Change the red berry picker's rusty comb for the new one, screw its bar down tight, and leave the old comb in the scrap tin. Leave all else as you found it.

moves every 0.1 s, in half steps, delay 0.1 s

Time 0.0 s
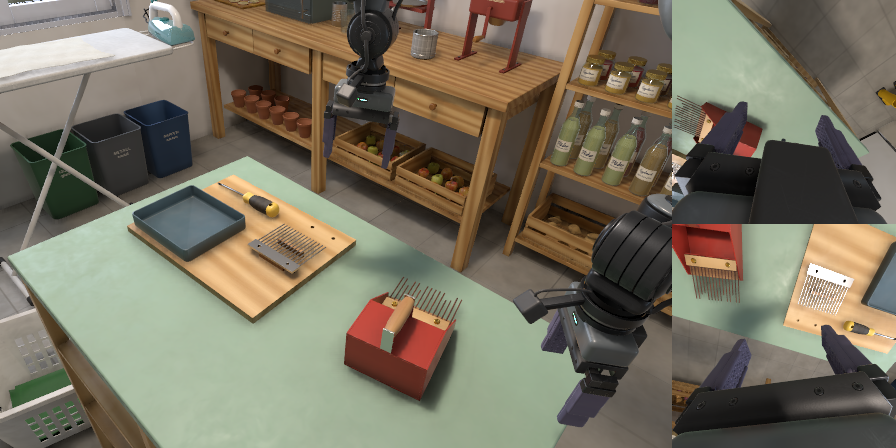C538 R507607441494600495403495523094e532514511 L568630343497600504484503401094e655586363

hold
B500497500
B499488501
B498476503
B496465504
B495456504
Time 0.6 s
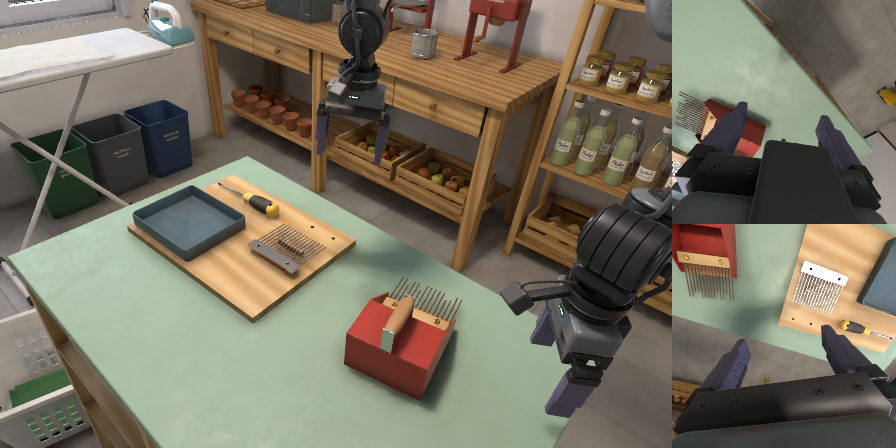C538 R501607447494600495403495522094e526514517 L563630349497600504485503401094e649586371

B495448505
B495442506
B495438507
B494436507
B494437506
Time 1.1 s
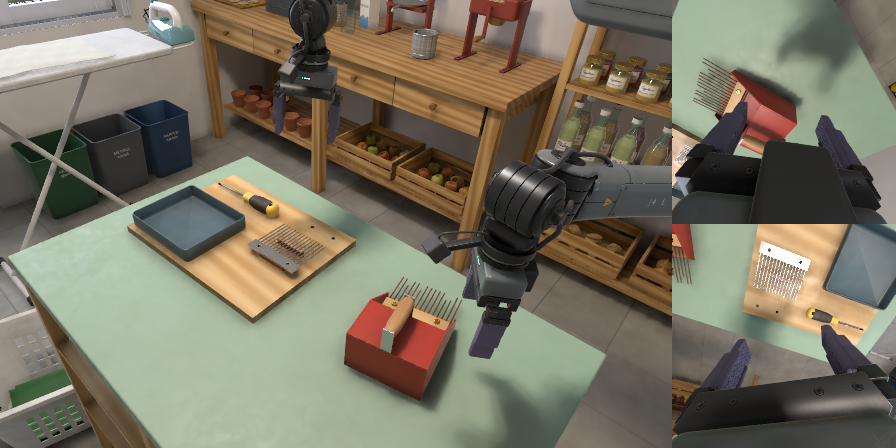C538 R478607468494600495402495520094e502514538 L543630371497600504487503401094e628586395

B494441506
B495446506
B496452505
B496460504
B497471503
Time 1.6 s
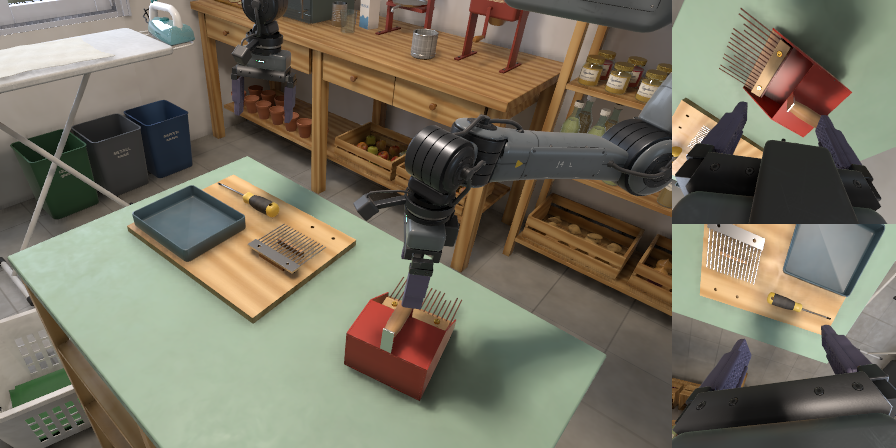C538 R458606487494600495402495518094e480514557 L524630391497600504489503401094e610586416

B498482502
hold
hold
hold
hold
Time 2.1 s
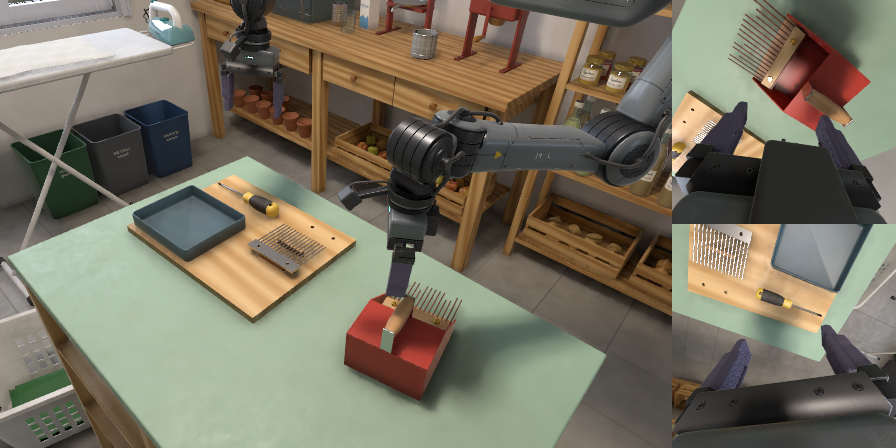C538 R456607489495600494402496518094e477514560 L522630394497600504489503401094e607586419

hold
hold
hold
R494510502495532491466
R490518503490564480500
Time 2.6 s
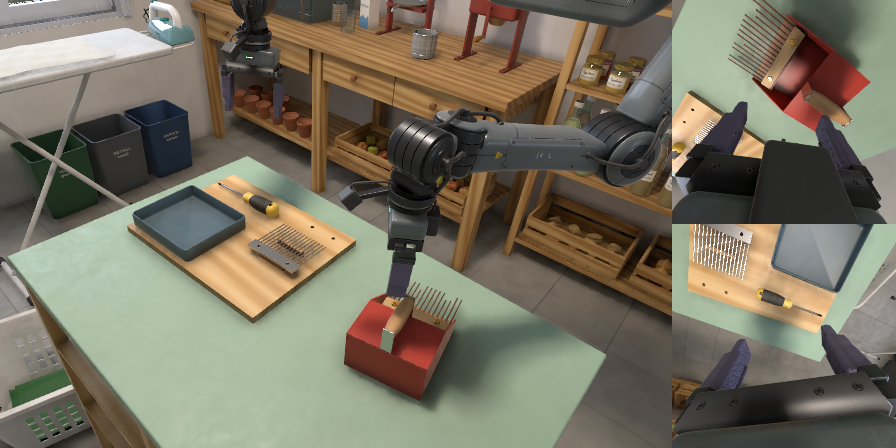C538 R455607489495600494402496521094e477514560 L522630394497600504489503401094e607586419

R488520503489574476500
R488520503492576477500
R488520503495576474500
R488520503496574472500
R486520502500572471500
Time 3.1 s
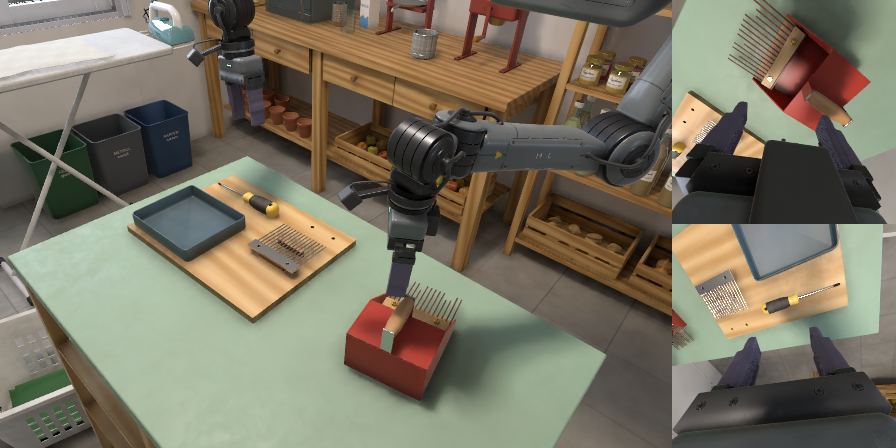C538 R452613490512598484443519580060e477515560 L522630394497600504489503401094e607586419

R488520503502572470500
R488520503504570470500
R487522504506568469500
R488526501508566469500
R488528503510562468500
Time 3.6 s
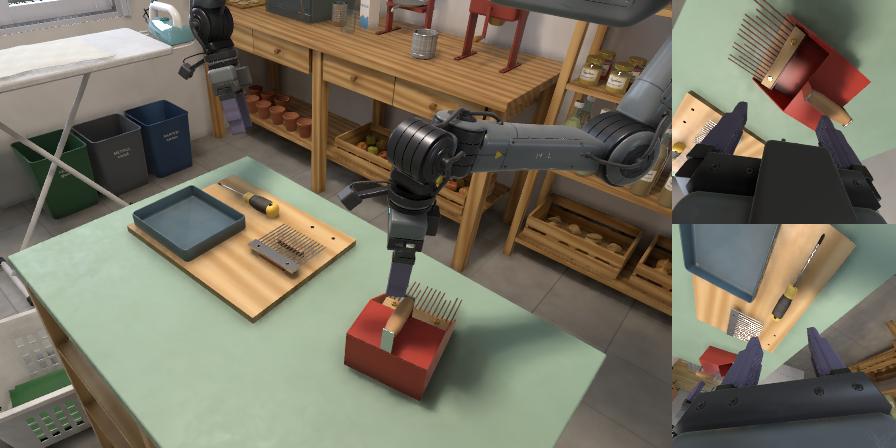C538 R448619491526593475512523597060e476522558 L522630394497600504489503401094e607586419

R487530504512556470500
R487534504513552471500
R487546504509544474500e490536463
R485558506509532479500e489530453
R481570505506518490500e487534446
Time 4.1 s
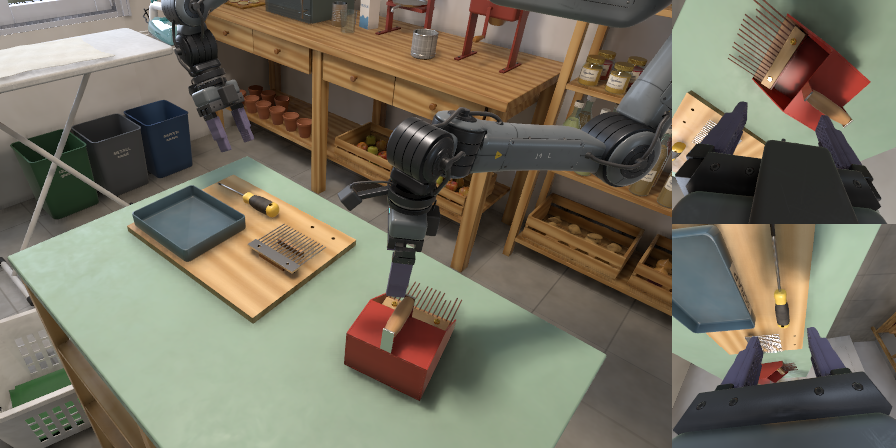C538 R445629492538587468561503579060e475534550 L522630394497600504489503401094e607586419

R481578505e490538443
R489552505
hold
hold
hold
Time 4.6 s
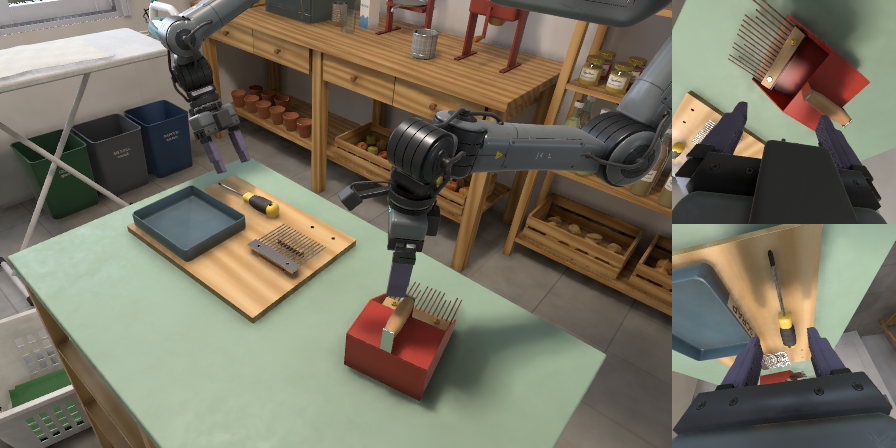C538 R442642493538587468565500576060e473542539 L522630394497600504489503401094e607586419

hold
L499500498500502500500
L498498494498506501500
L495498489494510502500
L493496483491516505500
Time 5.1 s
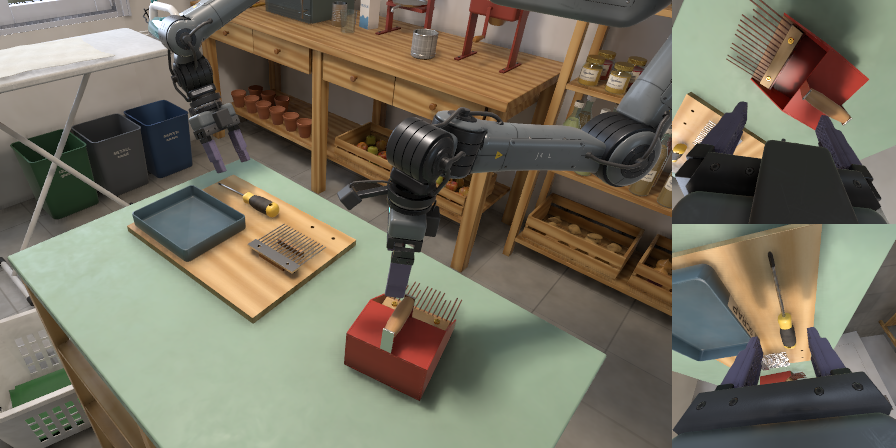C538 R442642493538587468565500576060e473542539 L521629393496600502485501401094e607586419

L492496479489524505500
L490494474487530504500
L487490468483534505500
L482488466479540506500
R500502500 L481486464477546507500
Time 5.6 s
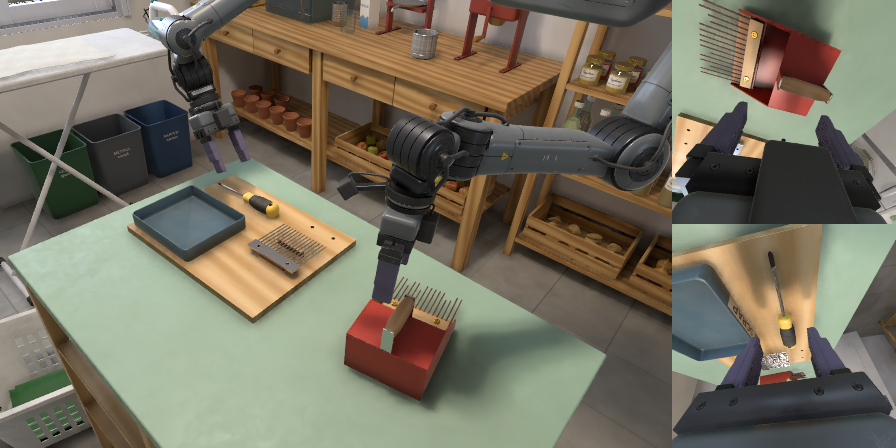C538 R442642493538587468564500576060e473542539 L519628386491599491460488409094e608586416

L478484460474552505500
L476480459472558504500
L472476458469562502500
L468474461465566500500
L467472464460570499500e510494468
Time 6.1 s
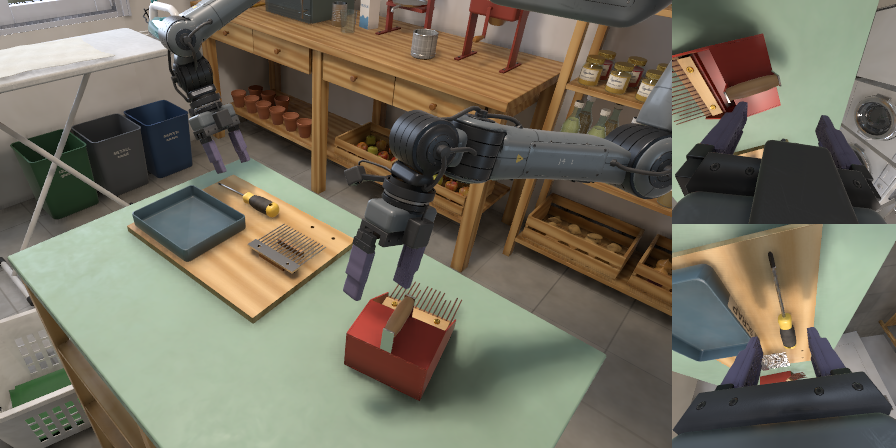C538 R442642493538587468564500576060e473542539 L511621374476592470417465456094e612585407

L467470466460574497500e511494472
L465468472457578494500e514492467
L466466474452582491500e516490462
L465464481449582489500e516490462
L466466491446584486500e519488464
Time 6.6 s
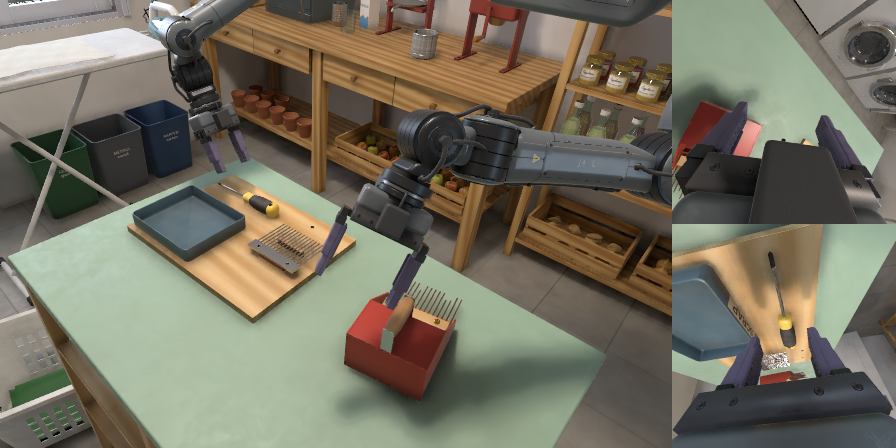C538 R442642493538587468564500576060e473542539 L501612366455579458413472541094e616582397

L468468499444586485500e518486462
L473470506441586483500e522486461
L477472508439586484500e522484461
L482470511435586485500e522482461
L487468512434582486500e524480460
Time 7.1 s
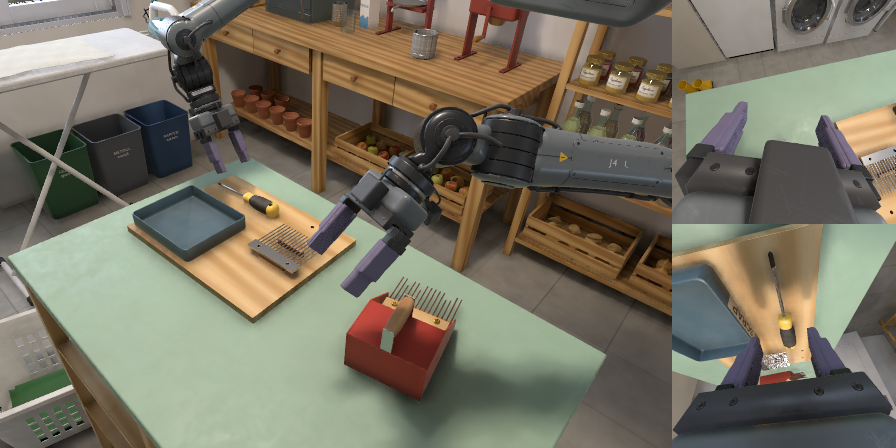C538 R442642493538587468564500576060e473542539 L494604368432564464474525593094e621578386

L492466515434578486500e522476461
L497464513432574488500e522474459
L502464514431574490500e524474460
L506466515431572490500e525472462
L509466518429568493500e525468462
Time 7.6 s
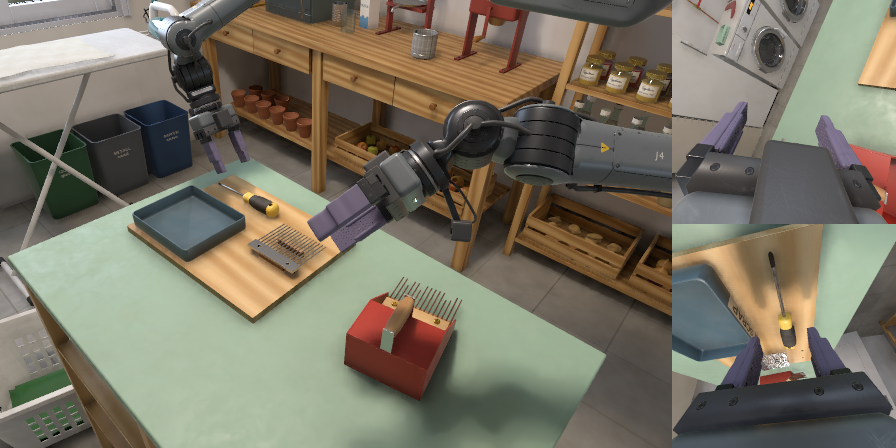C538 R442642493538587468564500576060e473542539 L494595371419555478534574559094e626572377

L514472521430568495500e527468463
L521478521432568494500e526470466
L525480522432564496500e526468468
L529482523435562498500e527468470
L533486522437562499500e527468472
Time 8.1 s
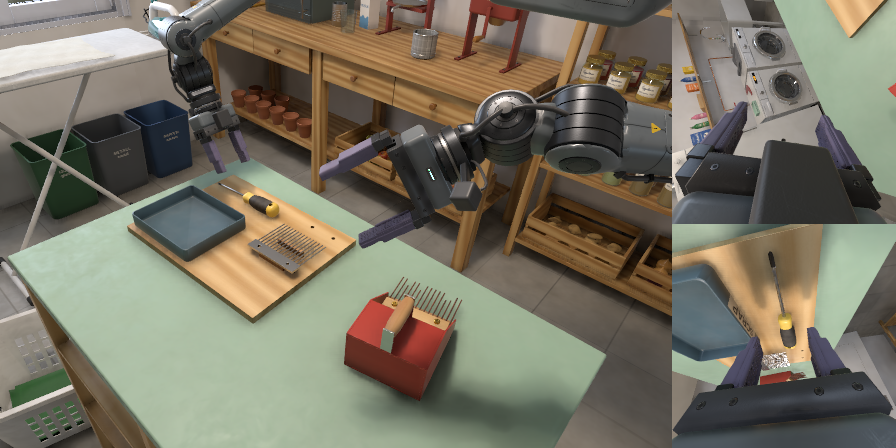C538 R442642493538587468564500576060e473542539 L500587378414551499548581465094e635562366

L536490523440562500500e526468474
L538492523442558502500e527468478
L539494522447556503500e526470480
L543496519449554504500
L544498517454552505500
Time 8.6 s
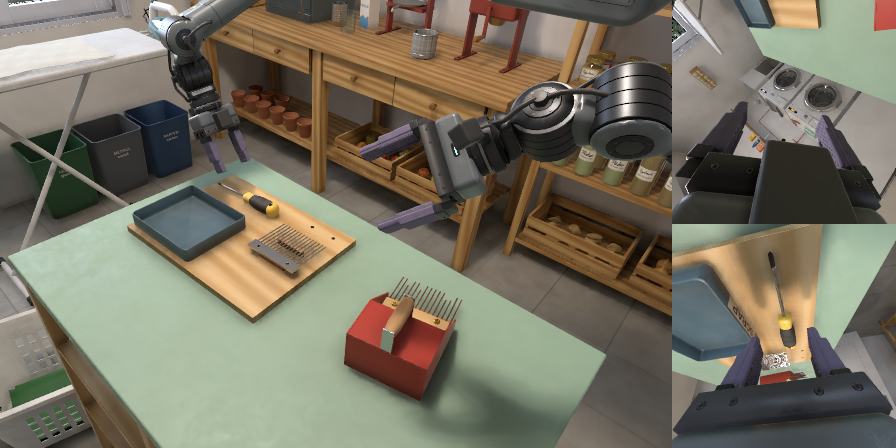C538 R442642493538587468564500576060e473542539 L509585384417553516515549414094e641555361

L542500517458548506500
L542500515460546507500
L542500515464544506500
L541500511468540505500e519482493
L539500512471538506500
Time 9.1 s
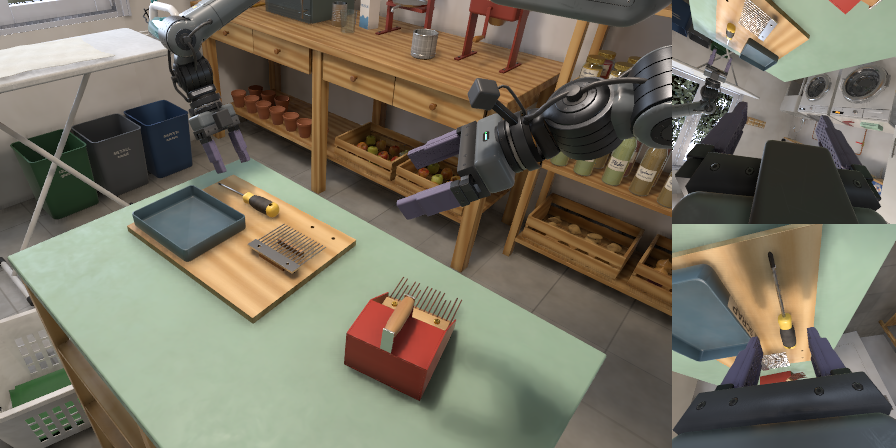C538 R442642493538587468564500576060e473542539 L523585388425559531468509406094e649546356

L534502511474534505500
L531500508478530504500
L529500508483526505500
L527500507485522504500
L523500506488520503500
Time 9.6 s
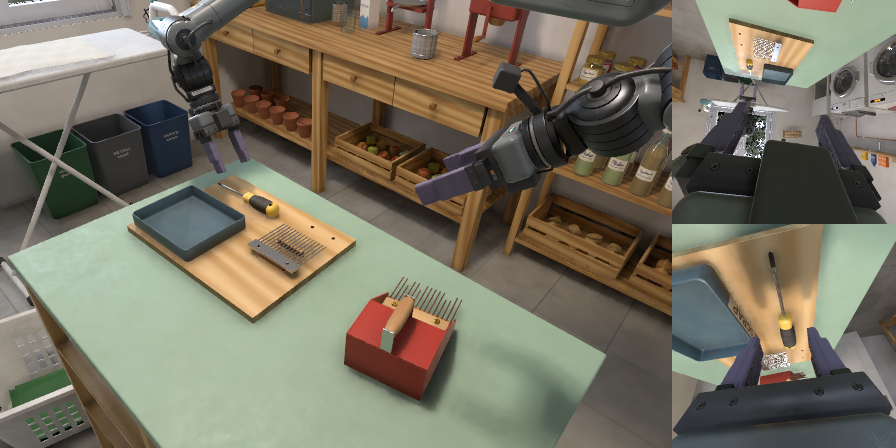C538 R442642493538587468564500576060e473542539 L531585391432562538444489418094e653541355

L518500503490516503500
L513500501492512502500
L507500502496508501500
L502500501
hold
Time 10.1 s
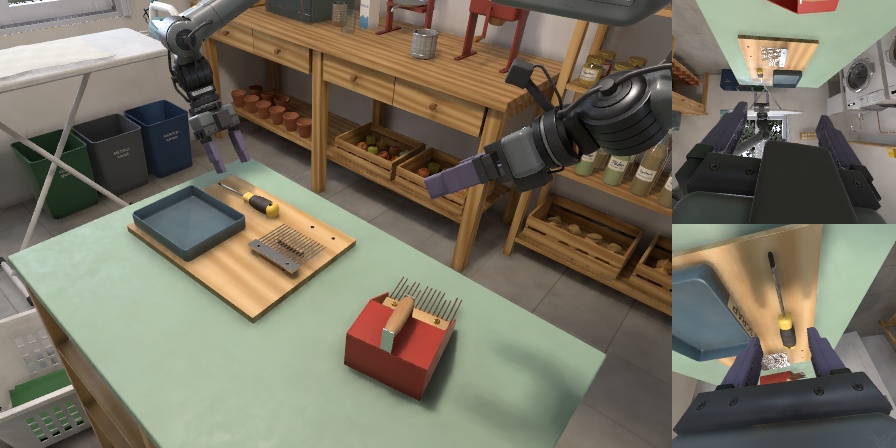C538 R442642493538587468564500576060e473542539 L534585392435563541436483425094e654540354

L500500500498500501500
hold
hold
R514532490
R528564480500502500500
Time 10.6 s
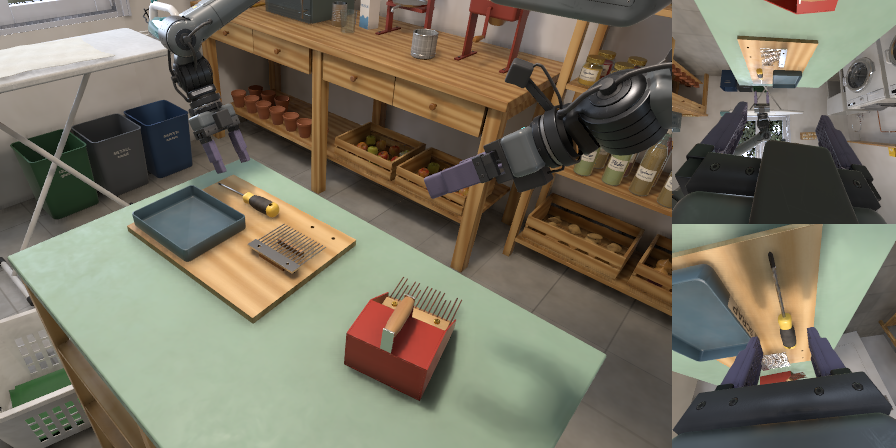C538 R442645493538587468565500576060e473543538 L534585392435564541436482425094e654540354

R533570476
R526558480 L502500499
R517544485
R513532488
R507518494
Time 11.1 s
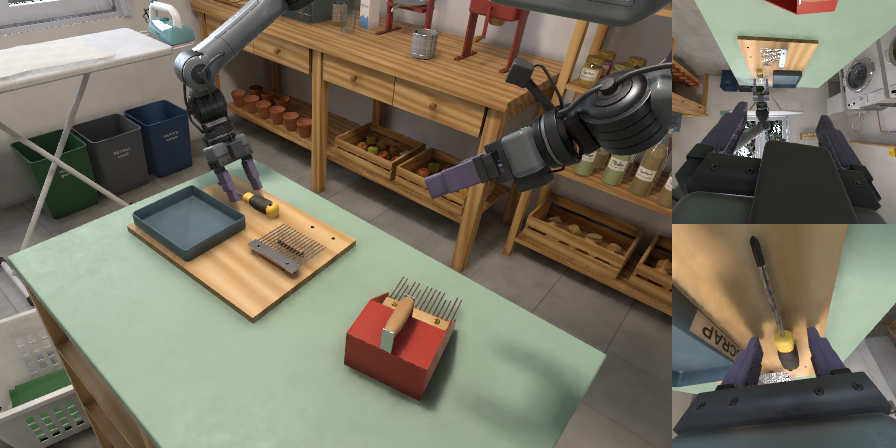C538 R449659487538587467565500576060e476552532 L535585392435564541436482425094e654540354

hold
hold
R500498500500500500460
R502500499500500500460
R500500500500500500460
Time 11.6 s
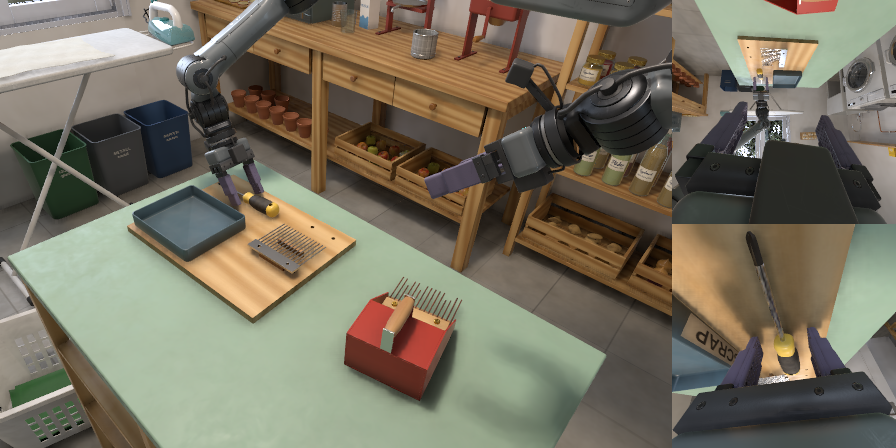C538 R450660487538587468565500576056e476552532 L535585392435564541436482425094e654540354

R500500500500500500460
R500500500500500500460
R500500500500500500472
hold
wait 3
R502472499 L500500500500500500466
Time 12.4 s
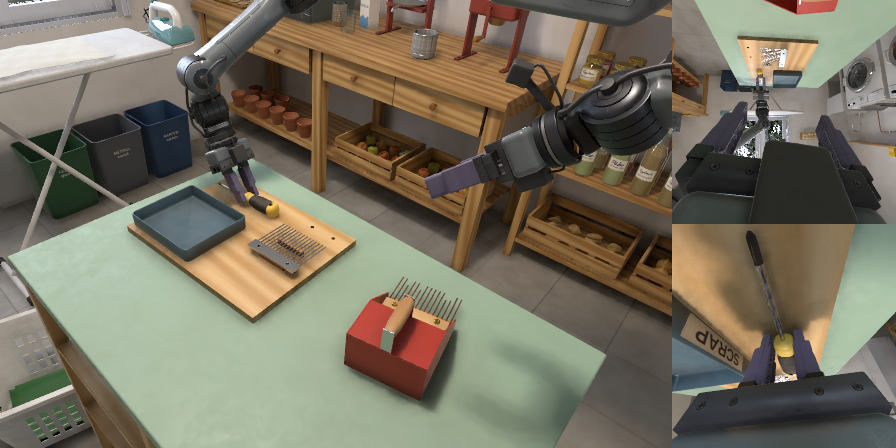C538 R449660487538587467565500576027e476552532 L535585392435564541436482425094e654540354

R503442495
R506418490
R515406479
R522400473 L500500500
R523400471
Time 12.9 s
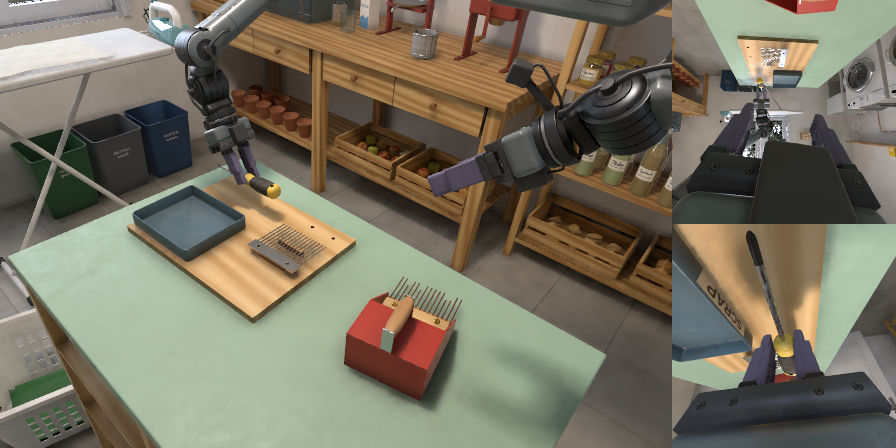C538 R452641484537587468565500576027e475539547 L535585392435564541436482425063e654540354

R528412461495500495500
R538426450492498492500
R550448434488498489500
R559464421484498488500
R565474413482498486500
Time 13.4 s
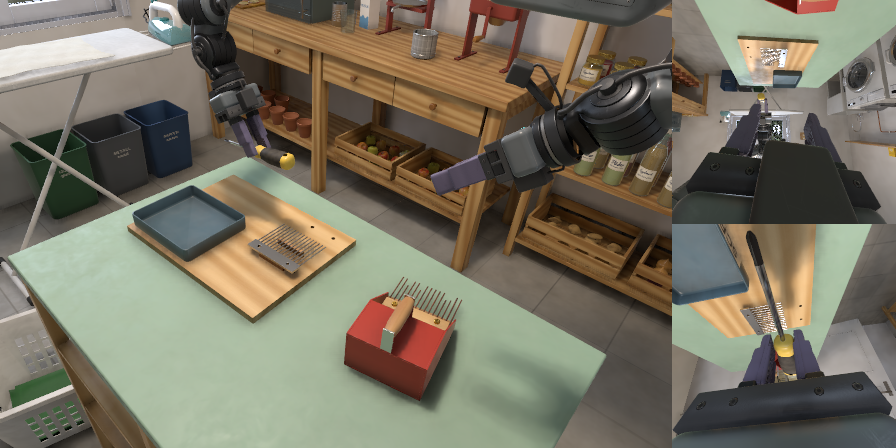C538 R461622472541583464565501576027e475534550 L534585392435564541436482425060e654540354

R567478413482498486500
R566478411480498487500
R566478411479498485500
R566478411479498485500
R566478411480498487500
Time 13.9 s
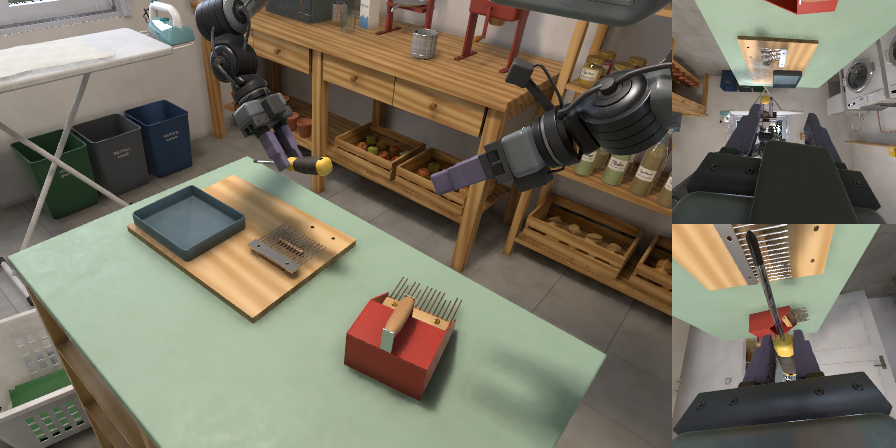C538 R482614445554568450563507577027e476545543 L534585392435564541436482425060e654540354

R564478411480498487500
R564478411480498487500
R565476413480498487500
R565478413480498487500
R564480417482500488500
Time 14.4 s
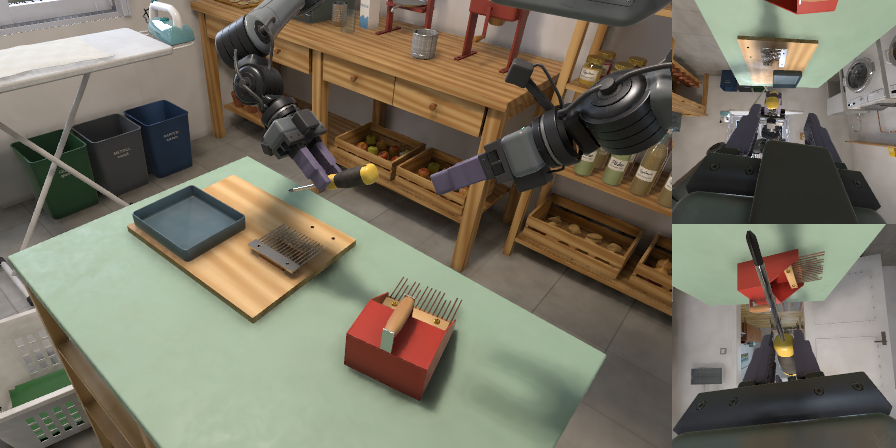C538 R500608421562550440563514576027e480558531 L534585392435564541436482425060e654540354

R561482422483500490500
R553488437488500493500
R543494455
R525496476
hold
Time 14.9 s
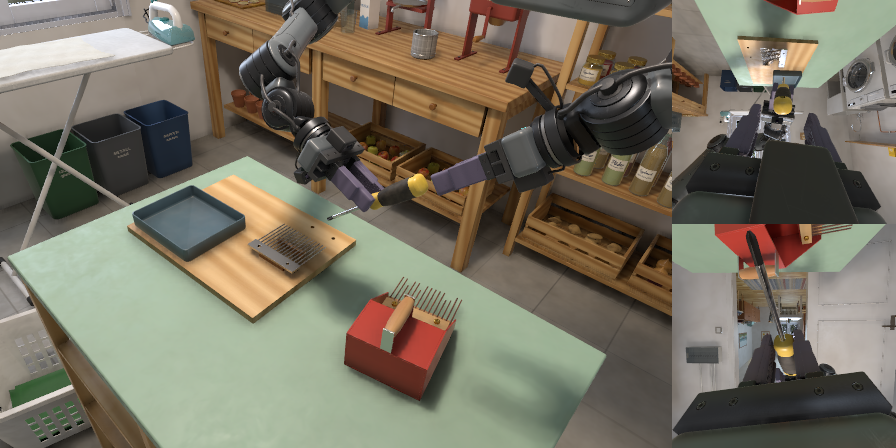C538 R515605404566539435564517575027e484566521 L535585392435564541436482425060e654540354

hold
hold
L473526516502500499500
R500500500 L449552531
L438558538
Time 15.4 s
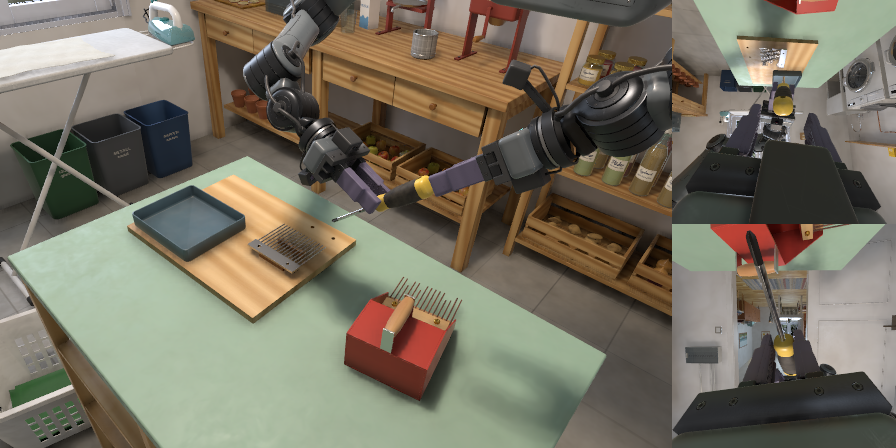C538 R516605403565539435564517575027e484566521 L531589394435564542436483425060e648544355

L447552534
L460542526500500500500
L470530519
L484514509
L495504504
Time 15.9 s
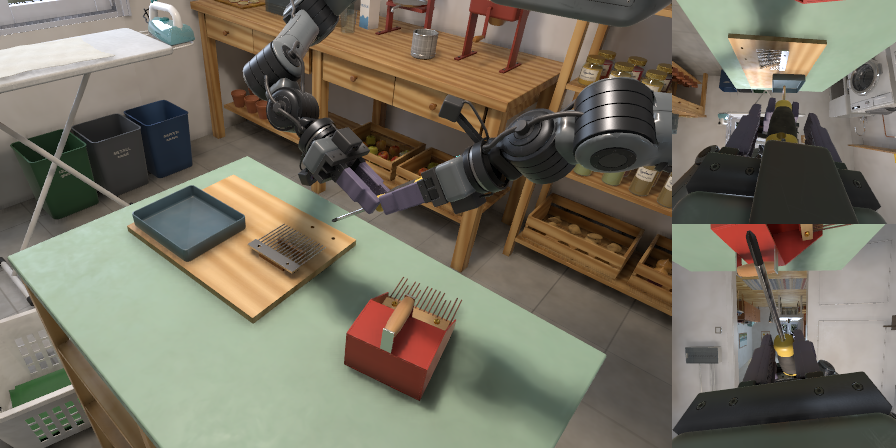C538 R515605404565539435564517575027e484566521 L519601401435563542436484425060e638550358

hold
hold
L502500499500500500460
L502500499500500500460
L500500500500500500460
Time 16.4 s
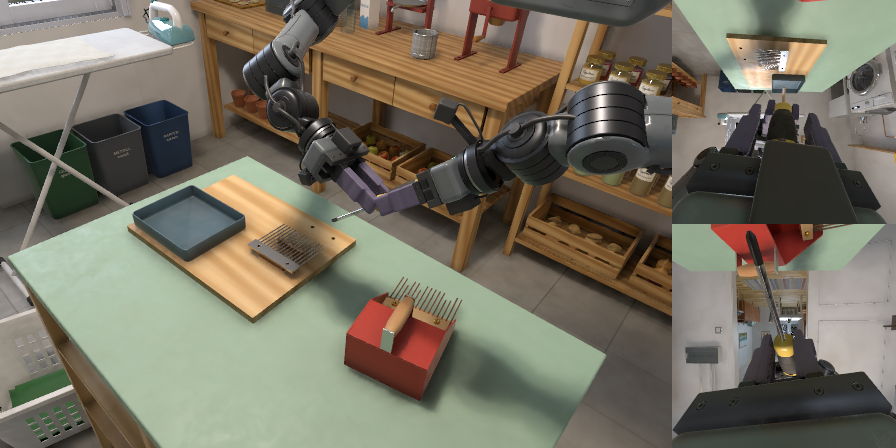C538 R515605404565539435564517575027e484566521 L518601401435563542436483425060e637551358

hold
L500500500500500500460
L500500500500500500465
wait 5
R500500500500498500525
hold
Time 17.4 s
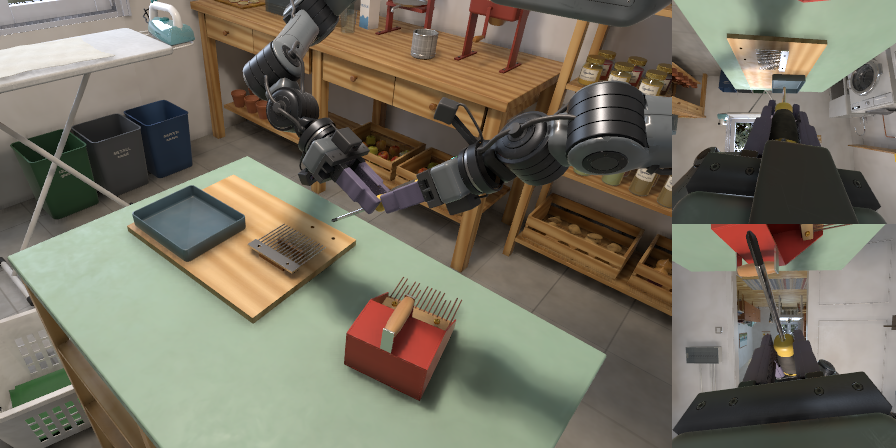C538 R515605404565539435564517575027e484566521 L519601402435563542436484425033e637551358

hold
hold
hold
hold
R487492514
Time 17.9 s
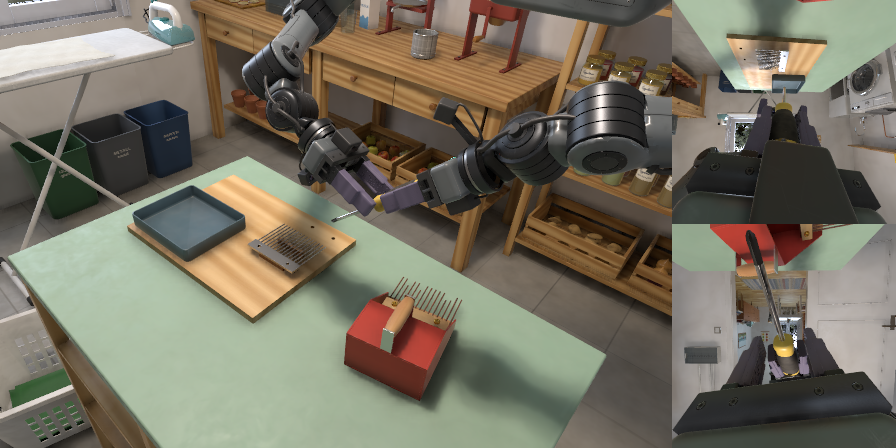C538 R515605404566539436563517575052e484566521 L518601402435563542436484425033e637551358

R461478540498500501500
R454476550494500508460 L502496501491506496500
R470490542489498522460 L508492500474514489500
R493506527482496532460 L515488496464520483500
R505516517478494541500 L516490498461524480500
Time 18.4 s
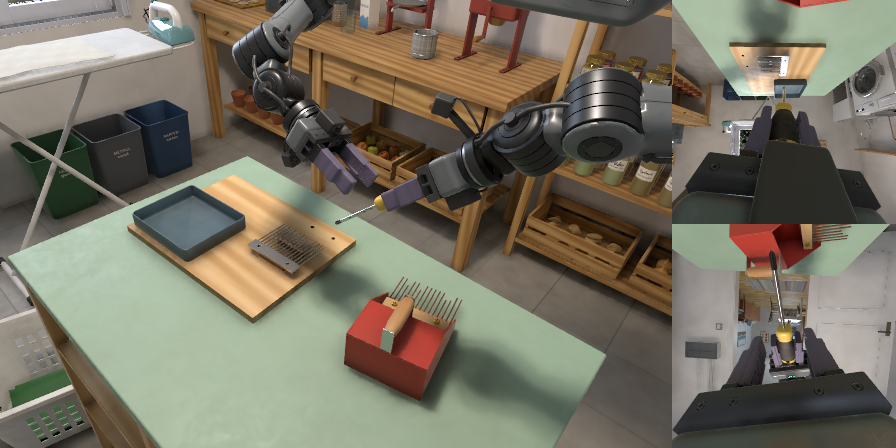C538 R507601413562542434560529574044e482559533 L520600401442572537430478432033e631545356

R513522515478494548464 L515494500462528477500
R516524512479492550500 L511496501464528477500
R518524512479492550500 L511500501466528476500
R517524510479492552500 L509502504468530474500e412438512
R518526512480490554500 L507504504470532473500e407422518
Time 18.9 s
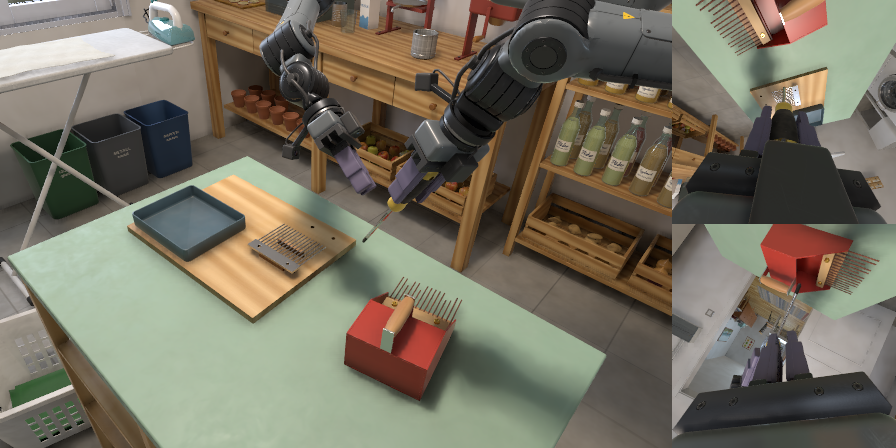C538 R511607417545552427532566567007e484557542 L524599402467592521410477462033e610531356

R518524512482488553500 L505508505472530473500e408416528
R518524512484490552500 L507514504476528474500e415422537
R518524512484490554500 L505520505478528475500e419432546
R518524512486488554500e513504517 L505532503484524480500e432450546
R517522510488488553500 L502544501490514486500e451472539
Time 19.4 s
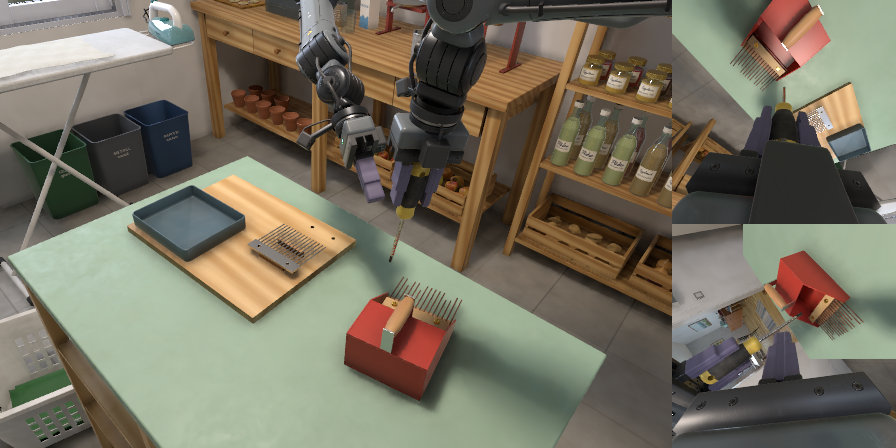C538 R516615420524557422486582556000e487558548 L525604403495600504400495493033e587512366

R517522510489488555500 L500540500494506493500
R520524511491488555500
R518524512493488556500
R515522510494488558500 L499498498
R517522510495488555500
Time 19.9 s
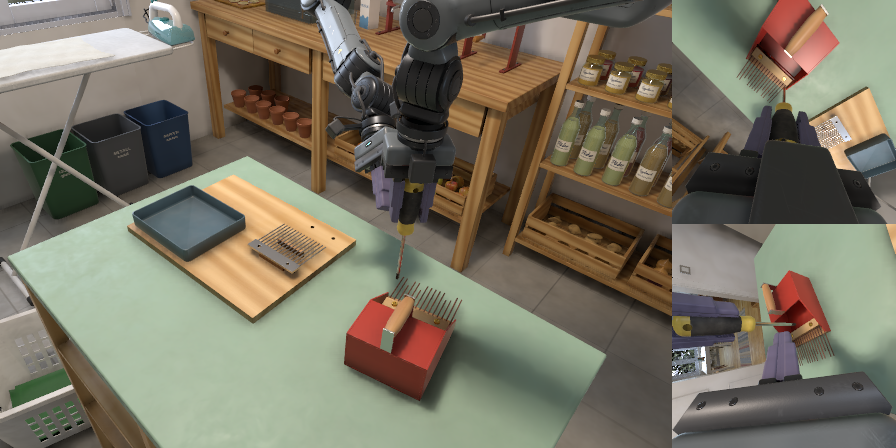C538 R521621423503557418439566544000e495564551 L525610403500600500400500497033e583511369

R518522512497490555500
R519522507499490554500
R520524505500490552500 L500500500
R518524499502492549500
R517526493503494547500
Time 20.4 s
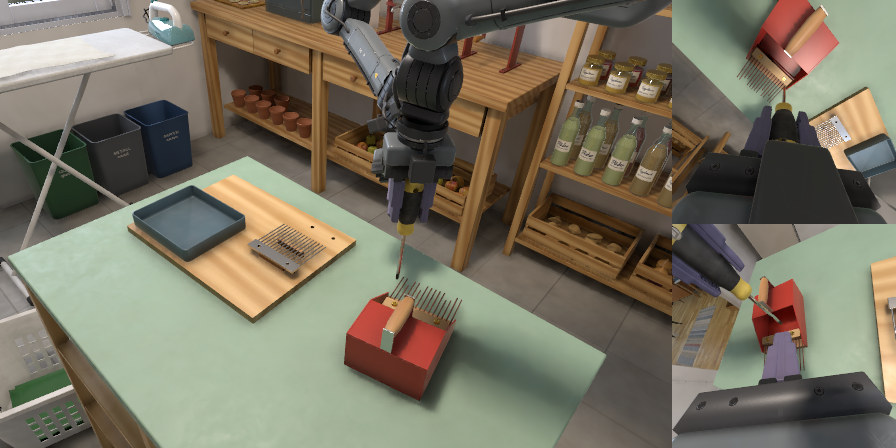C538 R526627425484552416411528535000e508574551 L526610403500600500400500497033e583511369

R520528482501494539500
R522532469500494531500
R522538452502496520500
R523542433503500510500
R524546423501500502500
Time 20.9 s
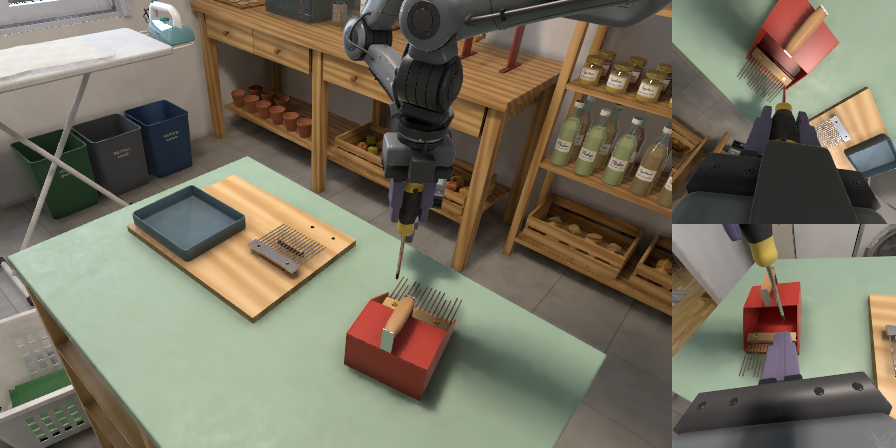C538 R532637416473547416405500531000e521586538 L526610403500600500400500497033e583511369

R526546422
R519536441
R509516473
hold
hold
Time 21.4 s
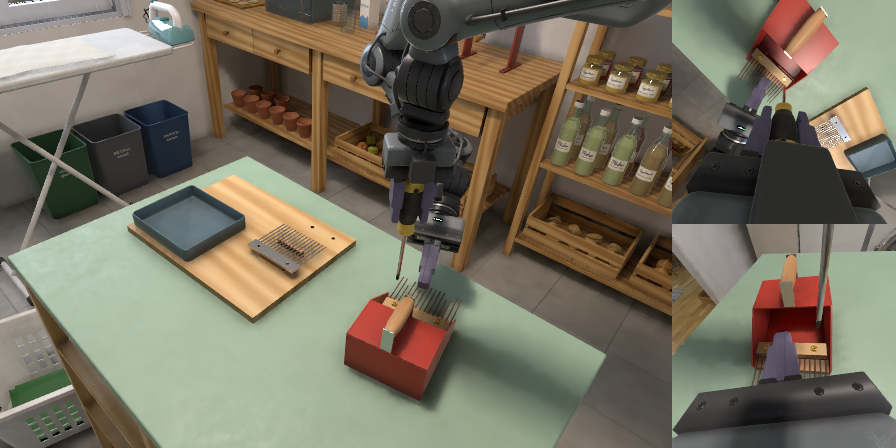C538 R537645402473547416405500531000e527591526 L526610403500600500400500497033e584511369

hold
R493524483 L502520499
R486546471 L502540499
R487542475 L502542499
R494532487 L500532500
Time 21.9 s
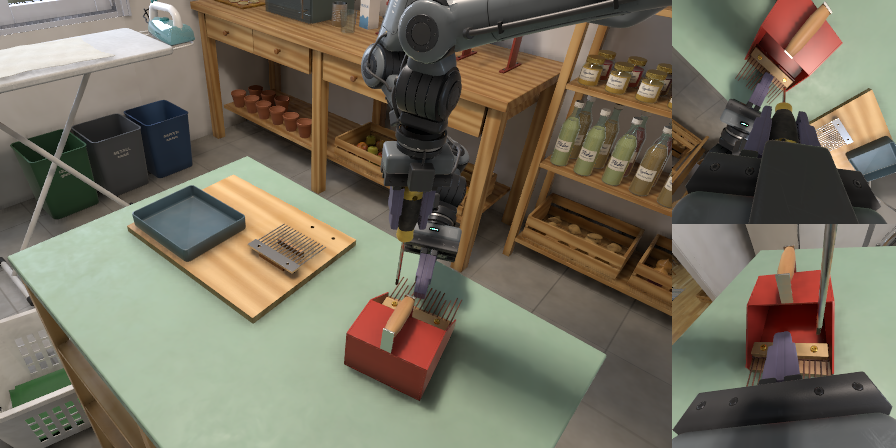C538 R535650398472547416405500531000e528591523 L526615403500600500400500497033e583514370

R497524497 L501526502
R499520498 L500520500
L500512500
R502514506
hold
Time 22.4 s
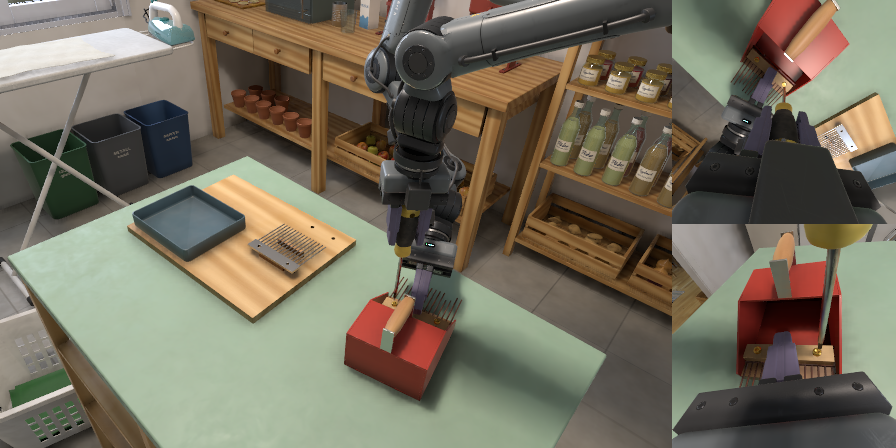C538 R534655396472545415405501531000e529592519 L526621403500600500400500497033e582518371

hold
L501506498
L503512495
L503512495
L502510499
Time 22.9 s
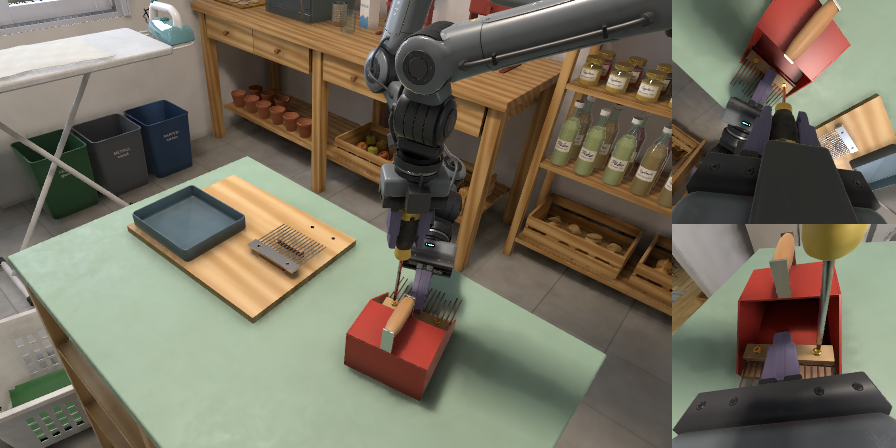C538 R534655396472545415405501531000e529592519 L526623402500600500400500497033e583519371

L501510502
L502510501500492500500
L502508501500450500500
L502508501498406501500
L502508501498386501500
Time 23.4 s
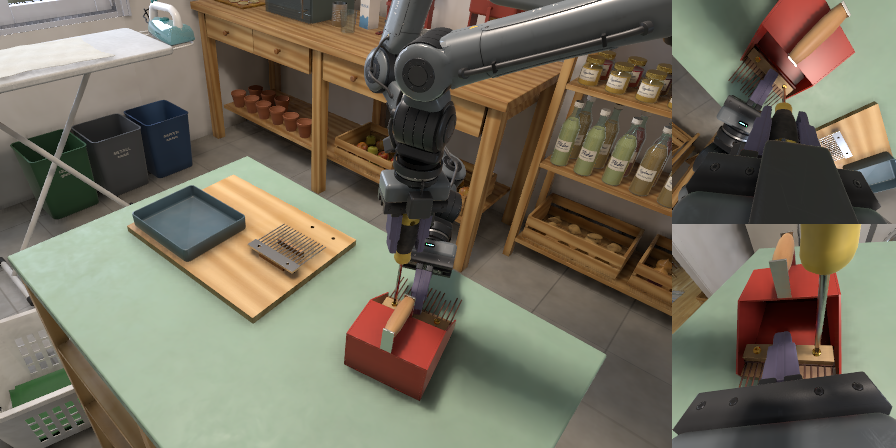C538 R534655396472545415405501531000e529592519 L526624402500600501404501471033e584523371

L502508501499382502500
L502508501499382502500
L500506500501382502500e508518498
L500506500501382502500e504508499
L500506500498382501500e501504502
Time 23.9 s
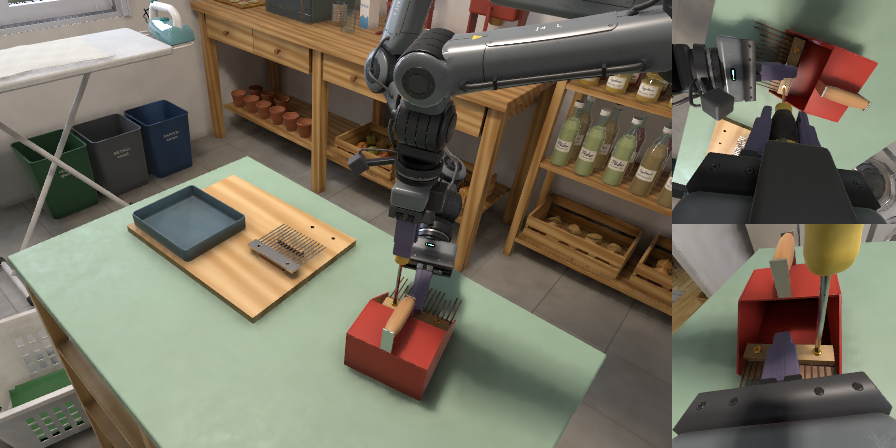C538 R534655396472545415405501531000e529592519 L526624402500600501484501401033e586529370

L501506502496382501500e499502502
L500506500496382501500e497502503
L499506498496382501500e498496501
L499506498498382501500e500500500
L499506498498382501500e499504502
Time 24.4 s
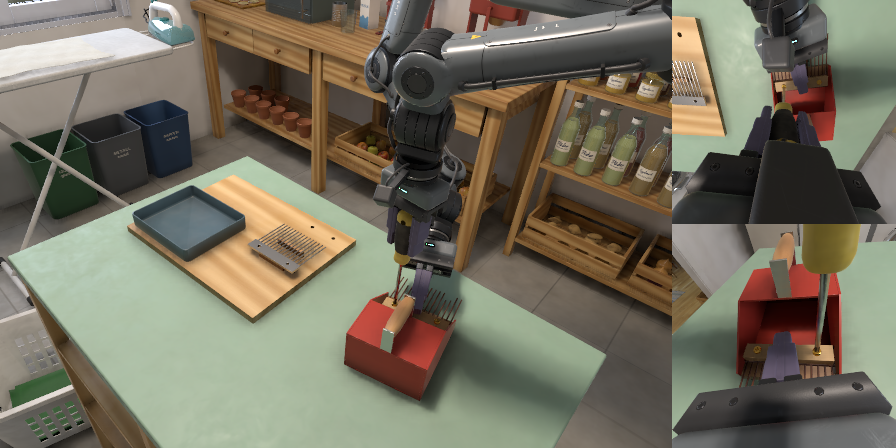C538 R534655396472545415405501531000e529592519 L526624403500600501582500443033e586529370

L500506500496382501500e495496504
L499506498496382501500e497500503
L499506498498384501500e497504503
L501506498498382501500e496496501
L501506498498382501500e500502500
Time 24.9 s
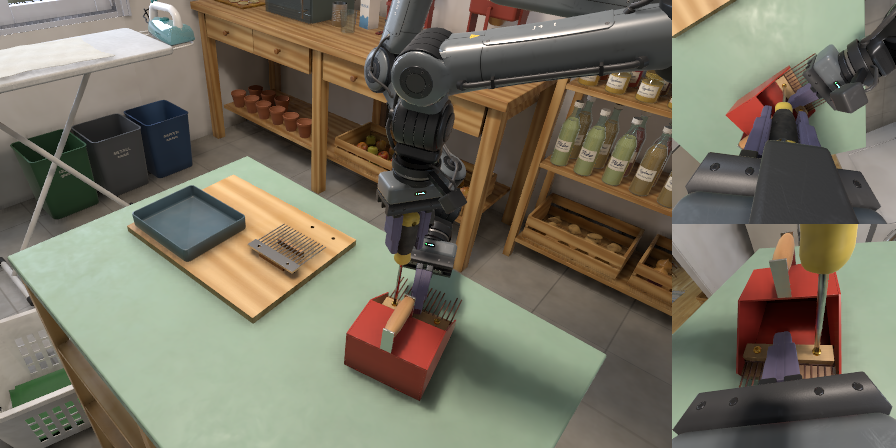C538 R534655396472545415405501531000e529592519 L526624403501600501592499539033e585529371

L501506498498384501500e500502500
L501506498498382501500e500500500
L501506498496382499500e501504502
L501506498498390499500e501506502
L503506497498432501500
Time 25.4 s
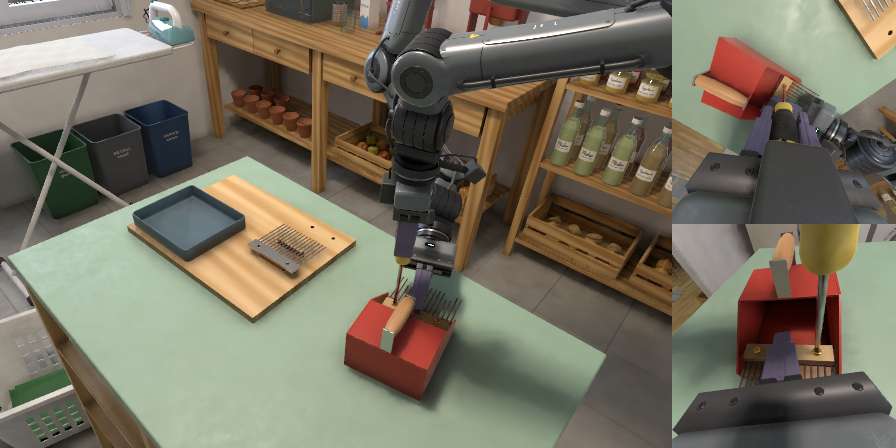C538 R534655396472545415405501531000e529592519 L525624403501600501495499600033e585529371

hold
L502506499496496501500
hold
L501506498
L501504498498502501500
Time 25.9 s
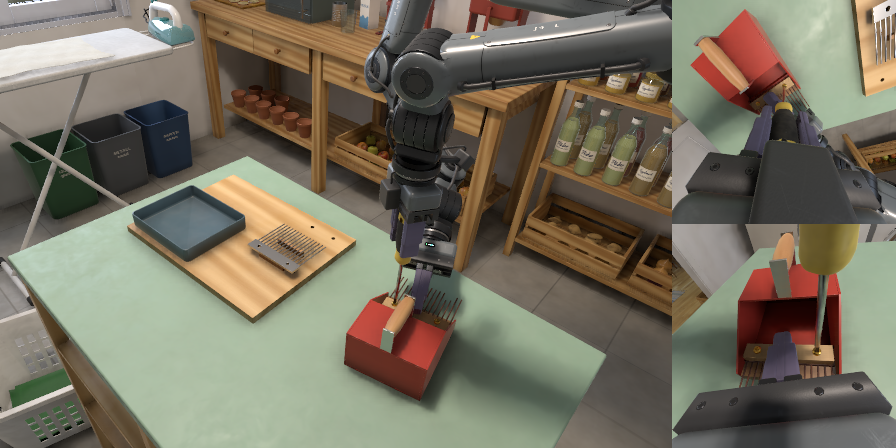C538 R534655396472545415405501531000e529592519 L526624402500600501475499597033e586529371

L502498499498510501500
L501490502496524501500
L501488502498560501500e488470501
L499494504499598498500e487464504
L501498504500612500500
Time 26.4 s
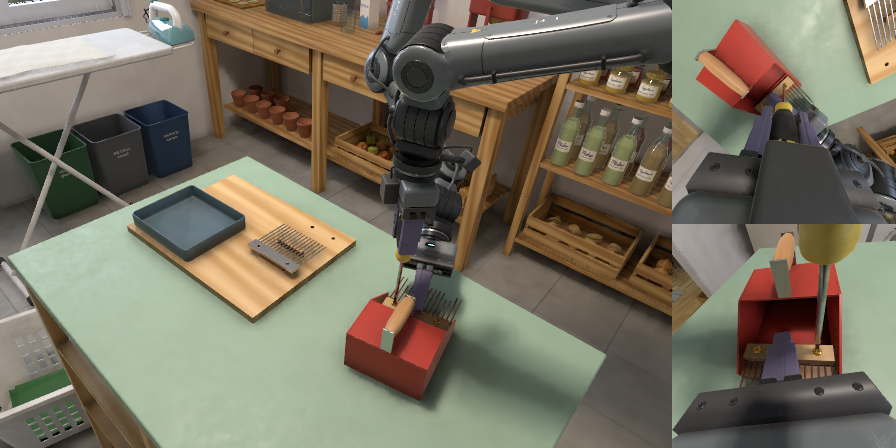C538 R534655396472545415405501531000e529592519 L526623402500600500509500600033e584524371

L501500504500614500500e485466506
L501500502500614500500
L501500502500614500500
L502500501500614500500e484460511
L502500501500614500500
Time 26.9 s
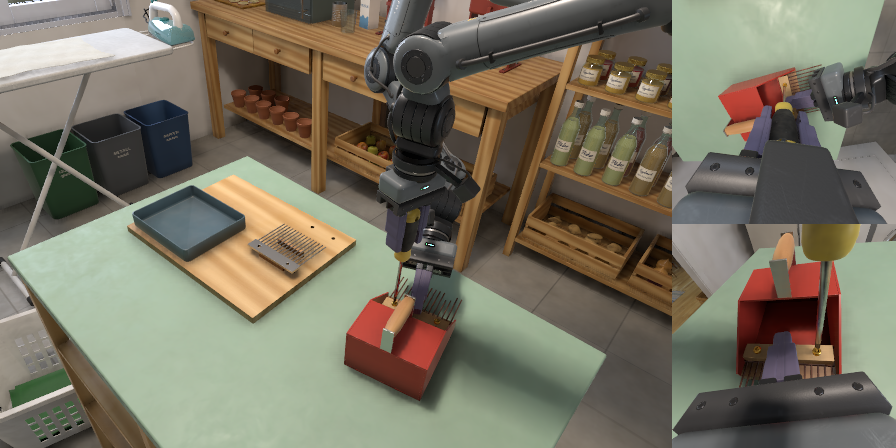C538 R534655396472545415405501531000e529592519 L526623403500600500588500547033e581517372

L501498502500614500500
L502500501500614500500
L502500501500614500500e486462516
L502500501500614500500
L502498499500614500500e491474513
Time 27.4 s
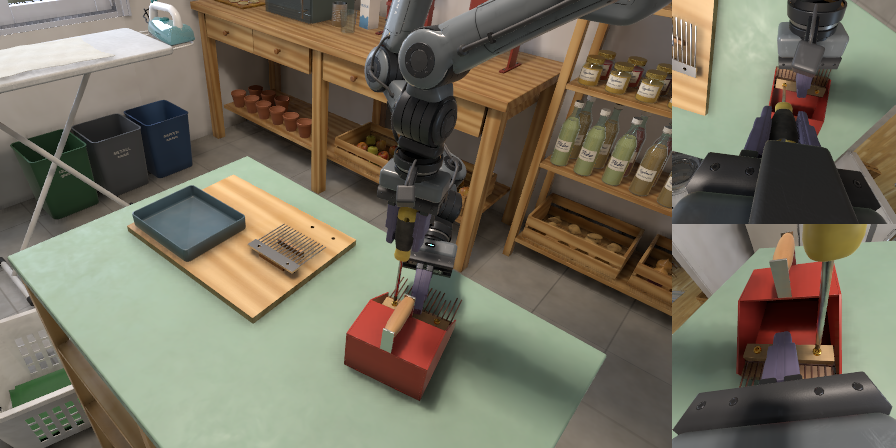C538 R534655396472545415405501531000e529592519 L526623403500600499575500434033e576504377

L502500499500614500500e497486505
L502500499500614500500e499496502
L500500500500614500500e500496500
L500500500500614500500e500500500
L502500499500616500500e499498502
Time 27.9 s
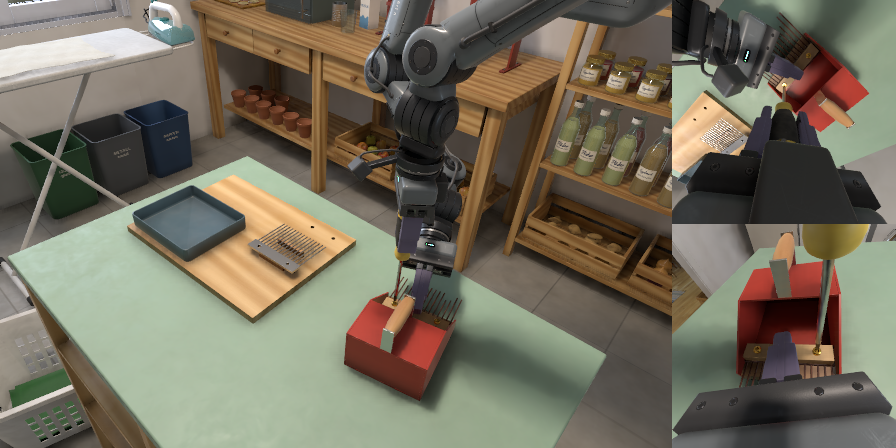C538 R534655396472545415405500531000e529592519 L526623403499600500486500401033e576502378

L502500499500616500500e499498502
L500500500500614500500e500502500
L500500500500614500500e501506498
L500500500500606500500e501510498
L500504500500566500500e501510498
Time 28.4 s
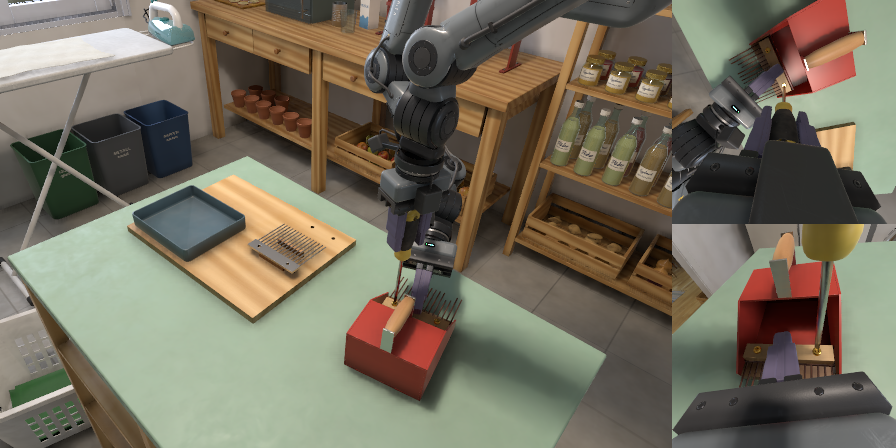C538 R534655396472545415405501531000e529592519 L526623402499600500402500478033e576503377

L501510502
L501512502
L501510502500492500500
L502508501500450500500
L502506501500406500500
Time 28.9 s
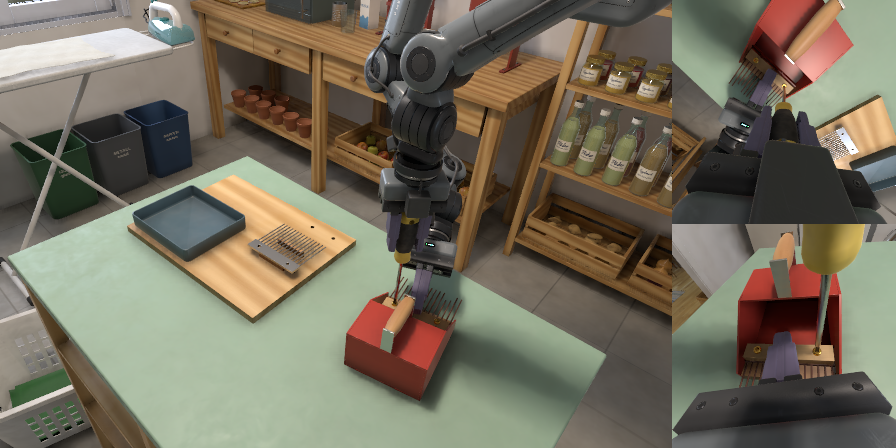C538 R534655396472545415405501531000e529592519 L526624403500600501401500489033e576506377

L502506501500386500500
L502506501500382500500
L502506501500382500500
L502506501500382500500
L502506501501382502500
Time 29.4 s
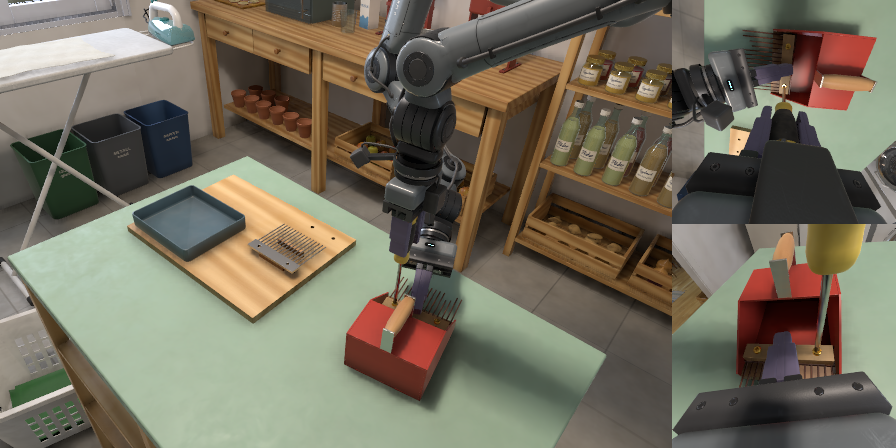C538 R534655396472545415405501531000e529592519 L526624403500600500462500408033e581517372

L502506501501380502500
L501506502500380500500e508530498
L501506502500382500500
L501506502500382500500
L501506502500382500500
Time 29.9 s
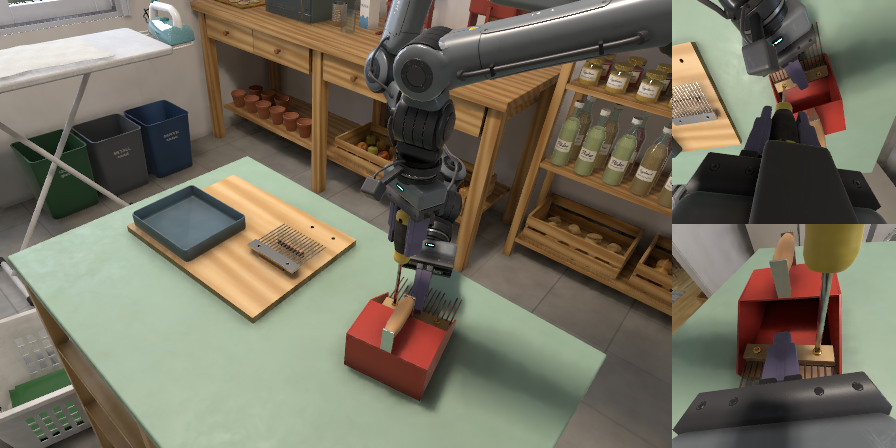C538 R534655396472545415405501531000e529592519 L526624403500600500567500426033e584526371

L500506500500382500500e506520500
L500506500500380500500e501508502
L500506500500380500500e502502499
L501506502498382501500e502500499
L500506500498382501500e500500500
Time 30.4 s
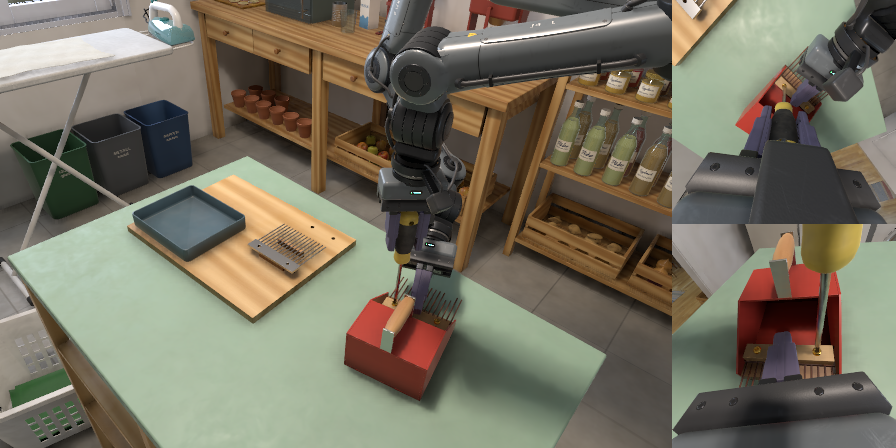C538 R534655396472545415405501531000e529592519 L526624403501600500596499528033e585528371

L502506499498382501500e500500500
L502506499498380501500e504506499
L502506499498380501500e502502499
L501506498500382500500e504504499
L501506498500390500500e505498496
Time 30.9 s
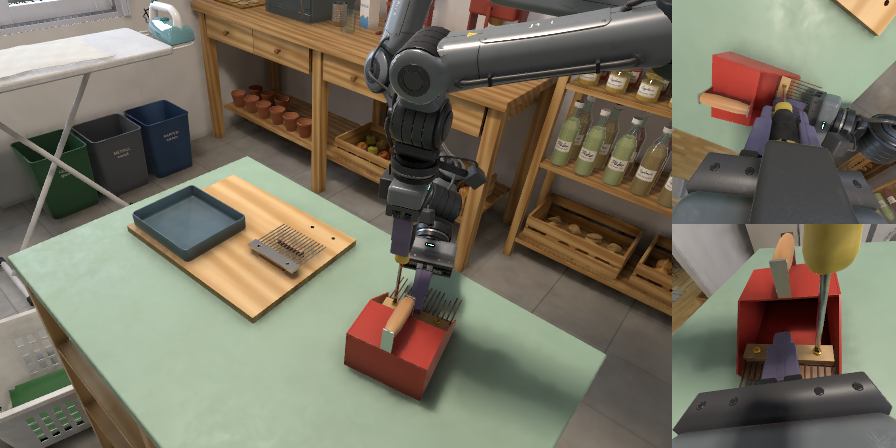C538 R534655396472545415405501531000e529592519 L525624403501600500527500596033e585528371

L502506499498430501500
L502506501
hold
hold
L502496499500508500500
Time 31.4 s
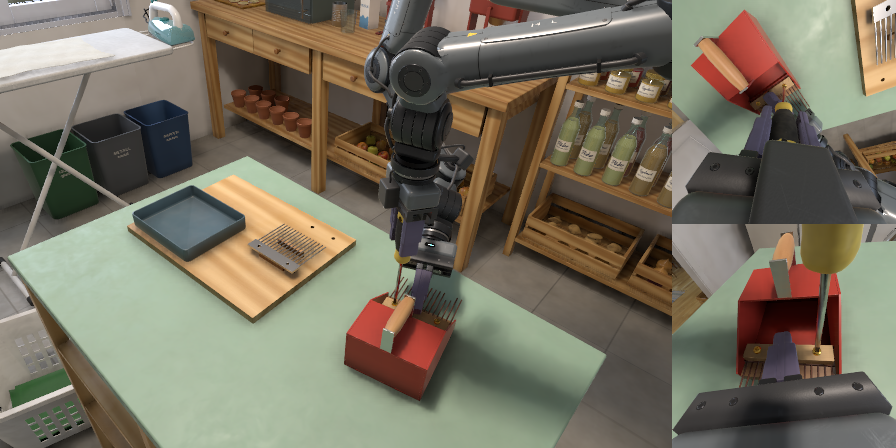C538 R534655396472545415405501531000e529592519 L525624403501600500475500597033e585528371

L502490501500524500500
L502490501500562500500e495470497
L501494502500596500500
L501498502500610500500
L501500504500614500500
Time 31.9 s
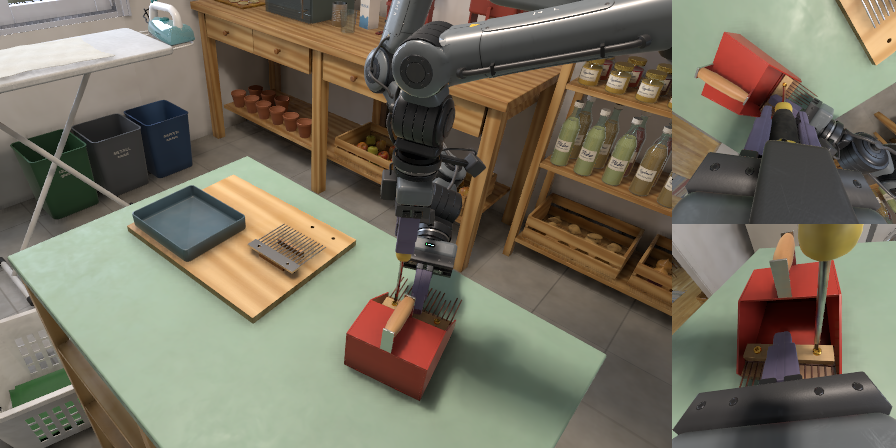C538 R534655396472545415405501531000e529592519 L526622403501600500530500595033e583522371

L501500502500614500500e486462508
L501500502500614500500
L502500501500614500500
L502500501500614500500e484464511
L502500499500614500500
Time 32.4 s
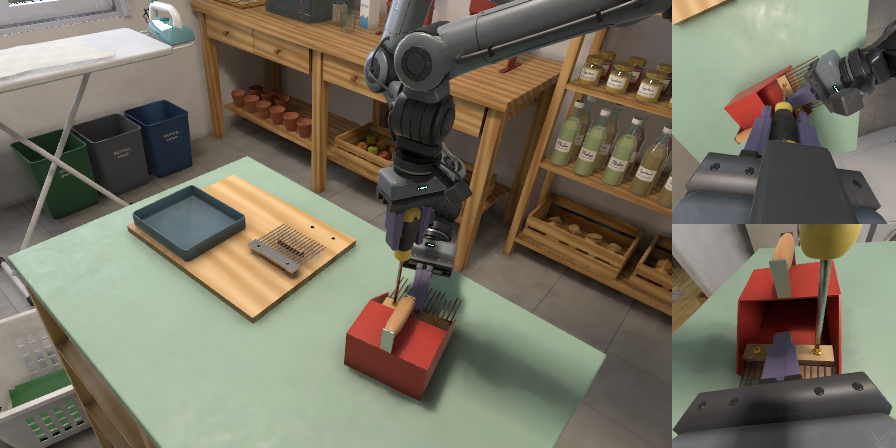C538 R534655396472545415405501531000e529592519 L526623403500600499596500527033e580514373

L502500501500616500500
L502500501502614499500e485458519
L502498499500614500500
L500498500500614500500e493480510
L502500501500614500500e500500500
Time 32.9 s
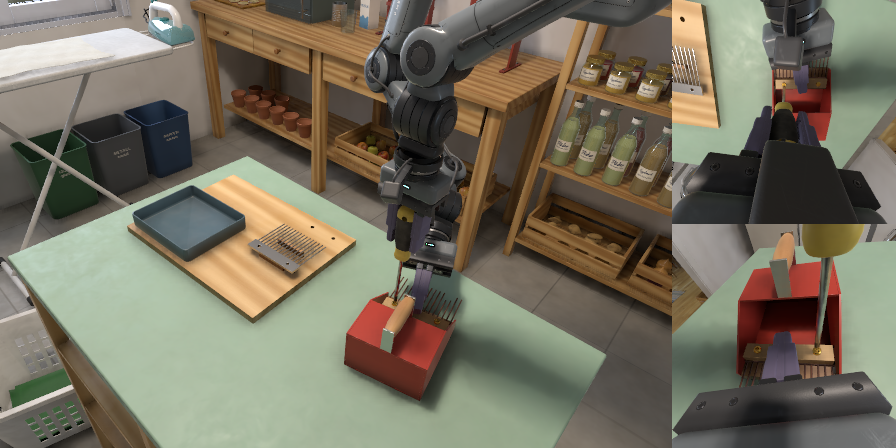C538 R534655396472545415405501531000e529592519 L526622403500600499559500419033e576503378

L502502499500614500500e500500500
L500500500500614500500e499496502
L500500500500614500500e499498502
L502500499500614500500e505502495
L502500499500614500500e503498497
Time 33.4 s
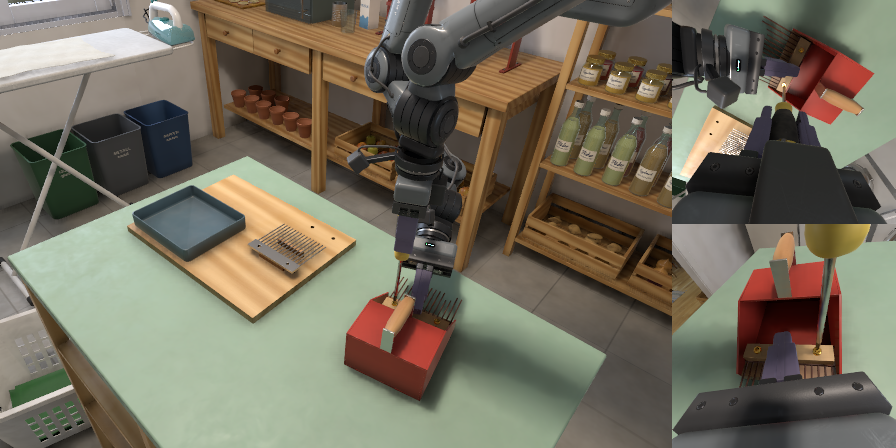C538 R534655396472545415405501531000e529592519 L526622403500600500454499411033e576502378

L500500500500616500500e500498500
L498500501500616500500e500498500
L500502500499606498500e501506498
L501504502499564498500
L501506502502522499500
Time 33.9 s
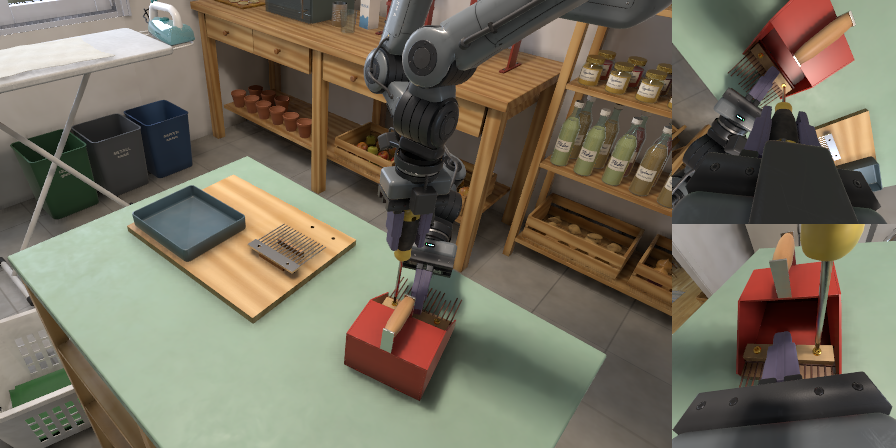C538 R534655396472545415405501531000e529593519 L526623402500600500400500493033e576503378

L501510502e503512495
L502512499500492500500e506524490
L502508501500450500500e515538479
L502506501500406500500
L502506501500388500500
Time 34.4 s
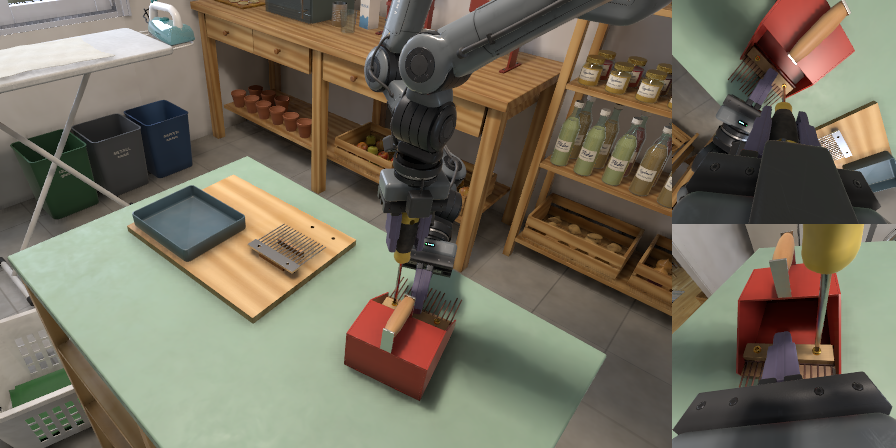C538 R534655396472545415405501531000e529592519 L526624402500600500402500481033e577508376

L502506501500382500500
L502506501500382500500
L502506501501382502500
L501506502501382502500
L501506502500382500500e508530498
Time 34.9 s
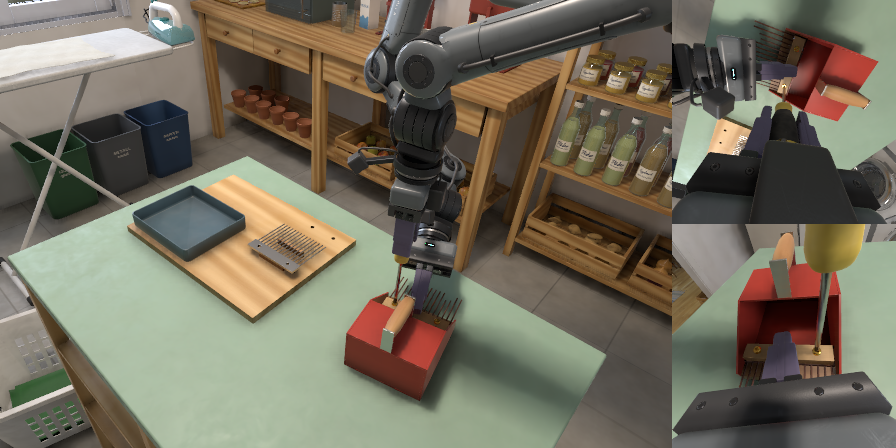C538 R534655396472545415405501531000e529592519 L526624403500600500473500404033e582519371

L501506502500382500500
L501506502498382501500
L501506502498382501500
L500506500500380500500e508524500
L500506500501382502500e502508499
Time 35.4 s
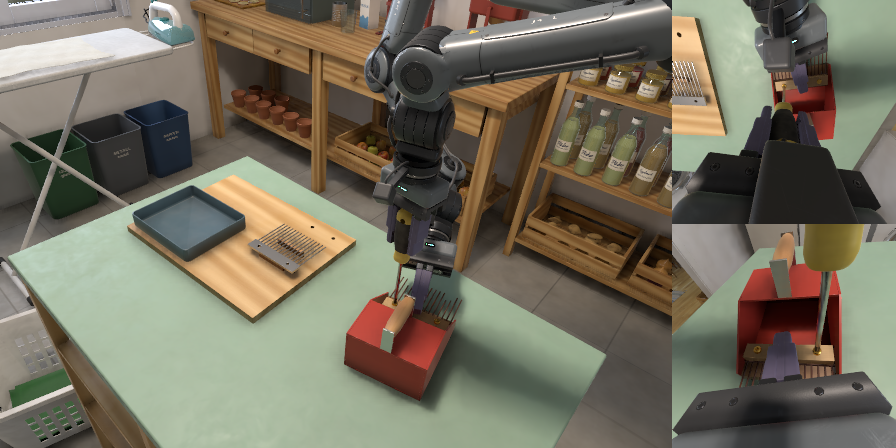C538 R534655396472545415405501531000e529592519 L526624403500600500582500443033e585528371

L501506502498382501500e497500503
L501506502498382501500e499502502
L500506500498382501500e497500503
L499506498500382500500e500500500
L500506500500382500500e502504499
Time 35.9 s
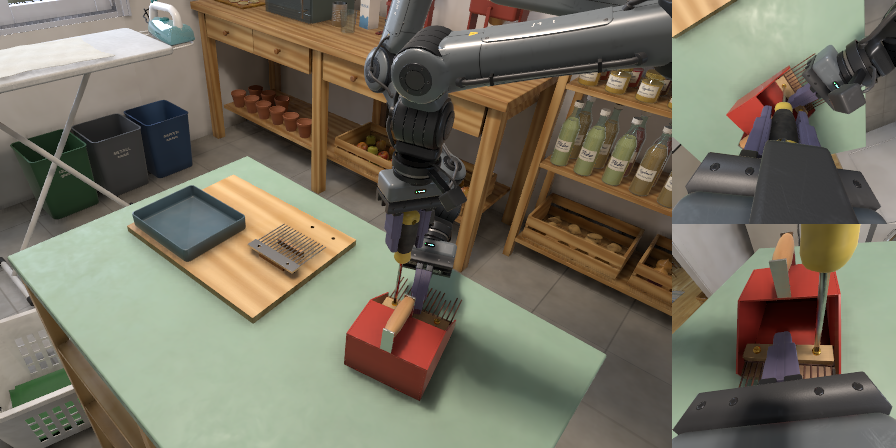C538 R534655396472545415405501531000e529592519 L526624403501600500587500549033e585528371

L502506499498380501500e500502500
L502506499498382501500e502504499
L502506499498382501500e502500499
L502506499500390500500
L502506499500432500500
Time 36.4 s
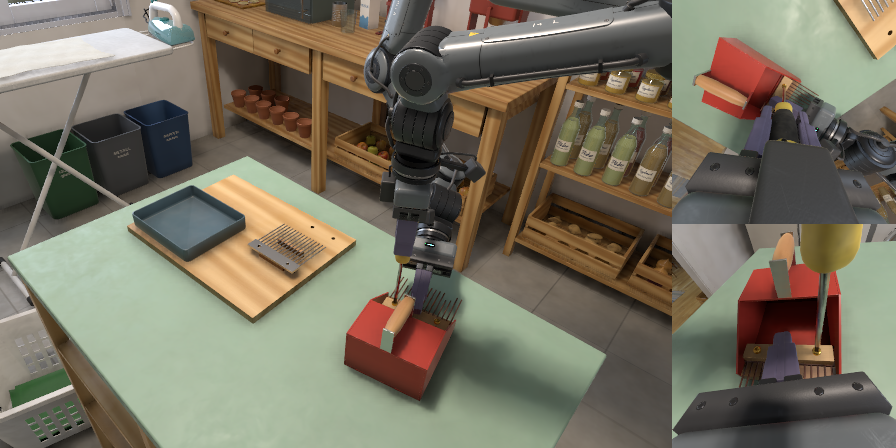C538 R534655396472545415405500531000e529592519 L525624403500600500505500600033e585528371

L502506499500476500500
hold
L502506501
L502504501e496492501
L502496501498510501500e490476501
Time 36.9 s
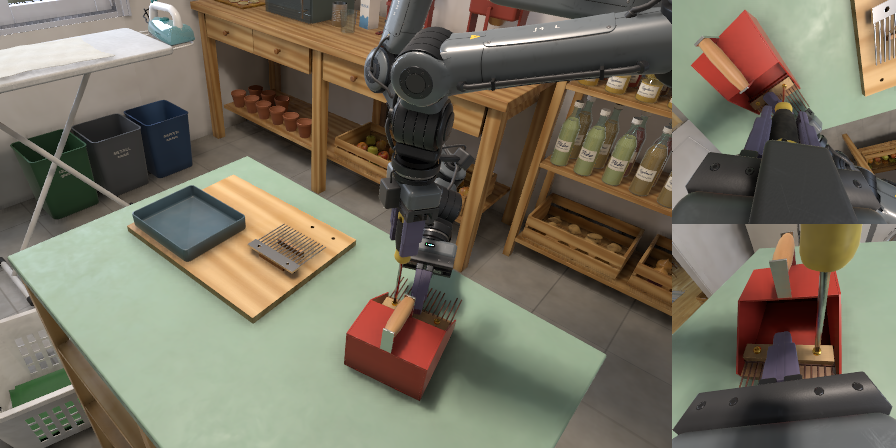C538 R534655396472545415405501531000e529592519 L525624403500600501475499597033e586529371

L501490502498526501500e489462499
L501488502498562499500e485460504
L501494504499596498500e485464506
L501500504500610500500
L501500502500614500500
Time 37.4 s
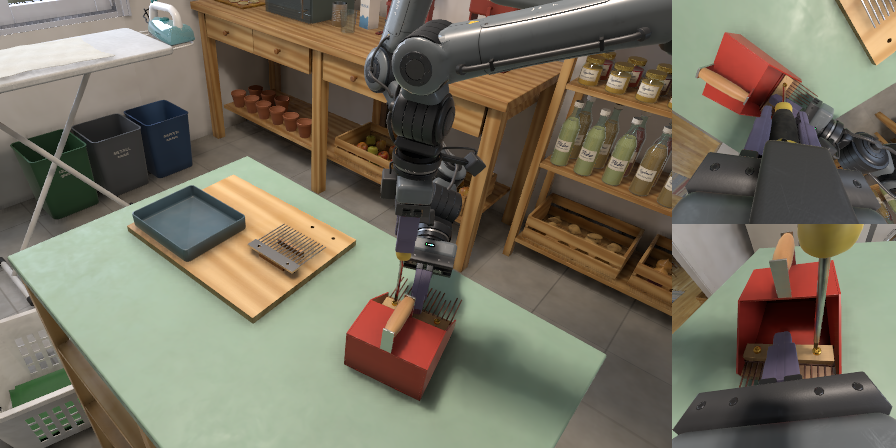C538 R534655396472545415405501531000e529592519 L526622403501600500520500598033e583521371

L502498501500614500500
L502500501500614500500
L502500501500614500500
L501500502500614500500
L500500500500614500500e486462516
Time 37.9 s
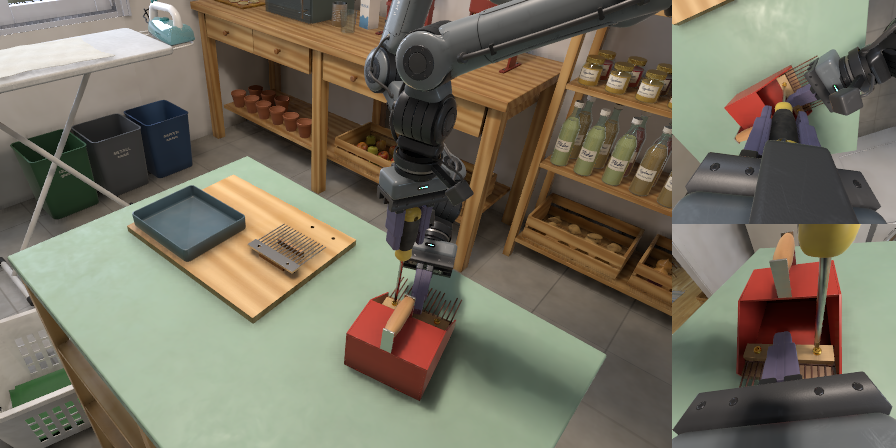C538 R534655396472545415405501531000e529592519 L526622403500600499599500516033e579511373

L502500501500614500500
L502500501500614500500
L502500499500614500500
L500500500500614500500e491474513
L500500500500614500500e493488510
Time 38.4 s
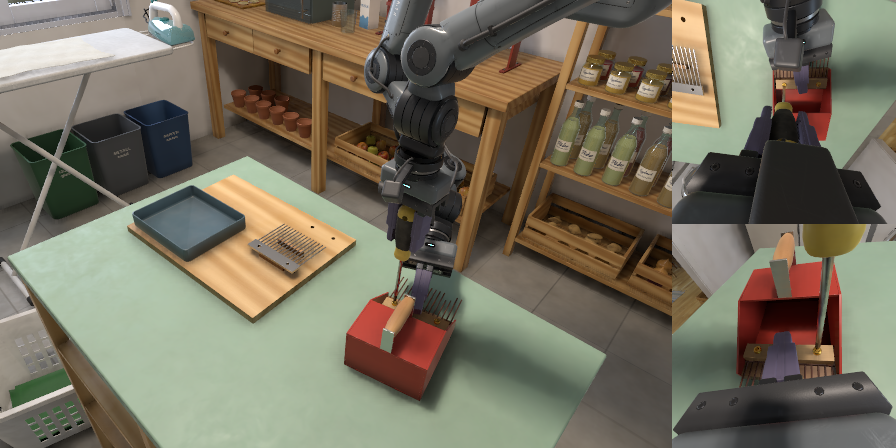C538 R534655396472545415405501531000e529592519 L526622403499600500567500426033e576504377

L501500502500614500500e500498500
L502500499500614500500e505504495
L502500499500614500500e500504500
L500498500500614500500e500496500
L500500500500616500500e499498502
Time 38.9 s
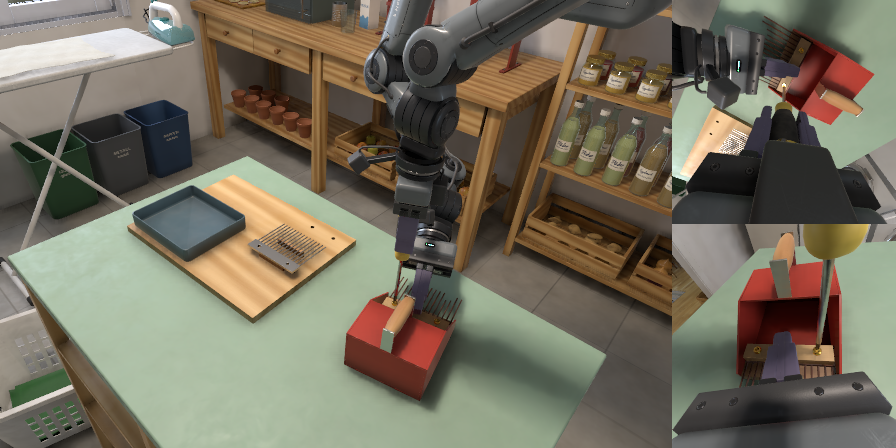C538 R534655396472545415405500531000e529592519 L526622403499600500455500411033e576502378

L500502500500616500500e500502500
L500500500500614500500e501502498
L500500500500606500500e501504498
L501504502500566500500e501510498
L501508502499522498500
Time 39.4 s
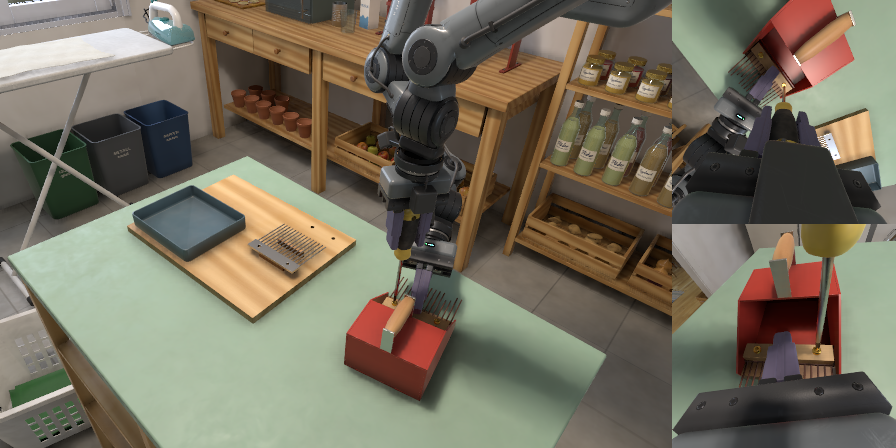C538 R534655396472545415405501531000e529592519 L526622402499600500400499493033e576503377

L501510502
L501512502500492500500
L502508501501450502500
L502506501501406502500
L502506501500386500500
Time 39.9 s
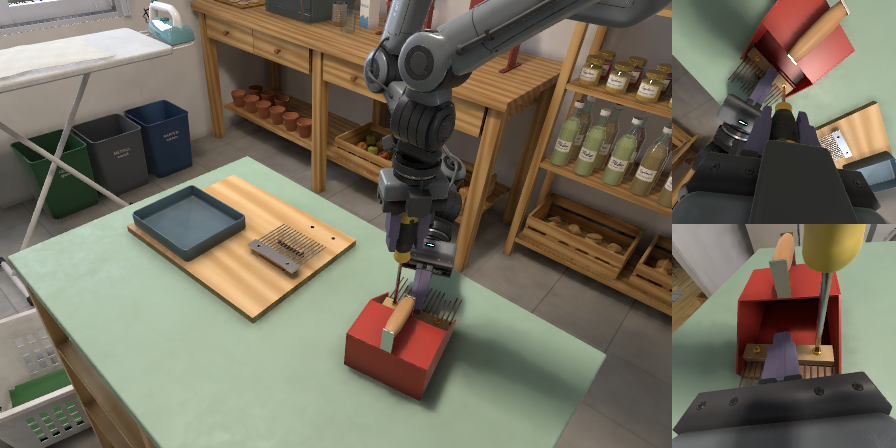C538 R534655396472545415405501531000e529592519 L526624403500600500404500471033e577508376

L502506501500382500500
L502506501501382502500
L502506501501382502500
L501506502501382502500
L501506502500382500500
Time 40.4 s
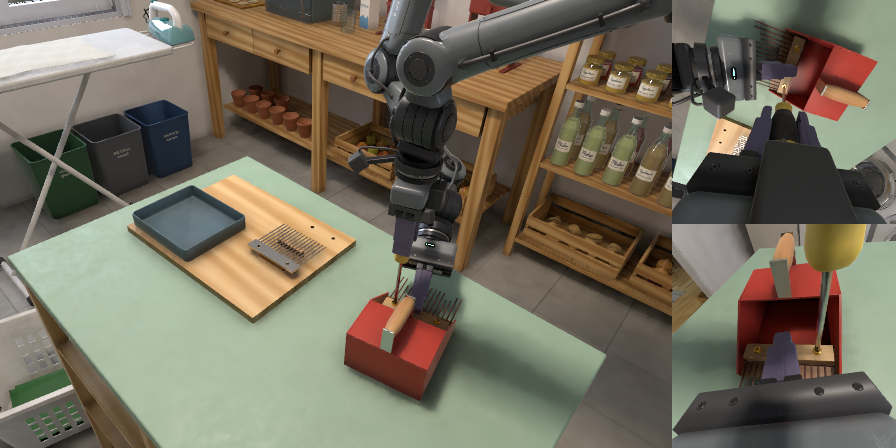C538 R534655396472545415405501531000e529592519 L526624403500600500483500401033e582519371

L500506500500382500500e513528494
L500506500501382502500
L501506502499380502500
L501506502498380501500
L500506500500382500500e508520500
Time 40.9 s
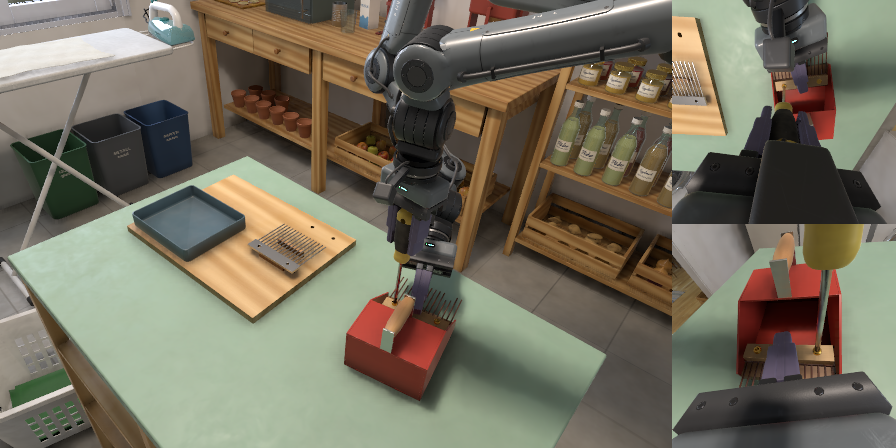C538 R534655396472545415405501531000e529592519 L526624403500600499582500443033e585528371

L500506500501382502500e504508499
L500506500500382500500e502500499
L500506500498382501500e499504502
L500506500498380501500e499502502
L502506499498380501500e498496501
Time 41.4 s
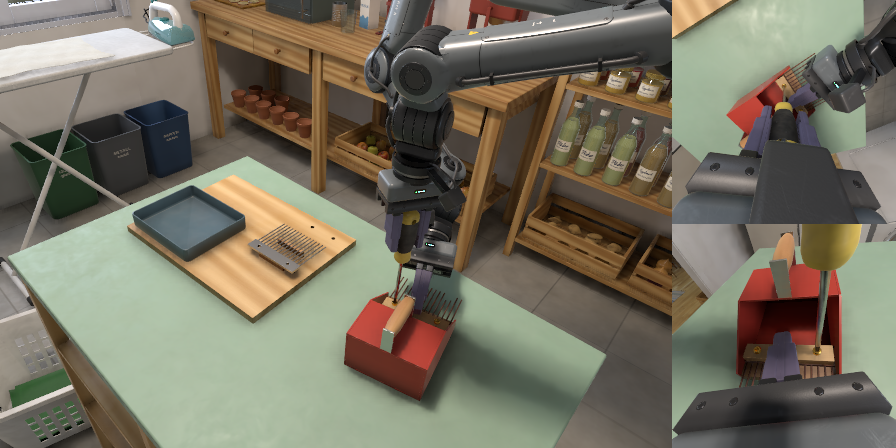C538 R534655396472545415405501531000e529592519 L526624403501600500587500548033e585528371

L502506499500382500500e502502499
L502506499500382500500e502502499
L502506499498380501500e502500499
L502506499498390501500e500502500
L502506499500432500500
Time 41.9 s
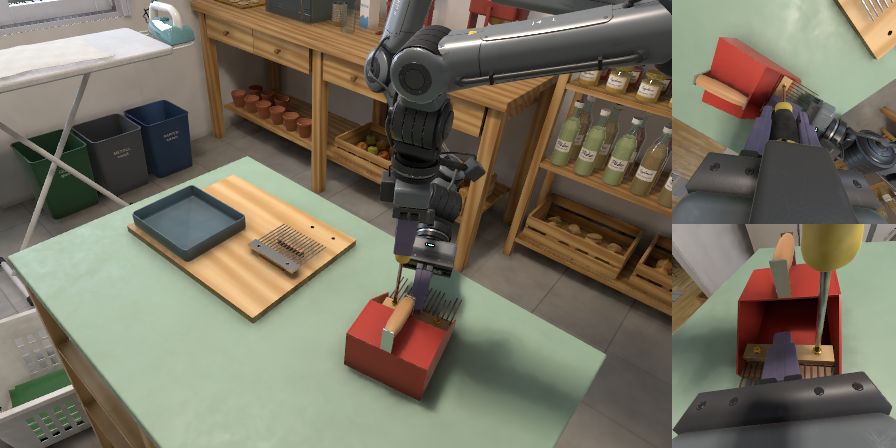C538 R534655396472545415405501531000e529592519 L525624403501600500505500600033e585527371

L502506499500476500500
hold
hold
L502496501500508500500
L502490501500524500500
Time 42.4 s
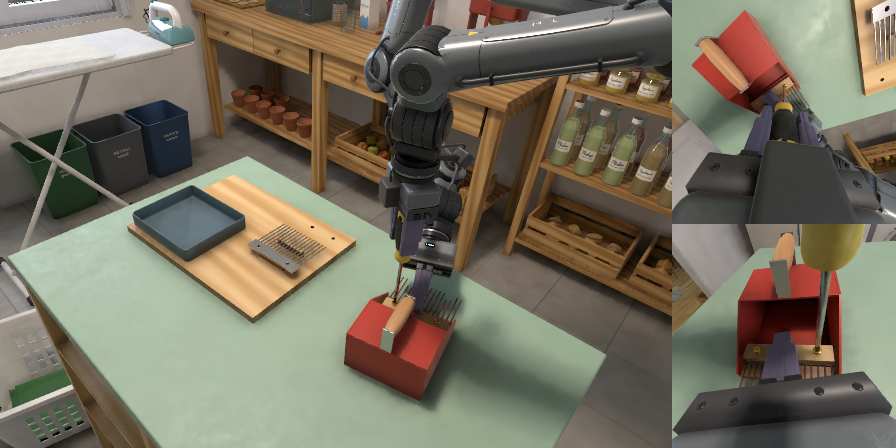C538 R534655396472545415405501531000e529592519 L525624403501600500476500597033e585528371

L502490501500562500500
L501494502500596500500e490466501
L501498502500610500500
L501500502500614500500
L502500501500614500500e489462505
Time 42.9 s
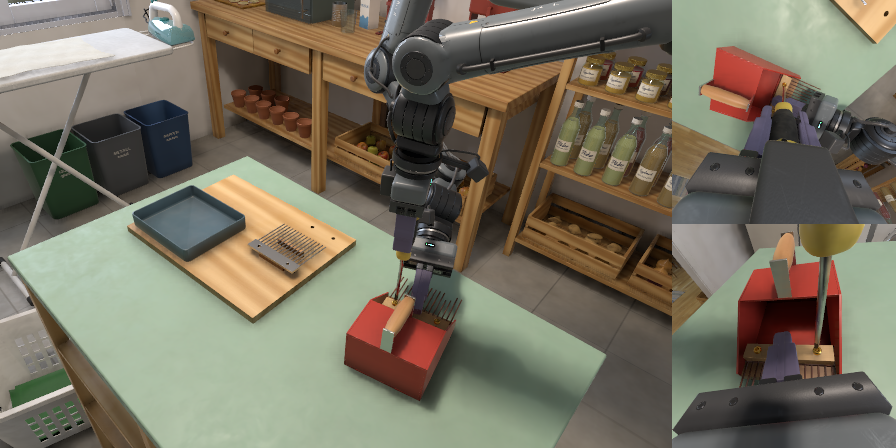C538 R534655396472545415405501531000e529592519 L526622403500600500551500586033e583520371

L501500502500614500500
L502500501500614500500
L502500501500614500500e485460513
L502500499500614500500
L500500500500614500500
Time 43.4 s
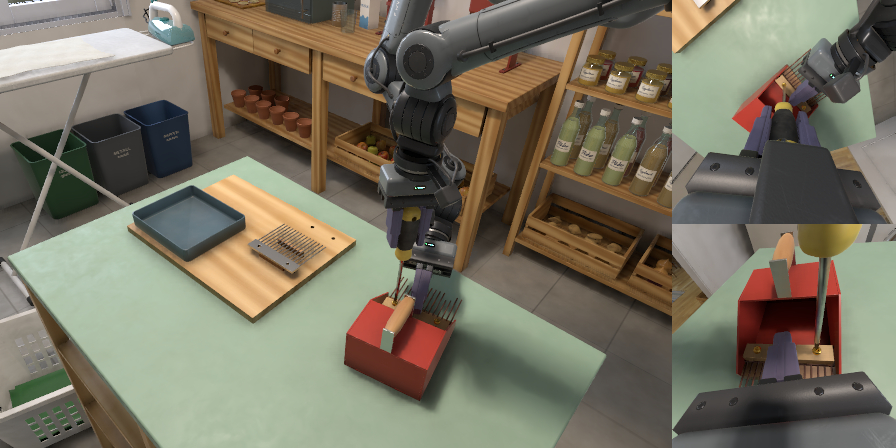C538 R534655396472545415405501531000e529592519 L526622403500600499600500494033e579509374

L502500501500614500500
L502498501500614500500e486460518
L502500499500616500500e491472513
L500500500500614500500e499492502
L500500500500614500500e499496502
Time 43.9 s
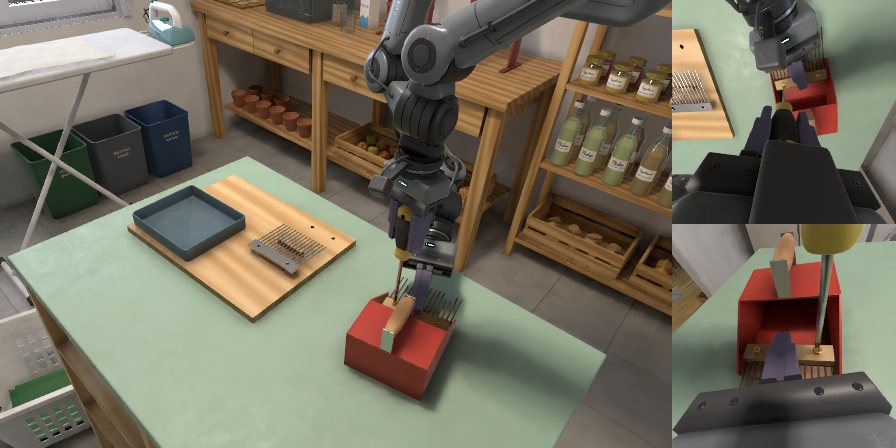C538 R534655396472545415405501531000e529592519 L526622403500600499539500408033e576502378

L500500500500614500500e499496502
L500500500500614500500e500498500
L500500500500614500500e500502500
L502500499500614500500e500504500
L500500500500614500500e500504500
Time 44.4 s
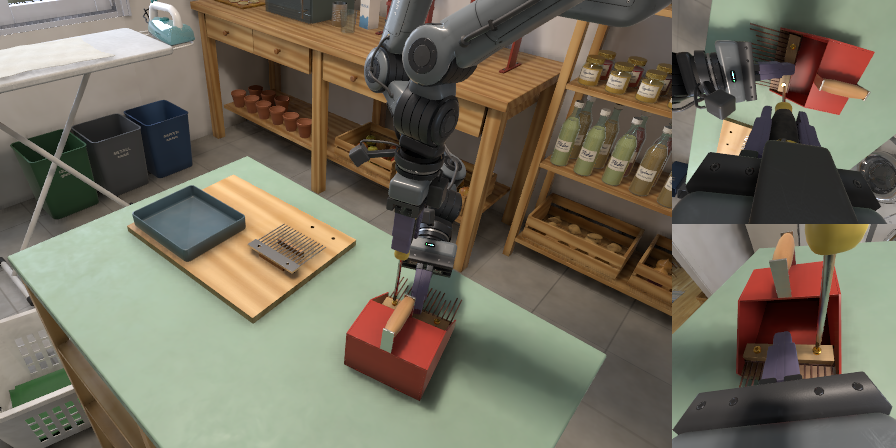C538 R534655396472545415405501531000e529592519 L526622403499600500436499423033e576502378

L500500500500616500500e500500500
L501500502499608498500e501504498
L501504502499566498500
L500508500
L501510502
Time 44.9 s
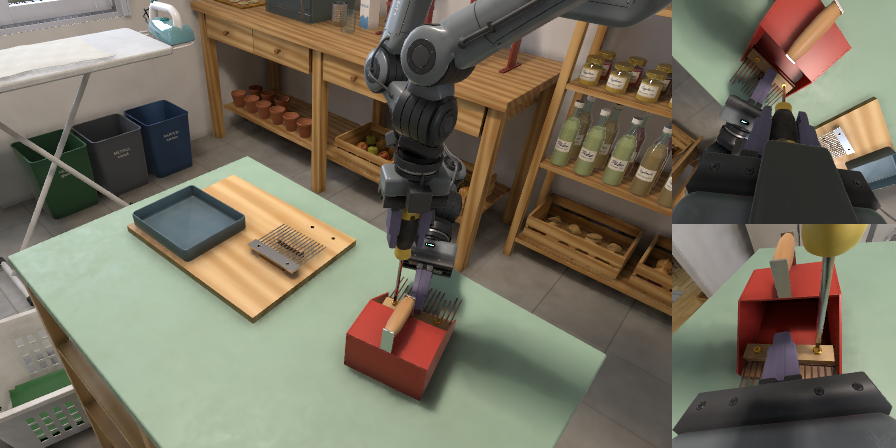C538 R534655396472545415405501531000e529592519 L526623402500600500400500497033e575503378

L502512501500492500500
L502508499500452500500
L502506501501406502500
L502506501501386502500
L502506501500382500500
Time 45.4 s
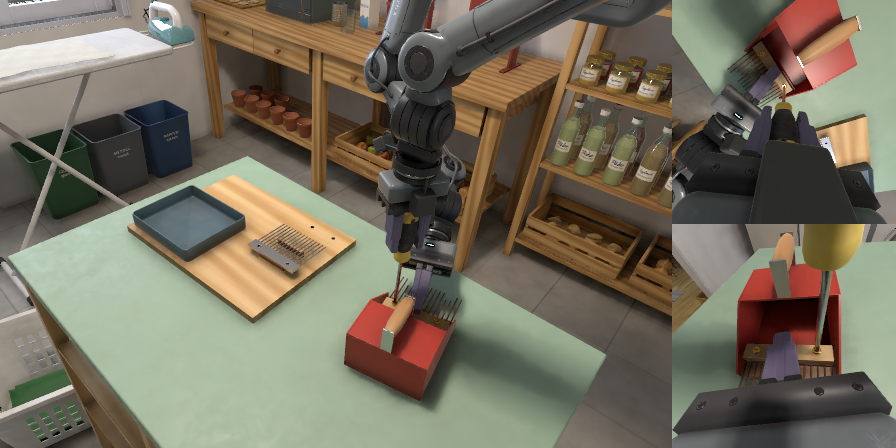C538 R534655396472545415405501531000e529592519 L526624403500600500408500461033e577507376

L502506501500380500500
L502506501501380502500
L502506501501382502500
L501506502500382500500
L501506502500382500500e508532498
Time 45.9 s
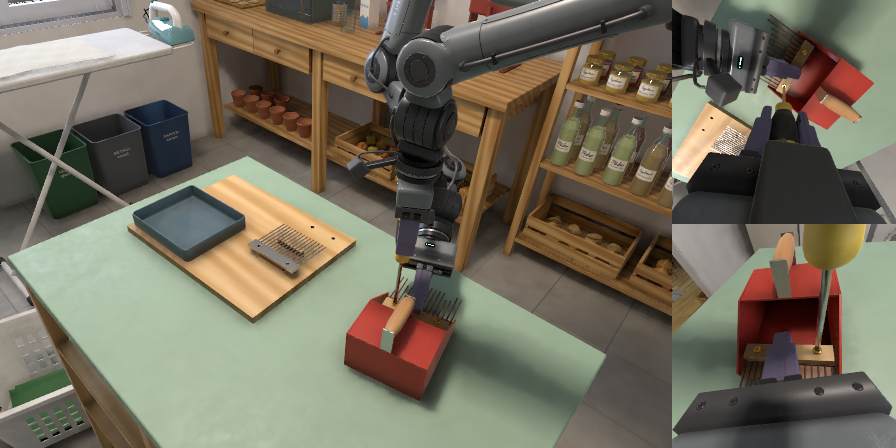C538 R534655396472545415405501531000e529592519 L526624403500600500495500400033e582518371

L501506502500382500500
L501506502499382502500
L501506502499380502500e512532497
L500506500500380500500
L500506500500382500500e502514501
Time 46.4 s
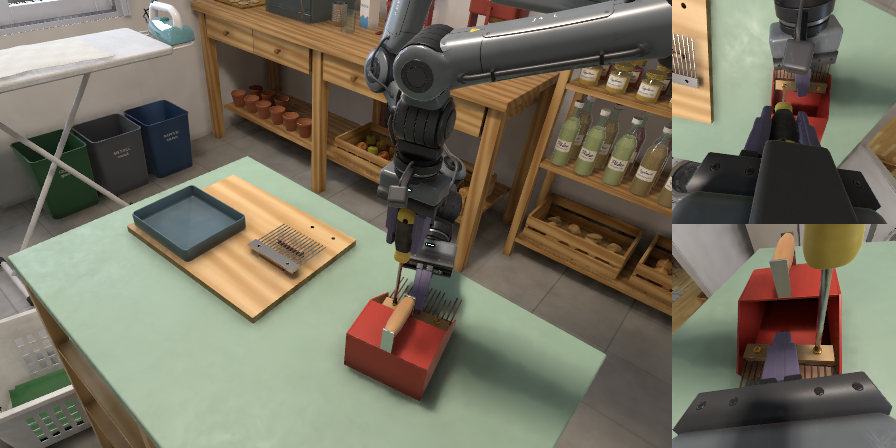C538 R534655396472545415405501531000e529592519 L526624403500600499588500452033e585526371

L500506500498382501500e500494500
L500506500498382501500e501504502
L500506500498382501500e499502502
L502506499498380501500e498494501
L502506499501380502500e503502497
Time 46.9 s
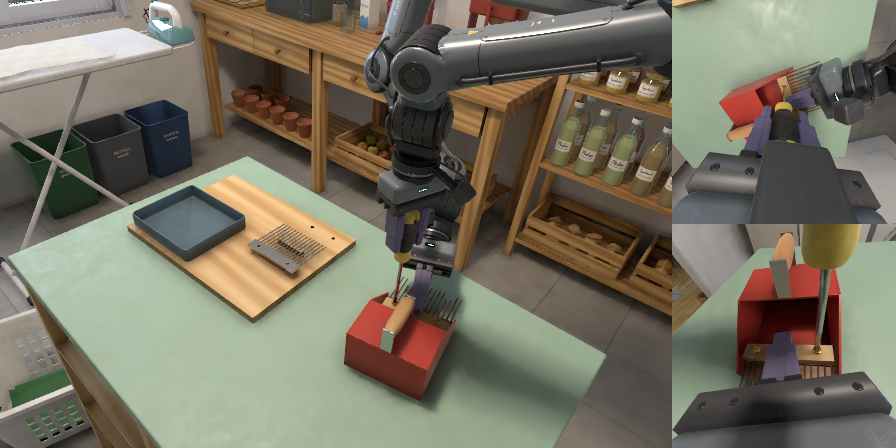C538 R534655396472545415405501531000e529592519 L526624403501600500582500558033e585528371

L502506499500382500500e500502500
L502506499500382500500e500504500
L502506499498390501500e500500500
L502506499498430501500
hold
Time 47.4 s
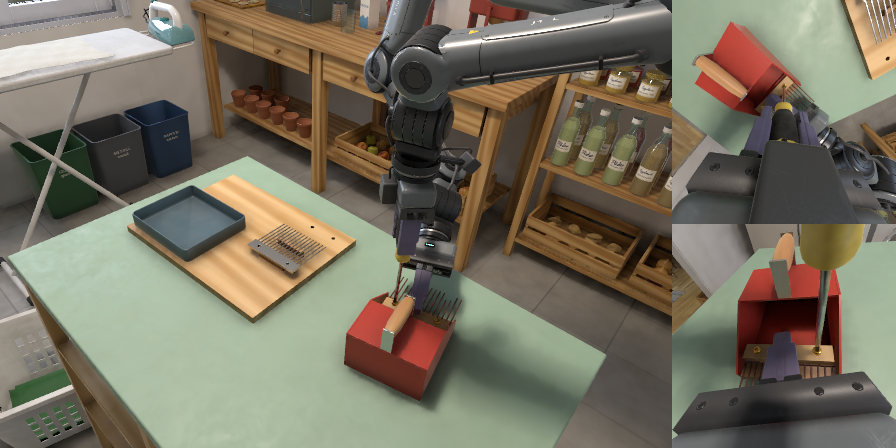C538 R534655396472545415405501531000e529592519 L525624403500600500485500599033e585527371

hold
hold
L502496499500508500500
L502490501500524500500
L502490501500560500500e492472500
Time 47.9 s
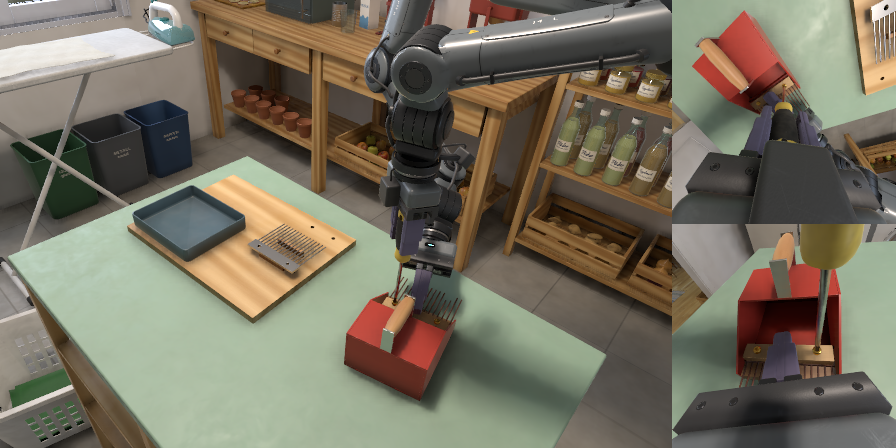C538 R534655396472545415405501531000e529592519 L526623403500600500478500598033e585527371

L501496502500596500500e487466504
L499498502500612500500
L501498502500614500500
L502498501500614500500e489464505
L502500501500614500500
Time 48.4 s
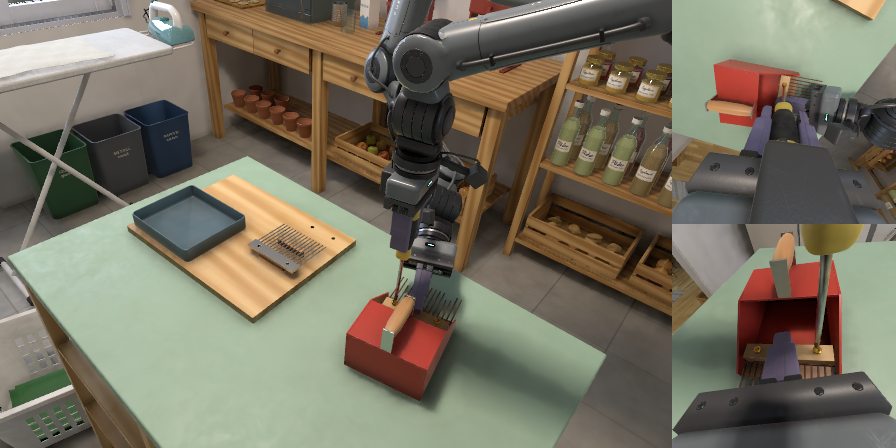C538 R534655396472545415405501531000e529592519 L526622403500600500568500573033e582517372

L502500501500614500500e484462511
L501500502500616500500
L500500500500614500500
L502500499500614500500e486462516
L502500501500614500500
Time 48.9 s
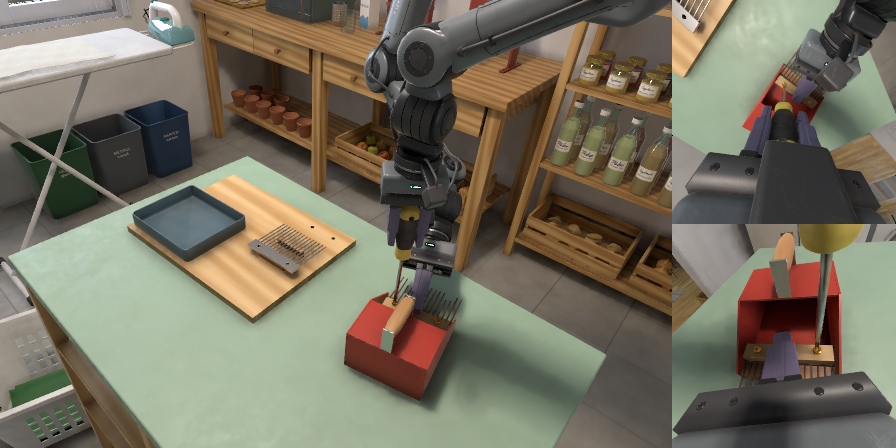C538 R534655396472545415405501531000e529592519 L526622403500600499596500472033e578507375

L502500501500614500500
L502500499500614500500e491480513
L500500500500614500500e499492502
L500500500502614499500e499498502
L502500499500614500500e499498502
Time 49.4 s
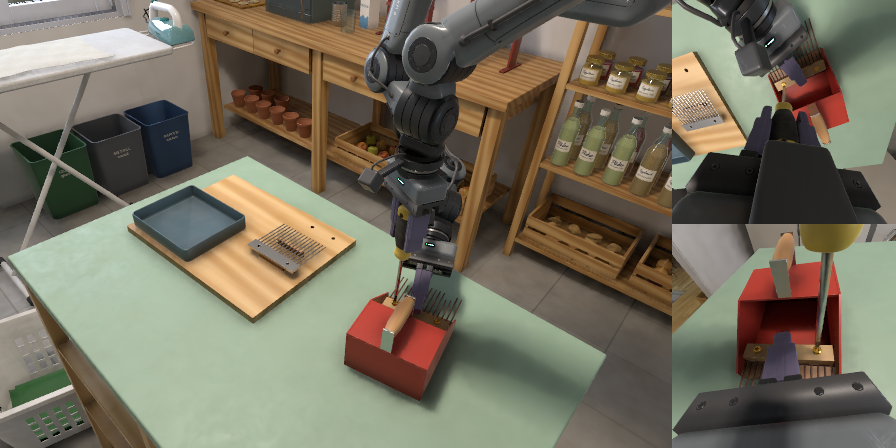C538 R534655396472545415405501531000e529592519 L526622403499600500519500402033e576502378

L500498500500614500500e500498500
L500500500500616500500e501502498
L500500500500616500500e500504500
L500500500500614500500e500504500
L501500502500614500500e500504500
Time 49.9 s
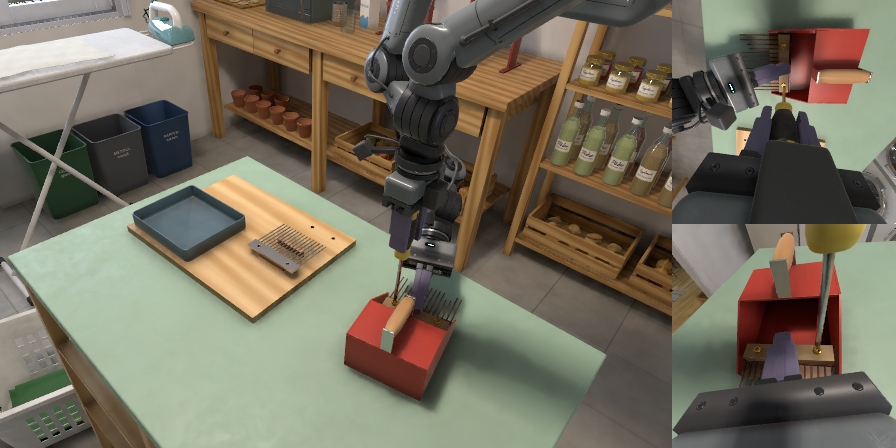C538 R534655396472545415405501531000e529592519 L526622402500600500421500439033e576502378

L501502502500606500500e501504498
L501504502500566500500
L500508500e503514495
L501510502499504498500e504524493
L502510501500492500500
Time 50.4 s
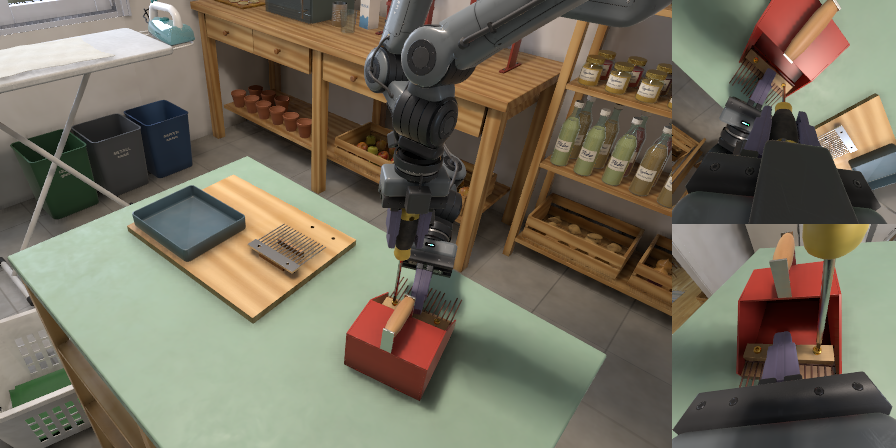C538 R534655396472545415405501531000e529592519 L526623402499600500400499497033e576503377

L501508502500450500500
L502508501500406500500
L502506501501386502500
L502506501501382502500
L502506501501382502500
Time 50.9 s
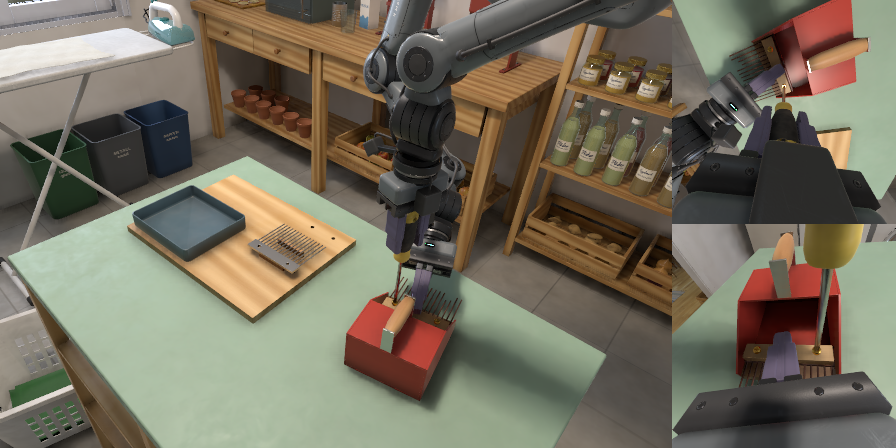C538 R534655396472545415405501531000e529593519 L526624403500600500426500433033e580513373

L501506502501382502500
L501506502501382502500
L501506502501382502500e511530495
L501506502501382502500
L501506502500382500500
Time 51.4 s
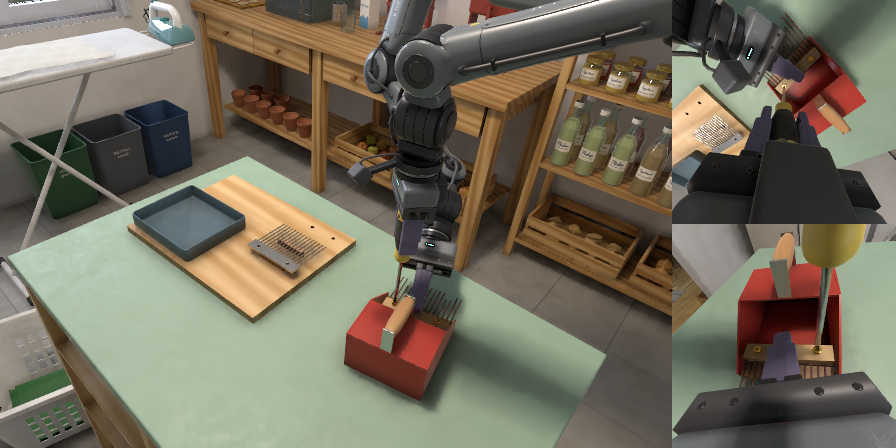C538 R534655396472545415405500531000e529592519 L526623403500600500528500404033e584522371

L501506502500380500500
L500506500498380501500e510530499
L500506500498382501500e501510502
L500506500498382501500e500496500
L500506500498382501500e502500499
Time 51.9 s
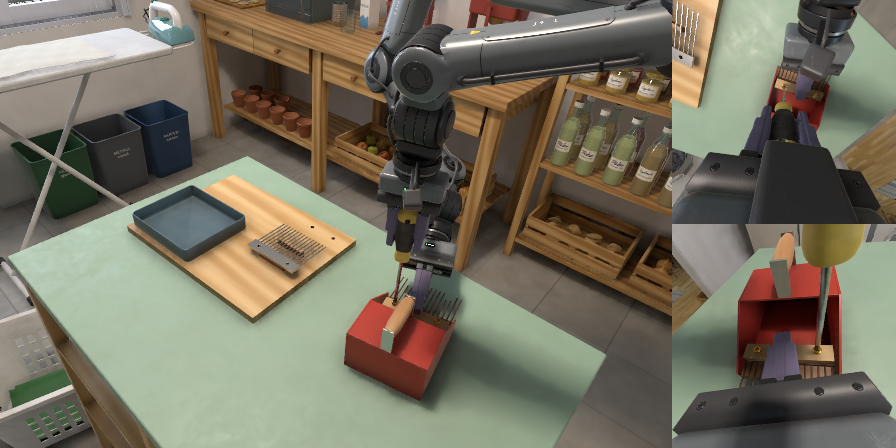C538 R534655396472545415405501531000e529592519 L526623403500600500596500473033e585528371

L500506500498382501500e497500503
L500506500498382501500e500496500
L502506499498382501500e500500500
L502506499498382501500e500500500
L502506499498380501500e499506502
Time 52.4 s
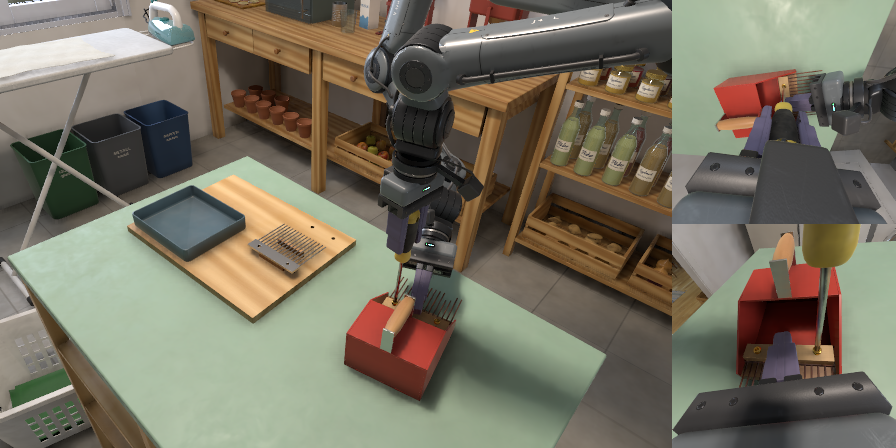C538 R534655396472545415405501531000e529592519 L526623403500600500566500575033e585527371

L502506499500382500500e500502500
L502506499500390500500
L502506499500432500500
L502506501500476500500
hold
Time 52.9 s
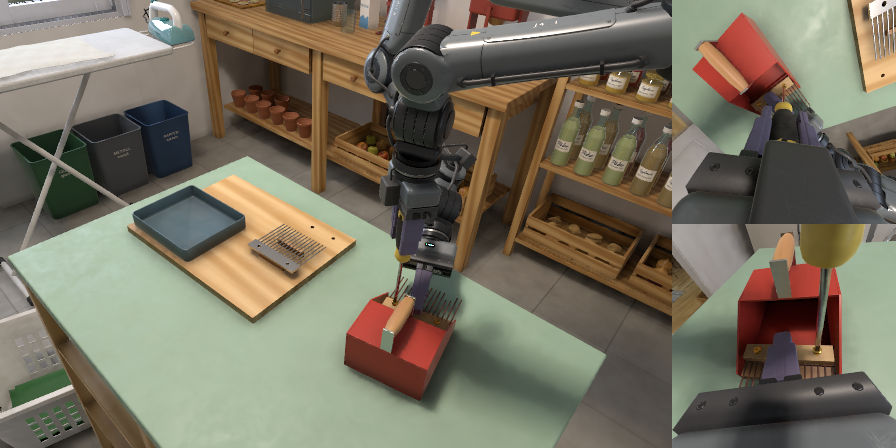C538 R534655396472545415405501531000e529592519 L525623403500600500477500597033e586529370

hold
hold
hold
L501496502500510500500e492476500
L501490502498526501500e484460502
L501488502498562499500e485458504
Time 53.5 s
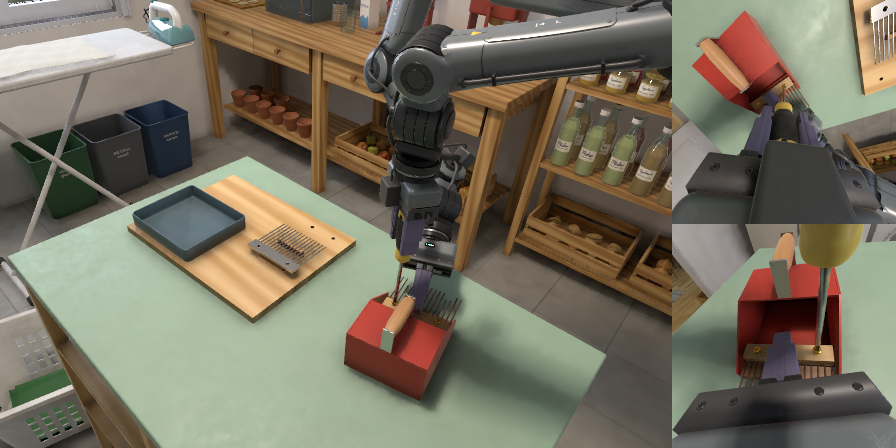C538 R534655396472545415405501531000e529592519 L525623403500600500481500598033e584525370

L501494504500596500500e488462503
L502498501502610499500
L502500501500614500500
L501500502500614500500
L502500501500614500500
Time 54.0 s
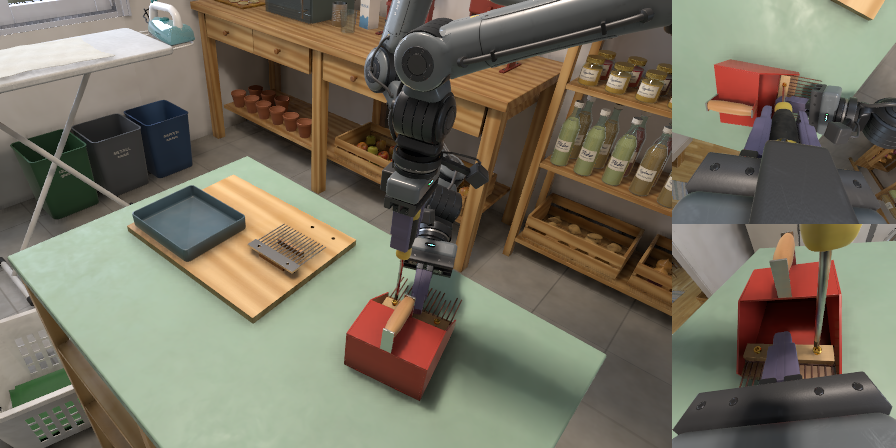C538 R534655396472545415405501531000e529592519 L526622403500600500568500573033e581516372

L502500501500614500500
L502500501500614500500
L502500501500614500500e485460515
L502500499500614500500
L500500500500614500500
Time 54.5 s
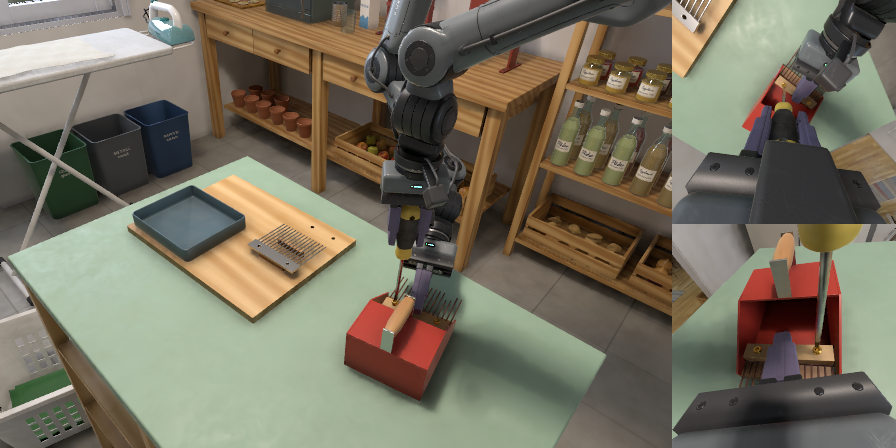C538 R534655396472545415405501531000e529592519 L526622403500600500596500472033e578506375

L500500500500614500500
L502500499500614500500e491478513
L502500499500614500500e499492502
L502500499500614500500e500498500
L502500499500614500500e500500500
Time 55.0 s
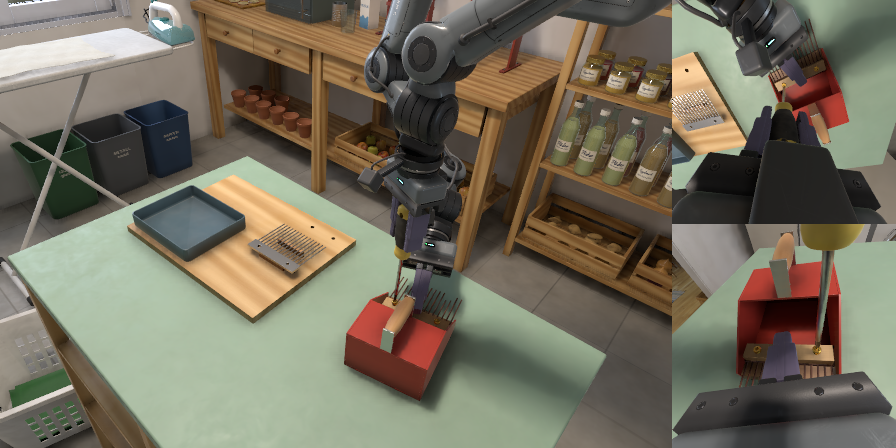C538 R534655396472545415405501531000e529592519 L526622403500600500519500402033e576501378

L500500500500614500500e500498500
L500500500500614500500e500502500
L500498500500616500500e500502500
L498500501502616499500e500502500
L498500501502614499500e500504500
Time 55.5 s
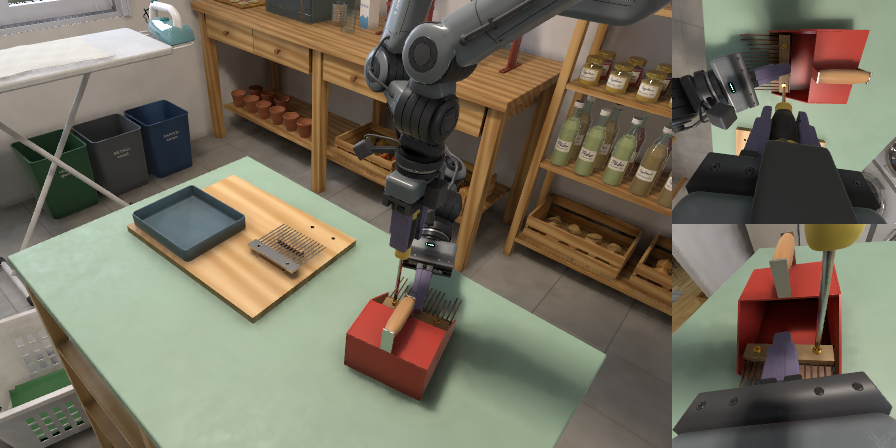C538 R534655396472545415405501531000e529592519 L526622402500600500428500431033e576501378

L500500500500606500500e500502500
L501504502500566500500e501508498
L501508502500522500500
L502512501500504500500
L502512501500492500500
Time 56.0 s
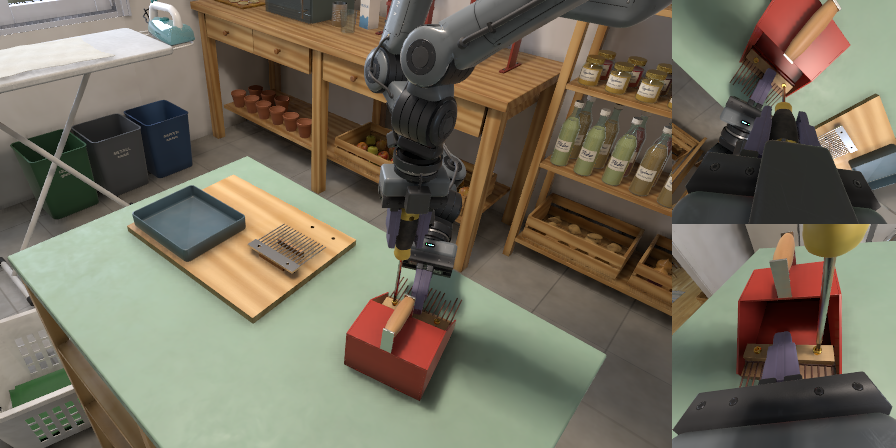C538 R534655396472545415405501531000e529592519 L526622402500600500400500497033e576503378

L502508501500452500500
L502506501500410500500
L502506501500390500500
L502506501500386500500
L502506501501386502500
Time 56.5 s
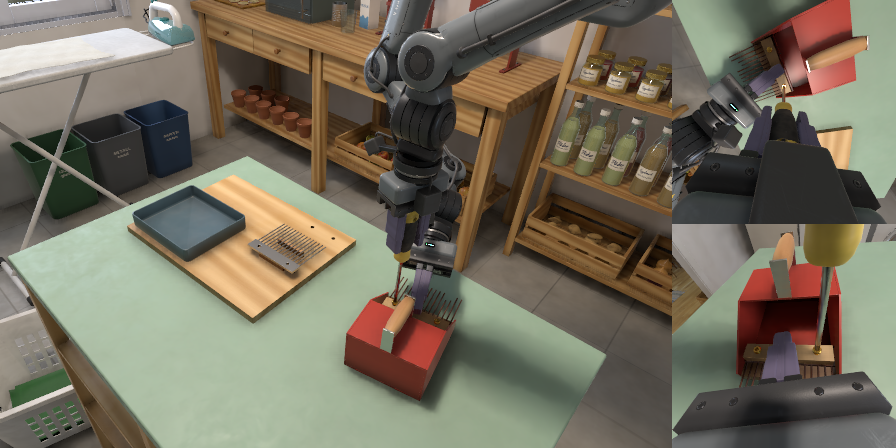C538 R534655396472545415405501531000e529592519 L526623402500600500417500444033e578509375

L502506501501384502500
L502506501501384502500
L501506502500386500500
L501506502500386500500e511528495
L501506502498386501500
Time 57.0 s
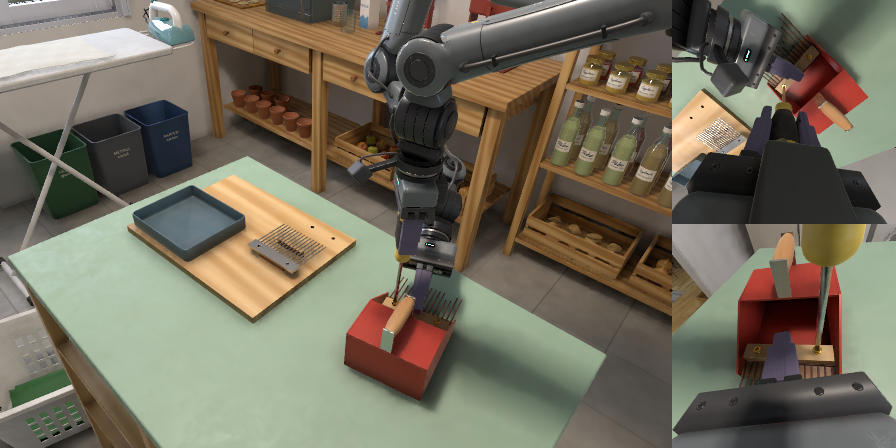C538 R534655396472545415405501531000e529592519 L526623403500600500511500401033e583519371

L501506502498386501500
L501506502499384502500
L500506500501384502500e512528497
L500506500500386500500e502510501
L500506500500386500500e497502503
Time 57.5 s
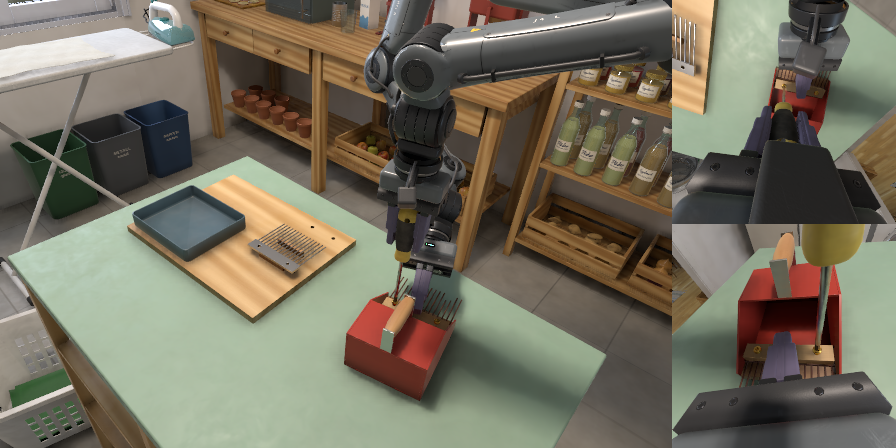C538 R534655396472545415405501531000e529592519 L526623403500600500597500474033e585527371

L501506502498386501500e499506502
L500506500498386501500e497502503
L500506500498386501500e499504502
L502506499498386501500e500500500
L502506499498384501500e502502499
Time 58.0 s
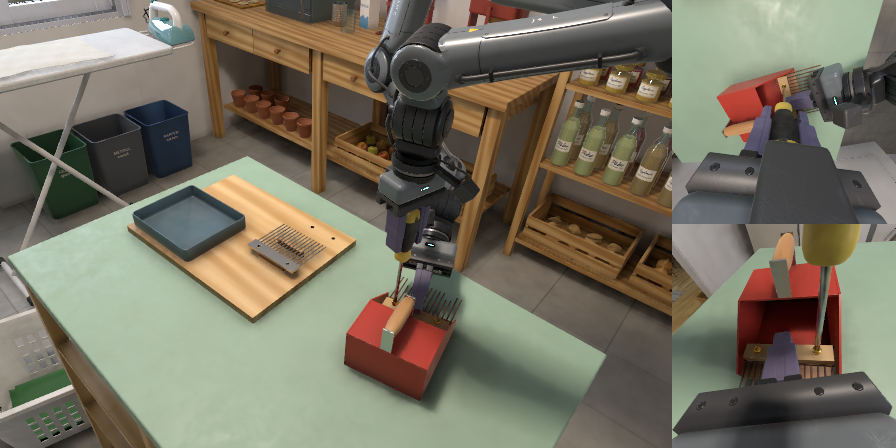C538 R534655396472545415405501531000e529592519 L525623403501600500569500573033e585527371

L501506498500384500500e502502499
L502506499500386500500e500500500
L502506499500386500500e500504500
L502506499500394500500
L502506499500432500500
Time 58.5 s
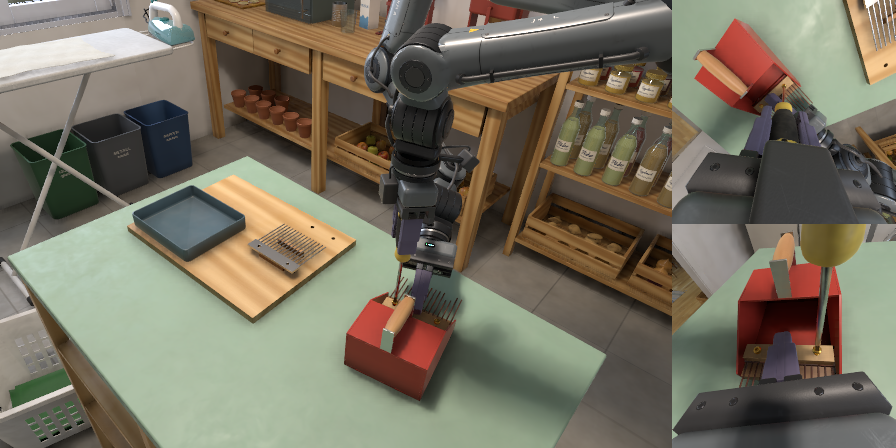C538 R534655396472545415405501531000e529592519 L525623403500600500469500595033e585528371

hold
hold
hold
L502496501498508501500
L502484501498524501500e493474498
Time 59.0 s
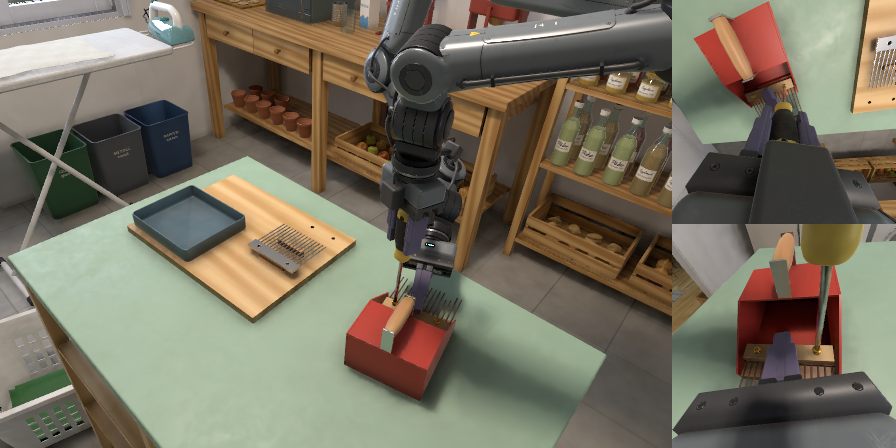C538 R534655396472545415405501531000e529592519 L525623403500600501451500587033e586529371

L501474502500560500500e487444497
L499470502502594499500e484438501
L501470502500608500500e488446501
L504474501500610500500e492452500
L506480500500610500500e496452501
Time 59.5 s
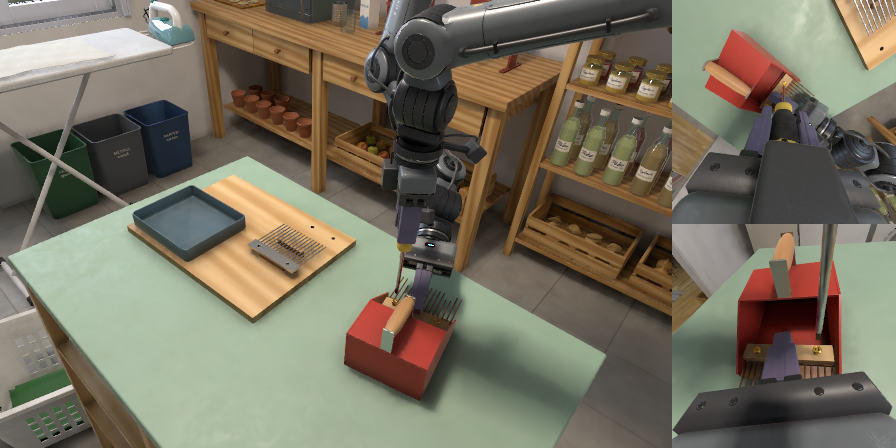C538 R534655396472545415405500531000e529592519 L525617403500600500514500599033e583517370

L508484498500610500500
L511490495500610500500e503470495
L519496493500610500500
L522498490500610500500
L525500487500610500500
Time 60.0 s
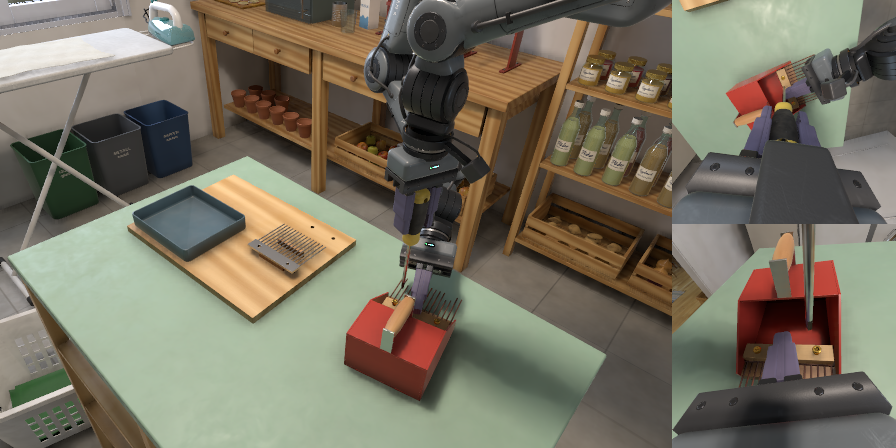C538 R534655396472545415405501531000e529592519 L528613402500600500593500536033e583507369

L527500484500612500500e508460498
L529500484500612500500e506458500
L529500484500610500500e508460500
L531500483500610500500
L529500484500610500500e514484492
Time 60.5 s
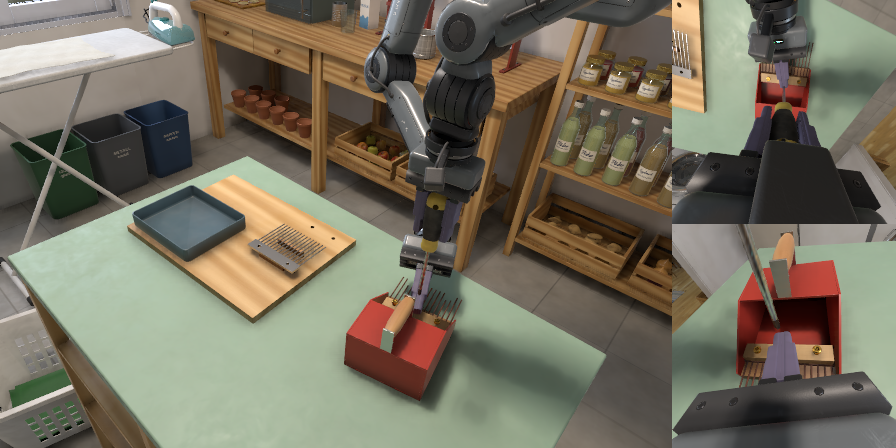C538 R534655396472545415405501531000e529592519 L536613397500600500569500428033e586494369

L525500485500610500500e520496484
L521502486500610500500e522504481
L518502489500610500500e518506484
L512508492500610500500e510508491
L507514496500612500500e506516492
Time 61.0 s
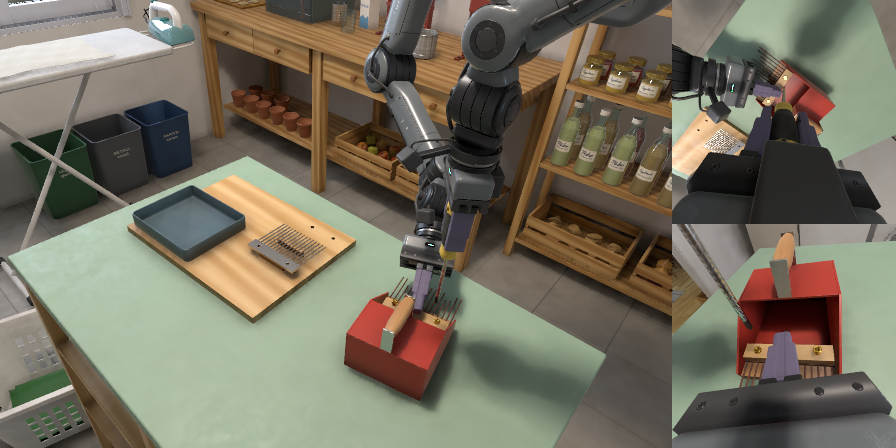C538 R534655396472545415405501531000e529592519 L542614393499600500471500404033e591495365

L504522499500612500500e502530493
L502526499500610500500e499530496
L500530500500610500500e496526499
L498530501500604500500e494528502
L501518502500564500500e499520498
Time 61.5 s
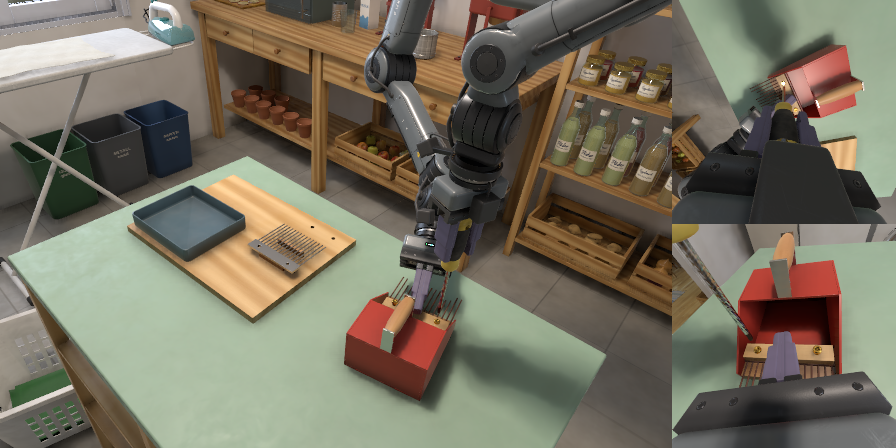C538 R534655396472545415405501531000e529592519 L543620392500600500402500479033e591502364

Le500506500
L500500500500502500500
hold
L501500502
L504506501
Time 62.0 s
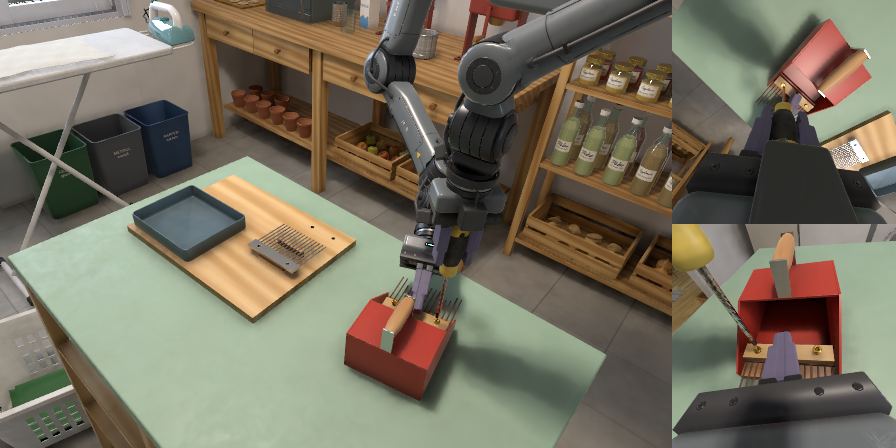C538 R534655396472545415405501531000e529592519 L543622392500600500400500497033e591503364

L504510501
L504512501500502500500
L502510501
L501510502500500500500
L501510502500490500500e501514498
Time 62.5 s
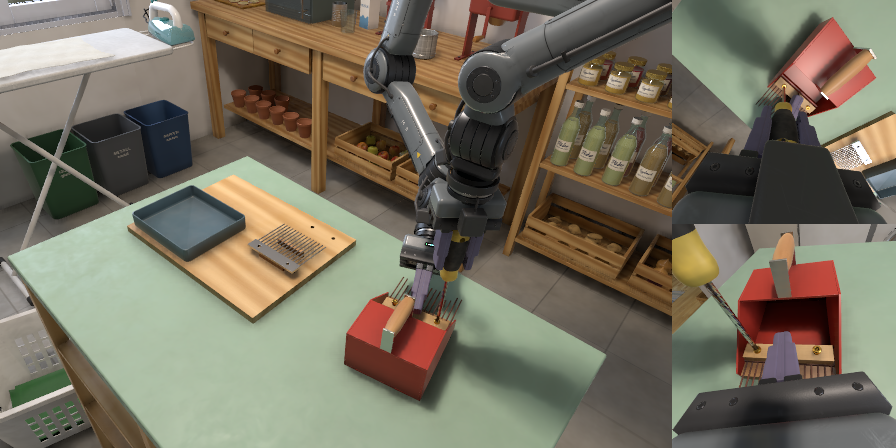C538 R534655396472545415405500531000e529592519 L543624392500600501400500498033e591505364

L502510501500450500500e516544483
L504510501498406501500e529556479
L504510501500386500500e525550485
L504510501500382500500e523540487
L505510503500382500500e517542493
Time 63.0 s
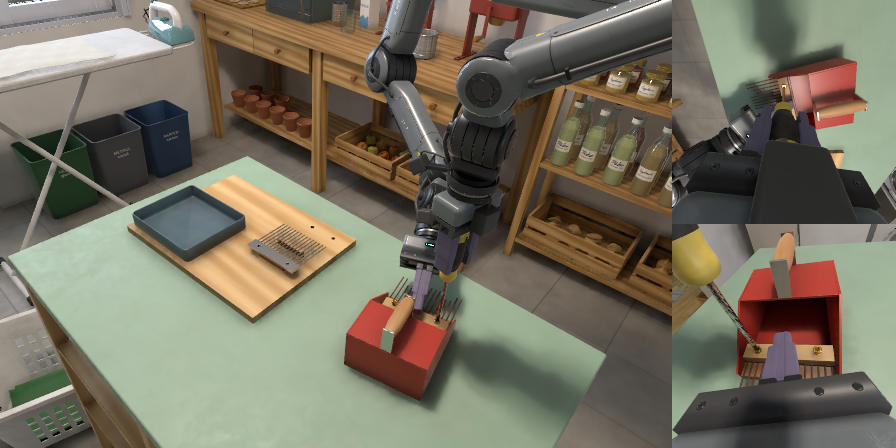C538 R534655396472545415405501531000e529592519 L543624392500600501426501433033e595513361

L504508505498382501500e519536493
L503508503498382501500
L503508503500384500500e515532496
L503508503501382502500e508526500
L501508504500380500500e510526499
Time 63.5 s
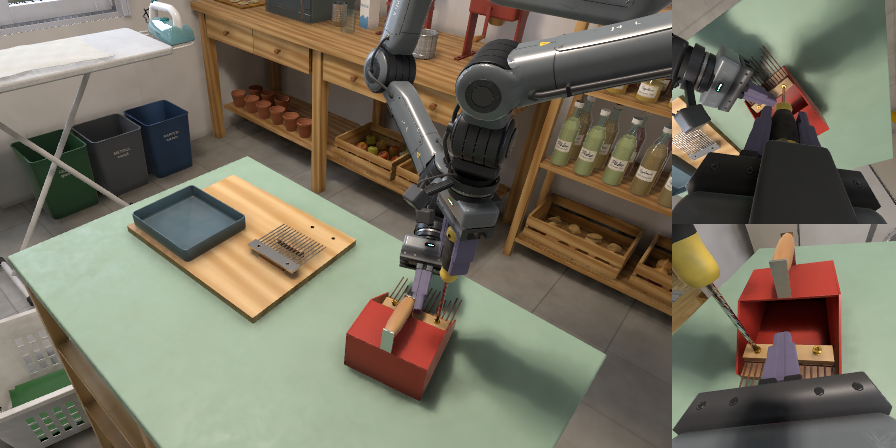C538 R534655396472545415405501531000e529592519 L544624393500600500538500408033e600523359

L501508504500382500500e511534501
L501508502498382501500e509528502
L501508502498382501500e503520503
L500508500500382500500e499506502
L500508500498382501500e496496501
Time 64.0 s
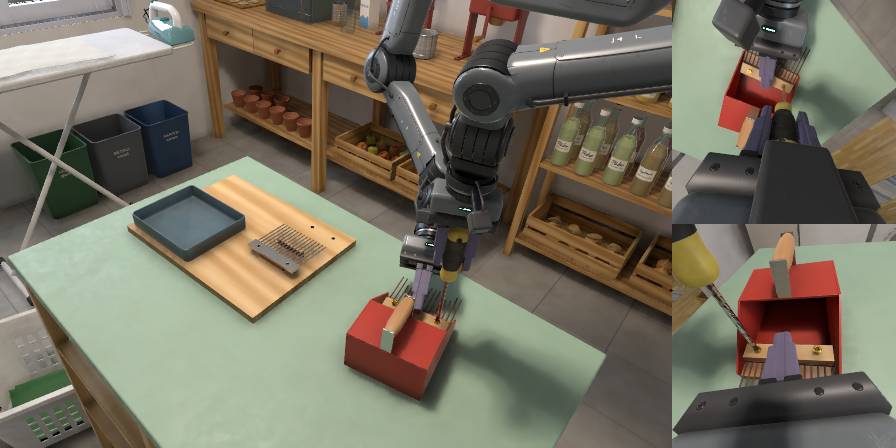C538 R534655396472545415405501531000e529592519 L543624393500600500599500484033e601528359

L501510502498382501500e496498501
L501508502498382501500e495504504
L500508500498382501500e497504503
L500508500498382501500e499504502
L502508499498382501500e502502499
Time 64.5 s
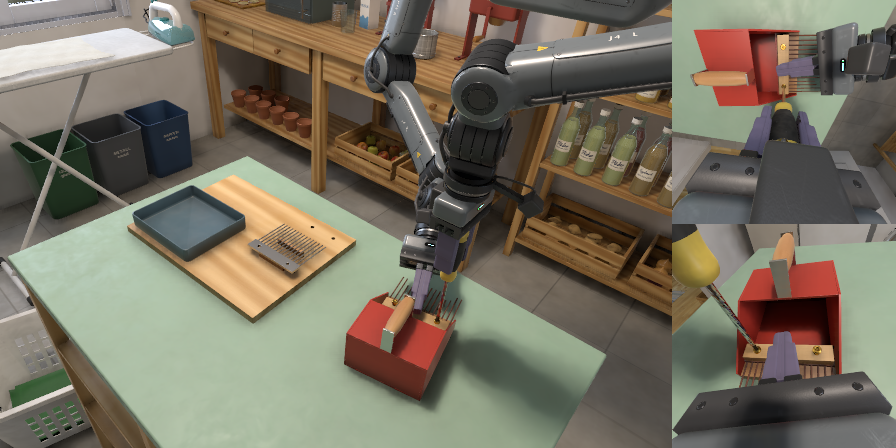C538 R534655396472545415405501531000e529592519 L543624393501600500557499582033e600527359

L502508499498382501500e502504499
L501510498500390500500e500502500
L502510499500432500500
hold
L504510501498496501500
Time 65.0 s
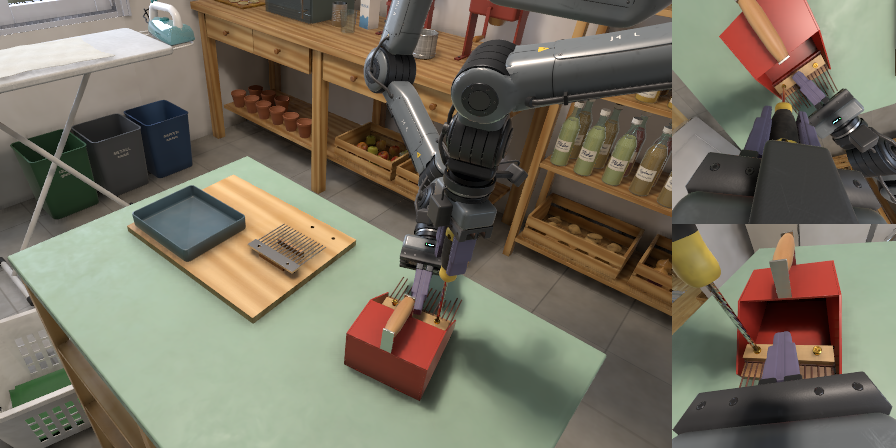C538 R534655396472545415405501531000e529592519 L542624393501600501475499597033e601527359

hold
hold
L502498501498510501500
L503490503498526501500
L501488504500562500500
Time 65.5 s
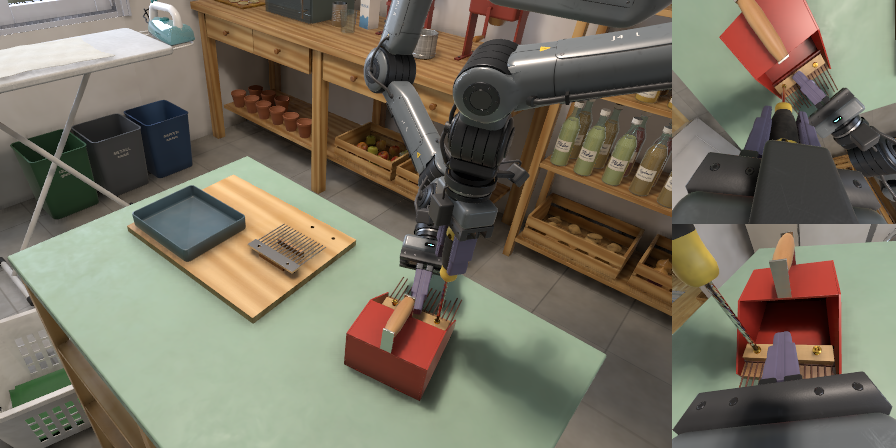C538 R534655396472545415405501531000e529592519 L543623393500600500484500599033e601526359

L501494502500598500500e486470502
L501498502500612500500
L501500504500614500500
L503500503500614500500e487464504
L502500501500614500500
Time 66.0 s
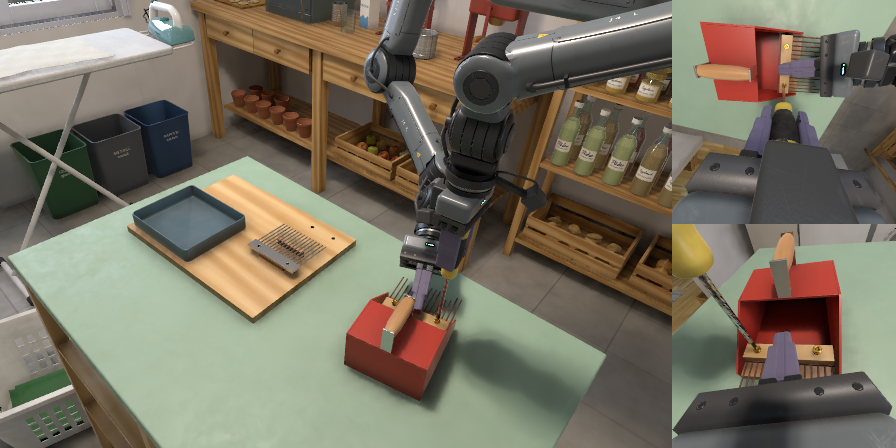C538 R534655396472545415405500531000e529592519 L543623393500600500576500565033e597517360

L502498501500614500500
L504500501500614500500
L504500501500614500500e486466508
L502500499500614500500
L502500499500614500500
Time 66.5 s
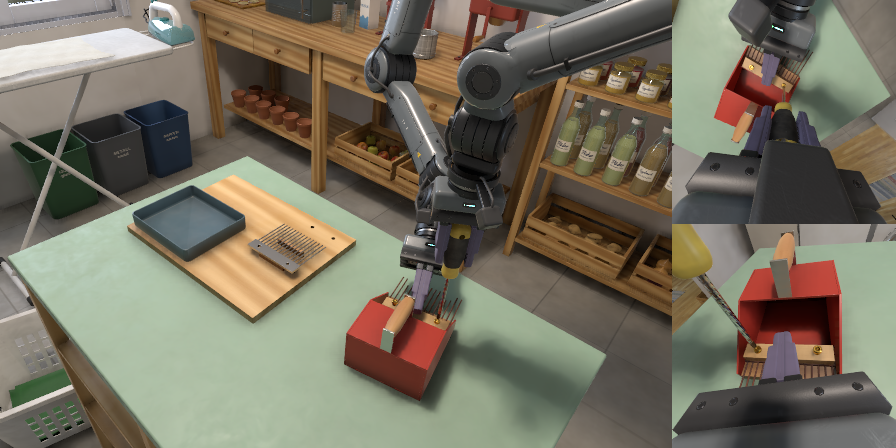C538 R534655396472545415405501531000e529592519 L544623393500600500592500462033e593509362

L502500499500614500500e491482507
L502500499500614500500e500496500
L502500499500614500500e500496500
L502500499500614500500e503500497
L499500498500616500500e503500497
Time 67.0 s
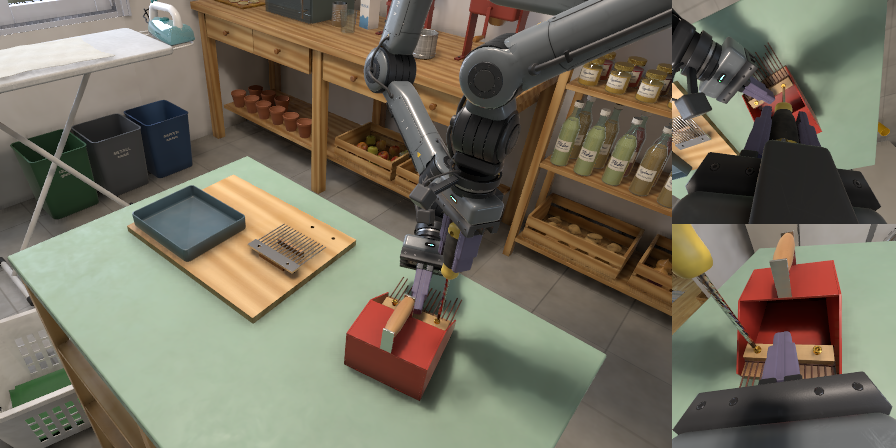C538 R534655396472545415405501531000e529592519 L544623393500600500518500402033e592506362

L499500498500614500500e503500497
L498500501500614500500e500500500
L498500501500614500500e497498503
L498500501500616500500e500502500
L500500500500616500500e502508499
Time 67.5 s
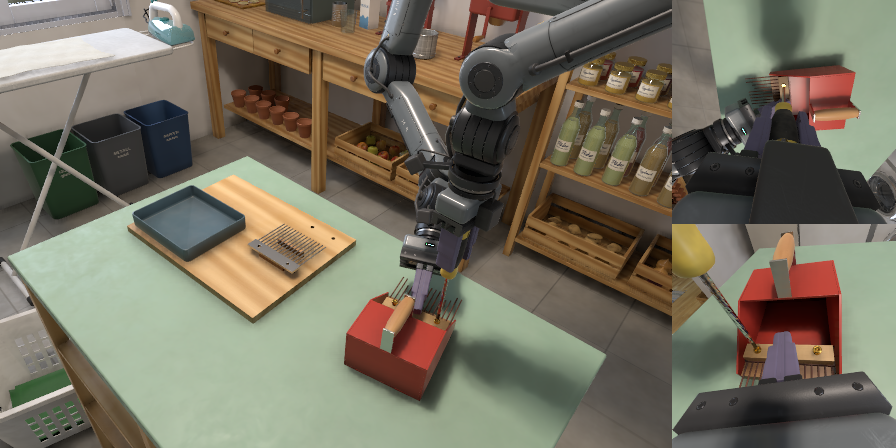C538 R534655396472545415405500531000e529592519 L543623392499600500414499448033e593506362

L500502500500606500500e500502500
L500504500502566499500
L500506500
L502510501
L503512503500492500500
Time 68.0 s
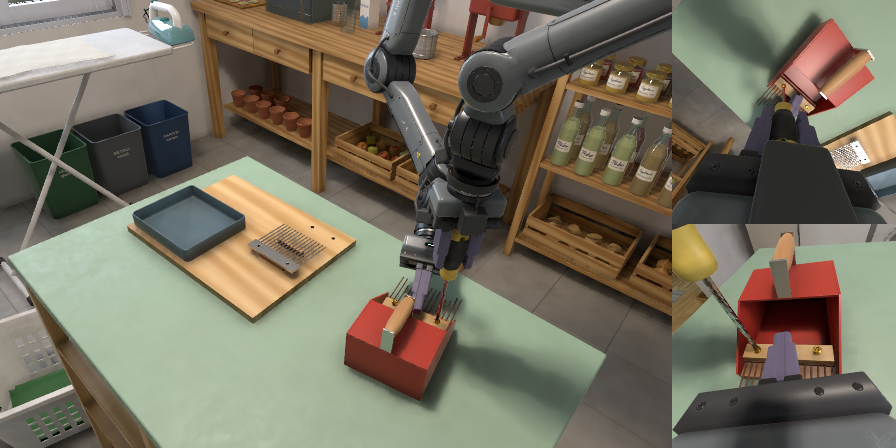C538 R534655396472545415405501531000e529592519 L543624392500600501400500497033e592507362

L501508502498450501500
L502506501500406500500
L504506501500386500500
L504506501500382500500
L503506503500382500500
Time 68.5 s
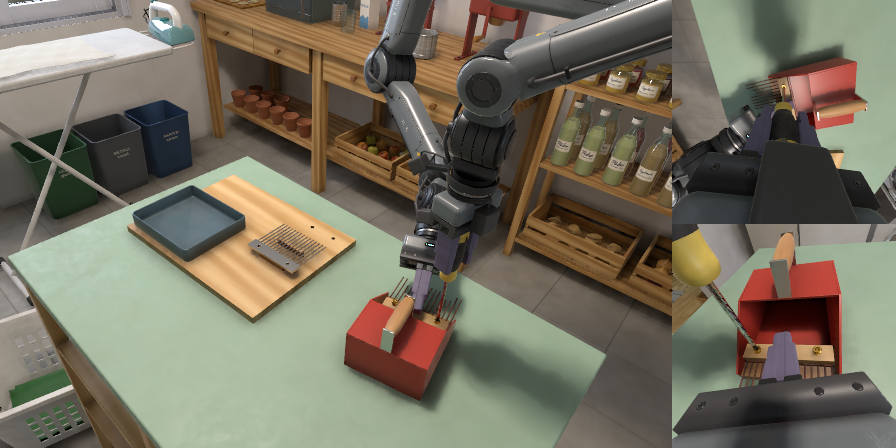C538 R534655396472545415405501531000e529592519 L543624392500600500434500425033e596514360

L503506503500382500500
L503506503500382500500
L503506503501382502500e513526496
L503506503501382502500
L501506502500380500500e508526500
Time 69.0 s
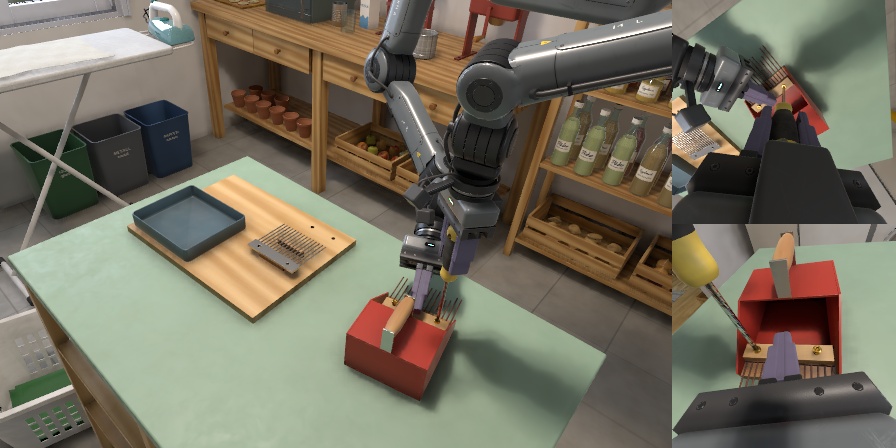C538 R534655396472545415405501531000e529592519 L544624393500600500527500404033e599521359

L501506502500380500500
L501506502500382500500e505524503
L501506502498382501500e499508502
L501506502498382501500e497504503
L501506502498382501500e495502504
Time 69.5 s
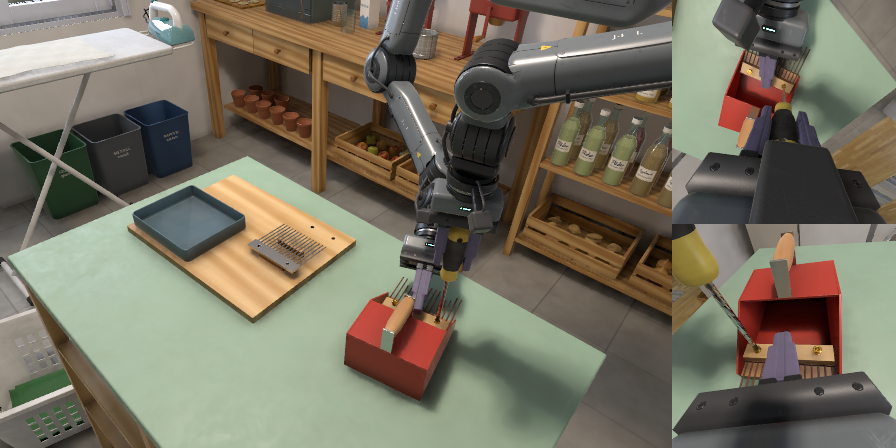C538 R534655396472545415405501531000e529592519 L543624393500600500599500483033e601526359

L500506500500380500500e497504503
L500506500500380500500e497506503
L500506500498382501500e499506502
L500506500498382501500e500500500
L500506500500380500500e500502500
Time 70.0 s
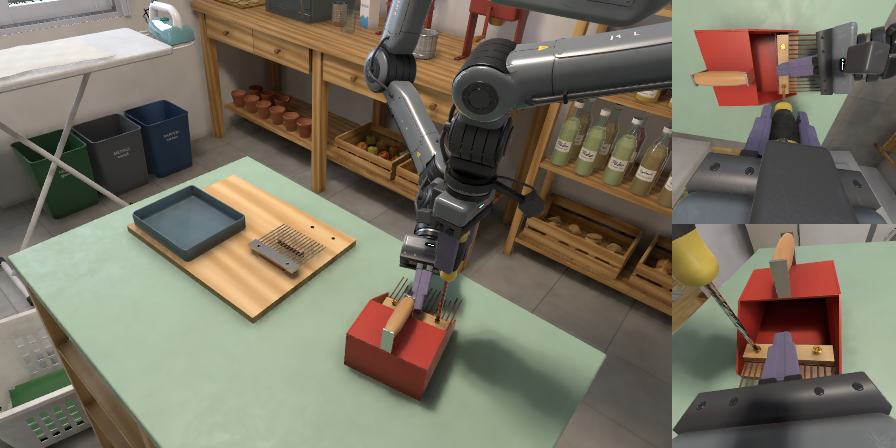C538 R534655396472545415405501531000e529592519 L543624393500600500548500588033e600526359

L502506499500382500500e500502500
L502506499498390501500
L502506499498430501500
hold
L502506499500496500500
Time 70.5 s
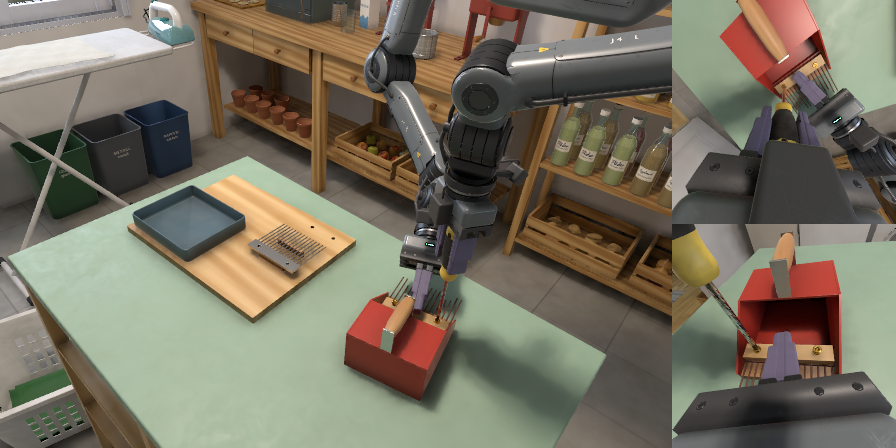C538 R534655396472545415405501531000e529592519 L543624393500600500476500597033e601528359

hold
L502504501
L502496501500508500500
L502490501500524500500
L502490501500562500500e493474498
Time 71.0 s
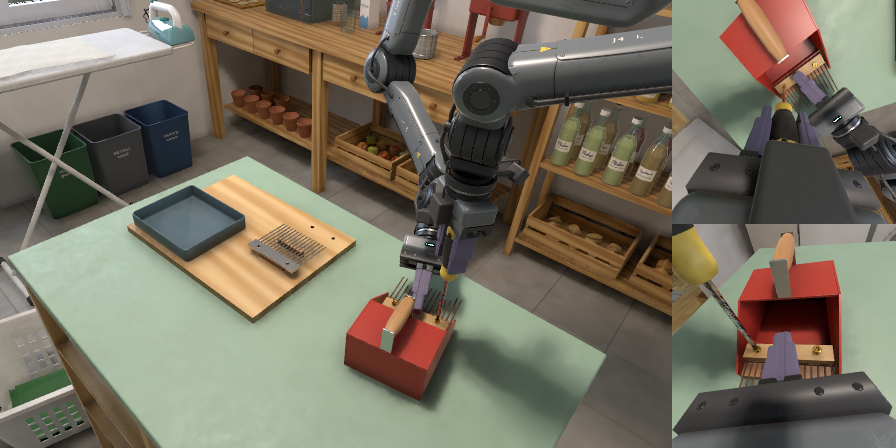C538 R534655396472545415405501531000e529592519 L543623393500600500484500599033e601527359

L501494504500596500500e487464499
L501498504500610500500
L503500503500614500500
L502500501500616500500
L502500501500614500500e487464504
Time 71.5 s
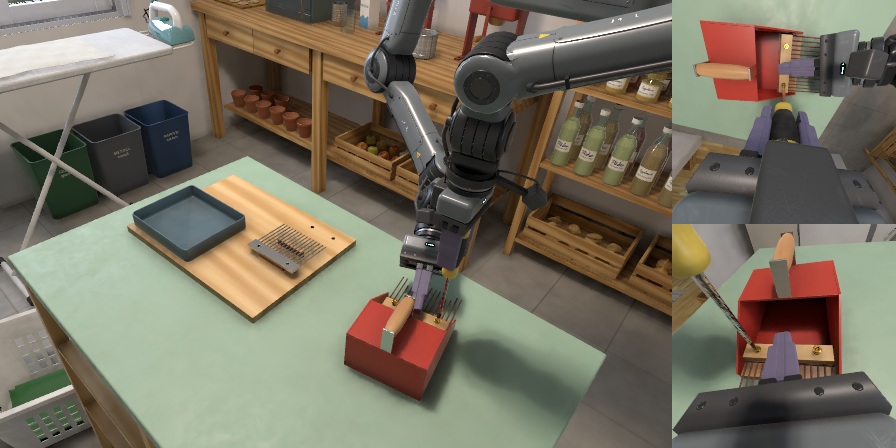C538 R534655396472545415405501531000e529592519 L543622393500600500576500565033e598519359

L502500501500614500500
L502500501500614500500
L502500499500614500500
L502500499500616500500e484466509
L502500501500616500500
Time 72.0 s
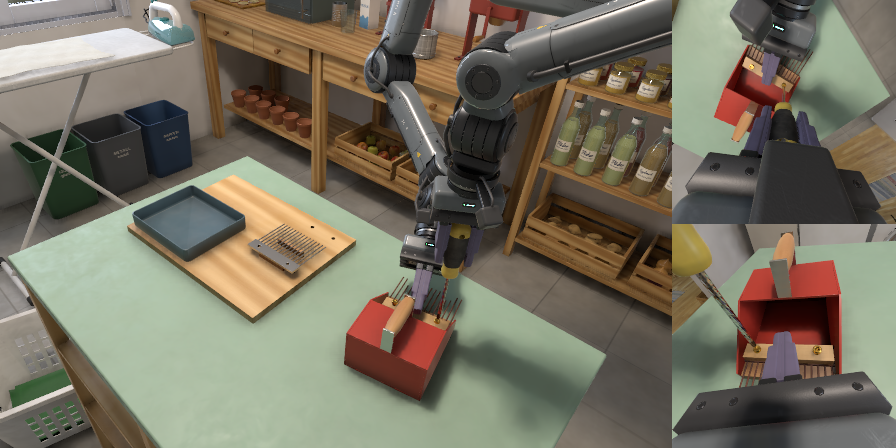C538 R534655396472545415405501531000e529592519 L543623393500600500592500462033e594510361

L502500499500614500500
L501500498500614500500e495482504
L501500498500614500500e507500494
L502500499500614500500
L500500500500614500500e500496500
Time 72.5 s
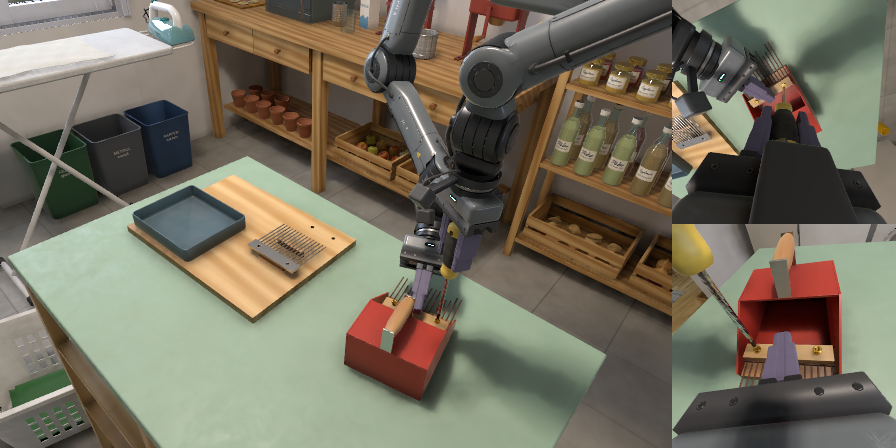C538 R534655396472545415405501531000e529592519 L544623393500600500508500400033e592506362

L498498501500614500500e503502497
L502500499500614500500e502504499
L498500501500614500500e503506497
L498500501502616499500e500502500
L498500501502614499500e497498503
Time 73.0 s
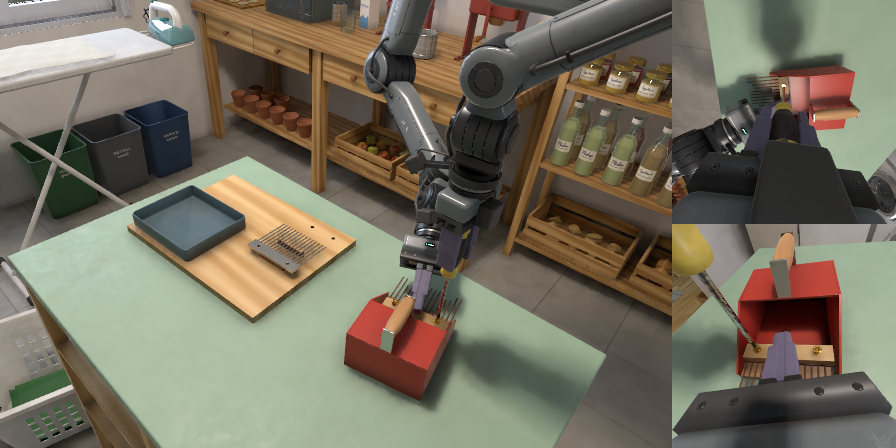C538 R534655396472545415405500531000e529592519 L543622393499600500421500439033e593507362

L500502500500606500500
L501504502500566500500
L501508502500522500500
L501510502
L502510501500492500500
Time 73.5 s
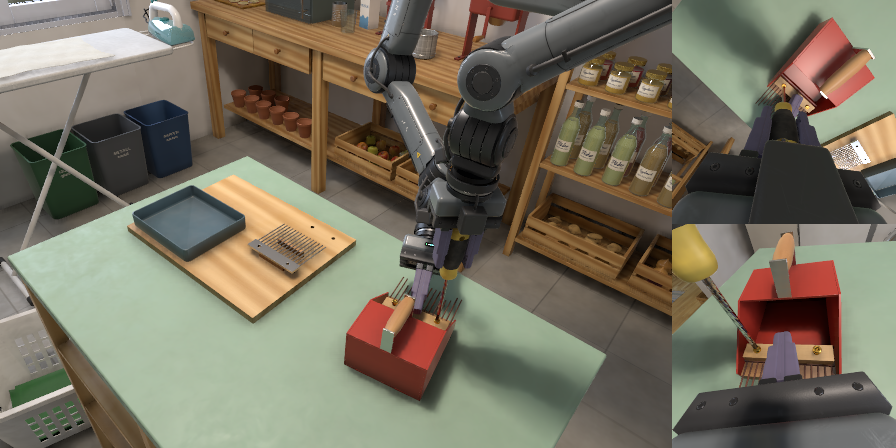C538 R534655396472545415405501531000e529592519 L543624392500600500400500497033e591505363

L502508501500450500500
L502506501500406500500
L502506501500386500500
L504506501501382502500
L505506503501382502500
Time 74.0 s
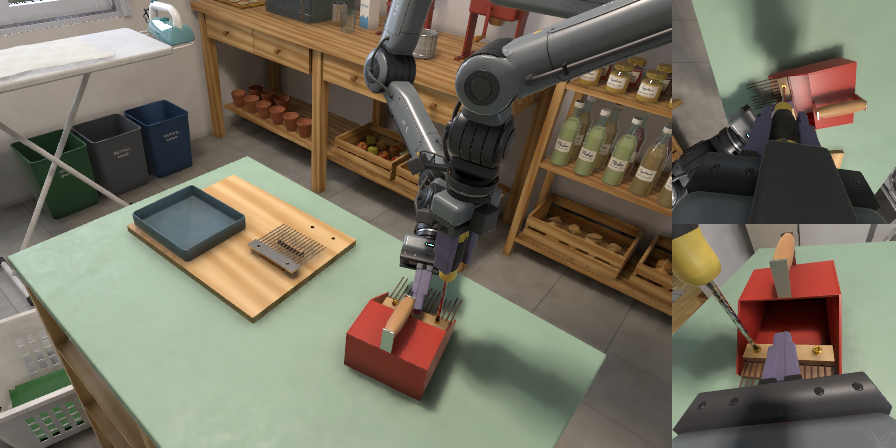C538 R534655396472545415405501531000e529592519 L543624392500600500433500425033e595513360

L503506503500382500500
L501506502500382500500
L502506501501382502500e515534496
L502506501501382502500e512520497
L501506502500380500500
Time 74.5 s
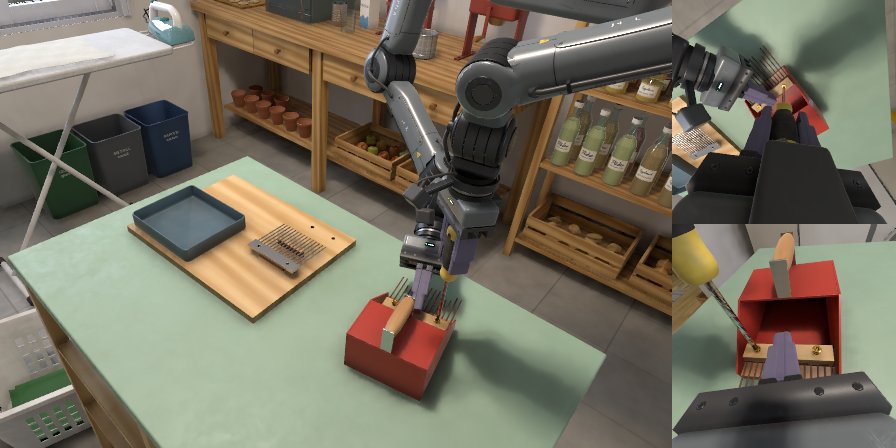C538 R534655396472545415405501531000e529592519 L544624393500600500527500404033e599520359

L501506502500380500500
L501506504498382501500e512528499
L501506502498382501500e504518501
L501506502500382500500e499508502
L500506500500380500500e502502499
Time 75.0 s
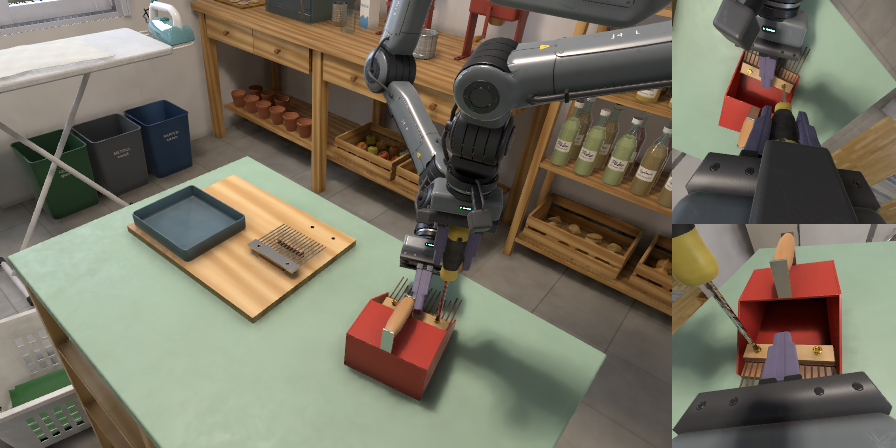C538 R534655396472545415405501531000e529592519 L543624393500600500599500483033e601526359

L501506502498380501500e499506502
L501506502498382501500e497504503
L500506500500382500500e500500500
L501506498500382500500e500502500
L502506499500382500500e502504499
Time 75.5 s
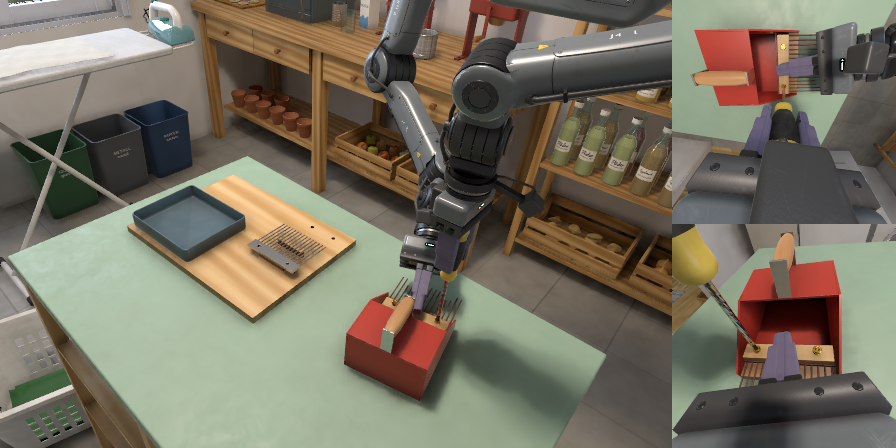C538 R534655396472545415405501531000e529592519 L543624393500600500548499588033e600526359

L502506499498380501500e502502499
L502506499498388501500e500500500
L502506499500432500500
L502506501500476500500
hold
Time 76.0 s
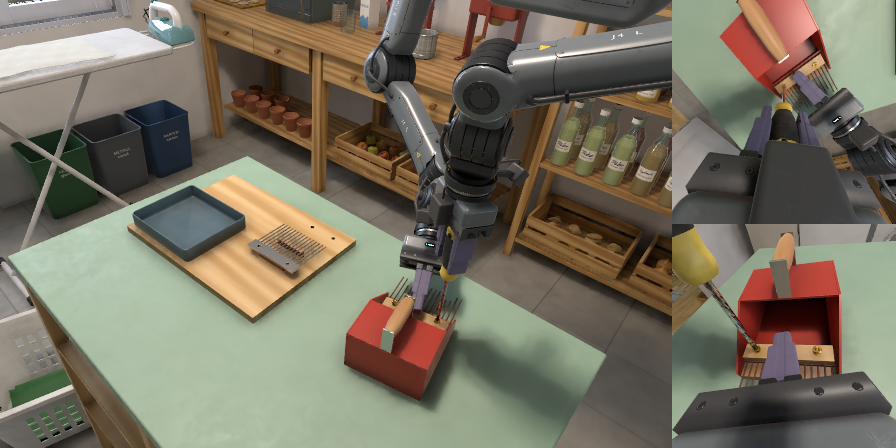C538 R534655396472545415405501531000e529592519 L543624393500600501475499597033e601526359

hold
L502496501500510500500
L502490501500526500500
L501490502500560500500
L501494502500596500500e488470501
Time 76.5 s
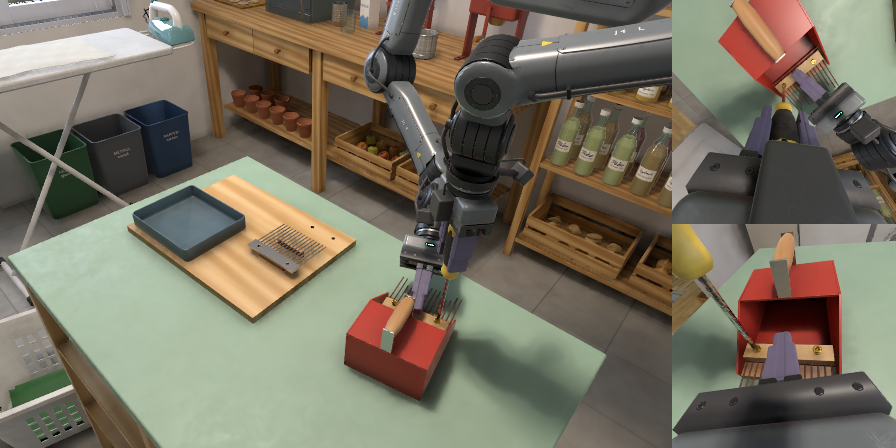C538 R534655396472545415405501531000e529592519 L543622393500600500499500600033e601524359

L503498503500612500500
L503500503500614500500
L502500501500614500500e485464504
L502500501500614500500
L502500501500614500500
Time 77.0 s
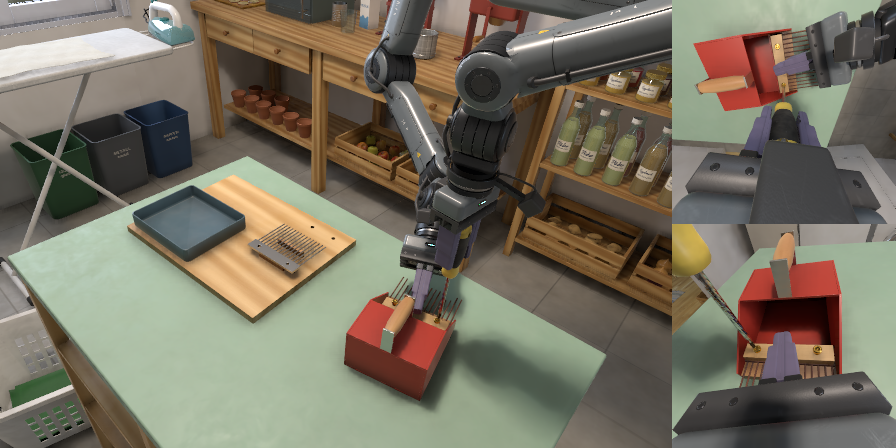C538 R534655396472545415405501531000e529592519 L543622393500600500588500547033e597515360

L502500501500614500500
L502500499500614500500e482464511
L502500499500614500500
L502500499500614500500
L502500499500614500500e495484504
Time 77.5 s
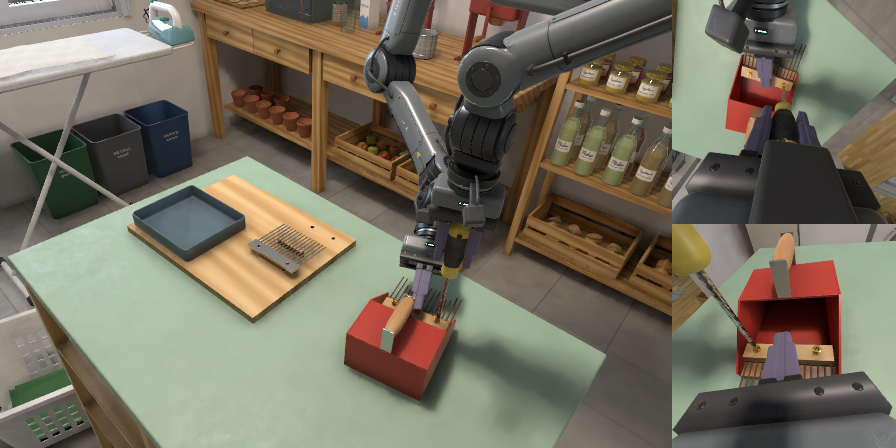C538 R534655396472545415405500531000e529592519 L544622393500600500588500452033e593508362

L502498499500614500500e507502494
L500500500500614500500
L499502498500614500500e497496503
L499500498500616500500e503498497
L502500499500616500500e503500497
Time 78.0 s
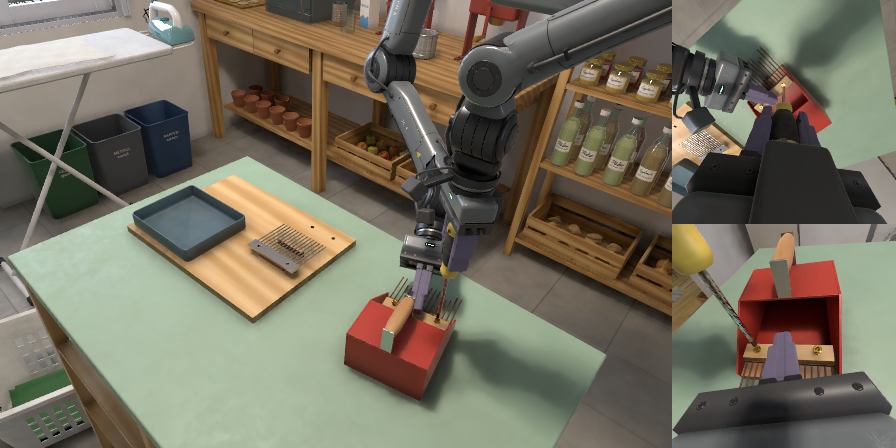C538 R534655396472545415405501531000e529592519 L543622392500600500497500400033e592506363

L500500500502614499500e503502497
L498500501502614499500e500500500
L498500501500614500500e500502500
L499500502500614500500e500506500
L501500502500606500500e500502500
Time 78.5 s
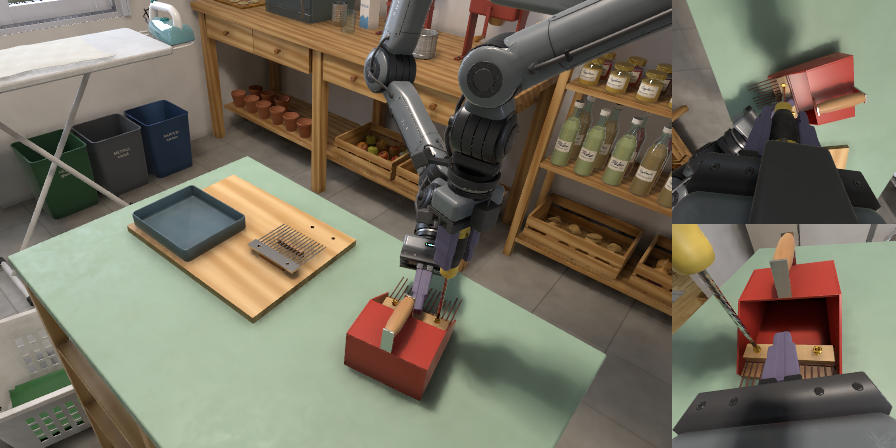C538 R534655396472545415405501531000e529592519 L543622392500600500405500468033e593507362

L500502500500566500500
L500508500500524500500
L501512502
L502512501500492500500
L502508501500450500500
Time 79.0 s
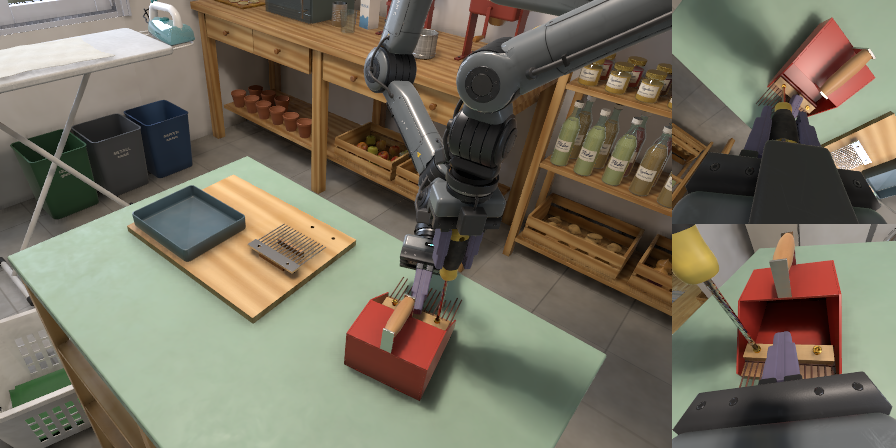C538 R534655396472545415405501531000e529592519 L543624392500600500400500495033e592507363

L502506501500406500500
L502506501500386500500
L504506501501380502500
L505506503501380502500
L503506503501382502500
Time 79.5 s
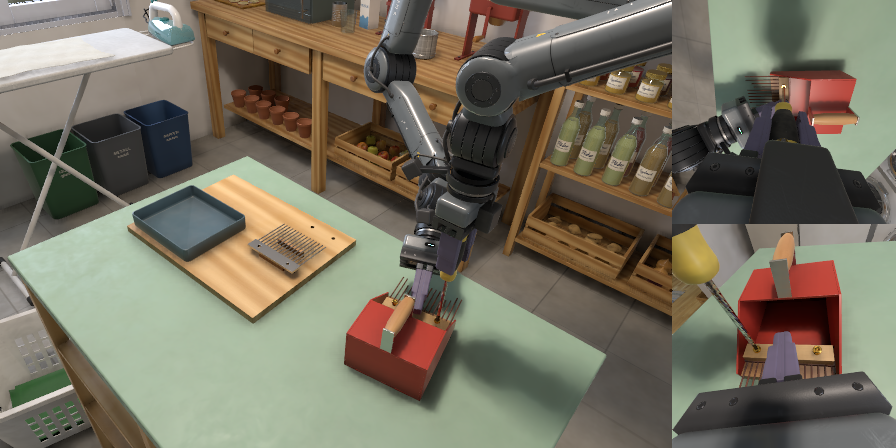C538 R534655396472545415405501531000e529592519 L544624392500600500452500412033e597516360

L501506504500382500500
L501506502500382500500e512524497
L502506501501382502500e510518497
L502506501501380502500
L501506504498380501500
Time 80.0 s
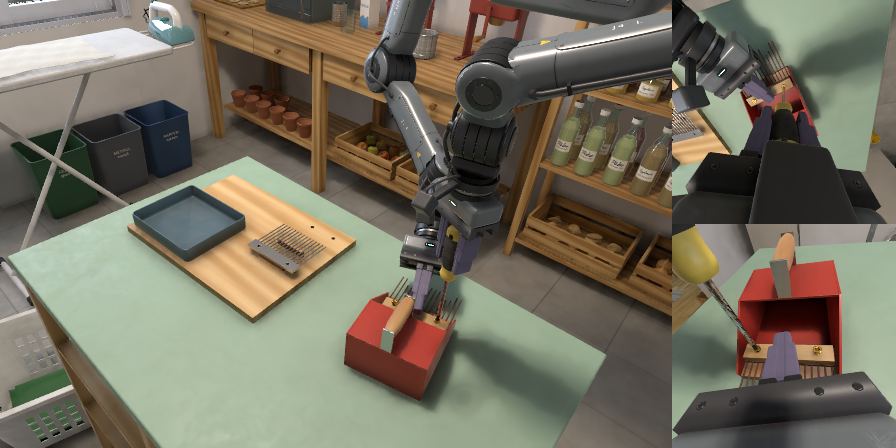C538 R534655396472545415405501531000e529592519 L544624393500600500558500419033e600523359

L501506504498382501500e505524503
L501506502500382500500e499508502
L500506500500380500500e502504499
L501506502500380500500e500502500
L501506502498382501500e497504503
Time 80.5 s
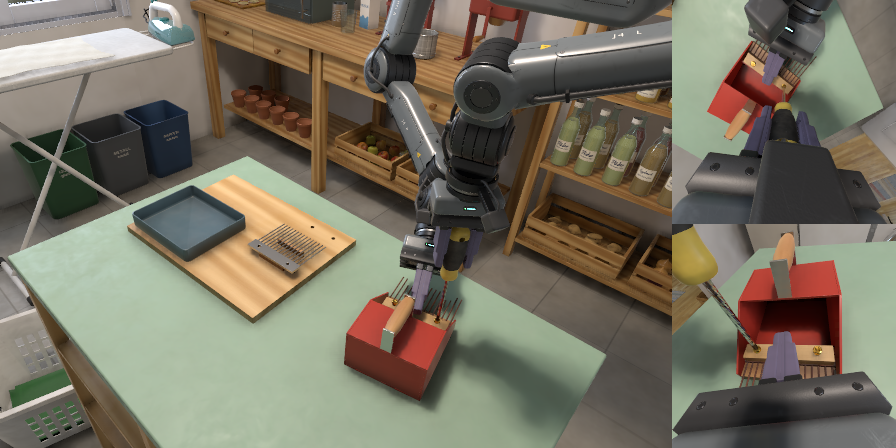C538 R534655396472545415405501531000e529592519 L543624393500600500600500506033e601526359

L501506502498382501500e495502504
L500506500500382500500e497504503
L500506500500382500500e500500500
L502506499500382500500e502504499
L502506499498382501500e500502500
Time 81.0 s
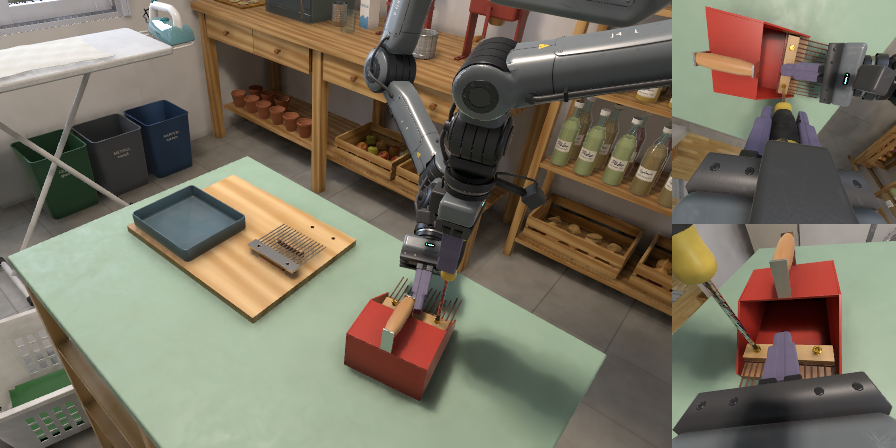C538 R534655396472545415405501531000e529592519 L543624393500600500528499596033e601526359

L502506499500388500500
L502506499500430500500
L502506501500476500500
hold
hold
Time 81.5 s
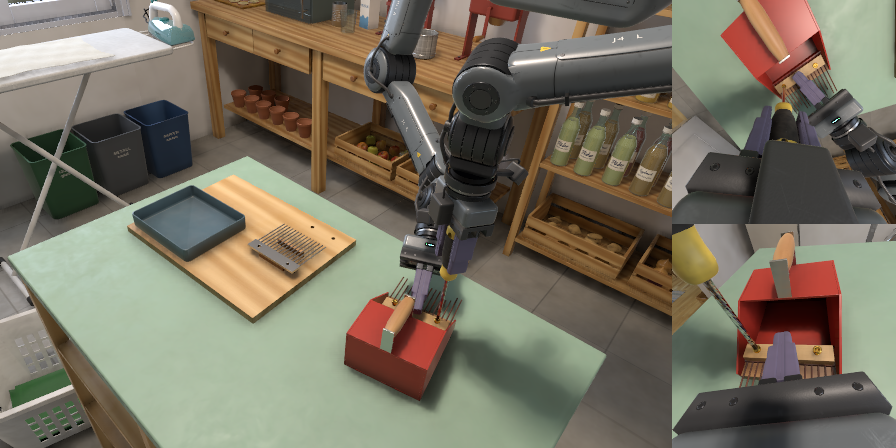C538 R534655396472545415405501531000e529592519 L543624393500600501475500597033e601528359

L502496501500508500500
L502490501500526500500
L502490501500562500500e491470498
L501496504500596500500
L501498504500610500500
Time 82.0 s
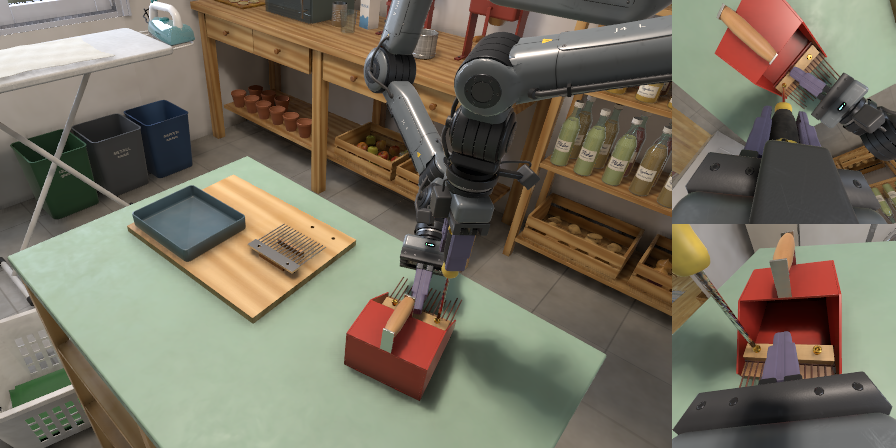C538 R534655396472545415405501531000e529592519 L543622393500600500520500598033e600523359

L503500503500614500500
L502500501500614500500e485468504
L502500501500614500500
L502500501500614500500
L502500501500614500500e487468506
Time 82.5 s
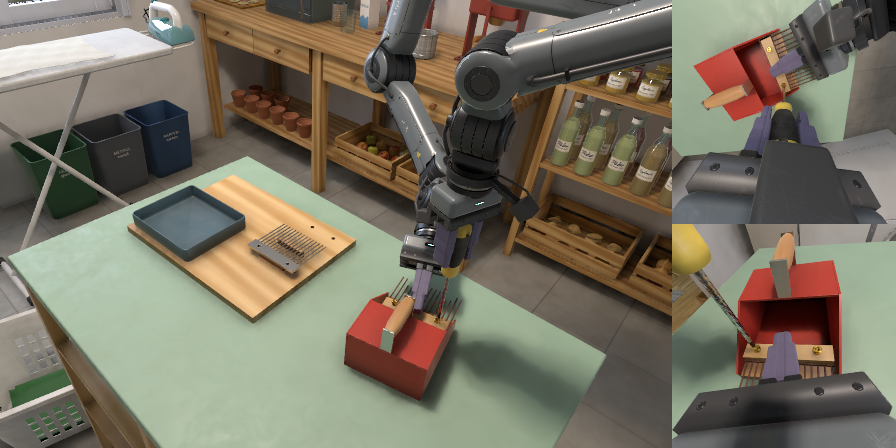C538 R534655396472545415405501531000e529592519 L543622393500600500596500527033e597515360

Re502500501 L502498499500614500500
L502498499500614500500
L502500499500616500500
L504502499500616500500
L502500499500614500500e495484504
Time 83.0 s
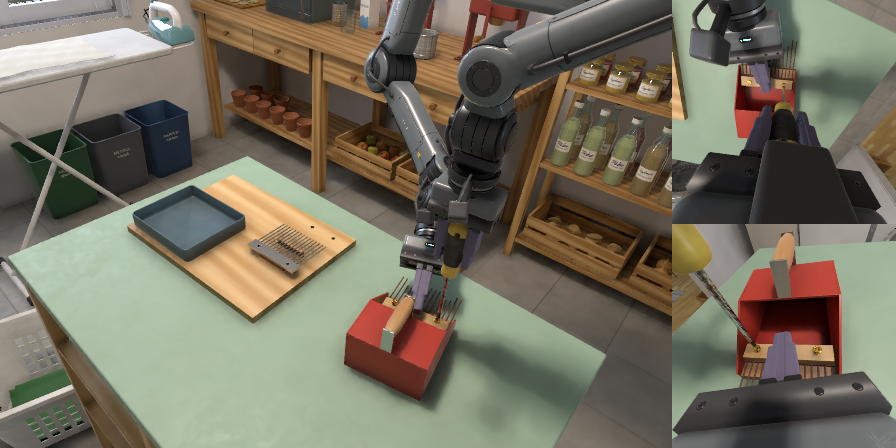C538 R534655396472545415405501531000e529592519 L544622393500600500567500426033e592506362

L501500498500614500500e503498497
L500500500500614500500
L500500500500614500500e500496500
L500500500500614500500e505508496
L502500499500614500500e505508496
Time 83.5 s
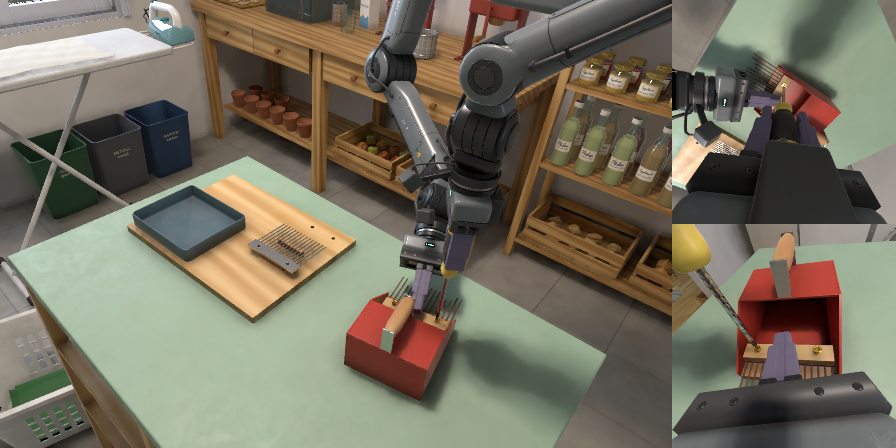C538 R534655396472545415405501531000e529592519 L544622392500600500465500406033e592506362

L498500501502616499500e503506497
L498500501502614499500e503504497
L500500500500614500500e497498503
L500500500500606500500
L498504501500566500500
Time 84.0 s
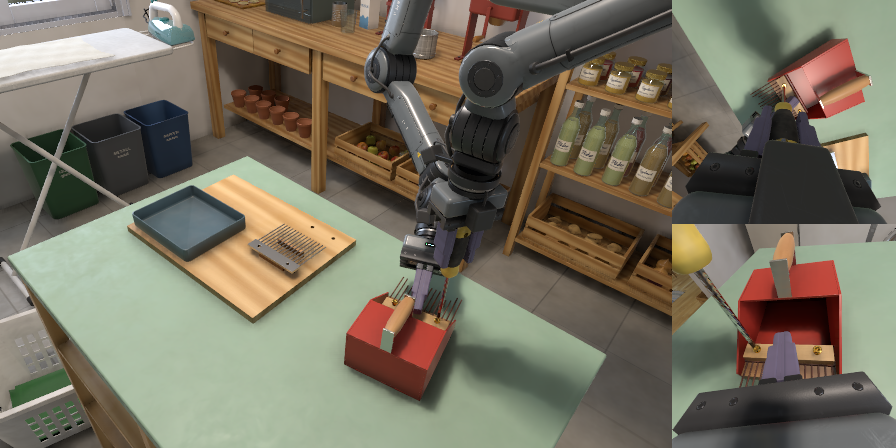C538 R534655396472545415405501531000e529592519 L543622392500600500402500478033e593506362

L500508500
L501510502500504500500
L501510502500492500500
L502508501500450500500
L502506501500406500500
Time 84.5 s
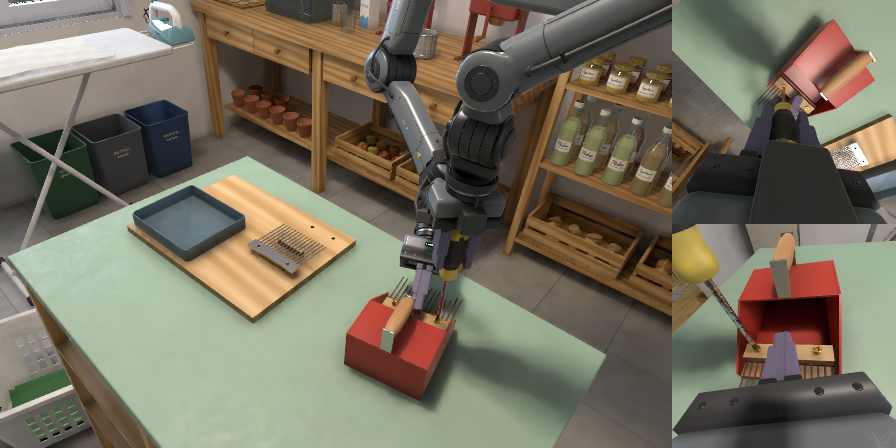C538 R534655396472545415405500531000e529592519 L543624392500600500402500481033e592507363

L505506503501386502500
L505506503501382502500
L502506501500382500500
L502506501500382500500
L503506503501380502500
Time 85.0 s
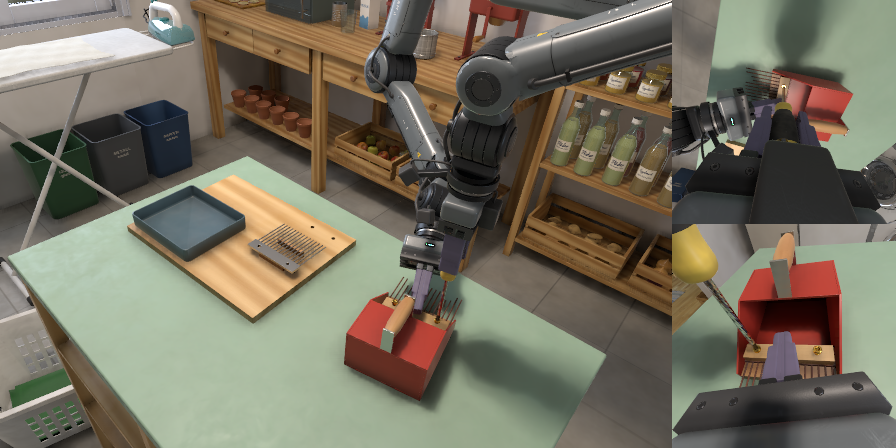C538 R534655396472545415405501531000e529592519 L543624393500600500472500404033e597517360

L503506503501380502500e519532493
L501506504500382500500e510520497
L501506504500382500500
L501506502498382501500
L501506502501380502500e512528499
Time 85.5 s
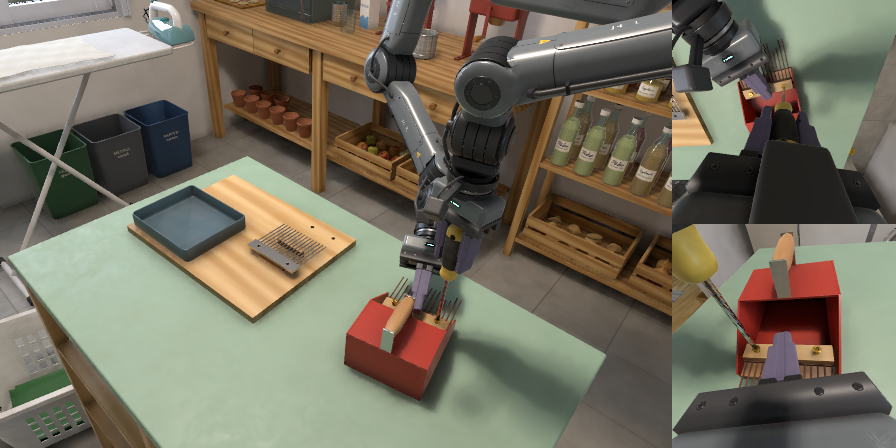C538 R534655396472545415405501531000e529592519 L543624393500600500574499433033e600524359

L501506502501380502500e506516500
L501506502498382501500e501508502
L501506502498382501500e497506503
L500506500500382500500e500502500
L500506500500382500500e500500500
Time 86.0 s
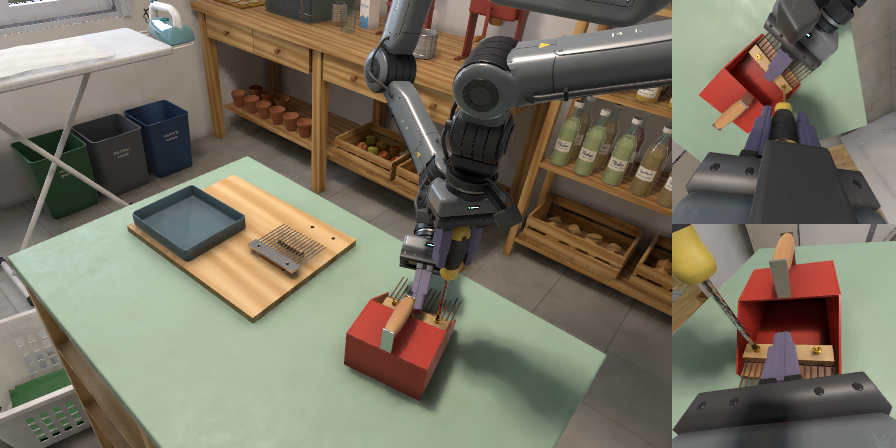C538 R534655396472545415405501531000e529592519 L543624393500600500592500538033e601526359

L500506500500382500500e497504503
L500506500498382501500e497504503
L500506500498380501500e502502499
L502506499500380500500e502504499
L502506499500390500500e500502500
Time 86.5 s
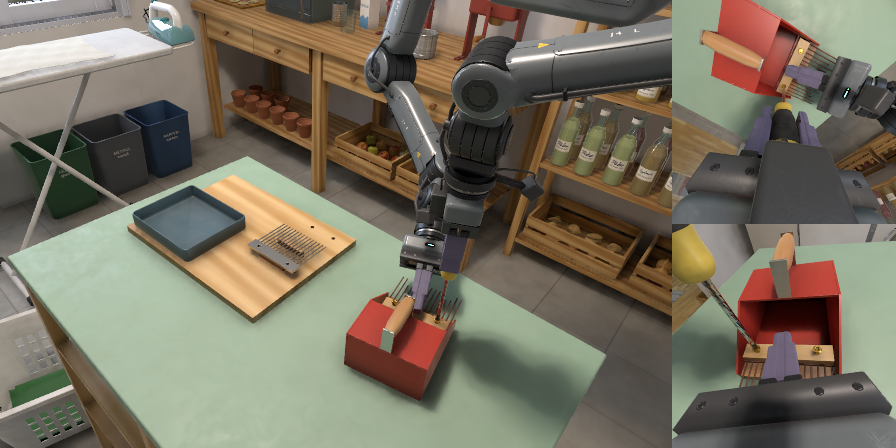C538 R534655396472545415405501531000e529592519 L543624393500600500516500599033e600526359

L502506501500432500500
L502506501498476501500
hold
hold
L502496501500510500500
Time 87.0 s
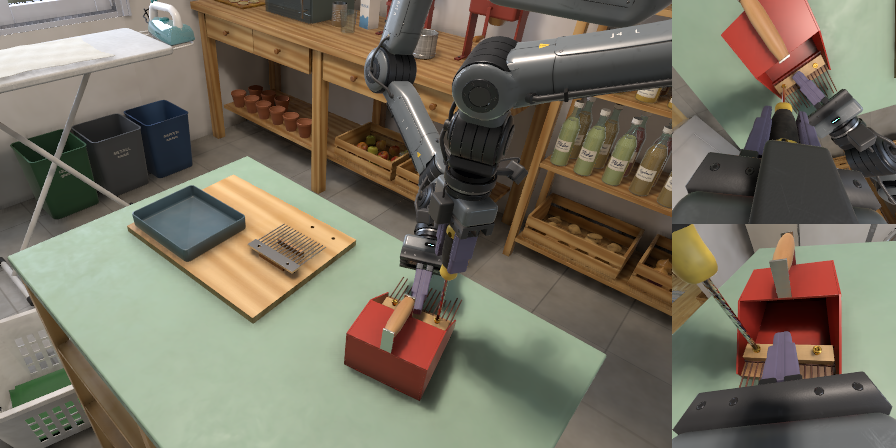C538 R534655396472545415405501531000e529592519 L543624393500600500475500597033e601526359

L502490501500526500500
L502490501500560500500
L501494502500596500500e486468502
L501498504500612500500
L501500504500614500500
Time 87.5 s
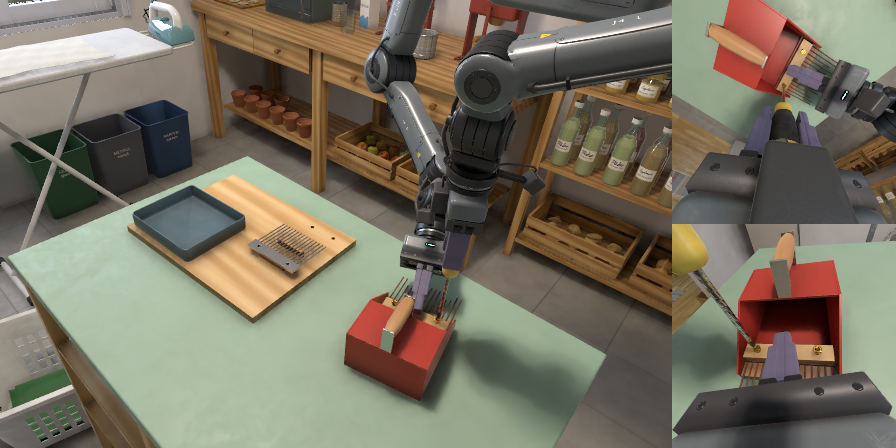C538 R534655396472545415405501531000e529592519 L543622393500600500531500595033e599522359

L502500501500614500500e488466503
L502500501500614500500
L502500501500614500500
L504500501500614500500e483466507
L504500499500614500500
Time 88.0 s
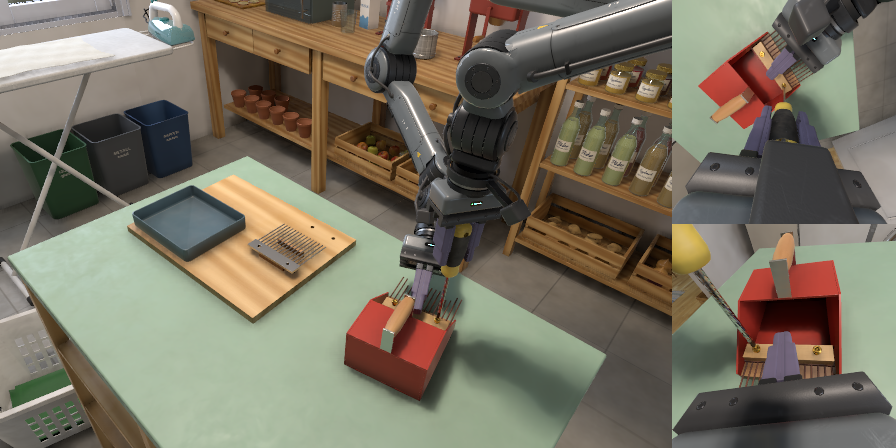C538 R534655396472545415405501531000e529592519 L543622393500600500600500505033e595511361

L502500499500614500500
L502500499500614500500
L502500499500614500500e495484504
L502500499500614500500e497494503
L502500499500614500500e500496500
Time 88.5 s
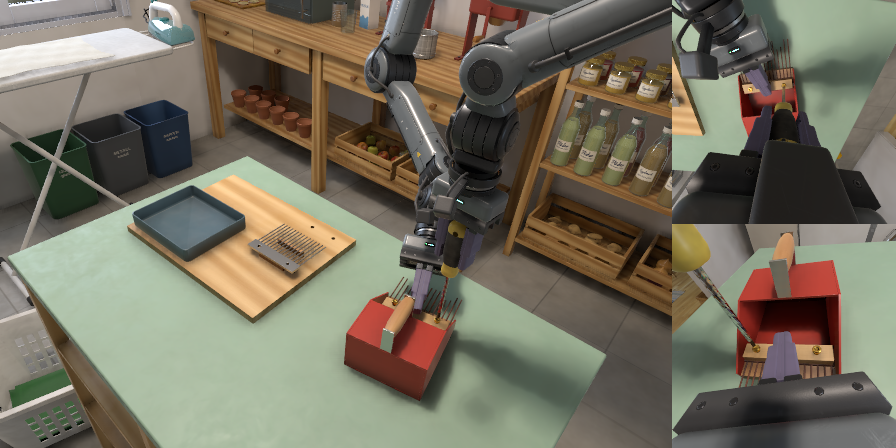C538 R534655396472545415405500531000e529592519 L544622393500600500559500419033e593506362

L499500498500614500500e500498500
L499500498500614500500e503502497
L500500500500616500500e503500497
L500500500500616500500
L498500501500614500500
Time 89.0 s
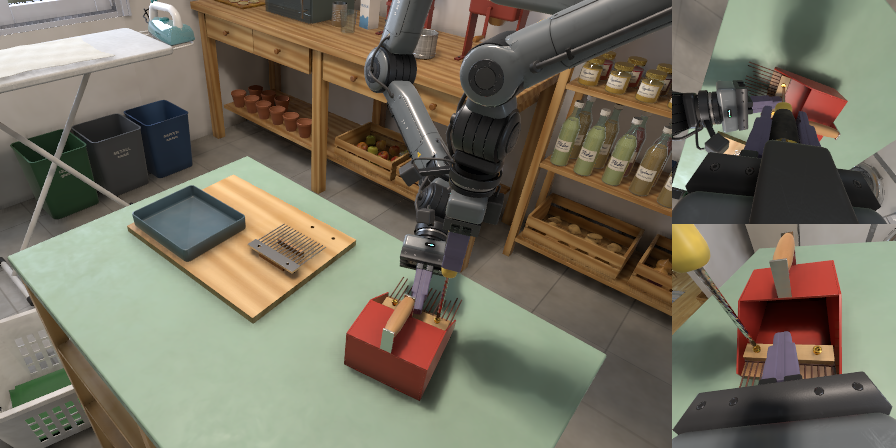C538 R534655396472545415405501531000e529592519 L544622392500600500444500417033e592504363

L498500501500614500500e493488506
L501500502500614500500e503504497
L501500502500606500500e497500503
L500504500500566500500
L500508500
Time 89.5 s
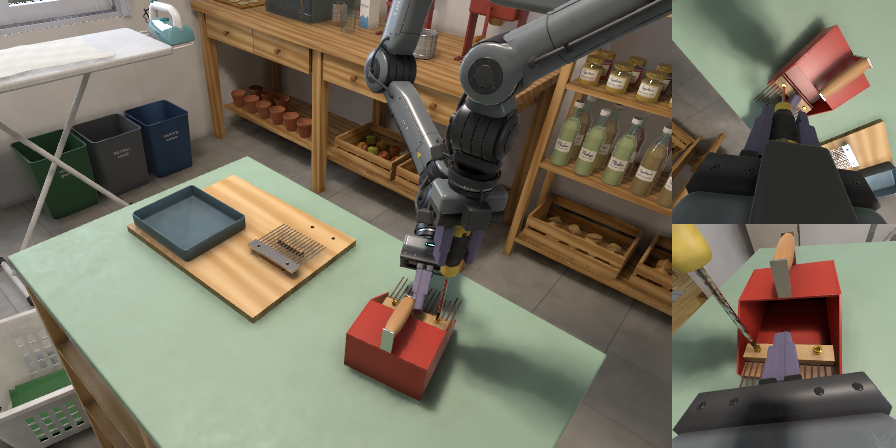C538 R534655396472545415405501531000e529592519 L543622392499600500400499496033e590502364

L501510502
L501512502499492498500
L501508502500452500500e518542484
L502506501500406500500e532560474
L504506501501386502500
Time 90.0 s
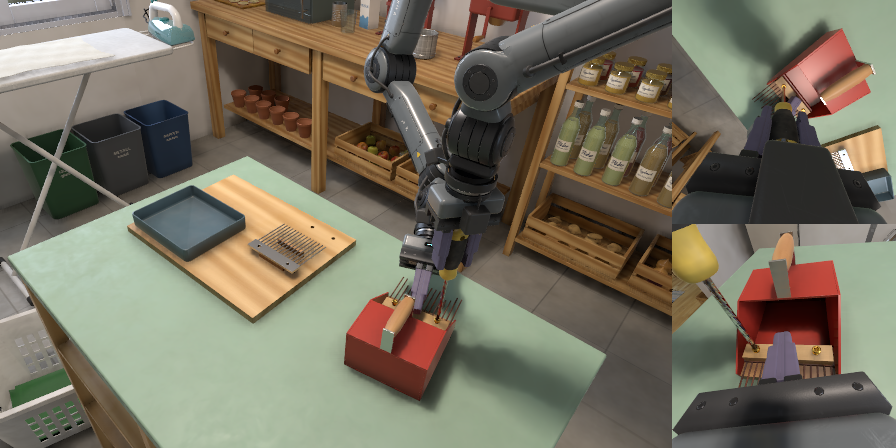C538 R534655396472545415405500531000e529592519 L543624392500600500404500472033e591506363

L504506501501382502500
L504506501501382502500
L502506501501382502500
L502506501500380500500
L502506501500380500500e510524497
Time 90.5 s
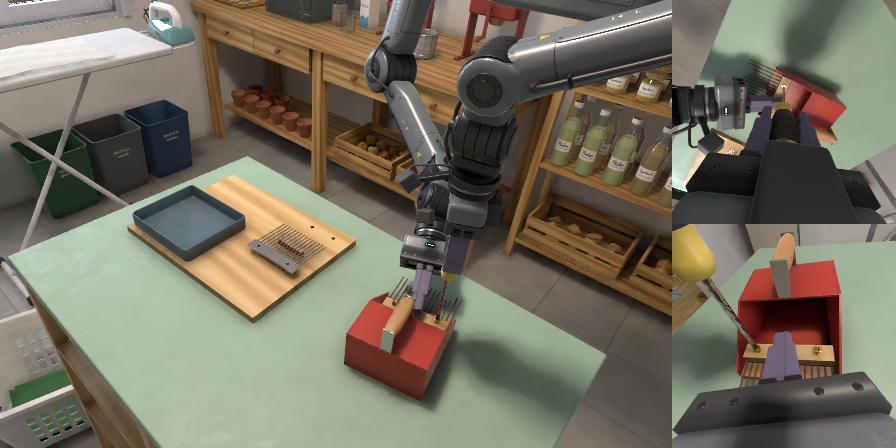C538 R534655396472545415405501531000e529592519 L544624393500600500483500401033e598518359

L503506503501382502500
L501506504498382501500e508526500
L501506504498382501500
L501506502500382500500
L501506502500380500500e501510502
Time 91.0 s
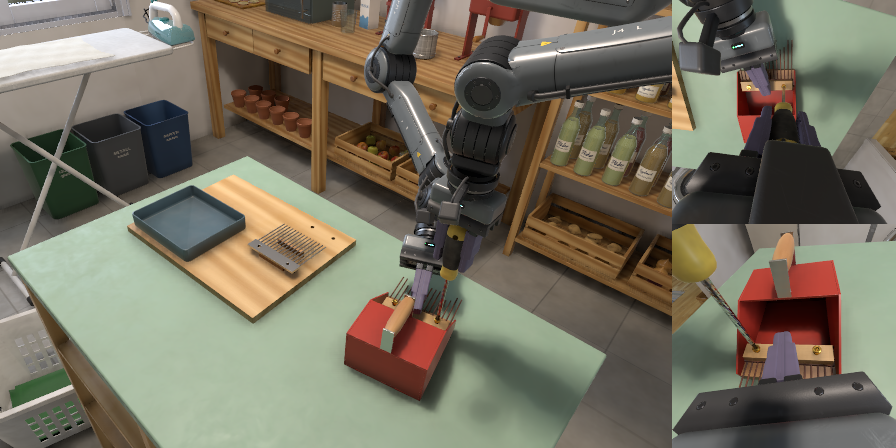C538 R534655396472545415405501531000e529592519 L543623393500600500588500452033e601526359

L501506502500380500500e500500500
L501506502498382501500e498498501
L501506502498382501500e498498501
L500506500500382500500e498498501
L500506500500382500500e497506503
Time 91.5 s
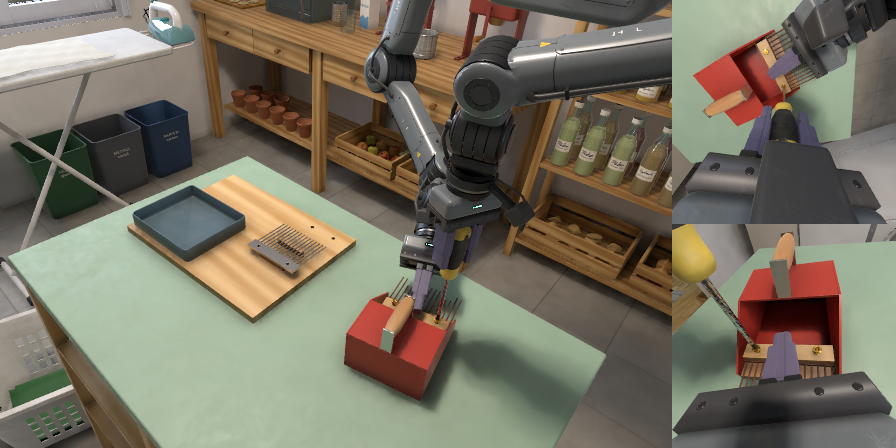C538 R534655396472545415405501531000e529592519 L543623393500600500581500558033e601525359

L500506500500382500500e495504504
L500506500500380500500
L502506499500380500500e502502499
L502506499500390500500
L502506501500432500500
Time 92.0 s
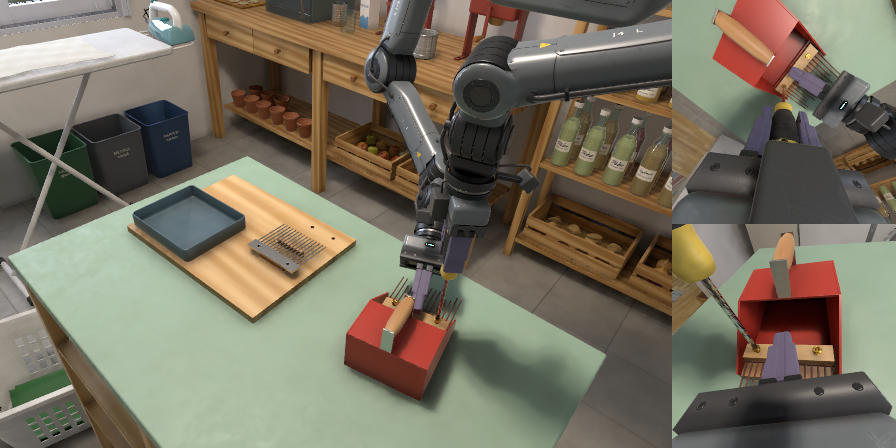C538 R534655396472545415405501531000e529592519 L543623393500600501485499599033e601526359

L502506501500476500500
hold
hold
L503496503500508500500
L503490503498524501500e492482500
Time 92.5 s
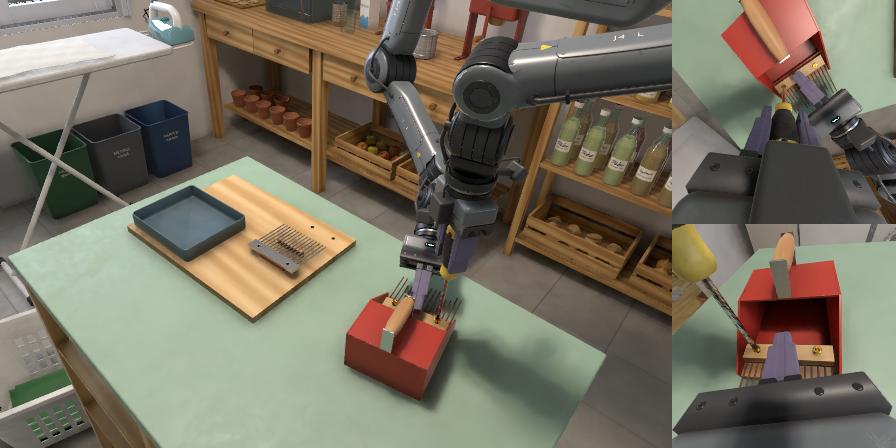C538 R534655396472545415405501531000e529592519 L543623393500600500478500597033e601527359

L501490502499562498500e488474501
L501494502500598500500e488472501
L501498504500612500500
L505500503500614500500
L502500501502614499500e487470504
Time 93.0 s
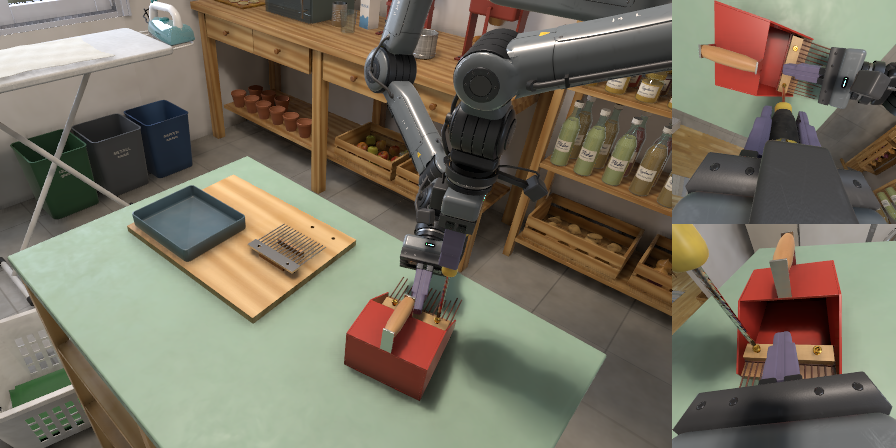C538 R534655396472545415405501531000e529592519 L543622393500600500551500586033e599521359

L502500499500614500500
L502500501500614500500e483466507
L504500501500614500500
L502500499500614500500
L502500499500614500500e484468511
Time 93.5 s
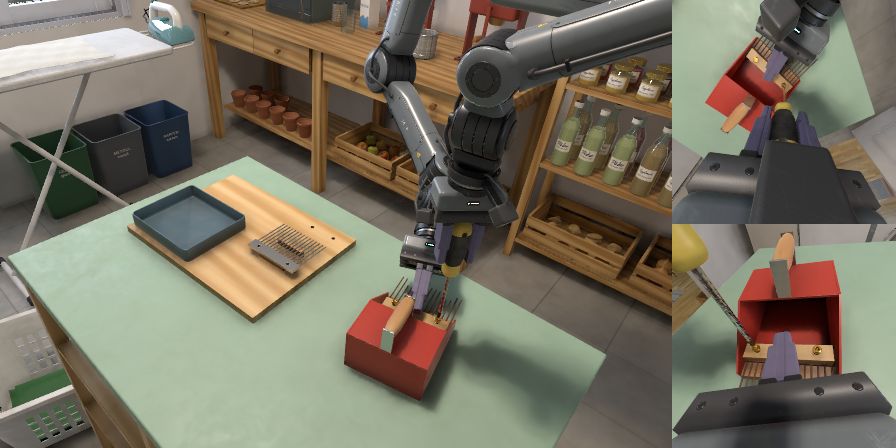C538 R534655396472545415405501531000e529592519 L543622393500600500599500483033e595511361

L502500499500614500500
L502500499500614500500
L502500499500614500500e493486506
L502498499500614500500e505504496
L502500499500614500500
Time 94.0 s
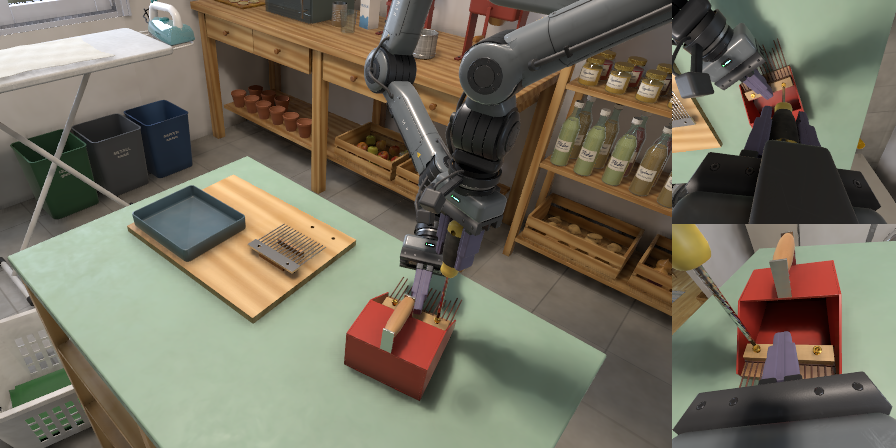C538 R534655396472545415405501531000e529592519 L544622393500600499540500408033e592505363

L499500498500614500500e500498500
L498500501502614499500e507508494
L500500500502616499500e502506499
L500502500500616500500e500504500
L498500501500614500500
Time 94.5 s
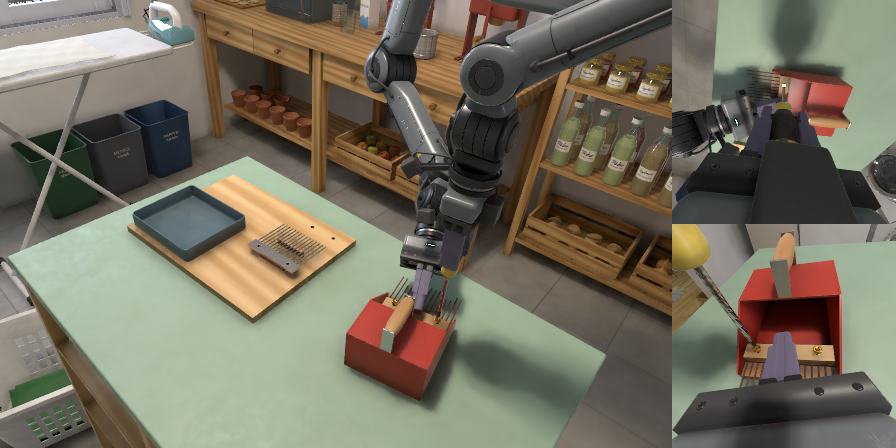C538 R534655396472545415405501531000e529592519 L543622392500600500428500431033e593506362

L498500501500614500500
L498500501500606500500e491486507
L501504502500566500500
L502510501
L501510502
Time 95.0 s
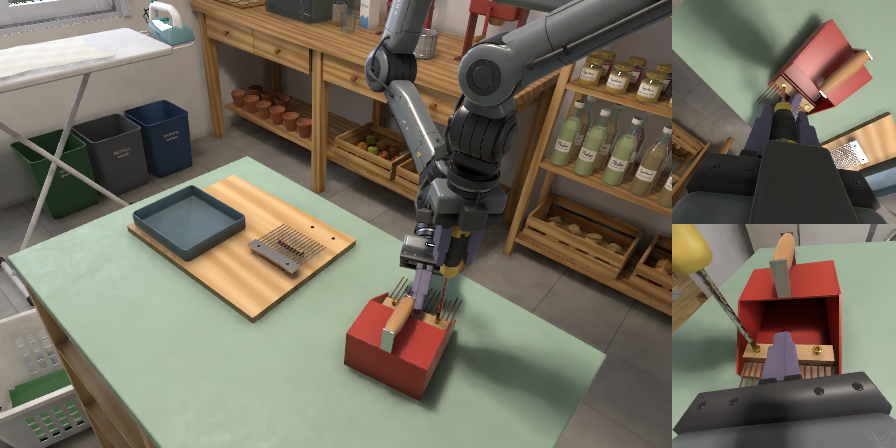C538 R534655396472545415405501531000e529591519 L543623392500600500400500497033e591504364

L500510500500492500500e507520494
L502508501500452500500e524546483
L504506501501410502500
L504506501501390502500
L502506501500386500500
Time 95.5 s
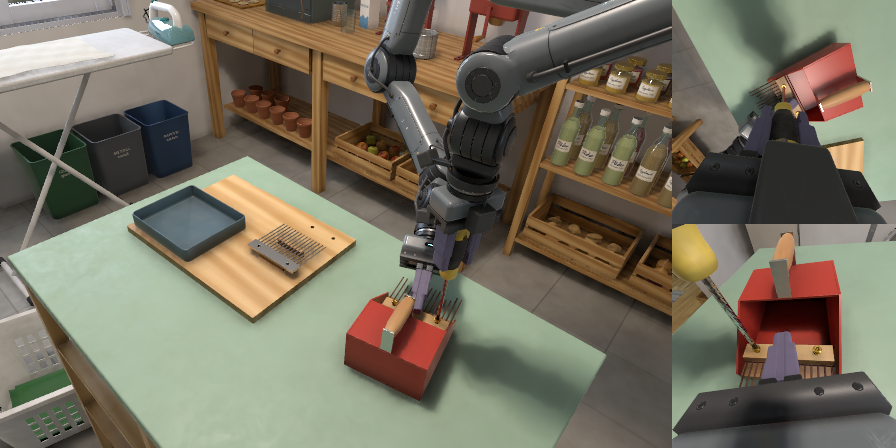C538 R534655396472545415405501531000e529592519 L543623392500600500412500453033e594510361

L502506501500386500500
L503506503501386502500
L503506503501386502500
L503506503501384502500e512524497
L501506504501384502500
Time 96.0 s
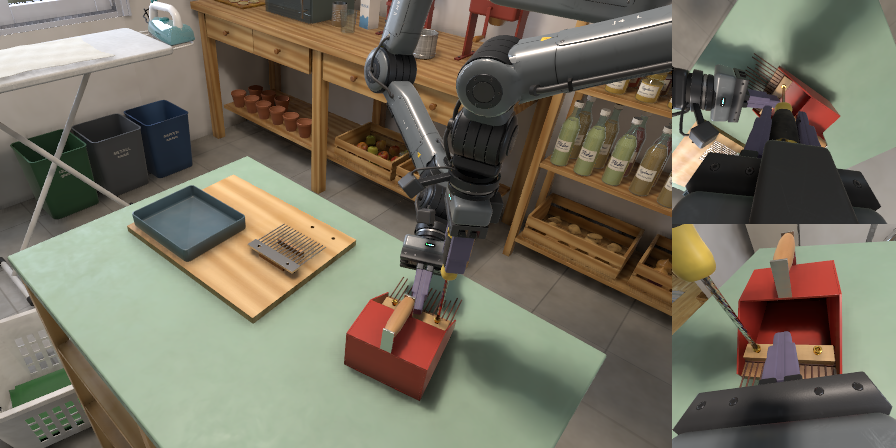C538 R534655396472545415405501531000e529592519 L544623393500600500500500400033e599520359

L501506504500386500500
L501506504500386500500e510526499
L501506502498386501500
L501506502498386501500e501508502
L501506502500384500500e500500500
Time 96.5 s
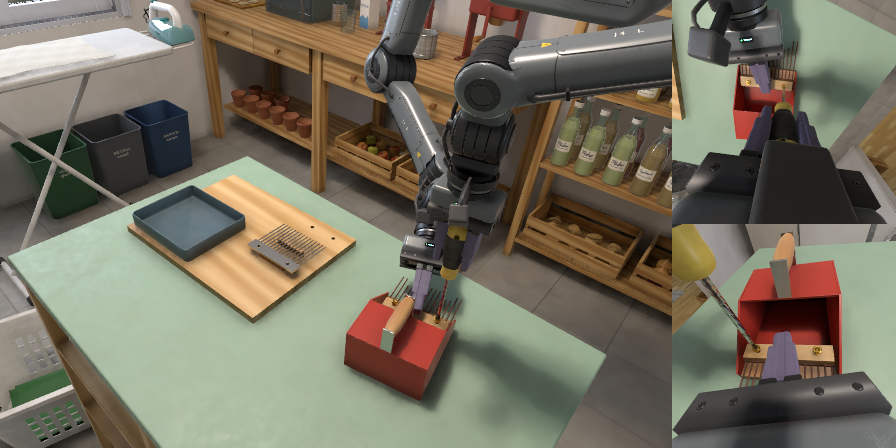C538 R534655396472545415405501531000e529592519 L543623393500600500588500453033e601526359

L501506502500384500500e498498501
L501506502498386501500e500500500
L501506502498386501500e495502504
L500506500500386500500e495504504
L500506500500386500500e498498501
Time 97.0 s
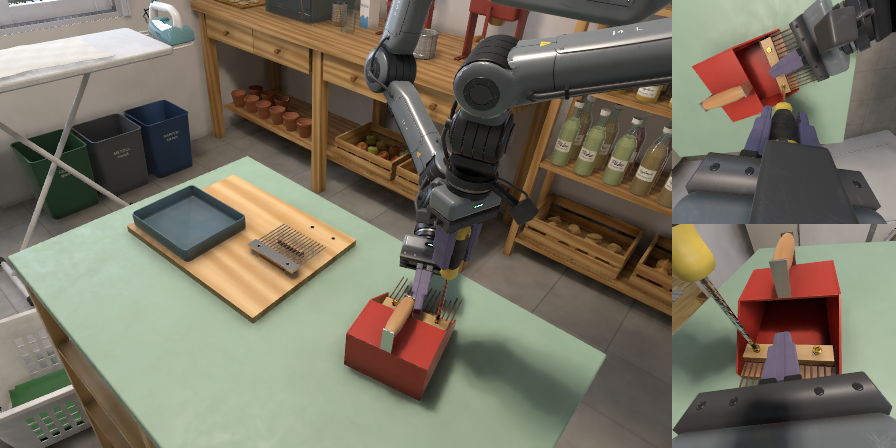C538 R534655396472545415405501531000e529592519 L543623393500600500583500556033e601525359

L500506500498384501500
L500506500498386501500e497506503
L502506499500386500500e500502500
L502506499500384500500e498498501
L502506499500394500500
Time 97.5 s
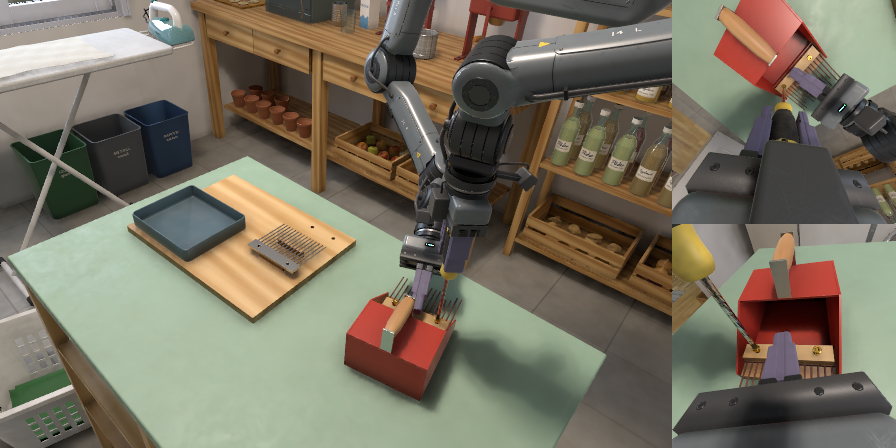C538 R534655396472545415405501531000e529592519 L543623393500600500478500598033e600525359

L502506501500434500500e501510502
L502506501500476500500
hold
hold
L503492503500508500500
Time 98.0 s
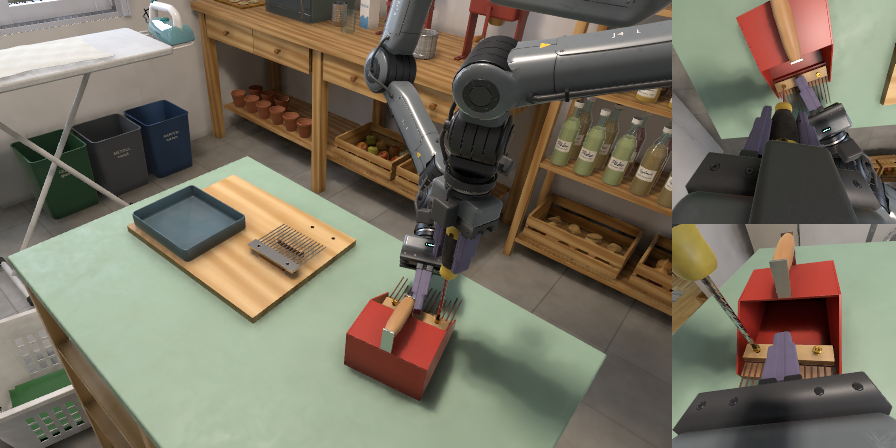C538 R534655396472545415405501531000e529592519 L542623393500600500451500587033e601526359

R502512508 L503474503500516500500
R503498512 L501448502500512500500e500456492
R504482513 L501428498e503434489
R502460508 L514422492504500505500e535434476
R501454502502498501540 L531428483508498514500
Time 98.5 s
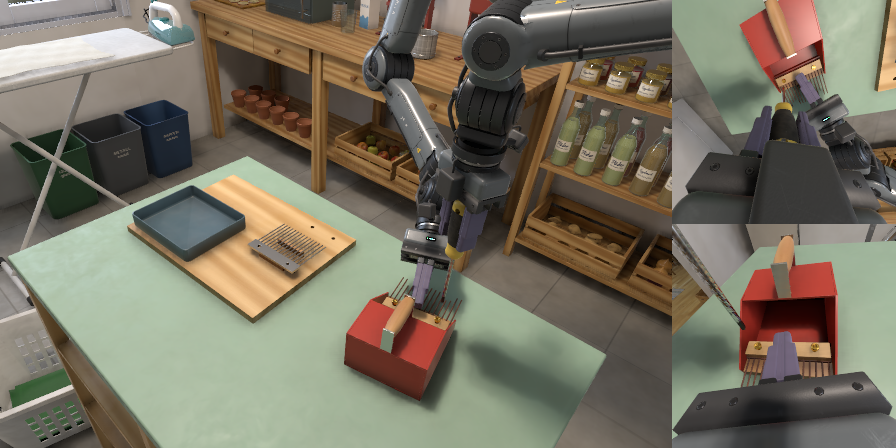C538 R534651398473547416405500531000e527592522 L544608392498600501458498591033e604514356

R501462498509492504500 L555442474515496523500
R501472498518486505500e457480495 L571456465521494531500e678494454
R501484496523478508500e432472482 L578470459524494535500e703498474
R501492496527474509500e420468473 L578476459525494537500e710506501
R499498498530468510500e426472475 L578482461525494537500
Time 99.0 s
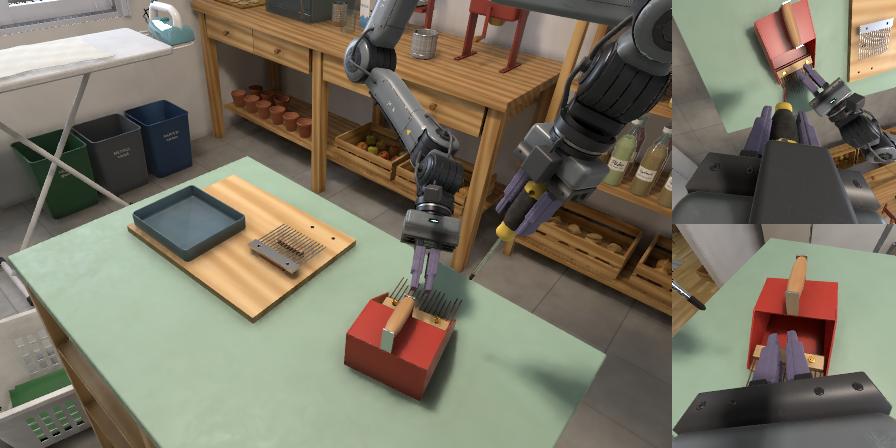C538 R535644397481558420402491517019e517588522 L560597384472595516458473587033e640511347

R500500500530464510500 L576484462524494535500
R500502500529460508500 L549490476515496523500
R501500498529456506500 L518498491505498509500
R495500497528454504500
R498502499526452503500
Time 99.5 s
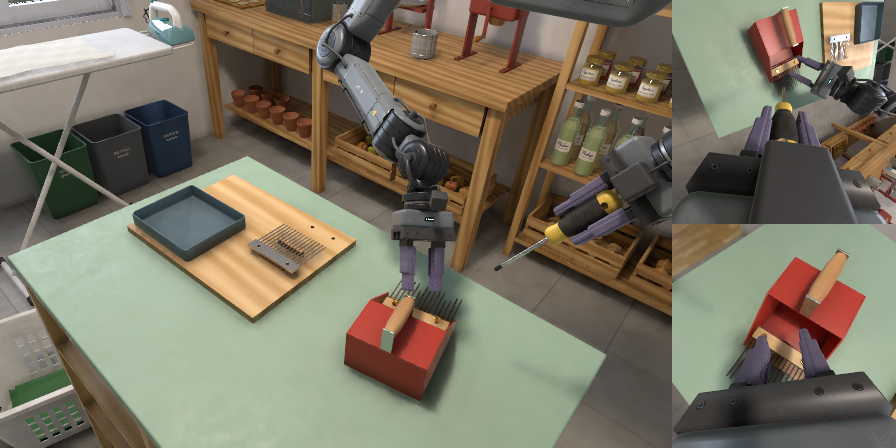C538 R534644397504578438405483472040e500580512 L573594378452584527463453580033e678514356

R504504501523450500500
R504502501522448496500
R502500499519446495500
R502498499517446493500e486476429
R506498500513448488500
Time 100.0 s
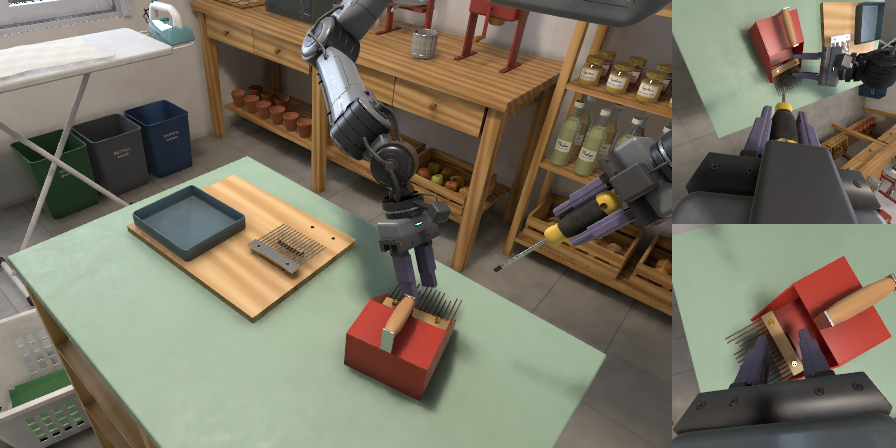C538 R535644397530587462430492429040e494574495 L573594378453584527463453580033e678514356

R506498500509450487500
R502498499506466490500
hold
hold
L500500500
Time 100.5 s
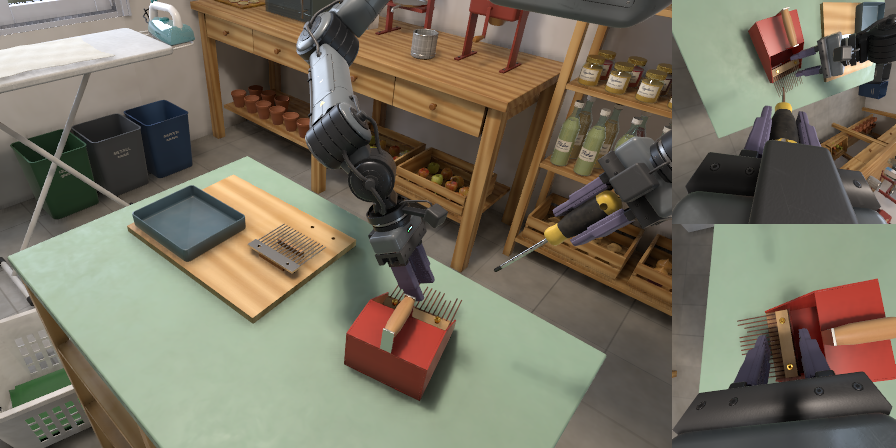C538 R535643397543586475450500413040e493570486 L574594378453584527463453580033e678514356

hold
hold
hold
R502502499
hold
hold
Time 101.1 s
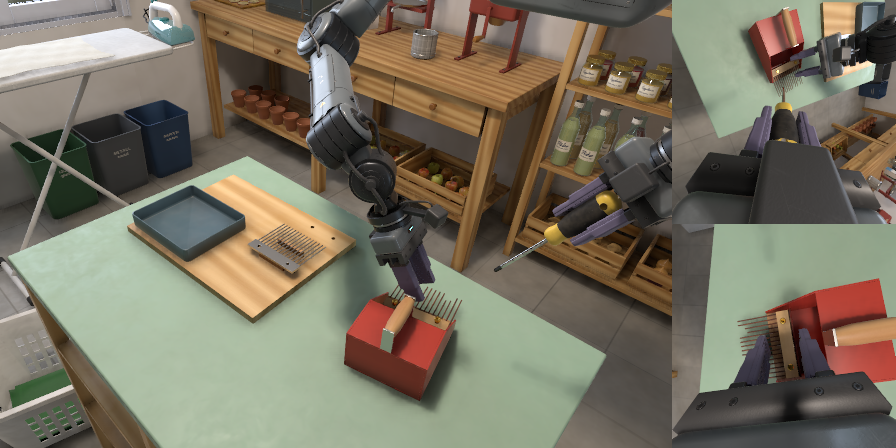C538 R536644397544586475450500414040e493570486 L573594378453584527463453580033e678514356

hold
R499528498
R501554498
R504554501
R502544499
R500536500e506498490
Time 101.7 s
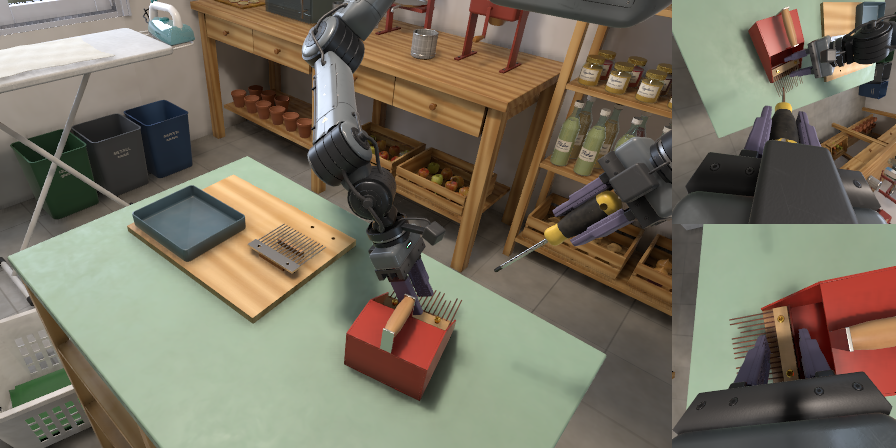C538 R536654397544586475450500413040e497572484 L574594378453584527463453580033e678514356

R500526500e499494490
R498512501
hold
R500500500
hold
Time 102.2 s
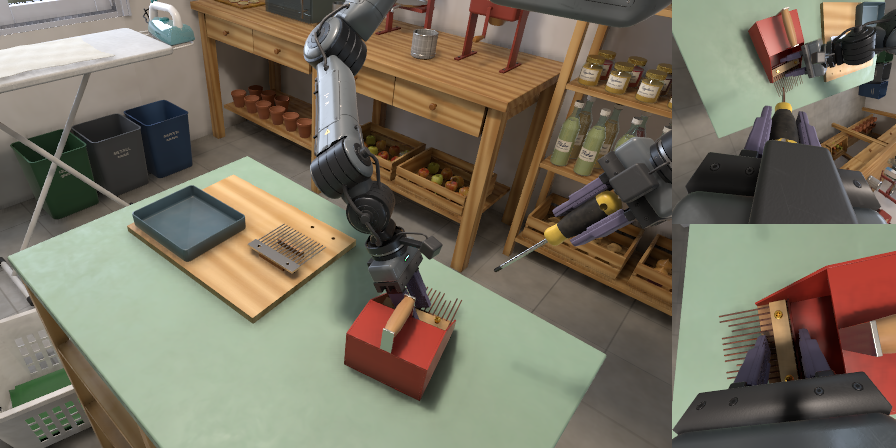C538 R536658397544586475450500414040e497572483 L573594378453584527463453580033e678514356

R500500500500498500460
R500500500
hold
hold
hold
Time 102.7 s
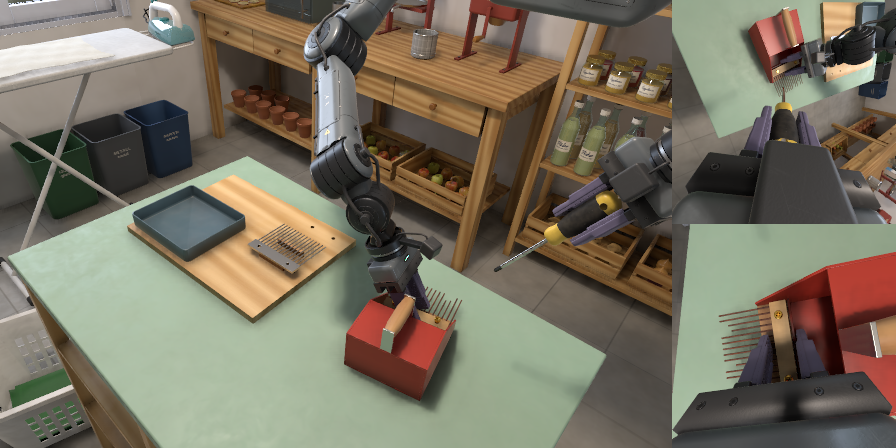C538 R536658397544586475451500413026e497571482 L573594378453584527463453580033e678514356

hold
hold
hold
R500490500
R500482500
R500476500
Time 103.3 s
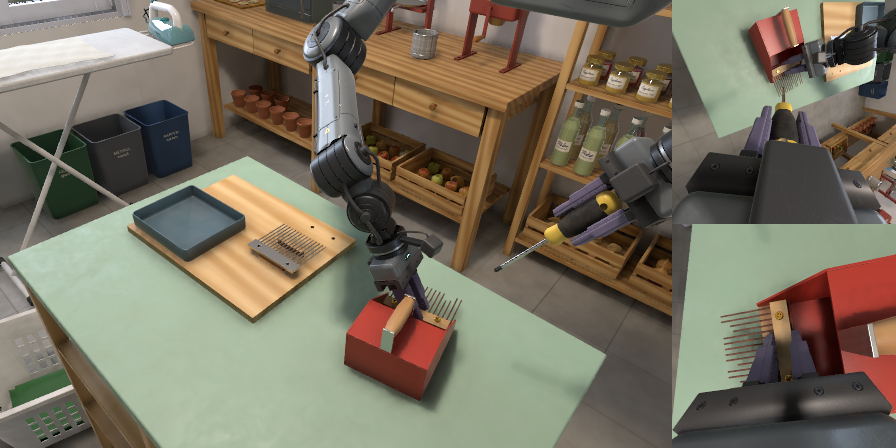C538 R536656397544587475450500413021e496571483 L573594378453584527463453580033e678514356

R500468500
R500454500
R498446501
R499464498
R499486498
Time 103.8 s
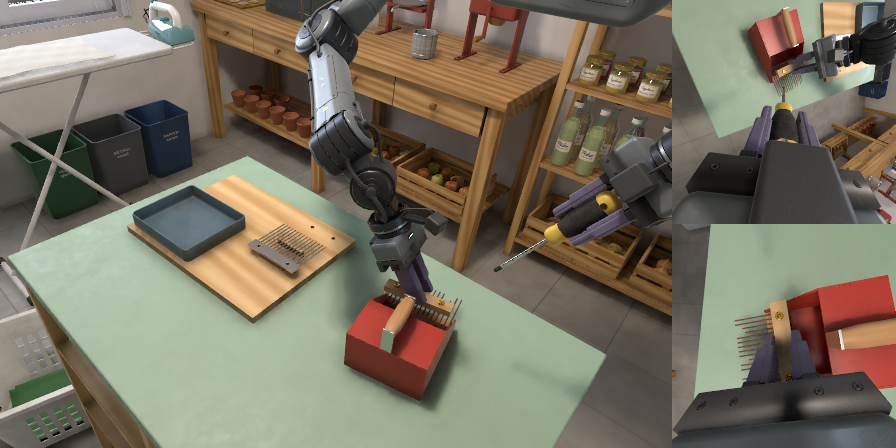C538 R536646397543587475450500413021e493569484 L573594378453584527463453580033e678514356

R502498499500500500500
hold
R497498503500504500500
R478482517501520502500
R457466531503538503500
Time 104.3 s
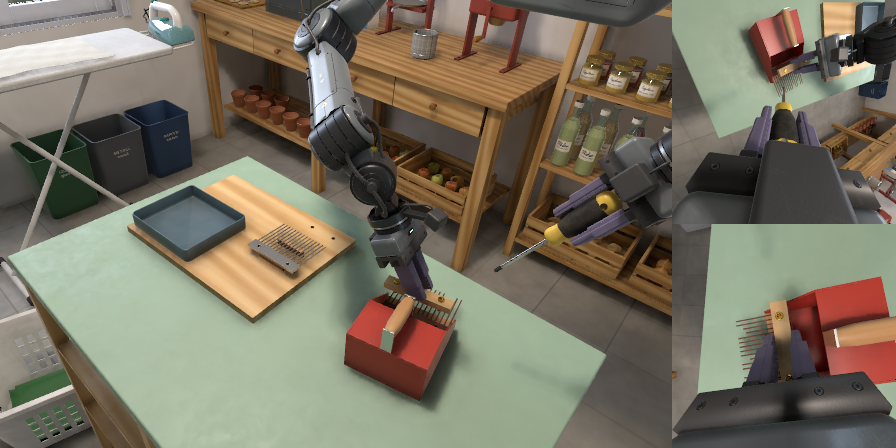C538 R534643398541587472445500417021e491569488 L574594378453584527463453580033e678514356

R444472537502554501500
R442486531502566501500
R448496523504570501500e503514570
R452498514505570503500e512516549
R454502507505570503500e515516531
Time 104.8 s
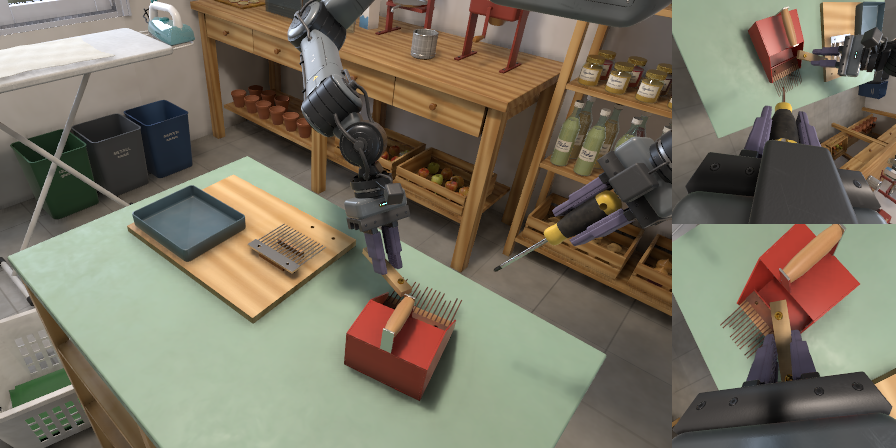C538 R520639405521589459410501457021e488570505 L573594378453584527463453580033e678514356

R457504502503570503500
R460504499501570504500
R464506498499570502500
R463510496495566504500
R468518497491558505500
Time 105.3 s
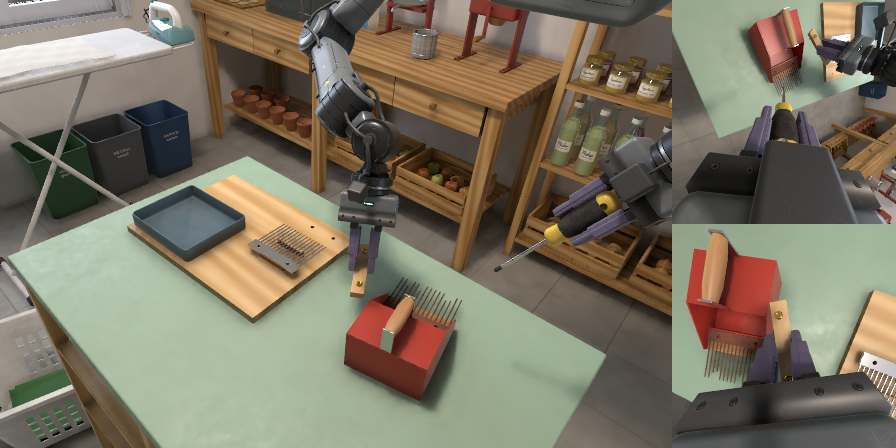C538 R508641405486589456404499529021e494576512 L573594378453584527463453580033e678514356

R477538498492542502500
R485560500494526502500
R493572498497512503500
R500574500
R502556499
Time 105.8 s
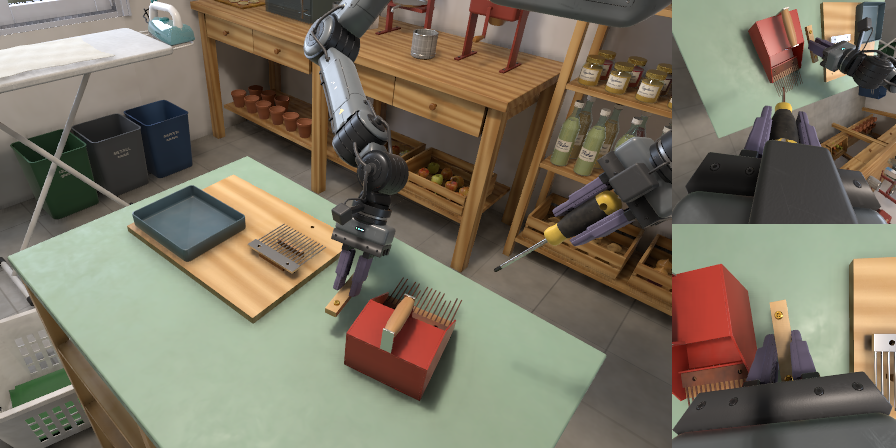C538 R504655405475587458414500551021e496577511 L573594378453584527463453580033e678514356

R500534500
R500522500
R500518500
R500510500
R500504500
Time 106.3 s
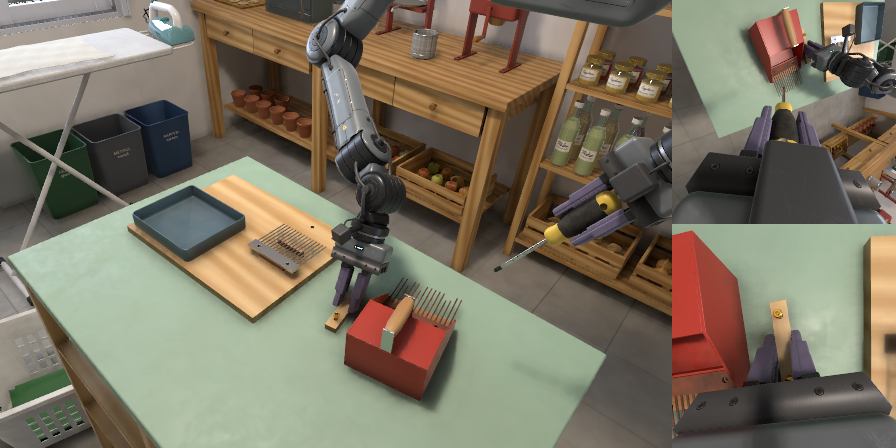C538 R504663405475587457413499550021e497578508 L573594378453584527463453580033e678514356

hold
R500500500
hold
hold
R500500500500500500519
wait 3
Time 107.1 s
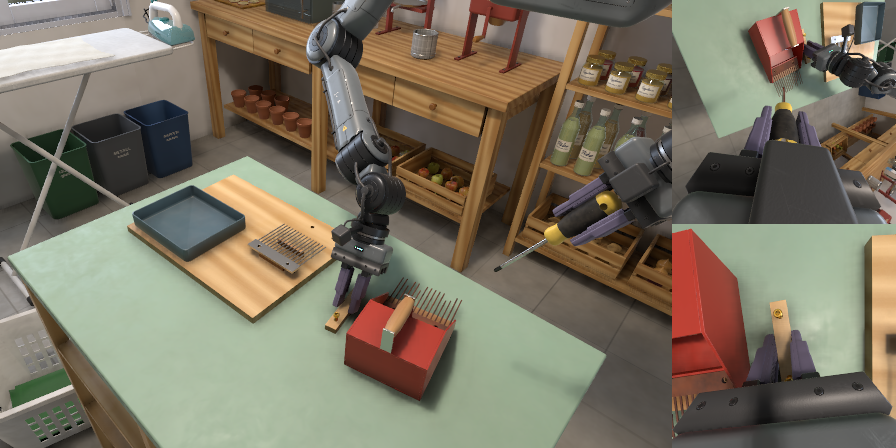C538 R504663405475587457413499550029e497578508 L573594378453584527463453580033e678514356

hold
hold
R502482501
R504448507e494496524
R511422518498502499500
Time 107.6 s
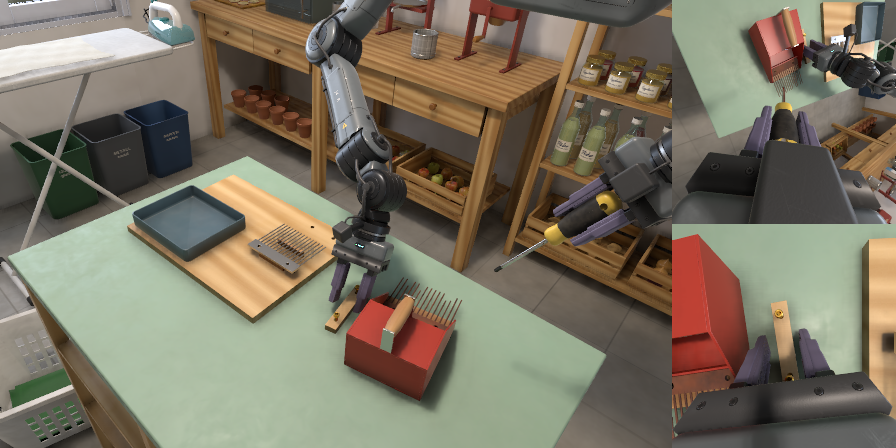C538 R504660405475587457413499550040e497578508 L573594378453584527463453580033e678514356

R523416529495506497500
R532430533487514497528
R540458524476524496500e474478526
R545478519469532492500
R544488515466534489500
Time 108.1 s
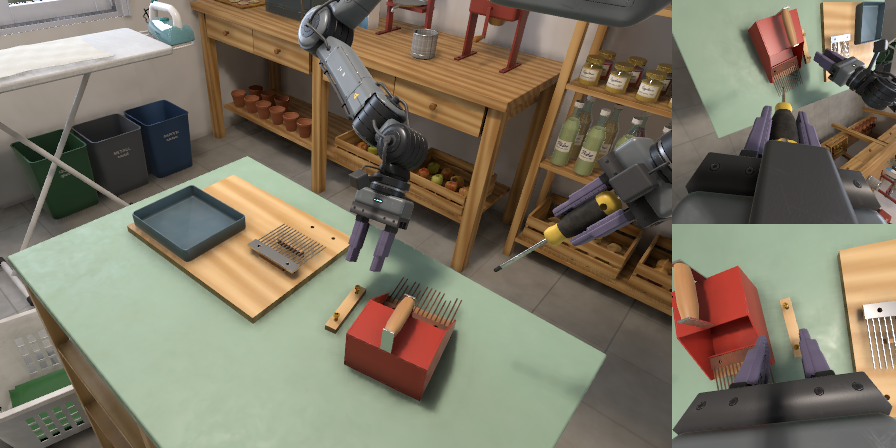C538 R513642412470580448424513563040e491573519 L573595378453584527463453580033e678514356

R542496515464532489500
R542498515461532488500
R548498516454536484500
R559498519445540480500
R564496521439540476500e596558516
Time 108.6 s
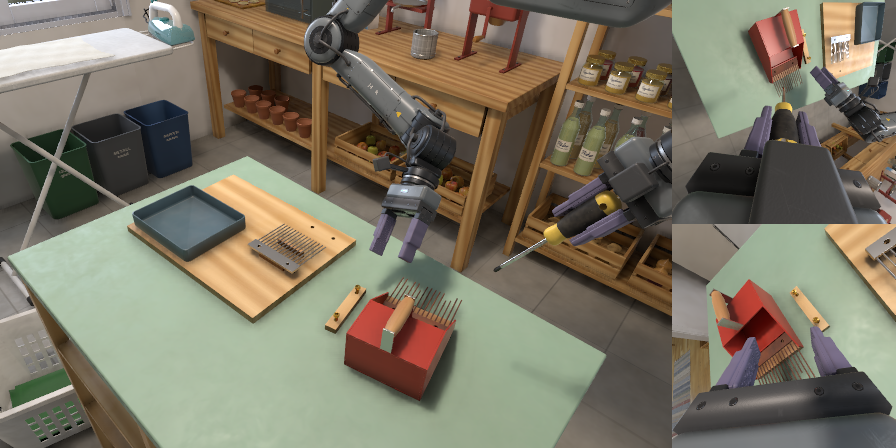C538 R525641417462563432448547572068e496577516 L573594378453584527463453580033e678514356

R564494521439536474500e615556546
R562494522438530472500e626546564
R565496523436526470500e631534565
R562498522437520470500e625520554
R557504519442516471500e619510537
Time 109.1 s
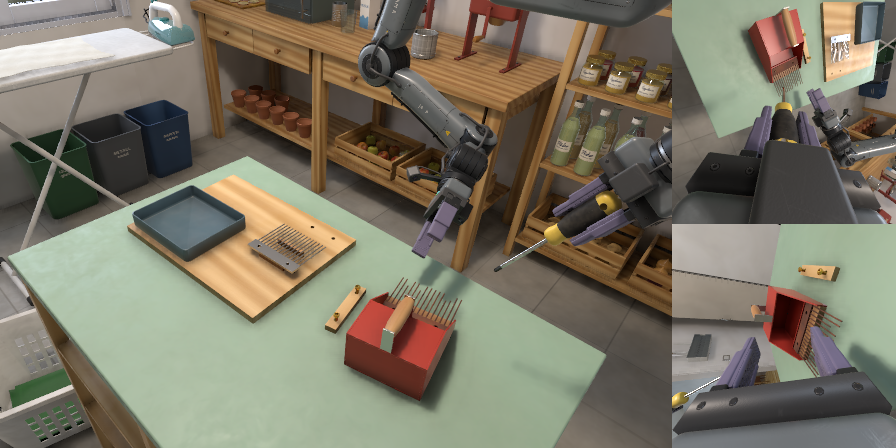C538 R542640423452530417487591540068e526590528 L573595378453584527463453580033e678514356

R541518513454510476500e597504514
R529536506468506482500e572504490
R510552497483502490500e552506471
R500560492e537506462
R496542495
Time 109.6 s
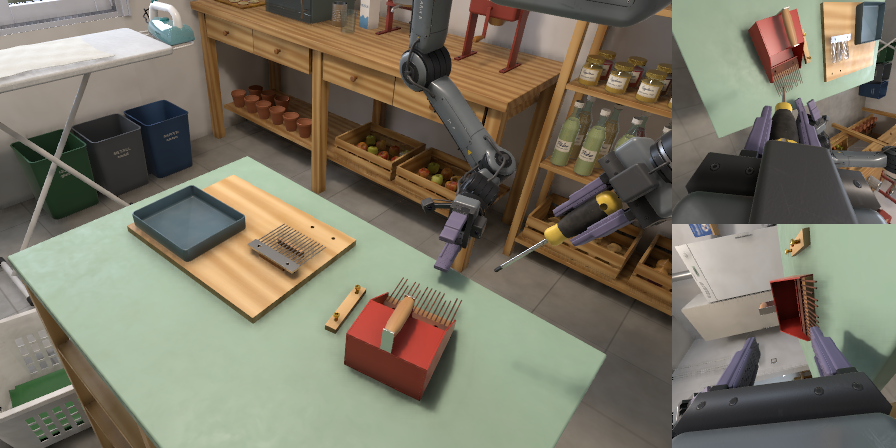C538 R550649425450511414506599509068e550592529 L573594378453584527463453580033e678514356

hold
hold
hold
R491506482
R483512468
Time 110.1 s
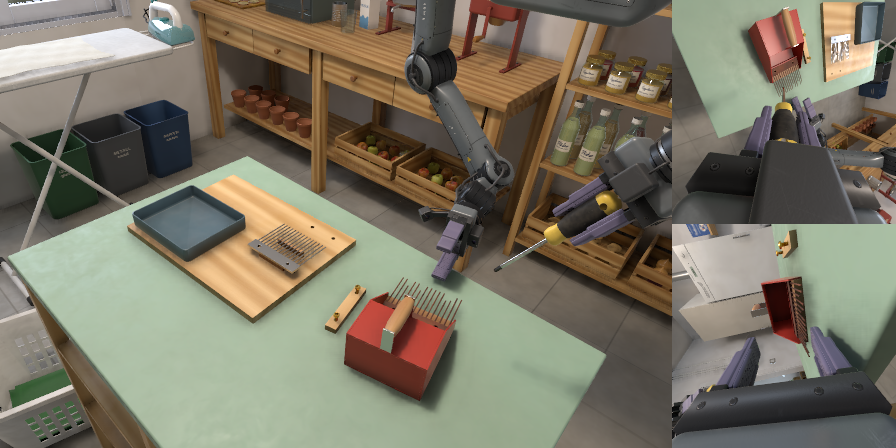C538 R549653423450511414506599510068e553593525 L573595378453584527463453580033e678514356

R480510466
R484506471
R485504477
R487500477
R487500475
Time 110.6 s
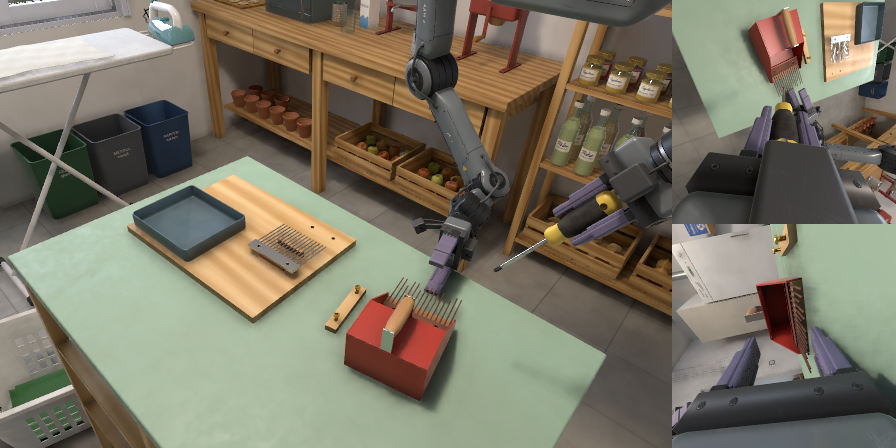C538 R545655416450511414506599510068e553594520 L573594378453584527463453580033e678514356

R487500477500500500460
R492502488502500499460
R497502497504500499460
R498504501507500496500
R501506502510500493500
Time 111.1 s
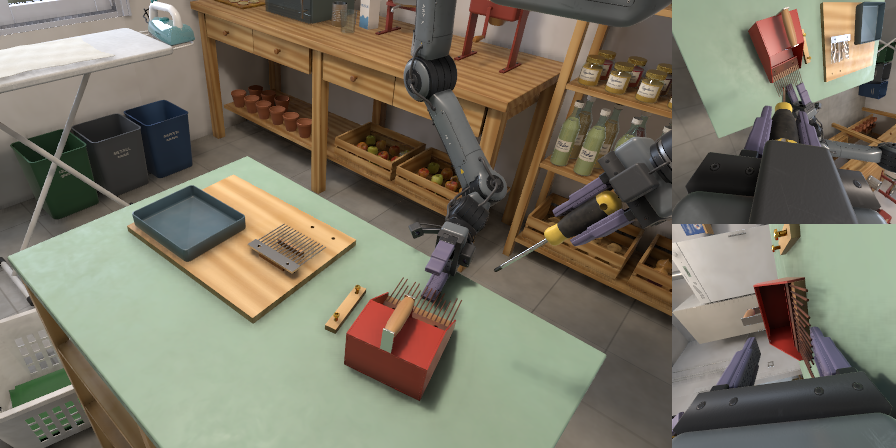C538 R543655412450513414506599512060e551594517 L573594378453584527463453580033e678514356

R501506502512500492460
R501506502512500492469
R500506500511500495500
R502504499505500496500
hold
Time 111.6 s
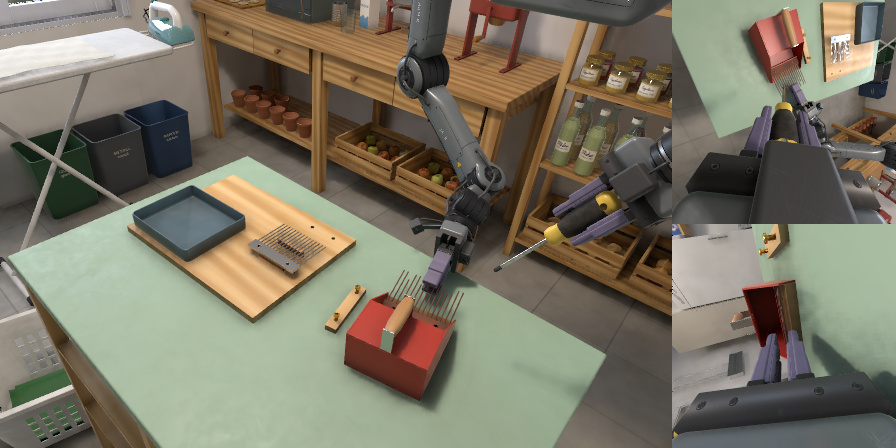C538 R543657412451525416513597522005e548594521 L573594378453584527463453580033e678514356

R500500500
R500500500502500499495
hold
hold
R500502500500500500500
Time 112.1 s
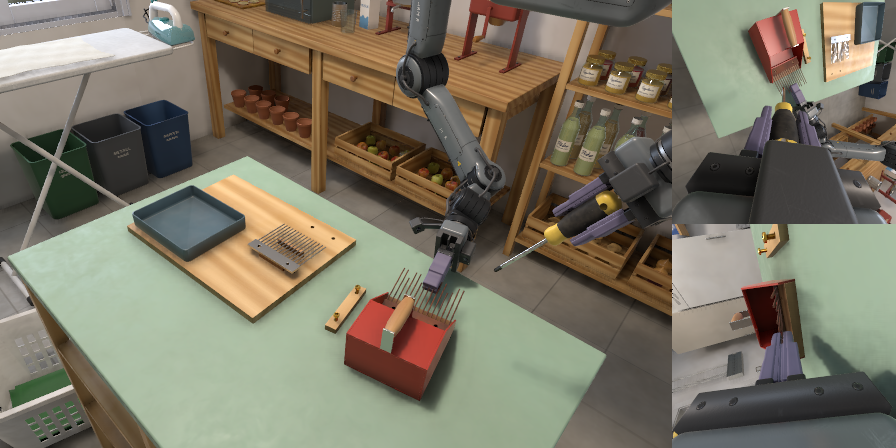C538 R543657412451526416513597522002e548594521 L573594378453584527463453580033e678514356

hold
hold
R502496506
R506490513
R511480518
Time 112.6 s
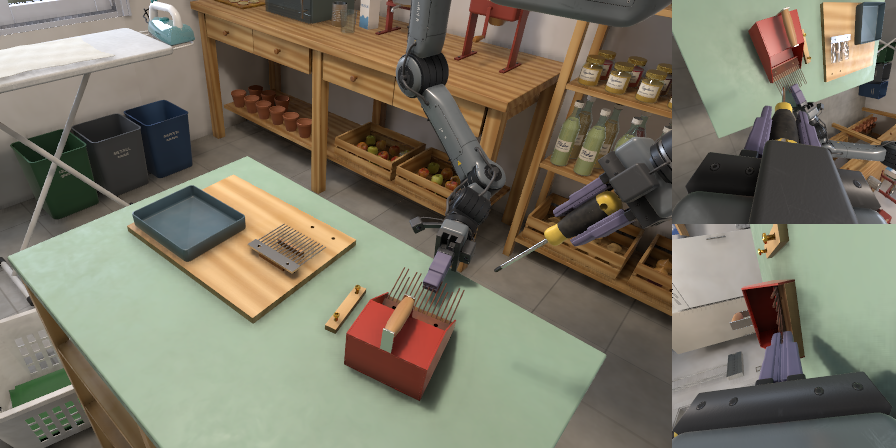C538 R543656413452526417513596523002e547594522 L573594378453584527463453580033e678514356

R514470521
R515462525
R516454527
R513440525e481494535
R512432520
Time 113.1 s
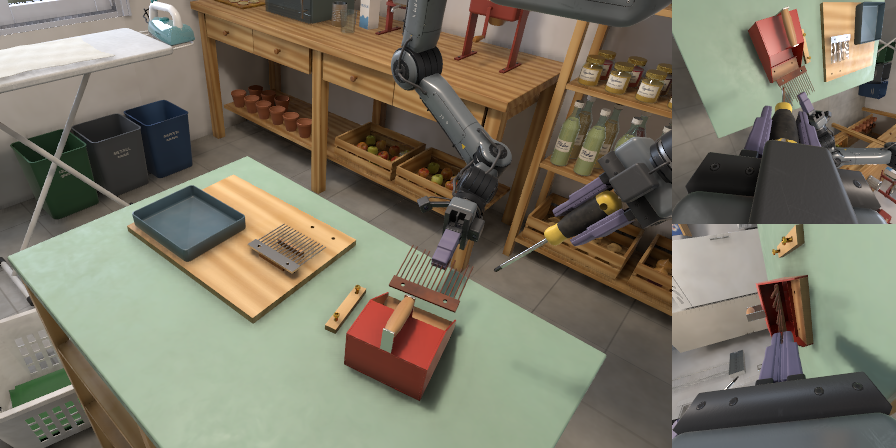C538 R547646420452527417513596523002e545592530 L573594378453584527463453580033e678514356

R507456510
R503486503
hold
hold
R463490531
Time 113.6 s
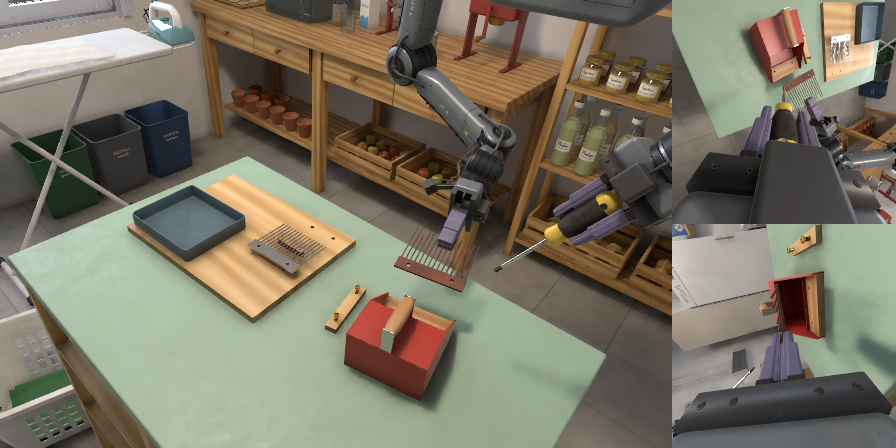C538 R549639422452526417513596523002e543591534 L573594378453584527463453580033e678514356

R428484560
R406484566504500499500
R403484552505502496500
R398486537508504492500e413456539
R394490528512504490500
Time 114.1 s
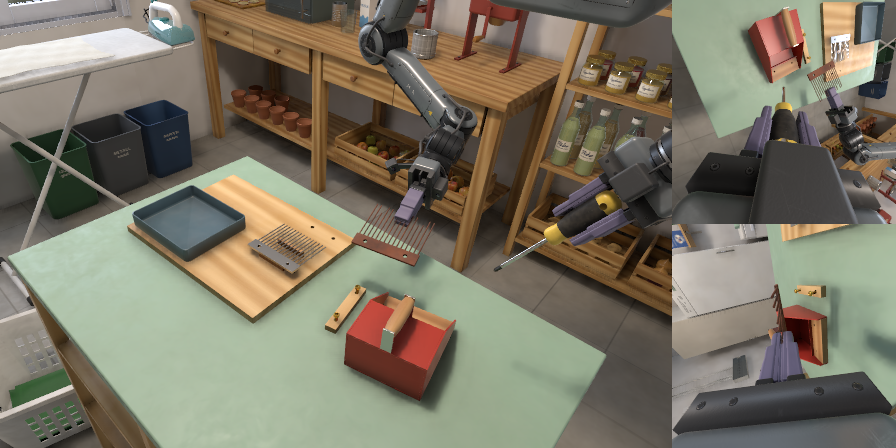C538 R527635435452531418516595526002e527584547 L573594378453584527463453580033e678514356

R389488525512504490500
R393488526512504490500
R391488525514504490500
R391490525514504490500
R389488525512504490500
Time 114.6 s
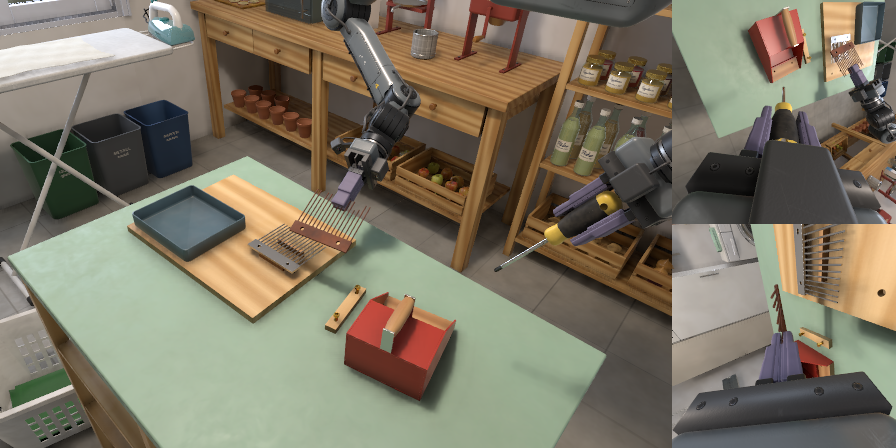C538 R494632443453548426528588539002e500565556 L573594378453584527463453580033e678514356

R391488527514504490500
R391488525514504492500
R391488525514504492500
R391490527514506490500
R391488527514506490500
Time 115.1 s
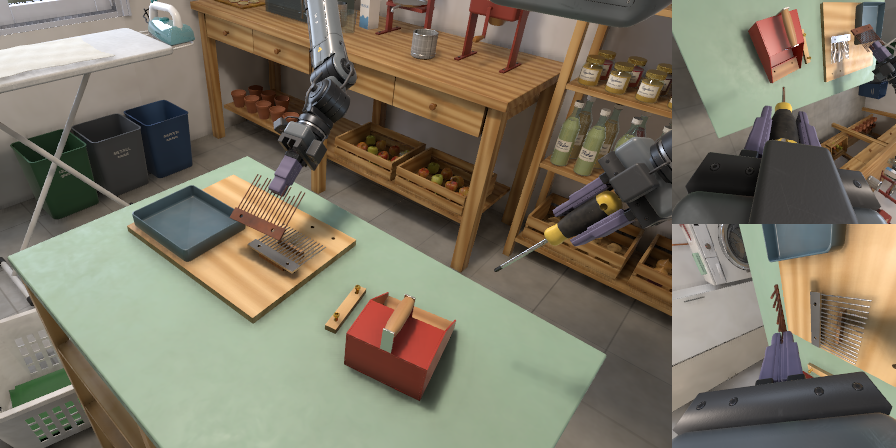C538 R464629450455562435538579549002e484543558 L573594378453584527463453580033e678514356

R391488527514504490500
R391488527514504490500
R391488527514506492500
R393488526514506492500
R403496523512506492500
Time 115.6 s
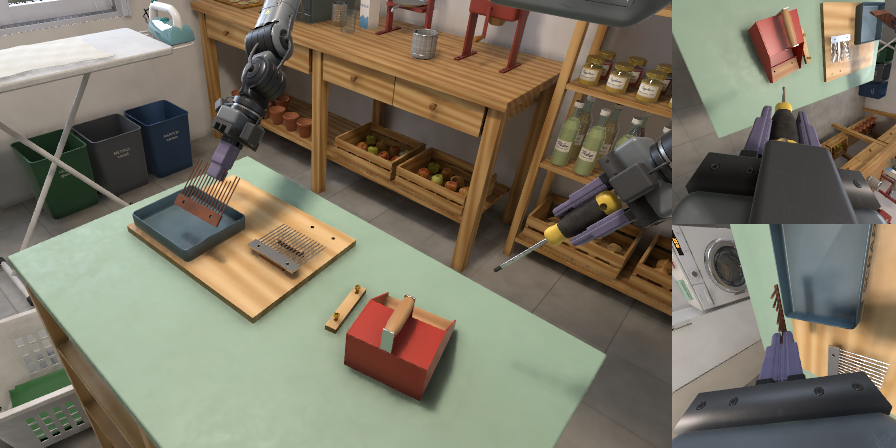C538 R433626457459574447547567557002e479533556 L573594378453584527463453580033e678514356

R416510520510506493500
R443536510507504496500
R467556501504502499500
R487564497e500540469
R495560497e503536474
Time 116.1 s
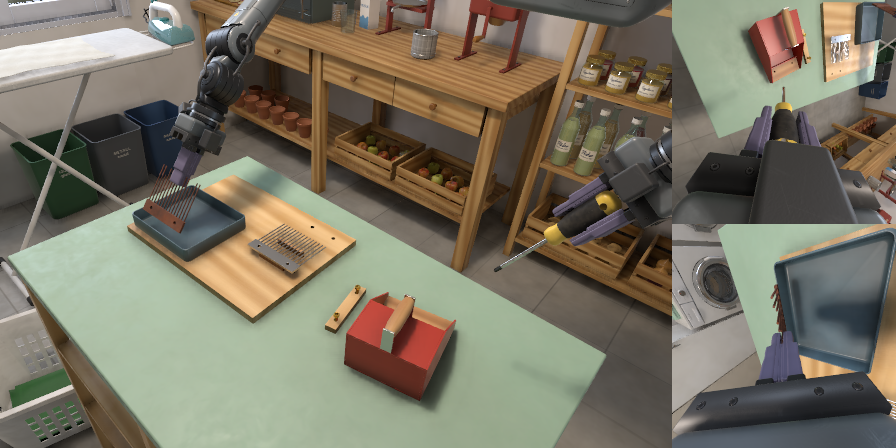C538 R419635459460579453551562560002e478540550 L573594378453584527463453580033e678514356

R497544497501500502500
R500532500
R500516500
R500504500
hold
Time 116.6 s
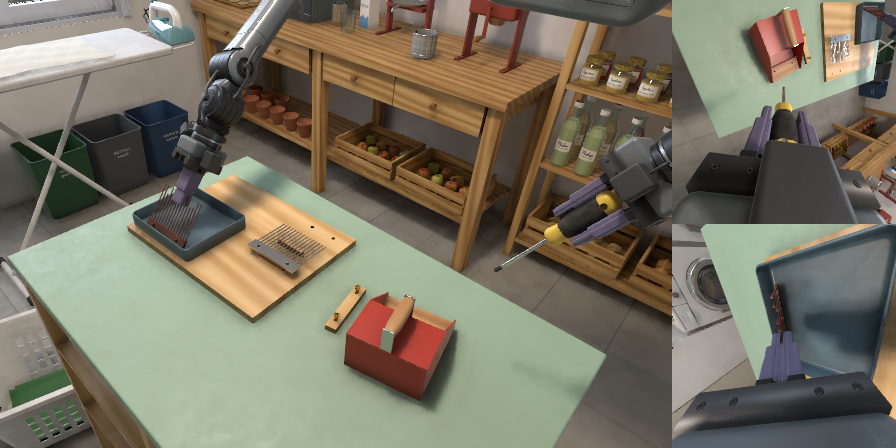C538 R418645459460579453551562560002e479547546 L573594378453584527463453580033e678514356

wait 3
R498498501
hold
hold
R500498500
hold
R500500500500500500528
hold
hold
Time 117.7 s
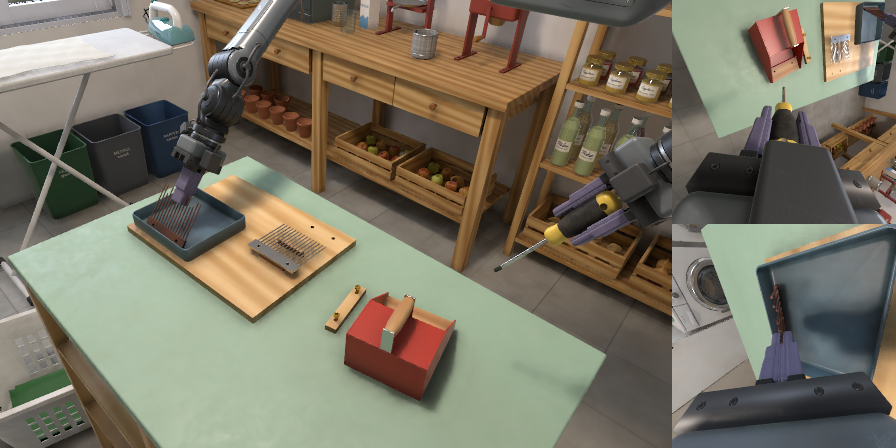C538 R418645459460579453551562560002e479547546 L573594378453584527463453580033e678514356

hold
hold
hold
R500500500500500500540
R502506501500500500540
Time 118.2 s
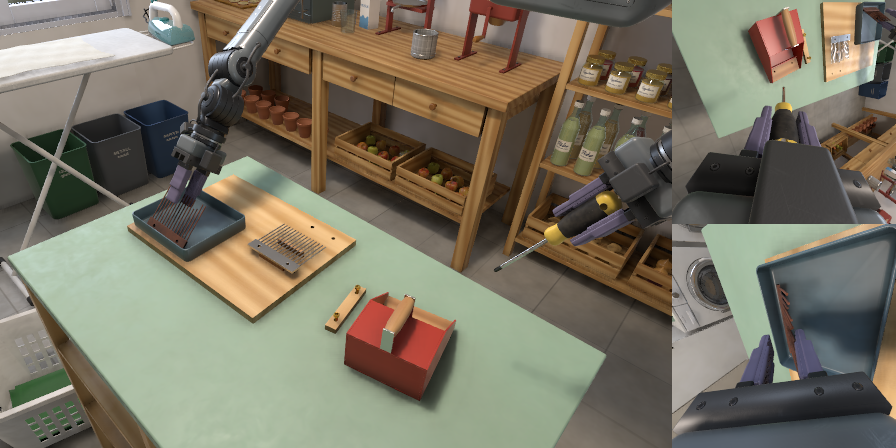C538 R418644459460579453551562560044e479547546 L573594378453584527463453580033e678514356

R505514505500500500540
R506518507500500500530
R506516507
R504514505
R504516505
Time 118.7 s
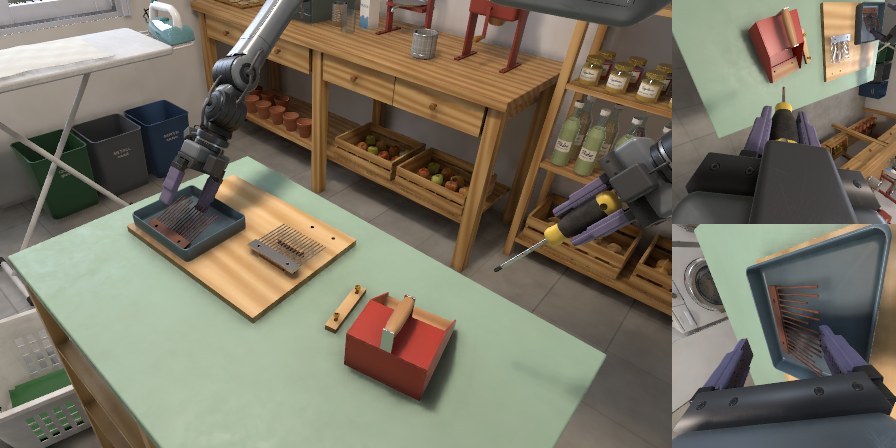C538 R420648460460579453551562560089e480549546 L573594378453584527463453580033e678514356

R505516505
R506514507500500500505
R503508503
hold
R500500500
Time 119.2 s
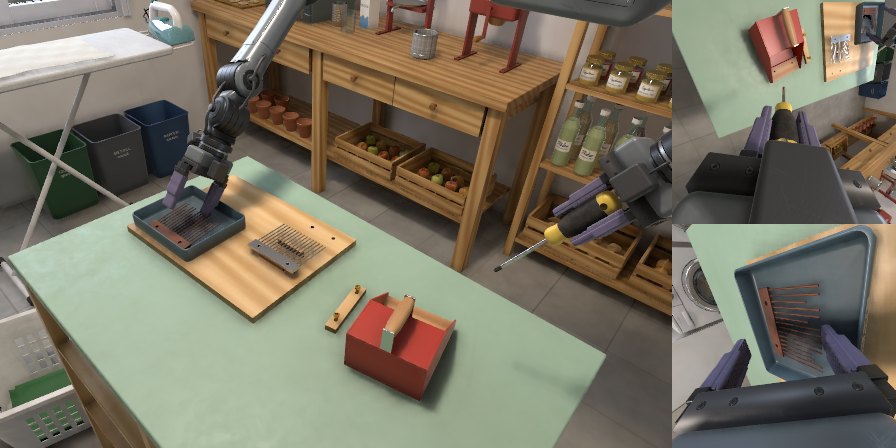C538 R421652462460579453551562560094e480550545 L573594378453584527463453580033e678514356

hold
R500500500
hold
R501494502
R509470510
R518444520
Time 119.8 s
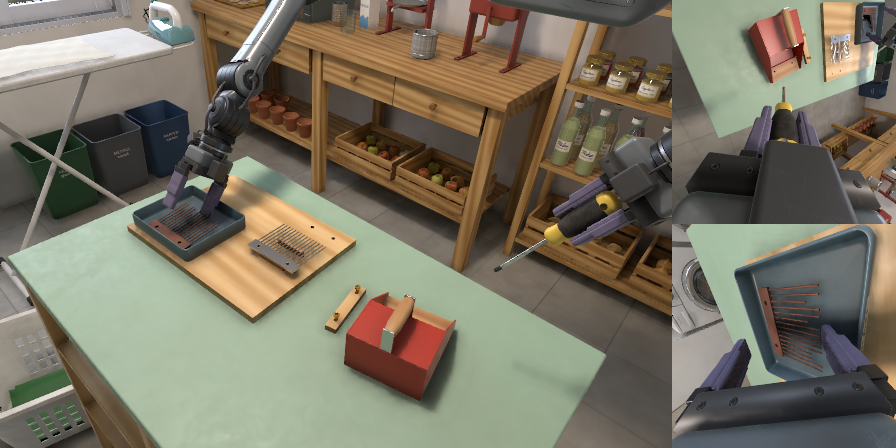C538 R421650462460579453551562560094e480548548 L573594378453584527463453580033e678514356

R532430531498500501500
R547434534495500504466
R570456520489498512500
R589482500480498518500
R602498486473500522500
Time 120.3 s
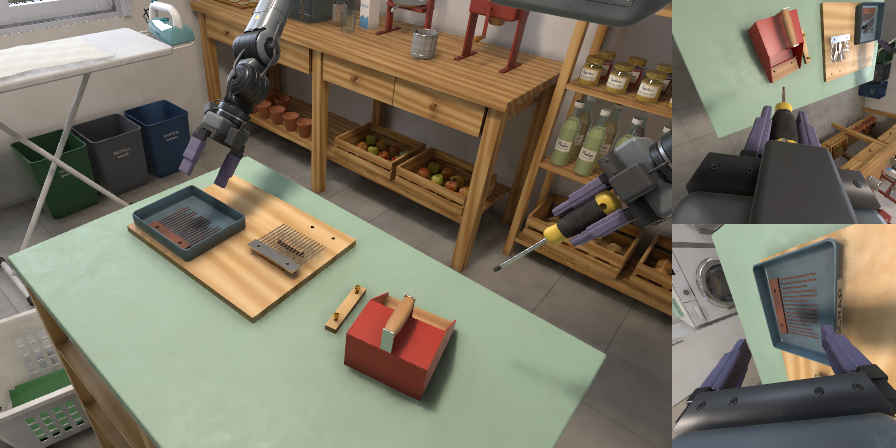C538 R432635469457575450548566557094e480533559 L573594378453584527463453580033e678514356

R605502481470500525500
R607504480468500526500
R607504482468500526500
R607504482468500528500
R607504482468500528500
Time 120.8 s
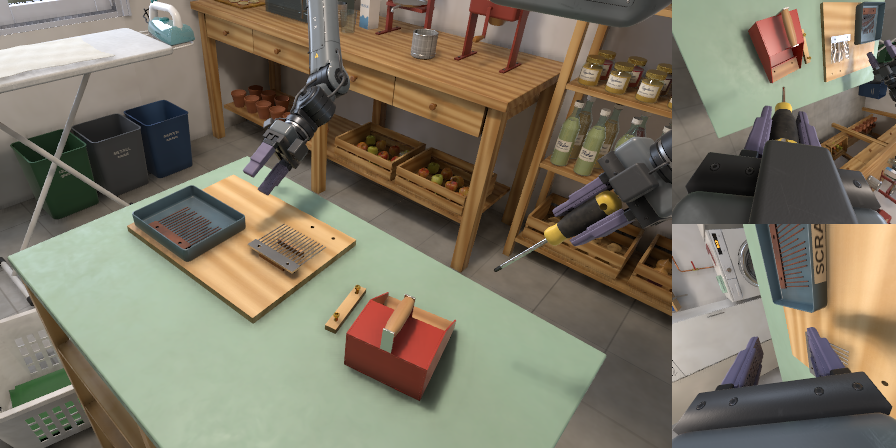C538 R461635464444548432531588536060e490548562 L573594378453584527463453580033e678514356

R606504485470502527500e584598480
R598508485472502527500
R572524484479500521500
R546542485487500512500e570562470
R515556487493500506500e562550470
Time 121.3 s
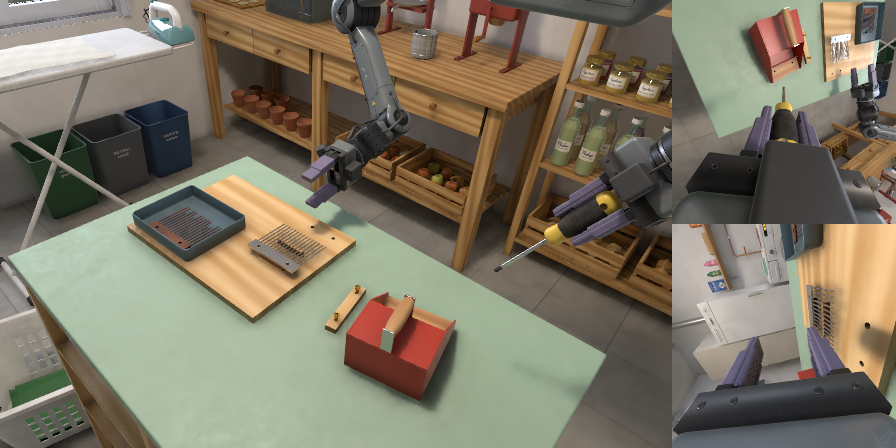C538 R487638460436516425510599512060e512572557 L574594378453584527463453580033e677514356

R500564492
R496542495
hold
hold
hold
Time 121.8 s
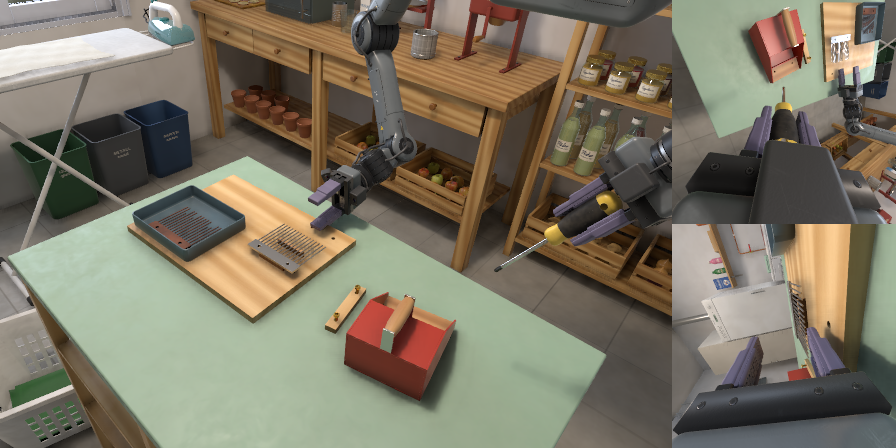C538 R488649458436511424507599509060e522580551 L573594378453584527463453580033e678514356

R492508486
R480512474
R477510471
R481506476500502500500
R481504478
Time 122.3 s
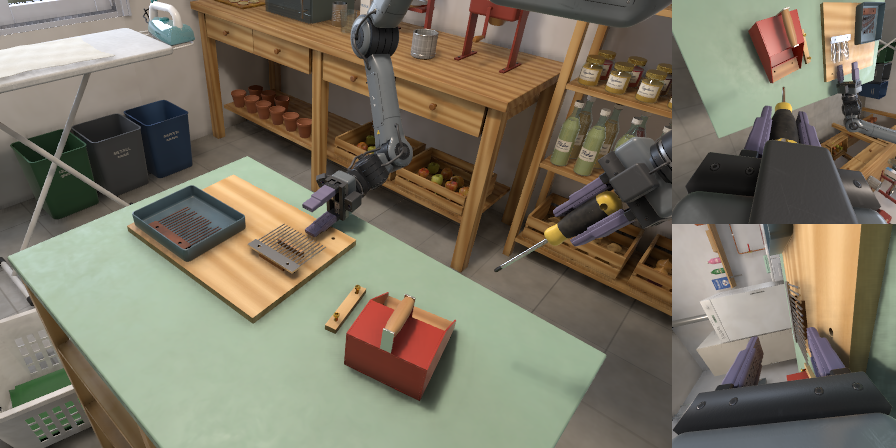C538 R484651453436511424507599509060e521583546 L573594378453584527463453580033e678514356

R481502478
R481500478
R482500482500500500460
R491500490500500500460
R497500497502500499460
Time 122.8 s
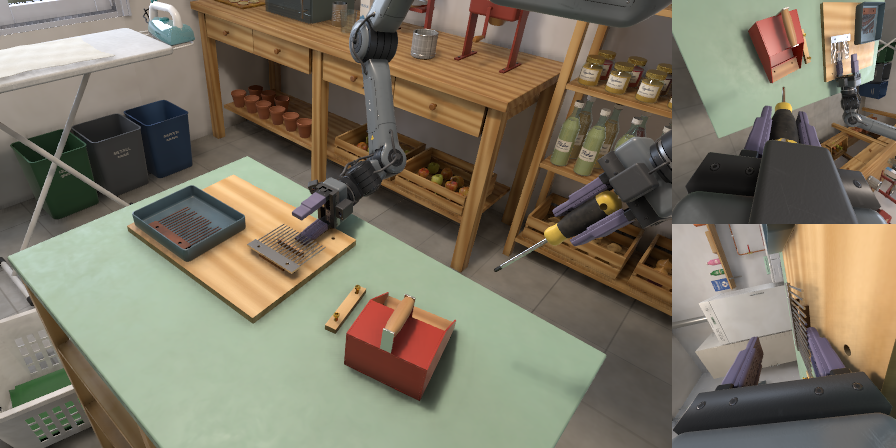C538 R480652448435511425507599508060e520584543 L573594378453584527463453580033e678514356

R499502498507500494500
R500504500510498491500
R501506502512498490500
R501506502512500490500
R502506501510500491500
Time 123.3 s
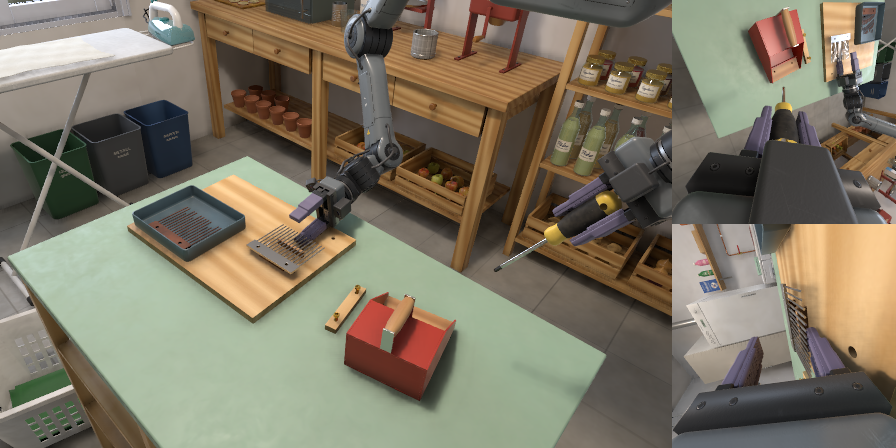C538 R479652448436520425513598515059e517581546 L573594378453584527463453580033e678514356

R500502500505500495460
R500500500501500498473
hold
hold
R500500500500500500480
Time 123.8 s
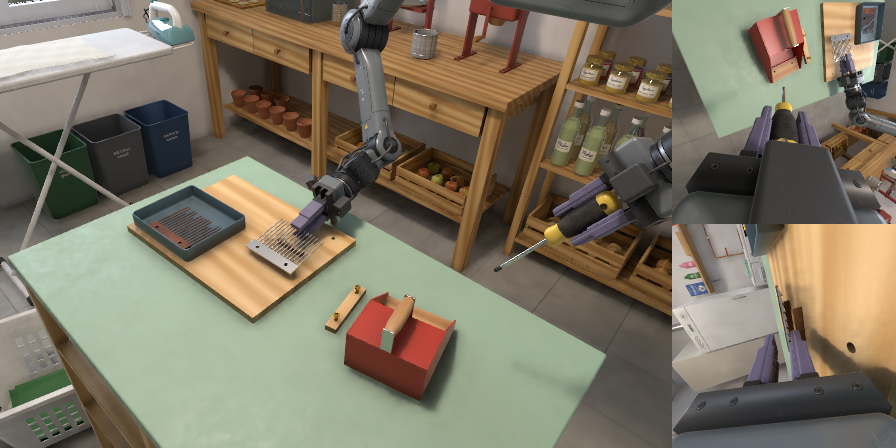C538 R480653448437526427517597520019e515580547 L573594378453584527463453580033e678514356

hold
hold
hold
R500492500
R500482500
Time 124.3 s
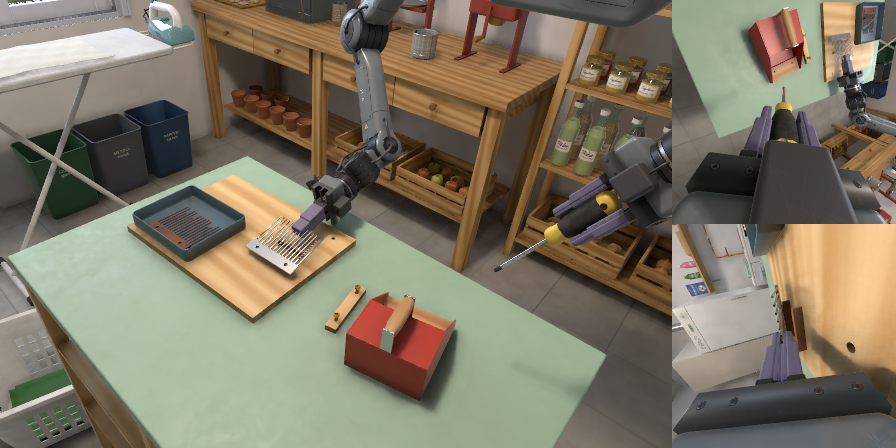C538 R480653448437526427517596520002e515579548 L573594378453584527463453580033e678514356

R498468501
R498456499
R499444498499500502500
R500440500
R500462500
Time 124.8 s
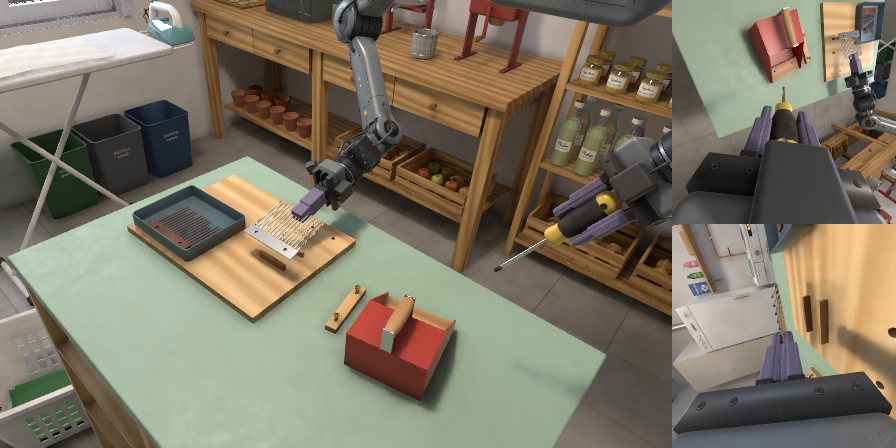C538 R480642448437526427517596520002e511575552 L573594378453584527463453580033e678514356

hold
R501498498
hold
R506498500
R545500504500494500500
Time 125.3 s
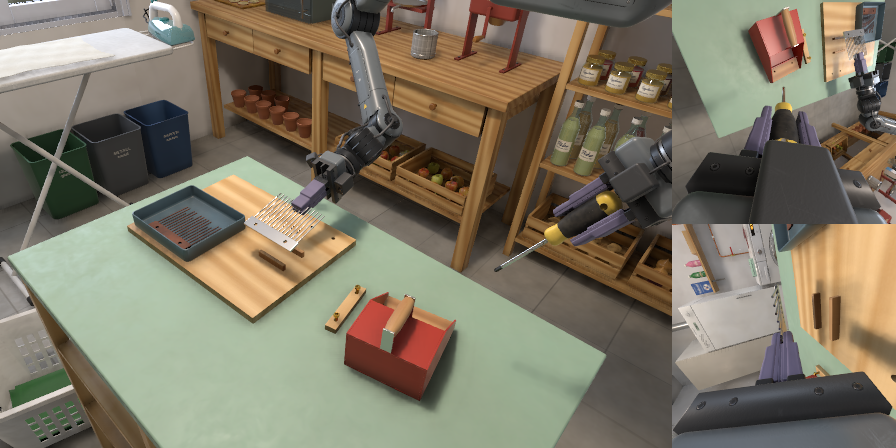C538 R480639448437526427517597520002e510573554 L573594378453584527463453580033e678514356

R589502506500488500500e517504510
R610502508500486500500e525506507
R610500506498486501500e532508510
R607500503498488501500e536512509
R604500502498488501500
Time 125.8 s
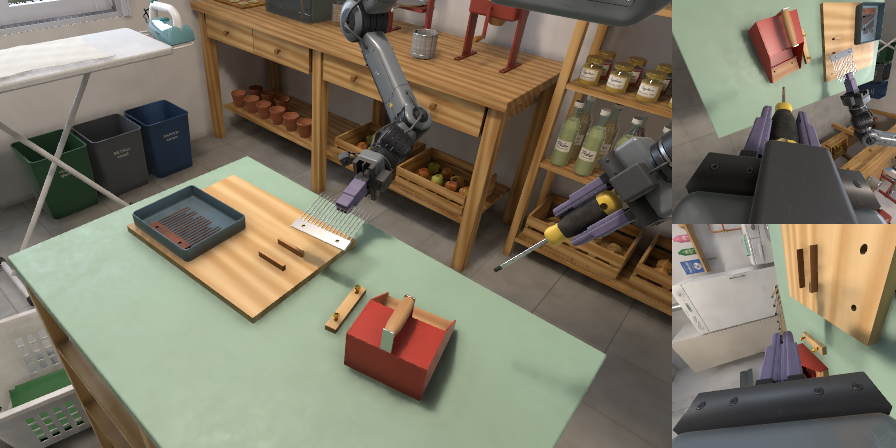C538 R505639450446526420515596522002e515574556 L573594378453584527463453580033e678514356

R603502490498490501500
R599506476500492500500
R595510461
R590512450
R588514444
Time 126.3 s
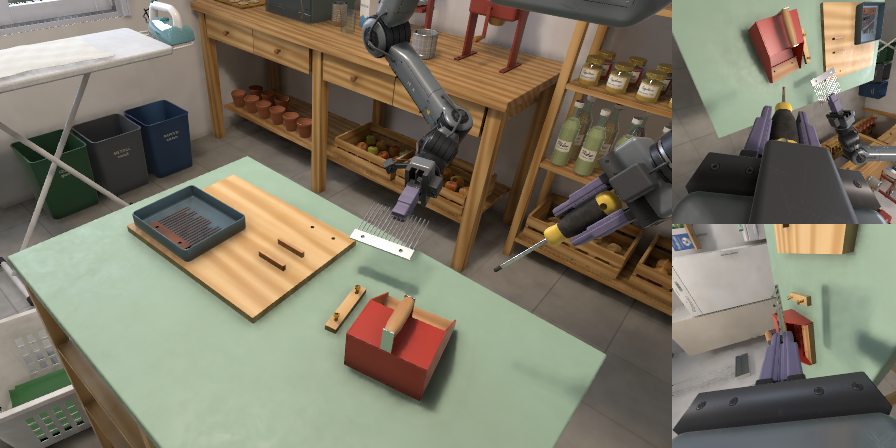C538 R533641444451526417513596523002e529581553 L573594378453584527463453580033e678514356

R586516444
R570520447e559528444
R548528449
R516538454
R494542462
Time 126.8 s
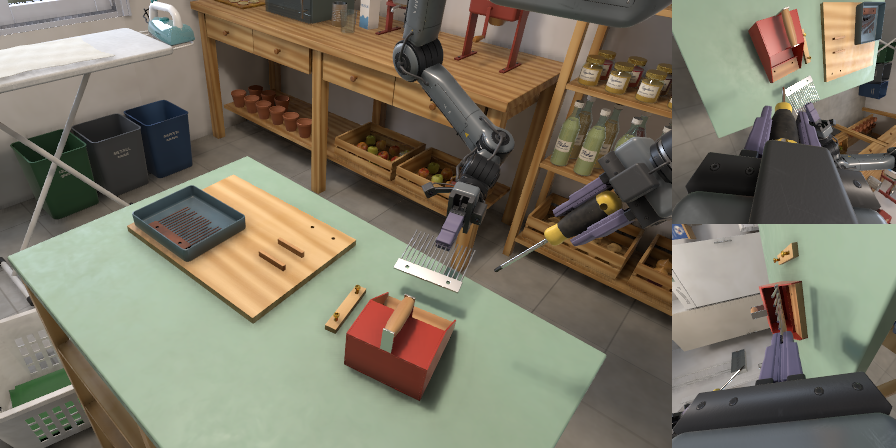C538 R551647429451526417513597523002e547590539 L573594378453584527463453580033e678514356

R488528480
hold
R501500502
hold
R499500498
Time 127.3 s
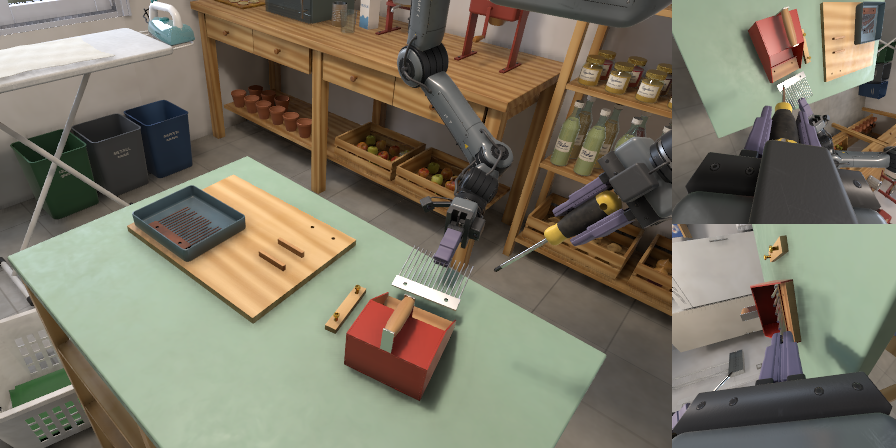C538 R550652425452527417513596523002e549592533 L573594378453584527463453580033e678514356

R499502496498500501500
R498506492497500503500
R497508490497500503500
R497506488
R492504486498500501500
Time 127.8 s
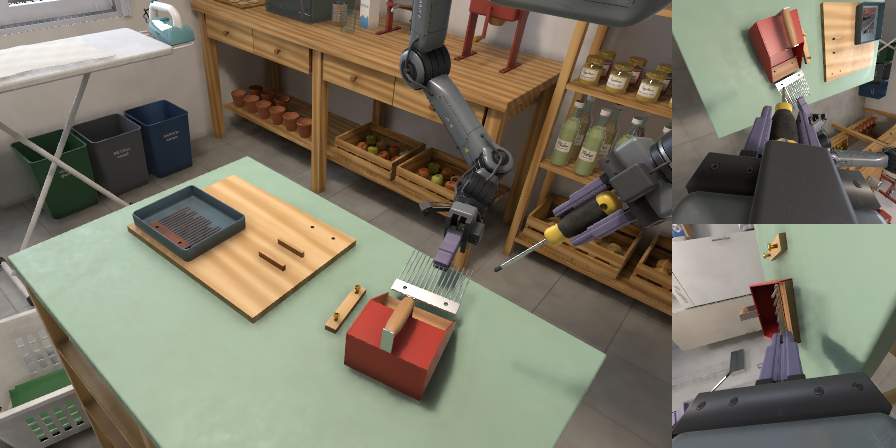C538 R550654424451525416512597521002e550592531 L573594378453584527463453580033e678514356

R488504480
R487504475
R487504475
R485504477
R486504479
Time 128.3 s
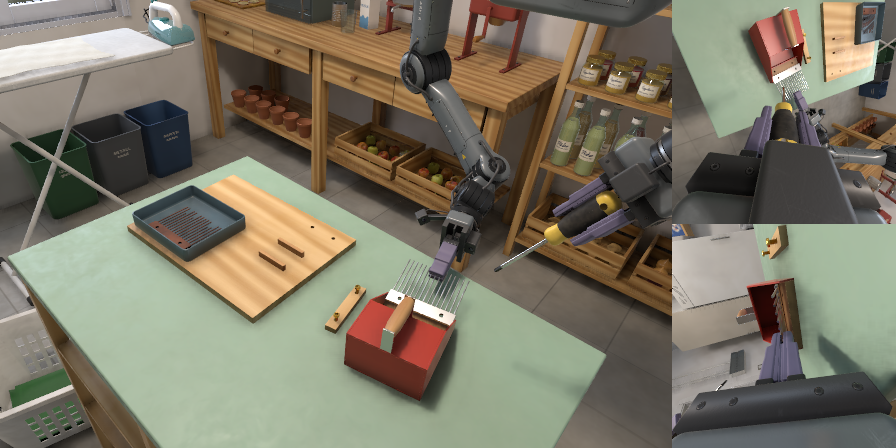C538 R546655417451524416512597521002e550593526 L573594378453584527463453580033e678514356

R491502484
R494502487
R493504490
R493504490
hold
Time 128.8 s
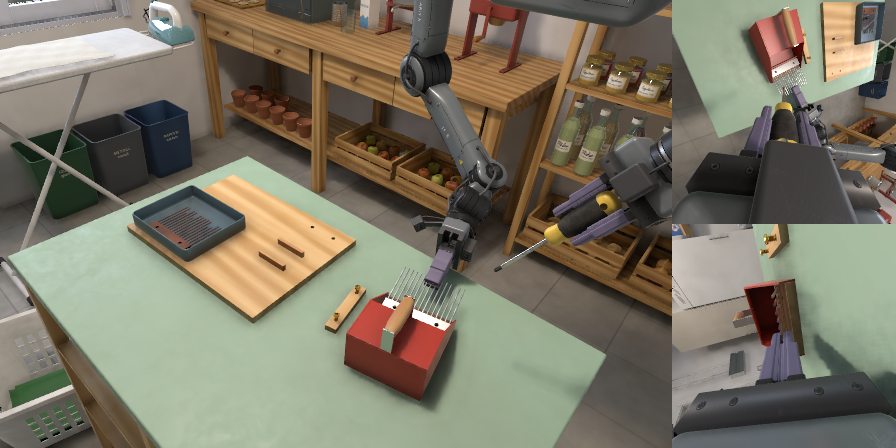C538 R544656414451524416512597521002e550593523 L573594378453584527463453580033e678514356

hold
R500500500
hold
hold
R500500500500500500518
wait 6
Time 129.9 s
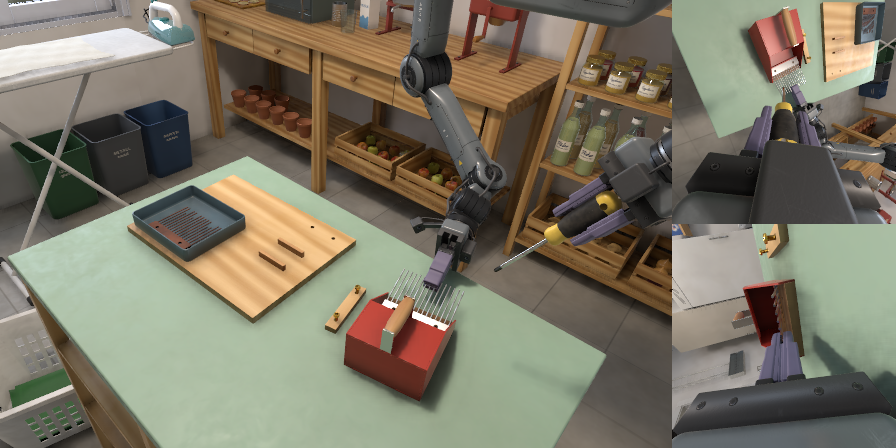C538 R544656413451524416512597521002e550594523 L573594378453584527463453580033e678514356

hold
R500498500498500501540
R500496500493500504540
R500494500490500507530
R499492498486500508500
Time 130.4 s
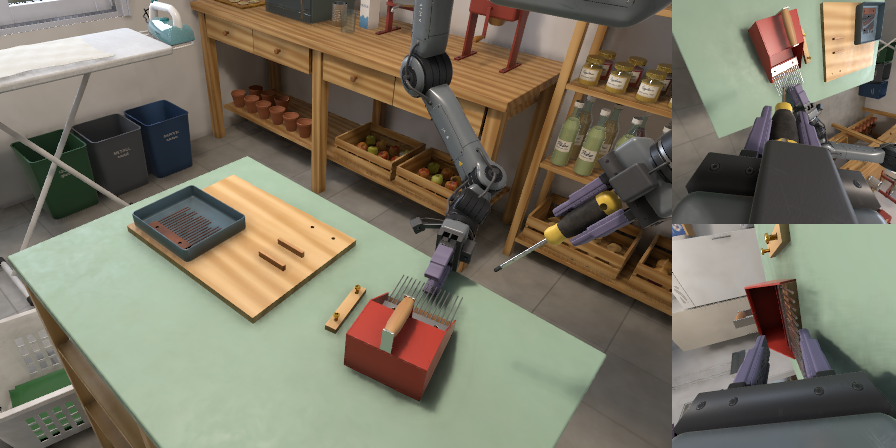C538 R544656413451522416511598519049e550594522 L573594378453584527463453580033e678514356

R499492498486500508505
hold
R500498500
hold
hold
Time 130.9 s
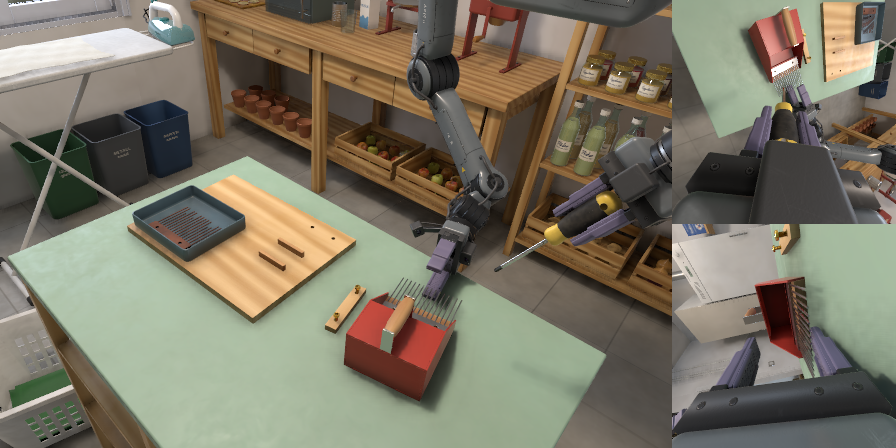C538 R544655413450512414506599510068e553594519 L573594378453584527463453580033e678514356

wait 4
R500502500
hold
hold
hold
R511498518
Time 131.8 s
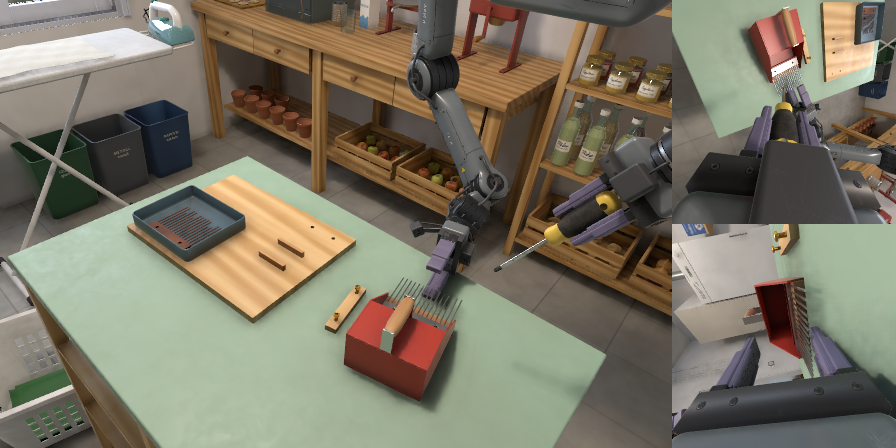C538 R544655413450512414506599510068e553594519 L573594378453584527463453580033e678514356

R521496536
R517478545
R505454540501500502472
R488440530508500506500
R474438520520496511500e431488549
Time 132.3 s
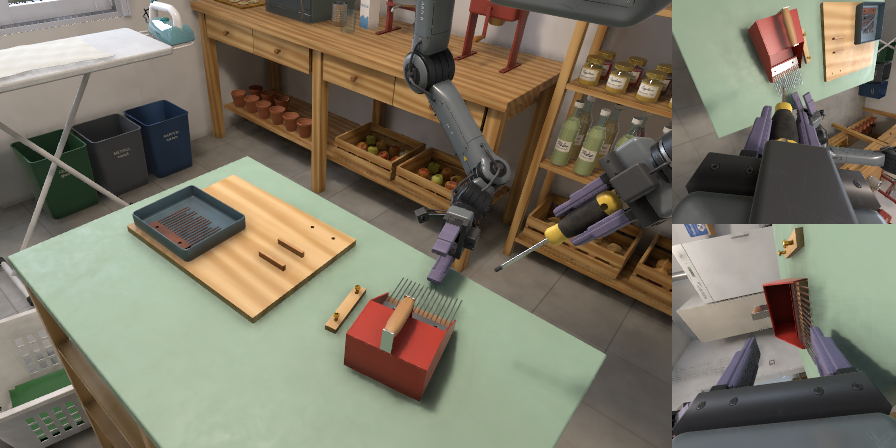C538 R546648422450513414505599512068e548592532 L573594378453584527463453580033e678514356

R459460501537492521500
R448484486552488529500
R445496474559482531500
R442502473561476533500
R440504473563472532500
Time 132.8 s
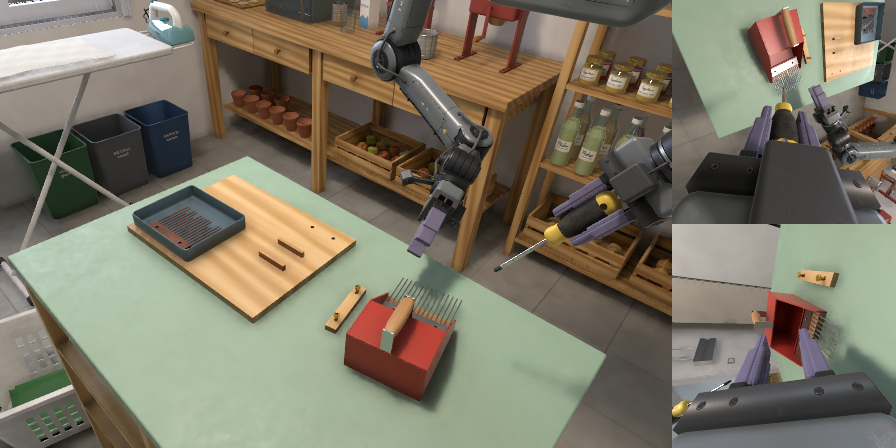C538 R534641420454538420479583552040e528589535 L574594378453584527463453580033e678514356

R443504475563468530500
R443504475560464527500
R443504476558460523500
R443502476558456521500
R443502476555454520500e465488481
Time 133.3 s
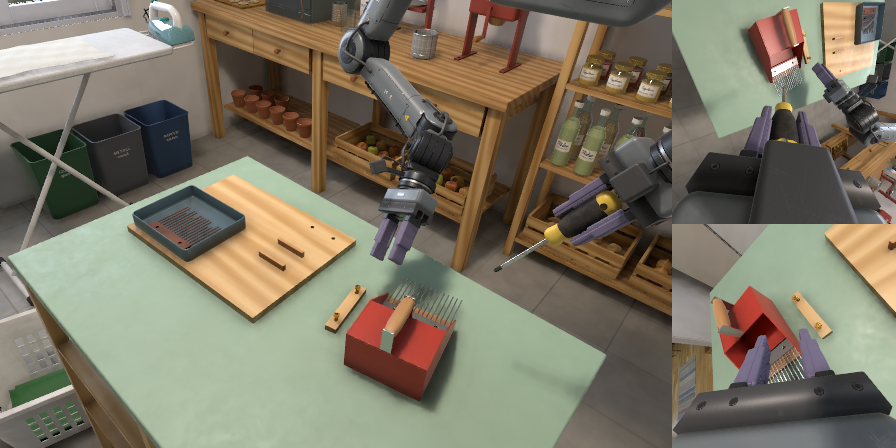C538 R518642413464569437439534572040e508583527 L573594378453584527463453580033e678514356

R448506477550456515500e510508485
R457514479544458508500
R462530477530470504500
R471544477515484502500
R490534486506492500500
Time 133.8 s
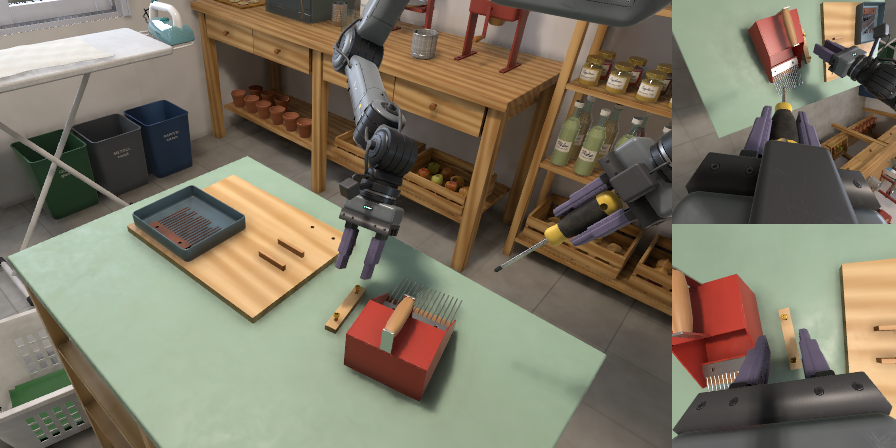C538 R505647406474586456415500552040e511586519 L573594378453584527463453580033e678514356

R499512496
hold
hold
R502536499
R500570500
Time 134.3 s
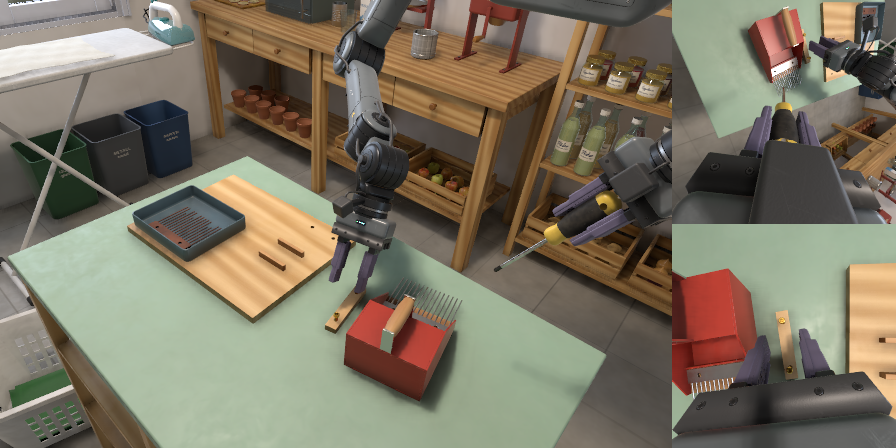C538 R504650405475587457413500550040e511586517 L573594378453584527463453580033e678514356

R500564500e509506487
R500542500
R502522501
R500506500
hold
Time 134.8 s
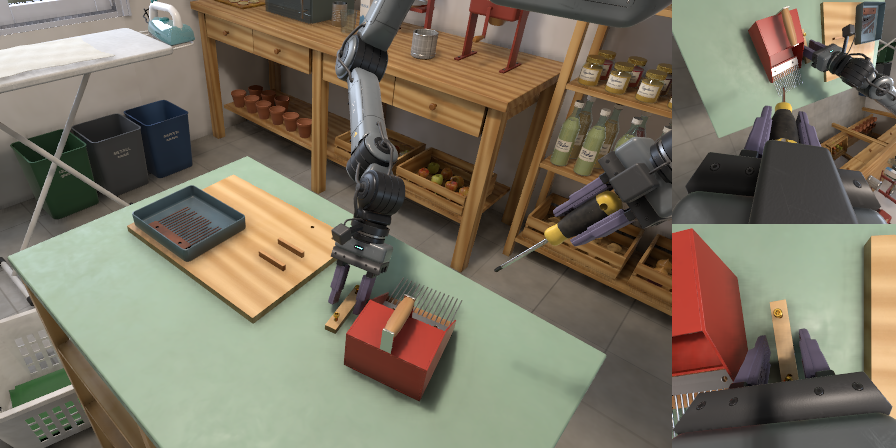C538 R504663405475587457413500550040e512587514 L573594378453584527463453580033e678514356

R500500500500500500460
R500500500
hold
hold
hold
hold
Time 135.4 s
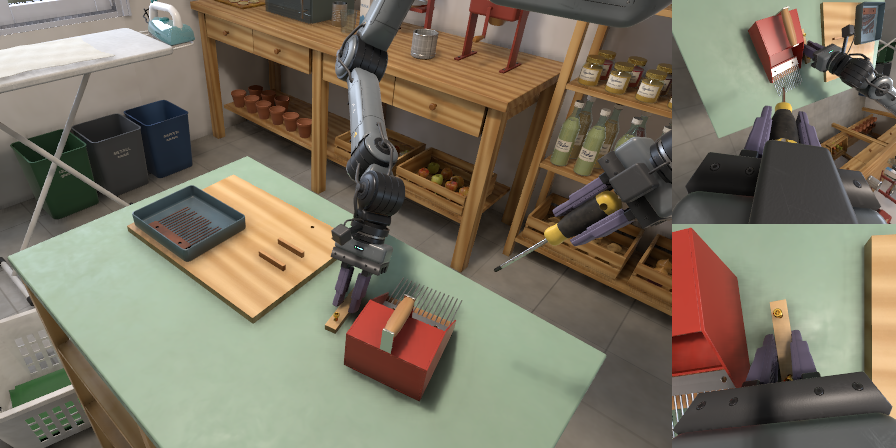C538 R504663405475587457413500550021e512587514 L573594378453584527463453580033e678514356

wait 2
R500490500
R500482500
R500476500
R500470500
R500456500
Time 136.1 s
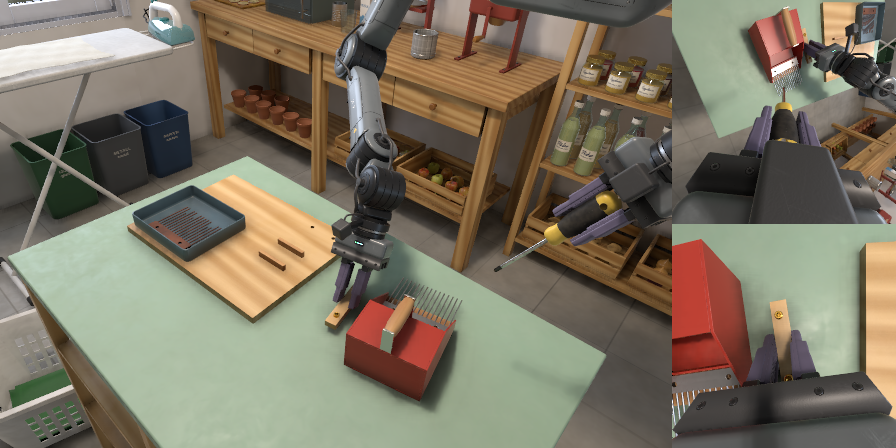C538 R504660405475587457413500550021e511586515 L573594378453584527463453580033e678514356

R500446500
R500462500
hold
hold
hold
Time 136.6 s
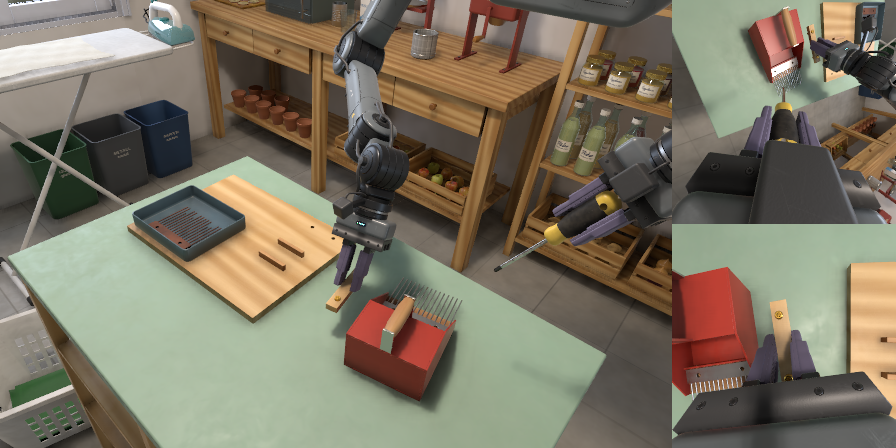C538 R504650405475587457413500550021e511586517 L573594378453584527463453580033e678514356

R506466498502490499500
R512438499504478499500e523510506
R521450500508460498500e534514497
R532476501510444497500e531514483
R536488502507434496500
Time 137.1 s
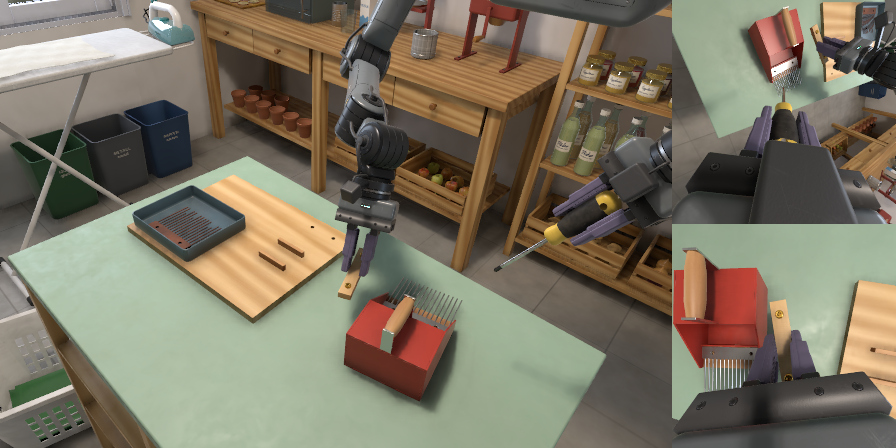C538 R509640405488589456403499523021e516588517 L574594378453584527463453580033e678514356

R538494502503428495500
R539496499501428496500
R539498497499428496500e471488464
R542498494495430497500e473486464
R547500489495434497500e461478459
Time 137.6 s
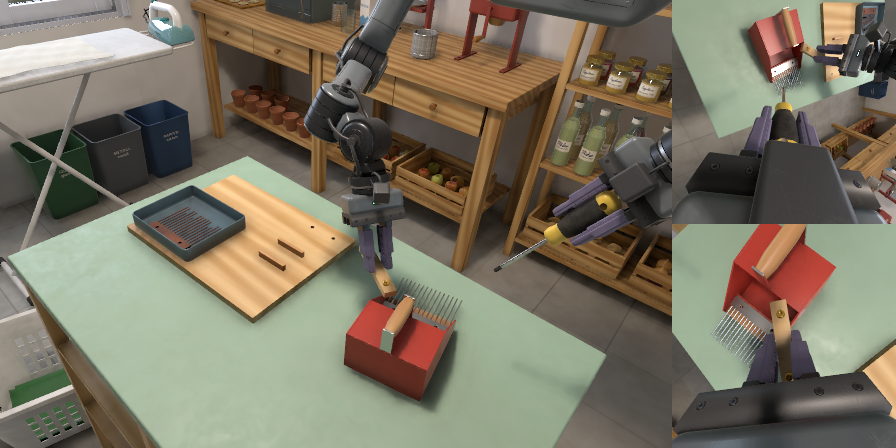C538 R520639405520589458410500457021e511586508 L573594378453584527463453580033e678514356

R547502483495438497500e444466447
R545504477498440499500e440458436
R545510475499446498500e451456429
R542516473499454496500e468460430
R531530479499470498500e483472447
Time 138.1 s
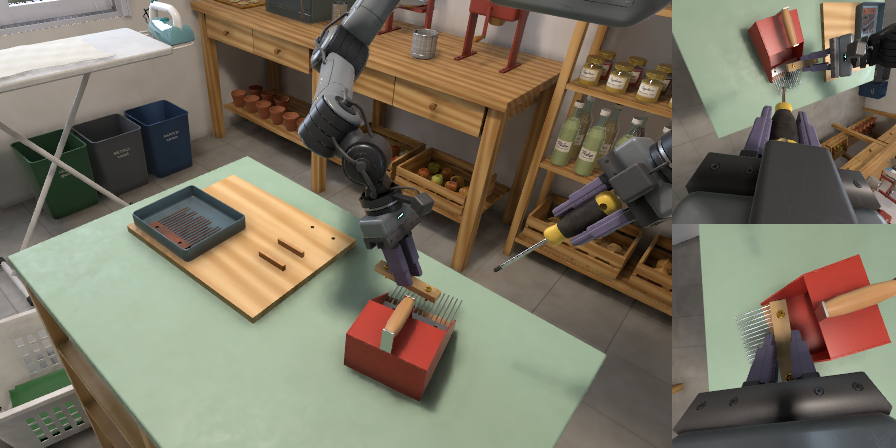C538 R532641400540587471441500419021e500578495 L573594378453584527463453580033e678514356

R519538486499486498500e495484468
R510526493e500494485
R501508498498500501500
hold
hold
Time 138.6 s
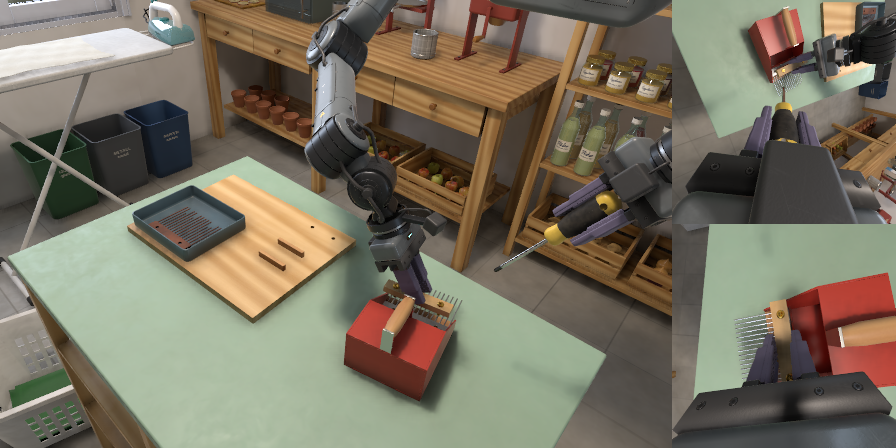C538 R535647397543587475450500413021e498574486 L573594378453584527463453580033e678514356

hold
R502510499502498499500
R504520501
R504526501500498500500
R502528501
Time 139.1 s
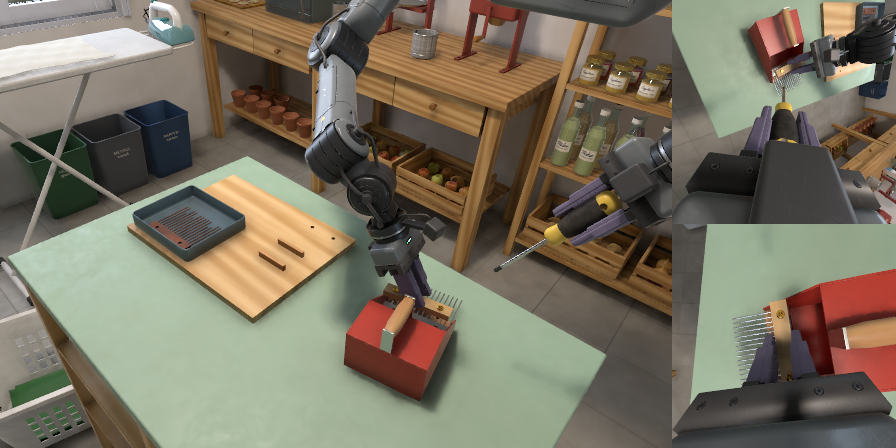C538 R536651397544587476451500413021e499574485 L573594378453584527463453580033e678514356

R502522499e496494493
R500514500e492490494
Re495494497
hold
hold
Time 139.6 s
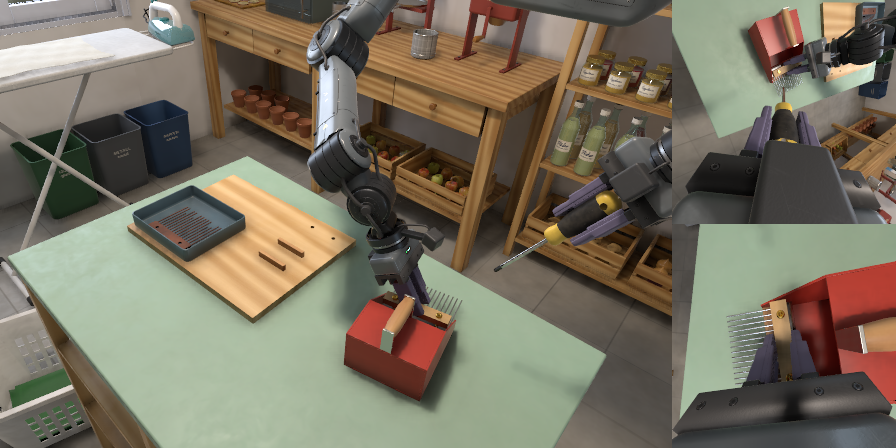C538 R536654397544587476451500413021e498573484 L573594378453584527463453580033e678514356

hold
R499502498
R499504498e495494495
R500506500e492492494
R498508501e493494496
R500510500e495496495
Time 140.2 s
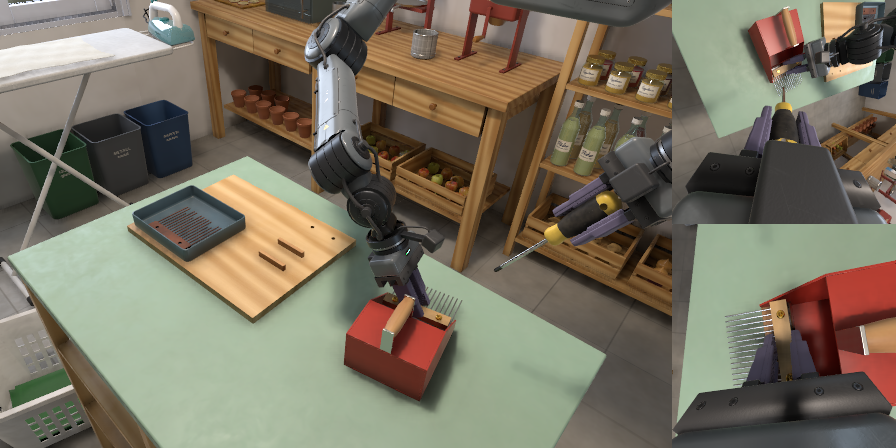C538 R536656397544587476451500413021e497572483 L573594378453584527463453580033e678514356

R499510498500502500500e496494495
R499508498e496494495
R500508500e496494495
R498506501
hold
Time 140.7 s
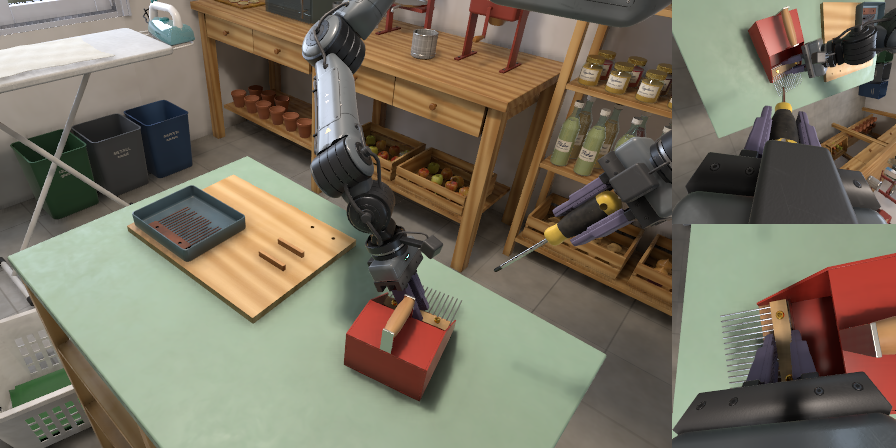C538 R536658397544587476451500413021e496570482 L573594378453584527463453580033e678514356

hold
hold
R500500500500500500517
hold
hold
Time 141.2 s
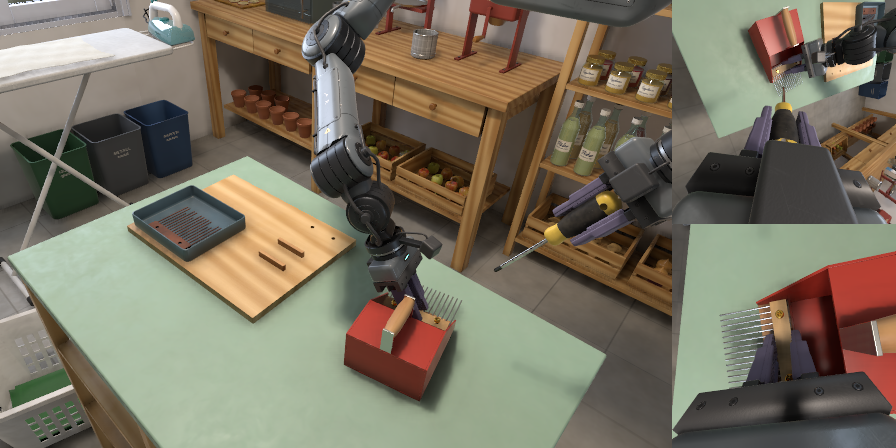C538 R536658397544587475450500413021e496570482 L573594378453584527463453580033e678514356

hold
hold
hold
R502486499
R502464501
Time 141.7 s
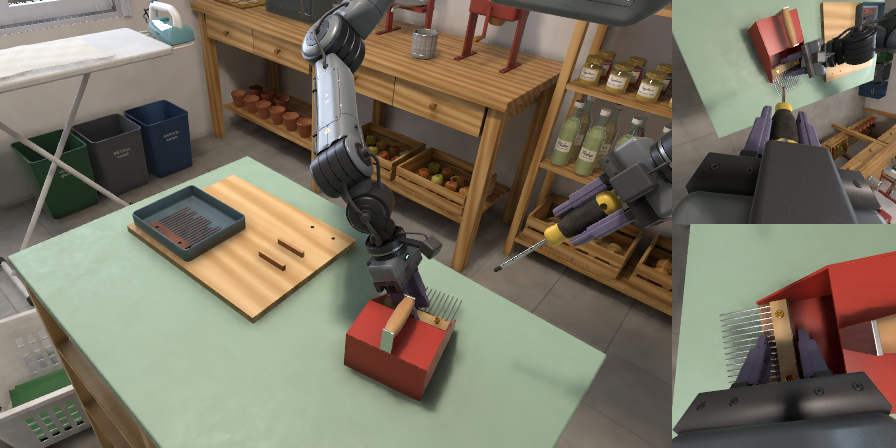C538 R536658397544587476450500413038e496570482 L573594378453584527463453580033e678514356

R501450504500504500462
R502452508499512502500
R505466509498524507500
R504484507494536508500
R503494503492544508500 L489502505496500495500
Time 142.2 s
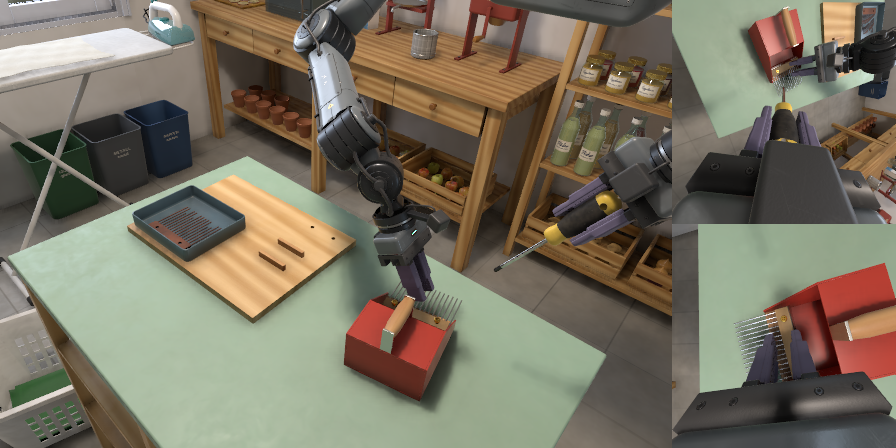C538 R536647398537588468439497421014e492570489 L573594378453584527463453580033e678514356

R501498504490548507500 L467504516491500484500
R498498501485550504500 L450506522487500475500
R497498503482550503500 L447510525484500473500
R499500504480550502500 L447512527484500473500
R501502504475550499500 L447514525484500473500e351482488
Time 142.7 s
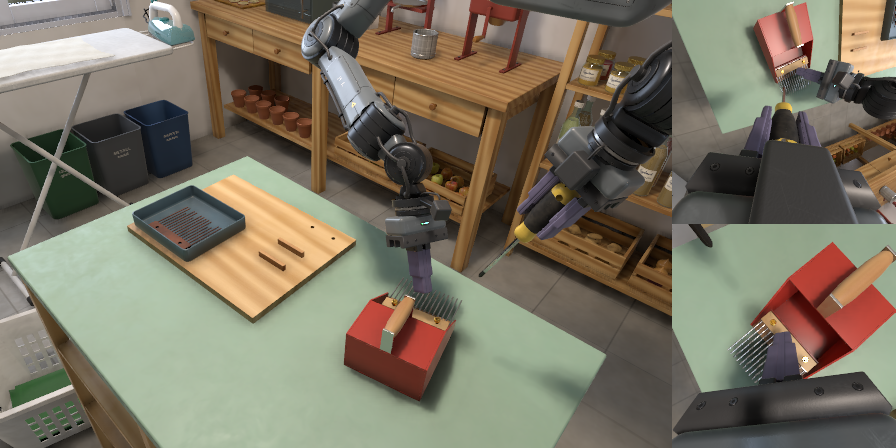C538 R537646399513583446410486458000e495576505 L563597383469593518455469584033e656513349

R501500504472548497500e535524550 L447516525485500475500e354482504
R500498506472546496500 L449516525485500475500
R499498504467546493500 L449522525485500475500
R499502504464544491500 L451530524487500477500
R502498506462540490500 L458536522489500484500
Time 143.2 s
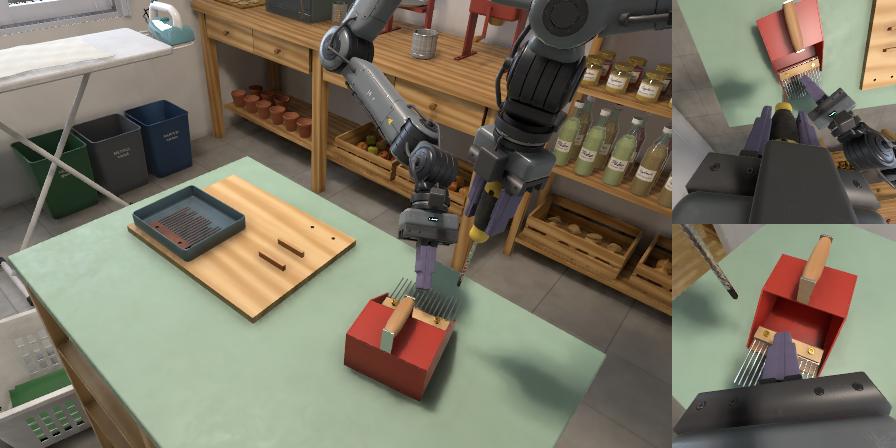C538 R537646401486563424401489510000e507584518 L547603390496600503450495587033e609510353

R501496504459538489500 L471546514493502491500
R501498504467528493500 L482542509496500495500
R502498501485514498500
L498502499
R499500496498500501500 L499498498
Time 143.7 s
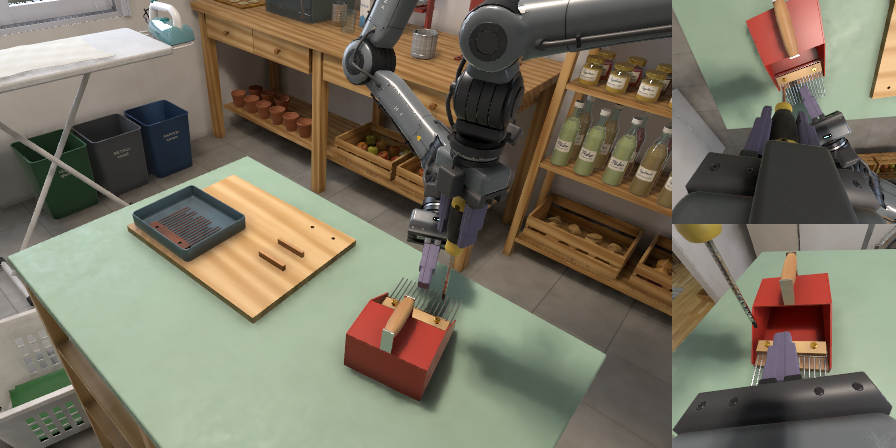C538 R537645402472548416405500531000e517588520 L542611393501600500450500587033e600515358

hold
hold
R491522484 L501518502
R485544469 L503536503e499518502
R489544474 L505538503e499516502
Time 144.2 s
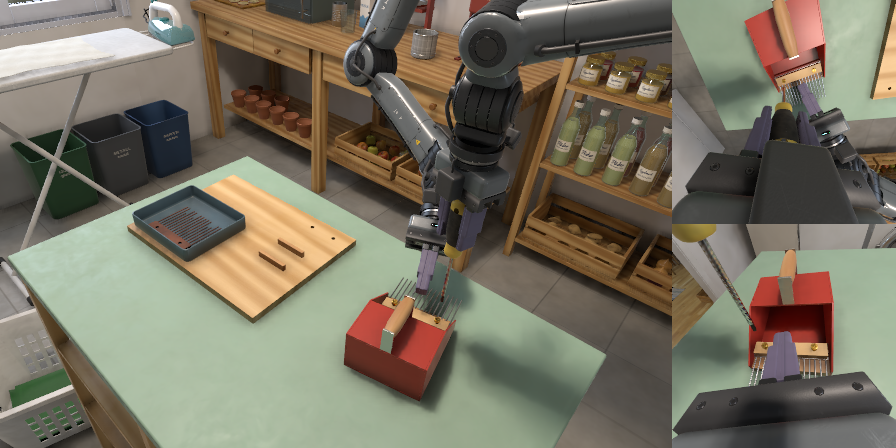C538 R535649399472547416405500531000e517589518 L542614393501600500450500587033e600516358

R494532487 L503530503e499514502
R497524497 L501524504e499512502
R498520499 L500518500
R500514500 L499510498
hold
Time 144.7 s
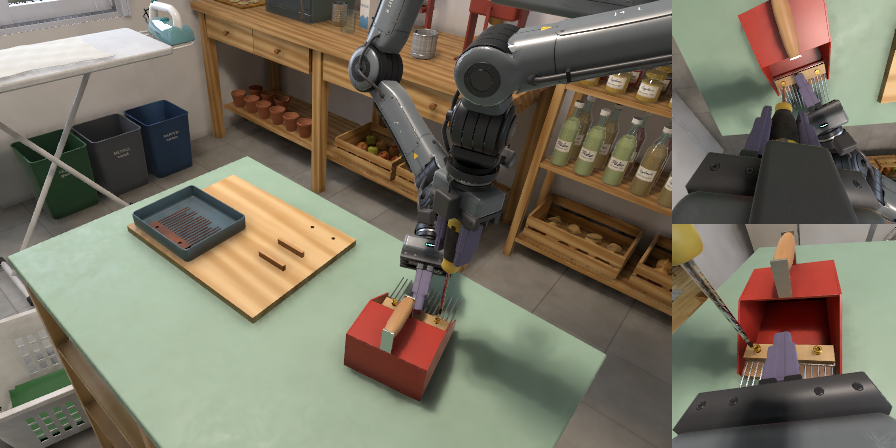C538 R534655395472545415405500531000e520590513 L543621393500600500450500587033e599520359

hold
hold
L498502499500518500500
L497508497500534500500
R502514508 L498508499500540500500
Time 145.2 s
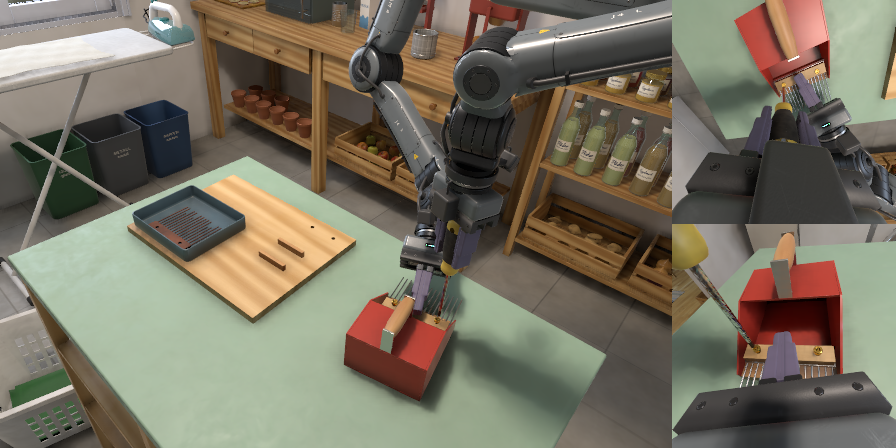C538 R534655395472545415405500531000e520590513 L542622393500600500462500593033e598520359

L501508502500536500500
L501510502500522500500
L501510502500516500500
L501510504500548500500e489490505
L503510503500586500500e485476506
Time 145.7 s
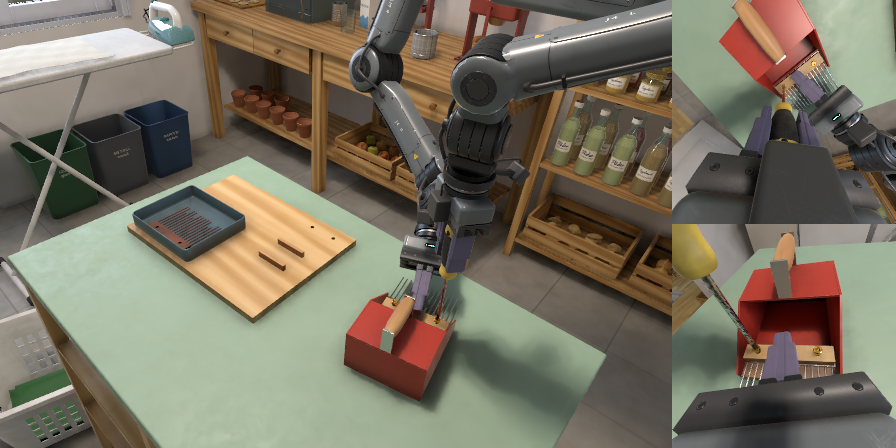C538 R534655395472545415405500531000e520590513 L542623393501600500495500600033e597518360

L505510505501604502500e485474506
L505510505501610502500e484472509
Re502500501 L505510505498612501500
L505510503498610501500
L507510502498610501500
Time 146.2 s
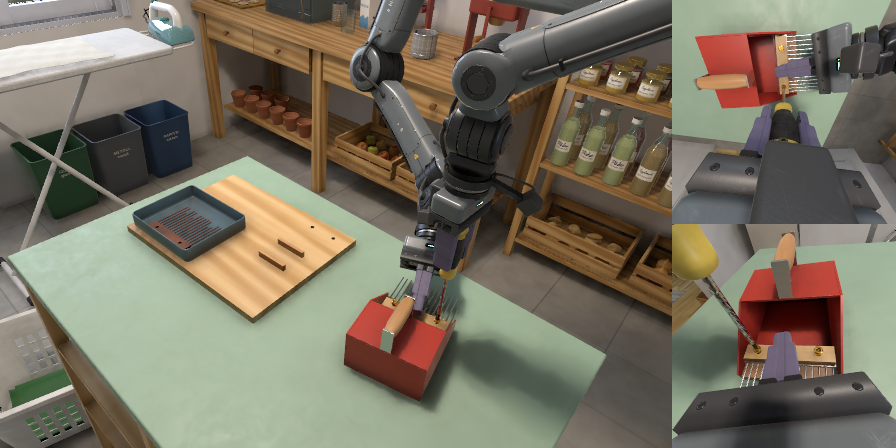C538 R534655395472545415405500531000e521590513 L542623393501600500583499555033e593509362

L506508500498610501500e494490502
L506508498500608500500e503504495
L506508498498608501500e503504495
L504508499499610502500e503506497
L503508497498610501500e501508496
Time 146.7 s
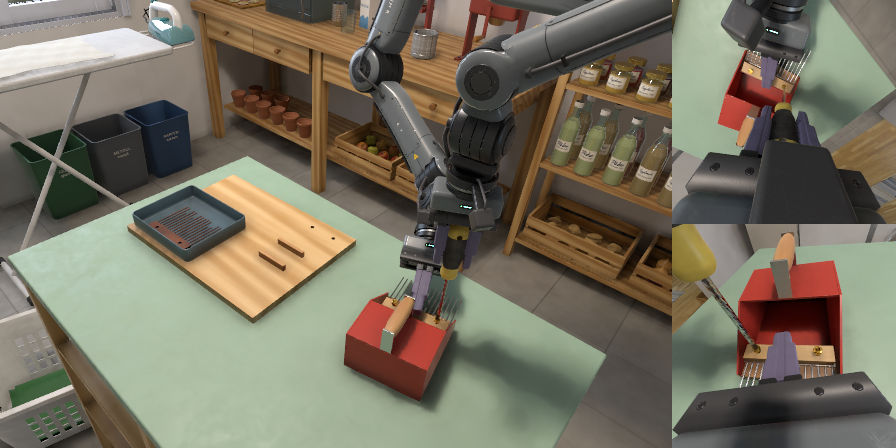C538 R534655395472545415405500531000e521590514 L543623393500600500589500455033e593508362

L501508498498610501500e498504501
L501508498499610502500e501502498
L501508498499610502500e501500498
L501508498499610502500e500502500
L499508498499608502500e500504500
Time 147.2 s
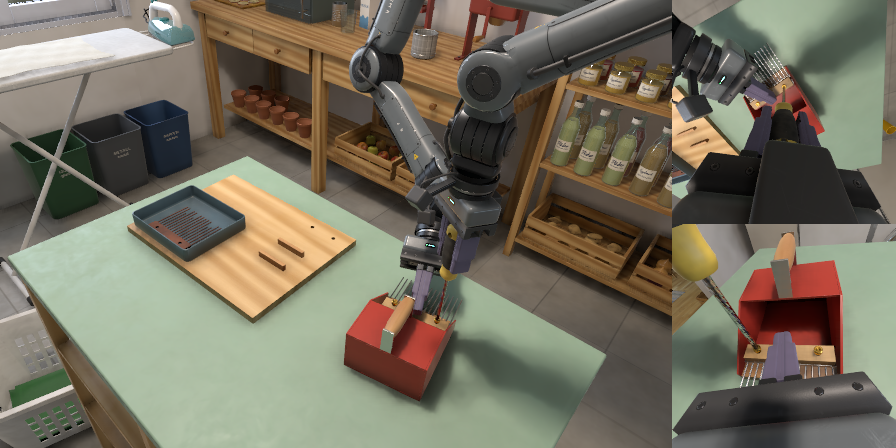C538 R534655395472545415405500531000e521590514 L543623392500600500505500400033e593508362

L499508498499608502500e500504500
L500508500499610502500e501506498
L500508500499610502500e500504500
L498508501501610502500e501506498
L498508501501602502500e497502503
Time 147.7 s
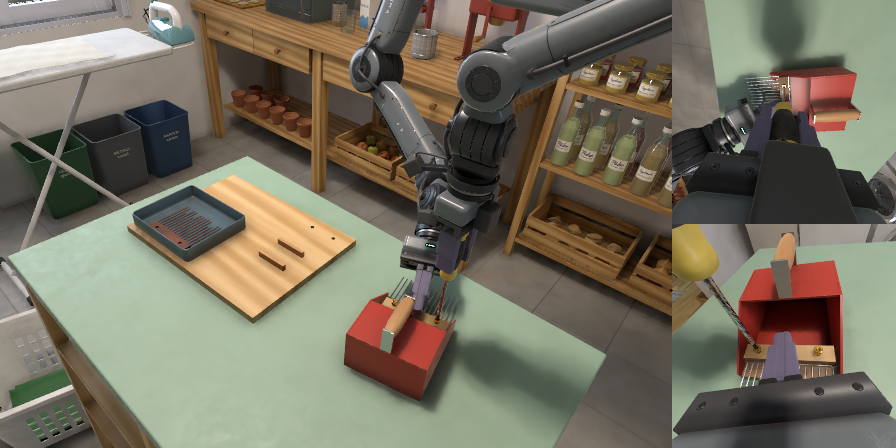C538 R534655395472545415405500531000e520590514 L543623392501600501416501446033e593508362

L499506502499562502500
L501506502499522502500
hold
hold
L501498502501488502500
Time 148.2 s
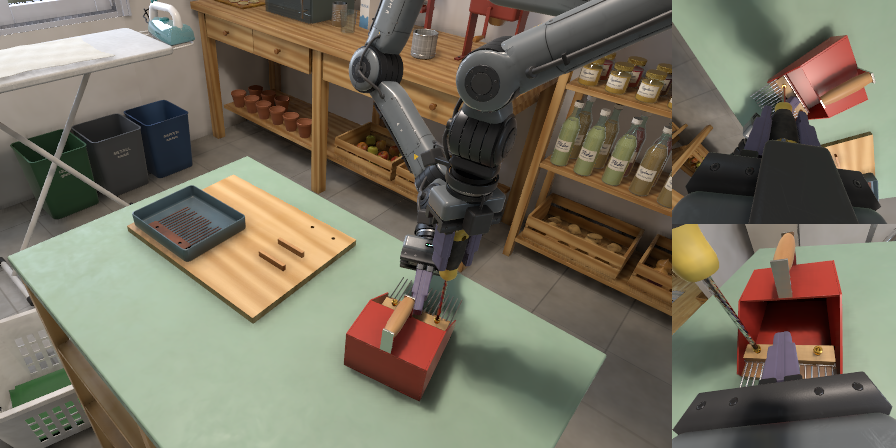C538 R534655395472545415405500531000e520590514 L543623392500600501404501472033e592507363

L501490502499472502500
L501488502498438501500
L502494499500404500500
L502500501502388499500
L503502503500386500500
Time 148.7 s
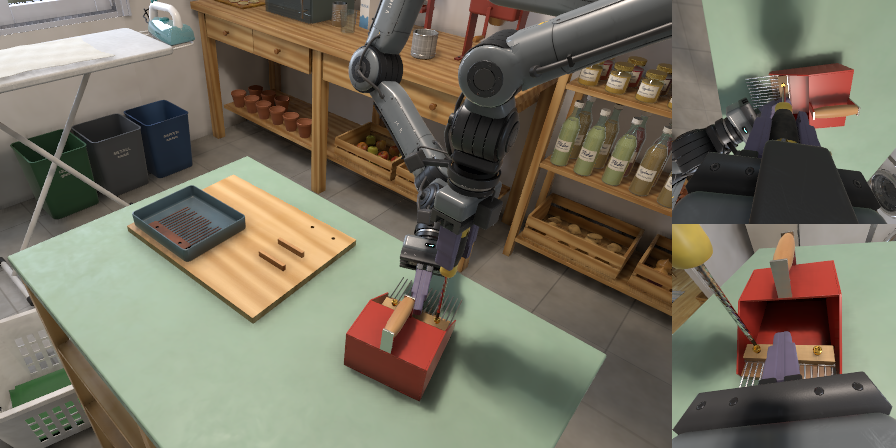C538 R534655395472545415405500531000e520590514 L543622392500600500443500418033e596512360

L503502503500386500500
L503500503500384500500e515530494
L503500503500386500500
L501500504500388500500
L501502504500386500500e506526500
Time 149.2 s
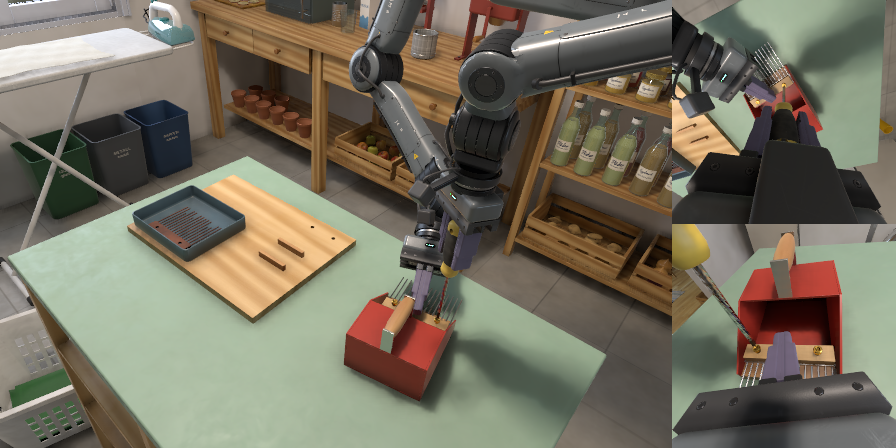C538 R534655395472545415405500531000e520590514 L543622393499600500547500412033e600521358

L501502504500384500500
L499500502500386500500e502516501
L499500502500386500500e497504503
L499500502500386500500e499506502
L499500502500386500500e498498501
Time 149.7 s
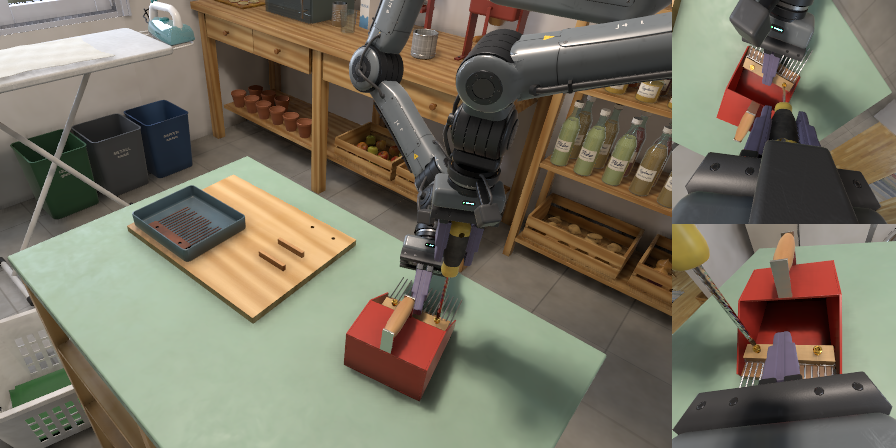C538 R534655395472545415405500531000e520590514 L543622393500600499600500492033e601524359

L499500502500386500500e498500501
L499500502500386500500e496496501
L501502502502386499500
L498500501502386499500e500500500
L500500500500384500500e498498501
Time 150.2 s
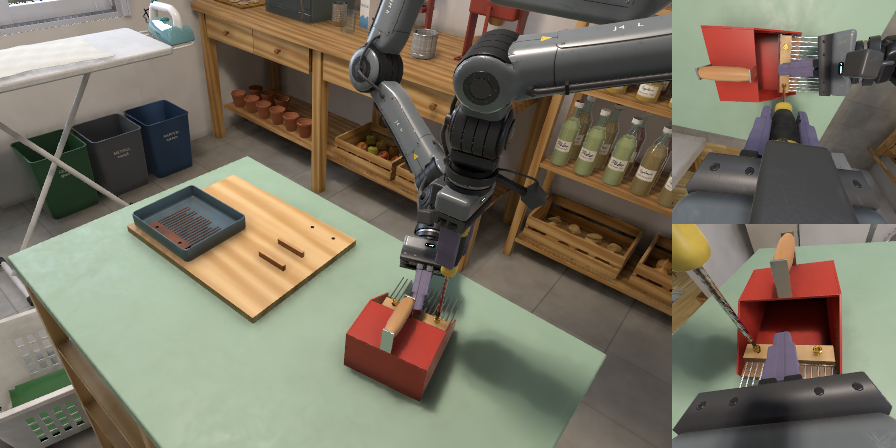C538 R534655395472545415405500531000e520590514 L543622393500600500553500585033e601525359

L499500498500384500500e496494501
L500502500500386500500e502502499
L499500498500394500500
L502504499500434500500
L502508501500478500500
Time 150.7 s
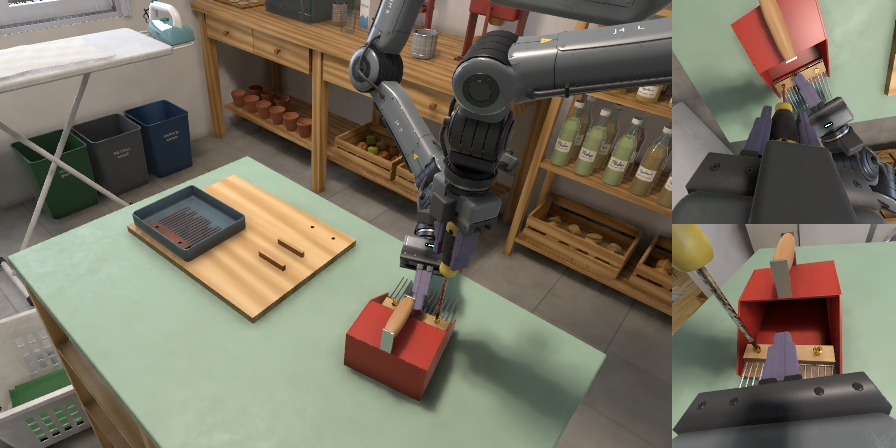C538 R534655395472545415405500531000e520590514 L542622392500600500452500588033e601527359

L501512502
L501510502500508500500
L501508504500550500500e494484500
L501508504500594500500e488474501
L501508504501614502500e488474501
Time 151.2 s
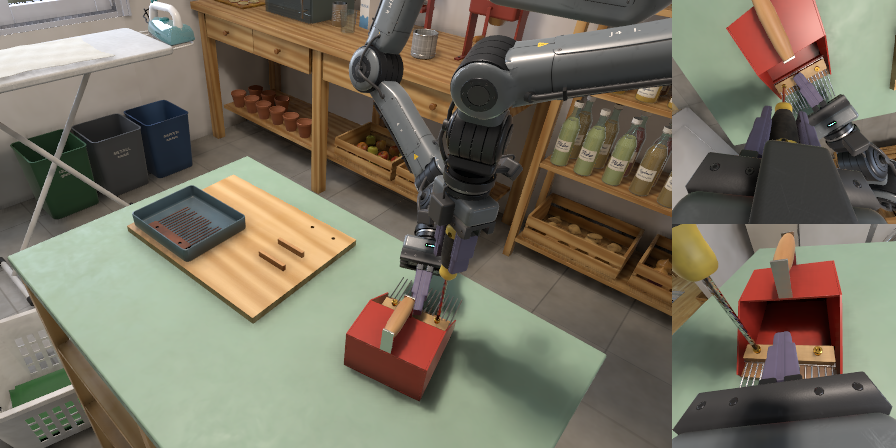C538 R534655395472545415405500531000e520590514 L542623393501600500486500599033e599524359

L503506503501618502500
L504506505500618500500
L504506505498618501500
L505506503500618500500
L504506501500618500500
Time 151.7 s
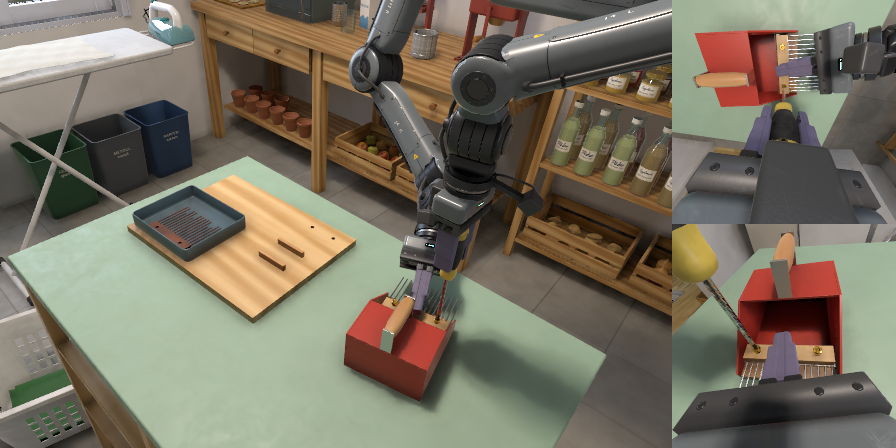C538 R534655395472545415405500531000e520590514 L543623393501600500583500556033e596517360

L504506501500618500500
L504506501498618501500
L504506501499618502500e484466509
L504506499501620502500
L502506499498620501500
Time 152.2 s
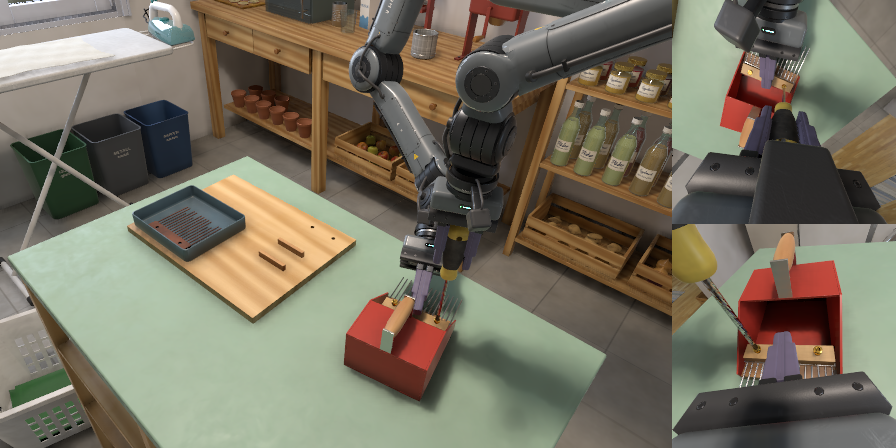C538 R534655395472545415405500531000e520590514 L543623393500600501586500450033e593508362

L502506499498618501500e476468519
L502506499499618502500
L502506499499618502500
L500506500499618502500e487484512
L499506498498618501500e498500501
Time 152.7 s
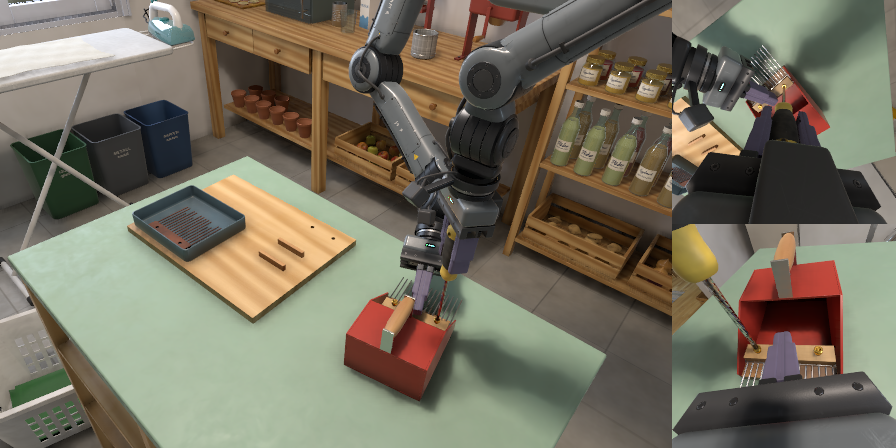C538 R534655395472545415405500531000e520590514 L543624392500600500492500400033e588500366

L498506499501620502500e505510495
L498506499501618502500e500506500
L498506501499618502500e497502503
L499506502499610502500e498502501
L498506501501568502500
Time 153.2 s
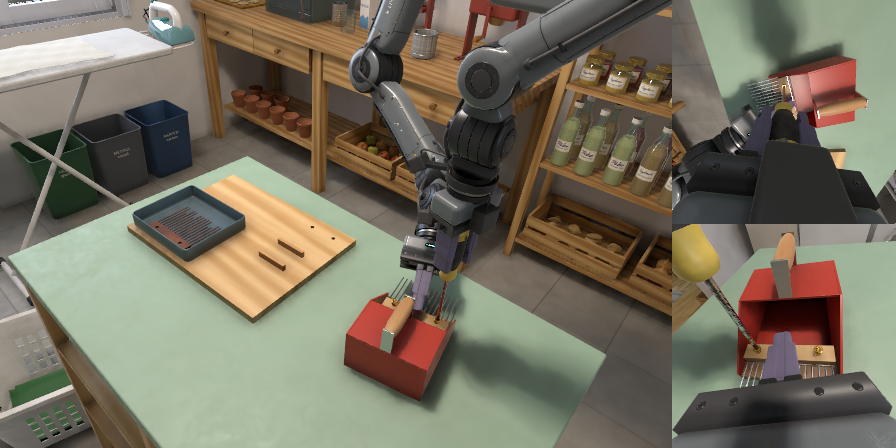C538 R534655395472545415405500531000e520590514 L543624392501600500408501462033e588501366

L500506500501524502500
L501506502
hold
L501504502
L501496502499492502500e512512490
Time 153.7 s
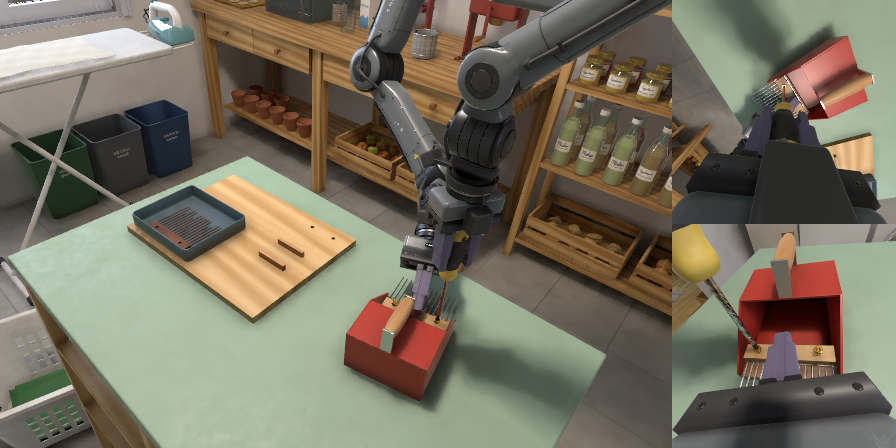C538 R534655395472545415405500531000e521590513 L543624392501600501404501471033e588500366

L501490502499476502500e522520481
L501490502500438500500e522526481
L502494501500404500500
L504500501500390500500
L503502503500386500500
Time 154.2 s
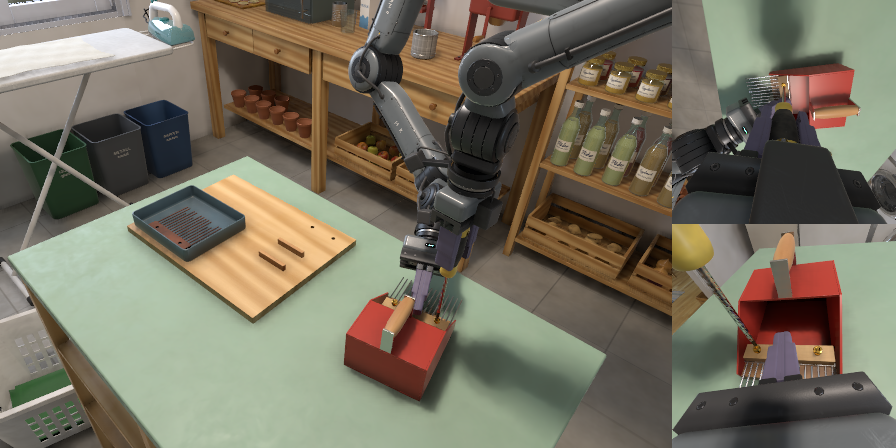C538 R534655395472545415405500531000e520590514 L543622392500600500443500418033e594508361

L501502502500386500500
L501500502500386500500
L503500503500386500500e511528495
L503502503500384500500
L501502504500386500500
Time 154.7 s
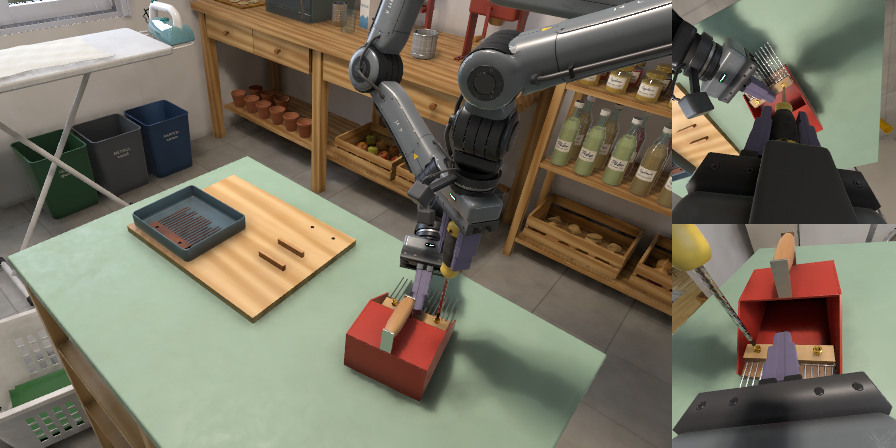C538 R534655395472545415405500531000e520590514 L543622393500600500547500412033e598517359

L499500504500386500500e506516498
L499500502500386500500
L499500502500386500500
L501502502500386500500
L501500502500384500500e506518500
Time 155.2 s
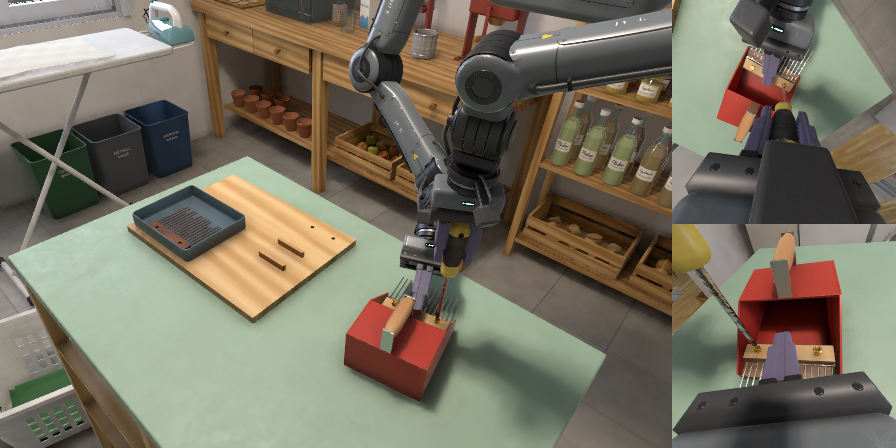C538 R534655395472545415405500531000e520590514 L543622393500600500600500502033e601524359

L499500502500384500500e495500504
L498500501500386500500e494492502
L498500501500386500500e500500500
L501500502502386499500e498500501
L501500502502386499500e500502500
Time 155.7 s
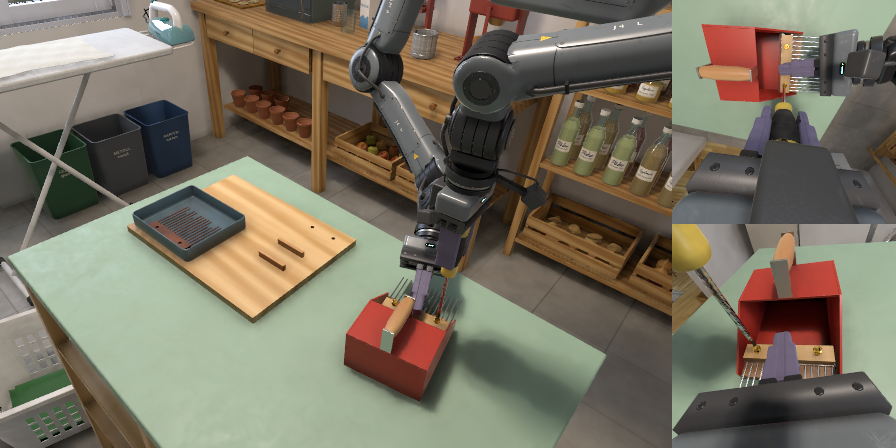C538 R534655395472545415405500531000e520590514 L543622393500600500552500585033e600524359

L500500500500386500500e498498501
L499502498500386500500
L500502500500394500500e508518500
L502504501500434500500
L502508499500478500500
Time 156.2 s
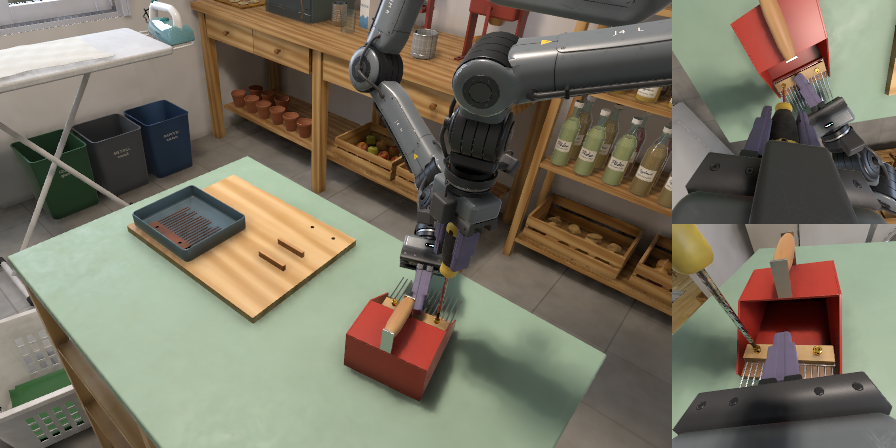C538 R534655395472545415405500531000e520590514 L542622393500600500455500589033e601526359

L502512499500496500500
L501510502500508500500
L501508504500550500500
L501508504500594500500e488478501
L501508504500614500500e486472502
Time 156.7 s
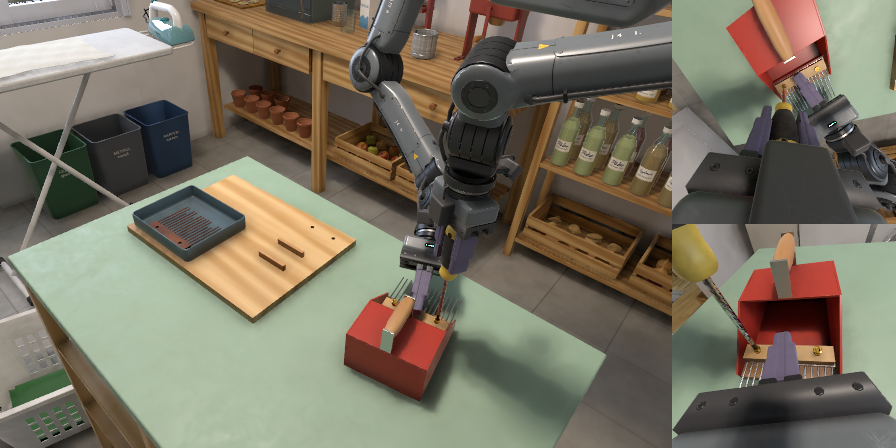C538 R534655395472545415405500531000e520590513 L542624393501600500475500597033e601527359

L503506503500618500500e488470501
L503506503501618502500e490484503
L505506503499618502500
L505506503499618502500
L503506503500618500500e481468507
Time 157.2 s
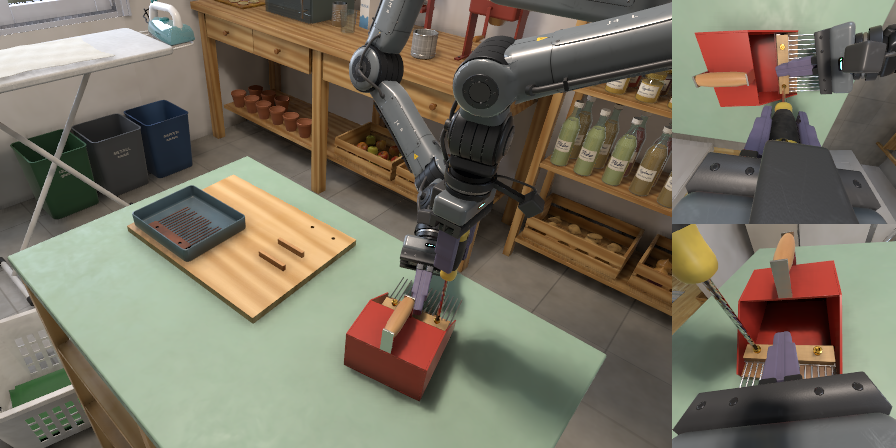C538 R534655395472545415405500531000e521590513 L543624393500600500583500556033e598518360

L502506501498620501500
L502506501498620501500
L504506501498618501500e482468511
L504506501499618502500
L504506499499618502500e480466516
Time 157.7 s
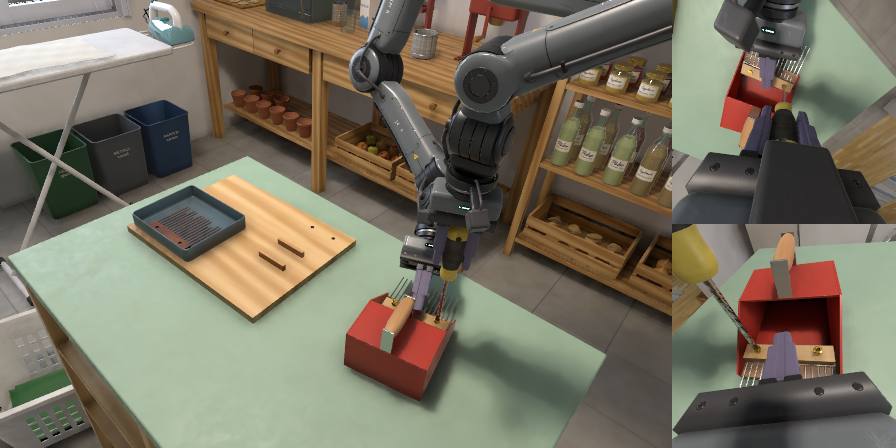C538 R534655395472545415405500531000e520590514 L543624393500600500592500460033e594511362

L502506499498620501500
L500506500498618501500
L500506500498618501500
L499506498501618502500e490484509
L499506498501618502500e497498503
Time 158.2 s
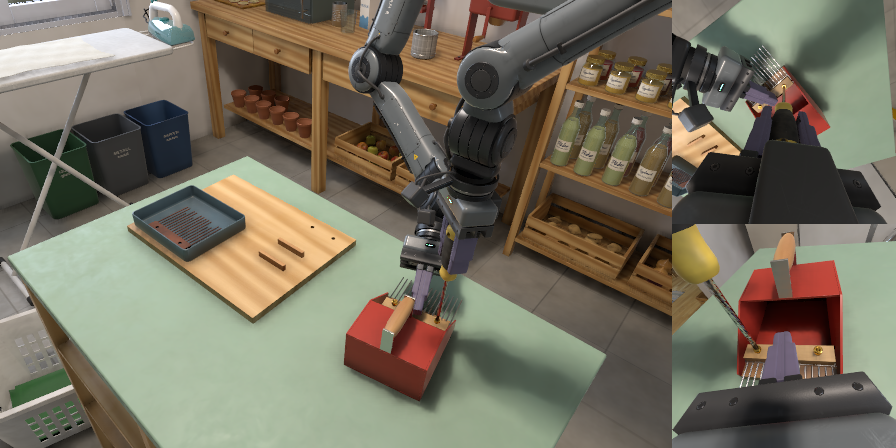C538 R534655395472545415405500531000e520590514 L543624393501600500503500400033e588501366

L500506500499618502500e500500500
L500506500499618502500e501506498
L498506501501620502500e505510495
L498506501501610502500e500506500
L499506502501568502500
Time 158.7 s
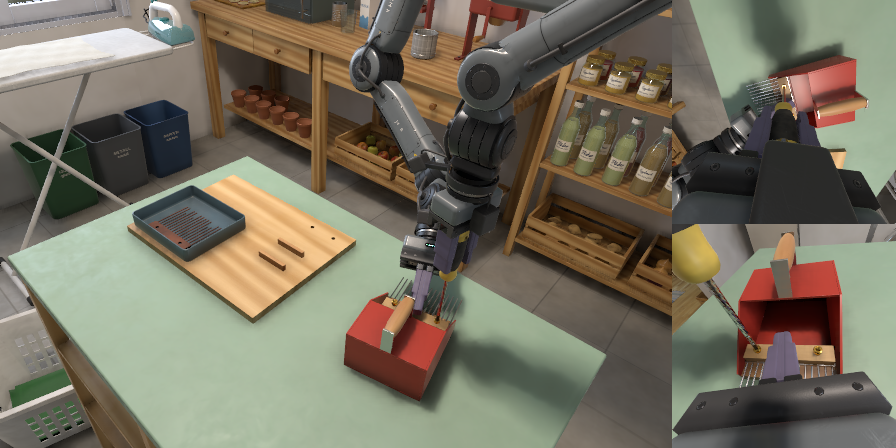C538 R534655395472545415405500531000e520590514 L543624392500600501408501462033e588501366

L501506502499524502500
hold
hold
L501496502500492500500e511514488
L501490502500476500500e523524479
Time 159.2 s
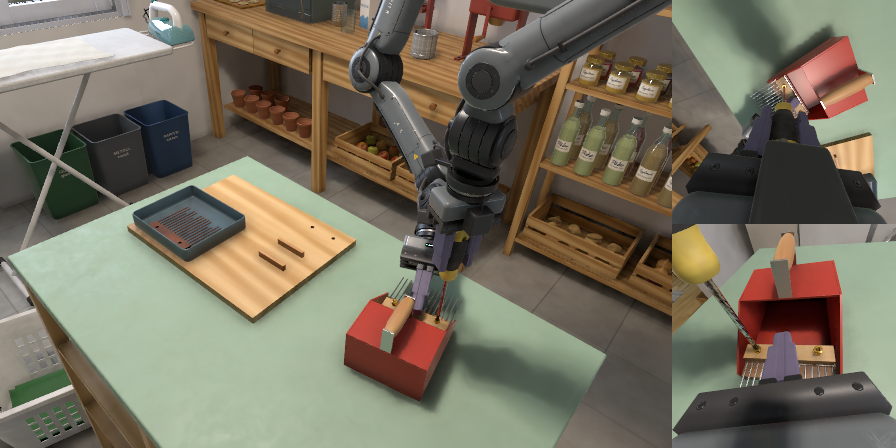C538 R534655395472545415405500531000e520590514 L543624392500600500404500471033e588500366

L501492502500438500500e532542472
L502496501500402500500e534554474
L502498501500388500500
L503500503500388500500
L503502503500386500500
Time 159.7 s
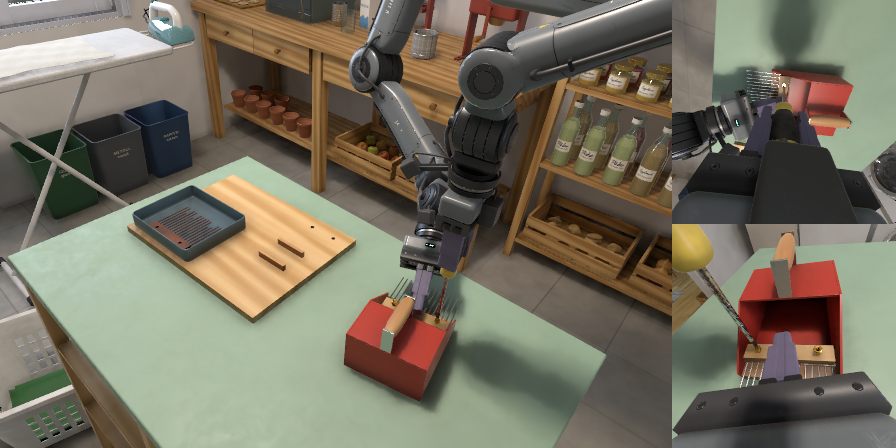C538 R534655395472545415405500531000e520590514 L543622392500600500462500407033e597513360

L503502503500386500500
L501500504500386500500
L499500502500386500500e506514498
L501502502500386500500
L501500502500386500500
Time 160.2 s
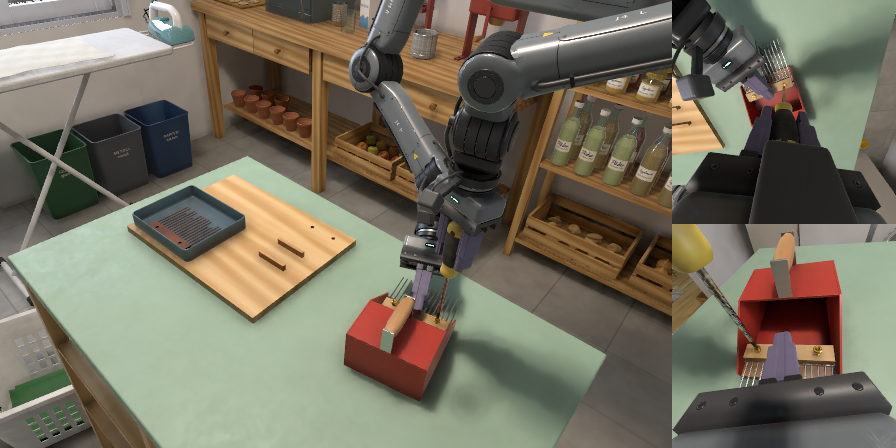C538 R534655395472545415405500531000e520590514 L543622393499600500565500424033e600520359

L501502504499384498500e508524500
L499500502499386498500e499518504
L497500503500386500500e497506503
L499502502500386500500e500500500
L501500502500386500500e500502500
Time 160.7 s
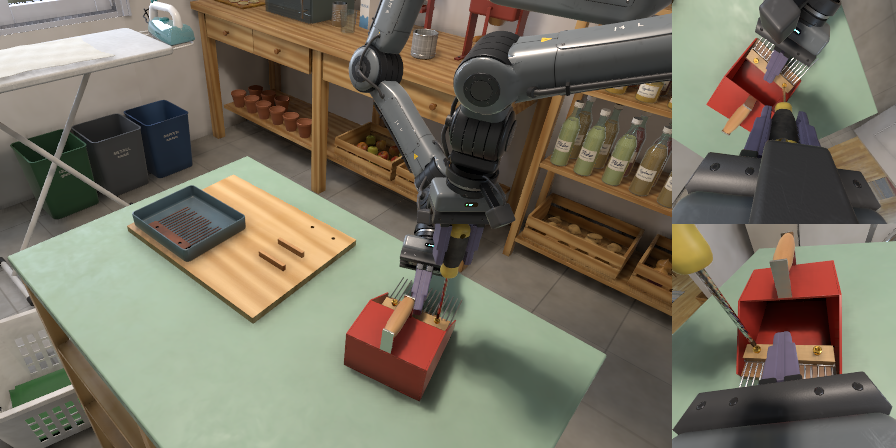C538 R534655395472545415405500531000e520590514 L543622393500600500599500513033e600524359

L501500502500386500500e496496501
L498500501500384500500
L498500501500386500500e500498500
L502502499500386500500e500498500
L500498500500386500500e498496501
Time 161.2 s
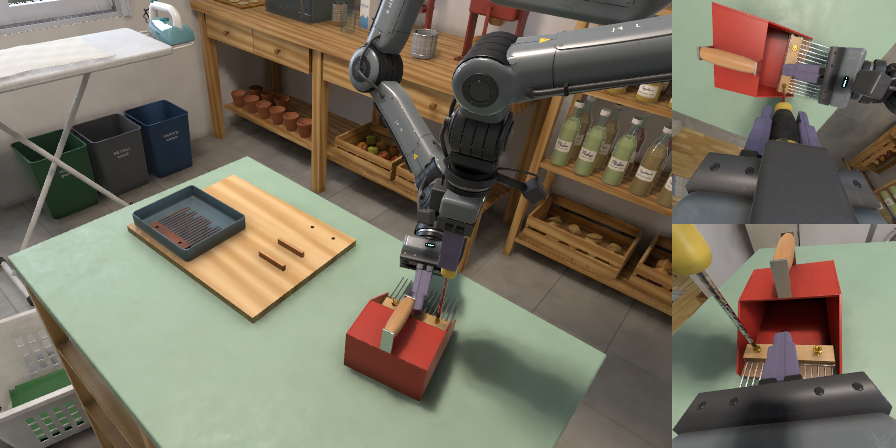C538 R534655395472545415405500531000e520590514 L542622393500600500533500594033e600525359

L500500500502384499500e502502499
L500500500500392500500
L502506499500434500500
L502510501
L501510502
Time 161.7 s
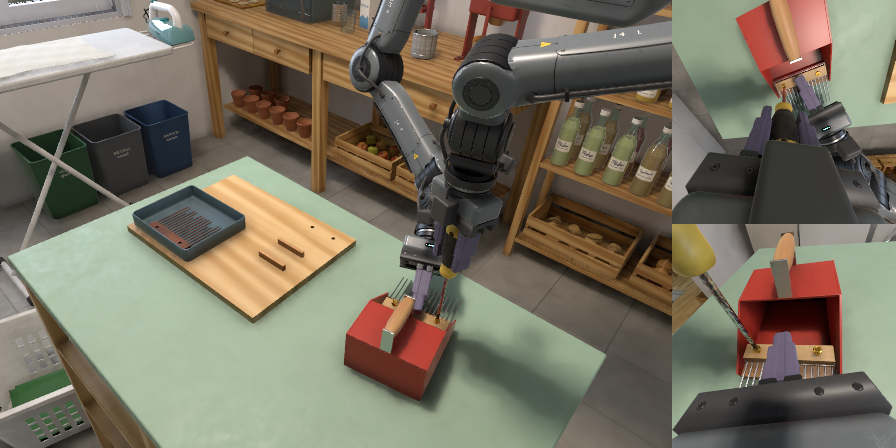C538 R534655395472545415405500531000e520590513 L542623393500600500451500587033e601527359

L501510502500508500500
L501508502500550500500e496488499
L501508504501594502500e488478501
L503508503501614502500e488474501
L503506503500618500500e488472501
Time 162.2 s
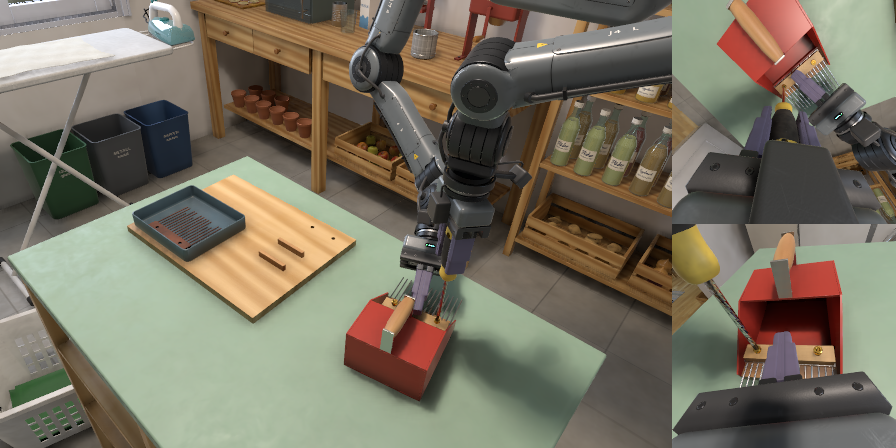C538 R534655395472545415405500531000e521590513 L542624393500600500508500600033e599523359

L503506503500618500500
L504506505498618501500
L505506503499618502500
L504506501500618500500
L502506501500618500500
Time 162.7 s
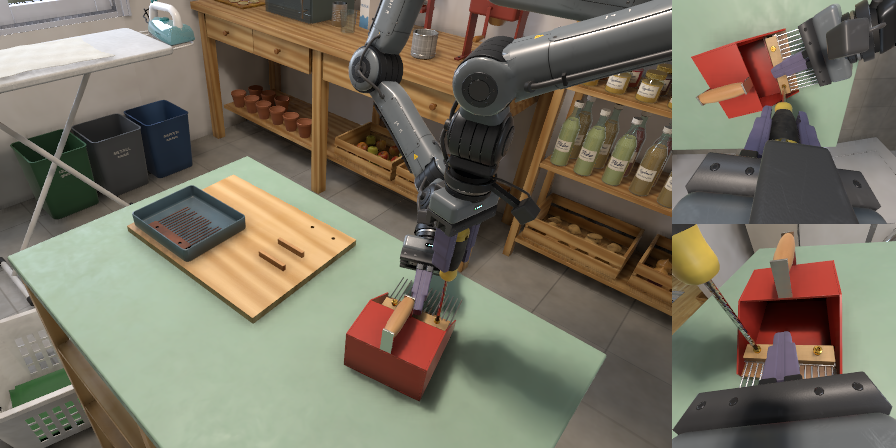C538 R534655395472545415405500531000e520590514 L543624393500600500588500547033e597517360

L504506501498618501500
L504506501499618502500e482466509
L504506499499618502500
L502506499498618501500
L502506499498620501500e476468519
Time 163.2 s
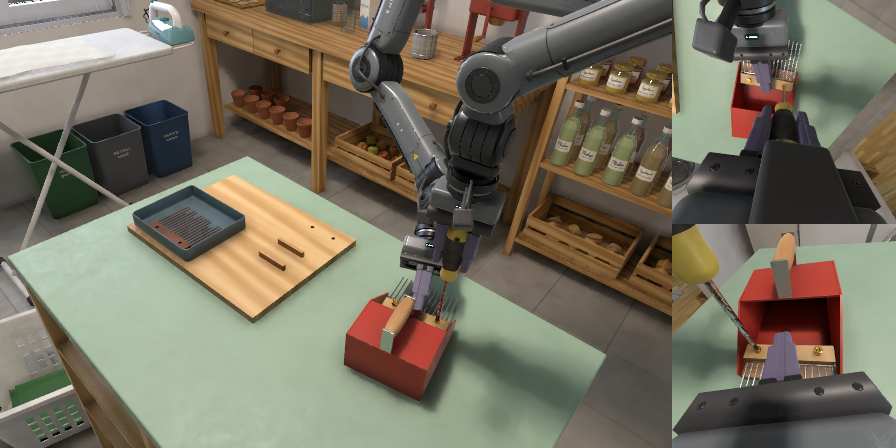C538 R534655395472545415405500531000e520590514 L543624393500600500573500432033e592507363

L502506499499620502500
L502506499499618502500
L500506500499618502500e487484512
L499506498498618501500e498500501
L500506500501618502500e500502500
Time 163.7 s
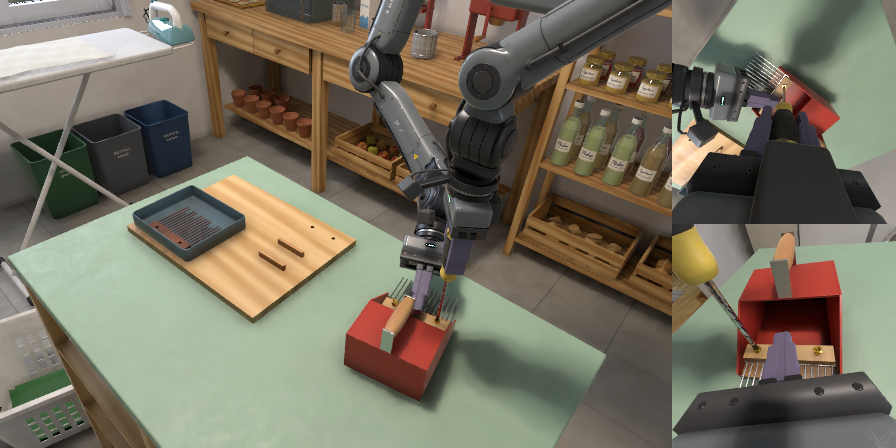C538 R534655395472545415405500531000e520590513 L543624392500600500470500405033e588501366

L499506498501618502500e500506500
L498506501499618502500e505512495
L498506501499610502500e498506501
L498506501501570502500
hold
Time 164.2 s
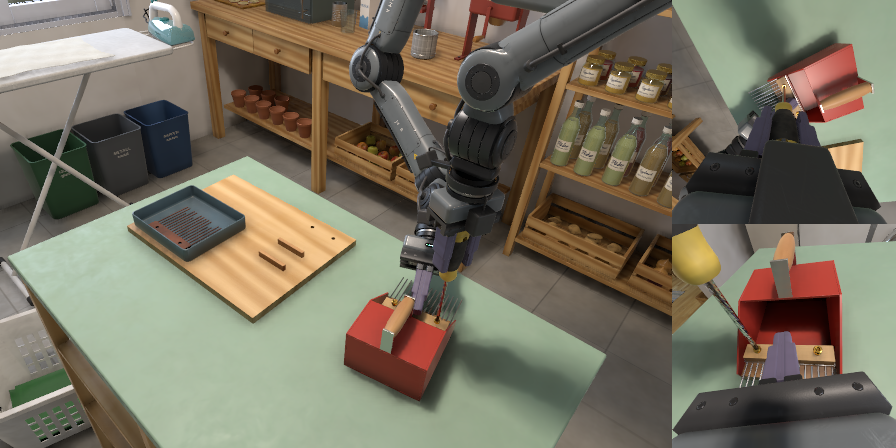C538 R534655395472545415405500531000e521590513 L543624392500600501405501470033e588500366

hold
hold
L501496502499492502500e512512490
L501490502499476502500e522520481
L501490502501438502500e530536475
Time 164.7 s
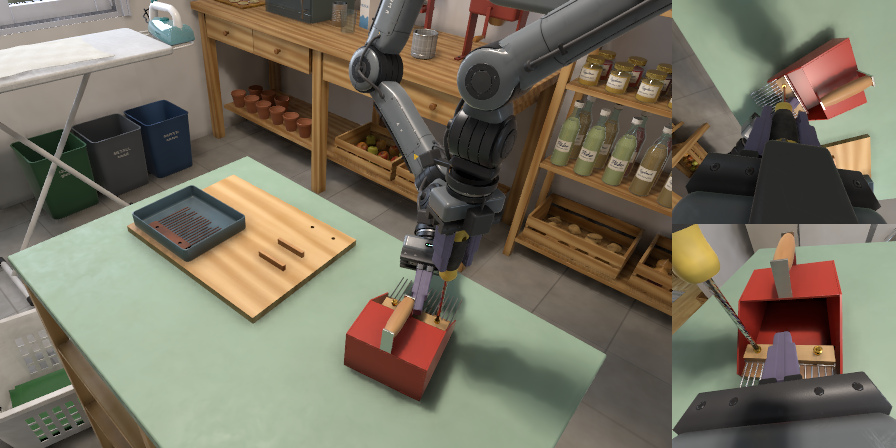C538 R534655395472545415405500531000e520590514 L543623392500600500406500466033e589501365

L502496501500402500500e532552472
L505500503499388498500
L503500503500386500500
L501500502500386500500
L501502504500386500500
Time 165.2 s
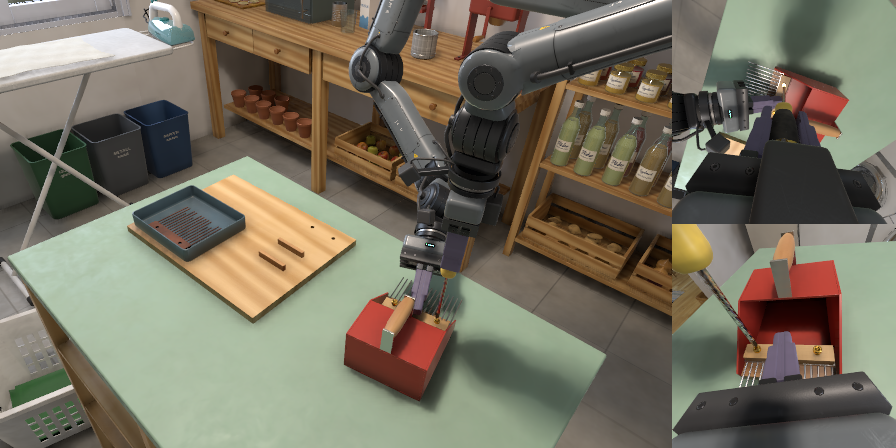C538 R534655395472545415405500531000e520590514 L543622392500600500473500404033e596513360

L501502504500386500500
L501500504500386500500e508520498
L501500502500386500500
L501500502500386500500e504522501
L501502502500386500500
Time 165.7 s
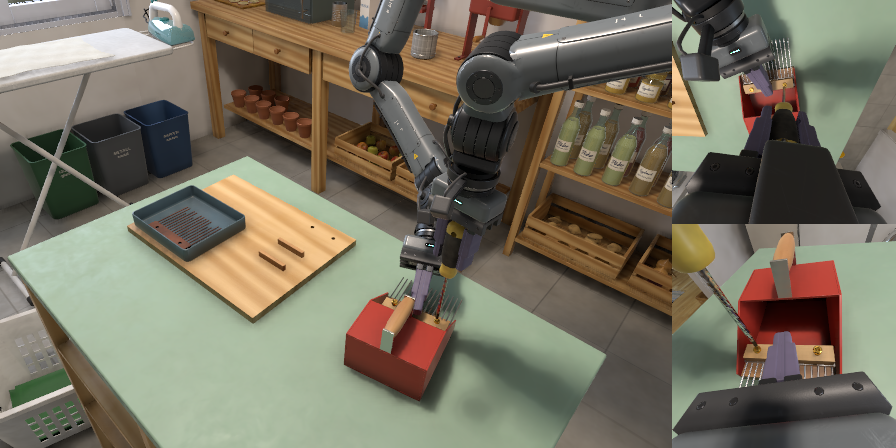C538 R534655395472545415405500531000e520590513 L543622393500600500574500432033e600521359

L499500502500386500500
L499500502500386500500e497506503
L501500502500386500500e498498501
L498500501500386500500e497504503
L501502502502386499500e496496501
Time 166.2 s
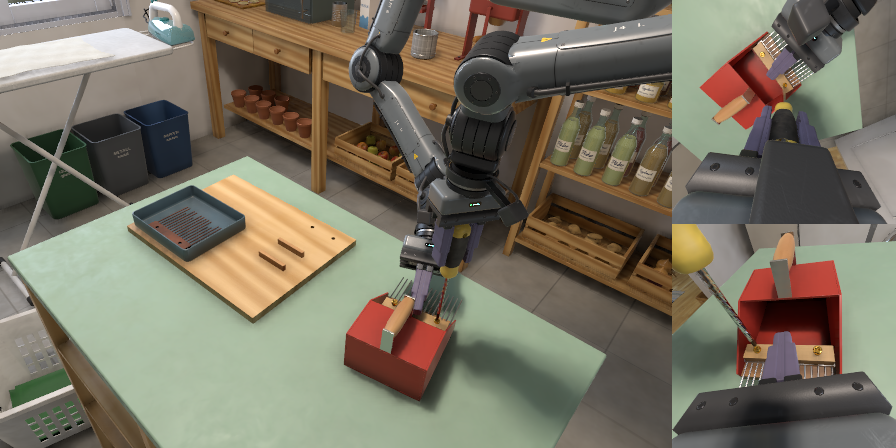C538 R534655395472545415405500531000e520590514 L543622393500600499594500535033e601525359

L499500502500386500500e498498501
L500500500500386500500e500500500
L500500500500386500500e500502500
L499500498500384500500
L500500500502384499500
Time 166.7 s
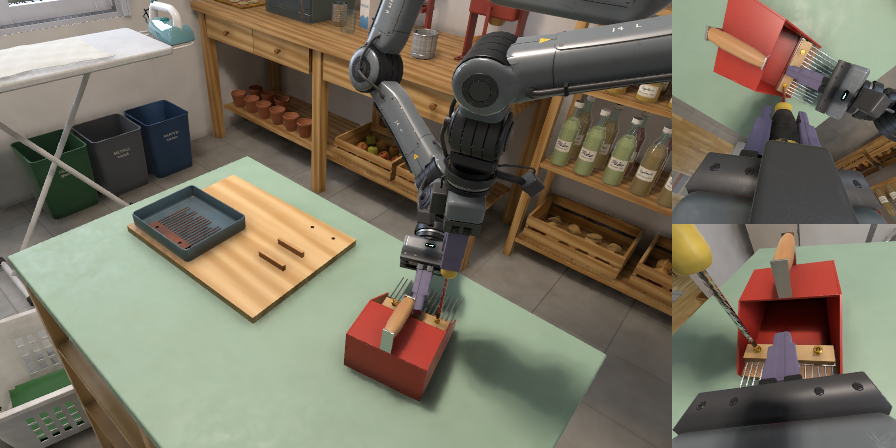C538 R534655395472545415405500531000e520590514 L542622393500600500500500600033e601526359

L502502499500394500500
L502504499500436500500
L502508501500478500500
L502512501
L501512502500508500500
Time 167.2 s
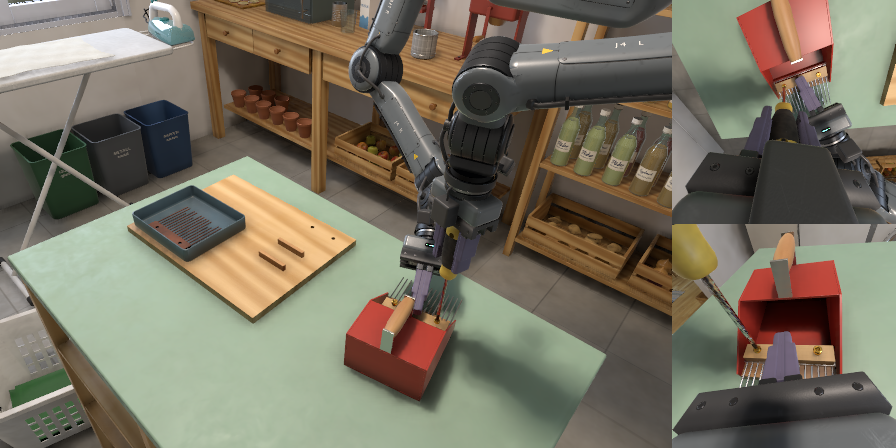C538 R534655395472545415405500531000e520590514 L542624392500600500451500587033e603531359

L501508502500550500500
L501508504500594500500
L503508503501614502500e489474499
L503506503501618502500
L504506505498618501500
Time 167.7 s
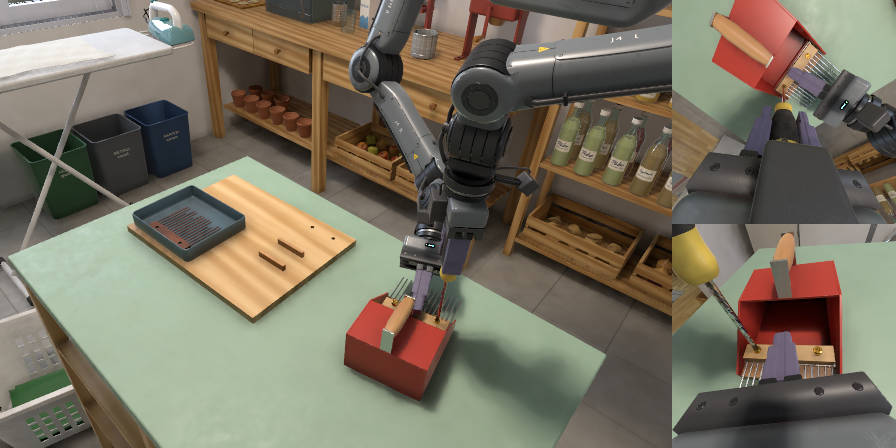C538 R534655395472545415405500531000e520590514 L542624393500600501529499596033e601526359

L504506505498620501500
L503506503498620501500e483472505
L502506501500618500500
L502506501500618500500e487466504
L504506501499618502500
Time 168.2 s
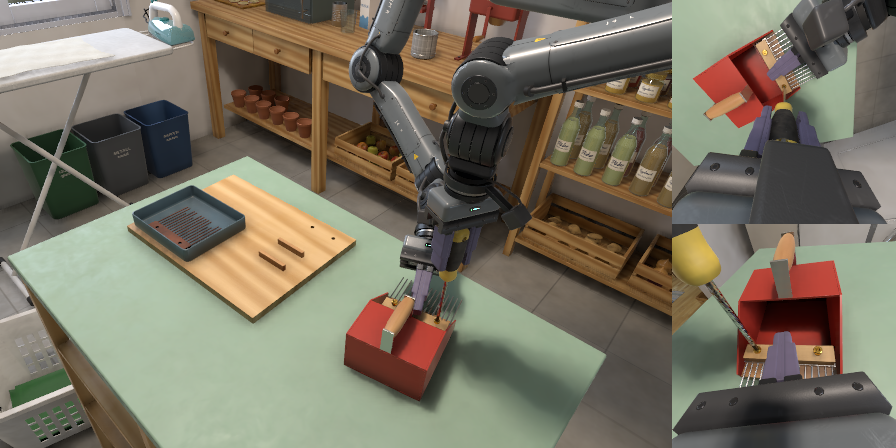C538 R534655395472545415405500531000e520590513 L543624393501600501599499515033e597518360

L504506501499618502500
L502506501498618501500e484468509
Re500500500 L502506499498620501500e477462513
L502506499499620502500
L502506499501618502500
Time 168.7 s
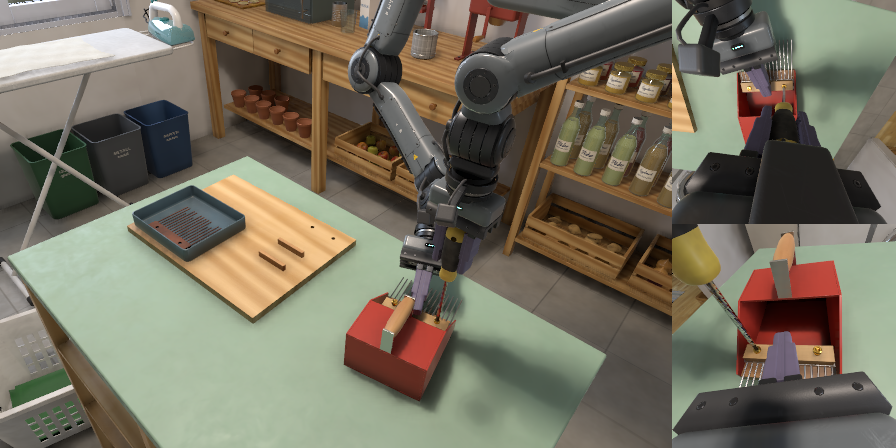C538 R534655395472545415405500531000e520590513 L543624393500600500556500417033e592508362

L502506499500618500500e476466519
L501506502499618502500
L501506502499618502500e483478515
L500506500498616501500e490492509
L500506500498618501500e501504498
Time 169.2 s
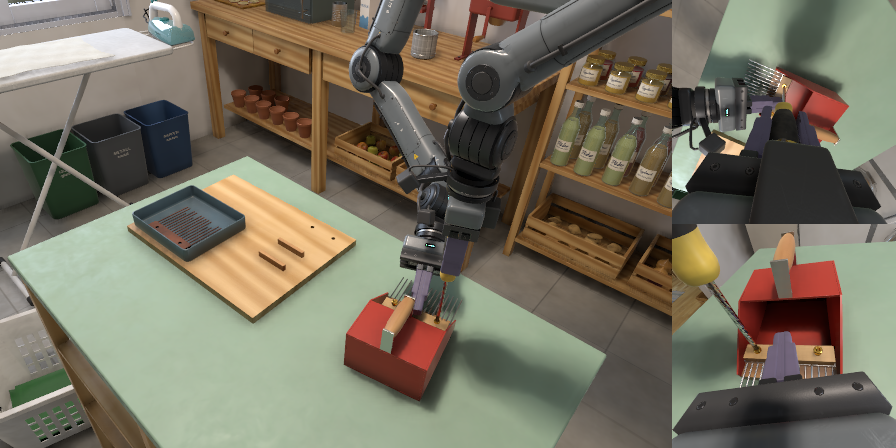C538 R534655395472545415405500531000e520590513 L543624392500600501449501414033e588501366

L500506500501618502500e503510497
L499506498501610502500e500506500
L500506500499568502500
L501506502498524501500
hold
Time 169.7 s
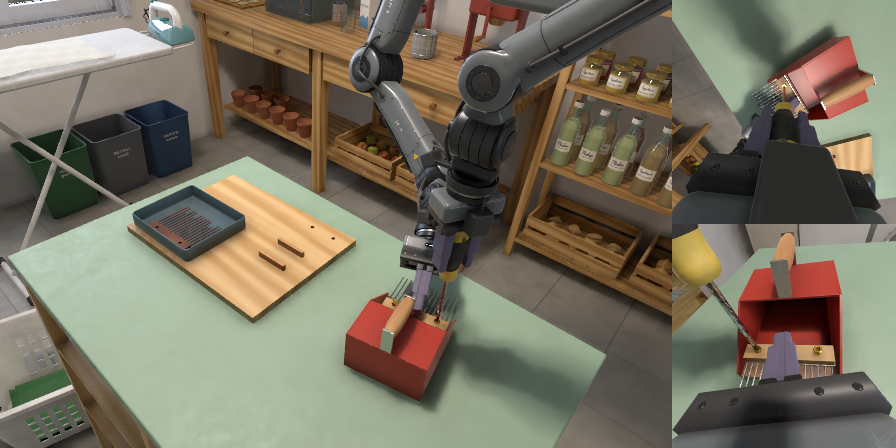C538 R534655395472545415405500531000e520590514 L543624392500600501404500471033e588501366

hold
L501496502499490502500e513514488
L501490502499474502500e522524481
L501490502500438500500e534546472
L502496501500402500500e530554475
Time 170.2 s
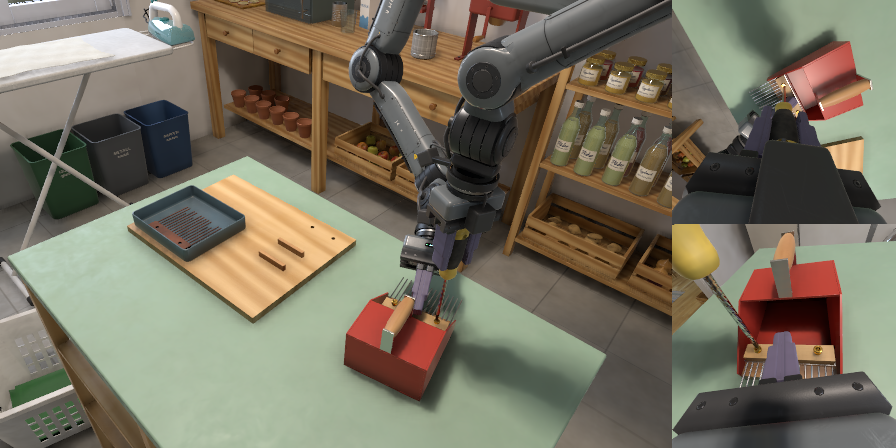C538 R534655395472545415405500531000e520590514 L543623392500600500414500450033e593507362

L502500501500388500500
L502500501500386500500
L501500502500386500500
L501500504500386500500
L501500504500386500500
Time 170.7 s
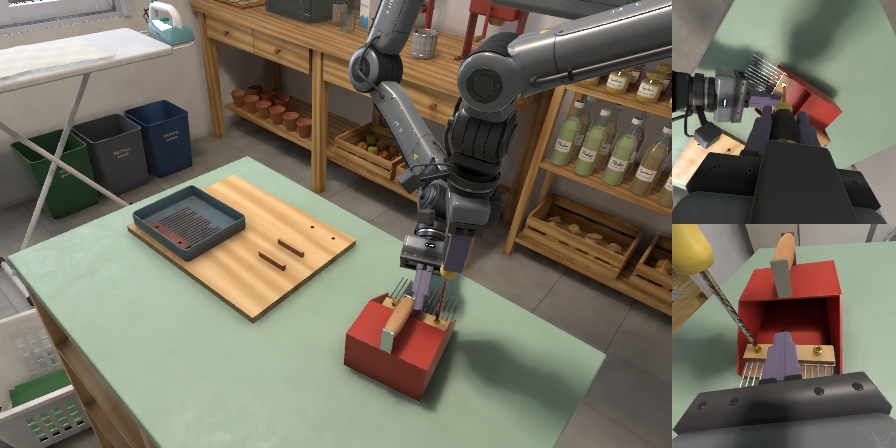C538 R534655395472545415405500531000e520590514 L543622393500600500505500400033e598518359

L501502502500386500500e508516498
L501502502500386500500
L501500502500386500500
L501500502500386500500e508524500
L501500502500386500500e504516501
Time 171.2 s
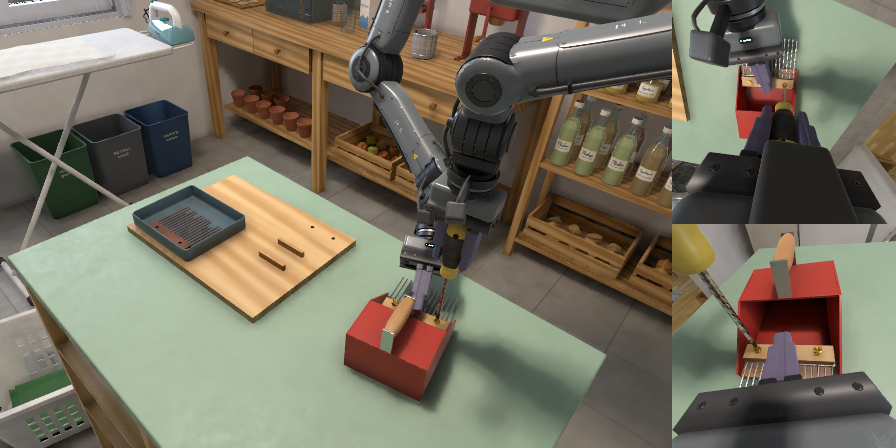C538 R534655395472545415405500531000e520590513 L543622393500600500591500459033e601524359

L501502502500384500500e497506503
L501502502500384500500e497504503
L499500502500386500500e497506503
L498500501500386500500e496496501
L500500500500386500500e498498501
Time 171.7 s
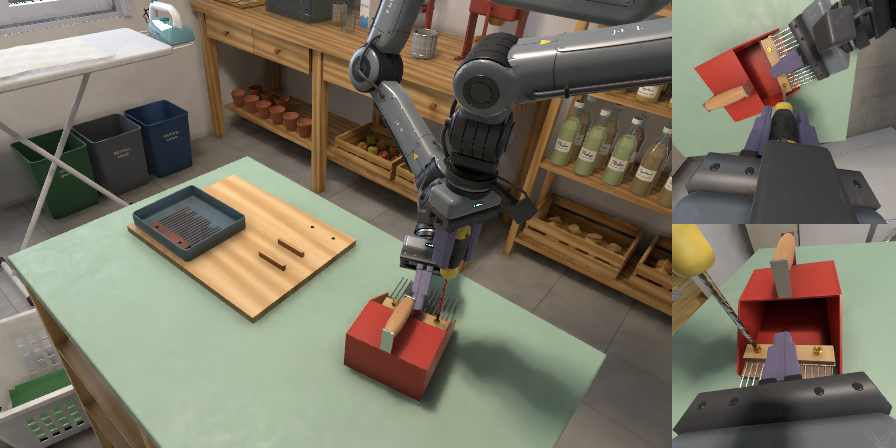C538 R534655395472545415405500531000e520590513 L543623393500600499584500554033e601525359

L500498500500386500500e498496501
L501500502502384499500e500500500
L500500500500384500500e501494498
L502500499500386500500
L501500502500394500500e508518500
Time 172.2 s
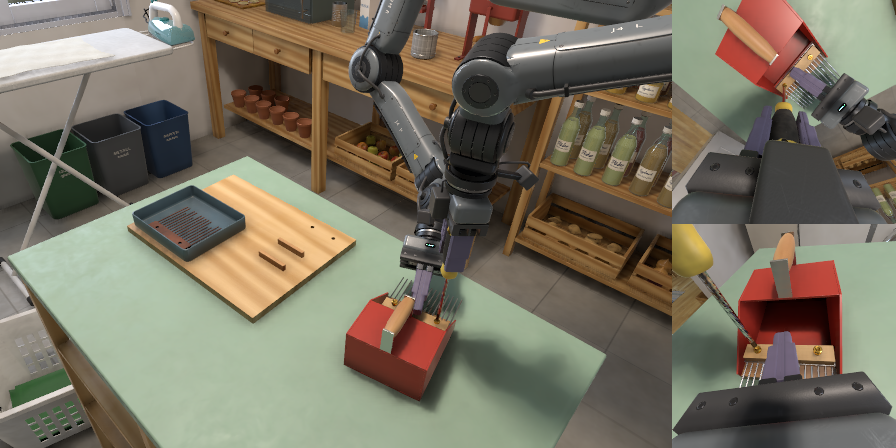C538 R534655395472545415405500531000e520590513 L542622392500600500489500599033e600525359

L502506501500434500500
L501510502500478500500
L501512502
L502510501500508500500
L501508502501550502500
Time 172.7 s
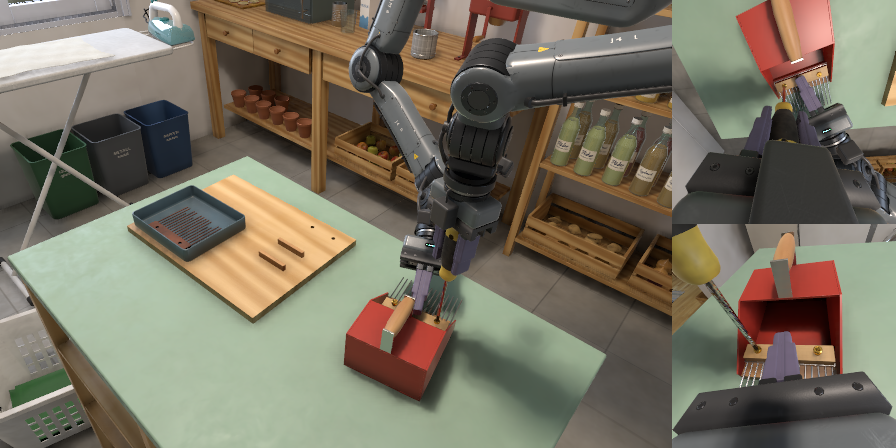C538 R534655395472545415405500531000e520590513 L543624393501600500453500588033e601528359

L501508502501594502500e490480501
L501508504500614500500e484470502
L503506503500618500500e486470502
L503506503501618502500
L503506503499618502500
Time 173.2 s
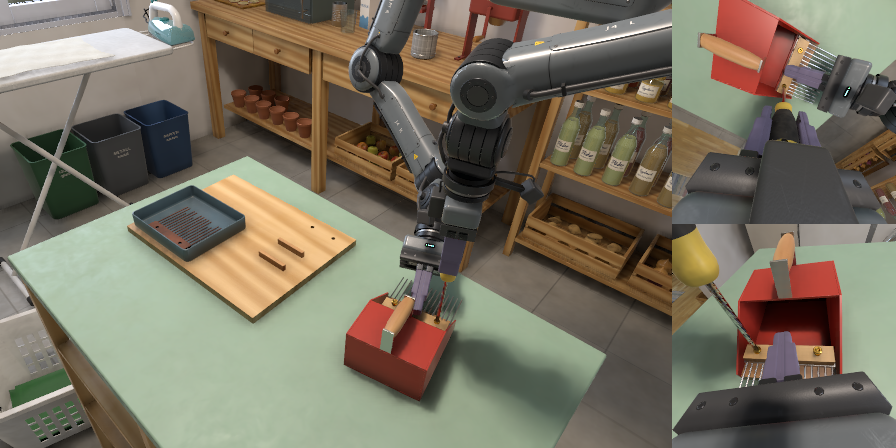C538 R534655395472545415405500531000e520590513 L543624393501600501550499586033e598521360

L503506503498618501500
L502506501498618501500
L502506501500618500500
L502506501501618502500
L502506501499618502500e482468509
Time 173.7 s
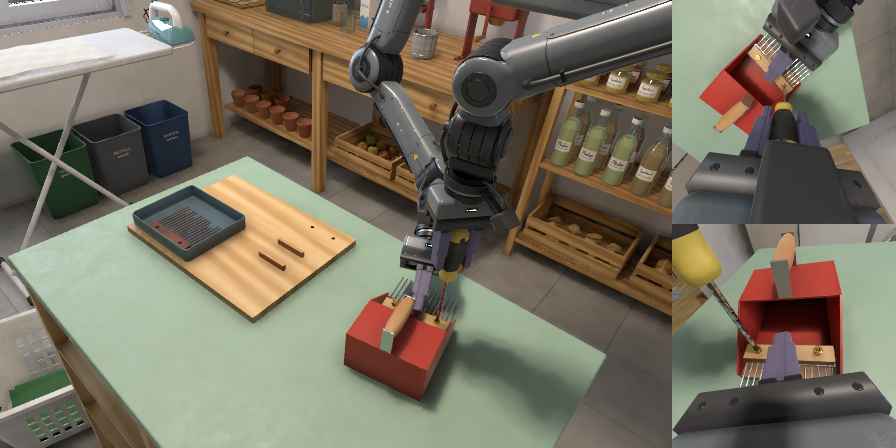C538 R534655395472545415405500531000e520590513 L543624393501600500600499503033e595515361

L502506501499618502500
L502506499499618502500
L502506499499618502500e480464516
L500506500499620502500
L500506500498618501500
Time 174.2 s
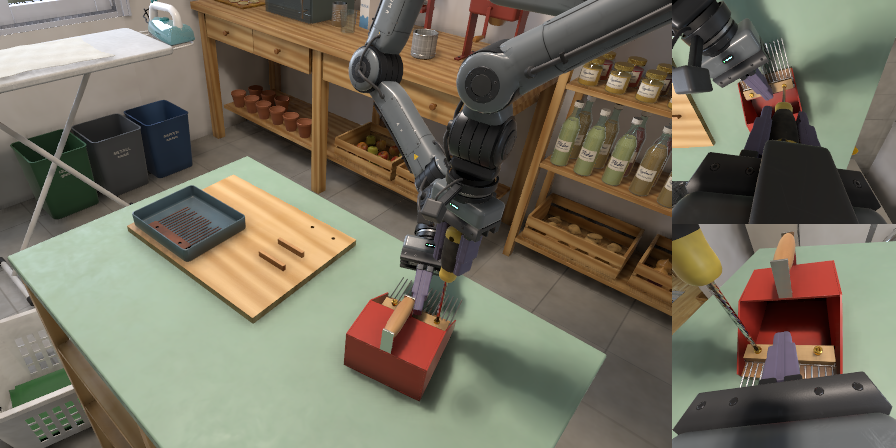C538 R534655395472545415405500531000e520590513 L543624393500600500536500407033e589503365

L500506500498618501500e487488512
L502506499499618502500e500502500
L502506499501618502500e500504500
L500506500501618502500e500508500
L500506500498618501500e505514495
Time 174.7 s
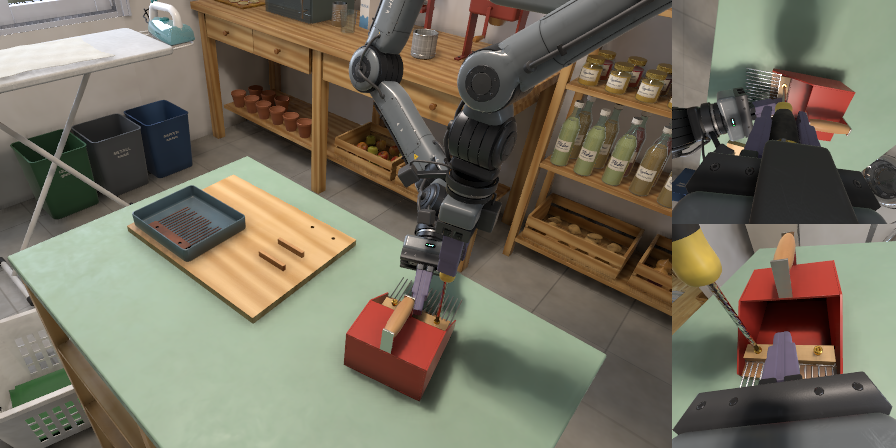C538 R534655395472545415405500531000e520590514 L543624392500600501432501427033e588501366

L501506502499610502500
L500506500501568502500
L500506500500526500500
hold
L502506501499500502500
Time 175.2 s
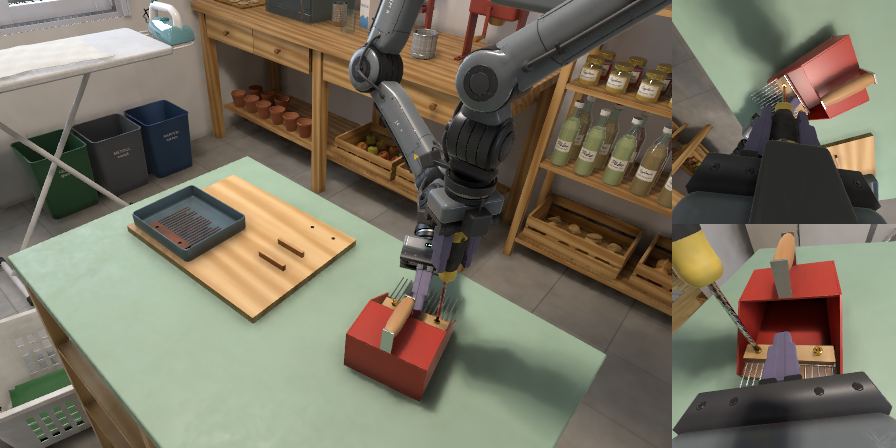C538 R534655395472545415405500531000e520590513 L543624392501600501404501472033e587501367

hold
hold
L501496502498490501500e513516488
L501490502498474501500e523526479
L501490502500440500500e532542472
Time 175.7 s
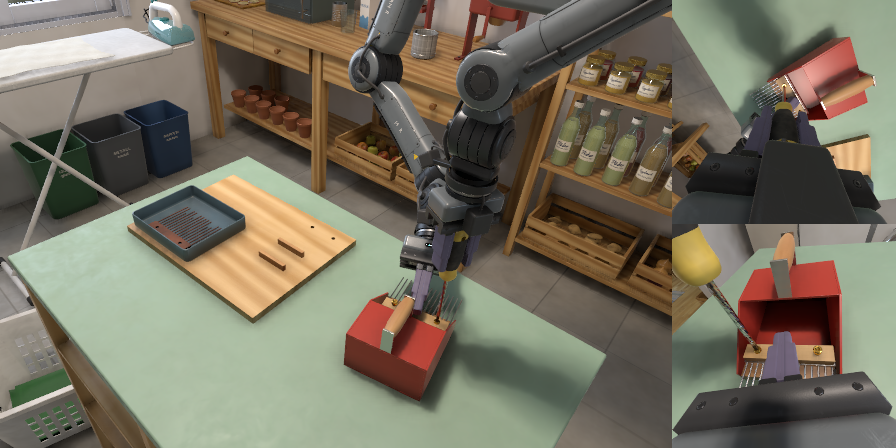C538 R534655395472545415405500531000e520590514 L543624393500600500406500466033e589502365

Re503498497 L501496502500404500500e532552474
L502502501500388500500
L502500501500386500500
L500500500500386500500
L501500502500386500500
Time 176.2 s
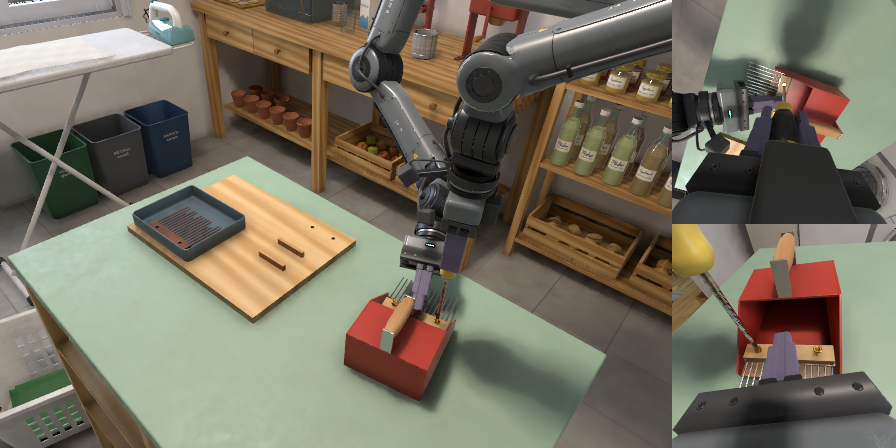C538 R534655395472545415405500531000e520590513 L543623392500600500484500401033e597516360

L501500502500386500500e510528497
L501502502500386500500e506516498
L501502502500386500500
L502500501500386500500
L502500501500386500500e508524500
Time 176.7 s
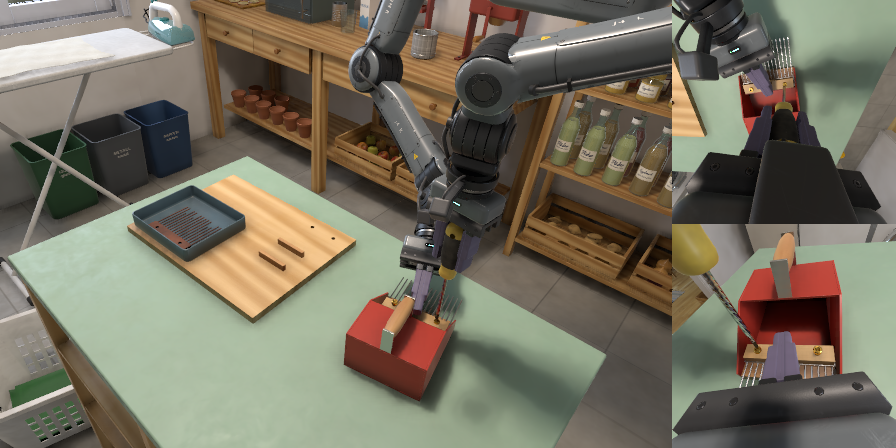C538 R534655395472545415405500531000e520590513 L543623393499600500580500441033e600523359

L501502502499386498500e504516501
L501500502500386500500e497506503
L501500502500386500500e499508502
L501500502500386500500e502502499
L501500502500384500500e494492502
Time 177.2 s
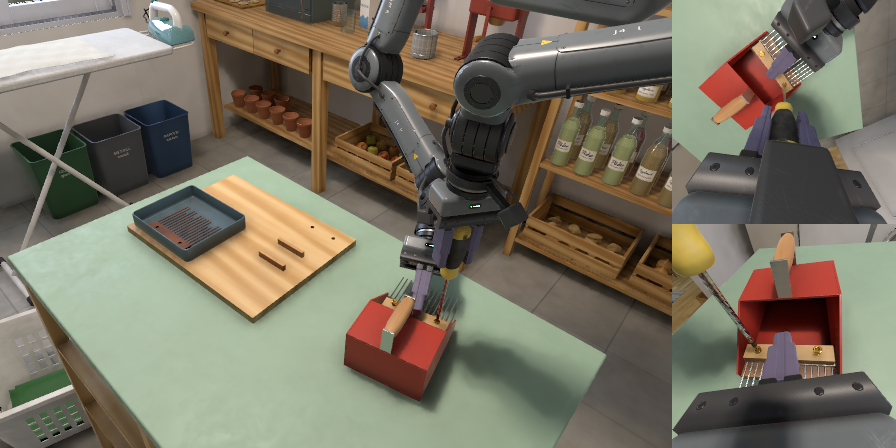C538 R534655395472545415405500531000e520590513 L543623393500600500589500545033e601525359

L501500502500386500500
L501500502500386500500e500500500
L502502501500384500500e498498501
L500500500500386500500e496496501
L500500500502386499500e502502499
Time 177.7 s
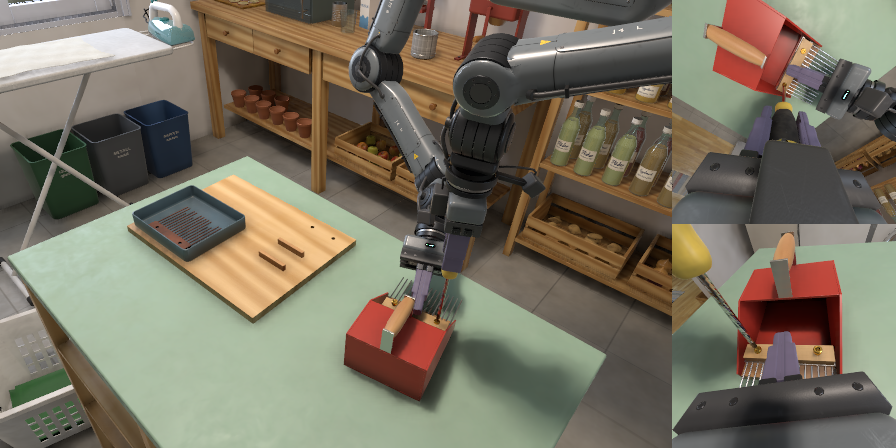C538 R534655395472545415405500531000e520590513 L543623393501600500500500600033e600525359

L500500500500394500500
L501504502500434500500
L503510503500478500500
L502512501
L500512500500508500500
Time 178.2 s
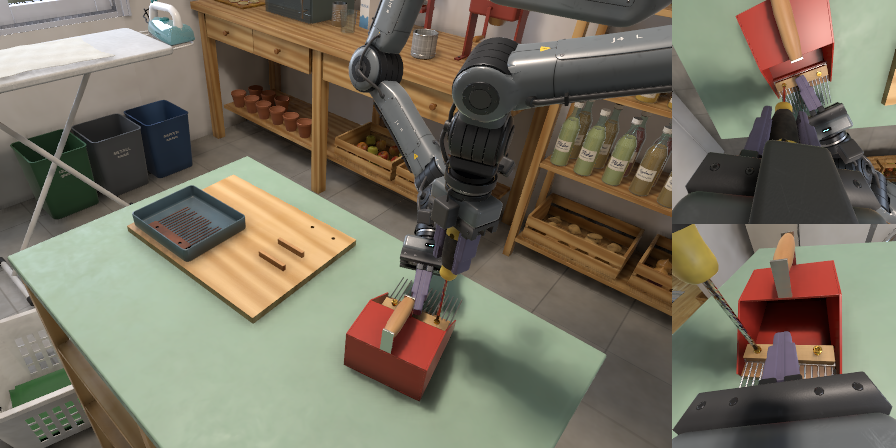C538 R534655395472545415405500531000e520590513 L543624393500600500451500587033e601528359

L501510502500550500500e490490503
L502510501500594500500e490480501
L503510503501614502500e486474502
L503508503501618502500e490476501
L503508503498618501500e490484503
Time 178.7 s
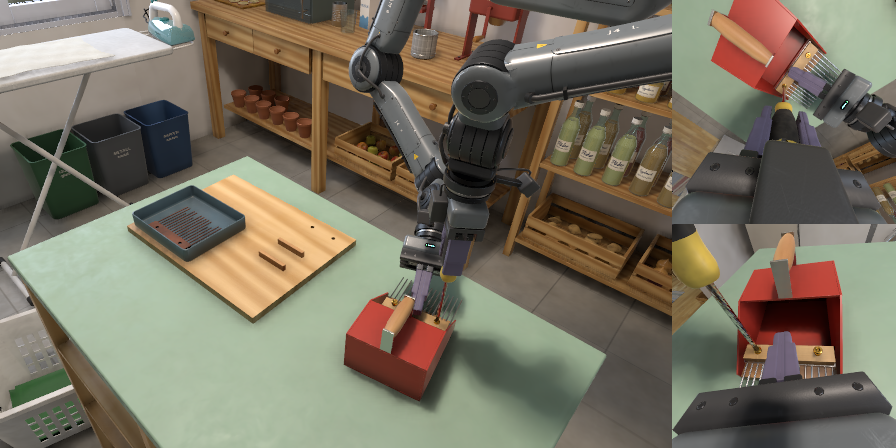C538 R534655395472545415405500531000e520590513 L543624393501600501530499595033e599522359

L503508503498618501500e490482503
L502508501500618500500e488474503
L502508501500618500500e483472507
L502508501499620502500e485468506
L502508501499618502500e482466509
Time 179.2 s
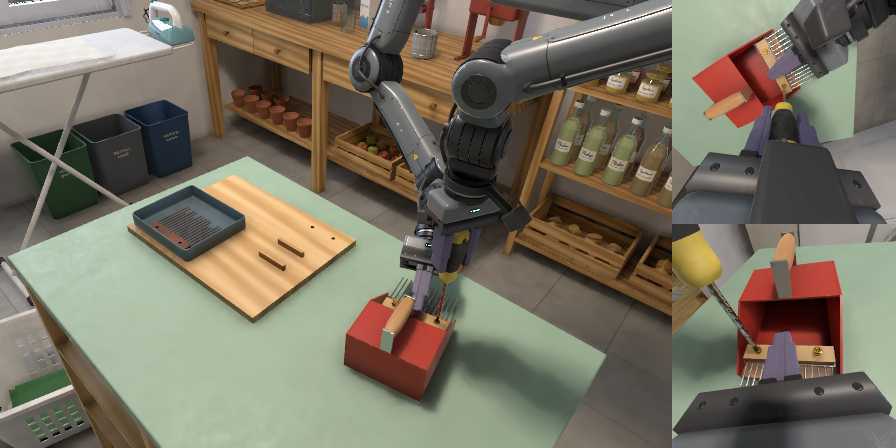C538 R534655395472545415405500531000e520590513 L543624393501600500597499526033e596517360

L502508501499618502500e478468510
L502508501499618502500e481470514
L501508502499618502500e481470514
L500508500499618502500e480468516
L500508500499618502500e478468519
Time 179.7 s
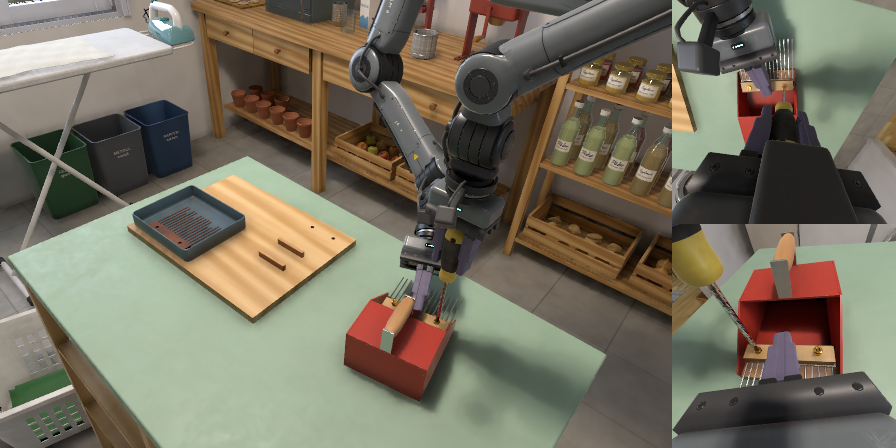C538 R534655395472545415405500531000e520590513 L543625393500600500556500417033e590505364

L502508501499620502500e487486512
L502508501498620501500e493500506
L502508501500618500500e497500503
L502508499500618500500e501506498
L502508501498618501500e498508501
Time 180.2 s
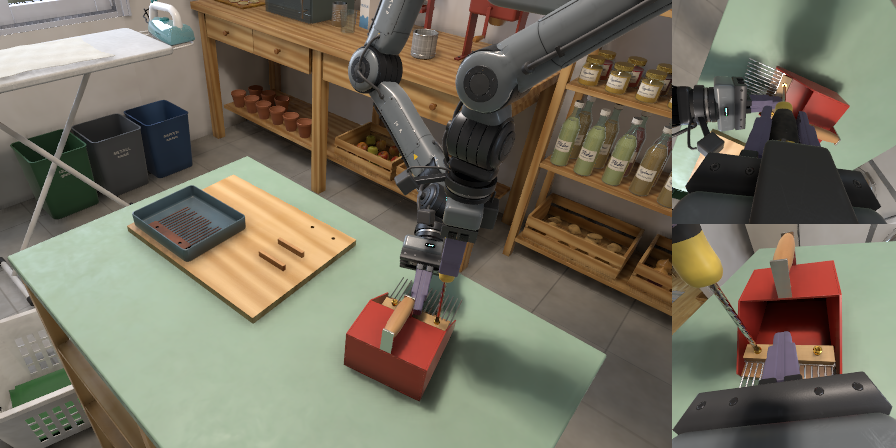C538 R534655395472545415405500531000e520590514 L543625393500600501460501409033e588502366

L502508499498618501500e501508498
L502508499501612502500e500504500
L502508499501568502500e500504500
L502508499498524501500
hold
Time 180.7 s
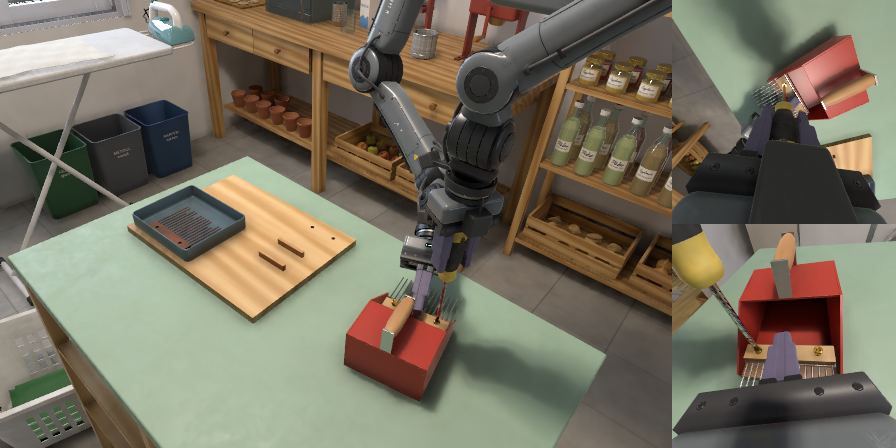C538 R534655395472545415405500531000e520590513 L543625393500600501404501470033e588502366

hold
L502498501499492502500e510510491
L501490504499476502500e522524481
L499488502498438501500e532548474
L500496500500402500500
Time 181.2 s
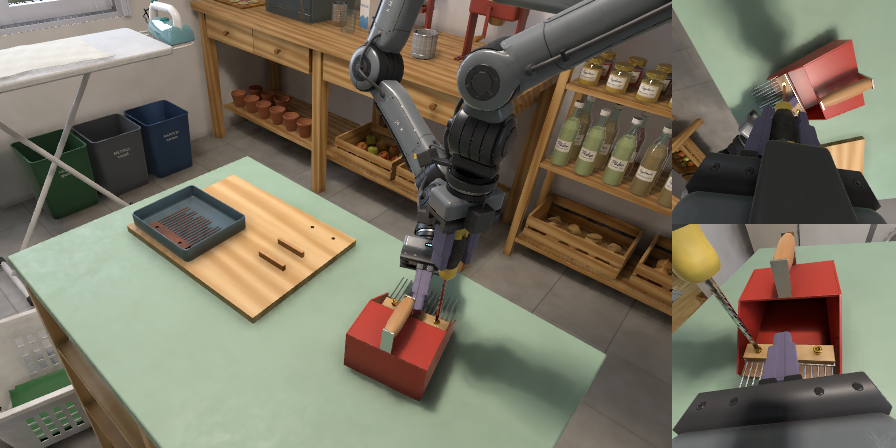C538 R534655395472545415405500531000e520590513 L543623393499600500414499449033e593508362

L502500499500388500500
L500500500500388500500
L500500500500386500500
L500500500500386500500
L500502500500386500500e510524497
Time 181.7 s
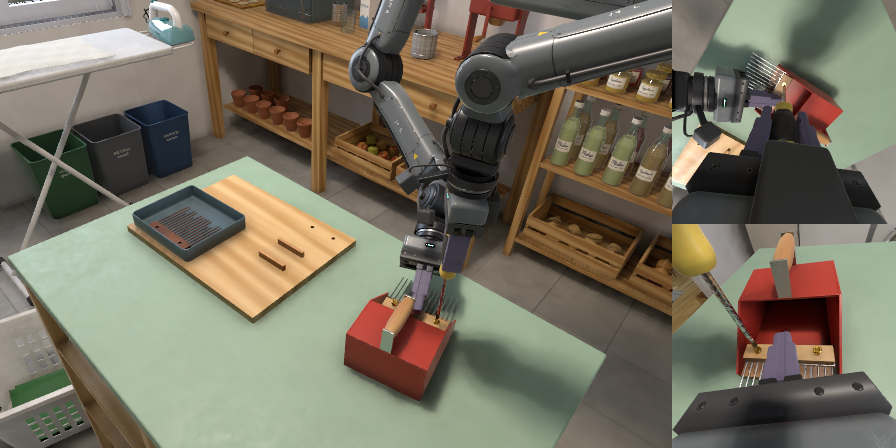C538 R534655395472545415405500531000e520590513 L543623392499600500505500400033e598518359

L502502501500386500500e508516498
L502500501500386500500
L502500501500386500500
L502502501500386500500e510526499
L501502502500386500500e501510502
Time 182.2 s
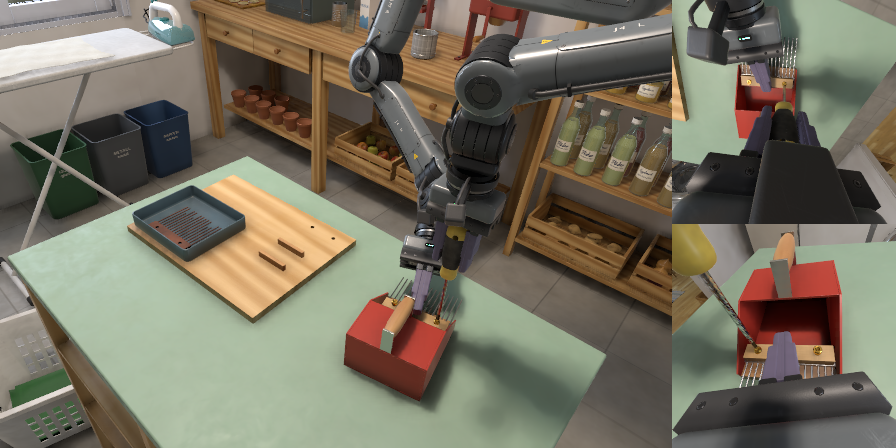C538 R534655395472545415405500531000e520590513 L543623392500600500591500460033e601525359

L501500502500386500500e502502499
L501498502500386500500e502502499
L502500501500386500500e496496501
L502502501500384500500e498498501
L501500502500384500500e500500500
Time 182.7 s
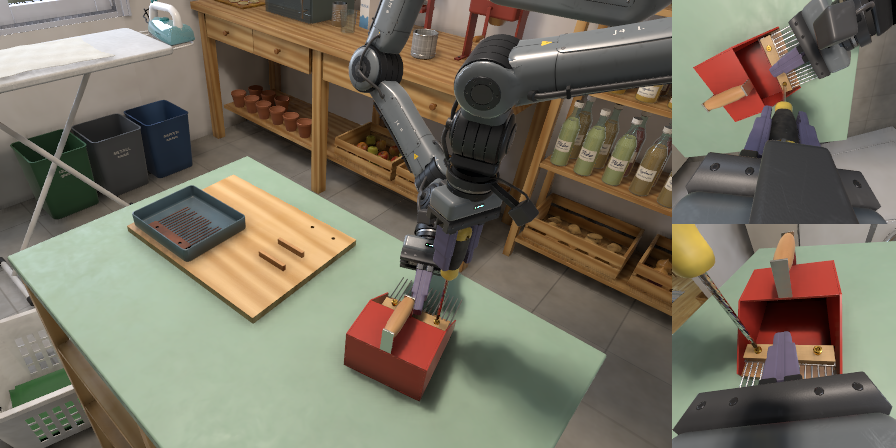C538 R534655395472545415405500531000e520590513 L543623392500600499584500554033e601525359

L502500501500386500500e500500500
L501500502500386500500
L501500504502384499500
L503502503502386499500
L502502501500394500500
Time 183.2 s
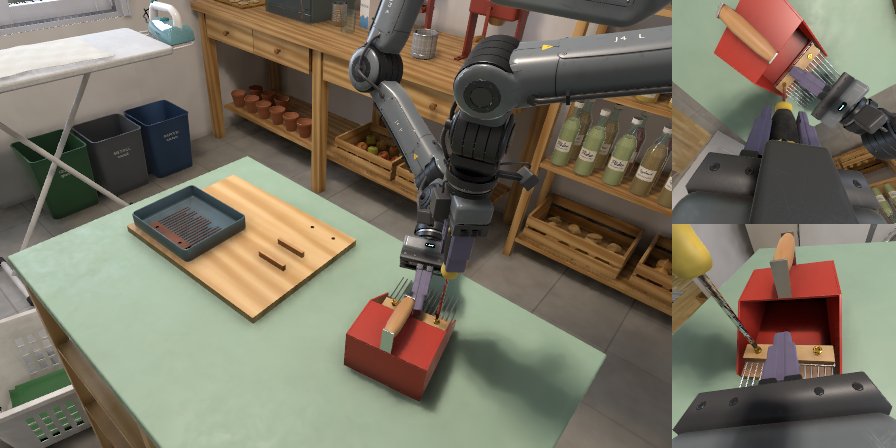C538 R534655395472545415405500531000e520590513 L543623393501600501478500598033e603530359

L501504502498434501500
L501508502500478500500
L501512502
L502514501500508500500
L501510502500550500500
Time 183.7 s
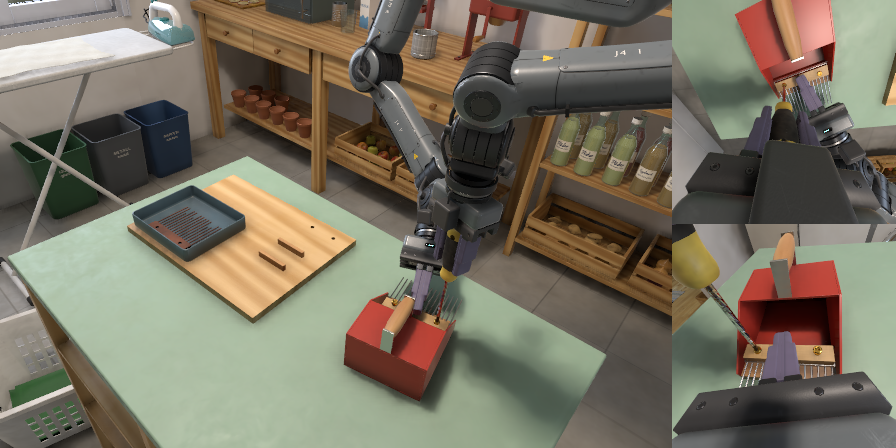C538 R534655395472545415405500531000e520590513 L543625393500600500452500588033e604533360

L502508501500594500500
L502508501501612502500e491474496
L502508501499618502500e489470497
L502508501498620501500e489472499
L502508499498618501500e486474502
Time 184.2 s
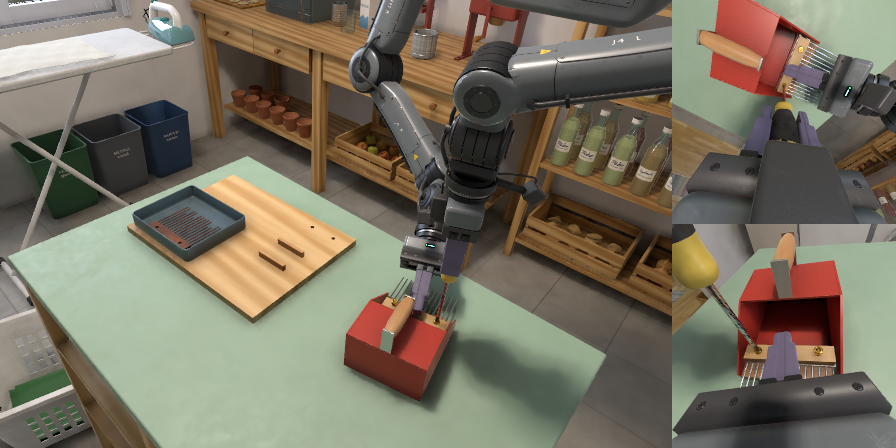C538 R534655395472545415405500531000e520590513 L543625393500600500540499592033e601528359

L500508500498618501500e488472501
L500508500499620502500e483472505
L501508502499620502500e485470504
L501508502499620502500e487472504
L501508502499622502500e483470507
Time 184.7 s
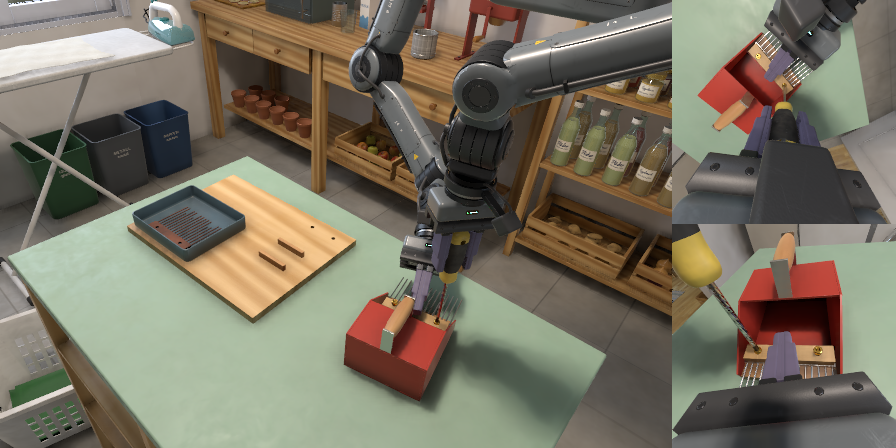C538 R534655395472545415405500531000e520590513 L543625392501600500600499494033e597518360

R502514508 L501508502499620502500e480468510
L501508502499620502500e479466512
L501508502499614502500
L501508502499572502500
L502508501498528501500
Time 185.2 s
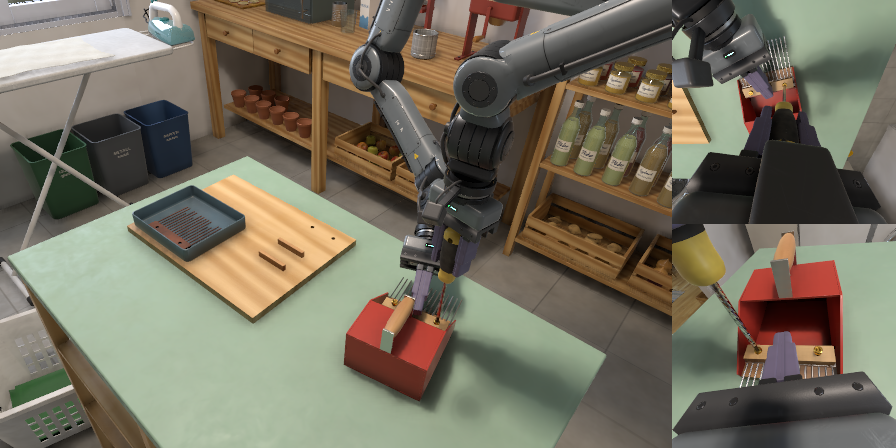C538 R534655395472545415405500531000e521589513 L542625392500600500555500416033e593510362

hold
hold
L502508501500522500500
L502508501500538500500e500506500
L503508503500544500500e506512498
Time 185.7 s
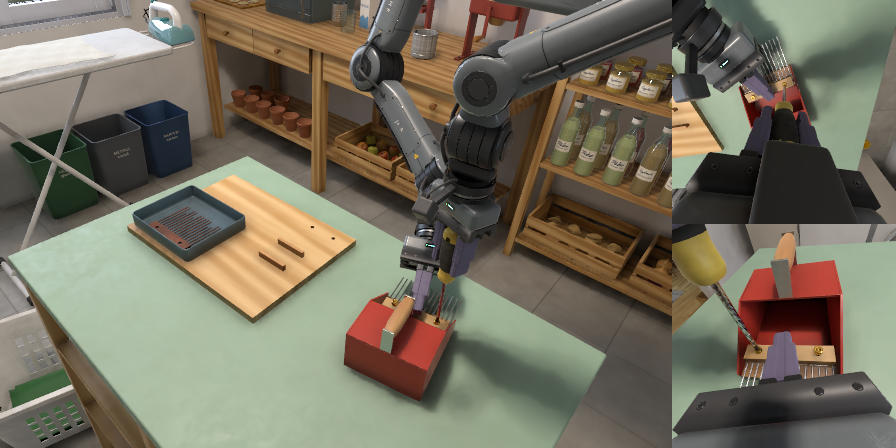C538 R534655395472545415405500531000e521589513 L542625392500600500543500410033e592509363

L503508503499544502500e499506498
L502508501500528500500
L504508501500512500500
hold
hold
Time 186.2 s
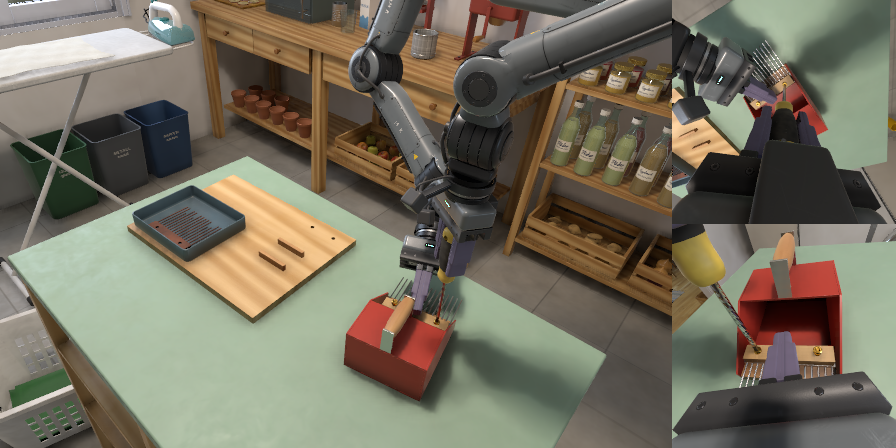C538 R534655395472545415405500531000e520590513 L542625392499600500522500403033e592509362

L502506501500496500500
L502502501500486500500
L502494501500488500500
L502482501500490500500
L502466501499458498500
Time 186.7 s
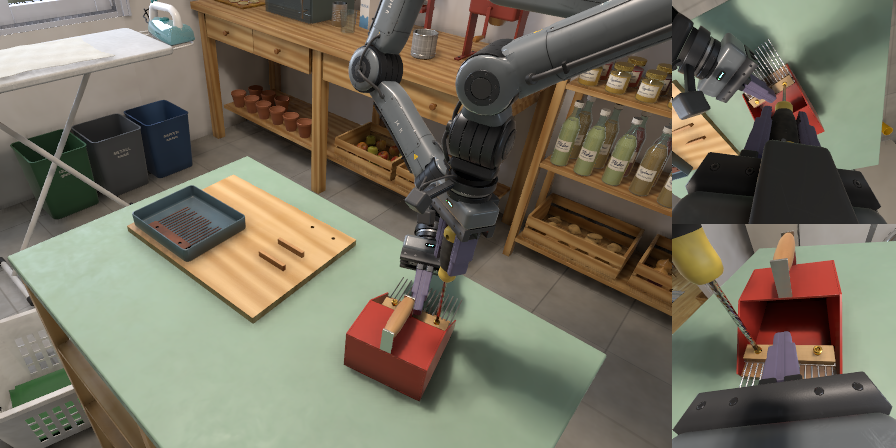C538 R534655395472545415405500531000e520590513 L543624392499600500529500404033e593510362

L502458501499422498500
L501460502500406500500
L497468503500404500500e510502493
L490480507500402500500
L482490511500402500500
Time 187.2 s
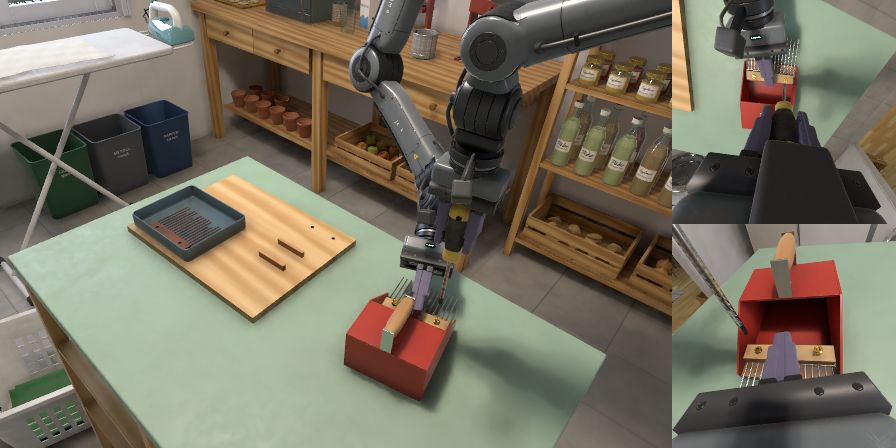C538 R534655395472545415405500531000e520590513 L542614393500600499588500452033e597509359

L478498517502404499500
L470500519500404500500
L467500522499404498500e472522520
L465500524500404500500e465502524
L465500522500404500500e469500523
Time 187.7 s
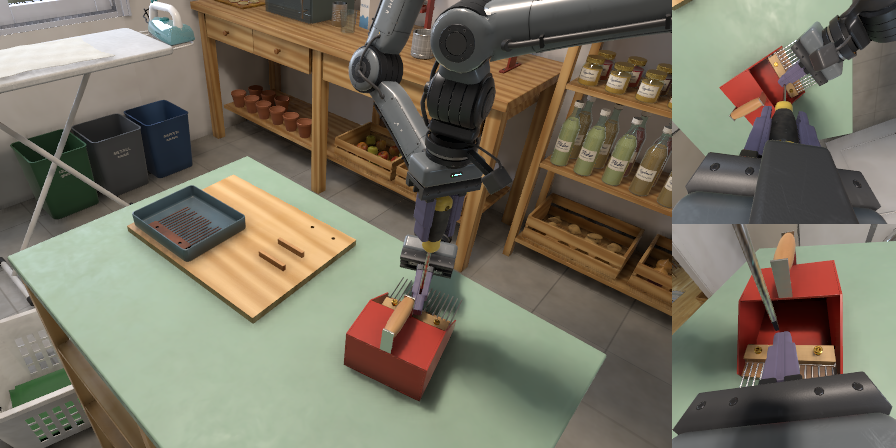C538 R534655395472545415405500531000e520590513 L534613397500600500591500542033e593516362

L468500519500404500500e468496526
Re504496499 L474504518500402500500e475504522
L477506515500402500500e480506518
L489516512500404500500e489512512
L493522506501404502500e497524505
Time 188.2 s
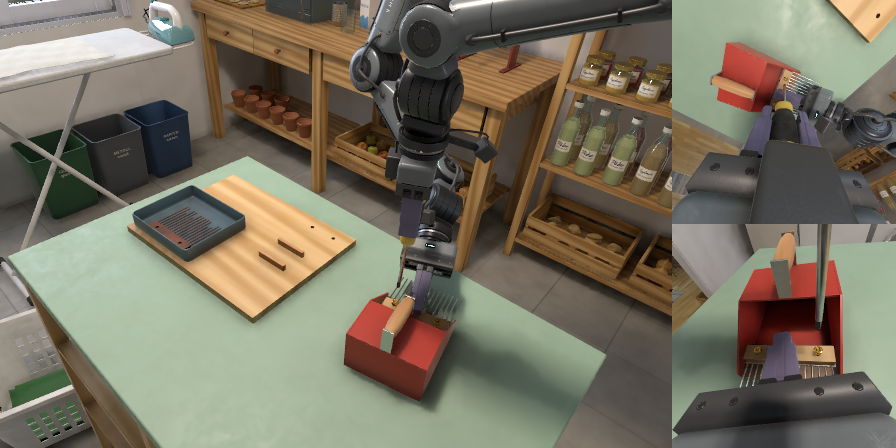C538 R534655395472545415405500531000e521590513 L526614402501600500511500599033e584517369

L499532502500402500500e503538503
L502532501500410500500
L501520502500446500500
L502506501500482500500
L501500502
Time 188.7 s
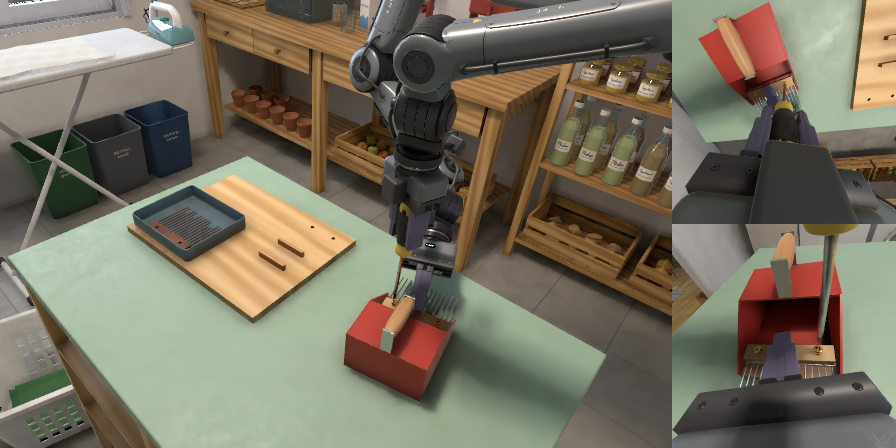C538 R534655395472545415405500531000e520590513 L526621402500600500451500587033e585525370

L501500502500500500500
hold
L502502501500512500500
L505508503500540500500
L507510504500560500500
L505510503500566500500
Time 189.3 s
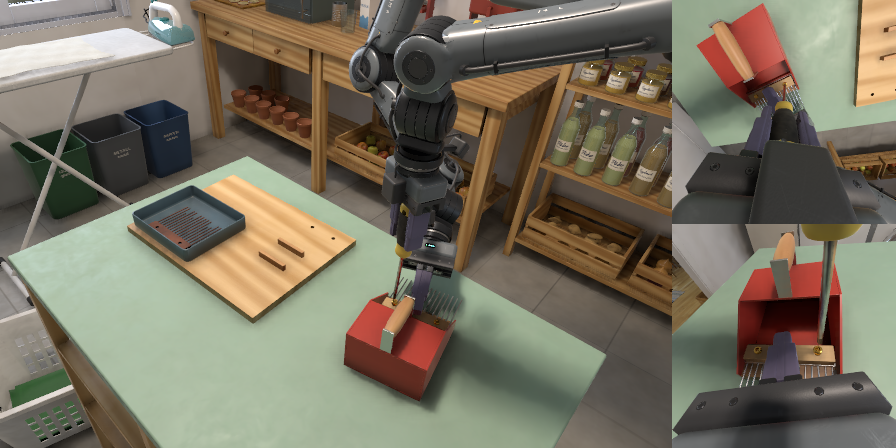C538 R534655395472545415405500531000e520590513 L526621403500600500464500593033e585524370

L502510499500554500500
L500510500500526500500
L500508500500528500500e493490504
L501508498500568500500e489476505
L501508498500602500500e491472505
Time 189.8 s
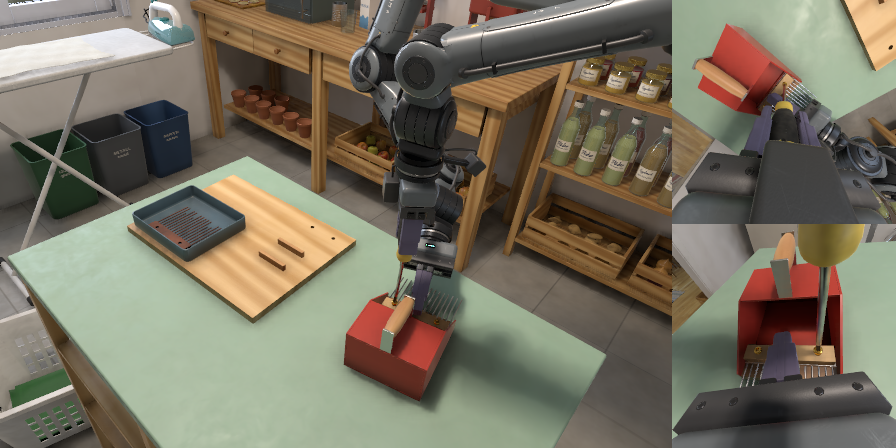C538 R534655395472545415405500531000e520590513 L526623402501600500515500599033e583520371

L500508500498612501500e486468510
L500508500499614502500e482468511
L500508500499616502500e481464514
L498508501498614501500e481468520
L498506501498614501500e480466524
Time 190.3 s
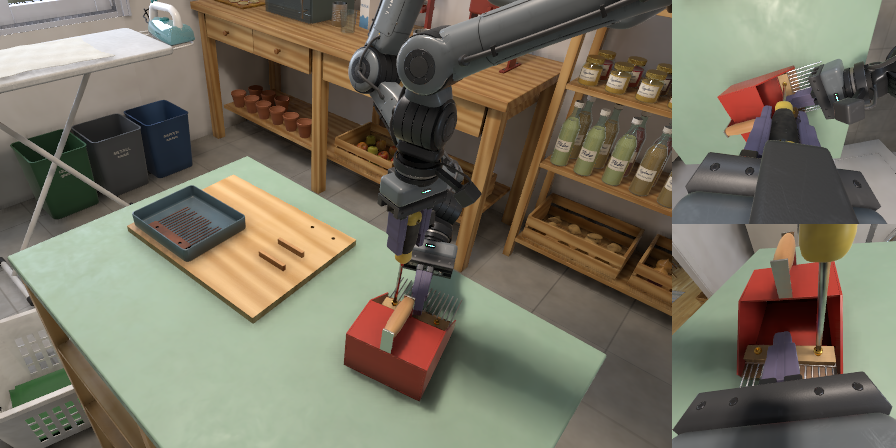C538 R534655395472545415405500531000e520590513 L526623402500600500594500533033e579510374

L498506501498616501500
L499506502499616502500e488478516
L499506502499614502500e494492508
L499506502499614502500e495496505
L499506504498616501500e497504503
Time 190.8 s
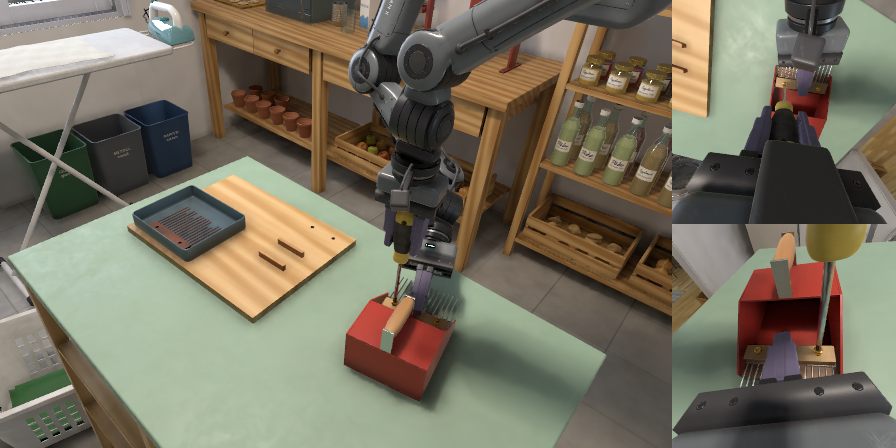C538 R534655395472545415405500531000e520591514 L525624402500600500579500439033e576505377

L499506504498616501500e500512500
L501506504501614502500e501504498
L503506503501614502500e501502498
L501506504501616502500e500502500
L503506503500614500500e499504502
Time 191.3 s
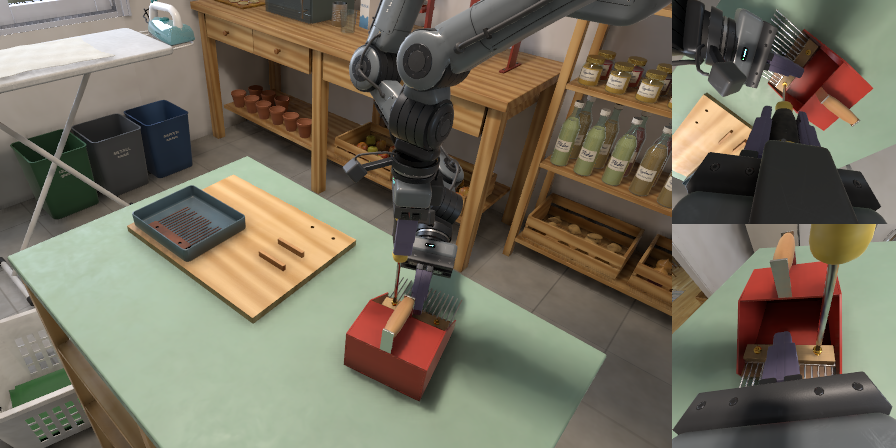C538 R534655395472545415405500531000e521589513 L525624403500600500481500402033e575505378

L503506503501614502500e501502498
L505506503499616502500e501502498
L502506501500594500500e500504500
L502506501500546500500
hold
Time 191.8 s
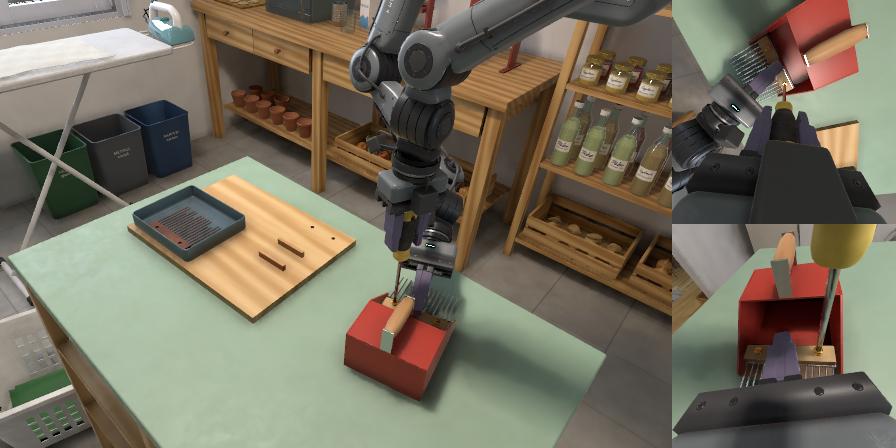C538 R534655395472545415405500531000e520591514 L525624403501600501405501470033e575505378

hold
L500506500500500500500
hold
hold
L501496502499488502500
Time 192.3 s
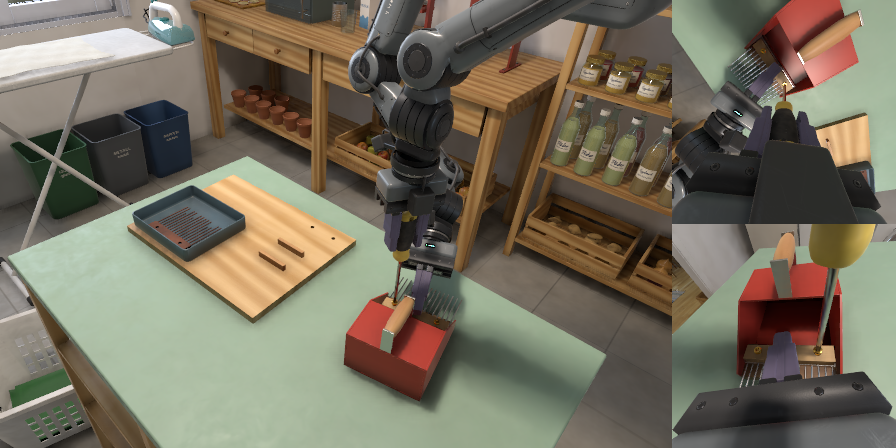C538 R534655395472545415405500531000e520591514 L525624403501600501404501472033e575504378

L501490502499472502500
L498490501500438500500
L498496501500404500500
L499500498500388500500
L499500498500386500500
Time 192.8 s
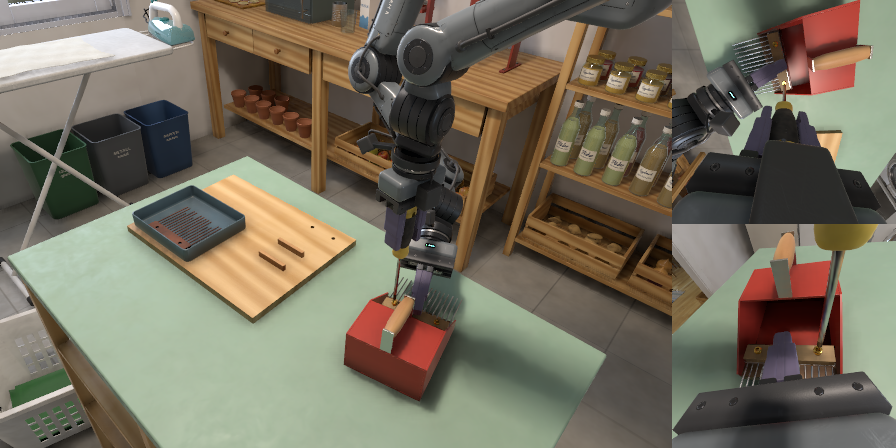C538 R534655395472545415405500531000e520591514 L525622403500600500426500432033e578508375

L499500498500386500500
L499500498500386500500
L501502498500386500500
L504502499500384500500
L504500499500384500500e511528495
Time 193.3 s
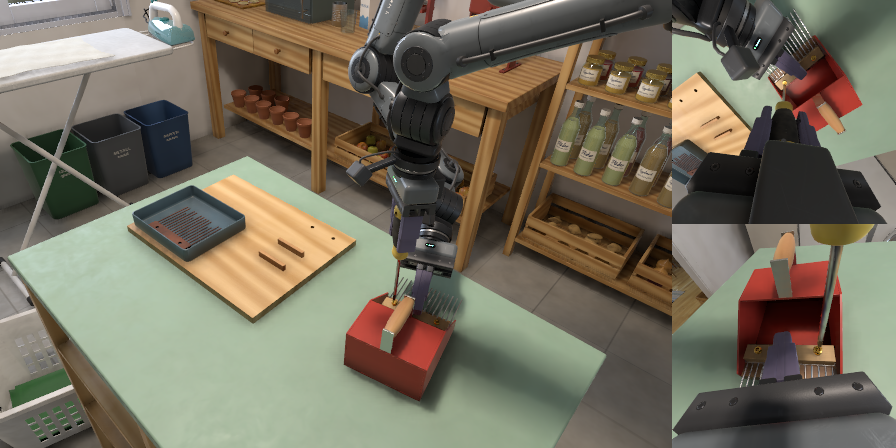C538 R534655395472545415405500531000e520591514 L525622402499600500538500407033e583521371

L504500499500386500500
L502500499500386500500
L504502499500386500500e504512499
L504502501500386500500e498496501
L505500503500386500500e500498500
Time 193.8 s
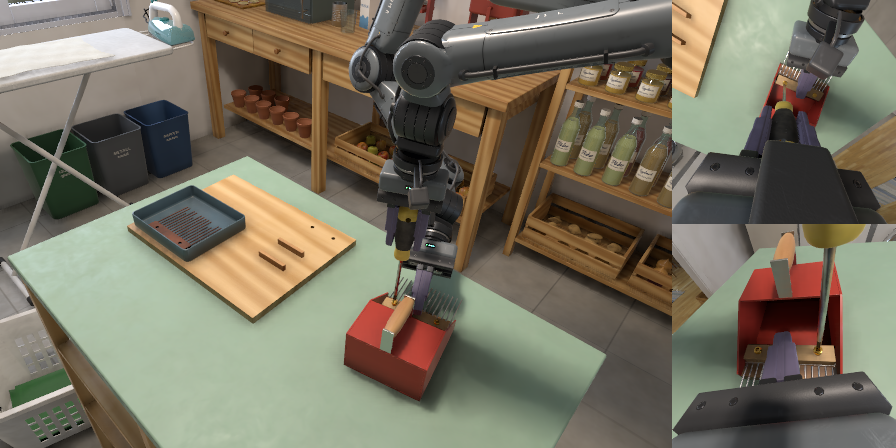C538 R534655395472545415405500531000e520590513 L525622402500600499598500481033e585525370

L505500503502386499500e498500501
L505500503502386499500e503502497
L503500503500386500500e498498501
L504500505500386500500e500500500
L502500506500386500500e502500499
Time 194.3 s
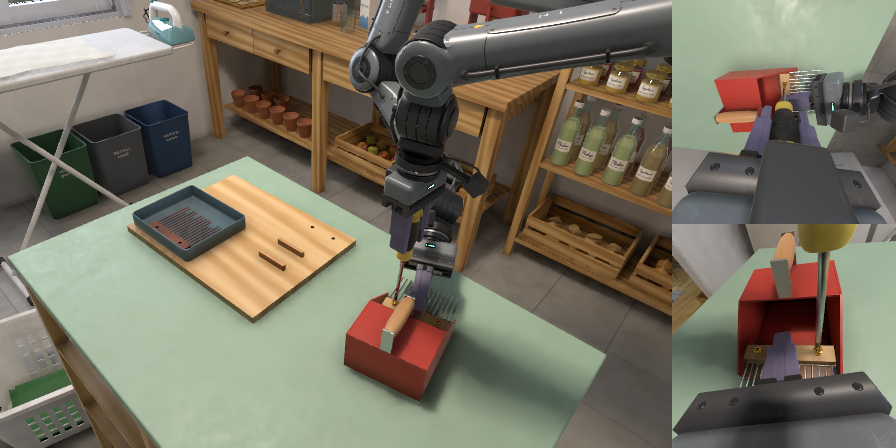C538 R534655395472545415405500531000e520590513 L526622402500600500562500579033e585525370

L501500504500386500500e500498500
L501500504500386500500e500502500
L500500506500392500500
L501504504502434499500
L501510502502478499500
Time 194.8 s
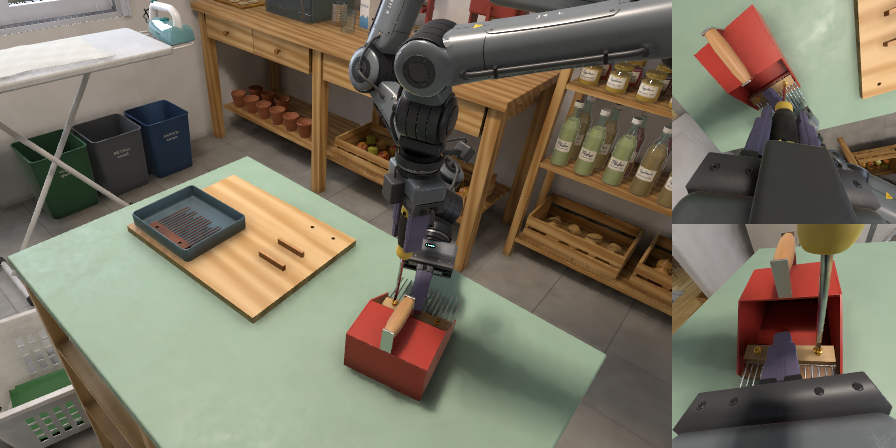C538 R534655395472545415405500531000e520590514 L526622403500600500454500589033e586528370

L502512499500496500500
L501510502500508500500
L502508501500550500500e494486502
L502508499500594500500e488472503
L502506499501614502500e490468501
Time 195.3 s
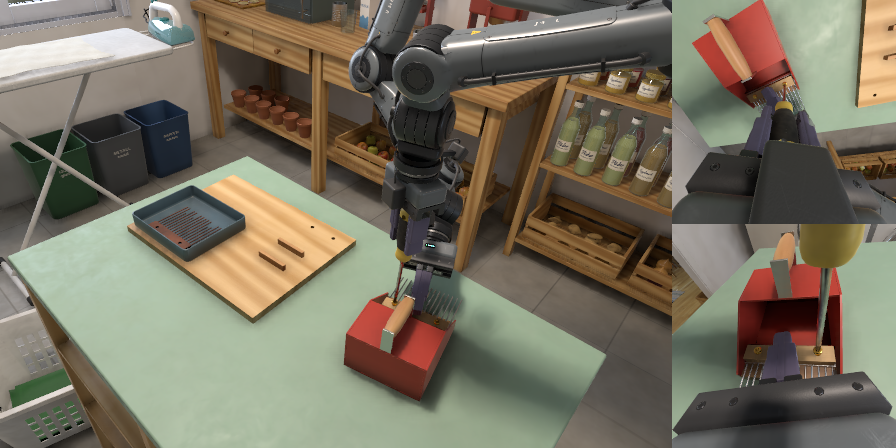C538 R534655395472545415405500531000e520590513 L526624403501600501475500597033e585525370

L502506499499618502500
L500506500499620502500
L499506498500618500500
L498506499498618501500
L498506501499618502500
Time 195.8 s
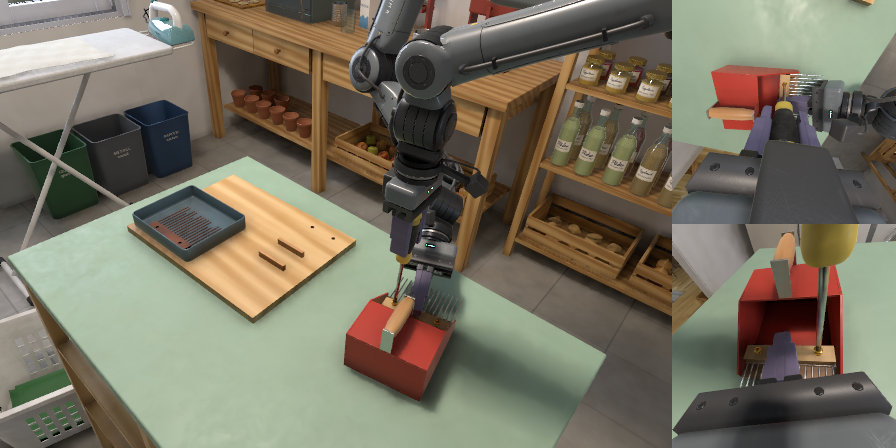C538 R534655395472545415405500531000e520590513 L526624402501600501576499565033e581517372

L498506501499618502500
L499506502499620502500e480462516
L499506502499620502500
L499506502499618502500
L499506504498618501500e478466527
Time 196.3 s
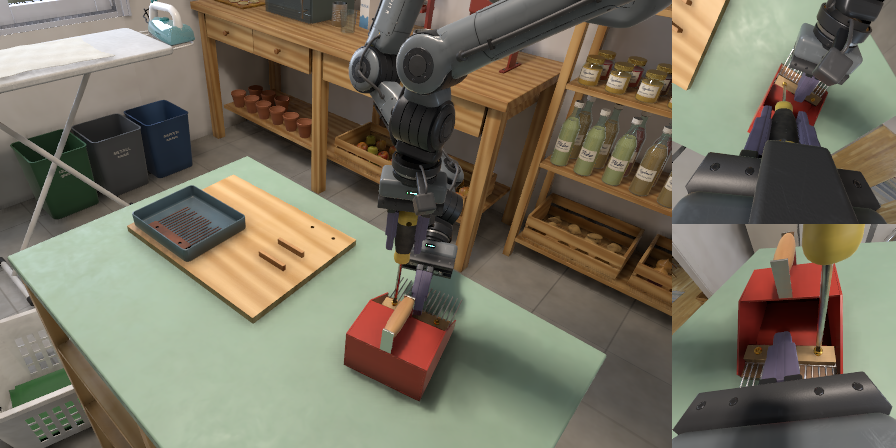C538 R534655395472545415405500531000e520590513 L525624402500600500595500470033e578509375

L499506504498618501500e483476521
L499506504501618502500e494494508
L501506504501620502500e501504498
L501506504501620502500e501506498
Re499504502 L501506504501618502500e499502502
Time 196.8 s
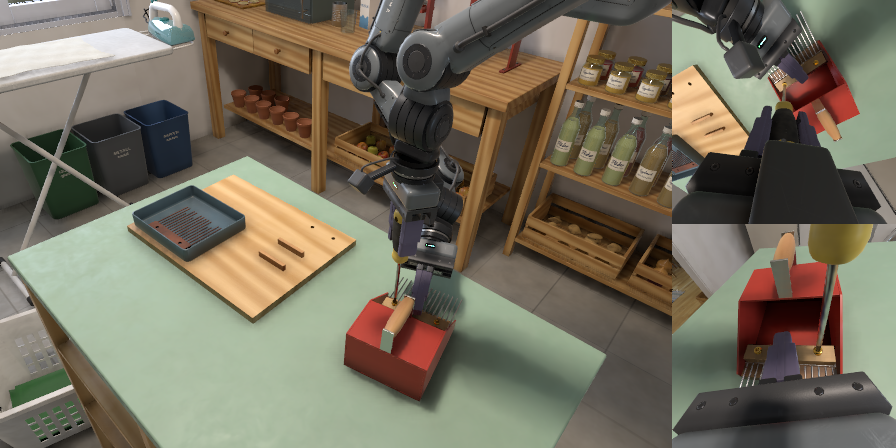C538 R534655395472545415405500531000e521589513 L525624403500600500503500400033e575504379

L503506503501618502500e497500505
L504506505499618502500e500502500
L503506503499618502500e501506498
L502506501500610500500e503510495
L502506501500568500500
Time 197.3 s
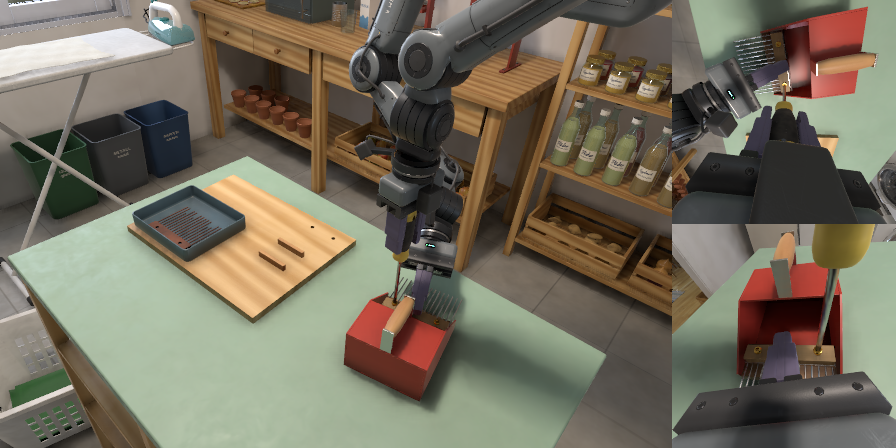C538 R534655395472545415405500531000e521590513 L525624403500600500412500453033e575504379

L502506501501524502500
hold
hold
L501496502498492501500e506512492
L501490502498476501500e514518482
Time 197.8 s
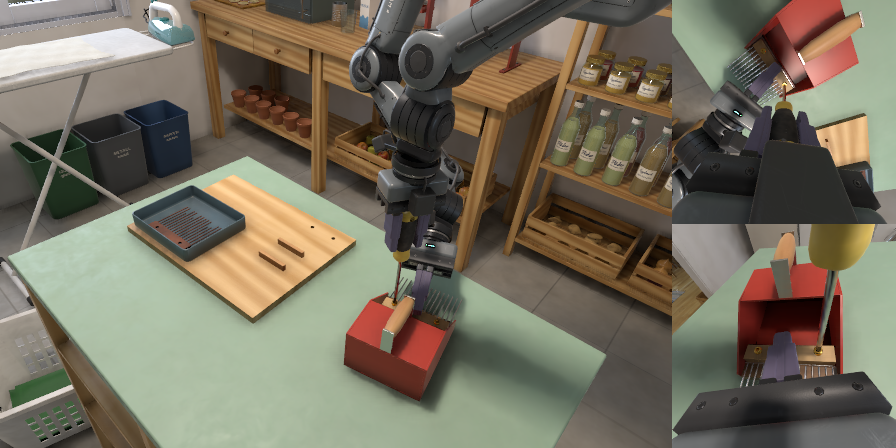C538 R534655395472545415405500531000e521590513 L525624403500600501404500470033e576505378

L498490501500438500500e515524479
L498496501502404499500
L498500499500388500500
L499500498500386500500
L501500498500386500500
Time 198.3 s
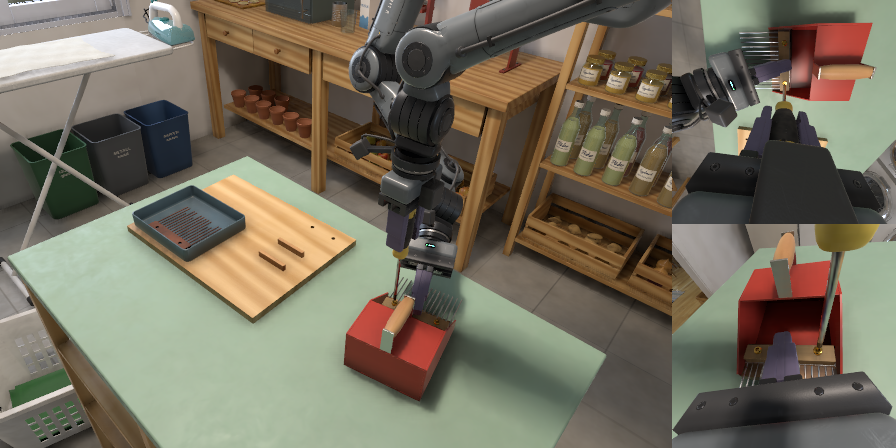C538 R534655395472545415405500531000e520590514 L525622403500600500453500412033e580514373

L501502498500386500500
L502502499500386500500
L502500499500386500500e507520496
L501500498500386500500
L502500499499386498500
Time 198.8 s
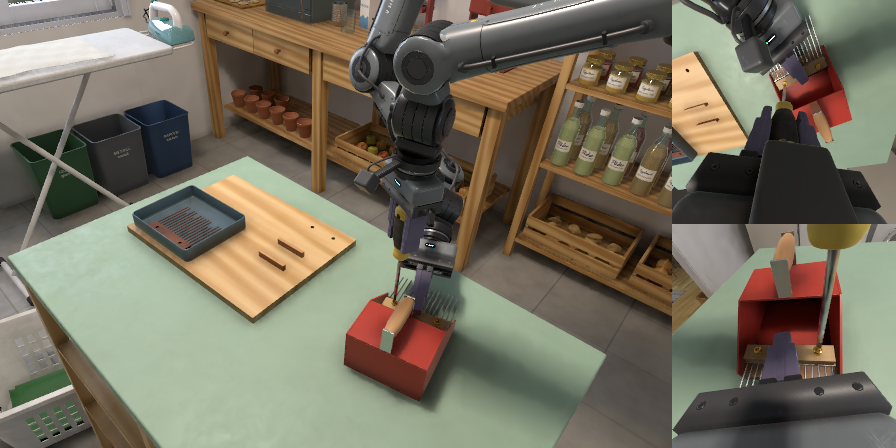C538 R534655395472545415405500531000e520590513 L525622402499600500557500418033e584522370

L504502501500386500500
L504502501500386500500e508518498
L504500501500386500500e498498501
L502500501500386500500e494492502
L505500503500386500500e498500501
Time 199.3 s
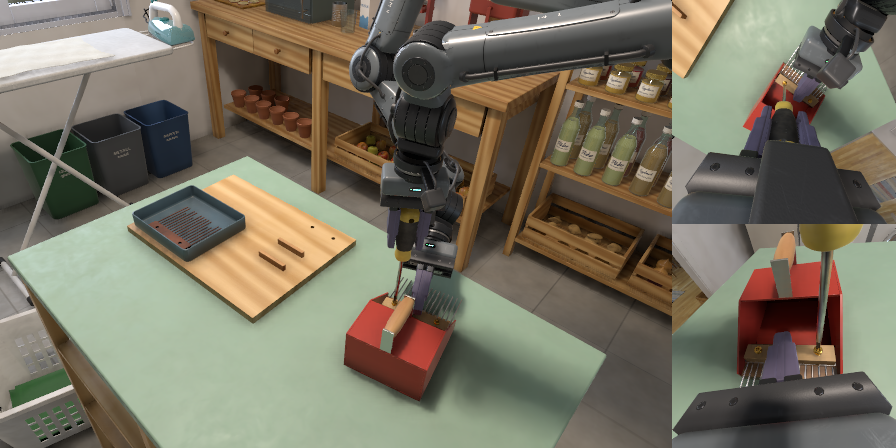C538 R534655395472545415405500531000e521590513 L526622402500600500600500502033e585526370

L505500503500386500500e498498501
L503500503500386500500e500500500
L503500503500384500500e498498501
L503500503502384499500e498500501
L501500504502386499500e500502500
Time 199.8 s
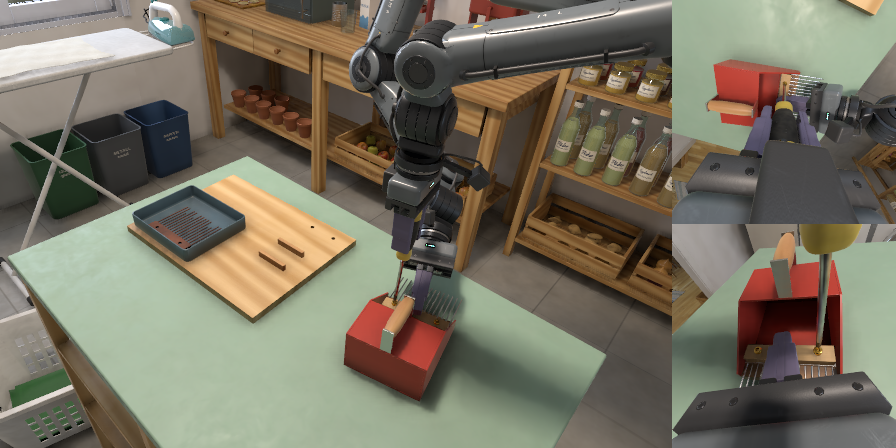C538 R534655395472545415405500531000e520590513 L526622402500600499532500595033e585525370

L501500504500386500500
L502502506500394500500e506524500
L501506504500434500500
L501508502
L501510502
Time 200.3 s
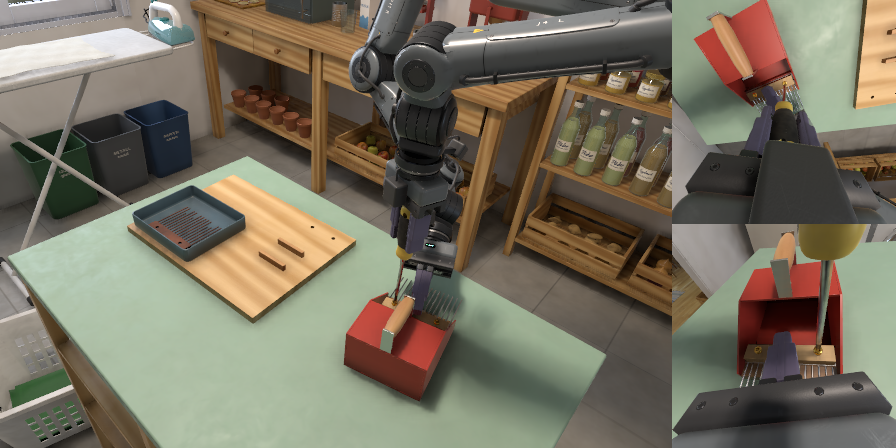C538 R534655395472545415405500531000e520590514 L526623403500600500451500587033e586529370

L501510502500508500500
L502508499500550500500
L502508499500594500500
L502508499500614500500e492466500
L501506498500618500500e487464504
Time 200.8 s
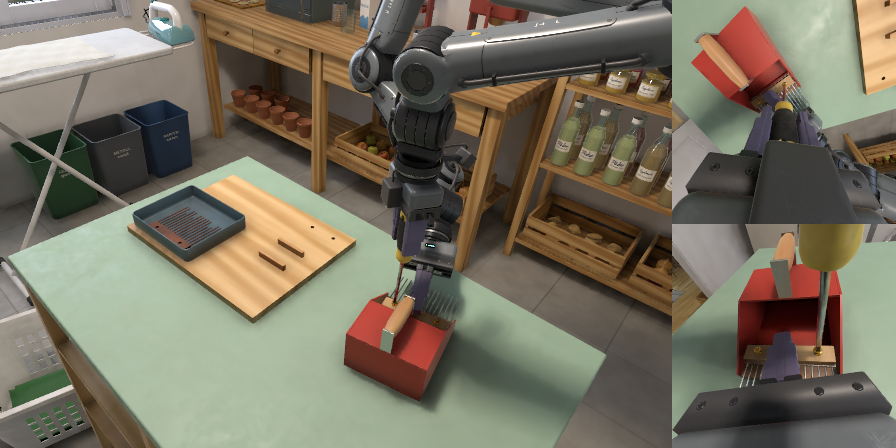C538 R534655395472545415405500531000e520590513 L526624403501600500496500600033e584525370

L501506498501618502500
L500506500499618502500
L498506501498618501500
L498506501498618501500
L498506501499620502500
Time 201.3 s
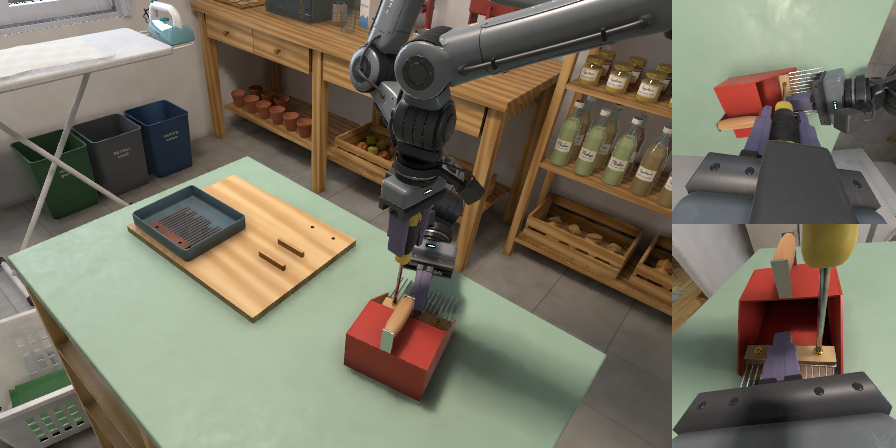C538 R534655395472545415405500531000e521590513 L526624402501600500588499547033e581517372

L499506502499618502500
L499506502499618502500e480462516
L499506502501618502500
L499506502501620502500
L499506504499618502500
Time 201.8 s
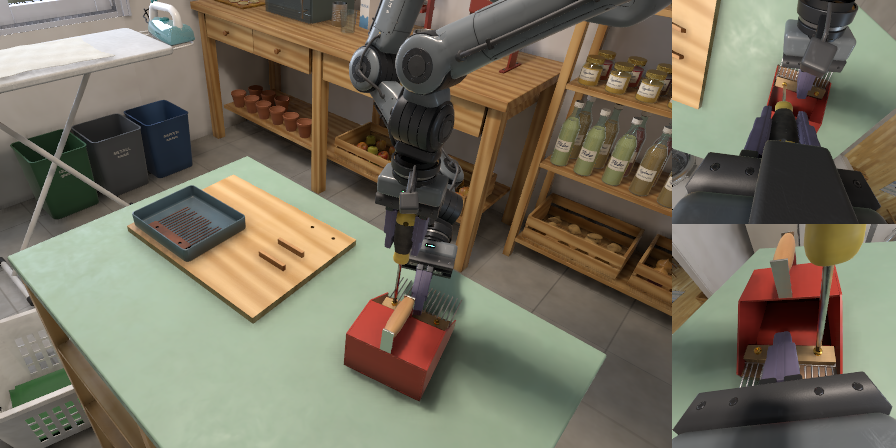C538 R534655395472545415405500531000e521590513 L525624402500600500587500450033e577508375

L500506506499618502500e488480516
L501506504499620502500e493494510
L501506504501618502500e500502500
L501506504501618502500e501506498
L503506503501618502500e499504502
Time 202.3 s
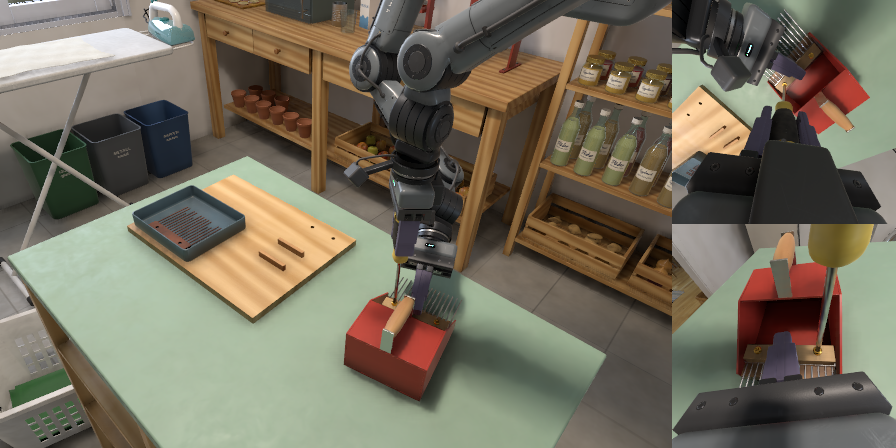C538 R534655395472545415405500531000e521590513 L525624403500600500492500400033e575504379

L503506503501618502500e500500500
L503506503498618501500e501504498
L503506503498610501500e500502500
L502506501500570500500
L502506499
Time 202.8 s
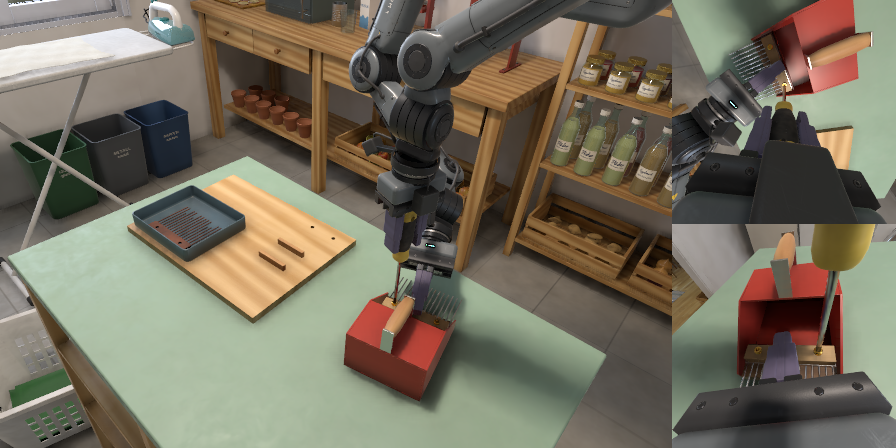C538 R534655395472545415405500531000e520590514 L525624403500600500408500461033e575504379

hold
hold
L501496502499492502500e507508490
L501490502499476502500e514514482
L498490501500438500500e516526477
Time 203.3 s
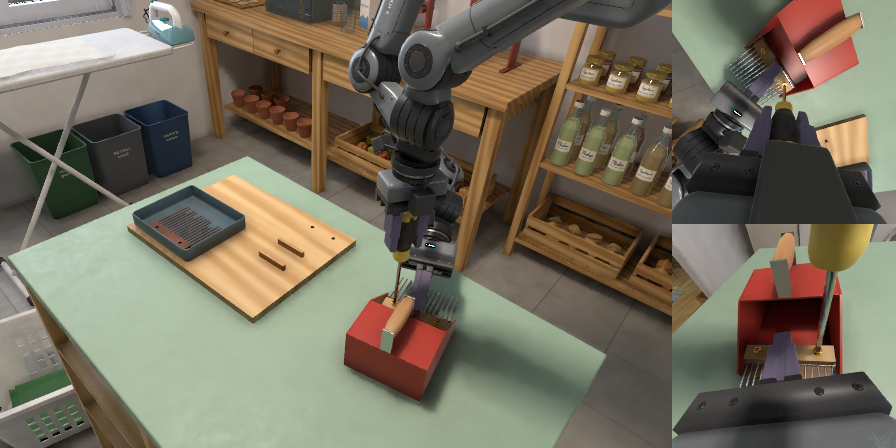C538 R534655395472545415405500531000e520590514 L525623403500600500406500466033e576505377

L500496500500404500500e517536479
L500500500500388500500
L499500498500386500500
L499502498500386500500
L499500498500386500500
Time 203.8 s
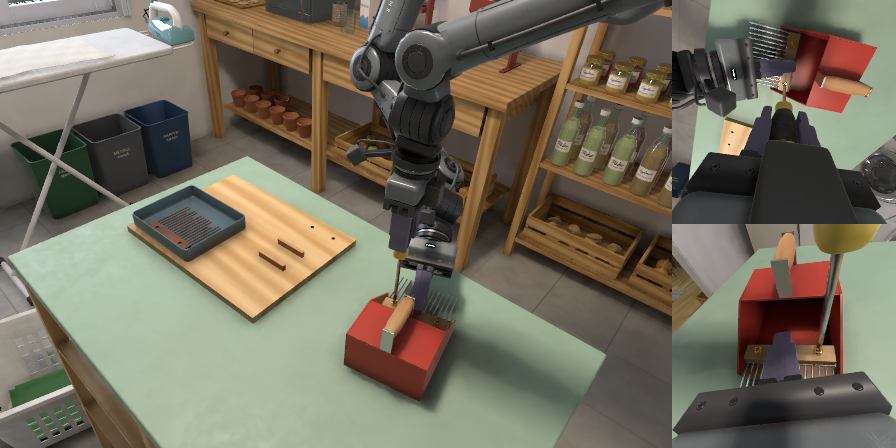C538 R534655395472545415405500531000e521589513 L525622403499600500473500404033e581515372

L502500499500386500500
L502502499500386500500e505520496
L501502498500386500500
L502498499500386500500
L504500499500386500500
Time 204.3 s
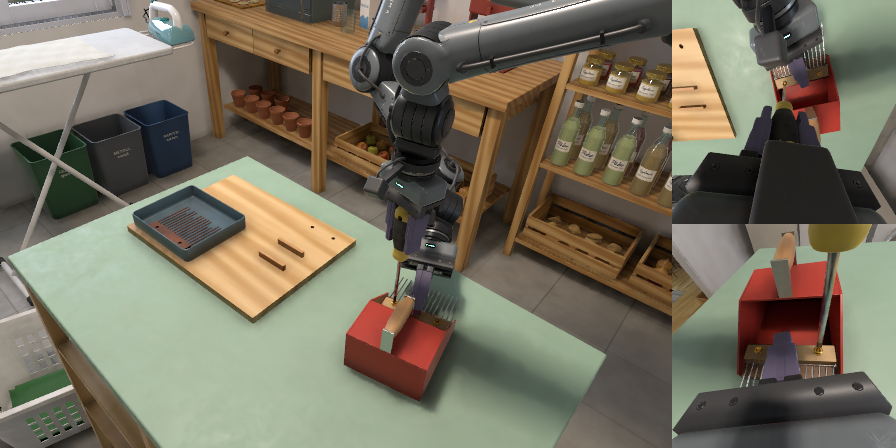C538 R534655395472545415405500531000e520590513 L525622402500600500574500432033e584523371

L504502501500386500500e510522497
L504502501500386500500e500502500
L504500501500386500500e503498497
L505500503500386500500e498498501
L505500503502386499500e498500501
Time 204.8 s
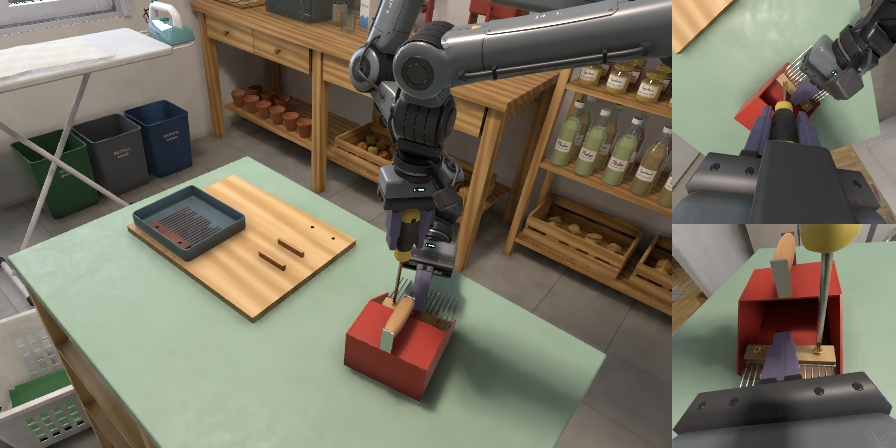C538 R534655395472545415405500531000e520590513 L526622402500600499594500535033e585526370

L503500503500386500500e500500500
L503500503500384500500e498498501
L502500506500384500500e502502499
L501500504500386500500e500500500
L501502504500386500500e504506499
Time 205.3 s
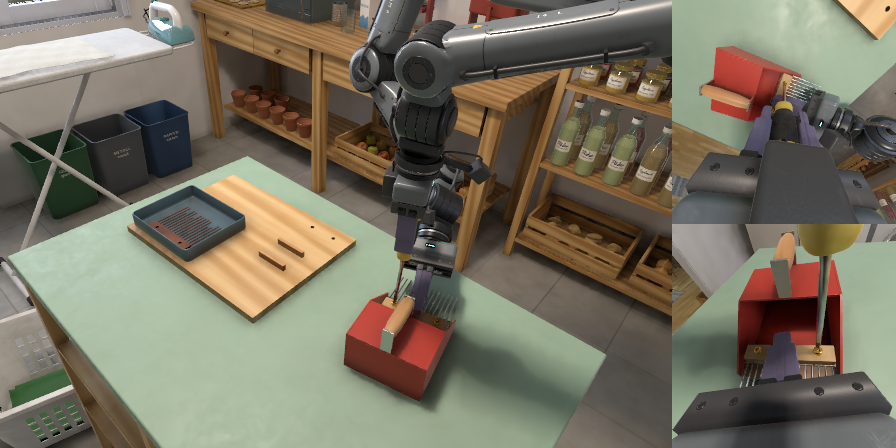C538 R534655395472545415405500531000e520590513 L526622403500600500522500598033e585526370

L501500504500394500500
L501504504500434500500
L501510502500478500500
L501512502
L501510502500508500500
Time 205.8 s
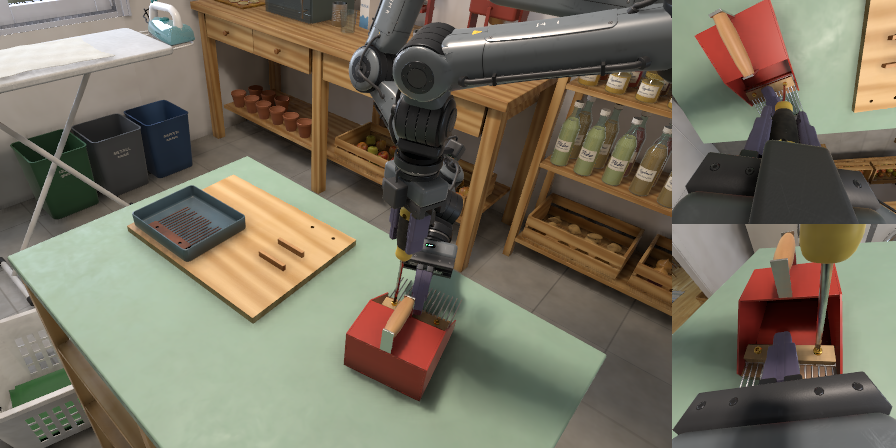C538 R534655395472545415405500531000e520590513 L526623403500600500451500587033e586529370

L502508499500550500500e492486502
L501508498500594500500e492472500
L502508499500614500500e492468500
L502506499500618500500e488468503
L502506499499618502500
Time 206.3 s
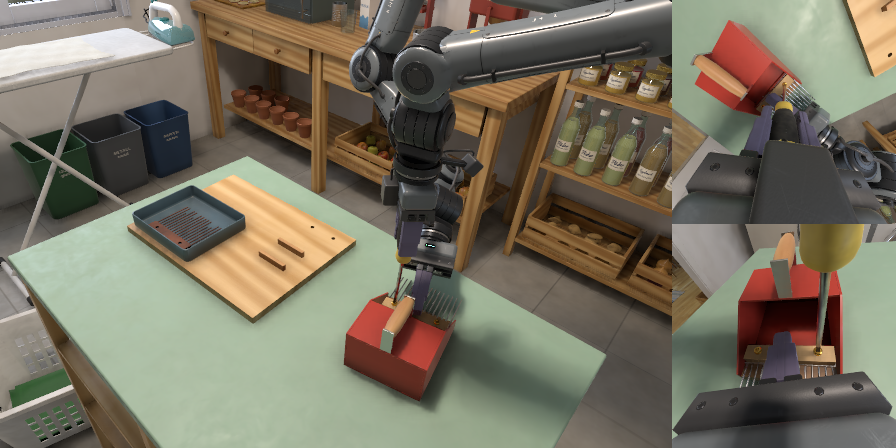C538 R534655395472545415405500531000e521590513 L526624402501600501519499598033e583523371

L500506500499618502500
L498506501498618501500
L498506501498618501500
L498506501501618502500
L498506501501620502500
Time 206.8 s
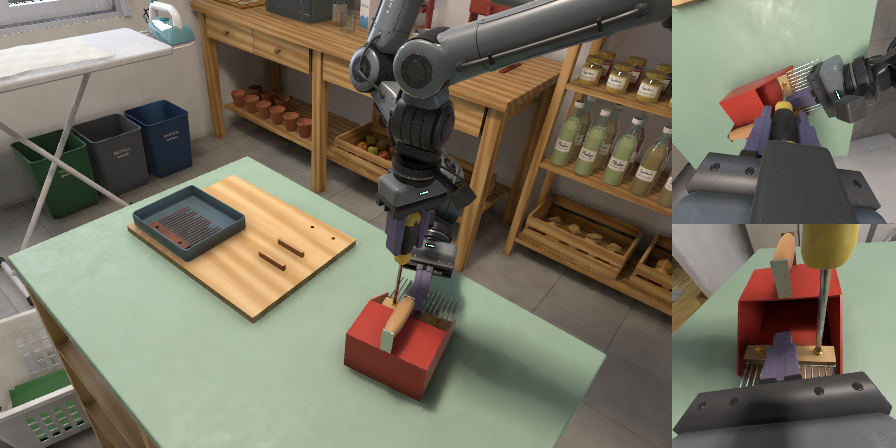C538 R534655395472545415405500531000e520590513 L526624402501600500593499537033e581516373

L499506502499618502500e480460518
L499506504499618502500
L499506504499618502500
L499506504499618502500
L499506504501618502500e494490508
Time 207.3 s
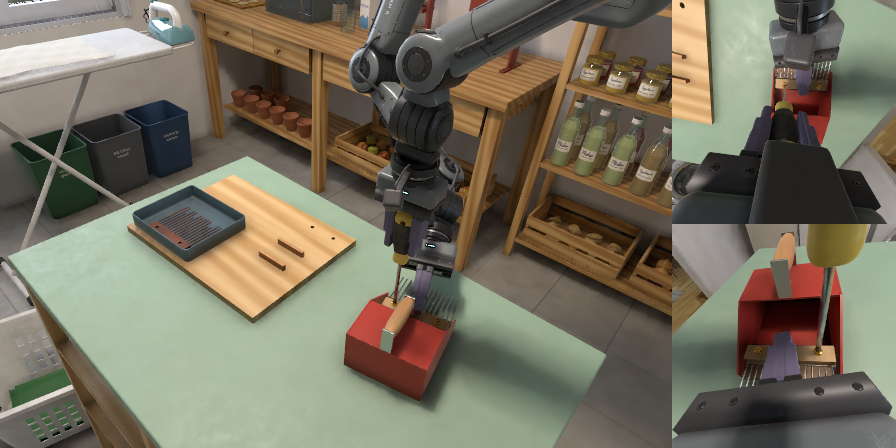C538 R534655395472545415405500531000e520590514 L525624402500600500573500432033e576506377

L501506504501618502500e500506500
L501506504501620502500e501506498
L501506504501618502500e500504500
L503506503501618502500e499500502
L503506503501618502500e500498500
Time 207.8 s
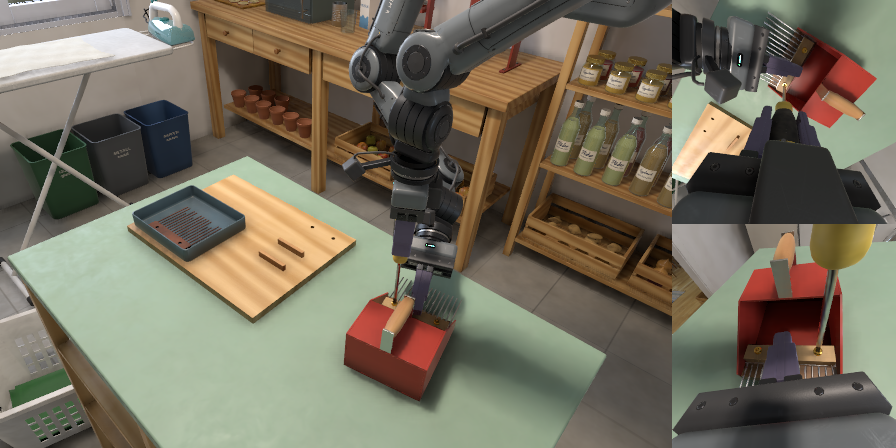C538 R534655395472545415405500531000e520590513 L525624403500600500460501408033e575504379

L503506503501620502500e501504498
L503506503501610502500e500504500
L502506501500568500500
L502506501498524501500
hold
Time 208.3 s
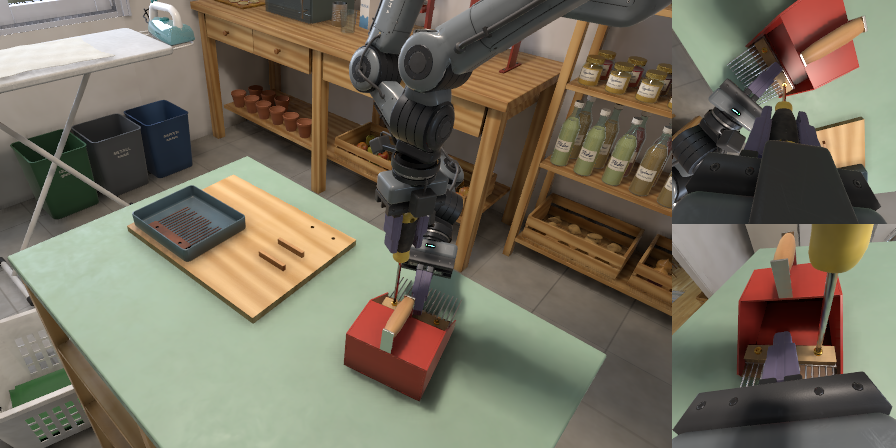C538 R534655395472545415405500531000e520590513 L525624403501600501404501471033e574503379

hold
L501496502501492502500e512514484
L501490502500476500500e516520477
L498490501500438500500e516528477
L496496499500402500500e514532482
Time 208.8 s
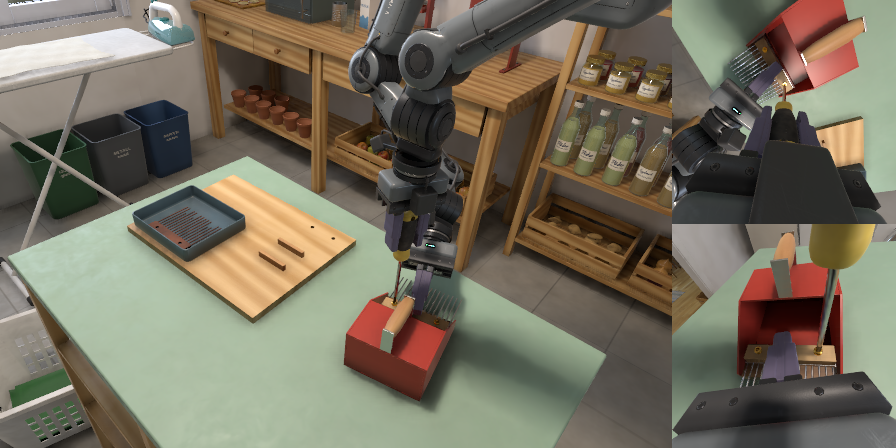C538 R534655395472545415405500531000e520590513 L525623403500600500410500457033e577507376

L499500498500388500500
L500500500500386500500
L500500500500386500500
L499500498500386500500
L501502498500386500500
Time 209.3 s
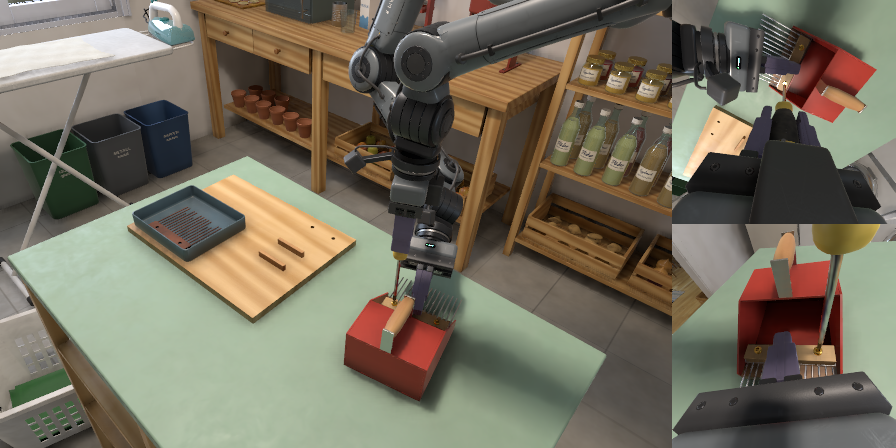C538 R534655395472545415405500531000e520590514 L525622403500600500495500400033e582517372

L502502499500386500500e509524495
L502500499500386500500
L502500499500386500500
L504502499500386500500
L504500499500386500500e506518498
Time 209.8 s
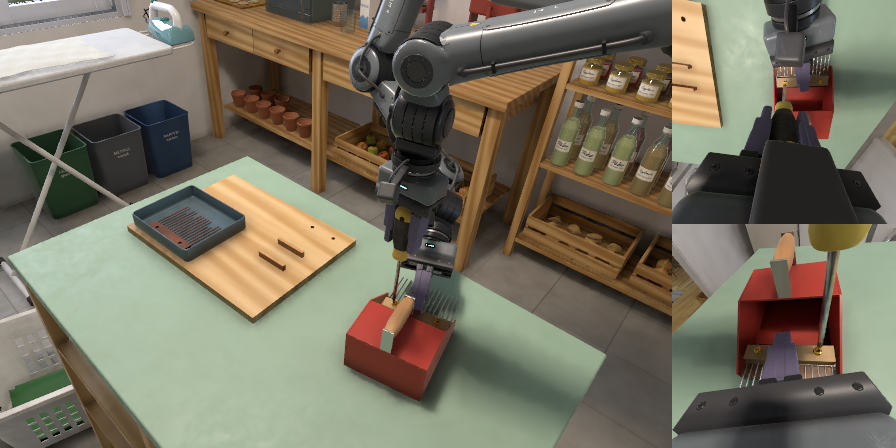C538 R534655395472545415405500531000e520590513 L525622402499600500587500450033e585526370

L504500501500386500500e496498501
L505500503499386498500e498494501
L503500503500386500500e498498501
L503500503500386500500e500496500
L504500501500386500500e500500500
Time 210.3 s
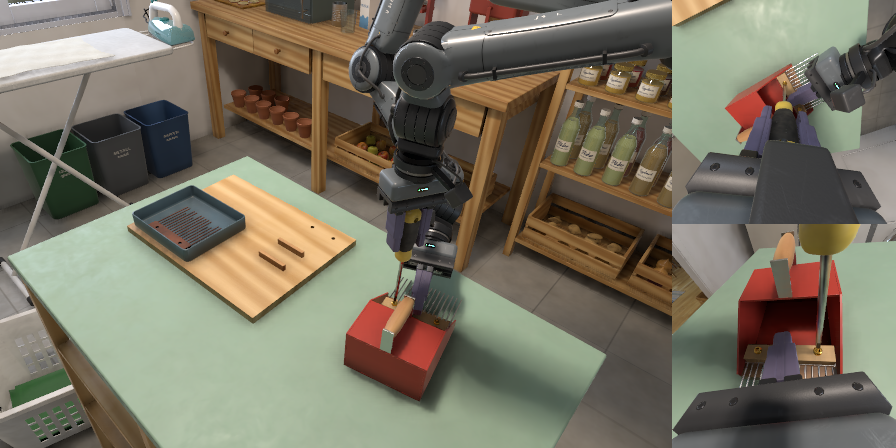C538 R534655395472545415405500531000e520590513 L526622402500600499589500545033e585526370

L503500503500384500500e500498500
L503502503502384499500e500504500
L501500504500386500500e500500500
L501500504500386500500
L500500506500394500500e506520500
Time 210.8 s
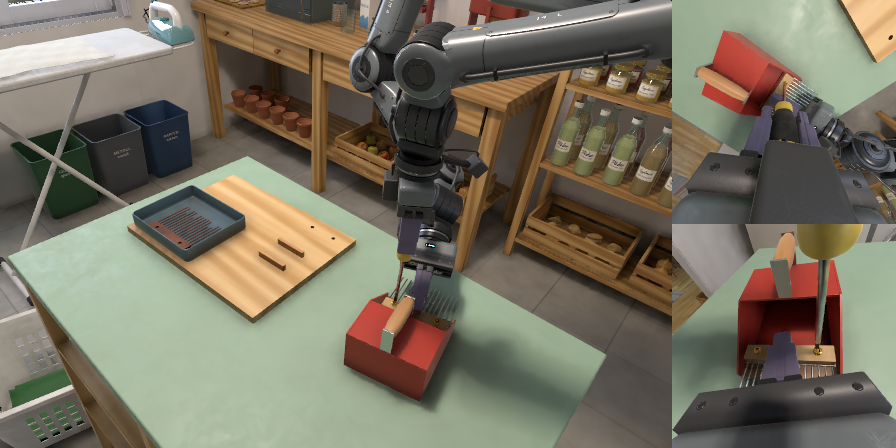C538 R534655395472545415405500531000e520590513 L526622403500600500490500599033e585527370

L501506504500434500500
L501508502500478500500
L501510502
L501512502500508500500
L502508499500550500500
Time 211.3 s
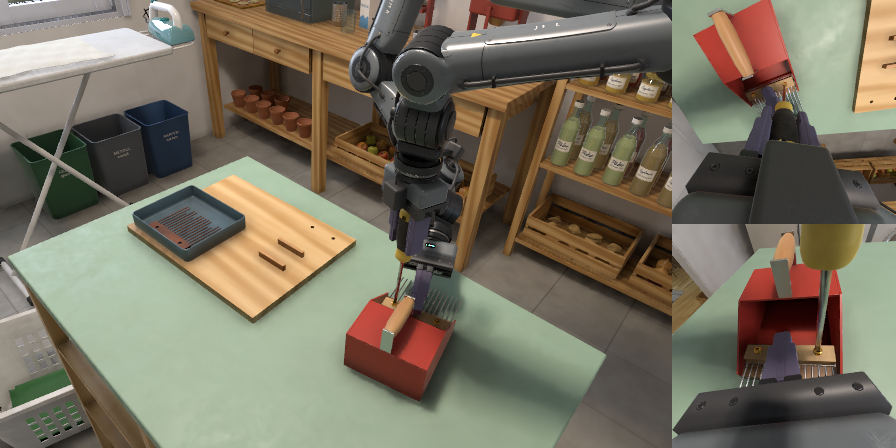C538 R534655395472545415405500531000e520590513 L526624403501600500452500588033e586529371

L504508499500594500500
L502508499501614502500e488470501
L501506498500618500500e485462504
L502506499500618500500
L500506500499618502500
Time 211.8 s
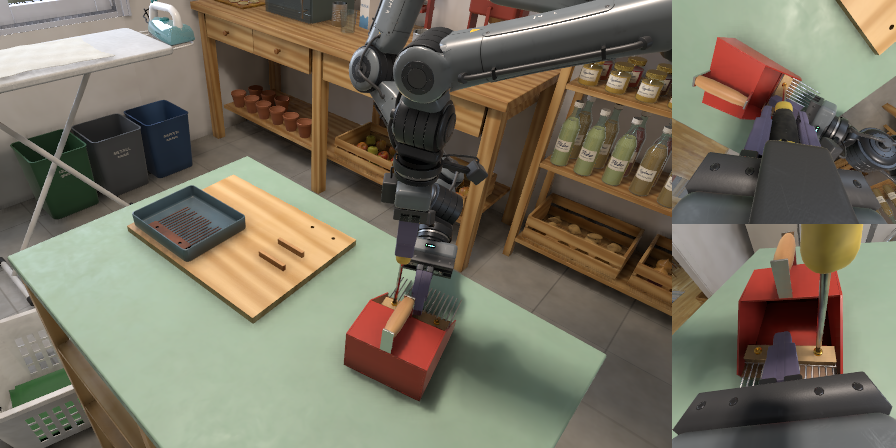C538 R534655395472545415405500531000e520590513 L526624402501600501530499595033e584523371

L500506500499618502500
L498506501498618501500
L498506501498618501500
L499506502499618502500
L499506502499618502500e482462518
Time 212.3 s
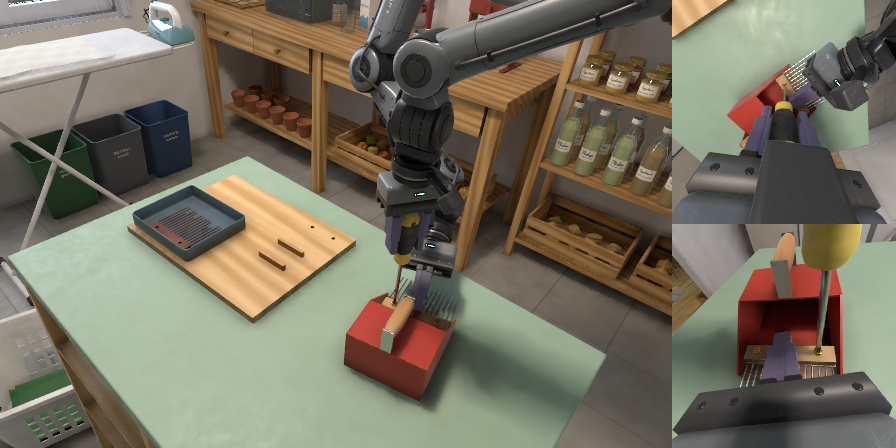C538 R534655395472545415405500531000e520590513 L525624402501600500599499515033e580514373

L499506502499618502500
L499506502501618502500
L499506502501618502500
L501506504499620502500e489482513
L502506506499620502500e495496505
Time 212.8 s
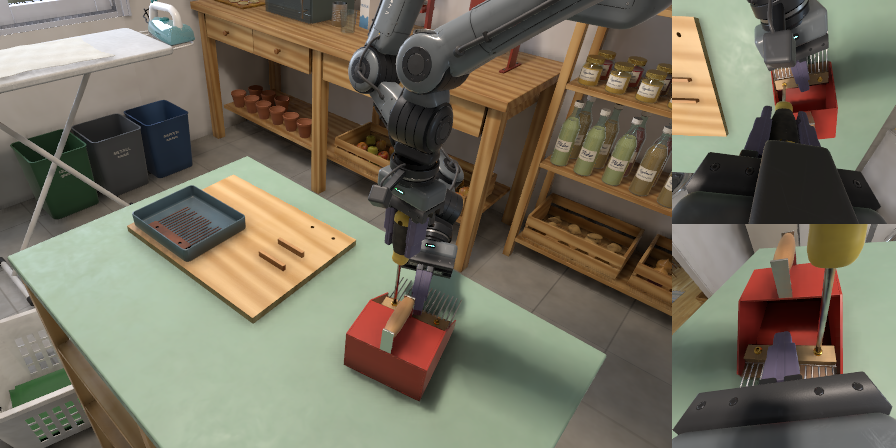C538 R534655395472545415405500531000e520591514 L525624402501600501556500417033e575505378

L501506504501618502500e500504500
L501506504501618502500e505510495
L503506503501618502500e500502500
L503506503501618502500e500502500
L502506501500618500500e501506498
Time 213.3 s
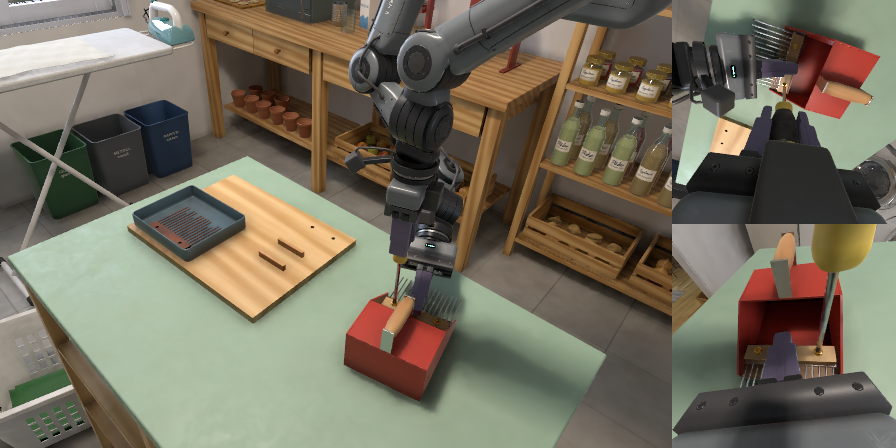C538 R534655395472545415405500531000e521590513 L525624403500600500440500420033e575504379

L502506501500610500500e500506500
L502506501501568502500
hold
hold
hold
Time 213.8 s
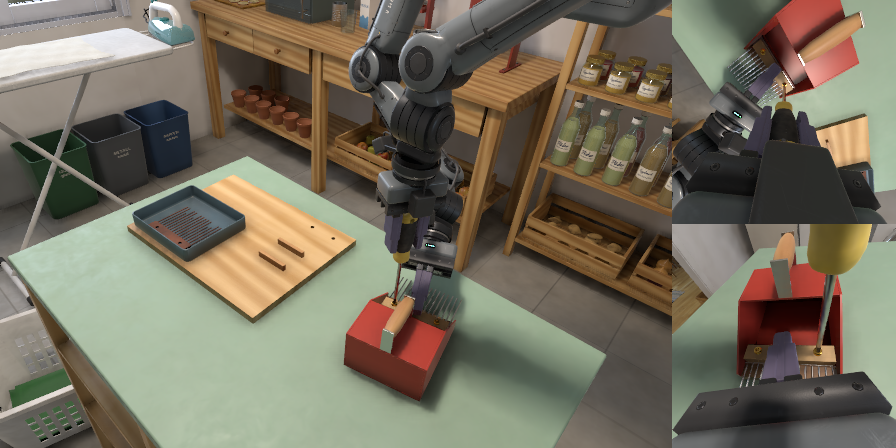C538 R534655395472545415405500531000e520590513 L525624403500600501404500472033e575504379

L501496502498490501500e507514490
L501490502498474501500
L498490501500438500500e514526477
L498496501502404499500e517536479
L500500500500388500500
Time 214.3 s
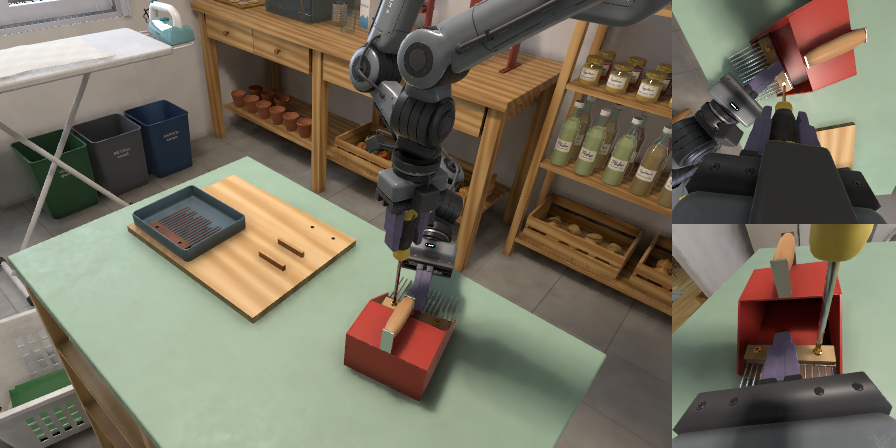C538 R534655395472545415405500531000e520590513 L525623403500600500414500449033e577508376

L500500500500386500500
L499500498500386500500
L501500498500386500500
L502500499500386500500
L502502499500386500500e507520496
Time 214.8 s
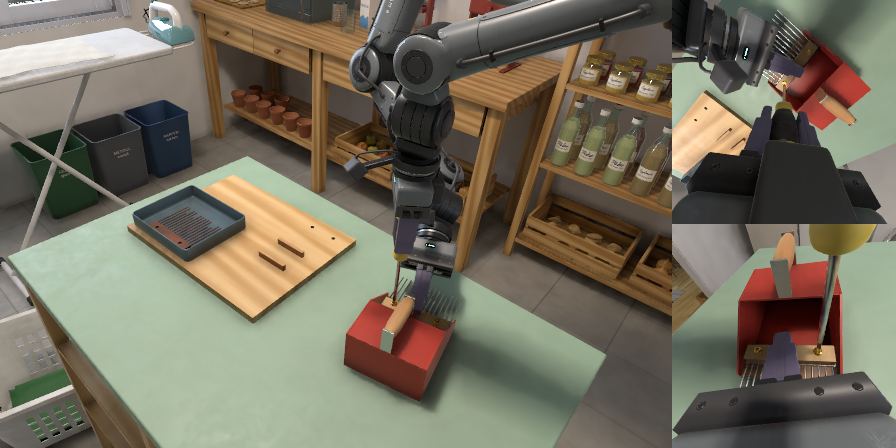C538 R534655395472545415405500531000e520590513 L525623402499600500516500401033e583520371

L502502499500386500500
L502500499499386498500
L502500499499384498500
L502500501500386500500e508520498
L504502501500386500500e503496497
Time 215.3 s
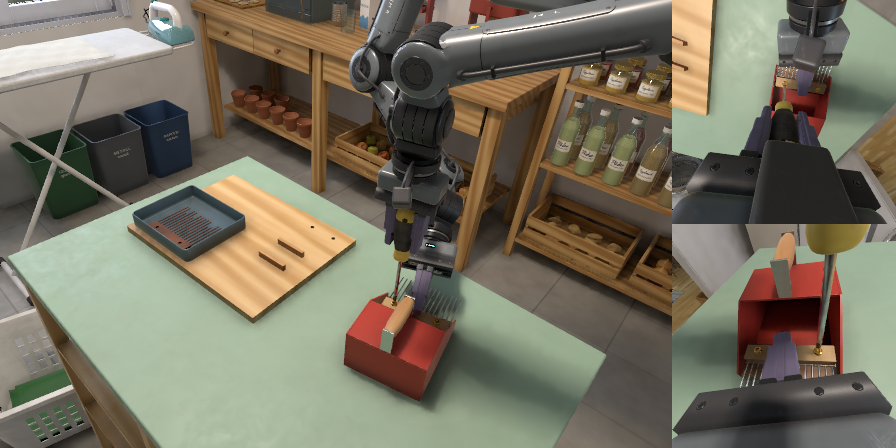C538 R534655395472545415405500531000e520590513 L525623402500600500592500460033e585526371

L504500501500386500500e498498501
L503500503500386500500e500500500
L503502503500386500500e498498501
L503500503500386500500e500502500
L503500503500384500500e500500500
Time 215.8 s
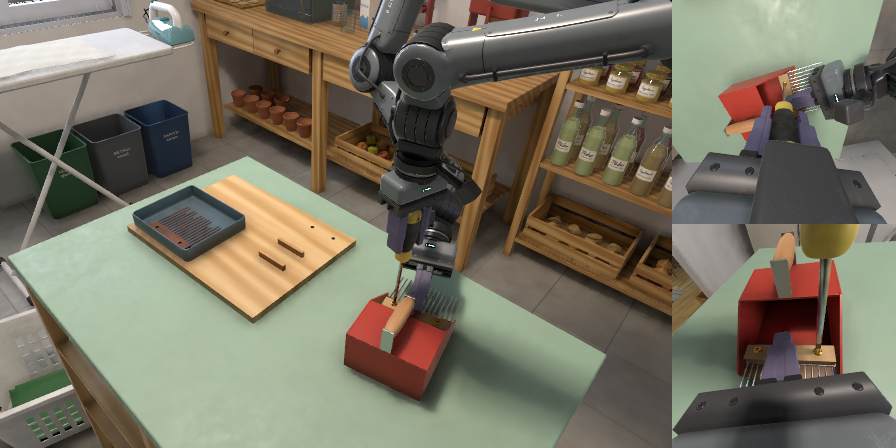C538 R534655395472545415405500531000e520590513 L526623402500600500570500571033e585526370

L503500503500386500500e500502500
L501500504500386500500e500500500
L501500504502384499500
L501500504502394499500e506520500
L501506504500434500500
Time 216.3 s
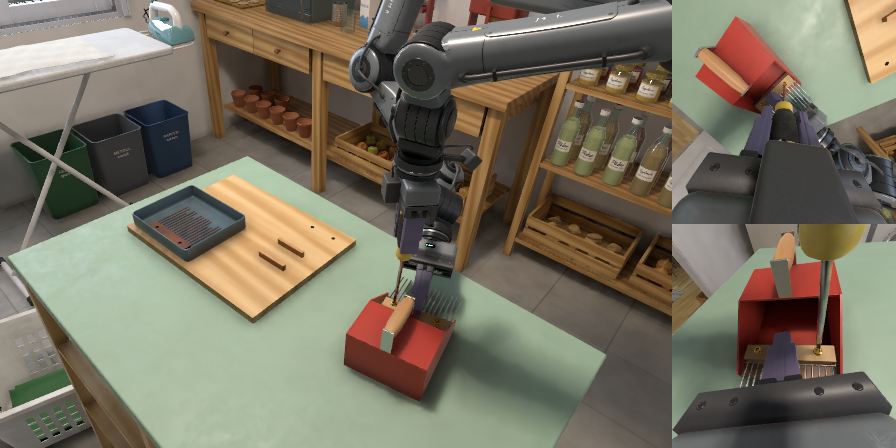C538 R534655395472545415405500531000e520590513 L526623403500600500478500598033e586528370

L501508502
L501510502
L502510499500508500500
L502508499500550500500
L502508499500594500500
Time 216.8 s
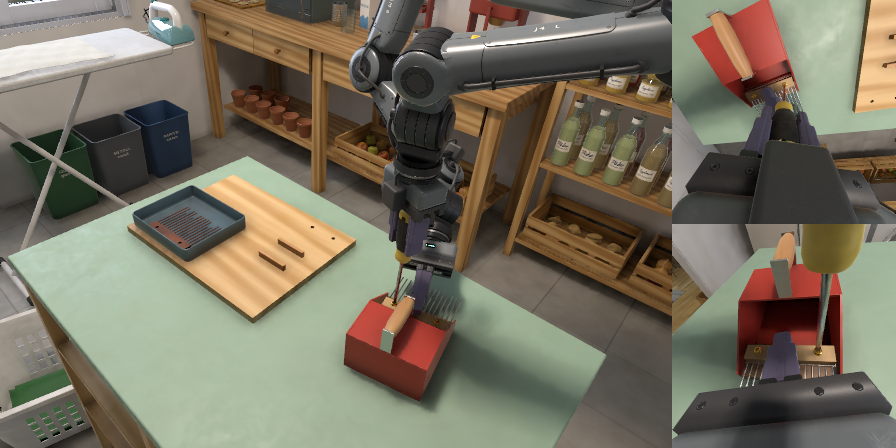C538 R534655395472545415405500531000e520590513 L526624403500600500453500588033e586530371

L502508499500614500500e488466501
L502506499500618500500
L500506500498618501500
L500506500499618502500
L500506500499618502500
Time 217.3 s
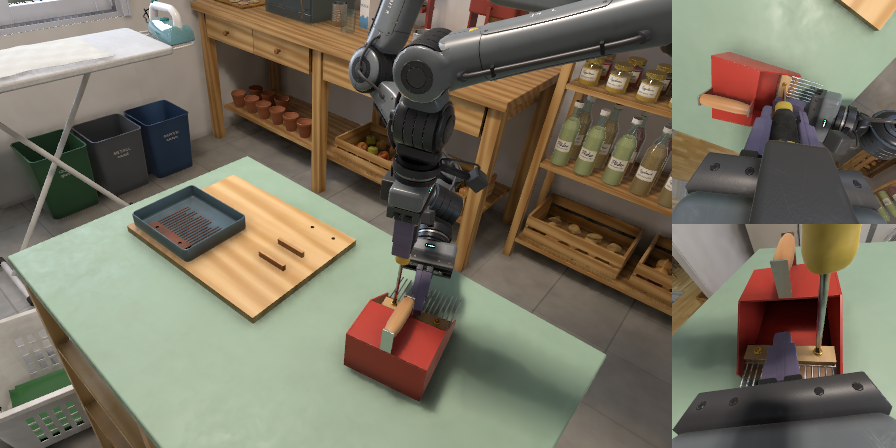C538 R534655395472545415405500531000e520590513 L526624402501600500560499580033e582520371

L500506500499618502500
L498506501498618501500
L499506502498618501500
L499506502499618502500e482466516
L499506502501618502500
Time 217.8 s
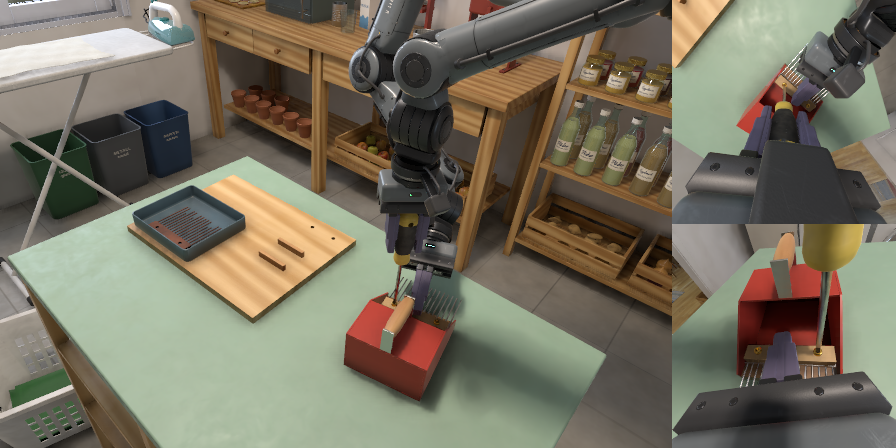C538 R534655395472545415405500531000e520590513 L525624402501600500598499481033e578511375

L499506502501618502500e480460524
L499506504499618502500
L502506506499618502500e493486510
Re502498499 L501506504499620502500e500502500
L501506504501618502500e501508498
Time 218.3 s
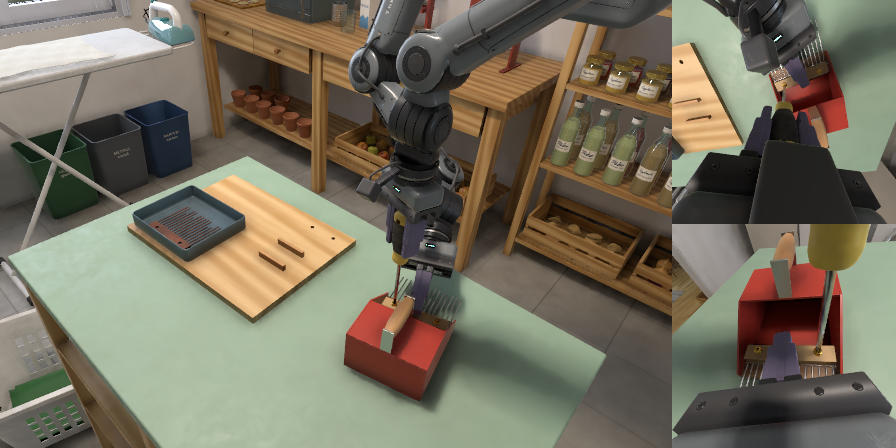C538 R534655395472545415405500531000e520591514 L525625403500600500525500403033e575504379

L501506502501618502500e500504500
L503506503501618502500e499498502
L503506503501618502500e500500500
L503506503500618500500e501510498
L502506501500610500500
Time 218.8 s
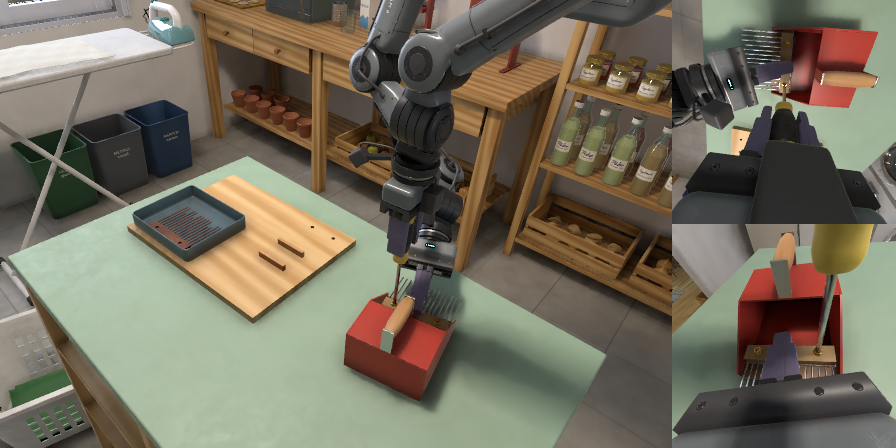C538 R534655395472545415405500531000e521590513 L525625403500600500424500435033e575504379

L502506501501570502500
hold
hold
hold
L501496502500492500500e509514487
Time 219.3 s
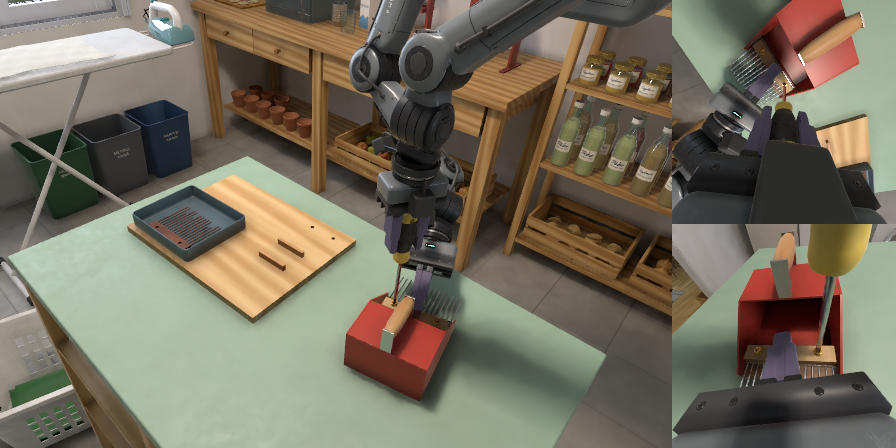C538 R534655395472545415405500531000e520590513 L525625403500600501404500471033e574503380

L501490502500476500500e516520477
L499490502500438500500e518530474
L498496501498402501500e515534481
L500500500500388500500
L500500500500386500500
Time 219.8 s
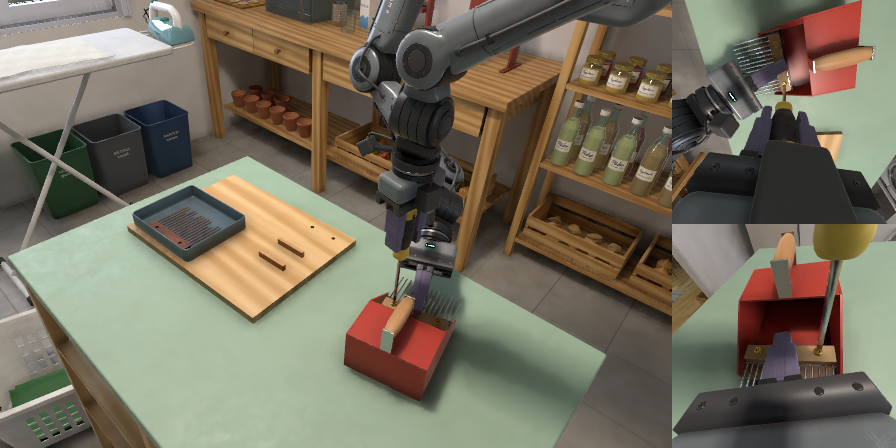C538 R534655395472545415405500531000e520590513 L525623403500600500434500425033e579511374

L499500498500386500500
L499502498500386500500
L501502498500386500500
L502500499500386500500e507526496
L502500499500386500500
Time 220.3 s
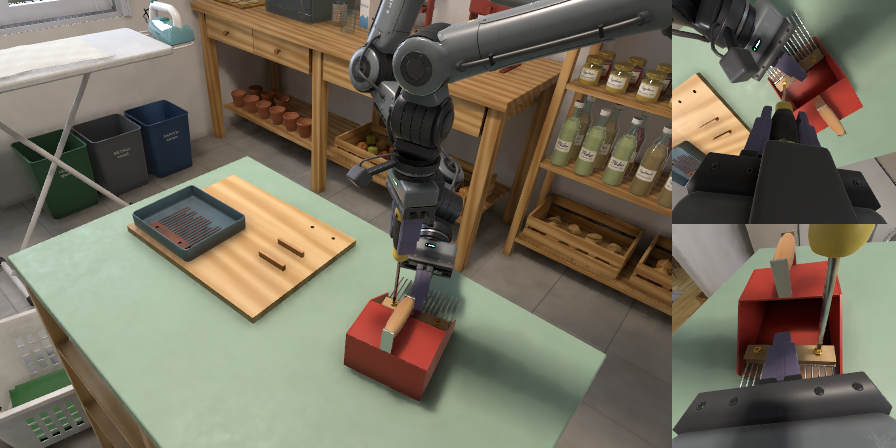C538 R534655395472545415405500531000e520590513 L525623402500600500538500407033e583521371

L502500499500386500500e511524495
L504502499500386500500
L504500499500386500500e508524498
L504500501499386498500e502510501
L503500503500386500500e502502499
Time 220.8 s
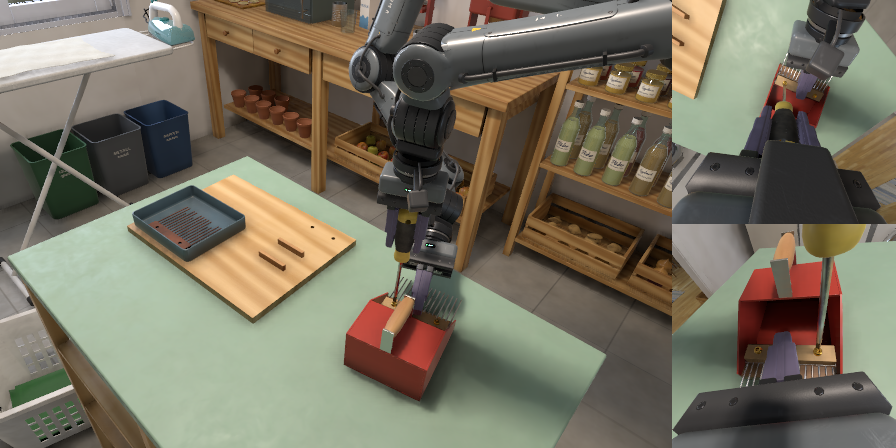C538 R534655395472545415405500531000e520590514 L525623402500600500598500481033e585526370

L503502503500386500500e498496501
L505502503500386500500e498496501
L503500503500384500500e498496501
L503500503502386499500e498500501
L501500504500386500500e502502499
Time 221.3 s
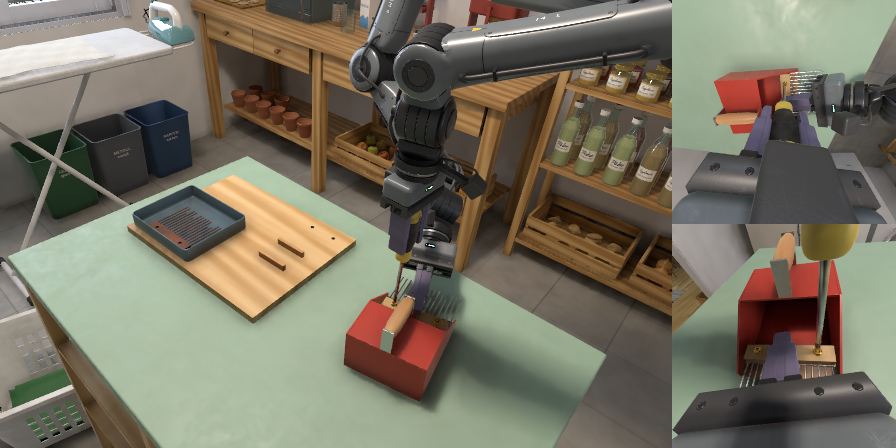C538 R534655395472545415405500531000e520590513 L526623402500600500553500585033e585526370

L501500504500384500500e500498500
L502500506500384500500e504506499
L501500504500394500500
L502506501500434500500
L501508502
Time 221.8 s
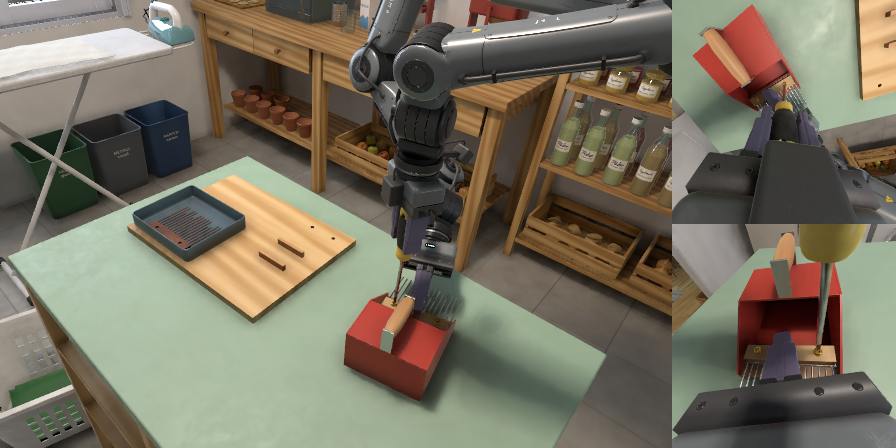C538 R534655395472545415405500531000e520590513 L526623403500600500460500591033e586528370

L501510502
L501510502500508500500
L502508499500550500500e496484499
L502508499500594500500e490472501
L502508499500614500500e487470504
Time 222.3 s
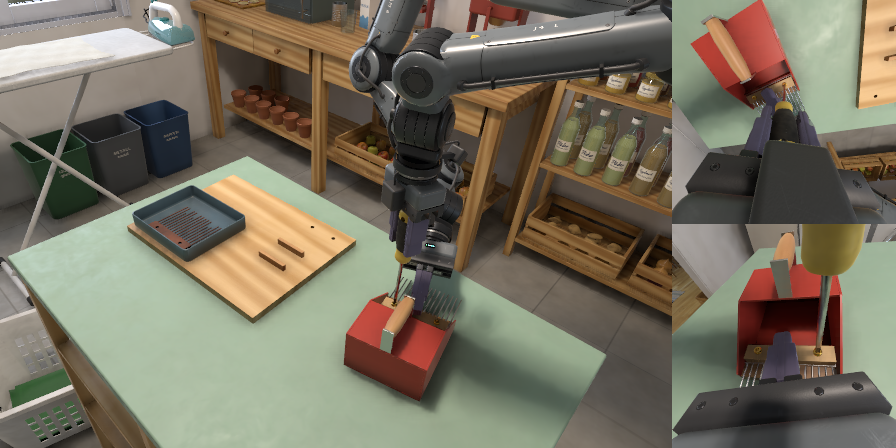C538 R534655395472545415405500531000e520590513 L526624403500600500466500594033e585528371

L501506498500618500500e488472503
L502506499500618500500
L500506500499618502500
L500506500499618502500
L498506501498618501500
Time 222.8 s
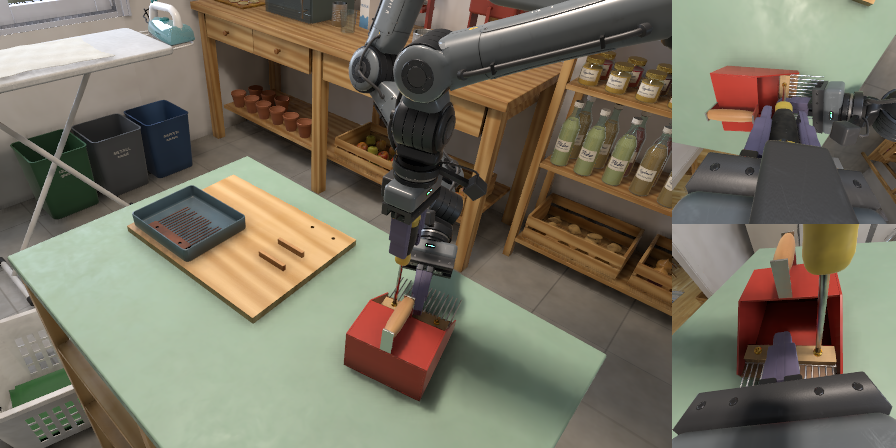C538 R534655395472545415405500531000e520590513 L526625402501600501569499573033e582520371

L498506501498618501500e482466516
L498506501499618502500
L499506502499618502500e480462518
L499506502499618502500
L499506502499618502500
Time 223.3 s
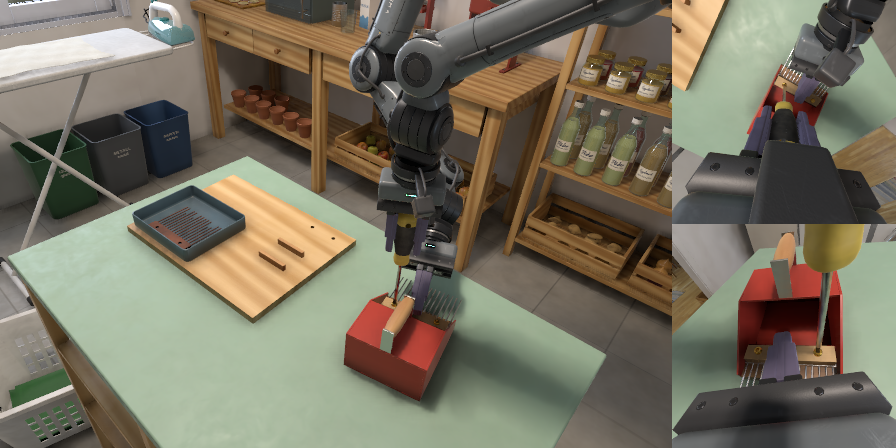C538 R534655395472545415405500531000e520590513 L525625402501600500591499459033e577508376

L499506502499618502500
L499506504499618502500e494494508
L499506504499618502500e501502498
L501506504501618502500e500502500
L501506504501618502500e500504500
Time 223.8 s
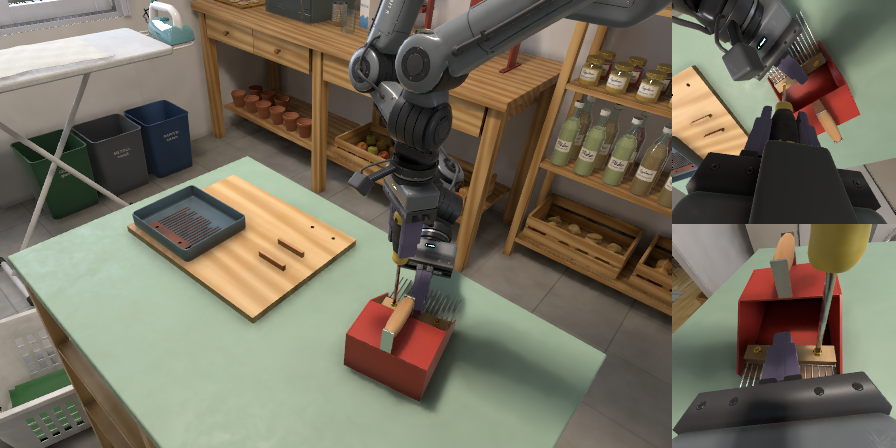C538 R534655395472545415405500531000e520590514 L525625403500600500514500401033e575505379

L501506504501618502500e503504495
L503506503501618502500e500498500
L503506503501618502500e499500502
L503506503501610502500e503510497
Re500500500 L503506503500568500500
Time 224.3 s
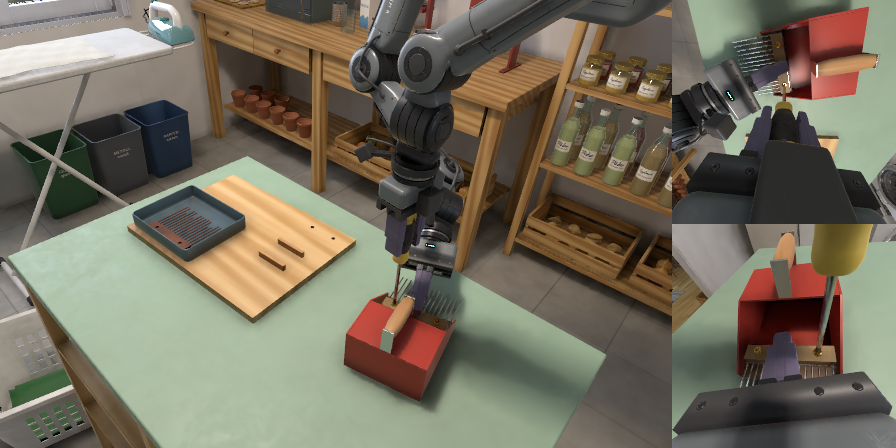C538 R534655395472545415405500531000e520591514 L525625403500600500412500453033e575505379

L501506502500524500500e501506496
L501506502
hold
L502504501
L502496501501490502500
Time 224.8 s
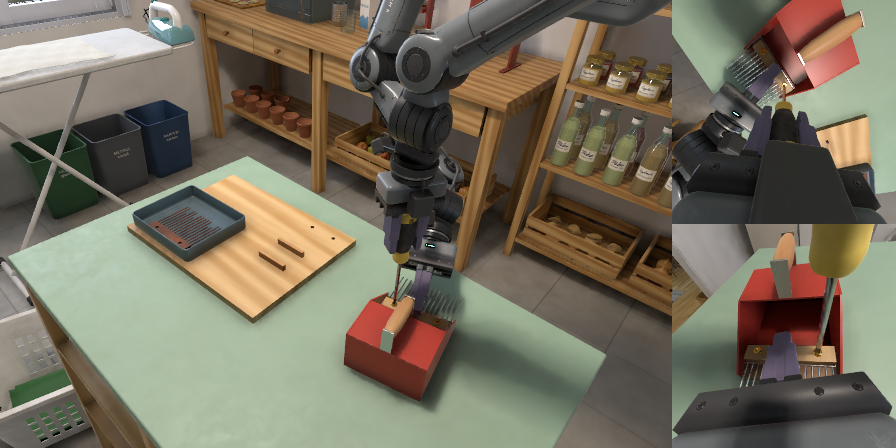C538 R534655395472545415405500531000e521590513 L525625403501600500404501471033e575505379

L501490502501474502500
L498488501500438500500
L498496501500404500500
L500500500500390500500
L500500500500386500500
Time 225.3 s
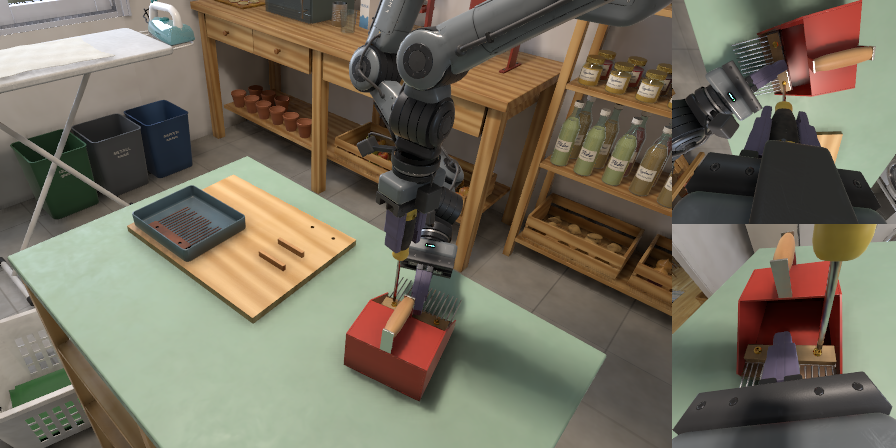C538 R534655395472545415405500531000e520590513 L525623403499600500434500425033e579510374

L499500498500386500500
L499502498500386500500
L501502498500386500500e514532490
L502500499500386500500
L502500499500386500500
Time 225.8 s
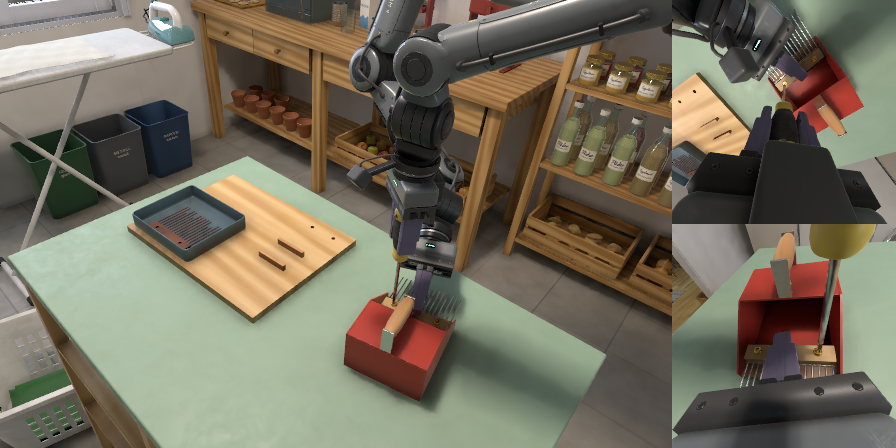C538 R534655395472545415405500531000e520590513 L525623402499600500527500404033e582519371

L502500499500384500500
L504500499500384500500
L504500499500386500500e508514498
L502502501500386500500e501504502
L503502503500386500500e500496500
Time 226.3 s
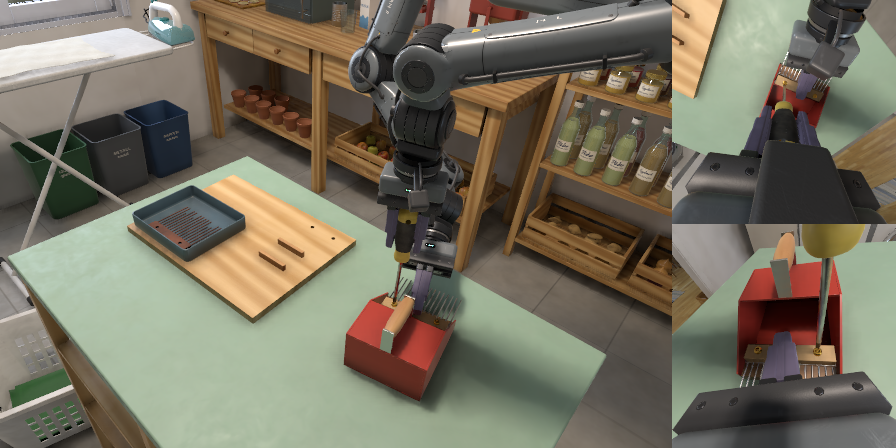C538 R534655395472545415405500531000e520590513 L526623402500600499598500481033e585527370

L505502503502386499500e499494498
L503498503502386499500e498500501
L503500503500386500500e500498500
L503500503500386500500e500502500
L503500503500386500500e498498501
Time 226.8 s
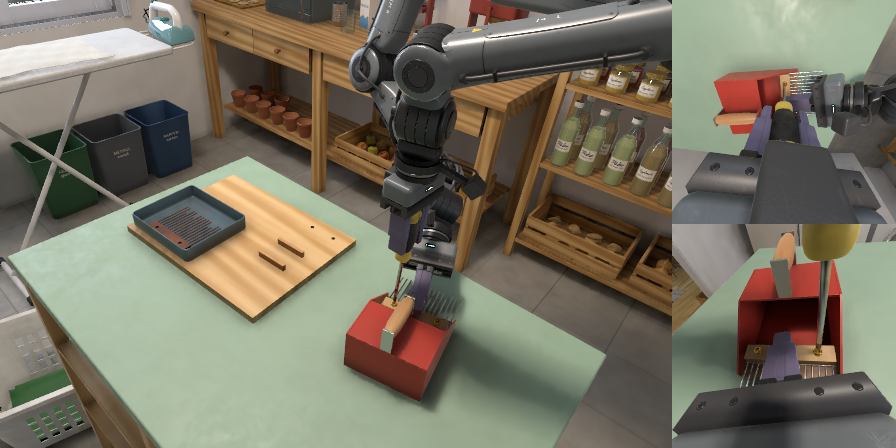C538 R534655395472545415405500531000e520590513 L526623402500600500562500579033e585526370

L503500503500386500500e500500500
L499500504500384500500e499502502
L501502504502392499500
L501506504502434499500
L501508502500478500500
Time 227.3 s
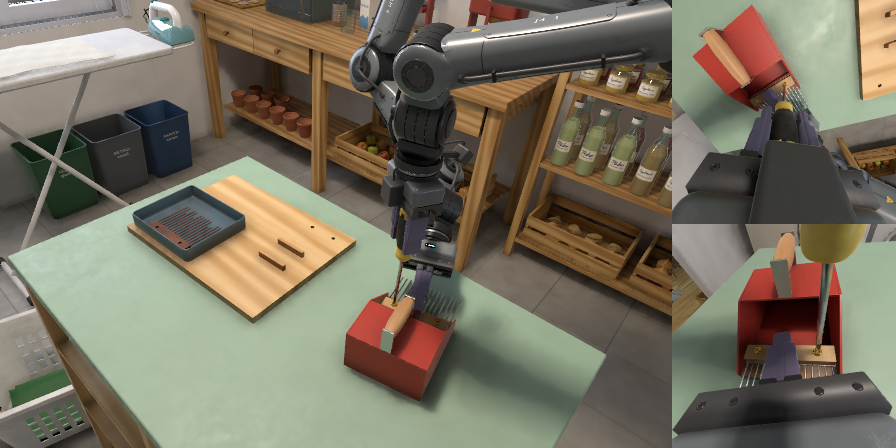C538 R534655395472545415405500531000e520590513 L526623403500600500454500589033e586529370

L501510502
L501512502500508500500e495500504
L502510499500546500500e490486503
L502508499500588500500e492474500
L504508499501606502500e490472501
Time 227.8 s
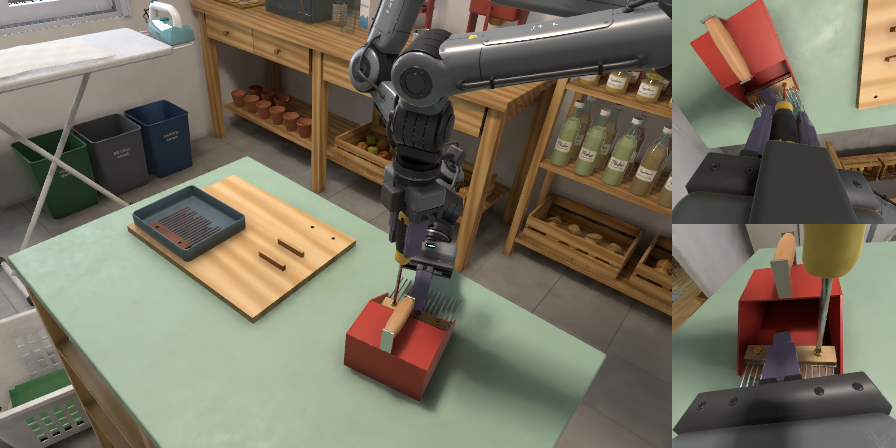C538 R534655395472545415405500531000e520590513 L526625403501600501464500593033e585528371

L502508499499610502500e490480503
L502508499498612501500
L500508500498610501500
L500508500501610502500
L500508500499612502500e488468508
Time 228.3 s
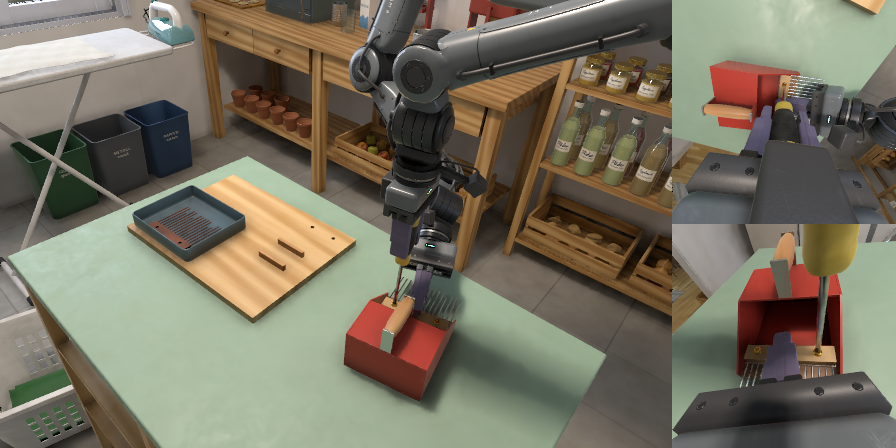C538 R534655395472545415405500531000e520590513 L526625402501600500561499579033e582520372

L500508500499612502500e481462514
L498508501499612502500
L499508502499612502500
L499508502499612502500
L499508502499612502500
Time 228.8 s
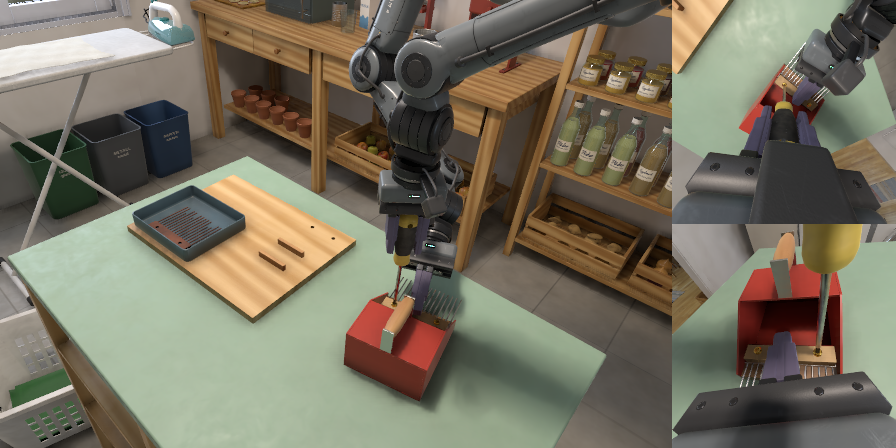C538 R534655395472545415405500531000e520590513 L525625402501600500597499477033e577509376

L499508502499614502500e490486509
L499508504499614502500e497500503
L501508504499604502500e501508498
L501508502501566502500e502508493
L500508500501526502500e503508495
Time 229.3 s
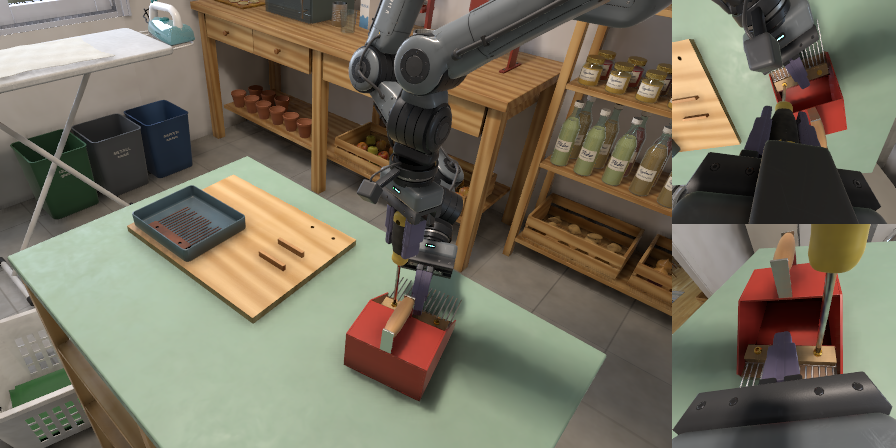C538 R534655395472545415405500531000e520590513 L525625403501600500541499409033e576508377

hold
hold
L503508503499532502500
L503508503501560502500e500502500
Re501500502 L503508503500570500500e497502503
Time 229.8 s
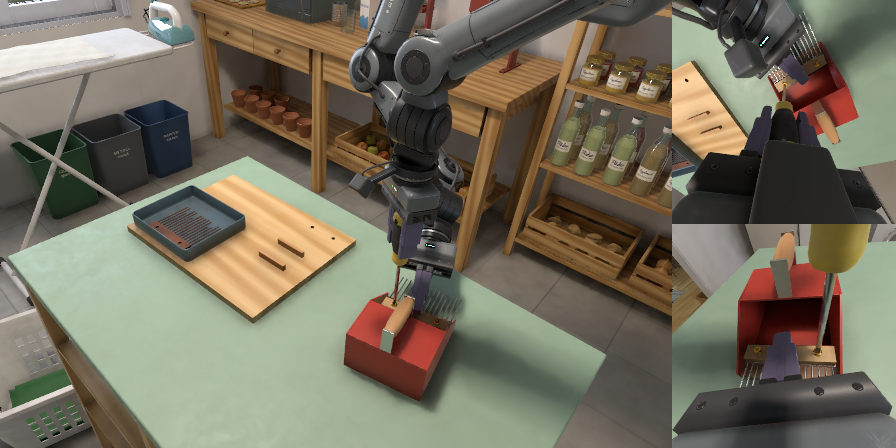C538 R534655395472545415405500531000e521589513 L525625403500600500518500402033e576508377

L503508503500566500500e497500503
L503508503500542500500
L502508501500518500500
hold
hold
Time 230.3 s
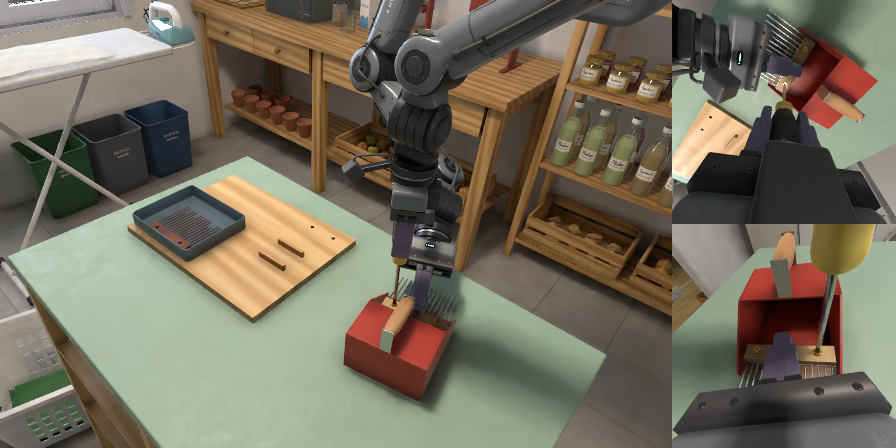C538 R534655395472545415405500531000e521590513 L525625403500600500483500401033e576507377

L502504501498494501500
L502496501498486501500
L502476501500490500500
R502510506 L502450501
R503498512 L502424499
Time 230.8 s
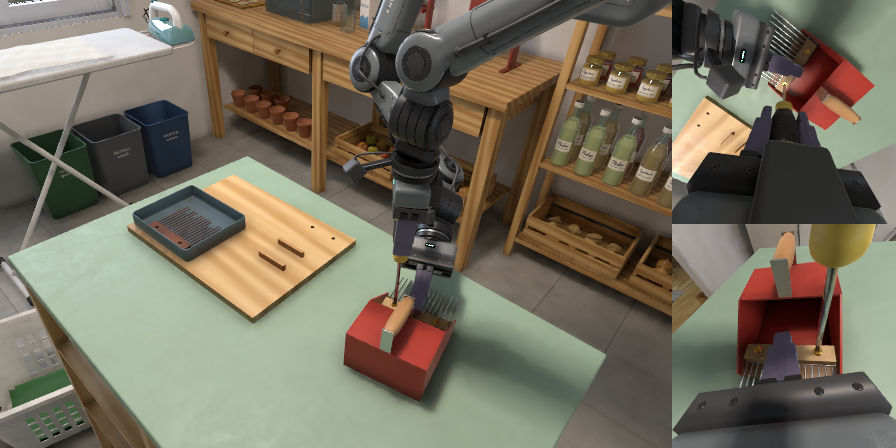C538 R534655395472545415405500531000e521590513 L525623403500600500489500401033e577506376

R505478519504500499540 L500410500501502502500
R502450535502500499540 L498414501507508510500
R495434557500500500540 L495426497512518520500
R494430566501500496540 L493450496518530534500
R493432562499502488537 L489472497522540550500
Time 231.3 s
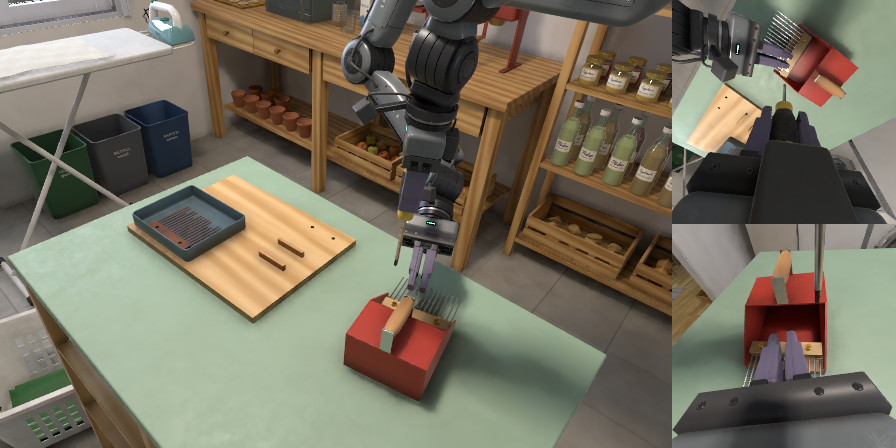C538 R534645404473547416405500531018e515587522 L525601402491600505482503402033e586491370

R488442545497504476500 L486492496522546564500e617538421
R482454530497506466500 L481508497521548573500e614566432
R478462519497506459500 L473520501516546579500
R476466511497508453500 L473526501509540576500
R475470507498510449500 L485520498503522549500
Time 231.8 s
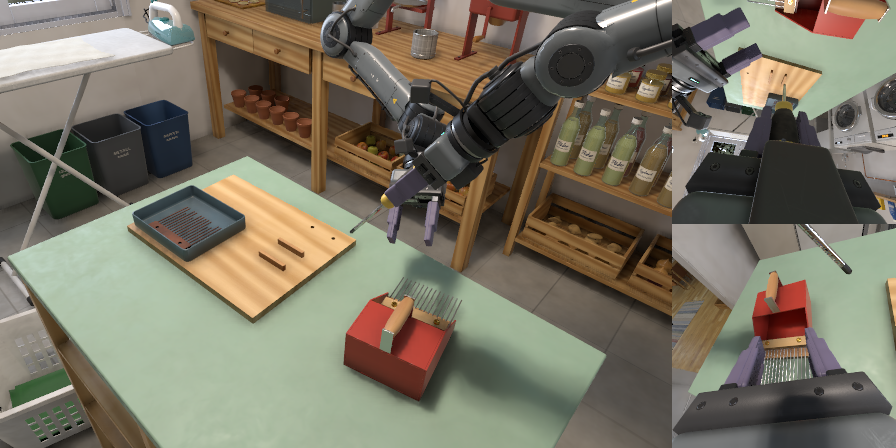C538 R530631415482552416409525534055e503578537 L519599402445576535442495419033e615503352

R474472503501510446500 L495510497501506518500
R473474501503510445500
R473474501503510445500 L500502500
R476474503505512445500
R475472501507512444500
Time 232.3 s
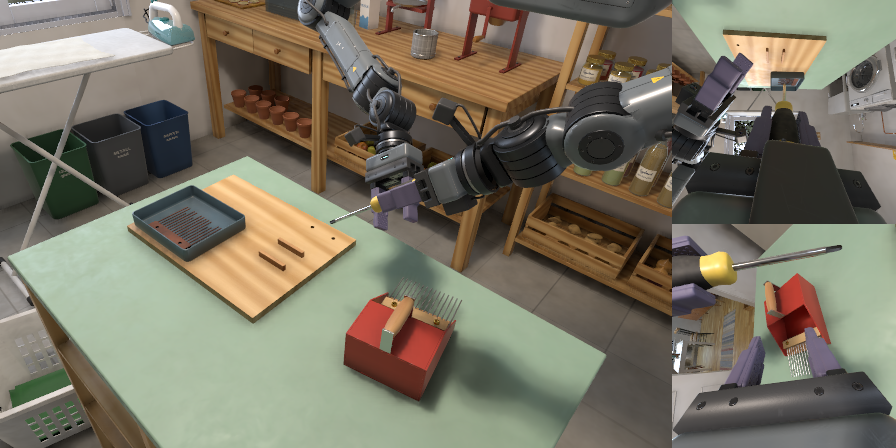C538 R523623416502557418437564543055e490565542 L517601402433562542437482425033e620513350

R475472501507512444500
R475474501509512445500
R475474501511512445500
R475472501513512444500
R476472503514510446500
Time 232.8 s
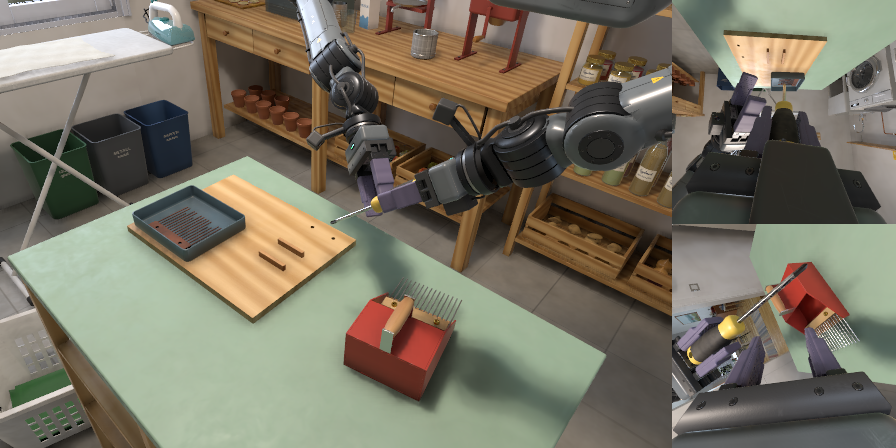C538 R516614417525557422487582556055e481554543 L517601402433562542437483425033e620513350

R475470501516510446500
R475470501518510447500
R473470501518510447500
R474472503519510449500
R476472503521510448500
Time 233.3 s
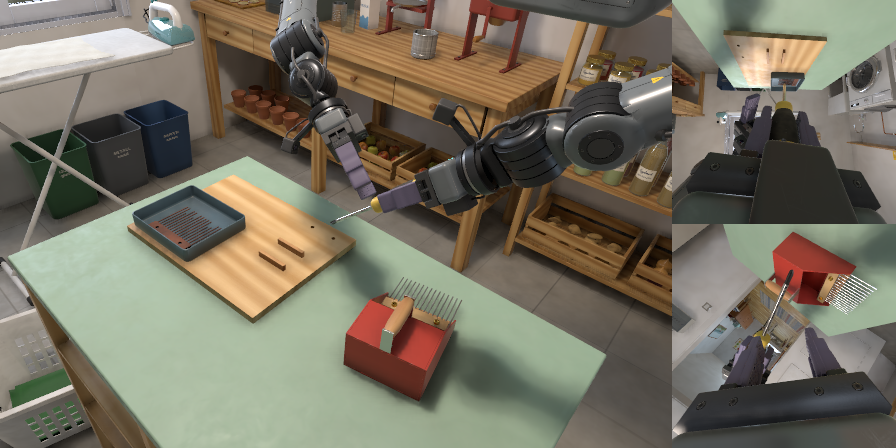C538 R509607417544552427529569566055e478550541 L517601402433562542437483425033e620513350

R475470501523508448500
R475470501523506450500
R473468501526506451500e489494476
R481474497524506454500e490498474
R510498476515504471500
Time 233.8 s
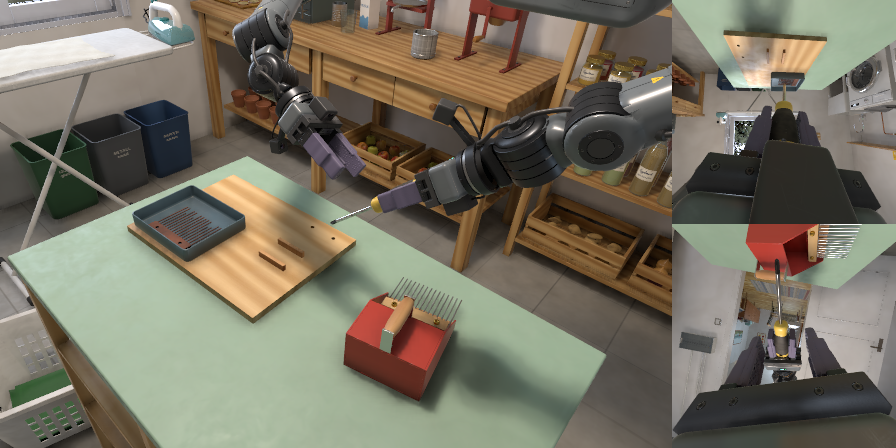C538 R502598418561542434560530574055e476549536 L518601402433562542437483425033e620513350

R543524455
R556530447
R547528452
R535524463
R527518472
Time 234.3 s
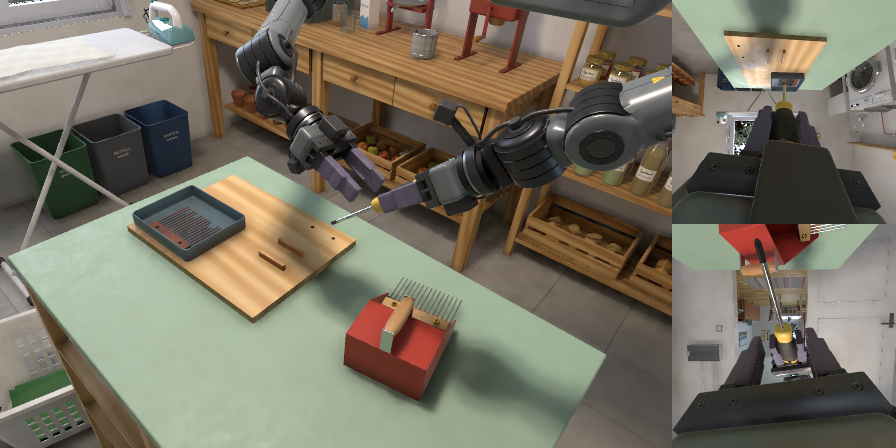C538 R511602407566538435564517575055e478557525 L518601402433562542437483425033e620513350

R516510483
R505502495500500500460
R500500500500500500460
R501500502500500500460
hold
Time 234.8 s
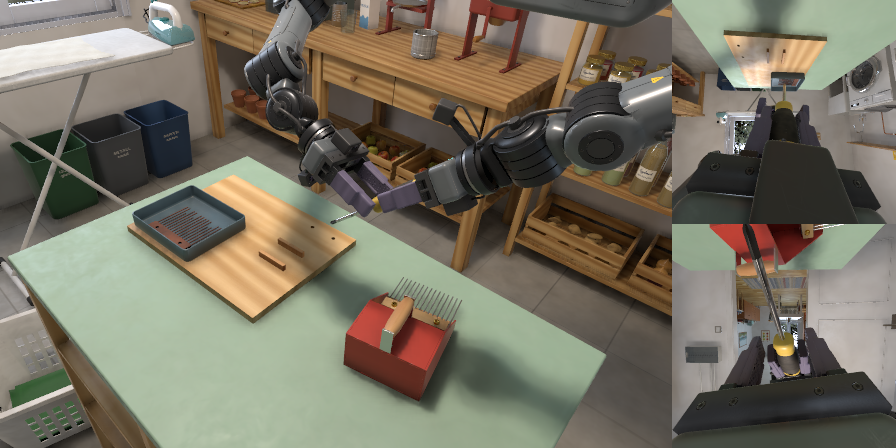C538 R515605403566539435564517575055e479560522 L517601402433562542436483425033e620513350

R500500500500500500460
R498500501500500500471
R500500500
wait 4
L500500500500500500525
hold
hold
hold
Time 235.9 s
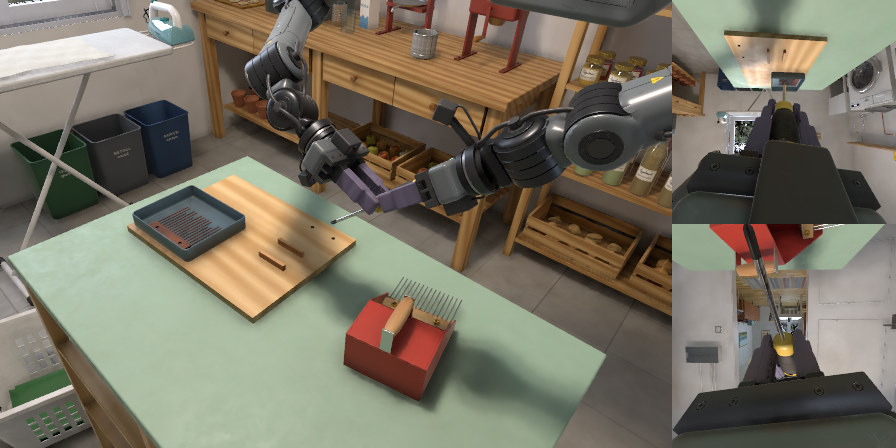C538 R515605403566539435564517575027e479560522 L518602402434562542436483425033e620513350

hold
hold
hold
hold
L512488492e524502495
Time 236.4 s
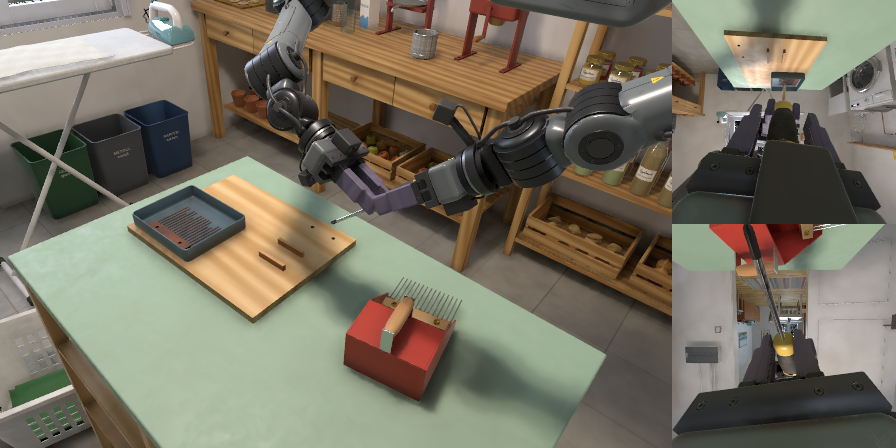C538 R515605403566539435564517575027e479560522 L517601402434562542436483425058e620513350

Re500498500 L535466478e559492488
R485508513 L553452466
R458520535502500501500 L556448463
R435526558505500505500 L539456475e565480494
R431530572508500506500 L518482489e531500500
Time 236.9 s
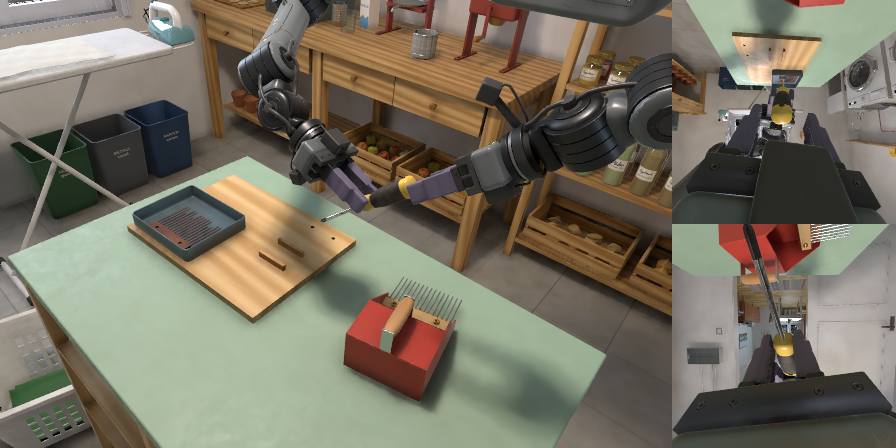C538 R509608408565540436564517575027e479558524 L529591395433562542437482425058e635508347

R434532583513500509500 Le504500501
R432532590518502512500
R432532592520502513500
R435534593520500513500
R434532591520500511500
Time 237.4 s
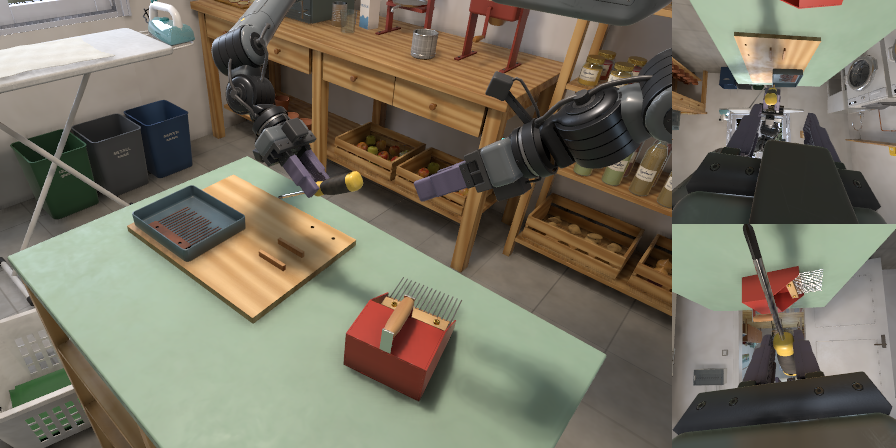C538 R488618435559557443563512577027e475546538 L530590394434562542436483425058e639508347

R433532594520502511500
R433530594518502514500
R433532594518502514500
R431532592520502513500
R432530592520502513500
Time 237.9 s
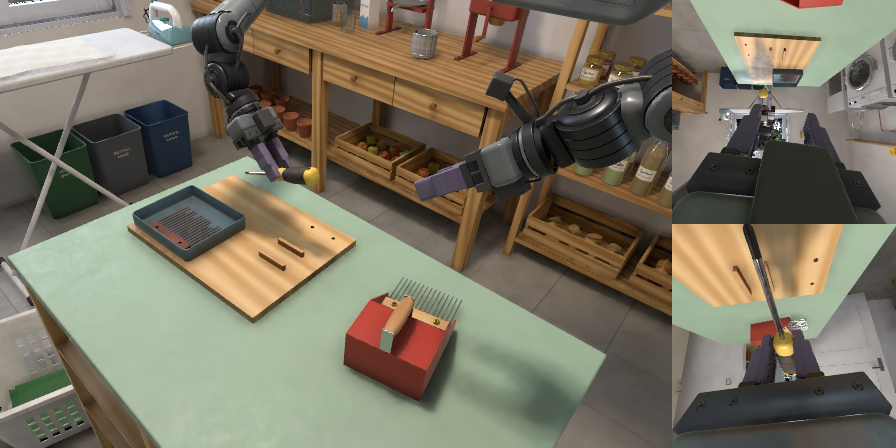C538 R471626458551572453563506577027e474538544 L530590394434562542436483425058e639508347

R433530594518502514500
R433532594518502514500
R439540584518502514500
R452550566513502511500
R471566544508502506500
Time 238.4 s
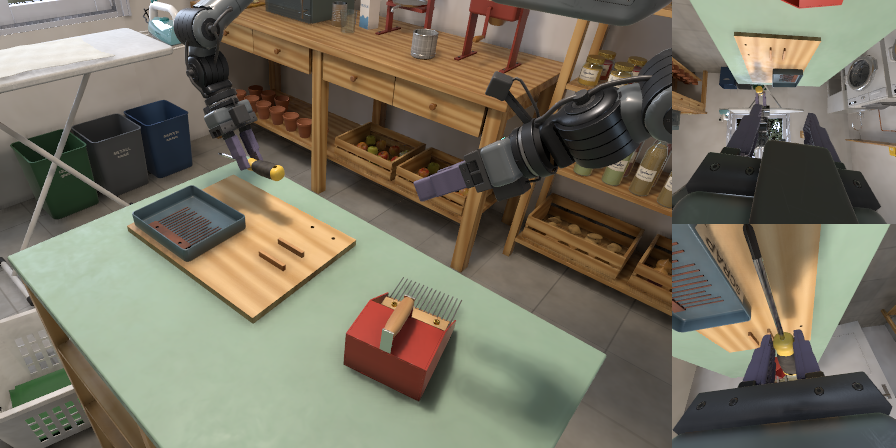C538 R453635483540585465565501576027e473534546 L530590394434562542436483425058e639508347

R486580523505502505500
R493582506
R498572501
R500556500
R500540500
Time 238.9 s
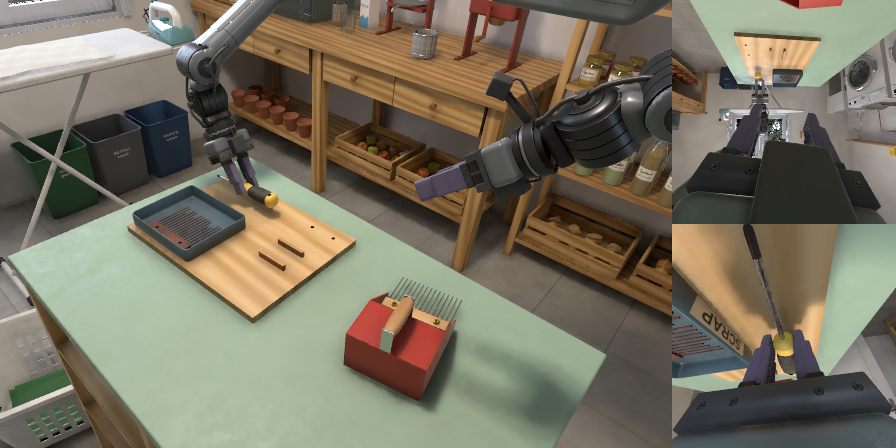C538 R450656487538586467565500576027e474545537 L530590394434562542436483425058e639508347

R499524498
hold
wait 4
R501500502500500500531
hold
hold
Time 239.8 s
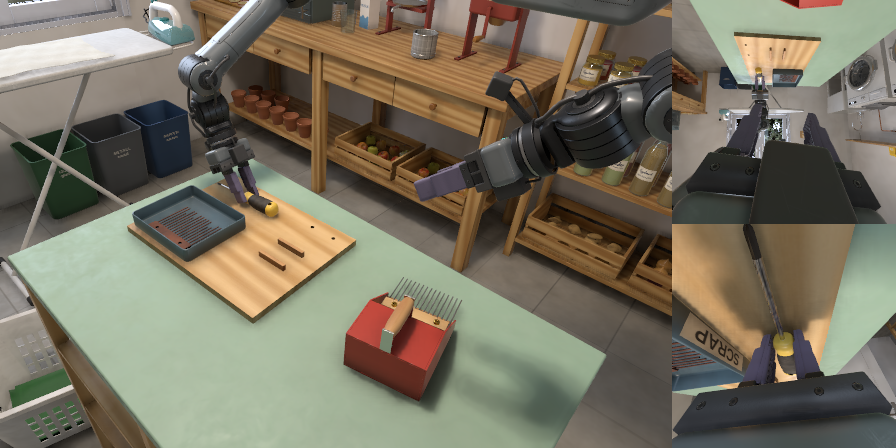C538 R450660487537587467565500576027e475549532 L530590394434562542436483425058e639508347

R500500500
hold
hold
hold
hold
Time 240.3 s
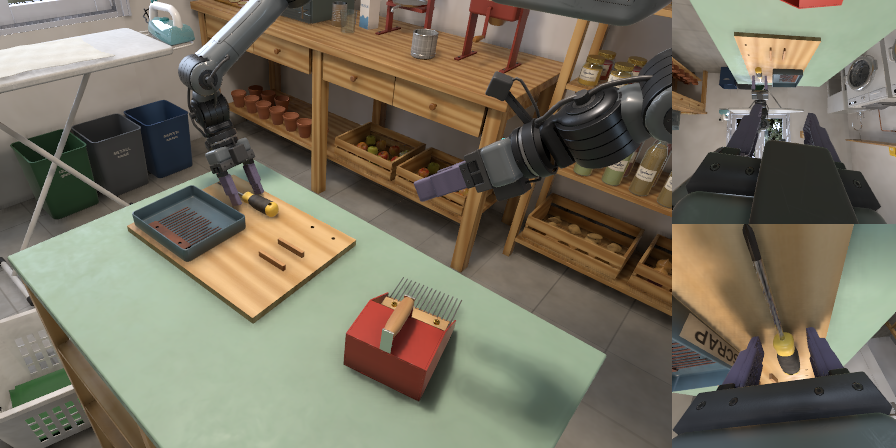C538 R450660487537587467566500576058e475549532 L530590394434562542436483425058e639508347

R493484504
R483458513
R475432522
R474414524
R475404524
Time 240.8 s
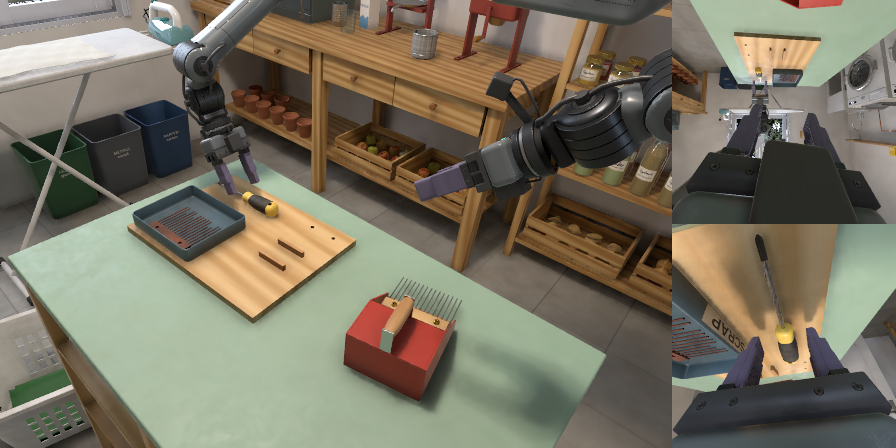C538 R446649490537587467566500576058e473541540 L530590394434562542436483425058e639508347

R477400521
R482422516
R492464508
hold
hold
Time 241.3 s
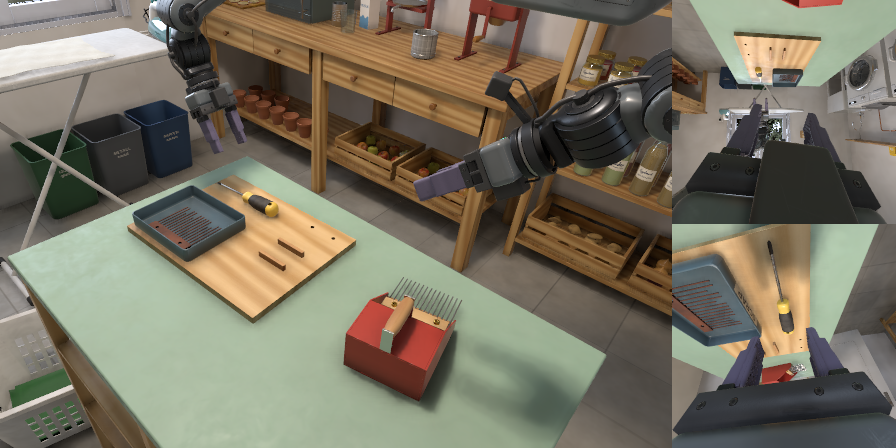C538 R441630495537587467566500576058e472532546 L530590394434562542436483425058e639508347

hold
hold
hold
hold
hold
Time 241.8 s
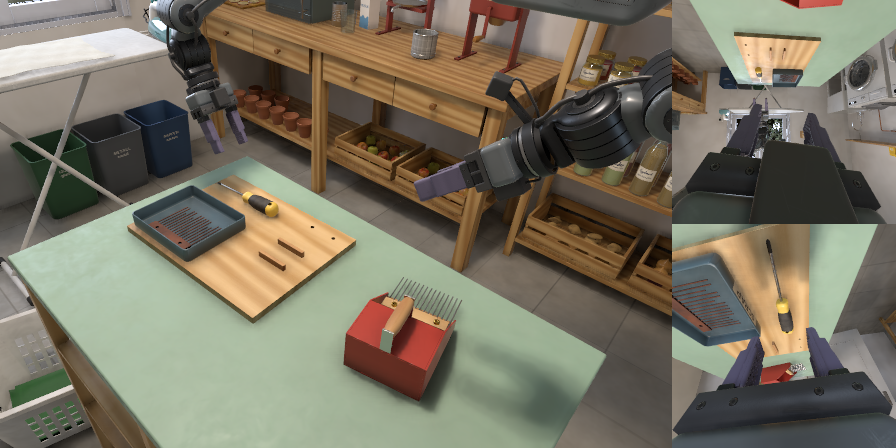C538 R441631495538587467565500576058e472532546 L530590394434562542436483425058e639508347

hold
hold
hold
hold
hold
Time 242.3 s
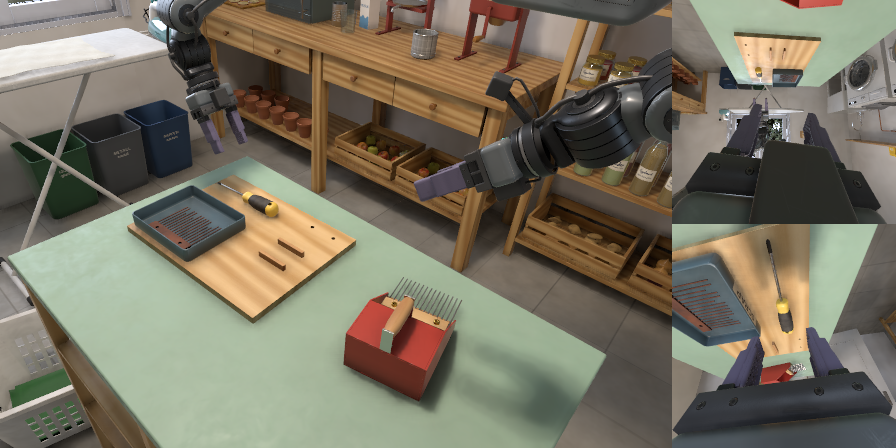C538 R441631495538587467565500576058e472532546 L530590394434562542436483425058e639508347

done
